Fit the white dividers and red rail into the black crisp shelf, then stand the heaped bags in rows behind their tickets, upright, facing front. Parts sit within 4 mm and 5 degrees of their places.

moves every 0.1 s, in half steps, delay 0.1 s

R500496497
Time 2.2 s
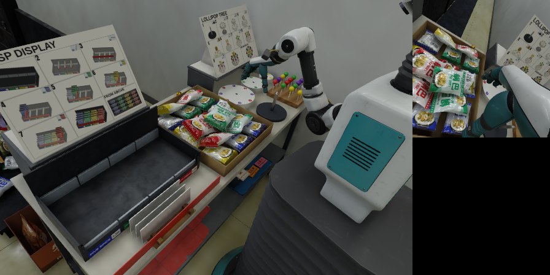C541 R556624478500600500437500578096t515488623i521606624m504606625r487607622l472604602e619636444

hold
Ri501500500r500489501l500498501
Ri502500500m501500500r500458494l502476507
Rm502500500r502436467l506446496
Rm502500500r503448447l507439468
Ri501500500r502476456l504462454
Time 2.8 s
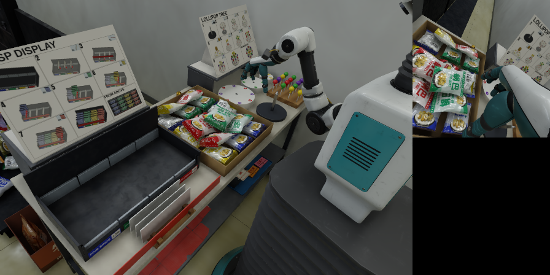C541 R556624478500600500437500578096t515488623i523605624m505606625r488563614l474578609e619636444

Rl502488463
Rl500500483
Rr500501495l501500494
Rr500501496 B499501503
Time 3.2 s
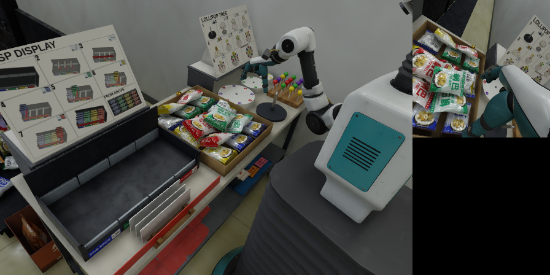C541 R557624478500600500437500578096t515488623i524605624m506606625r490539570l479539562e619636444

B498503509
B495506519
B493509529
R496496493 B490512537
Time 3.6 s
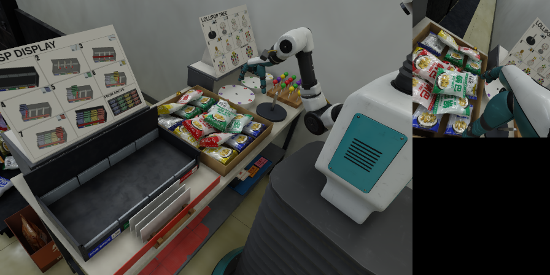C541 R553624476500600500435500576096t515488623i524605624m506606625r490540567l479539559e616636443

B488515546
B485518554
B483520562
B482522568
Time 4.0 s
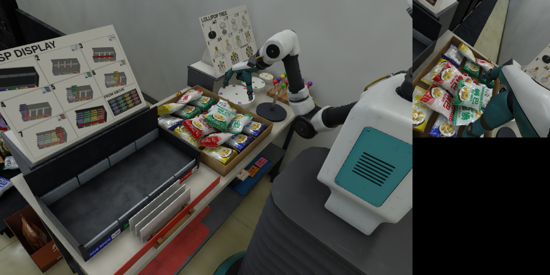C541 R536624460500600500426500567096t515488623i524605624m506606625r490540567l479539559e603637436

B481523573
B479524577
B478525580
B477526582
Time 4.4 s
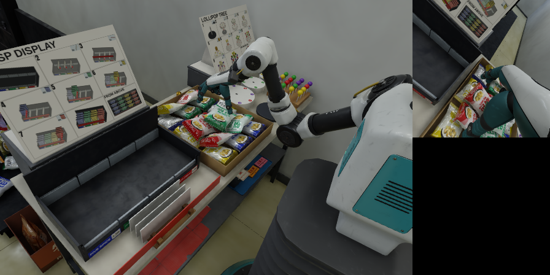C541 R514624432500600500413500549096t515488623i524605624m506606625r490540567l479539559e585637423

B476527585
B477526582
B478525580
B479524578
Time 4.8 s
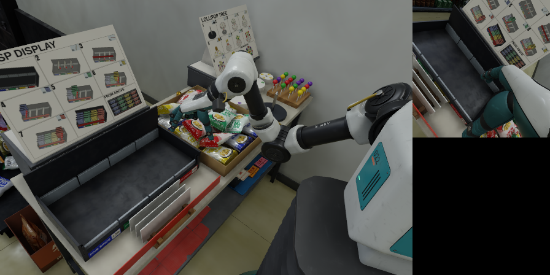C541 R497624394500600500404500527096t515488623i524605624m506606625r490540567l479539559e568637403

B480524576
B481522571
B483520563
B485518557
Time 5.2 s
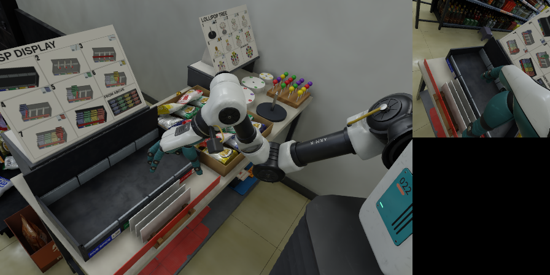C541 R490624357500600500400500505096t515488623i524605624m506606625r490540567l479539559e557636382

B487516549
B489513541
B491511532
B494508523
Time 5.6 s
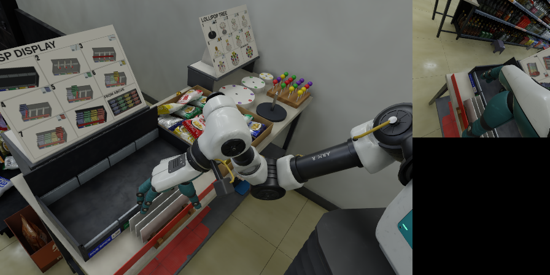C541 R490624332500600500401500490096t515488623i524605624m506606625r490540567l479539559e553636366

B497504514
hold
hold
hold
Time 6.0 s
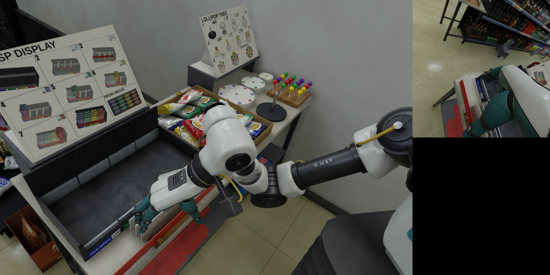C541 R491624324500600500401500485096t515488623i524605624m506606625r490540567l479539559e552636361

hold
hold
hold
hold
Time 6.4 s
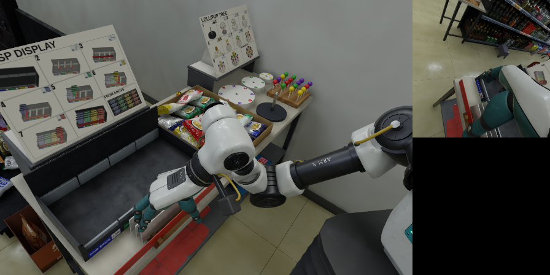C541 R490624325500600500401500485096t515488623i524605624m506606625r490540567l479539559e551637361

hold
hold
R503506497e500508503
R503520497e498522504
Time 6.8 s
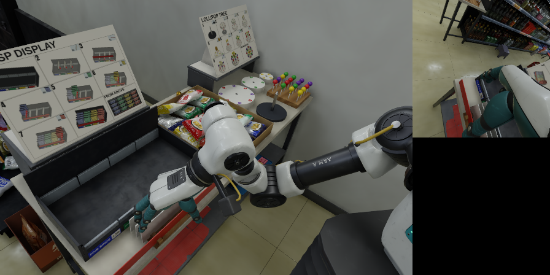C541 R490624325500600500401500485096t515488623i524605624m506606625r490540567l479539559e552636361

R503532497e497536505
R502530499e494534505
R502516499e494522505
hold
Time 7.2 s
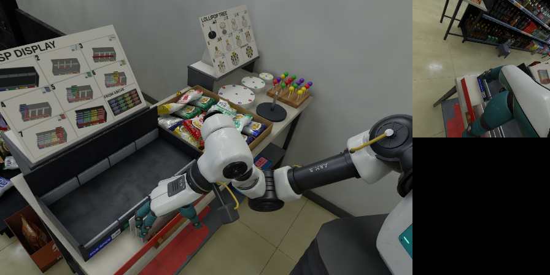C541 R490630324500600500401500485096t515488623i524605624m506606625r490540567l479539559e551642361

R503492497
R503494497
hold
hold
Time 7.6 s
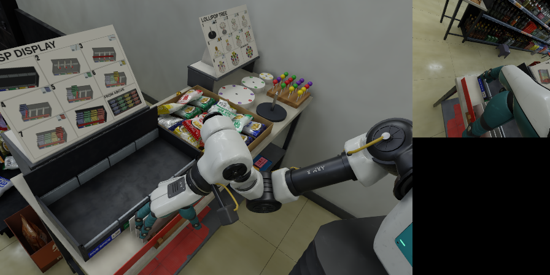C541 R490630324500600500401500485096t515488623i524605624m506606625r490540567l479539559e550643361

hold
R502498496
R501498492496500501500
R501498486493500501500
R499498480489500502500
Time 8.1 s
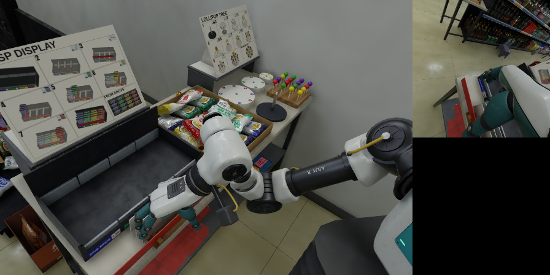C541 R490630324500600499401500485096t515488623i524605624m506606625r490540567l479539559e551643361

R498498473484500503500
R497498466480500504500
R497498460477500504500
R498498454471500504500
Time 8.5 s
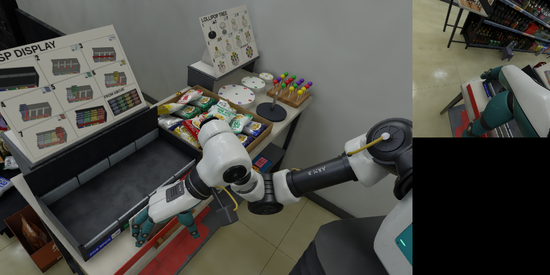C541 R489631319498599489401497485096t515488623i524605624m506606625r490540567l479539559e552645361

R498494452466502503500
R498490446462502501500
R500486442455502499500
R502484438449504496500
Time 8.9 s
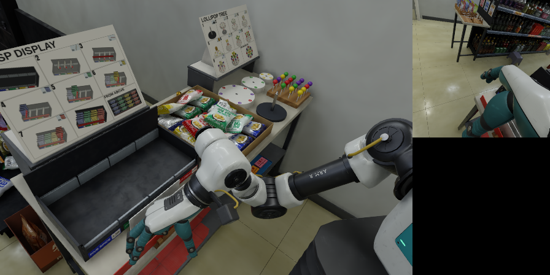C541 R488630309497594467401492487096t515488623i524605624m506606625r490540567l479539559e554647359

R503476436445504495500
R505470438440506491500
R507462441434506488500
R507456447427508483500
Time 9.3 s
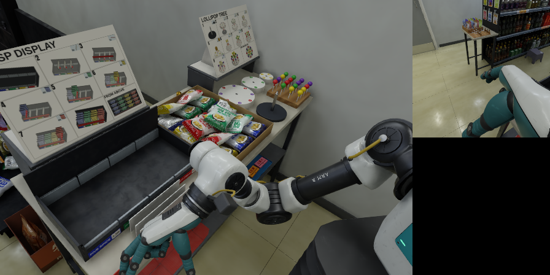C541 R489625295499576435401493493096t515488623i524605624m506606625r490540567l479539559e558650357

R505450454425508480500
R503444463420510474500
R499438477414510471500
R492438494411510464500
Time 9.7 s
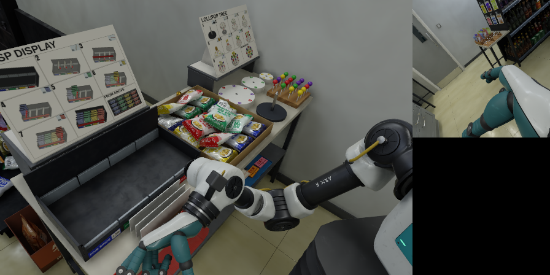C541 R489614285502534406400506500096t515488623i524605624m506606625r490540567l479539559e564654354

R486440512407512459500
R478444530405512458500
R470450547401514456500
R461458565401514456500
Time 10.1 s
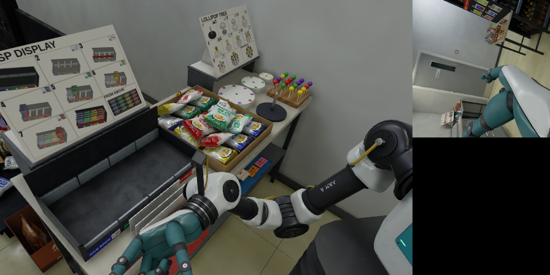C541 R486600287495471404406532495096t515488623i524605624m506606625r490540567l479539559e570657351

R457468579402516457500
R454476590404518462500
R453480599403520465500
R457488606404520469500
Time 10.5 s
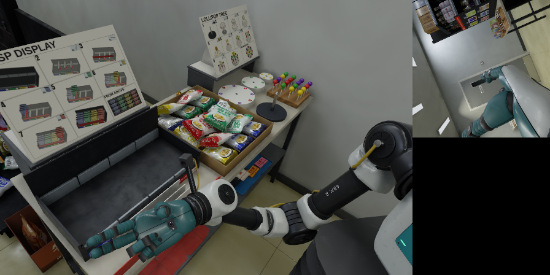C541 R476591304470423444417550476096t515488623i524605624m506606625r490540567l479539559e576660348

R461496611407520475500
R466504614407522478500e497500487
R470512616406522483500e492496488
R475518614407522488500e487494490
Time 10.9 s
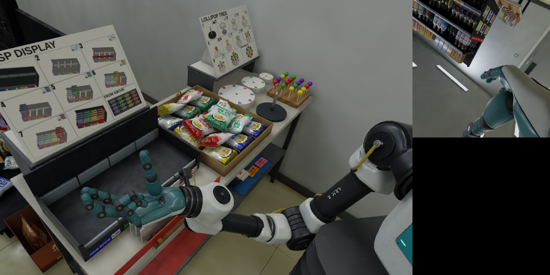C541 R466591328449414505422543455096t515488623i524605624m506606625r490540567l479539559e577660345

R476528613406522492500e480494489
R479532608408522495500
R481542601410522496500
R488548593412524499500
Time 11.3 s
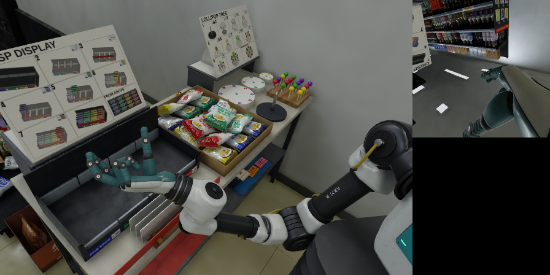C541 R461598354448440561417517446096t515488623i524605624m506606625r490540567l479539559e573659344

R491552582413526501500
R498556571418528502500
R501560560420528503500
R505562549426530503500
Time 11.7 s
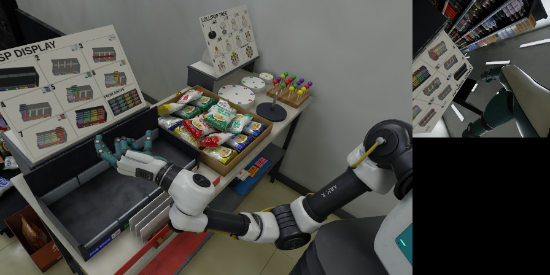C541 R458611373461488591409488460096t515488623i524605624m506606625r490540567l479539559e567656343

R509560538430530502500
R512558526433532502500
R516556518437532504500
R516554510443532501500
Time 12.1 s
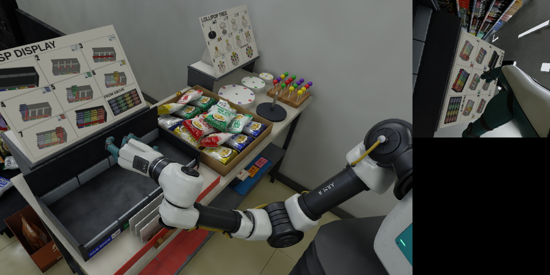C541 R460627381480535592404474489096t515488623i524605624m506606625r490540567l479539559e561653343

R520548504448532500500
R521544497452532499500
R522540495456532498500
R521534490461530497500
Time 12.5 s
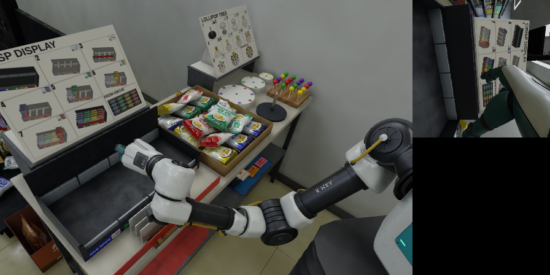C541 R464640382499566575405475520096t515488623i524605624m506606625r490540567l479539559e557650343

R521528487466528498500
R521524485470528496500
R519520486473526497500
R517516486476522497500
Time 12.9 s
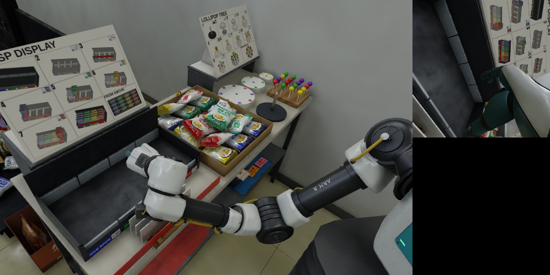C541 R469647380514583555412485544096t515488623i524605624m506606625r490540567l479539559e553647343

R516514488480518496500
R514508488483516496500
R512506490486514496500
R511504491490512498500
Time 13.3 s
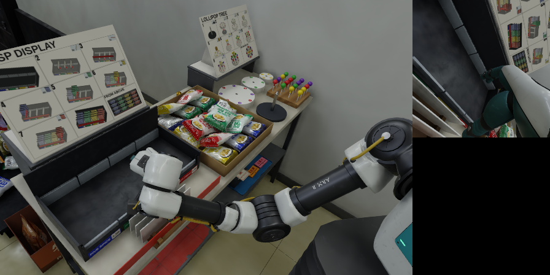C541 R472651377523589539418495558096t515488623i524605624m506606625r490540567l479539559e551646343

R509502492493508498500
R506498495
R505496496499502498500
hold
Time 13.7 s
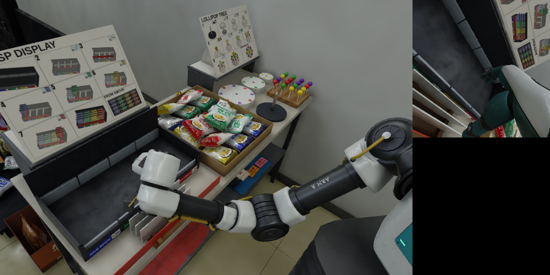C541 R474653375526591533422500563096t515488623i524605624m506606625r490540567l479539559e550645343

hold
R502496499
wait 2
R503494497
R503492497
hold
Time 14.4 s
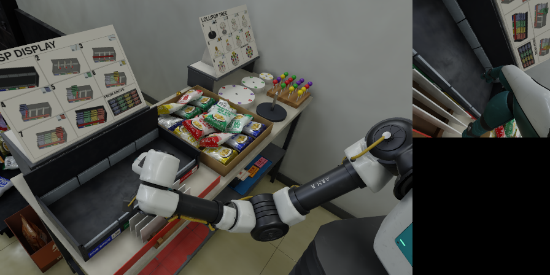C541 R474652375527591533422500563096t515488623i524605624m506606625r490540567l479539559e550645343

hold
hold
R503508497t500506501i500491501m500493500
R503520497t500512501i500485501m500488500
R503528497t500513501i500486501m500488500
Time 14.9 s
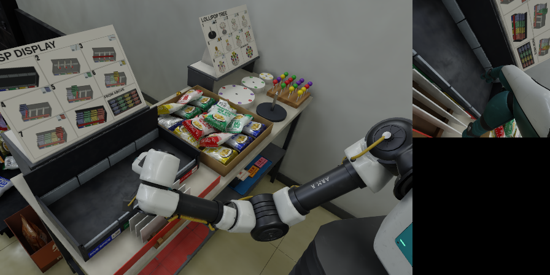C541 R474652375527591533422500563096t515489623i524603625m506605625r490540567l479539559e550645342

R502526499t500513500i500489500m500488500
R503528500t500512500i500489500m500488500
R502528499t500513500i500490500m500488500
R502526499t500513500i500489500m500488500
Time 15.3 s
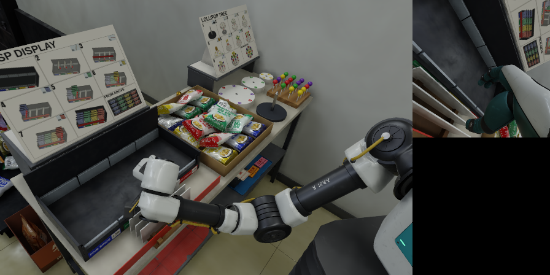C541 R474659375527591533422501563067t515506624i524585626m506589625r490540567l479539559e552647343

R503524497t500511500i500488500m500488500
R503526497t500510500i500488500m500488500
R503524497t500509500i500487500m500488500
R502514499t500509500i500494500m500488500
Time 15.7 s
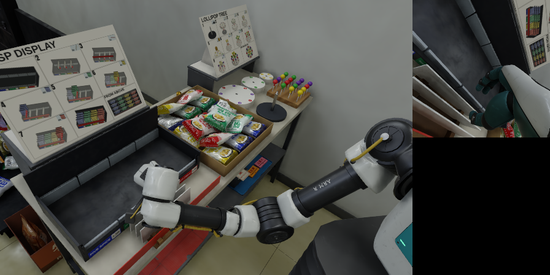C541 R474665375527590533422501563038t515520624i524571626m506573625r490540567l479539559e554648343

Rt500510500i500494500m500495500
Rt500504500m500495500
Rt500504500
Rt500502499i500497499m500497499r500500499
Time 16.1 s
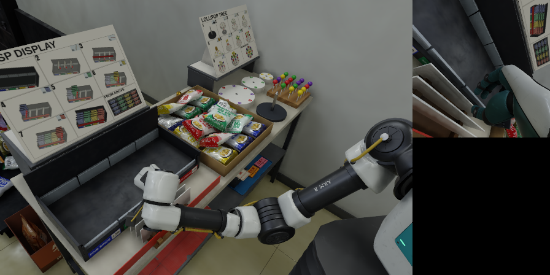C541 R474667375527591533422500563018t515530625i524562626m506564626r490540567l479539559e555649343

R502506499t500502500i500500499m500499500
R502522499
R502534499501502502500i500501500
R502534499
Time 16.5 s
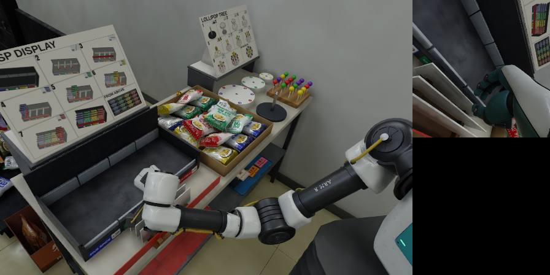C541 R474669375527590533422500563014t515532624i524561625m506561625r490540566l479539559e556649343

R500530500
R498526501
R500520500t500506500i500496501m500494500
R502510499
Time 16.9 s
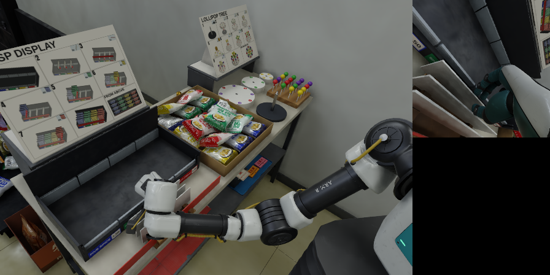C541 R473676375527590533423500564014t515532625i524561625m506561626r490540566l479539559e557650343

R502502499i500495500m500494500
Rt500505500i500493500m500494500
Rt500505500i500493500
Rt500501499i500496499m500499499
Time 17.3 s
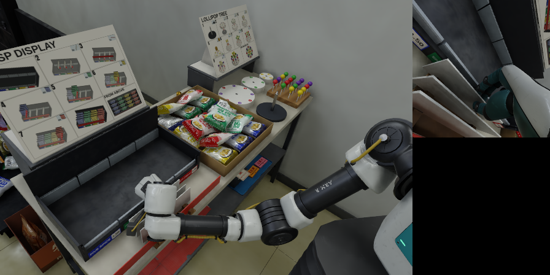C541 R473678376527591533423500564002t515538625i524556626m506554626r490540566l479539559e557650343

R502488499t501507497i499497498m500497497r500500499l500500499
R502474499t501514494i498495497m500494496r500500497l500500498
R502456499t502520492i498495496m500493496l501500497
R503444497r500500497
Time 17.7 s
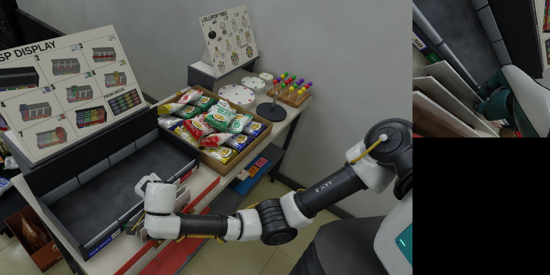C541 R473676376527591533423500564000t515538624i523552626m506552624r490540565l479539558e557650343

R503432497t502519493i499493496m499492497r500500497l501501497
R502418499t501517494i498491496
R502412499r500500497l500500498
R502410499m499490495r500500497l500500498
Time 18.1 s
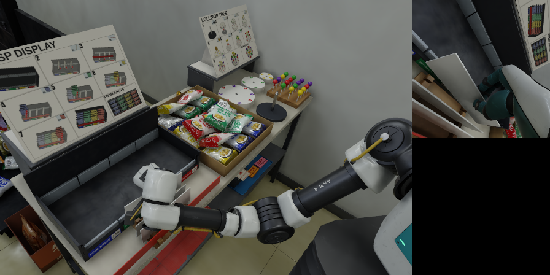C541 R473664376527591533423499564000t516540624i524554625m507553625r490540561l479540555e554648343

R502428499
R502458499r500501497l500501498
hold
hold
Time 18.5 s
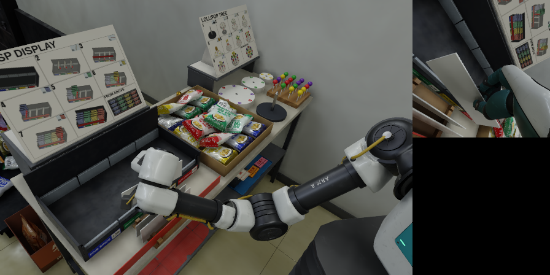C541 R473651376526591533423499564000t516540624i523554625m508552625r490540558l479540553e549644343

hold
R503496497i499492497r500501499l500501499
hold
hold
R503496497r499502499
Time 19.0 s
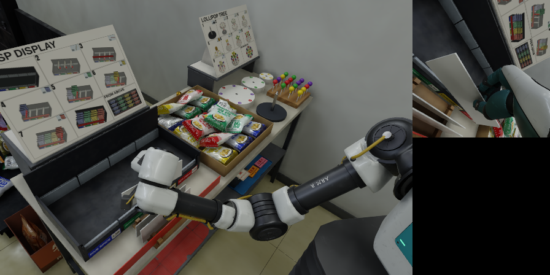C541 R473651376527591533423500564000t516540624i524554625m508552625r490542556l478541551e549644343

hold
Rm497490494
hold
R499496498500496500500
R478496496501472502500
R455496497501446502500
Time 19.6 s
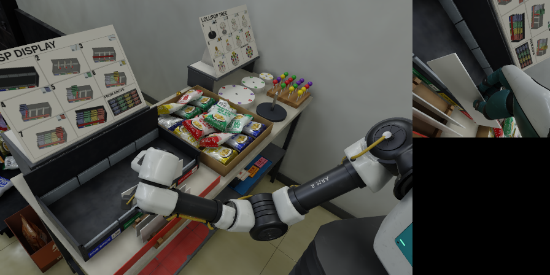C541 R473651375527591533422500563000t516540624i524554625m505552625r490543556l478541551e549644342

R442496497501432502500
R438496498503428503500
R436496497501428504500
R438496498501428504500
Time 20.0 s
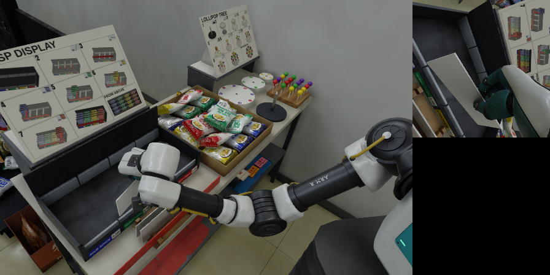C541 R462651375510590542404499527000t516540624i524554625m505552625r490543556l478541551e549644346

R438494498501428504500
R438494498504426505500
R438494501502426506500
R439494503501428504500
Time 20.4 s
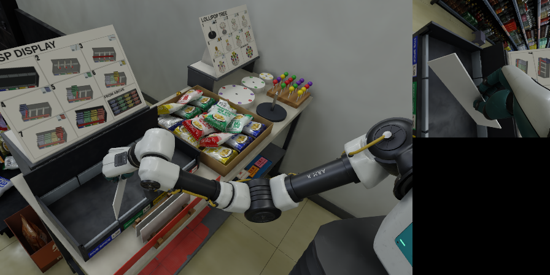C541 R448651375487590543403497477000t515540624i524554625m505552625r490543556l478541551e547642355

R436494502501428504500
R438496501501428504500
R443504501501434504500
R453512504500446503500
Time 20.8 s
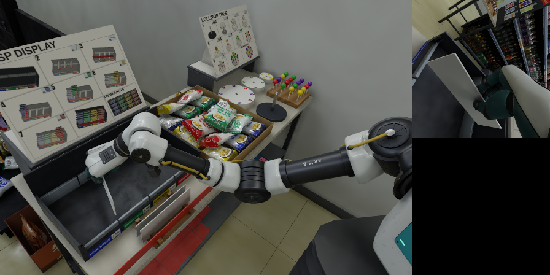C541 R434651375467589533425497434000t515540624i524554625m505552625r490543556l478541551e541632363

R473524502500468503500
R489528502500486503500
R502522499
hold
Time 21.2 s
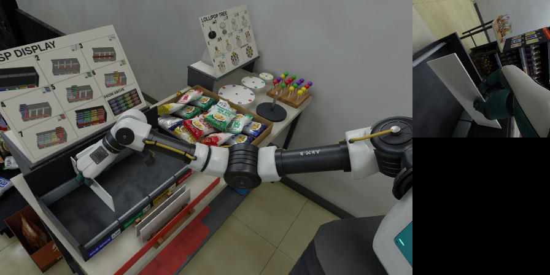C541 R427656375459588523445496417000t515540624i524554625m505552625r490543556l478541551e534623365

hold
hold
hold
R503496497500500497500
R503498497500498494500
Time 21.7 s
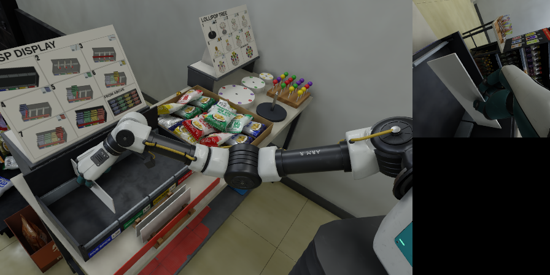C541 R427658375458588523445496417000t515540624i524554625m505552625r490543556l478541551e534623365

R503500497
R504502499502498499500
R504506499
R504508499
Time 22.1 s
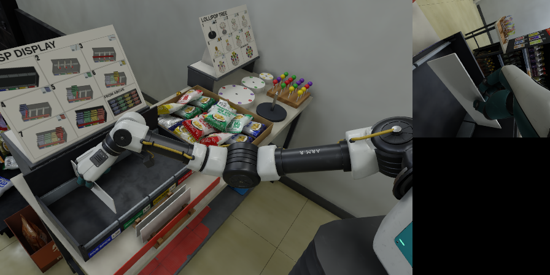C541 R427659375460589523446498416000t515540624i524554625m505552625r490543556l478541551e533621365

R503508497
R503508497
R503508497
R502508499500500500500
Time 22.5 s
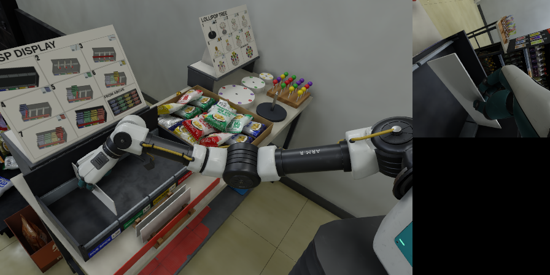C541 R427661375460589523446498416000t515540624i524554625m505552625r490543556l478541551e533621364

R504508499
R504506499
R504508499
R503506497
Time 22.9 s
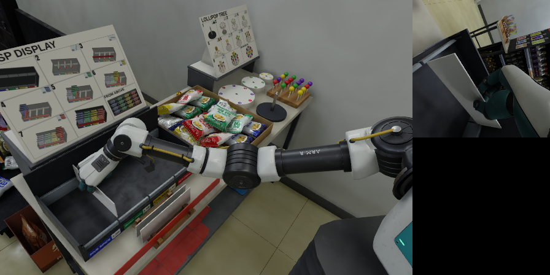C541 R427664375461589523446498416000t515540624i524554625m505552625r490543556l478541551e533621364

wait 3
Rt500517494
hold
hold
R502498499
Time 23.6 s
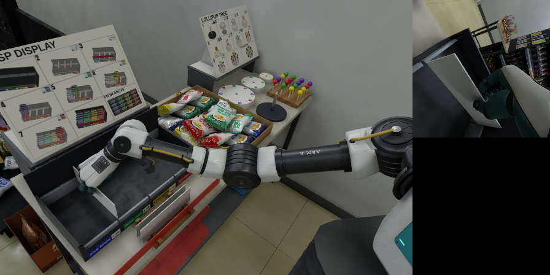C541 R427665375461589523446498416000t515540624i524554625m505552625r490543556l478541551e533621364

R502504499
R503508497
R506508498
R504508499
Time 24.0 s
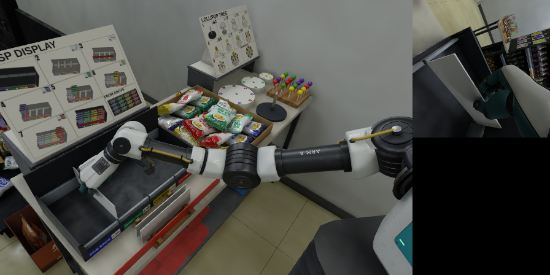C541 R427667375461589523446498416000t515540624i524554625m505552625r490543556l478541551e533621364

R503508497
R503506497
R503506497
R504508499
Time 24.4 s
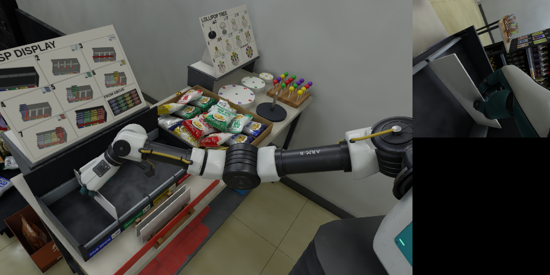C541 R427669375461589523446498416000t515540624i524554626m505552625r490543556l478541551e533621364

R503508497
R503508497
R503506497
R506508498
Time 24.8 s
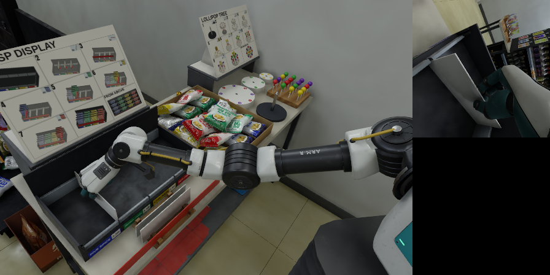C541 R427671375460589523446498416000t515540624i524554625m505552625r490543556l478541551e533621363

R503496497
hold
R503496497
hold
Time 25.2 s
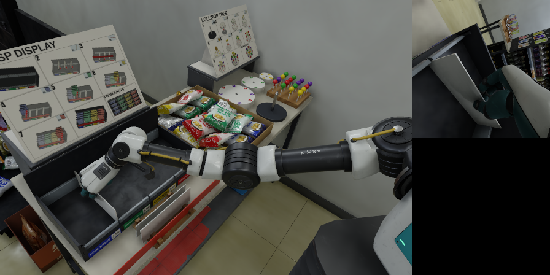C541 R427671375461589523446498416000t515540624i524553625m505552625r490543556l478541551e532620363

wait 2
Ri498493497
R504494499t500508497i499497499m500495498
Rt500499500i500501500m500501500
Rt500497500i500502500m500502500
Rt500496500i500504500m500504500
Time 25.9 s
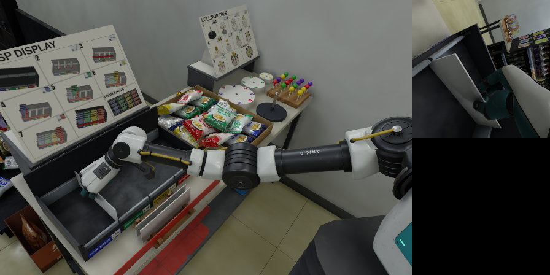C541 R427671375461589523446498416000t515538625i524555626m505553625r490543556l478541551e533621363

Rt500493500i500507500m500508500r500498502l500499501
Rt500495500r500499504l500499503
Ri500503500m501505500r500498507l501497504
Rl501499505
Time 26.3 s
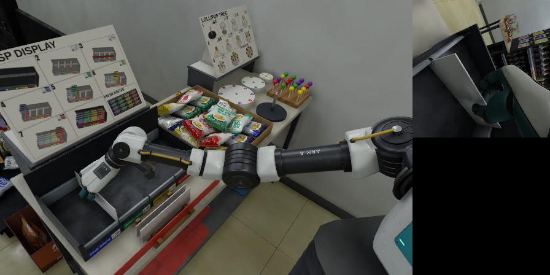C541 R427671375461589523446498416014t515532625i524561626m505561625r490542559l478540553e533621363

Rr500500504
R506494498i499500500r500500502l501500503
Rr500500502l500500502
R504494499l500500502
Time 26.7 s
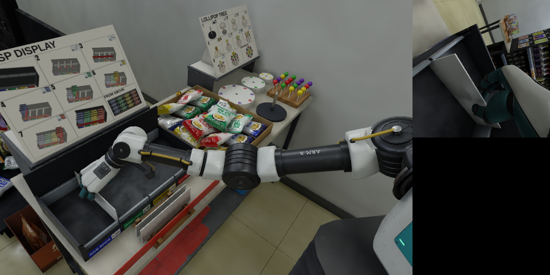C541 R427671375461589523446498416014t515532624i524561626m506561625r490541564l479539557e533621363

Rr500500502l500500502
Rr500499501
hold
R505476496
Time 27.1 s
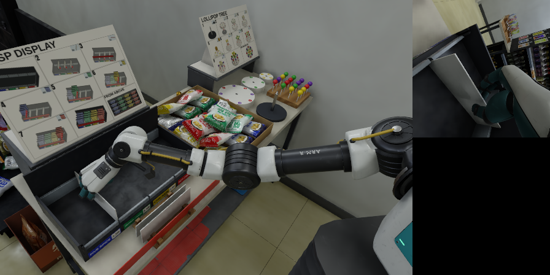C541 R427671375461589523446498416014t515532624i523561626m506561625r490540566l478539560e533621363

R506444498
R513430497500510500500
R527444495499526498500
R542464490499536498500
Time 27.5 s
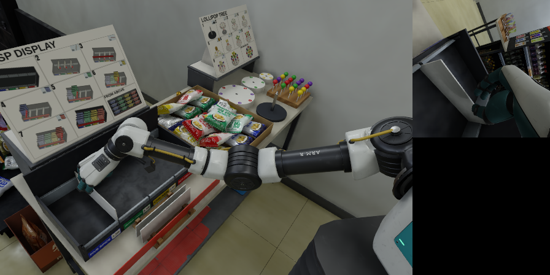C541 R428662375462589525442498418015t515532624i523561626m506562625r490540566l478539560e534623364

R555476490499550498500
R569486488499564498500
R580494486499576498500
R583496486499580498500
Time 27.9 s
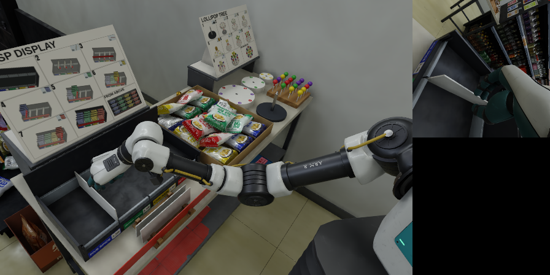C541 R440658374474590536416497445015t515532624i523561626m506562625r490540566l478539560e544637362

R582498488499582498500
R583498489500582497500
R583498489500582497500
R583498489500582497500
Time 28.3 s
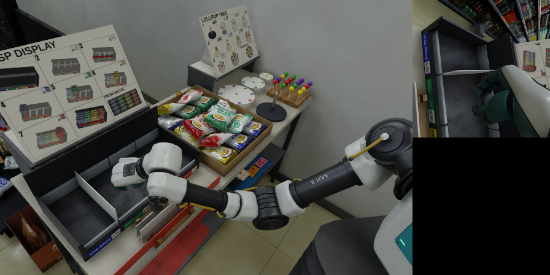C541 R458658373497590542400498499015t515532624i523561626m506562625r490540566l478539560e553647351

R582498490499582496500
R583500492499580496500
R570518492499566496500
R546548495500544497500
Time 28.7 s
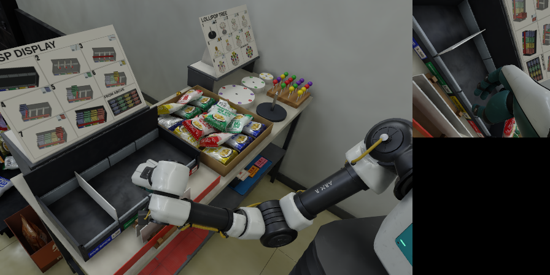C541 R475658371520591536414499552015t515532624i523561626m506562625r490540566l478539560e556649341

R523554496502522496500
R509532498
hold
R502498499500500500500
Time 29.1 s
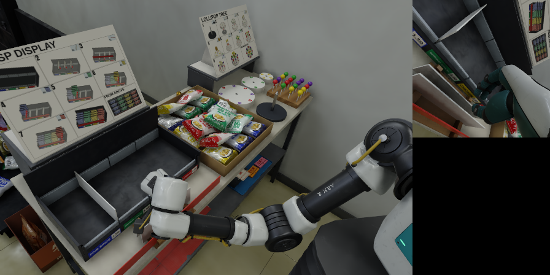C541 R479667371527591533423500563015t515532624i523561626m506562625r490540566l478539560e559651339

hold
R502500499
R502514496
R502528496
R503536497
R502534499
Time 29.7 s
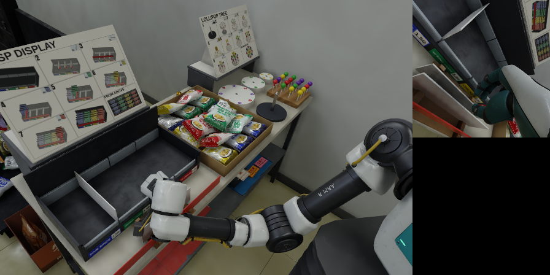C541 R479670370527591533423500563015t515532624i523561626m506562625r490540566l478539560e560652339

R502532499
R498526501t500505500i500494500m500495500
R500516500
Rt500505500i500494500m500495500
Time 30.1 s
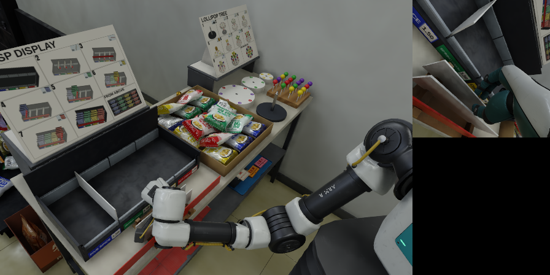C541 R479677371527591533423500563013t515533625i523560626m506561625r490540566l478539560e562653340

R502498499t500505500i500494500m500495500
Rt500505500i500494500m500495500
Rt500505500i500497499m500495500
R503494497t500505498i499496498m500499499
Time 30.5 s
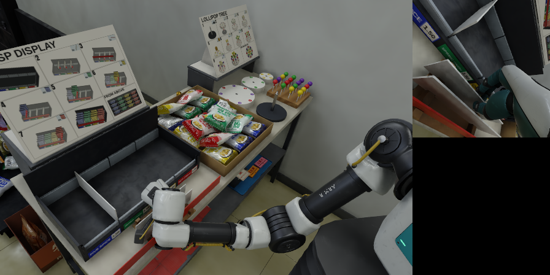C541 R479678371527591533423500563001t515538625i524554627m506554625r490540566l478539560e562653340

R503482497t501512495i498494497m500497497r500501498l500500498
R502466499t502519492i498492496m499495496r500500497l501500497
R502448499i498492496
R503438497i498493496r500500497l501501497
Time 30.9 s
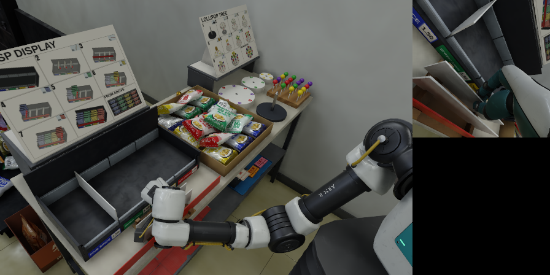C541 R479676371527591533423500563000t515538625i523551626m506552624r490540564l478539558e561653340

R502424499r500500497
R502414499i499494497l501501498
R502410499i499492496m500494497r500501497l500500498
R502414499
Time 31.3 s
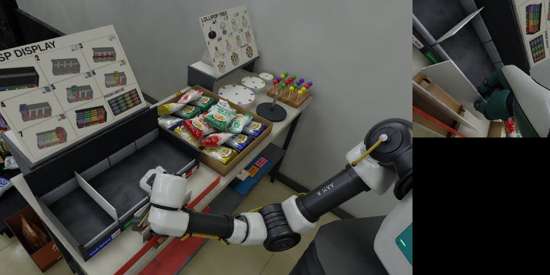C541 R479662371527591533423500563000t514540624i523552626m505554624r490540561l479540555e557650339

R502442499t503516494r500501497l500500498
hold
hold
Rr500501498l500501499
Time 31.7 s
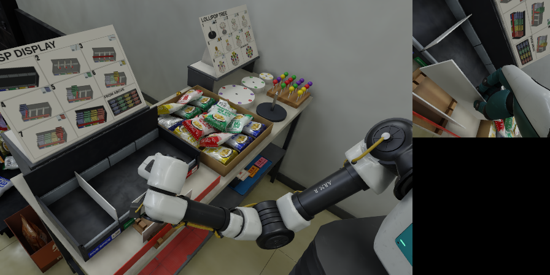C541 R479651371527591533423500563000t515540624i524552625m506554624r490541558l479540553e553647339

hold
hold
hold
hold
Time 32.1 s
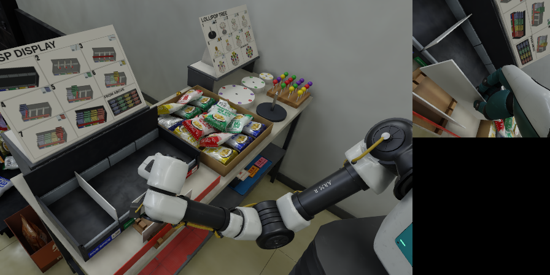C541 R479651371527591533423500563000t515540624i524552625m506554624r490542556l478541552e553647339

R500496497
hold
hold
hold
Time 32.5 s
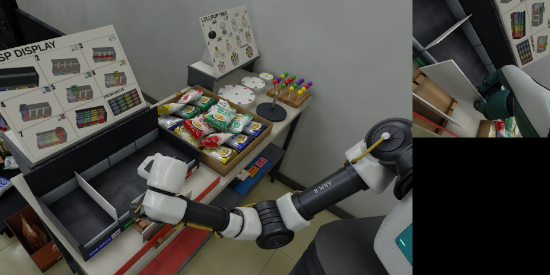C541 R478651371527591533423500563000t515540624i524552625m506554624r490542556l478541552e552646339

hold
hold
R485496516501472502500
R465496533503442503500
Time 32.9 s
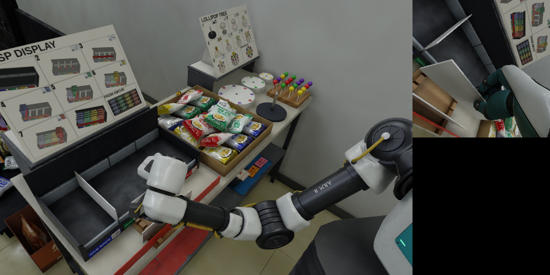C541 R478651371527591533423500563000t515540624i524552625m506554624r490542556l478541552e552646339

R453496546502424506500
R453496546502422506500
R451494545502422506500
R453494543504424507500
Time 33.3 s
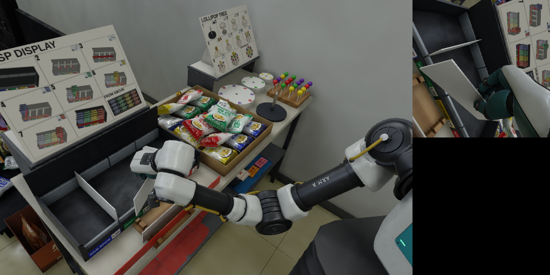C541 R469651379508590542403498524000t515540624i524552625m506554624r490542556l478541552e556649351

R454494545504422507500
R454496545502422506500
R453496546502422506500
R452498549502424506500i497490496r500501499l500501499
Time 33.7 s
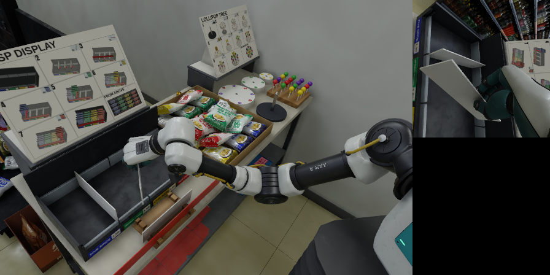C541 R458651388483589542404495471000t515540624i524552625m506554624r490542556l478541552e559645373

R455502546501430504500
R462510541501440504500
R477522525500460506500
R491530511
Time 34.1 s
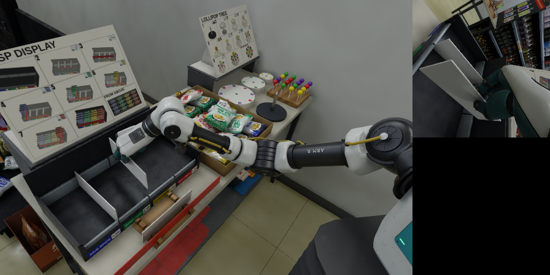C541 R448653397463588530429494430000t515540624i524552625m506554624r490543555l478542551e556634388

R500522500
R502506499
hold
hold
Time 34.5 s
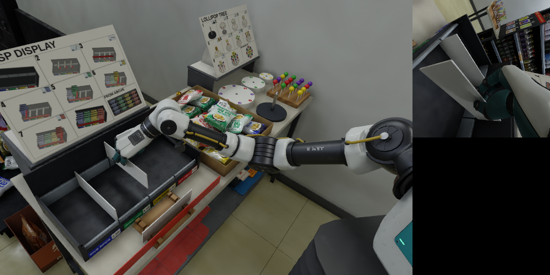C541 R446657398460588526434492425000t515540624i524552625m506554624r490543555l478542551e555634388

hold
R503496497
hold
hold
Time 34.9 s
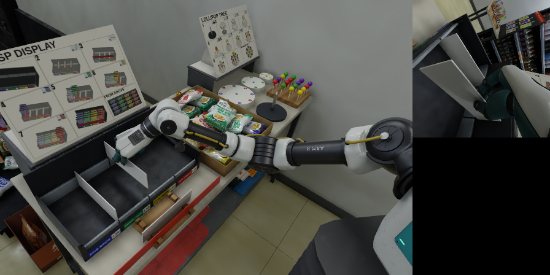C541 R446658398460588527434492425000t515540624i524552625m506554624r490543555l478542551e555634388

hold
R502496499502500499500
R502500499
R503504497t504516493
R503508497
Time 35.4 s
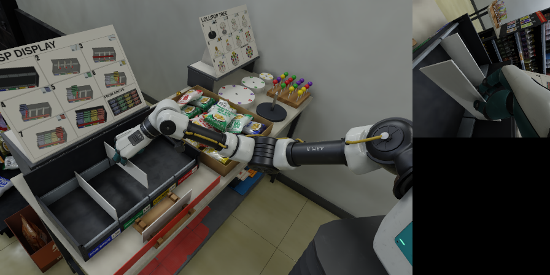C541 R446658398460588527434493425000t515540624i524552625m506554624r490543555l478542551e555634388

R503508497
R503508497
R503508497
R502508499
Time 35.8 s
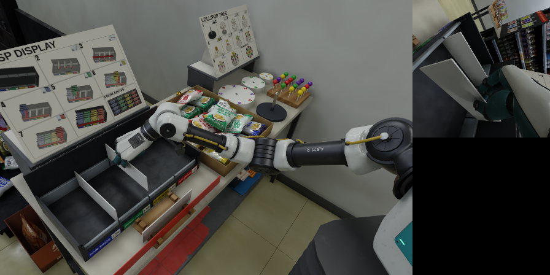C541 R446661398460588527434493425000t515540624i524552625m506554624r490543555l478542551e556634388

R502510499
R502496499
hold
hold
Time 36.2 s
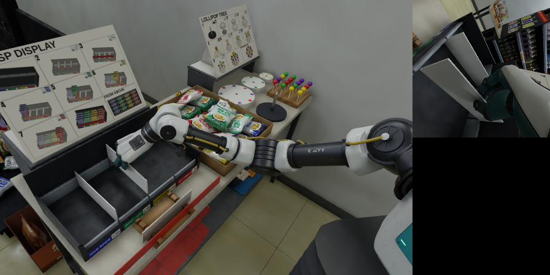C541 R446661398460588527434493425000t516540623i524552625m506553624r490543555l478542551e556635387

hold
hold
hold
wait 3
R501488502
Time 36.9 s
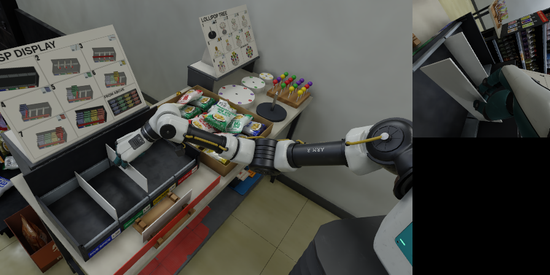C541 R446661398460588527434493425000t516540623i524552625m506553624r490543555l478542551e556635387

R501480502
R498476501499498498500
R500480500496496495500
R500486500t502516495i497489496m500494498
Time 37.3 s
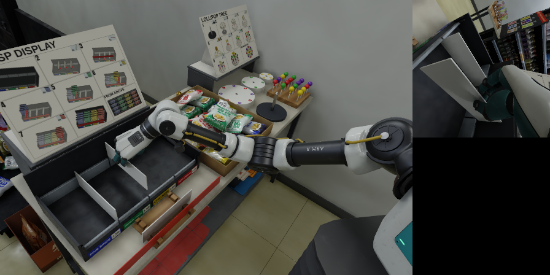C541 R446659398461588526435493425000t516540623i524552625m506554624r490543555l478542551e555634388

hold
hold
hold
hold
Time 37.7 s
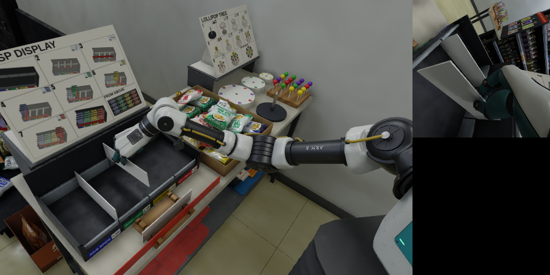C541 R446658399461589525435493424000t515540624i525552626m507554625r490543555l478542551e553632388

hold
hold
hold
R504496499498504504500
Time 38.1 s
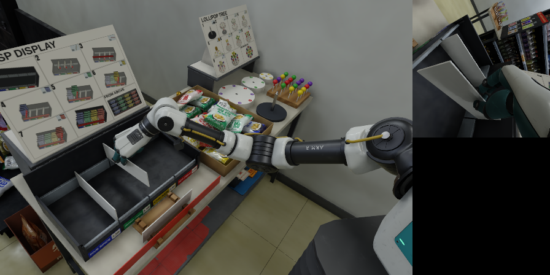C541 R446658399461589525435493424000t515540624i525552626m507554625r490543555l478542551e553632388

R506496498498508507500
hold
R505496496
R502500496498500501500
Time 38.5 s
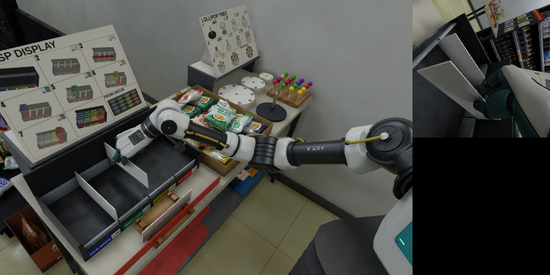C541 R446658399460588525433491426000t515540624i525552626m507554625r490543555l478542551e556634389

R502506496
R502508499
R503508497
R503508497
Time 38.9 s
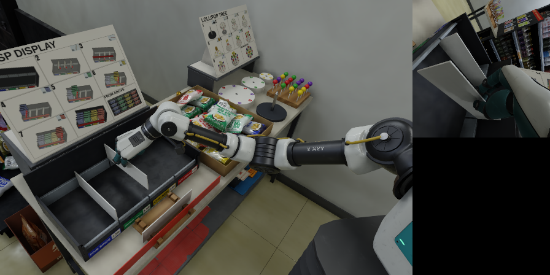C541 R446660398459588525433490427000t515540624i525552626m507554625r490543555l478542551e556634389

R503510497t503516493
R502508499
R502508499
R503508497
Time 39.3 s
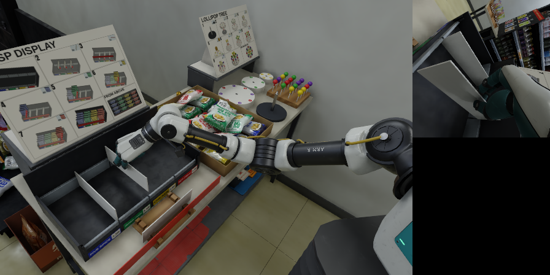C541 R446662398460588525433490427000t515540624i525552626m507554625r490543555l478542551e556635388

R503508497
R503506497
hold
hold
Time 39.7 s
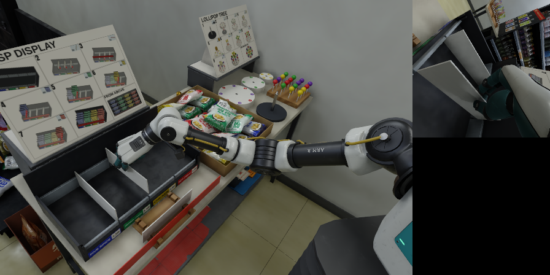C541 R446665398459588525433490427000t515540624i525552626m507554625r490543555l478542551e557635388

hold
hold
hold
hold
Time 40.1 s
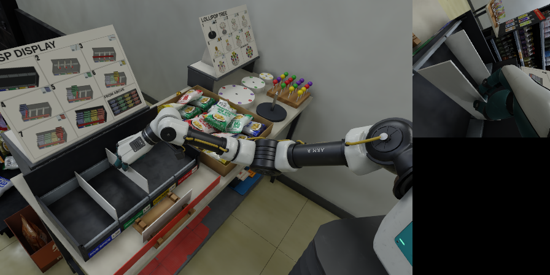C541 R446665398459588525433490427000t515540624i525552626m507554625r490543555l478542551e557635388

hold
R502496499500502500500
hold
R503502497
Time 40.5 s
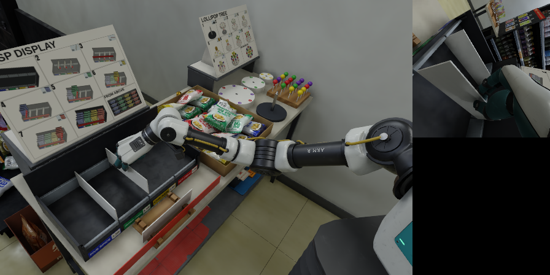C541 R446665398460588525432490427000t515540624i525552626m507554625r490543555l478542551e557635387

R503506497
R503510497
R502508499
R502508499
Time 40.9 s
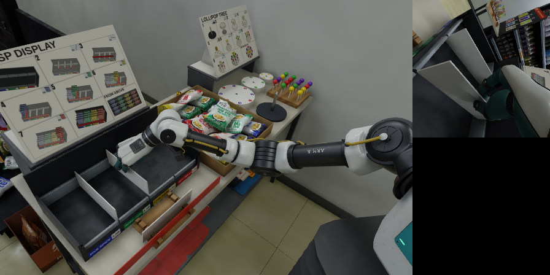C541 R446667398460588525432490427000t515540624i525552626m507554625r490543555l478542551e557636387

R503506497
R503506497
R503508497t504516494i496489495m499493496
R502508499
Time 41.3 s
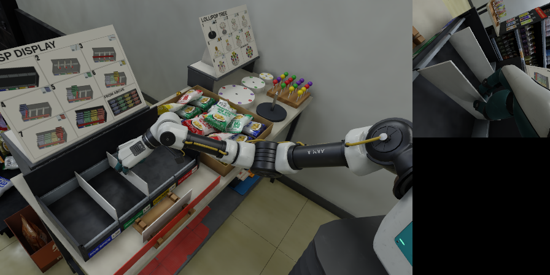C541 R446669398460588525432490427000t515540624i524552626m507554625r490543555l478542551e557636386

R502508499
R502508499
R503508497i498490496
R503508497
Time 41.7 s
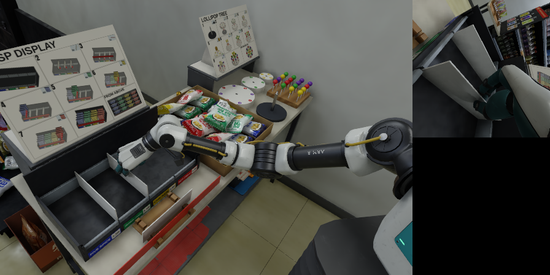C541 R446671398460588525432490427000t515540624i523551625m506554625r490543555l478542551e557637386

R502496499
hold
R502496499
hold
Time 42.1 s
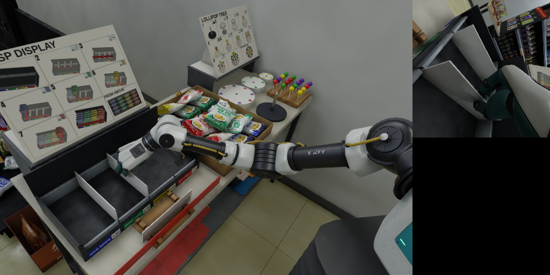C541 R446671398460588525432490427000t515540624i524552626m506554625r490543555l478542551e557637386

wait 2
R503496497t504515495i497491496m500494497
R503494497t502507498i499496498m500497499
Rt500499500i500501500m500501500
Rt500498500i501503500m500503500
Rt500496500i500504500m500504500
Rt500493500i501510500m500507500r500499502l500499501
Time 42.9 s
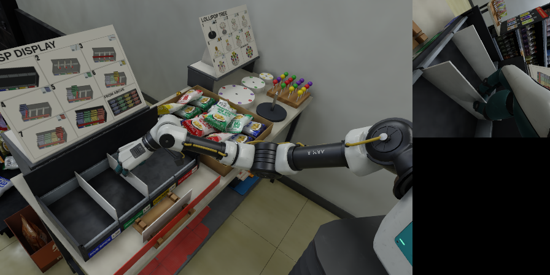C541 R446671398460588525432490427002t515538624i524553626m506555625r490543555l478542551e557637386

Rt500494500i500507500m500505500r500498506l501498505
Rt500497500r500499505l500498504
Rr500499507l501498504
Rl501499504
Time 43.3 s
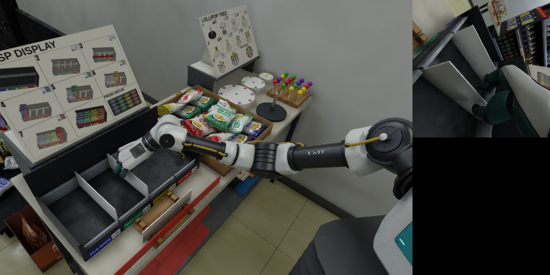C541 R446671398460588525432490427015t515532624i524561625m507561625r490541560l478540554e557637386

Rr500499504l501499504
R504472499l500500503
R504438499r500500501
R517424486502516499500
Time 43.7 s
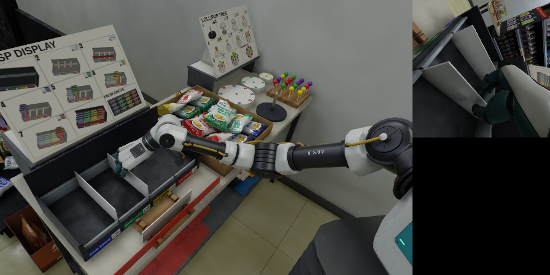C541 R446670398460588525432490427015t515532624i524561625m507561625r490540565l479539559e557637386

R534440466500542497500r500500501
R554466446498564494500
R561482439498574494500
R564492437498580494500
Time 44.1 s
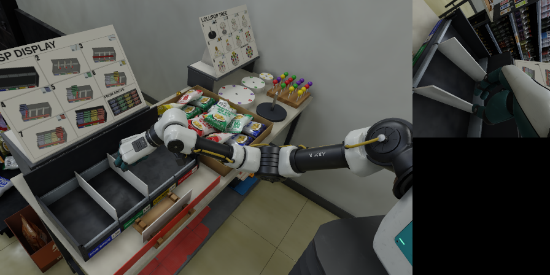C541 R452659393469589533417491445014t515532624i524561625m507561625r490540566l479539559e561641384

R564496437498584494500
R567498437499588493500
R569498436499588493500
R571498436498588491500
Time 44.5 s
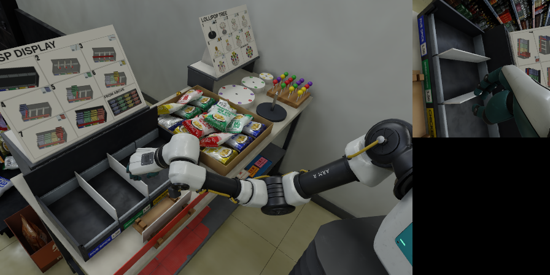C541 R466658382494591542400494499014t515532624i524561625m507561625r490540566l479539559e562652361

R570498437498586491500
R561514445498576491500
R543546461500552494500
R523558480502528496500
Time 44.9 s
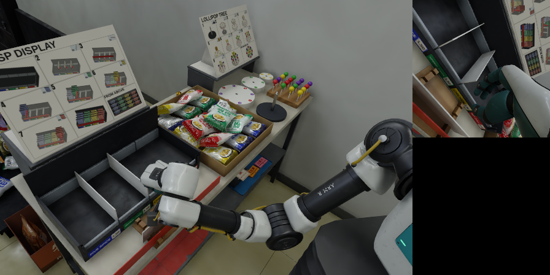C541 R480659370521591535416499554014t515532624i524561625m507561625r490540566l479539559e560652339

R512538492
R505508496
hold
hold
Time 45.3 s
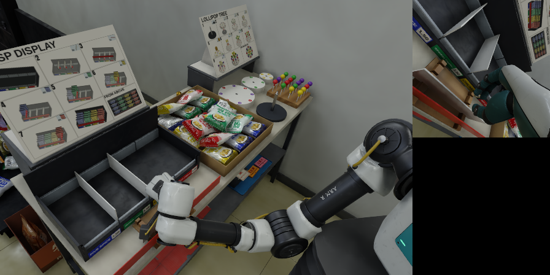C541 R483667368527591533423499564014t515532624i524561625m507561625r490540566l479539559e563653336

R506514492499500498500
R512528490
R511538491
R506534495
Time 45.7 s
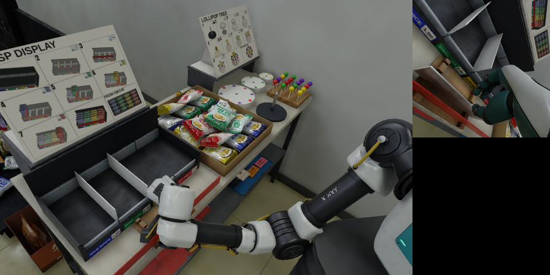C541 R484670366527591532423501564014t515532624i524561625m507561625r490540566l479539559e564654336

R502532499
R498526501t500505500i500495500m500496500
R497516503
Ri500494500m500496500
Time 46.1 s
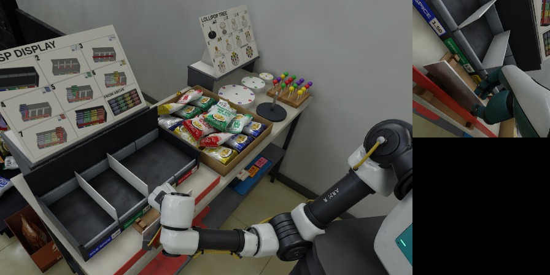C541 R484677366527591532423501564013t515533624i524561626m507561625r490540566l479539559e566655336

R502498499t500504500i500494500m500496500
Rt500504500i500494500m500496500
Rt500504500m500496500
R503494497t500499500i499499499m500496500
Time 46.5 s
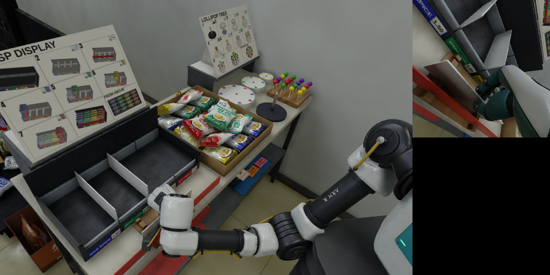C541 R484678366527591532423500564002t515538625i524554626m507555625r490540566l479539559e566655336

R502482499t500505498i499496498m500499499
R503466500t501512496i498493497m499497498r500500498l500500498
R502450499t502519493i498490497m499495497r500500497l501500497
R503438497m499494497
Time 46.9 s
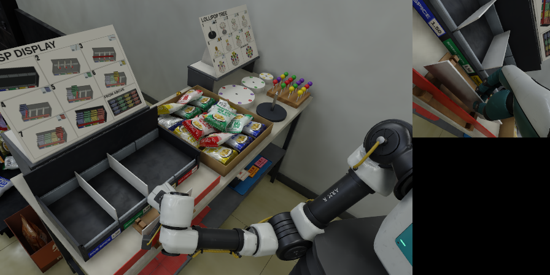C541 R484675366527591532423500564000t515538624i524553626m506553624r490540566l478539559e566655336

R503426497r500500497l501501497
R502414499i497491496m500493496r500500497
R502410499l500500498
R502414499r500500497l500500498
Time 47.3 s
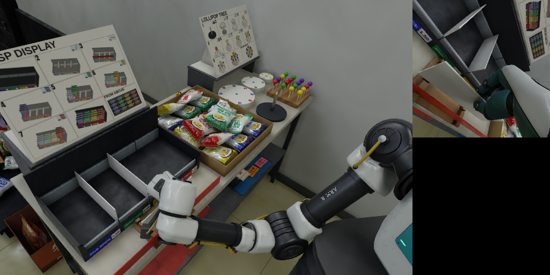C541 R484662366527591532423500564000t515540624i524551626m506553625r491540562l479540555e561652335

R502444499
Rr500500497l500501498
R504494499
hold
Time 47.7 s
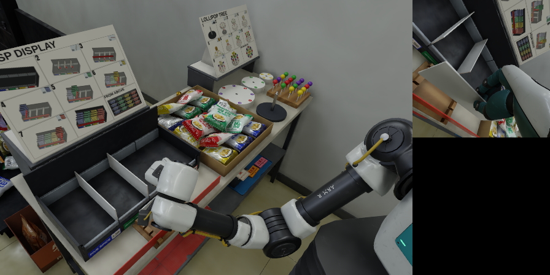C541 R484651366527591532423500564000t515540624i524552626m507553624r491540559l479540553e556649335

Rr499501499l500501499
R488476510494498505500
R465438530483494514500
R444406551473490524500r500501499l500501499
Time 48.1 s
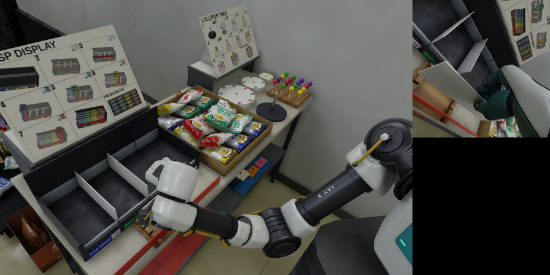C541 R484650367526591531423501563000t515540624i524552626m507553624r490541557l478541552e555648336

R433404560467488529500
R428414567464486531500
R424422571462486535500r500502499
R439440555468490530500
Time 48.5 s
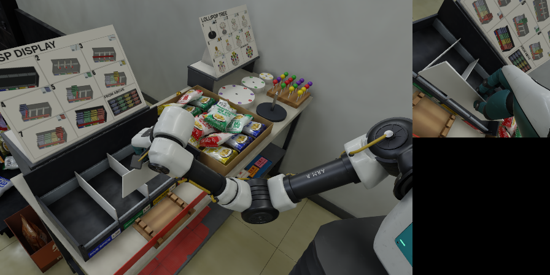C541 R469633378508599512418500557000t515540624i524552626m507553624r490541556l478542551e544639355

R468466527482494518500
R493488504
R502496496
hold
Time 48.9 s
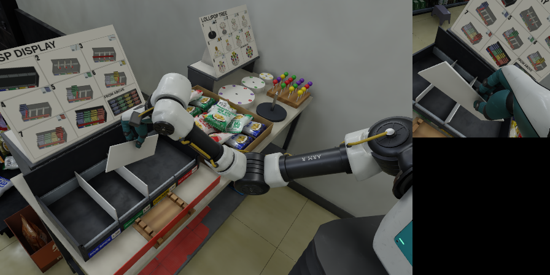C541 R461626385494600497415497553000t515540624i524552626m507553624r490543556l478542551e542633368

hold
hold
R503498500
hold
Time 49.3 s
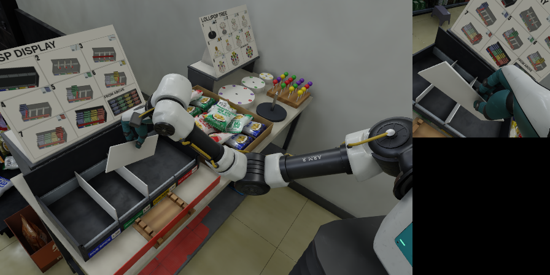C541 R461626385494600497415496553000t515540624i524552626m507553624r490543556l478542551e543633368

R502496499
hold
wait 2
B500498499
B499494496
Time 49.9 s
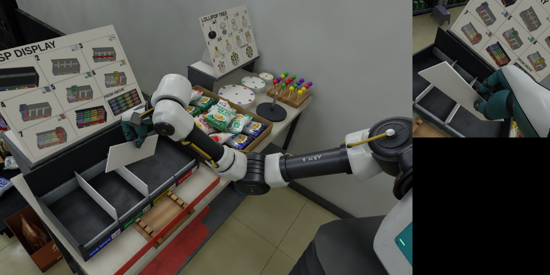C541 R460626385494600497415496553000t515540624i524552626m507553624r490543556l478542551e543633368

B499487493
B498480489
B497473485
B496467481
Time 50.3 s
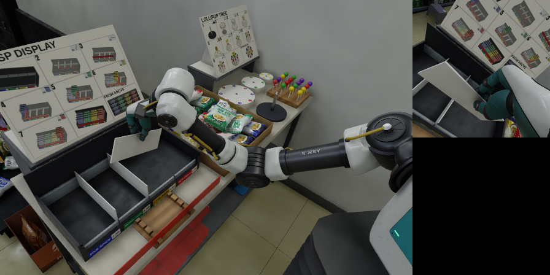C541 R462626395494600498417496555000t515540624i524552626m507553624r490543556l478542551e544633375

B496461478
B495457476
B494454474
B494451472
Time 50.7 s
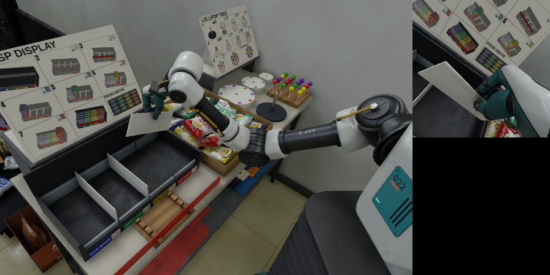C541 R468626422494600498421496561000t515540624i524552626m507553624r490543556l478542551e548633395

Ri498492497 B494449471
B493448470
B493448470
B494449471
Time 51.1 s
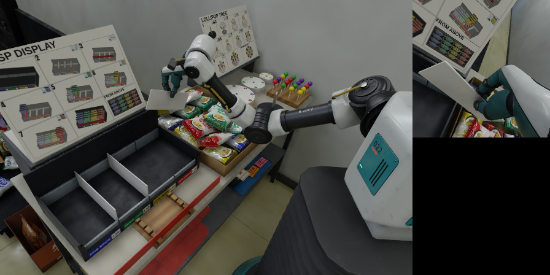C541 R479626457494600498426497567000t515540624i524552626m507553624r490543556l478542551e556633422

B494451473
B494456475
B495459476
B496465479
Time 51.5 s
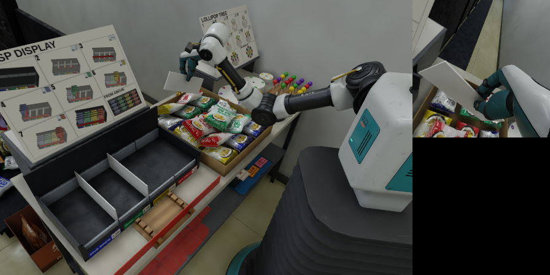C541 R492626487494600499432497573000t515540624i524552626m507553624r490543556l478542551e566633447

B497470483
B497476486
B498482490
B499489494
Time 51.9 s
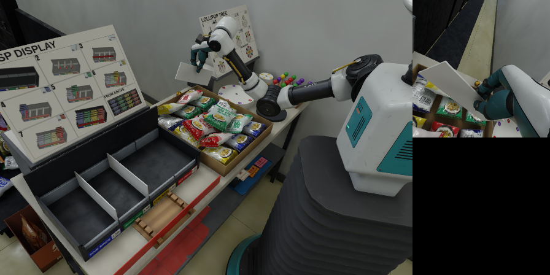C541 R501626505494600499435497576000t515540624i524552626m507553624r490543556l478542551e573633462

hold
hold
hold
R503504500e505506509
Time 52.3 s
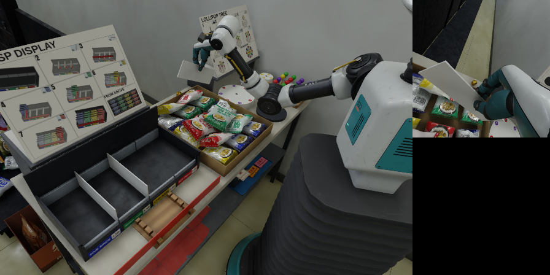C541 R502626507494600499436496577000t515540624i524552626m507553624r490543556l478542551e575633466

R504518505e505520509
R504528502e501532507
R502522499e498528507
hold
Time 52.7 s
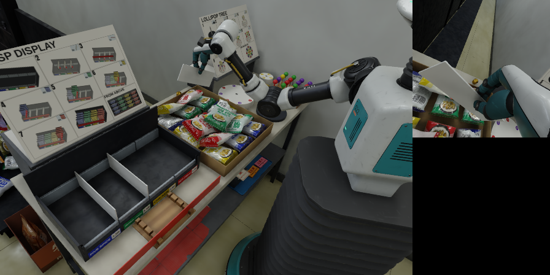C541 R502631508494600499436497577000t515540624i524552626m507553624r490543556l478542551e575636466

hold
hold
hold
hold
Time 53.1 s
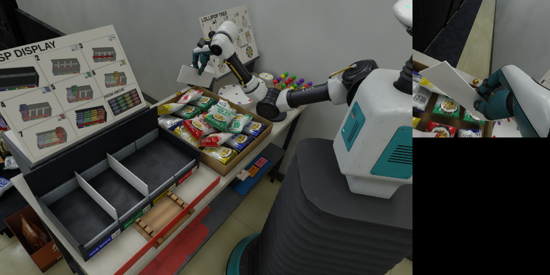C541 R502631507493600499436496577000t515540624i524552626m507553624r490543556l478542551e575638467

hold
R481488530489496515500t505526487i497487494m498488493r500500501l500499501
R463480564481490530500t507538478i494480491m498482489
R454484587476488539500t507539477i494480490m498481488
R451498587476488542500i493481491m499481489r500500499l501500500
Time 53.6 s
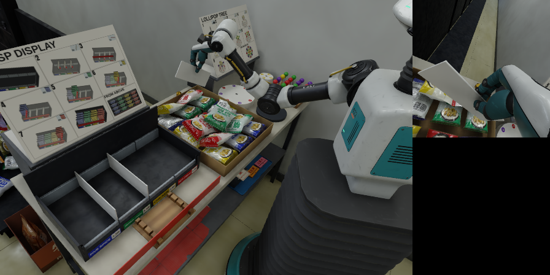C541 R498630513485599493434495575000t515541624i525551626m506553624r490543556l478541551e577635473

R451514584474488543500i493481490m499482489
R455522576477490541500i494480490
R474516549485494526500
R490504519495498512500
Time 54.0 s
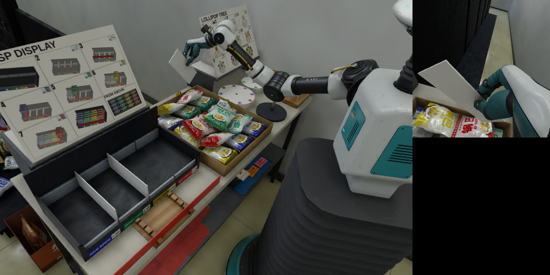C541 R487632529461588474429490570000t515541624i524551626m506553624r490543556l478541551e584628484

hold
hold
R503496497501502502500
hold
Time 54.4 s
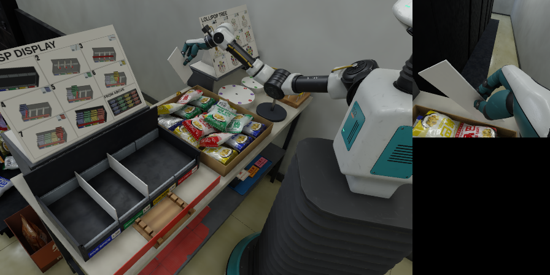C541 R485633532457586471429488570000t515541624i524551626m506553624r490543556l478541551e584627485

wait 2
R502496496
hold
R503494495
hold
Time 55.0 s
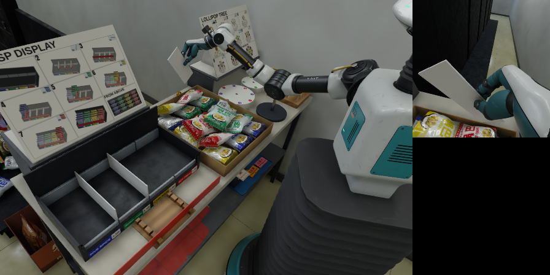C541 R485633532457586472430488570000t515541624i524551626m506553624r490543556l478541551e584627485

hold
hold
R502526499500500503500
R500556500500500506500
R498578501500502506500
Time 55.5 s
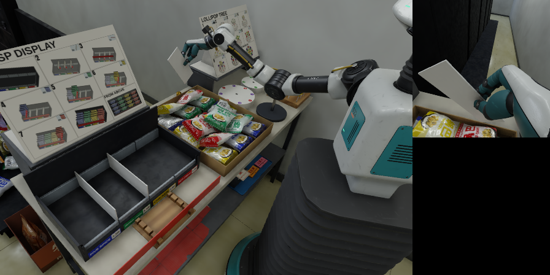C541 R485634532456585472430487570000t515541624i524551626m506553624r490543556l479541551e585628485

R497572503501502507500
R494558502
R492540507
R493528504
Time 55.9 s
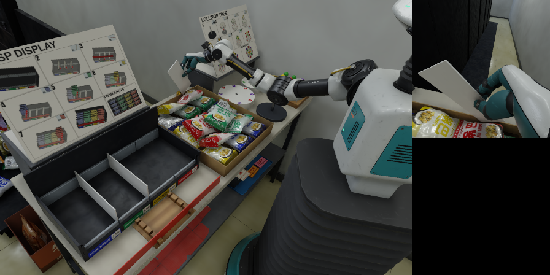C541 R484650533453584472431485571000t515541624i524551626m506553624r490543556l478541551e588633483

R494526502
hold
R502502499
R503496497
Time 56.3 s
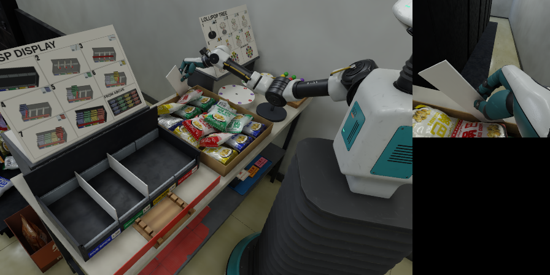C541 R482655534453583472431485571000t515541624i524551626m506553624r490543556l478541551e586633482

hold
hold
hold
hold
R503500497
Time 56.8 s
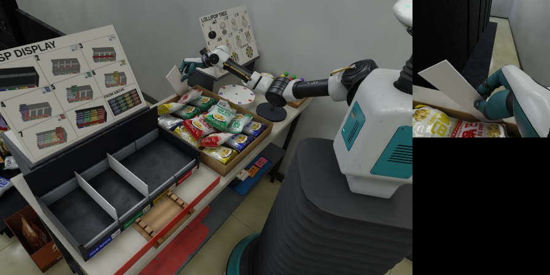C541 R483655534453583472431485571000t515541624i524551626m506553624r490543556l478541551e586633482

R502504499
R502508499
R500508497
R502510496
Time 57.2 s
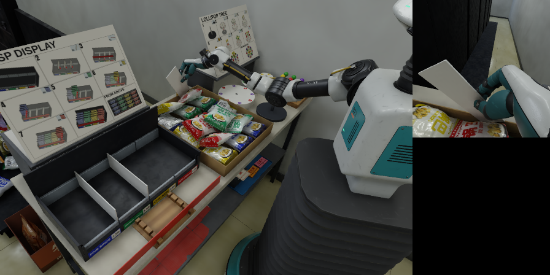C541 R483657534453583472431485571000t515541624i524551626m506553624r490543556l478541551e586634482

R500508497
R502508499
R500504497
R503502497
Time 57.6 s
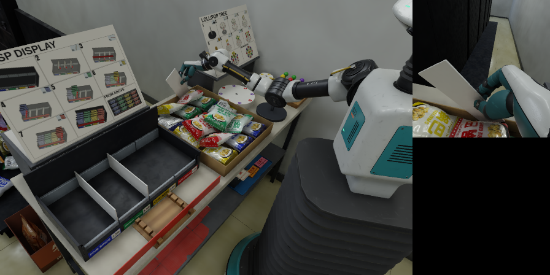C541 R482659534453583472431485571000t515541624i524551626m506553624r490543556l478541551e586634481

hold
hold
hold
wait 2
R502494499
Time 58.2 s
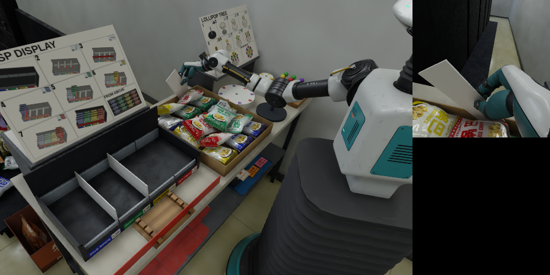C541 R482660534453584472431485571000t515541624i524551626m506553624r490543556l478541551e586634481

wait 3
R511492491
R518490484t508537478i494479489m498481488
R523488480
R524486479
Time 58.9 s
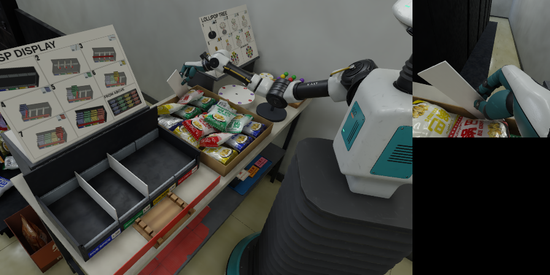C541 R484660533453583472431485571000t515541624i524551626m506553624r490543556l478541551e588635482

R524486479
R523488478
R523488478
R526488478
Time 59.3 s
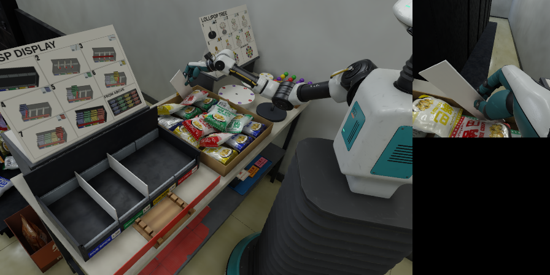C541 R488658530453584472431484571000t515541624i523551626m506553624r490543556l478541551e595639483

R526488478
R526490478
R524488479
R518484482
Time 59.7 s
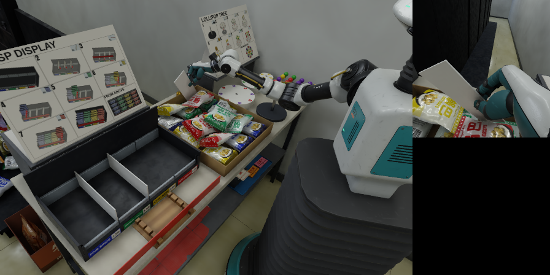C541 R493656526452583472431484571000t515541624i523551626m506553624r490543556l478541551e603640485

R503476495
R490464506
R485440510
R490418506
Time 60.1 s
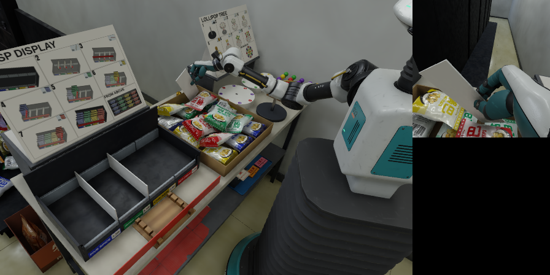C541 R494653525453583472431485571000t515541624i523551626m506553624r490543556l478541551e604639486

R495404504
R497408503
R498436501
hold
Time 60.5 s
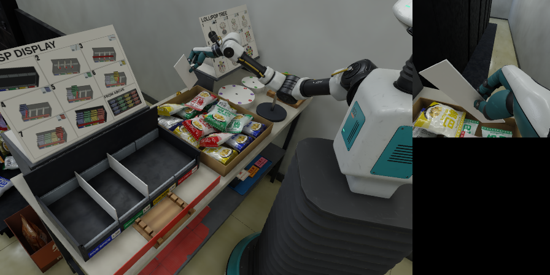C541 R492636526453583472431485571000t515541624i523552626m506553624r490543556l478541551e599633489

hold
R502496499
hold
R480482486
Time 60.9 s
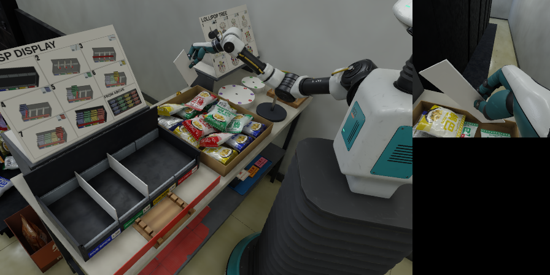C541 R492633527453584472431485571000t515541624i523552626m506553624r490543556l478541551e597632489

R439460466
R427454458501498502500
R453470470t507537479
hold
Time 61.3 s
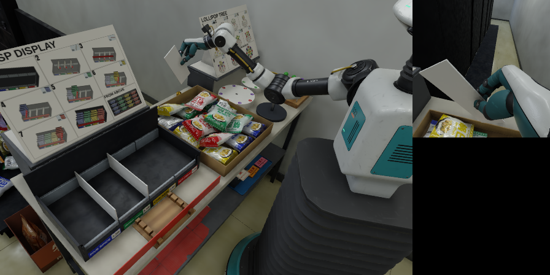C541 R481627521453583472430484570000t515541624i523552626m506553624r490543556l478541551e584631483

R506494500
hold
hold
B503508499
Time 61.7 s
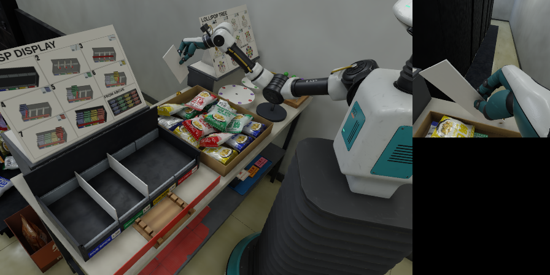C541 R481627521452583472431484570000t514541624i523551626m506553624r490543556l478541551e583631482

B508520499
R498494489500500500500 B512527499
R494492484 B510523499
B505513499
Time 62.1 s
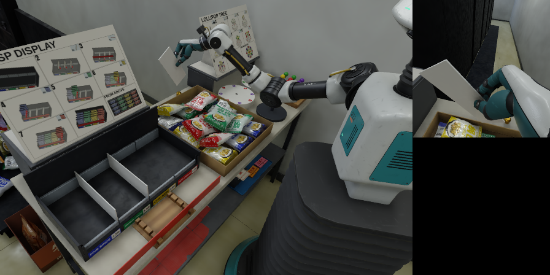C541 R477626513452583472431484570000t514541624i523551626m506553624r490543556l478541551e579631475

hold
hold
hold
hold
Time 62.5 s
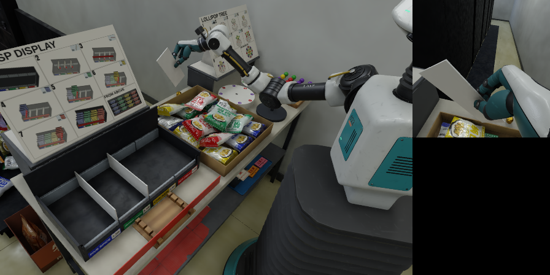C541 R477627514452583472431484571000t514541624i523551626m506553624r490543556l478541551e578630473

hold
hold
hold
hold
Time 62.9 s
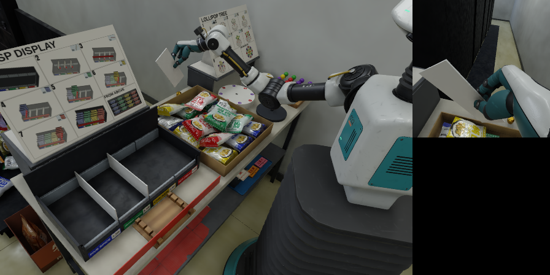C541 R476627512452583472431484570000t514541624i523551626m506553624r490543556l478541551e577631473

hold
hold
R457520474
R421542454501498502500
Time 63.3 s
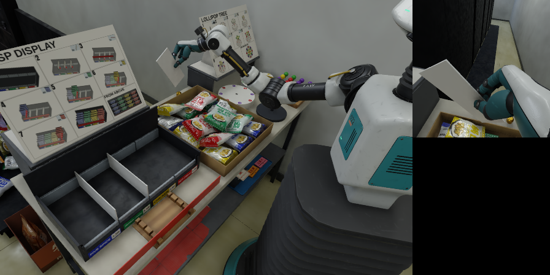C541 R476627513452583472431484571000t514541624i523551626m506553624r490543556l478541551e578631473

R429538458
R470514481
hold
hold
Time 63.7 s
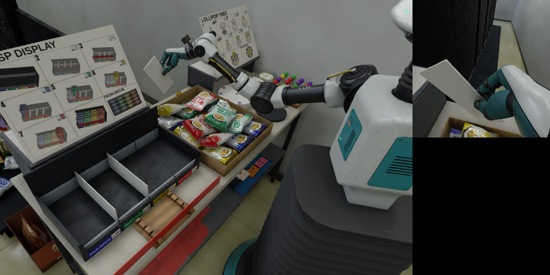C541 R464634506452583472430484570000t514541624i523551626m506553624r490543556l478541551e568631464

hold
R499526498
R497556500500502500500
R497576503
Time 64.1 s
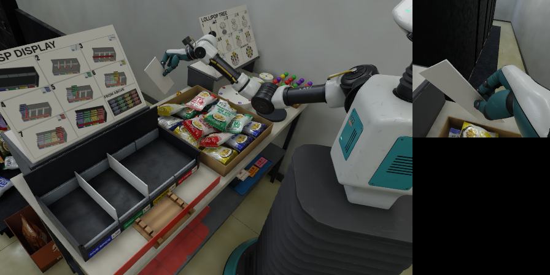C541 R465637507452583472430484570000t514541624i523551626m506553624r490543556l478541551e569631464

R498570504
R495554504
R493540504
R493530504
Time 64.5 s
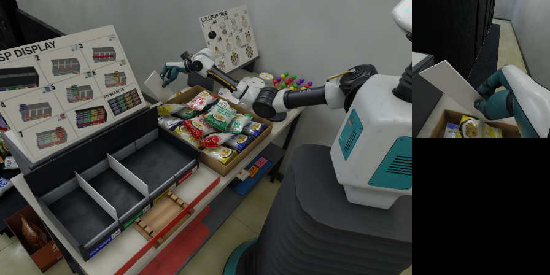C541 R464651508452583472431484570000t514541624i523551626m506553624r490543556l478541551e570635462

R495526504
R498514501
R502502499t506537479
hold
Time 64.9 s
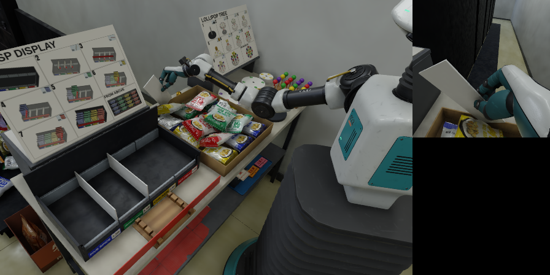C541 R462656509452583472431484570000t514541624i523551626m506553624r490543556l478541551e569635461

hold
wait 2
R500496494
hold
hold
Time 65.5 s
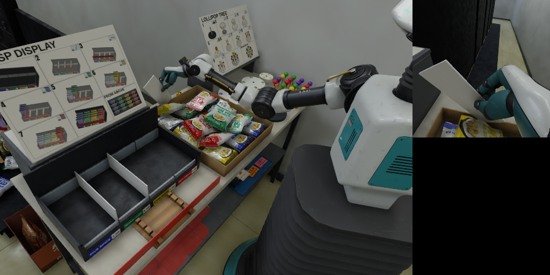C541 R462656509452583472431484570000t514541624i523551626m506553624r490543556l478541551e569635461

hold
R500498497
R500502497
R500506497
R502508499
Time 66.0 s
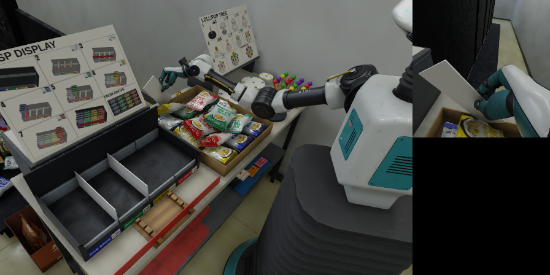C541 R462656509452583472431484570000t514541624i523551626m506553624r490543556l478541551e569635461

R503510497
R502508499
R502508499
R500506497
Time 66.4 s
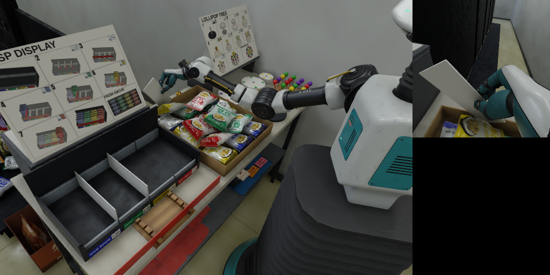C541 R462659509452583472431484570000t514541624i523551626m506553624r490543556l478541551e569635461

R502504496
hold
hold
hold
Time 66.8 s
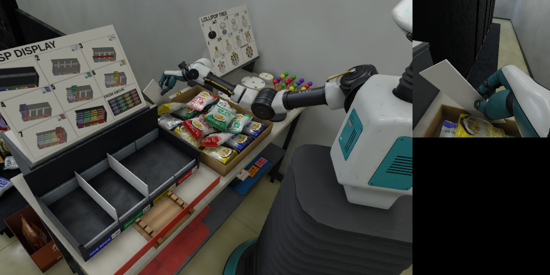C541 R462660509452583472431484571000t514541624i523551626m506553624r490543556l478541551e569635460

R511494491
R518490484
R523488480
R523486480
R523488480
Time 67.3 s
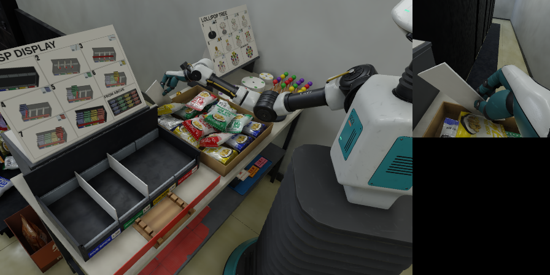C541 R464660507452583472431483571000t514541624i523551626m506553624r490543556l478541551e572638460

R523488480
R524488479
R526488478
R527488476
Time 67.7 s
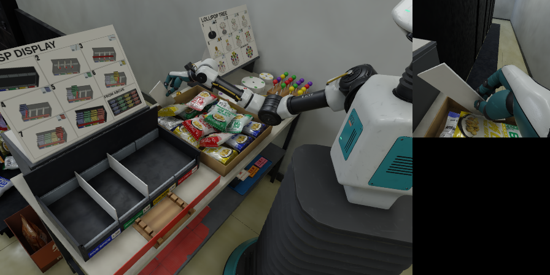C541 R469658503452583472431483571000t514541624i523551626m506553624r490543556l478541551e578643461

R524488476
R521486479
R517484483
R505476496
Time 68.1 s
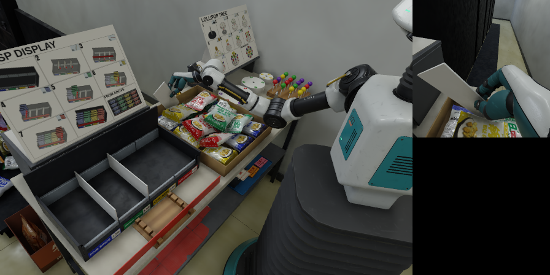C541 R473656499452583472431483571000t514541624i523551626m506553624r490543556l478541551e583646461

R491464508
R486440512
R491418508
R495404504
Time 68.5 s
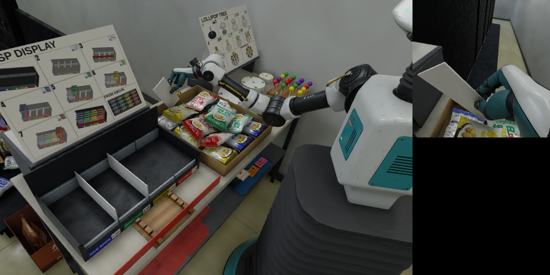C541 R472650500452583472431484571000t514541624i523551626m506553624r490543556l478541551e581644462

R497408503
R497438500
hold
R500494497
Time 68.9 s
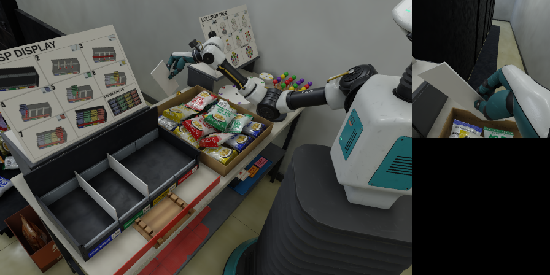C541 R471634501452583472431483571000t514541624i523551626m506553624r490543556l478541551e575637465

hold
hold
R554476486507516481500
R604460476514532461500
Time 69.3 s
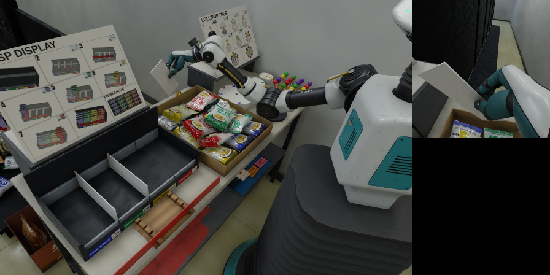C541 R472634501452583472431484571000t514541624i523551626m506553624r490543556l478541551e575637465

R630460483520546446500
R625482498521552439500
R606508519522556434500
R586528532520554435500
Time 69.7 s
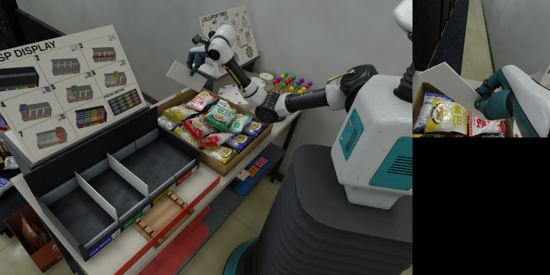C541 R497629501480598496453494588000t514541624i523551626m506553624r490543556l478541551e573639460

R551524525513536457500
R523508509506516479500
R508496501
hold
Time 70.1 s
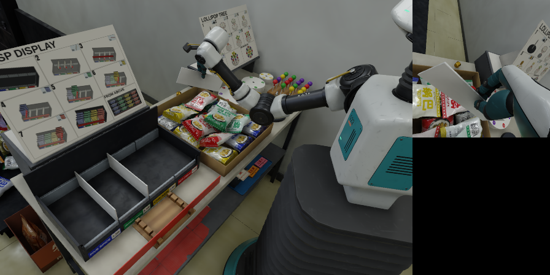C541 R506633506505600505472497596000t514541624i523551626m506553624r490543556l478541551e566638454

hold
B499500503
B497499510
B493498521
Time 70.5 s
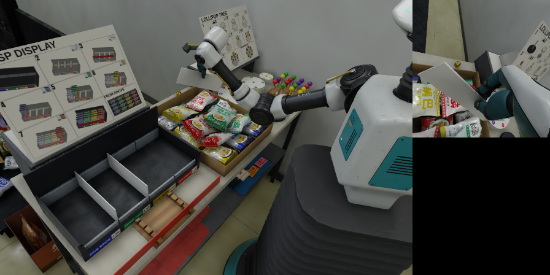C541 R506633505506600505471497596000t514541624i523551626m506553624r490543556l478541551e566637454

B489496533
B485495544
B482494553
B480493560
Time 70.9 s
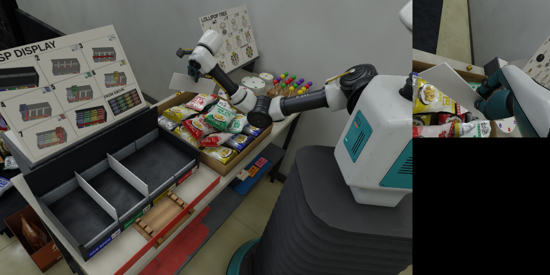C541 R498633493505600506461497592000t514541624i523551626m506553624r490543556l478541551e563638450

B478492568
B476491574
B474491579
B474491579
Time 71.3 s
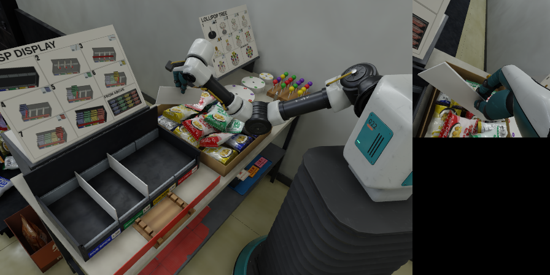C541 R485633468504600507443497582000t514541624i523551626m506553624r490543556l478541551e558637440

B474490579
B474490579
B475491575
B477492570
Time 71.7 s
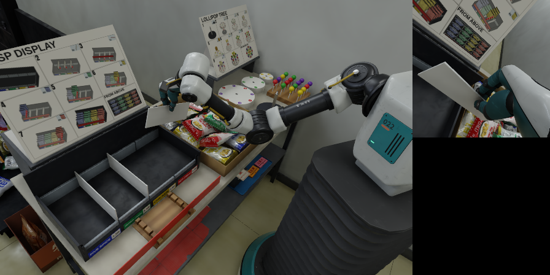C541 R478633437502600507425497566000t514541624i523551626m506553624r490543556l478541551e555637426

B479492565
B482494556
B484495548
B488496536
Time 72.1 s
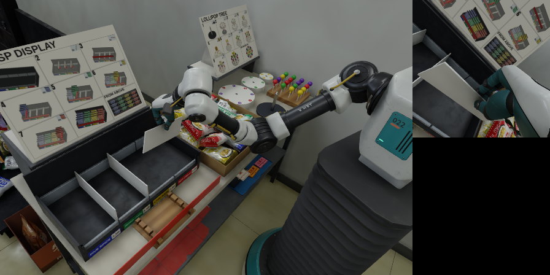C541 R477633412501600508414497552000t514541624i523551626m506553624r490543556l478541551e555637415

B491497526
B495498515
hold
hold
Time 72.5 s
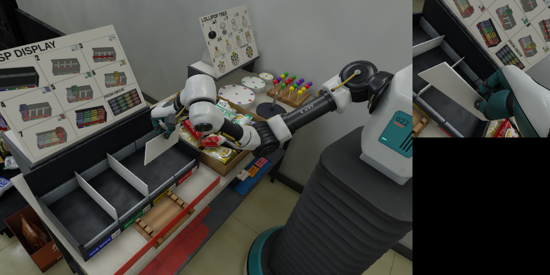C541 R478633403500600508411496546000t514541624i523551626m506553624r490543556l478541551e556637411

hold
Rt507536480i495480490
hold
hold
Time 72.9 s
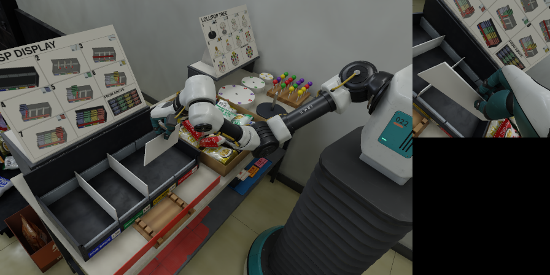C541 R478633403500600508411497546000t514541624i523551626m506553624r490543556l478541551e556637411

hold
hold
R489526530519516491500
R474556559537532484500
R465572564540538482500
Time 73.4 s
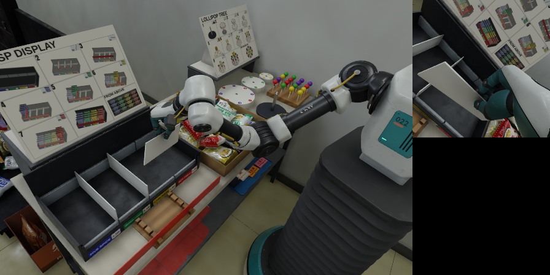C541 R477635406502599511413496549000t514541624i524551626m506553624r490543556l478541551e556637410

R461564550531532487500
R465554539525526489500
R481530521516514494500
R497508508
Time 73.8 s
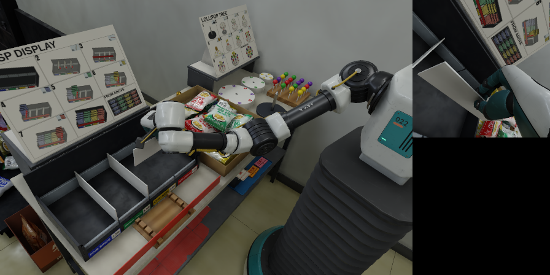C541 R469649417518593532425492566000t514541624i524551626m506553624r490543556l478541551e552631407

hold
hold
R503500500
R503522500
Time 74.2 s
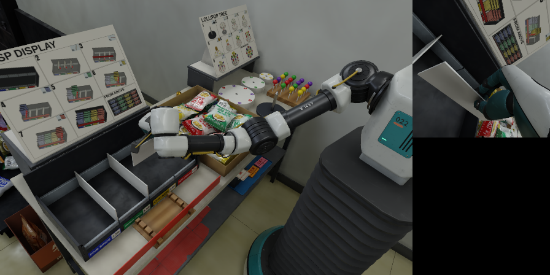C541 R469650418519592534427491567000t514541624i524551626m506553624r490543556l478541551e552630406

R503546500
R503560500
R503560500501500502500
R504558499
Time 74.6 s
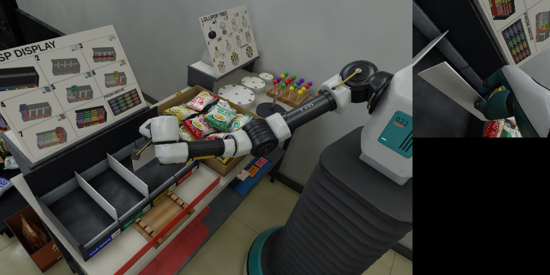C541 R468658419520592534427491567000t514541624i524551626m506553624r490543556l478541551e553632406

R504552499
R504538499
R503524500
R503510500
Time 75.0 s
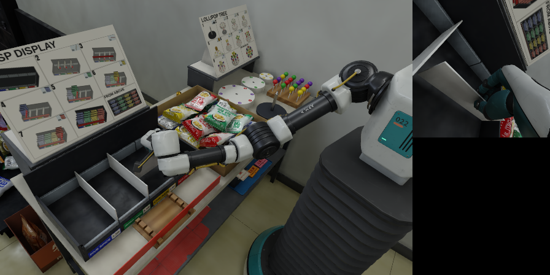C541 R469670419519592535427490567000t514541624i524551626m506553624r490543556l478541551e555635406

hold
hold
Rt505528486i496485493m499485491
Rt502510496i499495498m499495497
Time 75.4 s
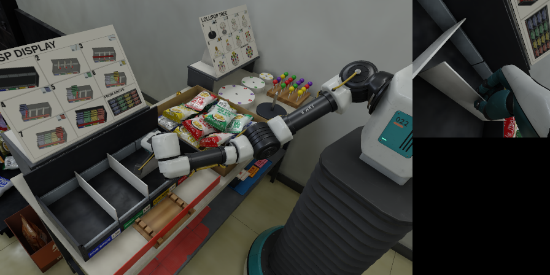C541 R469671419519592535427490567000t514541624i524551626m506553624r490543556l478541551e555635406

Rt500499500i499501500m500501500
Rt500498500i497504500m501504500
Rt500496500i499505500m501505500
Rt501494500i500511500m501508501r500498504l500499502
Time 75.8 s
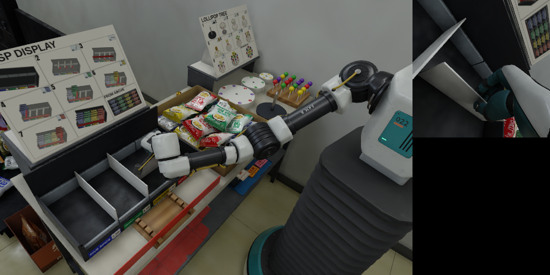C541 R469671419519592535427490567001t514538624i524553626m506555624r490543556l478541551e555635406

Ri500508500m500505501r500499504l500498505
Rt500497501i499505500m500502501r500498507l500499504
Ri499500500
Ri500499500r499500503l500500502
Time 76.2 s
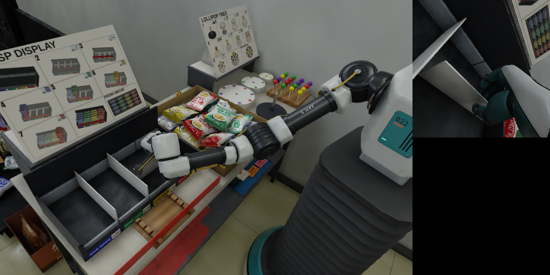C541 R469671419519592535427490567014t515532624i524562626m506561625r490541560l478540555e555635406

Rt500501500r500500502
R503496500498496494500r500500502
R503494500496494490500l500500502
R503494500494494487500r500500502
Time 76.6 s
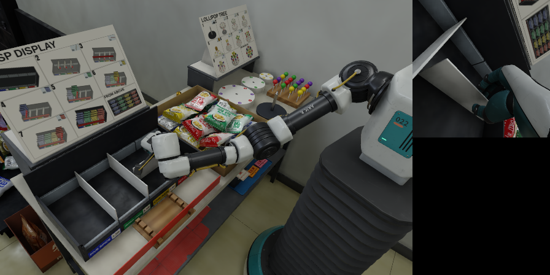C541 R469672419520592534426491567013t515533625i524561626m506561625r490541564l478540557e555635407

R502494499494494487500
Rl501500501
R503496500500498497500
hold
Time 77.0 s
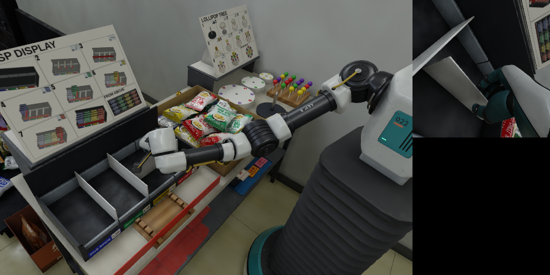C541 R469671418526591532423500564013t515533625i524561626m506561625r490541566l478540559e553633406

Rl500499501
hold
Rt500506500i500494500m500495500
hold
Rt500506500i500494500m500495500
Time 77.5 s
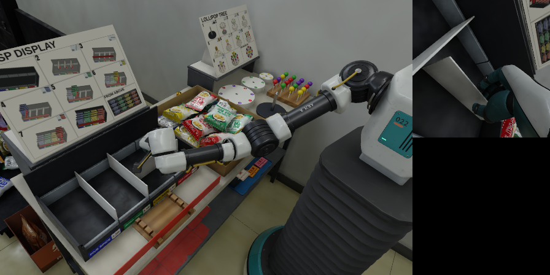C541 R469671419526591533423499564008t515535625i524558626m506558626r490541566l478539560e553633406

Rt500506500i500494500m500494500
Rt500505500i500495500m500495500
Rt501506498i499497499m500498499r500500499l500500499
Rt502513495i498495497m500497497r500500497l501501498
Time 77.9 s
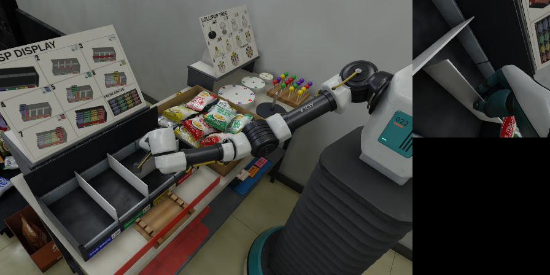C541 R469671419526591533423499564000t515539626i525553627m506554626r490541566l478539560e553633406

Rt502519492i497493496m499494496l501500497
R503486500i498492496m499492495r500500497l501501497
R503468500t502517493i498490496m499491495r500500497
R503448500r500500497l501500498
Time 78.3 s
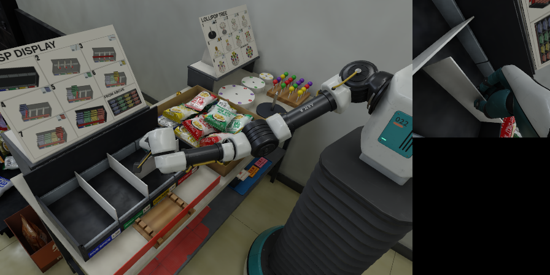C541 R469670419527591533423500564000t515541624i524554625m506555625r490541563l479539557e553633406

R503430500r500500497l500500498
R503416500r500500497l500500498
R504410499
R503426497500500497500m499491496r500501497l500501498
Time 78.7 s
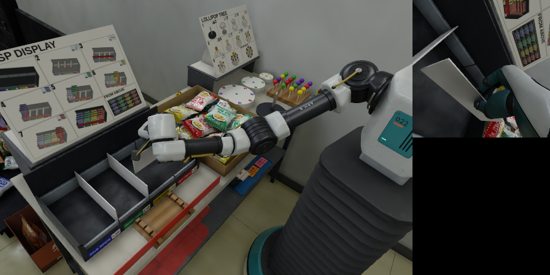C541 R469657419526591533423499564000t515541624i524553625m506554625r490540560l479540554e552630407

R503460497
hold
Rr499501499l500501498
hold
R503496500501494502500
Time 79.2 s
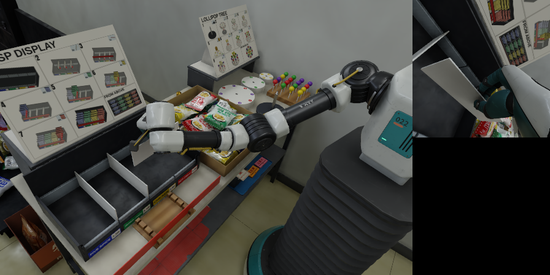C541 R469650418527590533423500564000t514541624i524553625m506554625r490541557l479541552e550627406

R503496500500470503500r500501499
R504498502500444503500
R504498505500428503500
R502496506498422504500
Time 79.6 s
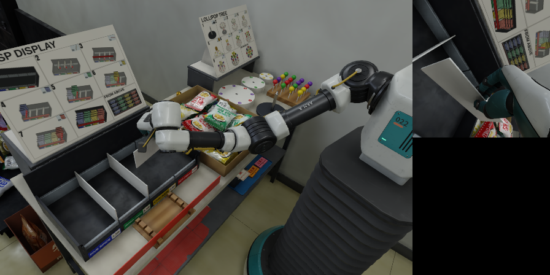C541 R468650419520591537412499548000t514541624i524553625m506554625r490543556l478541551e553633410

R502496506498422504500
R502498506498422504500
R502498506500424503500
R502498506498424504500
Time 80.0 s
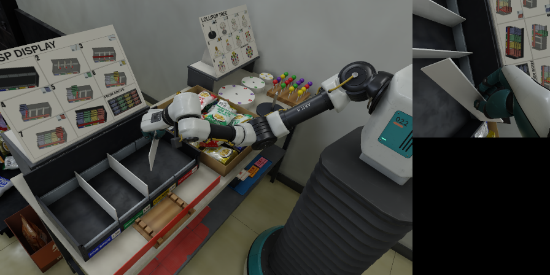C541 R467650420496591541400497496000t514541624i524553625m506554625r490543556l478541551e559643427

R502498506498424504500
R502498506498424504500
R501504507498428504500
R501512507497438503500
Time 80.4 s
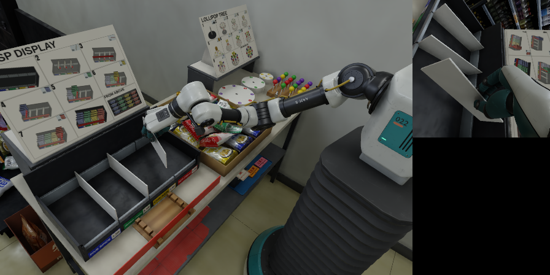C541 R466651421473590533416495446000t514541624i524553625m506554625r490543556l478541551e564640452

R501526507497460500500
R498534504497482500500
R498526501
hold
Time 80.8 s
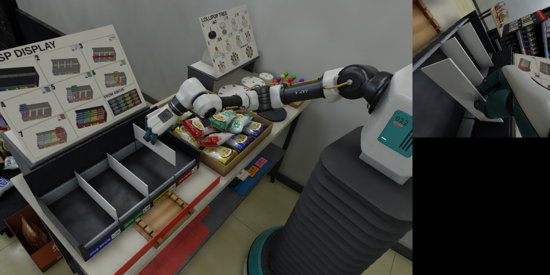C541 R466656422463590523436494423000t514541624i524553625m506554625r490543556l478541551e566633465

hold
hold
hold
R503496500
R503498500498502501500
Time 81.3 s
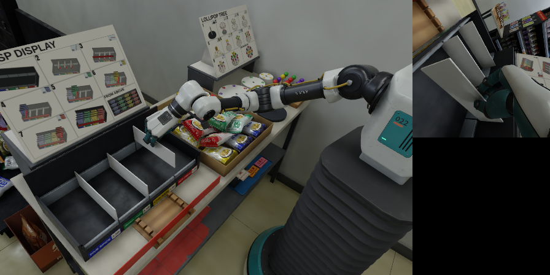C541 R466657422463590522436493423000t514541624i524553625m506554625r490543556l478541551e567634465

R503498500500502503500
R503502500
R503506500
R503510500
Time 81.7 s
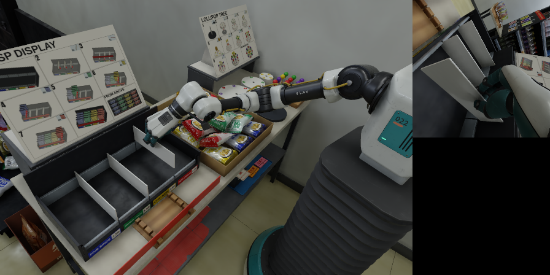C541 R466658422463590522436492424000t514541624i524553625m506554625r490543556l478541551e567634466

R503508500
R502508499
R502508499
R503508497
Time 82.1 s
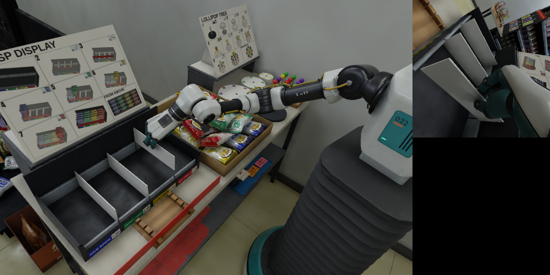C541 R465661422463590523436493424000t514541624i524553625m506554625r490543556l478541551e568635465

R503508500
R503510500
R503510500
R503508500
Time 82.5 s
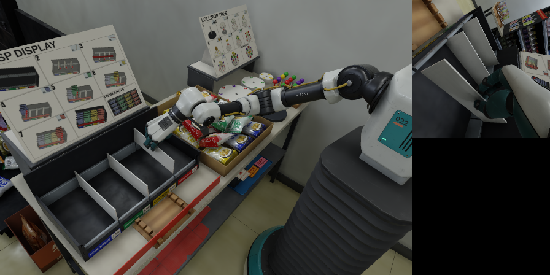C541 R465663422463590523436492424000t514541624i524553625m506554625r490543556l478541551e568636464

R502504499
hold
Ri497489496m500492496
R501498502
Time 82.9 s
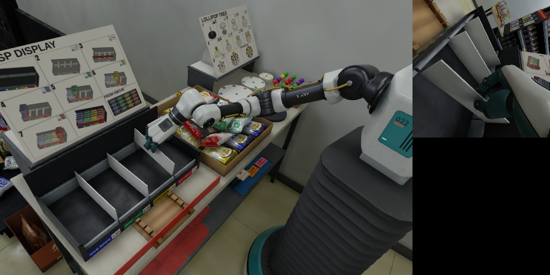C541 R466664422462590523436492424000t515541624i524553625m506554625r490543556l478541551e569637464

hold
R501494502
R500484500
R500476500
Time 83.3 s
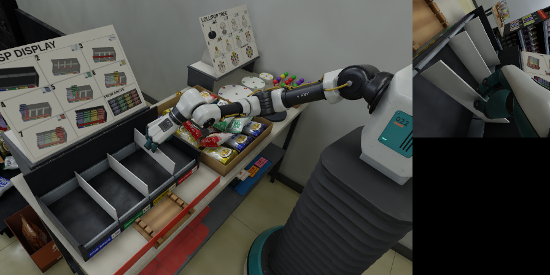C541 R466664422463590523436493424000t515541624i524553626m506554625r490543556l478541551e569637464

R502472499
R502472499499500498500
R502472499497500497500
R500476500495500494500
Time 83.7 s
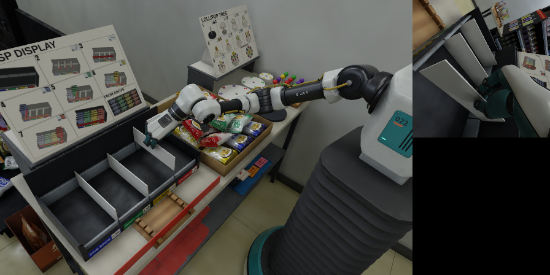C541 R465660422463590522436493424000t515541624i524553626m506554625r490543556l478541551e568635465

R500486500491500489500
R498492501490498488500
R497494503490498485500
R498494501491498487500
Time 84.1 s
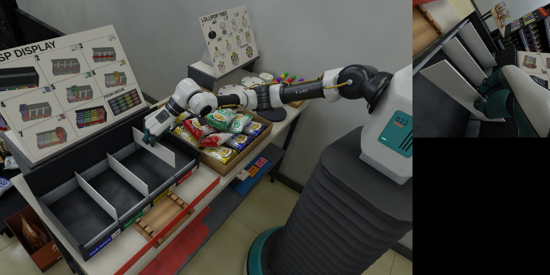C541 R465658422470594517436493424000t515541624i524553626m506554625r490543556l478541551e565632465

hold
hold
hold
R504496499503502503500
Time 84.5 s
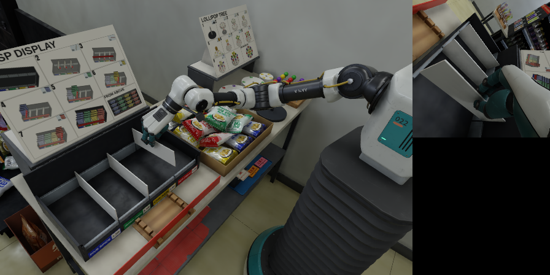C541 R465658422474596514436494424000t515541624i524553626m506554625r490543556l478541551e563631464

R507496496509504511500
R509498495513506515500
R508496493510504512500
R505498496505502506500
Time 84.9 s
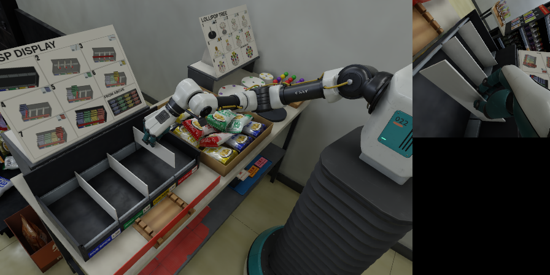C541 R465658422468593520434494425000t515541624i524553626m506554625r490543556l478541551e565633464

R503502497
R503506500
R503508500
R503508500
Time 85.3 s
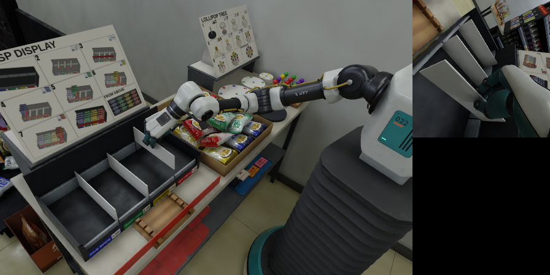C541 R465659422467592521434494425000t515541624i524553626m506554625r490543556l478541551e566635463

R503510500
R503508500
R504508499
R503508497
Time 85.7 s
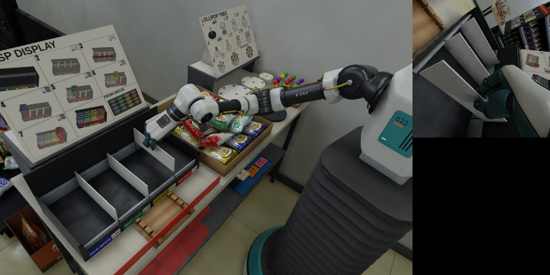C541 R465662422467592521434494425000t515541624i524553626m506554625r490543556l478541551e567636463

R502510499
R502508499
R503506500
R503502500
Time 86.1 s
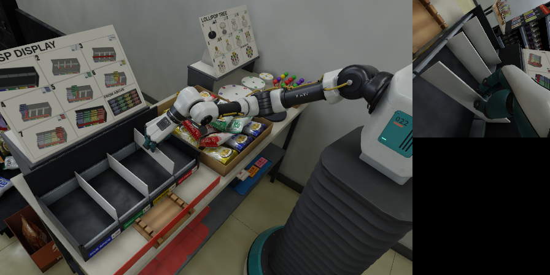C541 R465664422467592521434494425000t515540624i524553626m506554625r490543556l478541551e567637462

Rt503518493i497489495m500493497
hold
hold
R503486500
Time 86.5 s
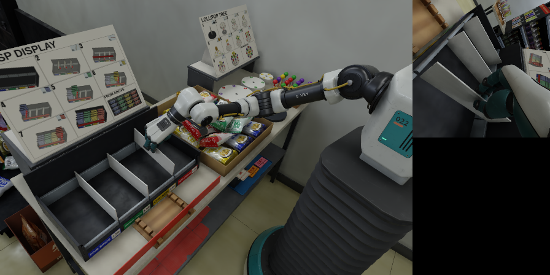C541 R465665422467592521434494425000t515540624i525553625m507554625r490543556l478541551e567637462

R503474500
R502466499
R502466499
R502472499496500495500
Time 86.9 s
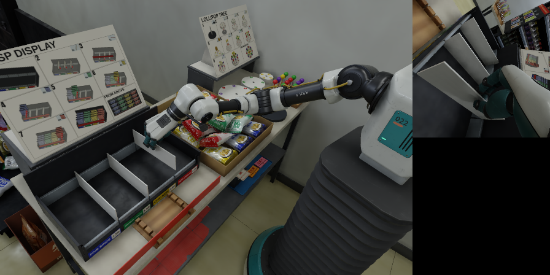C541 R465660422467592521434494425000t515540624i525552625m507554625r490543556l478541551e567636463

R500480500492500491500
R497488503488500486500
R497492503487498485500
R501494502491498489500
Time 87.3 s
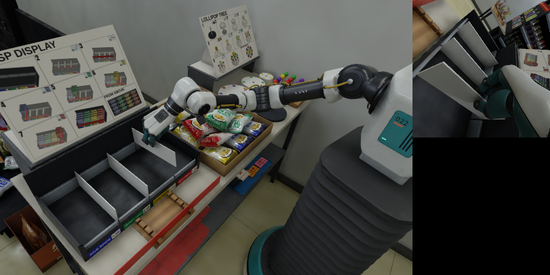C541 R465658422474595516433494426000t515540624i525552625m507554625r490543556l478541551e564633464

R503494500495500497500
hold
hold
R497496500500502500500
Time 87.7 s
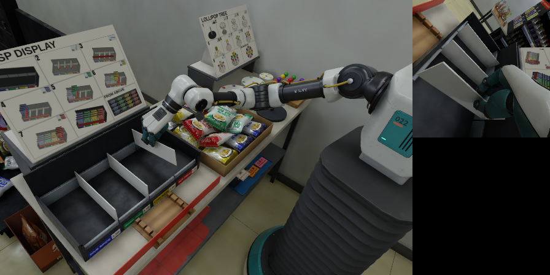C541 R465658422477596513433494426000t515540624i525552625m507554625r490543556l478541551e563631464

R493496501500504500500
R494496500500504500500
hold
hold
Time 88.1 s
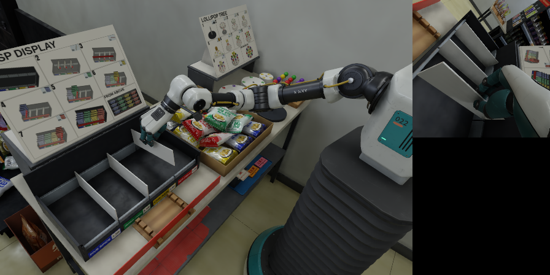C541 R464658422477596513432494427000t515540624i525552625m507554625r490543556l478541551e562631462

hold
hold
R501496502
hold
R501496502
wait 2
R500496503
hold
R500498503501502502500
R500504503
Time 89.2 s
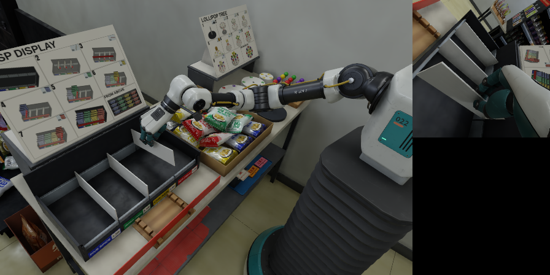C541 R463658422477597513432494427000t515540624i525552625m507554625r490543556l478541551e562631462

R500508503
R501496502500500500500
hold
hold
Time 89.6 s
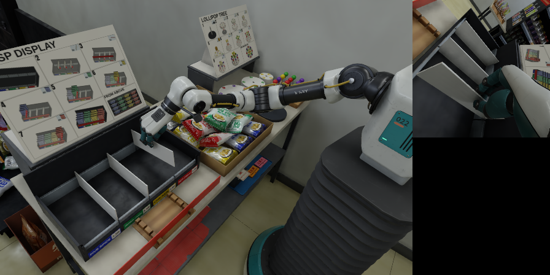C541 R464659422477596513431494428000t515540624i525552625m507554625r490543556l478541551e563632462

hold
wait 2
R500490503
R498484504
R498480501
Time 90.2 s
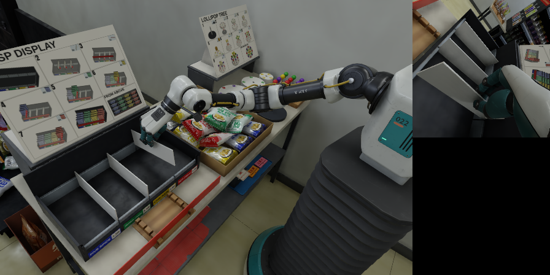C541 R464658422477596513431494427000t515540624i525552625m507554625r490543556l478541551e562632462

R500480503
hold
R500490503t503518493i496491496m498491495
hold
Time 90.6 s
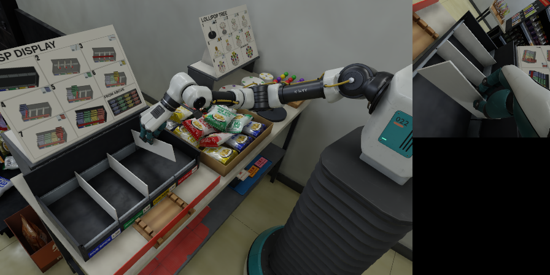C541 R463655422477596513431494427000t516540624i525552625m507554626r490543556l478541551e562631462

hold
hold
R498494504
R495494507
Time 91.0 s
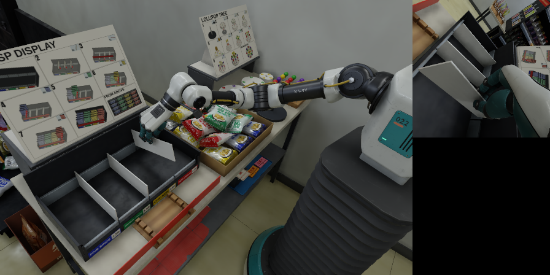C541 R463655422477597513432494427000t515540624i523552625m506554625r490543556l478541551e562630462

R494498508
R495504507
R503496500500500500500
Rt500518493i499491497
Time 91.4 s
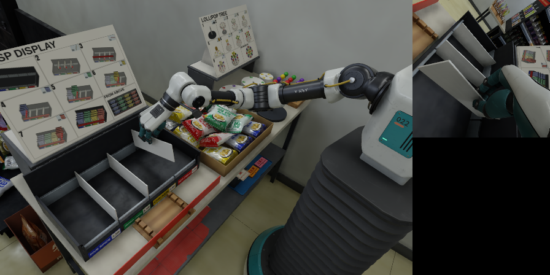C541 R463655422477597513432493427000t517540625i523553625m506554625r490543556l478541551e561631462

hold
hold
hold
hold
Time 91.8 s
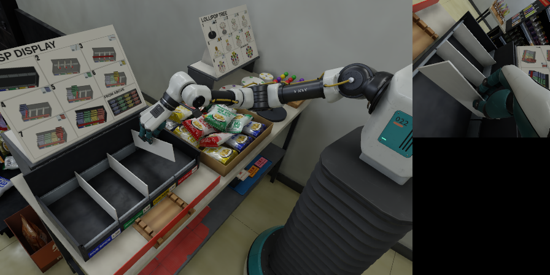C541 R463655423478597512432494427000t517540625i524552626m506554625r490543556l478541551e561630462

R507494496507498505500
R510494494512496508500t499518493
R513496491516494510500
R513498491516494510500
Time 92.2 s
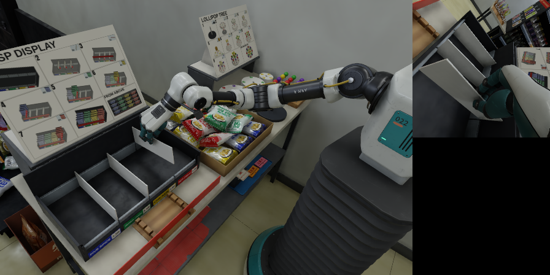C541 R464655422475595516433495426000t516540625i524553626m506554625r490543556l478541551e562631462

R512502492518494508500
R510504494515496508500
R507500496511496506500
hold
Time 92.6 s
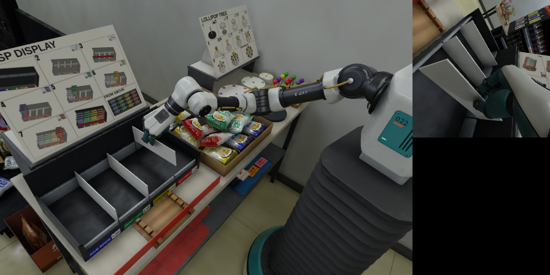C541 R465656421468591526436499423000t516540624i524553626m506554625r490543556l478541551e564635460

hold
hold
R501504502497504503500
R500510503495508507500t498518493m500492496
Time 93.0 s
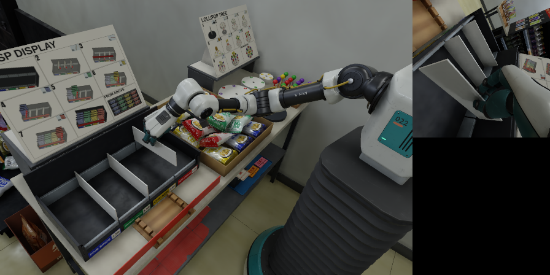C541 R465656421467590527437500423000t516540624i524553626m506554625r490543556l478541551e564635460

R501512504495508507500
R501510502497504505500
hold
hold
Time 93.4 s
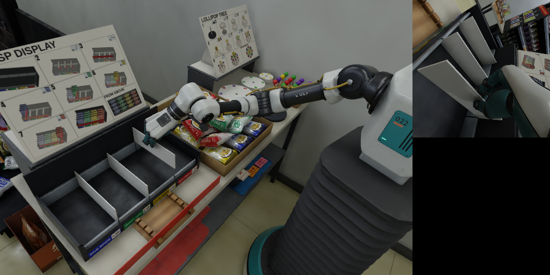C541 R465659422465590526433495425000t516540625i524552626m507554625r490543556l478541551e566636462

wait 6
R502498499
R502502499
R503506497
R504508499
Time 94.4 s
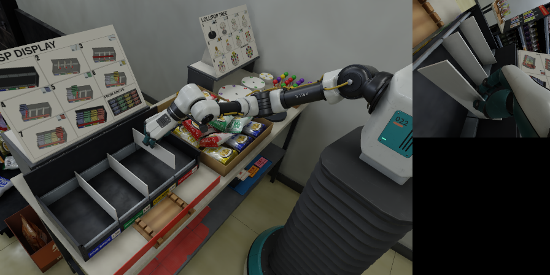C541 R465660422464590526433495425000t516540625i524552626m507554625r490543556l478541551e566637461

R504510499
R503510500
R503508500
R503508500
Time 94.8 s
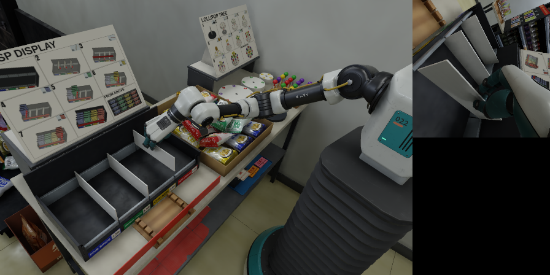C541 R465662422464590526433495426000t516540625i524552626m507554625r490543556l478541551e567638461

R503508497
hold
hold
Rt497518493m499493497
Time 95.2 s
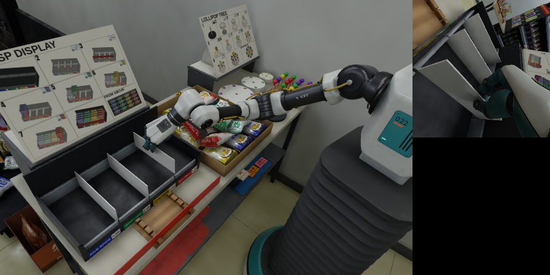C541 R465664422465590526433495425000t516540625i524552626m507554625r490543556l478541551e568639460

hold
hold
R503496500500502500500
hold
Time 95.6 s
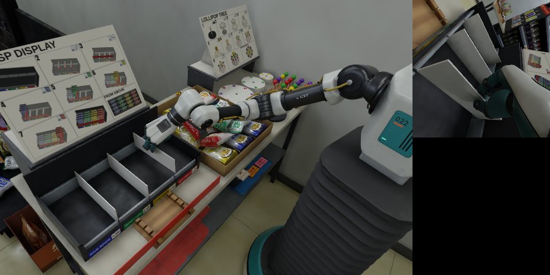C541 R465664422464590526433495425000t515540624i524552626m507554625r490543556l478541551e568639460

R502498499
R502502499
R502508499
R503510500
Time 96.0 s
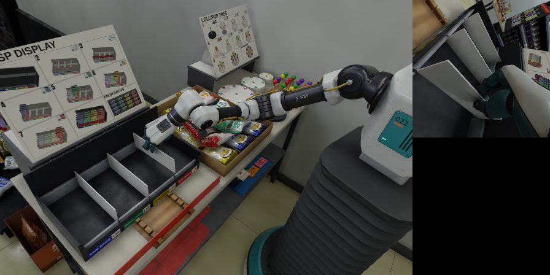C541 R465665422465590526433495426000t515540624i524552626m507554626r490543556l478541551e568639460

R504510499
R504508499
R503508497
R502508499
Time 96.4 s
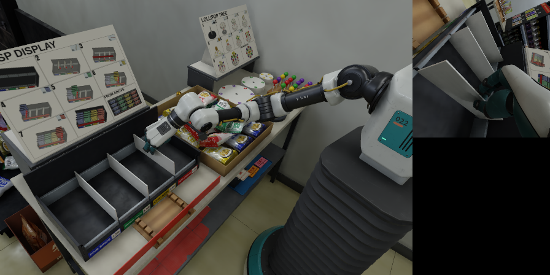C541 R465667422465590526433495426000t515540624i524552626m507554625r490543556l478541551e568640459

R502508499
R503508500
R503510500
R503508500
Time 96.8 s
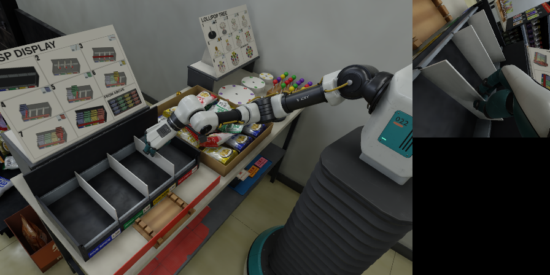C541 R465670422465590526433495426000t515540624i524553626m507554625r490543556l478541551e569641458

R503508500
R503508500
R503496500
hold
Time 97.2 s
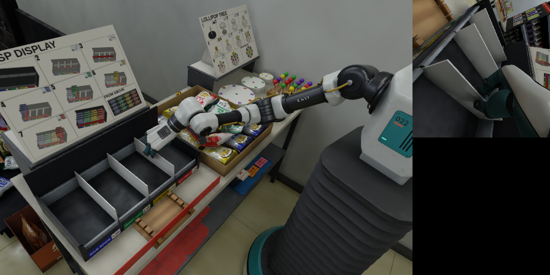C541 R465671422464590526433495426000t515541624i524552626m507554625r490543556l478541551e570642458

hold
R502496499
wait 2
R502494499t499515494i498492496
Rt499507498i499497499m500497499
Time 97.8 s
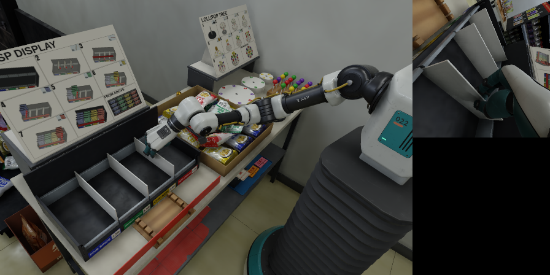C541 R465671422465590526433495426000t514541624i524553626m507554625r490543556l478541551e569642458

Rt500499500i500501500m500501500
R504494499t500497500i500503500m500503500
Rt500496500i500504500m500505500
Rt500493500i500509500m500508500r500498502l500499502
Rt500494500i500507500m500505500r500498506l500498505
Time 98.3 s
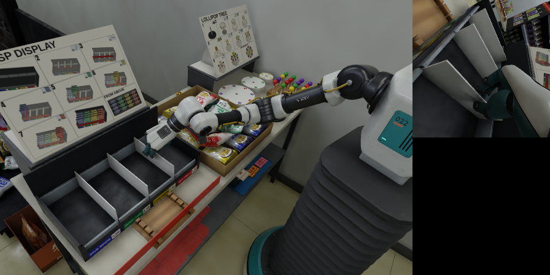C541 R465671422465590526433495426004t515538625i524555626m507557626r490543556l478541551e569642458

Rt500496500i500504500r500500505l500499504
Rm500499500r500500503l501498503
R502468499r500500502l501499504
R503432497498502501500r500500502
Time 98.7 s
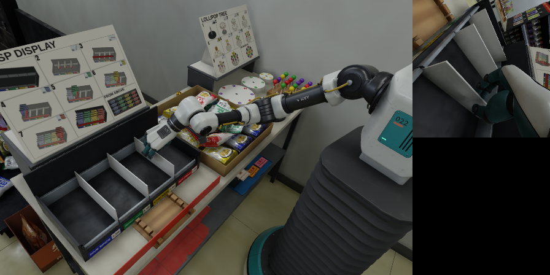C541 R465671422465590526433495426015t515532625i524562626m507562626r490541561l478540555e569642458

R513420475484518500500r500500502l500501503
R532442446466540498500r500500502l500500501
R544466420451556495500r500500502l500500501
R549484410444564493500
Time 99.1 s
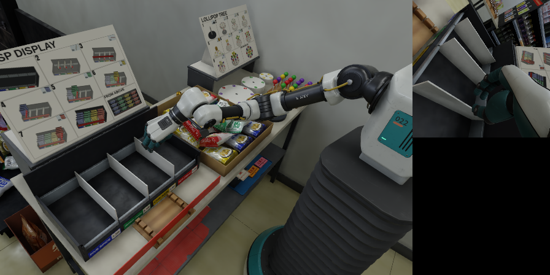C541 R467659417468593520424488436015t515532625i524562626m507561626r490541564l478539559e568640459

R551494409441568493500r500499501
R552498407441568493500r500499501
R552498407442568494500
R554498406442568494500
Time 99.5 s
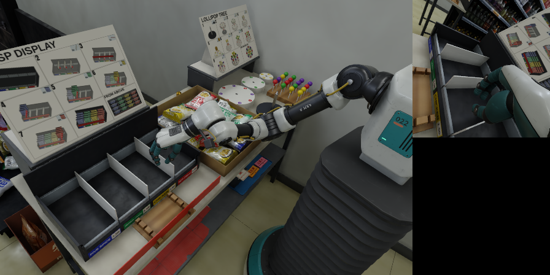C541 R478658398477597494404476484015t515532625i524562626m507561626r490540565l478539559e574652443

R555498408441570493500
R555500408441568493500
R552516416446562496500
R545538424454554495500
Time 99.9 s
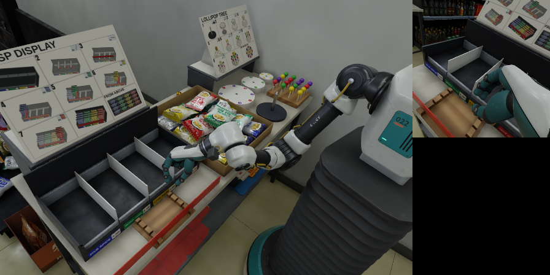C541 R488658378472590467409486539015t515532625i524562626m507561626r490540566l478539559e585661416

R532564448468538496500
R514580477
R505568496
R501532502498500501500
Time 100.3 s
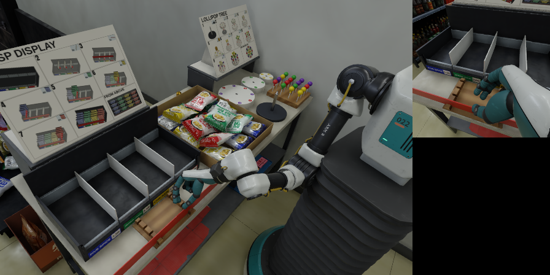C541 R494669367463582456423500564015t515532625i524562626m507561626r490540566l478539559e598664404

hold
R504496499500500500500
hold
hold
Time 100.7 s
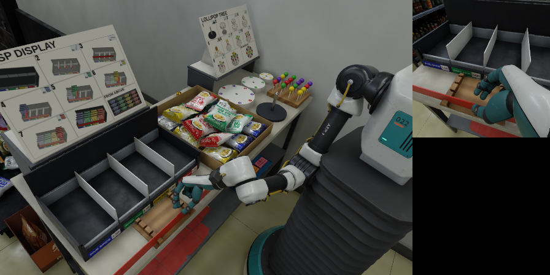C541 R494674367463581455423500564015t515532625i524562626m507561626r490540566l478539559e599665405

R498512501
R497528503
R497536503
R498532501
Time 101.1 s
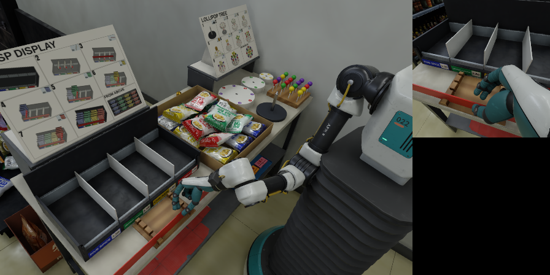C541 R494677367463582455423500564015t515532625i524562626m507561626r490540566l478539559e599665406

R501530502
R503528500t500506500i500494500m499494500
R503516500
R503504500t500506500i499493500m500494500
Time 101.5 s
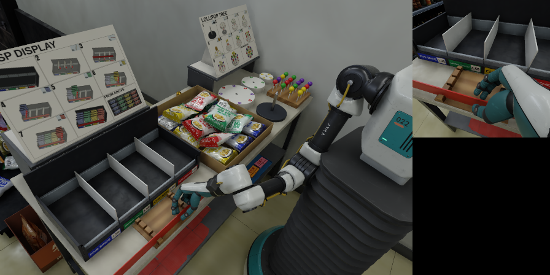C541 R494684367463582456423500564013t515533625i524561626m507560626r490540566l478539559e600665407

R503498500t500506499i499493499m500494499
Rt500506500
Rt501504499i500498499m500498499
R502496499t501510496i499496498m500496497r500500498l500501498
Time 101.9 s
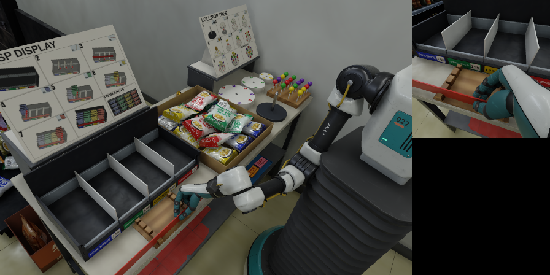C541 R493685368463582456423500564000t515538625i524553626m506554626r490540566l479539559e601666408

R502482499t502513495i499495498m499494497r500500497l501500497
R502464499t501512495m499494497l501501497
R502442499t501512496i498493498m499493497r500500497l501501498
R504432499r500500497l501500498
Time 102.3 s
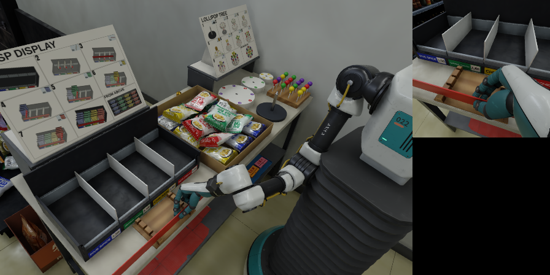C541 R493682368463582456423500564000t515540624i524553625m506554625r490540563l479539557e600665407

R504418499l500500498
R503410500t502515495r500500497l500500498
R502404499t502517494i499492497m500493497l500500498
R502410499t502518493m500493496r500501497l500501498
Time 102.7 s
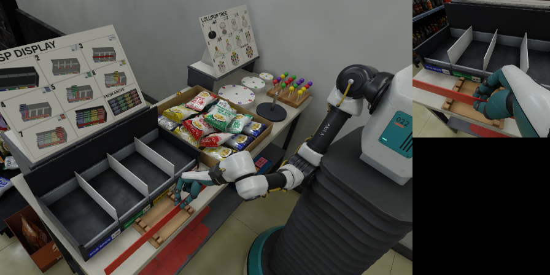C541 R494667367463582455423500564000t515539624i523553626m506553625r490540560l479540554e596663404

R503440500i498491496l500501498
R503474500m499492496
Rr499501499l500501499
hold
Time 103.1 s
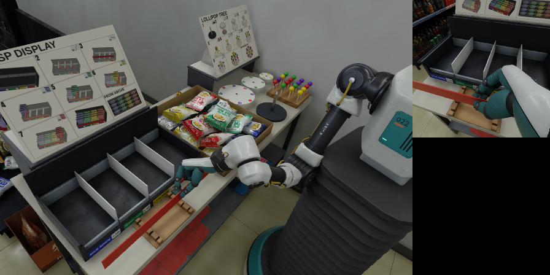C541 R494655367463582456423500564000t515540624i524552625m507553625r490541557l479541552e592661400

hold
R473496524r500501499
R444496548497500500500
R427496566494500500500
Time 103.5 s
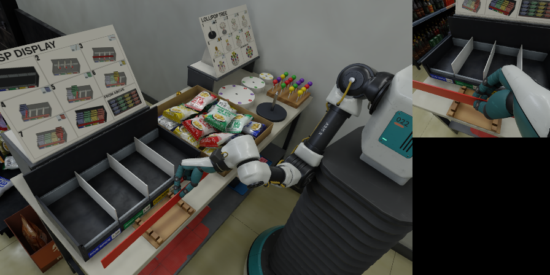C541 R492655369463582456423500564000t515540624i524552625m506553625r490542557l478542551e590661402

R430496563494502500500
R438502556497502500500
R450508546497502500500
R470520529
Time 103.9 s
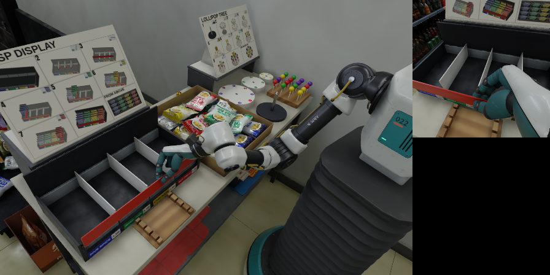C541 R477656381464581453424503564000t515540624i524552625m506553625r490542556l478542551e577657417

R488524513
R500518503
hold
hold
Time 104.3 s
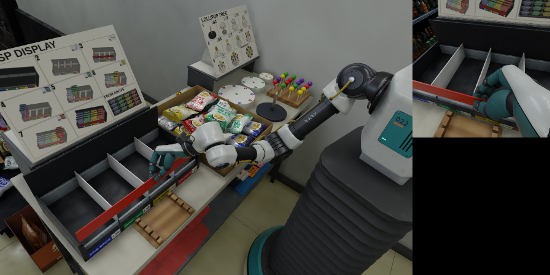C541 R472661385464580453424504565000t515540624i524553625m506553625r490542556l478542551e576656422

hold
R500498500
R497498503501500502500
R495496504503500503500
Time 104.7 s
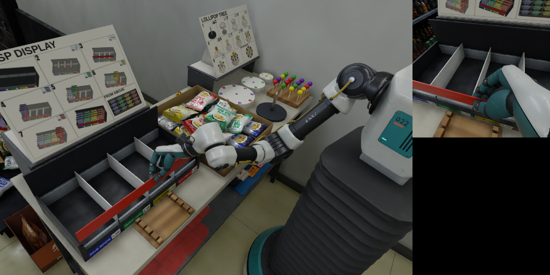C541 R472661385463580453424503565000t515540624i524553625m506553625r490542556l478542551e576656422

hold
R501498502
R503502500
R503506500
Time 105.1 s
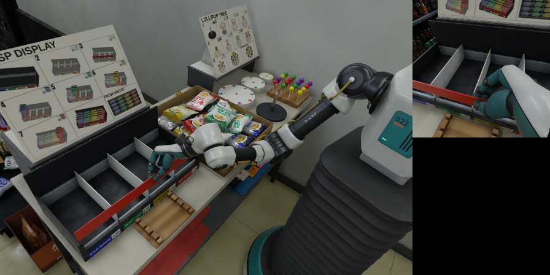C541 R471661386463580454424502565000t515540624i524553625m506553625r490542556l478542551e576656422

R502508499
R503510500
R503510500
R503508500
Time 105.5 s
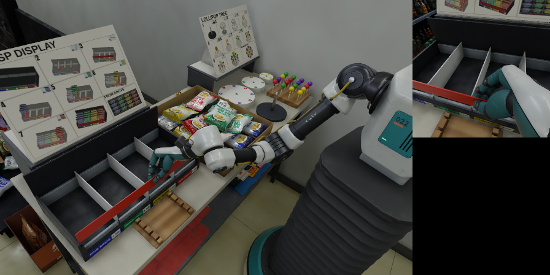C541 R471664386463580454424502565000t515540624i524553625m506553625r490542556l478542551e576657423

R503508497
R504506499
R503502500
hold
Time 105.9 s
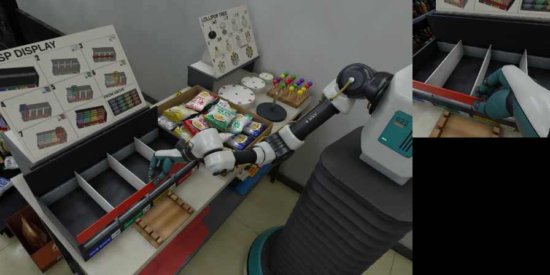C541 R471666386463580454424502565000t515540624i524553625m506553625r490542556l478542551e577657423

hold
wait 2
R502494499500498500500
R502498499
R503502500
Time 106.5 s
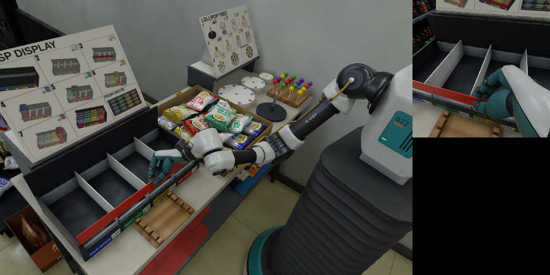C541 R471666386463580453423502564000t515540624i524553625m506553625r490542556l478542551e577657423

R503508500
R504510499
R504510499
R503508500
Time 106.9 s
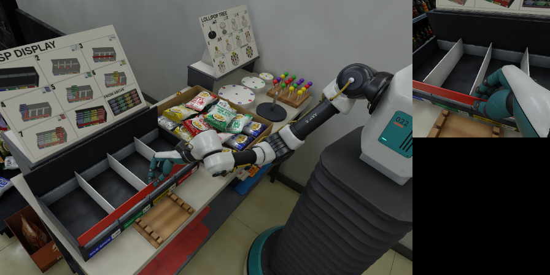C541 R471668386463580453423502564000t515540624i524553625m506553625r490542556l478542551e578658423

R502506499
R502508499
R503508500
R503508500
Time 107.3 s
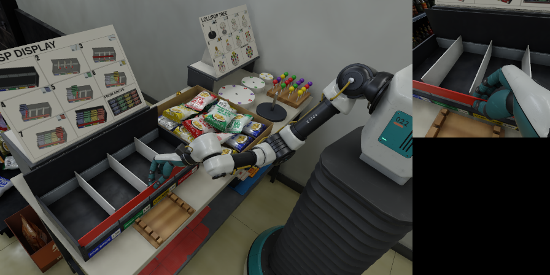C541 R471671386463580453423502564000t515540624i524553625m506553625r490542556l478542551e578658423

R503508500
R503508500
R503508500
R503508500
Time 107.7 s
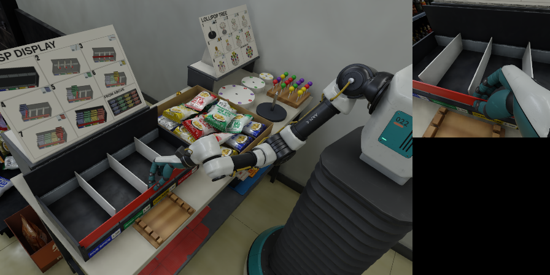C541 R471673386463580453423502564000t515540624i524553625m506553625r490542556l478542551e579659423

R503510497502500499500
R502508499
R502508499
R503508500
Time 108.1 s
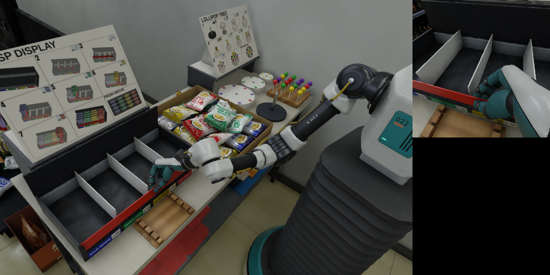C541 R471676386464581454423502564000t515540624i524553625m506553625r490542556l478542551e580659423

R504508499
R503508500
R503508500
R503496500
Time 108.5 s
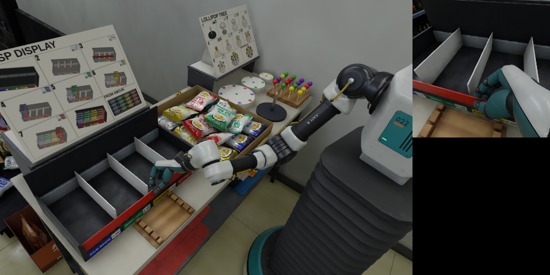C541 R471678386463581454423502564000t515540624i524552625m506553625r490542556l478542551e580659423

hold
hold
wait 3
R503494500t502516494i498492497m500494497r500501499
Rt501507498i499496499m500497499
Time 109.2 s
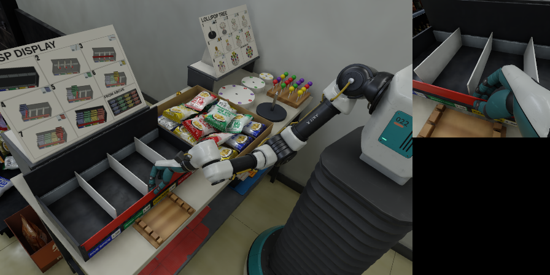C541 R471678386464581454423502564000t515540624i524552625m506553625r490542556l478542551e580659423

Rt500499500i500501500m500501500r500499500
Rt500497500i500502500m500502500r500499500
Rt500496500i500505500m500504500
Rt500493500i500509500m500508500r500500503l500499501
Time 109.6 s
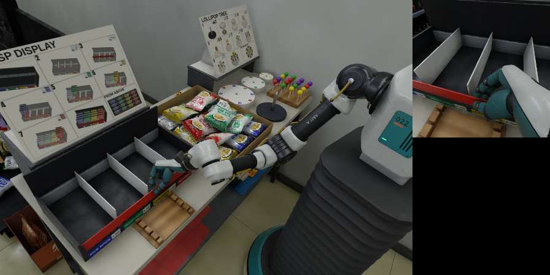C541 R471677386464581454423502564002t515538625i524554626m507554626r490542556l478542551e580659423

Rt500495500i500507500m500506500r500499504l500499503
Ri500504500r500499508l500499503
Rr500499506l501499506
R502478499
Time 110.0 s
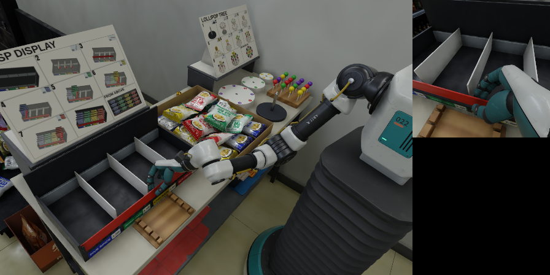C541 R471677386464581454423502564015t515532625i524562626m507561625r490541560l478541554e580659423

R502454499r500500502l501499504
R504434499501500502500r500500502
R507430499t500498500i500501500m500502500
R531432502510496494500t500487500i500513500m500514500l500500501
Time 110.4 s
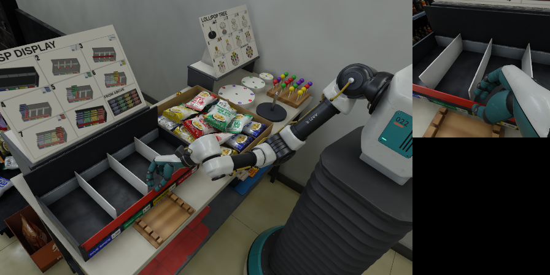C541 R471670386463581454423502564015t515532625i524562626m507561626r490540565l479539559e578658423

R563432506524488488500t500475500i500524500m500524500
R582440524538480480500t500466500i500534500m500531500
R582448549549476474500t501470499i500530499m500533499
R565462576553474470500t500478498
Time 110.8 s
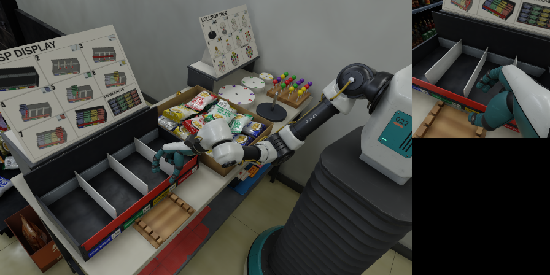C541 R481658388472589464419498559060t515509625i524585626m507584626r490540566l479539560e577657422

R548474593555474469500i500509498
R527484574541480478500t500496499i500504499
R513492536
hold
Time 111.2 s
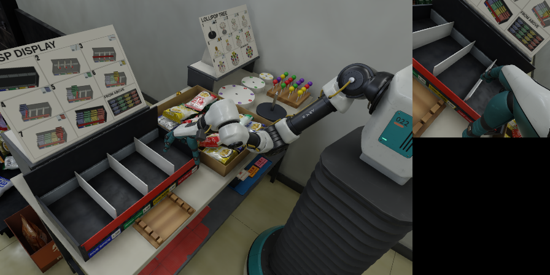C541 R492653405493600494410496544096t515488623i524605624m507606625r490540566l479539560e573654430

R504496499502500499500
hold
hold
hold
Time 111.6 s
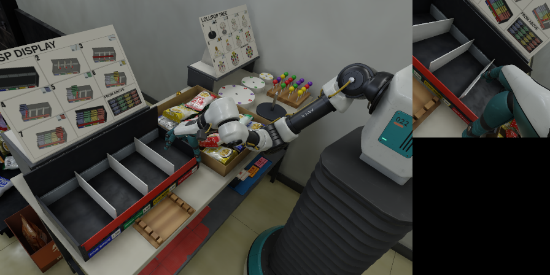C541 R492653406494600496410496543096t515488623i524606624m507607625r490540566l479539560e572654431

hold
R500498500
hold
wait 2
B501501499
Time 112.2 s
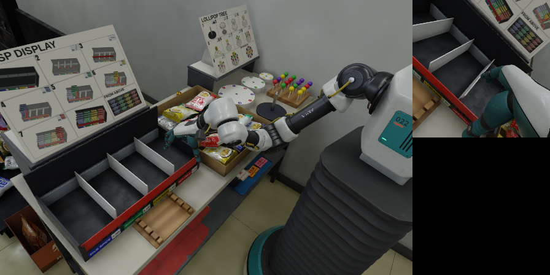C541 R492653406494600496410497543096t515488623i524606624m507607625r490540566l479539560e572654431

B506503492
B513507482
R502498496 B522512470
B530516460
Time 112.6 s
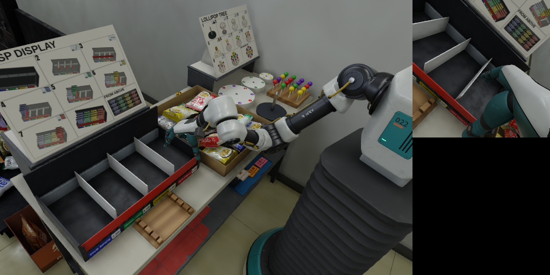C541 R491653409494600496411496546096t515488623i524606624m507607625r490540566l479539560e572654430

B537519451
B543521443
B547523437
B548524436
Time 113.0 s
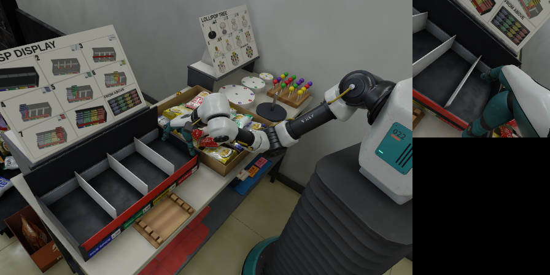C541 R487653416494600497419496559096t515488623i524606624m507607625r490540566l479539560e571654426

B550524434
B549524435
B546523438
B541520445
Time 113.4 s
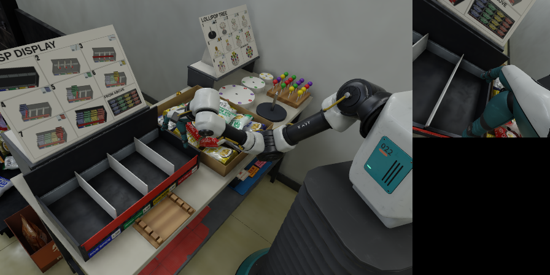C541 R484653427493600499432497573096t515488623i524606624m507607625r490540566l479539560e568654421

B535518453
B529515461
B520510473
B512506484
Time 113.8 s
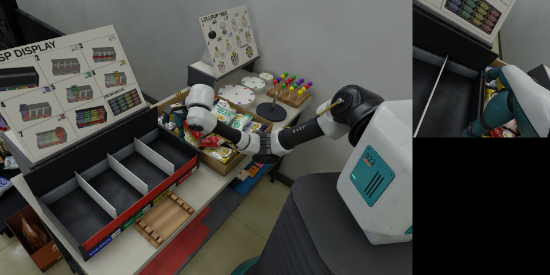C541 R482653435493600500442497581096t515488623i524606624m507607625r490540566l479539560e565654418

hold
hold
hold
hold
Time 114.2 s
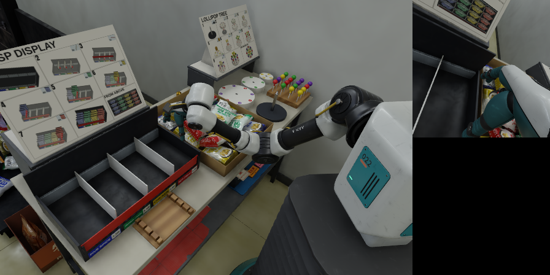C541 R483653437493600500444496583096t515488623i524606624m507607625r490540566l479539560e565654418

hold
R520500541511492482500
R540504587521484466500
R548508614524480461500
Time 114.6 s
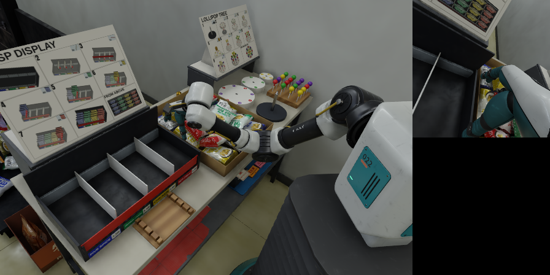C541 R485654442501600504440497580096t515488623i524606624m507607625r490540566l479539560e565653420

R542512617521480463500
R535516617521482466500
R528520618521484469500
R521522616519486473500
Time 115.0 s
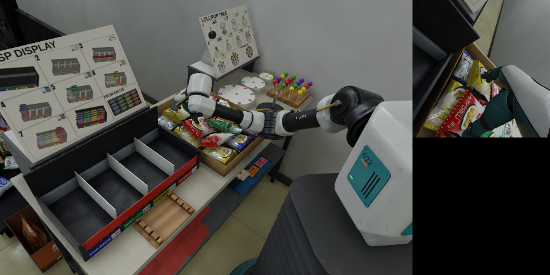C541 R493657467524595521430502571096t515488623i524606624m507607625r490540566l479539560e572644438

R517526620517486474500
R512528621516488476500
R508530620516490478500
R504530621514490480500
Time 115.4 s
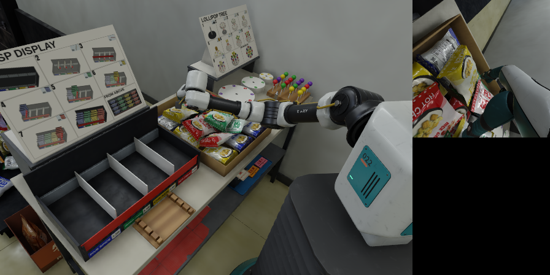C541 R497663492538586533425508566096t515488623i524606624m507607625r490540566l479539560e574637446

R502532612513490481500
R502520572509494489500
R500506524
R500496500
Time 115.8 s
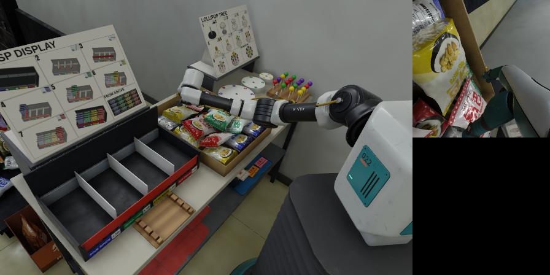C541 R497668511546579541423512563096t515488623i524606624m507607625r490540566l479539560e567635444

hold
hold
hold
R513512510493500498500
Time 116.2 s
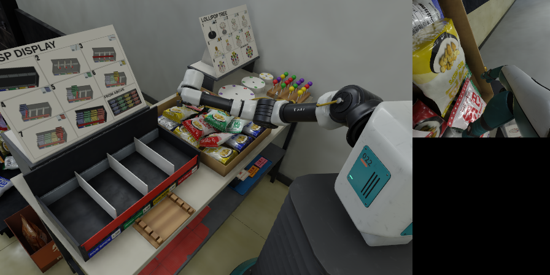C541 R497668511545579542423511563096t515488623i524606624m507607625r490540566l479539560e567635444

R525526520489500496500
R531534524489500496500
R524532516
R523530514
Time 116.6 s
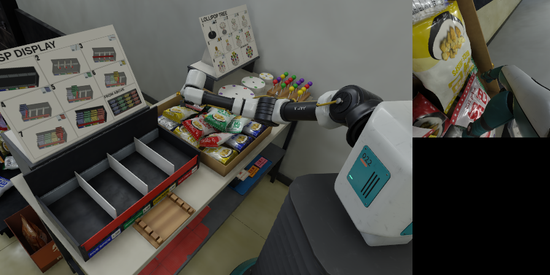C541 R501674515547580537423517562096t515488623i524606624m507607625r490540566l479539560e568634446

R520526511t500504501i500495501m500494500
R517516507
R508506501i500494501m500494501
Rt500506502
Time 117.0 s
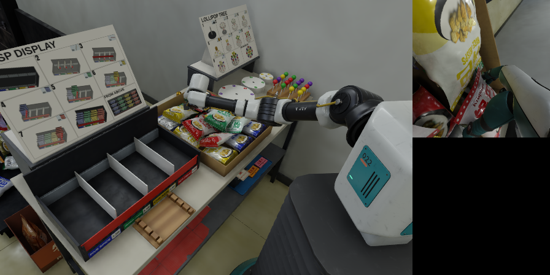C541 R504679517547580536423517562095t515491624i524601625m507601625r490540566l479539560e571635446

Rt500513502i499495501m500495500r500500498l500500498
Rt500519502i499492501m500493500r500500497
Rt500517501i499492501m500493500l501500497
Rt500513500i500492501m500493500r500500497
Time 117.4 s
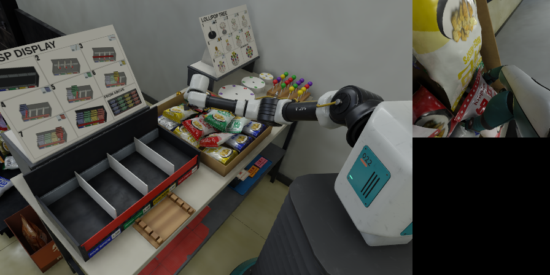C541 R504680517547580537423517562075t515505626i523595626m507595625r490540564l479539558e571635446

R502488499t500510499i500493500m500493500r500500497l501501498
R502474499t500508499i500494500m500493500r500500497l500500498
R503458497t500508498i500493499m500493499r500500497l500500498
R505446496t500510498i500491499m499491499r500500497l500500498
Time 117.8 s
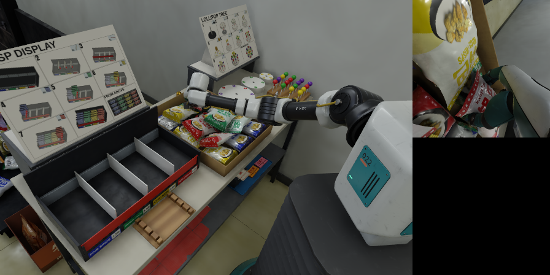C541 R504677517547580537423516562057t515516625i523587626m507588625r490540561l479540555e571634447

R503432497t501511498i500489499m499489499l500501498
R502424499t500508498i500491499m500490499r500501497l500501498
R503436500t500504499i500494499l500501498
R503464497i500496500m500494500
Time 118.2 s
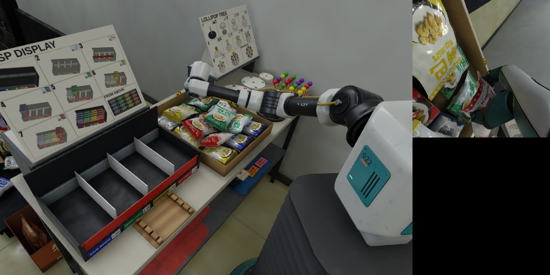C541 R504664517547581537423516562040t516523624i523577625m506579625r490541558l479541553e573630451

Rt499500500m500496500r499502500
Rt500499500r499501501l500500501
Rr500500503l500499502
Rm500498500r500499503l501499503
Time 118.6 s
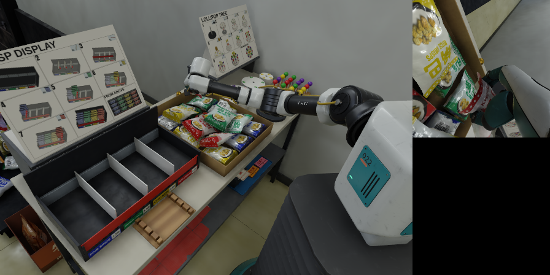C541 R504662517547580537423517562040t515521624i523575625m507577625r490542557l478541552e574628452

Rt500501500i501500500r500499504l501499503
Rl501499503
Rt500501501r500500503
R502484496501502502500r500500502l500500502
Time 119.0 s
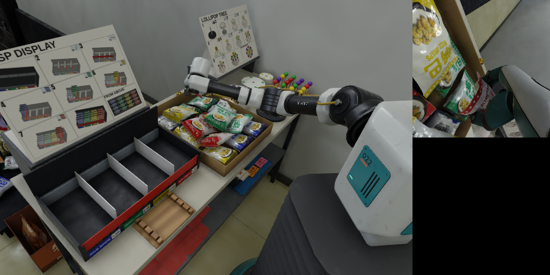C541 R504662517547580537423517562042t515519624i524575625m507577625r490541562l479539556e573628452

R495444485501506510500t500501500m500499500
R486400472501514520500r500500501
R474380446500526537500l500500501
R462386422500538552500
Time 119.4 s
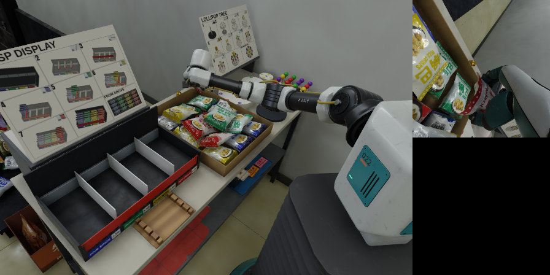C541 R502650513541584534426509567043t515518624i524575625m507577625r490541564l479540558e575624455

R455402404501546565500r500500501
R449420398500550571500
R447438395499552572500
R447454395499554572500
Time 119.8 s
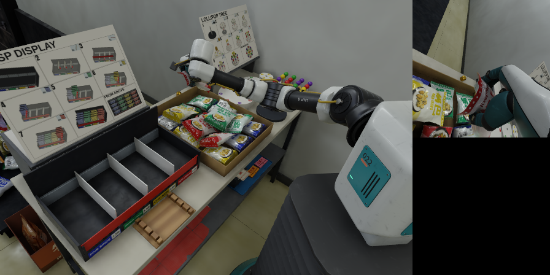C541 R491632495509596526453481586043t515518624i524575625m507577625r490541564l479539558e573623455

R446472391500554574500
R446488388502554572500
R446506388502552572500
R446522391500552571500
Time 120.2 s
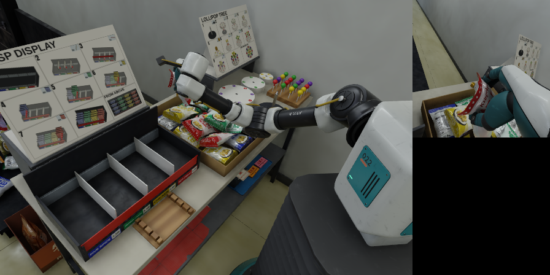C541 R479628473471591530501469595043t515518624i524575625m507577625r490541565l479539558e559638435

R446542391502552572500
R443558391502552572500
R448578397502548567500
R454582410501540560500
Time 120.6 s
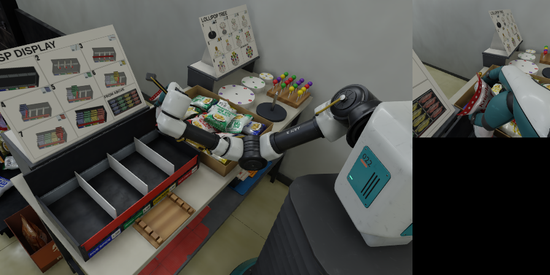C541 R467636453444569546547481586043t515518624i524575625m507577625r490541565l479539558e551649406

R472560443501524538500
R489522475
R500498497498502504500
hold
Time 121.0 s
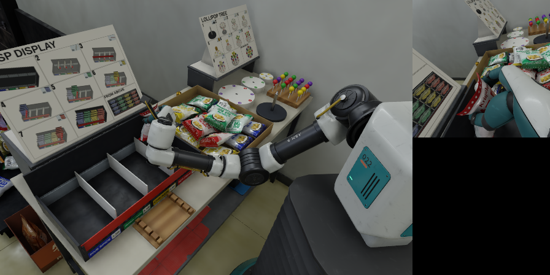C541 R461646443438555555563493578043t515518624i524575625m507577625r490541565l479539558e549651392

hold
R503496497
hold
R502498499
R500514506
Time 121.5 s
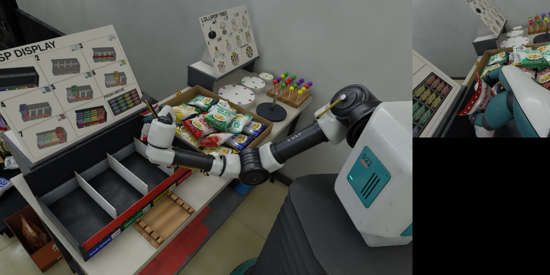C541 R462646443438556555563494578043t515518624i524575625m507577625r490541565l479539558e549650392

R498530510
R498544510
R500548503
R500546500
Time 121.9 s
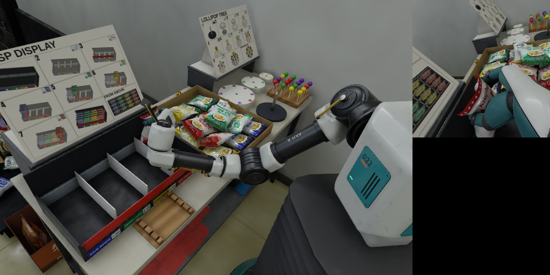C541 R461651445438556555563494578043t515518624i524575625m507577625r490541565l479539558e550651393

R500540500
R498534501
R498534501
R498526501
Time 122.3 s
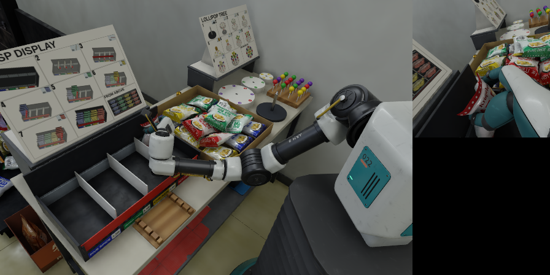C541 R460661446438555555563493578043t515518624i524575625m507577625r490541565l479539558e551652393

R502518499
R502508499
R503502497
Rt500498500i500503500m500502500
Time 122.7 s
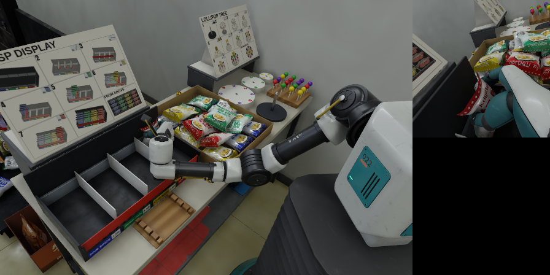C541 R460666446438556555563493578043t515518624i524575625m507577625r490541565l479539558e552652393

Rt500490500i500511500m500509500r500499501l500500501
Rt500485500i500516500m500514500
Rt500486500i500514500m499513500
Ri500507500m499507500r500500501
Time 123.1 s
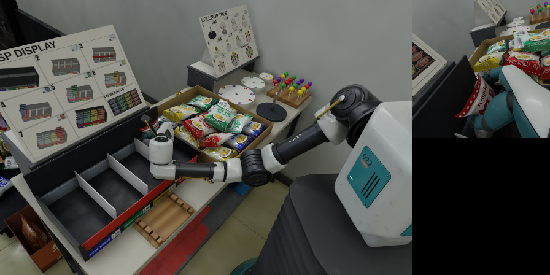C541 R460666446438556555563494578061t515509624i524585626m507585626r490540565l478539559e552652393

hold
Rt500499500
Rt500495500i500505500m500505500
Rt500487499i500513499m500514500
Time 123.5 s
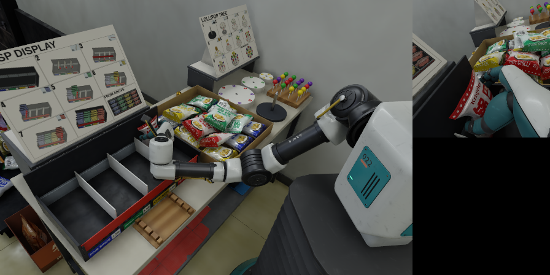C541 R460666446438556555563494578077t515501624i524592626m506592626r490540566l478539559e552652393

hold
R500494497i500507499
R499492496
R498490494t500495499
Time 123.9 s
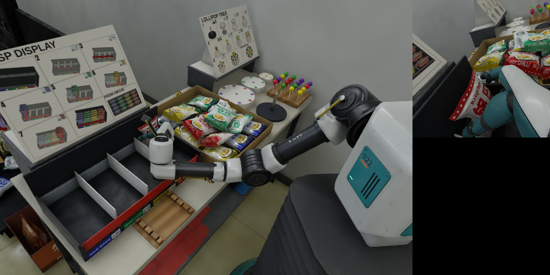C541 R460666446438556555563493578096t515492624i524605624m506606626r490540566l478539559e552652393

R499492493t500494498
R500494494
Rt500501500
hold
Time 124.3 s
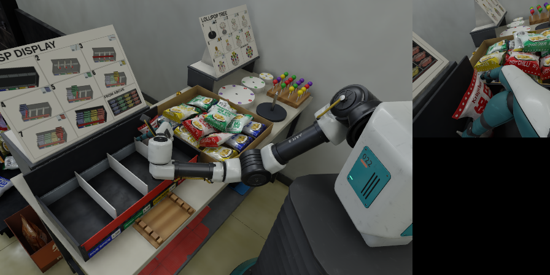C541 R459665445438556555563493578096t515486622i524604625m506606626r490540566l478539559e551652392

hold
R502496499
R508496493
R523496480
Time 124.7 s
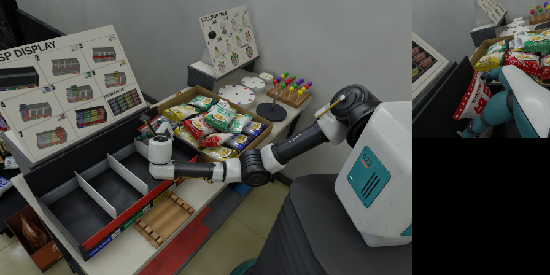C541 R459665445438556555563494578096t515488623i524604625m506606626r490540566l478539559e551652392

R532482473
R527452474
R527432482499492498500
R536430490498478494500
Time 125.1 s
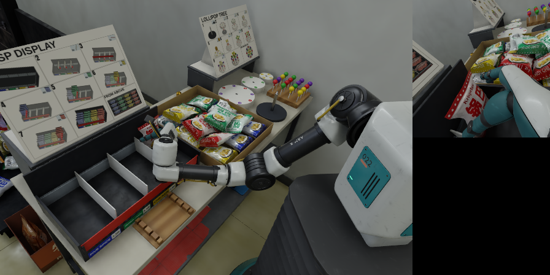C541 R464661441438556555563494578096t515488623i524604625m506606626r490540566l478539559e555655390

R539450496498472491500
R524470498500482494500
R509488498
R500496497
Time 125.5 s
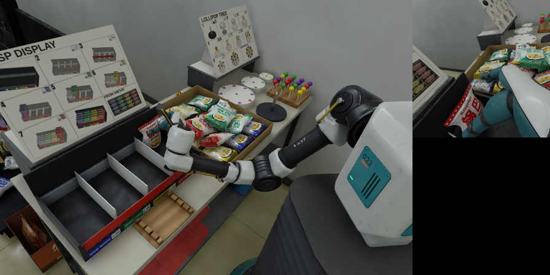C541 R470651440433559545550492586096t515488623i524604625m506606626r490540566l478539559e561659393

hold
hold
B497497500
B491491499
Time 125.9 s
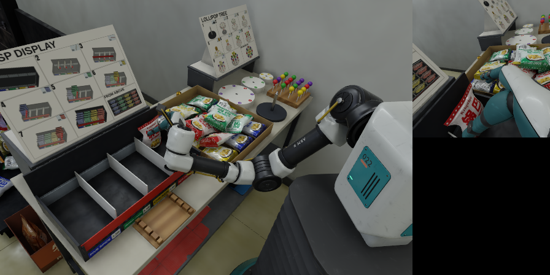C541 R469651440433559545550492586096t515488623i524604625m506606626r490540566l478539559e561659393

B484483499
B477477499
B473472499
B470469498
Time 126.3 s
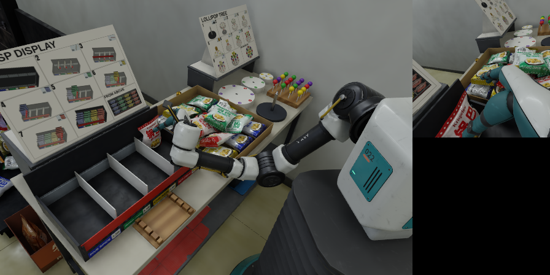C541 R475651446433559545551492586096t515488623i524604625m506606626r490540566l478539559e567659400

B469468498
B470469499
B472471499
B476475499
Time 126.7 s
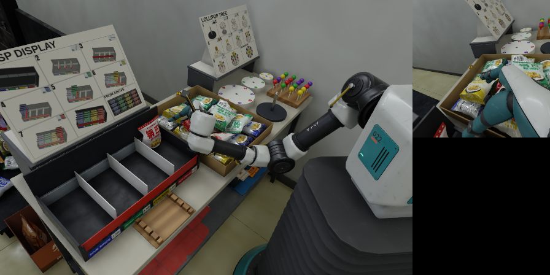C541 R487651462433559545551492586096t515488623i524604625m506606626r490540566l478539559e578659415

B481481499
B487487499
hold
hold
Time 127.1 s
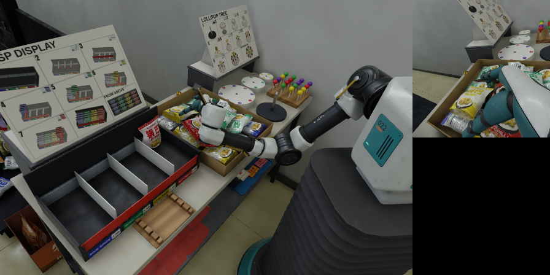C541 R495651472433559545551492585096t515488623i524604625m506606626r490540566l478539559e586659424

hold
hold
hold
hold
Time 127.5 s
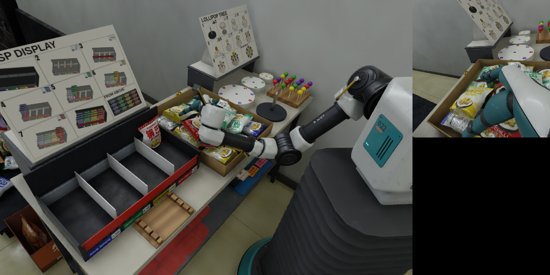C541 R495651471433559546551492585096t515488623i524604625m506606626r490540566l478539559e586659424

hold
hold
hold
R522510513498468491500
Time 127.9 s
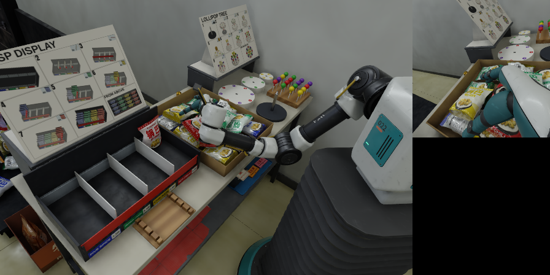C541 R495651472433559546551492585096t515488623i524604625m506606626r490540566l478539559e586659424

R540520529494436481500
R545524540495422478500
R532518541496426480500
R517520541496434480500
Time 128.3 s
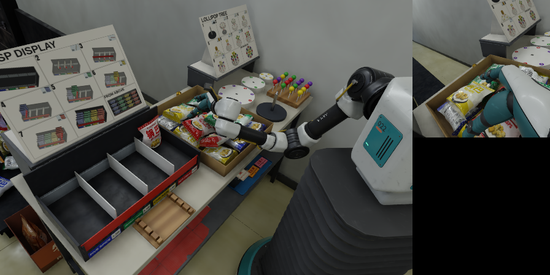C541 R500655476428567520519491598096t515488623i524604625m506606626r490540566l478539559e602662440

R504518544496440480500
R498518547494442481500
R492518552494444481500
R486518557496446483500
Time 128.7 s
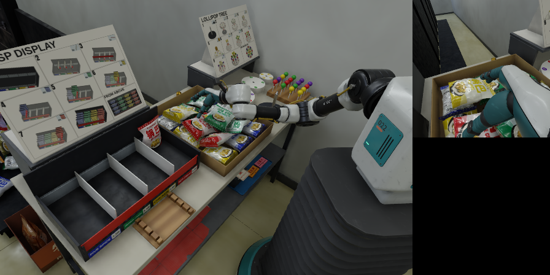C541 R502660484436576488475494597096t515488623i524604625m506606626r490540566l478539559e617646474

R480516562496448483500
R475514563495452485500
R471510562495460488500
R469508561496464490500
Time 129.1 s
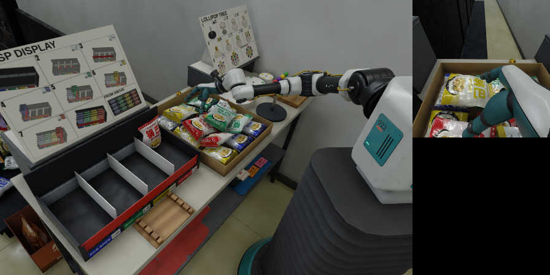C541 R499665495455582465441502581096t515488623i524604625m506606626r490540566l478539559e617625490

R467508557496466490500
R469510550499468490500
R479506528499478493500
R491502508500488497500
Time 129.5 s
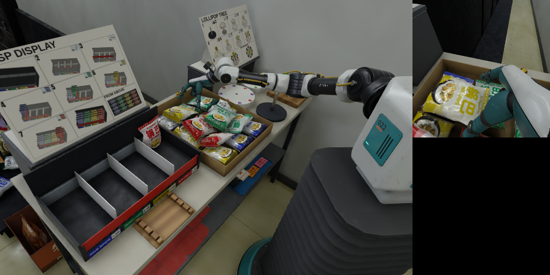C541 R493668506471584454424509564096t515488623i524604625m506606626r490540566l478539559e603628485

hold
hold
R504494499
R499502496
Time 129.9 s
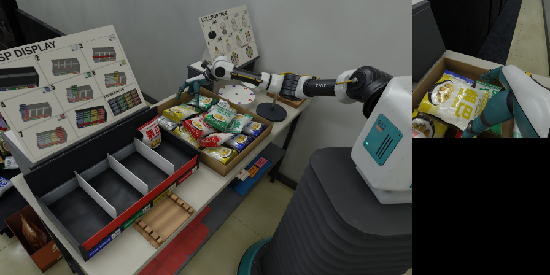C541 R492668508474584452421510560096t515488623i524604625m506606626r490540566l478539559e599628483

R493518485500500494500
R488534476501500492500
R488536474
R492534475
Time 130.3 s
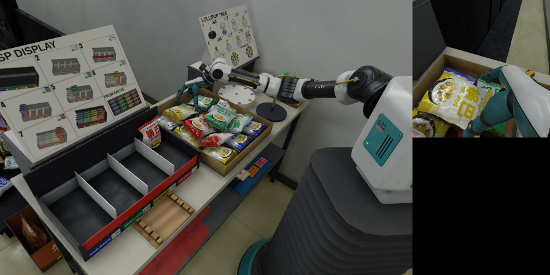C541 R490672506477585452421513560096t515488623i524604625m506606626r490540566l478539559e595631480

R493530477
R494526481t500506502i500495501m500495500
R498514489i500495501
R499504493
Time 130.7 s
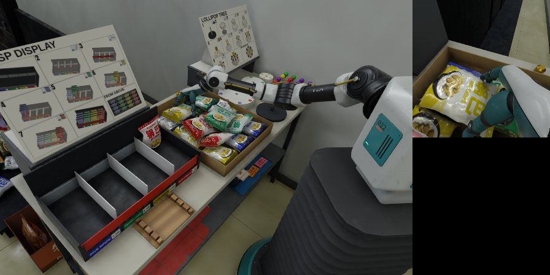C541 R488679501478585452421513560096t515489623i524603625m506605626r490540566l478539559e593635475

Ri500505499m501500500
Rt500508502i500503499m500497500r500500498l501500499
Rt500515502i500499500m500494500r500500497l501500497
Rt500517502i500496501m500492500
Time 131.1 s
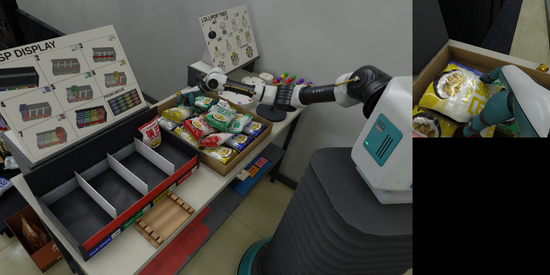C541 R488680501478585452421513560090t515495625i524599627m506601626r490540566l479539559e593636475

Rt500513501i500497500m500494500r500500497
R503484497t501509500i500498500m500495500r500500497l500500498
R503470497t501507499i500498499m500496500l500500498
R504452499i500499499r500500497l500501498
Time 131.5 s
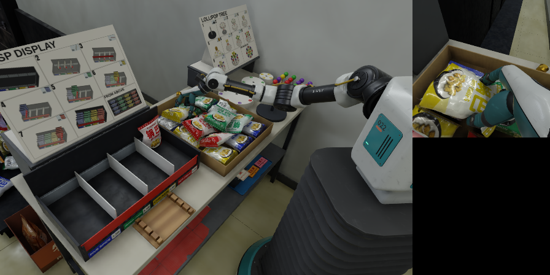C541 R488680501478585452421513560067t515510627i523591628m506593626r490540562l479540556e593636475

R504442499t500505499i500500499m500497500r500500497l501501498
R502430499t500506499i500498498m500496500l500501498
R502424499t500506499i500498498m500495500r500501498l500501498
R502442496t500507498i500495497m500494499r500501498l500501498
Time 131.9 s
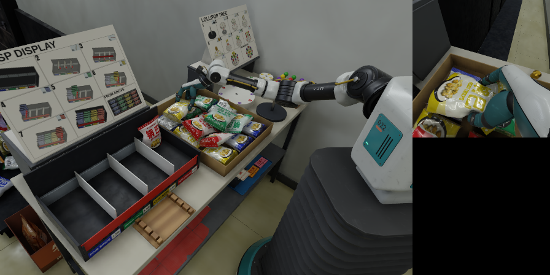C541 R488670501477585453421513560059t515515626i523588629m506590626r490540559l479541553e594632478

R503470497500498500500t501511498i500491498m500490499
Rt501510498i500490499m500490499r500501499l500501499
Rt500506499i500492499
Ri500493499m500495500r499501499
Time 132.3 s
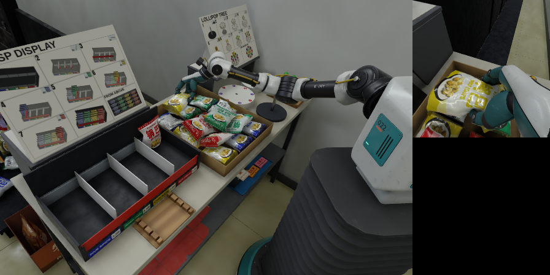C541 R488663501478585452421513560044t516522624i523582626m506580625r490541557l479542551e594630480

Rt500501500r499502500
Rm500497500r499501501l500499501
Rt500501500r500500502l501499502
Rt500501500r500499503l501498503
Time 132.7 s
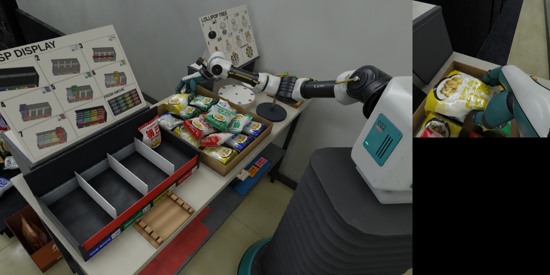C541 R488663501478585452421513560040t515522624i523577625m506576625r490543557l478542551e594630480

Rt500501500m500499500r500499503l501499503
Rt500501500i500498500r500499503l500499503
Rt500501500r500499503
Rt500501500l500499502
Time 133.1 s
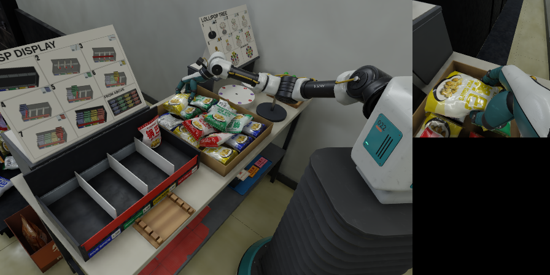C541 R488663501478585452421513560041t515520624i523577625m506576625r490541560l479540555e594630480

Rt500501500r500500502
Rm500500501l501500502
Ri500499500r500500502
hold
Rm500499499
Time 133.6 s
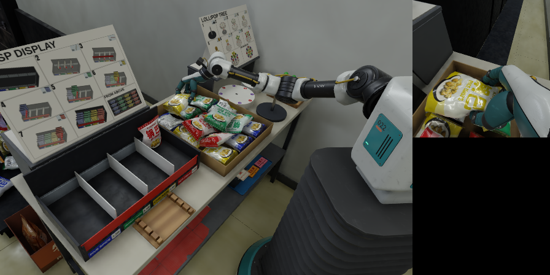C541 R488663501478585452421513560043t515519625i523577625m506576626r490541564l479540558e594630480

hold
hold
hold
R507450481504496502500
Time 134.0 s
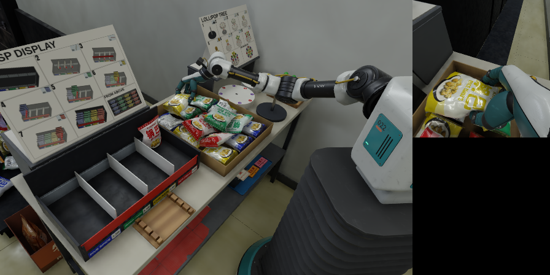C541 R488663501478585452421513560043t515519625i523578625m507576625r490540564l479540558e594630480

R514404461510492502500
R523378432520486504500
R529386409528480505500
R527392390535472507500
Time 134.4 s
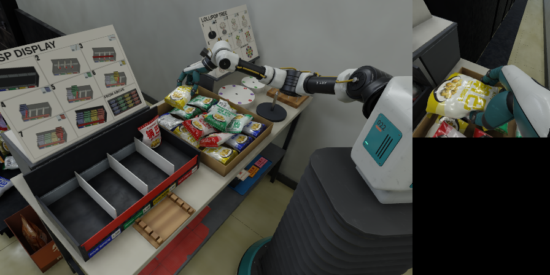C541 R491646492479589459417506555043t515519625i523578625m507576625r490540564l479540558e599625485

R520396382538468507500
R509402379542464509500
R501406375548462509500
R492418380548462509500
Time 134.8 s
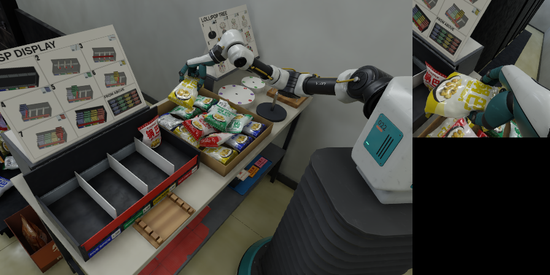C541 R495627471480596481407488535043t515519625i523578625m507576625r490540564l479540558e597626484

R486428386548462509500
R478442392550460509500
R470452394553458510500
R461464394556456510500
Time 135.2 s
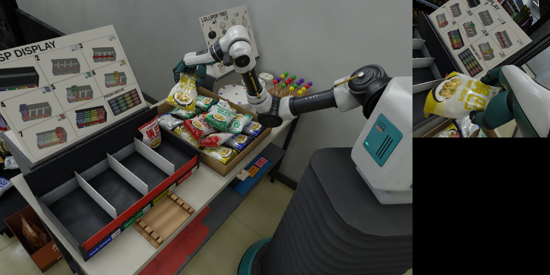C541 R491614450474596508403474503043t515519625i523578625m507576625r490540564l479540558e573639453

R445478394563452512500
R430498397567448513500
R410522408570446514500
R399544423570446514500
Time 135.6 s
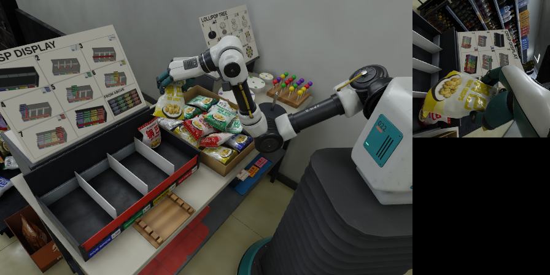C541 R478611430459584536412474459043t515519625i523578625m507576625r490540564l479540558e563639419

R394564444566450515500
R392578461559456513500
R392592479550462512500
R400598494540468510500
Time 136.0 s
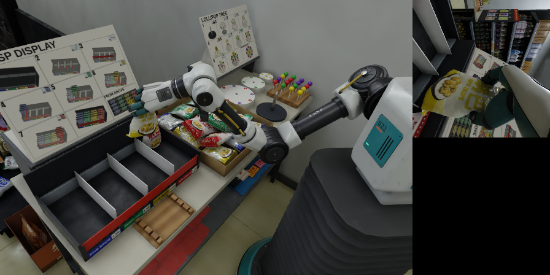C541 R456624420438560551433494426043t515519625i523578625m507576625r490540564l479540558e564640407

R430604502525478508500
R464600504512488505500
R490570504
R500528503
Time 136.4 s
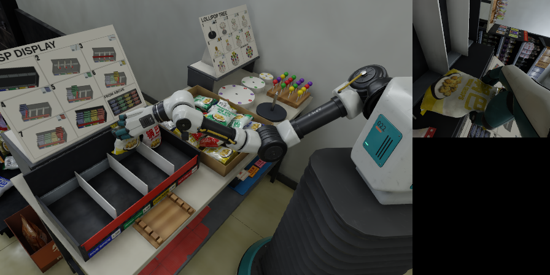C541 R442644420429549551443504418043t515519625i523578625m507576625r490540564l479540558e563640409

Rt500501500
hold
R503496500
hold
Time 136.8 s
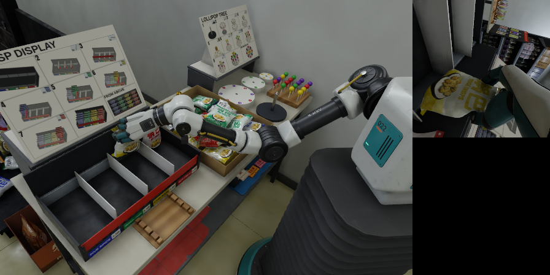C541 R442646420429549551444503418043t515518625i523578625m507576625r490540564l479540558e564641410

hold
R491508502499490498500
R483520504499480498500
R484536506499484498500
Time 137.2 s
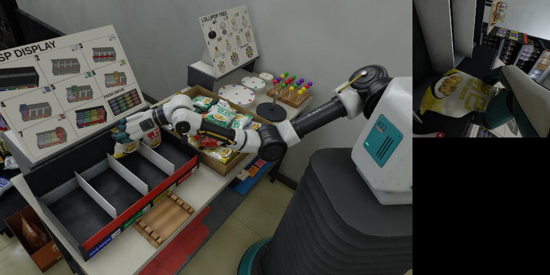C541 R441647420427550547447503415043t515518625i523578625m507576625r490540564l479540558e564641411

R496546501
R502550499
R502544499
R498542501
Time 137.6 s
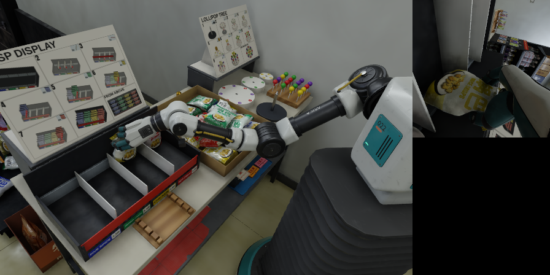C541 R439657421425550544451503413044t515518625i523578625m507576625r490540564l479540558e563640414

R497540503
R498528501
R502516499
R503506497
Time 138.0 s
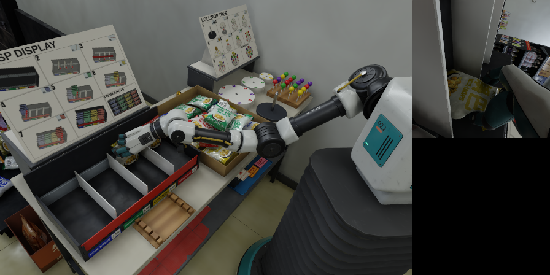C541 R438664422425550544451503413044t514518625i523578625m507576625r490540564l479540558e564641414

R503504497m500500501
Rt501497500i500502501m500504501r500500501l500499501
Rt501489500i500509500m500511500
Rt501484500i500513500m500515500r500500501
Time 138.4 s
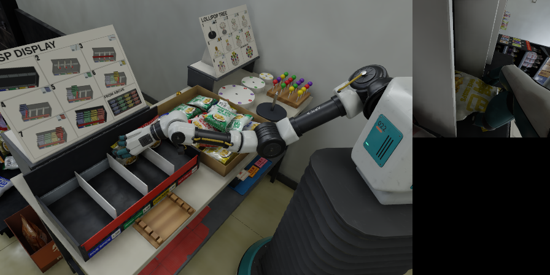C541 R439666422425550544451503413048t514516625i523579626m507578626r490540565l479539559e564641414

Rt501486499i500512499r500500501l500500501
Rt501490499
Rt501496500i500502500
Rt500499500
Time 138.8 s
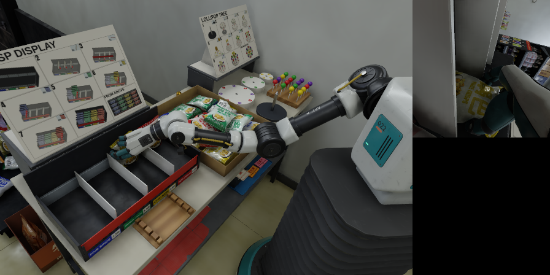C541 R438666422425550544451503413077t515500624i523593625m507592626r490540566l479539560e564641414

Rt500496500i500505500m500506499
R502492499500504500500t500488499i500513499m500515500
R503490497500508500500i500513499
R502486496501514502500i500512498
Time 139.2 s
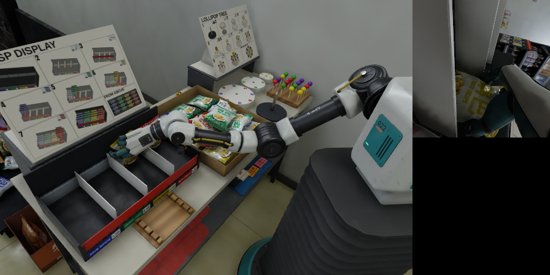C541 R439666422426551545450504414092t515492624i524596626m507602626r490540566l479539560e564641414

R500484494500518503500i500512496
R499482493498520501500i500513495
R500482494498520501500i500513495
R499484493i499514494
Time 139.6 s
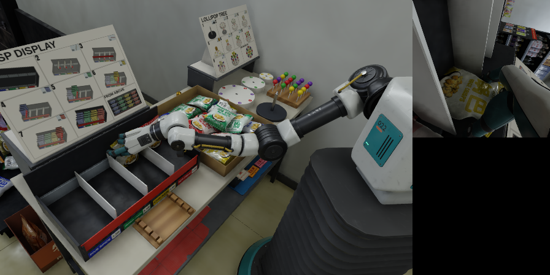C541 R439664423432550553440503420096t515488623i524602626m507607626r490540566l479539560e564641411

R503492497501506502500i500504498
R503492500i500499500
hold
hold
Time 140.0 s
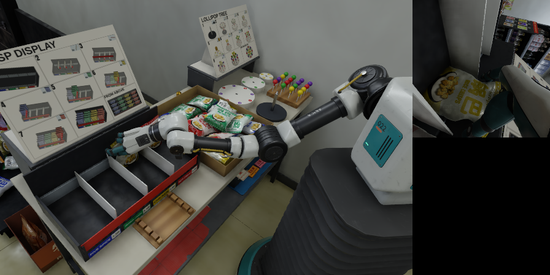C541 R439663422434550556437503423096t515488623i523604625m507607626r490540566l479539560e564640409

hold
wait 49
R514496488
R526496478
R535490470
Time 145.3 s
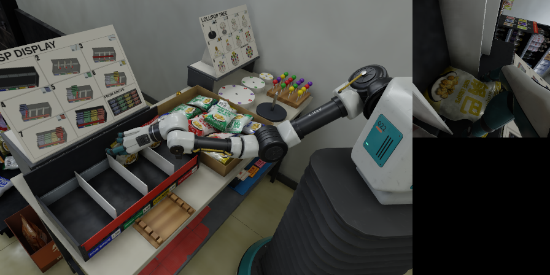C541 R440662422434550556437503423096t515488623i523602626m507607626r490540566l479539560e564641409

R532474473
R524446485499502498500
R521424497493504498500
R543416513480510496500
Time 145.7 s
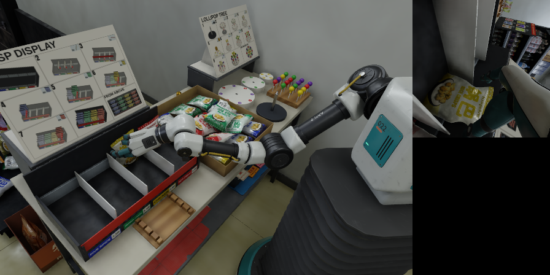C541 R446658417434550556436503423096t515488623i523602626m507607626r490540566l479539560e569645406

R565432523471516494500
R553458518476512494500
R525482508
R504496499
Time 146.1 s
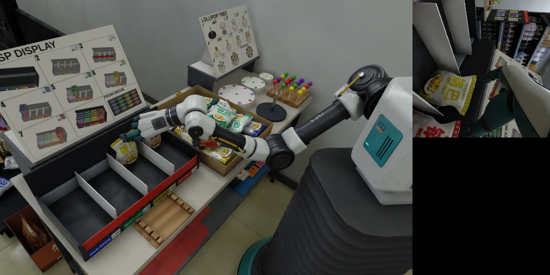C541 R455645421440560553431494428096t515488623i523602626m507607626r490540566l479539560e571647407

hold
hold
hold
hold
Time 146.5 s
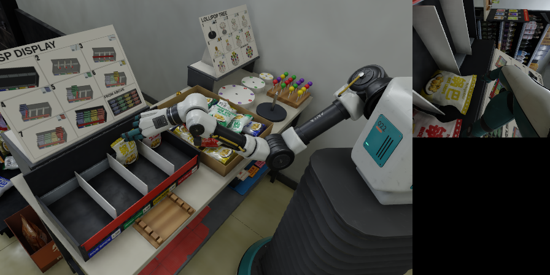C541 R455646421441561552430494428096t515488623i523602626m507607626r490540566l479539560e571647407

hold
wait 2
R502494499 B498504495
B493514482
B488526467
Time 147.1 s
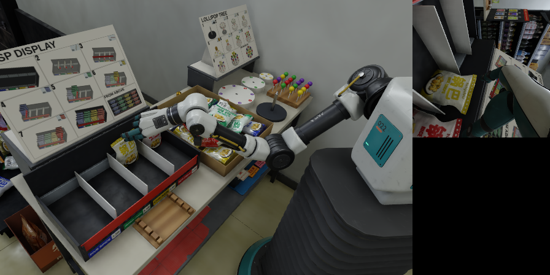C541 R456646421441561553430494429096t515488623i523602626m507607626r490540566l479539560e571647407

R509490489 B483536455
B480543447
B480544444
B482541448
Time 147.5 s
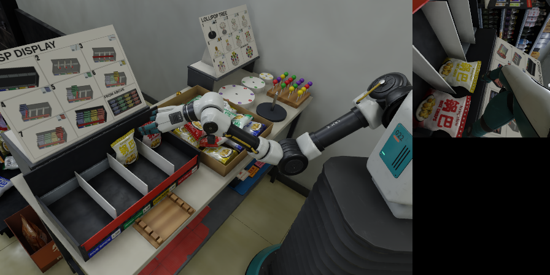C541 R471645429448561560422494438096t515488623i523602626m507607626r490540566l479539560e584647401

B484535456
B489524469
B494512484
hold
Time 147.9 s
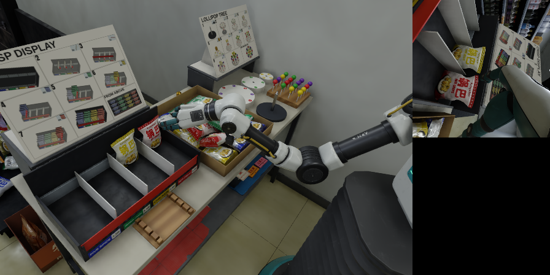C541 R488645436456561566414494449096t515488623i523602626m507607626r490540566l479539560e596647394

hold
hold
hold
hold
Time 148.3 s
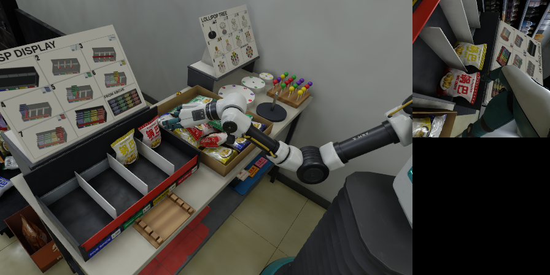C541 R488646438457561566414494449096t515488623i523602626m507607626r490540566l479539560e596647394

hold
hold
hold
hold
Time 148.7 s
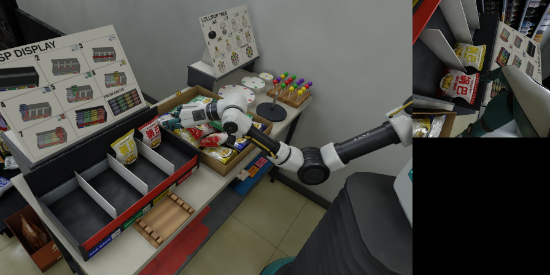C541 R488645436456561566414494449096t515488623i523602626m507607626r490540566l479539560e596647394

hold
hold
R550484521473514502500
R599474547447530503500
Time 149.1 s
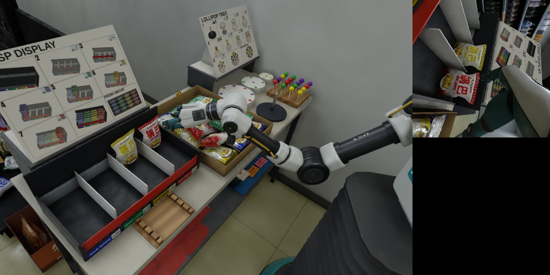C541 R489645437457562565414493450096t515488623i523602626m507607626r490540566l479539560e596647394

R622476571433538505500
R617486581430538505500
R607500590430536505500
R594508593434534504500
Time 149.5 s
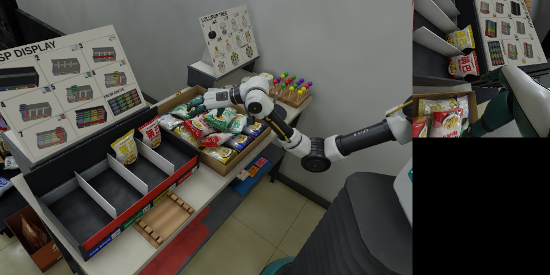C541 R512643451468585541406474481096t515488623i523602626m507607626r490540566l479539560e608652412

R585520601436532502500
R575526605439530503500
R570538614439530503500
R562544618440530504500
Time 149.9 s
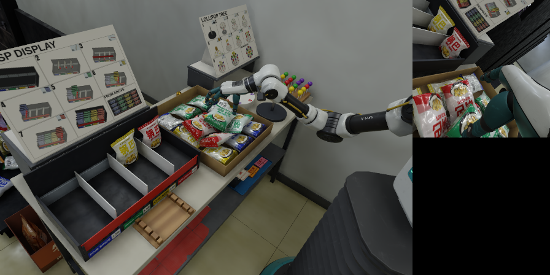C541 R528648471472596507405471514096t515488623i523602626m507607626r490540566l479539560e632645443

R551552623446528505500
R539558622450526503500
R525544590466518503500
R510518539
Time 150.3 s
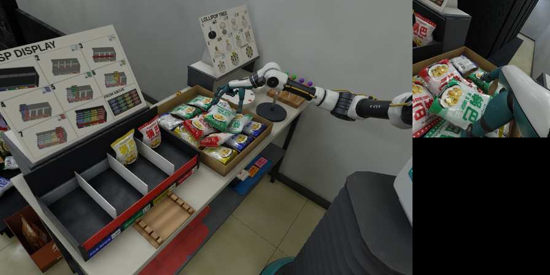C541 R537660494469592477411480541096t515488623i523602626m507607626r490540566l479539560e645631458

R503500503
R502496493502500499500
hold
hold
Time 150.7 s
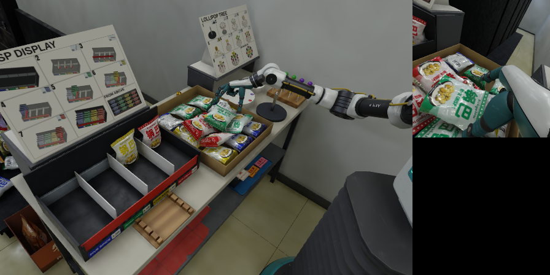C541 R537661497468591475412481543096t515488623i523602626m507607626r490540566l479539560e645629459

hold
hold
R500498497
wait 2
R500496497
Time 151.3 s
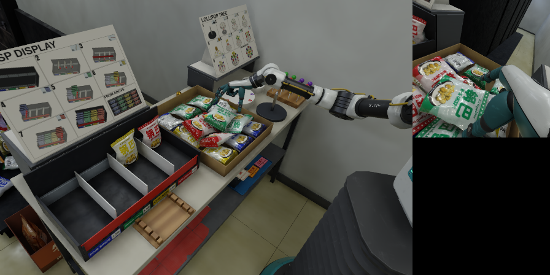C541 R537661497468591475412481543096t515488623i523602626m507607626r490540566l479539560e644630459

hold
hold
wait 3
R495516491501500502500
R488538489
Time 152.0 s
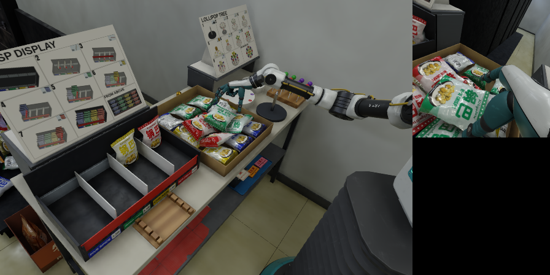C541 R537661497468591475412481543096t515488623i523602626m507607626r490540566l479539560e644630459

R485548486501500502500
R485540486
R485536486
R487532488
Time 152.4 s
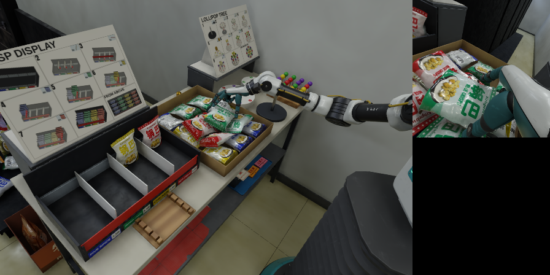C541 R534670495467591476412480543096t515488623i523602626m507607626r490540566l479539560e641635454

R492520491
hold
hold
Rt500507502i501497500m500495500
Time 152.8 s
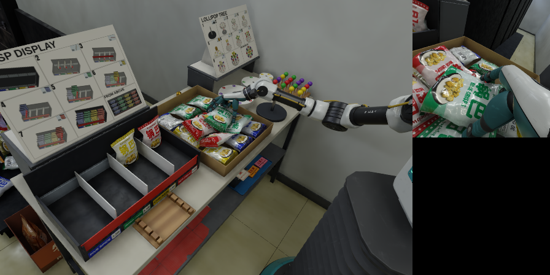C541 R532675493467591476412480543096t515487623i523602626m507607626r490540566l479539560e638638452

R503498497i501497500
Ri500499499
R500498497t500502501m500501500
Rt500507502i500505499m500498500r500500499l500500499
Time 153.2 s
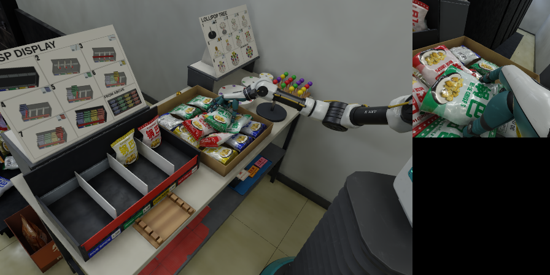C541 R532675493467591476412480543091t515493624i524596627m507602626r490540566l479539560e638638452

Rt500514502i500501500m500495500r500500497l501500497
Rt500519502i500498500m500491500
Rr500500497l501501497
Rt500510500i500496501m500495500r500500497l501500497
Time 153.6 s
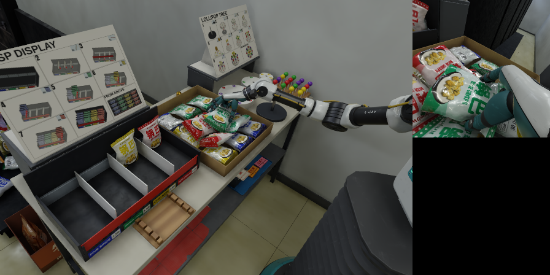C541 R532675493467591476412480543078t515504627i523597627m507597626r490540564l479539557e638638452

R502488496t500508499i500495500m500496500
R502476496m500496500r500500497l500500498
R502458499t501506499i500495500l500500498
R502446499t501507498i500495499m500495499r500501497l500500498
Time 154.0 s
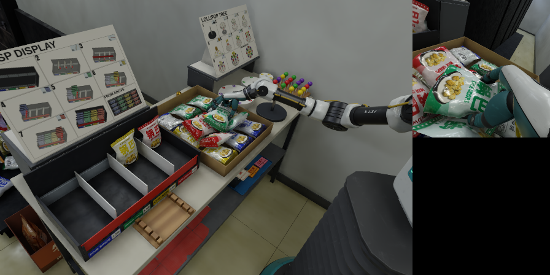C541 R532674493467591476412480543064t514513626i523592627m507592626r490540561l479539555e638638452

R500432497t501508498i500494499m500494499l500501498
R502424496t501510498i500491499m500492499r500501498
R503434497t501512498i500489499m500490499r500501498
R503464497t500509498l500501499
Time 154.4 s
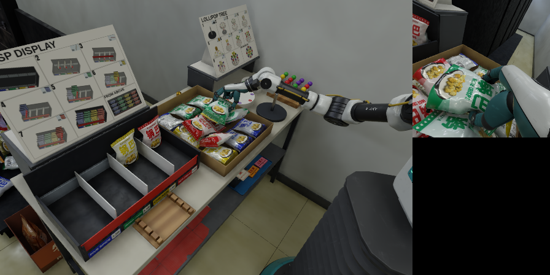C541 R532662493467591476412479543053t515518624i523586626m507586625r490541558l479540552e640634456

Rt500505499i500493499m500494500r499501499
R500496497i500495499m500496500r499501499l500501499
Rt500501500r500501500l500501500
Rt500501500m500498500r500500502l501500502
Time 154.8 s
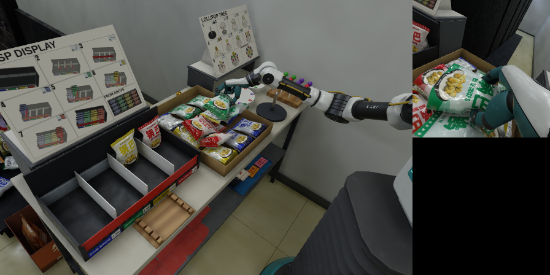C541 R532658493467591476412480543041t515522624i523579625m507578624r490542556l478541551e640632457

Rt500501500i500498500r500499503l501499503
Rt500501500r500499503l501499503
Ri500499500r500499503l500499503
Rt500501500m500500501r500499503
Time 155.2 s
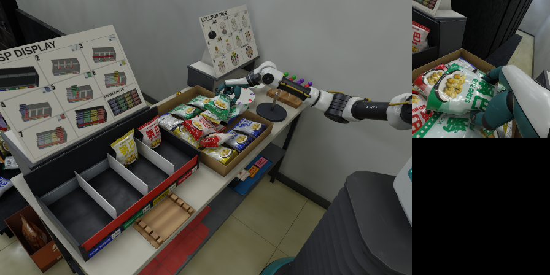C541 R532658493467591476412479543043t515520624i523578625m507577625r490541559l479541554e640632457

Rl500499502
Rr500500502l501499502
Rr500500502
Rt501502500
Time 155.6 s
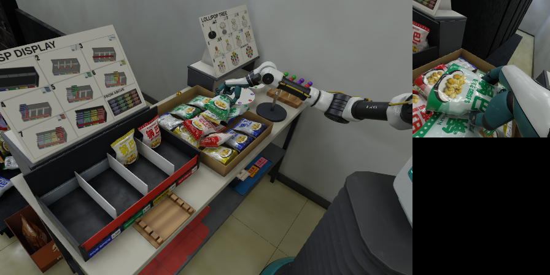C541 R532658493467591476412479543045t514518624i523578625m507577626r490540562l479539556e640632457

Rl500500501
Rr500500501
Rt500502500
hold
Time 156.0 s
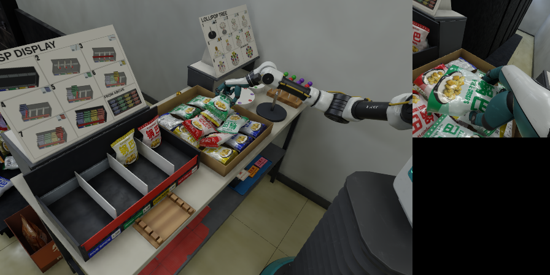C541 R532658493467591476412479543045t515518624i523578625m507577626r490540564l479539558e640632457

hold
hold
hold
Rr500500501
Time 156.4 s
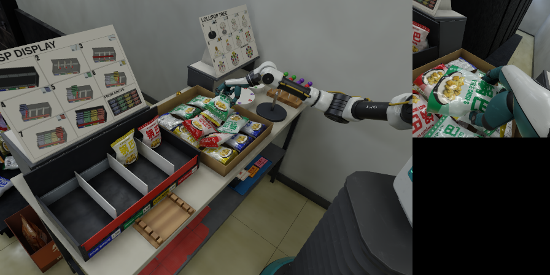C541 R532658493467591476412480543045t515518625i523578625m507577626r490540564l479539558e640632457

Rl500500501
hold
hold
R491450487513494500500
R478406474524488498500
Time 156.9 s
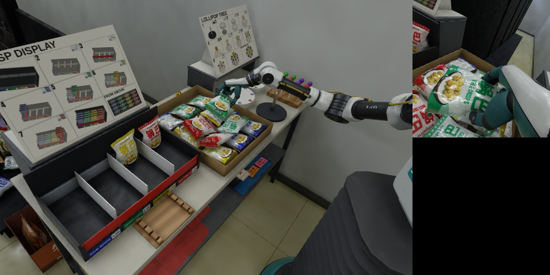C541 R532658493467591476412480543045t514518625i523578625m507577626r490540565l478539559e640632457

R471378467531486499500
R474388467528488499500
R485426479520492499500
R495468491
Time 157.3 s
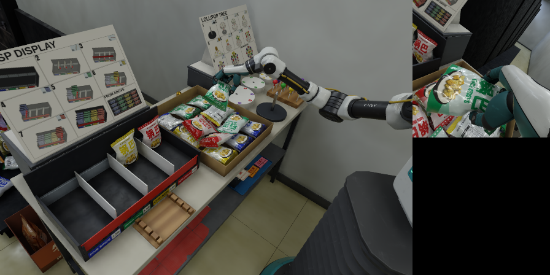C541 R527638489469595490409473531045t514518625i523578625m507577626r490540565l478539559e633630456

hold
hold
hold
R502496496
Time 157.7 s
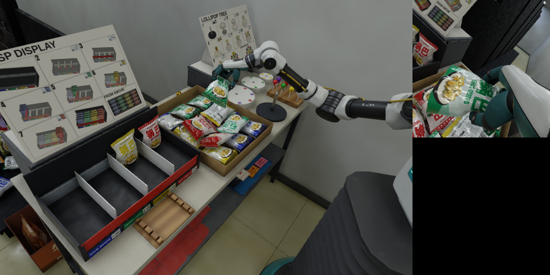C541 R527635488470595493408473529045t514518625i523578625m507577626r490540565l478539559e630630456

B503501503
B510503509
B519506516
B528508524
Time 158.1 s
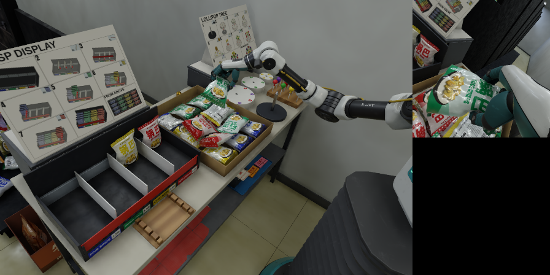C541 R524634487470595493408473528045t514518625i523578625m507577626r490540565l478539559e627630455

B535511530
B541513535
B544514538
B546514539
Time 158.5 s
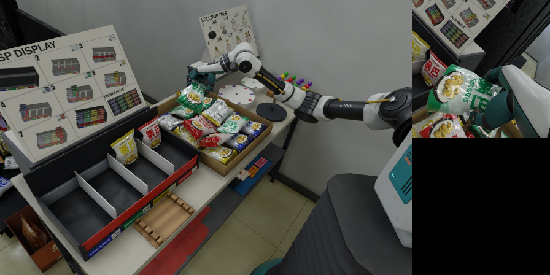C541 R497635473470595490406473520045t514518625i523578625m507577626r490540565l478539559e603630450

B545514538
B542513536
B536512532
B530509526
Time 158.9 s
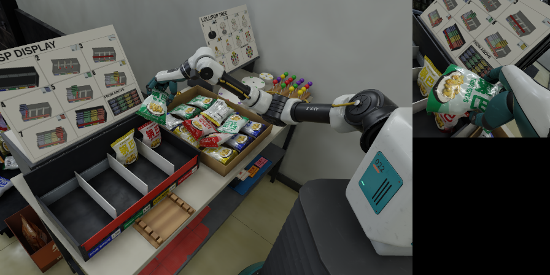C541 R463635452472595487404473509045t514518625i523578625m507577626r490540565l478539559e572630442

B521506518
B512504511
hold
hold
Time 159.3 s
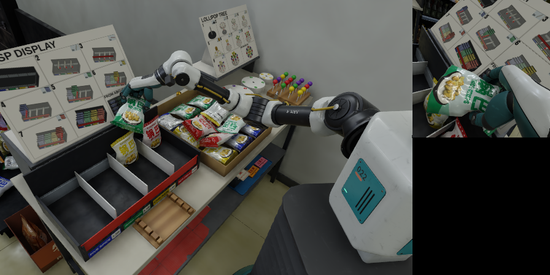C541 R447635439473595486404473503045t514518625i523578625m507577626r490540565l478539559e557629436

hold
hold
hold
hold
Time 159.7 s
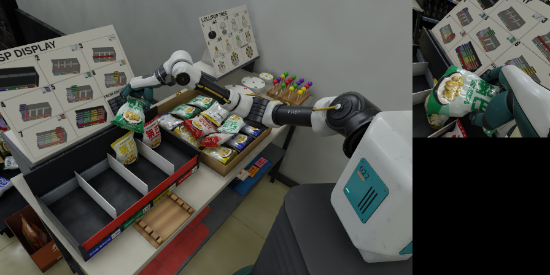C541 R448635439473595485404473503045t514518625i523578625m507577626r490540565l478539559e556630435

hold
hold
hold
R488452474520490504500
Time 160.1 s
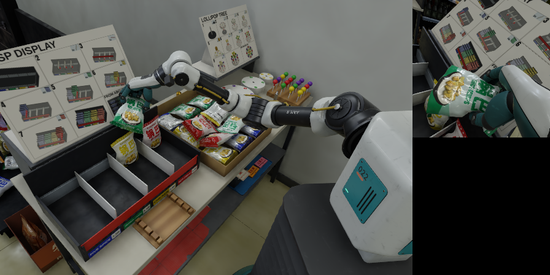C541 R448635439473595485404473503045t514518625i523578625m507577626r490540565l478539559e556630435

R474412448539480509500
R462390425554472511500
R459400419563470512500
R458426415567468513500
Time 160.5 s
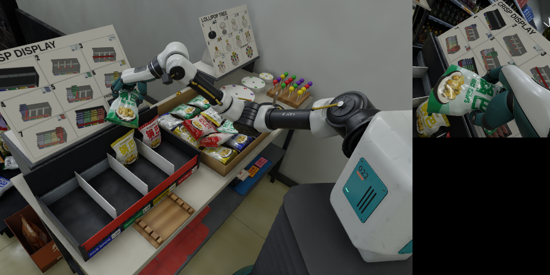C541 R443622432469595503406469486045t514518625i523578625m507577626r490540565l478539559e545630425

R459454416570468514500
R458492417570468514500
R456520419570468514500
R459560422567468513500
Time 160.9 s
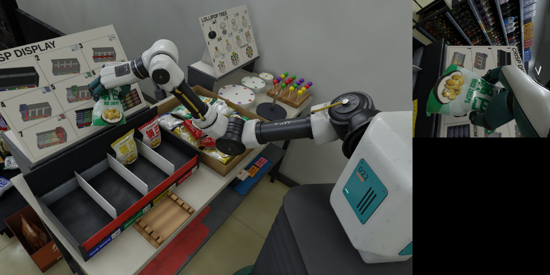C541 R434612416455581537416475453045t514518625i523578625m507577626r490540565l478539559e531632402

R464586428561472513500
R470606441552476511500
R477610451540480510500
R488606471526488506500
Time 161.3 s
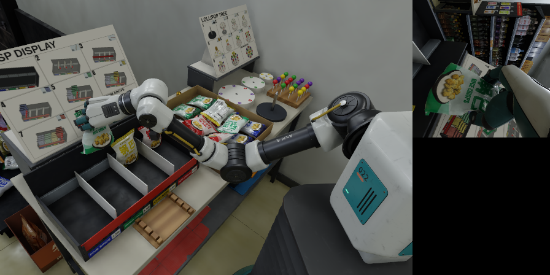C541 R425627403440557556429494430045t514518625i523578625m507577626r490540565l478539559e535642384

R495592485
R500554494504498502500
hold
hold
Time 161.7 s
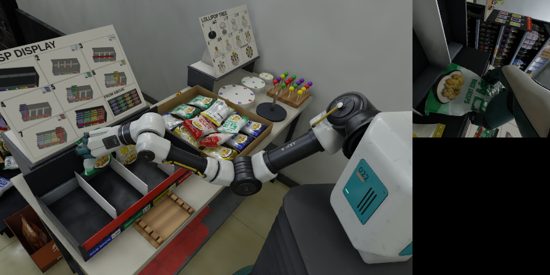C541 R423645399435548559433500426045t515518625i523578625m507577626r490540565l478539559e541649380

hold
hold
R503496500
hold
hold
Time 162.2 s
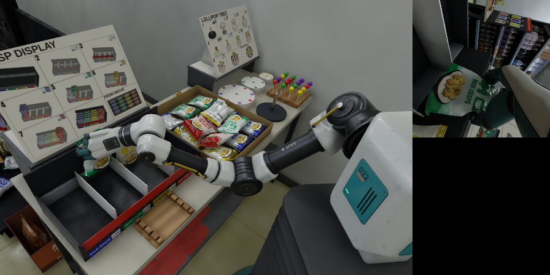C541 R423645399435548559433500426045t515518625i523578625m507577626r490540565l478539559e542649380

R497506503499490508500
R494516505500482516500
R495536507500484513500
R500546503501492507500
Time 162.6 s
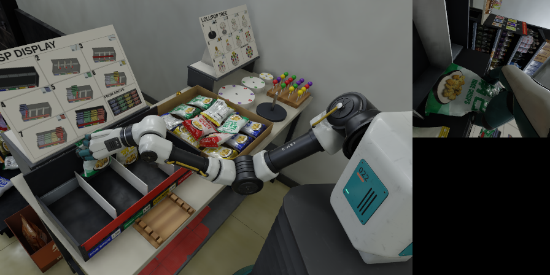C541 R422647400429545555438497422045t515518625i523578625m507577626r490540565l478539559e543651383

R500552500
R500552500
R498546501
R498542501
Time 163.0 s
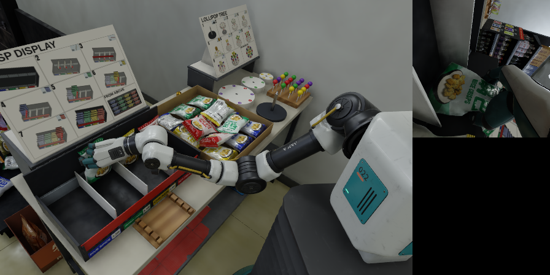C541 R421658401426542553440496420045t515518625i523578625m507577626r490540565l478539559e547653385

R498532501
R502522499
R503508497
R503502497t501502500i500499501m500501500
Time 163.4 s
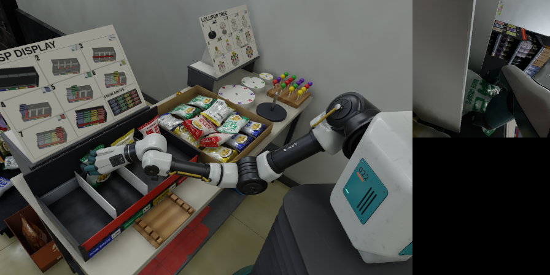C541 R420665401426542553440495420045t515518625i523578625m507577626r490540565l478539559e547653385

Rt500497500i500503501m500504500
Rt500489500i500509500m500510500r500500501
Rt500485500i500512500m500513500l500500501
Rt501487500i500511500m500511500
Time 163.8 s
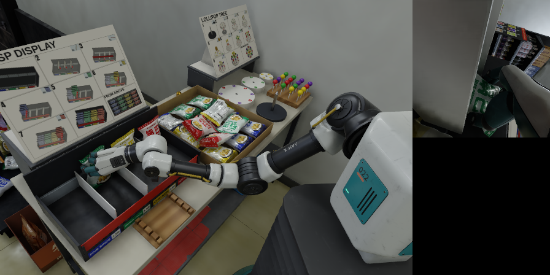C541 R421666401426542552440495420053t514514625i523582626m507582626r490540565l478539559e547654385

Ri500506500
hold
hold
Rt500493500i500507500m500508500
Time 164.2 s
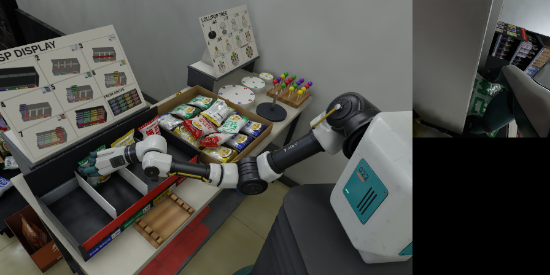C541 R421666401426542552440496420077t515501625i523593626m507592626r490540566l478539560e547654385

R500494497500496500500t500487499i500513499m500514500
R500492497500494500500
R502486499500490500500
R503486497500488500500
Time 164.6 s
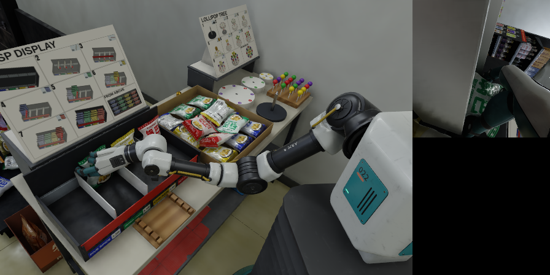C541 R420665401425543551442495419096t515490624i523604625m507604626r490540566l478539560e547653385

R503484497500486500500
R502486496500486500500
R500488497
hold
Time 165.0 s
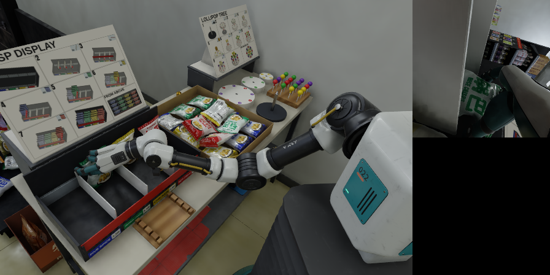C541 R420663400421543544450496414096t516488623i524605624m507606626r490540566l478539560e547653389

hold
hold
hold
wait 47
R518496490
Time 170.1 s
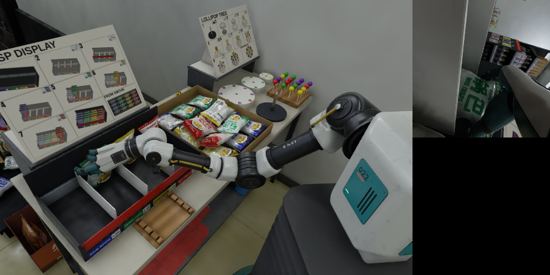C541 R420663400420543543451496413096t516488623i524605624m507606626r490540566l478539560e547652390

R532494483
R543490476
R539474477
R525446486
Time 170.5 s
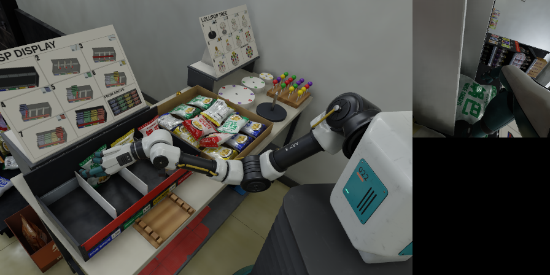C541 R426662397420543543451495413096t516488623i524605624m507606626r490540566l478539560e551656389

R511418501496500501500
R513408534482504500500
R521420558470508496500
R519450550475508495500
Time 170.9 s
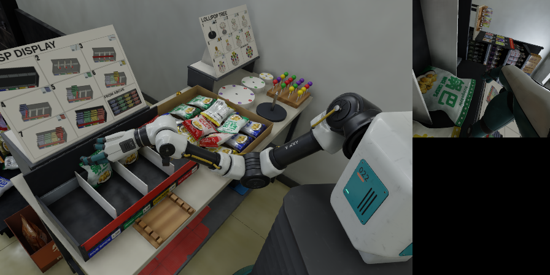C541 R429647400421546541449489415096t516488623i524605624m507606626r490540566l478539560e551655392

hold
hold
hold
hold
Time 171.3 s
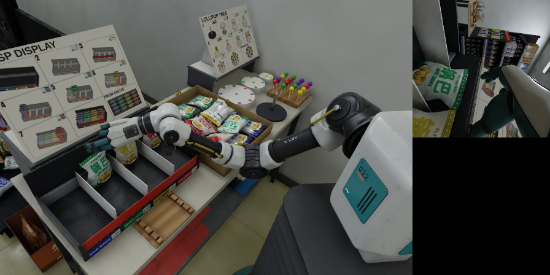C541 R431644405423551539447483417096t516488623i523605624m507606626r490540566l478539560e552653400

hold
B500502496
B501508485
B503516471
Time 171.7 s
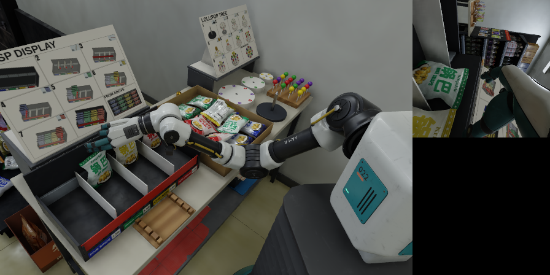C541 R431644406424551540446483418096t516488623i523605624m507606626r490540566l478539560e552653400

B505524457
B507531444
B508536435
B509538429
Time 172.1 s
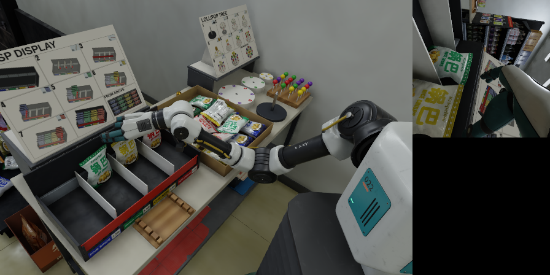C541 R442644418430551550435483426096t516488623i523605624m507606626r490540566l478539560e559653395

B510540426
B510540425
B509538430
B508534436
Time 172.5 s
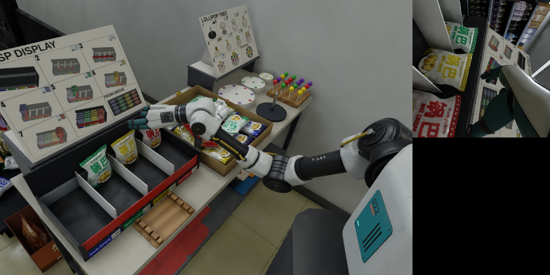C541 R461644434442551564421483441096t516488623i523605624m507606626r490540566l478539560e571653388

B506529446
B504522459
B503515473
B501506488
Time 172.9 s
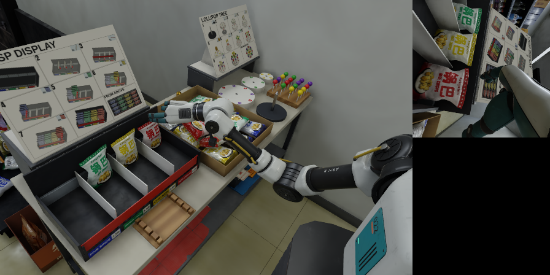C541 R476644443452551572413483454096t516488623i523605624m507606626r490540566l478539560e579653380

hold
hold
hold
hold
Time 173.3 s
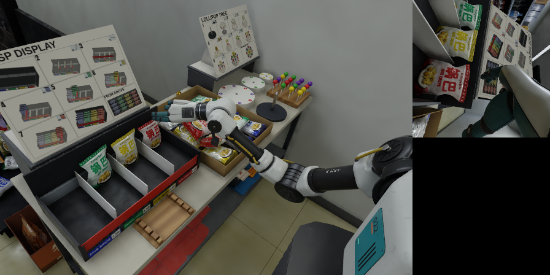C541 R478644444453551572412483455096t516488623i523605624m507606626r490540566l478539560e580653379

hold
hold
hold
hold
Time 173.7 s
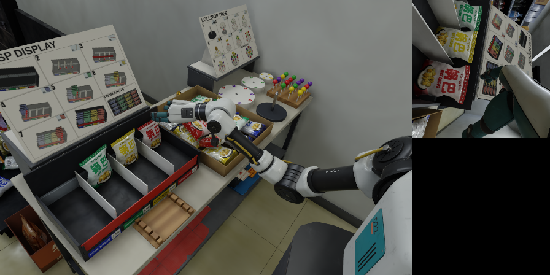C541 R477644443453551572412483455096t516488623i523605624m507606626r490540566l478539560e580653379

hold
R539494533471510504500
R573492566443518507500
R586494582433522508500
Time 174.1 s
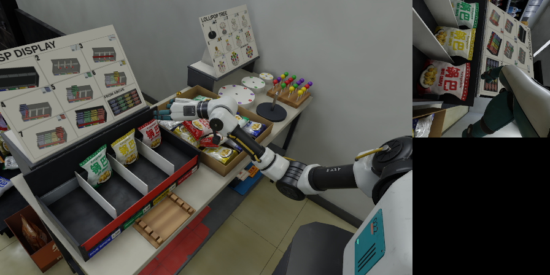C541 R481644447455558568411477461096t516488623i523605624m507606626r490540566l478539560e582652381

R573504566439522505500
R559510553444522503500
R552516548447524503500
R552522551446526505500
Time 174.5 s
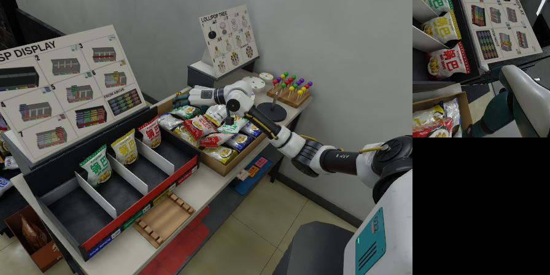C541 R496647460461581544408463488096t516488623i523605624m507606626r490540566l478539560e595643397

R552526551446528507500
R552530548444530509500
R550536546445532510500
R552544548444538511500
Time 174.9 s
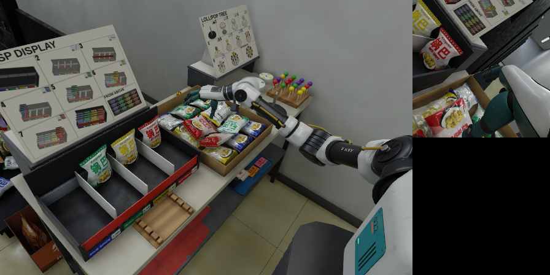C541 R506654470463591517411460522096t516488623i523605624m507606626r490540566l478539560e602636403

R553552549440542513500
R555562548439546515500
R549560542445544516500
R534540524465530512500
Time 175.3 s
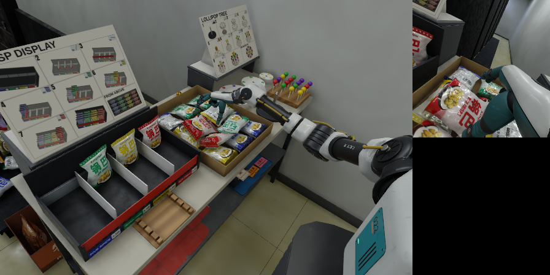C541 R516665479456589491427470561096t516488623i523605624m507606626r490540566l478539560e605633406

R515512508
R503496497500502500500
hold
hold
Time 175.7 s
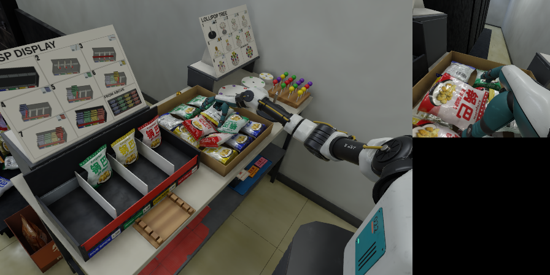C541 R518669481451586485434475571096t516488623i523605624m507606626r490540566l478539560e605633406

hold
hold
R489516494503500500500
R477536488507500502500
R473544487507500502500
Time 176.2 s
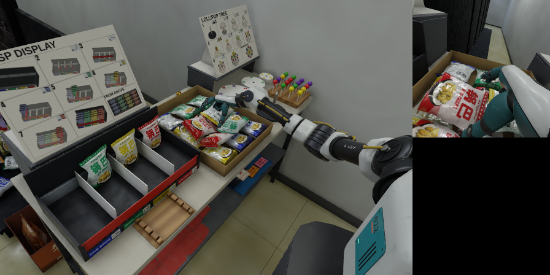C541 R518670481452586486434474570096t515488623i523605624m507606626r490540566l478539560e604633405

R477536491
R478532493
R479530491t499506502i500494501m500495500
R488520492
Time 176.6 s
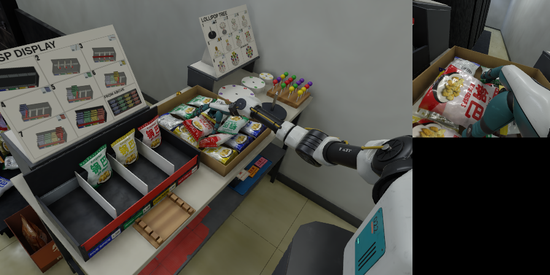C541 R513679480451586488434472570096t515488623i523605624m507606626r490540566l478539560e598636402

R496506495
Rt500504501m500501500
Rt500509502i500497501m500498500r500500499l501500499
Rt500503501i500498501m500499500r500499500l501500500
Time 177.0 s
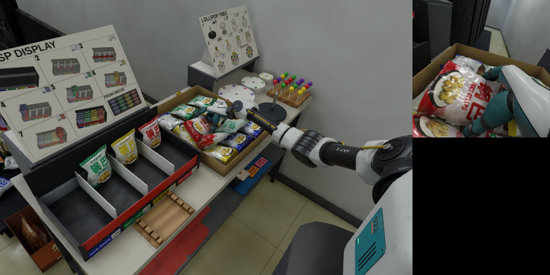C541 R511682479451586488434472570093t515493624i523599625m507602626r490540566l478539560e595637402

Rt500506501i500496501m500496500r500500498l501500498
Rt500507499i500491499m500491500r500500501l500500501
Rm500489500
Rt500507499i500493499m500489500r500500501l500500501
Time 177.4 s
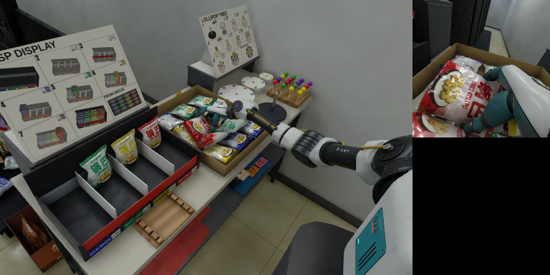C541 R511682479451586488434472570082t515499626i523594626m507598626r490540565l479539559e595637402

Rt500509500i500496500m500495500
Rt500505500i500495500m500495500
Rt500504500m500496500
Rt500504500
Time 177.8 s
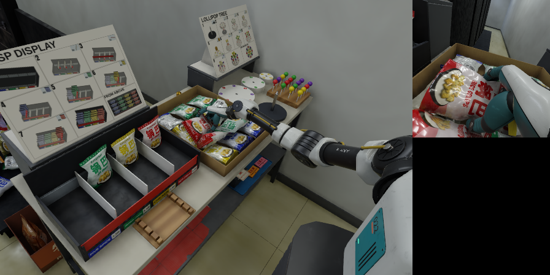C541 R511682479451586488434472570067t515505625i523586625m507587626r490540566l479539560e595637402

hold
Rt500505500
Ri500497500m500497499
Rt501512500i500493500m500494499r500500497l500500498
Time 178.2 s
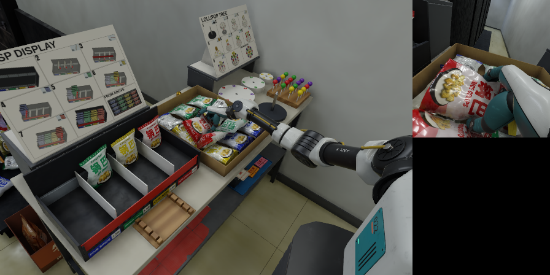C541 R511682479451586488434472570064t515506624i523585625m507584626r490540566l479539560e595637402

Rt501519499i500490500m499490499l501500497
Ri500491500r500500497
R500488497t500511499i500493500m500494500r500500497l501501497
R500476497i500494499m500495499r500500497
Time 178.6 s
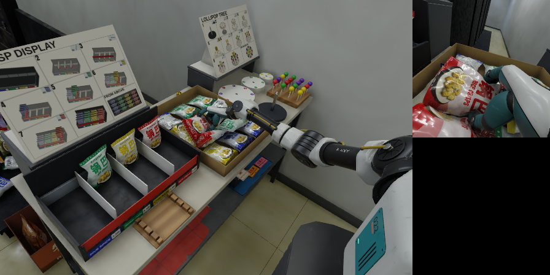C541 R511682479451586488434472570044t515517624i523577625m506576625r490540563l479539557e595637402

R502458496t500504500m500496500r500500497l500500498
R502444496t500503500r500500497l500500498
R502430496t500502500r500501498
R502424496i500498501r500501500l500501500
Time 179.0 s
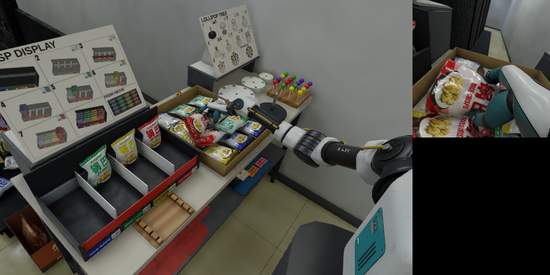C541 R511676479451586489434472570039t515518625i524572625m506571624r490540560l479540554e597636402

R502436496r500501502l500500502
R500462497r499500503
Rl500499502
Rr500500502l500500502
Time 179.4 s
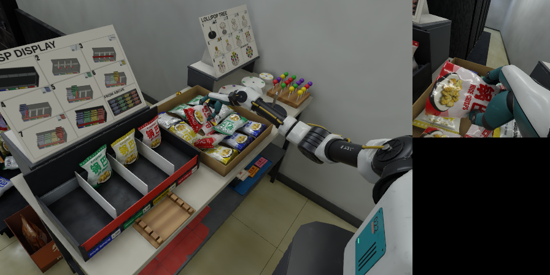C541 R511665479451586489434472570039t515518625i524572626m506571625r490541561l479540555e600634404

Rr500500502
hold
Rt501502500l501500501
Rr500500501
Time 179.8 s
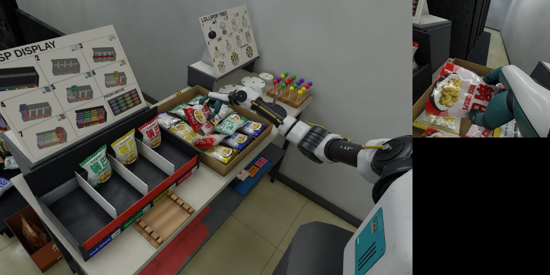C541 R511665479451586489434472570039t515518625i524572626m506571625r490541563l478540557e600634404

Rm500499501
hold
R499484493504498499500
R490444485513494497500i500498500
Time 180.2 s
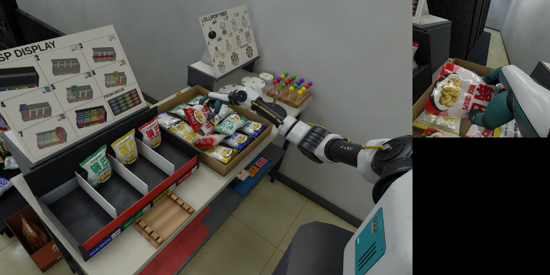C541 R511665479451586489434472570039t515517625i524572626m506570625r490541564l479540558e600634404

R477408470529488494500
R458398449548480488500r500500501
R443414431565472484500m500499500l500499501
R435434424572468483500t500503500i500498500
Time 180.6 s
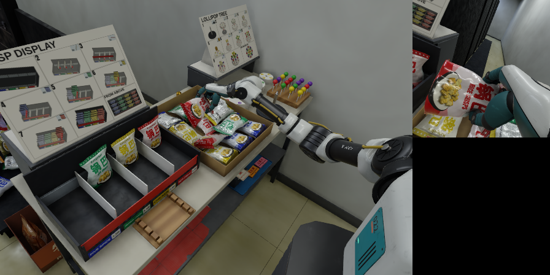C541 R506651475455589502427463558038t515517625i524571626m506570626r490541564l479540558e601634404

R435448424575466483500
R435460424575466483500
R436472426574468481500t500504499i500497499m500499499
R439484426574468481500
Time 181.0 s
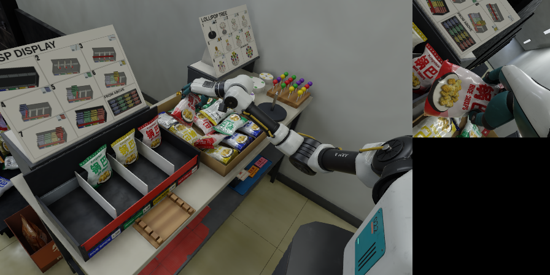C541 R494640461461584538413453517038t515518625i524571626m506569626r490540565l479539559e592642396

R440496428574468481500m500499500
R440508428575468483500
R439522429575468483500
R440538430574468481500
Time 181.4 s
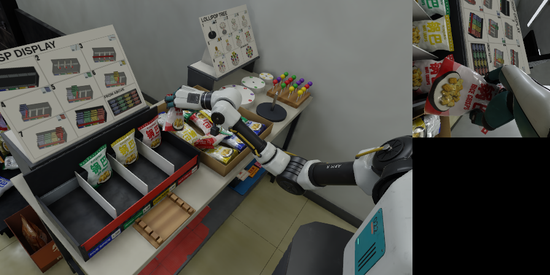C541 R481638448459561567409466475035t515519624i524569625m506569625r490540565l479539559e580651382

R448542439565470484500
R470526462542482490500
R490508485
hold
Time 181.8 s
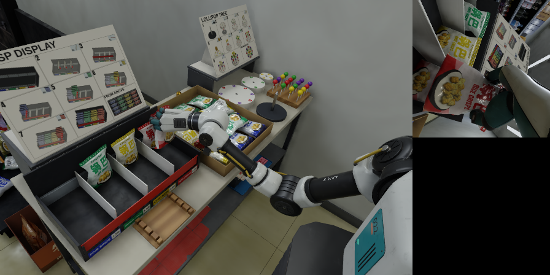C541 R471645437450534580414492449034t515520624i524569625m506569625r490540565l479539559e575656369

hold
hold
hold
hold
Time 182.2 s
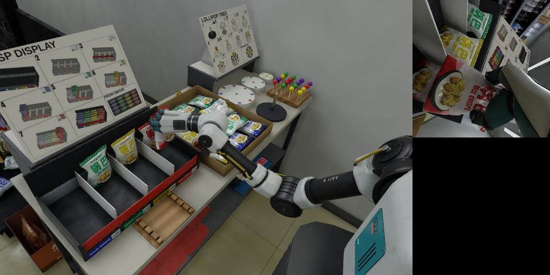C541 R471645437449533580414492449034t515520624i524569625m506569625r490540565l479539559e575656369

hold
hold
R484498512508508503500
R469504522518514506500
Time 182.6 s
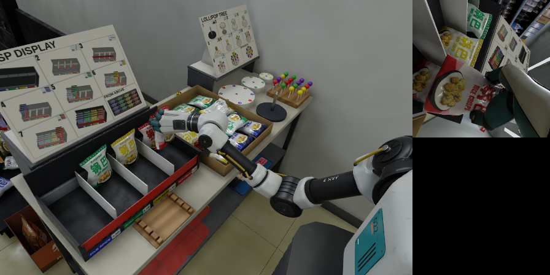C541 R470645437449533580414492449034t515520624i524569625m506569625r490540565l479539559e575656369

R469524516517512504500
R482544507
R496552501503502500500
R500552500
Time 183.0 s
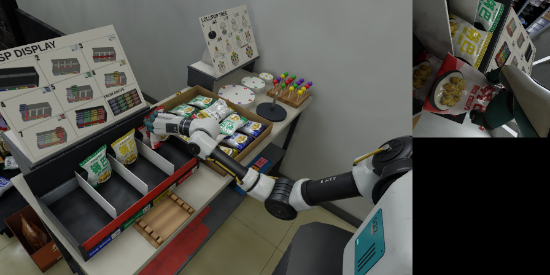C541 R465649441455524586411494454034t515520624i524569625m506569625r490540565l479539559e570656366

R500548500
R499544498
R499532498
R500522497
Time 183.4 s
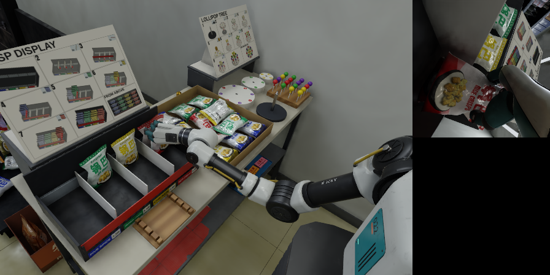C541 R465660442455524586411495455034t515520624i524569625m506569625r490540565l479539559e571656364

R500508497
R502504496t500501500
Rt500497501i500506501m500505501
Rt500488501i500516501m500516501r500500501
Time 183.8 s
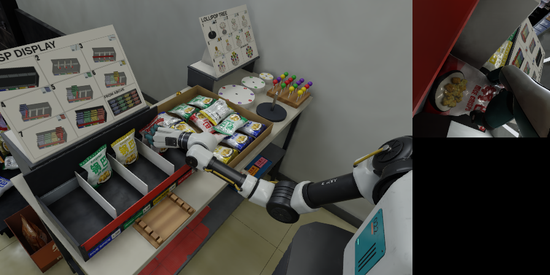C541 R465663441455524586411494455034t515520624i524568625m506569625r490540565l479539559e571657364

Rt500483500i500522500m500522500l500500501
Rt500486499i500519499m500518499
Ri500514499
Ri500508499
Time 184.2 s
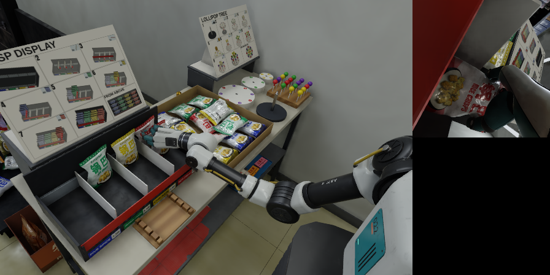C541 R465663441455524586411494455070t515505625i523589626m506589626r490540566l479539560e571657364

Ri500505499
Rt500495500i500507499m500505500
R500494497t500486499i501515497m500514500
R500490497i501515497
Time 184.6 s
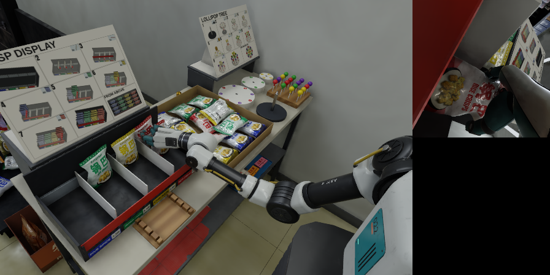C541 R465663441455524586411494455080t515501624i523597625m506594625r490540566l478539560e571657364

R500486497i501512496
R500484497i500501500
R502484499i500495502
R502486499
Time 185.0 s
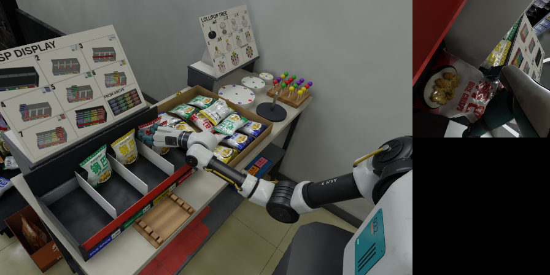C541 R465662441455524586411495455096t515488623i524612621m506606625r490540566l478539560e571657364

R502490499i500496502
R500492497
hold
hold
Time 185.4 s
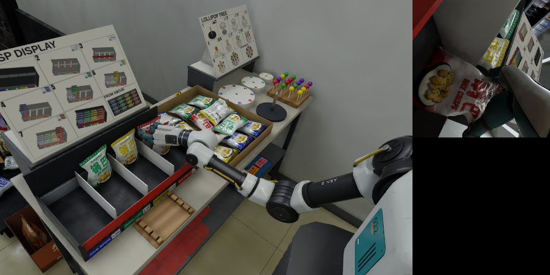C541 R465660442455524586411495455096t515488623i524607624m506606625r490540566l478539560e571656364

hold
hold
hold
hold
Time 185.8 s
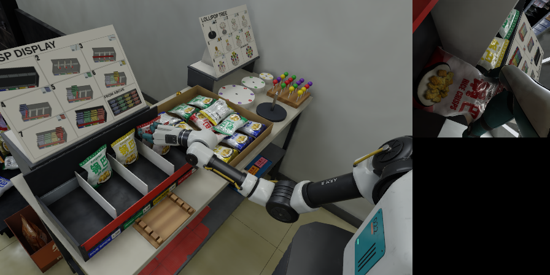C541 R465660441455524586411495455096t515488623i524606624m506606625r490540566l478539560e571656364

R511496480
R521496460
R527498448
R525496449
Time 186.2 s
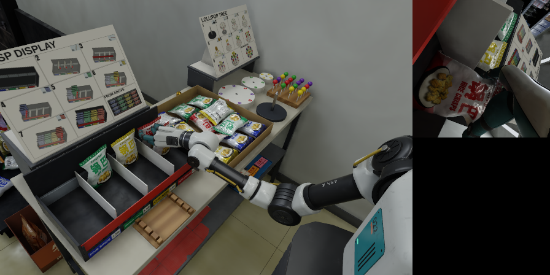C541 R467660438455524586411495455096t515488623i524606624m506606625r490540566l478539560e573658362

R523496451
R525496449
R525496449
R528494452498502501500
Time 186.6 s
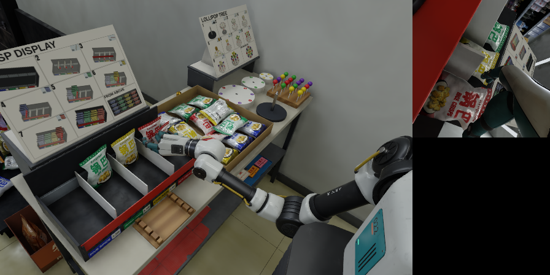C541 R472660428455524586411495455096t515488623i524606624m506606625r490540566l478539560e578663354

R549482465494510502500
R572470483484520503500
R597458511474532504500
R613452540466544506500
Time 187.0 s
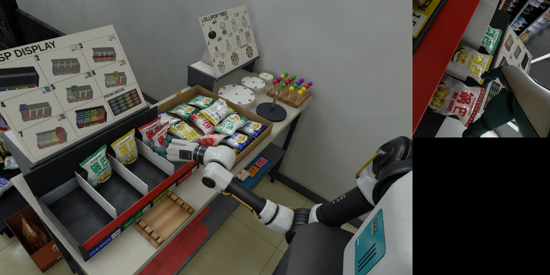C541 R481658422460528587408491461096t515488623i524606624m506606625r490540566l478539560e585666347

R619456564460552508500
R615466581457556508500
R605480594454558508500
R597490606454560508500
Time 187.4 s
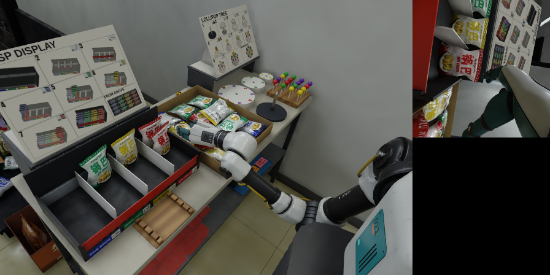C541 R505651433486550585402481495096t515488623i524606624m506606625r490540566l478539560e595666358

R586504618454560508500
R576516628456558507500
R561528632458556507500
R549532627461552507500
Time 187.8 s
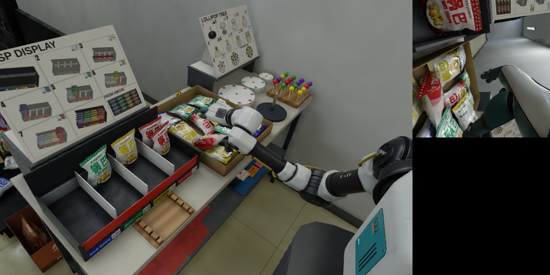C541 R523654455513575565410482539096t515488623i524606624m506606625r490540566l478539560e601656382

R529520583476534505500
R513504534490514504500
hold
hold
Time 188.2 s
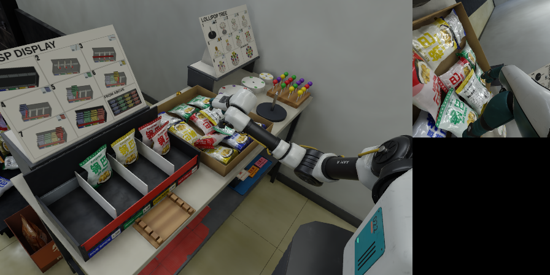C541 R530659472524586546423488562096t515488623i524606624m506606625r490540566l478539560e598648392

R502496499
hold
hold
R500496500
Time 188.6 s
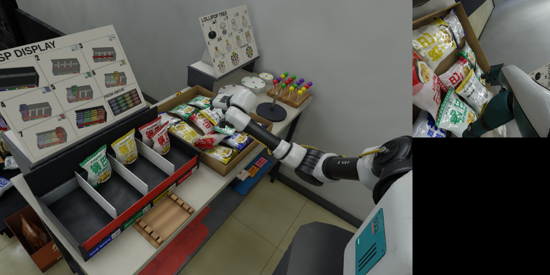C541 R530659472524586546423488562096t515488623i524606624m506606625r490540566l478539560e598648392

R500496500
hold
hold
hold
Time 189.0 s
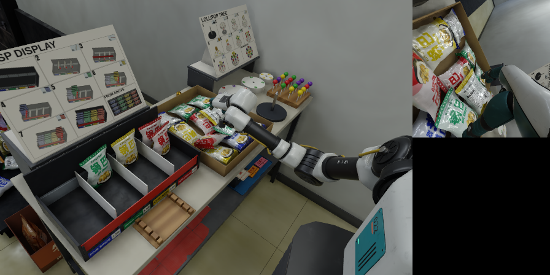C541 R530659473524586546423488562096t515488623i524606624m506606625r490540566l478539560e598648392

B501500500
B508498500
B519494499
B528491498
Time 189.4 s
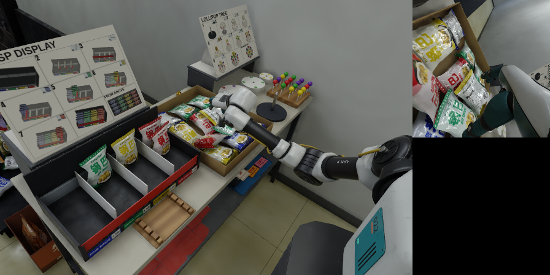C541 R529658473523586546423487562096t515488623i524606624m506606625r490540566l478539560e597648393

B532490498
B529491499
B520493499
hold
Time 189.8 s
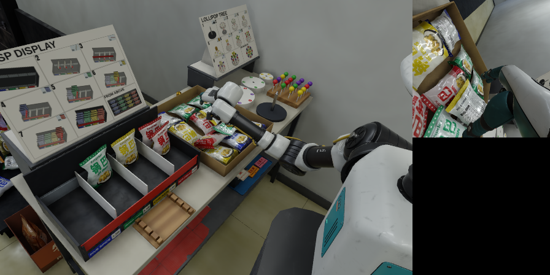C541 R518660484524586545423489563096t515488623i524606624m506606625r490540566l478539560e588648402

hold
hold
hold
R493504504499500498500
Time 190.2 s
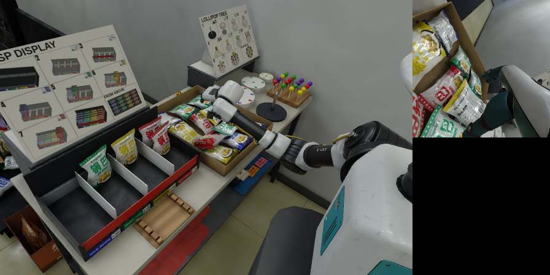C541 R520658483524586546423488563096t515488623i524606624m506606625r490540566l478539560e588648403

hold
hold
hold
hold
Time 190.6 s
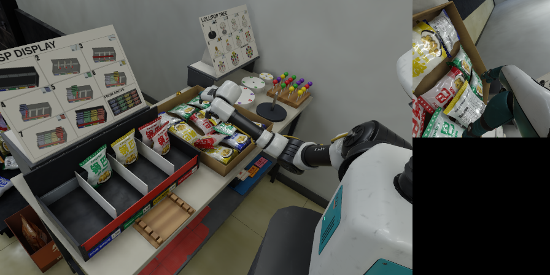C541 R519660484524586545423489563096t515488623i524606624m506606625r490540566l478539560e586648403

hold
hold
R503518537491512502500
R507536576481524503500
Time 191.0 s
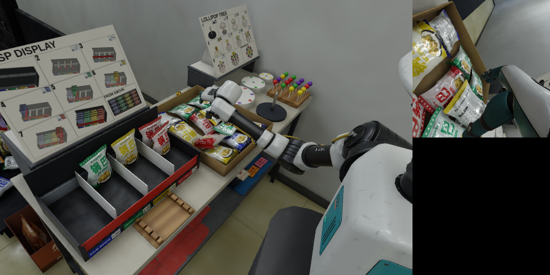C541 R519660484524586545423489563096t515488623i524606624m506606625r490540566l478539560e586648403

R506534571481524503500
R502514533
hold
R503494495
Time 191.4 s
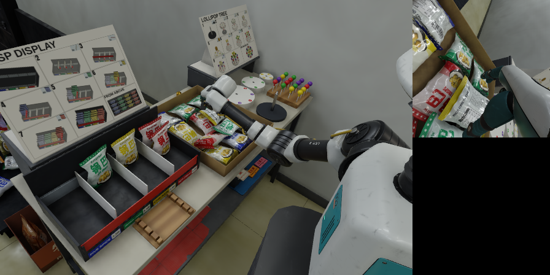C541 R520666495528590533432495573096t515488623i524606624m506606625r490540566l478539560e577642406

hold
hold
hold
R507504505496496514500
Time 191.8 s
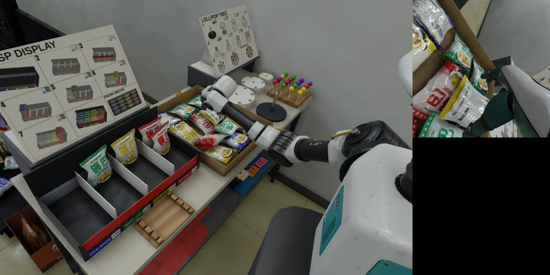C541 R520666495528590533432494573096t515488623i524606624m506606625r490540566l478539560e577642406

R513510512492492525500
R520512517491490532500
R519514516491490532500
R516520515492492528500
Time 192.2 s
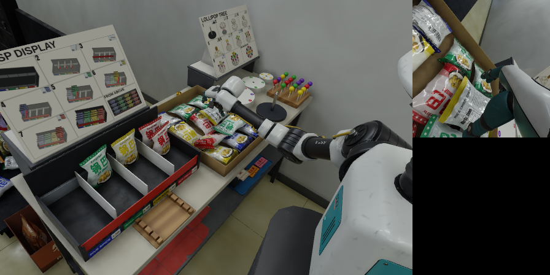C541 R522669498512595529430487570096t515488623i524606624m506606625r490540566l478539560e586641409

R510528515493494522500
R505536512496496514500
R502540511
R499542508
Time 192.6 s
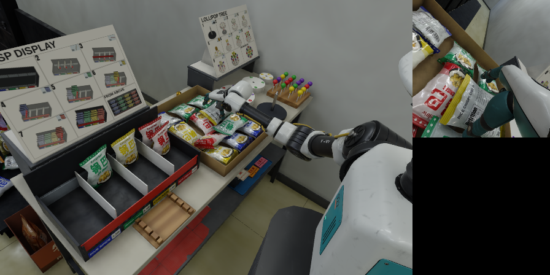C541 R523676501498597525429481568096t515488623i524606624m506606625r490540566l478539560e593640411

R499538508
R500524503
Rt501500500
hold
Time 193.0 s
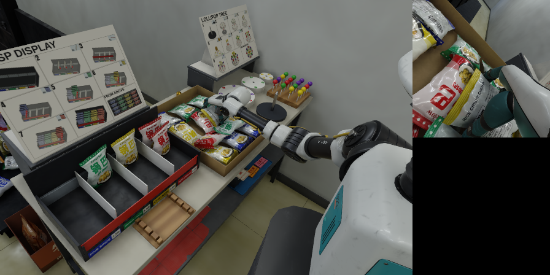C541 R522682503498597525429481568096t514487623i524606624m506606625r490540566l478539560e589641410

Rt501506502i500495501m500495500
R502498499t500507502
Rt500507502i500495501m500495500
R500498497t500504501m500499500
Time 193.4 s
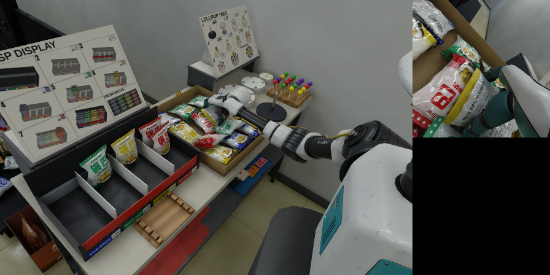C541 R523683503498597525429481568096t515491624i524601625m506602625r490540566l478539560e589641410

R500498497t500511502i500494501m500495500r500500498l500501498
R500498497500500500500t500518503i499491501m500492500r500500497l501500497
Rt500519503i499490501m500491500l501501497
Rt501515501i500492500m500493500r500500497l501501497
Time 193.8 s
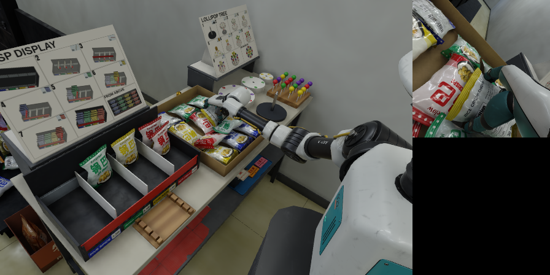C541 R523683503498597525429481568078t515502626i523594626m506595625r490540564l479539558e589641410

R500492497t501511500i500494500m500495500r500500497
R500482497t501509499i500495500m500496500l500500498
R502468499t500508499i500495500m500496500r500500497l500500498
R502452499t500508499i500495500m500496500l500500498
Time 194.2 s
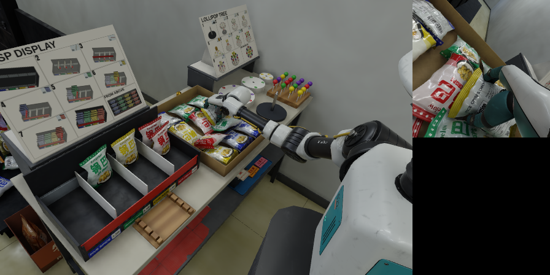C541 R522681503498597525429481568062t515512626i523587626m506589625r490540561l479540555e589641410

R502438499t500508498i500494499m500494499r500501497l500501498
R502426496t500509498i500493499m500493499l500501498
R502426496t500513497i500489499m500489499r500501498l500501498
R502448496t500509498i500490499m500490499
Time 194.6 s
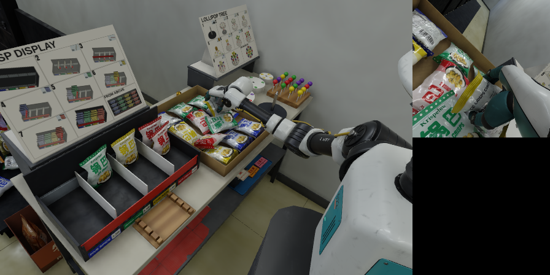C541 R523669503498597526429481568048t516519625i523580625m506583625r490541558l478541552e592638413

Rt500504499m500493500r499501499l500501499
R500494497i500496500m500495500
Rt499500500l500500501
Rt499500500m500498500r500500502l501499502
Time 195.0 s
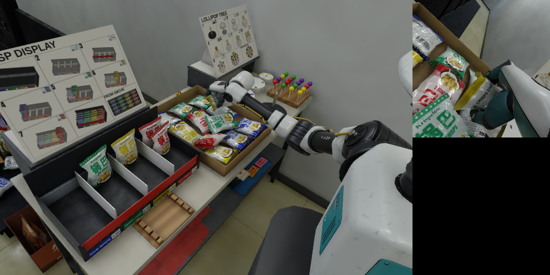C541 R523665503498597525429481568036t516522624i523572625m506575625r490542556l478542551e593636414

Rr500500503l501498503
Rr500499504l501499503
R503494495t500501500r500499503l500499503
Rt500500501r500499503
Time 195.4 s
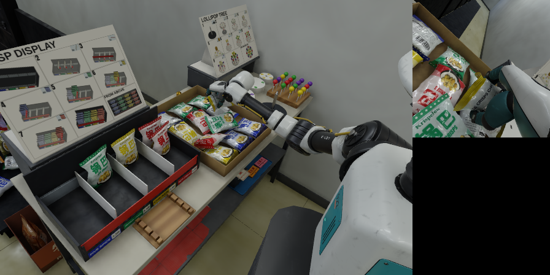C541 R523665503498597525429481568038t515521624i523572625m506575625r490541560l479540554e593636414

R502494496l500499502
Rt500501500r500500502
Rr500500502l501500502
hold
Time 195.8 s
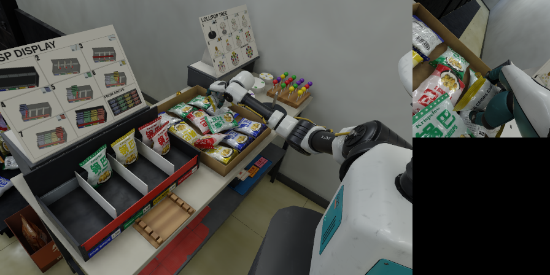C541 R523665503498597525429481568039t515519625i523572625m506575625r490541563l478539557e593636414

hold
Rr500500501
hold
hold
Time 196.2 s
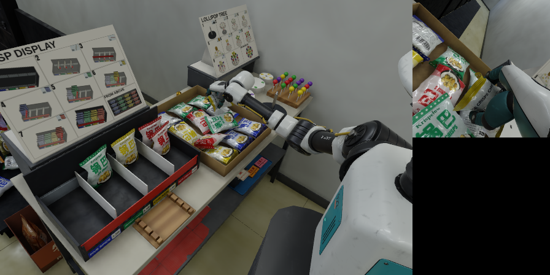C541 R523665503498597525429481568039t515519625i523572625m506575625r490541564l479540558e593636414

hold
hold
R507464465499496490500
R512434431497492481500
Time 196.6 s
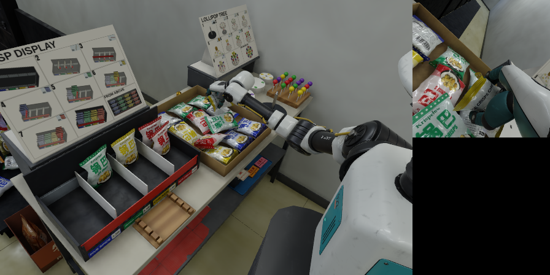C541 R523665502498597525429481568039t515519625i523572625m506575625r490541564l479540558e593636414

R516424396496488474500
R515440379495488473500
R506454376496488477500
R497460381496488483500
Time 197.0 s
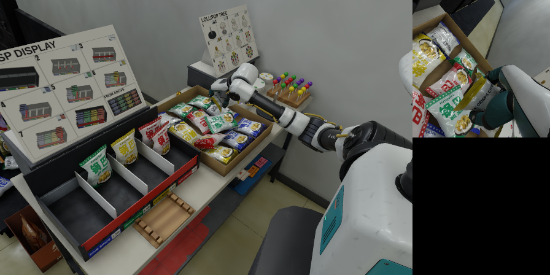C541 R526652482513596524422494563039t515519625i523572625m506575625r490541564l479540558e603633416

R490464387495488491500
R487466393493490498500
R482466394493492504500
R478468392491492508500
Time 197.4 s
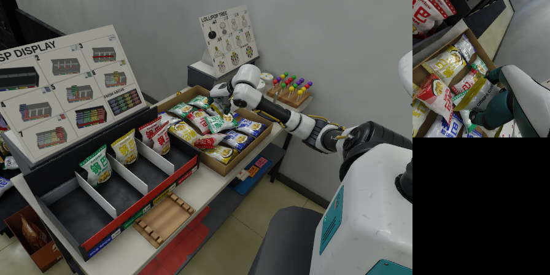C541 R525646460515596523418500557039t515519625i523572625m506575625r490541564l479540558e606634415

R472472397492490515500
R467476404494490521500
R463478408488492523500
R458482415483494523500
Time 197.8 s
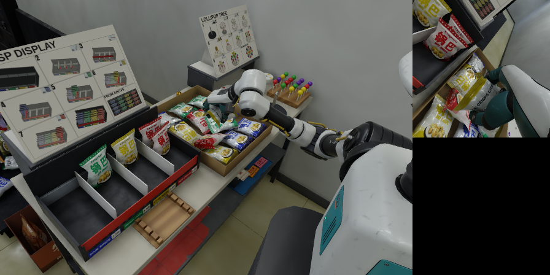C541 R519641441503598519415493551039t515519625i523572625m506575625r490541564l479540558e605638411

R452484420471498522500
R447486427463500521500
R440488428460502524500
R433492428461502528500
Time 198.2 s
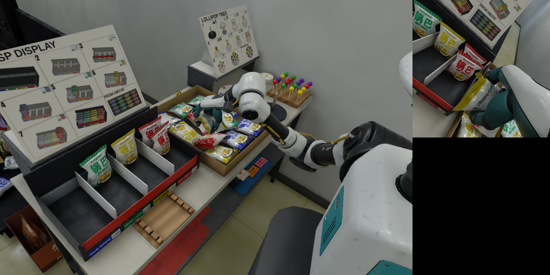C541 R509639424488599499415490552039t515519625i523572625m506575625r490541564l479540558e596646405

R426498429463506537500
R423502435463508543500
R419506443458508534500
R412508450449506520500
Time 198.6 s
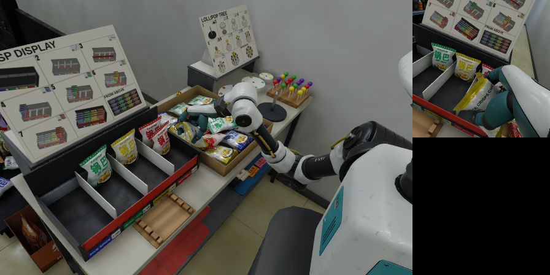C541 R493639410464589474421485559039t515519625i523572625m506575625r490541564l479540558e586655393

R405510458447506512500
R398516464447508509500
R386524475448512508500
R385528483453514506500
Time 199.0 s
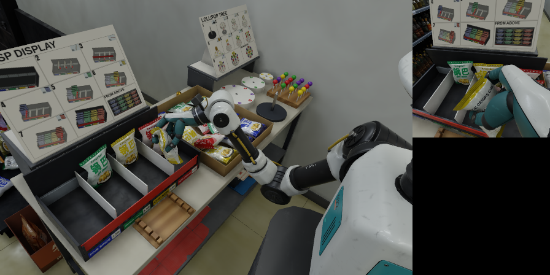C541 R473641401455571445424502565039t515519625i523572625m506575625r490541564l479540558e570658381

R421520491469512503500
hold
hold
hold
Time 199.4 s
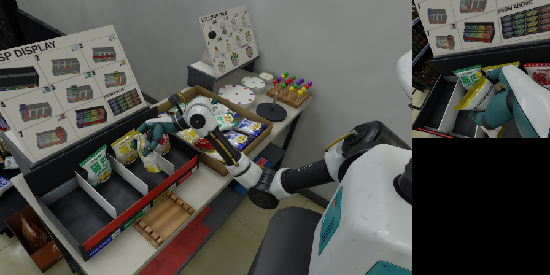C541 R460645399451559436428514568039t515519625i523572625m506575625r490541564l479540558e559656375

hold
hold
hold
R499498498
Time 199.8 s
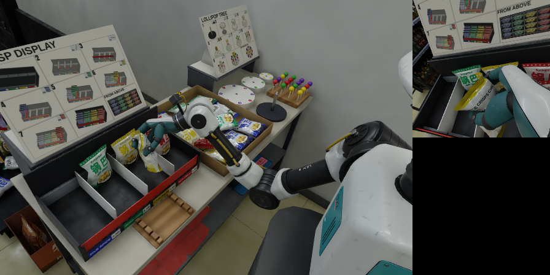C541 R460645399450559437428513568039t515519625i523572625m506575625r490541564l479540558e559656375

hold
hold
hold
hold
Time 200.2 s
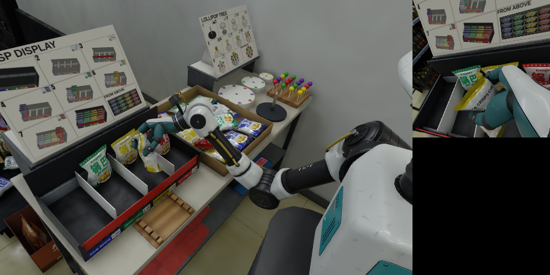C541 R460645400450559437428513568039t515519625i523572625m506575625r490541564l479540558e559656375

hold
R500500497
R494514502
R489530509
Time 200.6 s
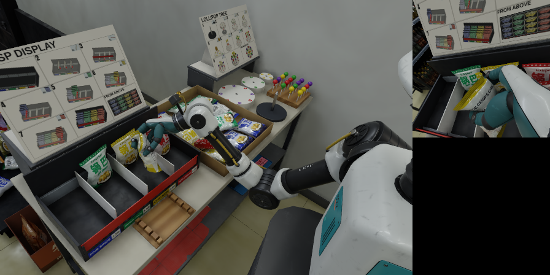C541 R460645400450559437428513568039t515519625i523572625m506575625r490541564l479540558e559656375

R489544509
R494548505
R498546501
R500542497500500503500
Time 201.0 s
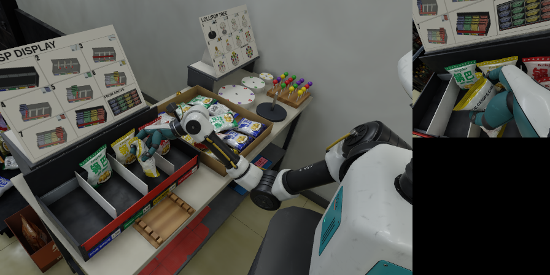C541 R458655402451559436428513568039t515519625i523572625m506575625r490541564l479540558e560657375

R500538497
R500536497
R502526499
R500518497
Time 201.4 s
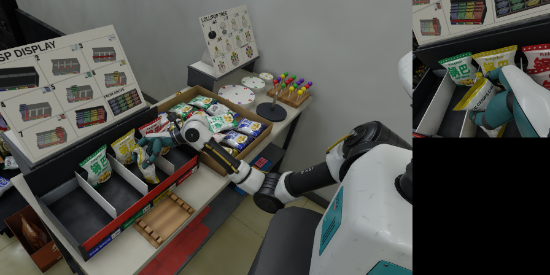C541 R457663402450558436428513568039t515519625i523572625m506575625r490541564l479540558e563659373

R500506497
R500502497m500499501
Rt500497500i501505501m500504501r500500501l500499501
Rt500489500i501514501m500512501
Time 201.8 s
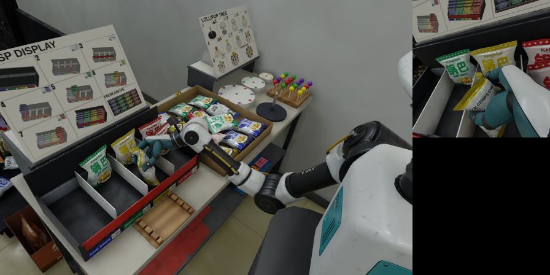C541 R457665402450558436428512568040t515519625i523572625m506575625r490541564l479540558e564659373

Rt500484500i500519500m500516500r500500501l500500501
Rt500485499i500516499m500514499r500500501l500500501
hold
Rt500497500i500503500m500503500
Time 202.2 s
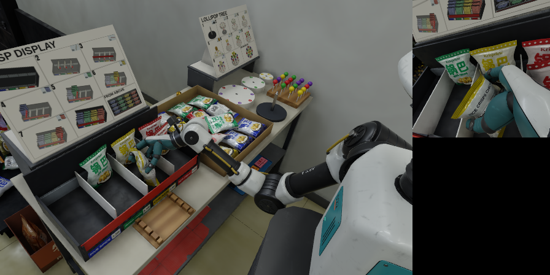C541 R457665402450558436428513568074t515503624i524592625m506591625r490540566l479539559e564659373

hold
Rt500496500i500504500m500504500
R502494496502506499500t500494500i500506500m500506500
R503492495502514499500t500494500
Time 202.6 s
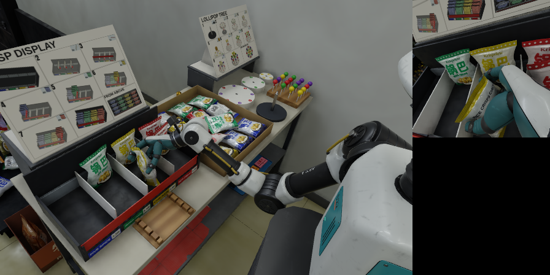C541 R457665402450559436428512568081t515499624i524595625m506595625r490540566l478539560e564659373

R505488490500522500500
R505486490500528500500
R505484490500532500500
R503486492500530500500
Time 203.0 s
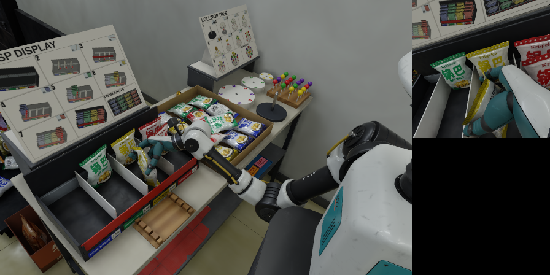C541 R458663401441559445440513579090t515494624i524599625m506599625r490540566l478539560e564661366

R503488495500520500500
hold
hold
hold
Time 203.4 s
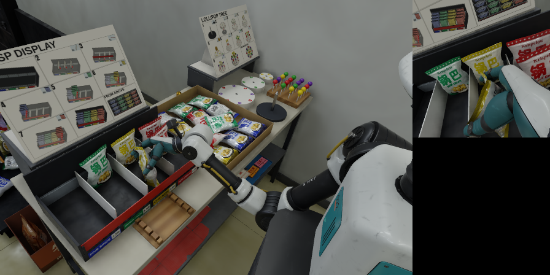C541 R458662401435559453450513586090t515494624i524599625m506599625r490540566l478539560e563662359

hold
R517496507
R534496518
R545496527
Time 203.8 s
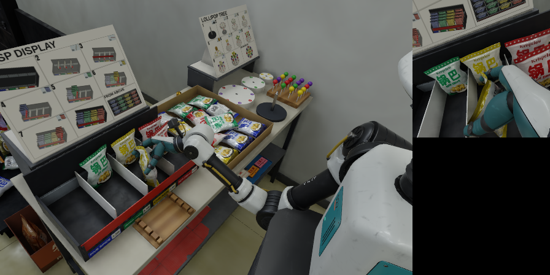C541 R460662402435559453450513586090t515494624i524599625m506599625r490540566l478539560e564663359

R543490529t500506500i500494500m500494500
R535464522t500512500i500488500m500488500
R526434517502504499500t500512500i500489500
R518414530506522489500t500511500i500489500m500488500
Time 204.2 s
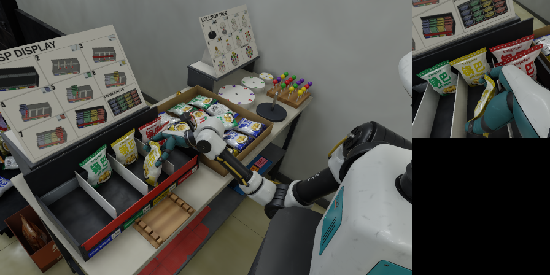C541 R468658408434559453450513586073t515502625i524591626m506591626r490540566l478539560e572664367

R514414546512544477500t500511500i500488500m500488500
R513430560515562466500t500511500i500488500m500488500
R513452568517572462500t500510500i500490500m500493500
R515468572520578459500t500508500m500494500
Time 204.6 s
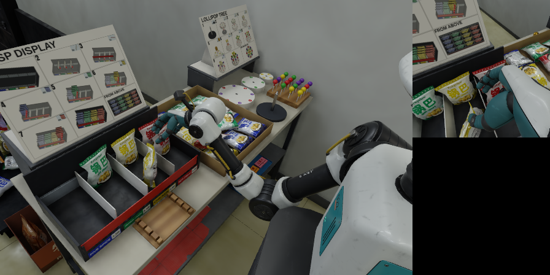C541 R471644419435573479482511598046t515515625i524577626m506577626r490540566l478539560e559659367

R513476568519574460500t500502500
R508484543513548473500t500499500m500499500
Rt501506499i500496499m500496499r500500499l500500499
Rt500502500i500499500m500499500r500499500l501500500
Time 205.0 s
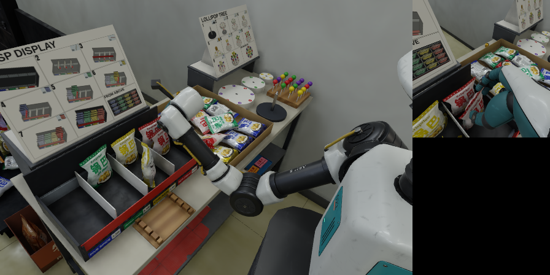C541 R473641432450586511523501597039t515519625i524572626m506573626r490540566l478539560e542649364

Ri500501500r500499500
Rr500500501
Ri500501500m500501500
hold
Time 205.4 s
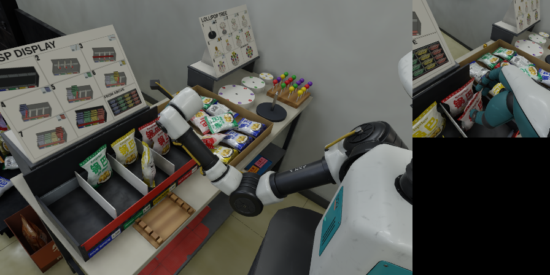C541 R473641432451586512524500597035t515522625i524572625m506572626r490540566l479539560e542649363

B500501500
B501506497
B502516493
B504527489
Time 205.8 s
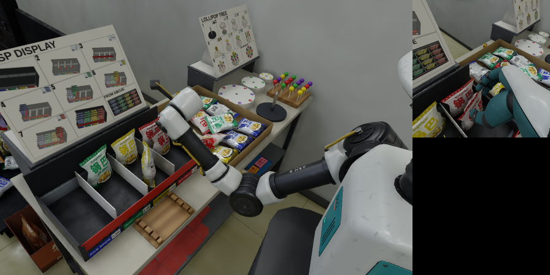C541 R473641432451586512524500597036t515522625i524572625m506572625r490540566l479539560e541649363

B505537485
B507546481
B508554477
B509560475
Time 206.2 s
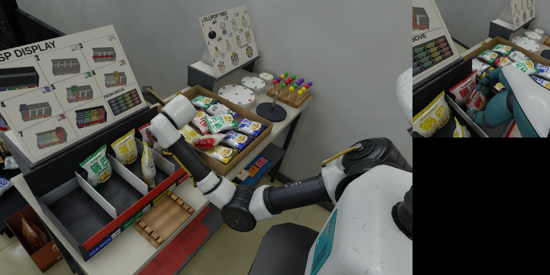C541 R470641422451586515529500596036t515522625i524572625m506572625r490540566l479539560e535649351

B510565473
B511567472
B511567471
B510566472
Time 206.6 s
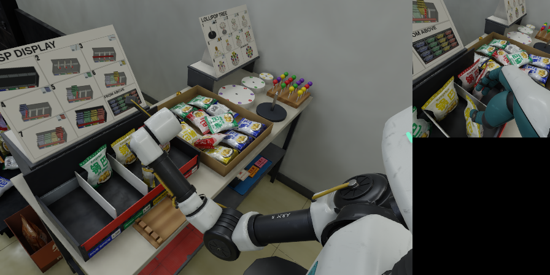C541 R464641407453586519536500593036t515522625i524572625m506572625r490540566l479539560e524649332

B510565473
B509558475
B508554477
B507546481
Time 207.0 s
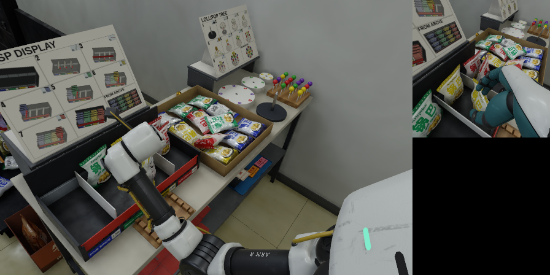C541 R457641394454586522544500590036t515522625i524572625m506572625r490540566l479539560e512649315

B505537485
B504527488
B502517493
hold
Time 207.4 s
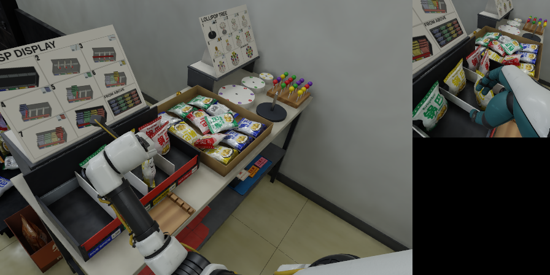C541 R453640386455586524548500588036t515522625i524572625m506572625r490540566l479539560e503649304

hold
hold
hold
hold
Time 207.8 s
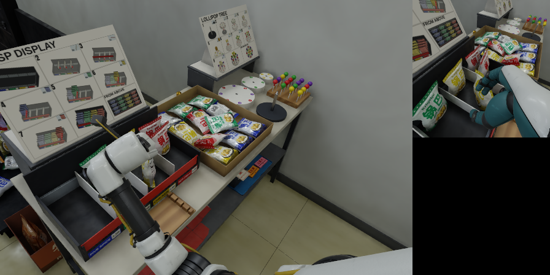C541 R454641387455586524548500588036t515522625i524572625m506572625r490540566l479539560e503649303

hold
hold
hold
hold
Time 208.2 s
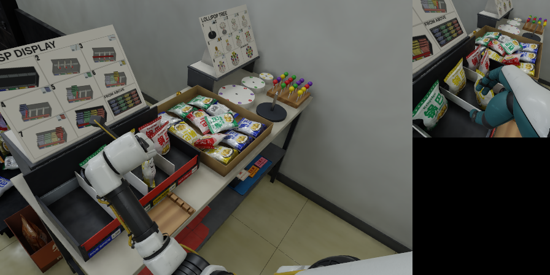C541 R453641386455586524548500588036t515522625i524572625m506572625r490540566l479539560e502649303

hold
hold
hold
R510498518502520487500
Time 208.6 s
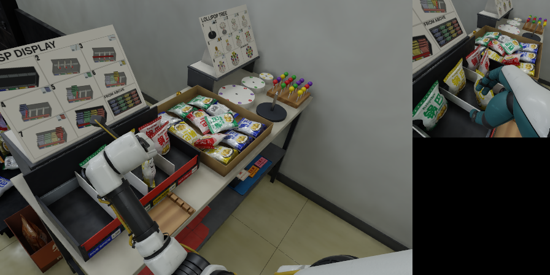C541 R453641387455586524548500588036t515522625i524572625m506572625r490540566l479539560e502649303

R518500540504542478500
R523502551506554471500
R523506551505554469500
R522510547506548471500
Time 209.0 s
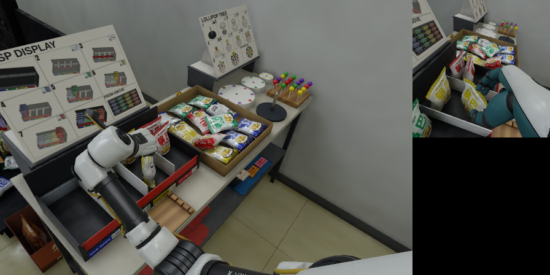C541 R457642395477590536569489572036t515522625i524572625m506572625r490540566l479539560e498643307

R521514545506546474500
R515514532504534480500
R509506516502518490500
R503500500
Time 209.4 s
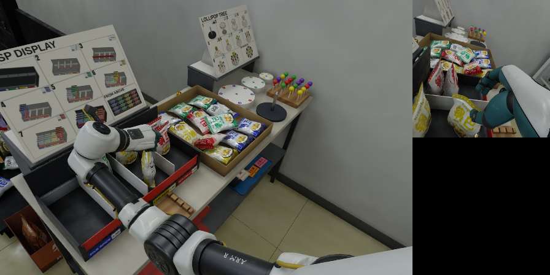C541 R462645404503591542583474550036t515522625i524572625m506572625r490540566l479539560e493632315

hold
hold
hold
hold
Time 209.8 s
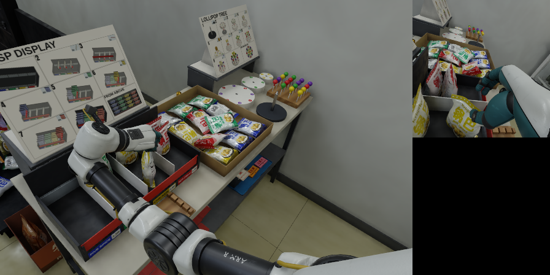C541 R462645404504591542583474549036t515522625i524572625m506572625r490540566l479539560e493631316

hold
hold
hold
hold
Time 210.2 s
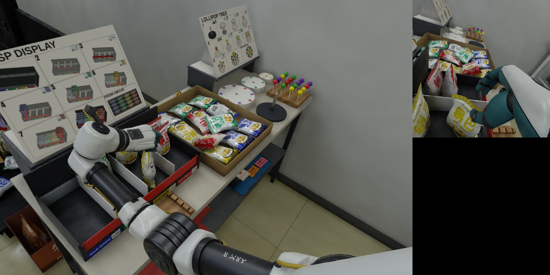C541 R462645404503591542583474549036t515522625i524572625m506572625r490540566l479539560e493631316

hold
hold
hold
hold
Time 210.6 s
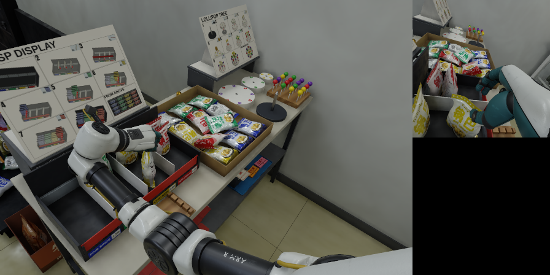C541 R462645404503591542583474549036t515522625i524572625m506572625r490540566l479539560e493631316

hold
hold
hold
hold
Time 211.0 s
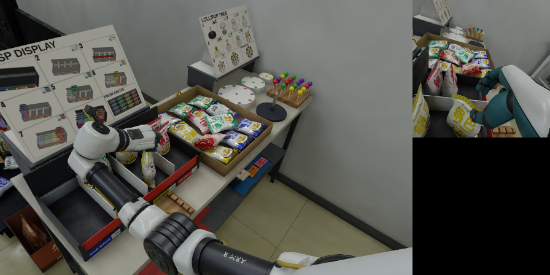C541 R462645404503591542583474549036t515522625i524572625m506572625r490540566l479539560e493631316

hold
hold
hold
hold
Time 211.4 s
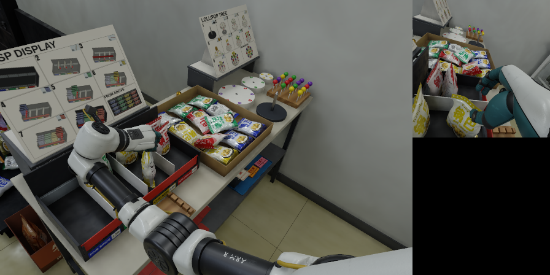C541 R462645404503591542583474549036t515522625i524572625m506572625r490540566l479539560e493631316

hold
hold
hold
hold
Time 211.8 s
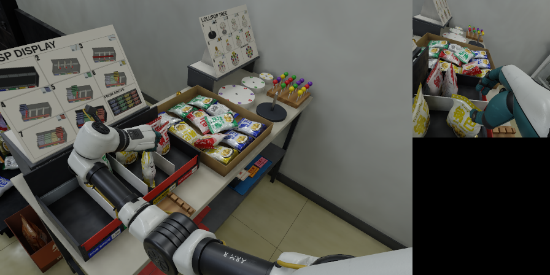C541 R462645404503591542583474549036t515522625i524572625m506572625r490540566l479539560e493631316

R502510506499506498500
R502524514496510498500
R503536513
R501538504500504500500
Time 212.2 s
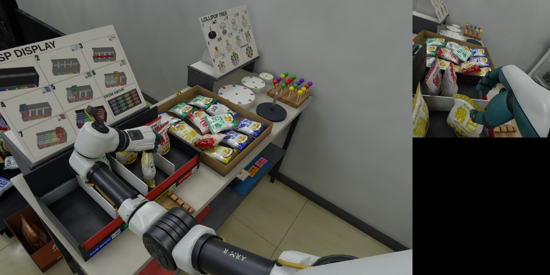C541 R462649406506591540585474546036t515522625i524572625m506572625r490540566l479539560e492629318

R503540497
R502536496t500506500i500494500m500494500
R502524496i500489500m500489500
Ri500493500m500495500
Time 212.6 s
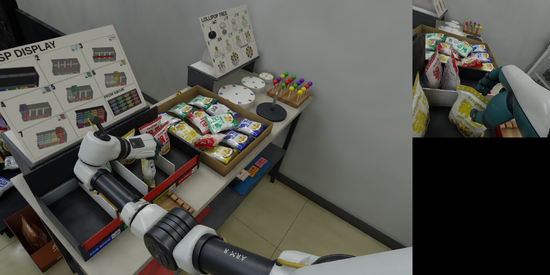C541 R463657406506591540585474545030t515524625i524569625m506569626r490540566l479539560e493629318

Rt500505500i500494500m500494500
R500496497t500505500
Rt500501500i500499500m500499500
Rt500506499i499496499m500497499r500500498l500500499
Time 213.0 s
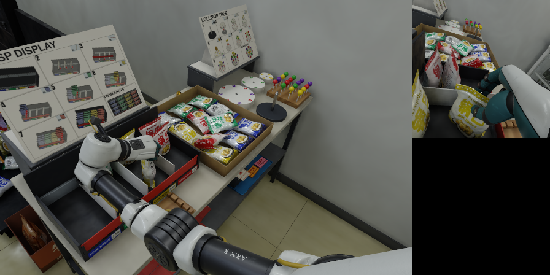C541 R463658406506591540585474545017t515530625i524562626m506562626r490540566l479539560e493629318

Rt501507498i499495499m500496498r500500497l500500497
hold
Rr500500497l500500497
R502494496t500502500r500500497l500500498
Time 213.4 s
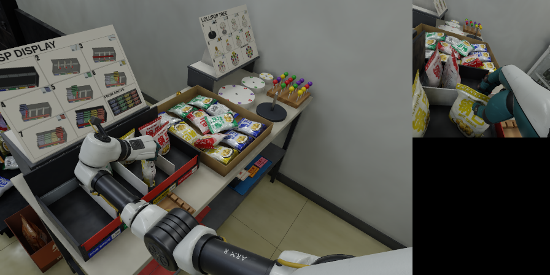C541 R462658406506591540585474545010t515534624i523558625m507559624r490540564l479539557e493629318

Rt500501500m500499500l500501498
Rr500501498
Rt500501500r500501499
Rt500501500m500499500r500501501l500500501
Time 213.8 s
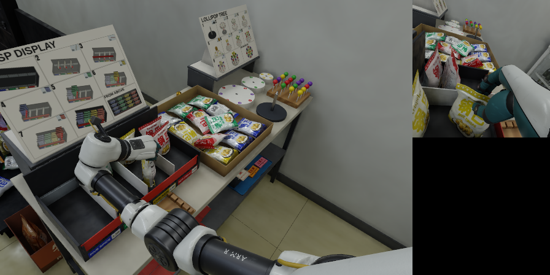C541 R463658406506591540585474545010t515534624i523558625m507559625r490540561l479540555e493630318

Rt500499500
Ri501500500r500500502l500500502
Rt500503499i500499500m500498500
Rt500505499i500498500r500500499l501500500
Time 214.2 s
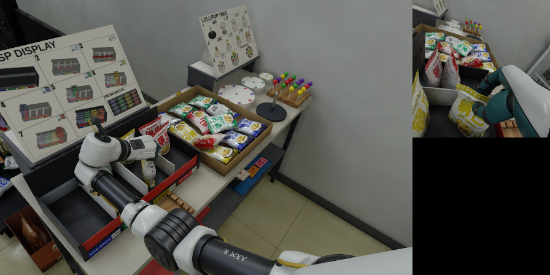C541 R463658406506591540585474545011t515532624i524558625m507559625r490541562l478540556e493630318

R500490497l501500498
R500472497t501505499m499498499r500501497
R500446497i500498499l500501498
R502420496m500497499
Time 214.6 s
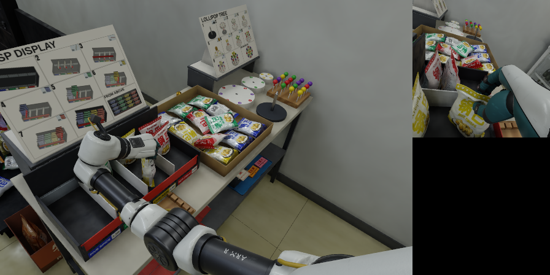C541 R463655406506591540585474545007t515535624i523557625m506558625r490541560l479540555e493629318

R502404496
R500398497497498500500t500503499
R498412501490490504500
R497442505475474508500
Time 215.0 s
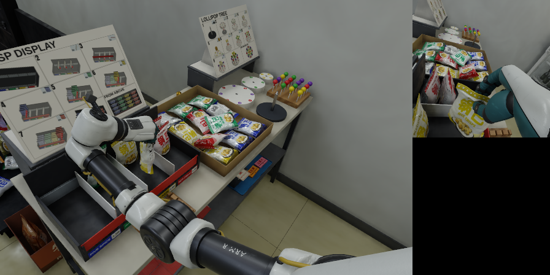C541 R462637406505592539585475547005t515536624i524556624m507556624r490542560l479541554e491625319

R495476510465462512500
R494490511466458513500
R495494510471460512500r500500499
R495496507477460510500
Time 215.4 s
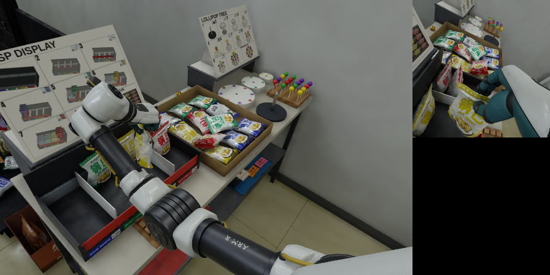C541 R461632408491598518571494570005t515536623i524556624m507556624r490542560l479541554e492621324

R494496505482460510500
R491498505484458512500
R494500505485454510500
R494498508488448510500
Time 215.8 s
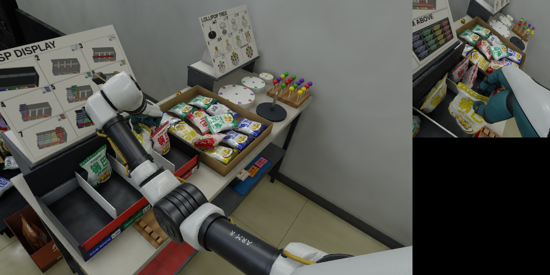C541 R459633409482598500548509587005t515536623i523556624m507556624r490542559l479541554e496621328

R494498508492446512500
R492496507495448512500
R493498504499452511500
R493498504501456510500
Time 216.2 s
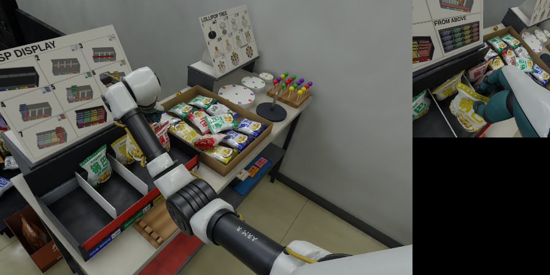C541 R457633410477596487513516598005t515536623i523556624m507556624r490542559l479541554e502622333

R494498502504456510500
R493496504506454513500
R493498504510452515500
R493498504513448515500
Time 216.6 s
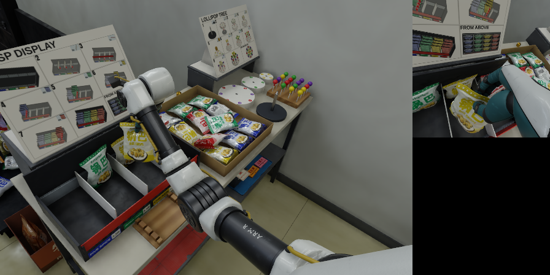C541 R455634411475595482481513597005t515536623i523556624m507556624r490542559l479541554e508624336

R493498504516448515500
R494496502517454517500
R493498501517458517500
R493498501518462518500
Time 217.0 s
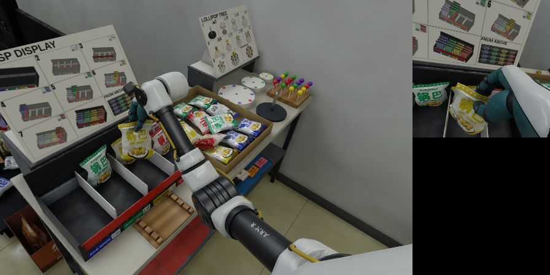C541 R454634413471594483449500586005t515536623i523556624m507556624r490542559l479541554e516626339

R493500504521460519500
R493500504524460522500
R494498502524464522500
R497498500515480514500
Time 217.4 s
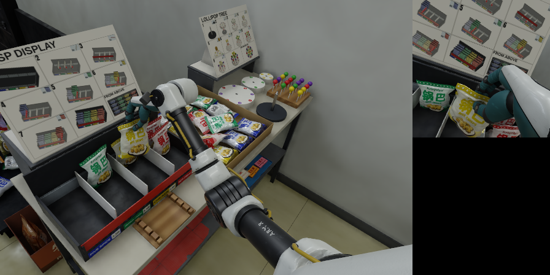C541 R452634414463592487428480567005t515536623i523556624m507556624r490542559l479541554e523628341

hold
R499496496
hold
hold
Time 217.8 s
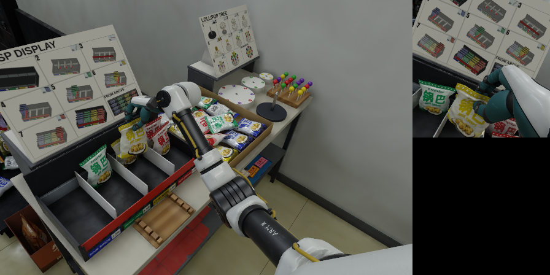C541 R451634414459591489426474562005t515536623i523556624m507556624r490542559l479541554e526629342

hold
hold
hold
hold
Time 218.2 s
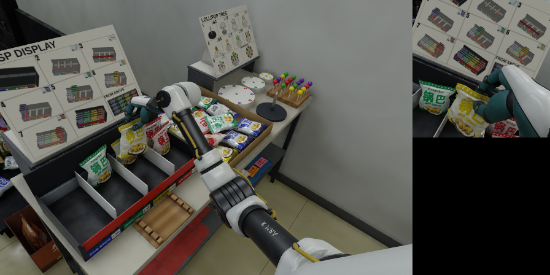C541 R451634414459591489426474562005t515536623i523556624m507556624r490542559l479541554e526629342

hold
hold
hold
hold
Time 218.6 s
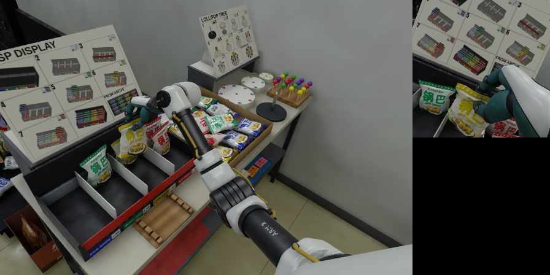C541 R451634414459591489426474562005t515536623i523556624m507556624r490542559l479541554e526629342

hold
hold
hold
hold
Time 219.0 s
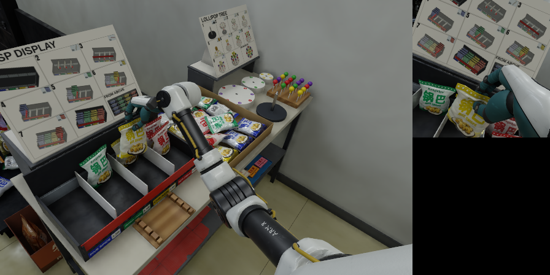C541 R451634414459591489426474562005t515536623i523556624m507556624r490542559l479541554e526629342

R500500497500486500500
R499504498500476500500
R500506503498470501500
R500508500498472501500
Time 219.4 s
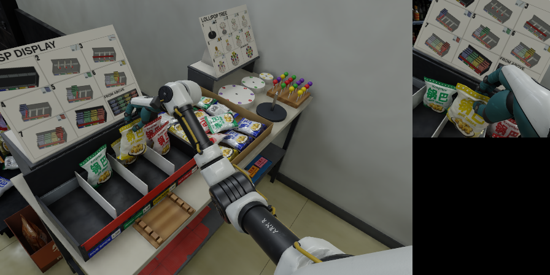C541 R451636414461591485420474554005t515536623i523556624m507556624r490542559l479541554e526626343

R502516499498476501500
R499530496500482500500
R499542496
R499548496
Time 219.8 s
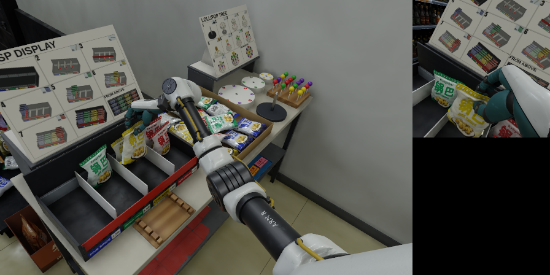C541 R451641415463590478412475541005t515536623i523556624m507556624r490542559l479541554e523619346

R500548497
R500546497
R500542497
R500538497
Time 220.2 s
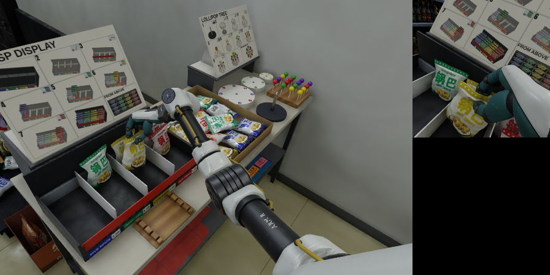C541 R451651415463590478412475541005t515536623i523555624m507556624r490542559l479541554e523621345

R500528497
R499518496
R500508494
hold
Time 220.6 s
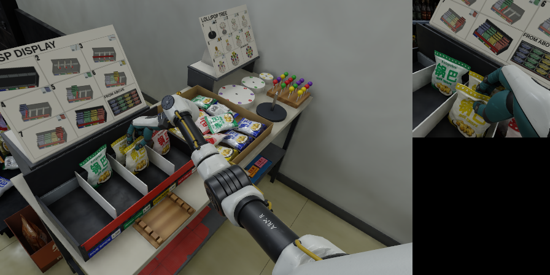C541 R451657415463590478412475541005t515536623i523555624m507556624r490542559l479541554e523622344

Rt501500500i500502501m500502500r500500501l501499501
Rt500495501i500507501m500507501r499500503l501498503
Rt500492501i500510501m500509501r500499504l500499503
Rt499492501m500508501
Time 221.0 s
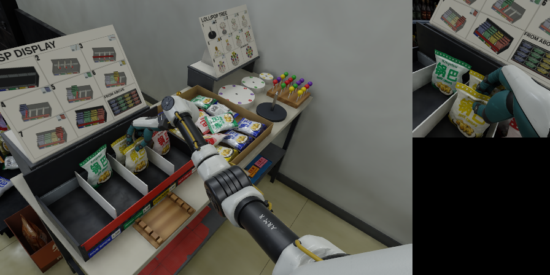C541 R451658415463590478412474541011t515534624i524560625m507561625r490541561l479539556e523622344

Rr500500502l500500502
Rr500500502
Rt500499500l500500502
Rr500500502
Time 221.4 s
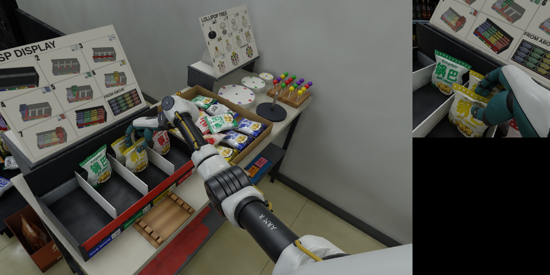C541 R451658415463590478412475541024t515527625i524566626m507567626r490541564l479539558e523622344

Rl500500501
hold
Rr500499501
hold
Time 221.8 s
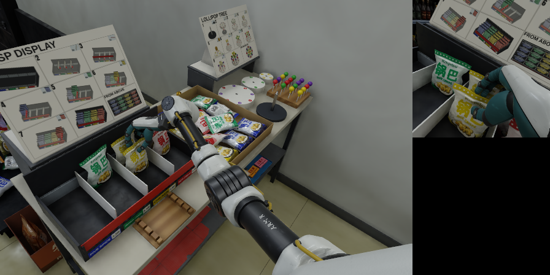C541 R451658415463590478412475541024t515527625i524566626m507567626r490541566l478539559e523622344

hold
hold
hold
hold
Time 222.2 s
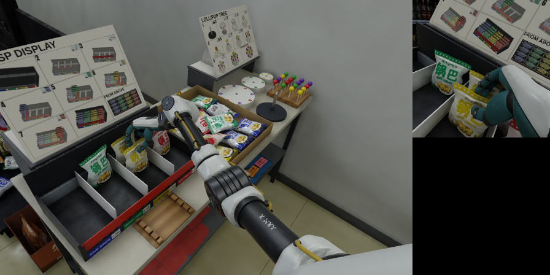C541 R451658415463590478412475541024t515527625i524566626m507567626r490540566l478539559e523622344

hold
hold
hold
hold
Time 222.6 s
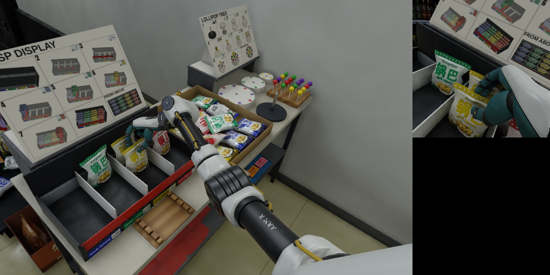C541 R451658415463590478412475541024t515527625i524566626m507567626r490540566l478539559e523622344

hold
hold
hold
hold
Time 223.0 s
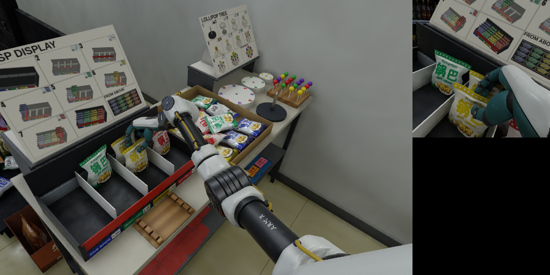C541 R451658415463590478412475541024t515527625i524566626m507567626r490540566l478539559e523622344

hold
hold
hold
hold
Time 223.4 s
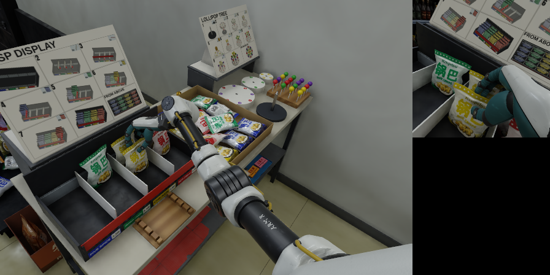C541 R451658415463590478412475541024t515527625i524566626m507567626r490540566l478539559e523622344

hold
hold
hold
hold
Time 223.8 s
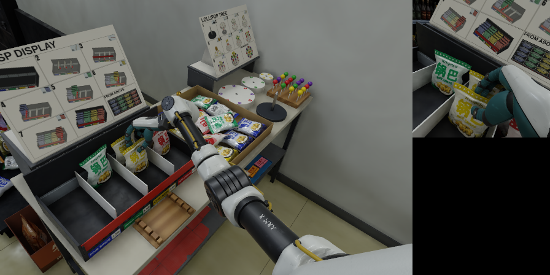C541 R451658415463590478412475541024t515527625i524566626m507567626r490540566l478539559e523622344

hold
hold
hold
hold
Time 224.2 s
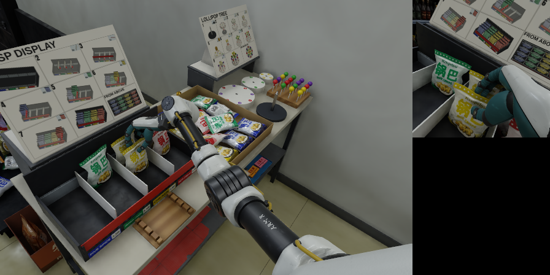C541 R451658415463590478412475541024t515527625i524566626m507567626r490540566l478539559e523622344

hold
hold
hold
hold
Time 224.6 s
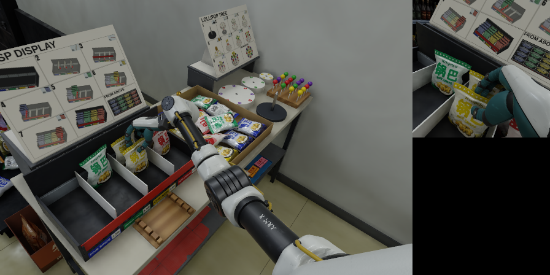C541 R451658415463590478412475541024t515527625i524566626m507567626r490540566l478539559e523622344

hold
hold
hold
hold
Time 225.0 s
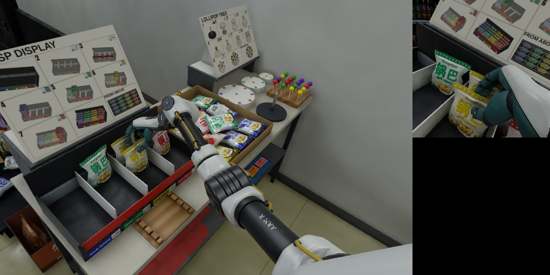C541 R451658415463590478412475541024t515527625i524566626m507567626r490540566l478539559e523622344

hold
hold
hold
hold
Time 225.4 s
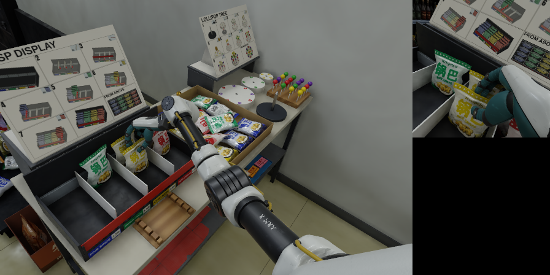C541 R451658415463590478412475541024t515527625i524566626m507567626r490540566l478539559e523622344

hold
hold
hold
hold
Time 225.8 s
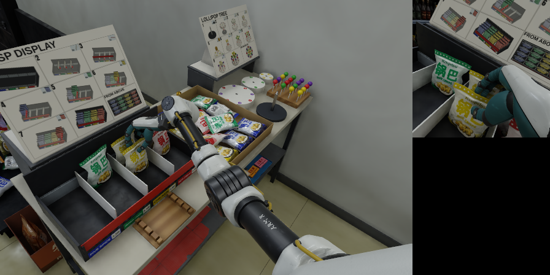C541 R451658415463590478412475541024t515527625i524566626m507567626r490540566l478539559e523622344

hold
hold
hold
hold
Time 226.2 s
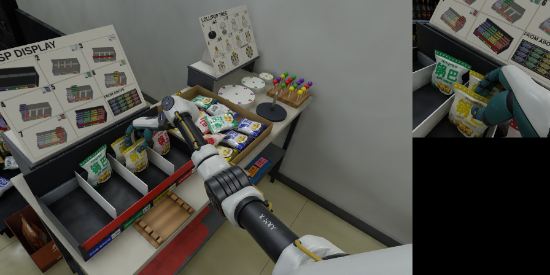C541 R451658415463590478412475541024t515527625i524566626m507567626r490540566l478539559e523622344

hold
hold
hold
hold
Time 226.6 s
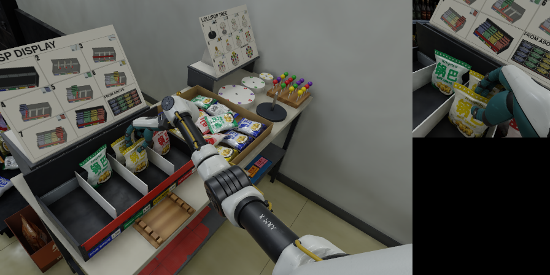C541 R451658415463590478412475541024t515527625i524566626m507567626r490540566l478539559e523622344

hold
hold
hold
hold
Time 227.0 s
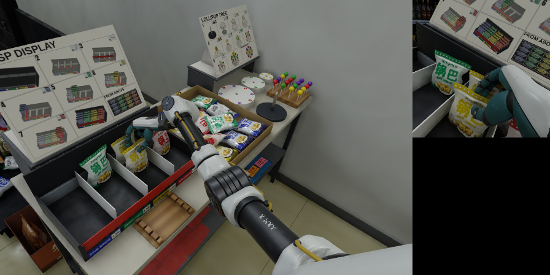C541 R451658415463590478412475541024t515527625i524566626m507567626r490540566l478539559e523622344

hold
hold
hold
hold
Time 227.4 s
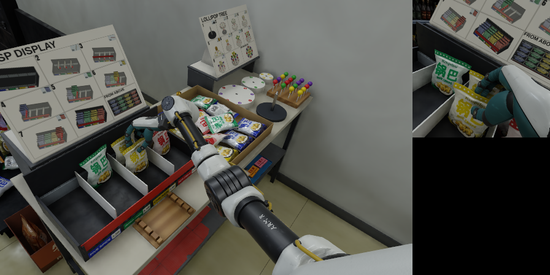C541 R451658415463590478412475541024t515527625i524566626m507567626r490540566l478539559e523622344

hold
hold
hold
hold
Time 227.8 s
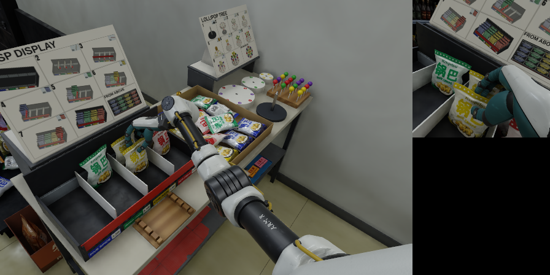C541 R451658415463590478412475541024t515527625i524566626m507567626r490540566l478539559e523622344

hold
hold
hold
hold
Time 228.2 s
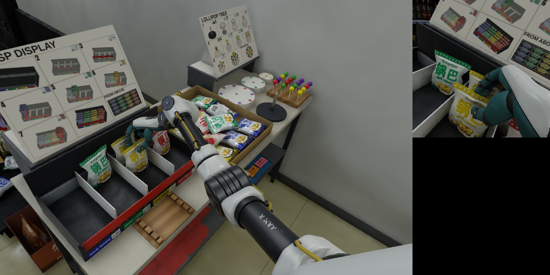C541 R451658415463590478412475541024t515527625i524566626m507567626r490540566l478539559e523622344

hold
hold
hold
hold
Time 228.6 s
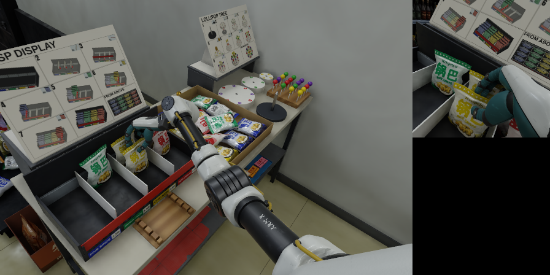C541 R451658415463590478412475541024t515527625i524566626m507567626r490540566l478539559e523622344

hold
hold
hold
hold
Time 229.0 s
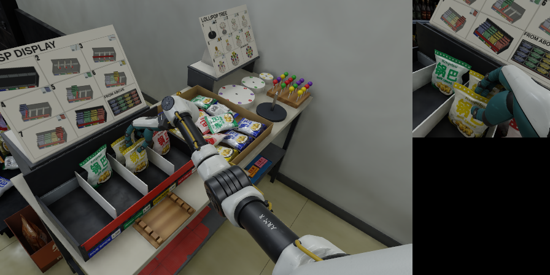C541 R451658415463590478412475541024t515527625i524566626m507567626r490540566l478539559e523622344

hold
hold
hold
hold
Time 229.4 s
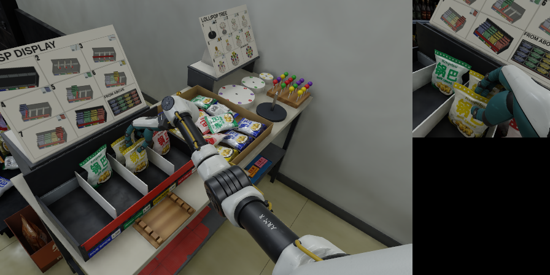C541 R451658415463590478412475541024t515527625i524566626m507567626r490540566l478539559e523622344

hold
hold
hold
hold
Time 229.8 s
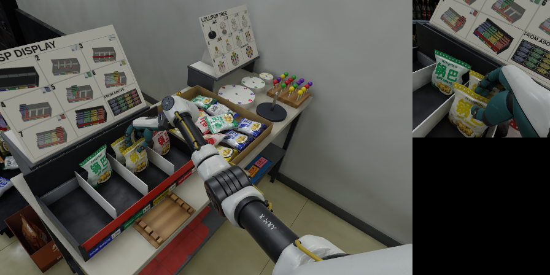C541 R451658415463590478412475541024t515527625i524566626m507567626r490540566l478539559e523622344

hold
hold
hold
hold
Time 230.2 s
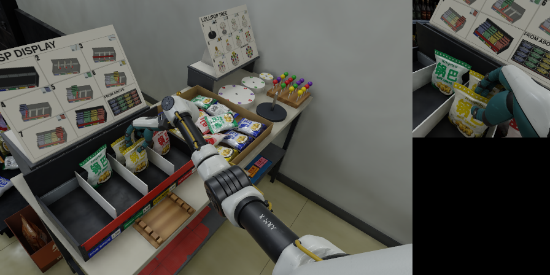C541 R451658415463590478412475541024t515527625i524566626m507567626r490540566l478539559e523622344

hold
hold
hold
hold
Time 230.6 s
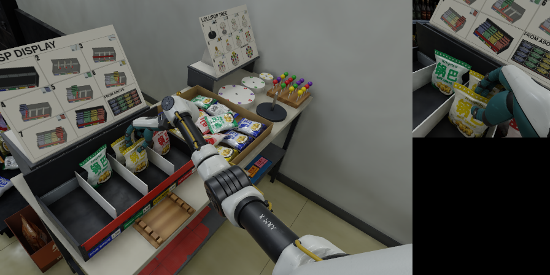C541 R451658415463590478412475541024t515527625i524566626m507567626r490540566l478539559e523622344

hold
hold
hold
hold
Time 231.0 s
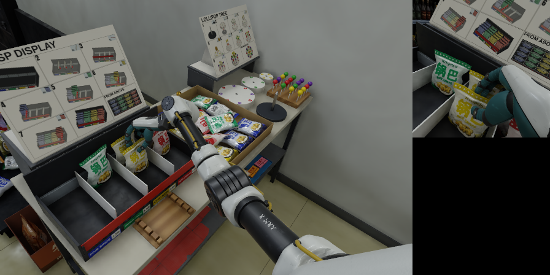C541 R451658415463590478412475541024t515527625i524566626m507567626r490540566l478539559e523622344

hold
hold
hold
hold
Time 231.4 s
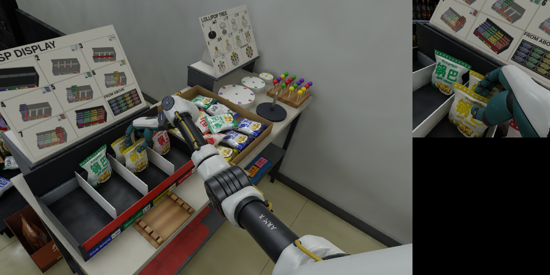C541 R451658415463590478412475541024t515527625i524566626m507567626r490540566l478539559e523622344

hold
hold
hold
hold
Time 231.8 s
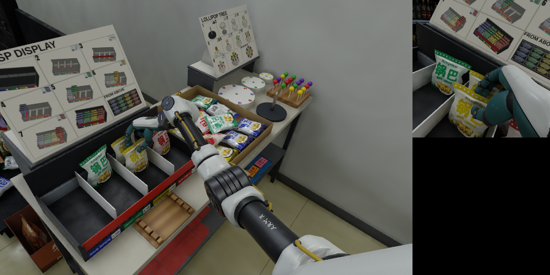C541 R451658415463590478412475541024t515527625i524566626m507567626r490540566l478539559e523622344

hold
hold
hold
hold
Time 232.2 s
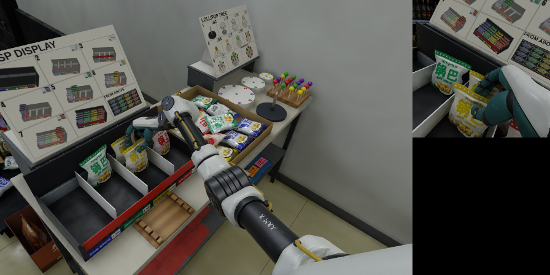C541 R451658415463590478412475541024t515527625i524566626m507567626r490540566l478539559e523622344

hold
hold
hold
hold
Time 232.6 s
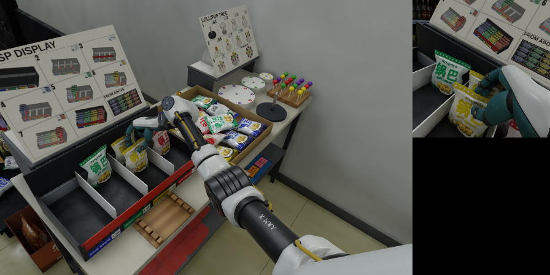C541 R451658415463590478412475541024t515527625i524566626m507567626r490540566l478539559e523622344

hold
hold
hold
hold
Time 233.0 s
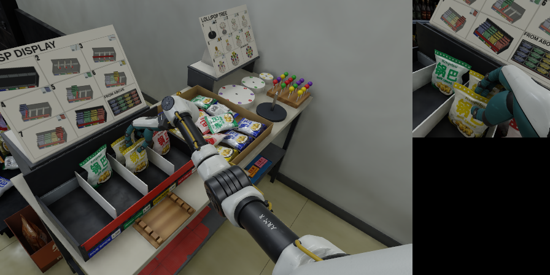C541 R451658415463590478412475541024t515527625i524566626m507567626r490540566l478539559e523622344

hold
hold
hold
hold
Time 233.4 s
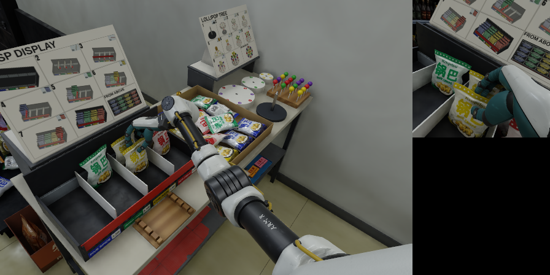C541 R451658415463590478412475541024t515527625i524566626m507567626r490540566l478539559e523622344

hold
hold
hold
hold
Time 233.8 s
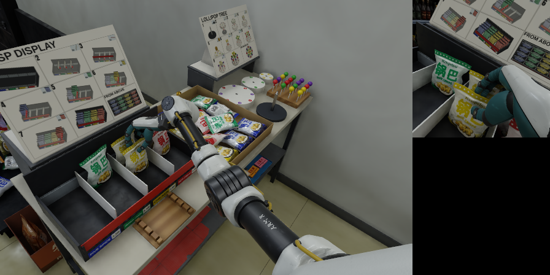C541 R451658415463590478412475541024t515527625i524566626m507567626r490540566l478539559e523622344

hold
hold
hold
hold
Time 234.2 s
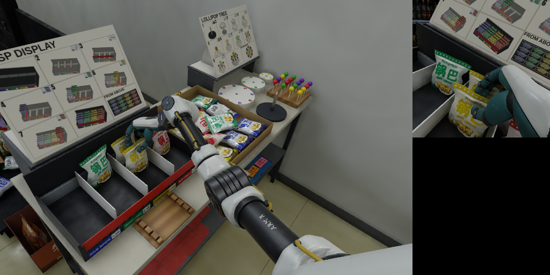C541 R451658415463590478412475541024t515527625i524566626m507567626r490540566l478539559e523622344

hold
hold
hold
hold
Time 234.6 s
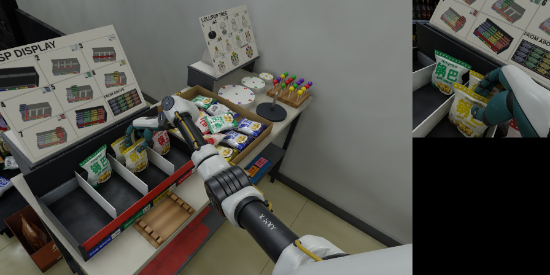C541 R451658415463590478412475541024t515527625i524566626m507567626r490540566l478539559e523622344

hold
hold
hold
hold
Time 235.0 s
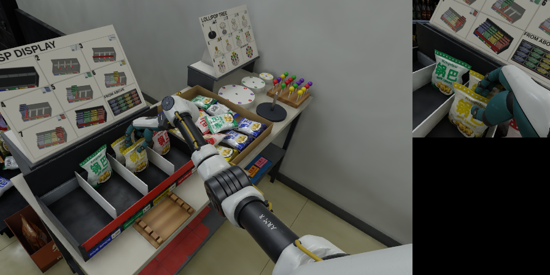C541 R451658415463590478412475541024t515527625i524566626m507567626r490540566l478539559e523622344

hold
hold
hold
R503478495
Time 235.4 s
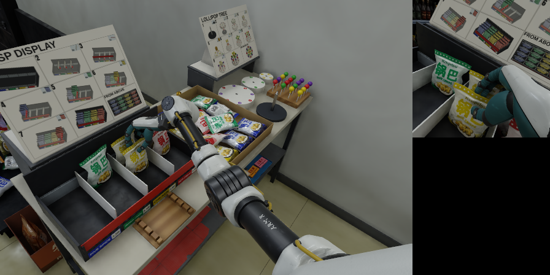C541 R451658415463590478412475541024t515527625i524566626m507567626r490540566l478539559e523622344

R506460492
R511444488
R519444486502500499500t500495500i500506500m500505500
R549450492505510490500t500483500i500518500m500517500
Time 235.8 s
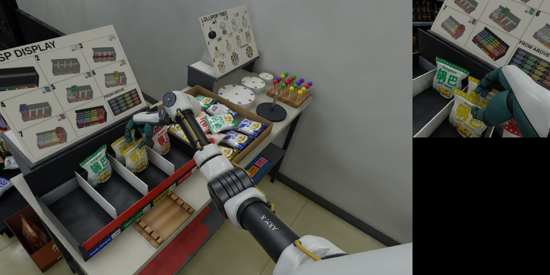C541 R452650414463590478412474541024t515527625i524566626m507567626r490540566l478539559e525623344

R581460499510522481500t500472500i500528500m500527500
R608480509515534471500t500466499i500533499m500533500
R622498516518540466500i500523498m500524499
R626512521518542463500
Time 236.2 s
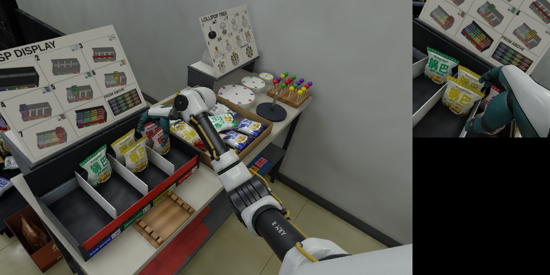C541 R469645416474596491417483554090t515495625i524600626m507599626r490540566l478539559e537630344

R625518522517542462500
R625522522517542462500
R625526522520542462500
R624530525520542462500
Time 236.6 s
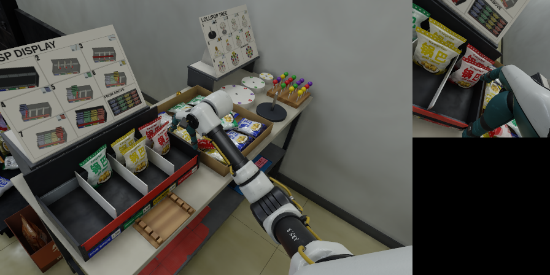C541 R495649421499600508434494574096t515488623i523602626m507606625r490540566l478539559e552635341

R616532524517540464500
R576520514510526475500
R532508504
R504500499502502496500
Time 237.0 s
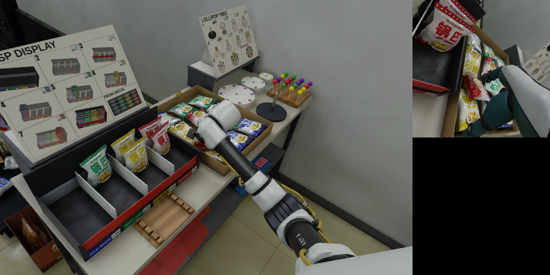C541 R515654426521597515451497587096t515488623i523602626m507606625r490540566l478539559e561638338

hold
hold
hold
hold
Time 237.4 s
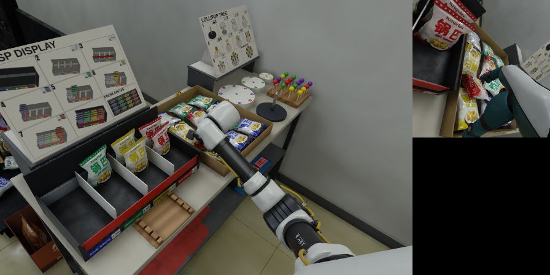C541 R515655426522596516451497587096t515488623i523602626m507606625r490540566l478539559e561638338

B500497502
B502489508
B504479515
B506469522
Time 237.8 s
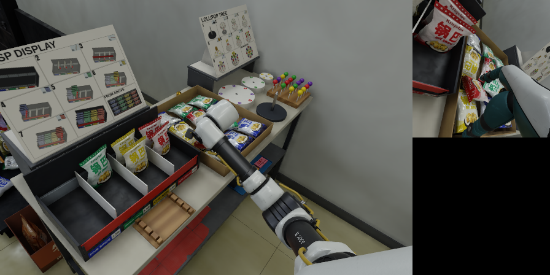C541 R513654428522596516450497586096t515488623i523602626m507606625r490540566l478539559e561638340

B507460528
B509453533
B509450535
B510448538
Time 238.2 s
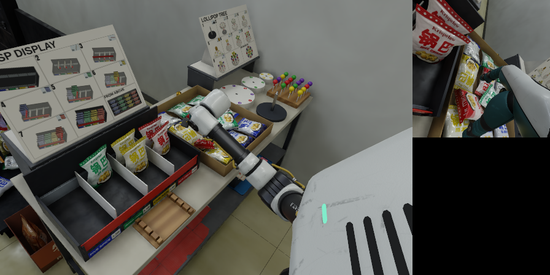C541 R506655443520596518443497582096t515488623i523602626m507606625r490540566l478539559e560638357

B510449537
B510451535
B508456531
B506464526
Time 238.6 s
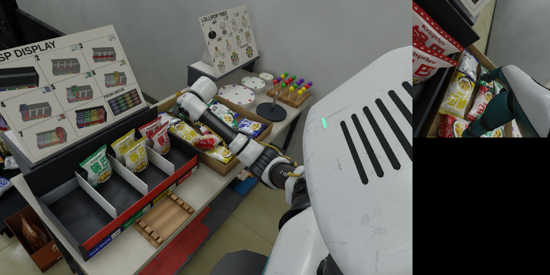C541 R493655459518596520434497575096t515488623i523602626m507606625r490540566l478539559e557638379

B505472520
R501490492 B503482512
B501493505
hold
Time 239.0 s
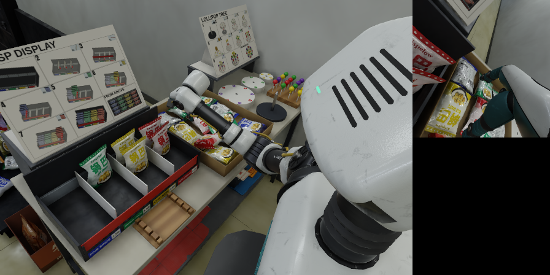C541 R487655466517596520430497572096t515488623i523602626m507606625r490540566l478539559e554638392

hold
hold
hold
hold
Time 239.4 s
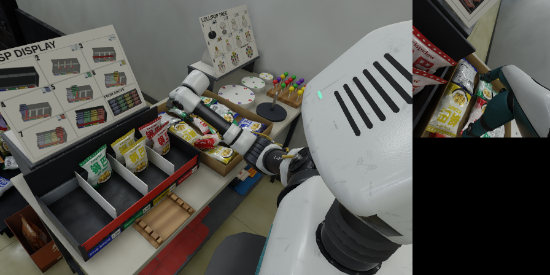C541 R487654465517596521430497572096t515488623i523602626m507606625r490540566l478539559e554638392

hold
hold
hold
R541514517509516489500
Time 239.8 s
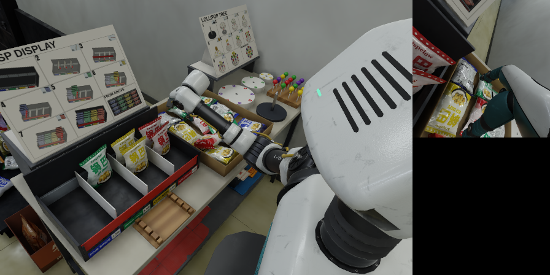C541 R487654466517596521430497572096t515488623i523602626m507606625r490540566l478539559e554638392

R582532540521530479500
R607546553526538472500
R607546553526538472500
R604550553526540472500
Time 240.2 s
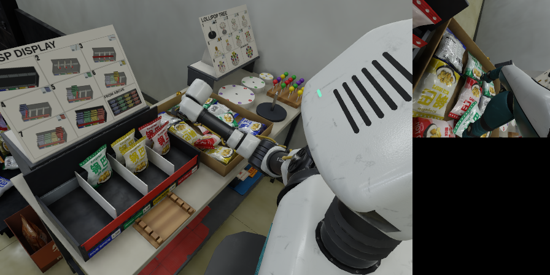C541 R503661474535590528445496584096t515488623i523602626m507606625r490540566l478539559e558640391

R593552547525536473500
R562534529516524481500
R523512509
R504496499
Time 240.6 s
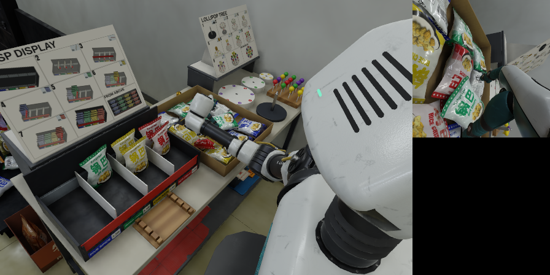C541 R519670483553579529462491592096t515488623i523602626m507606625r490540566l478539559e558643389

hold
hold
hold
hold
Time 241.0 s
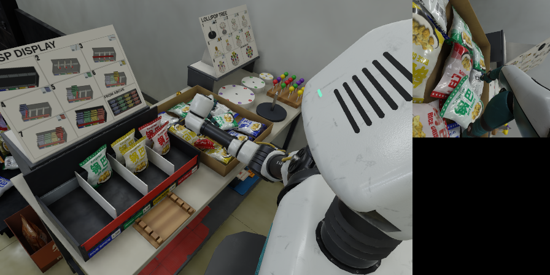C541 R519670483554579530463491592096t515488623i523602626m507606625r490540566l478539559e558643389

R510510505505496512500
R518524511507492523500
R525534513507490526500
R522534513505492522500
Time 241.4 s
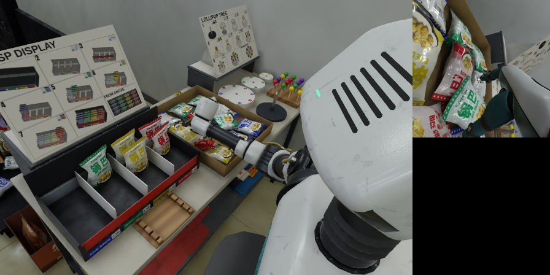C541 R521674485545583533461485591096t515488623i523602626m507606625r490540566l478539559e564642389

R520536514503496513500
R520538514
R517536514
R516534513
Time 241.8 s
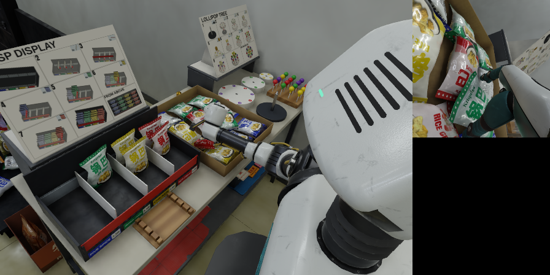C541 R525682488537585536460480589096t515488623i523602626m507606625r490540566l478539559e571641389

R509522508
hold
Ri500504499
Rt500506501i500498500m500495500
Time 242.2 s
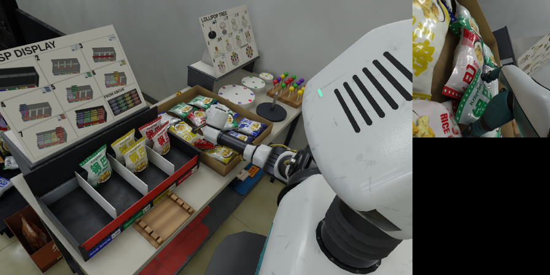C541 R527686490537586536460480589096t515488623i523602625m507606625r490540566l478539559e569643388

R503496497
R502498499i500496500m500495500
Rt500506501i500498500
Rt500512502i500494501m500495501r500500498l501500498
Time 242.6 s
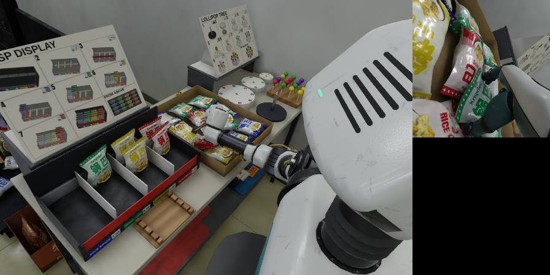C541 R527686490537585536460480589092t515494624i523600625m507601625r490540566l478539559e569643388

Rt500514502i500493502m500494501r500500497
Rt500512501l501500497
Rt501513500i500493501m500494500r500500497
R502494499t501511499i500493500m500494499r500500497l500500498
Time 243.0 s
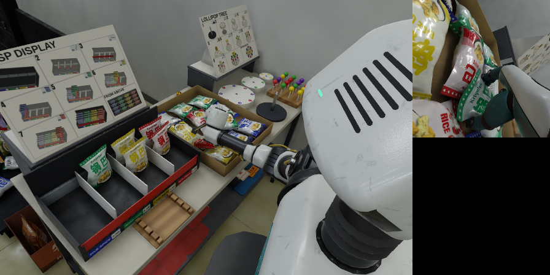C541 R527686490537585536460480589073t515507626i523595627m507596626r490540564l479539557e569643388

R500482497t501510499i500493499m500494499r500500497l500500498
R500468497t500509498i500492499m500493499r500500497l500500498
R500452497t500511498i500490499m499491499r500500497l500501498
R502440496t500512498i500489499m499489499l500501498
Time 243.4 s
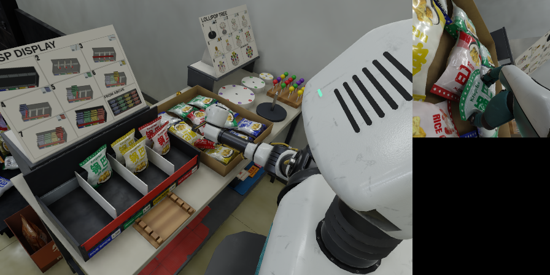C541 R527683490537585536460480589055t516517625i523586626m507589625r491540560l479539554e570642389

R500426497i500490499m500490499r500501498l500501498
R500426497t500505499m500492500l500501498
R500448497t500502500i500495500r499501499
Rt500501500r499501499
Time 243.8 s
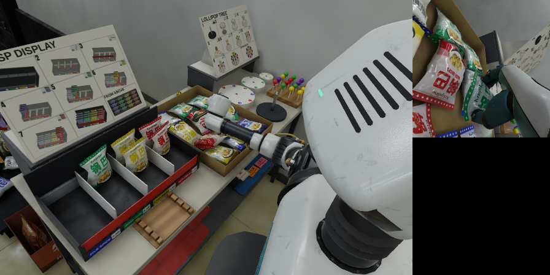C541 R527670490537585536460480589040t516523624i523577625m506579625r491540558l478541552e575636392

Rt499500500r499502500l500500501
Ri501498500r500501502l500499502
Rt499500500r500500503l501499503
Rr500499503l501499503
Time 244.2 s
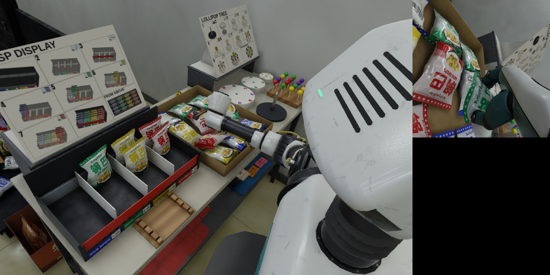C541 R527669490537586536460480589041t515521624i523576625m506578625r490542558l478541553e576634393

Rt500501500i500499500m500499500r500499503l501499503
Rt500501500r500500503
Rr500500502l500500502
Rr500500502
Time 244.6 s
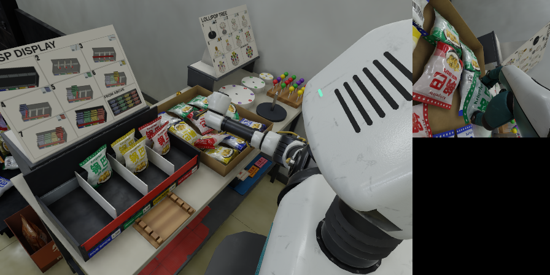C541 R527669490537585536460480589043t515519624i524576625m506579625r490541562l479539556e576634393

Rl500500501
Rl500500501
hold
Rr500500501
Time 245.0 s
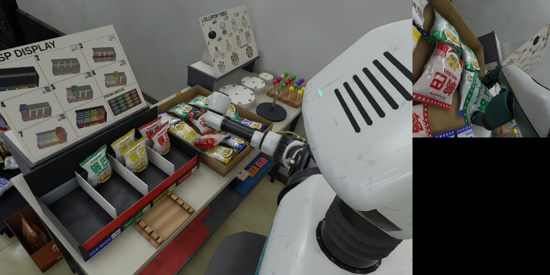C541 R527669490537585536460480589044t515518624i524576625m506579625r490541564l478539558e576634393

hold
hold
hold
hold
Rt500501500i500499500
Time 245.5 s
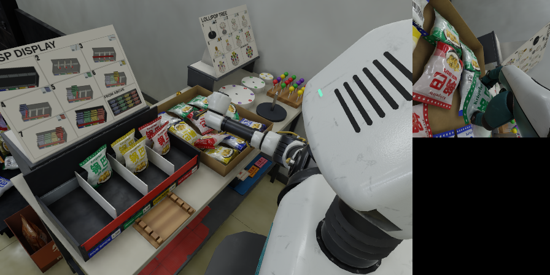C541 R527669490537585536460480589044t515518624i524576625m506579625r490541565l478540558e576634393

R496480495501502504500
R485434486502508511500
R473388475505514522500t500502500
R461366465506518529500
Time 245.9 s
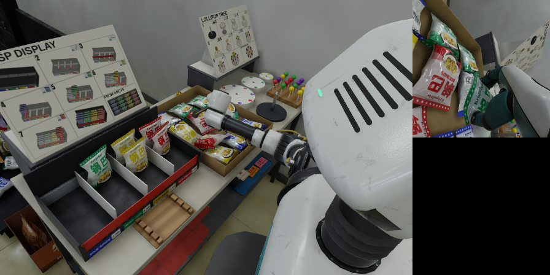C541 R525664489535587536462478590045t515518625i524576625m506579625r490541565l478540558e577632394

R453366458507522533500
R445370455509526538500
R449388457507524536500
R468432472504516523500
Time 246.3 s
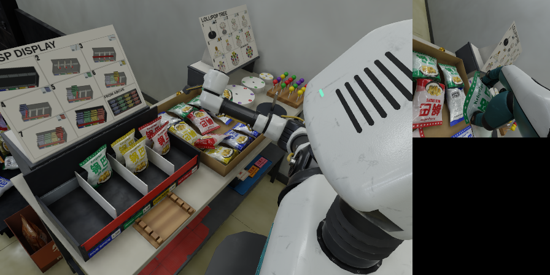C541 R516639482520591537482467593045t515517625i524576625m506579625r490541565l478540558e577624399

R490474488
R500496497
hold
hold
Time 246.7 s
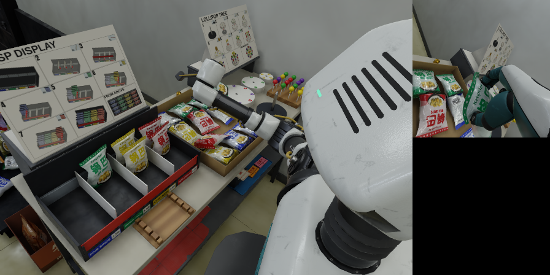C541 R512631478514592537492464593045t515517625i524576625m506579625r490541565l478540558e572626399

hold
hold
R497496497
hold
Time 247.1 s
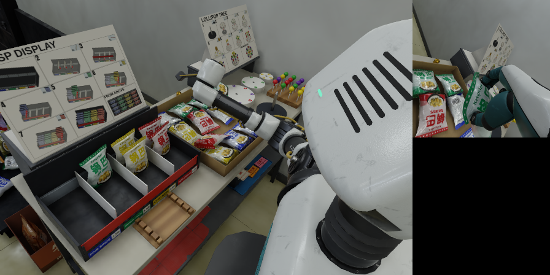C541 R512631478514592537492464593045t515517625i524576625m506579625r490541565l478540558e572626399

hold
hold
hold
B500503504
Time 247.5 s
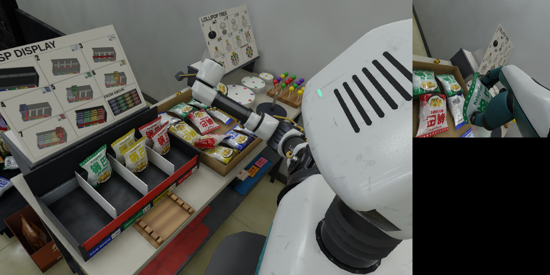C541 R511631478514592537492464593045t515517625i524576625m506579625r490541565l478540558e571627399

B498513516
B495526534
B493538550
B492546559
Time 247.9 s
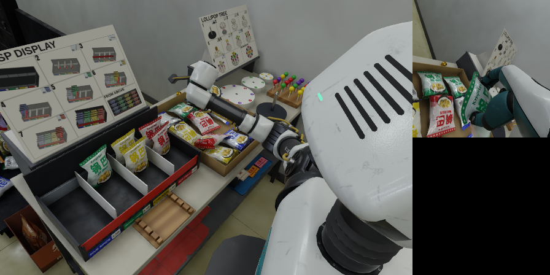C541 R502632473512592537487465593045t515517625i524576626m506579625r490541565l478540558e564627395

B491547560
B492542554
B494531541
B497517523
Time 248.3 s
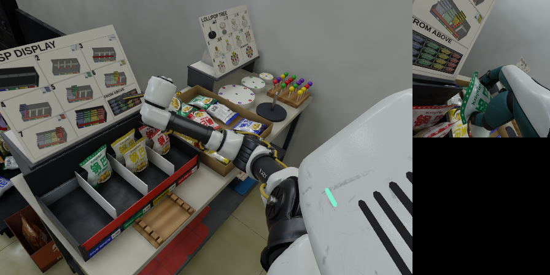C541 R465630441506592539472464589045t515517625i524576626m506579625r490541565l478540558e541627378

hold
hold
hold
hold
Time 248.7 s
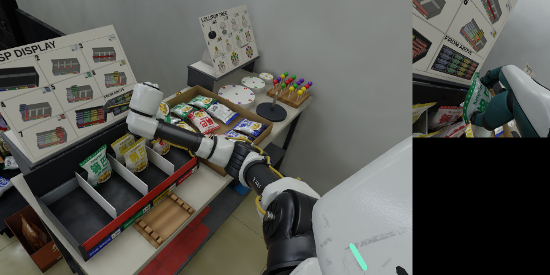C541 R459631435504592539468464588045t515517625i524576626m506579625r490541565l478540558e536626374

hold
hold
hold
hold
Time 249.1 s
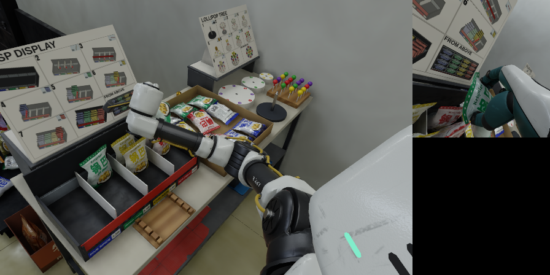C541 R458630434504592539468464588045t515517625i524576626m506579625r490541565l478540558e536627374

R502496499
R495484488501504507500
R475450458499516527500
R454422431498530547500
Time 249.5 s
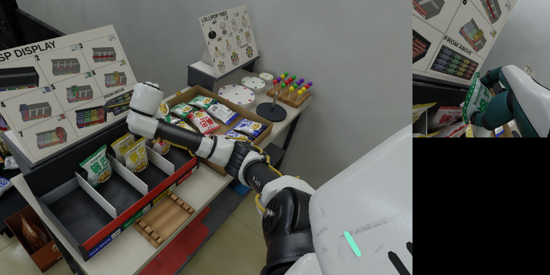C541 R458630434503592539470464588045t515517625i524576626m506579625r490541565l478540558e536627373

R441418411498538559500
R436434402499544567500
R438466398499546569500
R442498396499546572500
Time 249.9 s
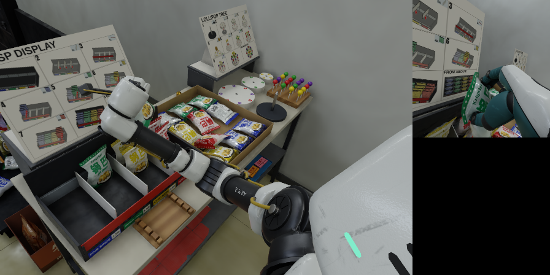C541 R447616419478589540506460592045t515517625i524576626m506579625r490541565l478540558e515637361

R451536397499546572500
R459568403498542568500
R468598417497536558500
R475614434499528545500
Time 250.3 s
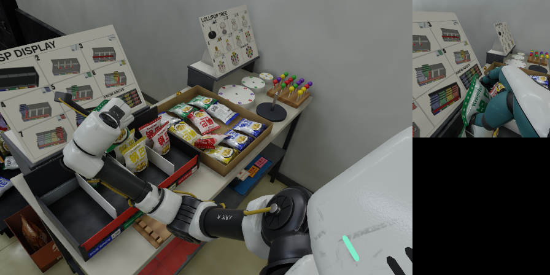C541 R436621399452572550550476583045t515517625i524576626m506579625r490541565l478540558e501649337

R487612461499516527500
R497594481499508514500
R500552494
hold
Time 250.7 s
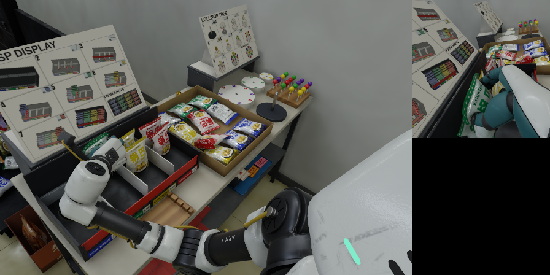C541 R432642391444561557565489575045t515517625i524576626m506579625r490541565l478540558e507658323

R500496497
hold
hold
hold
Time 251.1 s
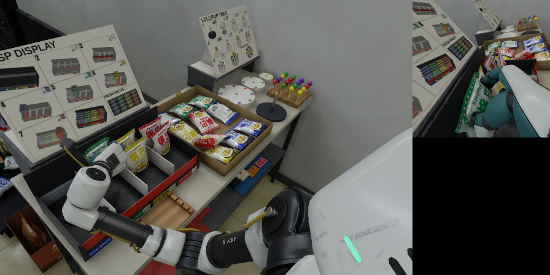C541 R432645390444560557565490575045t515517625i524576626m506579625r490541565l478540558e508659322

hold
R504496499
hold
hold
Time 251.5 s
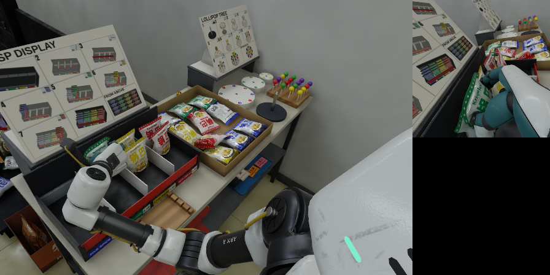C541 R432645391444561557565490575045t515517625i524576626m506579625r490541565l478540558e508659323

hold
hold
hold
hold
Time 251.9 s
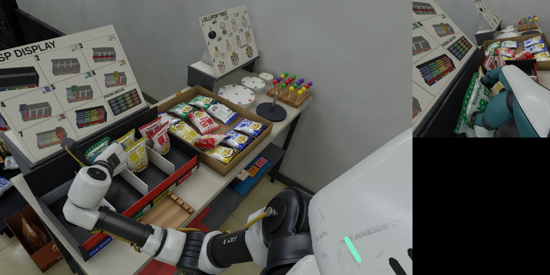C541 R432645391444561557565490575045t515517625i524576626m506579625r490541565l478540558e508659323

R497514500506498500500
R496532501511498501500
R498548501510500499500
R500546500
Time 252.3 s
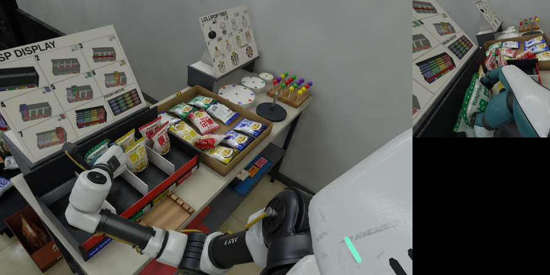C541 R432648391444559558565487575045t515517625i524576626m506579625r490541565l478540558e510660322

R498546501
R497540503
R497538503
R498534501
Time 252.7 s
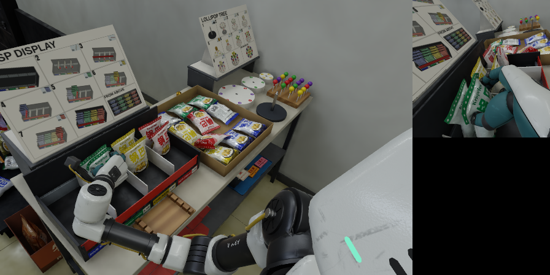C541 R431658392444557560565486575045t515517625i524576626m506579625r490541565l478540558e513661321

R500524500
R500516497
R500508497
Ri500499500m500499500l501500501
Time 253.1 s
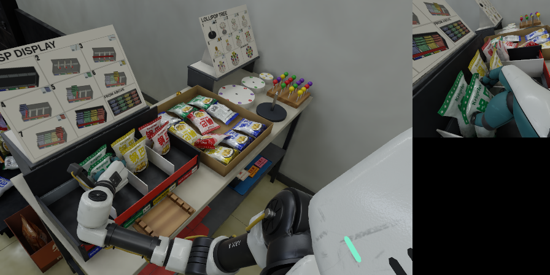C541 R430664392444557560565486575045t515517625i524576626m506578625r490541565l478540558e514662321

Rt500498500i500504500m500503500
R502496499t500490500i500511500m500509500r500500501
Rt500485500i500515500m500513500
Rt500486500i500512500m500511500l500500501
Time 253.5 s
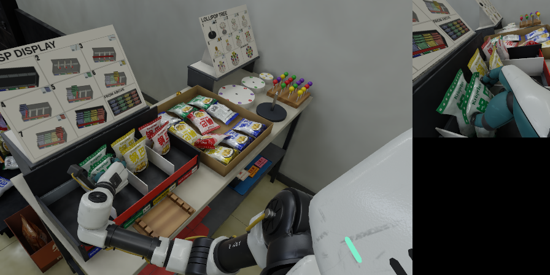C541 R430665392444558560565486575053t515514625i524581626m507582625r490541565l479540559e514662320

hold
Rt500497500m500502500
hold
Rt500493500i500507500m500507500
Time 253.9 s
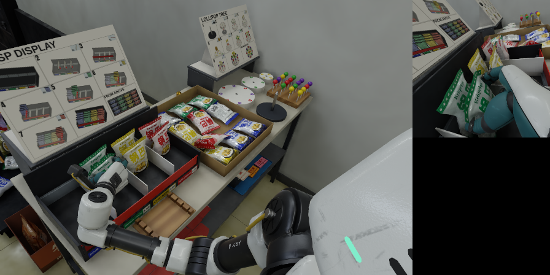C541 R430665392444558559565486575077t515501625i524593626m507593625r490541566l479540560e514662320

R502494499t501487498i500513498m500514500
R502492499
R502490499i500506499
R502490496i500502500
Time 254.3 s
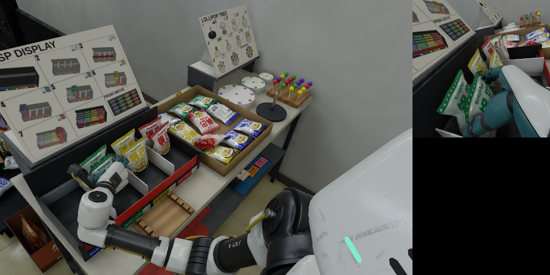C541 R430665392444558560565486575096t515491624i524604624m507605625r490541566l479540560e514662321

R502488496t500497499
R500488497
hold
Rt500500501
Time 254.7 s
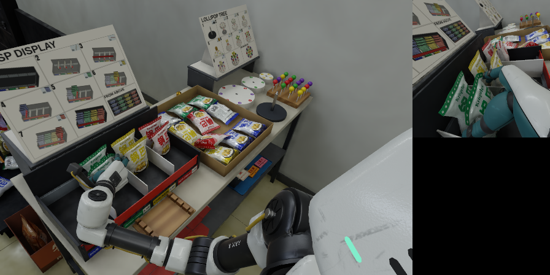C541 R430663392444557559565486575096t515487623i524606624m507606625r490541566l479540560e513662321

hold
hold
hold
hold
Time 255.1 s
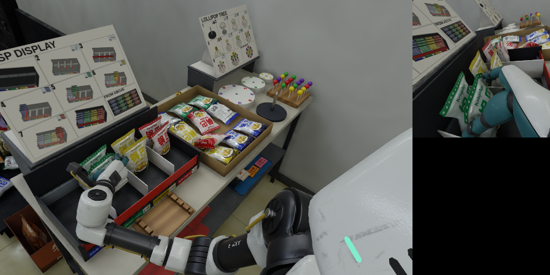C541 R430663392444558559565486575096t515487622i524606624m507606625r490541566l479540560e513661321

R517496483
R529490470
R529462467
R517430480499498498500
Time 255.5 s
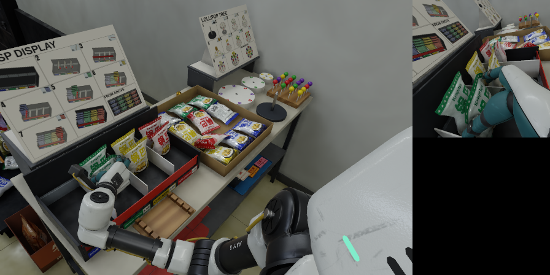C541 R433663390444558559565486575096t515488623i524606624m507607625r490541566l479540560e516663319

R501408507490492488500
R488410529480486477500
R488438526483488480500
R495472510
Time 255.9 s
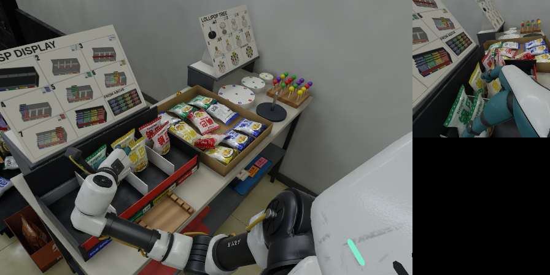C541 R434648390446565553560486579096t515488623i524606624m507607625r490541566l479540560e511660323

R500494497499498498500
hold
hold
hold
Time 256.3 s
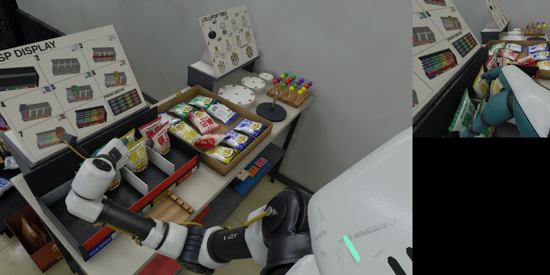C541 R433645391447569548557487581096t515488623i524606624m507607625r490541566l479540560e508658326

B501497495
B503491484
B506482469
B509473456
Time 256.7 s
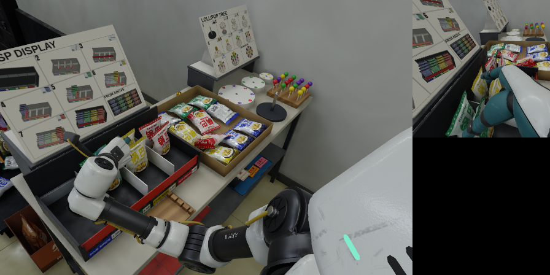C541 R435645394448569550559487580096t515488623i524606624m507607625r490541566l479540560e510658328

B511466444
B512461435
B513457428
B514456426
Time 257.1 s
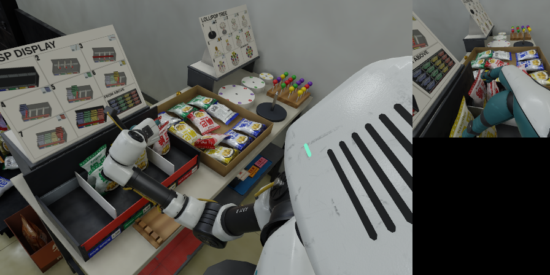C541 R457645424456569557570487570096t515488623i524606624m507607625r490541566l479540560e520658347

B513457427
B513458429
B511463438
B510469448
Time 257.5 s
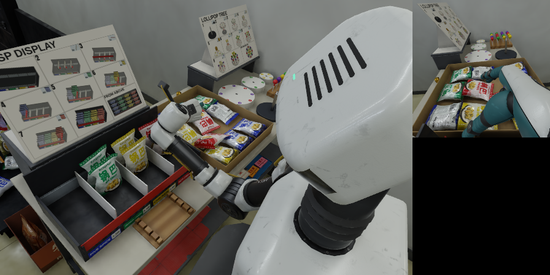C541 R494645458469569565584487553096t515488623i524606624m507607625r490541566l479540560e538658368

B508476460
B506484473
B502493488
hold
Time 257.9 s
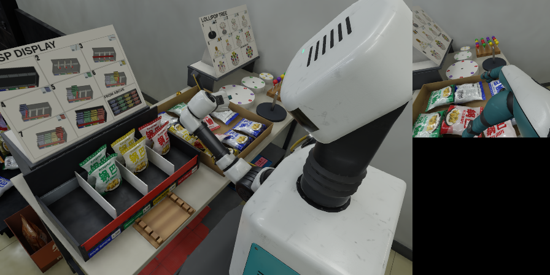C541 R518645473478569568590487542096t515488623i524606624m507607625r490541566l479540560e551658378

hold
hold
hold
hold
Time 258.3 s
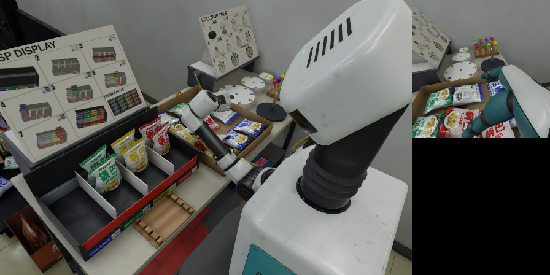C541 R519645473478569569590487542096t515488623i524606624m507607625r490541566l479540560e551658379

hold
hold
hold
hold
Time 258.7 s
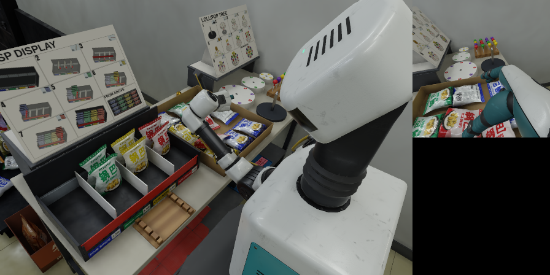C541 R519645474478569569590487542096t515488623i524606624m507607625r490541566l479540560e551658379

hold
hold
R499524527478488493500
R499556554456476485500
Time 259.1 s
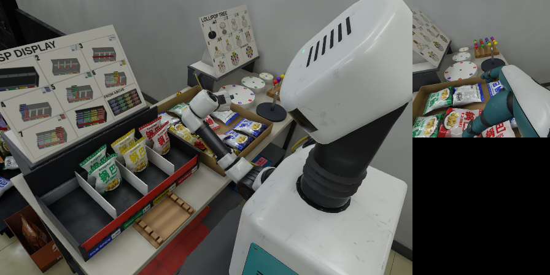C541 R519645473478569569590487542096t515488623i524606624m507607625r490541566l479540560e551658379

R500582564450474482500
R499596554456478485500
R498604541464480489500
R499598533471484491500
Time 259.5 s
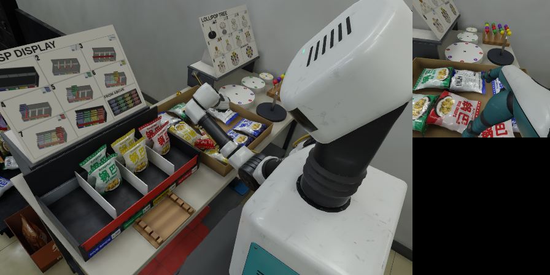C541 R518661484478588542581493558096t515488623i524606624m507607625r490541566l479540560e552652389

R500564518482490494500
R500524506
hold
hold
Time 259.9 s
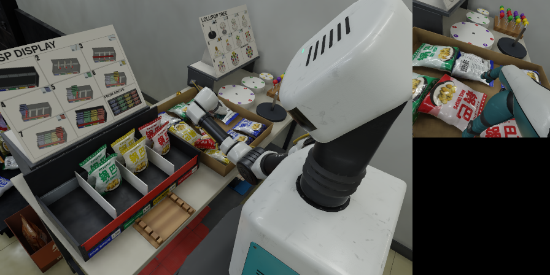C541 R518675488479594527576498565096t515488623i524606624m507607625r490541566l479540560e551649392

R494516502502498499500
R488538508502498496500
R486546512
R489540512
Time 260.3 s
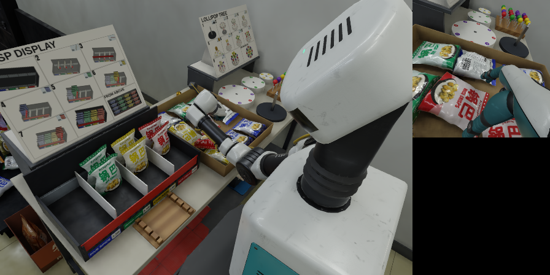C541 R517679489480594527576497565096t515488623i524606624m507607625r490541566l479540560e550649391

R492536509
R492534507
R495522504
hold
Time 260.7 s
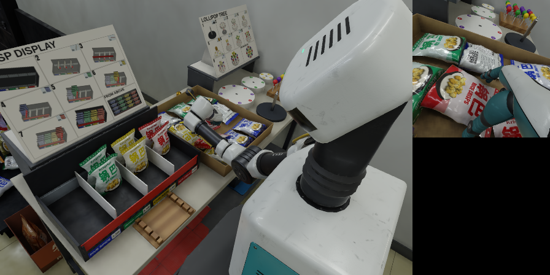C541 R515688492481594527576496565096t515488623i524606624m507607625r490541566l479540560e546648391

hold
Rt500507502i500495501m500495500
hold
Ri500495501m500495500
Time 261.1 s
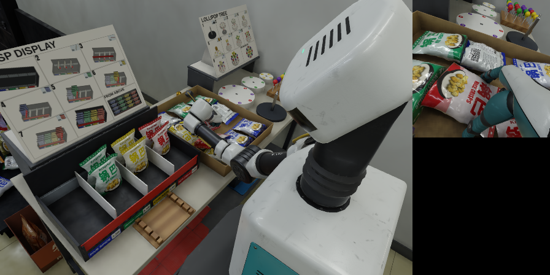C541 R515689492481594527575496565096t515489623i524604625m507606625r490541566l479540560e546648392

Rt500503501m500499500
Rt500509502i500495501m500496500r500500498l500500498
Rt500515503i500492502m500493501r500500497
R500496497t500516503i500492502m500492501l501500497
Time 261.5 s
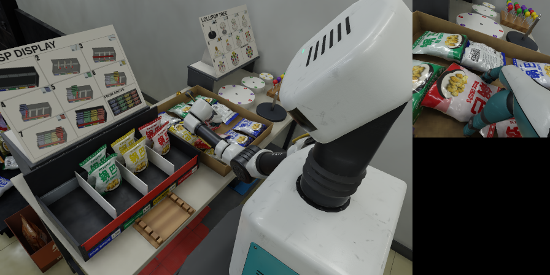C541 R515689492481594528575496565089t515496625i524599626m507601625r490541565l479540559e546648392

Rt500512501i500494501r500500497
Rt500508500r500500497l501501498
R500484497i499497500m500498500l500500498
R500468497t500504499i500497499m500497499r500500497l500500498
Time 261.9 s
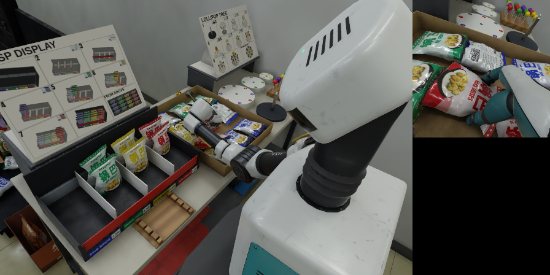C541 R515689492481594528575496565067t515511627i524592627m507594626r490541562l479540556e546648392

R502450499t500504499i500497499m500496499l500500498
R500438497t501505499i500496500r500501497l500501498
R500428497t501506499i500495500m500495500l500501498
R500428497t501507499i500493500m500494500r500501498l500501498
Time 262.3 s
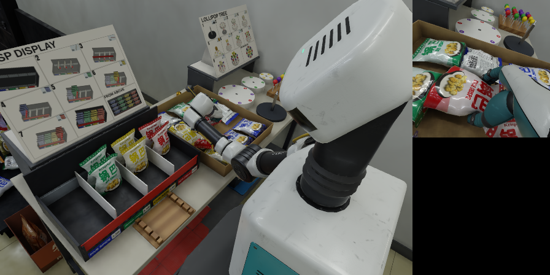C541 R515681492481594528576496565062t515513626i523589626m507591625r490541559l479540554e546647393

R500450497t500507498i500493499m500494499
R500476497t500511497i500489499m500490499r500501499l500501499
Rt500509497i500490498m500491499l500501499
Rt500505499i500492499r499501499
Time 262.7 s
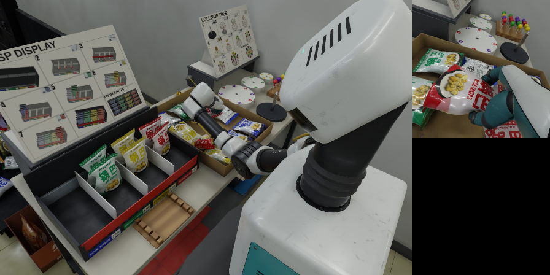C541 R515672492481594528575496565049t515520625i523583626m507584625r490542557l478541552e546646394

Rt500502500i500494500m499495500
Rt500500501i500496500m499497500r500500501l501499501
Rt500500501r500500502l501499502
Rt500501500i500497500r500499503l501499503
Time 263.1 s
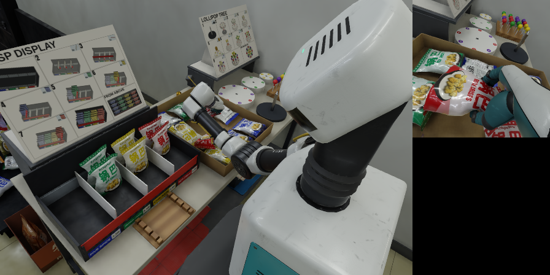C541 R515672492481594528576496565041t515521624i523576625m506577624r490542556l478542551e546645394

Rt500501500m500499501r500499503l500499503
R503482473493482492500r500499503l500499503
R507462441483458483500r500499503
R507456428482442479500r500499503l501499502
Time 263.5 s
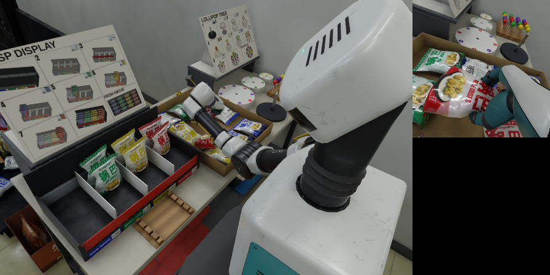C541 R515671491481595525573496568042t515519625i523576626m506576625r490541560l478540555e547646394

R502460435484438482500l501499502
R497470444488440484500r500500502
R492472448493438485500l500500501
R489474451497434484500l500500501
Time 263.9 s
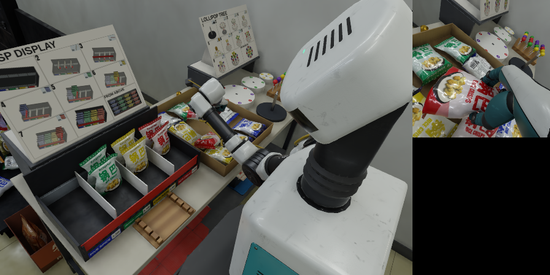C541 R516664477487599509539497592043t515518625i523576626m506576626r490540563l479539557e556651391

R489472451501432483500r500500501
R488474452504432483500
R486476454507430483500
R485478455508430482500
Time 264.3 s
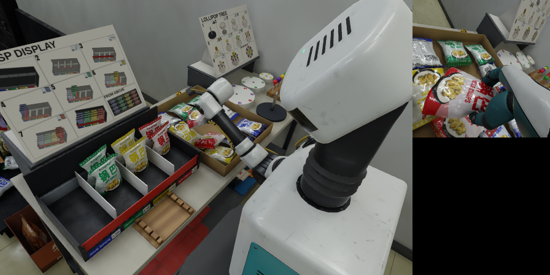C541 R514660468496600505494494600043t515518625i523576626m506576626r490540564l479539558e565653389

R485478455510432484500
R483480456513434484500
R485480458514436485500
R484482461517438486500
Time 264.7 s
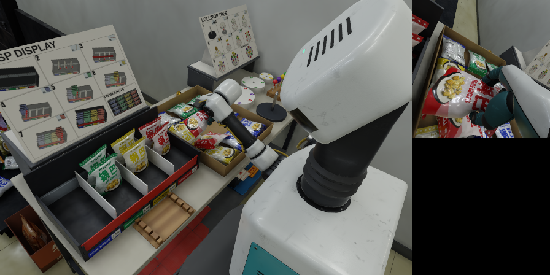C541 R512656459504599513448491585043t515518625i523576626m506576626r490540564l479539558e573654389

R483482462518438487500
R483484462519440489500
R483484462521440487500
R480484462522440489500
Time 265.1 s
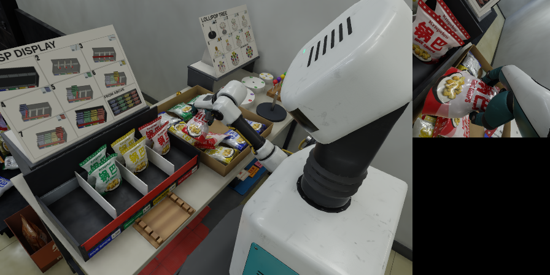C541 R509653453505596528416489553043t515518625i524575626m506576626r490540564l479539558e580653389

R479486463524440488500
R477486464526440491500
R477486464528440492500
R476486463527442495500
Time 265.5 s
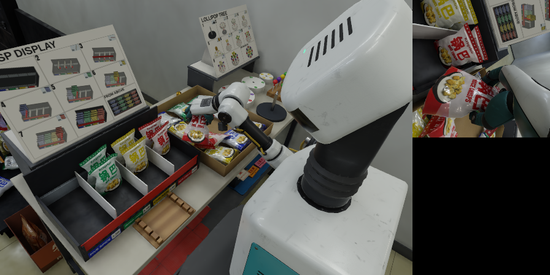C541 R504650446498589545401491513042t515518625i524575626m506576626r490540564l479539558e586651389

R474488464527442495500
R471490467530442498500
R468490466531442499500
R466490466532444504500
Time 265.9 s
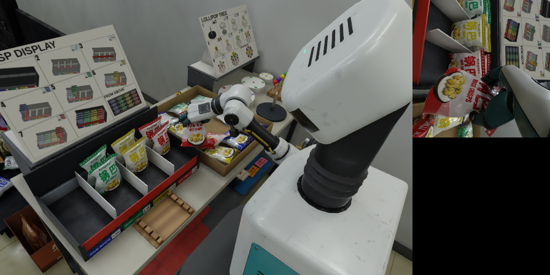C541 R499648440480579557404496471042t515518625i524575626m506576626r490540564l479539558e591649390

R464490468531446508500
R461492470532448512500
R458494473530452516500
R446500478526456527500
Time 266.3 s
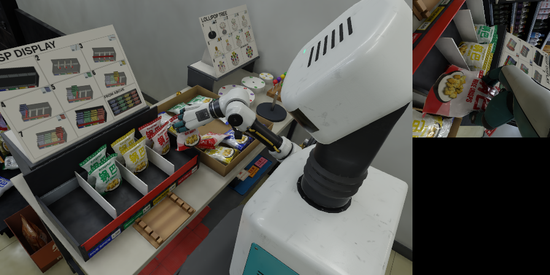C541 R491646434454564561422502438042t515518625i524575626m506576626r490540564l479539558e594648390

R436502481523460536500
R450504488515474529500
R474498494507488515500
hold
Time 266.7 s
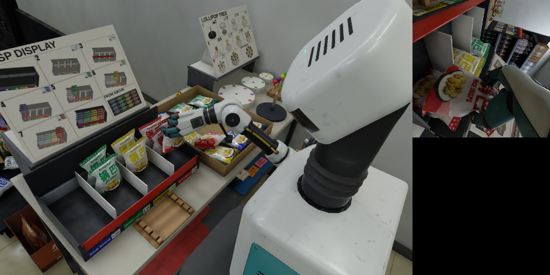C541 R479646430428543554440500420042t515518625i524575626m506576626r490540564l479539558e591651387

hold
hold
hold
hold
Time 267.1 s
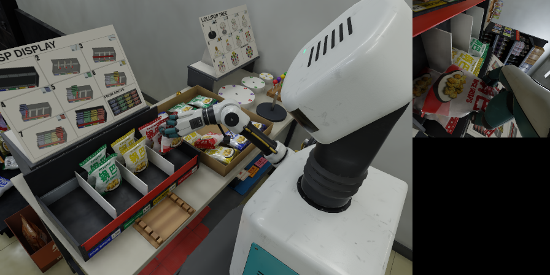C541 R479646430426542553441500419042t515518625i524575626m506576626r490540564l479539558e591651387

hold
R500494494500502500500
R510474487501512502500
R517456480500522503500
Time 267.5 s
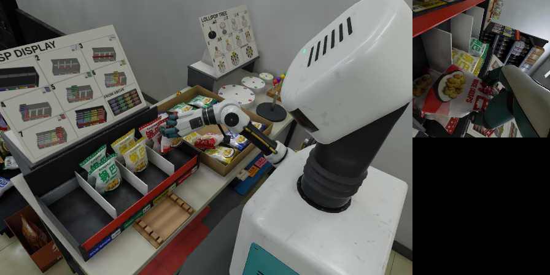C541 R479646430427542554441499419042t515518625i524575626m506576626r490540564l479539558e591651387

R514462483500520503500
R505482490
hold
hold
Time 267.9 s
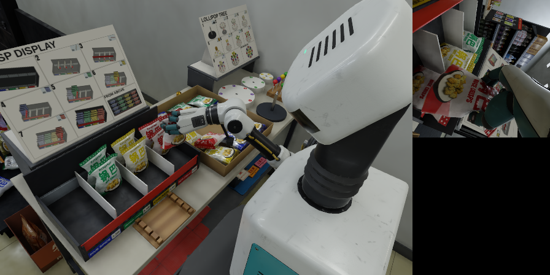C541 R482640428432541561432498426042t515518625i524575626m506576626r490540564l479539558e592653384

hold
hold
hold
R497498497
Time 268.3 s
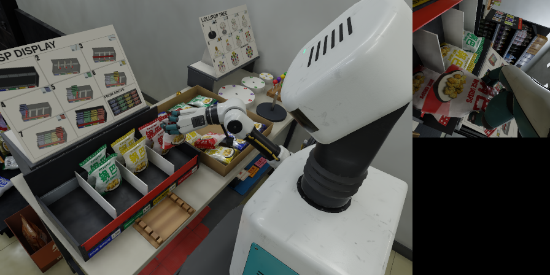C541 R481640428432541561432498426042t515518625i524575626m506576626r490540564l479539558e592653384

hold
hold
hold
hold
B498502502
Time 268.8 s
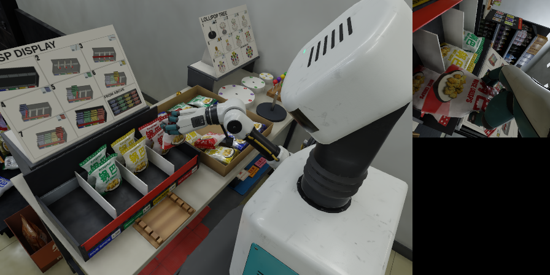C541 R481640428432541561432498426042t515518625i524575626m506576626r490540564l479539558e592653384

B494508506
B489517511
B484526517
B479533522
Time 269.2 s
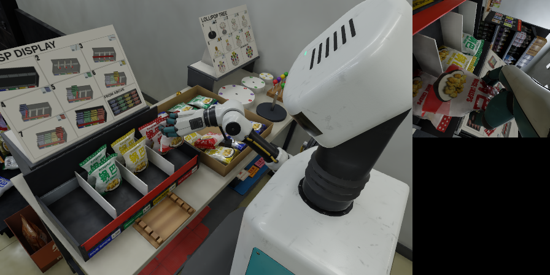C541 R479641424431541560434498425042t515518625i524575626m506576626r490540564l479539558e590653380

B474539527
B470542530
B468546532
B468547533
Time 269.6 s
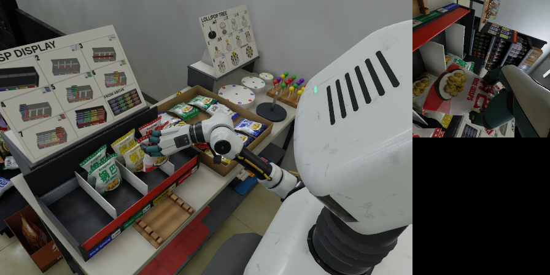C541 R468640398427541555439498420042t515518625i524575626m506576626r490540564l479539558e582653365

B468546533
B468545532
B471542529
B475538526
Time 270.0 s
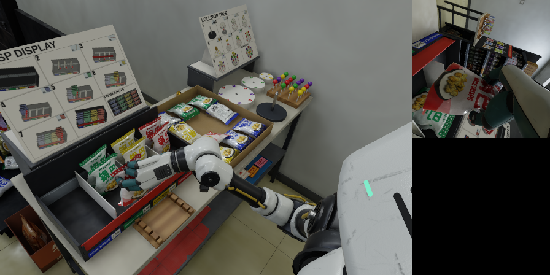C541 R457640366422541548447499415042t515518625i524575626m506576626r490540564l479539558e574653344

R500498500 B479531522
B484524517
B489516511
B495508505
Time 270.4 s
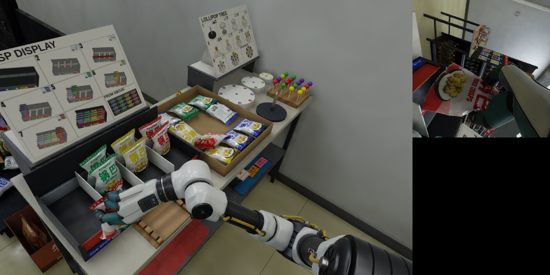C541 R452640343419541542453499412042t515518625i524575626m506576626r490540564l479539558e571653330

hold
hold
hold
hold
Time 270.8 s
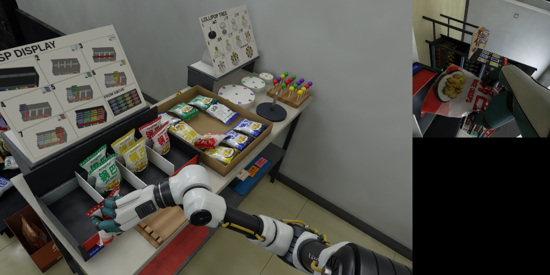C541 R451640341419541541454498411042t515518625i524575626m506576626r490540564l479539558e570653328

hold
hold
hold
hold
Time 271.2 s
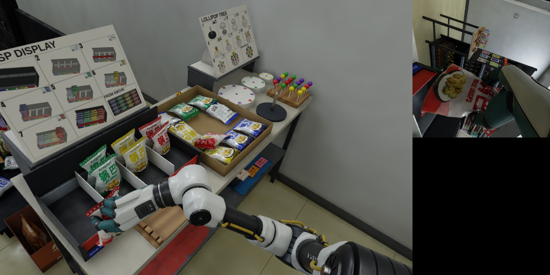C541 R451640341419541541454499411042t515518625i524575626m506576626r490540564l479539558e569653328

hold
R457506521500508500500
R415516542500516503500
R384526552500518503500
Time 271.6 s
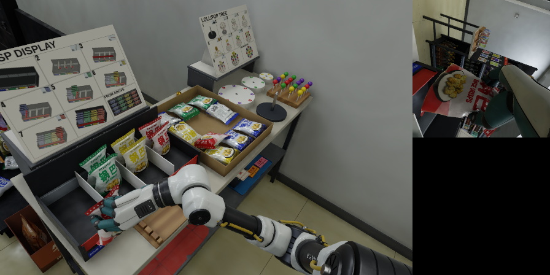C541 R449640342419540543452499412042t515518625i524575626m506576626r490540564l479539558e566655326

R384532552500514500500
R418522536500508500500
R463508516
hold
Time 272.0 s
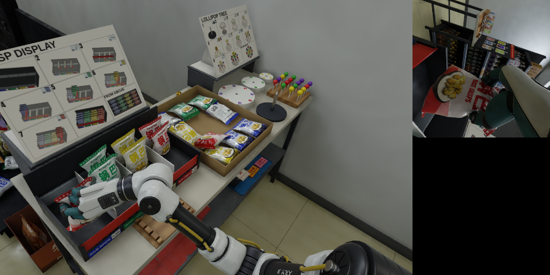C541 R428647352423540550445497417042t515518625i524575626m506576626r490540564l479539558e539659314

hold
R503496497
hold
hold
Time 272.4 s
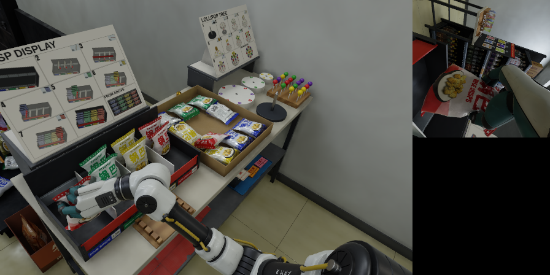C541 R427646353423540550444497417042t515518625i524575626m506576626r490540564l479539558e538659314

R502498499500502500500
R503506503503510500500
R502520506504516499500
R500536506504512499500
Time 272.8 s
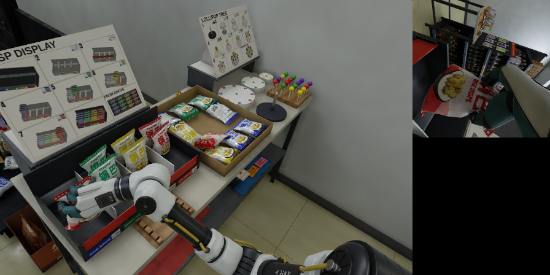C541 R427647353425540552442498418042t515518625i524575626m506576626r490540564l479539558e538660313

R497546503503506500500
R498550501
R499546498
R500538497
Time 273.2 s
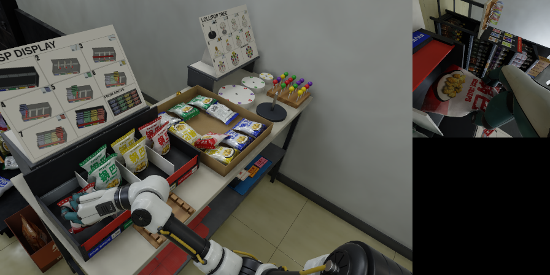C541 R427656355428539557438499422042t515518625i524575626m506576626r490540564l479539558e539662308

R502536496
R502528496
R500518497
R500508497
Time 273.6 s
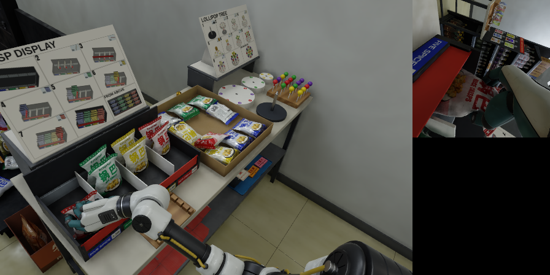C541 R427664355428539557438499422042t515518625i524575626m506576626r490540564l479539558e541663306

R502502499t500502500
Rt500497500i500503500m500504500r500500501l500500501
Rt500489500i500511500m500511500
Rt501484500i500516500m500515500r500500501
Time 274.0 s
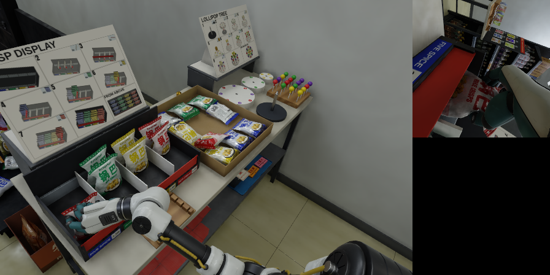C541 R427666355428539557438499422044t514517625i524576626m506577626r490540565l479539558e541663306

Rt501486499i500514499m500512499r500500501
hold
R500496497t500497500i500502500m500502500
hold
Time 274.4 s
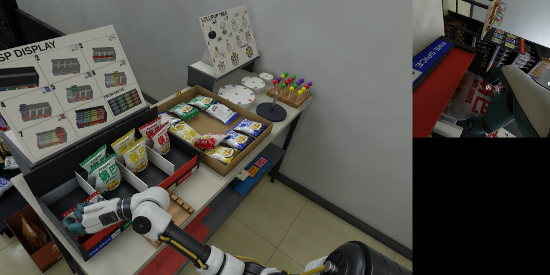C541 R427666355428539557438499422076t515501624i524593625m506592625r490540566l478539559e541663306

Rt500496500i500504500m500505500
R502494499t500487498i500512499m500514500
hold
R503490500
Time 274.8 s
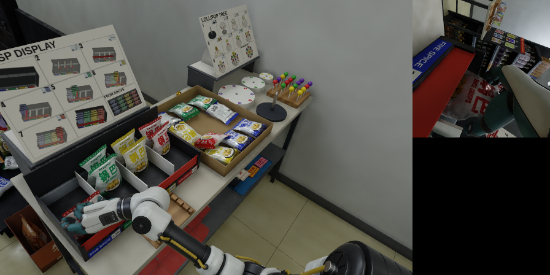C541 R427666355428539557438499422094t515493624i524601625m506601626r490540566l478539559e541663306

R503488500t500497500i500502500
R503488500i500501500
R503490500
hold
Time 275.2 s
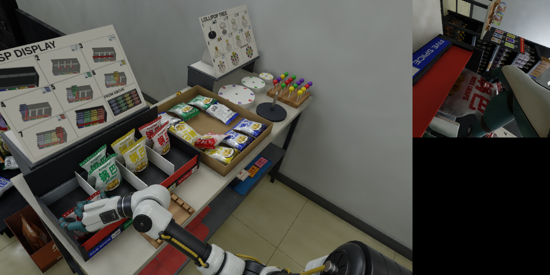C541 R428664356428539557438499422096t515487623i524606624m506606625r490540566l478539559e541663307

hold
R500494497
hold
hold
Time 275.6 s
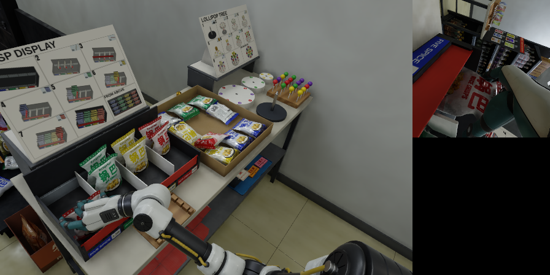C541 R428664356428539557438499422096t515488623i524606624m506606625r490540566l478539559e541663307

hold
R518498484
R533494471t500511501i500495501m500494500
R539480466t500517501i500488501m500488500
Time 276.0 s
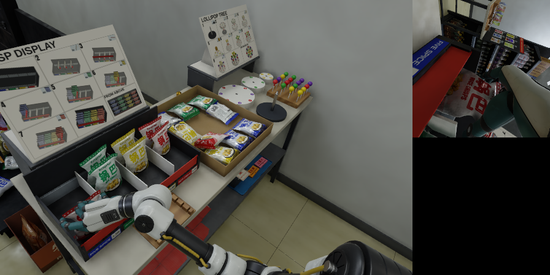C541 R430664354428539557438499422096t515488623i524606624m506606625r490540566l478539559e542663307

R532456473t500515501i500487501m500488500
R517428483492506499500t500513500i500489500m500488500
R503414495480512499500t500514500i500489500m500488500
R493428501459526501500t500513500i500489500m500488500
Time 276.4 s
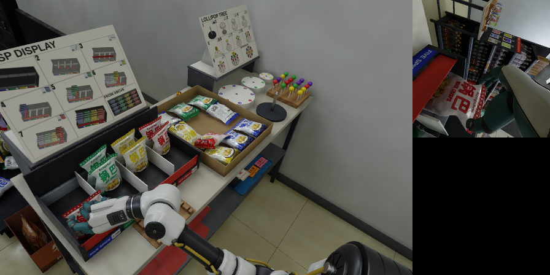C541 R435654350429541558436496424069t515507624i524590626m506591625r490540566l478539559e547664305

R490462504442540503500t500512500i500489500m500488500
R488482505429548503500t500503500i500489500m500488500
R490486506426548503500t500502500i500495500m500495500
R489486509427548505500t500502500i500494500m500495500
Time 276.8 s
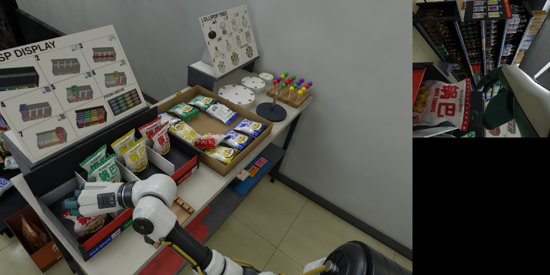C541 R433648351444564553419469451042t515519624i524576626m506576625r490540566l478539559e538663303

R489486509427548505500
R491486508426548503500t500501500
R491488508426548503500t500507499i500495499m500495499r500500498l500500499
R491488511426550503500t500501500i500500499m500499500r500499500l500500501
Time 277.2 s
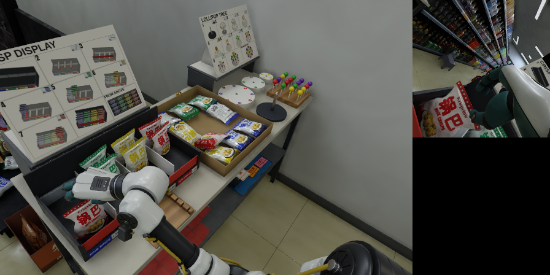C541 R432647352457585530411455500037t515520624i524572626m506573625r490540566l478539559e529661303

R492490512428548502500i500501500r500500501
R494488511428548502500m500502500r500500501
R495490510432546503500
R497492505454530502500m500501500
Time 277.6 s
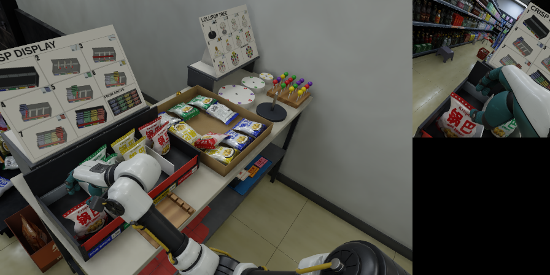C541 R430646354461592498420467550035t515522624i524572625m506572625r490540566l478539560e523656306

hold
R500496497497502500500
hold
hold
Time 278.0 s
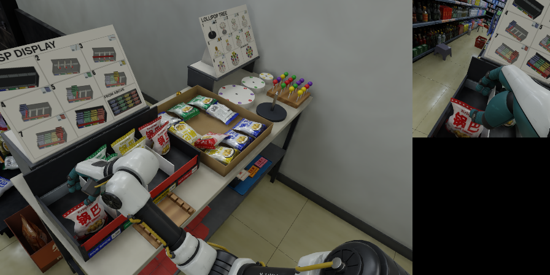C541 R430645354460591488425475561036t515522624i524572625m506572625r490540566l478539560e521655308

R502512496504508502500
R500526494507516502500
R500538494504514502500
R499536496
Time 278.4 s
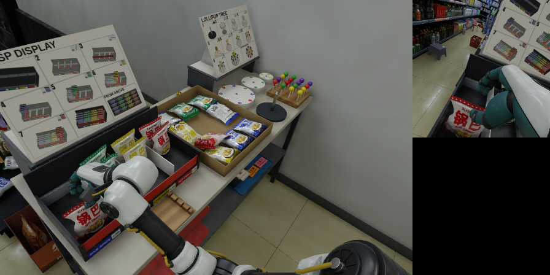C541 R430649354458591493430472565036t515522624i524572625m506572625r490540566l478539560e521656304

R502538499
R502534499t500506500i500494500m500494500
R502522499t500502500i500499500m500499500l501500499
Rt500506499i500497499m500497499r500500498l501500498
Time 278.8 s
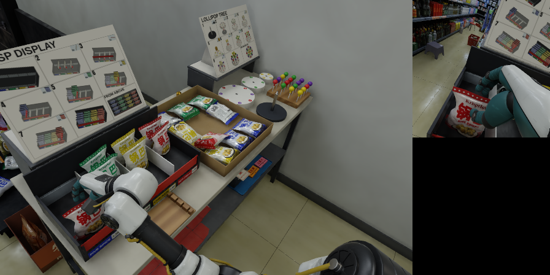C541 R430657354458591494430472566031t515524624i524570626m506570625r490540566l478539560e524659301

R500498497t500504500i500494500m500495500r499500500l501500500
Ri500495500m500496500r500500501
Rt500503500i500496500m500496500r500500501l500500501
Rt500504500i500496500m500495500
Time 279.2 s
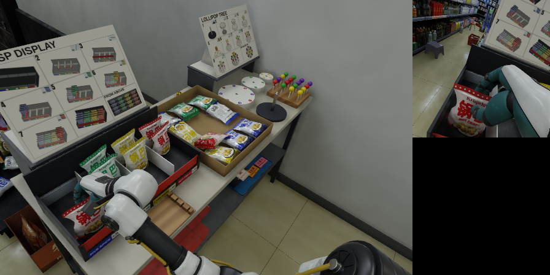C541 R430658354458591494430472566022t515528624i524565625m506566625r490540566l479539560e525659301

Rt500501500i500499500m500499500
Rt500505499i500497499m500498499r500500497l500500498
Rt500506499i500497499m500498499
Rr500500497l501500497
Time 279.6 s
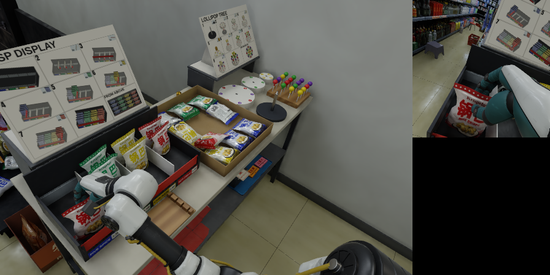C541 R430658354458591494430472566016t515531624i524562625m506563625r490540565l479539559e525659301

R503496497r500500497
Ri500498500m500498500r500500497l501500497
hold
R500496497t500503499m500498500r500501498l500501498
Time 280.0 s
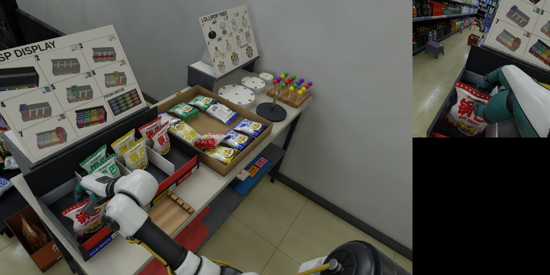C541 R430658354458591494430472566012t515534624i524560625m506562625r490540561l479539556e525659301

Ri499498500m500498500
hold
Rt500501500r500501499
Rt500502500i500499500r500501500
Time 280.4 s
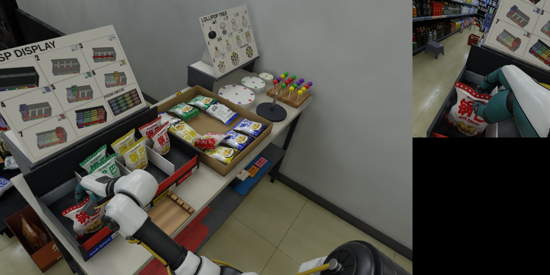C541 R430658354458591494430472566010t515535624i523558625m506560625r490541560l479540554e525659301

Rm500498499
R500494497t500504499i500499500
R500480497i500498499m500497499r499500499
R500460497
R503434497
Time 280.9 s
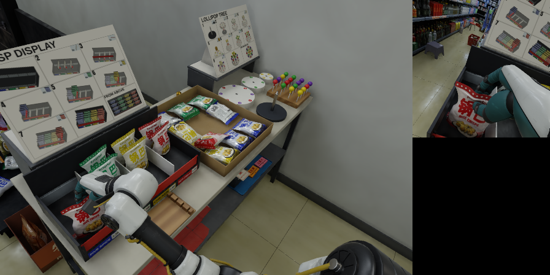C541 R430656354458590494431472566007t515536624i523557625m506559624r490541559l479540554e524659301

R503416497l500501499
R502404499
R504404499502500499500
R533420508507494496500
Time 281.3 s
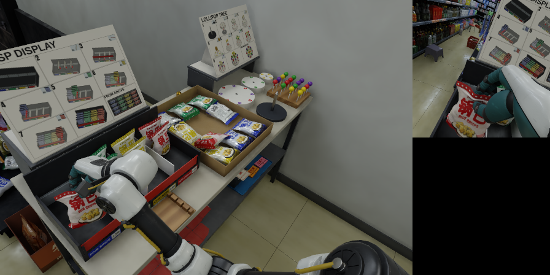C541 R430640354458590494431472566006t515536623i523556624m506558624r490541559l478541553e518655305

R567438519516488494500
R583460529521486490500
R577474534519486486500
R567484538518484482500
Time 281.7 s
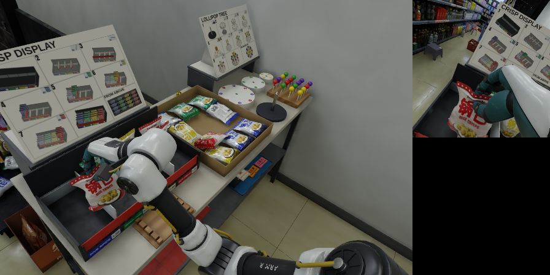C541 R442629359463593501425469558006t515536623i523556624m506558624r490541559l478541553e522652315

R561488540517484480500
R558490545516486478500
R556490549513486478500
R554490554510486478500
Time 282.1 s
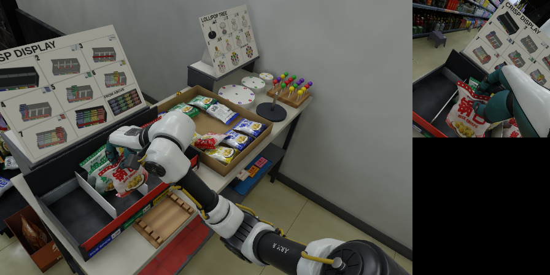C541 R455628369475596509415474546006t515536623i523556624m506558624r490541559l478541553e535647331

R554492559507488478500
R552494563503490482500
R549496569498492483500
R546500574492496488500
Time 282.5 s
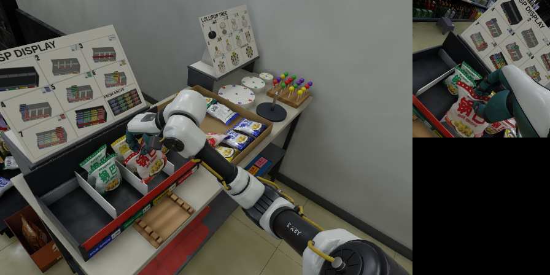C541 R466627382488599512409485538006t515536623i523556624m506558624r490541559l478541553e548637345

R543502577489500494500
R540504579486502499500
R538504584483506504500
R534506582484510512500
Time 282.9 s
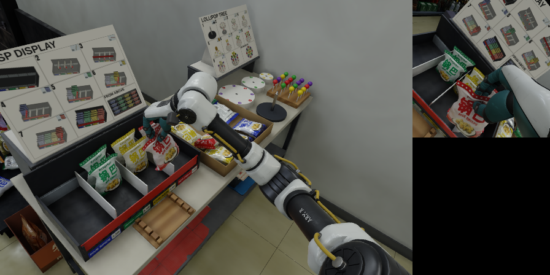C541 R474629398493600503408492539006t515536623i523556624m506558624r490541559l478541553e558625353

R528508579485512516500
R525510578484514522500
R521510580485518526500
R516516586486524533500
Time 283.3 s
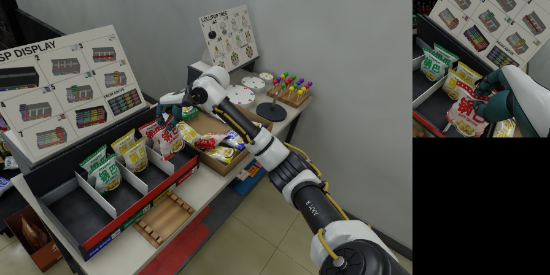C541 R479631415481598492413487548006t515536623i523556624m506558624r490541559l478541553e563618356

R513522592487528537500
R509516566492520528500
R504506526498510513500
hold
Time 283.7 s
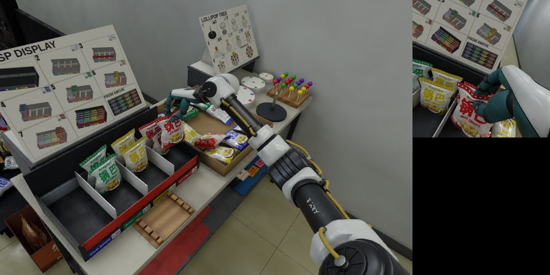C541 R480635430460591488425475561006t515536623i523556624m506558624r490541559l478541553e562617357

R500496494
hold
hold
hold
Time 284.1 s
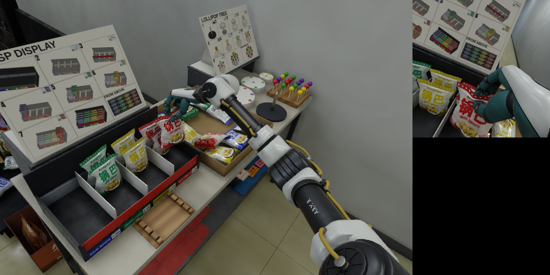C541 R480635430460591489425475561006t515536623i523556624m506558624r490541559l478541553e562617357

hold
hold
hold
hold
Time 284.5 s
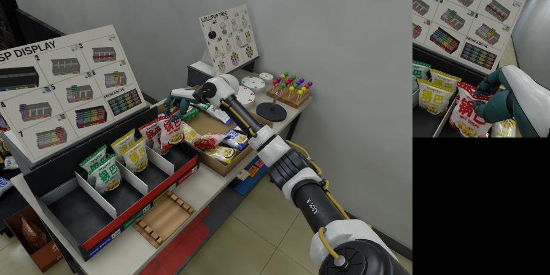C541 R480635430460591489425475561006t515536623i523556624m506558624r490541559l478541553e562617357

hold
hold
hold
hold
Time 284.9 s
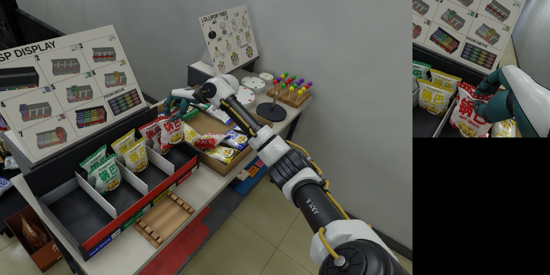C541 R480635430460591489425475561006t515537623i523556624m506558624r490541559l478541553e562617357

R502496496500498500500
R502498496497488503500
R502502496494478505500
R502504496491474508500
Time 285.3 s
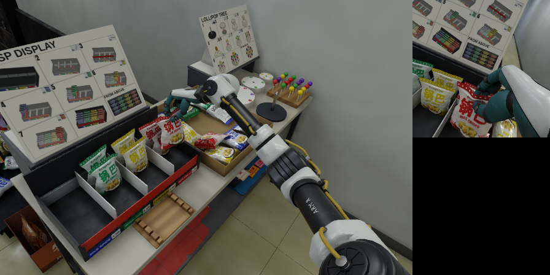C541 R480635430460590486423475558006t515537623i523556624m506558624r490541559l478541553e561617357

R502508493490472506500
R502516493491476505500
R501530492495482504500
R503542492
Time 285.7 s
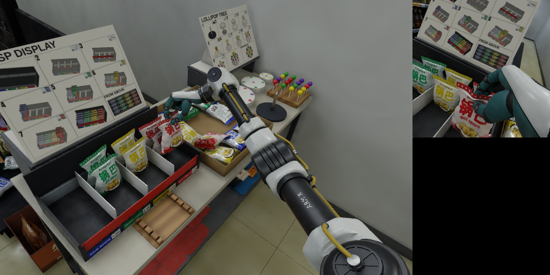C541 R480638429459587473415475545006t515537623i523556624m506558624r490541559l478541553e551612358

R503548495500498500500
R502544496
R497536500
R496524498e449450505
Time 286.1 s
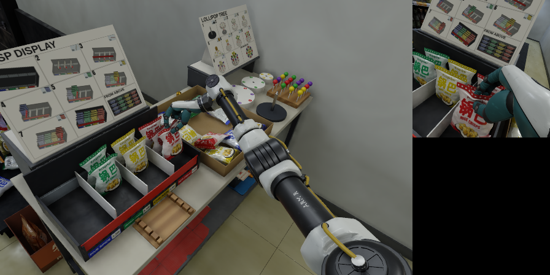C541 R480648429460587471414474544006t515537623i523556624m506558624r490541559l478541553e545611358

R495512491
hold
R505496490502500499500
hold
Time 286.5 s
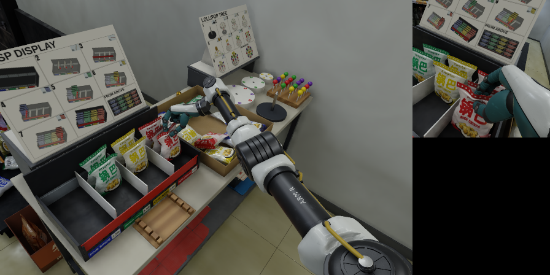C541 R479652430460587471414475543006t515537623i523556624m506558624r490541559l478541553e540605358

hold
hold
hold
hold
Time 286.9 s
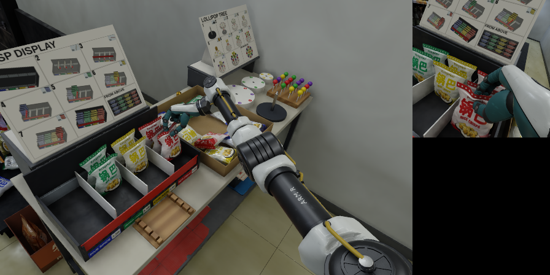C541 R479651430460587471413475543006t515537623i523556624m506558624r490541559l478541553e540606358

hold
hold
R502494490
R501494486 B500498500
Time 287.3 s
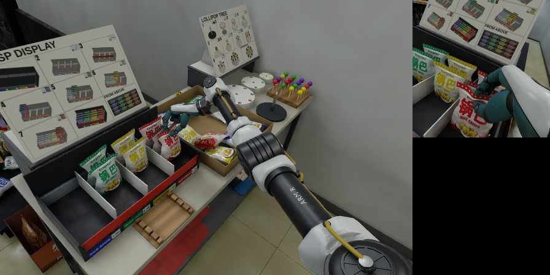C541 R479651430460587471413475543006t515537623i523556624m506558624r490541559l478541553e540606358

R500494482 B501495500
R499498477 B501493500
R499496477 B501491500
R495496470 B501488500
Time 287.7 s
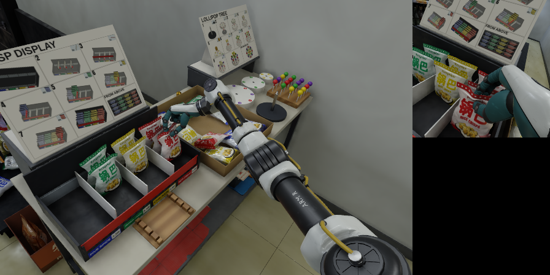C541 R479652429460587472413475543006t515537623i523556624m506558624r490541559l478541553e546613359

R494494468 B502487500
R493496467 B502486500
R491496465 B502485500
R491494462 B502484500
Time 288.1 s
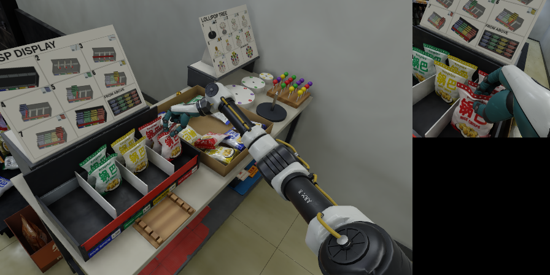C541 R479652429460587472413475543006t515537623i523556624m506558624r490541559l478541553e556619362

R493494464 B502484499
R493496467 B502485499
R493496467 B502486500
R491494468 B502487500
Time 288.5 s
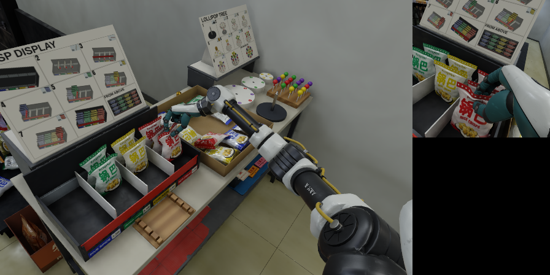C541 R480651429460587472414475543006t515537623i523556624m506558624r490541559l478541553e566622367

R494496471 B502489500
R496496477 B501491500
R497496481 B501492500
R498494486 B501495500
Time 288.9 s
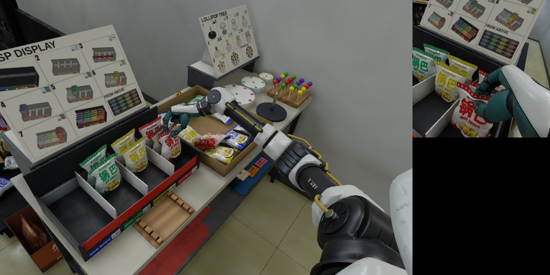C541 R480652429460587472414475543006t515537623i523556624m506558624r490541559l478541553e572623371

hold
hold
hold
hold
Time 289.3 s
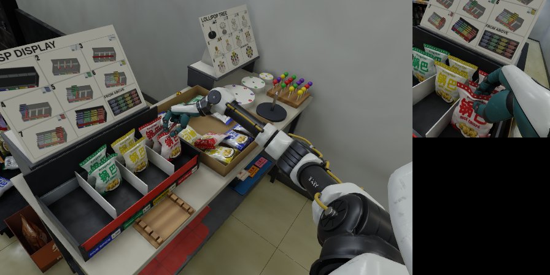C541 R479651429460587472414474543006t515537623i523556624m506558624r490541559l478541553e573623373

hold
hold
hold
hold
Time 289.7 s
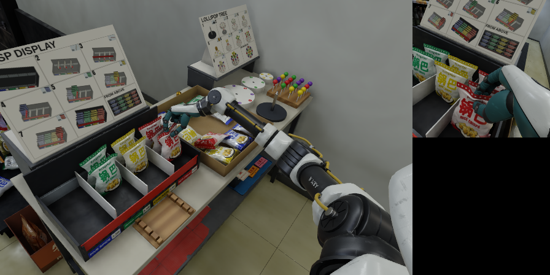C541 R480651429460587471414474543006t515537623i523556624m506558624r490541559l478541553e573623373

R497510500497500503500
R495524504494500505500t500499500i500503501m500502500r500500502l501500502
R495530504494502505500t500494501i500508501m500506501l500500502
R498520501t500491501i500509501m500508501r500499506l501498504
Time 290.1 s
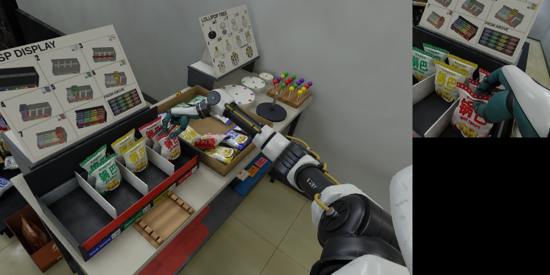C541 R479655430458585469414474544008t515536624i523558625m506559624r490541560l479541554e571624372

R502510499498500501500
R502502496r500499505l501498503
Rr500500502l500500502
hold
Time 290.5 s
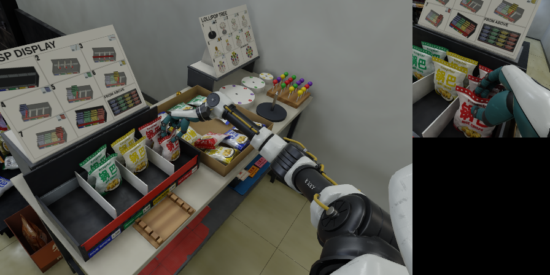C541 R479657430457585468415474545023t515528624i523566625m506566625r490540565l479539558e569626372

hold
hold
R503482497
R505468493
R506458492
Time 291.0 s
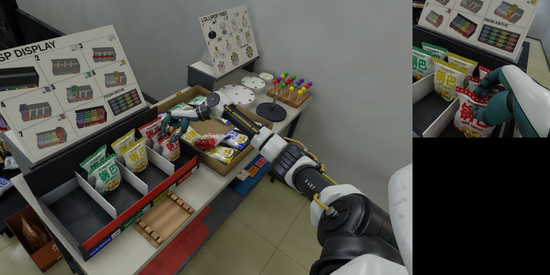C541 R479656430457585468415474545024t515527624i523566625m506567625r490540566l479539559e569625372

R509458489
R515450487
R518444484
R512460487
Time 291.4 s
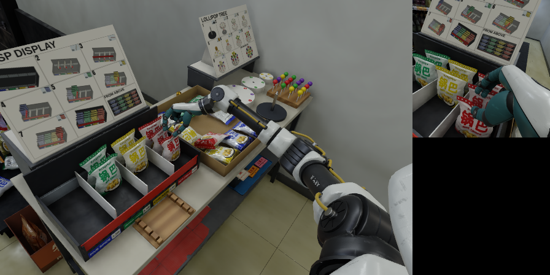C541 R481648428457585468415474545024t515527624i523566625m506567625r490540566l479539559e574621373

R506482492
hold
R500496497
hold
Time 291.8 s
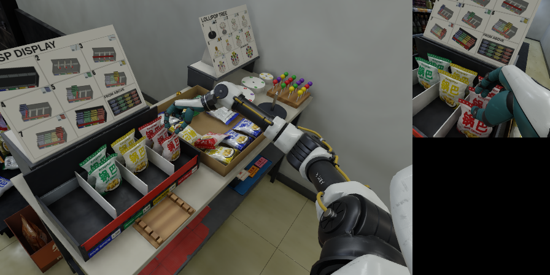C541 R482644427457585468415474545024t515527624i523566625m506567625r490540566l479539559e578618374

hold
B499499500
B498497501
B496493503
B493490504
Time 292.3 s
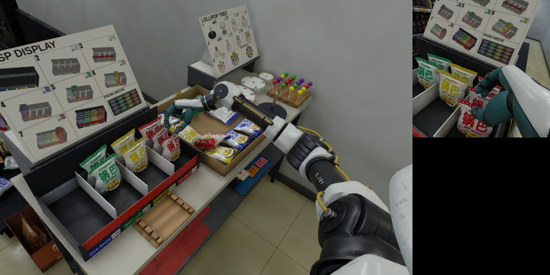C541 R482644427457585468414474545024t515527624i523566625m506567625r490540566l479539559e579618375

B491487505
B489483506
B487480508
B485477509
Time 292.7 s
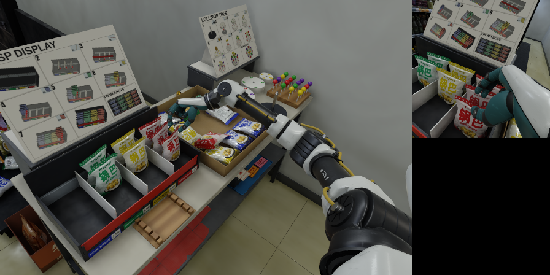C541 R485644430458585468414474543024t515527624i523566625m506567625r490540566l479539559e582617378

B484475510
B482472511
B481470512
B479468513
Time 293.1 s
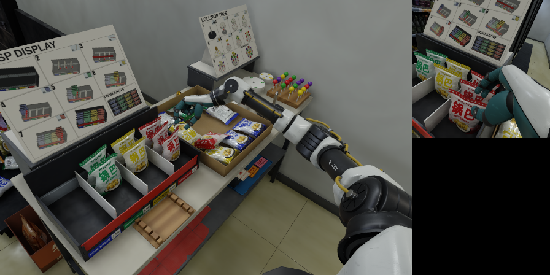C541 R491644435459585466413474541024t515527624i523566625m506567625r490540566l479539559e589618386

B478466513
B477464514
B477464514
B476463514
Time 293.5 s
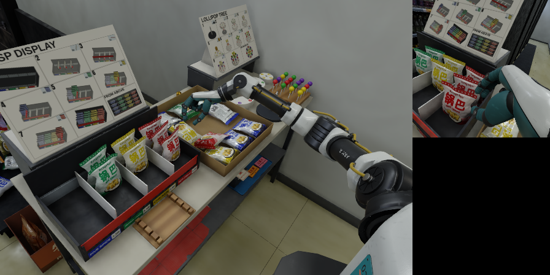C541 R498644442460585465411474537024t515527624i523566625m506567625r490540566l479539559e598618397

B475462515
B475462515
B475461515
B476461515
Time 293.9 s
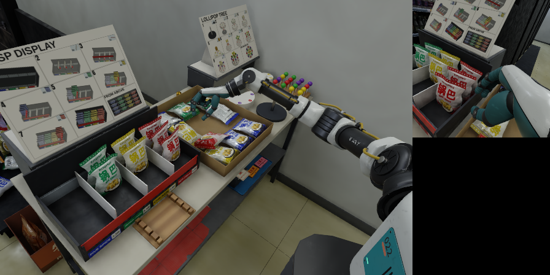C541 R506644450462585463410474533024t515527624i523566625m506567625r490540566l479539559e608618409

B476462515
B477464514
B477465514
B478466514
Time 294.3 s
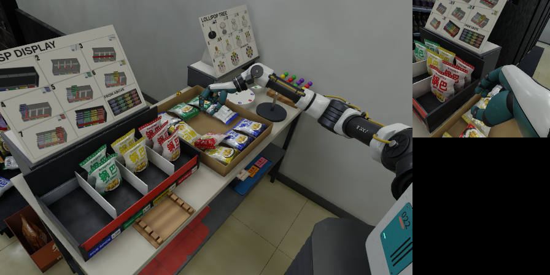C541 R513644458463585461408474529024t515527624i523566625m506567625r490540566l479539559e617618422

B479467513
B480470512
B482472511
B483475510
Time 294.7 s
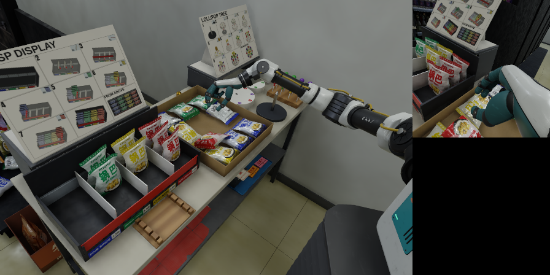C541 R520644466465585460407474526024t515527624i523566625m506567625r490540566l479539559e625618434

B485477508
B487480507
B490483507
B492487506
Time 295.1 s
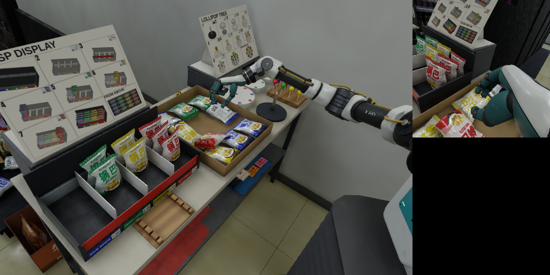C541 R524644471466585459406473523024t515527624i523566625m506567625r490540566l479539559e630618442

B493490504
B495494502
R502496496 B498497501
hold
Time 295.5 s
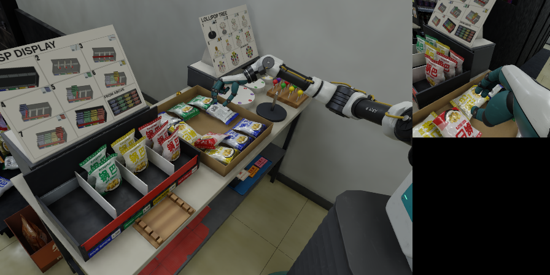C541 R526644473466585459406474522024t515527624i523566625m506567625r490540566l479539559e632618446

hold
hold
hold
hold
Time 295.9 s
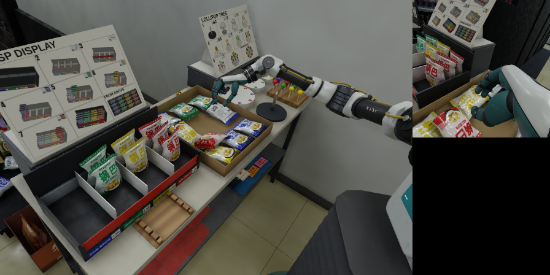C541 R525644473466585459406474522024t515527624i523566625m506567625r490540566l479539559e632618446

R510544502494524487500t500492500i500509500m500508500
R515594508489548472500t500480500i500520500m500520500
R519624510486560465500t500469500i500531500m500528500
R516610510485554468500t500468499i500531499m500532500
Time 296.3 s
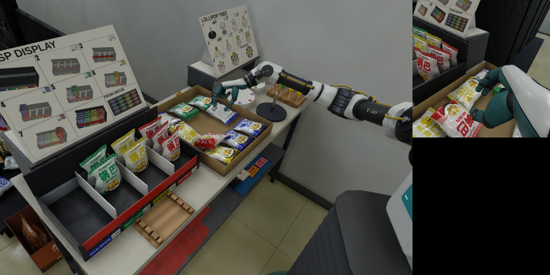C541 R527654475468586460409484537040t515520625i523574626m506575626r490540566l479539559e635621445

R510572505492536478500t500478498
R504528502i500509498
R502500499502504499500
hold
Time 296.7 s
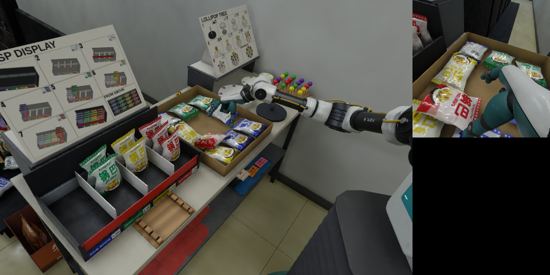C541 R529670477472588462420500560096t515489623i523605624m506606626r490540566l479539559e633631439

hold
hold
R491520489500496500500
R482542482500494500500
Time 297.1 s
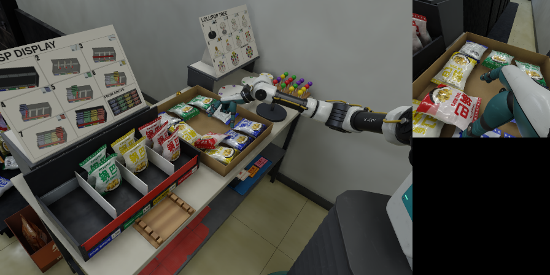C541 R529670476471588463420500560096t515488623i523603625m506606626r490540566l479539559e633631439

R480552477
R485542479
R488534484
R490528488
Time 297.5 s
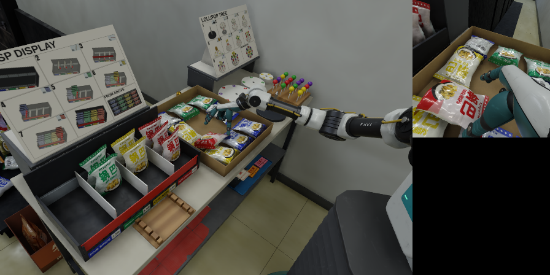C541 R526679473473588462419500558096t515488623i523603625m506607626r490540566l479539559e628637434

R487518500
R486508512
R486500520
R486502520
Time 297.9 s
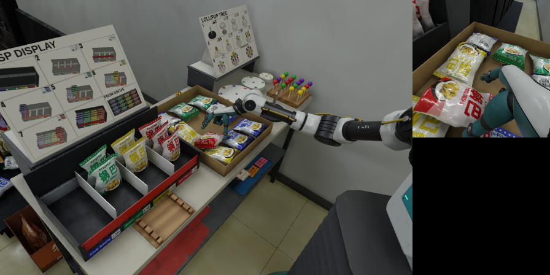C541 R523684473473588462419500558096t515488623i523603625m506607626r490540566l479539559e623640431

R486504520
R486504520
R487504519
R487504516
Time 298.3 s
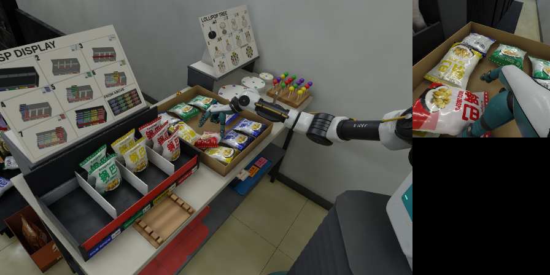C541 R520685478473588462419500558096t515487623i523603625m506607626r490540566l479539559e615638430

R492500518
R496492517t501502501
R508474512502494499500
R520460504502488499500
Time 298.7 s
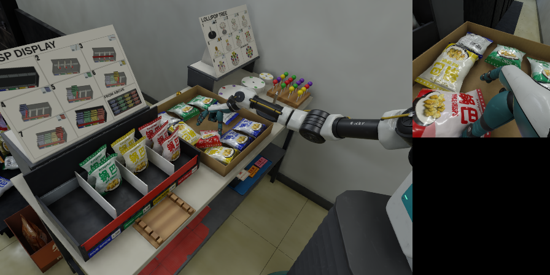C541 R518686482473588462419500558096t515486623i523603625m506607626r490540566l479539559e608635430

R519456497500474500500
R513464491500462500500
R505472488500464500500t499500500
R504478489500470500500
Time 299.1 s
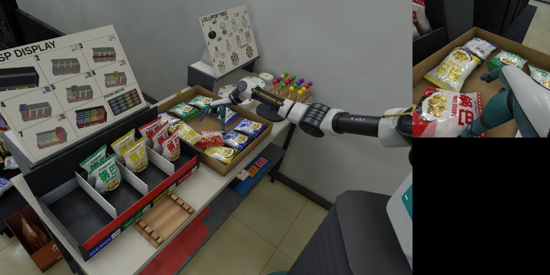C541 R521679482479588458410500544096t516489623i523603625m506607626r490540566l479539559e606629433

R505482490500476500500t500499500
R505480490501478502500t500499500
R505486488500484500500e450434501
Re467452499
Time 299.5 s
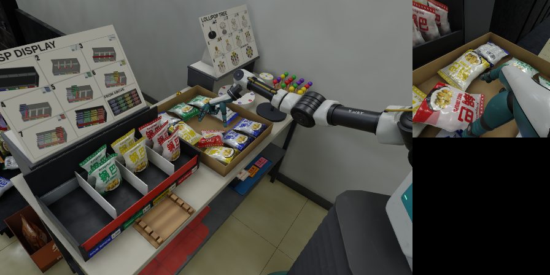C541 R521677481487588455404500527096t515488623i523603625m506607626r490540566l479539559e597619434

hold
hold
hold
hold
R508484493t500504501i501499500m500497500e530534504
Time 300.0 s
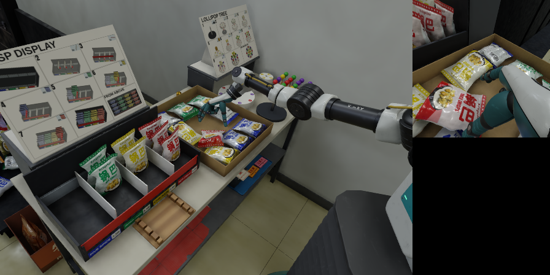C541 R521676481489588454403500524096t515488623i523603625m506607626r490540566l479539559e592613434

R508474485t500514502i501490500m500488500e555560505
R511468480502498499500
R510468475t500512501i500493499m500489500
R507468481t500506500i500492499m500489500
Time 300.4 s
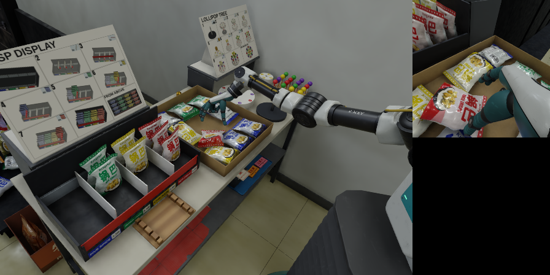C541 R522673479490589455403501523083t515497625i524593626m506597626r490540566l479539559e601622434

R511470472502498499500i500489500m500489500
R516468457503496497500t500502498i500489500m500488500
R524470439503496495500t500507499i500488500m500488500
R531474426503494495500t500510500i500495500m500495500
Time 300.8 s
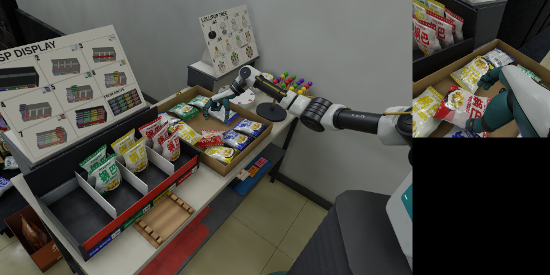C541 R524667474491589456402501522064t515504625i524582626m506584626r490540566l479539559e610627436

R533478413505494493500t500511500i500495500m500494500
R527486427503494495500t500501500m500498500
R513492460t500503500i500495500m500495499r500500498l500500499
Rt500504500i500499500m500499500r501500500l500500501
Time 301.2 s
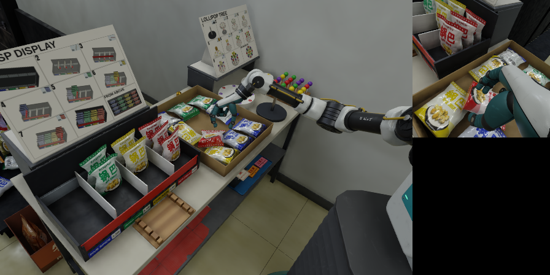C541 R530664459497591459402505519045t515515625i524575626m506575626r490540566l479539559e626630439

Rr500500501
Rt500502500i500501500m500499500r500500501l501500501
Rt500502500i500501500m500501500 B501499500
R503496497 B506492501
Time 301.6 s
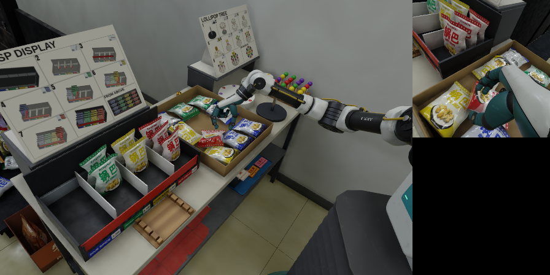C541 R530664458497591458402505518041t515518625i524574626m506574626r490540566l478539560e627630439

Rm500501500 B515480502
B525467503
B531459503
B533457504
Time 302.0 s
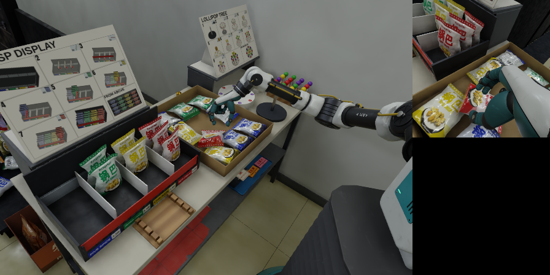C541 R526663465497591459402505518040t515519625i524574626m506575625r490540566l479539560e622630447

B530461504
B523470503
B514482502
hold
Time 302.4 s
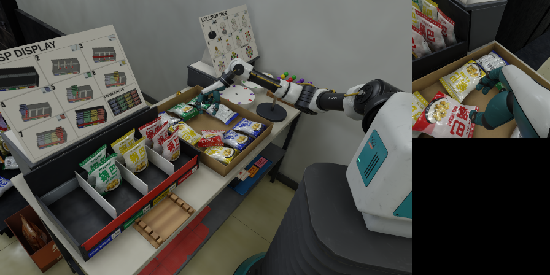C541 R514665485498591458402506517040t515519625i524574626m506575625r490540566l479539560e612630466

hold
hold
hold
hold
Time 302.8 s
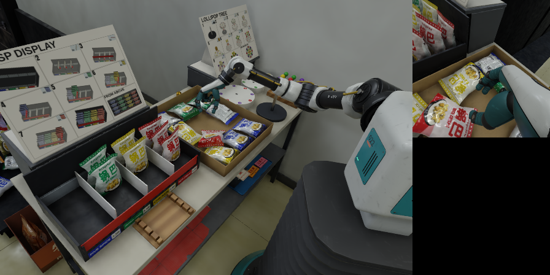C541 R514663484498591459401505516040t515519625i524574626m506575625r490540566l479539560e611630467

hold
hold
hold
hold
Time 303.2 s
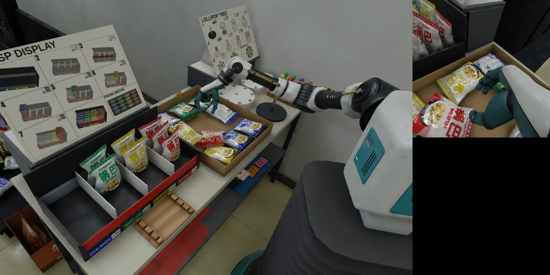C541 R513664485498591458401505516040t515519625i524574626m506575625r490540566l479539560e610630467

hold
hold
R514502464503496497500
R526510430505494493500
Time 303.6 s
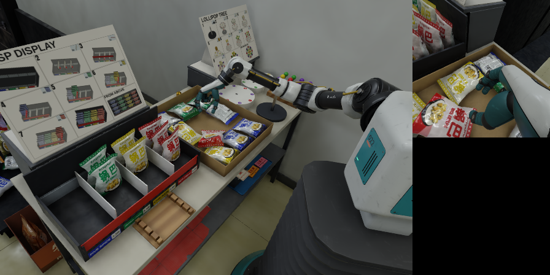C541 R513664485498591458401505516040t515519625i524574626m506575625r490540566l479539560e610630467

R535520412506494492500
R531526423505496493500
R521520450
R507508478
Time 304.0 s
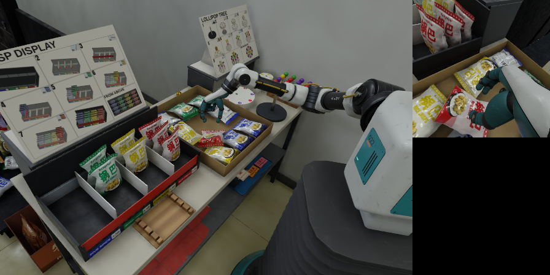C541 R519668471504592462401509513040t515519625i524574626m506575625r490540566l479539560e619632467

hold
R500496497500498500500
hold
hold
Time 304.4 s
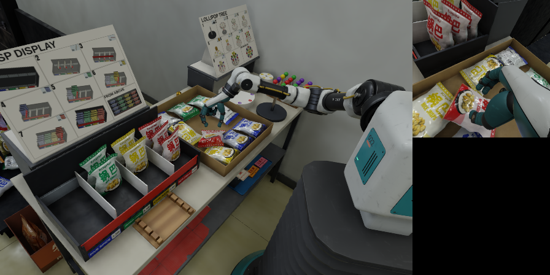C541 R520669468504592462401510513040t515519625i524574626m506575625r490540566l479539560e621632467

R500522500
R500546500498498501500
R499554498
R500542500
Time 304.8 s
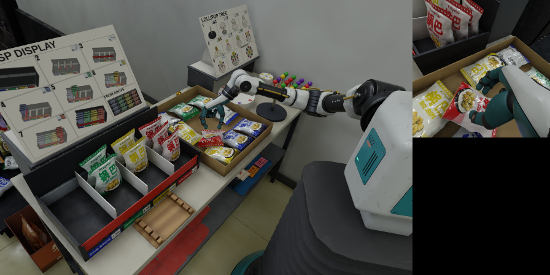C541 R520674468504592462401510512040t515519625i524574626m506575625r490540566l479539560e620635465

R503530503
R505520509500498500500
R507510518
R511500525500496500500
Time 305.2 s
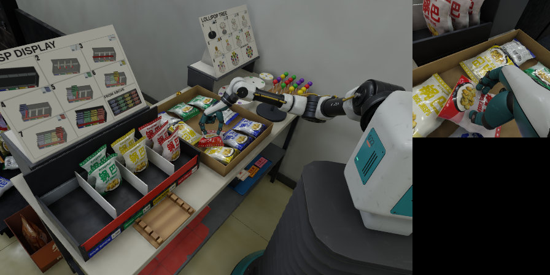C541 R520681469505592461401509511040t515519625i524574626m506575625r490540566l479539560e619639462

R512496529501496502500
R512496529501494502500
R508498530500494500500
R505498530500492500500t499500500
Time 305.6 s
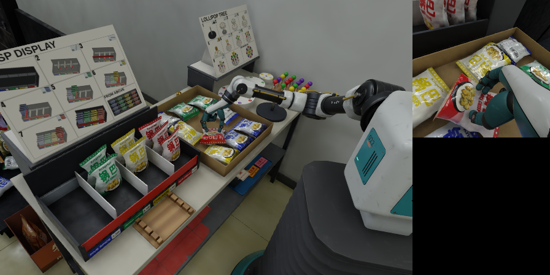C541 R522682475505592461401509508040t516519625i524574626m506575625r490540566l479539560e619636464

R496498530500488500500t499500499
R492498528502486499500
R487498527502486499500m500499500
R488498529500486500500t499500500
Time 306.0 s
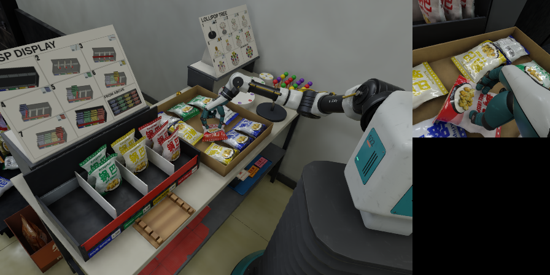C541 R522682482508592462400509500041t515519624i524574626m506575625r490540566l479539560e613635464

R487498527500484500500
R488494526501486502500
R490482516501490502500
R498468513501494502500t499495500i500506500m499507500
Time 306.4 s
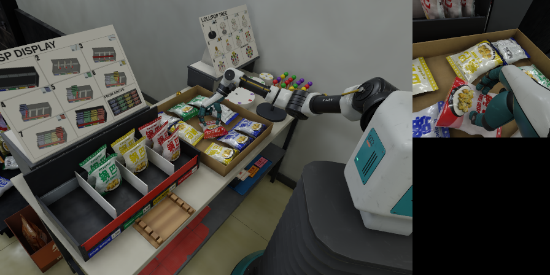C541 R519682487512592463401509490041t515518624i524574626m507574625r490540566l479539560e601634462

R502464517502500506500t500481500i500518500m499522499
R506468529503506513500t500471500i500528500m499536498
R510478536506510519500t501475499i500524499m500527499
R510482536506510519500m501512500
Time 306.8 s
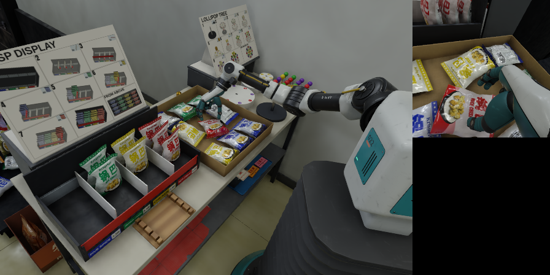C541 R519677492509593464401505489077t514502625i524592627m506594625r490540566l479539560e601631464

R507488523503508513500i500504499
hold
hold
hold
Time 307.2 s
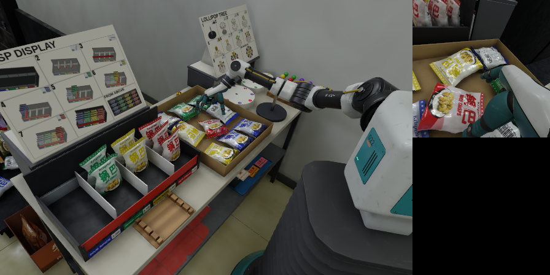C541 R519675497498594466400496494096t515488623i524605625m507607625r490540566l479539560e607629467

R503496497
hold
hold
hold
hold
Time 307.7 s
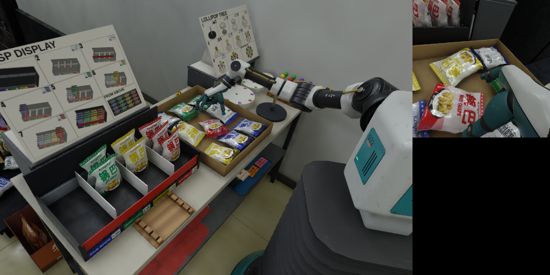C541 R519675497498594466400496494096t515488623i524604625m507606625r490540566l479539560e607629467

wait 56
R502504493507486499500t500502501i500499500m500497500
R504510489513472497500
R503516485516466497500m500498500
R503518485516468497500i500503499
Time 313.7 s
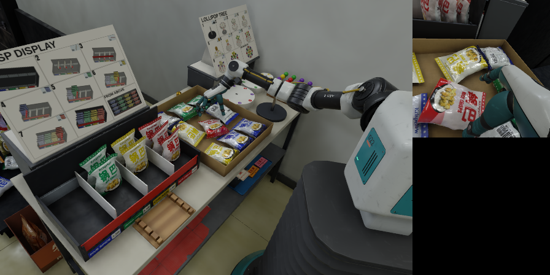C541 R520677497503596471402498482096t515489624i524600626m507604625r490540566l479539560e604630466

R505528485513476497500
R505536485509484498500
R507544486
R505542488502498499500t500507501i500498500m500495500
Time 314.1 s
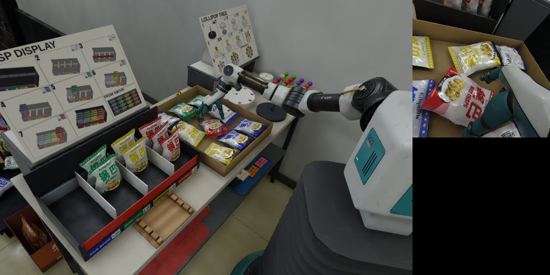C541 R520684494508597479405501467096t515490624i524601626m507604625r490540566l479539560e599632463

R505528490i500498500
R503510495i500499499m500495500
R503498497m500497500
Ri500504498
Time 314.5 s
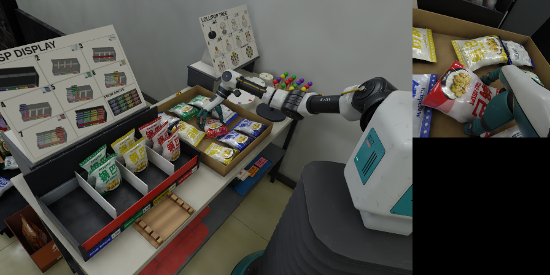C541 R521689493509597480406502467086t515497625i523595627m507599625r490540566l479539560e598634461

Rt500506500i500498498m500492500
Rt500511500i501508498m500488500
Rm500488500
Rt500501500i500502499m500499500
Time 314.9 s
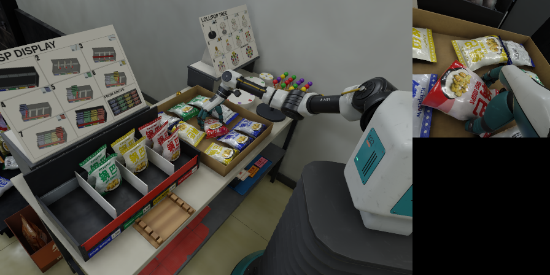C541 R521689493509597480406502467077t515503625i524599626m506590625r490540566l479539560e598634461

Rt500506501i500491501m500497500r500500498l500500498
Rt500514500i499487501m500494499r500500497
R503494497t501517499i500490500m500491499r500500497l501500497
R502482496t501514499i500493500r500500497
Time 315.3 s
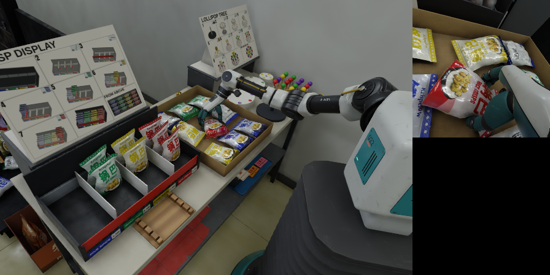C541 R521689493509597480406502467063t515511625i523592626m507586625r490540564l479539558e598634461

R502468496t501513498i500492499m500491499r500500497l501500497
R502450499t500512498i500491499m499490499r500500497
R502440499t500507498i500493499r500500497l500500498
R502428499t500504500i500495500m500493500r500500497l500500498
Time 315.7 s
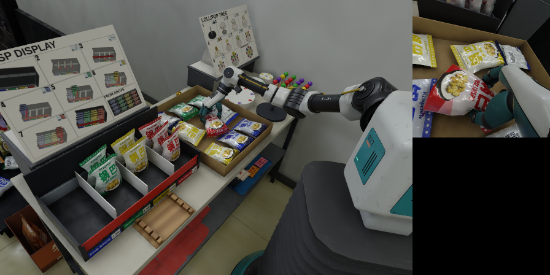C541 R521683493509598480406502467043t516522624i523583625m506577624r490540561l479539555e600633462

R503428497t500501500l500500498
R503448497t500501500r500501499l500501499
R502476496t500501500r499502500
Rt500501500r499502501l500501501
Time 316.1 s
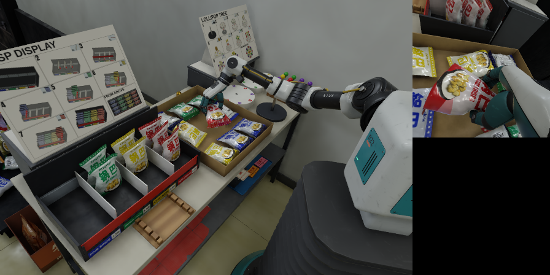C541 R521672493509598480406502467042t515521624i523580626m507574625r490540558l479540553e603629466

Rt500501500m500498500r500501502l500500502
Rt500501500r500500503l500499503
Rt500501500m500499500r500499503
Rt500501500i500499500r500499503l501499502
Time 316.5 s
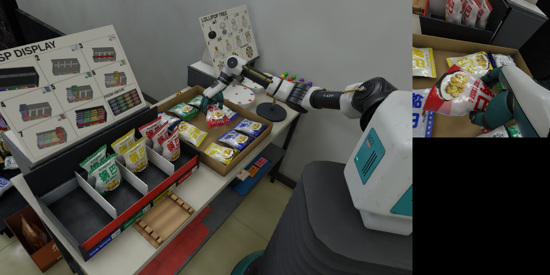C541 R521672493509597480406502467043t515519624i523580626m507574625r490541561l478540555e603629466

hold
Rl501500501
R492476488509496508500r500500501l500500501
R475444468527490519500r500500501
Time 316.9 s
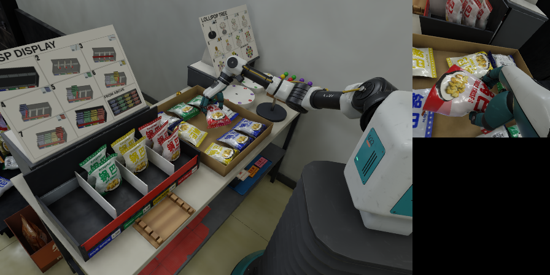C541 R521672493509598480406502467044t515518624i523580626m507574625r490540563l479539557e603629466

R461416449540484529500l500500501
R451408434550480536500t500502500r500500501
R443412428555476542500
R437426424559474544500
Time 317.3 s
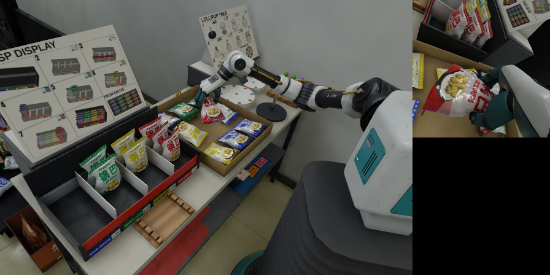C541 R512656484488599509411493456045t515518624i523580626m507574625r490540564l479539558e610629468

R444442435552478539500
R466466461531486524500
R488484484512494511500
R500496497
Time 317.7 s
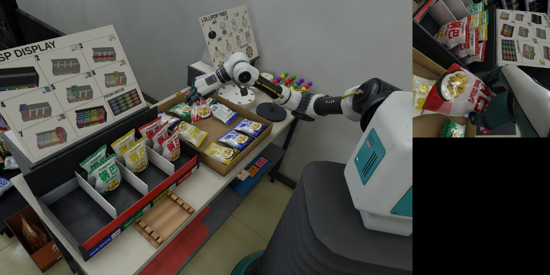C541 R502646475465587534419489442045t515517625i523580626m507574625r490540564l479539558e609637462

Ri501500500
hold
hold
B498505500
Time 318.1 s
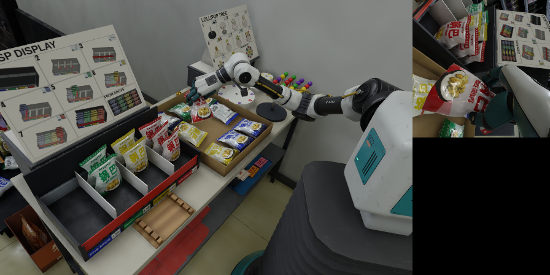C541 R502647475464587534419489442045t515517625i524581626m507574625r490540564l479539558e609637462

B494517499
B490530499
B486541498
B484548498
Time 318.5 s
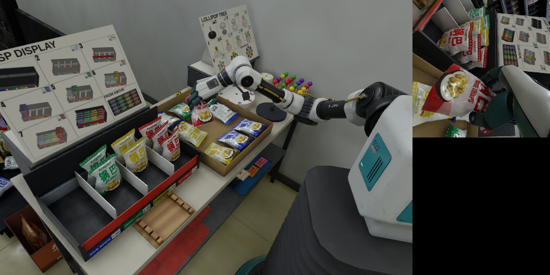C541 R503647467464587533419489442045t515517625i524581626m507574625r490540564l479539558e611637455

B483550498
B484547498
B486540498
R501500507 B490529499
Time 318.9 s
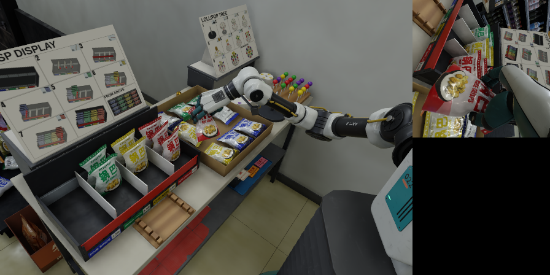C541 R508646445464587534419489443045t515517625i524581626m507574625r490540564l479539558e615637434

B495515499
hold
hold
hold
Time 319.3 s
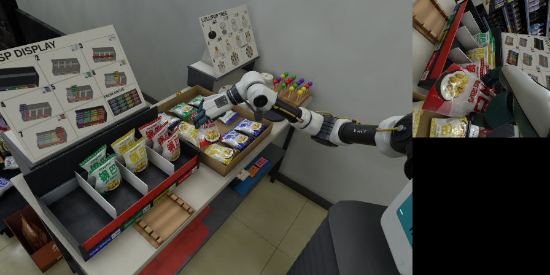C541 R509646440464587534419489443045t515517625i524581626m507574625r490540564l479539558e617636427

hold
hold
hold
hold
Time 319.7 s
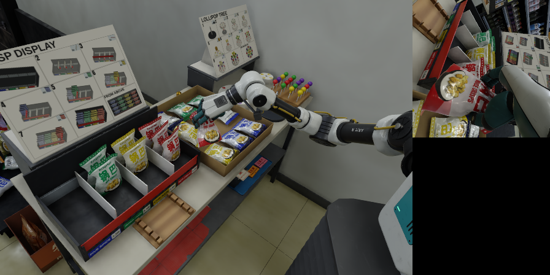C541 R509646440464587534419489443045t515517625i524581626m507574625r490540564l479539558e617637426

hold
R502496499
R492492488508496506500
R470486462528488521500
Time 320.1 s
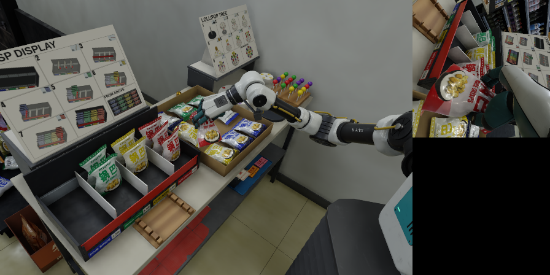C541 R509646440464587534419489443045t515517625i524581626m507574625r490540564l479539558e617636426

R449484438548482535500
R441488429558478540500
R440500430559476541500
R439518436558476543500
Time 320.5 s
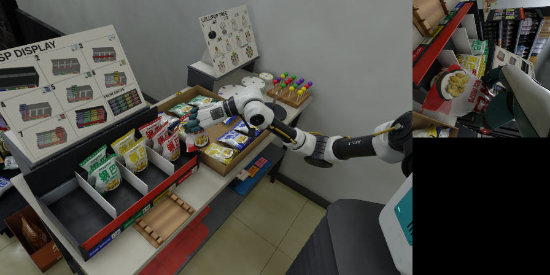C541 R498644430441562552430492429045t515517625i524581626m507574625r490540564l479539558e611649413

R449526447550480536500
R473516468530490522500
R492502488t500502500
hold
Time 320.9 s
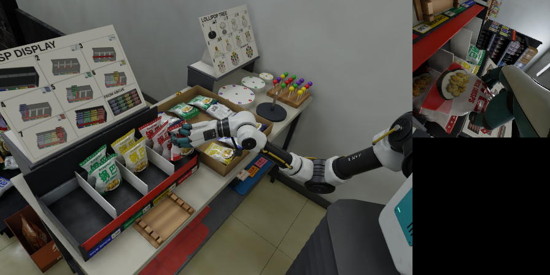C541 R489647421425533558439499421045t515517625i524581626m507574625r490540564l479539558e609660394

hold
hold
hold
hold
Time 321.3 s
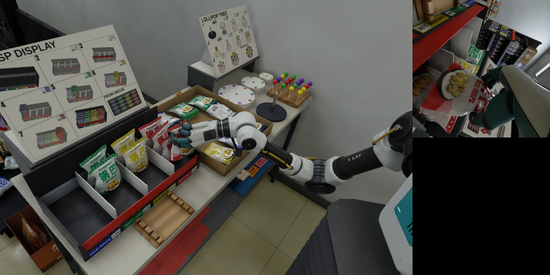C541 R489647422425533558439499421046t515517625i524581626m507574625r490540564l479539558e609660394

R488498505495492494500
R475502511490486488500
R473510515488486486500
R481524509490488488500
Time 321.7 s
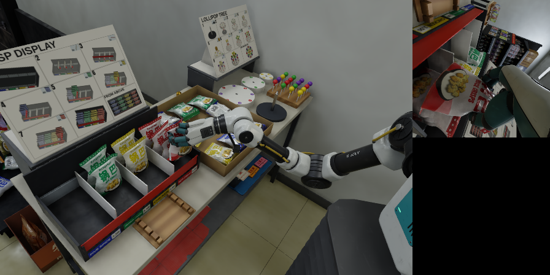C541 R486648423424539552443498418046t515517625i524581626m507574625r490540564l479539558e606658397

R491538502
R497544500
R500546500
R498540501
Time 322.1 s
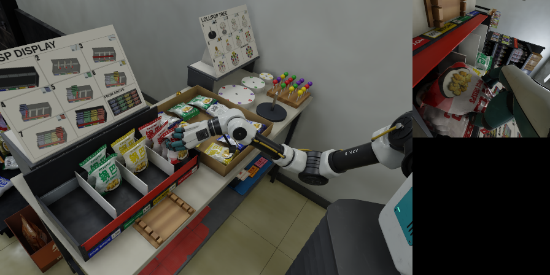C541 R484656424424544547446497416046t515517625i524581626m507574625r490540564l479539558e604656399

R498538501
R497534500
R499526498
R502516499
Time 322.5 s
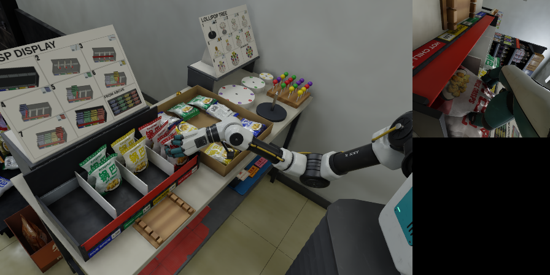C541 R483664424424544547447497416046t515517625i524581626m507574625r490540564l479539558e605657397

R502508499
hold
Rt500498500i500502500m500504501r500500501l500500501
Rt501490500i500507500m500512501
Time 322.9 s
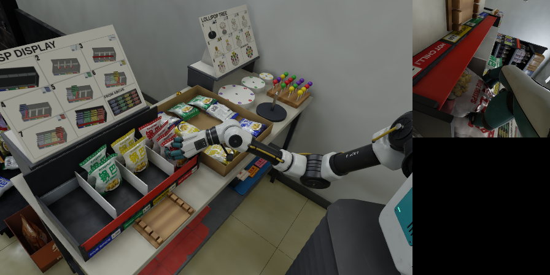C541 R483666425424544547447497416046t514517625i524581626m507574625r490540565l479539558e605658397

Rt501485500i500511500m499517500r500500501
Rt501487499i500510499m499514499r500500501
Ri500505499
Rt500497500m500502500
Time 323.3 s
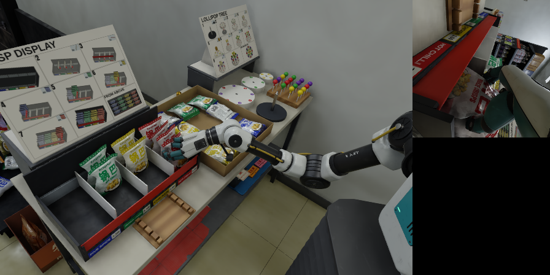C541 R483666425424544547447497416074t515502624i524592625m506592625r490540566l478539559e605658397

hold
Rt500496500i500504500m500504500
R503494497500502500500t500487499i499511500m500514500
R503492497
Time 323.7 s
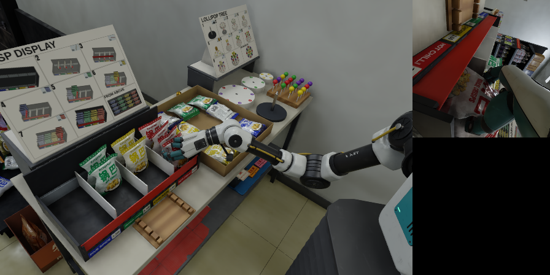C541 R483666425424544547446497416081t515499624i524595625m506595625r490540566l478539559e605658397

R503488497500504500500
R502484499500506500500i500509498
R500482497500508500500i500511497
R500482497498508501500i500511496
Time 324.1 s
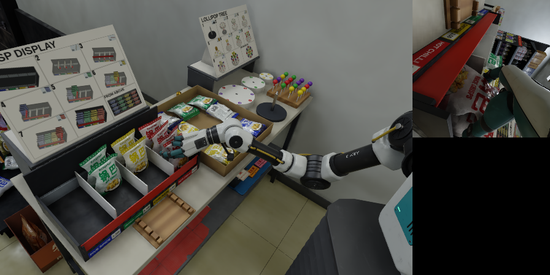C541 R484665425426544550444498417096t515488623i524602626m506606625r490540566l478539559e605658396

R503488497i500503499
Ri500499500
hold
hold
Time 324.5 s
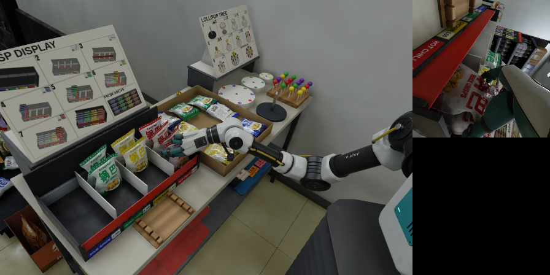C541 R484663425427544552441497419096t515488623i523607624m506606625r490540566l478539559e605658395

hold
R500496497i500500501
hold
hold
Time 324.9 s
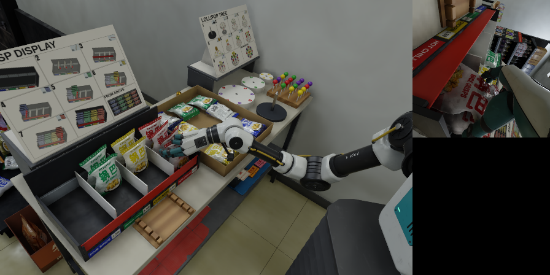C541 R484663425427544552441497419096t515488623i523607624m506606625r490540566l478539559e605658395

R519496486
R536496474
R547496465
R545490466
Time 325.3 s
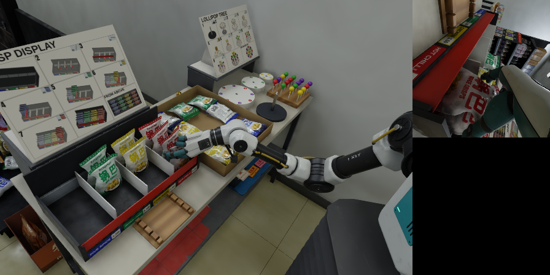C541 R488663422427544552441497419096t515488623i523604625m506606625r490540566l478539559e608660395

R535462473
R527430485500502500500
R530410514488514495500
R540414540475526490500
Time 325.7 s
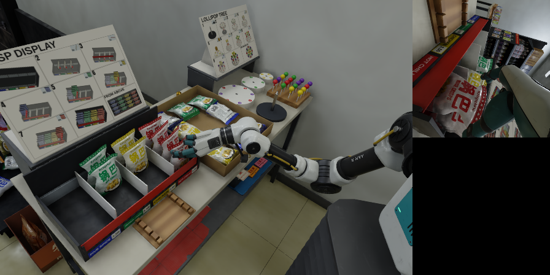C541 R495655418427545552440497420096t515488623i523604625m506606625r490540566l478539559e614661395

R542440551470534489500
R542468551470534489500
R543488553467540489500
R546492556464544489500
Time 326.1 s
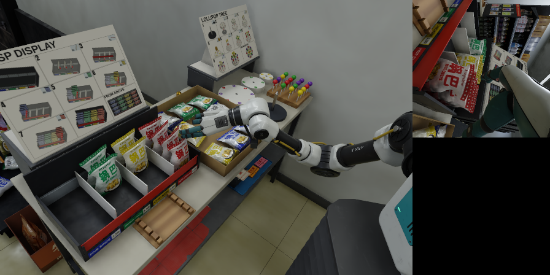C541 R504645429444561556423487437096t515488623i523604625m506606625r490540566l478539559e616655407

R547494557462550490500
R547496557464552492500
R544500554468552493500
R540502553470550496500
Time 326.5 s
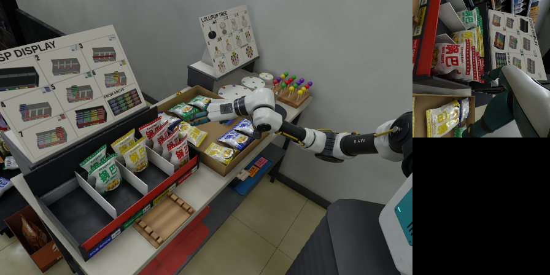C541 R514646441467578553406481471096t515488623i523604625m506606625r490540566l478539559e622647417

R537502550473548499500
R539502548474550501500
R540506550474554504500
R543510553473558505500
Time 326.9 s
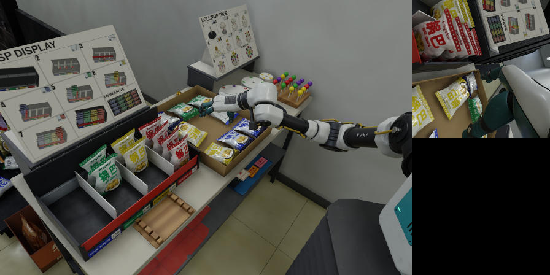C541 R522647451485588545403479508096t515488623i523604625m506606625r490540566l478539559e626641424

R544512554475558508500
R544512554477560510500
R544514554479560513500
R542516551481560514500
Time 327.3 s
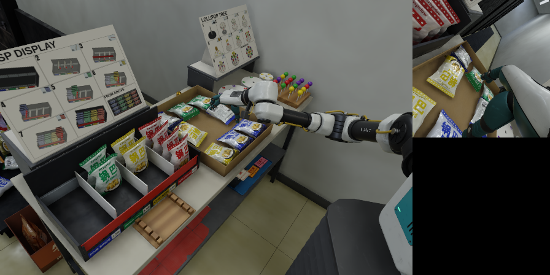C541 R531651463495595532416479550096t515488623i523604625m506606625r490540566l478539559e630634429

R544518551485562516500
R544520551486562517500
R542520548487558519500
R541520544490554519500
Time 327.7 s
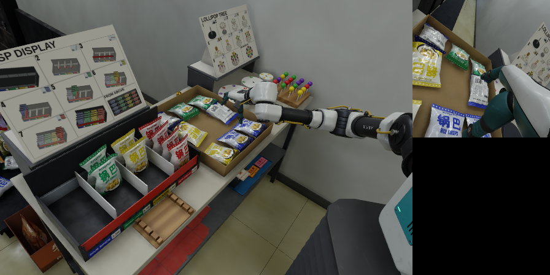C541 R540655473496597523447479582096t515488623i523604625m506606625r490540566l478539559e634631431

R539520543491552521500
R538522541493552522500
R539524543494554524500
R545528546495556528500
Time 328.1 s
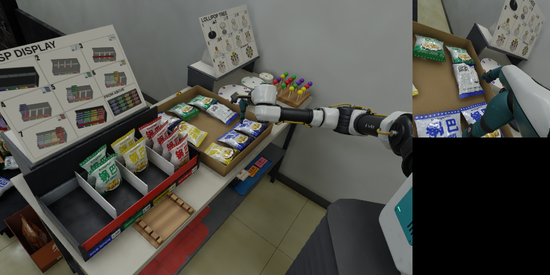C541 R547660482489598519483479596096t515488623i523604625m506606625r490540566l478539559e636628433

R550534549496562532500
R550536549498562534500
R533524532498542523500
R513506512501518510500
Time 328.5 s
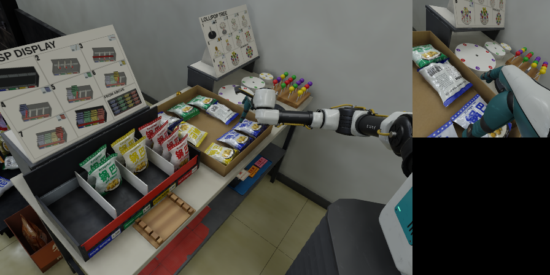C541 R556668493476594523527484595096t515488623i523604625m506606625r490540566l478539559e638629432

hold
hold
hold
hold
hold
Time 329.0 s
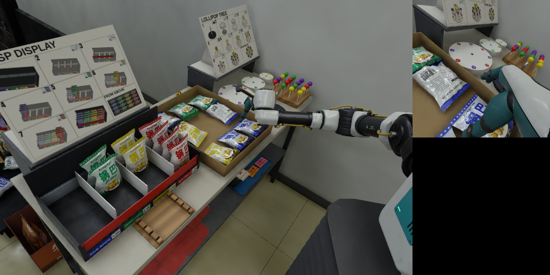C541 R556668493475594524531484594096t515488623i523604625m506606625r490540566l478539559e638629432

B501501503
B503505515
B506510532
B509515549
R495496494 B512519559
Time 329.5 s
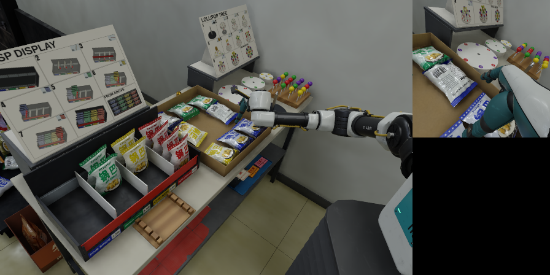C541 R548668489474594523527484595096t515488623i523604625m506606625r490540566l478539559e631629430

B513520562
B511518556
B509514546
B505509529
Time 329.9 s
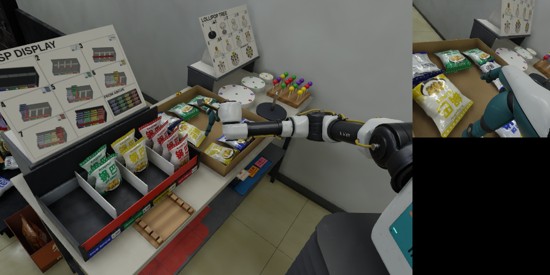C541 R512668464471594519510484598096t515488623i523604625m506606625r490540566l478539559e605630422

hold
hold
hold
hold
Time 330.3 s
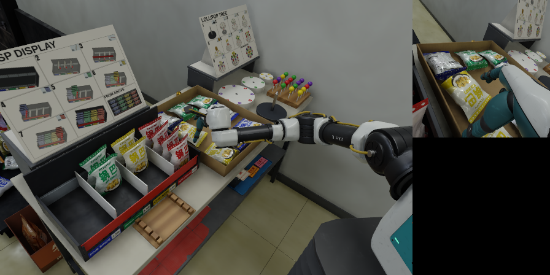C541 R503668457470594517505484599096t515488623i523604625m506606625r490540566l478539559e599629419

hold
hold
R513512518496520514500
R524530540491540526500
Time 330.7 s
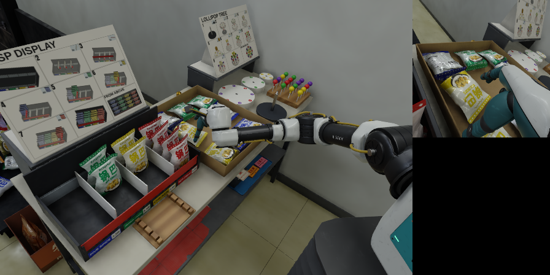C541 R503668457470594517505484599096t515488623i523604625m506606625r490540566l478539559e599630419

R530542550489550533500
R527538543491546532500
R517522525496528520500
R508508509498512507500
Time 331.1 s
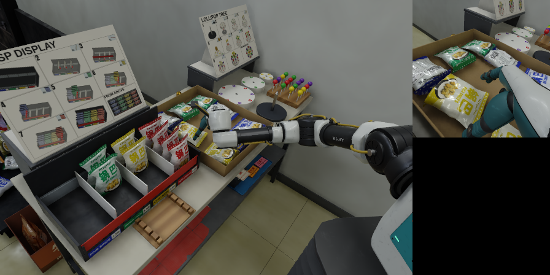C541 R508675466457588521536495593096t515488623i523604625m506606625r490540566l478539559e599631418

R502496499
hold
hold
hold
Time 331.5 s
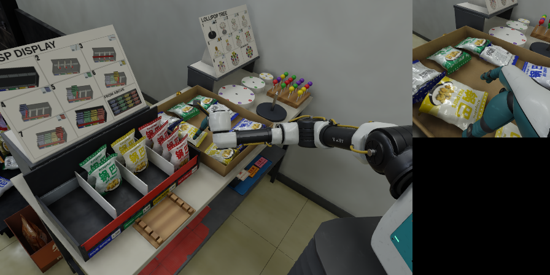C541 R508677467456587523541497591096t515488623i523604625m506606625r490540566l478539559e599632417

hold
R499496498
hold
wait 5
R491514505499500498500
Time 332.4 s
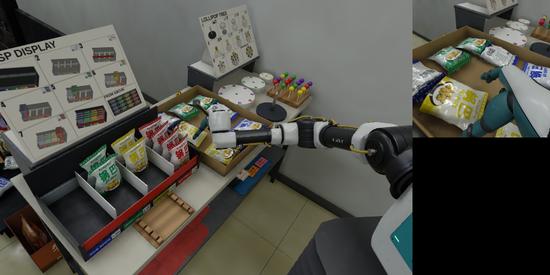C541 R508676467456587523540497591096t515488623i523604625m506606625r490540566l478539559e599633417

R482534513498500494500
R478544511
R480538507
R482534507500500500500
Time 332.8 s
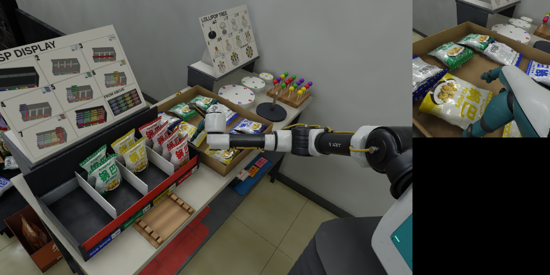C541 R505682469458588522540497591096t515488623i523604625m506606625r490540566l478539559e593639411

R485532507t500506502i500495501m500495500
R490520504
hold
Rt500503501i501504499m501500500
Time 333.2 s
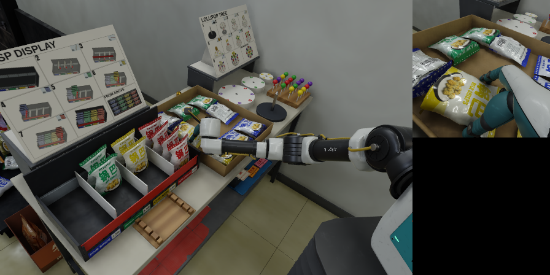C541 R502689471458588521540497591094t515491624i523598627m506603625r490540566l478539559e587643405

Rt500509502i501503499m500497500r500500498l501500499
Rt500516502i500499500m500494500r500500497l501500497
Rt500517502i500495501m500492500
R502490499t500514500i500494501m500493500r500500497
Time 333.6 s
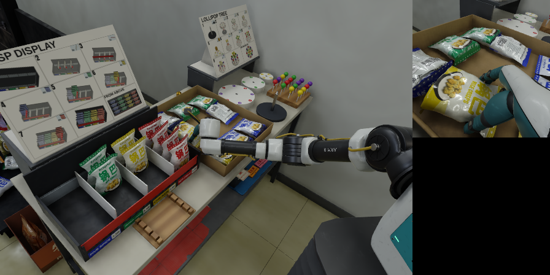C541 R502689471458588521540497591084t515500626i524598626m506599625r490540564l479539558e587643405

R502476499t500509499i500494500m500494500r500500497l501500498
R502460499t500507499i500495500m500495500l501501498
R502446499500498500500t500507499i500495500m500495500r500500497l500501498
R502434499t501508499i500494500m500494500l500500498
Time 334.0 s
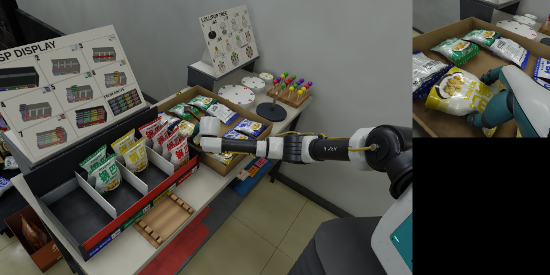C541 R502686471458588521540497591064t515513626i523592627m506592625r490540561l479539555e588642407

R503424497t501508498i500493499m500494499r500501497l500500498
R503434497t501510498i500490499m500491499l500501498
R502462499t501511497i500489498m500490498r499501498
Rt500507498m500491499r499501498l500501499
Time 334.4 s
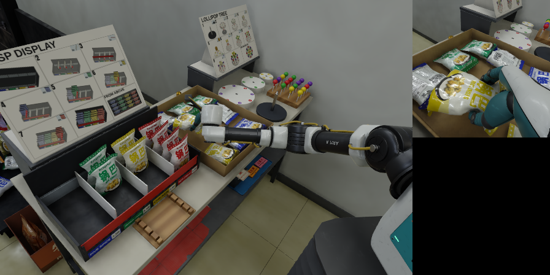C541 R502673471458588521540497592051t516519625i523586626m506585625r491541558l479540553e590635413

Rt500504499i500493499m500494500l500501499
Rt500501500r500501499
Rt500500501i500497500r500501500
Rr500500502l500499502
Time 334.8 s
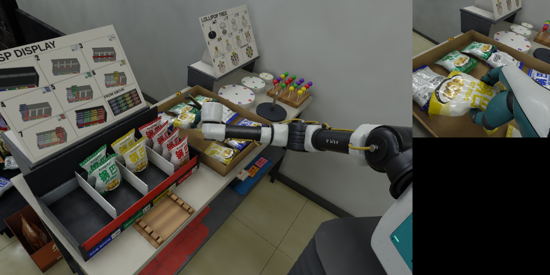C541 R502672471458588521540497592041t515522624i523579625m507578624r490542556l478542551e590635414

Rr500500503
Rt500502499r500499503l501499503
Rr500499503l501499503
Rt500501499r500499503
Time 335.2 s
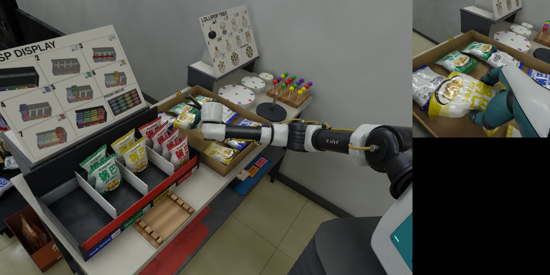C541 R502672471458588521540497592044t515519625i523579625m507577624r490542559l478541553e590635414

Rt500501500m500500501r500500503l500499502
Rr500500502l500500502
Rr500500502
hold
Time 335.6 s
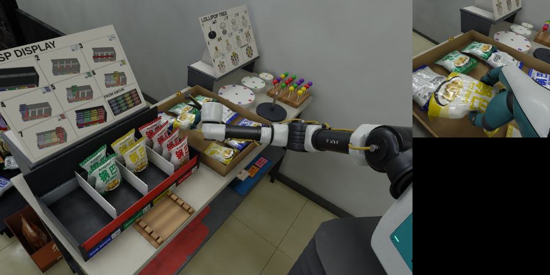C541 R502672471458588521540497592046t515517624i523579625m507578625r490541563l478540557e590635414

R500478497l501500501
R500434497
R496390490503490495500r500500501
R485370473510470481500i500499500
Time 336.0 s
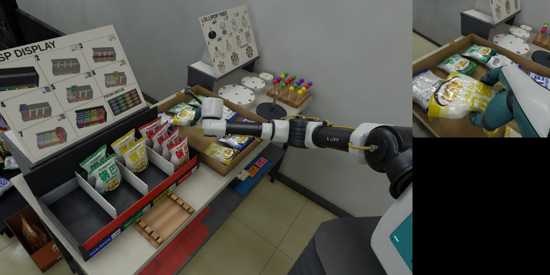C541 R502664471458588521539497592046t515517624i523579625m507577626r490541564l479540558e591632416

R473378460515452468500
R467398452517442464500
R465418451514440467500
R468438454512446471500
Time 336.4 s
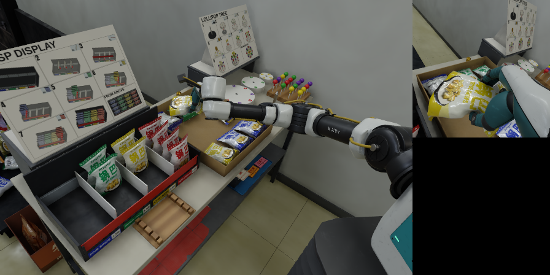C541 R497642463470594518505482598046t515517624i523579625m507577626r490541564l479540558e589622422

R471444457513448475500
R471452457513448478500
R471452457514448480500
R471456454516446478500
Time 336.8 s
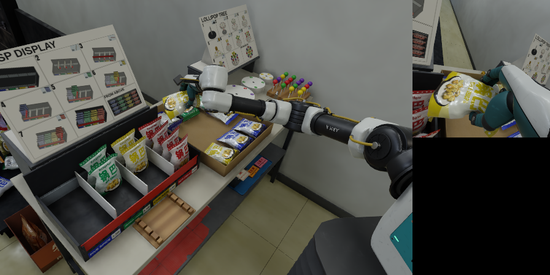C541 R491632454480596518466476591046t515517624i523579625m507578626r490541564l479540558e586620422

R469458452520442480500
R471462451523440480500
R471468451524440482500
R471470451525440483500
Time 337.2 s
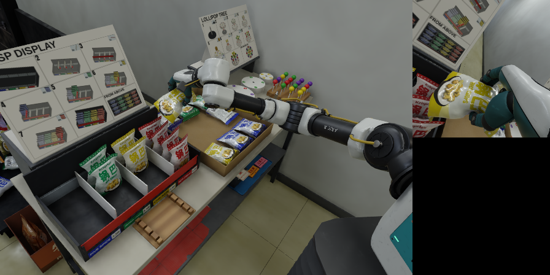C541 R485625445486596525430472566046t515517624i523579625m507578626r490541564l479540558e583620420

R472476453527440485500
R474478451529440488500
R474482451531440489500
R473486450532440491500
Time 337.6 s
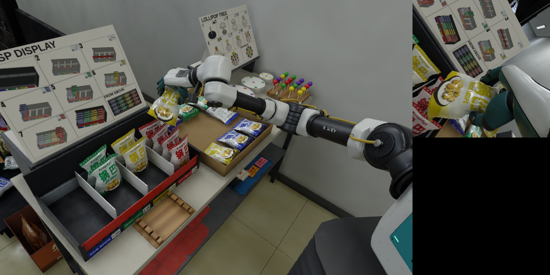C541 R479621436482591537408472526046t515517624i523579625m507578626r490541564l479540558e581621419

R471490448532442494500
R473494447531444497500
R473498447533444498500
R473504450533446498500
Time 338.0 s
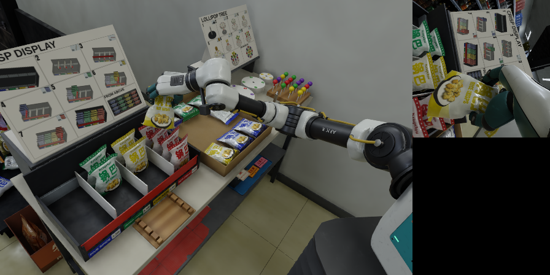C541 R473619427469583547405475482046t515517624i523579625m507578626r490541565l479540558e580623418

R474508451533450501500
R475510453532454504500
R475518453531454505500
R473526447532452507500
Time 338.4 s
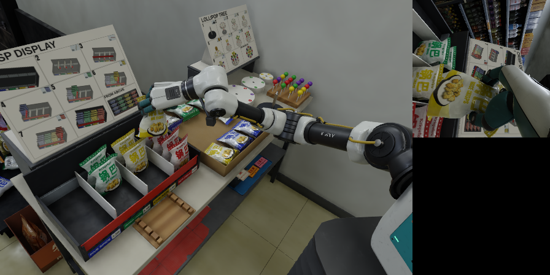C541 R467621418451571551418482446046t515517624i523579625m507578626r490541565l479540558e579627415

R471542448532454509500
R475562453526460509500
R481584466519470507500
R491596481
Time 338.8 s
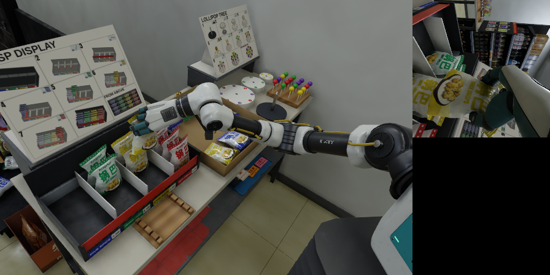C541 R461631408433558547438492422046t515517624i523579625m507578626r490541565l479540558e579635410

R499588493
R503548497
R503512497
hold
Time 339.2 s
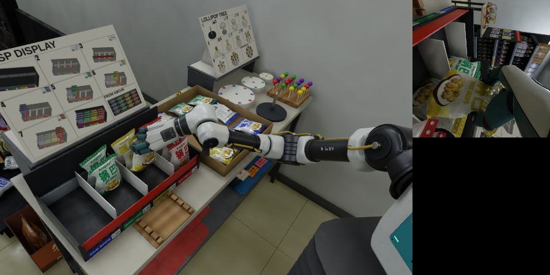C541 R460646407430556545442493419046t515517624i523579625m507578626r490541565l479540558e582642405

hold
R502496499
hold
hold
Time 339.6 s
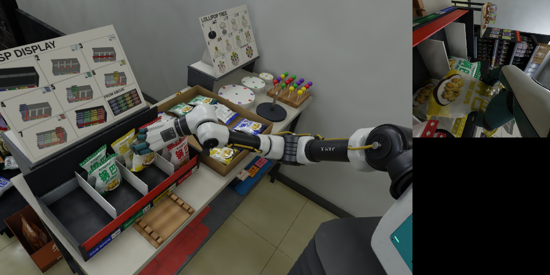C541 R460646406431556545442493419046t515517624i523579625m507578626r490541565l479540558e582642405

hold
hold
R497512497505506503500
R493530495507512505500
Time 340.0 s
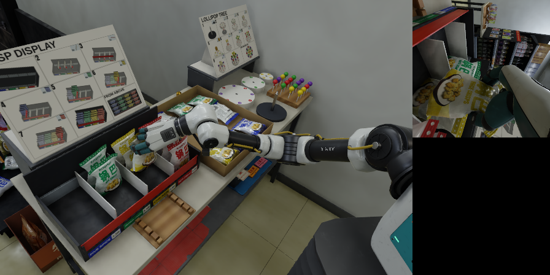C541 R460646407431556546441493419046t515517624i523579625m507578626r490541565l479540558e582642405

R495546494505510503500
R497548497
R498548501
R498544504501500502500
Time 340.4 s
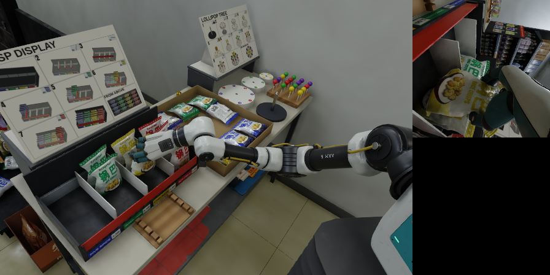C541 R459655406432553551437495422046t515517624i523579625m507578626r490541565l479540558e582648397

R495540504
R495536504
R496528501
R500518500
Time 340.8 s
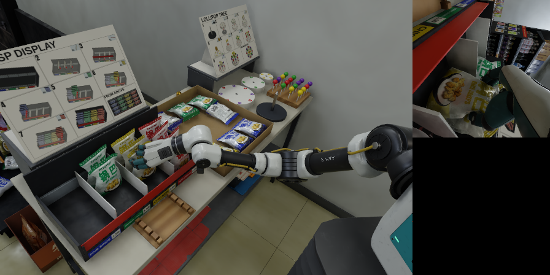C541 R457664408432552551437494422046t515517624i523579625m507578626r490541565l479540558e582651394

R502506499
R503502497t500502500l500500501
Rt500498500i500502500m500503500
Rt500490501i500508501m500510500r500499501
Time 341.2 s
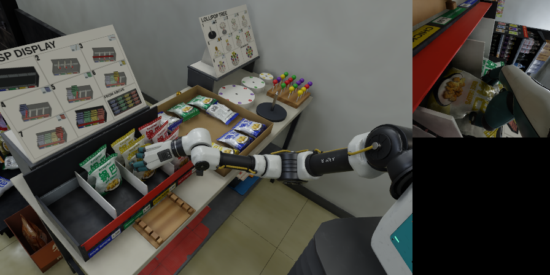C541 R457666408432552551437494422046t515517624i523579625m507578626r490541565l479540558e582652393

Rt500485500i500512500m499514500l500499501
Rt501487500i500511500m499512500r500500501
Ri500506499
Ri500502500m500502500
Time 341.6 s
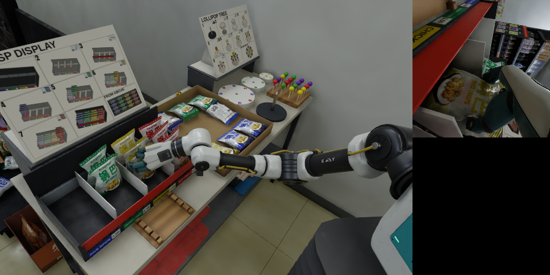C541 R457666408432552551437495422074t515502625i523592625m506592626r490540566l479539560e582652393

hold
Rt500494500i500506500m500506500
R502494499t500487499i500511500m500514500
R502490499
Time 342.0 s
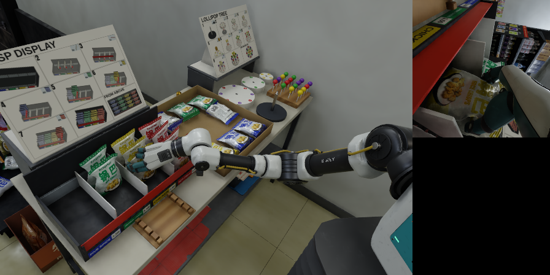C541 R457666408432552551437494422084t515497625i524596625m506596626r490540566l479539560e582652393

R502486499i500507499
R502484496i500510497
R502482496i500512496
R502486499i500504499
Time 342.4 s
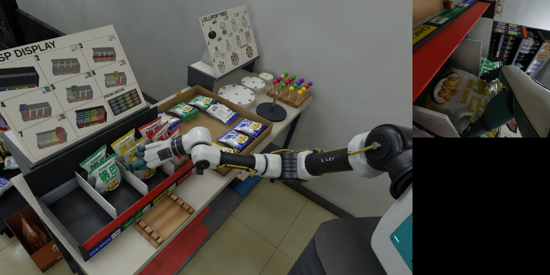C541 R457664407432552551437494422096t515488623i523605625m506607626r490540566l479539560e582651394

R503488500i500499500
hold
hold
hold
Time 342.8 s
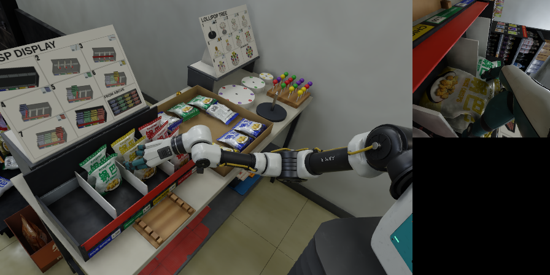C541 R457663408432552551437494422096t515488623i523606624m506607626r490540566l479539560e582651394

hold
hold
hold
R503496497
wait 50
R518496484
R535492473t500510502i500492502m500494500
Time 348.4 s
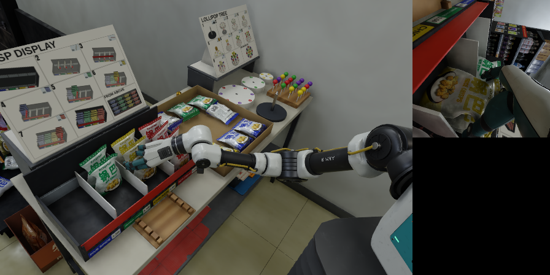C541 R458663407432552551437494422096t515487623i523606624m506607626r490540566l479539560e582651394

R538472470t500517501i500483501m500488499
R532444475499500498500t500515501m500489500
R533422471495496488500t500510500i500489500m500488500
R545418461489490475500t500512500i500488500m500488500
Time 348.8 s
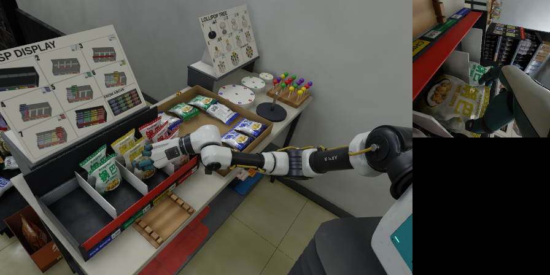C541 R465656402432553551437495422074t515503624i523589625m506595625r490540566l479539560e588651397

R567446440480482459500t500514500i500487500m500488500
R587486420473476444500t500512500i500489500m500488500
R597516411471472438500t500503500i500495500m500489500
R599532409469472437500t500502500i500498500m500495500
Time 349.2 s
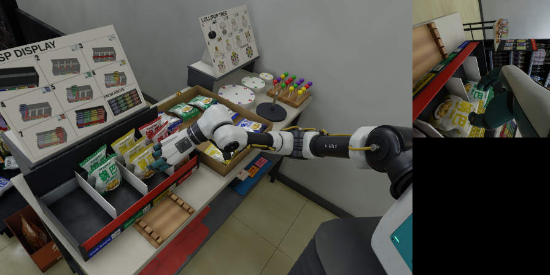C541 R479650389446577534447501415046t515517625i523576625m506580625r490540566l479539560e588640409

R595546411469474437500t500499500m500500499
R591556413471474438500t500505499i500496499m500499499r500500499l500500499
R586568416472474440500t500502500i500499500m500498500r500500501l500501500
R575570425474478446500t500506499i500497500m500496500r500500499l500500499
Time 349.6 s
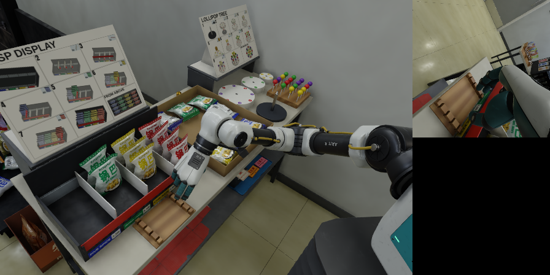C541 R499660372479597511464503407041t515519624i523573625m506577625r490540565l479539559e587637411

R551548448481486463500t499500500i500502500m500498500r500500501l500500501
Rt500499500i500501500
R506500495497498497500
hold
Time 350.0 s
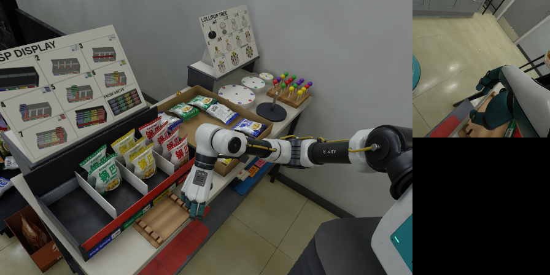C541 R508669363499600500472500404039t515520624i523574625m506574625r490540566l478539560e586645404

hold
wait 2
R499498498
hold
hold
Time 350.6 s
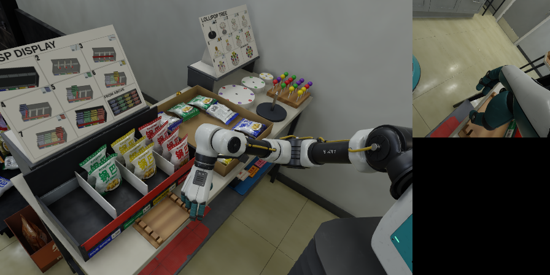C541 R508669363500600500473500404040t515519624i523574625m506574625r490540566l478539560e586645403

R500498497
hold
hold
B500498499
B500491494
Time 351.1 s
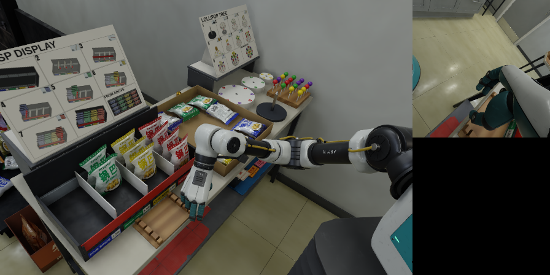C541 R508669363500600500473500404040t515519624i523574625m506574625r490540566l478539560e586645403

B499482486
B499473478
B498465472
B498459468
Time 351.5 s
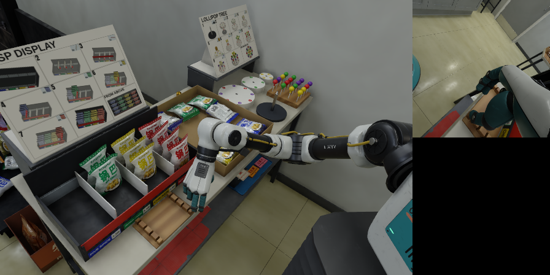C541 R510669374500600500469500405040t515519624i523574625m506574625r490540566l478539560e589645411

B497455464
B497453463
B497452462
B497454464
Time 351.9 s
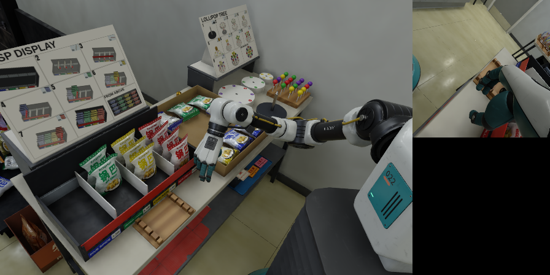C541 R517669404500600500460500409040t515519624i523574625m506574625r490540566l478539560e600645432

B498458466
B498464471
B499472477
B499480484
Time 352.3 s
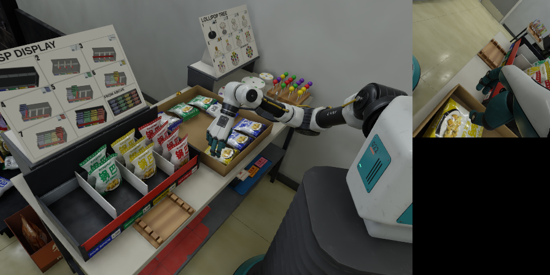C541 R527669432499600499451499413040t515519624i523574625m506574625r490540566l478539560e612645451

B500489492
hold
hold
hold
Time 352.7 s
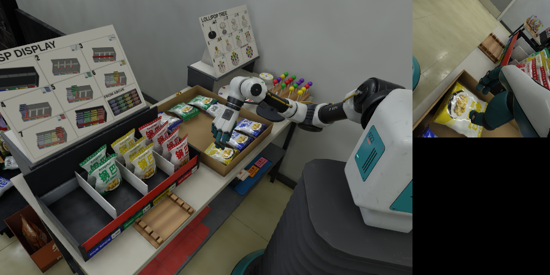C541 R531669439499600500448499415040t515519624i523574625m506574625r490540566l478539560e616646457

hold
hold
hold
hold
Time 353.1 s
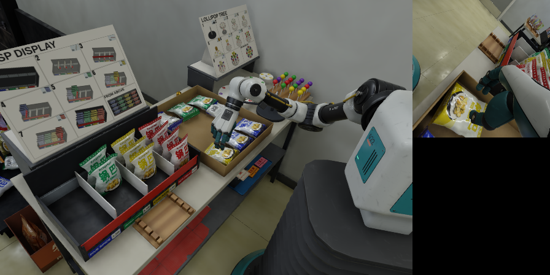C541 R531669439499600500448500414040t515519624i523574625m506574625r490540566l478539560e616645457

hold
R502496496
R503496495
R503496495502500499500
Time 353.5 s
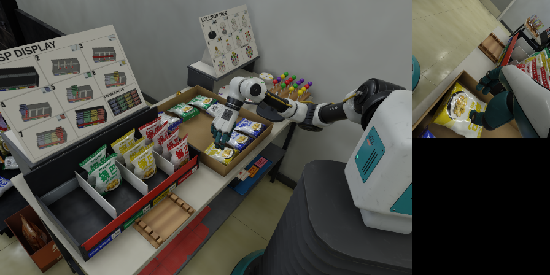C541 R531669439499600500448500414040t515519624i523574625m506574625r490540566l478539560e616645457

hold
hold
hold
R503522503
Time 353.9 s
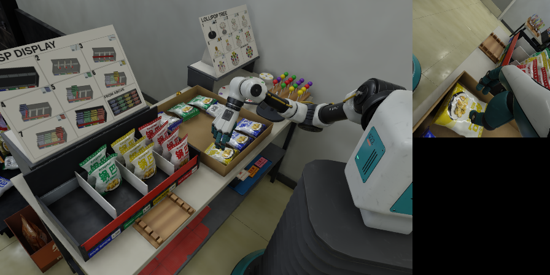C541 R531669439500600500448500414040t515519624i523574625m506574625r490540566l478539560e616645457

R507546508500498500500
R506554510500496500500
R503544513
R502532517
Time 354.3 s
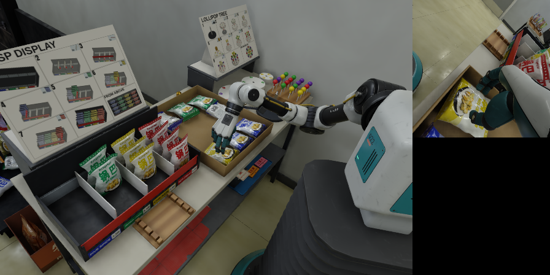C541 R532676440500600500449500414040t515519624i523574625m506574625r490540566l478539560e618647455

R500520521
R495508525501506502500
R489500528501512502500
R485498529500524500500
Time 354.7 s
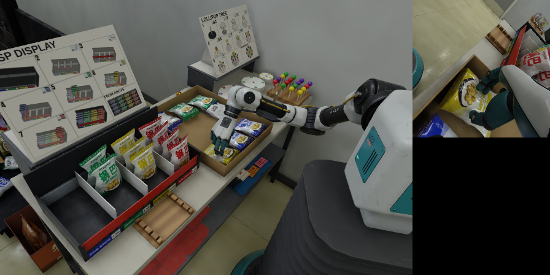C541 R531682445500600500449500414040t515519624i523574625m506574625r490540566l478539560e618647455

R483496526500530500500
R487496516500522500500
hold
hold
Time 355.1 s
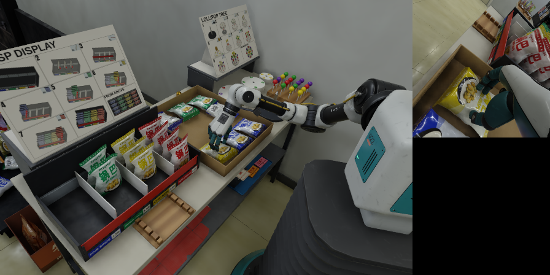C541 R528682450500600500435500424040t515519624i524574625m506574625r490540566l478539560e619646456

hold
hold
hold
Ri501500500
hold
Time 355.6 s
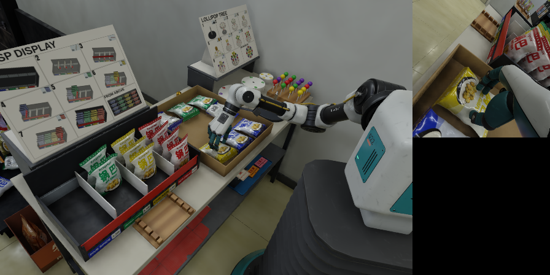C541 R528682450500600500435500424040t515519624i524574625m506574625r490540566l478539560e619646456

hold
hold
Ri499500500
R497498503500506500500
R489498512500518500500
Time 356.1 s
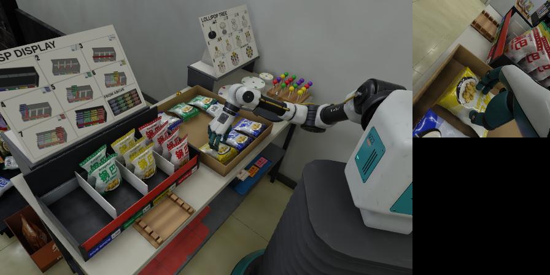C541 R528682450500600500435500424040t515519624i524574625m506574625r490540566l478539560e619646456

R483498523500530500500
R478496527501536502500
R477496528501536502500
R478498527500538500500
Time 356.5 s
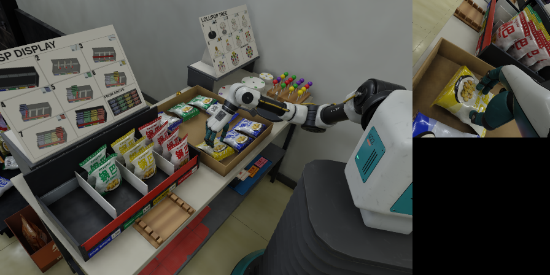C541 R524682455500600500421500439040t515519624i524575625m506574625r490540566l478539560e619646456

R478498527500538500500
R478496527502538499500
R477496525503536500500
R477496525501536502500
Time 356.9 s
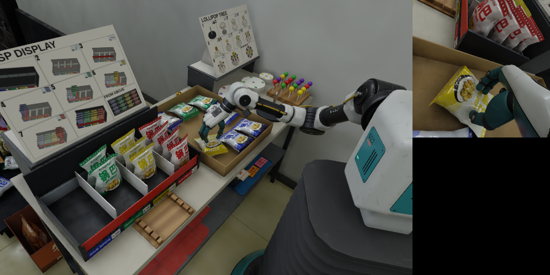C541 R520682461500600500408500462040t515519624i524575625m506574625r490540566l478539560e618648454

R478498527501536502500
R478496527500536500500
R478496527500536500500
R478494524500534500500
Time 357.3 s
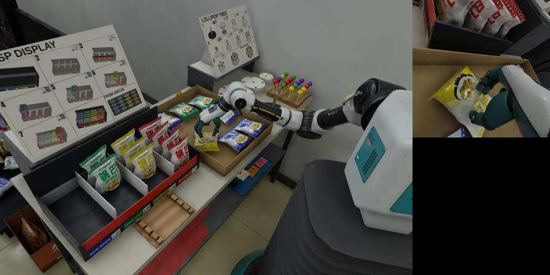C541 R515682466500600500401500486040t515519624i524574625m506574625r490540566l478539560e614650451

R483486520502528499500t500490500i500510500m500510500
R490472513500516500500t500478500i500522500m500522500
R497464515493506501500t500472500i500527500m500531501
R499472527483500502500t500477498m500523500
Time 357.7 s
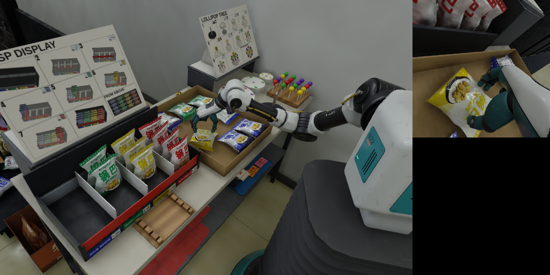C541 R512679470500600499400500502069t515505625i524590626m506589625r490540566l478539560e610651449

R499484538474500501500t500488498i500508499
R499490545469500501500i500504499
R499492545469500501500
R498492544467500502500
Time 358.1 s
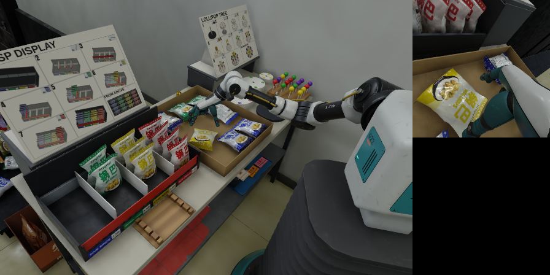C541 R512676478500598481400501502096t515488623i524603625m506606625r490540566l478539560e609643457

R499492535473500502500
R501492520486500502500
hold
hold
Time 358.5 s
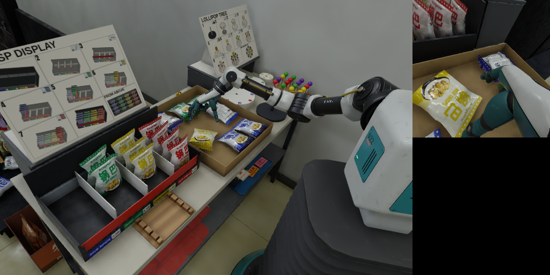C541 R511675483500594466400500502096t515488623i524605625m506606625r490540566l478539560e605637462

hold
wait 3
R503496497
hold
hold
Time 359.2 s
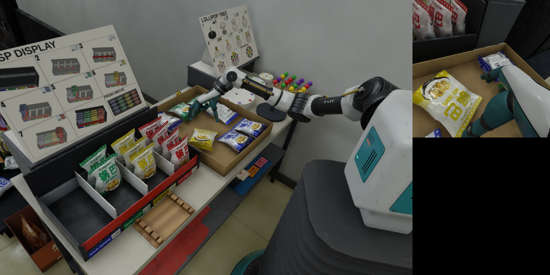C541 R511675483500594466400500502096t515488623i524605625m506606625r490540566l478539560e605637462

hold
R508502485501514502500t500502501i500498501m500498501l501500499
R515508468501526504500t500508502i500495501m500495500r500500498l501500498
R519518460502528506500t500504501i500498501m500498500r500500499l500500499
R511526464501522504500t500501500i500501500
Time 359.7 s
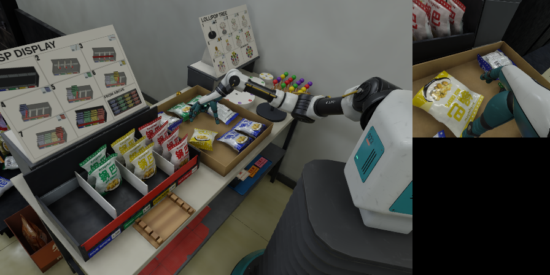C541 R512676481496594467401499511096t515490624i524602625m506604626r490540566l479539559e612639462

R502534472500512503500t500497499r500500501l500500501
R497540479
R496542483t500499500
R497540484
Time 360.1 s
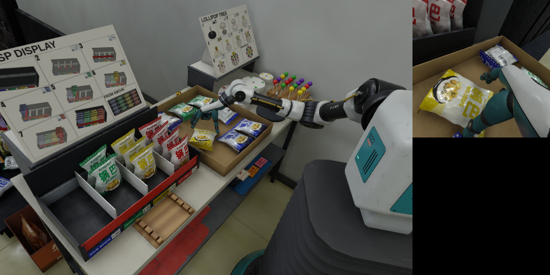C541 R513683475490594468402497521096t515490624i524603625m506604625r490540566l479539559e617644458

R498524489
hold
hold
Rt500505501i500497500m500495500
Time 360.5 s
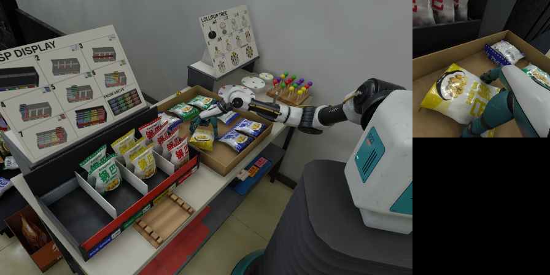C541 R513689473490594468402497521096t515490624i524602625m506604625r490540566l479539560e616647455

R502498499i500497500
Rt500506500i500498500m500495500
Ri500502499m500497500
hold
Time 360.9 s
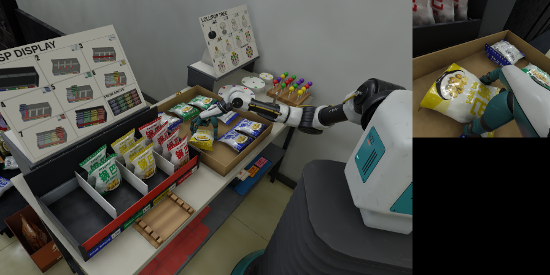C541 R513689474490594468402497521087t515496625i523596627m506599625r490540566l479539560e616647455

hold
Rt500505501i501506498m500498500
Rt500512501i500502499m500494500r500500498l500501498
Rt500519501i500499500m500491500r500500497l501500497
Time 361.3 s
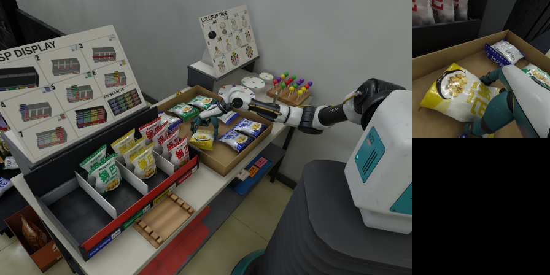C541 R513689473490594468402497521083t515499624i523596627m506597625r490540566l479539560e616647455

Rt500518501i500497501m500491500l501500497
R500494497t500515500i500496500m500492500r500500497l501500497
R500484497t501511499i500496499m500493500r500500497
R500468497t501509498i500495499m500493499l500500498
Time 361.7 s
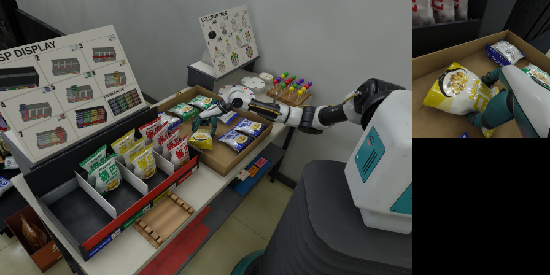C541 R513689473490594468402497521059t515516626i523592628m506588625r490540562l479539556e616647455

R502452499t501511497i500492498m500490498r500500497l500500498
R503440497t500511498i500491499m500490499l500500498
R503428497t500506499i500493499r500501497l500501498
R500426497m500494500l500501498
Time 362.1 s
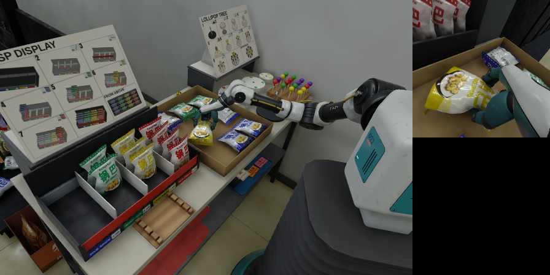C541 R513680473490594468402497521042t516524623i523584626m506579624r490540559l479540553e617644458

R500450497t500501500i501497499
R500478497t499500500m500497500r499501499l500501499
Rr499501501l500500501
Rt499500500r500501502l500500502
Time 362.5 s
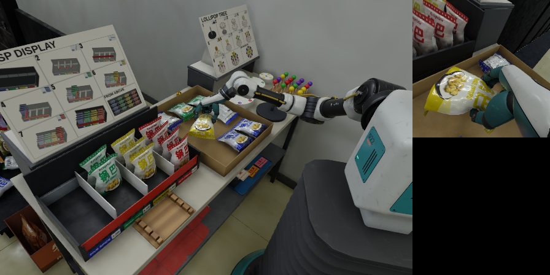C541 R513672473490594468402497521042t515522624i524582625m506576625r490541557l478541552e618640462

Rr500500503l501499503
Rt501500500i500499500r500499503l501499503
Rm500499500r500499503
Rl500500502
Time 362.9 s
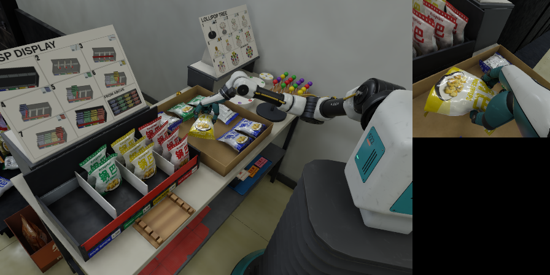C541 R513672473490594468402497521044t515520624i524582625m506576625r490541561l479540555e618640462

Rt500501500r500500502l500500502
R500494497
R498458494513496502500r500500502
R492408488529488506500i500500501l500500501
R489370481546480510500
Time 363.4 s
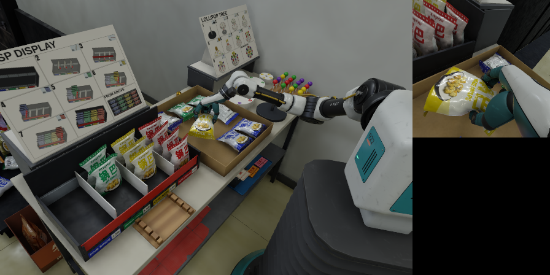C541 R512670473490595470402496520045t515519624i524582625m506576625r490541563l479540557e618639462

R486364478554474511500
R483372475563472512500i500499499m500499500
R482384473567470513500
R487418479552476511500
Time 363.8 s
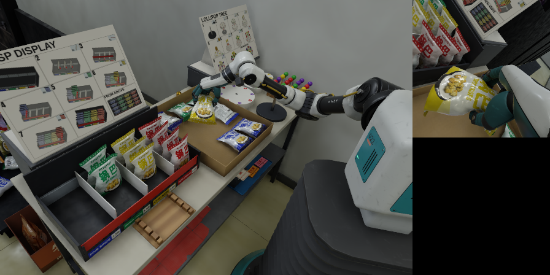C541 R509644471484599504401484500046t515519624i524582626m506577625r490541564l478540558e612637463

R494460490525488505500
hold
R502498499
R503498497500500500500
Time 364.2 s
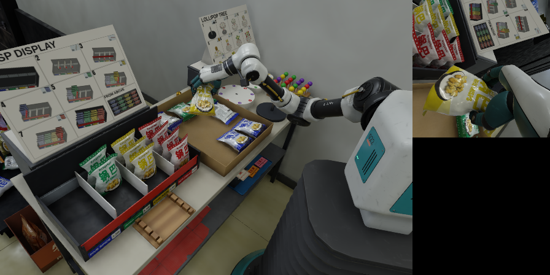C541 R507634469478594524403481485046t515519624i524582625m506577625r490541564l478540558e605640459

hold
B500503504
B501513516
B503527534
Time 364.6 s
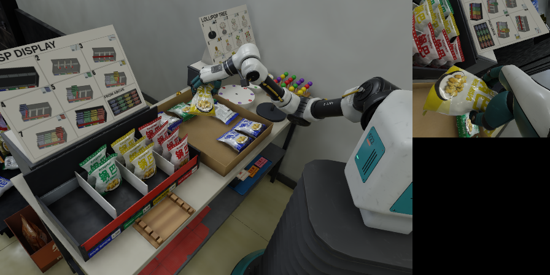C541 R507634469478594524403481485046t515519624i524582625m506577625r490541564l478540558e605640459

B504539550
B504547559
B504548561
B503544556
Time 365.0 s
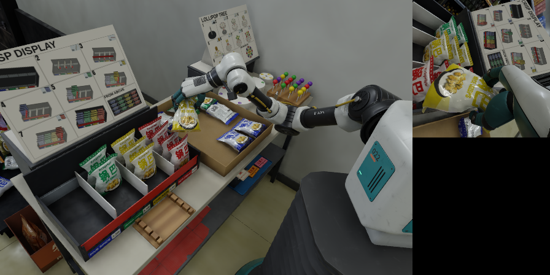C541 R489634438475594521406481472046t515519624i524582625m506577625r490541564l478540558e586641440

R505498509 B502534544
B502521527
hold
hold
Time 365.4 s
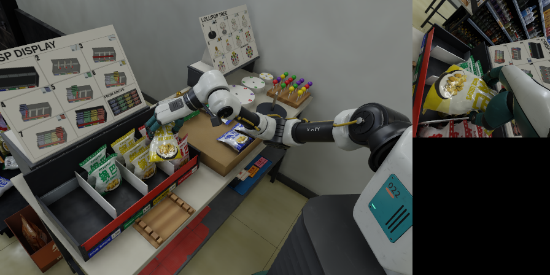C541 R476634404472594518410481460046t515519624i524582625m506577625r490541564l478540558e573640422

hold
hold
hold
hold
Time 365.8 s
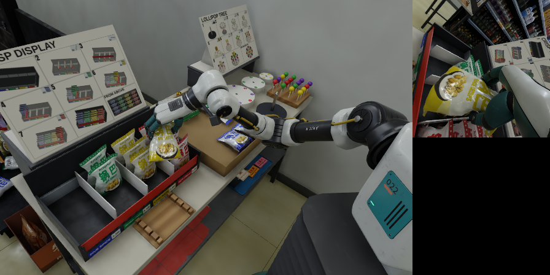C541 R476635407472594517410481460046t515519624i524582625m506577625r490541564l478540558e573640422

hold
hold
hold
hold
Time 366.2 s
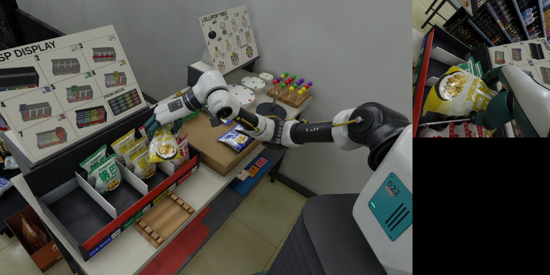C541 R476634405472594518410481460046t515519624i524582625m506577625r490541564l478540558e572640421

hold
hold
R497476484527486513500
R493460474553474528500
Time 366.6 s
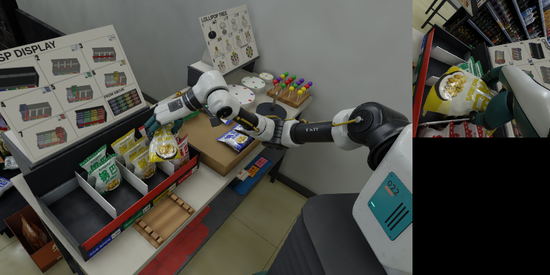C541 R476634405472594519411481459046t515519624i524582625m506577625r490541564l478540558e572640421

R490464467568466536500
R489488469571466536500
R489530472571466536500
R492564475566468533500
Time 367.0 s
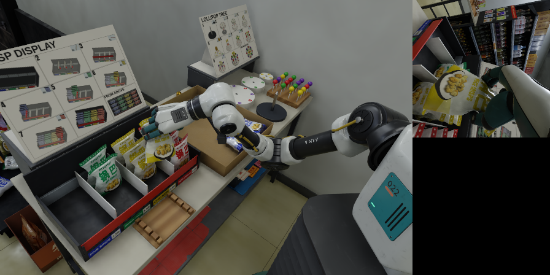C541 R472629401443568547428486432046t515519624i524582625m506577625r490541564l478540558e571650407

R497588484546478523500
R499590493525488513500
R502560496
R502522496
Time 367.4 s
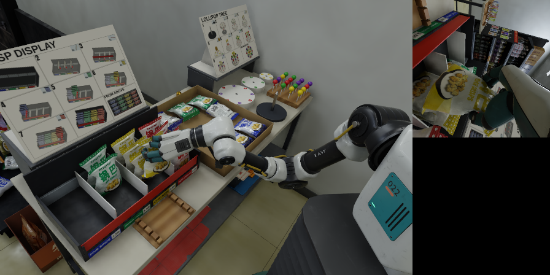C541 R470645399428545554439497421046t515519624i524582625m506577625r490541564l478540558e585661397

hold
R500498497
hold
hold
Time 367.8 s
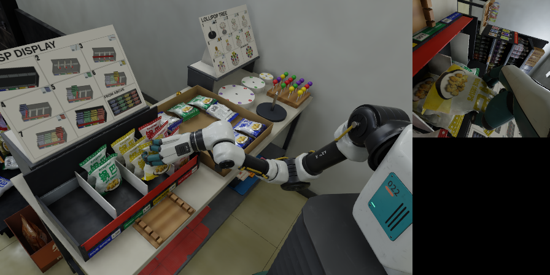C541 R470646398428545553439497421046t515519624i524582625m506577625r490541564l478540558e587662396

hold
hold
R493502501505488506500
R485512505509478511500
R487532509508480509500
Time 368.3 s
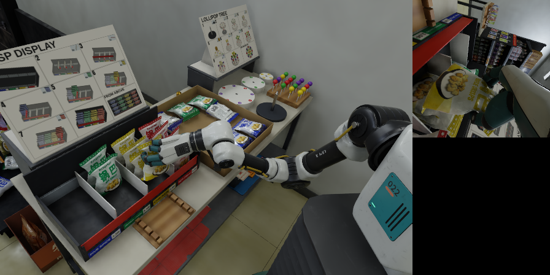C541 R469647398425542551443497418046t515519624i524582625m506577625r490541564l478540558e587661398

R491546508504488505500
R494552502501494502500
R496550498
R500552497
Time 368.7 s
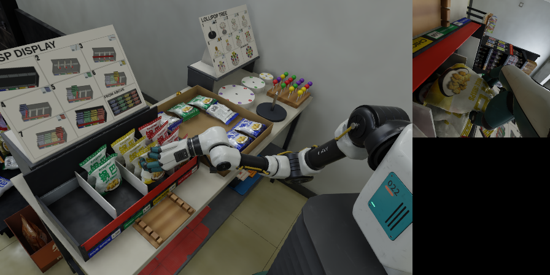C541 R467656400420538545450497414046t515519624i524582625m506577625r490541564l478540558e591660402

R502550499
R502534499
R502522499
R503510497
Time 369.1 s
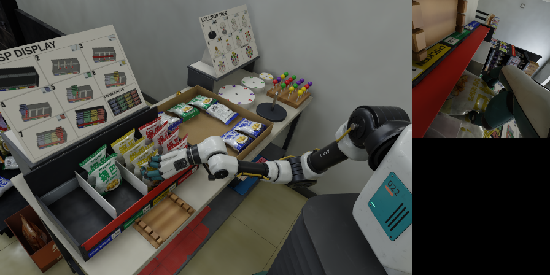C541 R467665400419538545450497413046t515519624i524582625m506577625r490541564l478540558e594662399

Rt500501500
R500498497t500497500i500502500m500503500r500500501l500500501
Rt500489500i500507500m500510500
Rt500484500i500509500m500514500r500499501
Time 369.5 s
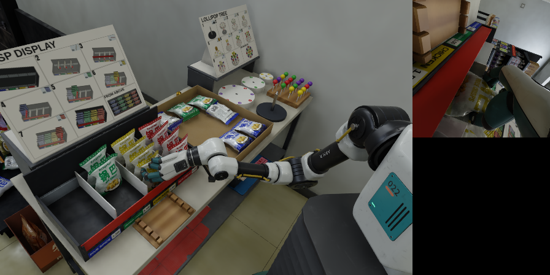C541 R467666400420538545450497413050t515516624i524583625m506579625r490541565l478540558e594662399

Rt501486500i500508501m500512500l501500501
Rt501491500r500500501
Rt500497500i500501500
hold
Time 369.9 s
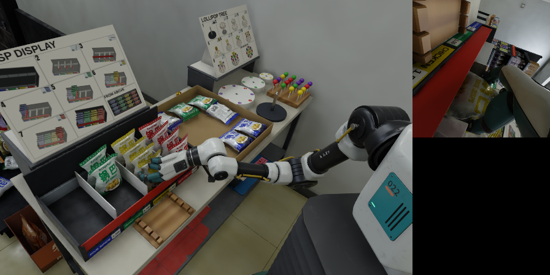C541 R467667400420538545450497413077t515501625i524593626m506592625r490540566l479539559e594662399

R502496499t500494500i500507500m500507500
R502494499t500487498i500513499m500514500
R503492500
R503488500i500509498
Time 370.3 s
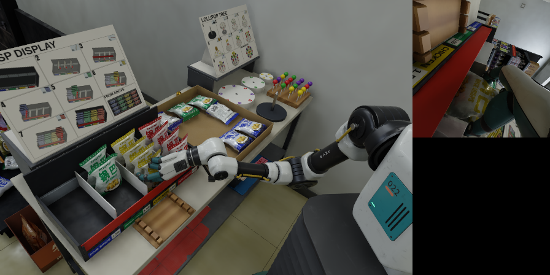C541 R467666400420538546450498414093t515492624i524598626m506602626r490540566l479540560e594662399

R503484497i500509497
R503482497i500509497
R503484497i499510496
Ri500503499
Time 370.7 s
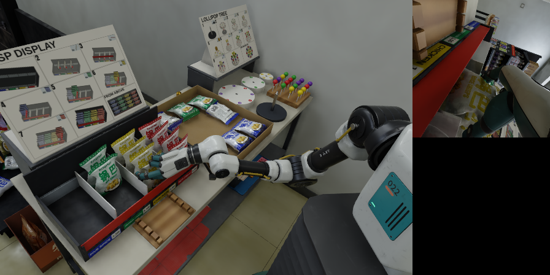C541 R467664400420538545450497413096t515488623i524606624m506606625r490540566l479540560e594662400

Ri500499500
hold
R502496499
hold
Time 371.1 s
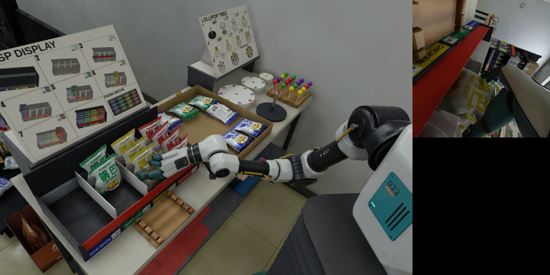C541 R467664400420538545450497413096t515488623i524606624m506606625r490540566l479540560e594662401

R502496499
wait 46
R503496497
R516496488
R531496481
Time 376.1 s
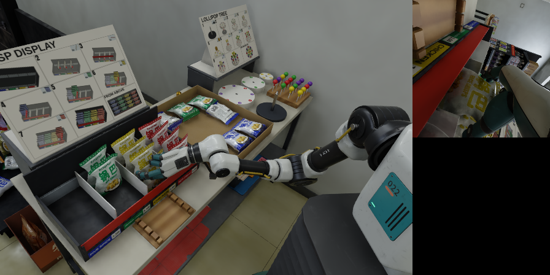C541 R468663400420538545450497413096t515488623i524606624m506606625r490540566l479540560e594662401

R542496475
R542492475t500511502i500492502m500494500
R534472478t500518502i500483502m500488500
R525448483m500488500
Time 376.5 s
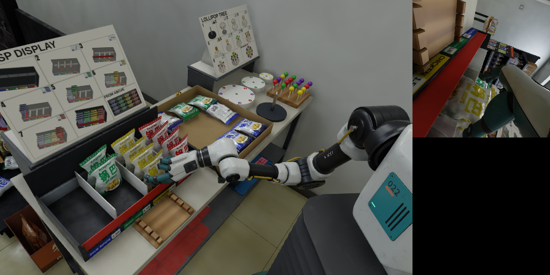C541 R475663396420538545450497413095t515493624i524601625m506603625r490540566l479540560e601663399

R510418496499500496500t500512500i500489500m500488500
R496400511495500491500t500511500i500491500m500488500
R479396534488500476500t500514500i500490500m500488500
R469406553480500464500t500506500i500490500m500488500
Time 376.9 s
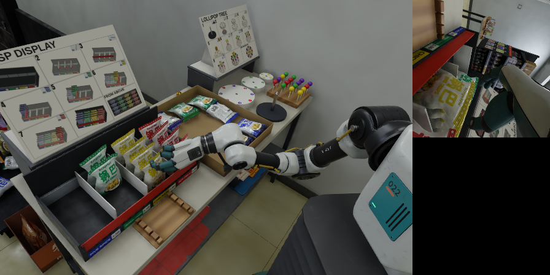C541 R477647397421543544450497413061t515510625i524585626m506587625r490540566l479540560e598659406

R458442573474500451500t500503500i500495500m500489500
R451484590469500442500t500502500i500495500m500495500
R462504567475500456500m500496500
R484500527t500503500
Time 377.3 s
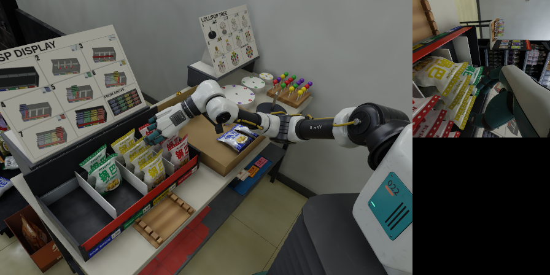C541 R469640412442574534449499414045t515516625i524576626m506576625r490540566l479540560e580639427

R500498500496500495500t500503499i500497499m500497499r500500499
Rt500502500i500499500m500499500r500499500
Rr500499500
Ri500501500m500501500 B500499499
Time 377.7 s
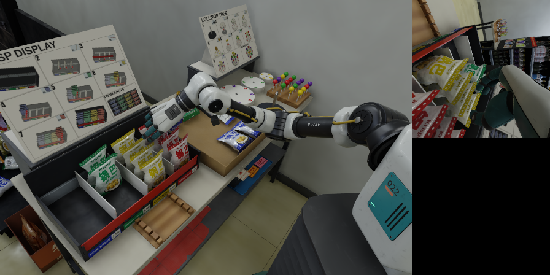C541 R468640414445578531449499414039t515520624i524574626m506574625r490540566l479540560e575636427

B501493495
Rr500501500 B503483489
B506472482
B507462475
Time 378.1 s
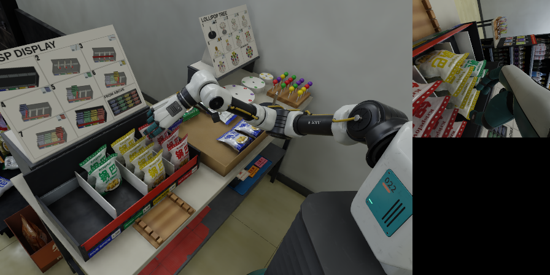C541 R469639420446577533447499415040t515520625i524574625m506574625r490540566l479540560e576636431

B508455470
B509449467
B509446465
B509446464
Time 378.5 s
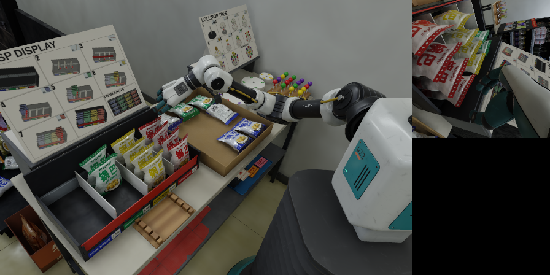C541 R473640454449578537440499420040t515520625i524574625m506574625r490540566l479540560e581635452

B509446464
B508452467
B507457471
B506465476
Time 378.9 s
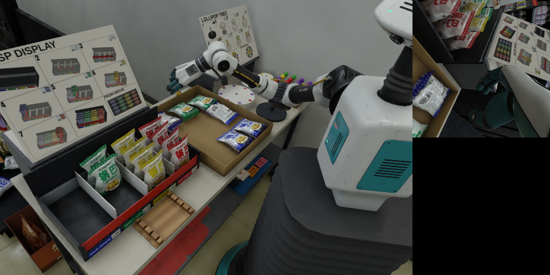C541 R481641490453578542432499427040t515520625i524574625m506574625r490540566l479540560e589636477

B504474482
B503485490
hold
hold
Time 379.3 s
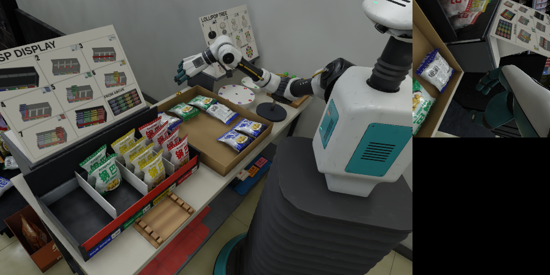C541 R487640505455578544429499430040t515520625i524574625m506574625r490540566l479540560e594636489

hold
hold
hold
hold
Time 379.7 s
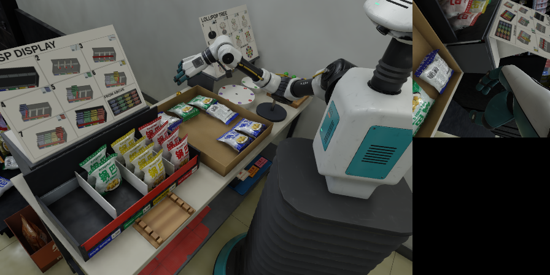C541 R486640504455578544429499430040t515520625i524574625m506574625r490540566l479540560e594636490

hold
hold
R496530522490500488500
R491568548479500479500
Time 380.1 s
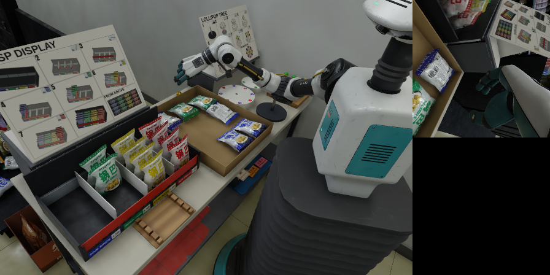C541 R486640504455578544429499430040t515520625i524574625m506574625r490540566l479540560e594636490

R487594559475500474500
R489596552479500479500
R491596542482500482500
R493592535484500482500
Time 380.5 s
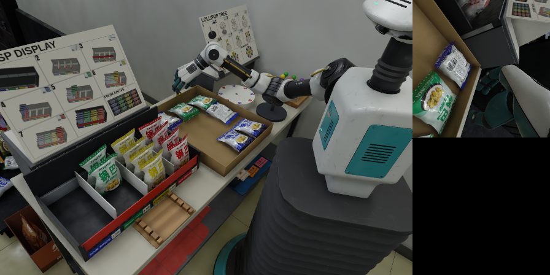C541 R484660515469590530429500430040t515520625i524574625m506574625r490540566l479540560e584636486

R497558518490500488500
R500518506
hold
hold
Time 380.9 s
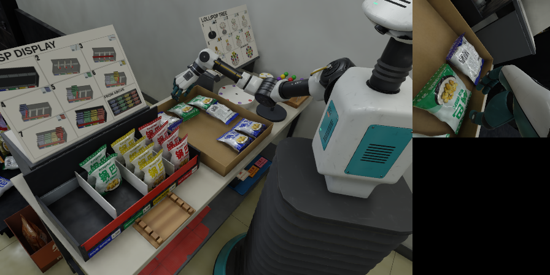C541 R483671519476594524429500430040t515520625i524574625m506574625r490540566l479540560e576636483

R503496497
R502512499
R502536499501498502500
R503550497
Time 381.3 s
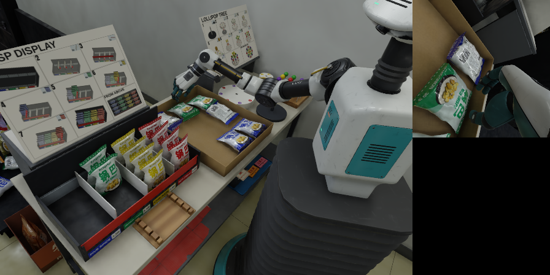C541 R483672519476594525429500430040t515520625i524574625m506574625r490540566l479540560e576636483

R507546496
R512536492500498500500
R517524486
R520512480500500500500
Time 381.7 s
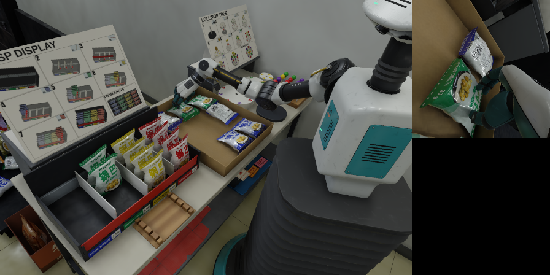C541 R485682518475594524430500429040t515520625i523574625m506574625r490540566l479540560e577638481

R522502476500504500500
R523498472500508500500
R522498468502514499500
R516498473500514500500
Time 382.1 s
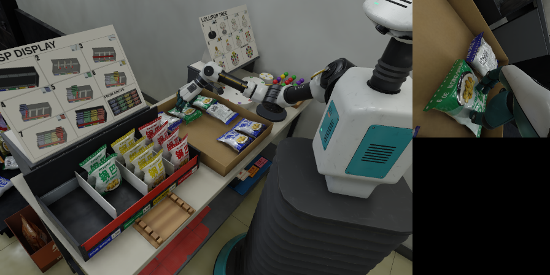C541 R489683514476594525427500431040t515520625i523574625m506574625r490540566l479540560e584642481

R510496484t501499499
R503496495i501500500
hold
hold
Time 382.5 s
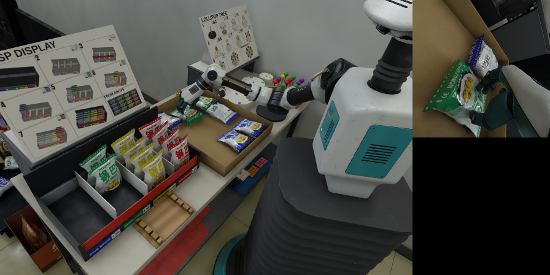C541 R490683511477594526424500435040t515519624i524574625m506574625r490540566l479540560e589644481

hold
R510496484500508500500
R519496470500514500500t500504500i499498500m500498500r500500499l500500499
R524498461501518502500t501509499i499495499m500496499r500500497l500500497
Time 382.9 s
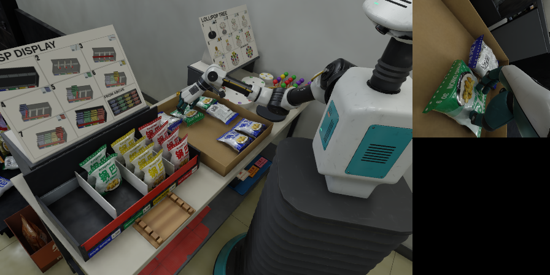C541 R491683510479594527422500438040t515519624i524574625m506574625r490540566l479540560e590644481

R523496462501520502500t501511499i499494499m500495499
R521496460500520500500t501507499r500500497
R520496462500520500500t500502500i500498500m500498500r500500497l501500498
R520498462500520500500t500499501l500500498
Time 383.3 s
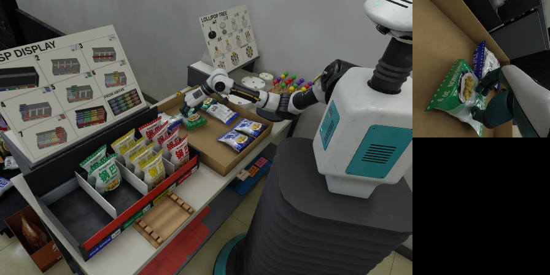C541 R496683503482594530414500449027t516527623i523569624m506569624r490540563l479540557e598648479

R521498463500520500500t500498501m500500501r500500497l500500498
R521498463500518500500r499501499l500501499
R521498463502518499500
R521498463502520499500r500501502l500500501
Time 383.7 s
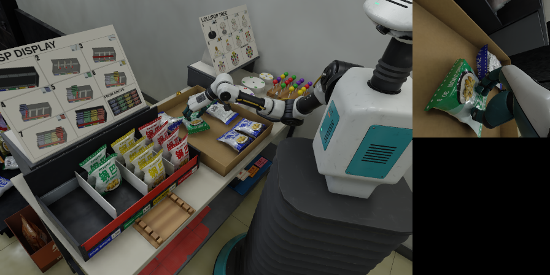C541 R500683496486594532408500461029t515525624i523569625m506569625r490541560l479540555e604653474

R521496463500520500500r500500502l500499502
R521496463500520500500t500499500r500500502
R521498463500518500500r500500502l501499502
R521498460500520500500
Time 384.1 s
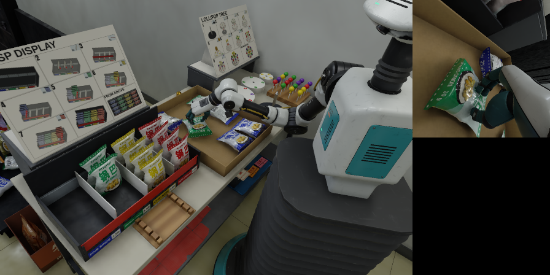C541 R505683489491594534403500474030t515524624i523569625m506569625r490541562l478540556e607658467

R521498460500520500500
R520498462502520499500r500500501l500500501
R518496466502518499500
R513480475499512498500
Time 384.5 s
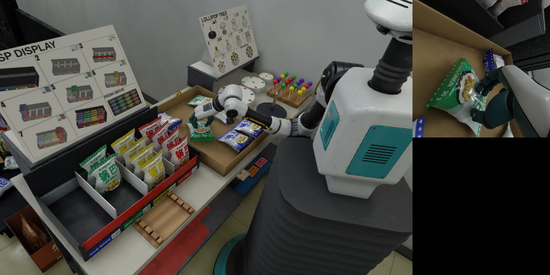C541 R509683482495594535401500488031t515524624i523569625m506569625r490541564l479539558e608663456

R506466489496506498500i501500501m500501500
R500464506480502499500t500491502i501509503m500509502r500500501
R497476518463500497500t500476501i501525502m500525502l500500501
R498482525452500496500t501469499i500534498m500533500r500500502
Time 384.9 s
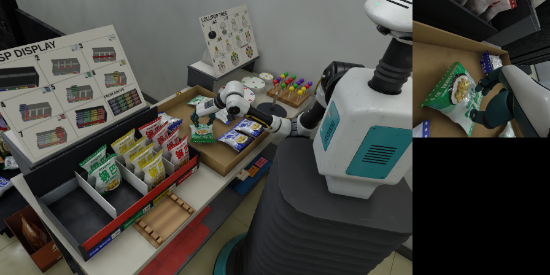C541 R510678480498596527400500492040t515519625i524574627m506575626r490541565l479539558e607663456

R498486525449500496500t500473497m500527498
R498488523449500496500
R498488523446500496500i500505499
R498488523446500496500
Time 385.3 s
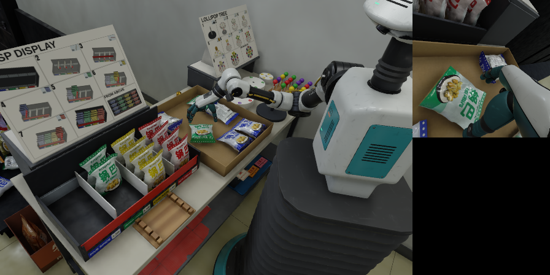C541 R510676484501600494400501492096t515489623i524604624m506606625r490541566l478539559e611647482

R497488524451500498500
R497490515467500499500
hold
hold
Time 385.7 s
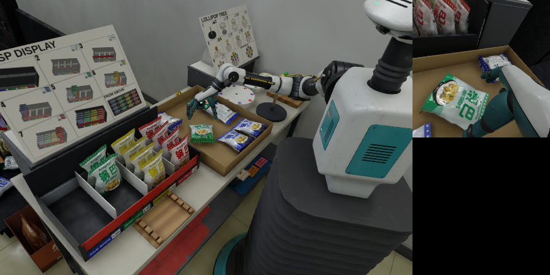C541 R510675487503594466400500491096t515488623i524606624m506606625r490541566l478539559e611634492

hold
hold
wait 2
R500502497501502502500
R499520496501502504500
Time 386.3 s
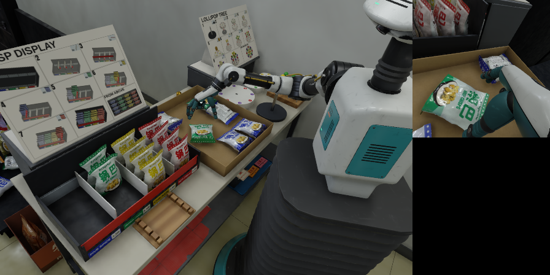C541 R510675487503594466400500491096t515488623i524606624m506606625r490541566l478539559e611634493

R501540492501502507500
R500548487
R500544484503500503500
R498540483
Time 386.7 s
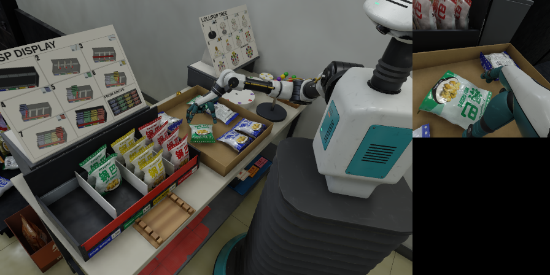C541 R509682486500594467400497493096t515488623i524606624m506606625r490541566l478539559e612638489

R500536484t500507501i500495501m500494500
R501524489
R500508494t500505501i500494501m500494500
hold
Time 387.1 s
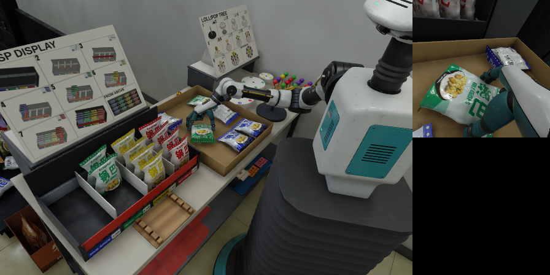C541 R509689483499594467400496492094t515493624i524602625m506602625r490541566l478539559e612644484

Ri500499500
Rt500514501i500489500m500488501
Ri500488500m500487500
Ri500489500m500488500
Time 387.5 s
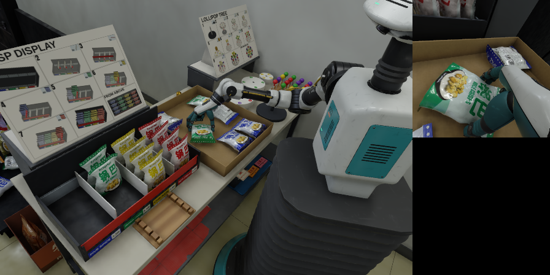C541 R509689483499595467400496492086t515496624i524597626m506597625r490541566l478539559e612644484

Rt500502500i499500500m500499500
Rt501509500i499496500m500496500r500500498l501500499
Rt501516499i499493500m500493499r500500497l501500497
R500490497t501518499i500491500m500491499
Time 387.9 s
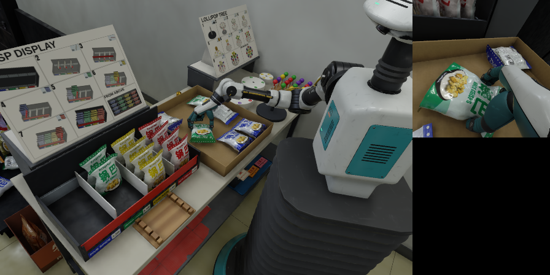C541 R509689483499595467400496492069t515505625i523589626m506588626r490541566l479539559e612644484

R500476497t501516498i500490499m500491498r500500497
R502460499i500491499m500492499r500500497l501500498
R502448499t500506499m500493500l501501498
R500436497t500502500i500495500r500500497l500500498
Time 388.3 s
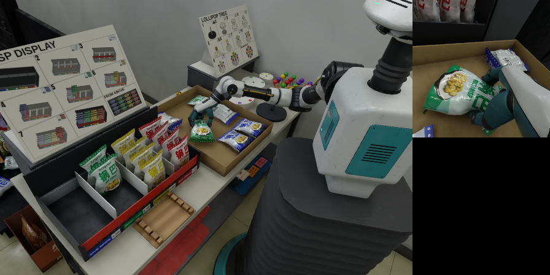C541 R509686483499595468400496492043t516521624i523579625m506578624r490541562l479539556e612642486

R500426497t500501500l500500498
R500436497t500501500r500501498l500501499
R500464497t500501500l500501500
Rt500501500r499501501l500501501
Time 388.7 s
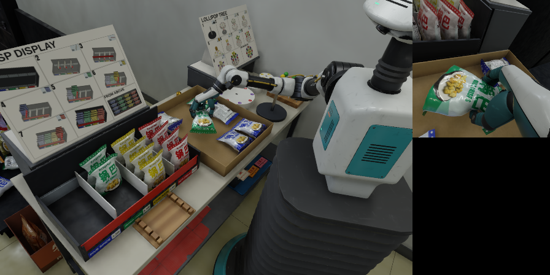C541 R509673483499595468400496492041t515520624i523577625m507575625r491541559l479540553e614633493

Rt500501500r499500502l500500502
Rt500501500r500500503l500499502
Rt500501500i500499500r500499503l500499502
Rt500501500l500499502
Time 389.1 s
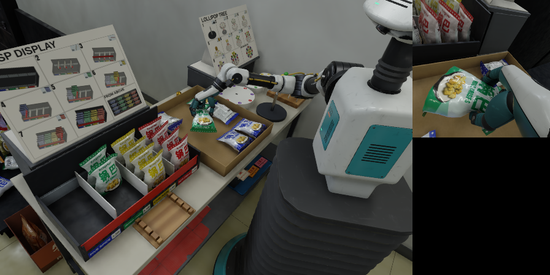C541 R509672483499595468400496492042t515518624i523576625m507574625r490541561l479540555e614632494

R500496497t500501500m500500501
R490458498508496503500r500500501l501500501
R476406500519492507500r500500501l501500501
R464368502530490511500
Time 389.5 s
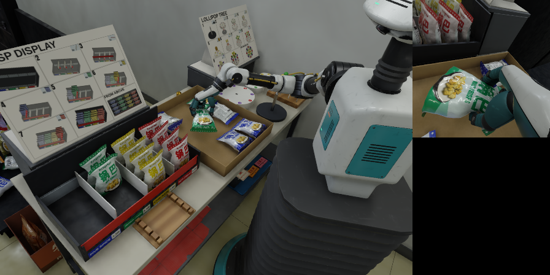C541 R509670483499595469400496492044t515517624i523577625m507575625r490540563l478539557e613632494

R460362500535488512500r500500501
R456366498539486514500
R452370499543484516500
R463404497532488512500
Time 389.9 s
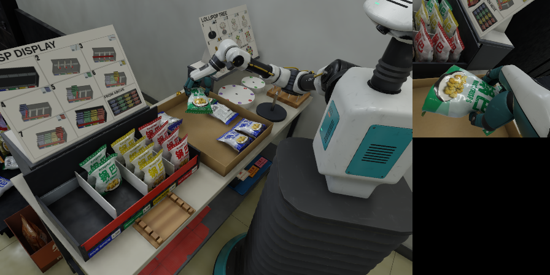C541 R501644485492599491402490482044t515517624i523577625m507575626r490540564l479539558e601630495

R482452497515494505500
hold
Rl500500501
hold
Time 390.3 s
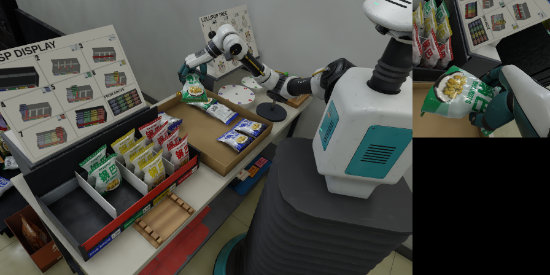C541 R495632485487599504404488475044t515517624i523577625m507575626r490540564l479539558e589634490

hold
B500502501
B499510506
B498522512
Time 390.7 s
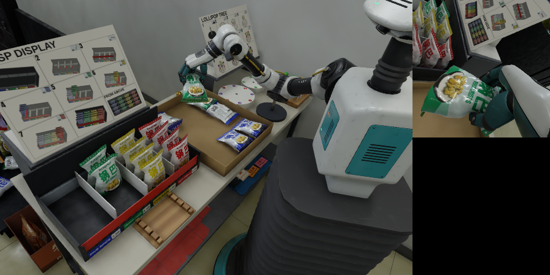C541 R495632485487599504404488475044t515517624i523577625m507575626r490540565l479539559e589634489

B497535519
R500490484503500500500 B497545524
B496554529
B495560532
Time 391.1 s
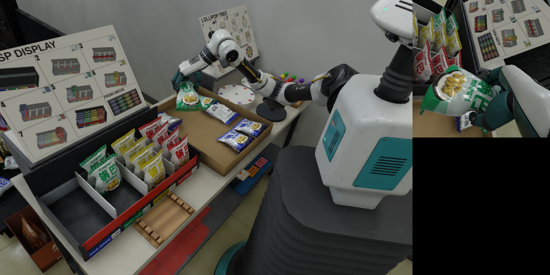C541 R489632466486599504405488470044t515517624i523577625m507575626r490540565l479539559e581635474

B494564535
R503498500 B494564535
B494561534
B494557532
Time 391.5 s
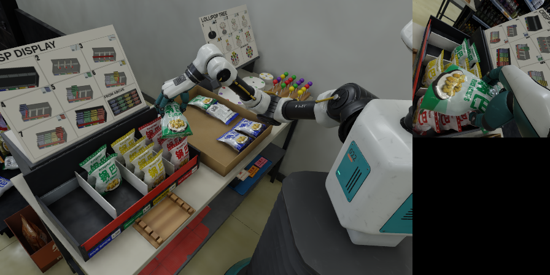C541 R480632426486599503409488461044t515517624i523577625m507575626r490540565l479539559e571634445

B495551528
B497542523
B498531517
B499518510
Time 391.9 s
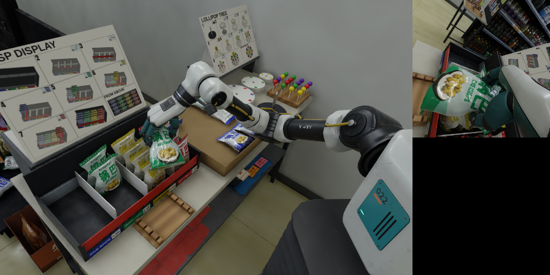C541 R475632393486599502413488453044t515517624i523577625m507575626r490540565l479539559e565634421

B499507504
hold
hold
hold
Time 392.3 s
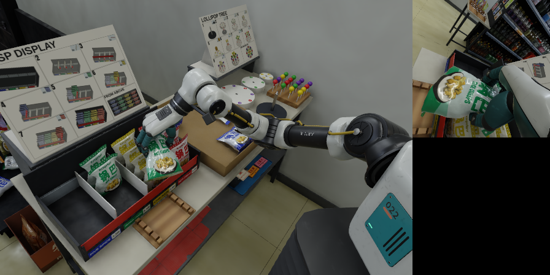C541 R474632387486599501413488451044t515517624i523577625m507575626r490540565l479539559e564634415

hold
hold
hold
hold
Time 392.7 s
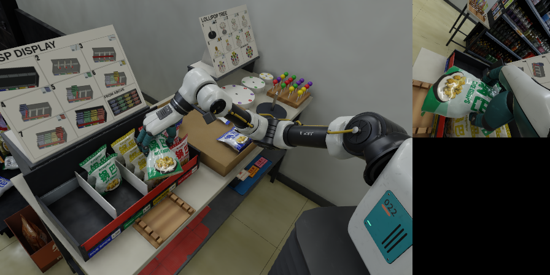C541 R474632387486599501413488451044t515517624i523577625m507575626r490540565l479539559e563634414

hold
hold
hold
hold
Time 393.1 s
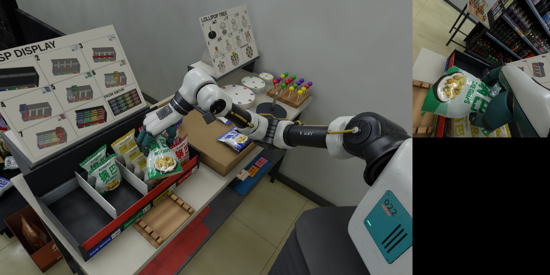C541 R474632387486599501413488451044t515517624i523577625m507575626r490540565l479539559e563634415

R471454491523490517500
R440416486548480535500
R419414477563474546500
R414446477569474546500
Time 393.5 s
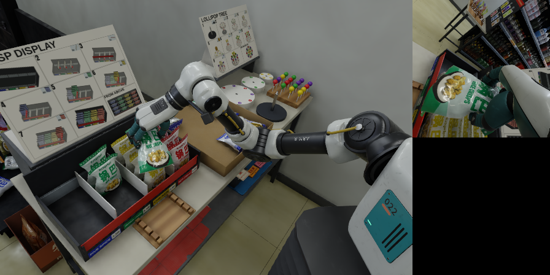C541 R466622386470594518420486442044t515517624i523577625m507575626r490540565l479539559e553638404

R415496481570472548500
R419538486570472548500
R428586490563476543500
R441612493551480535500
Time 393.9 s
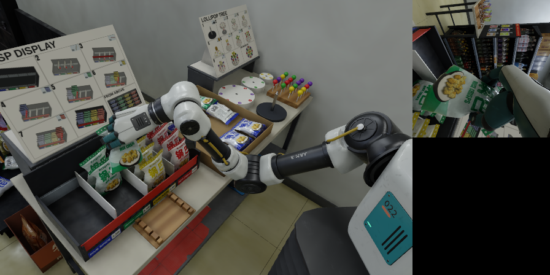C541 R447623384438563546437494423044t515517624i523577625m507575626r490540565l479539559e545646379

R462620493534486524500
R483604496517492514500
R497566497
hold
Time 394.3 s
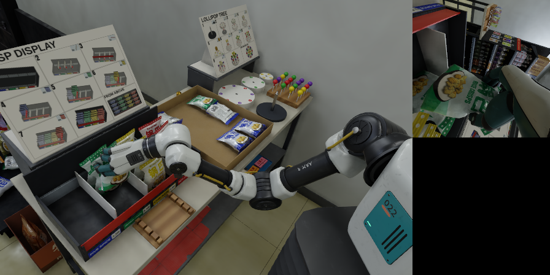C541 R440645383426544551444502417044t515517624i523577625m507575626r490540565l479539559e557656373

R503500497
hold
hold
R494512502502502506500
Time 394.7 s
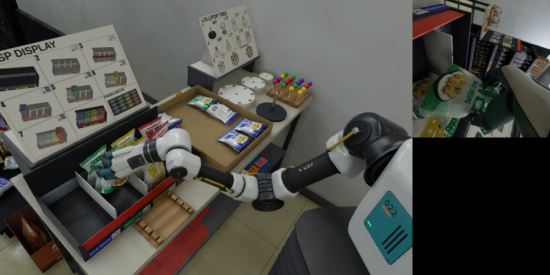C541 R440646383426543551444501417044t515517624i523577625m507575626r490540565l479539559e558657372

R488530508504502510500
R491546505
R497548503
R500544500
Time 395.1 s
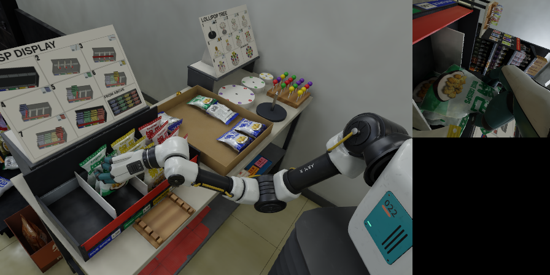C541 R438653384425540552443500418044t515517624i523577625m507575626r490540565l479539559e560658372

R500542500
R499538498
R499534498
R500524500
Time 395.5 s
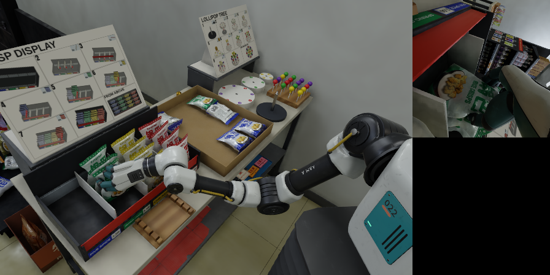C541 R437662385425540552443500418044t515517624i523577625m507575626r490540565l479539559e562660371

R502518499
R502506499
R503502497t501501500
Rt500497500i500503500m500504500r500500501
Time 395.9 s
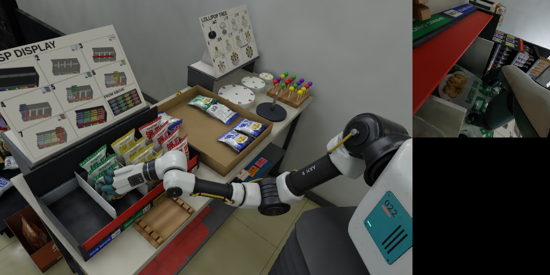C541 R437666385425539552443500418044t515517624i523577625m507575626r490540565l479539559e563660371

Rt500490500i501510500m500511500
Rt500486500i500514500m500516500r500500501l500500501
Rt501488500i500512500
hold
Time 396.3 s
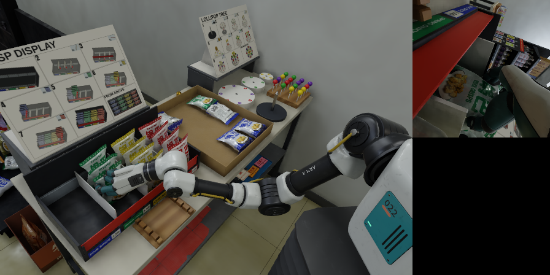C541 R437666385425539552443500418068t514505625i524588625m507588626r490540566l478539559e563660371

R502496499t500498500
hold
Rt500494500i500506500m500507500
R502494499t500487499i500510500m500515500
R503492500
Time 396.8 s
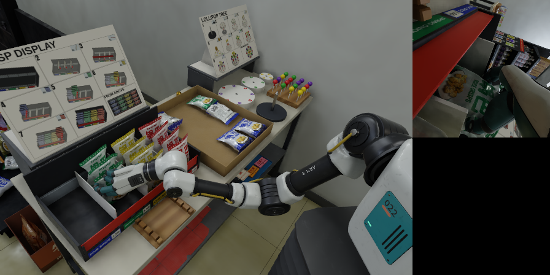C541 R437666385425540552443500418079t515500625i524594625m507593626r490540566l478539560e563660371

R503490500i500507499
R504488499i500510496
R504488499t500499500i500511496
R504488499i500512496
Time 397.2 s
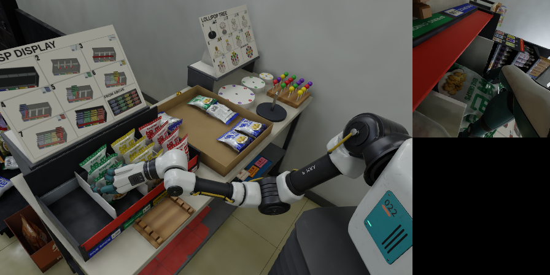C541 R438665385425540553443500418096t515488623i524599626m507606626r490540566l478539560e563660371

Ri500504499
R503494500i500497501
hold
Ri500497501
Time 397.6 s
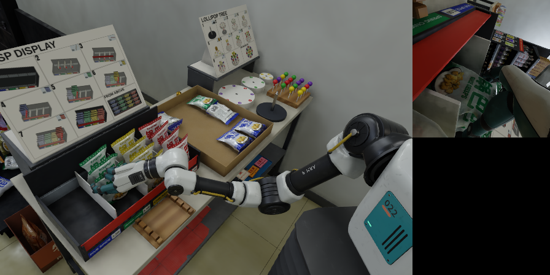C541 R438664385425540552443500418096t515488623i524609623m507606626r490540566l478539560e564660372

hold
R511496491
R527496479
R540488470t500511501i500484501m500488499
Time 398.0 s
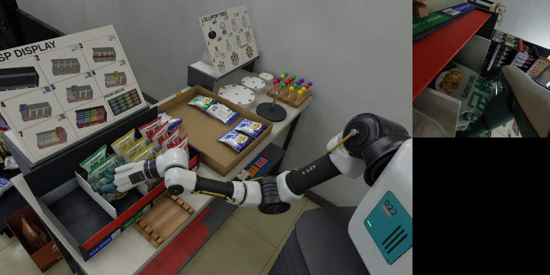C541 R438664385425539552443500418096t515488623i524606624m507606626r490540566l478539560e564660372

R543474471
R534448481t500512501i500486501m500489500
R523414496497500497500t500508500i500488500m500488500
R521404524492496488500i500487500m500488500
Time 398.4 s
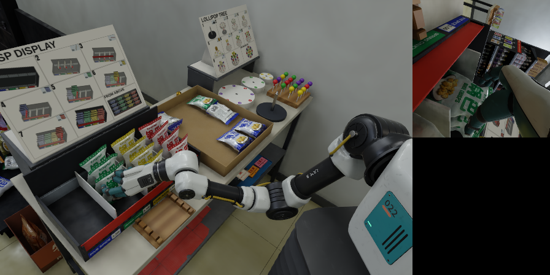C541 R446659380425539552443500418080t515498624i524590625m507595625r490540566l478539560e569663369

R531424555486492475500i500489500m500488500
R544452576483490465500t500505499i500495500m500488500
R538470562485492471500t500511500i500496500m500495500
R520484530t500512500m500495500
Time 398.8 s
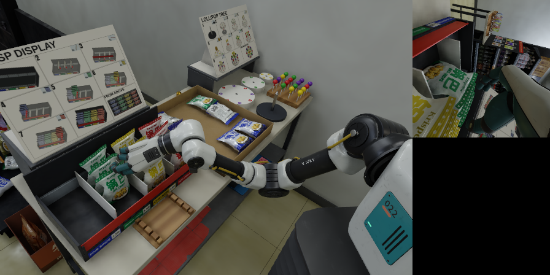C541 R452646389429554546447502415059t515504624i524577625m507580625r490540566l478539560e566655389

R507496502496498495500t500511500m500497500
Rt500502500i500497500m500496500l501500499
Rt501500500i500499500m500499500l501500500
Rt500502500i500498500m500499500
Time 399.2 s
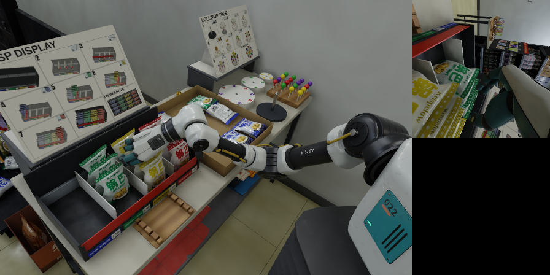C541 R454644393432560542449502414043t515517624i524574625m507574625r490540566l479539560e566651397

R501496502t501510499i500496499m500496499r500500498l500500499 B498496497
Rt500501500i500501500m499500500r500500501l499500500 B496490494
Rt500501500m500501500r500500501l500500501 B493484490
Rl500500501 B490478486
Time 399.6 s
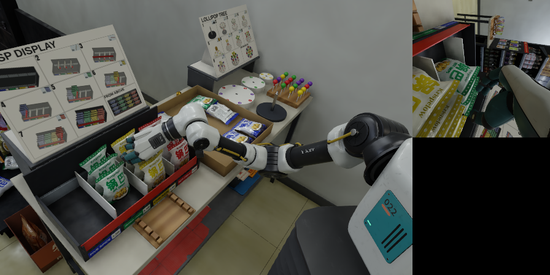C541 R455644396433560543448502415035t516522624i524571625m506572625r490540565l479539559e568651400

B487472483
B485468480
B484464477
B483462476
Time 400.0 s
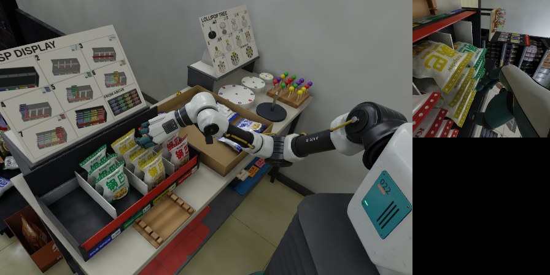C541 R464644415435560546444502417040t515520624i524574625m507574625r490540566l478539560e577651414

B481460475
B480458473
B481458473
B481458474
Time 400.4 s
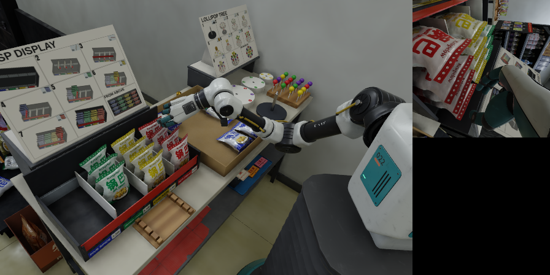C541 R478644443438560550438502422040t515520624i524574625m507574625r490540566l478539560e590651433

B481460475
B483463477
B485467479
B487471481
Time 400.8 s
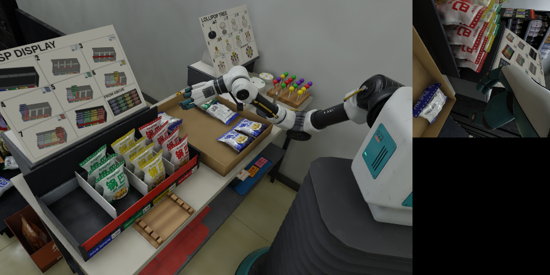C541 R495644471442560555432502427040t515520624i524574625m507574625r490540566l478539560e606651451

B489477485
B492482489
B495487492
B497494496
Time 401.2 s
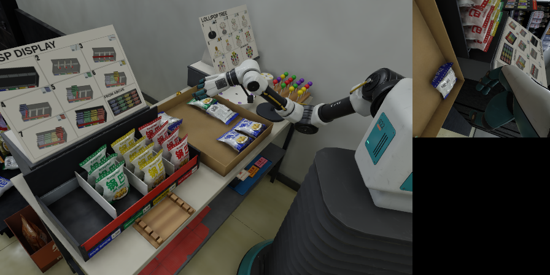C541 R507644486445560557429502430040t515520624i524574625m507574625r490540566l478539560e616651462

hold
hold
hold
hold
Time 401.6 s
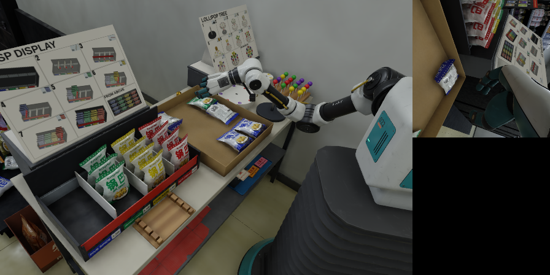C541 R508644488445560558428502430040t515520624i524574625m507574625r490540566l478539560e618651463

hold
hold
hold
hold
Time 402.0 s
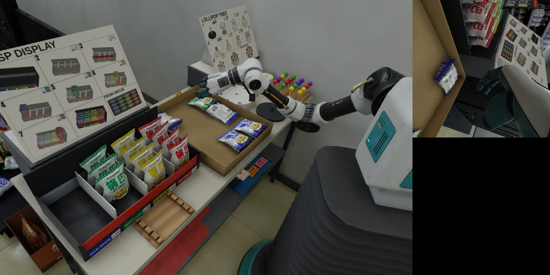C541 R508644489445560558428502430040t515520624i524574625m507574625r490540566l478539560e618651464

R529504528488494486500
R557514559476490473500
R575526581469488464500
R575540578466488463500
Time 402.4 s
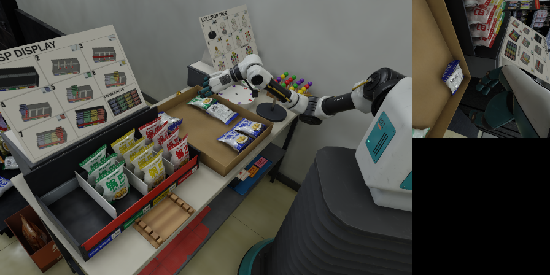C541 R513646494449569552431503428040t515520624i524574625m507574625r490540566l478539560e624643474

R571552573467488465500
R565560566468488469500
R558570561472488471500
R554578556475490474500
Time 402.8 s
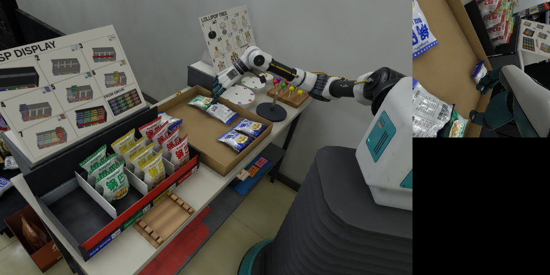C541 R528658508465588531438502422040t515520624i524574625m507574625r490540566l478539560e631627488

R534558534483492483500
R516524513
R504500499
hold
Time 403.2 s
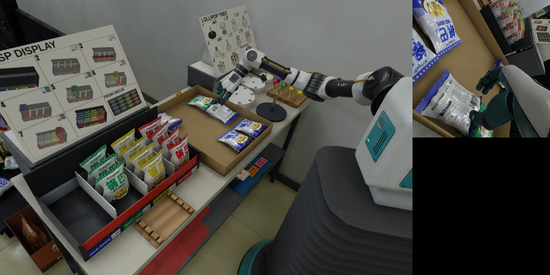C541 R535670516474595517443499418040t515520624i524574625m507574625r490540566l478539560e626628487

R503496497
R502506499
R501530502
R500546500502502499500
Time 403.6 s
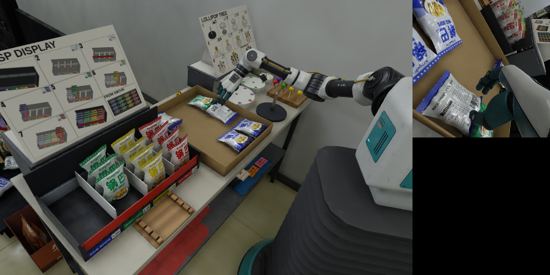C541 R535670516475595518442500418040t515520624i524574625m507574625r490540566l478539560e626628486

R496550495
R493540492
R490526485
R486512478
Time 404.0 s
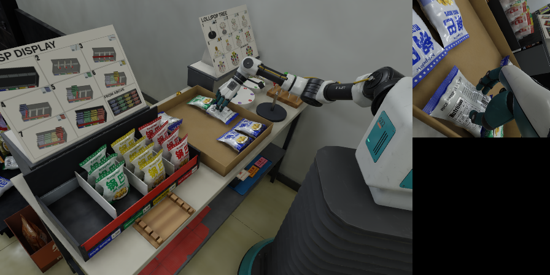C541 R534680516476595518442501419040t515520624i524574625m507574625r490540566l478539560e623632483

R483504475500504500500
R481498472500510500500
R480496470500518500500
R477496467501524502500
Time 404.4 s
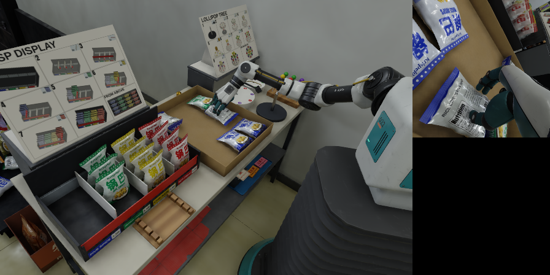C541 R531682512476595519439501420040t515519624i524574625m507574625r490540566l478539560e621636480

R477496467500526500500
R477496467500526500500
R478496469500526500500
R480494470501524502500
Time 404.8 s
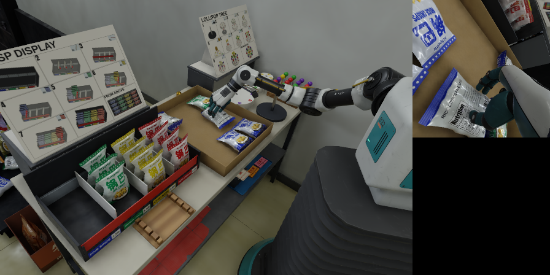C541 R526682506480595523427501432040t515519624i524574625m507574625r490540566l478539560e622640477

R482486473501520502500
R489476478503514503500t500490500i500509500m500510500
R503472479507508505500t500478500i500521500m500521500
R514476477512502508500t500470499i500530499m500530500
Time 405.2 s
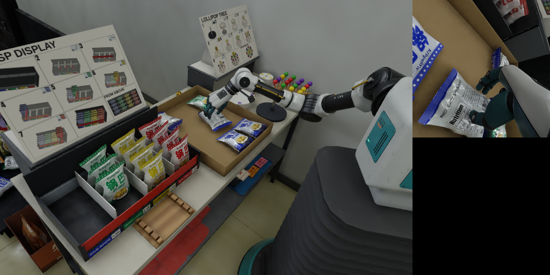C541 R523680501483595526418500443043t515518624i524576625m507576625r490540566l478539560e622644473

R525486471518498511500t500477498
R528494465522498516500
R530500461524498516500
R530500461524500516500
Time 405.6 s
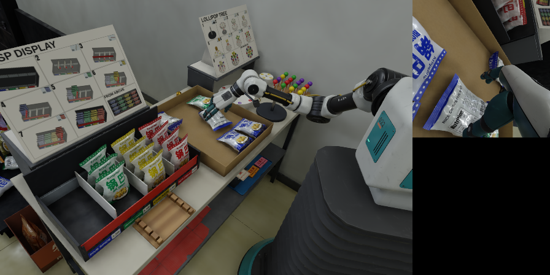C541 R526677496476590536417500444096t515489623i524606624m507605625r490540566l478539560e632646473

R528500462522500516500
R524500466519500513500
R514498480512498508500
hold
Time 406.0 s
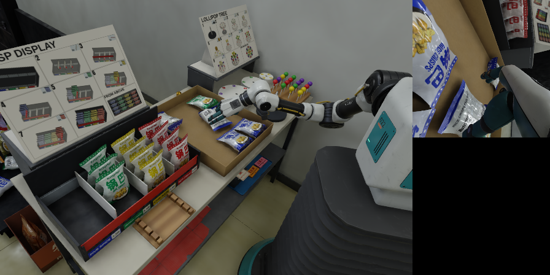C541 R532677490467580549417500444096t515488623i524606624m507606625r490540566l478539560e644650469

hold
hold
hold
hold
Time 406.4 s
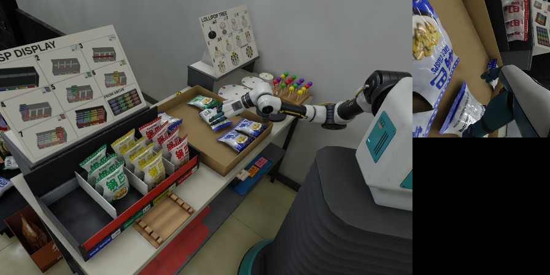C541 R532677489465579550418500443096t515488623i524606624m507606625r490540566l478539560e645650468

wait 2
R505502515489498496500
R508506528479496491500
R504514536479496491500
R498522528485498495500
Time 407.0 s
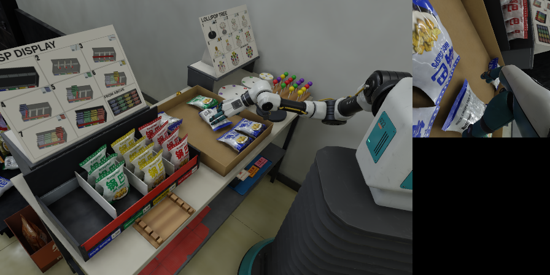C541 R533678492467583545419499442096t515488623i524606624m507606625r490540566l478539560e645646473

R491530521
R487532516
R488534513
R488530513t500507502i500495501m500495500
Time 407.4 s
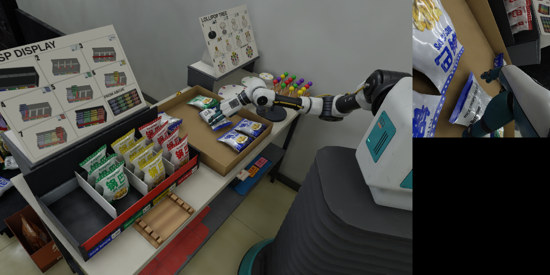C541 R532685497469587538419497441096t515488623i524606624m507606625r490540566l478539560e642645474

R492520509
Ri500495500m500495500
Rt500507502i500498501r500500499
Rt500513502i500495502m500496501r500500497l501500497
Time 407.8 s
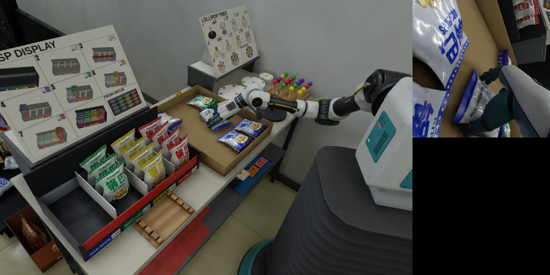C541 R530690499469587538419497441092t515494625i524601625m507601625r490540566l478539560e639648472

Rt500519501i500491502m500492501
Rt500517500r500500497
R500490497r500500497l501500497
R500476497t500508499i499495500m500495500r500500497
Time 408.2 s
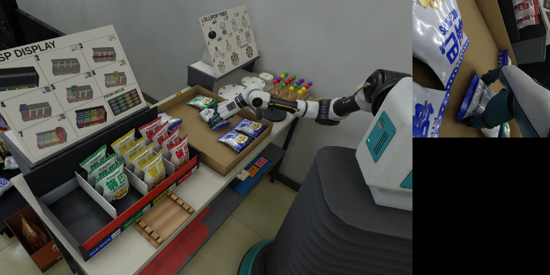C541 R530689499468587539419497441069t515510626i524593627m507594626r490540563l479539557e639648472

R502460499t501507499i499494499m500494499r500500497
R502446499t501508498i500493499m500493499r500500497l500500498
R500436497t501510498i500491499m500491499l500500498
R500426497t500512498i500489499m500489499r500501497l500501498
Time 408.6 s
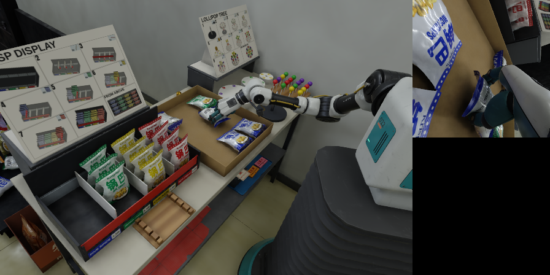C541 R530683499469587539419497442056t516518625i523587626m507589625r490540560l479539554e640645475

R500436497t500508498l500501498
R500462497t499504499i500493499m500492499
Rr499501499l500501499
Rt499500500r499502500l500501500
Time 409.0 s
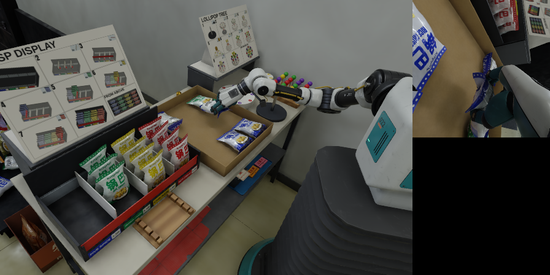C541 R530672499469587539419497441040t516524623i523578625m507581625r490541557l479540552e641639480

Rt500500501m499497500r500501501l500501501
Rt500499500r500500502l500500502
Ri500499500m500498500r500499503l501499503
Rt500501500r500499503l501499503
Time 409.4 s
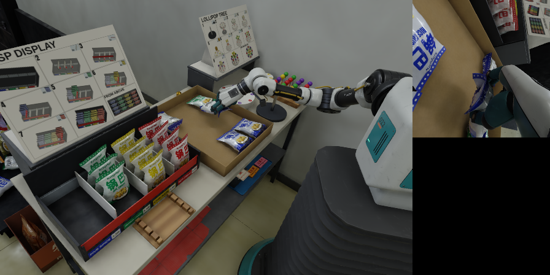C541 R530672499469587539419497441042t515521624i523576625m506579625r490542558l478541553e641639480

Rr500499503l501499503
R499486493497502500500t500501500m500499500r500500503
R495454476483512499500r500500502l500500502
R489424454466524498500r500500502
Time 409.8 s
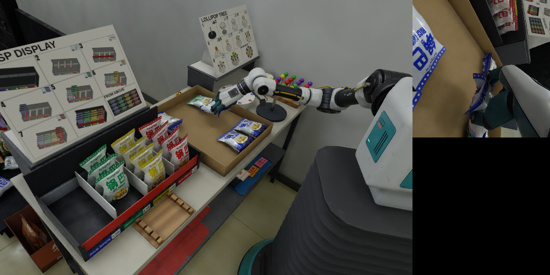C541 R530672499469587538419496442044t515519624i523577625m507579625r490541562l479540556e641639480

R484422432449534496500l500500501
R482438421441542496500
R478452416435544495500
R479460415435546495500r500500501l500500501
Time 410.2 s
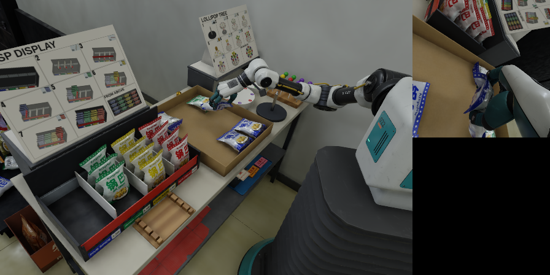C541 R527659486477596515408484464044t515518624i523577625m507579625r490541564l479540557e636638481

R481468416435546495500
R482476415435546495500
R482484415435546495500
R482494412434546497500
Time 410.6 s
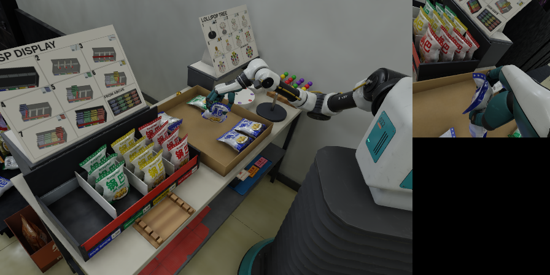C541 R523653468479595478402480503044t515518624i523577625m507579625r490541565l478540558e630645474

R484504414435544495500
R486510422441540496500
R492506451466524498500
R497500481487510500500
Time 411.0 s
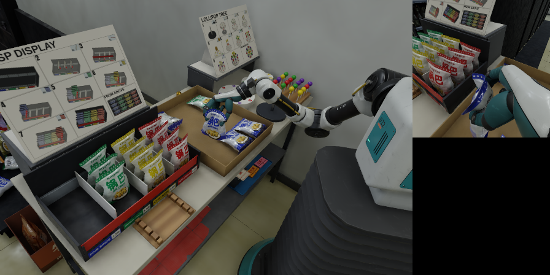C541 R520653450471579446408493539044t515518624i523576625m507579625r490541565l478540558e627656459

hold
R503498500500500500500
hold
R502496496
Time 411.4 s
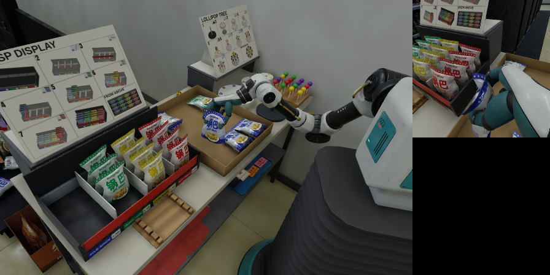C541 R519653448468576443410495544044t515518624i523576625m507579625r490541565l478540558e627658456

hold
R499498498
R493508501502506496500
R489520502505512493500
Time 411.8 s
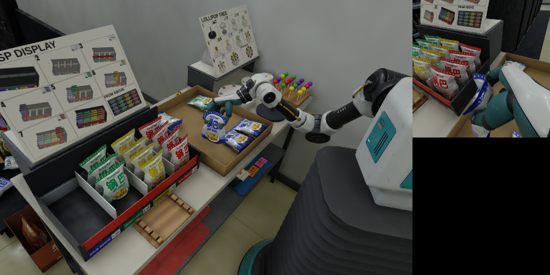C541 R519653448469576443410496543044t515518624i523576625m507579625r490541565l478540558e627658456

R489536502503512495500
R493546501
R498550501
R500544500
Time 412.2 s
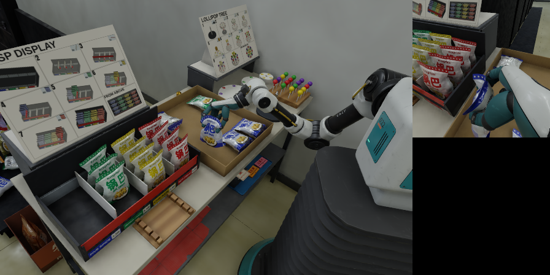C541 R517660449468578446413498549044t515518624i523576625m507579625r490541565l478540558e625661449

R502540499
R500534497
R500528497
R500520497
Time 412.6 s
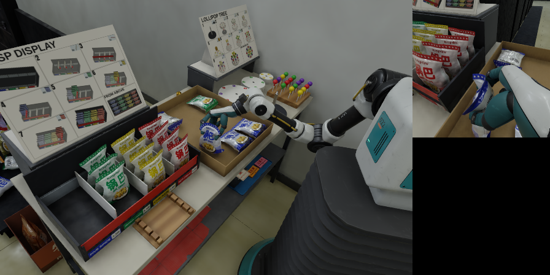C541 R517669449468578446413498549044t515518624i523576625m507579625r490541565l478540558e627663446

R502510499
Rt500501500i501500500
Rt500497500i501504500m500502500
Rt500489500i500511500m500509500r500499501l500499501
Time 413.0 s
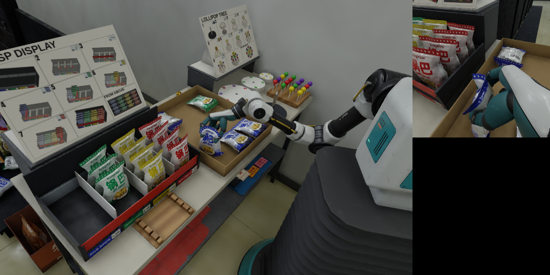C541 R517672449468578446413498549044t515518624i523577625m507579625r490541565l478540558e628663445

Rt500485500i500514500m500512500
Rt500486500i500512500m500511500
Rt500491500i500506500r500500501
Rt500497500m500502500
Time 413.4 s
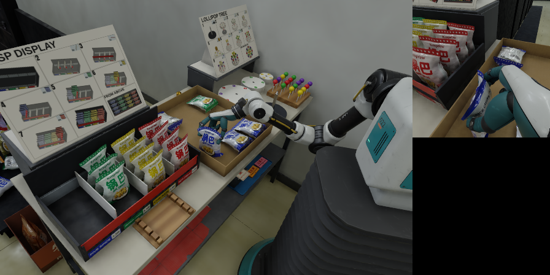C541 R517672449468578446413498549072t515504624i524591625m507590625r490540566l478539559e628663445

hold
Rt500494500i500506500m500506500
R500498497500496500500t500487499i500511500m500514500
R500498497500492500500
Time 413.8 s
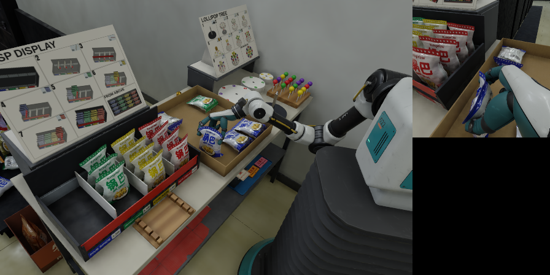C541 R517672449468578446413498549079t515500625i524594625m507594625r490540566l478539559e628663445

R502496499500486500500i500507499
R503496497500482500500
R504498499502480499500
R503498497500482500500
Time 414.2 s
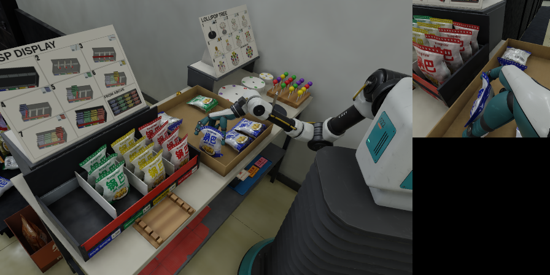C541 R517672449472578444409498541096t515488623i524605625m507607625r490540566l478539559e628662449

R503496497500488500500
hold
hold
hold
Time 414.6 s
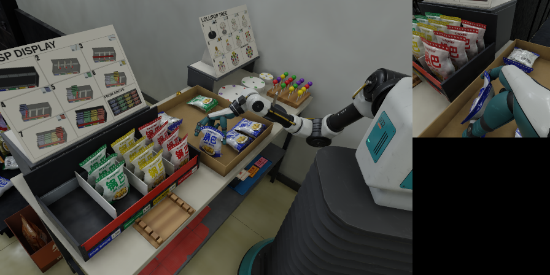C541 R518672449478578442406498533096t515488623i524606624m507607625r490540566l478539559e627660452

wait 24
R507496515
R513496531
R518496542
R518496542
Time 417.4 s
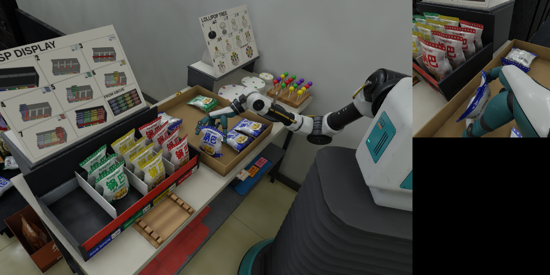C541 R519672452478578442406498533096t515488623i524606624m507607625r490540566l478539559e629658456

R520492541
R517482538
R514452528
R510424518
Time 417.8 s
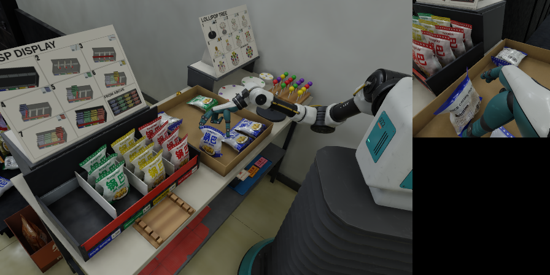C541 R522671461478578442406498533096t515488623i524606624m507607625r490540566l478539559e634652467

R506406510
R504410507
R503440503
hold
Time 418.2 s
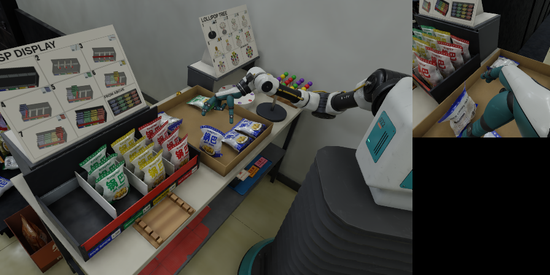C541 R524655464477578442406498533096t515488623i524606624m507607625r490540566l478539559e635642478

hold
hold
hold
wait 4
R539494527527506485500t500504501i500497501m500497500
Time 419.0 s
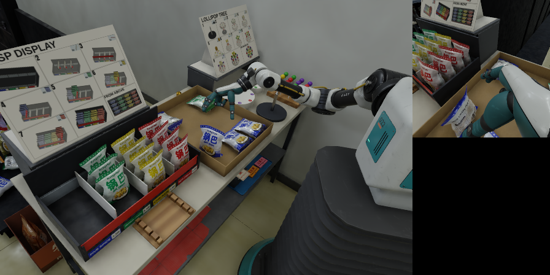C541 R524652465478578442406498533096t515488623i524606624m507607625r490540566l478539559e635640479

R574492555553514470500t500516501i500485501m500488500
R579490567559520467500t500516501
R562492563547522475500t500513500i500489500m500488500
R551494565541526480500t500512500i500490500m500488500
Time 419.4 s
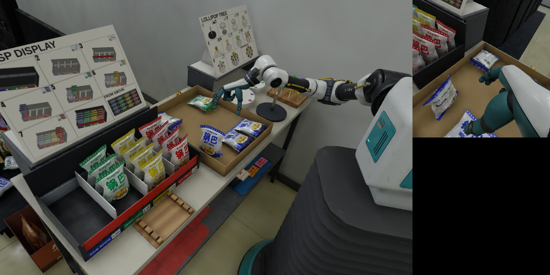C541 R535652474486593466409502541079t515501624i524593626m507597625r490540566l478539559e642631486

R543496566539528484500t500514500i500488500m500488500
R543498571538534489500t500515500i500489500m500488500
R544498578536540490500i500489500m500488500
R544498591536548496500t500502500i500495500m500490500
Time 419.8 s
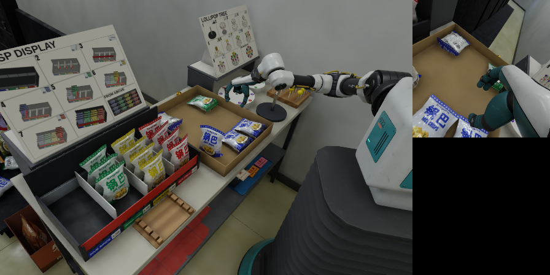C541 R544652489493600494419498558050t515516624i524580626m507583626r490540566l478539559e646624489

R543500595535552501500t500501500i500495500m500495500
R529500565524536503500
R512498526t501507499i499495499m499497499r500500498l501501499
Rt500502500i500498500r500500499l501500500
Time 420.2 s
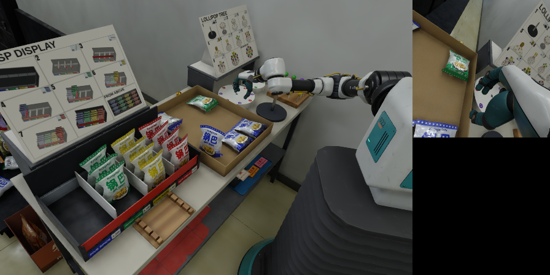C541 R552652507495598517440483578039t515520624i524573626m507574626r490540566l478539559e648626488

Rt501508499i500496499m500494499r500500498l500500499
Rt500498500i500502500m500501500r500500501l500500501
Ri500502500
Rm500503501
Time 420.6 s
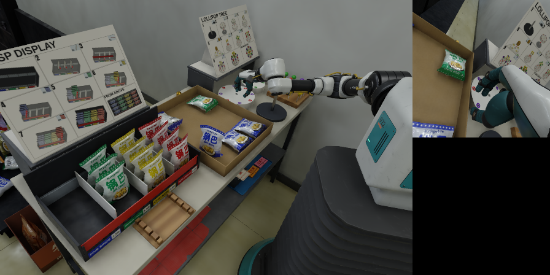C541 R552652508495598518441483579029t516526624i524570625m506569624r490540565l479539559e649626488

R496498498
hold
hold
hold
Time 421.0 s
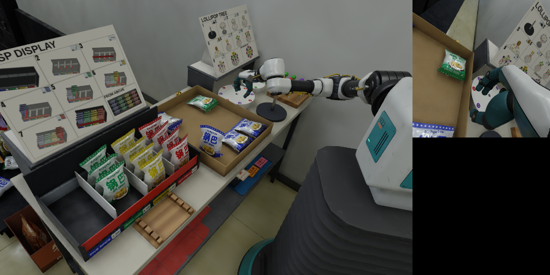C541 R552652508495598518441483579036t515522624i524572625m506573625r490540566l479539560e648628487

hold
B501503499
B503509498
B505516496
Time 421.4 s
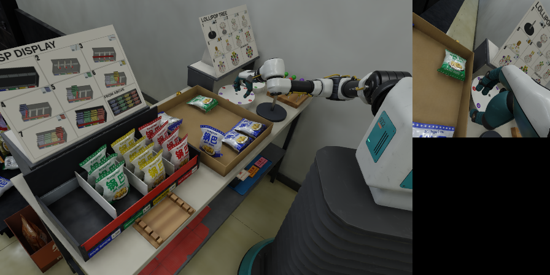C541 R552653508495598518441483579036t515522624i524572625m506573625r490540566l479539560e648628487

B507523494
B509530493
B512536491
B513541490
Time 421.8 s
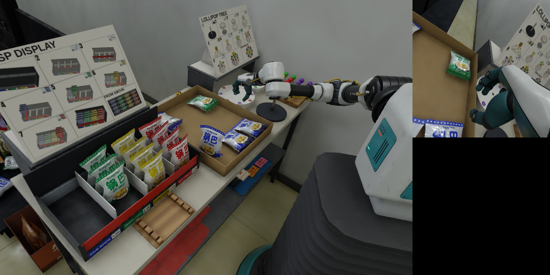C541 R550652499496598518442483580036t515522624i524572625m506573625r490540566l479539560e645628478

R496500498 B515547488
B516551488
B519556486
B520560485
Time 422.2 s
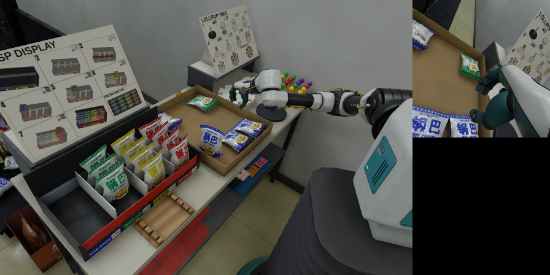C541 R544652483496598518445483582036t515522624i524572625m506573625r490540566l479539560e640628460

B521564484
B521566484
B522569483
B523570483
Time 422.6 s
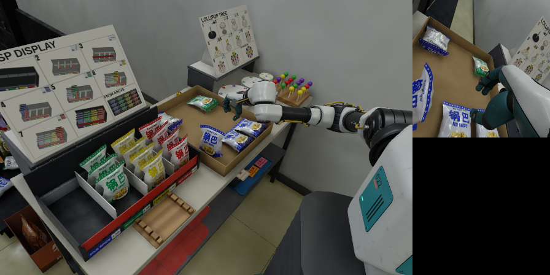C541 R536652462497598519449483584036t515522624i524572625m506573625r490540566l479539560e630628435

B524571482
B523571482
B523569483
B523569483
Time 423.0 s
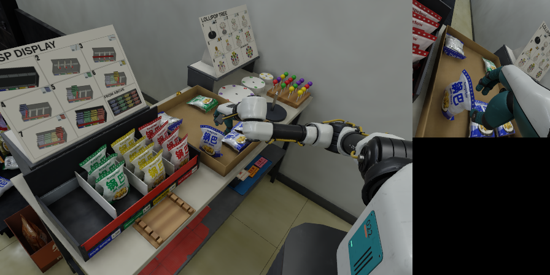C541 R526652439498598519453483587036t515522624i524572625m506573625r490540566l479539560e619628407

B522566483
B521565484
B520561485
B519559486
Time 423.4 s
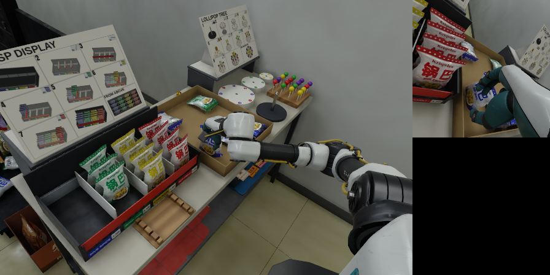C541 R515652418499598519458483589036t515522624i524572625m506573625r490540566l479539560e607628382

B517554487
B516549488
B514544489
B512538490
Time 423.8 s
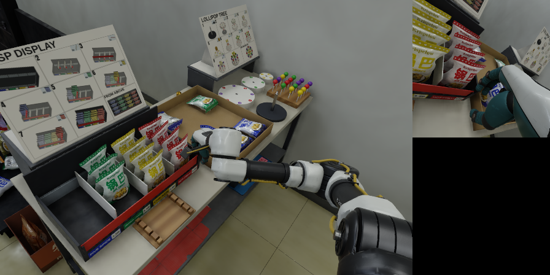C541 R506652402500598519461483590036t515522624i524572625m506573625r490540566l479539560e595628361

B510532492
B508526494
B506519495
B504513497
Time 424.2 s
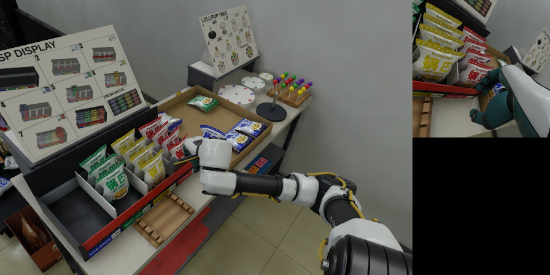C541 R500653393500598519463483591036t515522624i524572625m506573625r490540566l479539560e589628349

hold
hold
hold
hold
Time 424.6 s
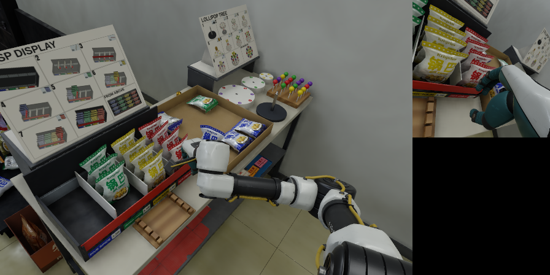C541 R500653392500598519464483591036t515522624i524572625m506573625r490540566l479539560e587628346

hold
hold
hold
hold
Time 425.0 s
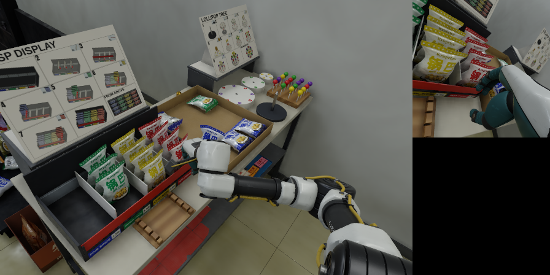C541 R500652392500598519463483591036t515522624i524572625m506573625r490540566l479539560e587628346

hold
R523498539515524505500
R544498578528546511500
R550502592530552514500
R546500587527548516500
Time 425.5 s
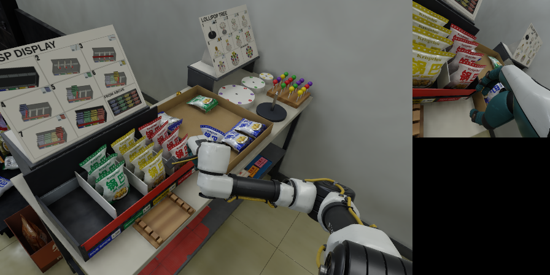C541 R504652399500596527478474594036t515522624i524572625m506572625r490540566l479539560e586630345

R539500582524544516500
R536498582524540516500
R531500582526538515500
R531500585525534513500
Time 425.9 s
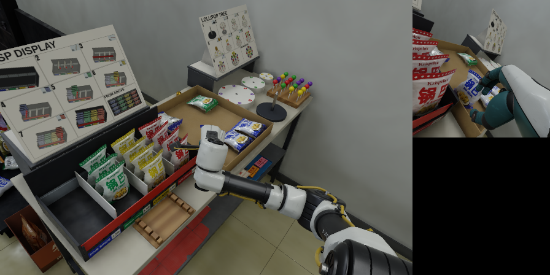C541 R512653418501590543511458590036t515522624i524572625m506572625r490540566l479539560e581637342

R528500584522530513500
R526498588520524514500
R522500599520520517500
R519500605519514516500
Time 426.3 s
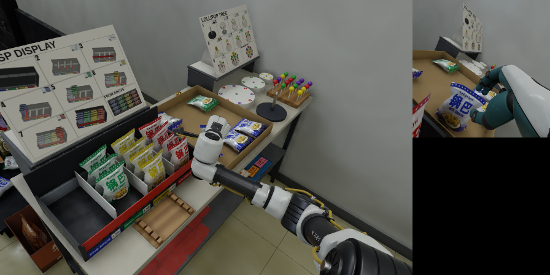C541 R517653436502584555533447578036t515522624i524572625m506572625r490540566l479539560e572640342

R512498572513508510500
hold
hold
R502494496501500502500
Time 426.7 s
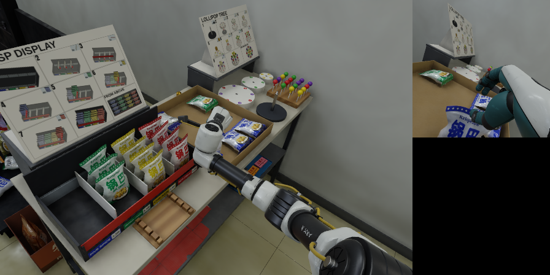C541 R520653451501579562542444571036t515522624i524572625m506572625r490540566l479539560e563640344

hold
hold
hold
hold
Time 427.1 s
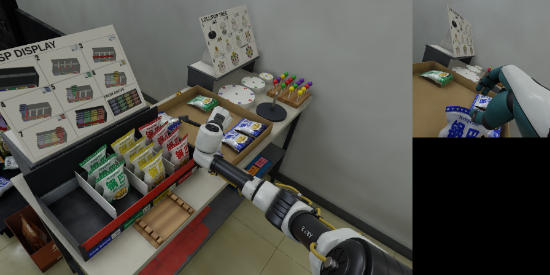C541 R520653451500579562542444571036t515522624i524572625m506572625r490540566l479539560e563640344

R503494497
hold
hold
hold
R500512494505486503500
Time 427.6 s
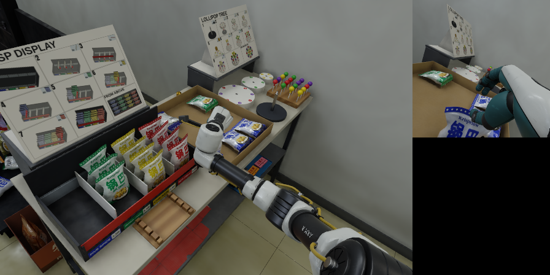C541 R520653451500578562542444571036t515522624i524572625m506572625r490540566l479539560e564639344

R502528493510474505500
R503540492508478503500
R500536494
R499538496501496502500
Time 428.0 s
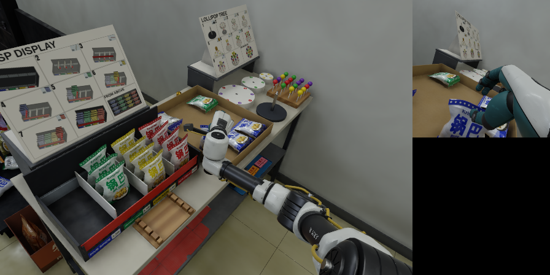C541 R520658450491576565535441573036t515522624i524572625m506572625r490540566l479539560e572640342

R497534497
R500522497
R500506497
hold
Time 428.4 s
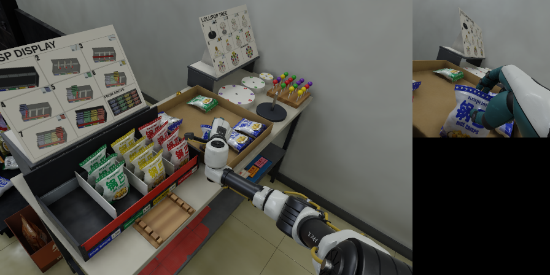C541 R519665450490575565534441573036t515522624i524572625m506572625r490540566l479539560e570642340

Rt500505500i500495500m500494500
R500496497t500501500i500499500m500499499
Rt500505500i500498500m500497499r500500498l500500498
Ri500496500m500495500r499500500l501500500
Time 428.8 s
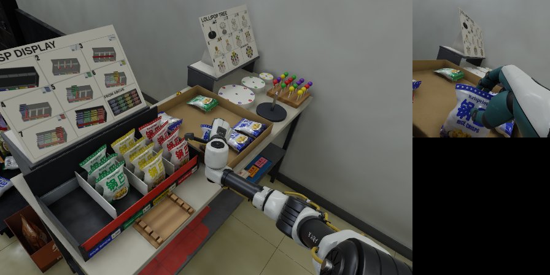C541 R520665450489575565534441573030t515524624i524570625m506569625r490540566l479539560e570642340

Rm500496500
Rt500503500i500495500m500496500r500500501l500500501
Rt500503500i500495500m500495500
Ri500495500
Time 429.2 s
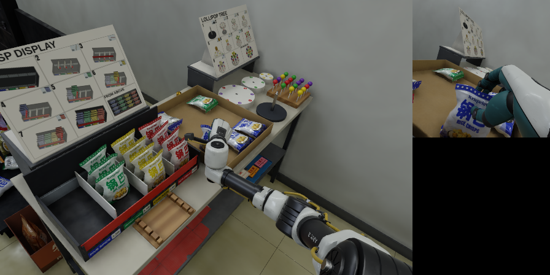C541 R519666450489575565534441573024t516527624i524566625m506566625r490540566l479539560e570642340

Rt499503500
Rt500501500i500499500m500499500
Rt500505499i500497499m500497499r500500498l500500498
Rt500506499r500500497
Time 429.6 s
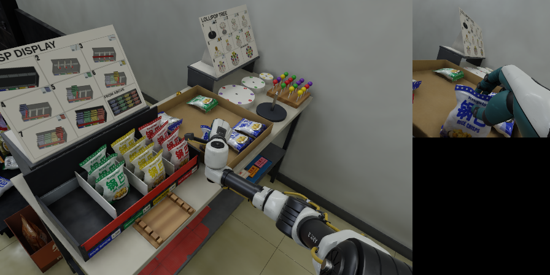C541 R519666450489575565534441573017t515530624i524562625m506562625r490540566l479539560e570642340

Rl501500497
Rr500500497
Ri499498500m500498500r500500497l501501498
Rl500500498
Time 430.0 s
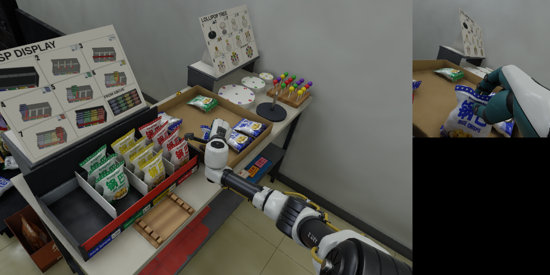C541 R519666450489575565534441573011t515534624i524560625m506560625r490540563l479539557e570642340

Rr500501498l500501498
hold
Rt500503499m500498499
Ri500498500r500501499
R500488497l500500499
R500470497
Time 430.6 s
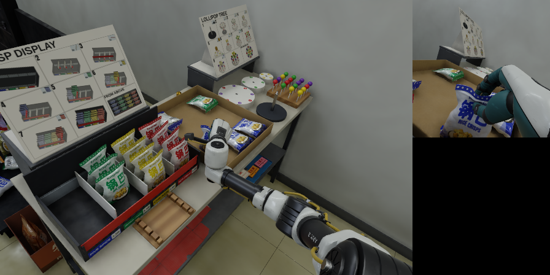C541 R519665450489575565534441573008t515535623i523558625m506558624r490541560l479540554e570642340

R502442499t500503500
R500418497
R500404497m500498500
R500398497t500503499i500498500
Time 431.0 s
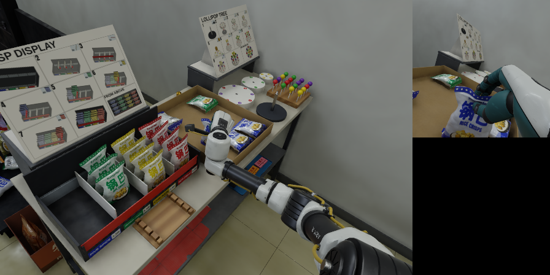C541 R519654450489575565534441573007t515535624i523557625m506558624r490542559l478540553e573639343

R499398496t500504499m500497500
R496398495
R483400486500496500500i500498499
R464400473500488500500i500498499m500498499
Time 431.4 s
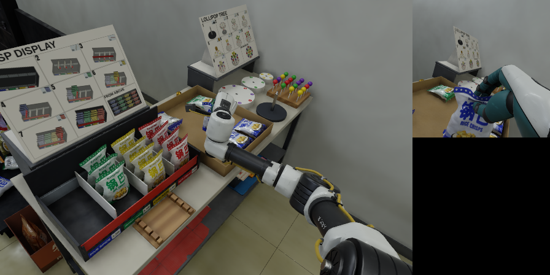C541 R519634450489575565534441573005t515536624i523556625m506556625r490542559l478540553e577629349

R445404460499480498500t501504499i500498499
R433406452500478500500
R424414449500476500500
R420422447500474500500
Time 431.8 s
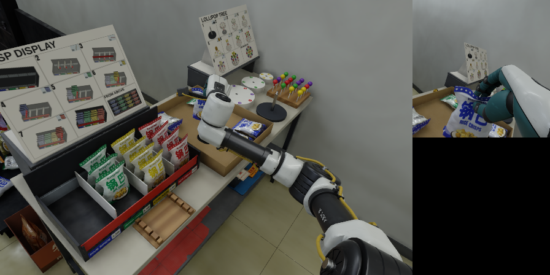C541 R507616442481575563524441577004t515536624i523555625m507556625r490542559l478540553e576623352

R416430446502472499500
R413436443502470499500
R411442440500470500500
R408448439500470500500
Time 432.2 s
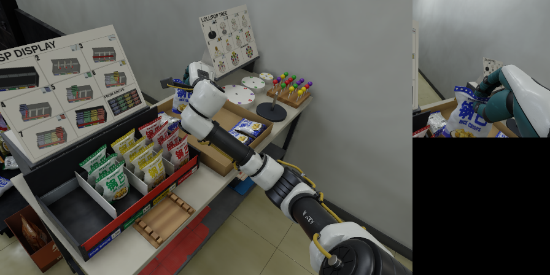C541 R490603431470576558508441580004t515536624i523555625m507556625r490542559l478540553e562628352

R408456439500470500500
R407464438503468500500
R405472436503468500500
R404480435500466500500
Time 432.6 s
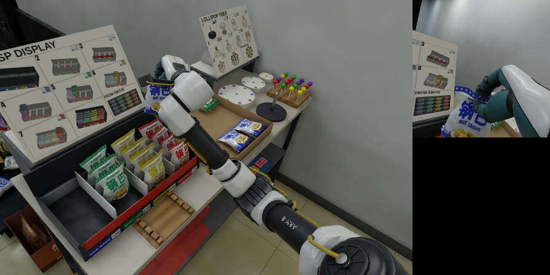C541 R471595419458575551491441580004t515536624i523555625m507556625r490542559l478540553e542633347

R403488436500466500500
R401498435500466500500
R401508435500468500500
R403516436500468500500
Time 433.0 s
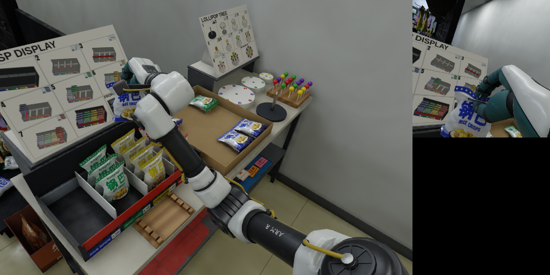C541 R451594406448576540472441576004t515537624i523555625m507556625r490542559l478540553e525634339

R407524438501468502500
R408532439500468500500
R408540439500468500500
R409546441500470500500
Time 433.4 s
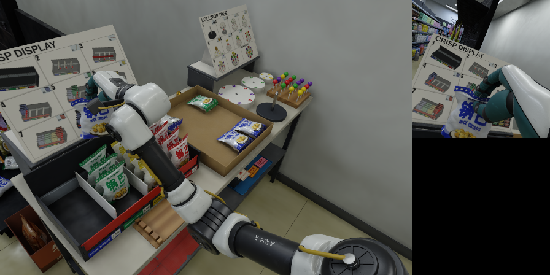C541 R431601393441576528456441568004t515537624i523555625m507556625r490542559l478540553e515636330

R413556443500472500500
R419564446500472500500
R426572451501474502500
R432582455501476502500
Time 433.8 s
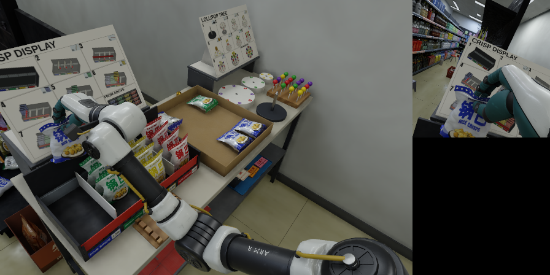C541 R414613382437576516443442558004t516537624i523555625m507556625r490542559l478540553e508638321

R449590465500482500500
R470596478
R490578488498496501500
R498540494
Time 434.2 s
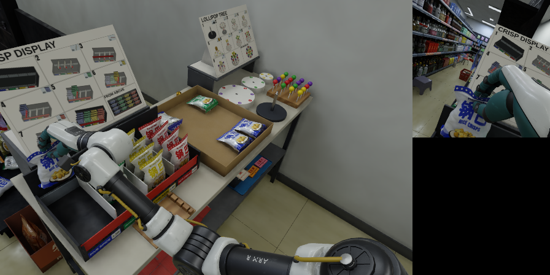C541 R404632376436576509437442552004t516536624i523555625m507556625r490542559l478540553e508642315

hold
hold
R502496496
hold
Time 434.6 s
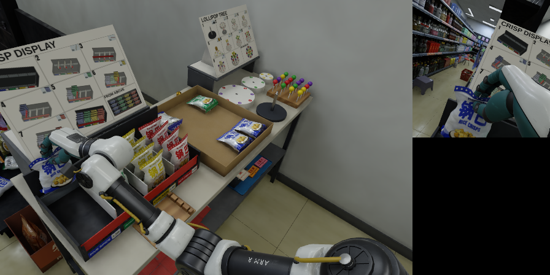C541 R404635375436576508438441552004t516537624i523555625m507556625r490542559l478540553e509643315

hold
hold
hold
R500516494502502499500
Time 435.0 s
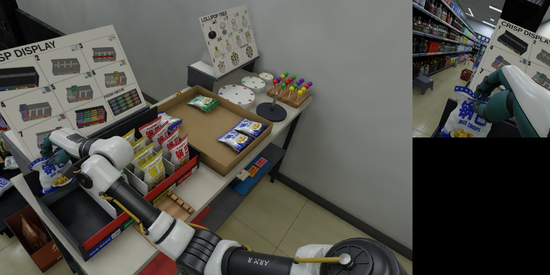C541 R404635375436576508438441552004t516537624i523555625m507556625r490542559l478540553e509644314

R499536493503504497500
R499554493502504499500
R500554497
R500554500
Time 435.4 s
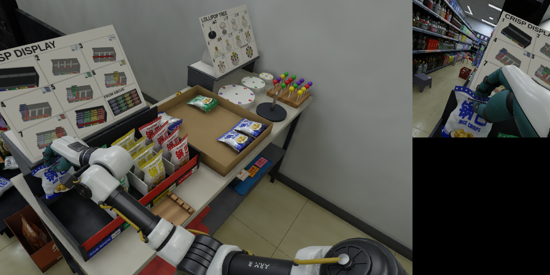C541 R404643375436576510438441552004t516537624i523555625m507556625r490542559l478540553e510645312

R498550501
R498546501
R497544500
R497532500
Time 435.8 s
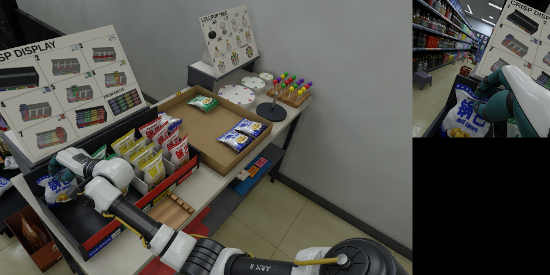C541 R404654375436576510438441552004t516537624i523555625m507556625r490542559l478540553e512647311

R499520498
R502510499
Rt500503499
Rt500500499i500502500m500501500r500500501l500500501
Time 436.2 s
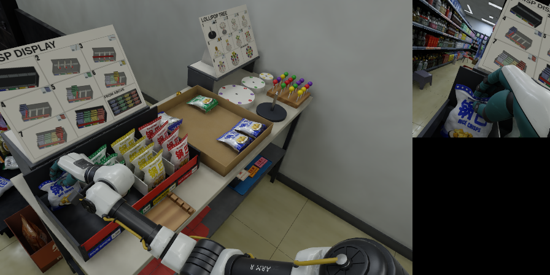C541 R403658376436576510438441552004t516537624i523555625m507556625r490542559l478540553e512648311

R500498497t499495501i500507501m500507501r500498503l501499504
Rt499491501i500510501m500510501r500497504l500499503
Rt499491501i500509500m500509500r500498504
Rt500493500i500505500r500500502l500500502
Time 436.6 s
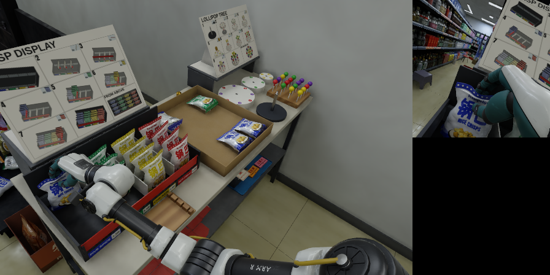C541 R403659376436576510438441552017t515531624i523563625m507563625r490539563l479539557e512648311

Rt500497500r500500502l501499502
Rr500501501l500500502
Rt500501500r500501501l500500502
Rr500501501
hold
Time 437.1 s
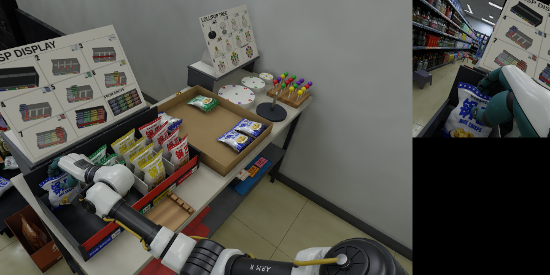C541 R403659376436576510438441552024t515527624i523566625m507567625r490540565l478539560e512648311

hold
R503478495
R506460492
R512444490
R519440486t500493500i500506500m500506500
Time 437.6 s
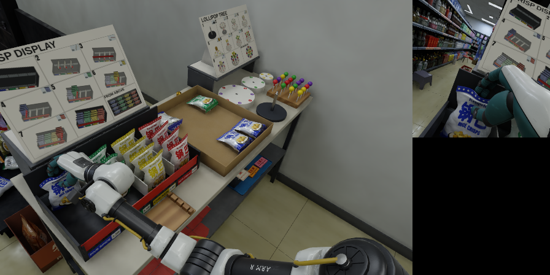C541 R403655375436576511438441552024t515527624i523566625m507567625r490540566l478539560e512648311

R544436478503496497500t500492500i500508500m500508500
R569436470506490492500
R596438465508486488500
R603444464507484486500
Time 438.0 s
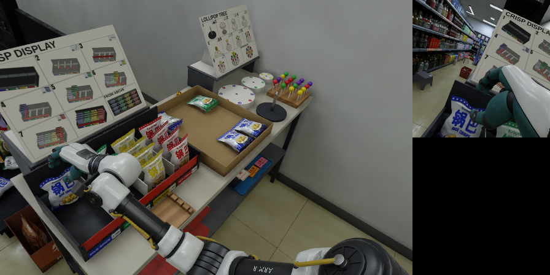C541 R411644372438578510436442550038t515521624i524573625m507574625r490540566l478539560e517651311

R573466474505488490500
R531484487
hold
hold
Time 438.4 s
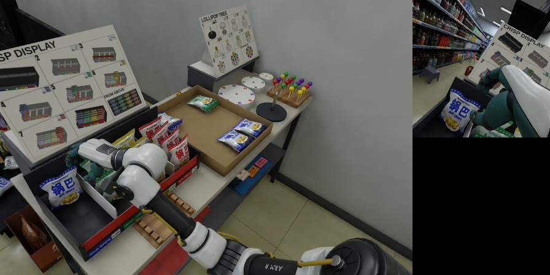C541 R426637367442581509429444542040t515520624i524574625m507575625r490540566l478539560e527655315

hold
B500499500
B499497501
B498493503
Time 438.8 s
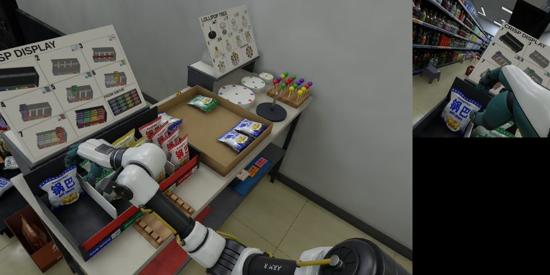C541 R426637367442581509429444542040t515520624i524574625m507575625r490540566l478539560e527654315

B497490505
B497486507
B496483508
B494479509
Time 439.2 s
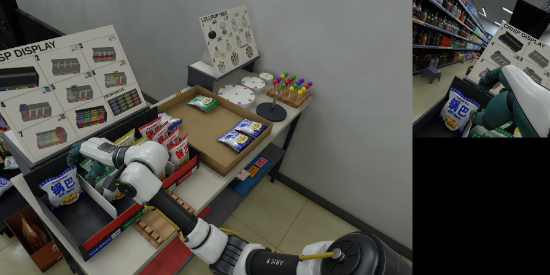C541 R427637369442581508428444541040t515520624i524574625m507575625r490540566l478539560e529654319

B493476511
B493473512
B493470513
B492467515
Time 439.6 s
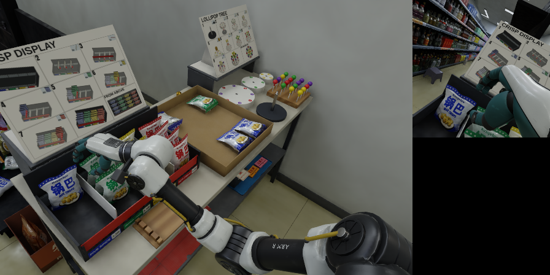C541 R429637373442581506427444539040t515520624i524574625m507575625r490540566l478539560e533654326

B491464517
B490461518
B489459519
B489457520
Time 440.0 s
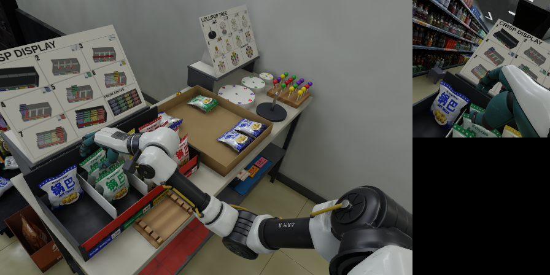C541 R432637379441581503425444536040t515520624i524574625m507575625r490540566l478539560e538654338

B489455520
B489453521
B488452522
B488450523
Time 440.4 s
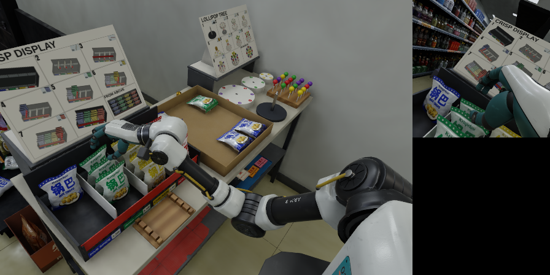C541 R436637388441581500423444531040t515520624i524574625m507575625r490540566l478539560e544654352

B487449523
B487448523
B487447524
B487448524
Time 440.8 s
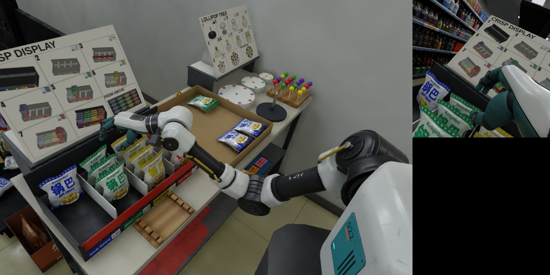C541 R440637398442581496421444526040t515520624i524574625m507575625r490540566l478539560e550654370

B487447524
B487448523
B487448524
B487448524
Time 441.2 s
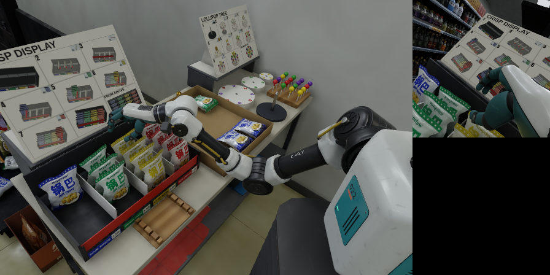C541 R443637408442581492419444520040t515520624i524574625m507575625r490540566l478539560e555654388

B488450523
B488450522
B488451522
B488453521
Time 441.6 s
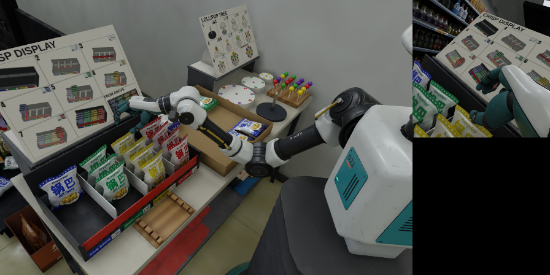C541 R445637418443581488418444514040t515520624i524574625m507575625r490540566l478539560e558654406

B489455521
B490458520
B490459519
B490461517
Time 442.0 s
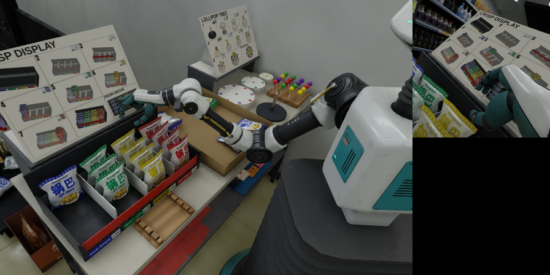C541 R446637428444581484417444509040t515520624i524574625m507575625r490540566l478539560e560654422

B491464516
B492467515
B492470514
B493473512
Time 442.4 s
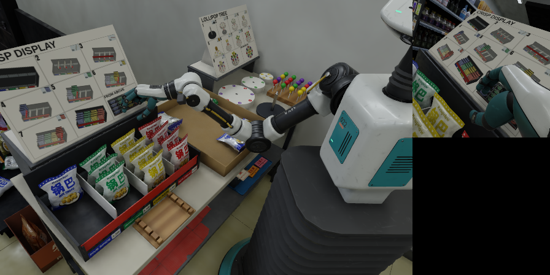C541 R447637435444581481417444505040t515520624i524574625m507575625r490540566l478539560e560654435

B494476511
B495480509
B495483508
B496486506
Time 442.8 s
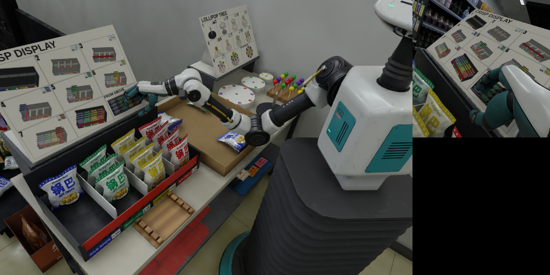C541 R447637440445581479417444502040t515520624i524574625m507575625r490540566l478539560e561654444

B497490505
B498493503
hold
hold
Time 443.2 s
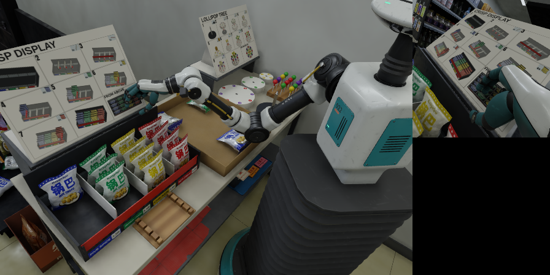C541 R447637443445581479417444501040t515520624i524574625m507575625r490540566l478539560e561654448

hold
hold
hold
R552484524510488494500
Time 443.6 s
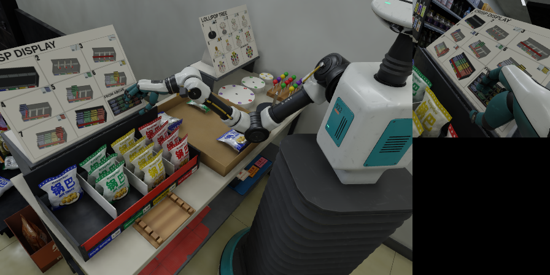C541 R447637442445581479417444501040t515520624i524574625m507575625r490540566l478539560e561654448

R597474545521476487500
R611476558527470485500
R594488554524470485500
R581498554525468483500
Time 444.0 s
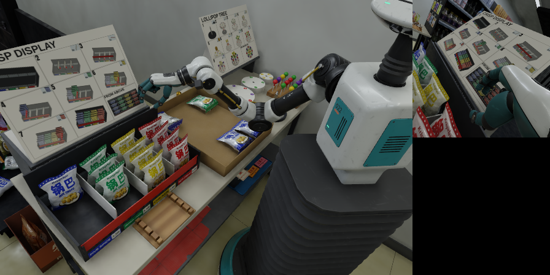C541 R462634450453586482415450485040t515520624i524574625m507575625r490540566l478539560e569652467

R568514563527466482500
R557530575531462481500
R536552588533460480500
R514572599534460478500
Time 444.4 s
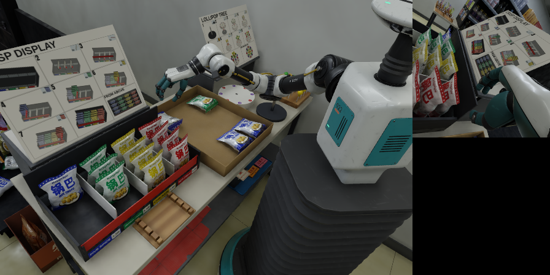C541 R476638464466594490417465457040t515520624i524574625m507575625r490540566l478539560e582634497

R486588597531464481500
R462594588527468482500
R449594573522472486500
R445584555519476489500
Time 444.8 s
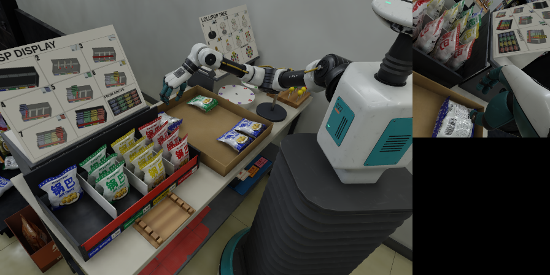C541 R475655484480598504428488432040t515520624i524574625m507575625r490540566l478539560e576632496

R450574546516482491500
R467544526512488495500
R488516510
R501498502
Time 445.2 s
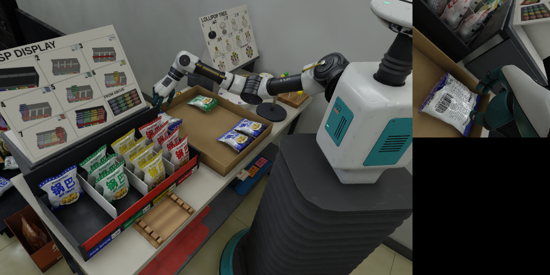C541 R465670494485598510437499422040t515520624i524574625m507575625r490540566l478539560e559634482

hold
hold
R499520498500502500500
R499544498
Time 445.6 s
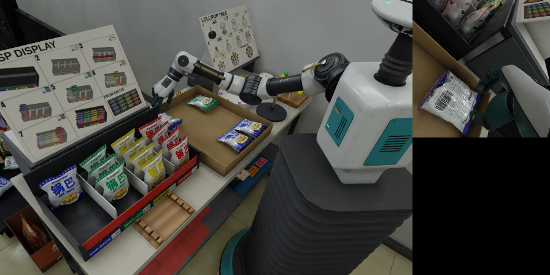C541 R465670494485598512438500422040t515520624i524574625m507575625r490540566l478539560e559634482

R503554497500502500500
R508542501503502500500
R516528500
R523516499
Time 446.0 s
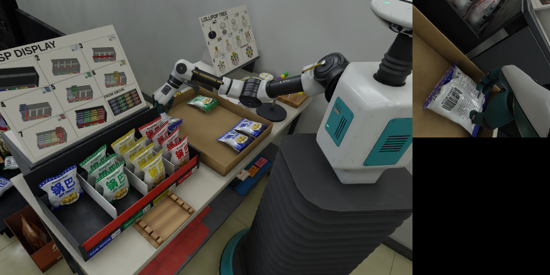C541 R465680494485598512437500423040t515520624i524574625m507575625r490540566l478539560e559637480

R530508501500506500500
R533502501500512500500
R533498501500522500500
R530496498500528500500
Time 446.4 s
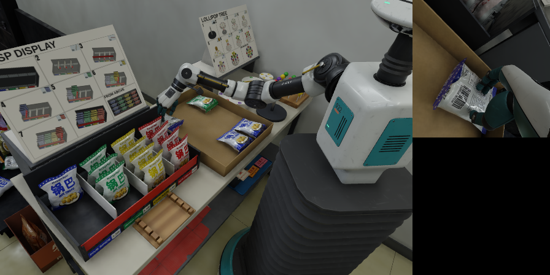C541 R469683495486598513434501425040t515520624i523575625m507575625r490540566l478539560e566639483

R520496499500522500500
hold
hold
Ri501499500
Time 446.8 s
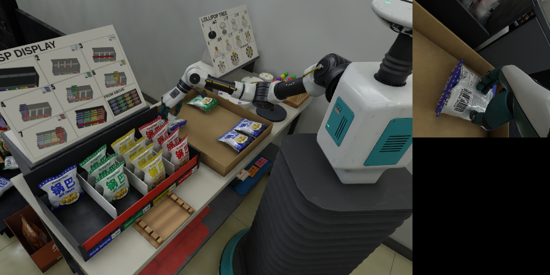C541 R473683495488598515424500435040t515520624i523575625m507575625r490540566l478539560e573641486

hold
hold
R511496498500510500500
R521496500500524500500
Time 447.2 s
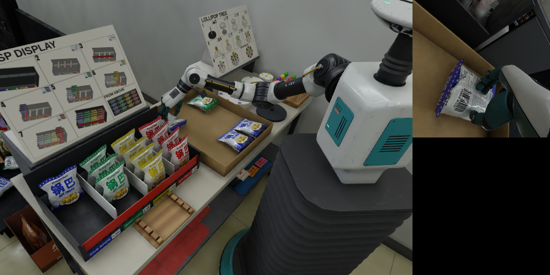C541 R473683495488598515424500435040t515519624i524574625m507575625r490540566l478539560e573641486

R530498501501534502500
R531496499501536502500i499500500
R530498498500538500500
R528496499500538500500
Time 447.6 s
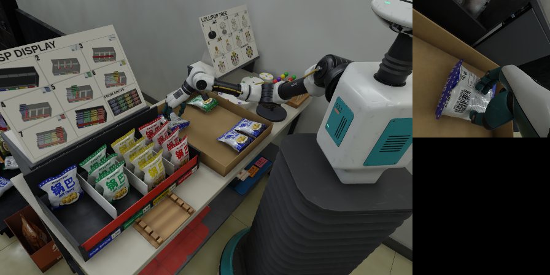C541 R478683495490598518413500451040t515519624i524574625m507575625r490540566l478539560e581643489

R528496499500538500500
R528492499500536500500t500497500i500502500m500502500
R521480500497526500500t500485500i500516500m500514500
R510466502496512498500t500474500i500531498m500526500
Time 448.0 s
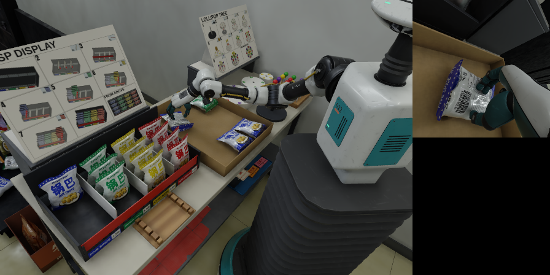C541 R484682496495598519403500476041t515519624i523575625m507575625r490540566l478539560e588645490

R499466511483502496500t501474499i500529498m500528500
R494478521468500493500t501481498i500514499
R492490531455500491500i500503500
R493492532451500492500t500497499
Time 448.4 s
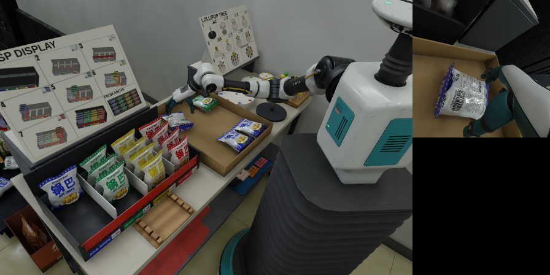C541 R484678498499600508402500481096t515491624i524607624m507604625r490540566l478539560e588638496

R493490532452500494500
R492492531454500492500
R492494528454500492500
R494494526457500493500
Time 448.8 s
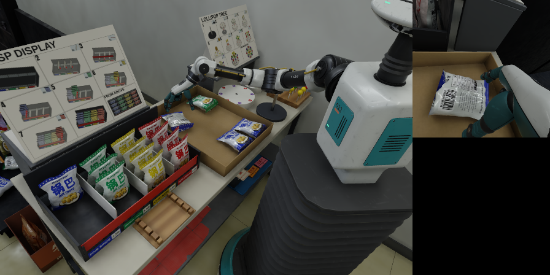C541 R483677503505597475402500481096t515488623i523605625m507606625r490540566l478539560e581631499

R496494520465498493500
R498494507482498497500
R502496499494500500500
hold
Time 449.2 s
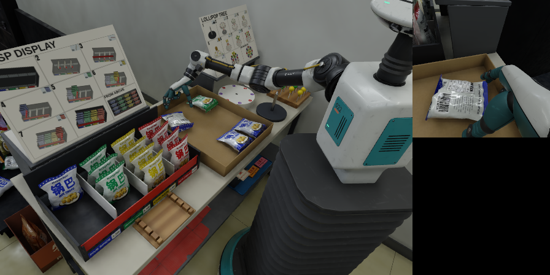C541 R481676507509588453402500480096t515488623i523605625m507606625r490540566l478539560e569628495

hold
hold
hold
hold
R505496496
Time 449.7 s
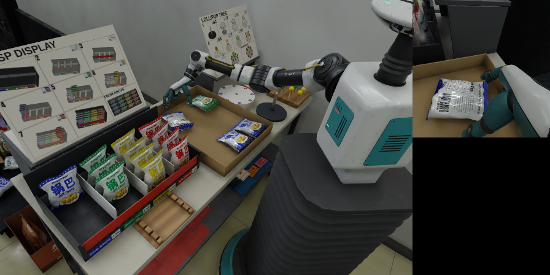C541 R482676507509588453402500481096t515488623i523605625m507606625r490540566l478539560e569628495

R505496496
hold
hold
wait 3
R495496491507488505500
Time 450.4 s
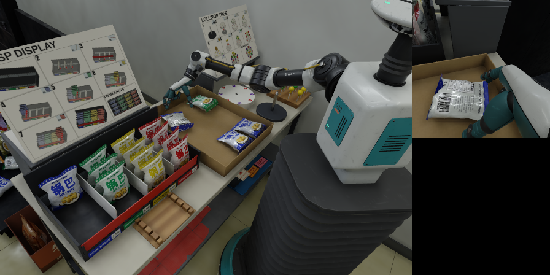C541 R482676507509588453402500481096t515488623i523605625m507606625r490540566l478539560e570628495

R488496486513476510500
R482496482518470511500
R482498482519470510500
R484504482518472508500
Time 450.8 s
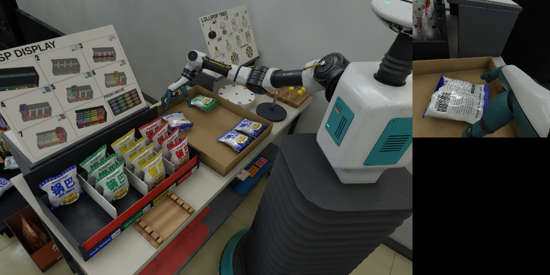C541 R479677505510591461405497468096t515488623i523605625m507606625r490540566l478539560e565628492

R490514482515474508500
R498528483510484505500
R504538483
R508544482
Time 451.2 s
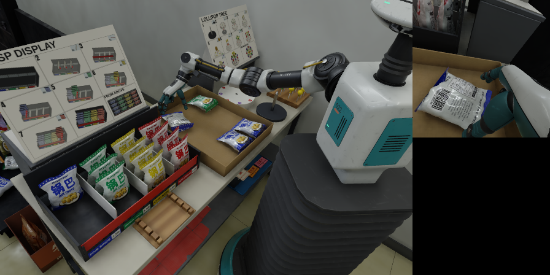C541 R476680502511595472412496452096t515488623i523605625m507606625r490540566l478539560e558628487

R508540485501500502500t500506502i500495501m499495500
R506524489i500495501
R505508493i500496500m500495500
Rt500506501i500504499m500499500
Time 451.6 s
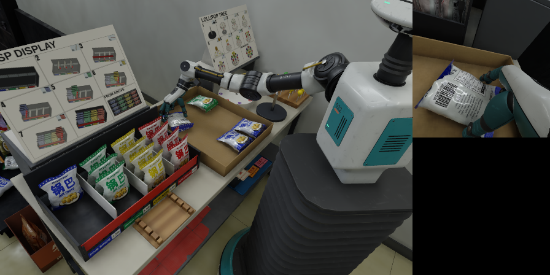C541 R477689500511595472412496452094t515492624i523598627m506602625r490540566l478539560e559631485

R503496497t500512502i500502500m500497501r500500498l500500498
Rt500518502i500498501m500493501r500500497l501500497
Rt500517501i500494501m500492500
R503488497m500494500r500500497l501501497
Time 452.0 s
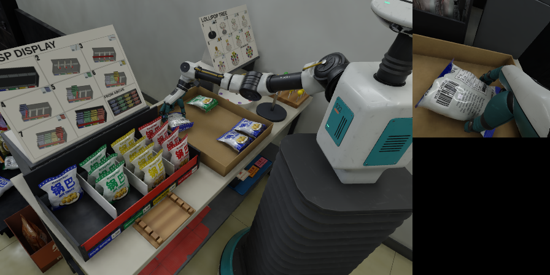C541 R477689500511595472412496452081t515503626i523598627m506599626r491540564l479539558e559631485

R503474497t500508499i500497500m500496500r500500497
R504458499t500507499i500498499m500496500l500500498
R503444497t500506499i500499499m500496500r500500497l500500498
R505434496t500507499i500498498m500494499l500500498
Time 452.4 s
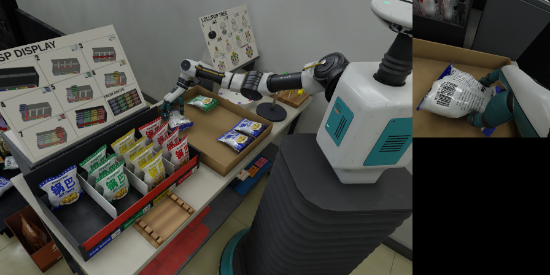C541 R477685500511596473412496452062t515514626i523589628m506592626r491540561l479540555e560631487

R503426497t501508498i501496497m500493499r499501497l500501498
R503436497t501510498i501493497m500492499l500501498
R503462497t501511497i500491498m500490499l500501498
Rt500509498i500492499m500491499r500501499
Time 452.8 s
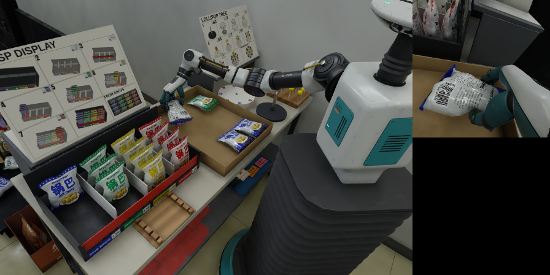C541 R477673500511596473412496452051t516520624i523585626m506586625r490541558l479541553e563629491

Rt500505499m500493500l500501499
Rt500501500r500501499
Rr500501500
Rt500500501i500497500r500501501l501499501
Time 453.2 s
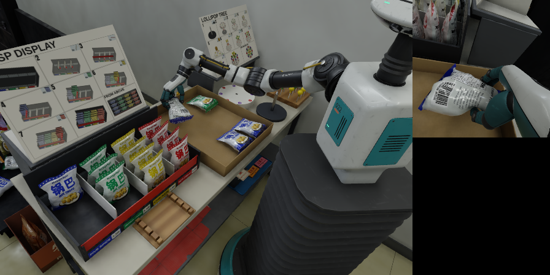C541 R477672500511596472412496452040t516524623i523579625m506578625r490542557l478542551e564629491

Rt500500501r500500503l501499502
Ri500498500m500499500r500499503l501499503
Rt500501500r500499503l500499503
Rr500499503l500499503
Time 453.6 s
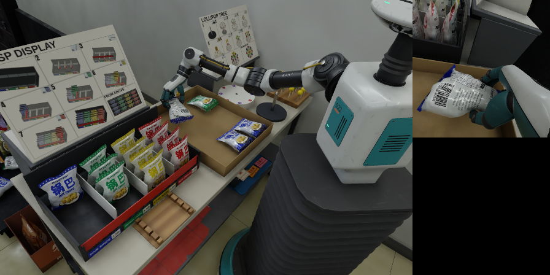C541 R477672500511596472412496452043t515520625i523578625m506577625r490542559l479541553e564629491

Rr500500503
Rl500499502
Rt500501499r500500502
Rl501500502
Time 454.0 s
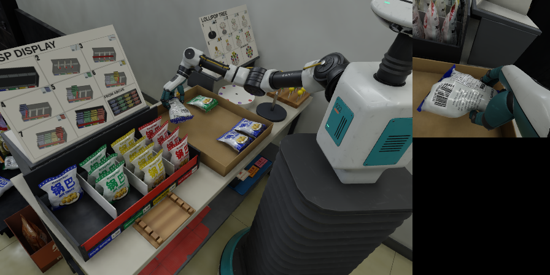C541 R477672500511595472412496452044t515520625i523578625m506578625r490541562l478540556e564629491

hold
Rt500502500r500500501
hold
R509482492503494497500
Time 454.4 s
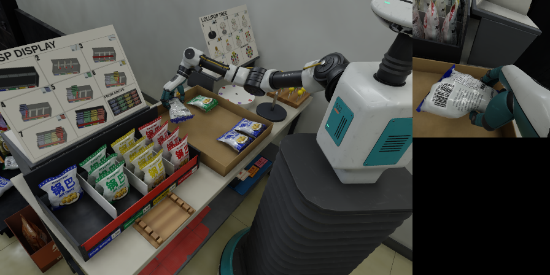C541 R477672500511596472412496452045t515518624i523578625m506578625r490541564l479539558e564629491

R529440475514474488500
R545400461525458483500
R551386456538454491500
R548394461545460503500
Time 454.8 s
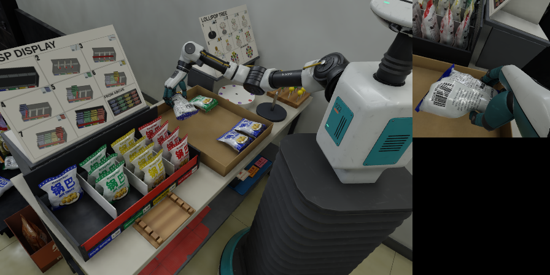C541 R482662496520596483421506439045t515518624i523578625m506578625r490541564l479540558e563627491

R545406466553468515500
R540414470558476524500
R535422473560486530500
R529432475558494534500
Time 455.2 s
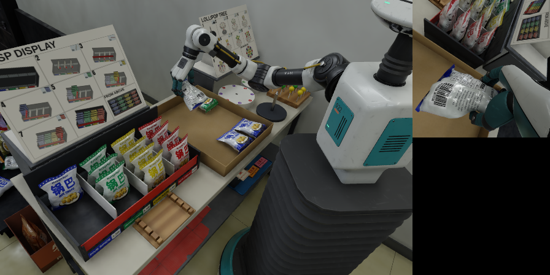C541 R490643492511597522435524428045t515518624i523578625m506578625r490541564l479540558e570626496

R523444480554506535500
R518454484545514537500
R511462488537524540500
R508466491528530542500
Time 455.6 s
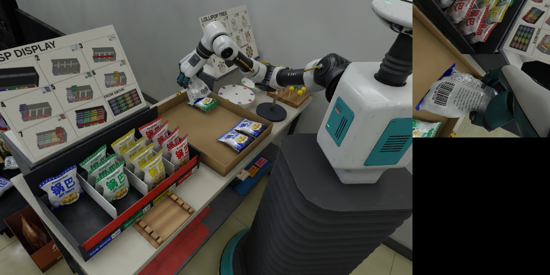C541 R494632489489582556426531441045t515518624i523578625m506577625r490541564l479540558e576629498

R506474492520528536500
R503486495511516519500
R502494496505506506500
R502496499
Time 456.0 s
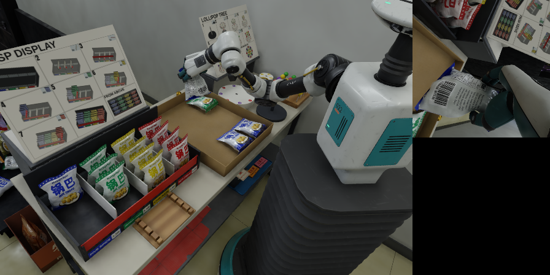C541 R495626489482570569411519458045t515518624i523578625m506577625r490541564l479540558e575641488

hold
hold
B500501501
B502505509
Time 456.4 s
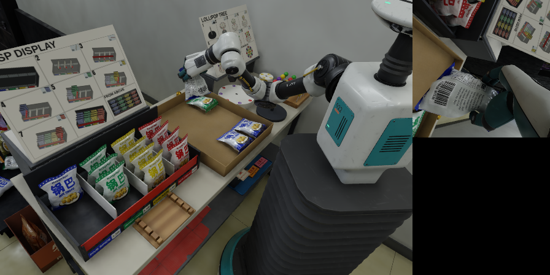C541 R495626489482569570411519459045t515518624i523578625m506577625r490541564l479540558e575642487

B506513522
B509522537
B512530550
B515536560
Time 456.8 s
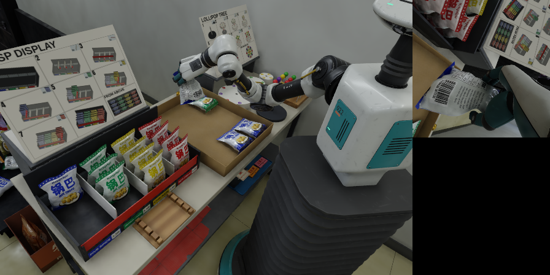C541 R489626477478569569414519453045t515518624i523578625m506577625r490541564l479540558e567642478

B516541568
B517544573
B517544575
B516543573
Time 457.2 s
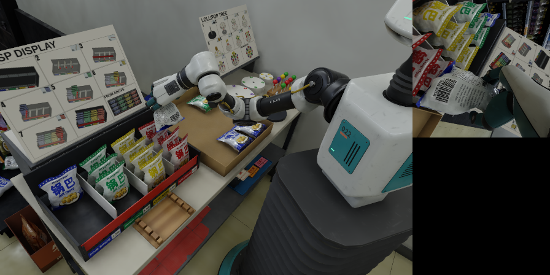C541 R469626432465569563424519437045t515518624i523578625m506577625r490541564l479540558e546642450

B515541569
B514536560
B512529548
B508521536
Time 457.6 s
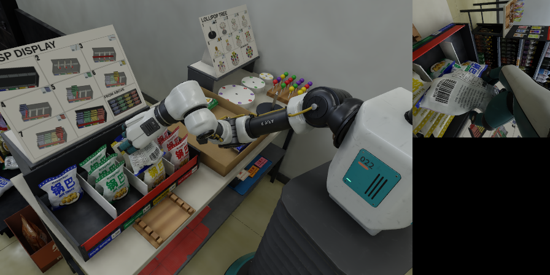C541 R459626383453569555438520424045t515518624i523578625m506577625r490541564l479540558e531642418

B505512521
hold
hold
hold
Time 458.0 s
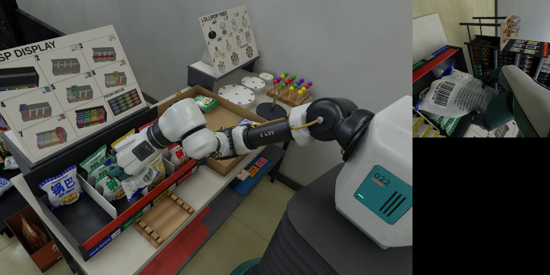C541 R458626366449569552444520420045t515519624i523578625m506577625r490541564l479540558e527641407

hold
hold
hold
hold
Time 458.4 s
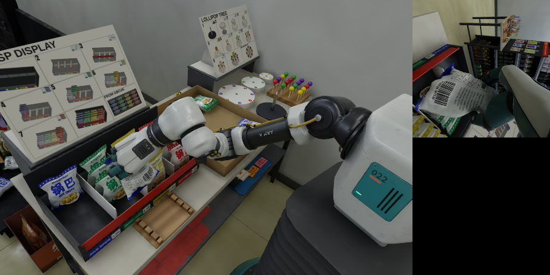C541 R458626367450569552444519419045t515519624i523578625m506577625r490541564l479540558e527642405

hold
hold
hold
hold
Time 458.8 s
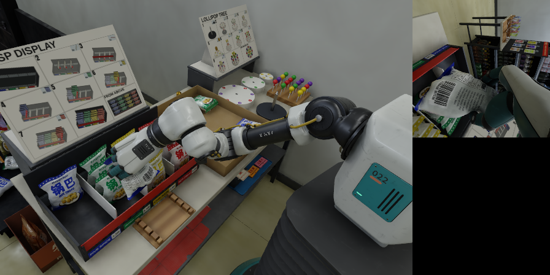C541 R458626367450569552444519419045t515519624i523578625m506577625r490541564l479540558e527642406

hold
R492480494486526512500
R481468493474554522500
R474472488471568525500
R471486488477570520500
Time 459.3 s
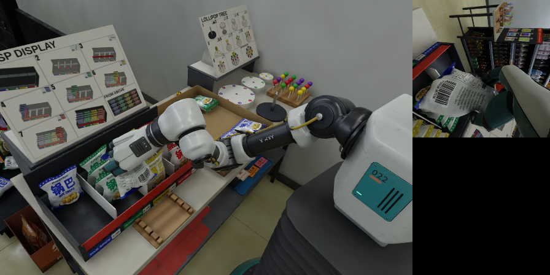C541 R456624367454571553430508429045t515519624i524578625m506577625r490541564l479540558e527646394

R467498486487566509500
R461504486499558498500
R454516484507548486500
R446528480514542480500
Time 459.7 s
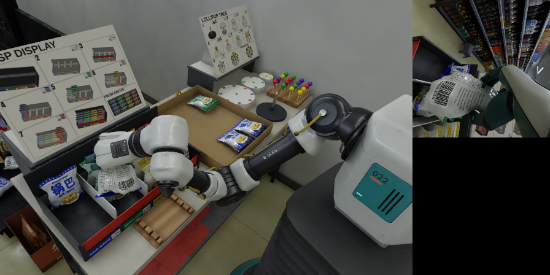C541 R450623365475574562406497466045t515519624i524578625m506577625r490541564l479540558e526648367

R437548473526526491500
R430566468538506507500
R424586470544486515500
R424594476543474513500
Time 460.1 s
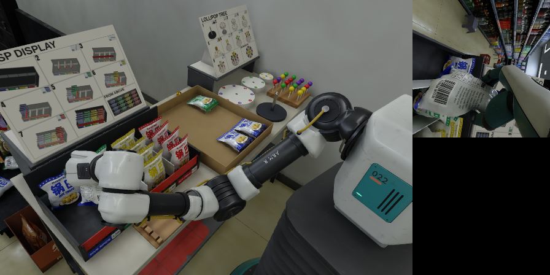C541 R437632360492564576401506485045t515519624i524578625m506577625r490541564l479540558e523642353

R449570486529478506500
R479532494
R497500500
hold
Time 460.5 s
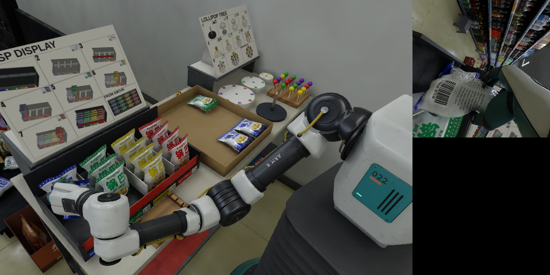C541 R426645357480547586403505475044t515519624i524578625m506577625r490541564l479540558e526645353

hold
hold
hold
hold
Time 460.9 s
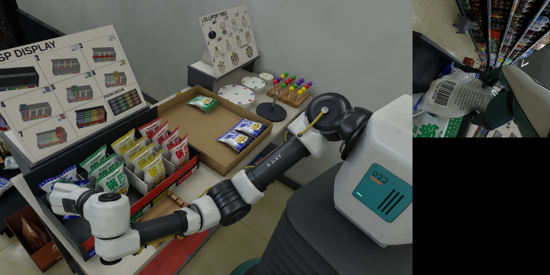C541 R426645357479547586404505474044t515519624i524578625m506577625r490541564l479540558e526645353

R503498500498498501500
R498504507497488503500
R495514515495480507500
R495530515497482505500
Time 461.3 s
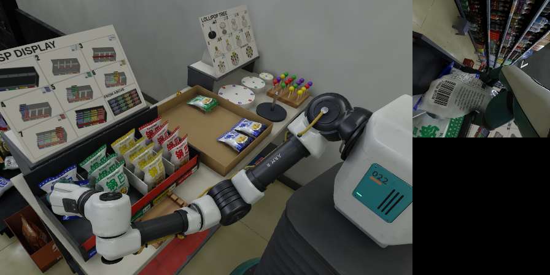C541 R425646357476547585404504471044t515519624i524578625m506577625r490541564l479540558e527646354

R497546508
R500550503
R500548500
R502544499
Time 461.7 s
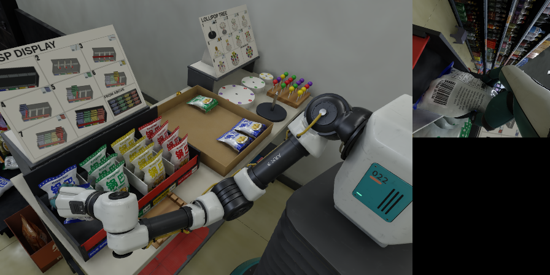C541 R424655360469548582407502464044t515519624i524578625m506577625r490541564l479540558e530650360

R503540500
R503532500
R503520500
R503508500
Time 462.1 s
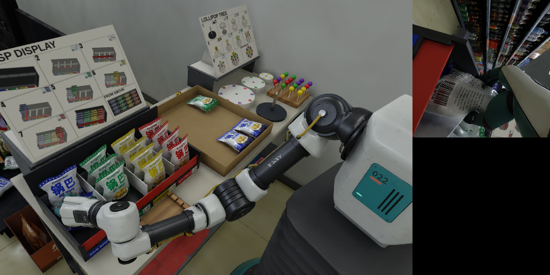C541 R424663360469548582407502464044t515519624i524578625m506577625r490541564l479540558e532652361

R504502499i500499500
Rt500497500i500503500m500503500r500499501
Rt500489500i500509500m500510500l500500501
Rt500484500i500513500m500514500r500500502
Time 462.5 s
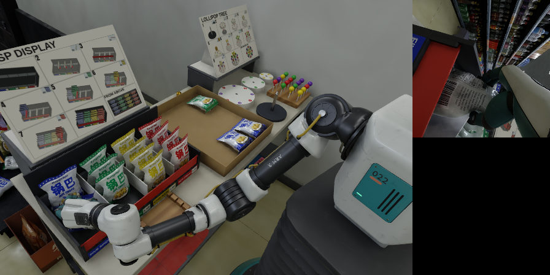C541 R424665360469548582407502463046t515518624i524579625m506578625r490541564l479540558e532652361

Rt500486500i500511500m500512500
Ri500506500
Rm500502500
Rt500499500
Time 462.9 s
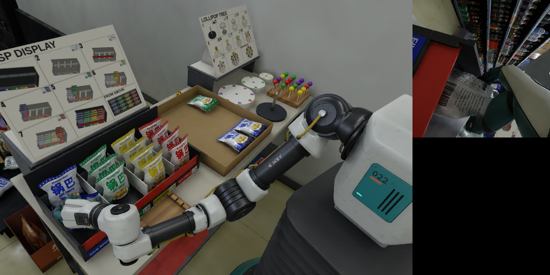C541 R424665360469548582407502463076t515502624i524592626m506593625r490540566l479540559e532652361

Rt500494500i500506500m500506500
Rt501487498i500511499m500514500
hold
Ri500506499
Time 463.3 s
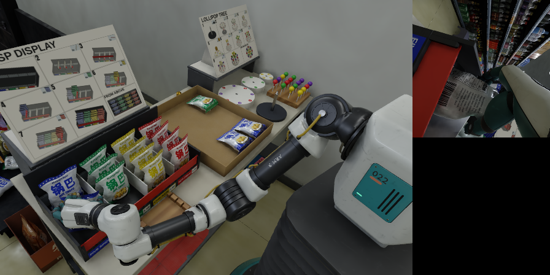C541 R424665360469548582407502464089t515495624i524599625m506599625r490541566l479540559e532652361

Ri500504499m500502500
Rt500499500
Ri500501500
hold
hold
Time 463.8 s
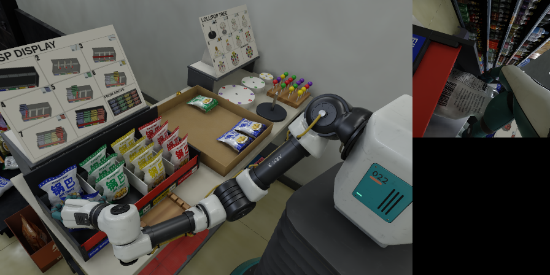C541 R424665360469548582407502464096t515487623i524607624m506607625r490541566l479540559e532652361

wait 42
R506496500
hold
R507496499
hold
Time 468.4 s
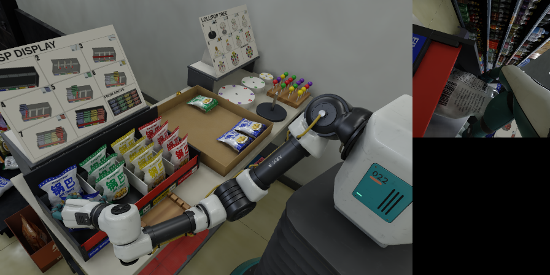C541 R424665360469548582407502464096t515487623i524606624m506607625r490541566l479540559e532652361

R506496500
hold
hold
hold
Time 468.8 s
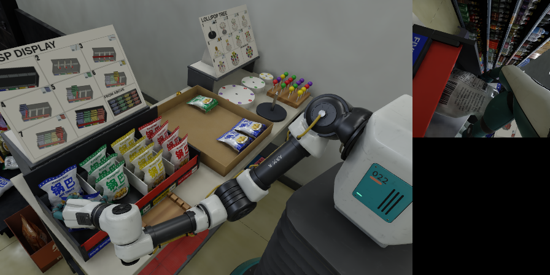C541 R425665360469548582407502464096t515487623i524606624m506607625r490541566l479540559e533652361

R510496478
R517496459
R522496446
R521492448
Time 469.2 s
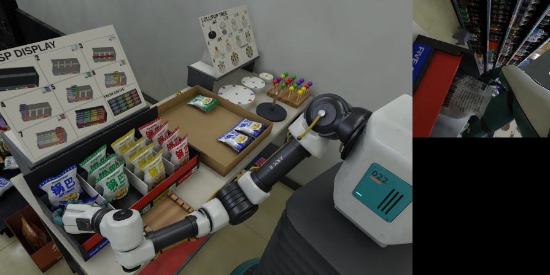C541 R427665355469548582407502463096t515487623i524606624m506607625r490541566l479540559e534653358

R519480452
R517460459
R513430473
R510412484
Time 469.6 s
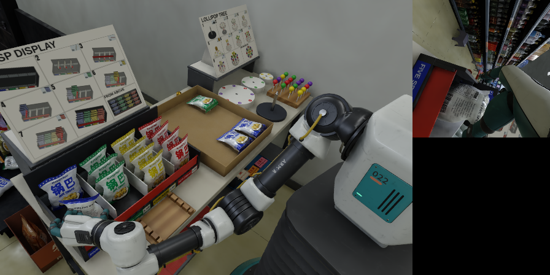C541 R430660346469548582407502463096t515487623i524606624m506607625r490541566l479540559e535652351

R505432493
R503468497
hold
hold
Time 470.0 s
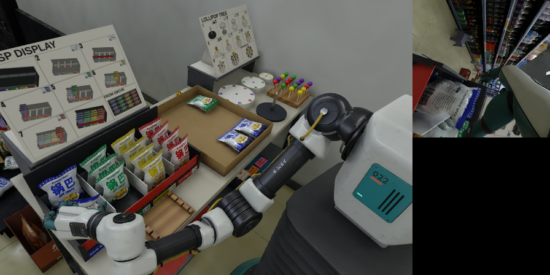C541 R430650344469548582407502463096t515487623i524606624m506607625r490541566l479540559e534649348

hold
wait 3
R514492504478496487500t500511502i500495501m500494500
R522486507457490471500t500518502i500488501m500488500
R528480508453482464500i500487501m500488500
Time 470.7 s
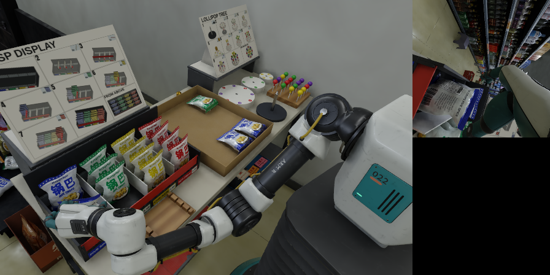C541 R432650345470557577408503462095t515493624i524602625m506603625r490541566l479540559e533649349

R526484506462474462500t500512500i500489500m500488500
R525488505470466465500t500511500i500489500m500488500
R525486505475462468500t500514500i500489500m500488500
R524488503482458470500t500513500i500489500m500488500
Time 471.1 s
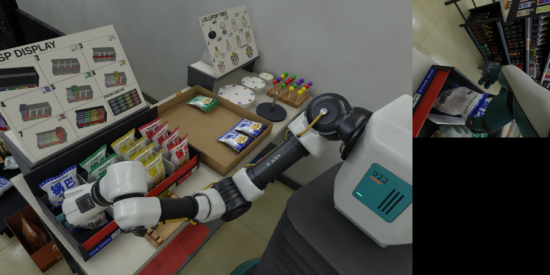C541 R437649345475580554419514442062t515510625i524586626m506587625r490541566l479540559e528648358

R522488504486456472500i500489500m500488500
R521490506487452469500t500502500i500495500m500495500
R521492506486450465500t500502500i500494500m500495500
R522490507484446469500i500498500m500499500r500500499
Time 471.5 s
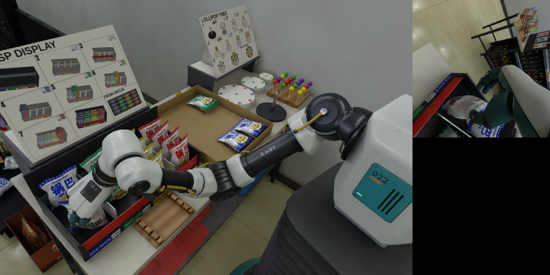C541 R441648346478590539446522419041t515520625i524576626m506576625r490541566l479540559e522645370

R524490506483446477500t500508498i500495499m500495499r500500498l500500499
R525490508477446486500t500503499i500498499m500498499r499500500l500499500
R525492508472450489500t500499500i500499500m500499500r500500501
R523492509468454488500l500500501
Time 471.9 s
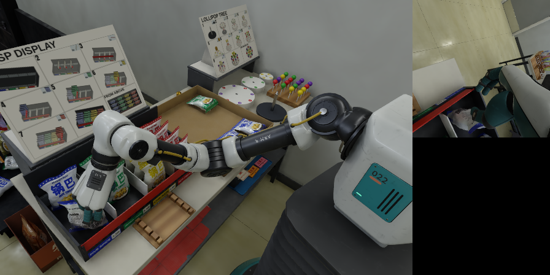C541 R445647346480596520483516403031t515525624i524571625m506572624r490540565l479539559e517638386

R521492509466460485500
R514494507475476487500
hold
R503496497496498498500
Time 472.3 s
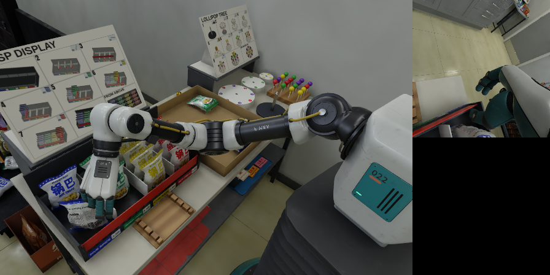C541 R449646347487599498507499400035t515522624i524572625m506573625r490541566l479539560e516631401

hold
hold
hold
hold
B501499500
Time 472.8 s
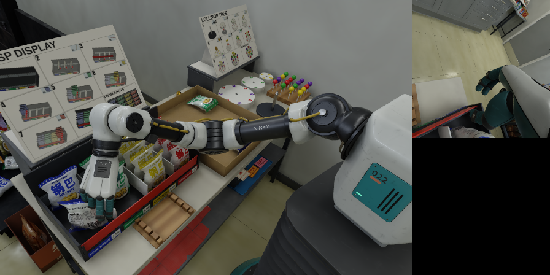C541 R449646347487599497507498400035t515522624i524572625m506573625r490541566l479539560e516631401

B506493500
B514481500
B523469500
B530461500
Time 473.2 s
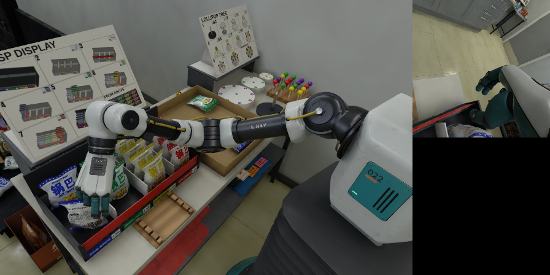C541 R444645348486599497507498400035t515522624i524572625m506573625r490541566l479539560e512631403

B532459501
B530461501
B522471500
B512485500
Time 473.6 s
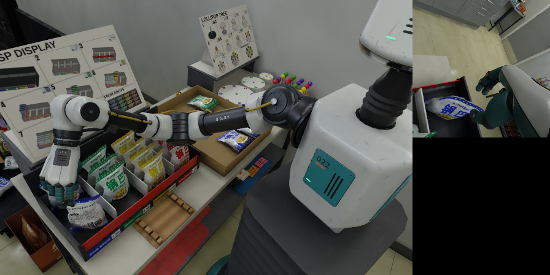C541 R421647355488599497507498400035t515522624i524572625m506573625r490541566l479539560e492631409

hold
hold
hold
hold
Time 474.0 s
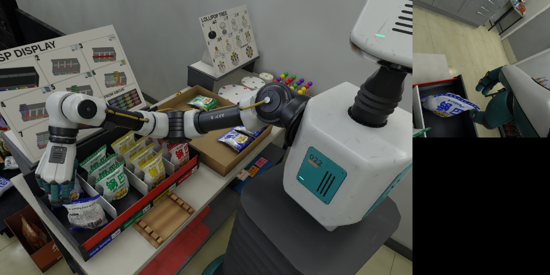C541 R421645355486599497507498400035t515522624i524572625m506573625r490541566l479539560e488631411

hold
hold
hold
hold
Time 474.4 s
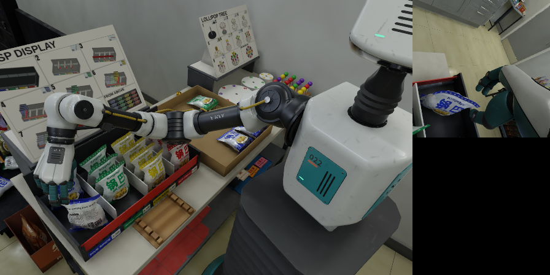C541 R419646356487599497507498400035t515522624i524572625m506573625r490541566l479539560e487631410

hold
hold
R503496500497498500500
R511496504482492492500
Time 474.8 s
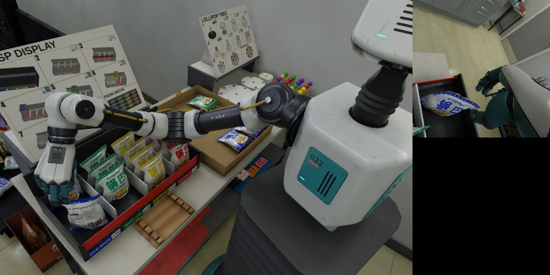C541 R420646355487599497507498400035t515522624i524572625m506573625r490541566l479539560e487631410

R519494510467486483500
R525494513456484480500
R523494512453486480500
R517494507468492485500
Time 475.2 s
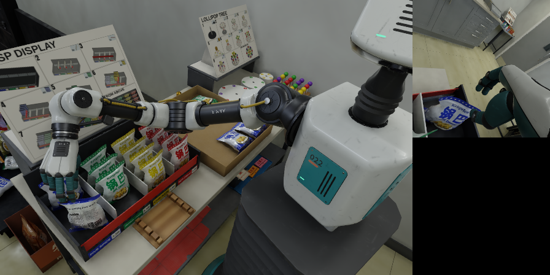C541 R424645356499597474515474404036t515522624i524572625m506573625r490541566l479539560e488627418

hold
R503496497497500500500
hold
hold
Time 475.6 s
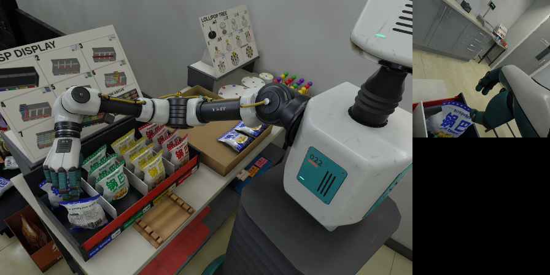C541 R425645356504593464515464408036t515522624i524572625m506573625r490541566l479539560e489625421

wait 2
R501514502490490495500
R501532502481482490500
R502542499484484490500
R503540500490492495500
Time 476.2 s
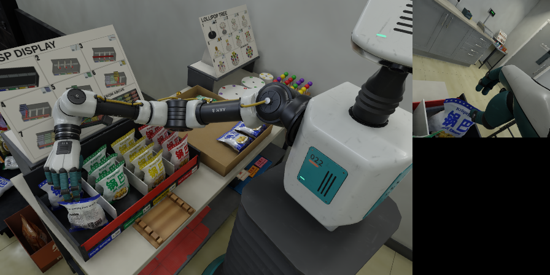C541 R425648357509591459519458411036t515522624i524572625m506573625r490541566l479539560e488626418

R504540499
R506536500t500506500i500494500m500494500
R504524499t500502500i500499500m500499500
R503508500t500506499i500497499m500498499r500500498l500500498
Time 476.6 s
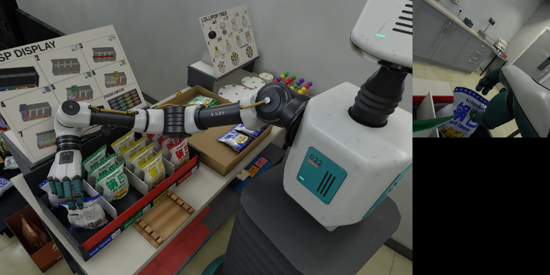C541 R425657356513589455522453414034t515523624i524571625m506571625r490541566l479539560e488629414

Rt500504500i500495500m500495500r499500500l501500500
R503496500i500496500m500496500
Ri500496500m500496500r500500501l500500501
Rt500504500i500496500m500495500
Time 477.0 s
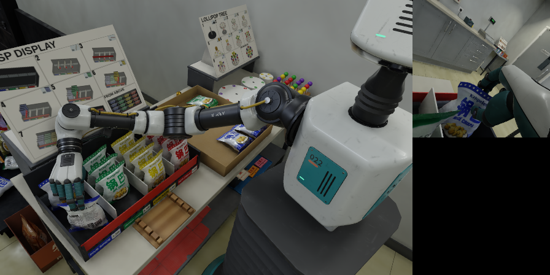C541 R425658357513589456522454414023t515528624i524565625m506566625r490540566l479539559e488629414

hold
Ri500499500m500499500
Rt500506498i499497499m500498499r500500497l500500498
Rl501500497
Rr500500497
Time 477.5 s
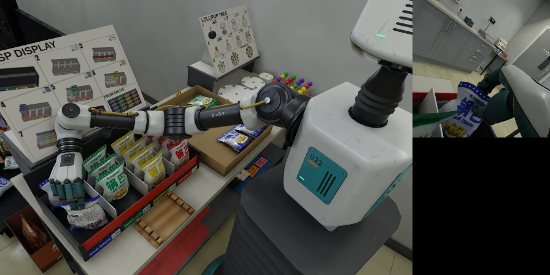C541 R425658357513589456522454414016t516532624i524562625m507563625r490541566l478539559e488629414

Rr500500497l501501497
R504486499t500502500r500500497
R504468499r500500497l500500498
R504444499r500501498l500501498
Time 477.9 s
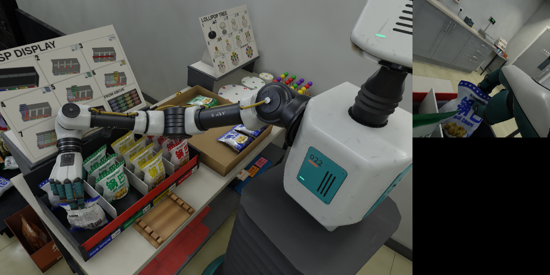C541 R425658357513589456521454414011t516535623i523561625m507562625r490540562l479540555e488629414

R503422500
R503406500m500499500r499501499
R503400500i500498500
R508396493507498505500
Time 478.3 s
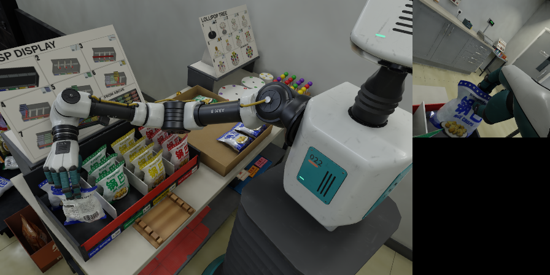C541 R425645357513589456522454414011t516535623i523560625m507562625r490541560l479541554e487625417

R515390484516496513500t500502500m500499500
R520392477525498520500m500498500
R520400477531504524500t500503500
R517420480531512524500i500498499
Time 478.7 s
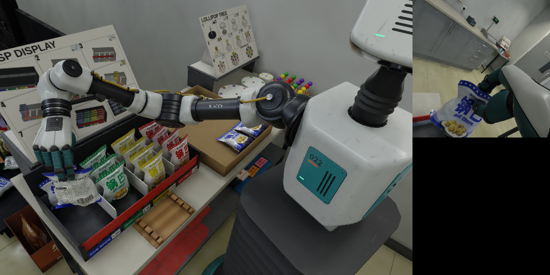C541 R427624355506593465526465410010t515535624i523559625m507561625r490541559l479541554e483619416

R515434484525520523500t500504499i500498500m500498499
R511444488521528524500i500498500
R511448491519534526500
R509452492517540525500
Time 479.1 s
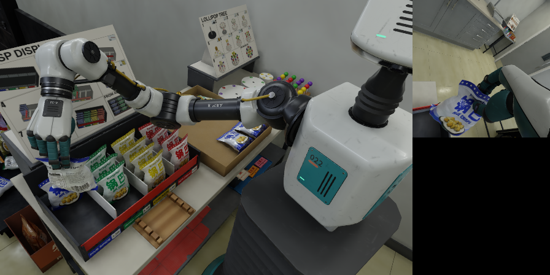C541 R428611352487598483518486403008t516536624i523558625m507560625r490541559l479541554e481617413

R506458492511544525500t500503499m499498500
R503466495504546523500
R502474496501544520500i500498499
R500480500497542518500
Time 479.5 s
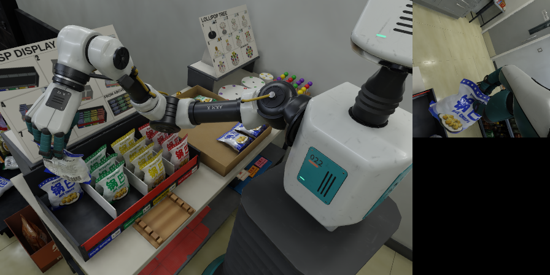C541 R428602352468595498490494401007t516537623i523558625m506559625r490541559l479541554e480619410

R500482500493540517500
R498486501490542513500i500499500
R498488501486542512500
R497492503482544510500
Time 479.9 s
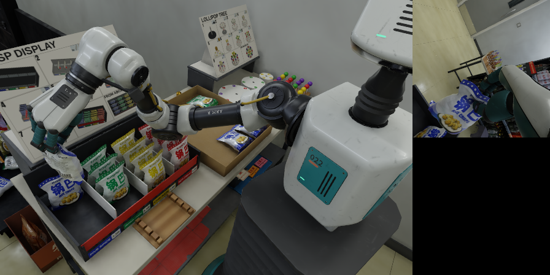C541 R427599352458591505462488408006t516537623i523557624m506559625r490541559l479541554e481624405

R495496504479548510500
R494498505475550508500
R495502504476546505500
R494504505477542504500
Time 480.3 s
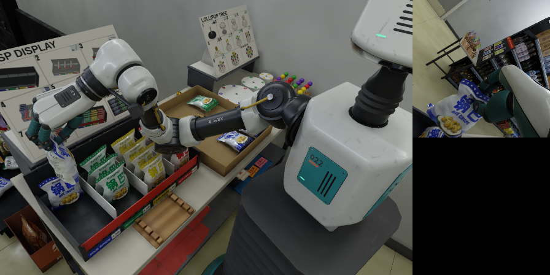C541 R426599353455589505436472428006t516537623i523557625m506559625r490541559l479541554e484631398

R495506507477540501500
R494508508476542500500
R492512509473548499500
R491516511472550498500
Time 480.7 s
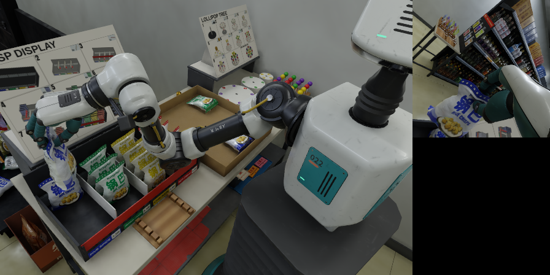C541 R424601355455589503419461455006t516537623i523557625m506559625r490541559l479541554e487638389

R491518511476546497500
R491518511480542496500
R492520509483542496500
R491526511483546496500
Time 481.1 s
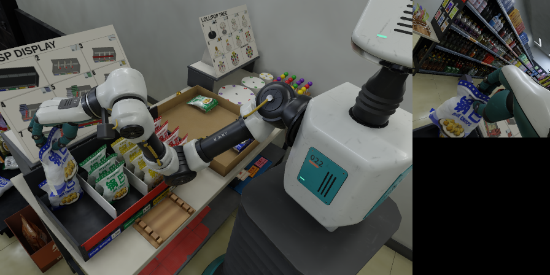C541 R421605357458591501410458490006t515537623i523557625m506559625r490541559l479541554e491642379

R488534513483552496500
R487540516486554496500
R487544516492550497500
R487548516497546500500
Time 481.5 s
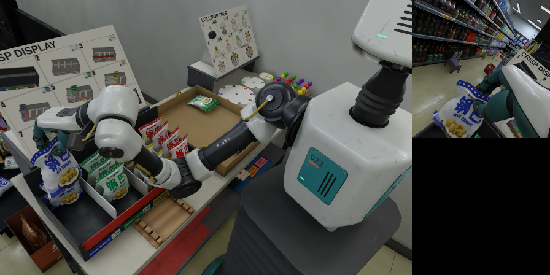C541 R419612360462592504411462527006t515537623i523557625m506559625r490541559l479541554e494645371

R486554517503542503500
R484572522512540505500
R480590525521536506500
R484582522520526504500
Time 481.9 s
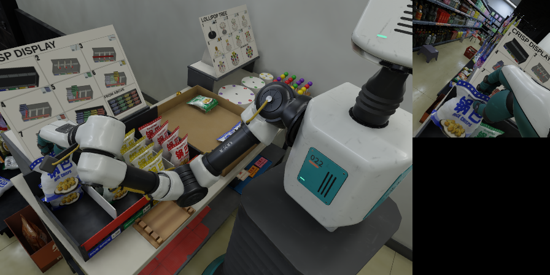C541 R415624364464592516424461552005t515537623i523557625m506559625r490541559l479541554e499648368

R492542512511514501500
hold
R504496499500500500500
hold
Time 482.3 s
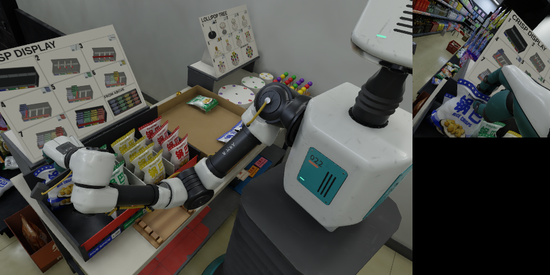C541 R413635368466589529431455557005t515537623i523557625m506558625r490541559l479541554e503651368

hold
hold
hold
R502494499
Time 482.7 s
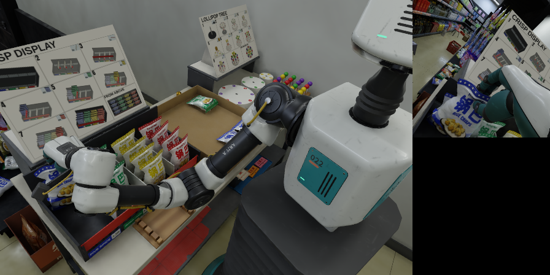C541 R413635368465589529431455557005t515537623i523557625m506558625r490541559l479541554e503652369

hold
hold
hold
hold
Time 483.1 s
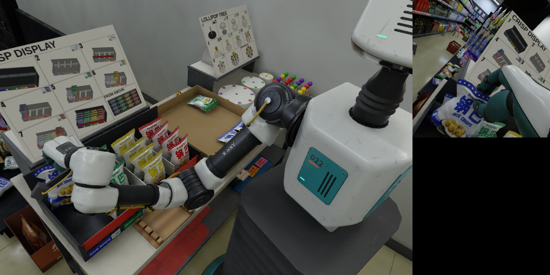C541 R413635367465589529431455557005t515537623i523557625m506558625r490541559l479541554e503651368

hold
hold
hold
hold
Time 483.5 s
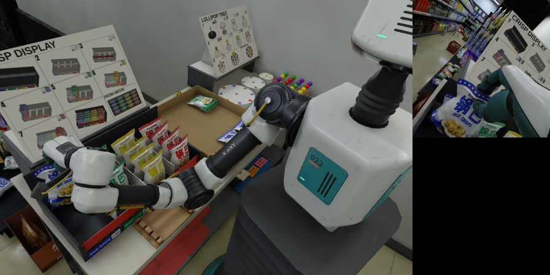C541 R413635367465589529431455557005t515537623i523557625m506558625r490541559l479541554e503651368

hold
hold
hold
hold
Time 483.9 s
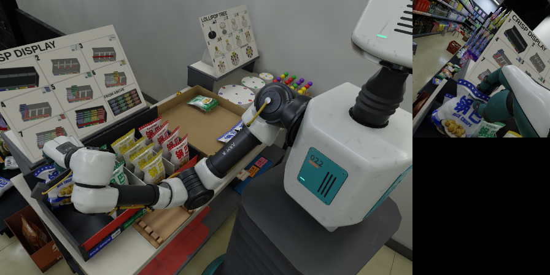C541 R413635367465589529431455557005t515537623i523557625m506558625r490541559l479541554e503651368

hold
hold
hold
hold
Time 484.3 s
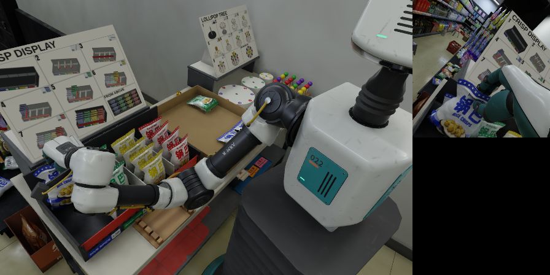C541 R413635367465589529431455557005t515537623i523557625m506558625r490541559l479541554e503651368

hold
hold
hold
hold
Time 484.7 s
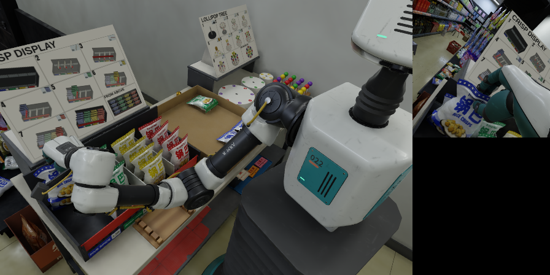C541 R413635367465589529431455557005t515537623i523557625m506558625r490541559l479541554e503651368

hold
hold
hold
hold
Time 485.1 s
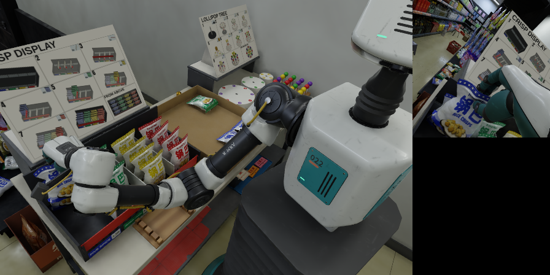C541 R413635367465589529431455557005t515537623i523557625m506558625r490541559l479541554e503651368

hold
hold
hold
hold
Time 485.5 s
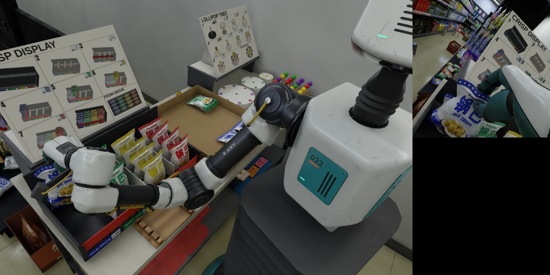C541 R413635367465589529431455557005t515537623i523557625m506558625r490541559l479541554e503651368

hold
hold
hold
hold
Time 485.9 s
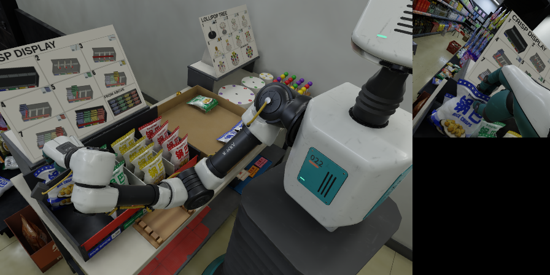C541 R413635367465589529431455557005t515537623i523557625m506558625r490541559l479541554e503651368

hold
hold
hold
hold
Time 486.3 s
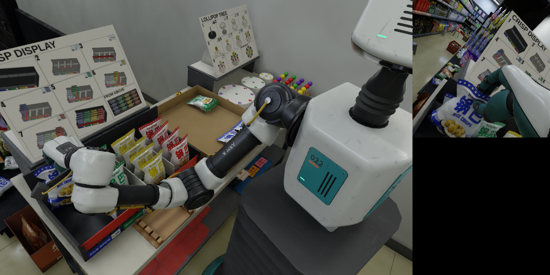C541 R413635367465589529431455557005t515537623i523557625m506558625r490541559l479541554e503651368

hold
hold
R501500504498488501500
R499504508497478503500
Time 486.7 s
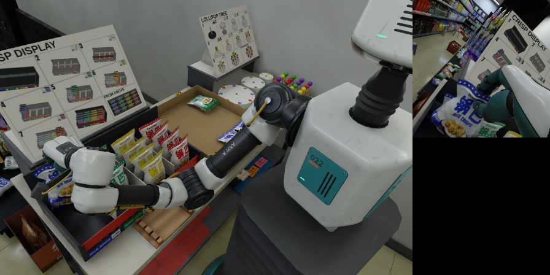C541 R413635367465589528431455556005t515537623i523557625m506558625r490541559l479541554e503651368

R498506513495470504500
R498508510495470504500
R499516508497474503500
R501528504498480501500
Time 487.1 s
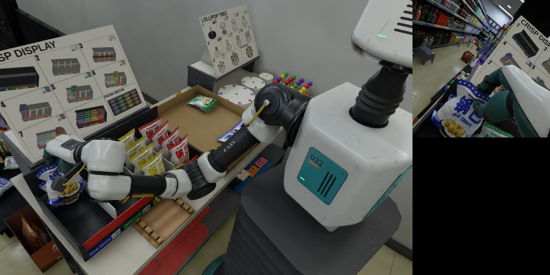C541 R411637369459589518422455543005t515538623i523557625m506558625r490541559l479541554e505655379

R501540502498488501500
R503548500
R503550500
R503548500
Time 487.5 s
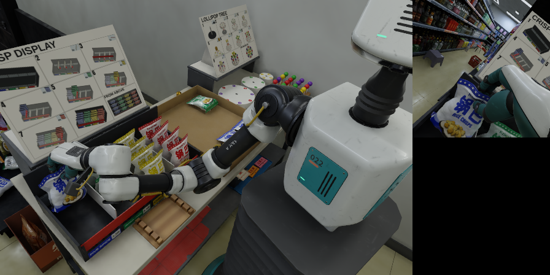C541 R411646370457589515419455538005t515538623i523557625m506558625r490541559l479541554e510657387

R503544500
R503540500
R502530499
R502520499
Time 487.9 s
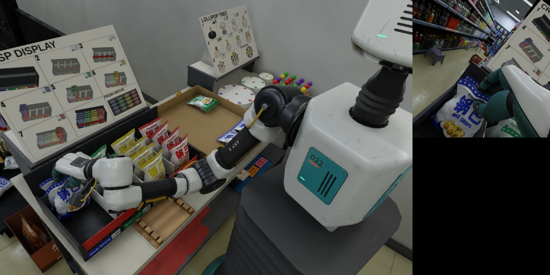C541 R411655370457589515419455538005t515538623i523557625m506558625r490541559l479541554e514660388

hold
R504502499
Rt500499500i500502500m500501500r500500501l501499501
Rt500494501i500506501m501505501r500499504l501499504
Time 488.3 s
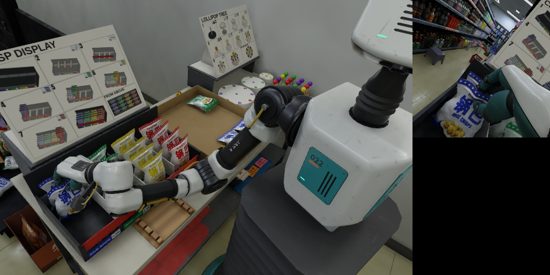C541 R411658370457589515419455538005t515538623i523557625m506558625r490541559l479541554e515660389

Rt500490501i500509500m501507500r500500504l500500503
Rt500491501i500507500m500506500r500500504l500500503
hold
Rr500500502l500500502
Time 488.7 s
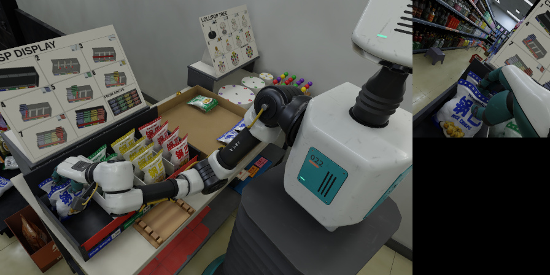C541 R411658370457589515419455538022t515528624i523565625m506565625r490541564l479540557e515661389

Rl500499501
Rr500499501
Rl500499501
hold
Rl501500501
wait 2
R504478499
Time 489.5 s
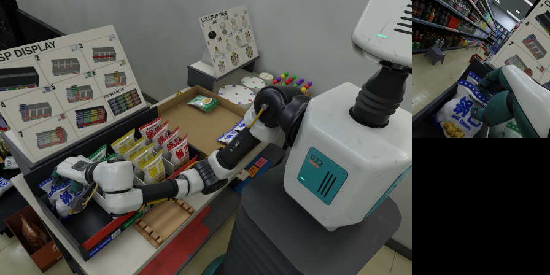C541 R411658370457589515419455538024t515527624i523566625m506566625r490540566l479539560e515661389

R509460495
R512442490
R523438483500496500500t500494500i500506500m500506500
R543426471502480496500t500492500i500508500m500508500
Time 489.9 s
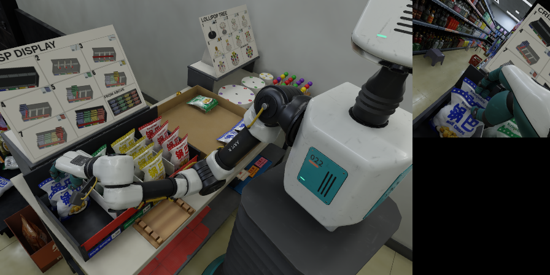C541 R413650368457589515419455538025t515527625i523566625m506566625r490540566l479539560e514660387

R564422461502462490500
R567434461510450487500
R558452469518444484500
R544466478530438482500
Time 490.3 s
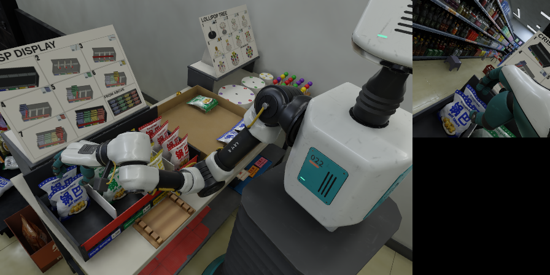C541 R424637361460591507410459513040t515519624i523574625m506574625r490540566l479539560e513659385

R537472481534438481500
R522484489524460488500
R510490494509482495500
hold
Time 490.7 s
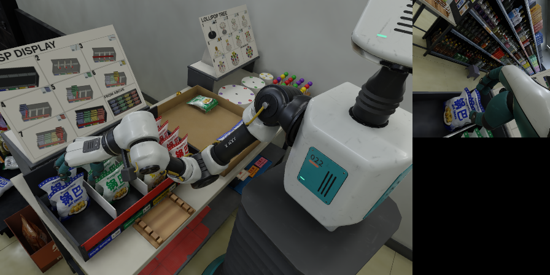C541 R430633359466593512408470475040t515519624i523574625m506574625r490540566l479539560e508656390

hold
hold
B499499497
B497498490
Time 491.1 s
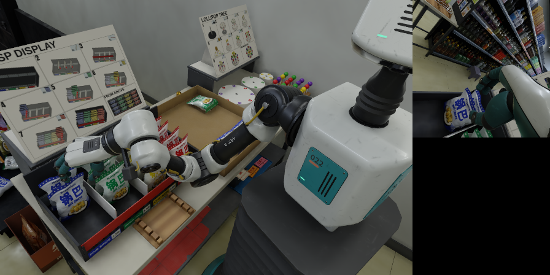C541 R430633359466593512408470474040t515519624i523574625m506574625r490540566l479539560e508656391

B494496479
B491493467
B488491456
B485489446
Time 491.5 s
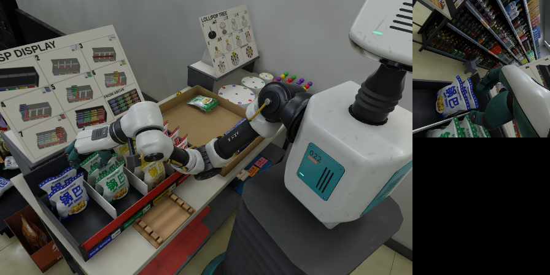C541 R432633373467593514407470481040t515519624i523574625m506574625r490540566l479539560e511656399

B482488437
B480487430
B479486426
B477485422
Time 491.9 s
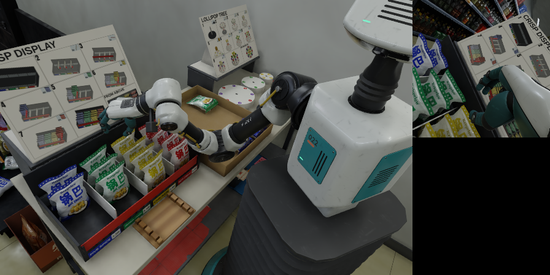C541 R443633411470593520405470499040t515519624i523574625m506574625r490540566l479539560e525656419

B477485421
B477485421
B477485421
B478486424
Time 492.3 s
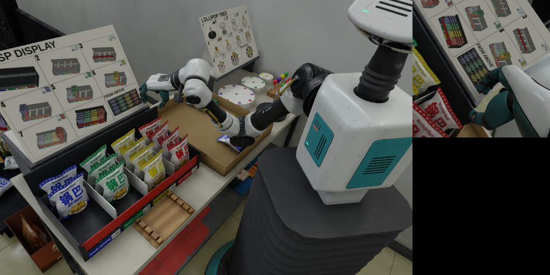C541 R466633452476593526407470521040t515519624i523574625m506574625r490540566l479539560e547656441

R503496497 B480487431
B482488438
B485490445
B487492455
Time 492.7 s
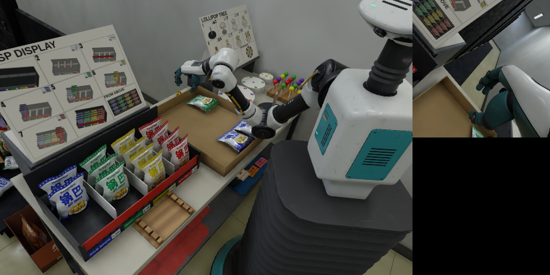C541 R493633482481593530413470539040t515519624i523574625m506574625r490540566l479539560e570656456

B490493466
B494495477
B497498488
hold
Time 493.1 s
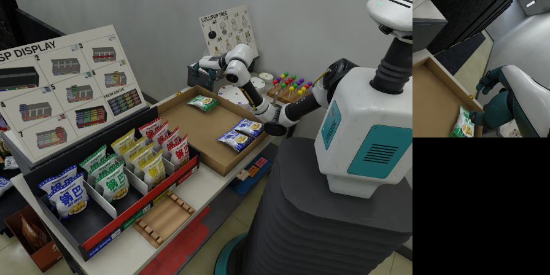C541 R507633494484593532417470547040t515519624i523574625m506574625r490540566l479539560e584656462

hold
hold
hold
hold
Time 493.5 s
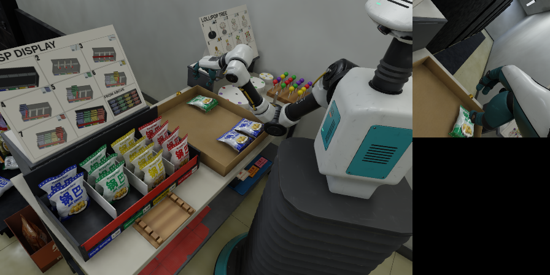C541 R507633494484593532417470547040t515519624i523574625m506574625r490540566l479539560e585656462

hold
hold
R504494489507472481500
R507492483514444461500
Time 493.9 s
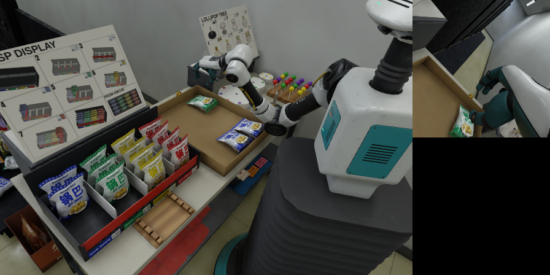C541 R507633494485593532416471546040t515519624i523574625m506574625r490540566l479539560e585656462

R510494487522438458500
R509500489527444464500
R509506495529446467500
R507510499528448468500
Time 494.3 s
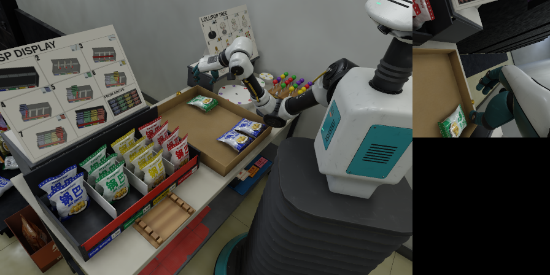C541 R509633493495590544400492505040t515519624i523574625m506574625r490540566l479539560e585651469

R505514509517442464500
R503516516503436458500
R504518526495436457500
R505524530491438462500
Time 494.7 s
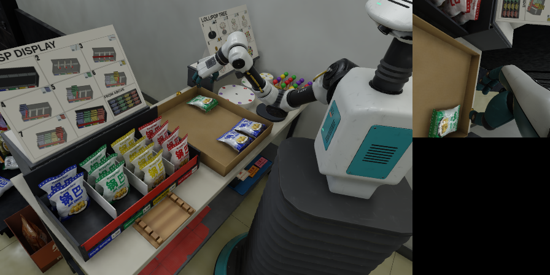C541 R510637496498586551408519465040t515519624i523574625m506574625r490540566l479539560e588645479

R504532541485442468500
R505540554479446473500
R506554571477450488500
R508566586474458504500
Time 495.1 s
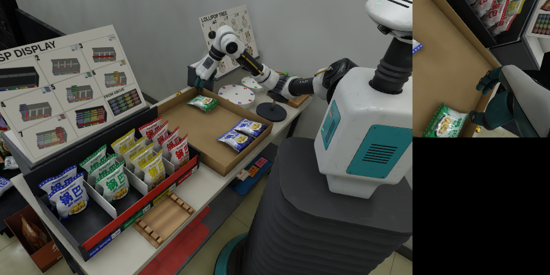C541 R510645505499591541436531430040t515519624i523574625m506574625r490540566l479539560e590634490

R510572594476476518500
R508574598477492525500
R508578604481508530500
R504578602486516530500
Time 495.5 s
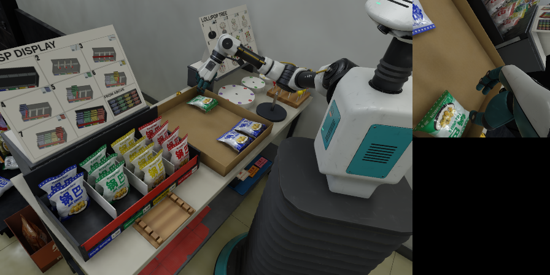C541 R511660524483595524445511418040t515519624i523574625m506574625r490540566l479539560e598626497

R503552568494514521500
R501522526
hold
hold
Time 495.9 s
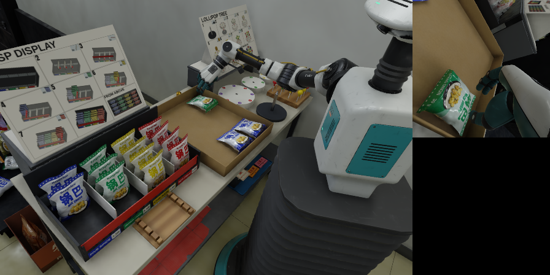C541 R511670536473594521438500422040t515519624i523574625m506574625r490540566l479539560e599625497

hold
R502522496
R502546496500500503500
R501554492
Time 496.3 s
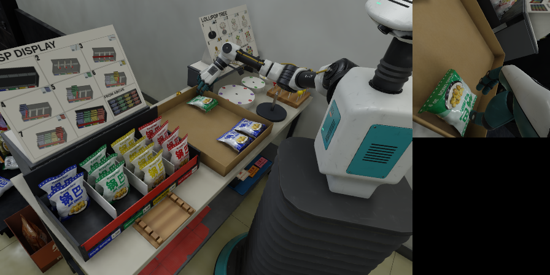C541 R511673535473594521438500422040t515519624i523574625m506574625r490540566l479539560e599626497

R496542490
R491528484
R487516479
R488506474502508499500
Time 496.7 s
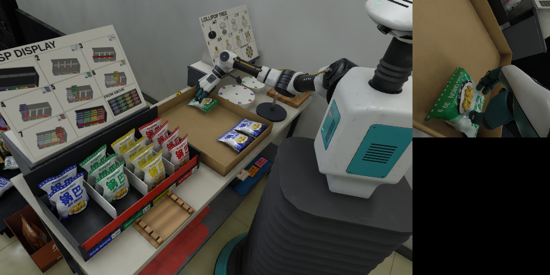C541 R509681533472594521438499422040t515519624i523574625m506574625r490540566l479539560e597630494

R491500468502516499500
R496496461500524500500
R499496459500532500500t500501500
R500496457500536500500
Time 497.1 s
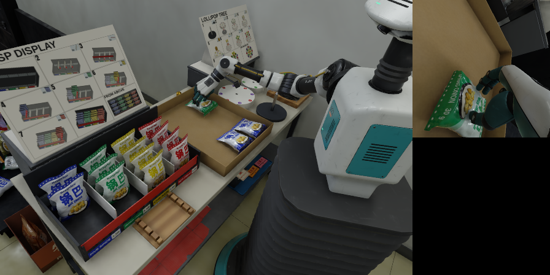C541 R508682527476594525429500430041t515519625i523574625m506574625r490540566l479539560e601633493

R499496459498536501500
R499496459498536501500
R499498459500536500500
R499498459501536502500
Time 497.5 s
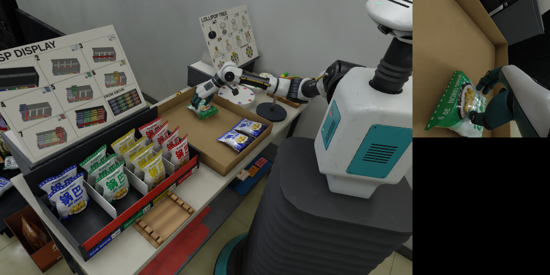C541 R508682520483594530413500450040t515519625i523574625m506574625r490540566l479539560e610636491

R499496459501536502500
R499496459500536500500
R500492463500534500500t501495499i500506500m500506500
R499478477497524500500t501481499i500518500m500518500
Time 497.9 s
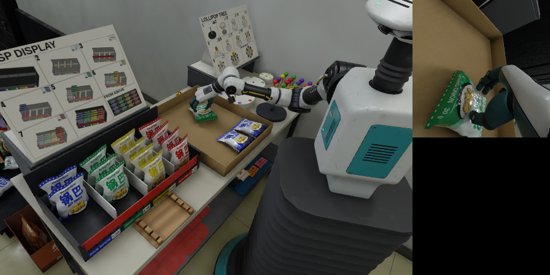C541 R508682512491594533404500473040t515519625i523574625m506574625r490540566l479539560e612644485

R500464494493510498500t501467498i500528500m500529500
R499466514478502496500t500474499m500526500
R498480528464500492500
R498488534455500491500i500505499
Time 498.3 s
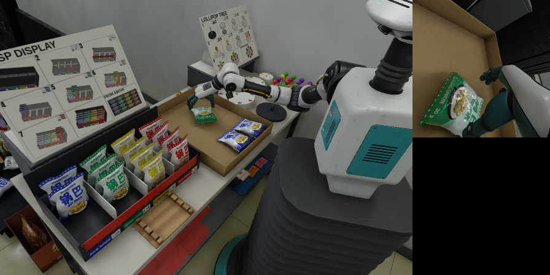C541 R508677512495597524402500481096t515488623i524602625m506604626r490540566l479539560e610643486

R498490534452498491500
R498490534452500491500
R498490534454500492500
R498490531455500494500
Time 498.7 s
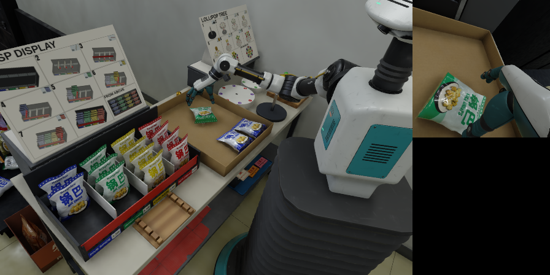C541 R507676518502600492402501481096t515487623i524606624m506606625r490540566l479539560e602635492

R498492531457500493500
R497494518469500495500
R500494506486500496500
hold
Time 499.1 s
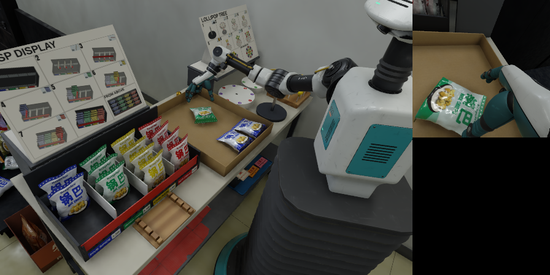C541 R507675522506594467402499480096t515487623i524606624m506606625r490540566l479539560e587630492

hold
R505496496
hold
hold
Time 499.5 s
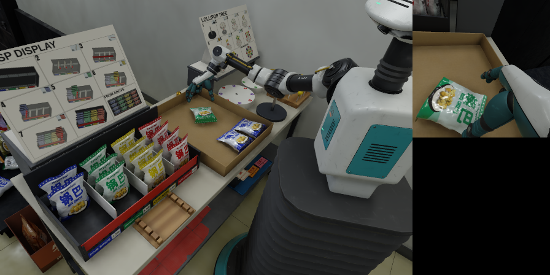C541 R507675522507594467402500480096t515487623i524606624m506606625r490540566l479539560e586629491

R509518495498496504500
R516540491498492507500
R515550487498494507500
R510542484
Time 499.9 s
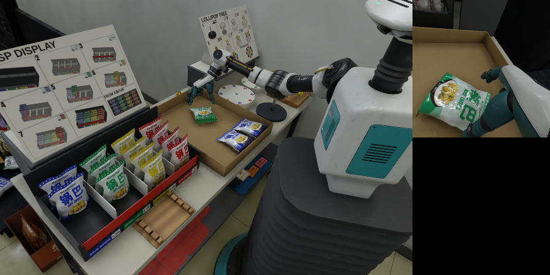C541 R509681522505594466403497477096t515487623i524606624m506607625r490540566l479539560e587630491

R506538482501498502500
R504534483
R502520487
R503506495
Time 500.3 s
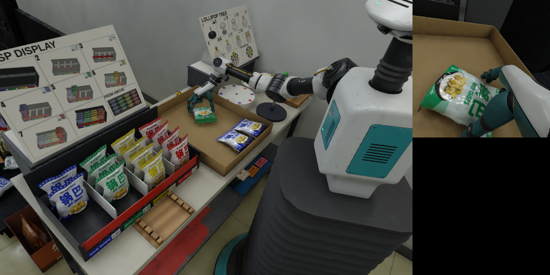C541 R509689519505594466403496476096t515487623i524606624m506607625r490540566l479539560e587634489

hold
Rt500507502i500495501m500495500
hold
R502496496i500495501m500495500
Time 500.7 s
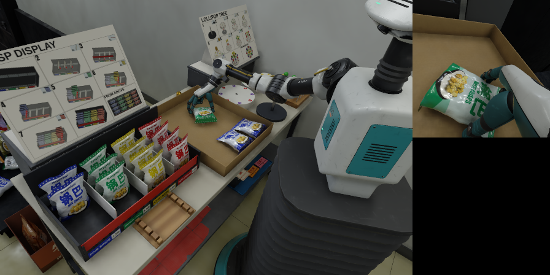C541 R509689519505594466403496476096t515490624i524603625m506604625r490540566l479539560e588634489

Rt500504501m500499500
Rt500510501i500495501m500496500r500501498l500500498
Rt500517502i500492502m500493501r500500497
Rt500517502i500491502m500492501l501500497
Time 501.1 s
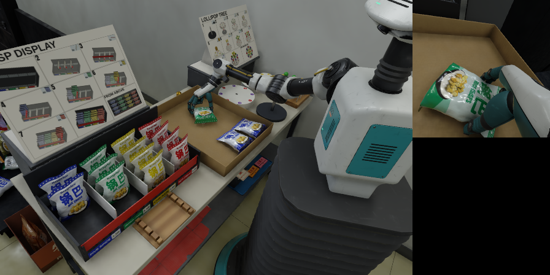C541 R509689519505594466403496476085t515499626i524598626m506600625r490540565l479539559e588634489

Rt500513500i500492500m500493500r500500497
R503494497t500509500r500500497l501501498
R503482497t500507499i500496499m500497499l500500498
R502468499t500507499i500495500m500495500r500500497l500500498
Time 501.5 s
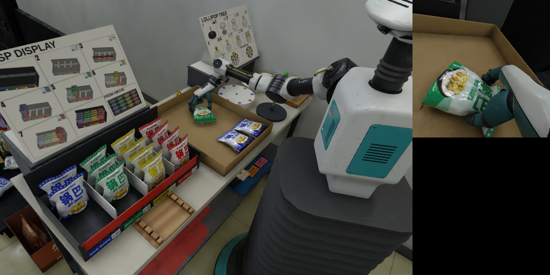C541 R509689518505594466403496476064t515512626i524590626m506592626r490540561l479540556e588634489

R500450497t500507499i500494500m500494500l500500498
R502440496t501508498i500493499m500493499r500501497l500501498
R502428496t501512497i499489499m500490499l500501498
R503428497t501510498i500489499m500491499r500501498l500501498
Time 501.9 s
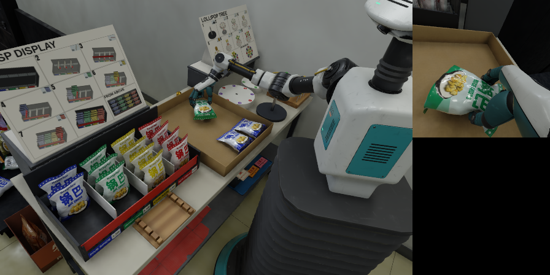C541 R509680519505594467403496476052t515519625i523584626m506586625r490540558l478540553e591632491

R503448497t500505499m500493500r500501498l500501498
R503476497i500493500m500495500
Rt500501500r499502500
Rt500501500r500501502l501500501
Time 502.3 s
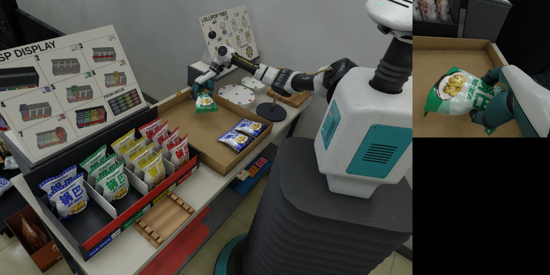C541 R510672519505594467403496476041t515522624i523577626m506578625r490541556l478541551e593629494

R500496497t500501500r500500503l501499503
Rt500501500r500499503
Rt500501500r500499503l500499503
Rr500499503l500499503
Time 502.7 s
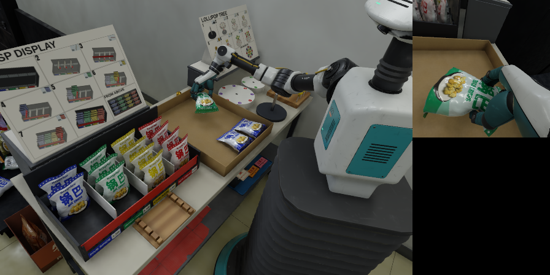C541 R509672519505594466403496476042t515520624i523576626m506577625r490542560l479541554e593629494

Ri500498500r500499503
Rt500502500l501499502
Rr500500502
Rt500502500l500500501
Rl500500501
hold
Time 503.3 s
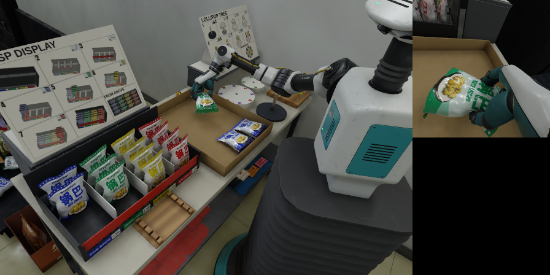C541 R509672519505594466403496476043t515518625i523576626m506577625r490541564l479539558e593629494

Rr500500501
hold
hold
Rt500502499
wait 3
R484454487512498505500l500500501
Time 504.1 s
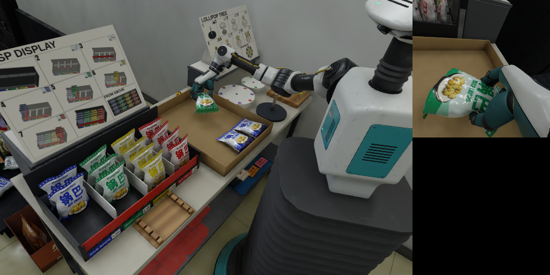C541 R509672519505594466403496476044t514518624i523576626m506577625r490541565l479539558e593629494

R468414478525494510500
R455390470534492515500
R453394467536492517500
R446398465540492519500
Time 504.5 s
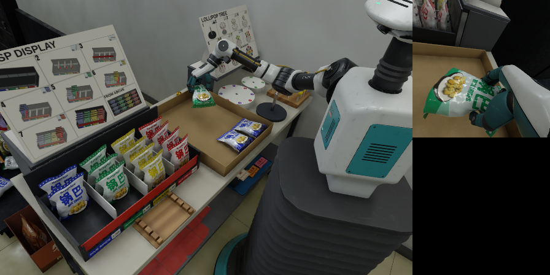C541 R504659516500598480404494472044t514518624i523576626m506577625r490541565l478539559e594628495

R439404463543490519500
R433410460545488522500
R435420458545488522500
R458448470530492514500
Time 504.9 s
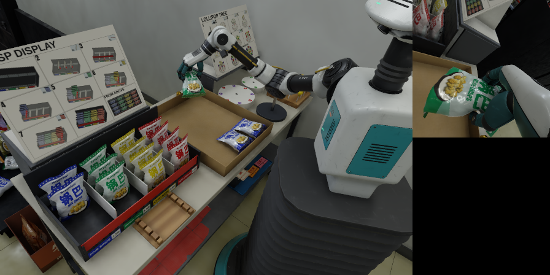C541 R491641510486599508407490464044t514518624i523576626m506577625r490541565l478539559e585630490

R484478487512498505500
R502494499
hold
hold
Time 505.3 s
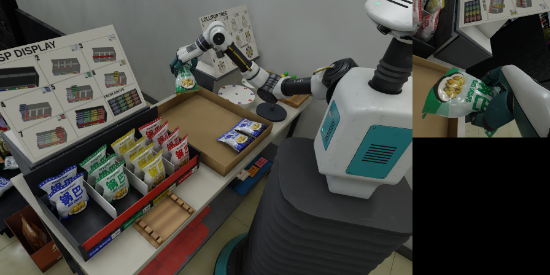C541 R485634507480596521409490460044t514518624i523576626m506577625r490541565l478539559e578633486

hold
B499504502
R500496497 B498512506
B496523512
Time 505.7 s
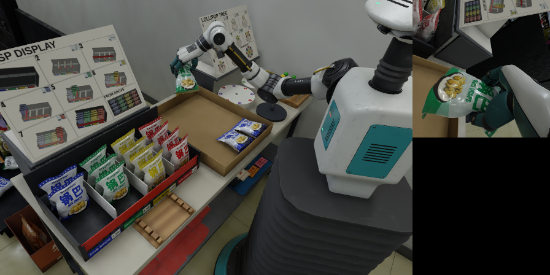C541 R485635507480596520409490459044t514518624i523576626m506577625r490541565l478539559e578633485

B494534518
B491543523
B490550527
B488557530
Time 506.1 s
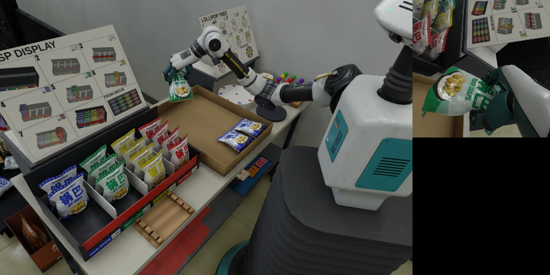C541 R479634487479596519411490455044t514518624i523576626m506577625r490541565l478539559e573633470

B487561532
B487563534
B487563534
B487561532
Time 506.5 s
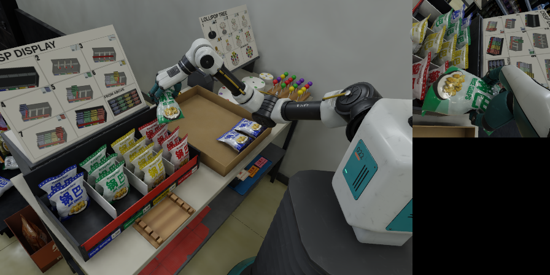C541 R471634448477596517416490447044t514518624i523576626m506577625r490541565l478539559e566633441

B488556530
B490549526
B492541522
B494532517
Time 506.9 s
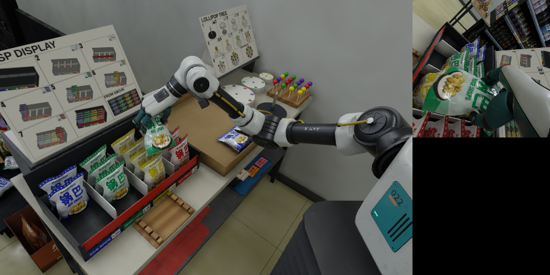C541 R467634411476596515421490440044t514518624i523576626m506577625r490541565l478539559e562633412

B496522512
B498511506
hold
hold
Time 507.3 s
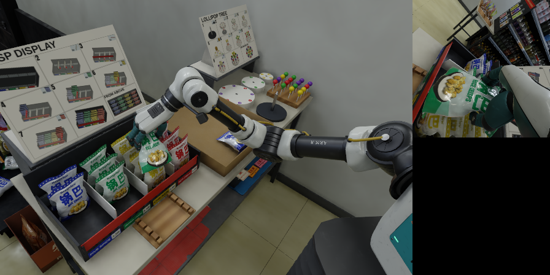C541 R465634395475596515423490437044t514518624i523576626m506577625r490541565l478539559e561633400

hold
hold
hold
hold
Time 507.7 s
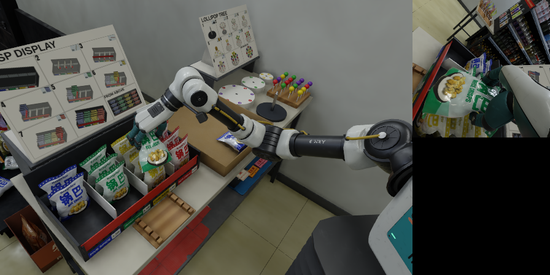C541 R465635397475596514423490437044t514518624i523576626m506577625r490541565l478539559e561633400

hold
hold
R474476467524492519500
R447460432547486539500
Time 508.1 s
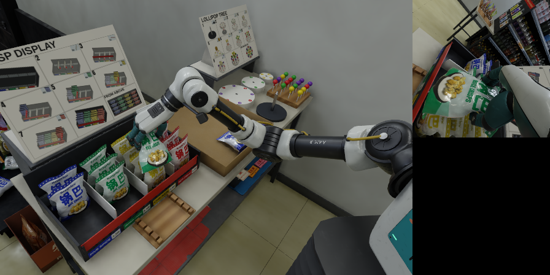C541 R465634396475596514423490437044t514518624i523576626m506577625r490541565l478539559e561633400

R439464410560482551500
R450490414563484551500
R469530427563484551500
R484566442557484548500
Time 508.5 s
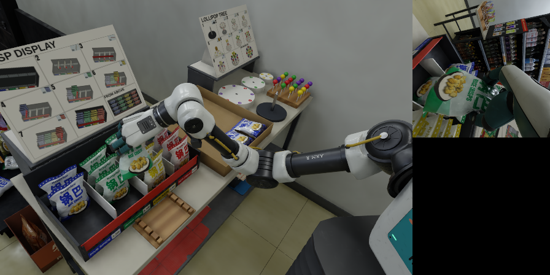C541 R454629383446574540434492426044t514518624i523576626m506577625r490541565l478539559e554643378

R497586466539490533500
R501588483520496517500
R502556493
hold
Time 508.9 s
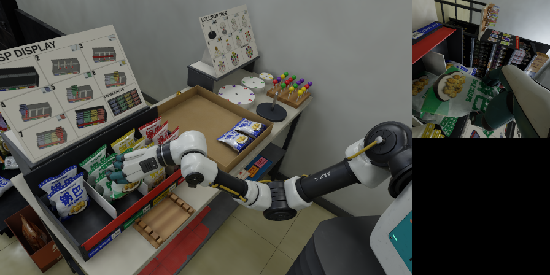C541 R451643375429546553440499420044t514518624i523576626m506577625r490541565l478539559e567657364

hold
hold
hold
hold
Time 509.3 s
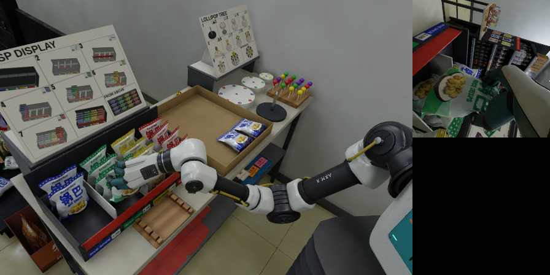C541 R451646375428545553440499420044t514518624i523576626m506577625r490541565l478539559e568658363

hold
hold
R497502503497488505500
R491510505494478511500
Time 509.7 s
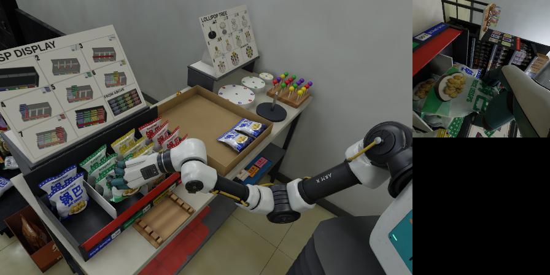C541 R451646375428545553440499420044t514518624i523576626m506577625r490541565l478539559e568658363

R491530508492480509500
R492544507495488507500
R497552503
R500552500
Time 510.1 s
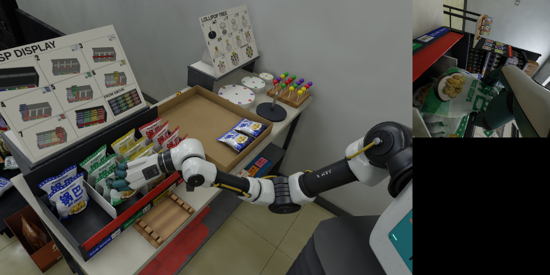C541 R448652376420543542450493414044t514518624i523576626m506577625r490541565l478539559e572658371

R502548499
R502544499
R502532499
R503522497
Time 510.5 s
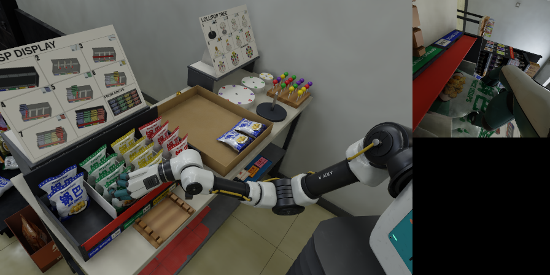C541 R448663376420543542451492413044t514518624i523576626m506577625r490541565l478539559e574659370

R503510497
Rt501502500i500499499m500500501
Rt501498501i500503500m500504501
Rt501490501i500511500m500510501r500500501
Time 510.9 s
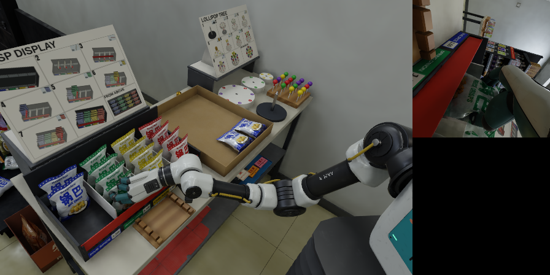C541 R448666376420543542451492413044t514518624i523576626m506577625r490541565l478539559e575660370

Rt500485500i500515500m500514500l500500501
Rt500487499i500513499
Rt500491499
Rt500497500i500502500
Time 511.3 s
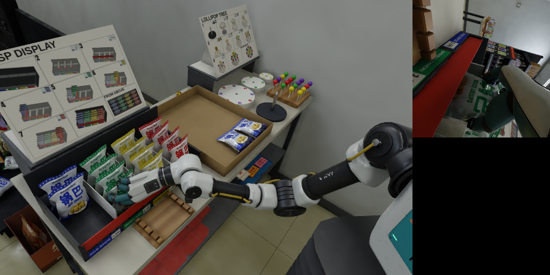C541 R448666376420543542451493413071t515504625i524590625m506590626r490541566l478539560e575660370

hold
Rt500496500i500504500m500506499
Rt501487499i500512500m500515500
R503494500
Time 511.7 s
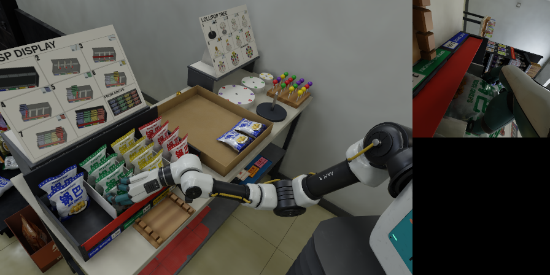C541 R448666376420543542451493413078t515500624i524593625m506593625r490541566l478539560e575660370

R503490500t500492499
R503488500i500507498
R503486500t500496499i500509498
R504488502i500505499
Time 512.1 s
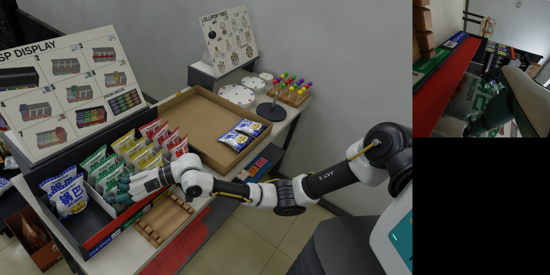C541 R448665377420543542451493413096t515489623i524602625m506606626r490541566l478539560e575660370

Ri500501500
Ri500498501
hold
hold
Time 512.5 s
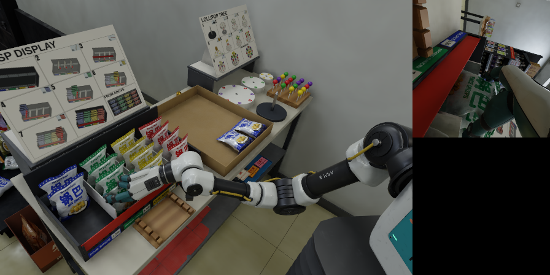C541 R449664377420543542451493413096t515487623i524607624m506606626r490541566l478539560e575660371

R519496489
R537496479
R549496474
R546486474
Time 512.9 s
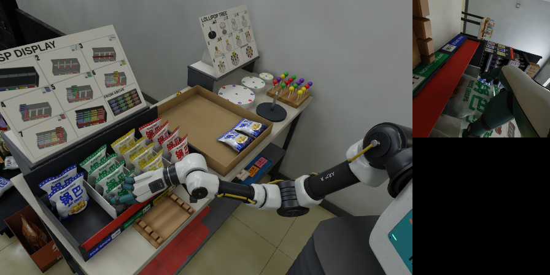C541 R453664375420543542451493413096t515487623i524606624m506606626r490541566l478539560e578661371

R534456481
R524420488497500497500
R534404497487500479500
R551412501480498464500
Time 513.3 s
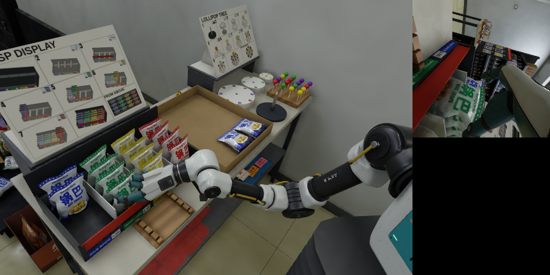C541 R460654372421545541451492413096t515487623i524606624m506606626r490541566l478539560e582663370

R542442503484498469500
hold
hold
R502498496
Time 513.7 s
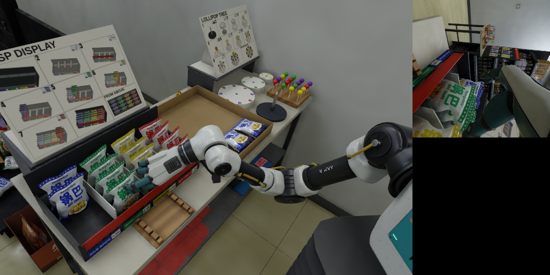C541 R466646372429561536450493414096t515487623i524606624m506606626r490541566l478539560e578658380

hold
B500498499
B500494497
B499487494
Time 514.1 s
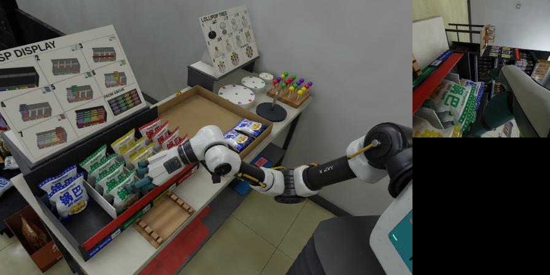C541 R466646373429561536450493414096t515487623i524606624m506606626r490541566l478539560e578658380

B498479490
B497472486
B497466483
B496460481
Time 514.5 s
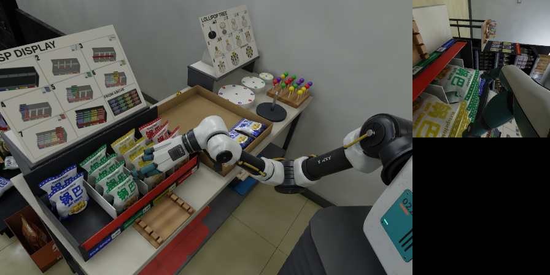C541 R469646388431561538447493415096t515487623i524606624m506606626r490541566l478539560e580658390

B496456479
B496453477
B495450475
B495448475
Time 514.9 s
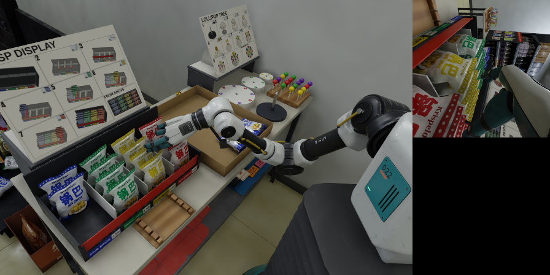C541 R475646417433561543442493419096t515487623i524606624m506606626r490541566l478539560e585658410

B495447475
B495449475
B495450475
B496454477
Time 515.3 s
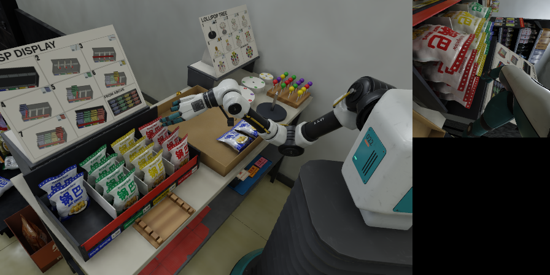C541 R484646450437561547436493424096t515487623i524606624m506606626r490541566l478539560e594658434

B496457479
B496461481
B497467484
B498473487
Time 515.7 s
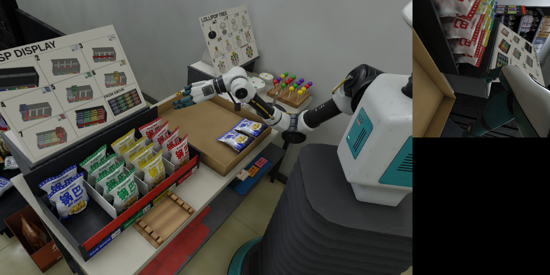C541 R493646475440561551431493428096t515487623i524606624m506606626r490541566l478539560e602658454

B498480490
B499487493
hold
hold
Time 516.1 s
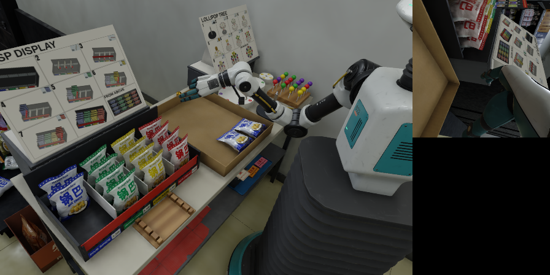C541 R498646486441561553429493429096t515487623i524606624m506606626r490541566l478539560e606658463

hold
hold
R503498503
hold
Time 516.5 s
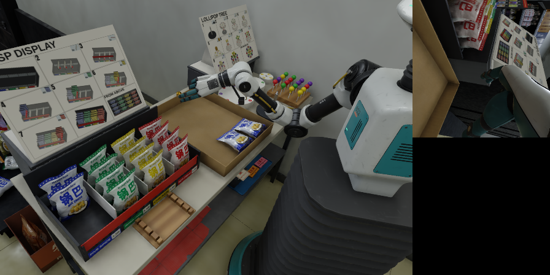C541 R497646485441561553429493429096t515487623i524606624m506606626r490541566l478539560e606658464

hold
hold
hold
R535496491479498479500
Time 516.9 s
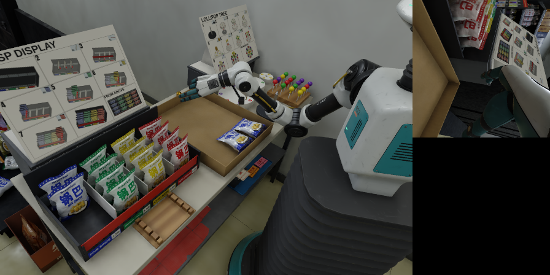C541 R497646486441561553429493429096t515487623i524606624m506606626r490541566l478539560e607658464

R568498484458496457500
R588504482449496447500
R589520481446496444500
R588536480445496442500
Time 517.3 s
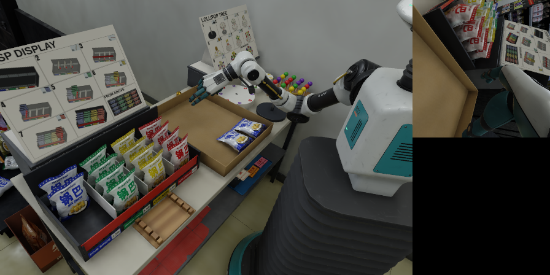C541 R510648483460586532429494430096t515487623i524606624m506606626r490541566l478539560e611650478

R585550479445498442500
R584566481446498444500
R582578482447498445500
R576588484451498450500
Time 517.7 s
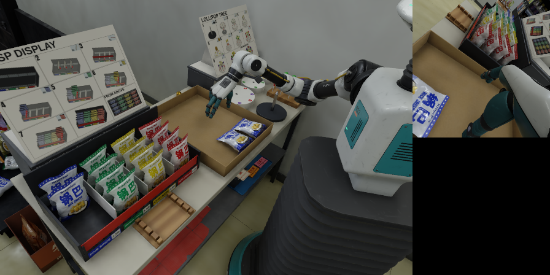C541 R528661478497600498428496430096t515487623i524606624m506606626r490541566l478539560e620638492

R566590485456498456500
R541560489472498474500
hold
R503498497499500498500
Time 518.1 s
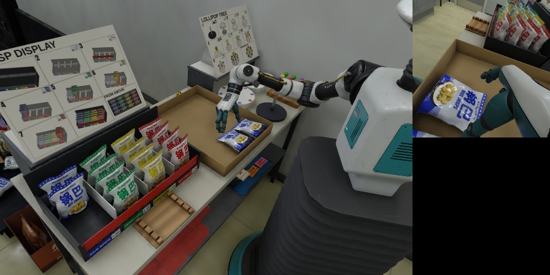C541 R540675475522594473429497430096t515487623i524606624m506606626r490541566l478539560e623639491

hold
hold
R506518492501498502500
R510540487
R511548482501498502500
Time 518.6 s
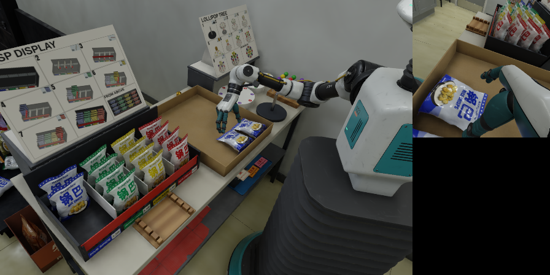C541 R541676475522594473429497430096t515487623i524606624m506606626r490541566l478539560e623640491

R510542487
R510538487
R510536487
R506522492
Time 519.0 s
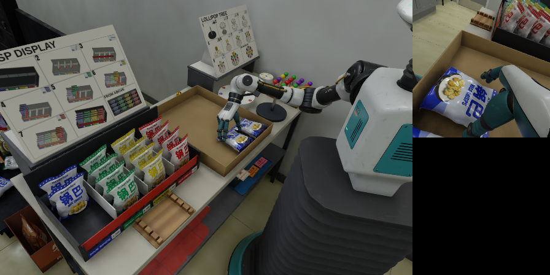C541 R543686472521594474429496429096t515487623i524606624m506606626r490541566l478539560e625645486

hold
hold
R500496497t500505501i500495501m500495499
hold
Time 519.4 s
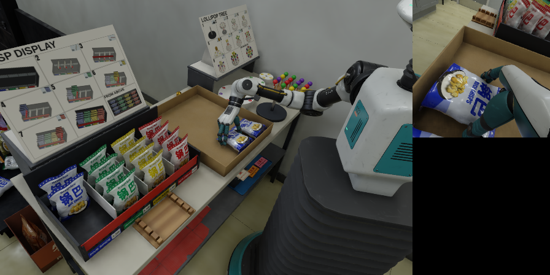C541 R543689471521594474429496429096t515487623i524606624m506606626r490541566l478539560e626646485

R500498497t500506502i500495501m500495500
Rt500506502m500499501
Rt500511502i500495501m500496501r500500498l501500498
Rt500516503i499492502m500493501r500500497
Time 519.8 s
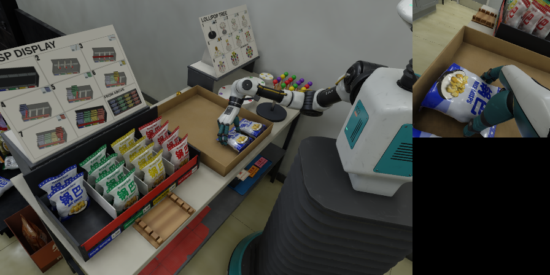C541 R543689471521594474429497429091t515495625i524600626m506601626r490541566l478539560e626646485

Rt500516502i499492502m500492500l501501497
Rt500512501i500494501m500494500r500500497l501500497
R502496499i500496500r500500497
R502484499t500505499i500496500m500497500l500500498
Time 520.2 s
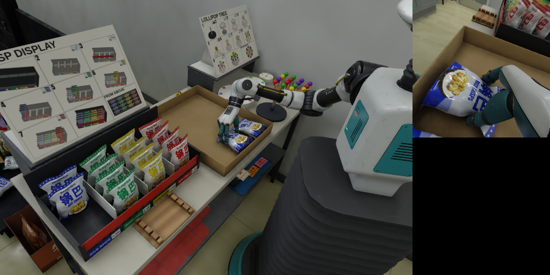C541 R543689471521594474429497429068t515510627i523592627m506594626r490541562l479539556e626646485

R500468497t500505499m500497500r500500497l500500498
R500452497i500497500m500496500l500500498
R500442497t501505499i500496500m500496500r500501497l500501498
R502430499t501505499i500495499m500496499l500501498
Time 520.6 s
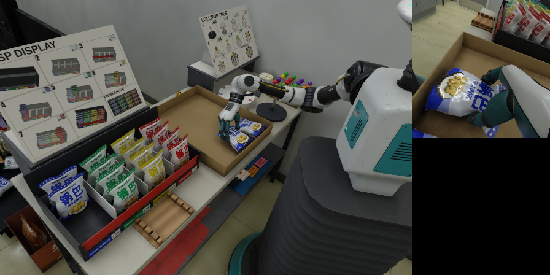C541 R543683471521594474429497429062t515513626i523589627m506591626r490540559l479539554e626644487

R500428497t501505499i500495499m500496499r499501498
R500450497t500508498i500493499m500494499r499501498l500501499
Rt500512497i500489499m500490499l500501499
Ri500489498m500490499r500501499
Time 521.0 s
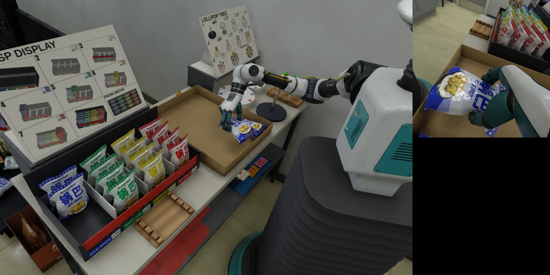C541 R543672471521594474429497429052t515518625i523584626m506585625r490542557l478541552e627636494

Rt500506499i500491499m500492500r500501499l500501499
R502496499t500502499i500494499m500495500
Rt500501500r500501500
Rt501500500i500496500m500498500r500500502l501499502
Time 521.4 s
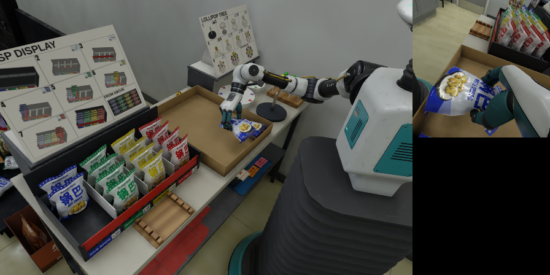C541 R543672471521594474429497429040t515522624i523577625m506577625r490543556l478542551e627636494

Rt500500501i500497500m500499500r500499503l501499503
Rr500499504l501498503
Rt500501500r500499504l500499503
Rr500499503l500499503
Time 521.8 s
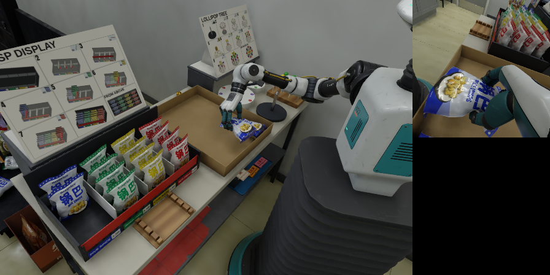C541 R544672471521594474429497429042t515519625i523576625m506576625r490542559l479540554e627636494

R497492497r500499503
R486460499505498506500l501500502
R473422502512498514500t500502499r500500502
R463396503517498520500t500501500
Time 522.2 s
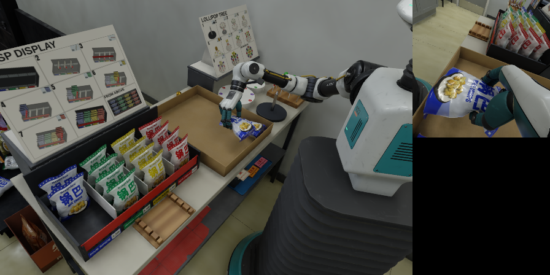C541 R542667471519595476430496429043t515518624i523576625m506576625r490541563l479540557e626636494

R464400502516500518500i500498500r500500501l500500501
R476430500510500512500
hold
R499492498501500502500r500500501
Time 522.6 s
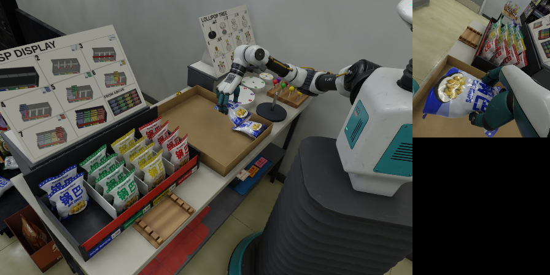C541 R535651472509598485431495428044t514517625i523576625m506576625r490541564l479540558e622629498

R502498499
hold
hold
Rl500499501 B500502500
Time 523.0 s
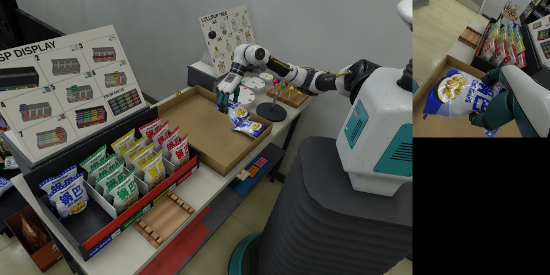C541 R535651473509599485431495428044t514517625i523576625m506576625r490541565l479540558e622629498

B502508500
B503516500
B505524500
B506531500
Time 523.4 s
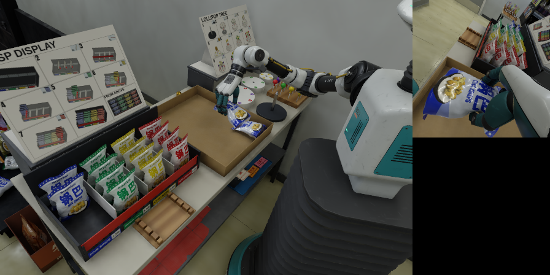C541 R534651469509599485431495428044t514517625i523576625m506576625r490541565l478539559e621629495

B508539499
B509546499
B510552499
B511557500
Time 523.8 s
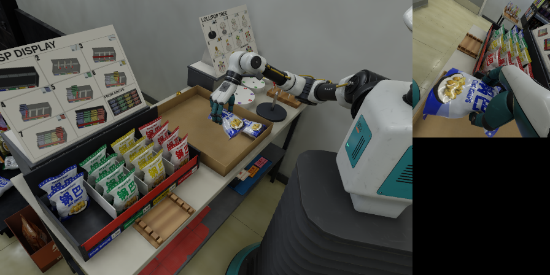C541 R528651452508599485431495428044t514517625i523576625m506576625r490541565l478539559e615629480

B513562500
B513565499
B514568499
B514570499
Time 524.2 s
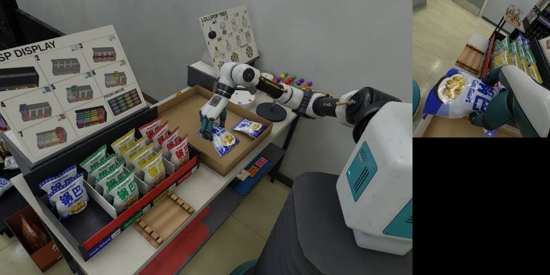C541 R518651427509599485430495428044t514517625i523576625m506576625r490541565l478539559e606629455

B514572499
B514571499
B514571500
B514568500
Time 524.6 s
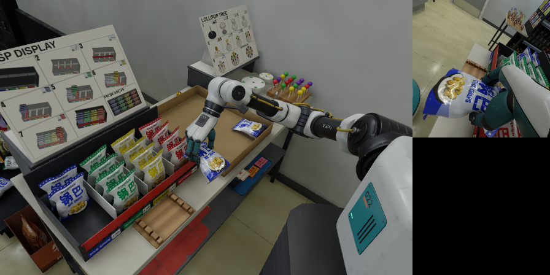C541 R507651398508599485430495429044t514517625i523576625m506576625r490541565l478539559e595629427

B513565499
B512563499
B511557499
B511553500
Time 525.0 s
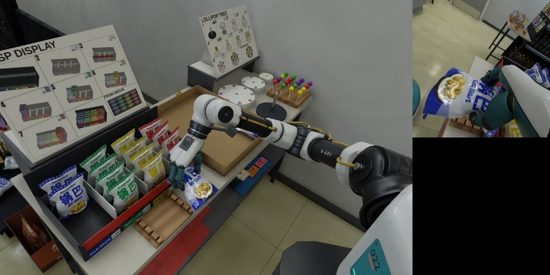C541 R497651372509599485430495429044t514517625i523576625m506576625r490541565l478539559e585629400

B509547500
B508540500
B506532499
B505526499
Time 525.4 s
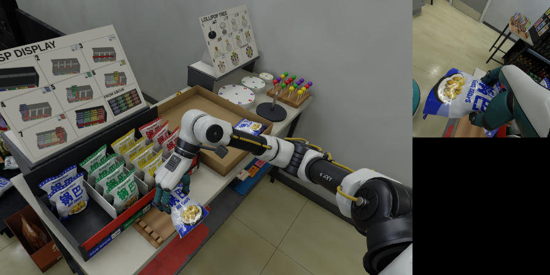C541 R490651354508599485430495429044t514517625i523576625m506576625r490541565l478539559e578629381

B503517500
B502510500
hold
hold
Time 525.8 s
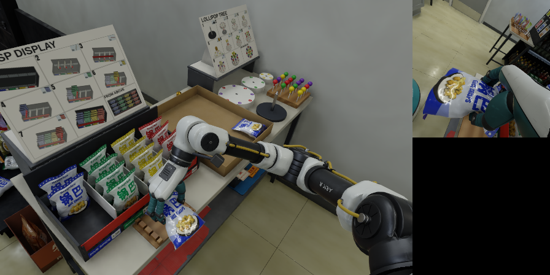C541 R488651348509599485430495429044t514517625i523576625m506576625r490541565l478539559e575629373

hold
hold
hold
hold
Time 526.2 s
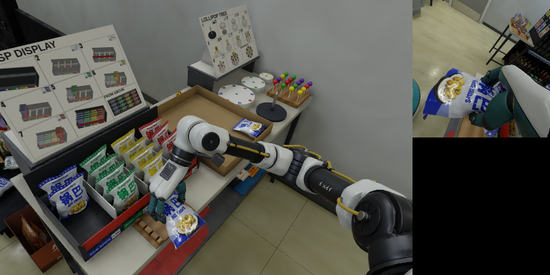C541 R488651348508599485430495429044t514517625i523576625m506576625r490541565l478539559e575629373

hold
hold
R473448502512500514500
R443402504525498529500
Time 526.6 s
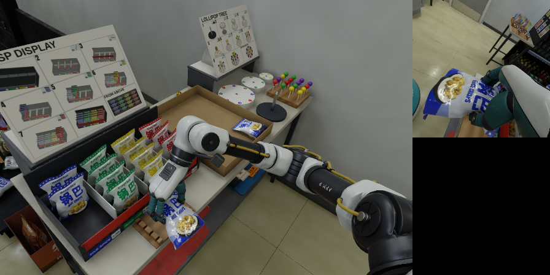C541 R488651348508599486430495429044t514517625i523576625m506576625r490541565l478539559e575629373

R422376504535498538500
R413384506539498543500
R404398509543498547500
R397414512547496552500
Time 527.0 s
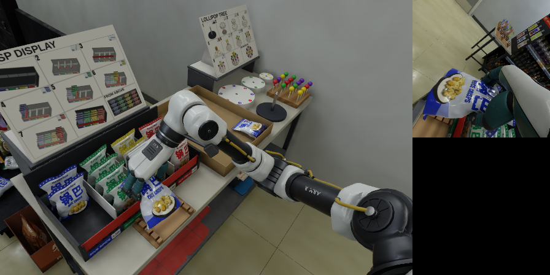C541 R471628351481598509432493427044t514517625i523576625m506576625r490541565l478539559e557633367

R384440513554496556500
R376472515558496561500
R373516515559496563500
R381554518558496561500
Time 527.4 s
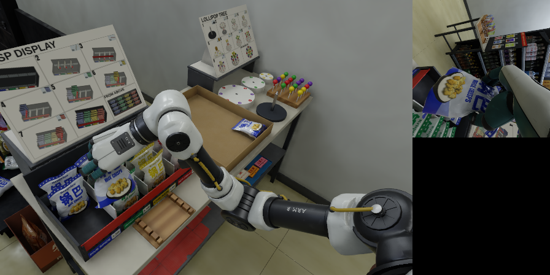C541 R445618355445574539437494422044t514517625i523576625m506576625r490541565l478539559e535640346

R397590518550496552500
R415614515541496544500
R450620509528498529500
R479614503514498517500
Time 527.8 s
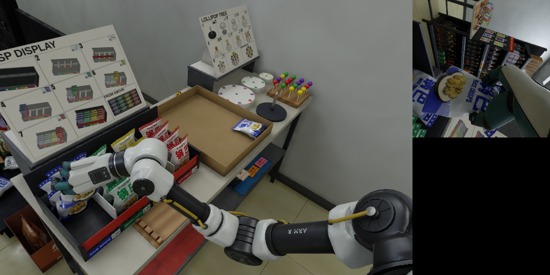C541 R424634359425538554441498419044t515517625i523576625m506576625r490541565l478539559e537652330

R496570498507500508500
R502528499
hold
hold
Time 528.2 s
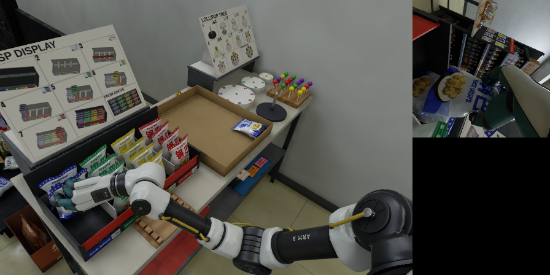C541 R423646359423532555441498419044t515517625i523576625m506576625r490541565l478539559e542656326

hold
R494506505489496496500
R486518512479494494500
R488534513482494494500
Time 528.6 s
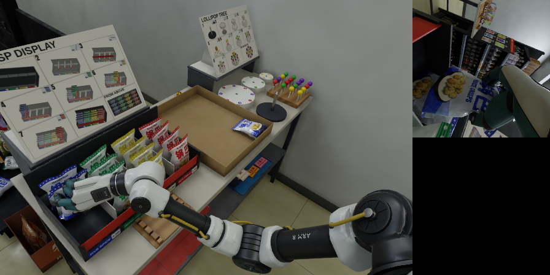C541 R422648360423535553442495418044t515517625i523576625m506576625r490541565l478539559e542656327

R492548507
R498552501
R500548497
R500544497
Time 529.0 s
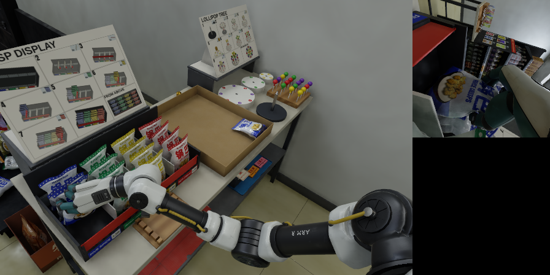C541 R420658362423540549444492418044t515517625i523576625m506576625r490541565l478539559e542654330

R500542497
R502532499
R503520497
R503508497
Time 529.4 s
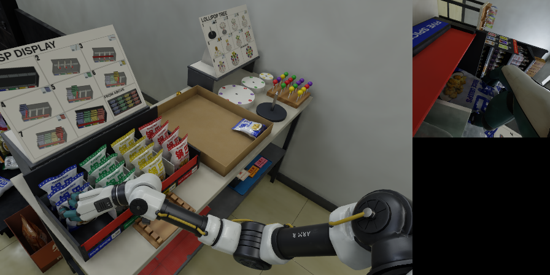C541 R420666362422540549444492418044t515517625i523576625m506576625r490541565l478539559e543655329

R502502496i500499500m500500501
R502500499t501498500i500503501m500504501
Rt501490501i501511501m500511501r500500501
Rt501485500i500515500m500515500l501500501
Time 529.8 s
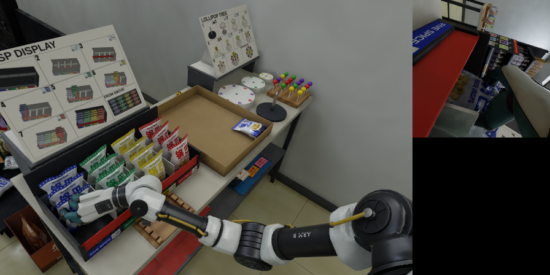C541 R420667361422540549444492418048t514515625i523578626m507579626r490541565l478539559e543656329

Rt501487499i500513499
Ri500509499
Rt500493500i500507500m500506500
R500492497t500486499i500511500m500515500
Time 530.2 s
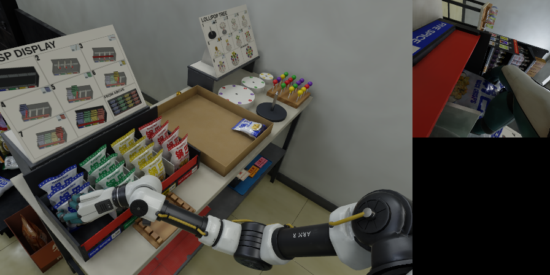C541 R420667362422540549444492418077t515501624i524594625m507592626r490541566l479539560e543656329

R500490497
R500486497i500507498
R503484497t500494498i500503499
R504482499t499494498
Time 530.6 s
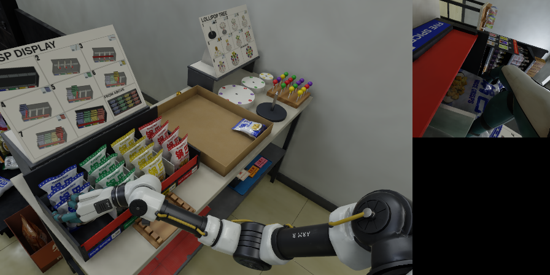C541 R419666361422540549444492418096t516491624i524604625m507606626r490541566l479539560e543656329

R504486499t500494498
R502490499t500499500
hold
Rt500502501
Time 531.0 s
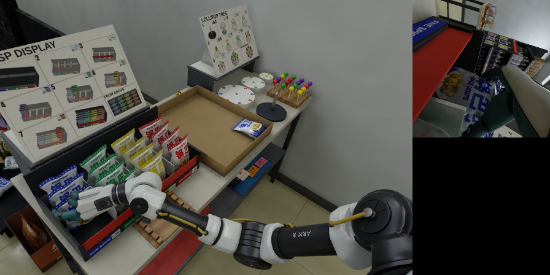C541 R420664362422540549444492418096t515486622i524606624m507606626r490541566l479539560e543655329

hold
hold
R505496496
R518496487
R531494478t500510501i500492501m500494499
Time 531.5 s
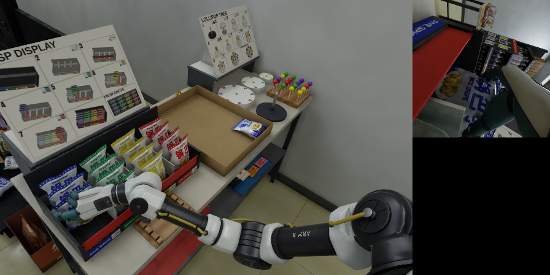C541 R420664361422540549444492418096t515488623i524606624m507606626r490541566l479539560e543655329

R537480473t500516501i500484501m500488499
R536462477t500515501i500485501m500488500
R525430489499500498500t500512500i500488500m500487500
R522410504495500494500t500514500i500488500m500487500
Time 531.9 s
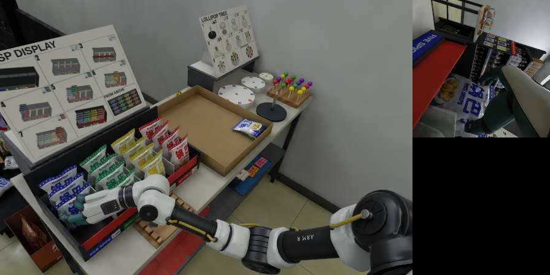C541 R426661357422540549444492418077t515502624i524592625m507596625r490541566l479539560e549659328

R546410526485500479500t500514500i500488500m500488500
R580436547476500463500t500506500i500489500m500488500
R602460563471502454500t500503500i500495500m500490500
R603480561469502452500t500502500i500497500m500495500
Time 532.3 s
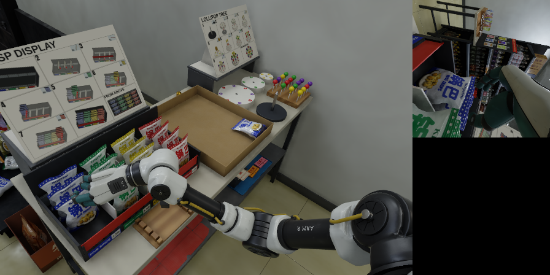C541 R436646362429554545443492418048t515516624i524578625m507581625r490541566l479539560e551654340

R568492539480500467500m500497500
R529496515490500485500t499500500m500499500
Rt500505499i500496499m500497499r500500499l500500499
R499496496t500501500i500499500m499500500r500499500l500501500
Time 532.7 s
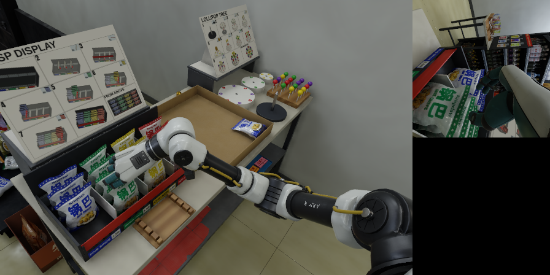C541 R450645371444574536440494420043t515517624i524575625m506575625r490541566l479539560e559644358

Rt500506500i500497500m500497500l500500499
Rt500500501i500502501m500501501l500500501 B500499500
Rt500499500 B498497500
Ri500502500 B496493500
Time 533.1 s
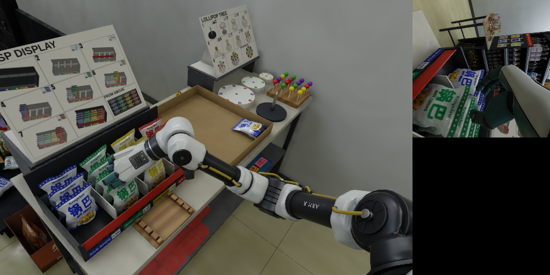C541 R450645370444575536440493420036t515521624i524572625m506573625r490540566l479539559e559644358

B494490500
B492486500
B491483501
B489479501
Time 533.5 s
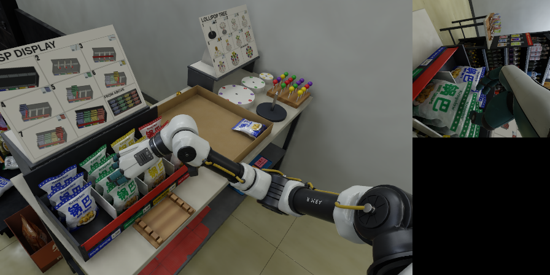C541 R453645374444575536440494420040t515519624i524574625m506574625r490540566l479539560e562644362

B487476500
B485473500
B484471501
B482468501
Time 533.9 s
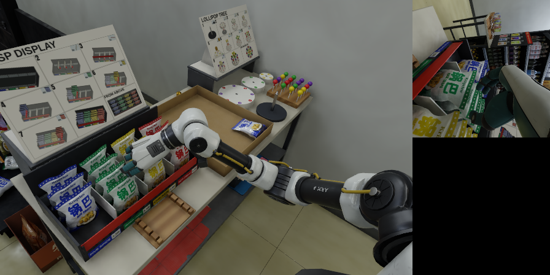C541 R460645383444575536440493420041t515519624i524574625m506574625r490540566l479539560e569644370

B481466500
B480464500
B479462501
B478461501
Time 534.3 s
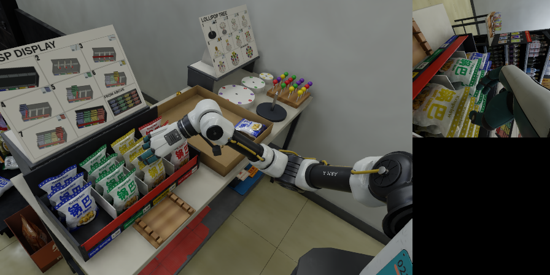C541 R470645395444575536440494420041t515519624i524574625m506574625r490540566l479539560e579644383

B477459501
R503496497 B477458501
B476457501
B476457500
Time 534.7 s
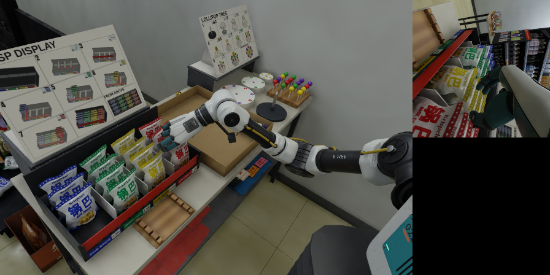C541 R482645410444575535441494420041t515519624i524574625m506574625r490540566l479539560e591644398

B476456501
B477457501
B477458501
B477459500
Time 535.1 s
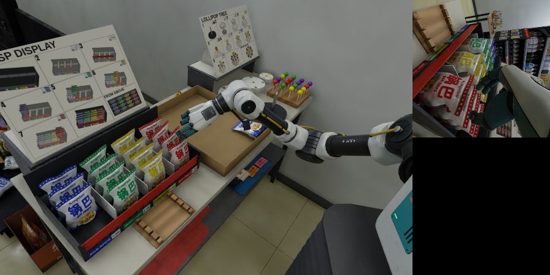C541 R496645427444575535441493420041t515519624i524574625m506574625r490540566l479539560e604644415

B477460501
B479462501
B479462501
B481465500
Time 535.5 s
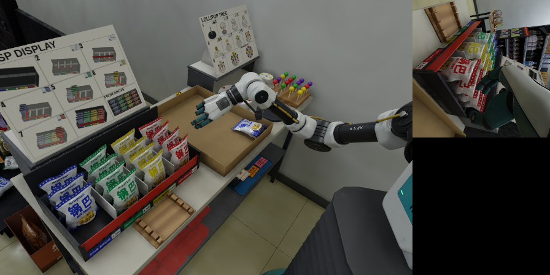C541 R507645441444575535441493419041t515519624i524574625m506574625r490540566l479539560e616644430

B481466500
B483470501
B485473501
B487475500
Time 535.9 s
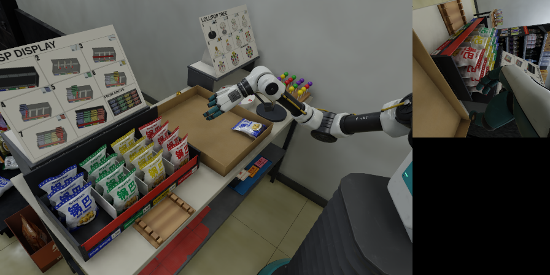C541 R518645454444575535441493419041t515519624i524574625m506574625r490540566l479539560e626644443

B488478500
B489481501
B491484501
B494488500
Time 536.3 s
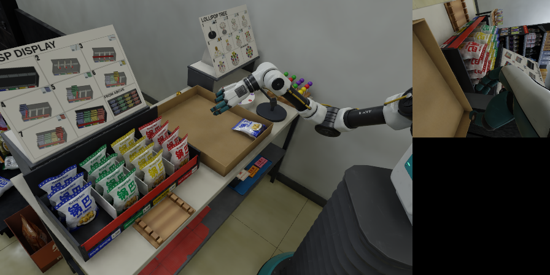C541 R524645463444575535441493419041t515519624i524574625m506574625r490540566l479539560e633644451

B496492500
B497496500
hold
hold
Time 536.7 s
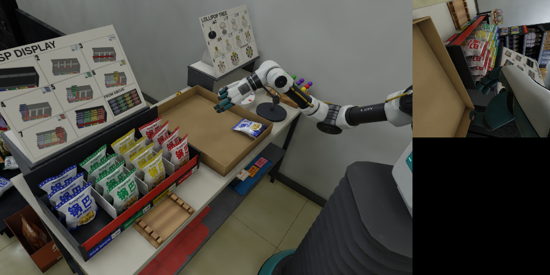C541 R527645466444575535441493419041t515519624i524574625m506574625r490540566l479539560e635644455

hold
hold
R543508526487500482500
R584518552476500463500
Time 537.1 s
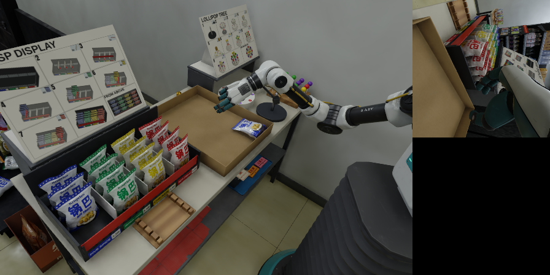C541 R527645466444575535441493419041t515519624i524574625m506574625r490540566l479539560e635644455

R608530568469502452500
R606540565469502452500
R599552560471500454500
R594562557472500455500
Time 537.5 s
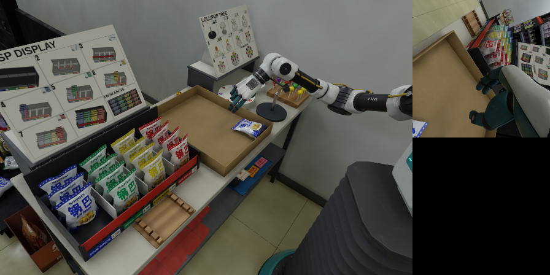C541 R546652477468592520439496421041t515519624i524574625m506574625r490540566l479539560e648629470

R588574553475500458500
R580576550476500463500
R549548529485500476500
R521518509
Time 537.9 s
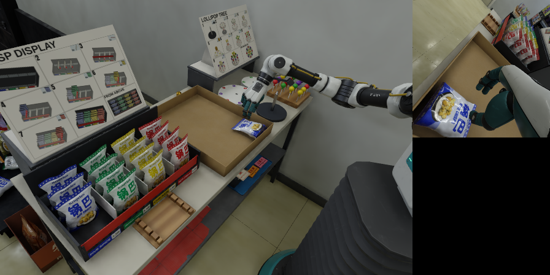C541 R564667488495600503439499421041t515519624i524574625m506574625r490540566l479539560e650625472

hold
hold
hold
R502522499
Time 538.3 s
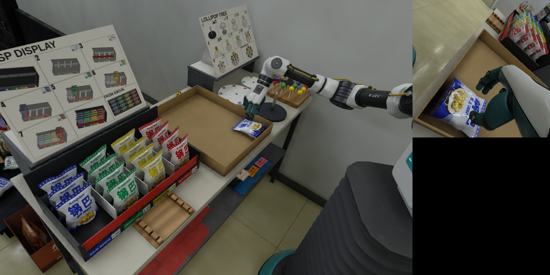C541 R567670489500600500438500421041t515519624i524574625m506574625r490540566l479539560e648626472

R500546500
R499554496
R495542491
R491528484
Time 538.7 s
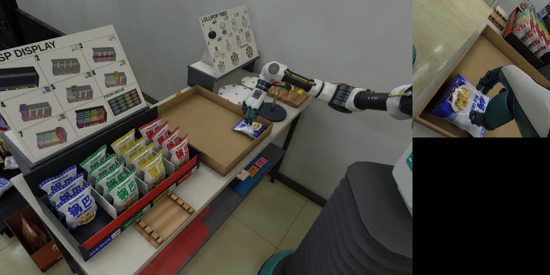C541 R567677489500600500438500421041t515519624i524574625m506574625r490540566l479539560e647630469

R485516479
R482504479501510502500
R481498484501522502500
R484496490500530500500
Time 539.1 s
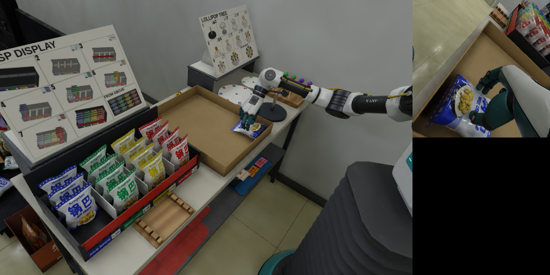C541 R564682486500600500437500422041t515519624i524574625m506574625r490540566l479539560e645634466

R485496495500536500500t500501500
R486496496500538500500
R487496498501540502500
R485496497501538502500
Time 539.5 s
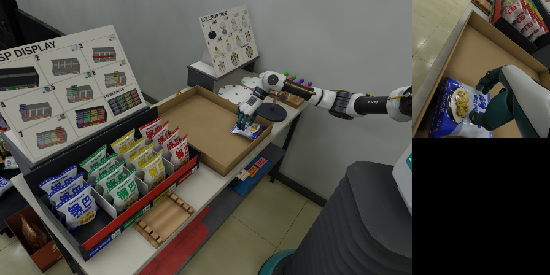C541 R560682485500600500420500439041t515519624i524574625m506574625r490540566l479539560e649634466

R485498497501538502500t500501500
R483498496498538501500
R486494496500538500500
R489486496500532500500
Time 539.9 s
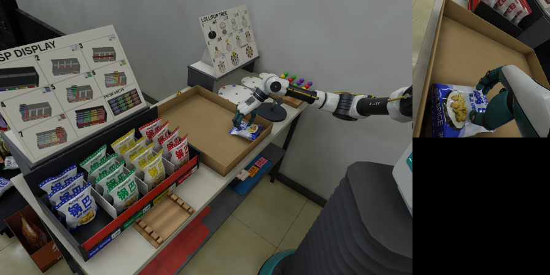C541 R557682485500600500407500463040t515519624i524574625m506574625r490540566l479539560e652636465

R492476499500522500500t500495500i500506500m500506500
R495472510492512499500t500482500i500518500m500518500
R497472524483504496500t500473500i500528500m500528500
R497478537474500494500t500474498m500525499
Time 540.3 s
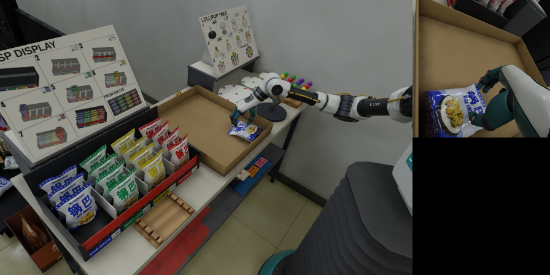C541 R555679486500600498402500479052t515514625i524581626m506581626r490540566l479539560e653636465

R498484544465500493500m500515499
R497490545465500493500i500504498
R498490541466500495500
R498492523478500496500
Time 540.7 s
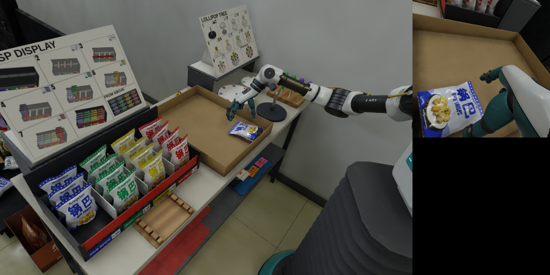C541 R554676494505597477402500480096t515489623i524602626m506606625r490540566l479539560e641632467

R501492507490500498500
R503496497499500498500
hold
hold
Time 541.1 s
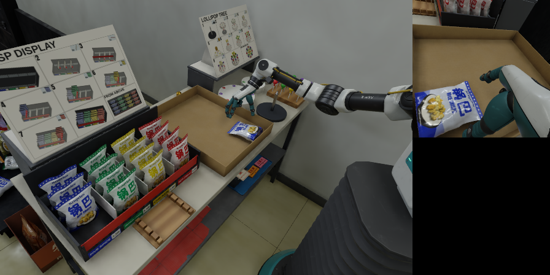C541 R554675497507594467402500479096t515488623i524602626m506606625r490540566l479539560e633629466

hold
hold
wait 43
R510478465498486501500t500502501i500502499m500498500
R519464433500472503500
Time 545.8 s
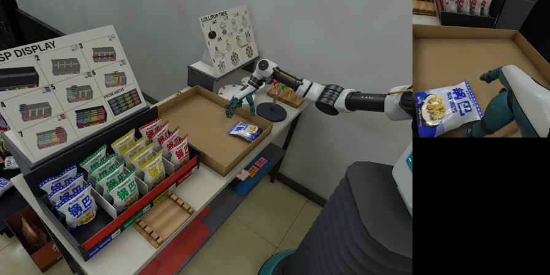C541 R554675497507594467402500480096t515488623i524602625m506606625r490540566l479539560e633629466

R526462414500464503500
R526472414498464501500i500503499
R517484443498476501500
R508492475
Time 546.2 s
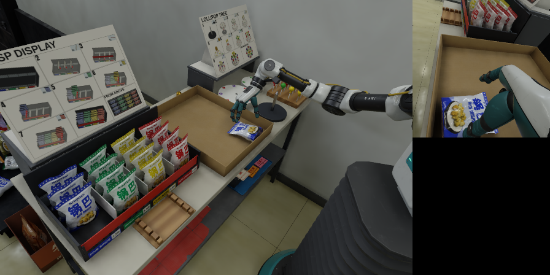C541 R558670482513594469409499459096t515490624i523600626m506604625r490540566l479539560e641630468

hold
hold
hold
B499496502
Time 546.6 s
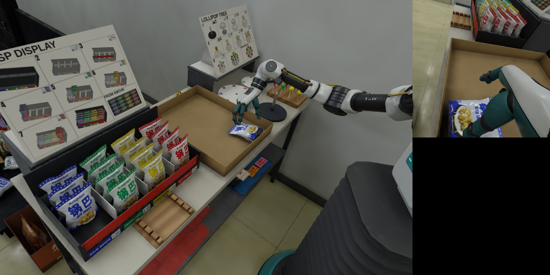C541 R559669480513594469411498455096t515490624i523601626m506604625r490540566l479539560e642631468

B498490507
B497483512
B496476516
R501498502 B494469520
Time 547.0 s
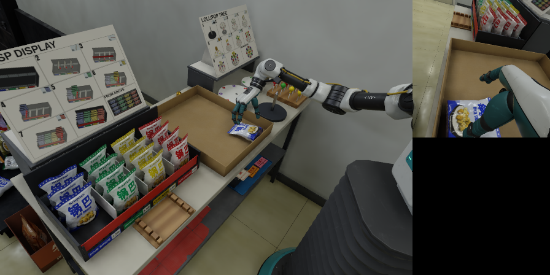C541 R558669481514594469411498454096t515490624i523601626m506604625r490540566l479539560e641631471

B493464524
B493460527
B493457528
B493455530
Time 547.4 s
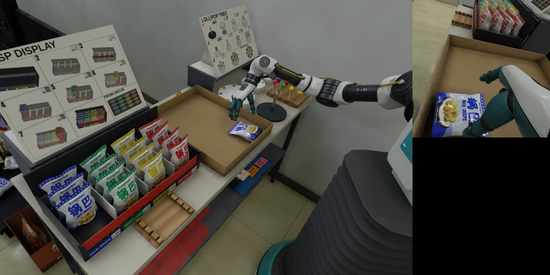C541 R555669489516594470415498448096t515490624i523601626m506604625r490540566l479539560e638631484

B493455530
B493457529
B493458528
B493462526
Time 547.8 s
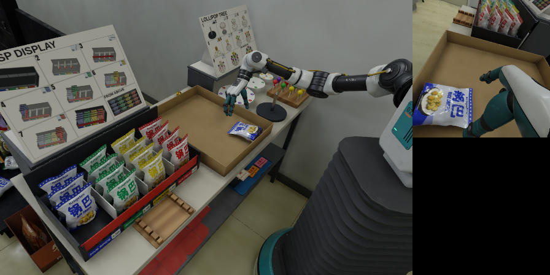C541 R549669497519594471420498440096t515490624i523601626m506604625r490540566l479539560e632631500

B494465523
B495471519
B496477515
B497484511
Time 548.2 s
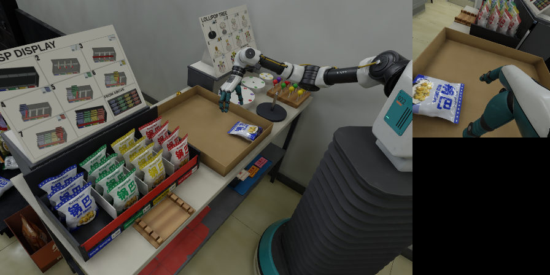C541 R544669504521594473424498435096t515490624i523601626m506604625r490540566l479539560e627631512

B498491506
hold
hold
hold
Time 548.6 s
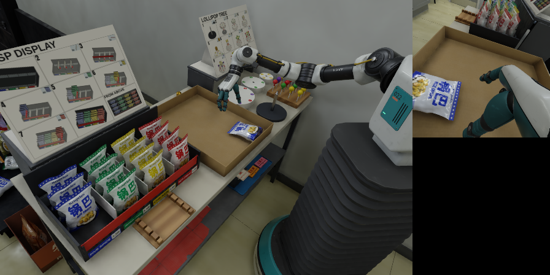C541 R542669506521594473425498433096t515490624i523601626m506604625r490540566l479539560e626631516

hold
hold
R521504469498484501500
R539514435498470501500
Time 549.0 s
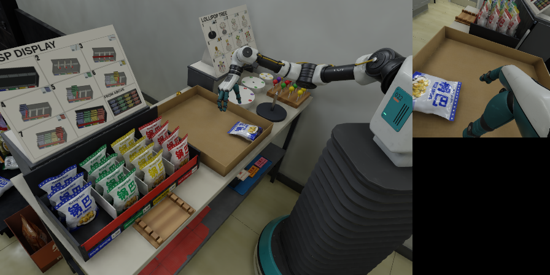C541 R542669506521594473425498434096t515490624i523601626m506604625r490540566l479539560e625631516

R549526418497462503500
R544530428498466501500
R529522454497478500500
hold
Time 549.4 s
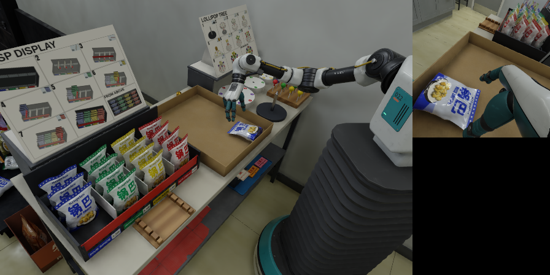C541 R551674493526594477442496419096t515490624i523601626m506604625r490540566l479539560e629636514

hold
hold
hold
R508516491501500502500t500498499i500505498m500502500
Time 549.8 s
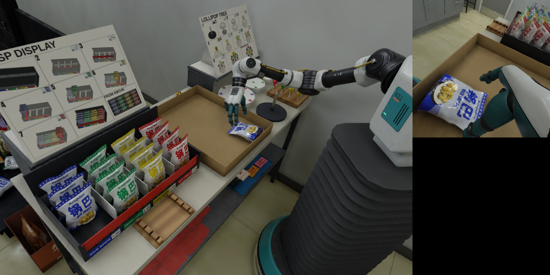C541 R552676491527594478445496416096t515490624i523601626m506604625r490540566l479539560e629637513

R513538484503500503500
R517546483
R514540485
R514536488
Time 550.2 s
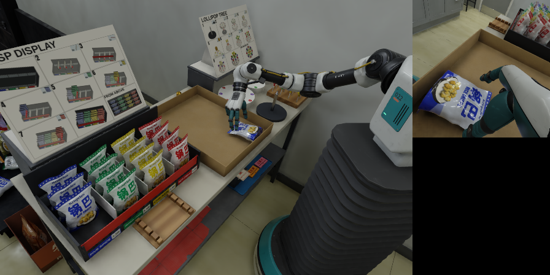C541 R554682489526594478445496416096t515488623i523601626m506606625r490540566l479539560e631640511

R512536490
R509522492
hold
hold
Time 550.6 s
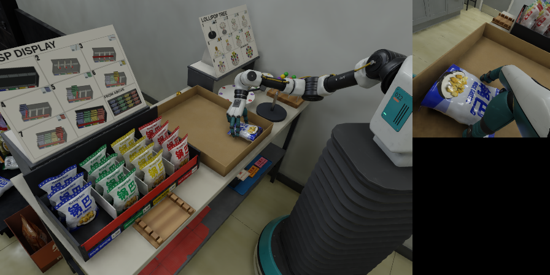C541 R556689487526594478445496416096t515488623i523601626m506606625r490540566l479539560e633643509

Rt500506502i501498500m500495500
R502498499i501498500
Ri501499499m500495500
Rt500507502i500505499m500499501l500500499
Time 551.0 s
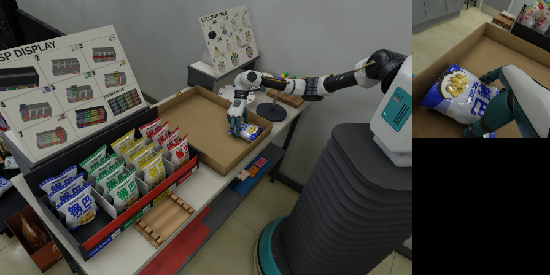C541 R556689487526594478445496416093t515492624i523597627m506602625r490540566l479539560e633643509

Rt500513502i500502500m500497501r500501498l500500498
Rt501519502i500498501m500493501r500500497l501500497
Rt501516501r500500497
Rt500511500i500496501m500495500r500500497l501501497
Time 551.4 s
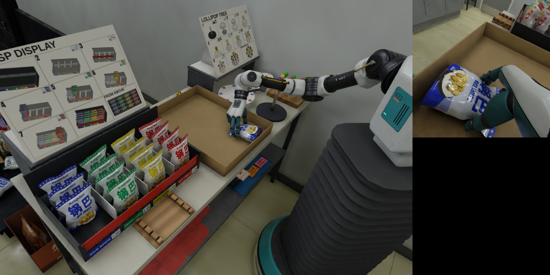C541 R556689487526594478445496416080t515504626i524598627m506599626r490540564l479539558e633643509

R502494499t500507499i500497500m500496499r500500497
R502484499t500506499i500497500m500496500r500500497l500500498
R502468499t500506499i500496500m500495500r500500497l500500498
R503452497t500507499i500494499m500494500l500500498
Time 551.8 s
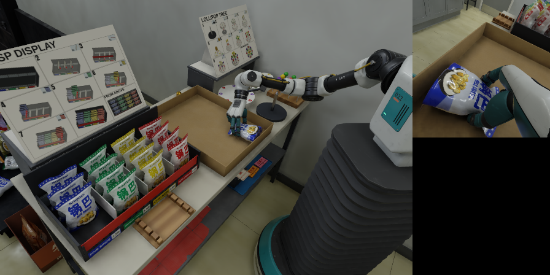C541 R556688487526594478445496416064t515514626i523592628m506593626r490540561l479540555e633643510

R503440497t500508498i500493499m500492499r500501497l500501498
R502430499t501510497i500491498m500490498l500501498
R502428499t501511497i500490498m500490498
R502450499t501508498m500492499r499501499l500501499
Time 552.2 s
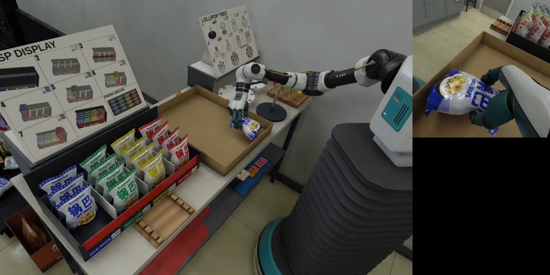C541 R556678487526594479445496416051t515520624i523586626m506586625r491541557l479540553e634638515

Rt500504499i500494499m500494500l500501499
Rt500501501i500496500r499501499
R500496497t500500501i500497500r500501500
Rt500500501r500501501l501499501
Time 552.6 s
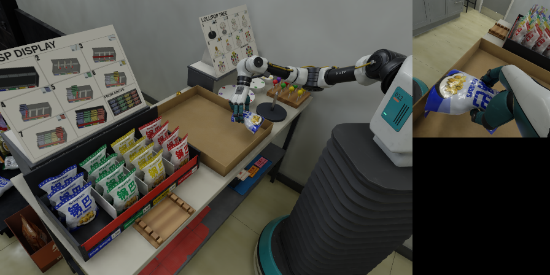C541 R556672487526594479445496416041t516523623i523579625m506579624r490541556l478542551e634635517

Rt500501500m500498500r500500503l501499503
Rt500501500r500499504
Rm500499501l500499503
Rt500501500i500499500r500499503l500499503
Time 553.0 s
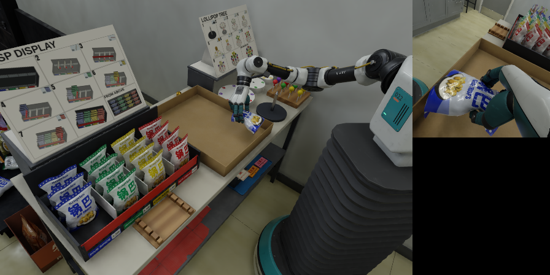C541 R556672487526594478445496416044t515520624i523579625m507578625r490542559l479541554e634635517

hold
Rt500501500r500500502
R499492498503500500500r500500502l501500501
R478454505511502509500l501500501
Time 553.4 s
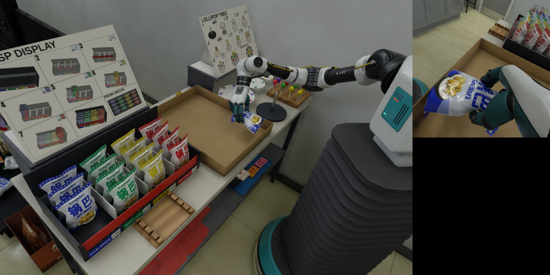C541 R556672487526594478445496416045t515519625i523579625m507579626r490541562l478540556e634635517

R452410512523508520500
R433386521532512528500r500500501l500500501
R426388521536514532500m500499499
R420394527540514534500
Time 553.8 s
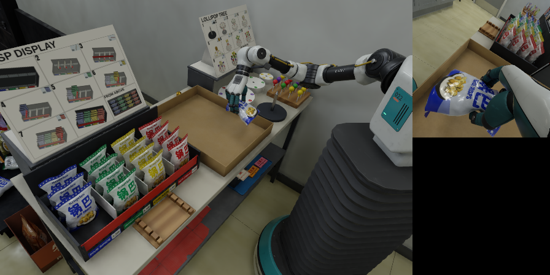C541 R547658490514599490442500419046t515519625i523579625m507579626r490541564l479540558e629631517

R414400529544516539500t500501500
R411410532549518542500
R412418533551518543500
R442446521537512531500
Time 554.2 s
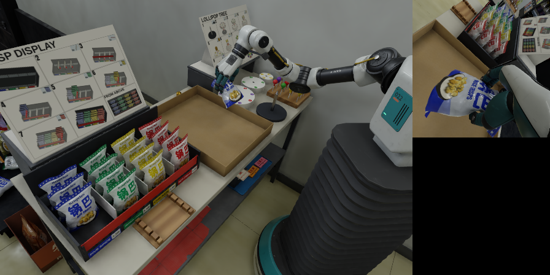C541 R529638497488597519432506427046t515518625i523579625m507579625r490541564l479540558e615633507

R475474508
hold
hold
hold
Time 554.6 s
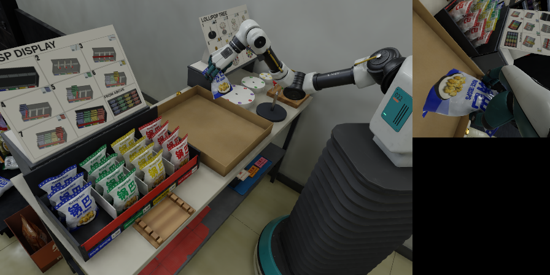C541 R520631501477591535427508432046t515518625i523579625m507579625r490541564l479540558e608635499

hold
hold
R500498497
R500498497
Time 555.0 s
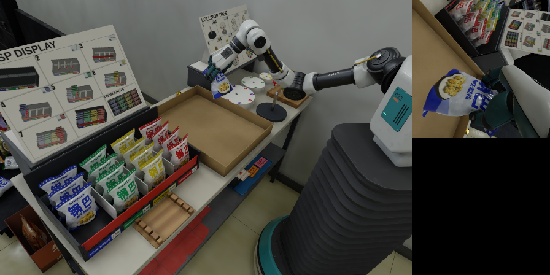C541 R520632501477591535427508432046t515518625i523579625m507579625r490541564l479540558e608635499

hold
hold
hold
B502501502
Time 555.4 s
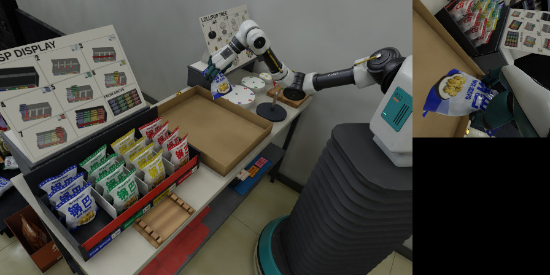C541 R520632501477591535427508432046t515518625i523579625m507579625r490541564l479540558e608635498

B507504508
B514509516
B522513525
B528517532
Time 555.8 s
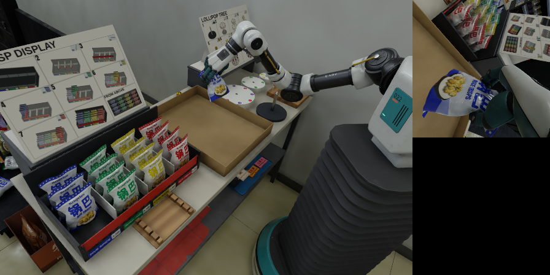C541 R514632494475591534429507430046t515518625i523579625m507579625r490541564l479540558e603635495

B533521539
B538525545
B542527549
B545529552
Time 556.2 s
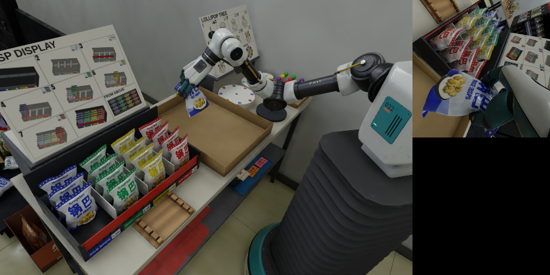C541 R491632463471591531438508422046t515518625i523579625m507579625r490541564l479540558e581635476

B546530554
B547531556
B546531555
B544529552
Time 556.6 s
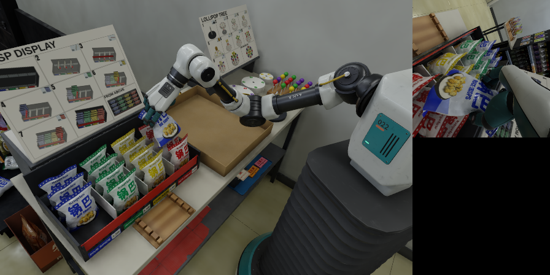C541 R466632418467591526452508413046t515518625i523579625m507579625r490541564l479540558e554635446

B542527549
B538524545
B533521539
B528518533
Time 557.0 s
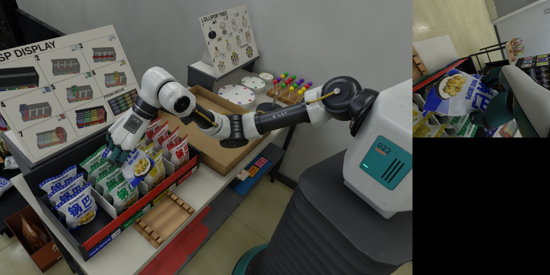C541 R452632375464591522465508407046t515518625i523579625m507579625r490541564l479540558e534635416

B522514526
B515509518
B508504509
hold
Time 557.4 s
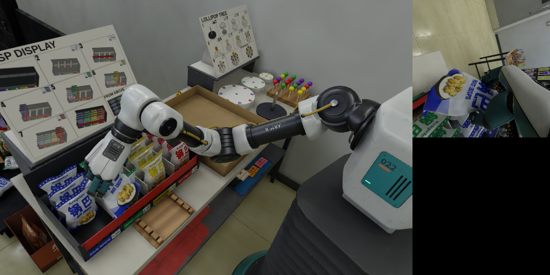C541 R447632354462591519471508405046t515518625i523579625m507579625r490541564l479540558e525635398

hold
hold
hold
hold
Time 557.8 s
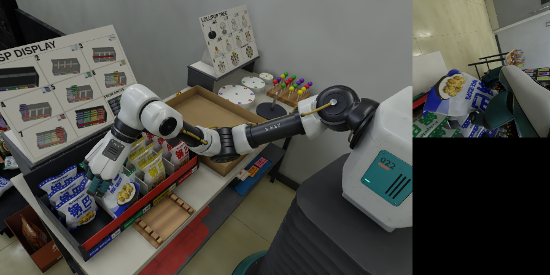C541 R447632355462591519471508404046t515518625i523579625m507579625r490541564l479540558e524635397

hold
hold
hold
R475484495509508529500
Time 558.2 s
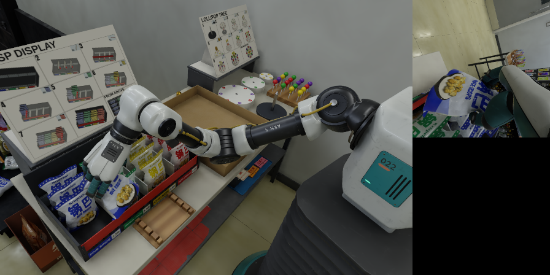C541 R447632354462591519471508405046t515518625i523579625m507579625r490541564l479540558e524635397

R450476488517516557500
R446484480523520573500
R459502483525522571500
R478534484526522570500
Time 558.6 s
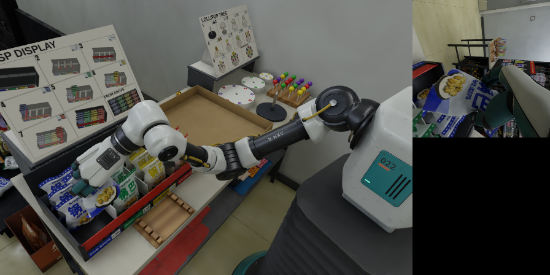C541 R437629353436569533459505409046t515518625i523579625m507579625r490541564l479540558e528641387

R493560485524520564500
R504580486516514547500
R506584489509506526500
R506562495
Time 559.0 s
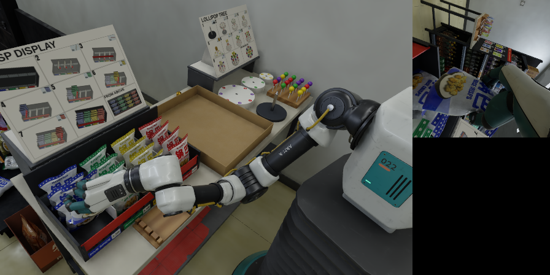C541 R434640351421538548447499415046t515518625i523579625m507579625r490541564l479540558e545656378

R503528497
hold
hold
R503496500
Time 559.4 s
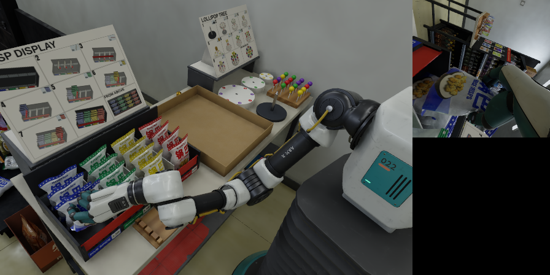C541 R434646350420535549447499415046t515518625i523579625m507579625r490541564l479540558e550659379

hold
hold
R503494503
hold
hold
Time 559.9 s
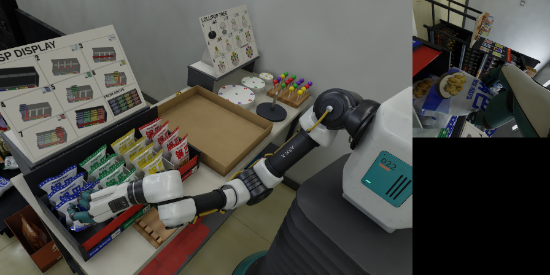C541 R434646351420535549447499415046t515518625i523579625m507579625r490541564l479540558e549659379

hold
hold
hold
hold
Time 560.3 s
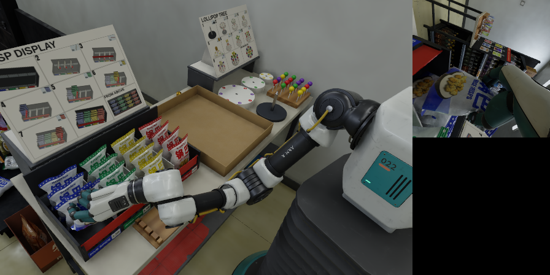C541 R434646351420535549447499415046t515518625i523579625m507579625r490541564l479540558e549659380

R495506504493490504500
R489518509485484505500
R489536512490486504500
R494548508
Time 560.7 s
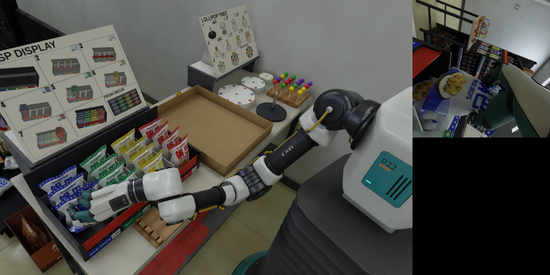C541 R433648351417536543452494412046t515518625i523579625m507579625r490541564l479540558e549659384

R498552501498498501500
R502550499
R502544499
R501540502
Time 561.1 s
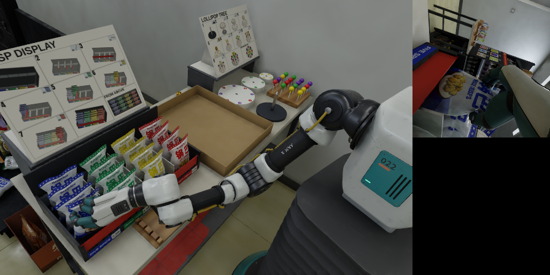C541 R431659352416536540455491411046t515518625i523579625m507579625r490541564l479540558e552660387

R503530500
R503522500
R503508500
R503502500i500499500
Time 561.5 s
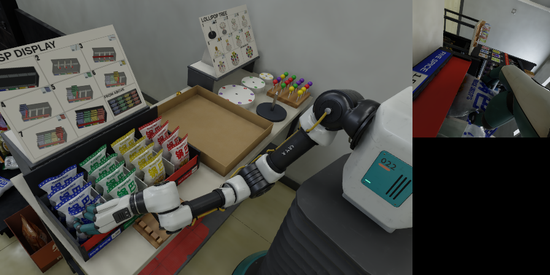C541 R431666352415536540455491411046t515518625i523579625m507579625r490541564l479540558e553661387

R503498500t500498500i500502500m500503500r500500501l500500501
Rt501489500i500508500m500509500
Rt501485499i500512500m500512500r500500502
Rt501486499i500511500m499510500l500500501
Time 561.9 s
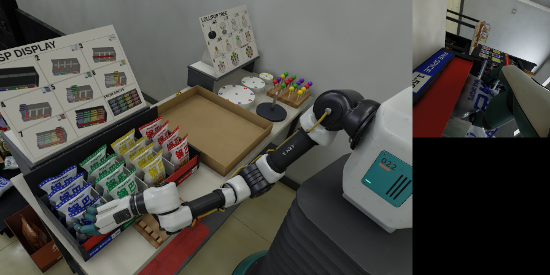C541 R431667352415536540455491411054t514514625i523583625m507583625r490541565l478539559e553661387

hold
Rt500497500i500502500m500502500
hold
Rt500495500i500504500m500505500
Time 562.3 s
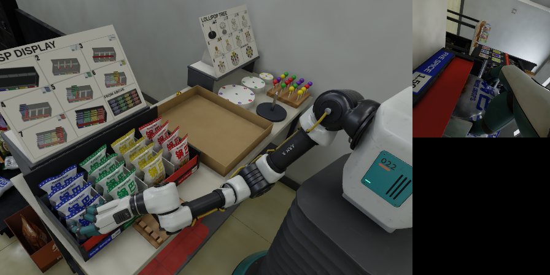C541 R431667353416536540455491411077t515501624i523593625m506593625r490541566l478539560e553661387

R502494499500504500500t500487499i500513499m500514500
R502490499500510500500
R502486496500518500500
R502486496500522500500t500494499
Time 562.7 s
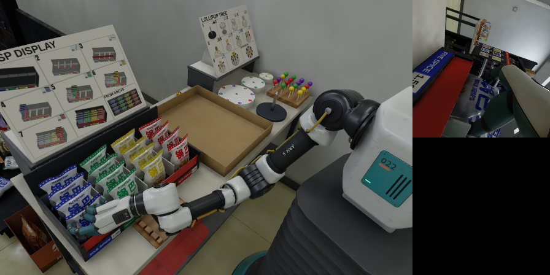C541 R431666352417536542452491413096t515493624i524605625m506604625r490541566l478539560e553661386

R502484496500524500500
R502484496500524500500
R502488496500516500500t500501500
hold
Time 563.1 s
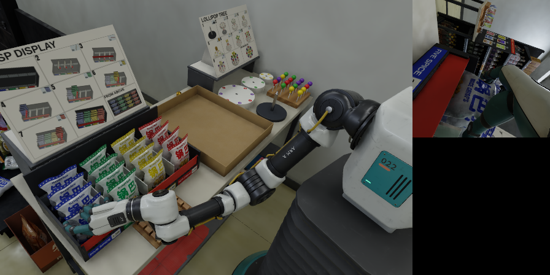C541 R431664352425536555439491421096t515487622i523606624m506606625r490541566l478539560e552660379

hold
hold
R518496490
R533492477
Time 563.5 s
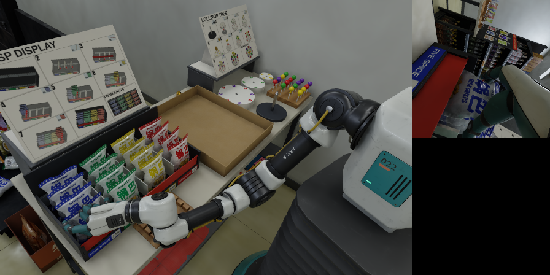C541 R431664352426536557437492423096t515488623i523606624m506606625r490541566l478539560e551659378

R542478466
R545460464
R547440462
R545428464
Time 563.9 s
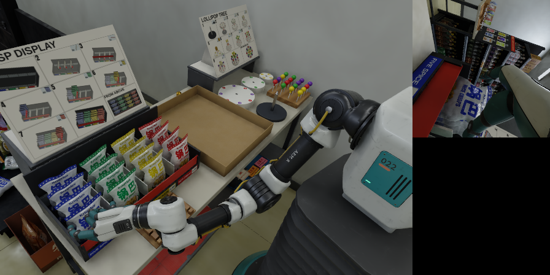C541 R438660347426536557437491423096t515488623i523606624m506606625r490541566l478539560e556661374

R545418464
R544426465
R530450477
R513476491
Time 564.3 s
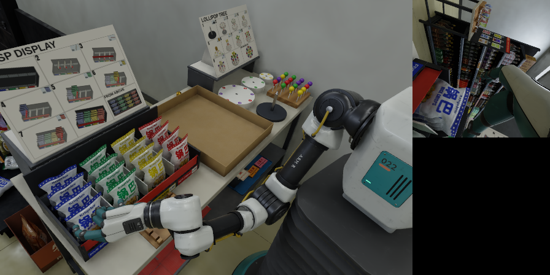C541 R447646340426536557437492423096t515488623i523606624m506606625r490541566l478539560e560661364

hold
hold
hold
hold
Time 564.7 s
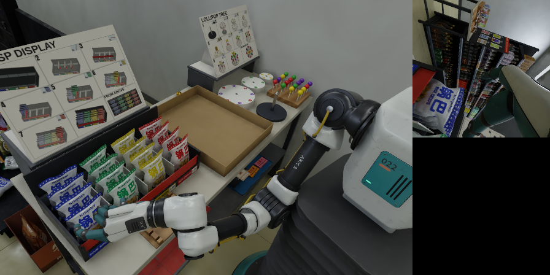C541 R448644339426536557437492423096t515488623i523606624m506606625r490541566l478539560e561661362

hold
hold
hold
hold
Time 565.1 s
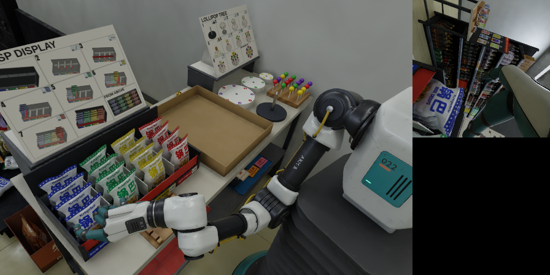C541 R448644339426536557437492423096t515488623i523606624m506606625r490541566l478539560e561661362

hold
hold
hold
hold
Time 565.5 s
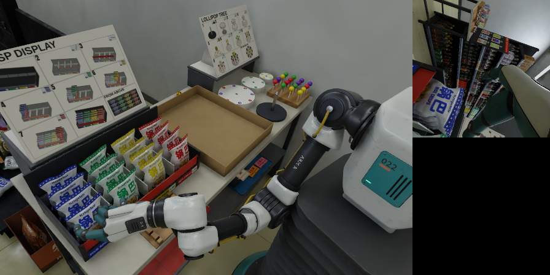C541 R448644339426536557437492423096t515488623i523606624m506606625r490541566l478539560e561661362

done
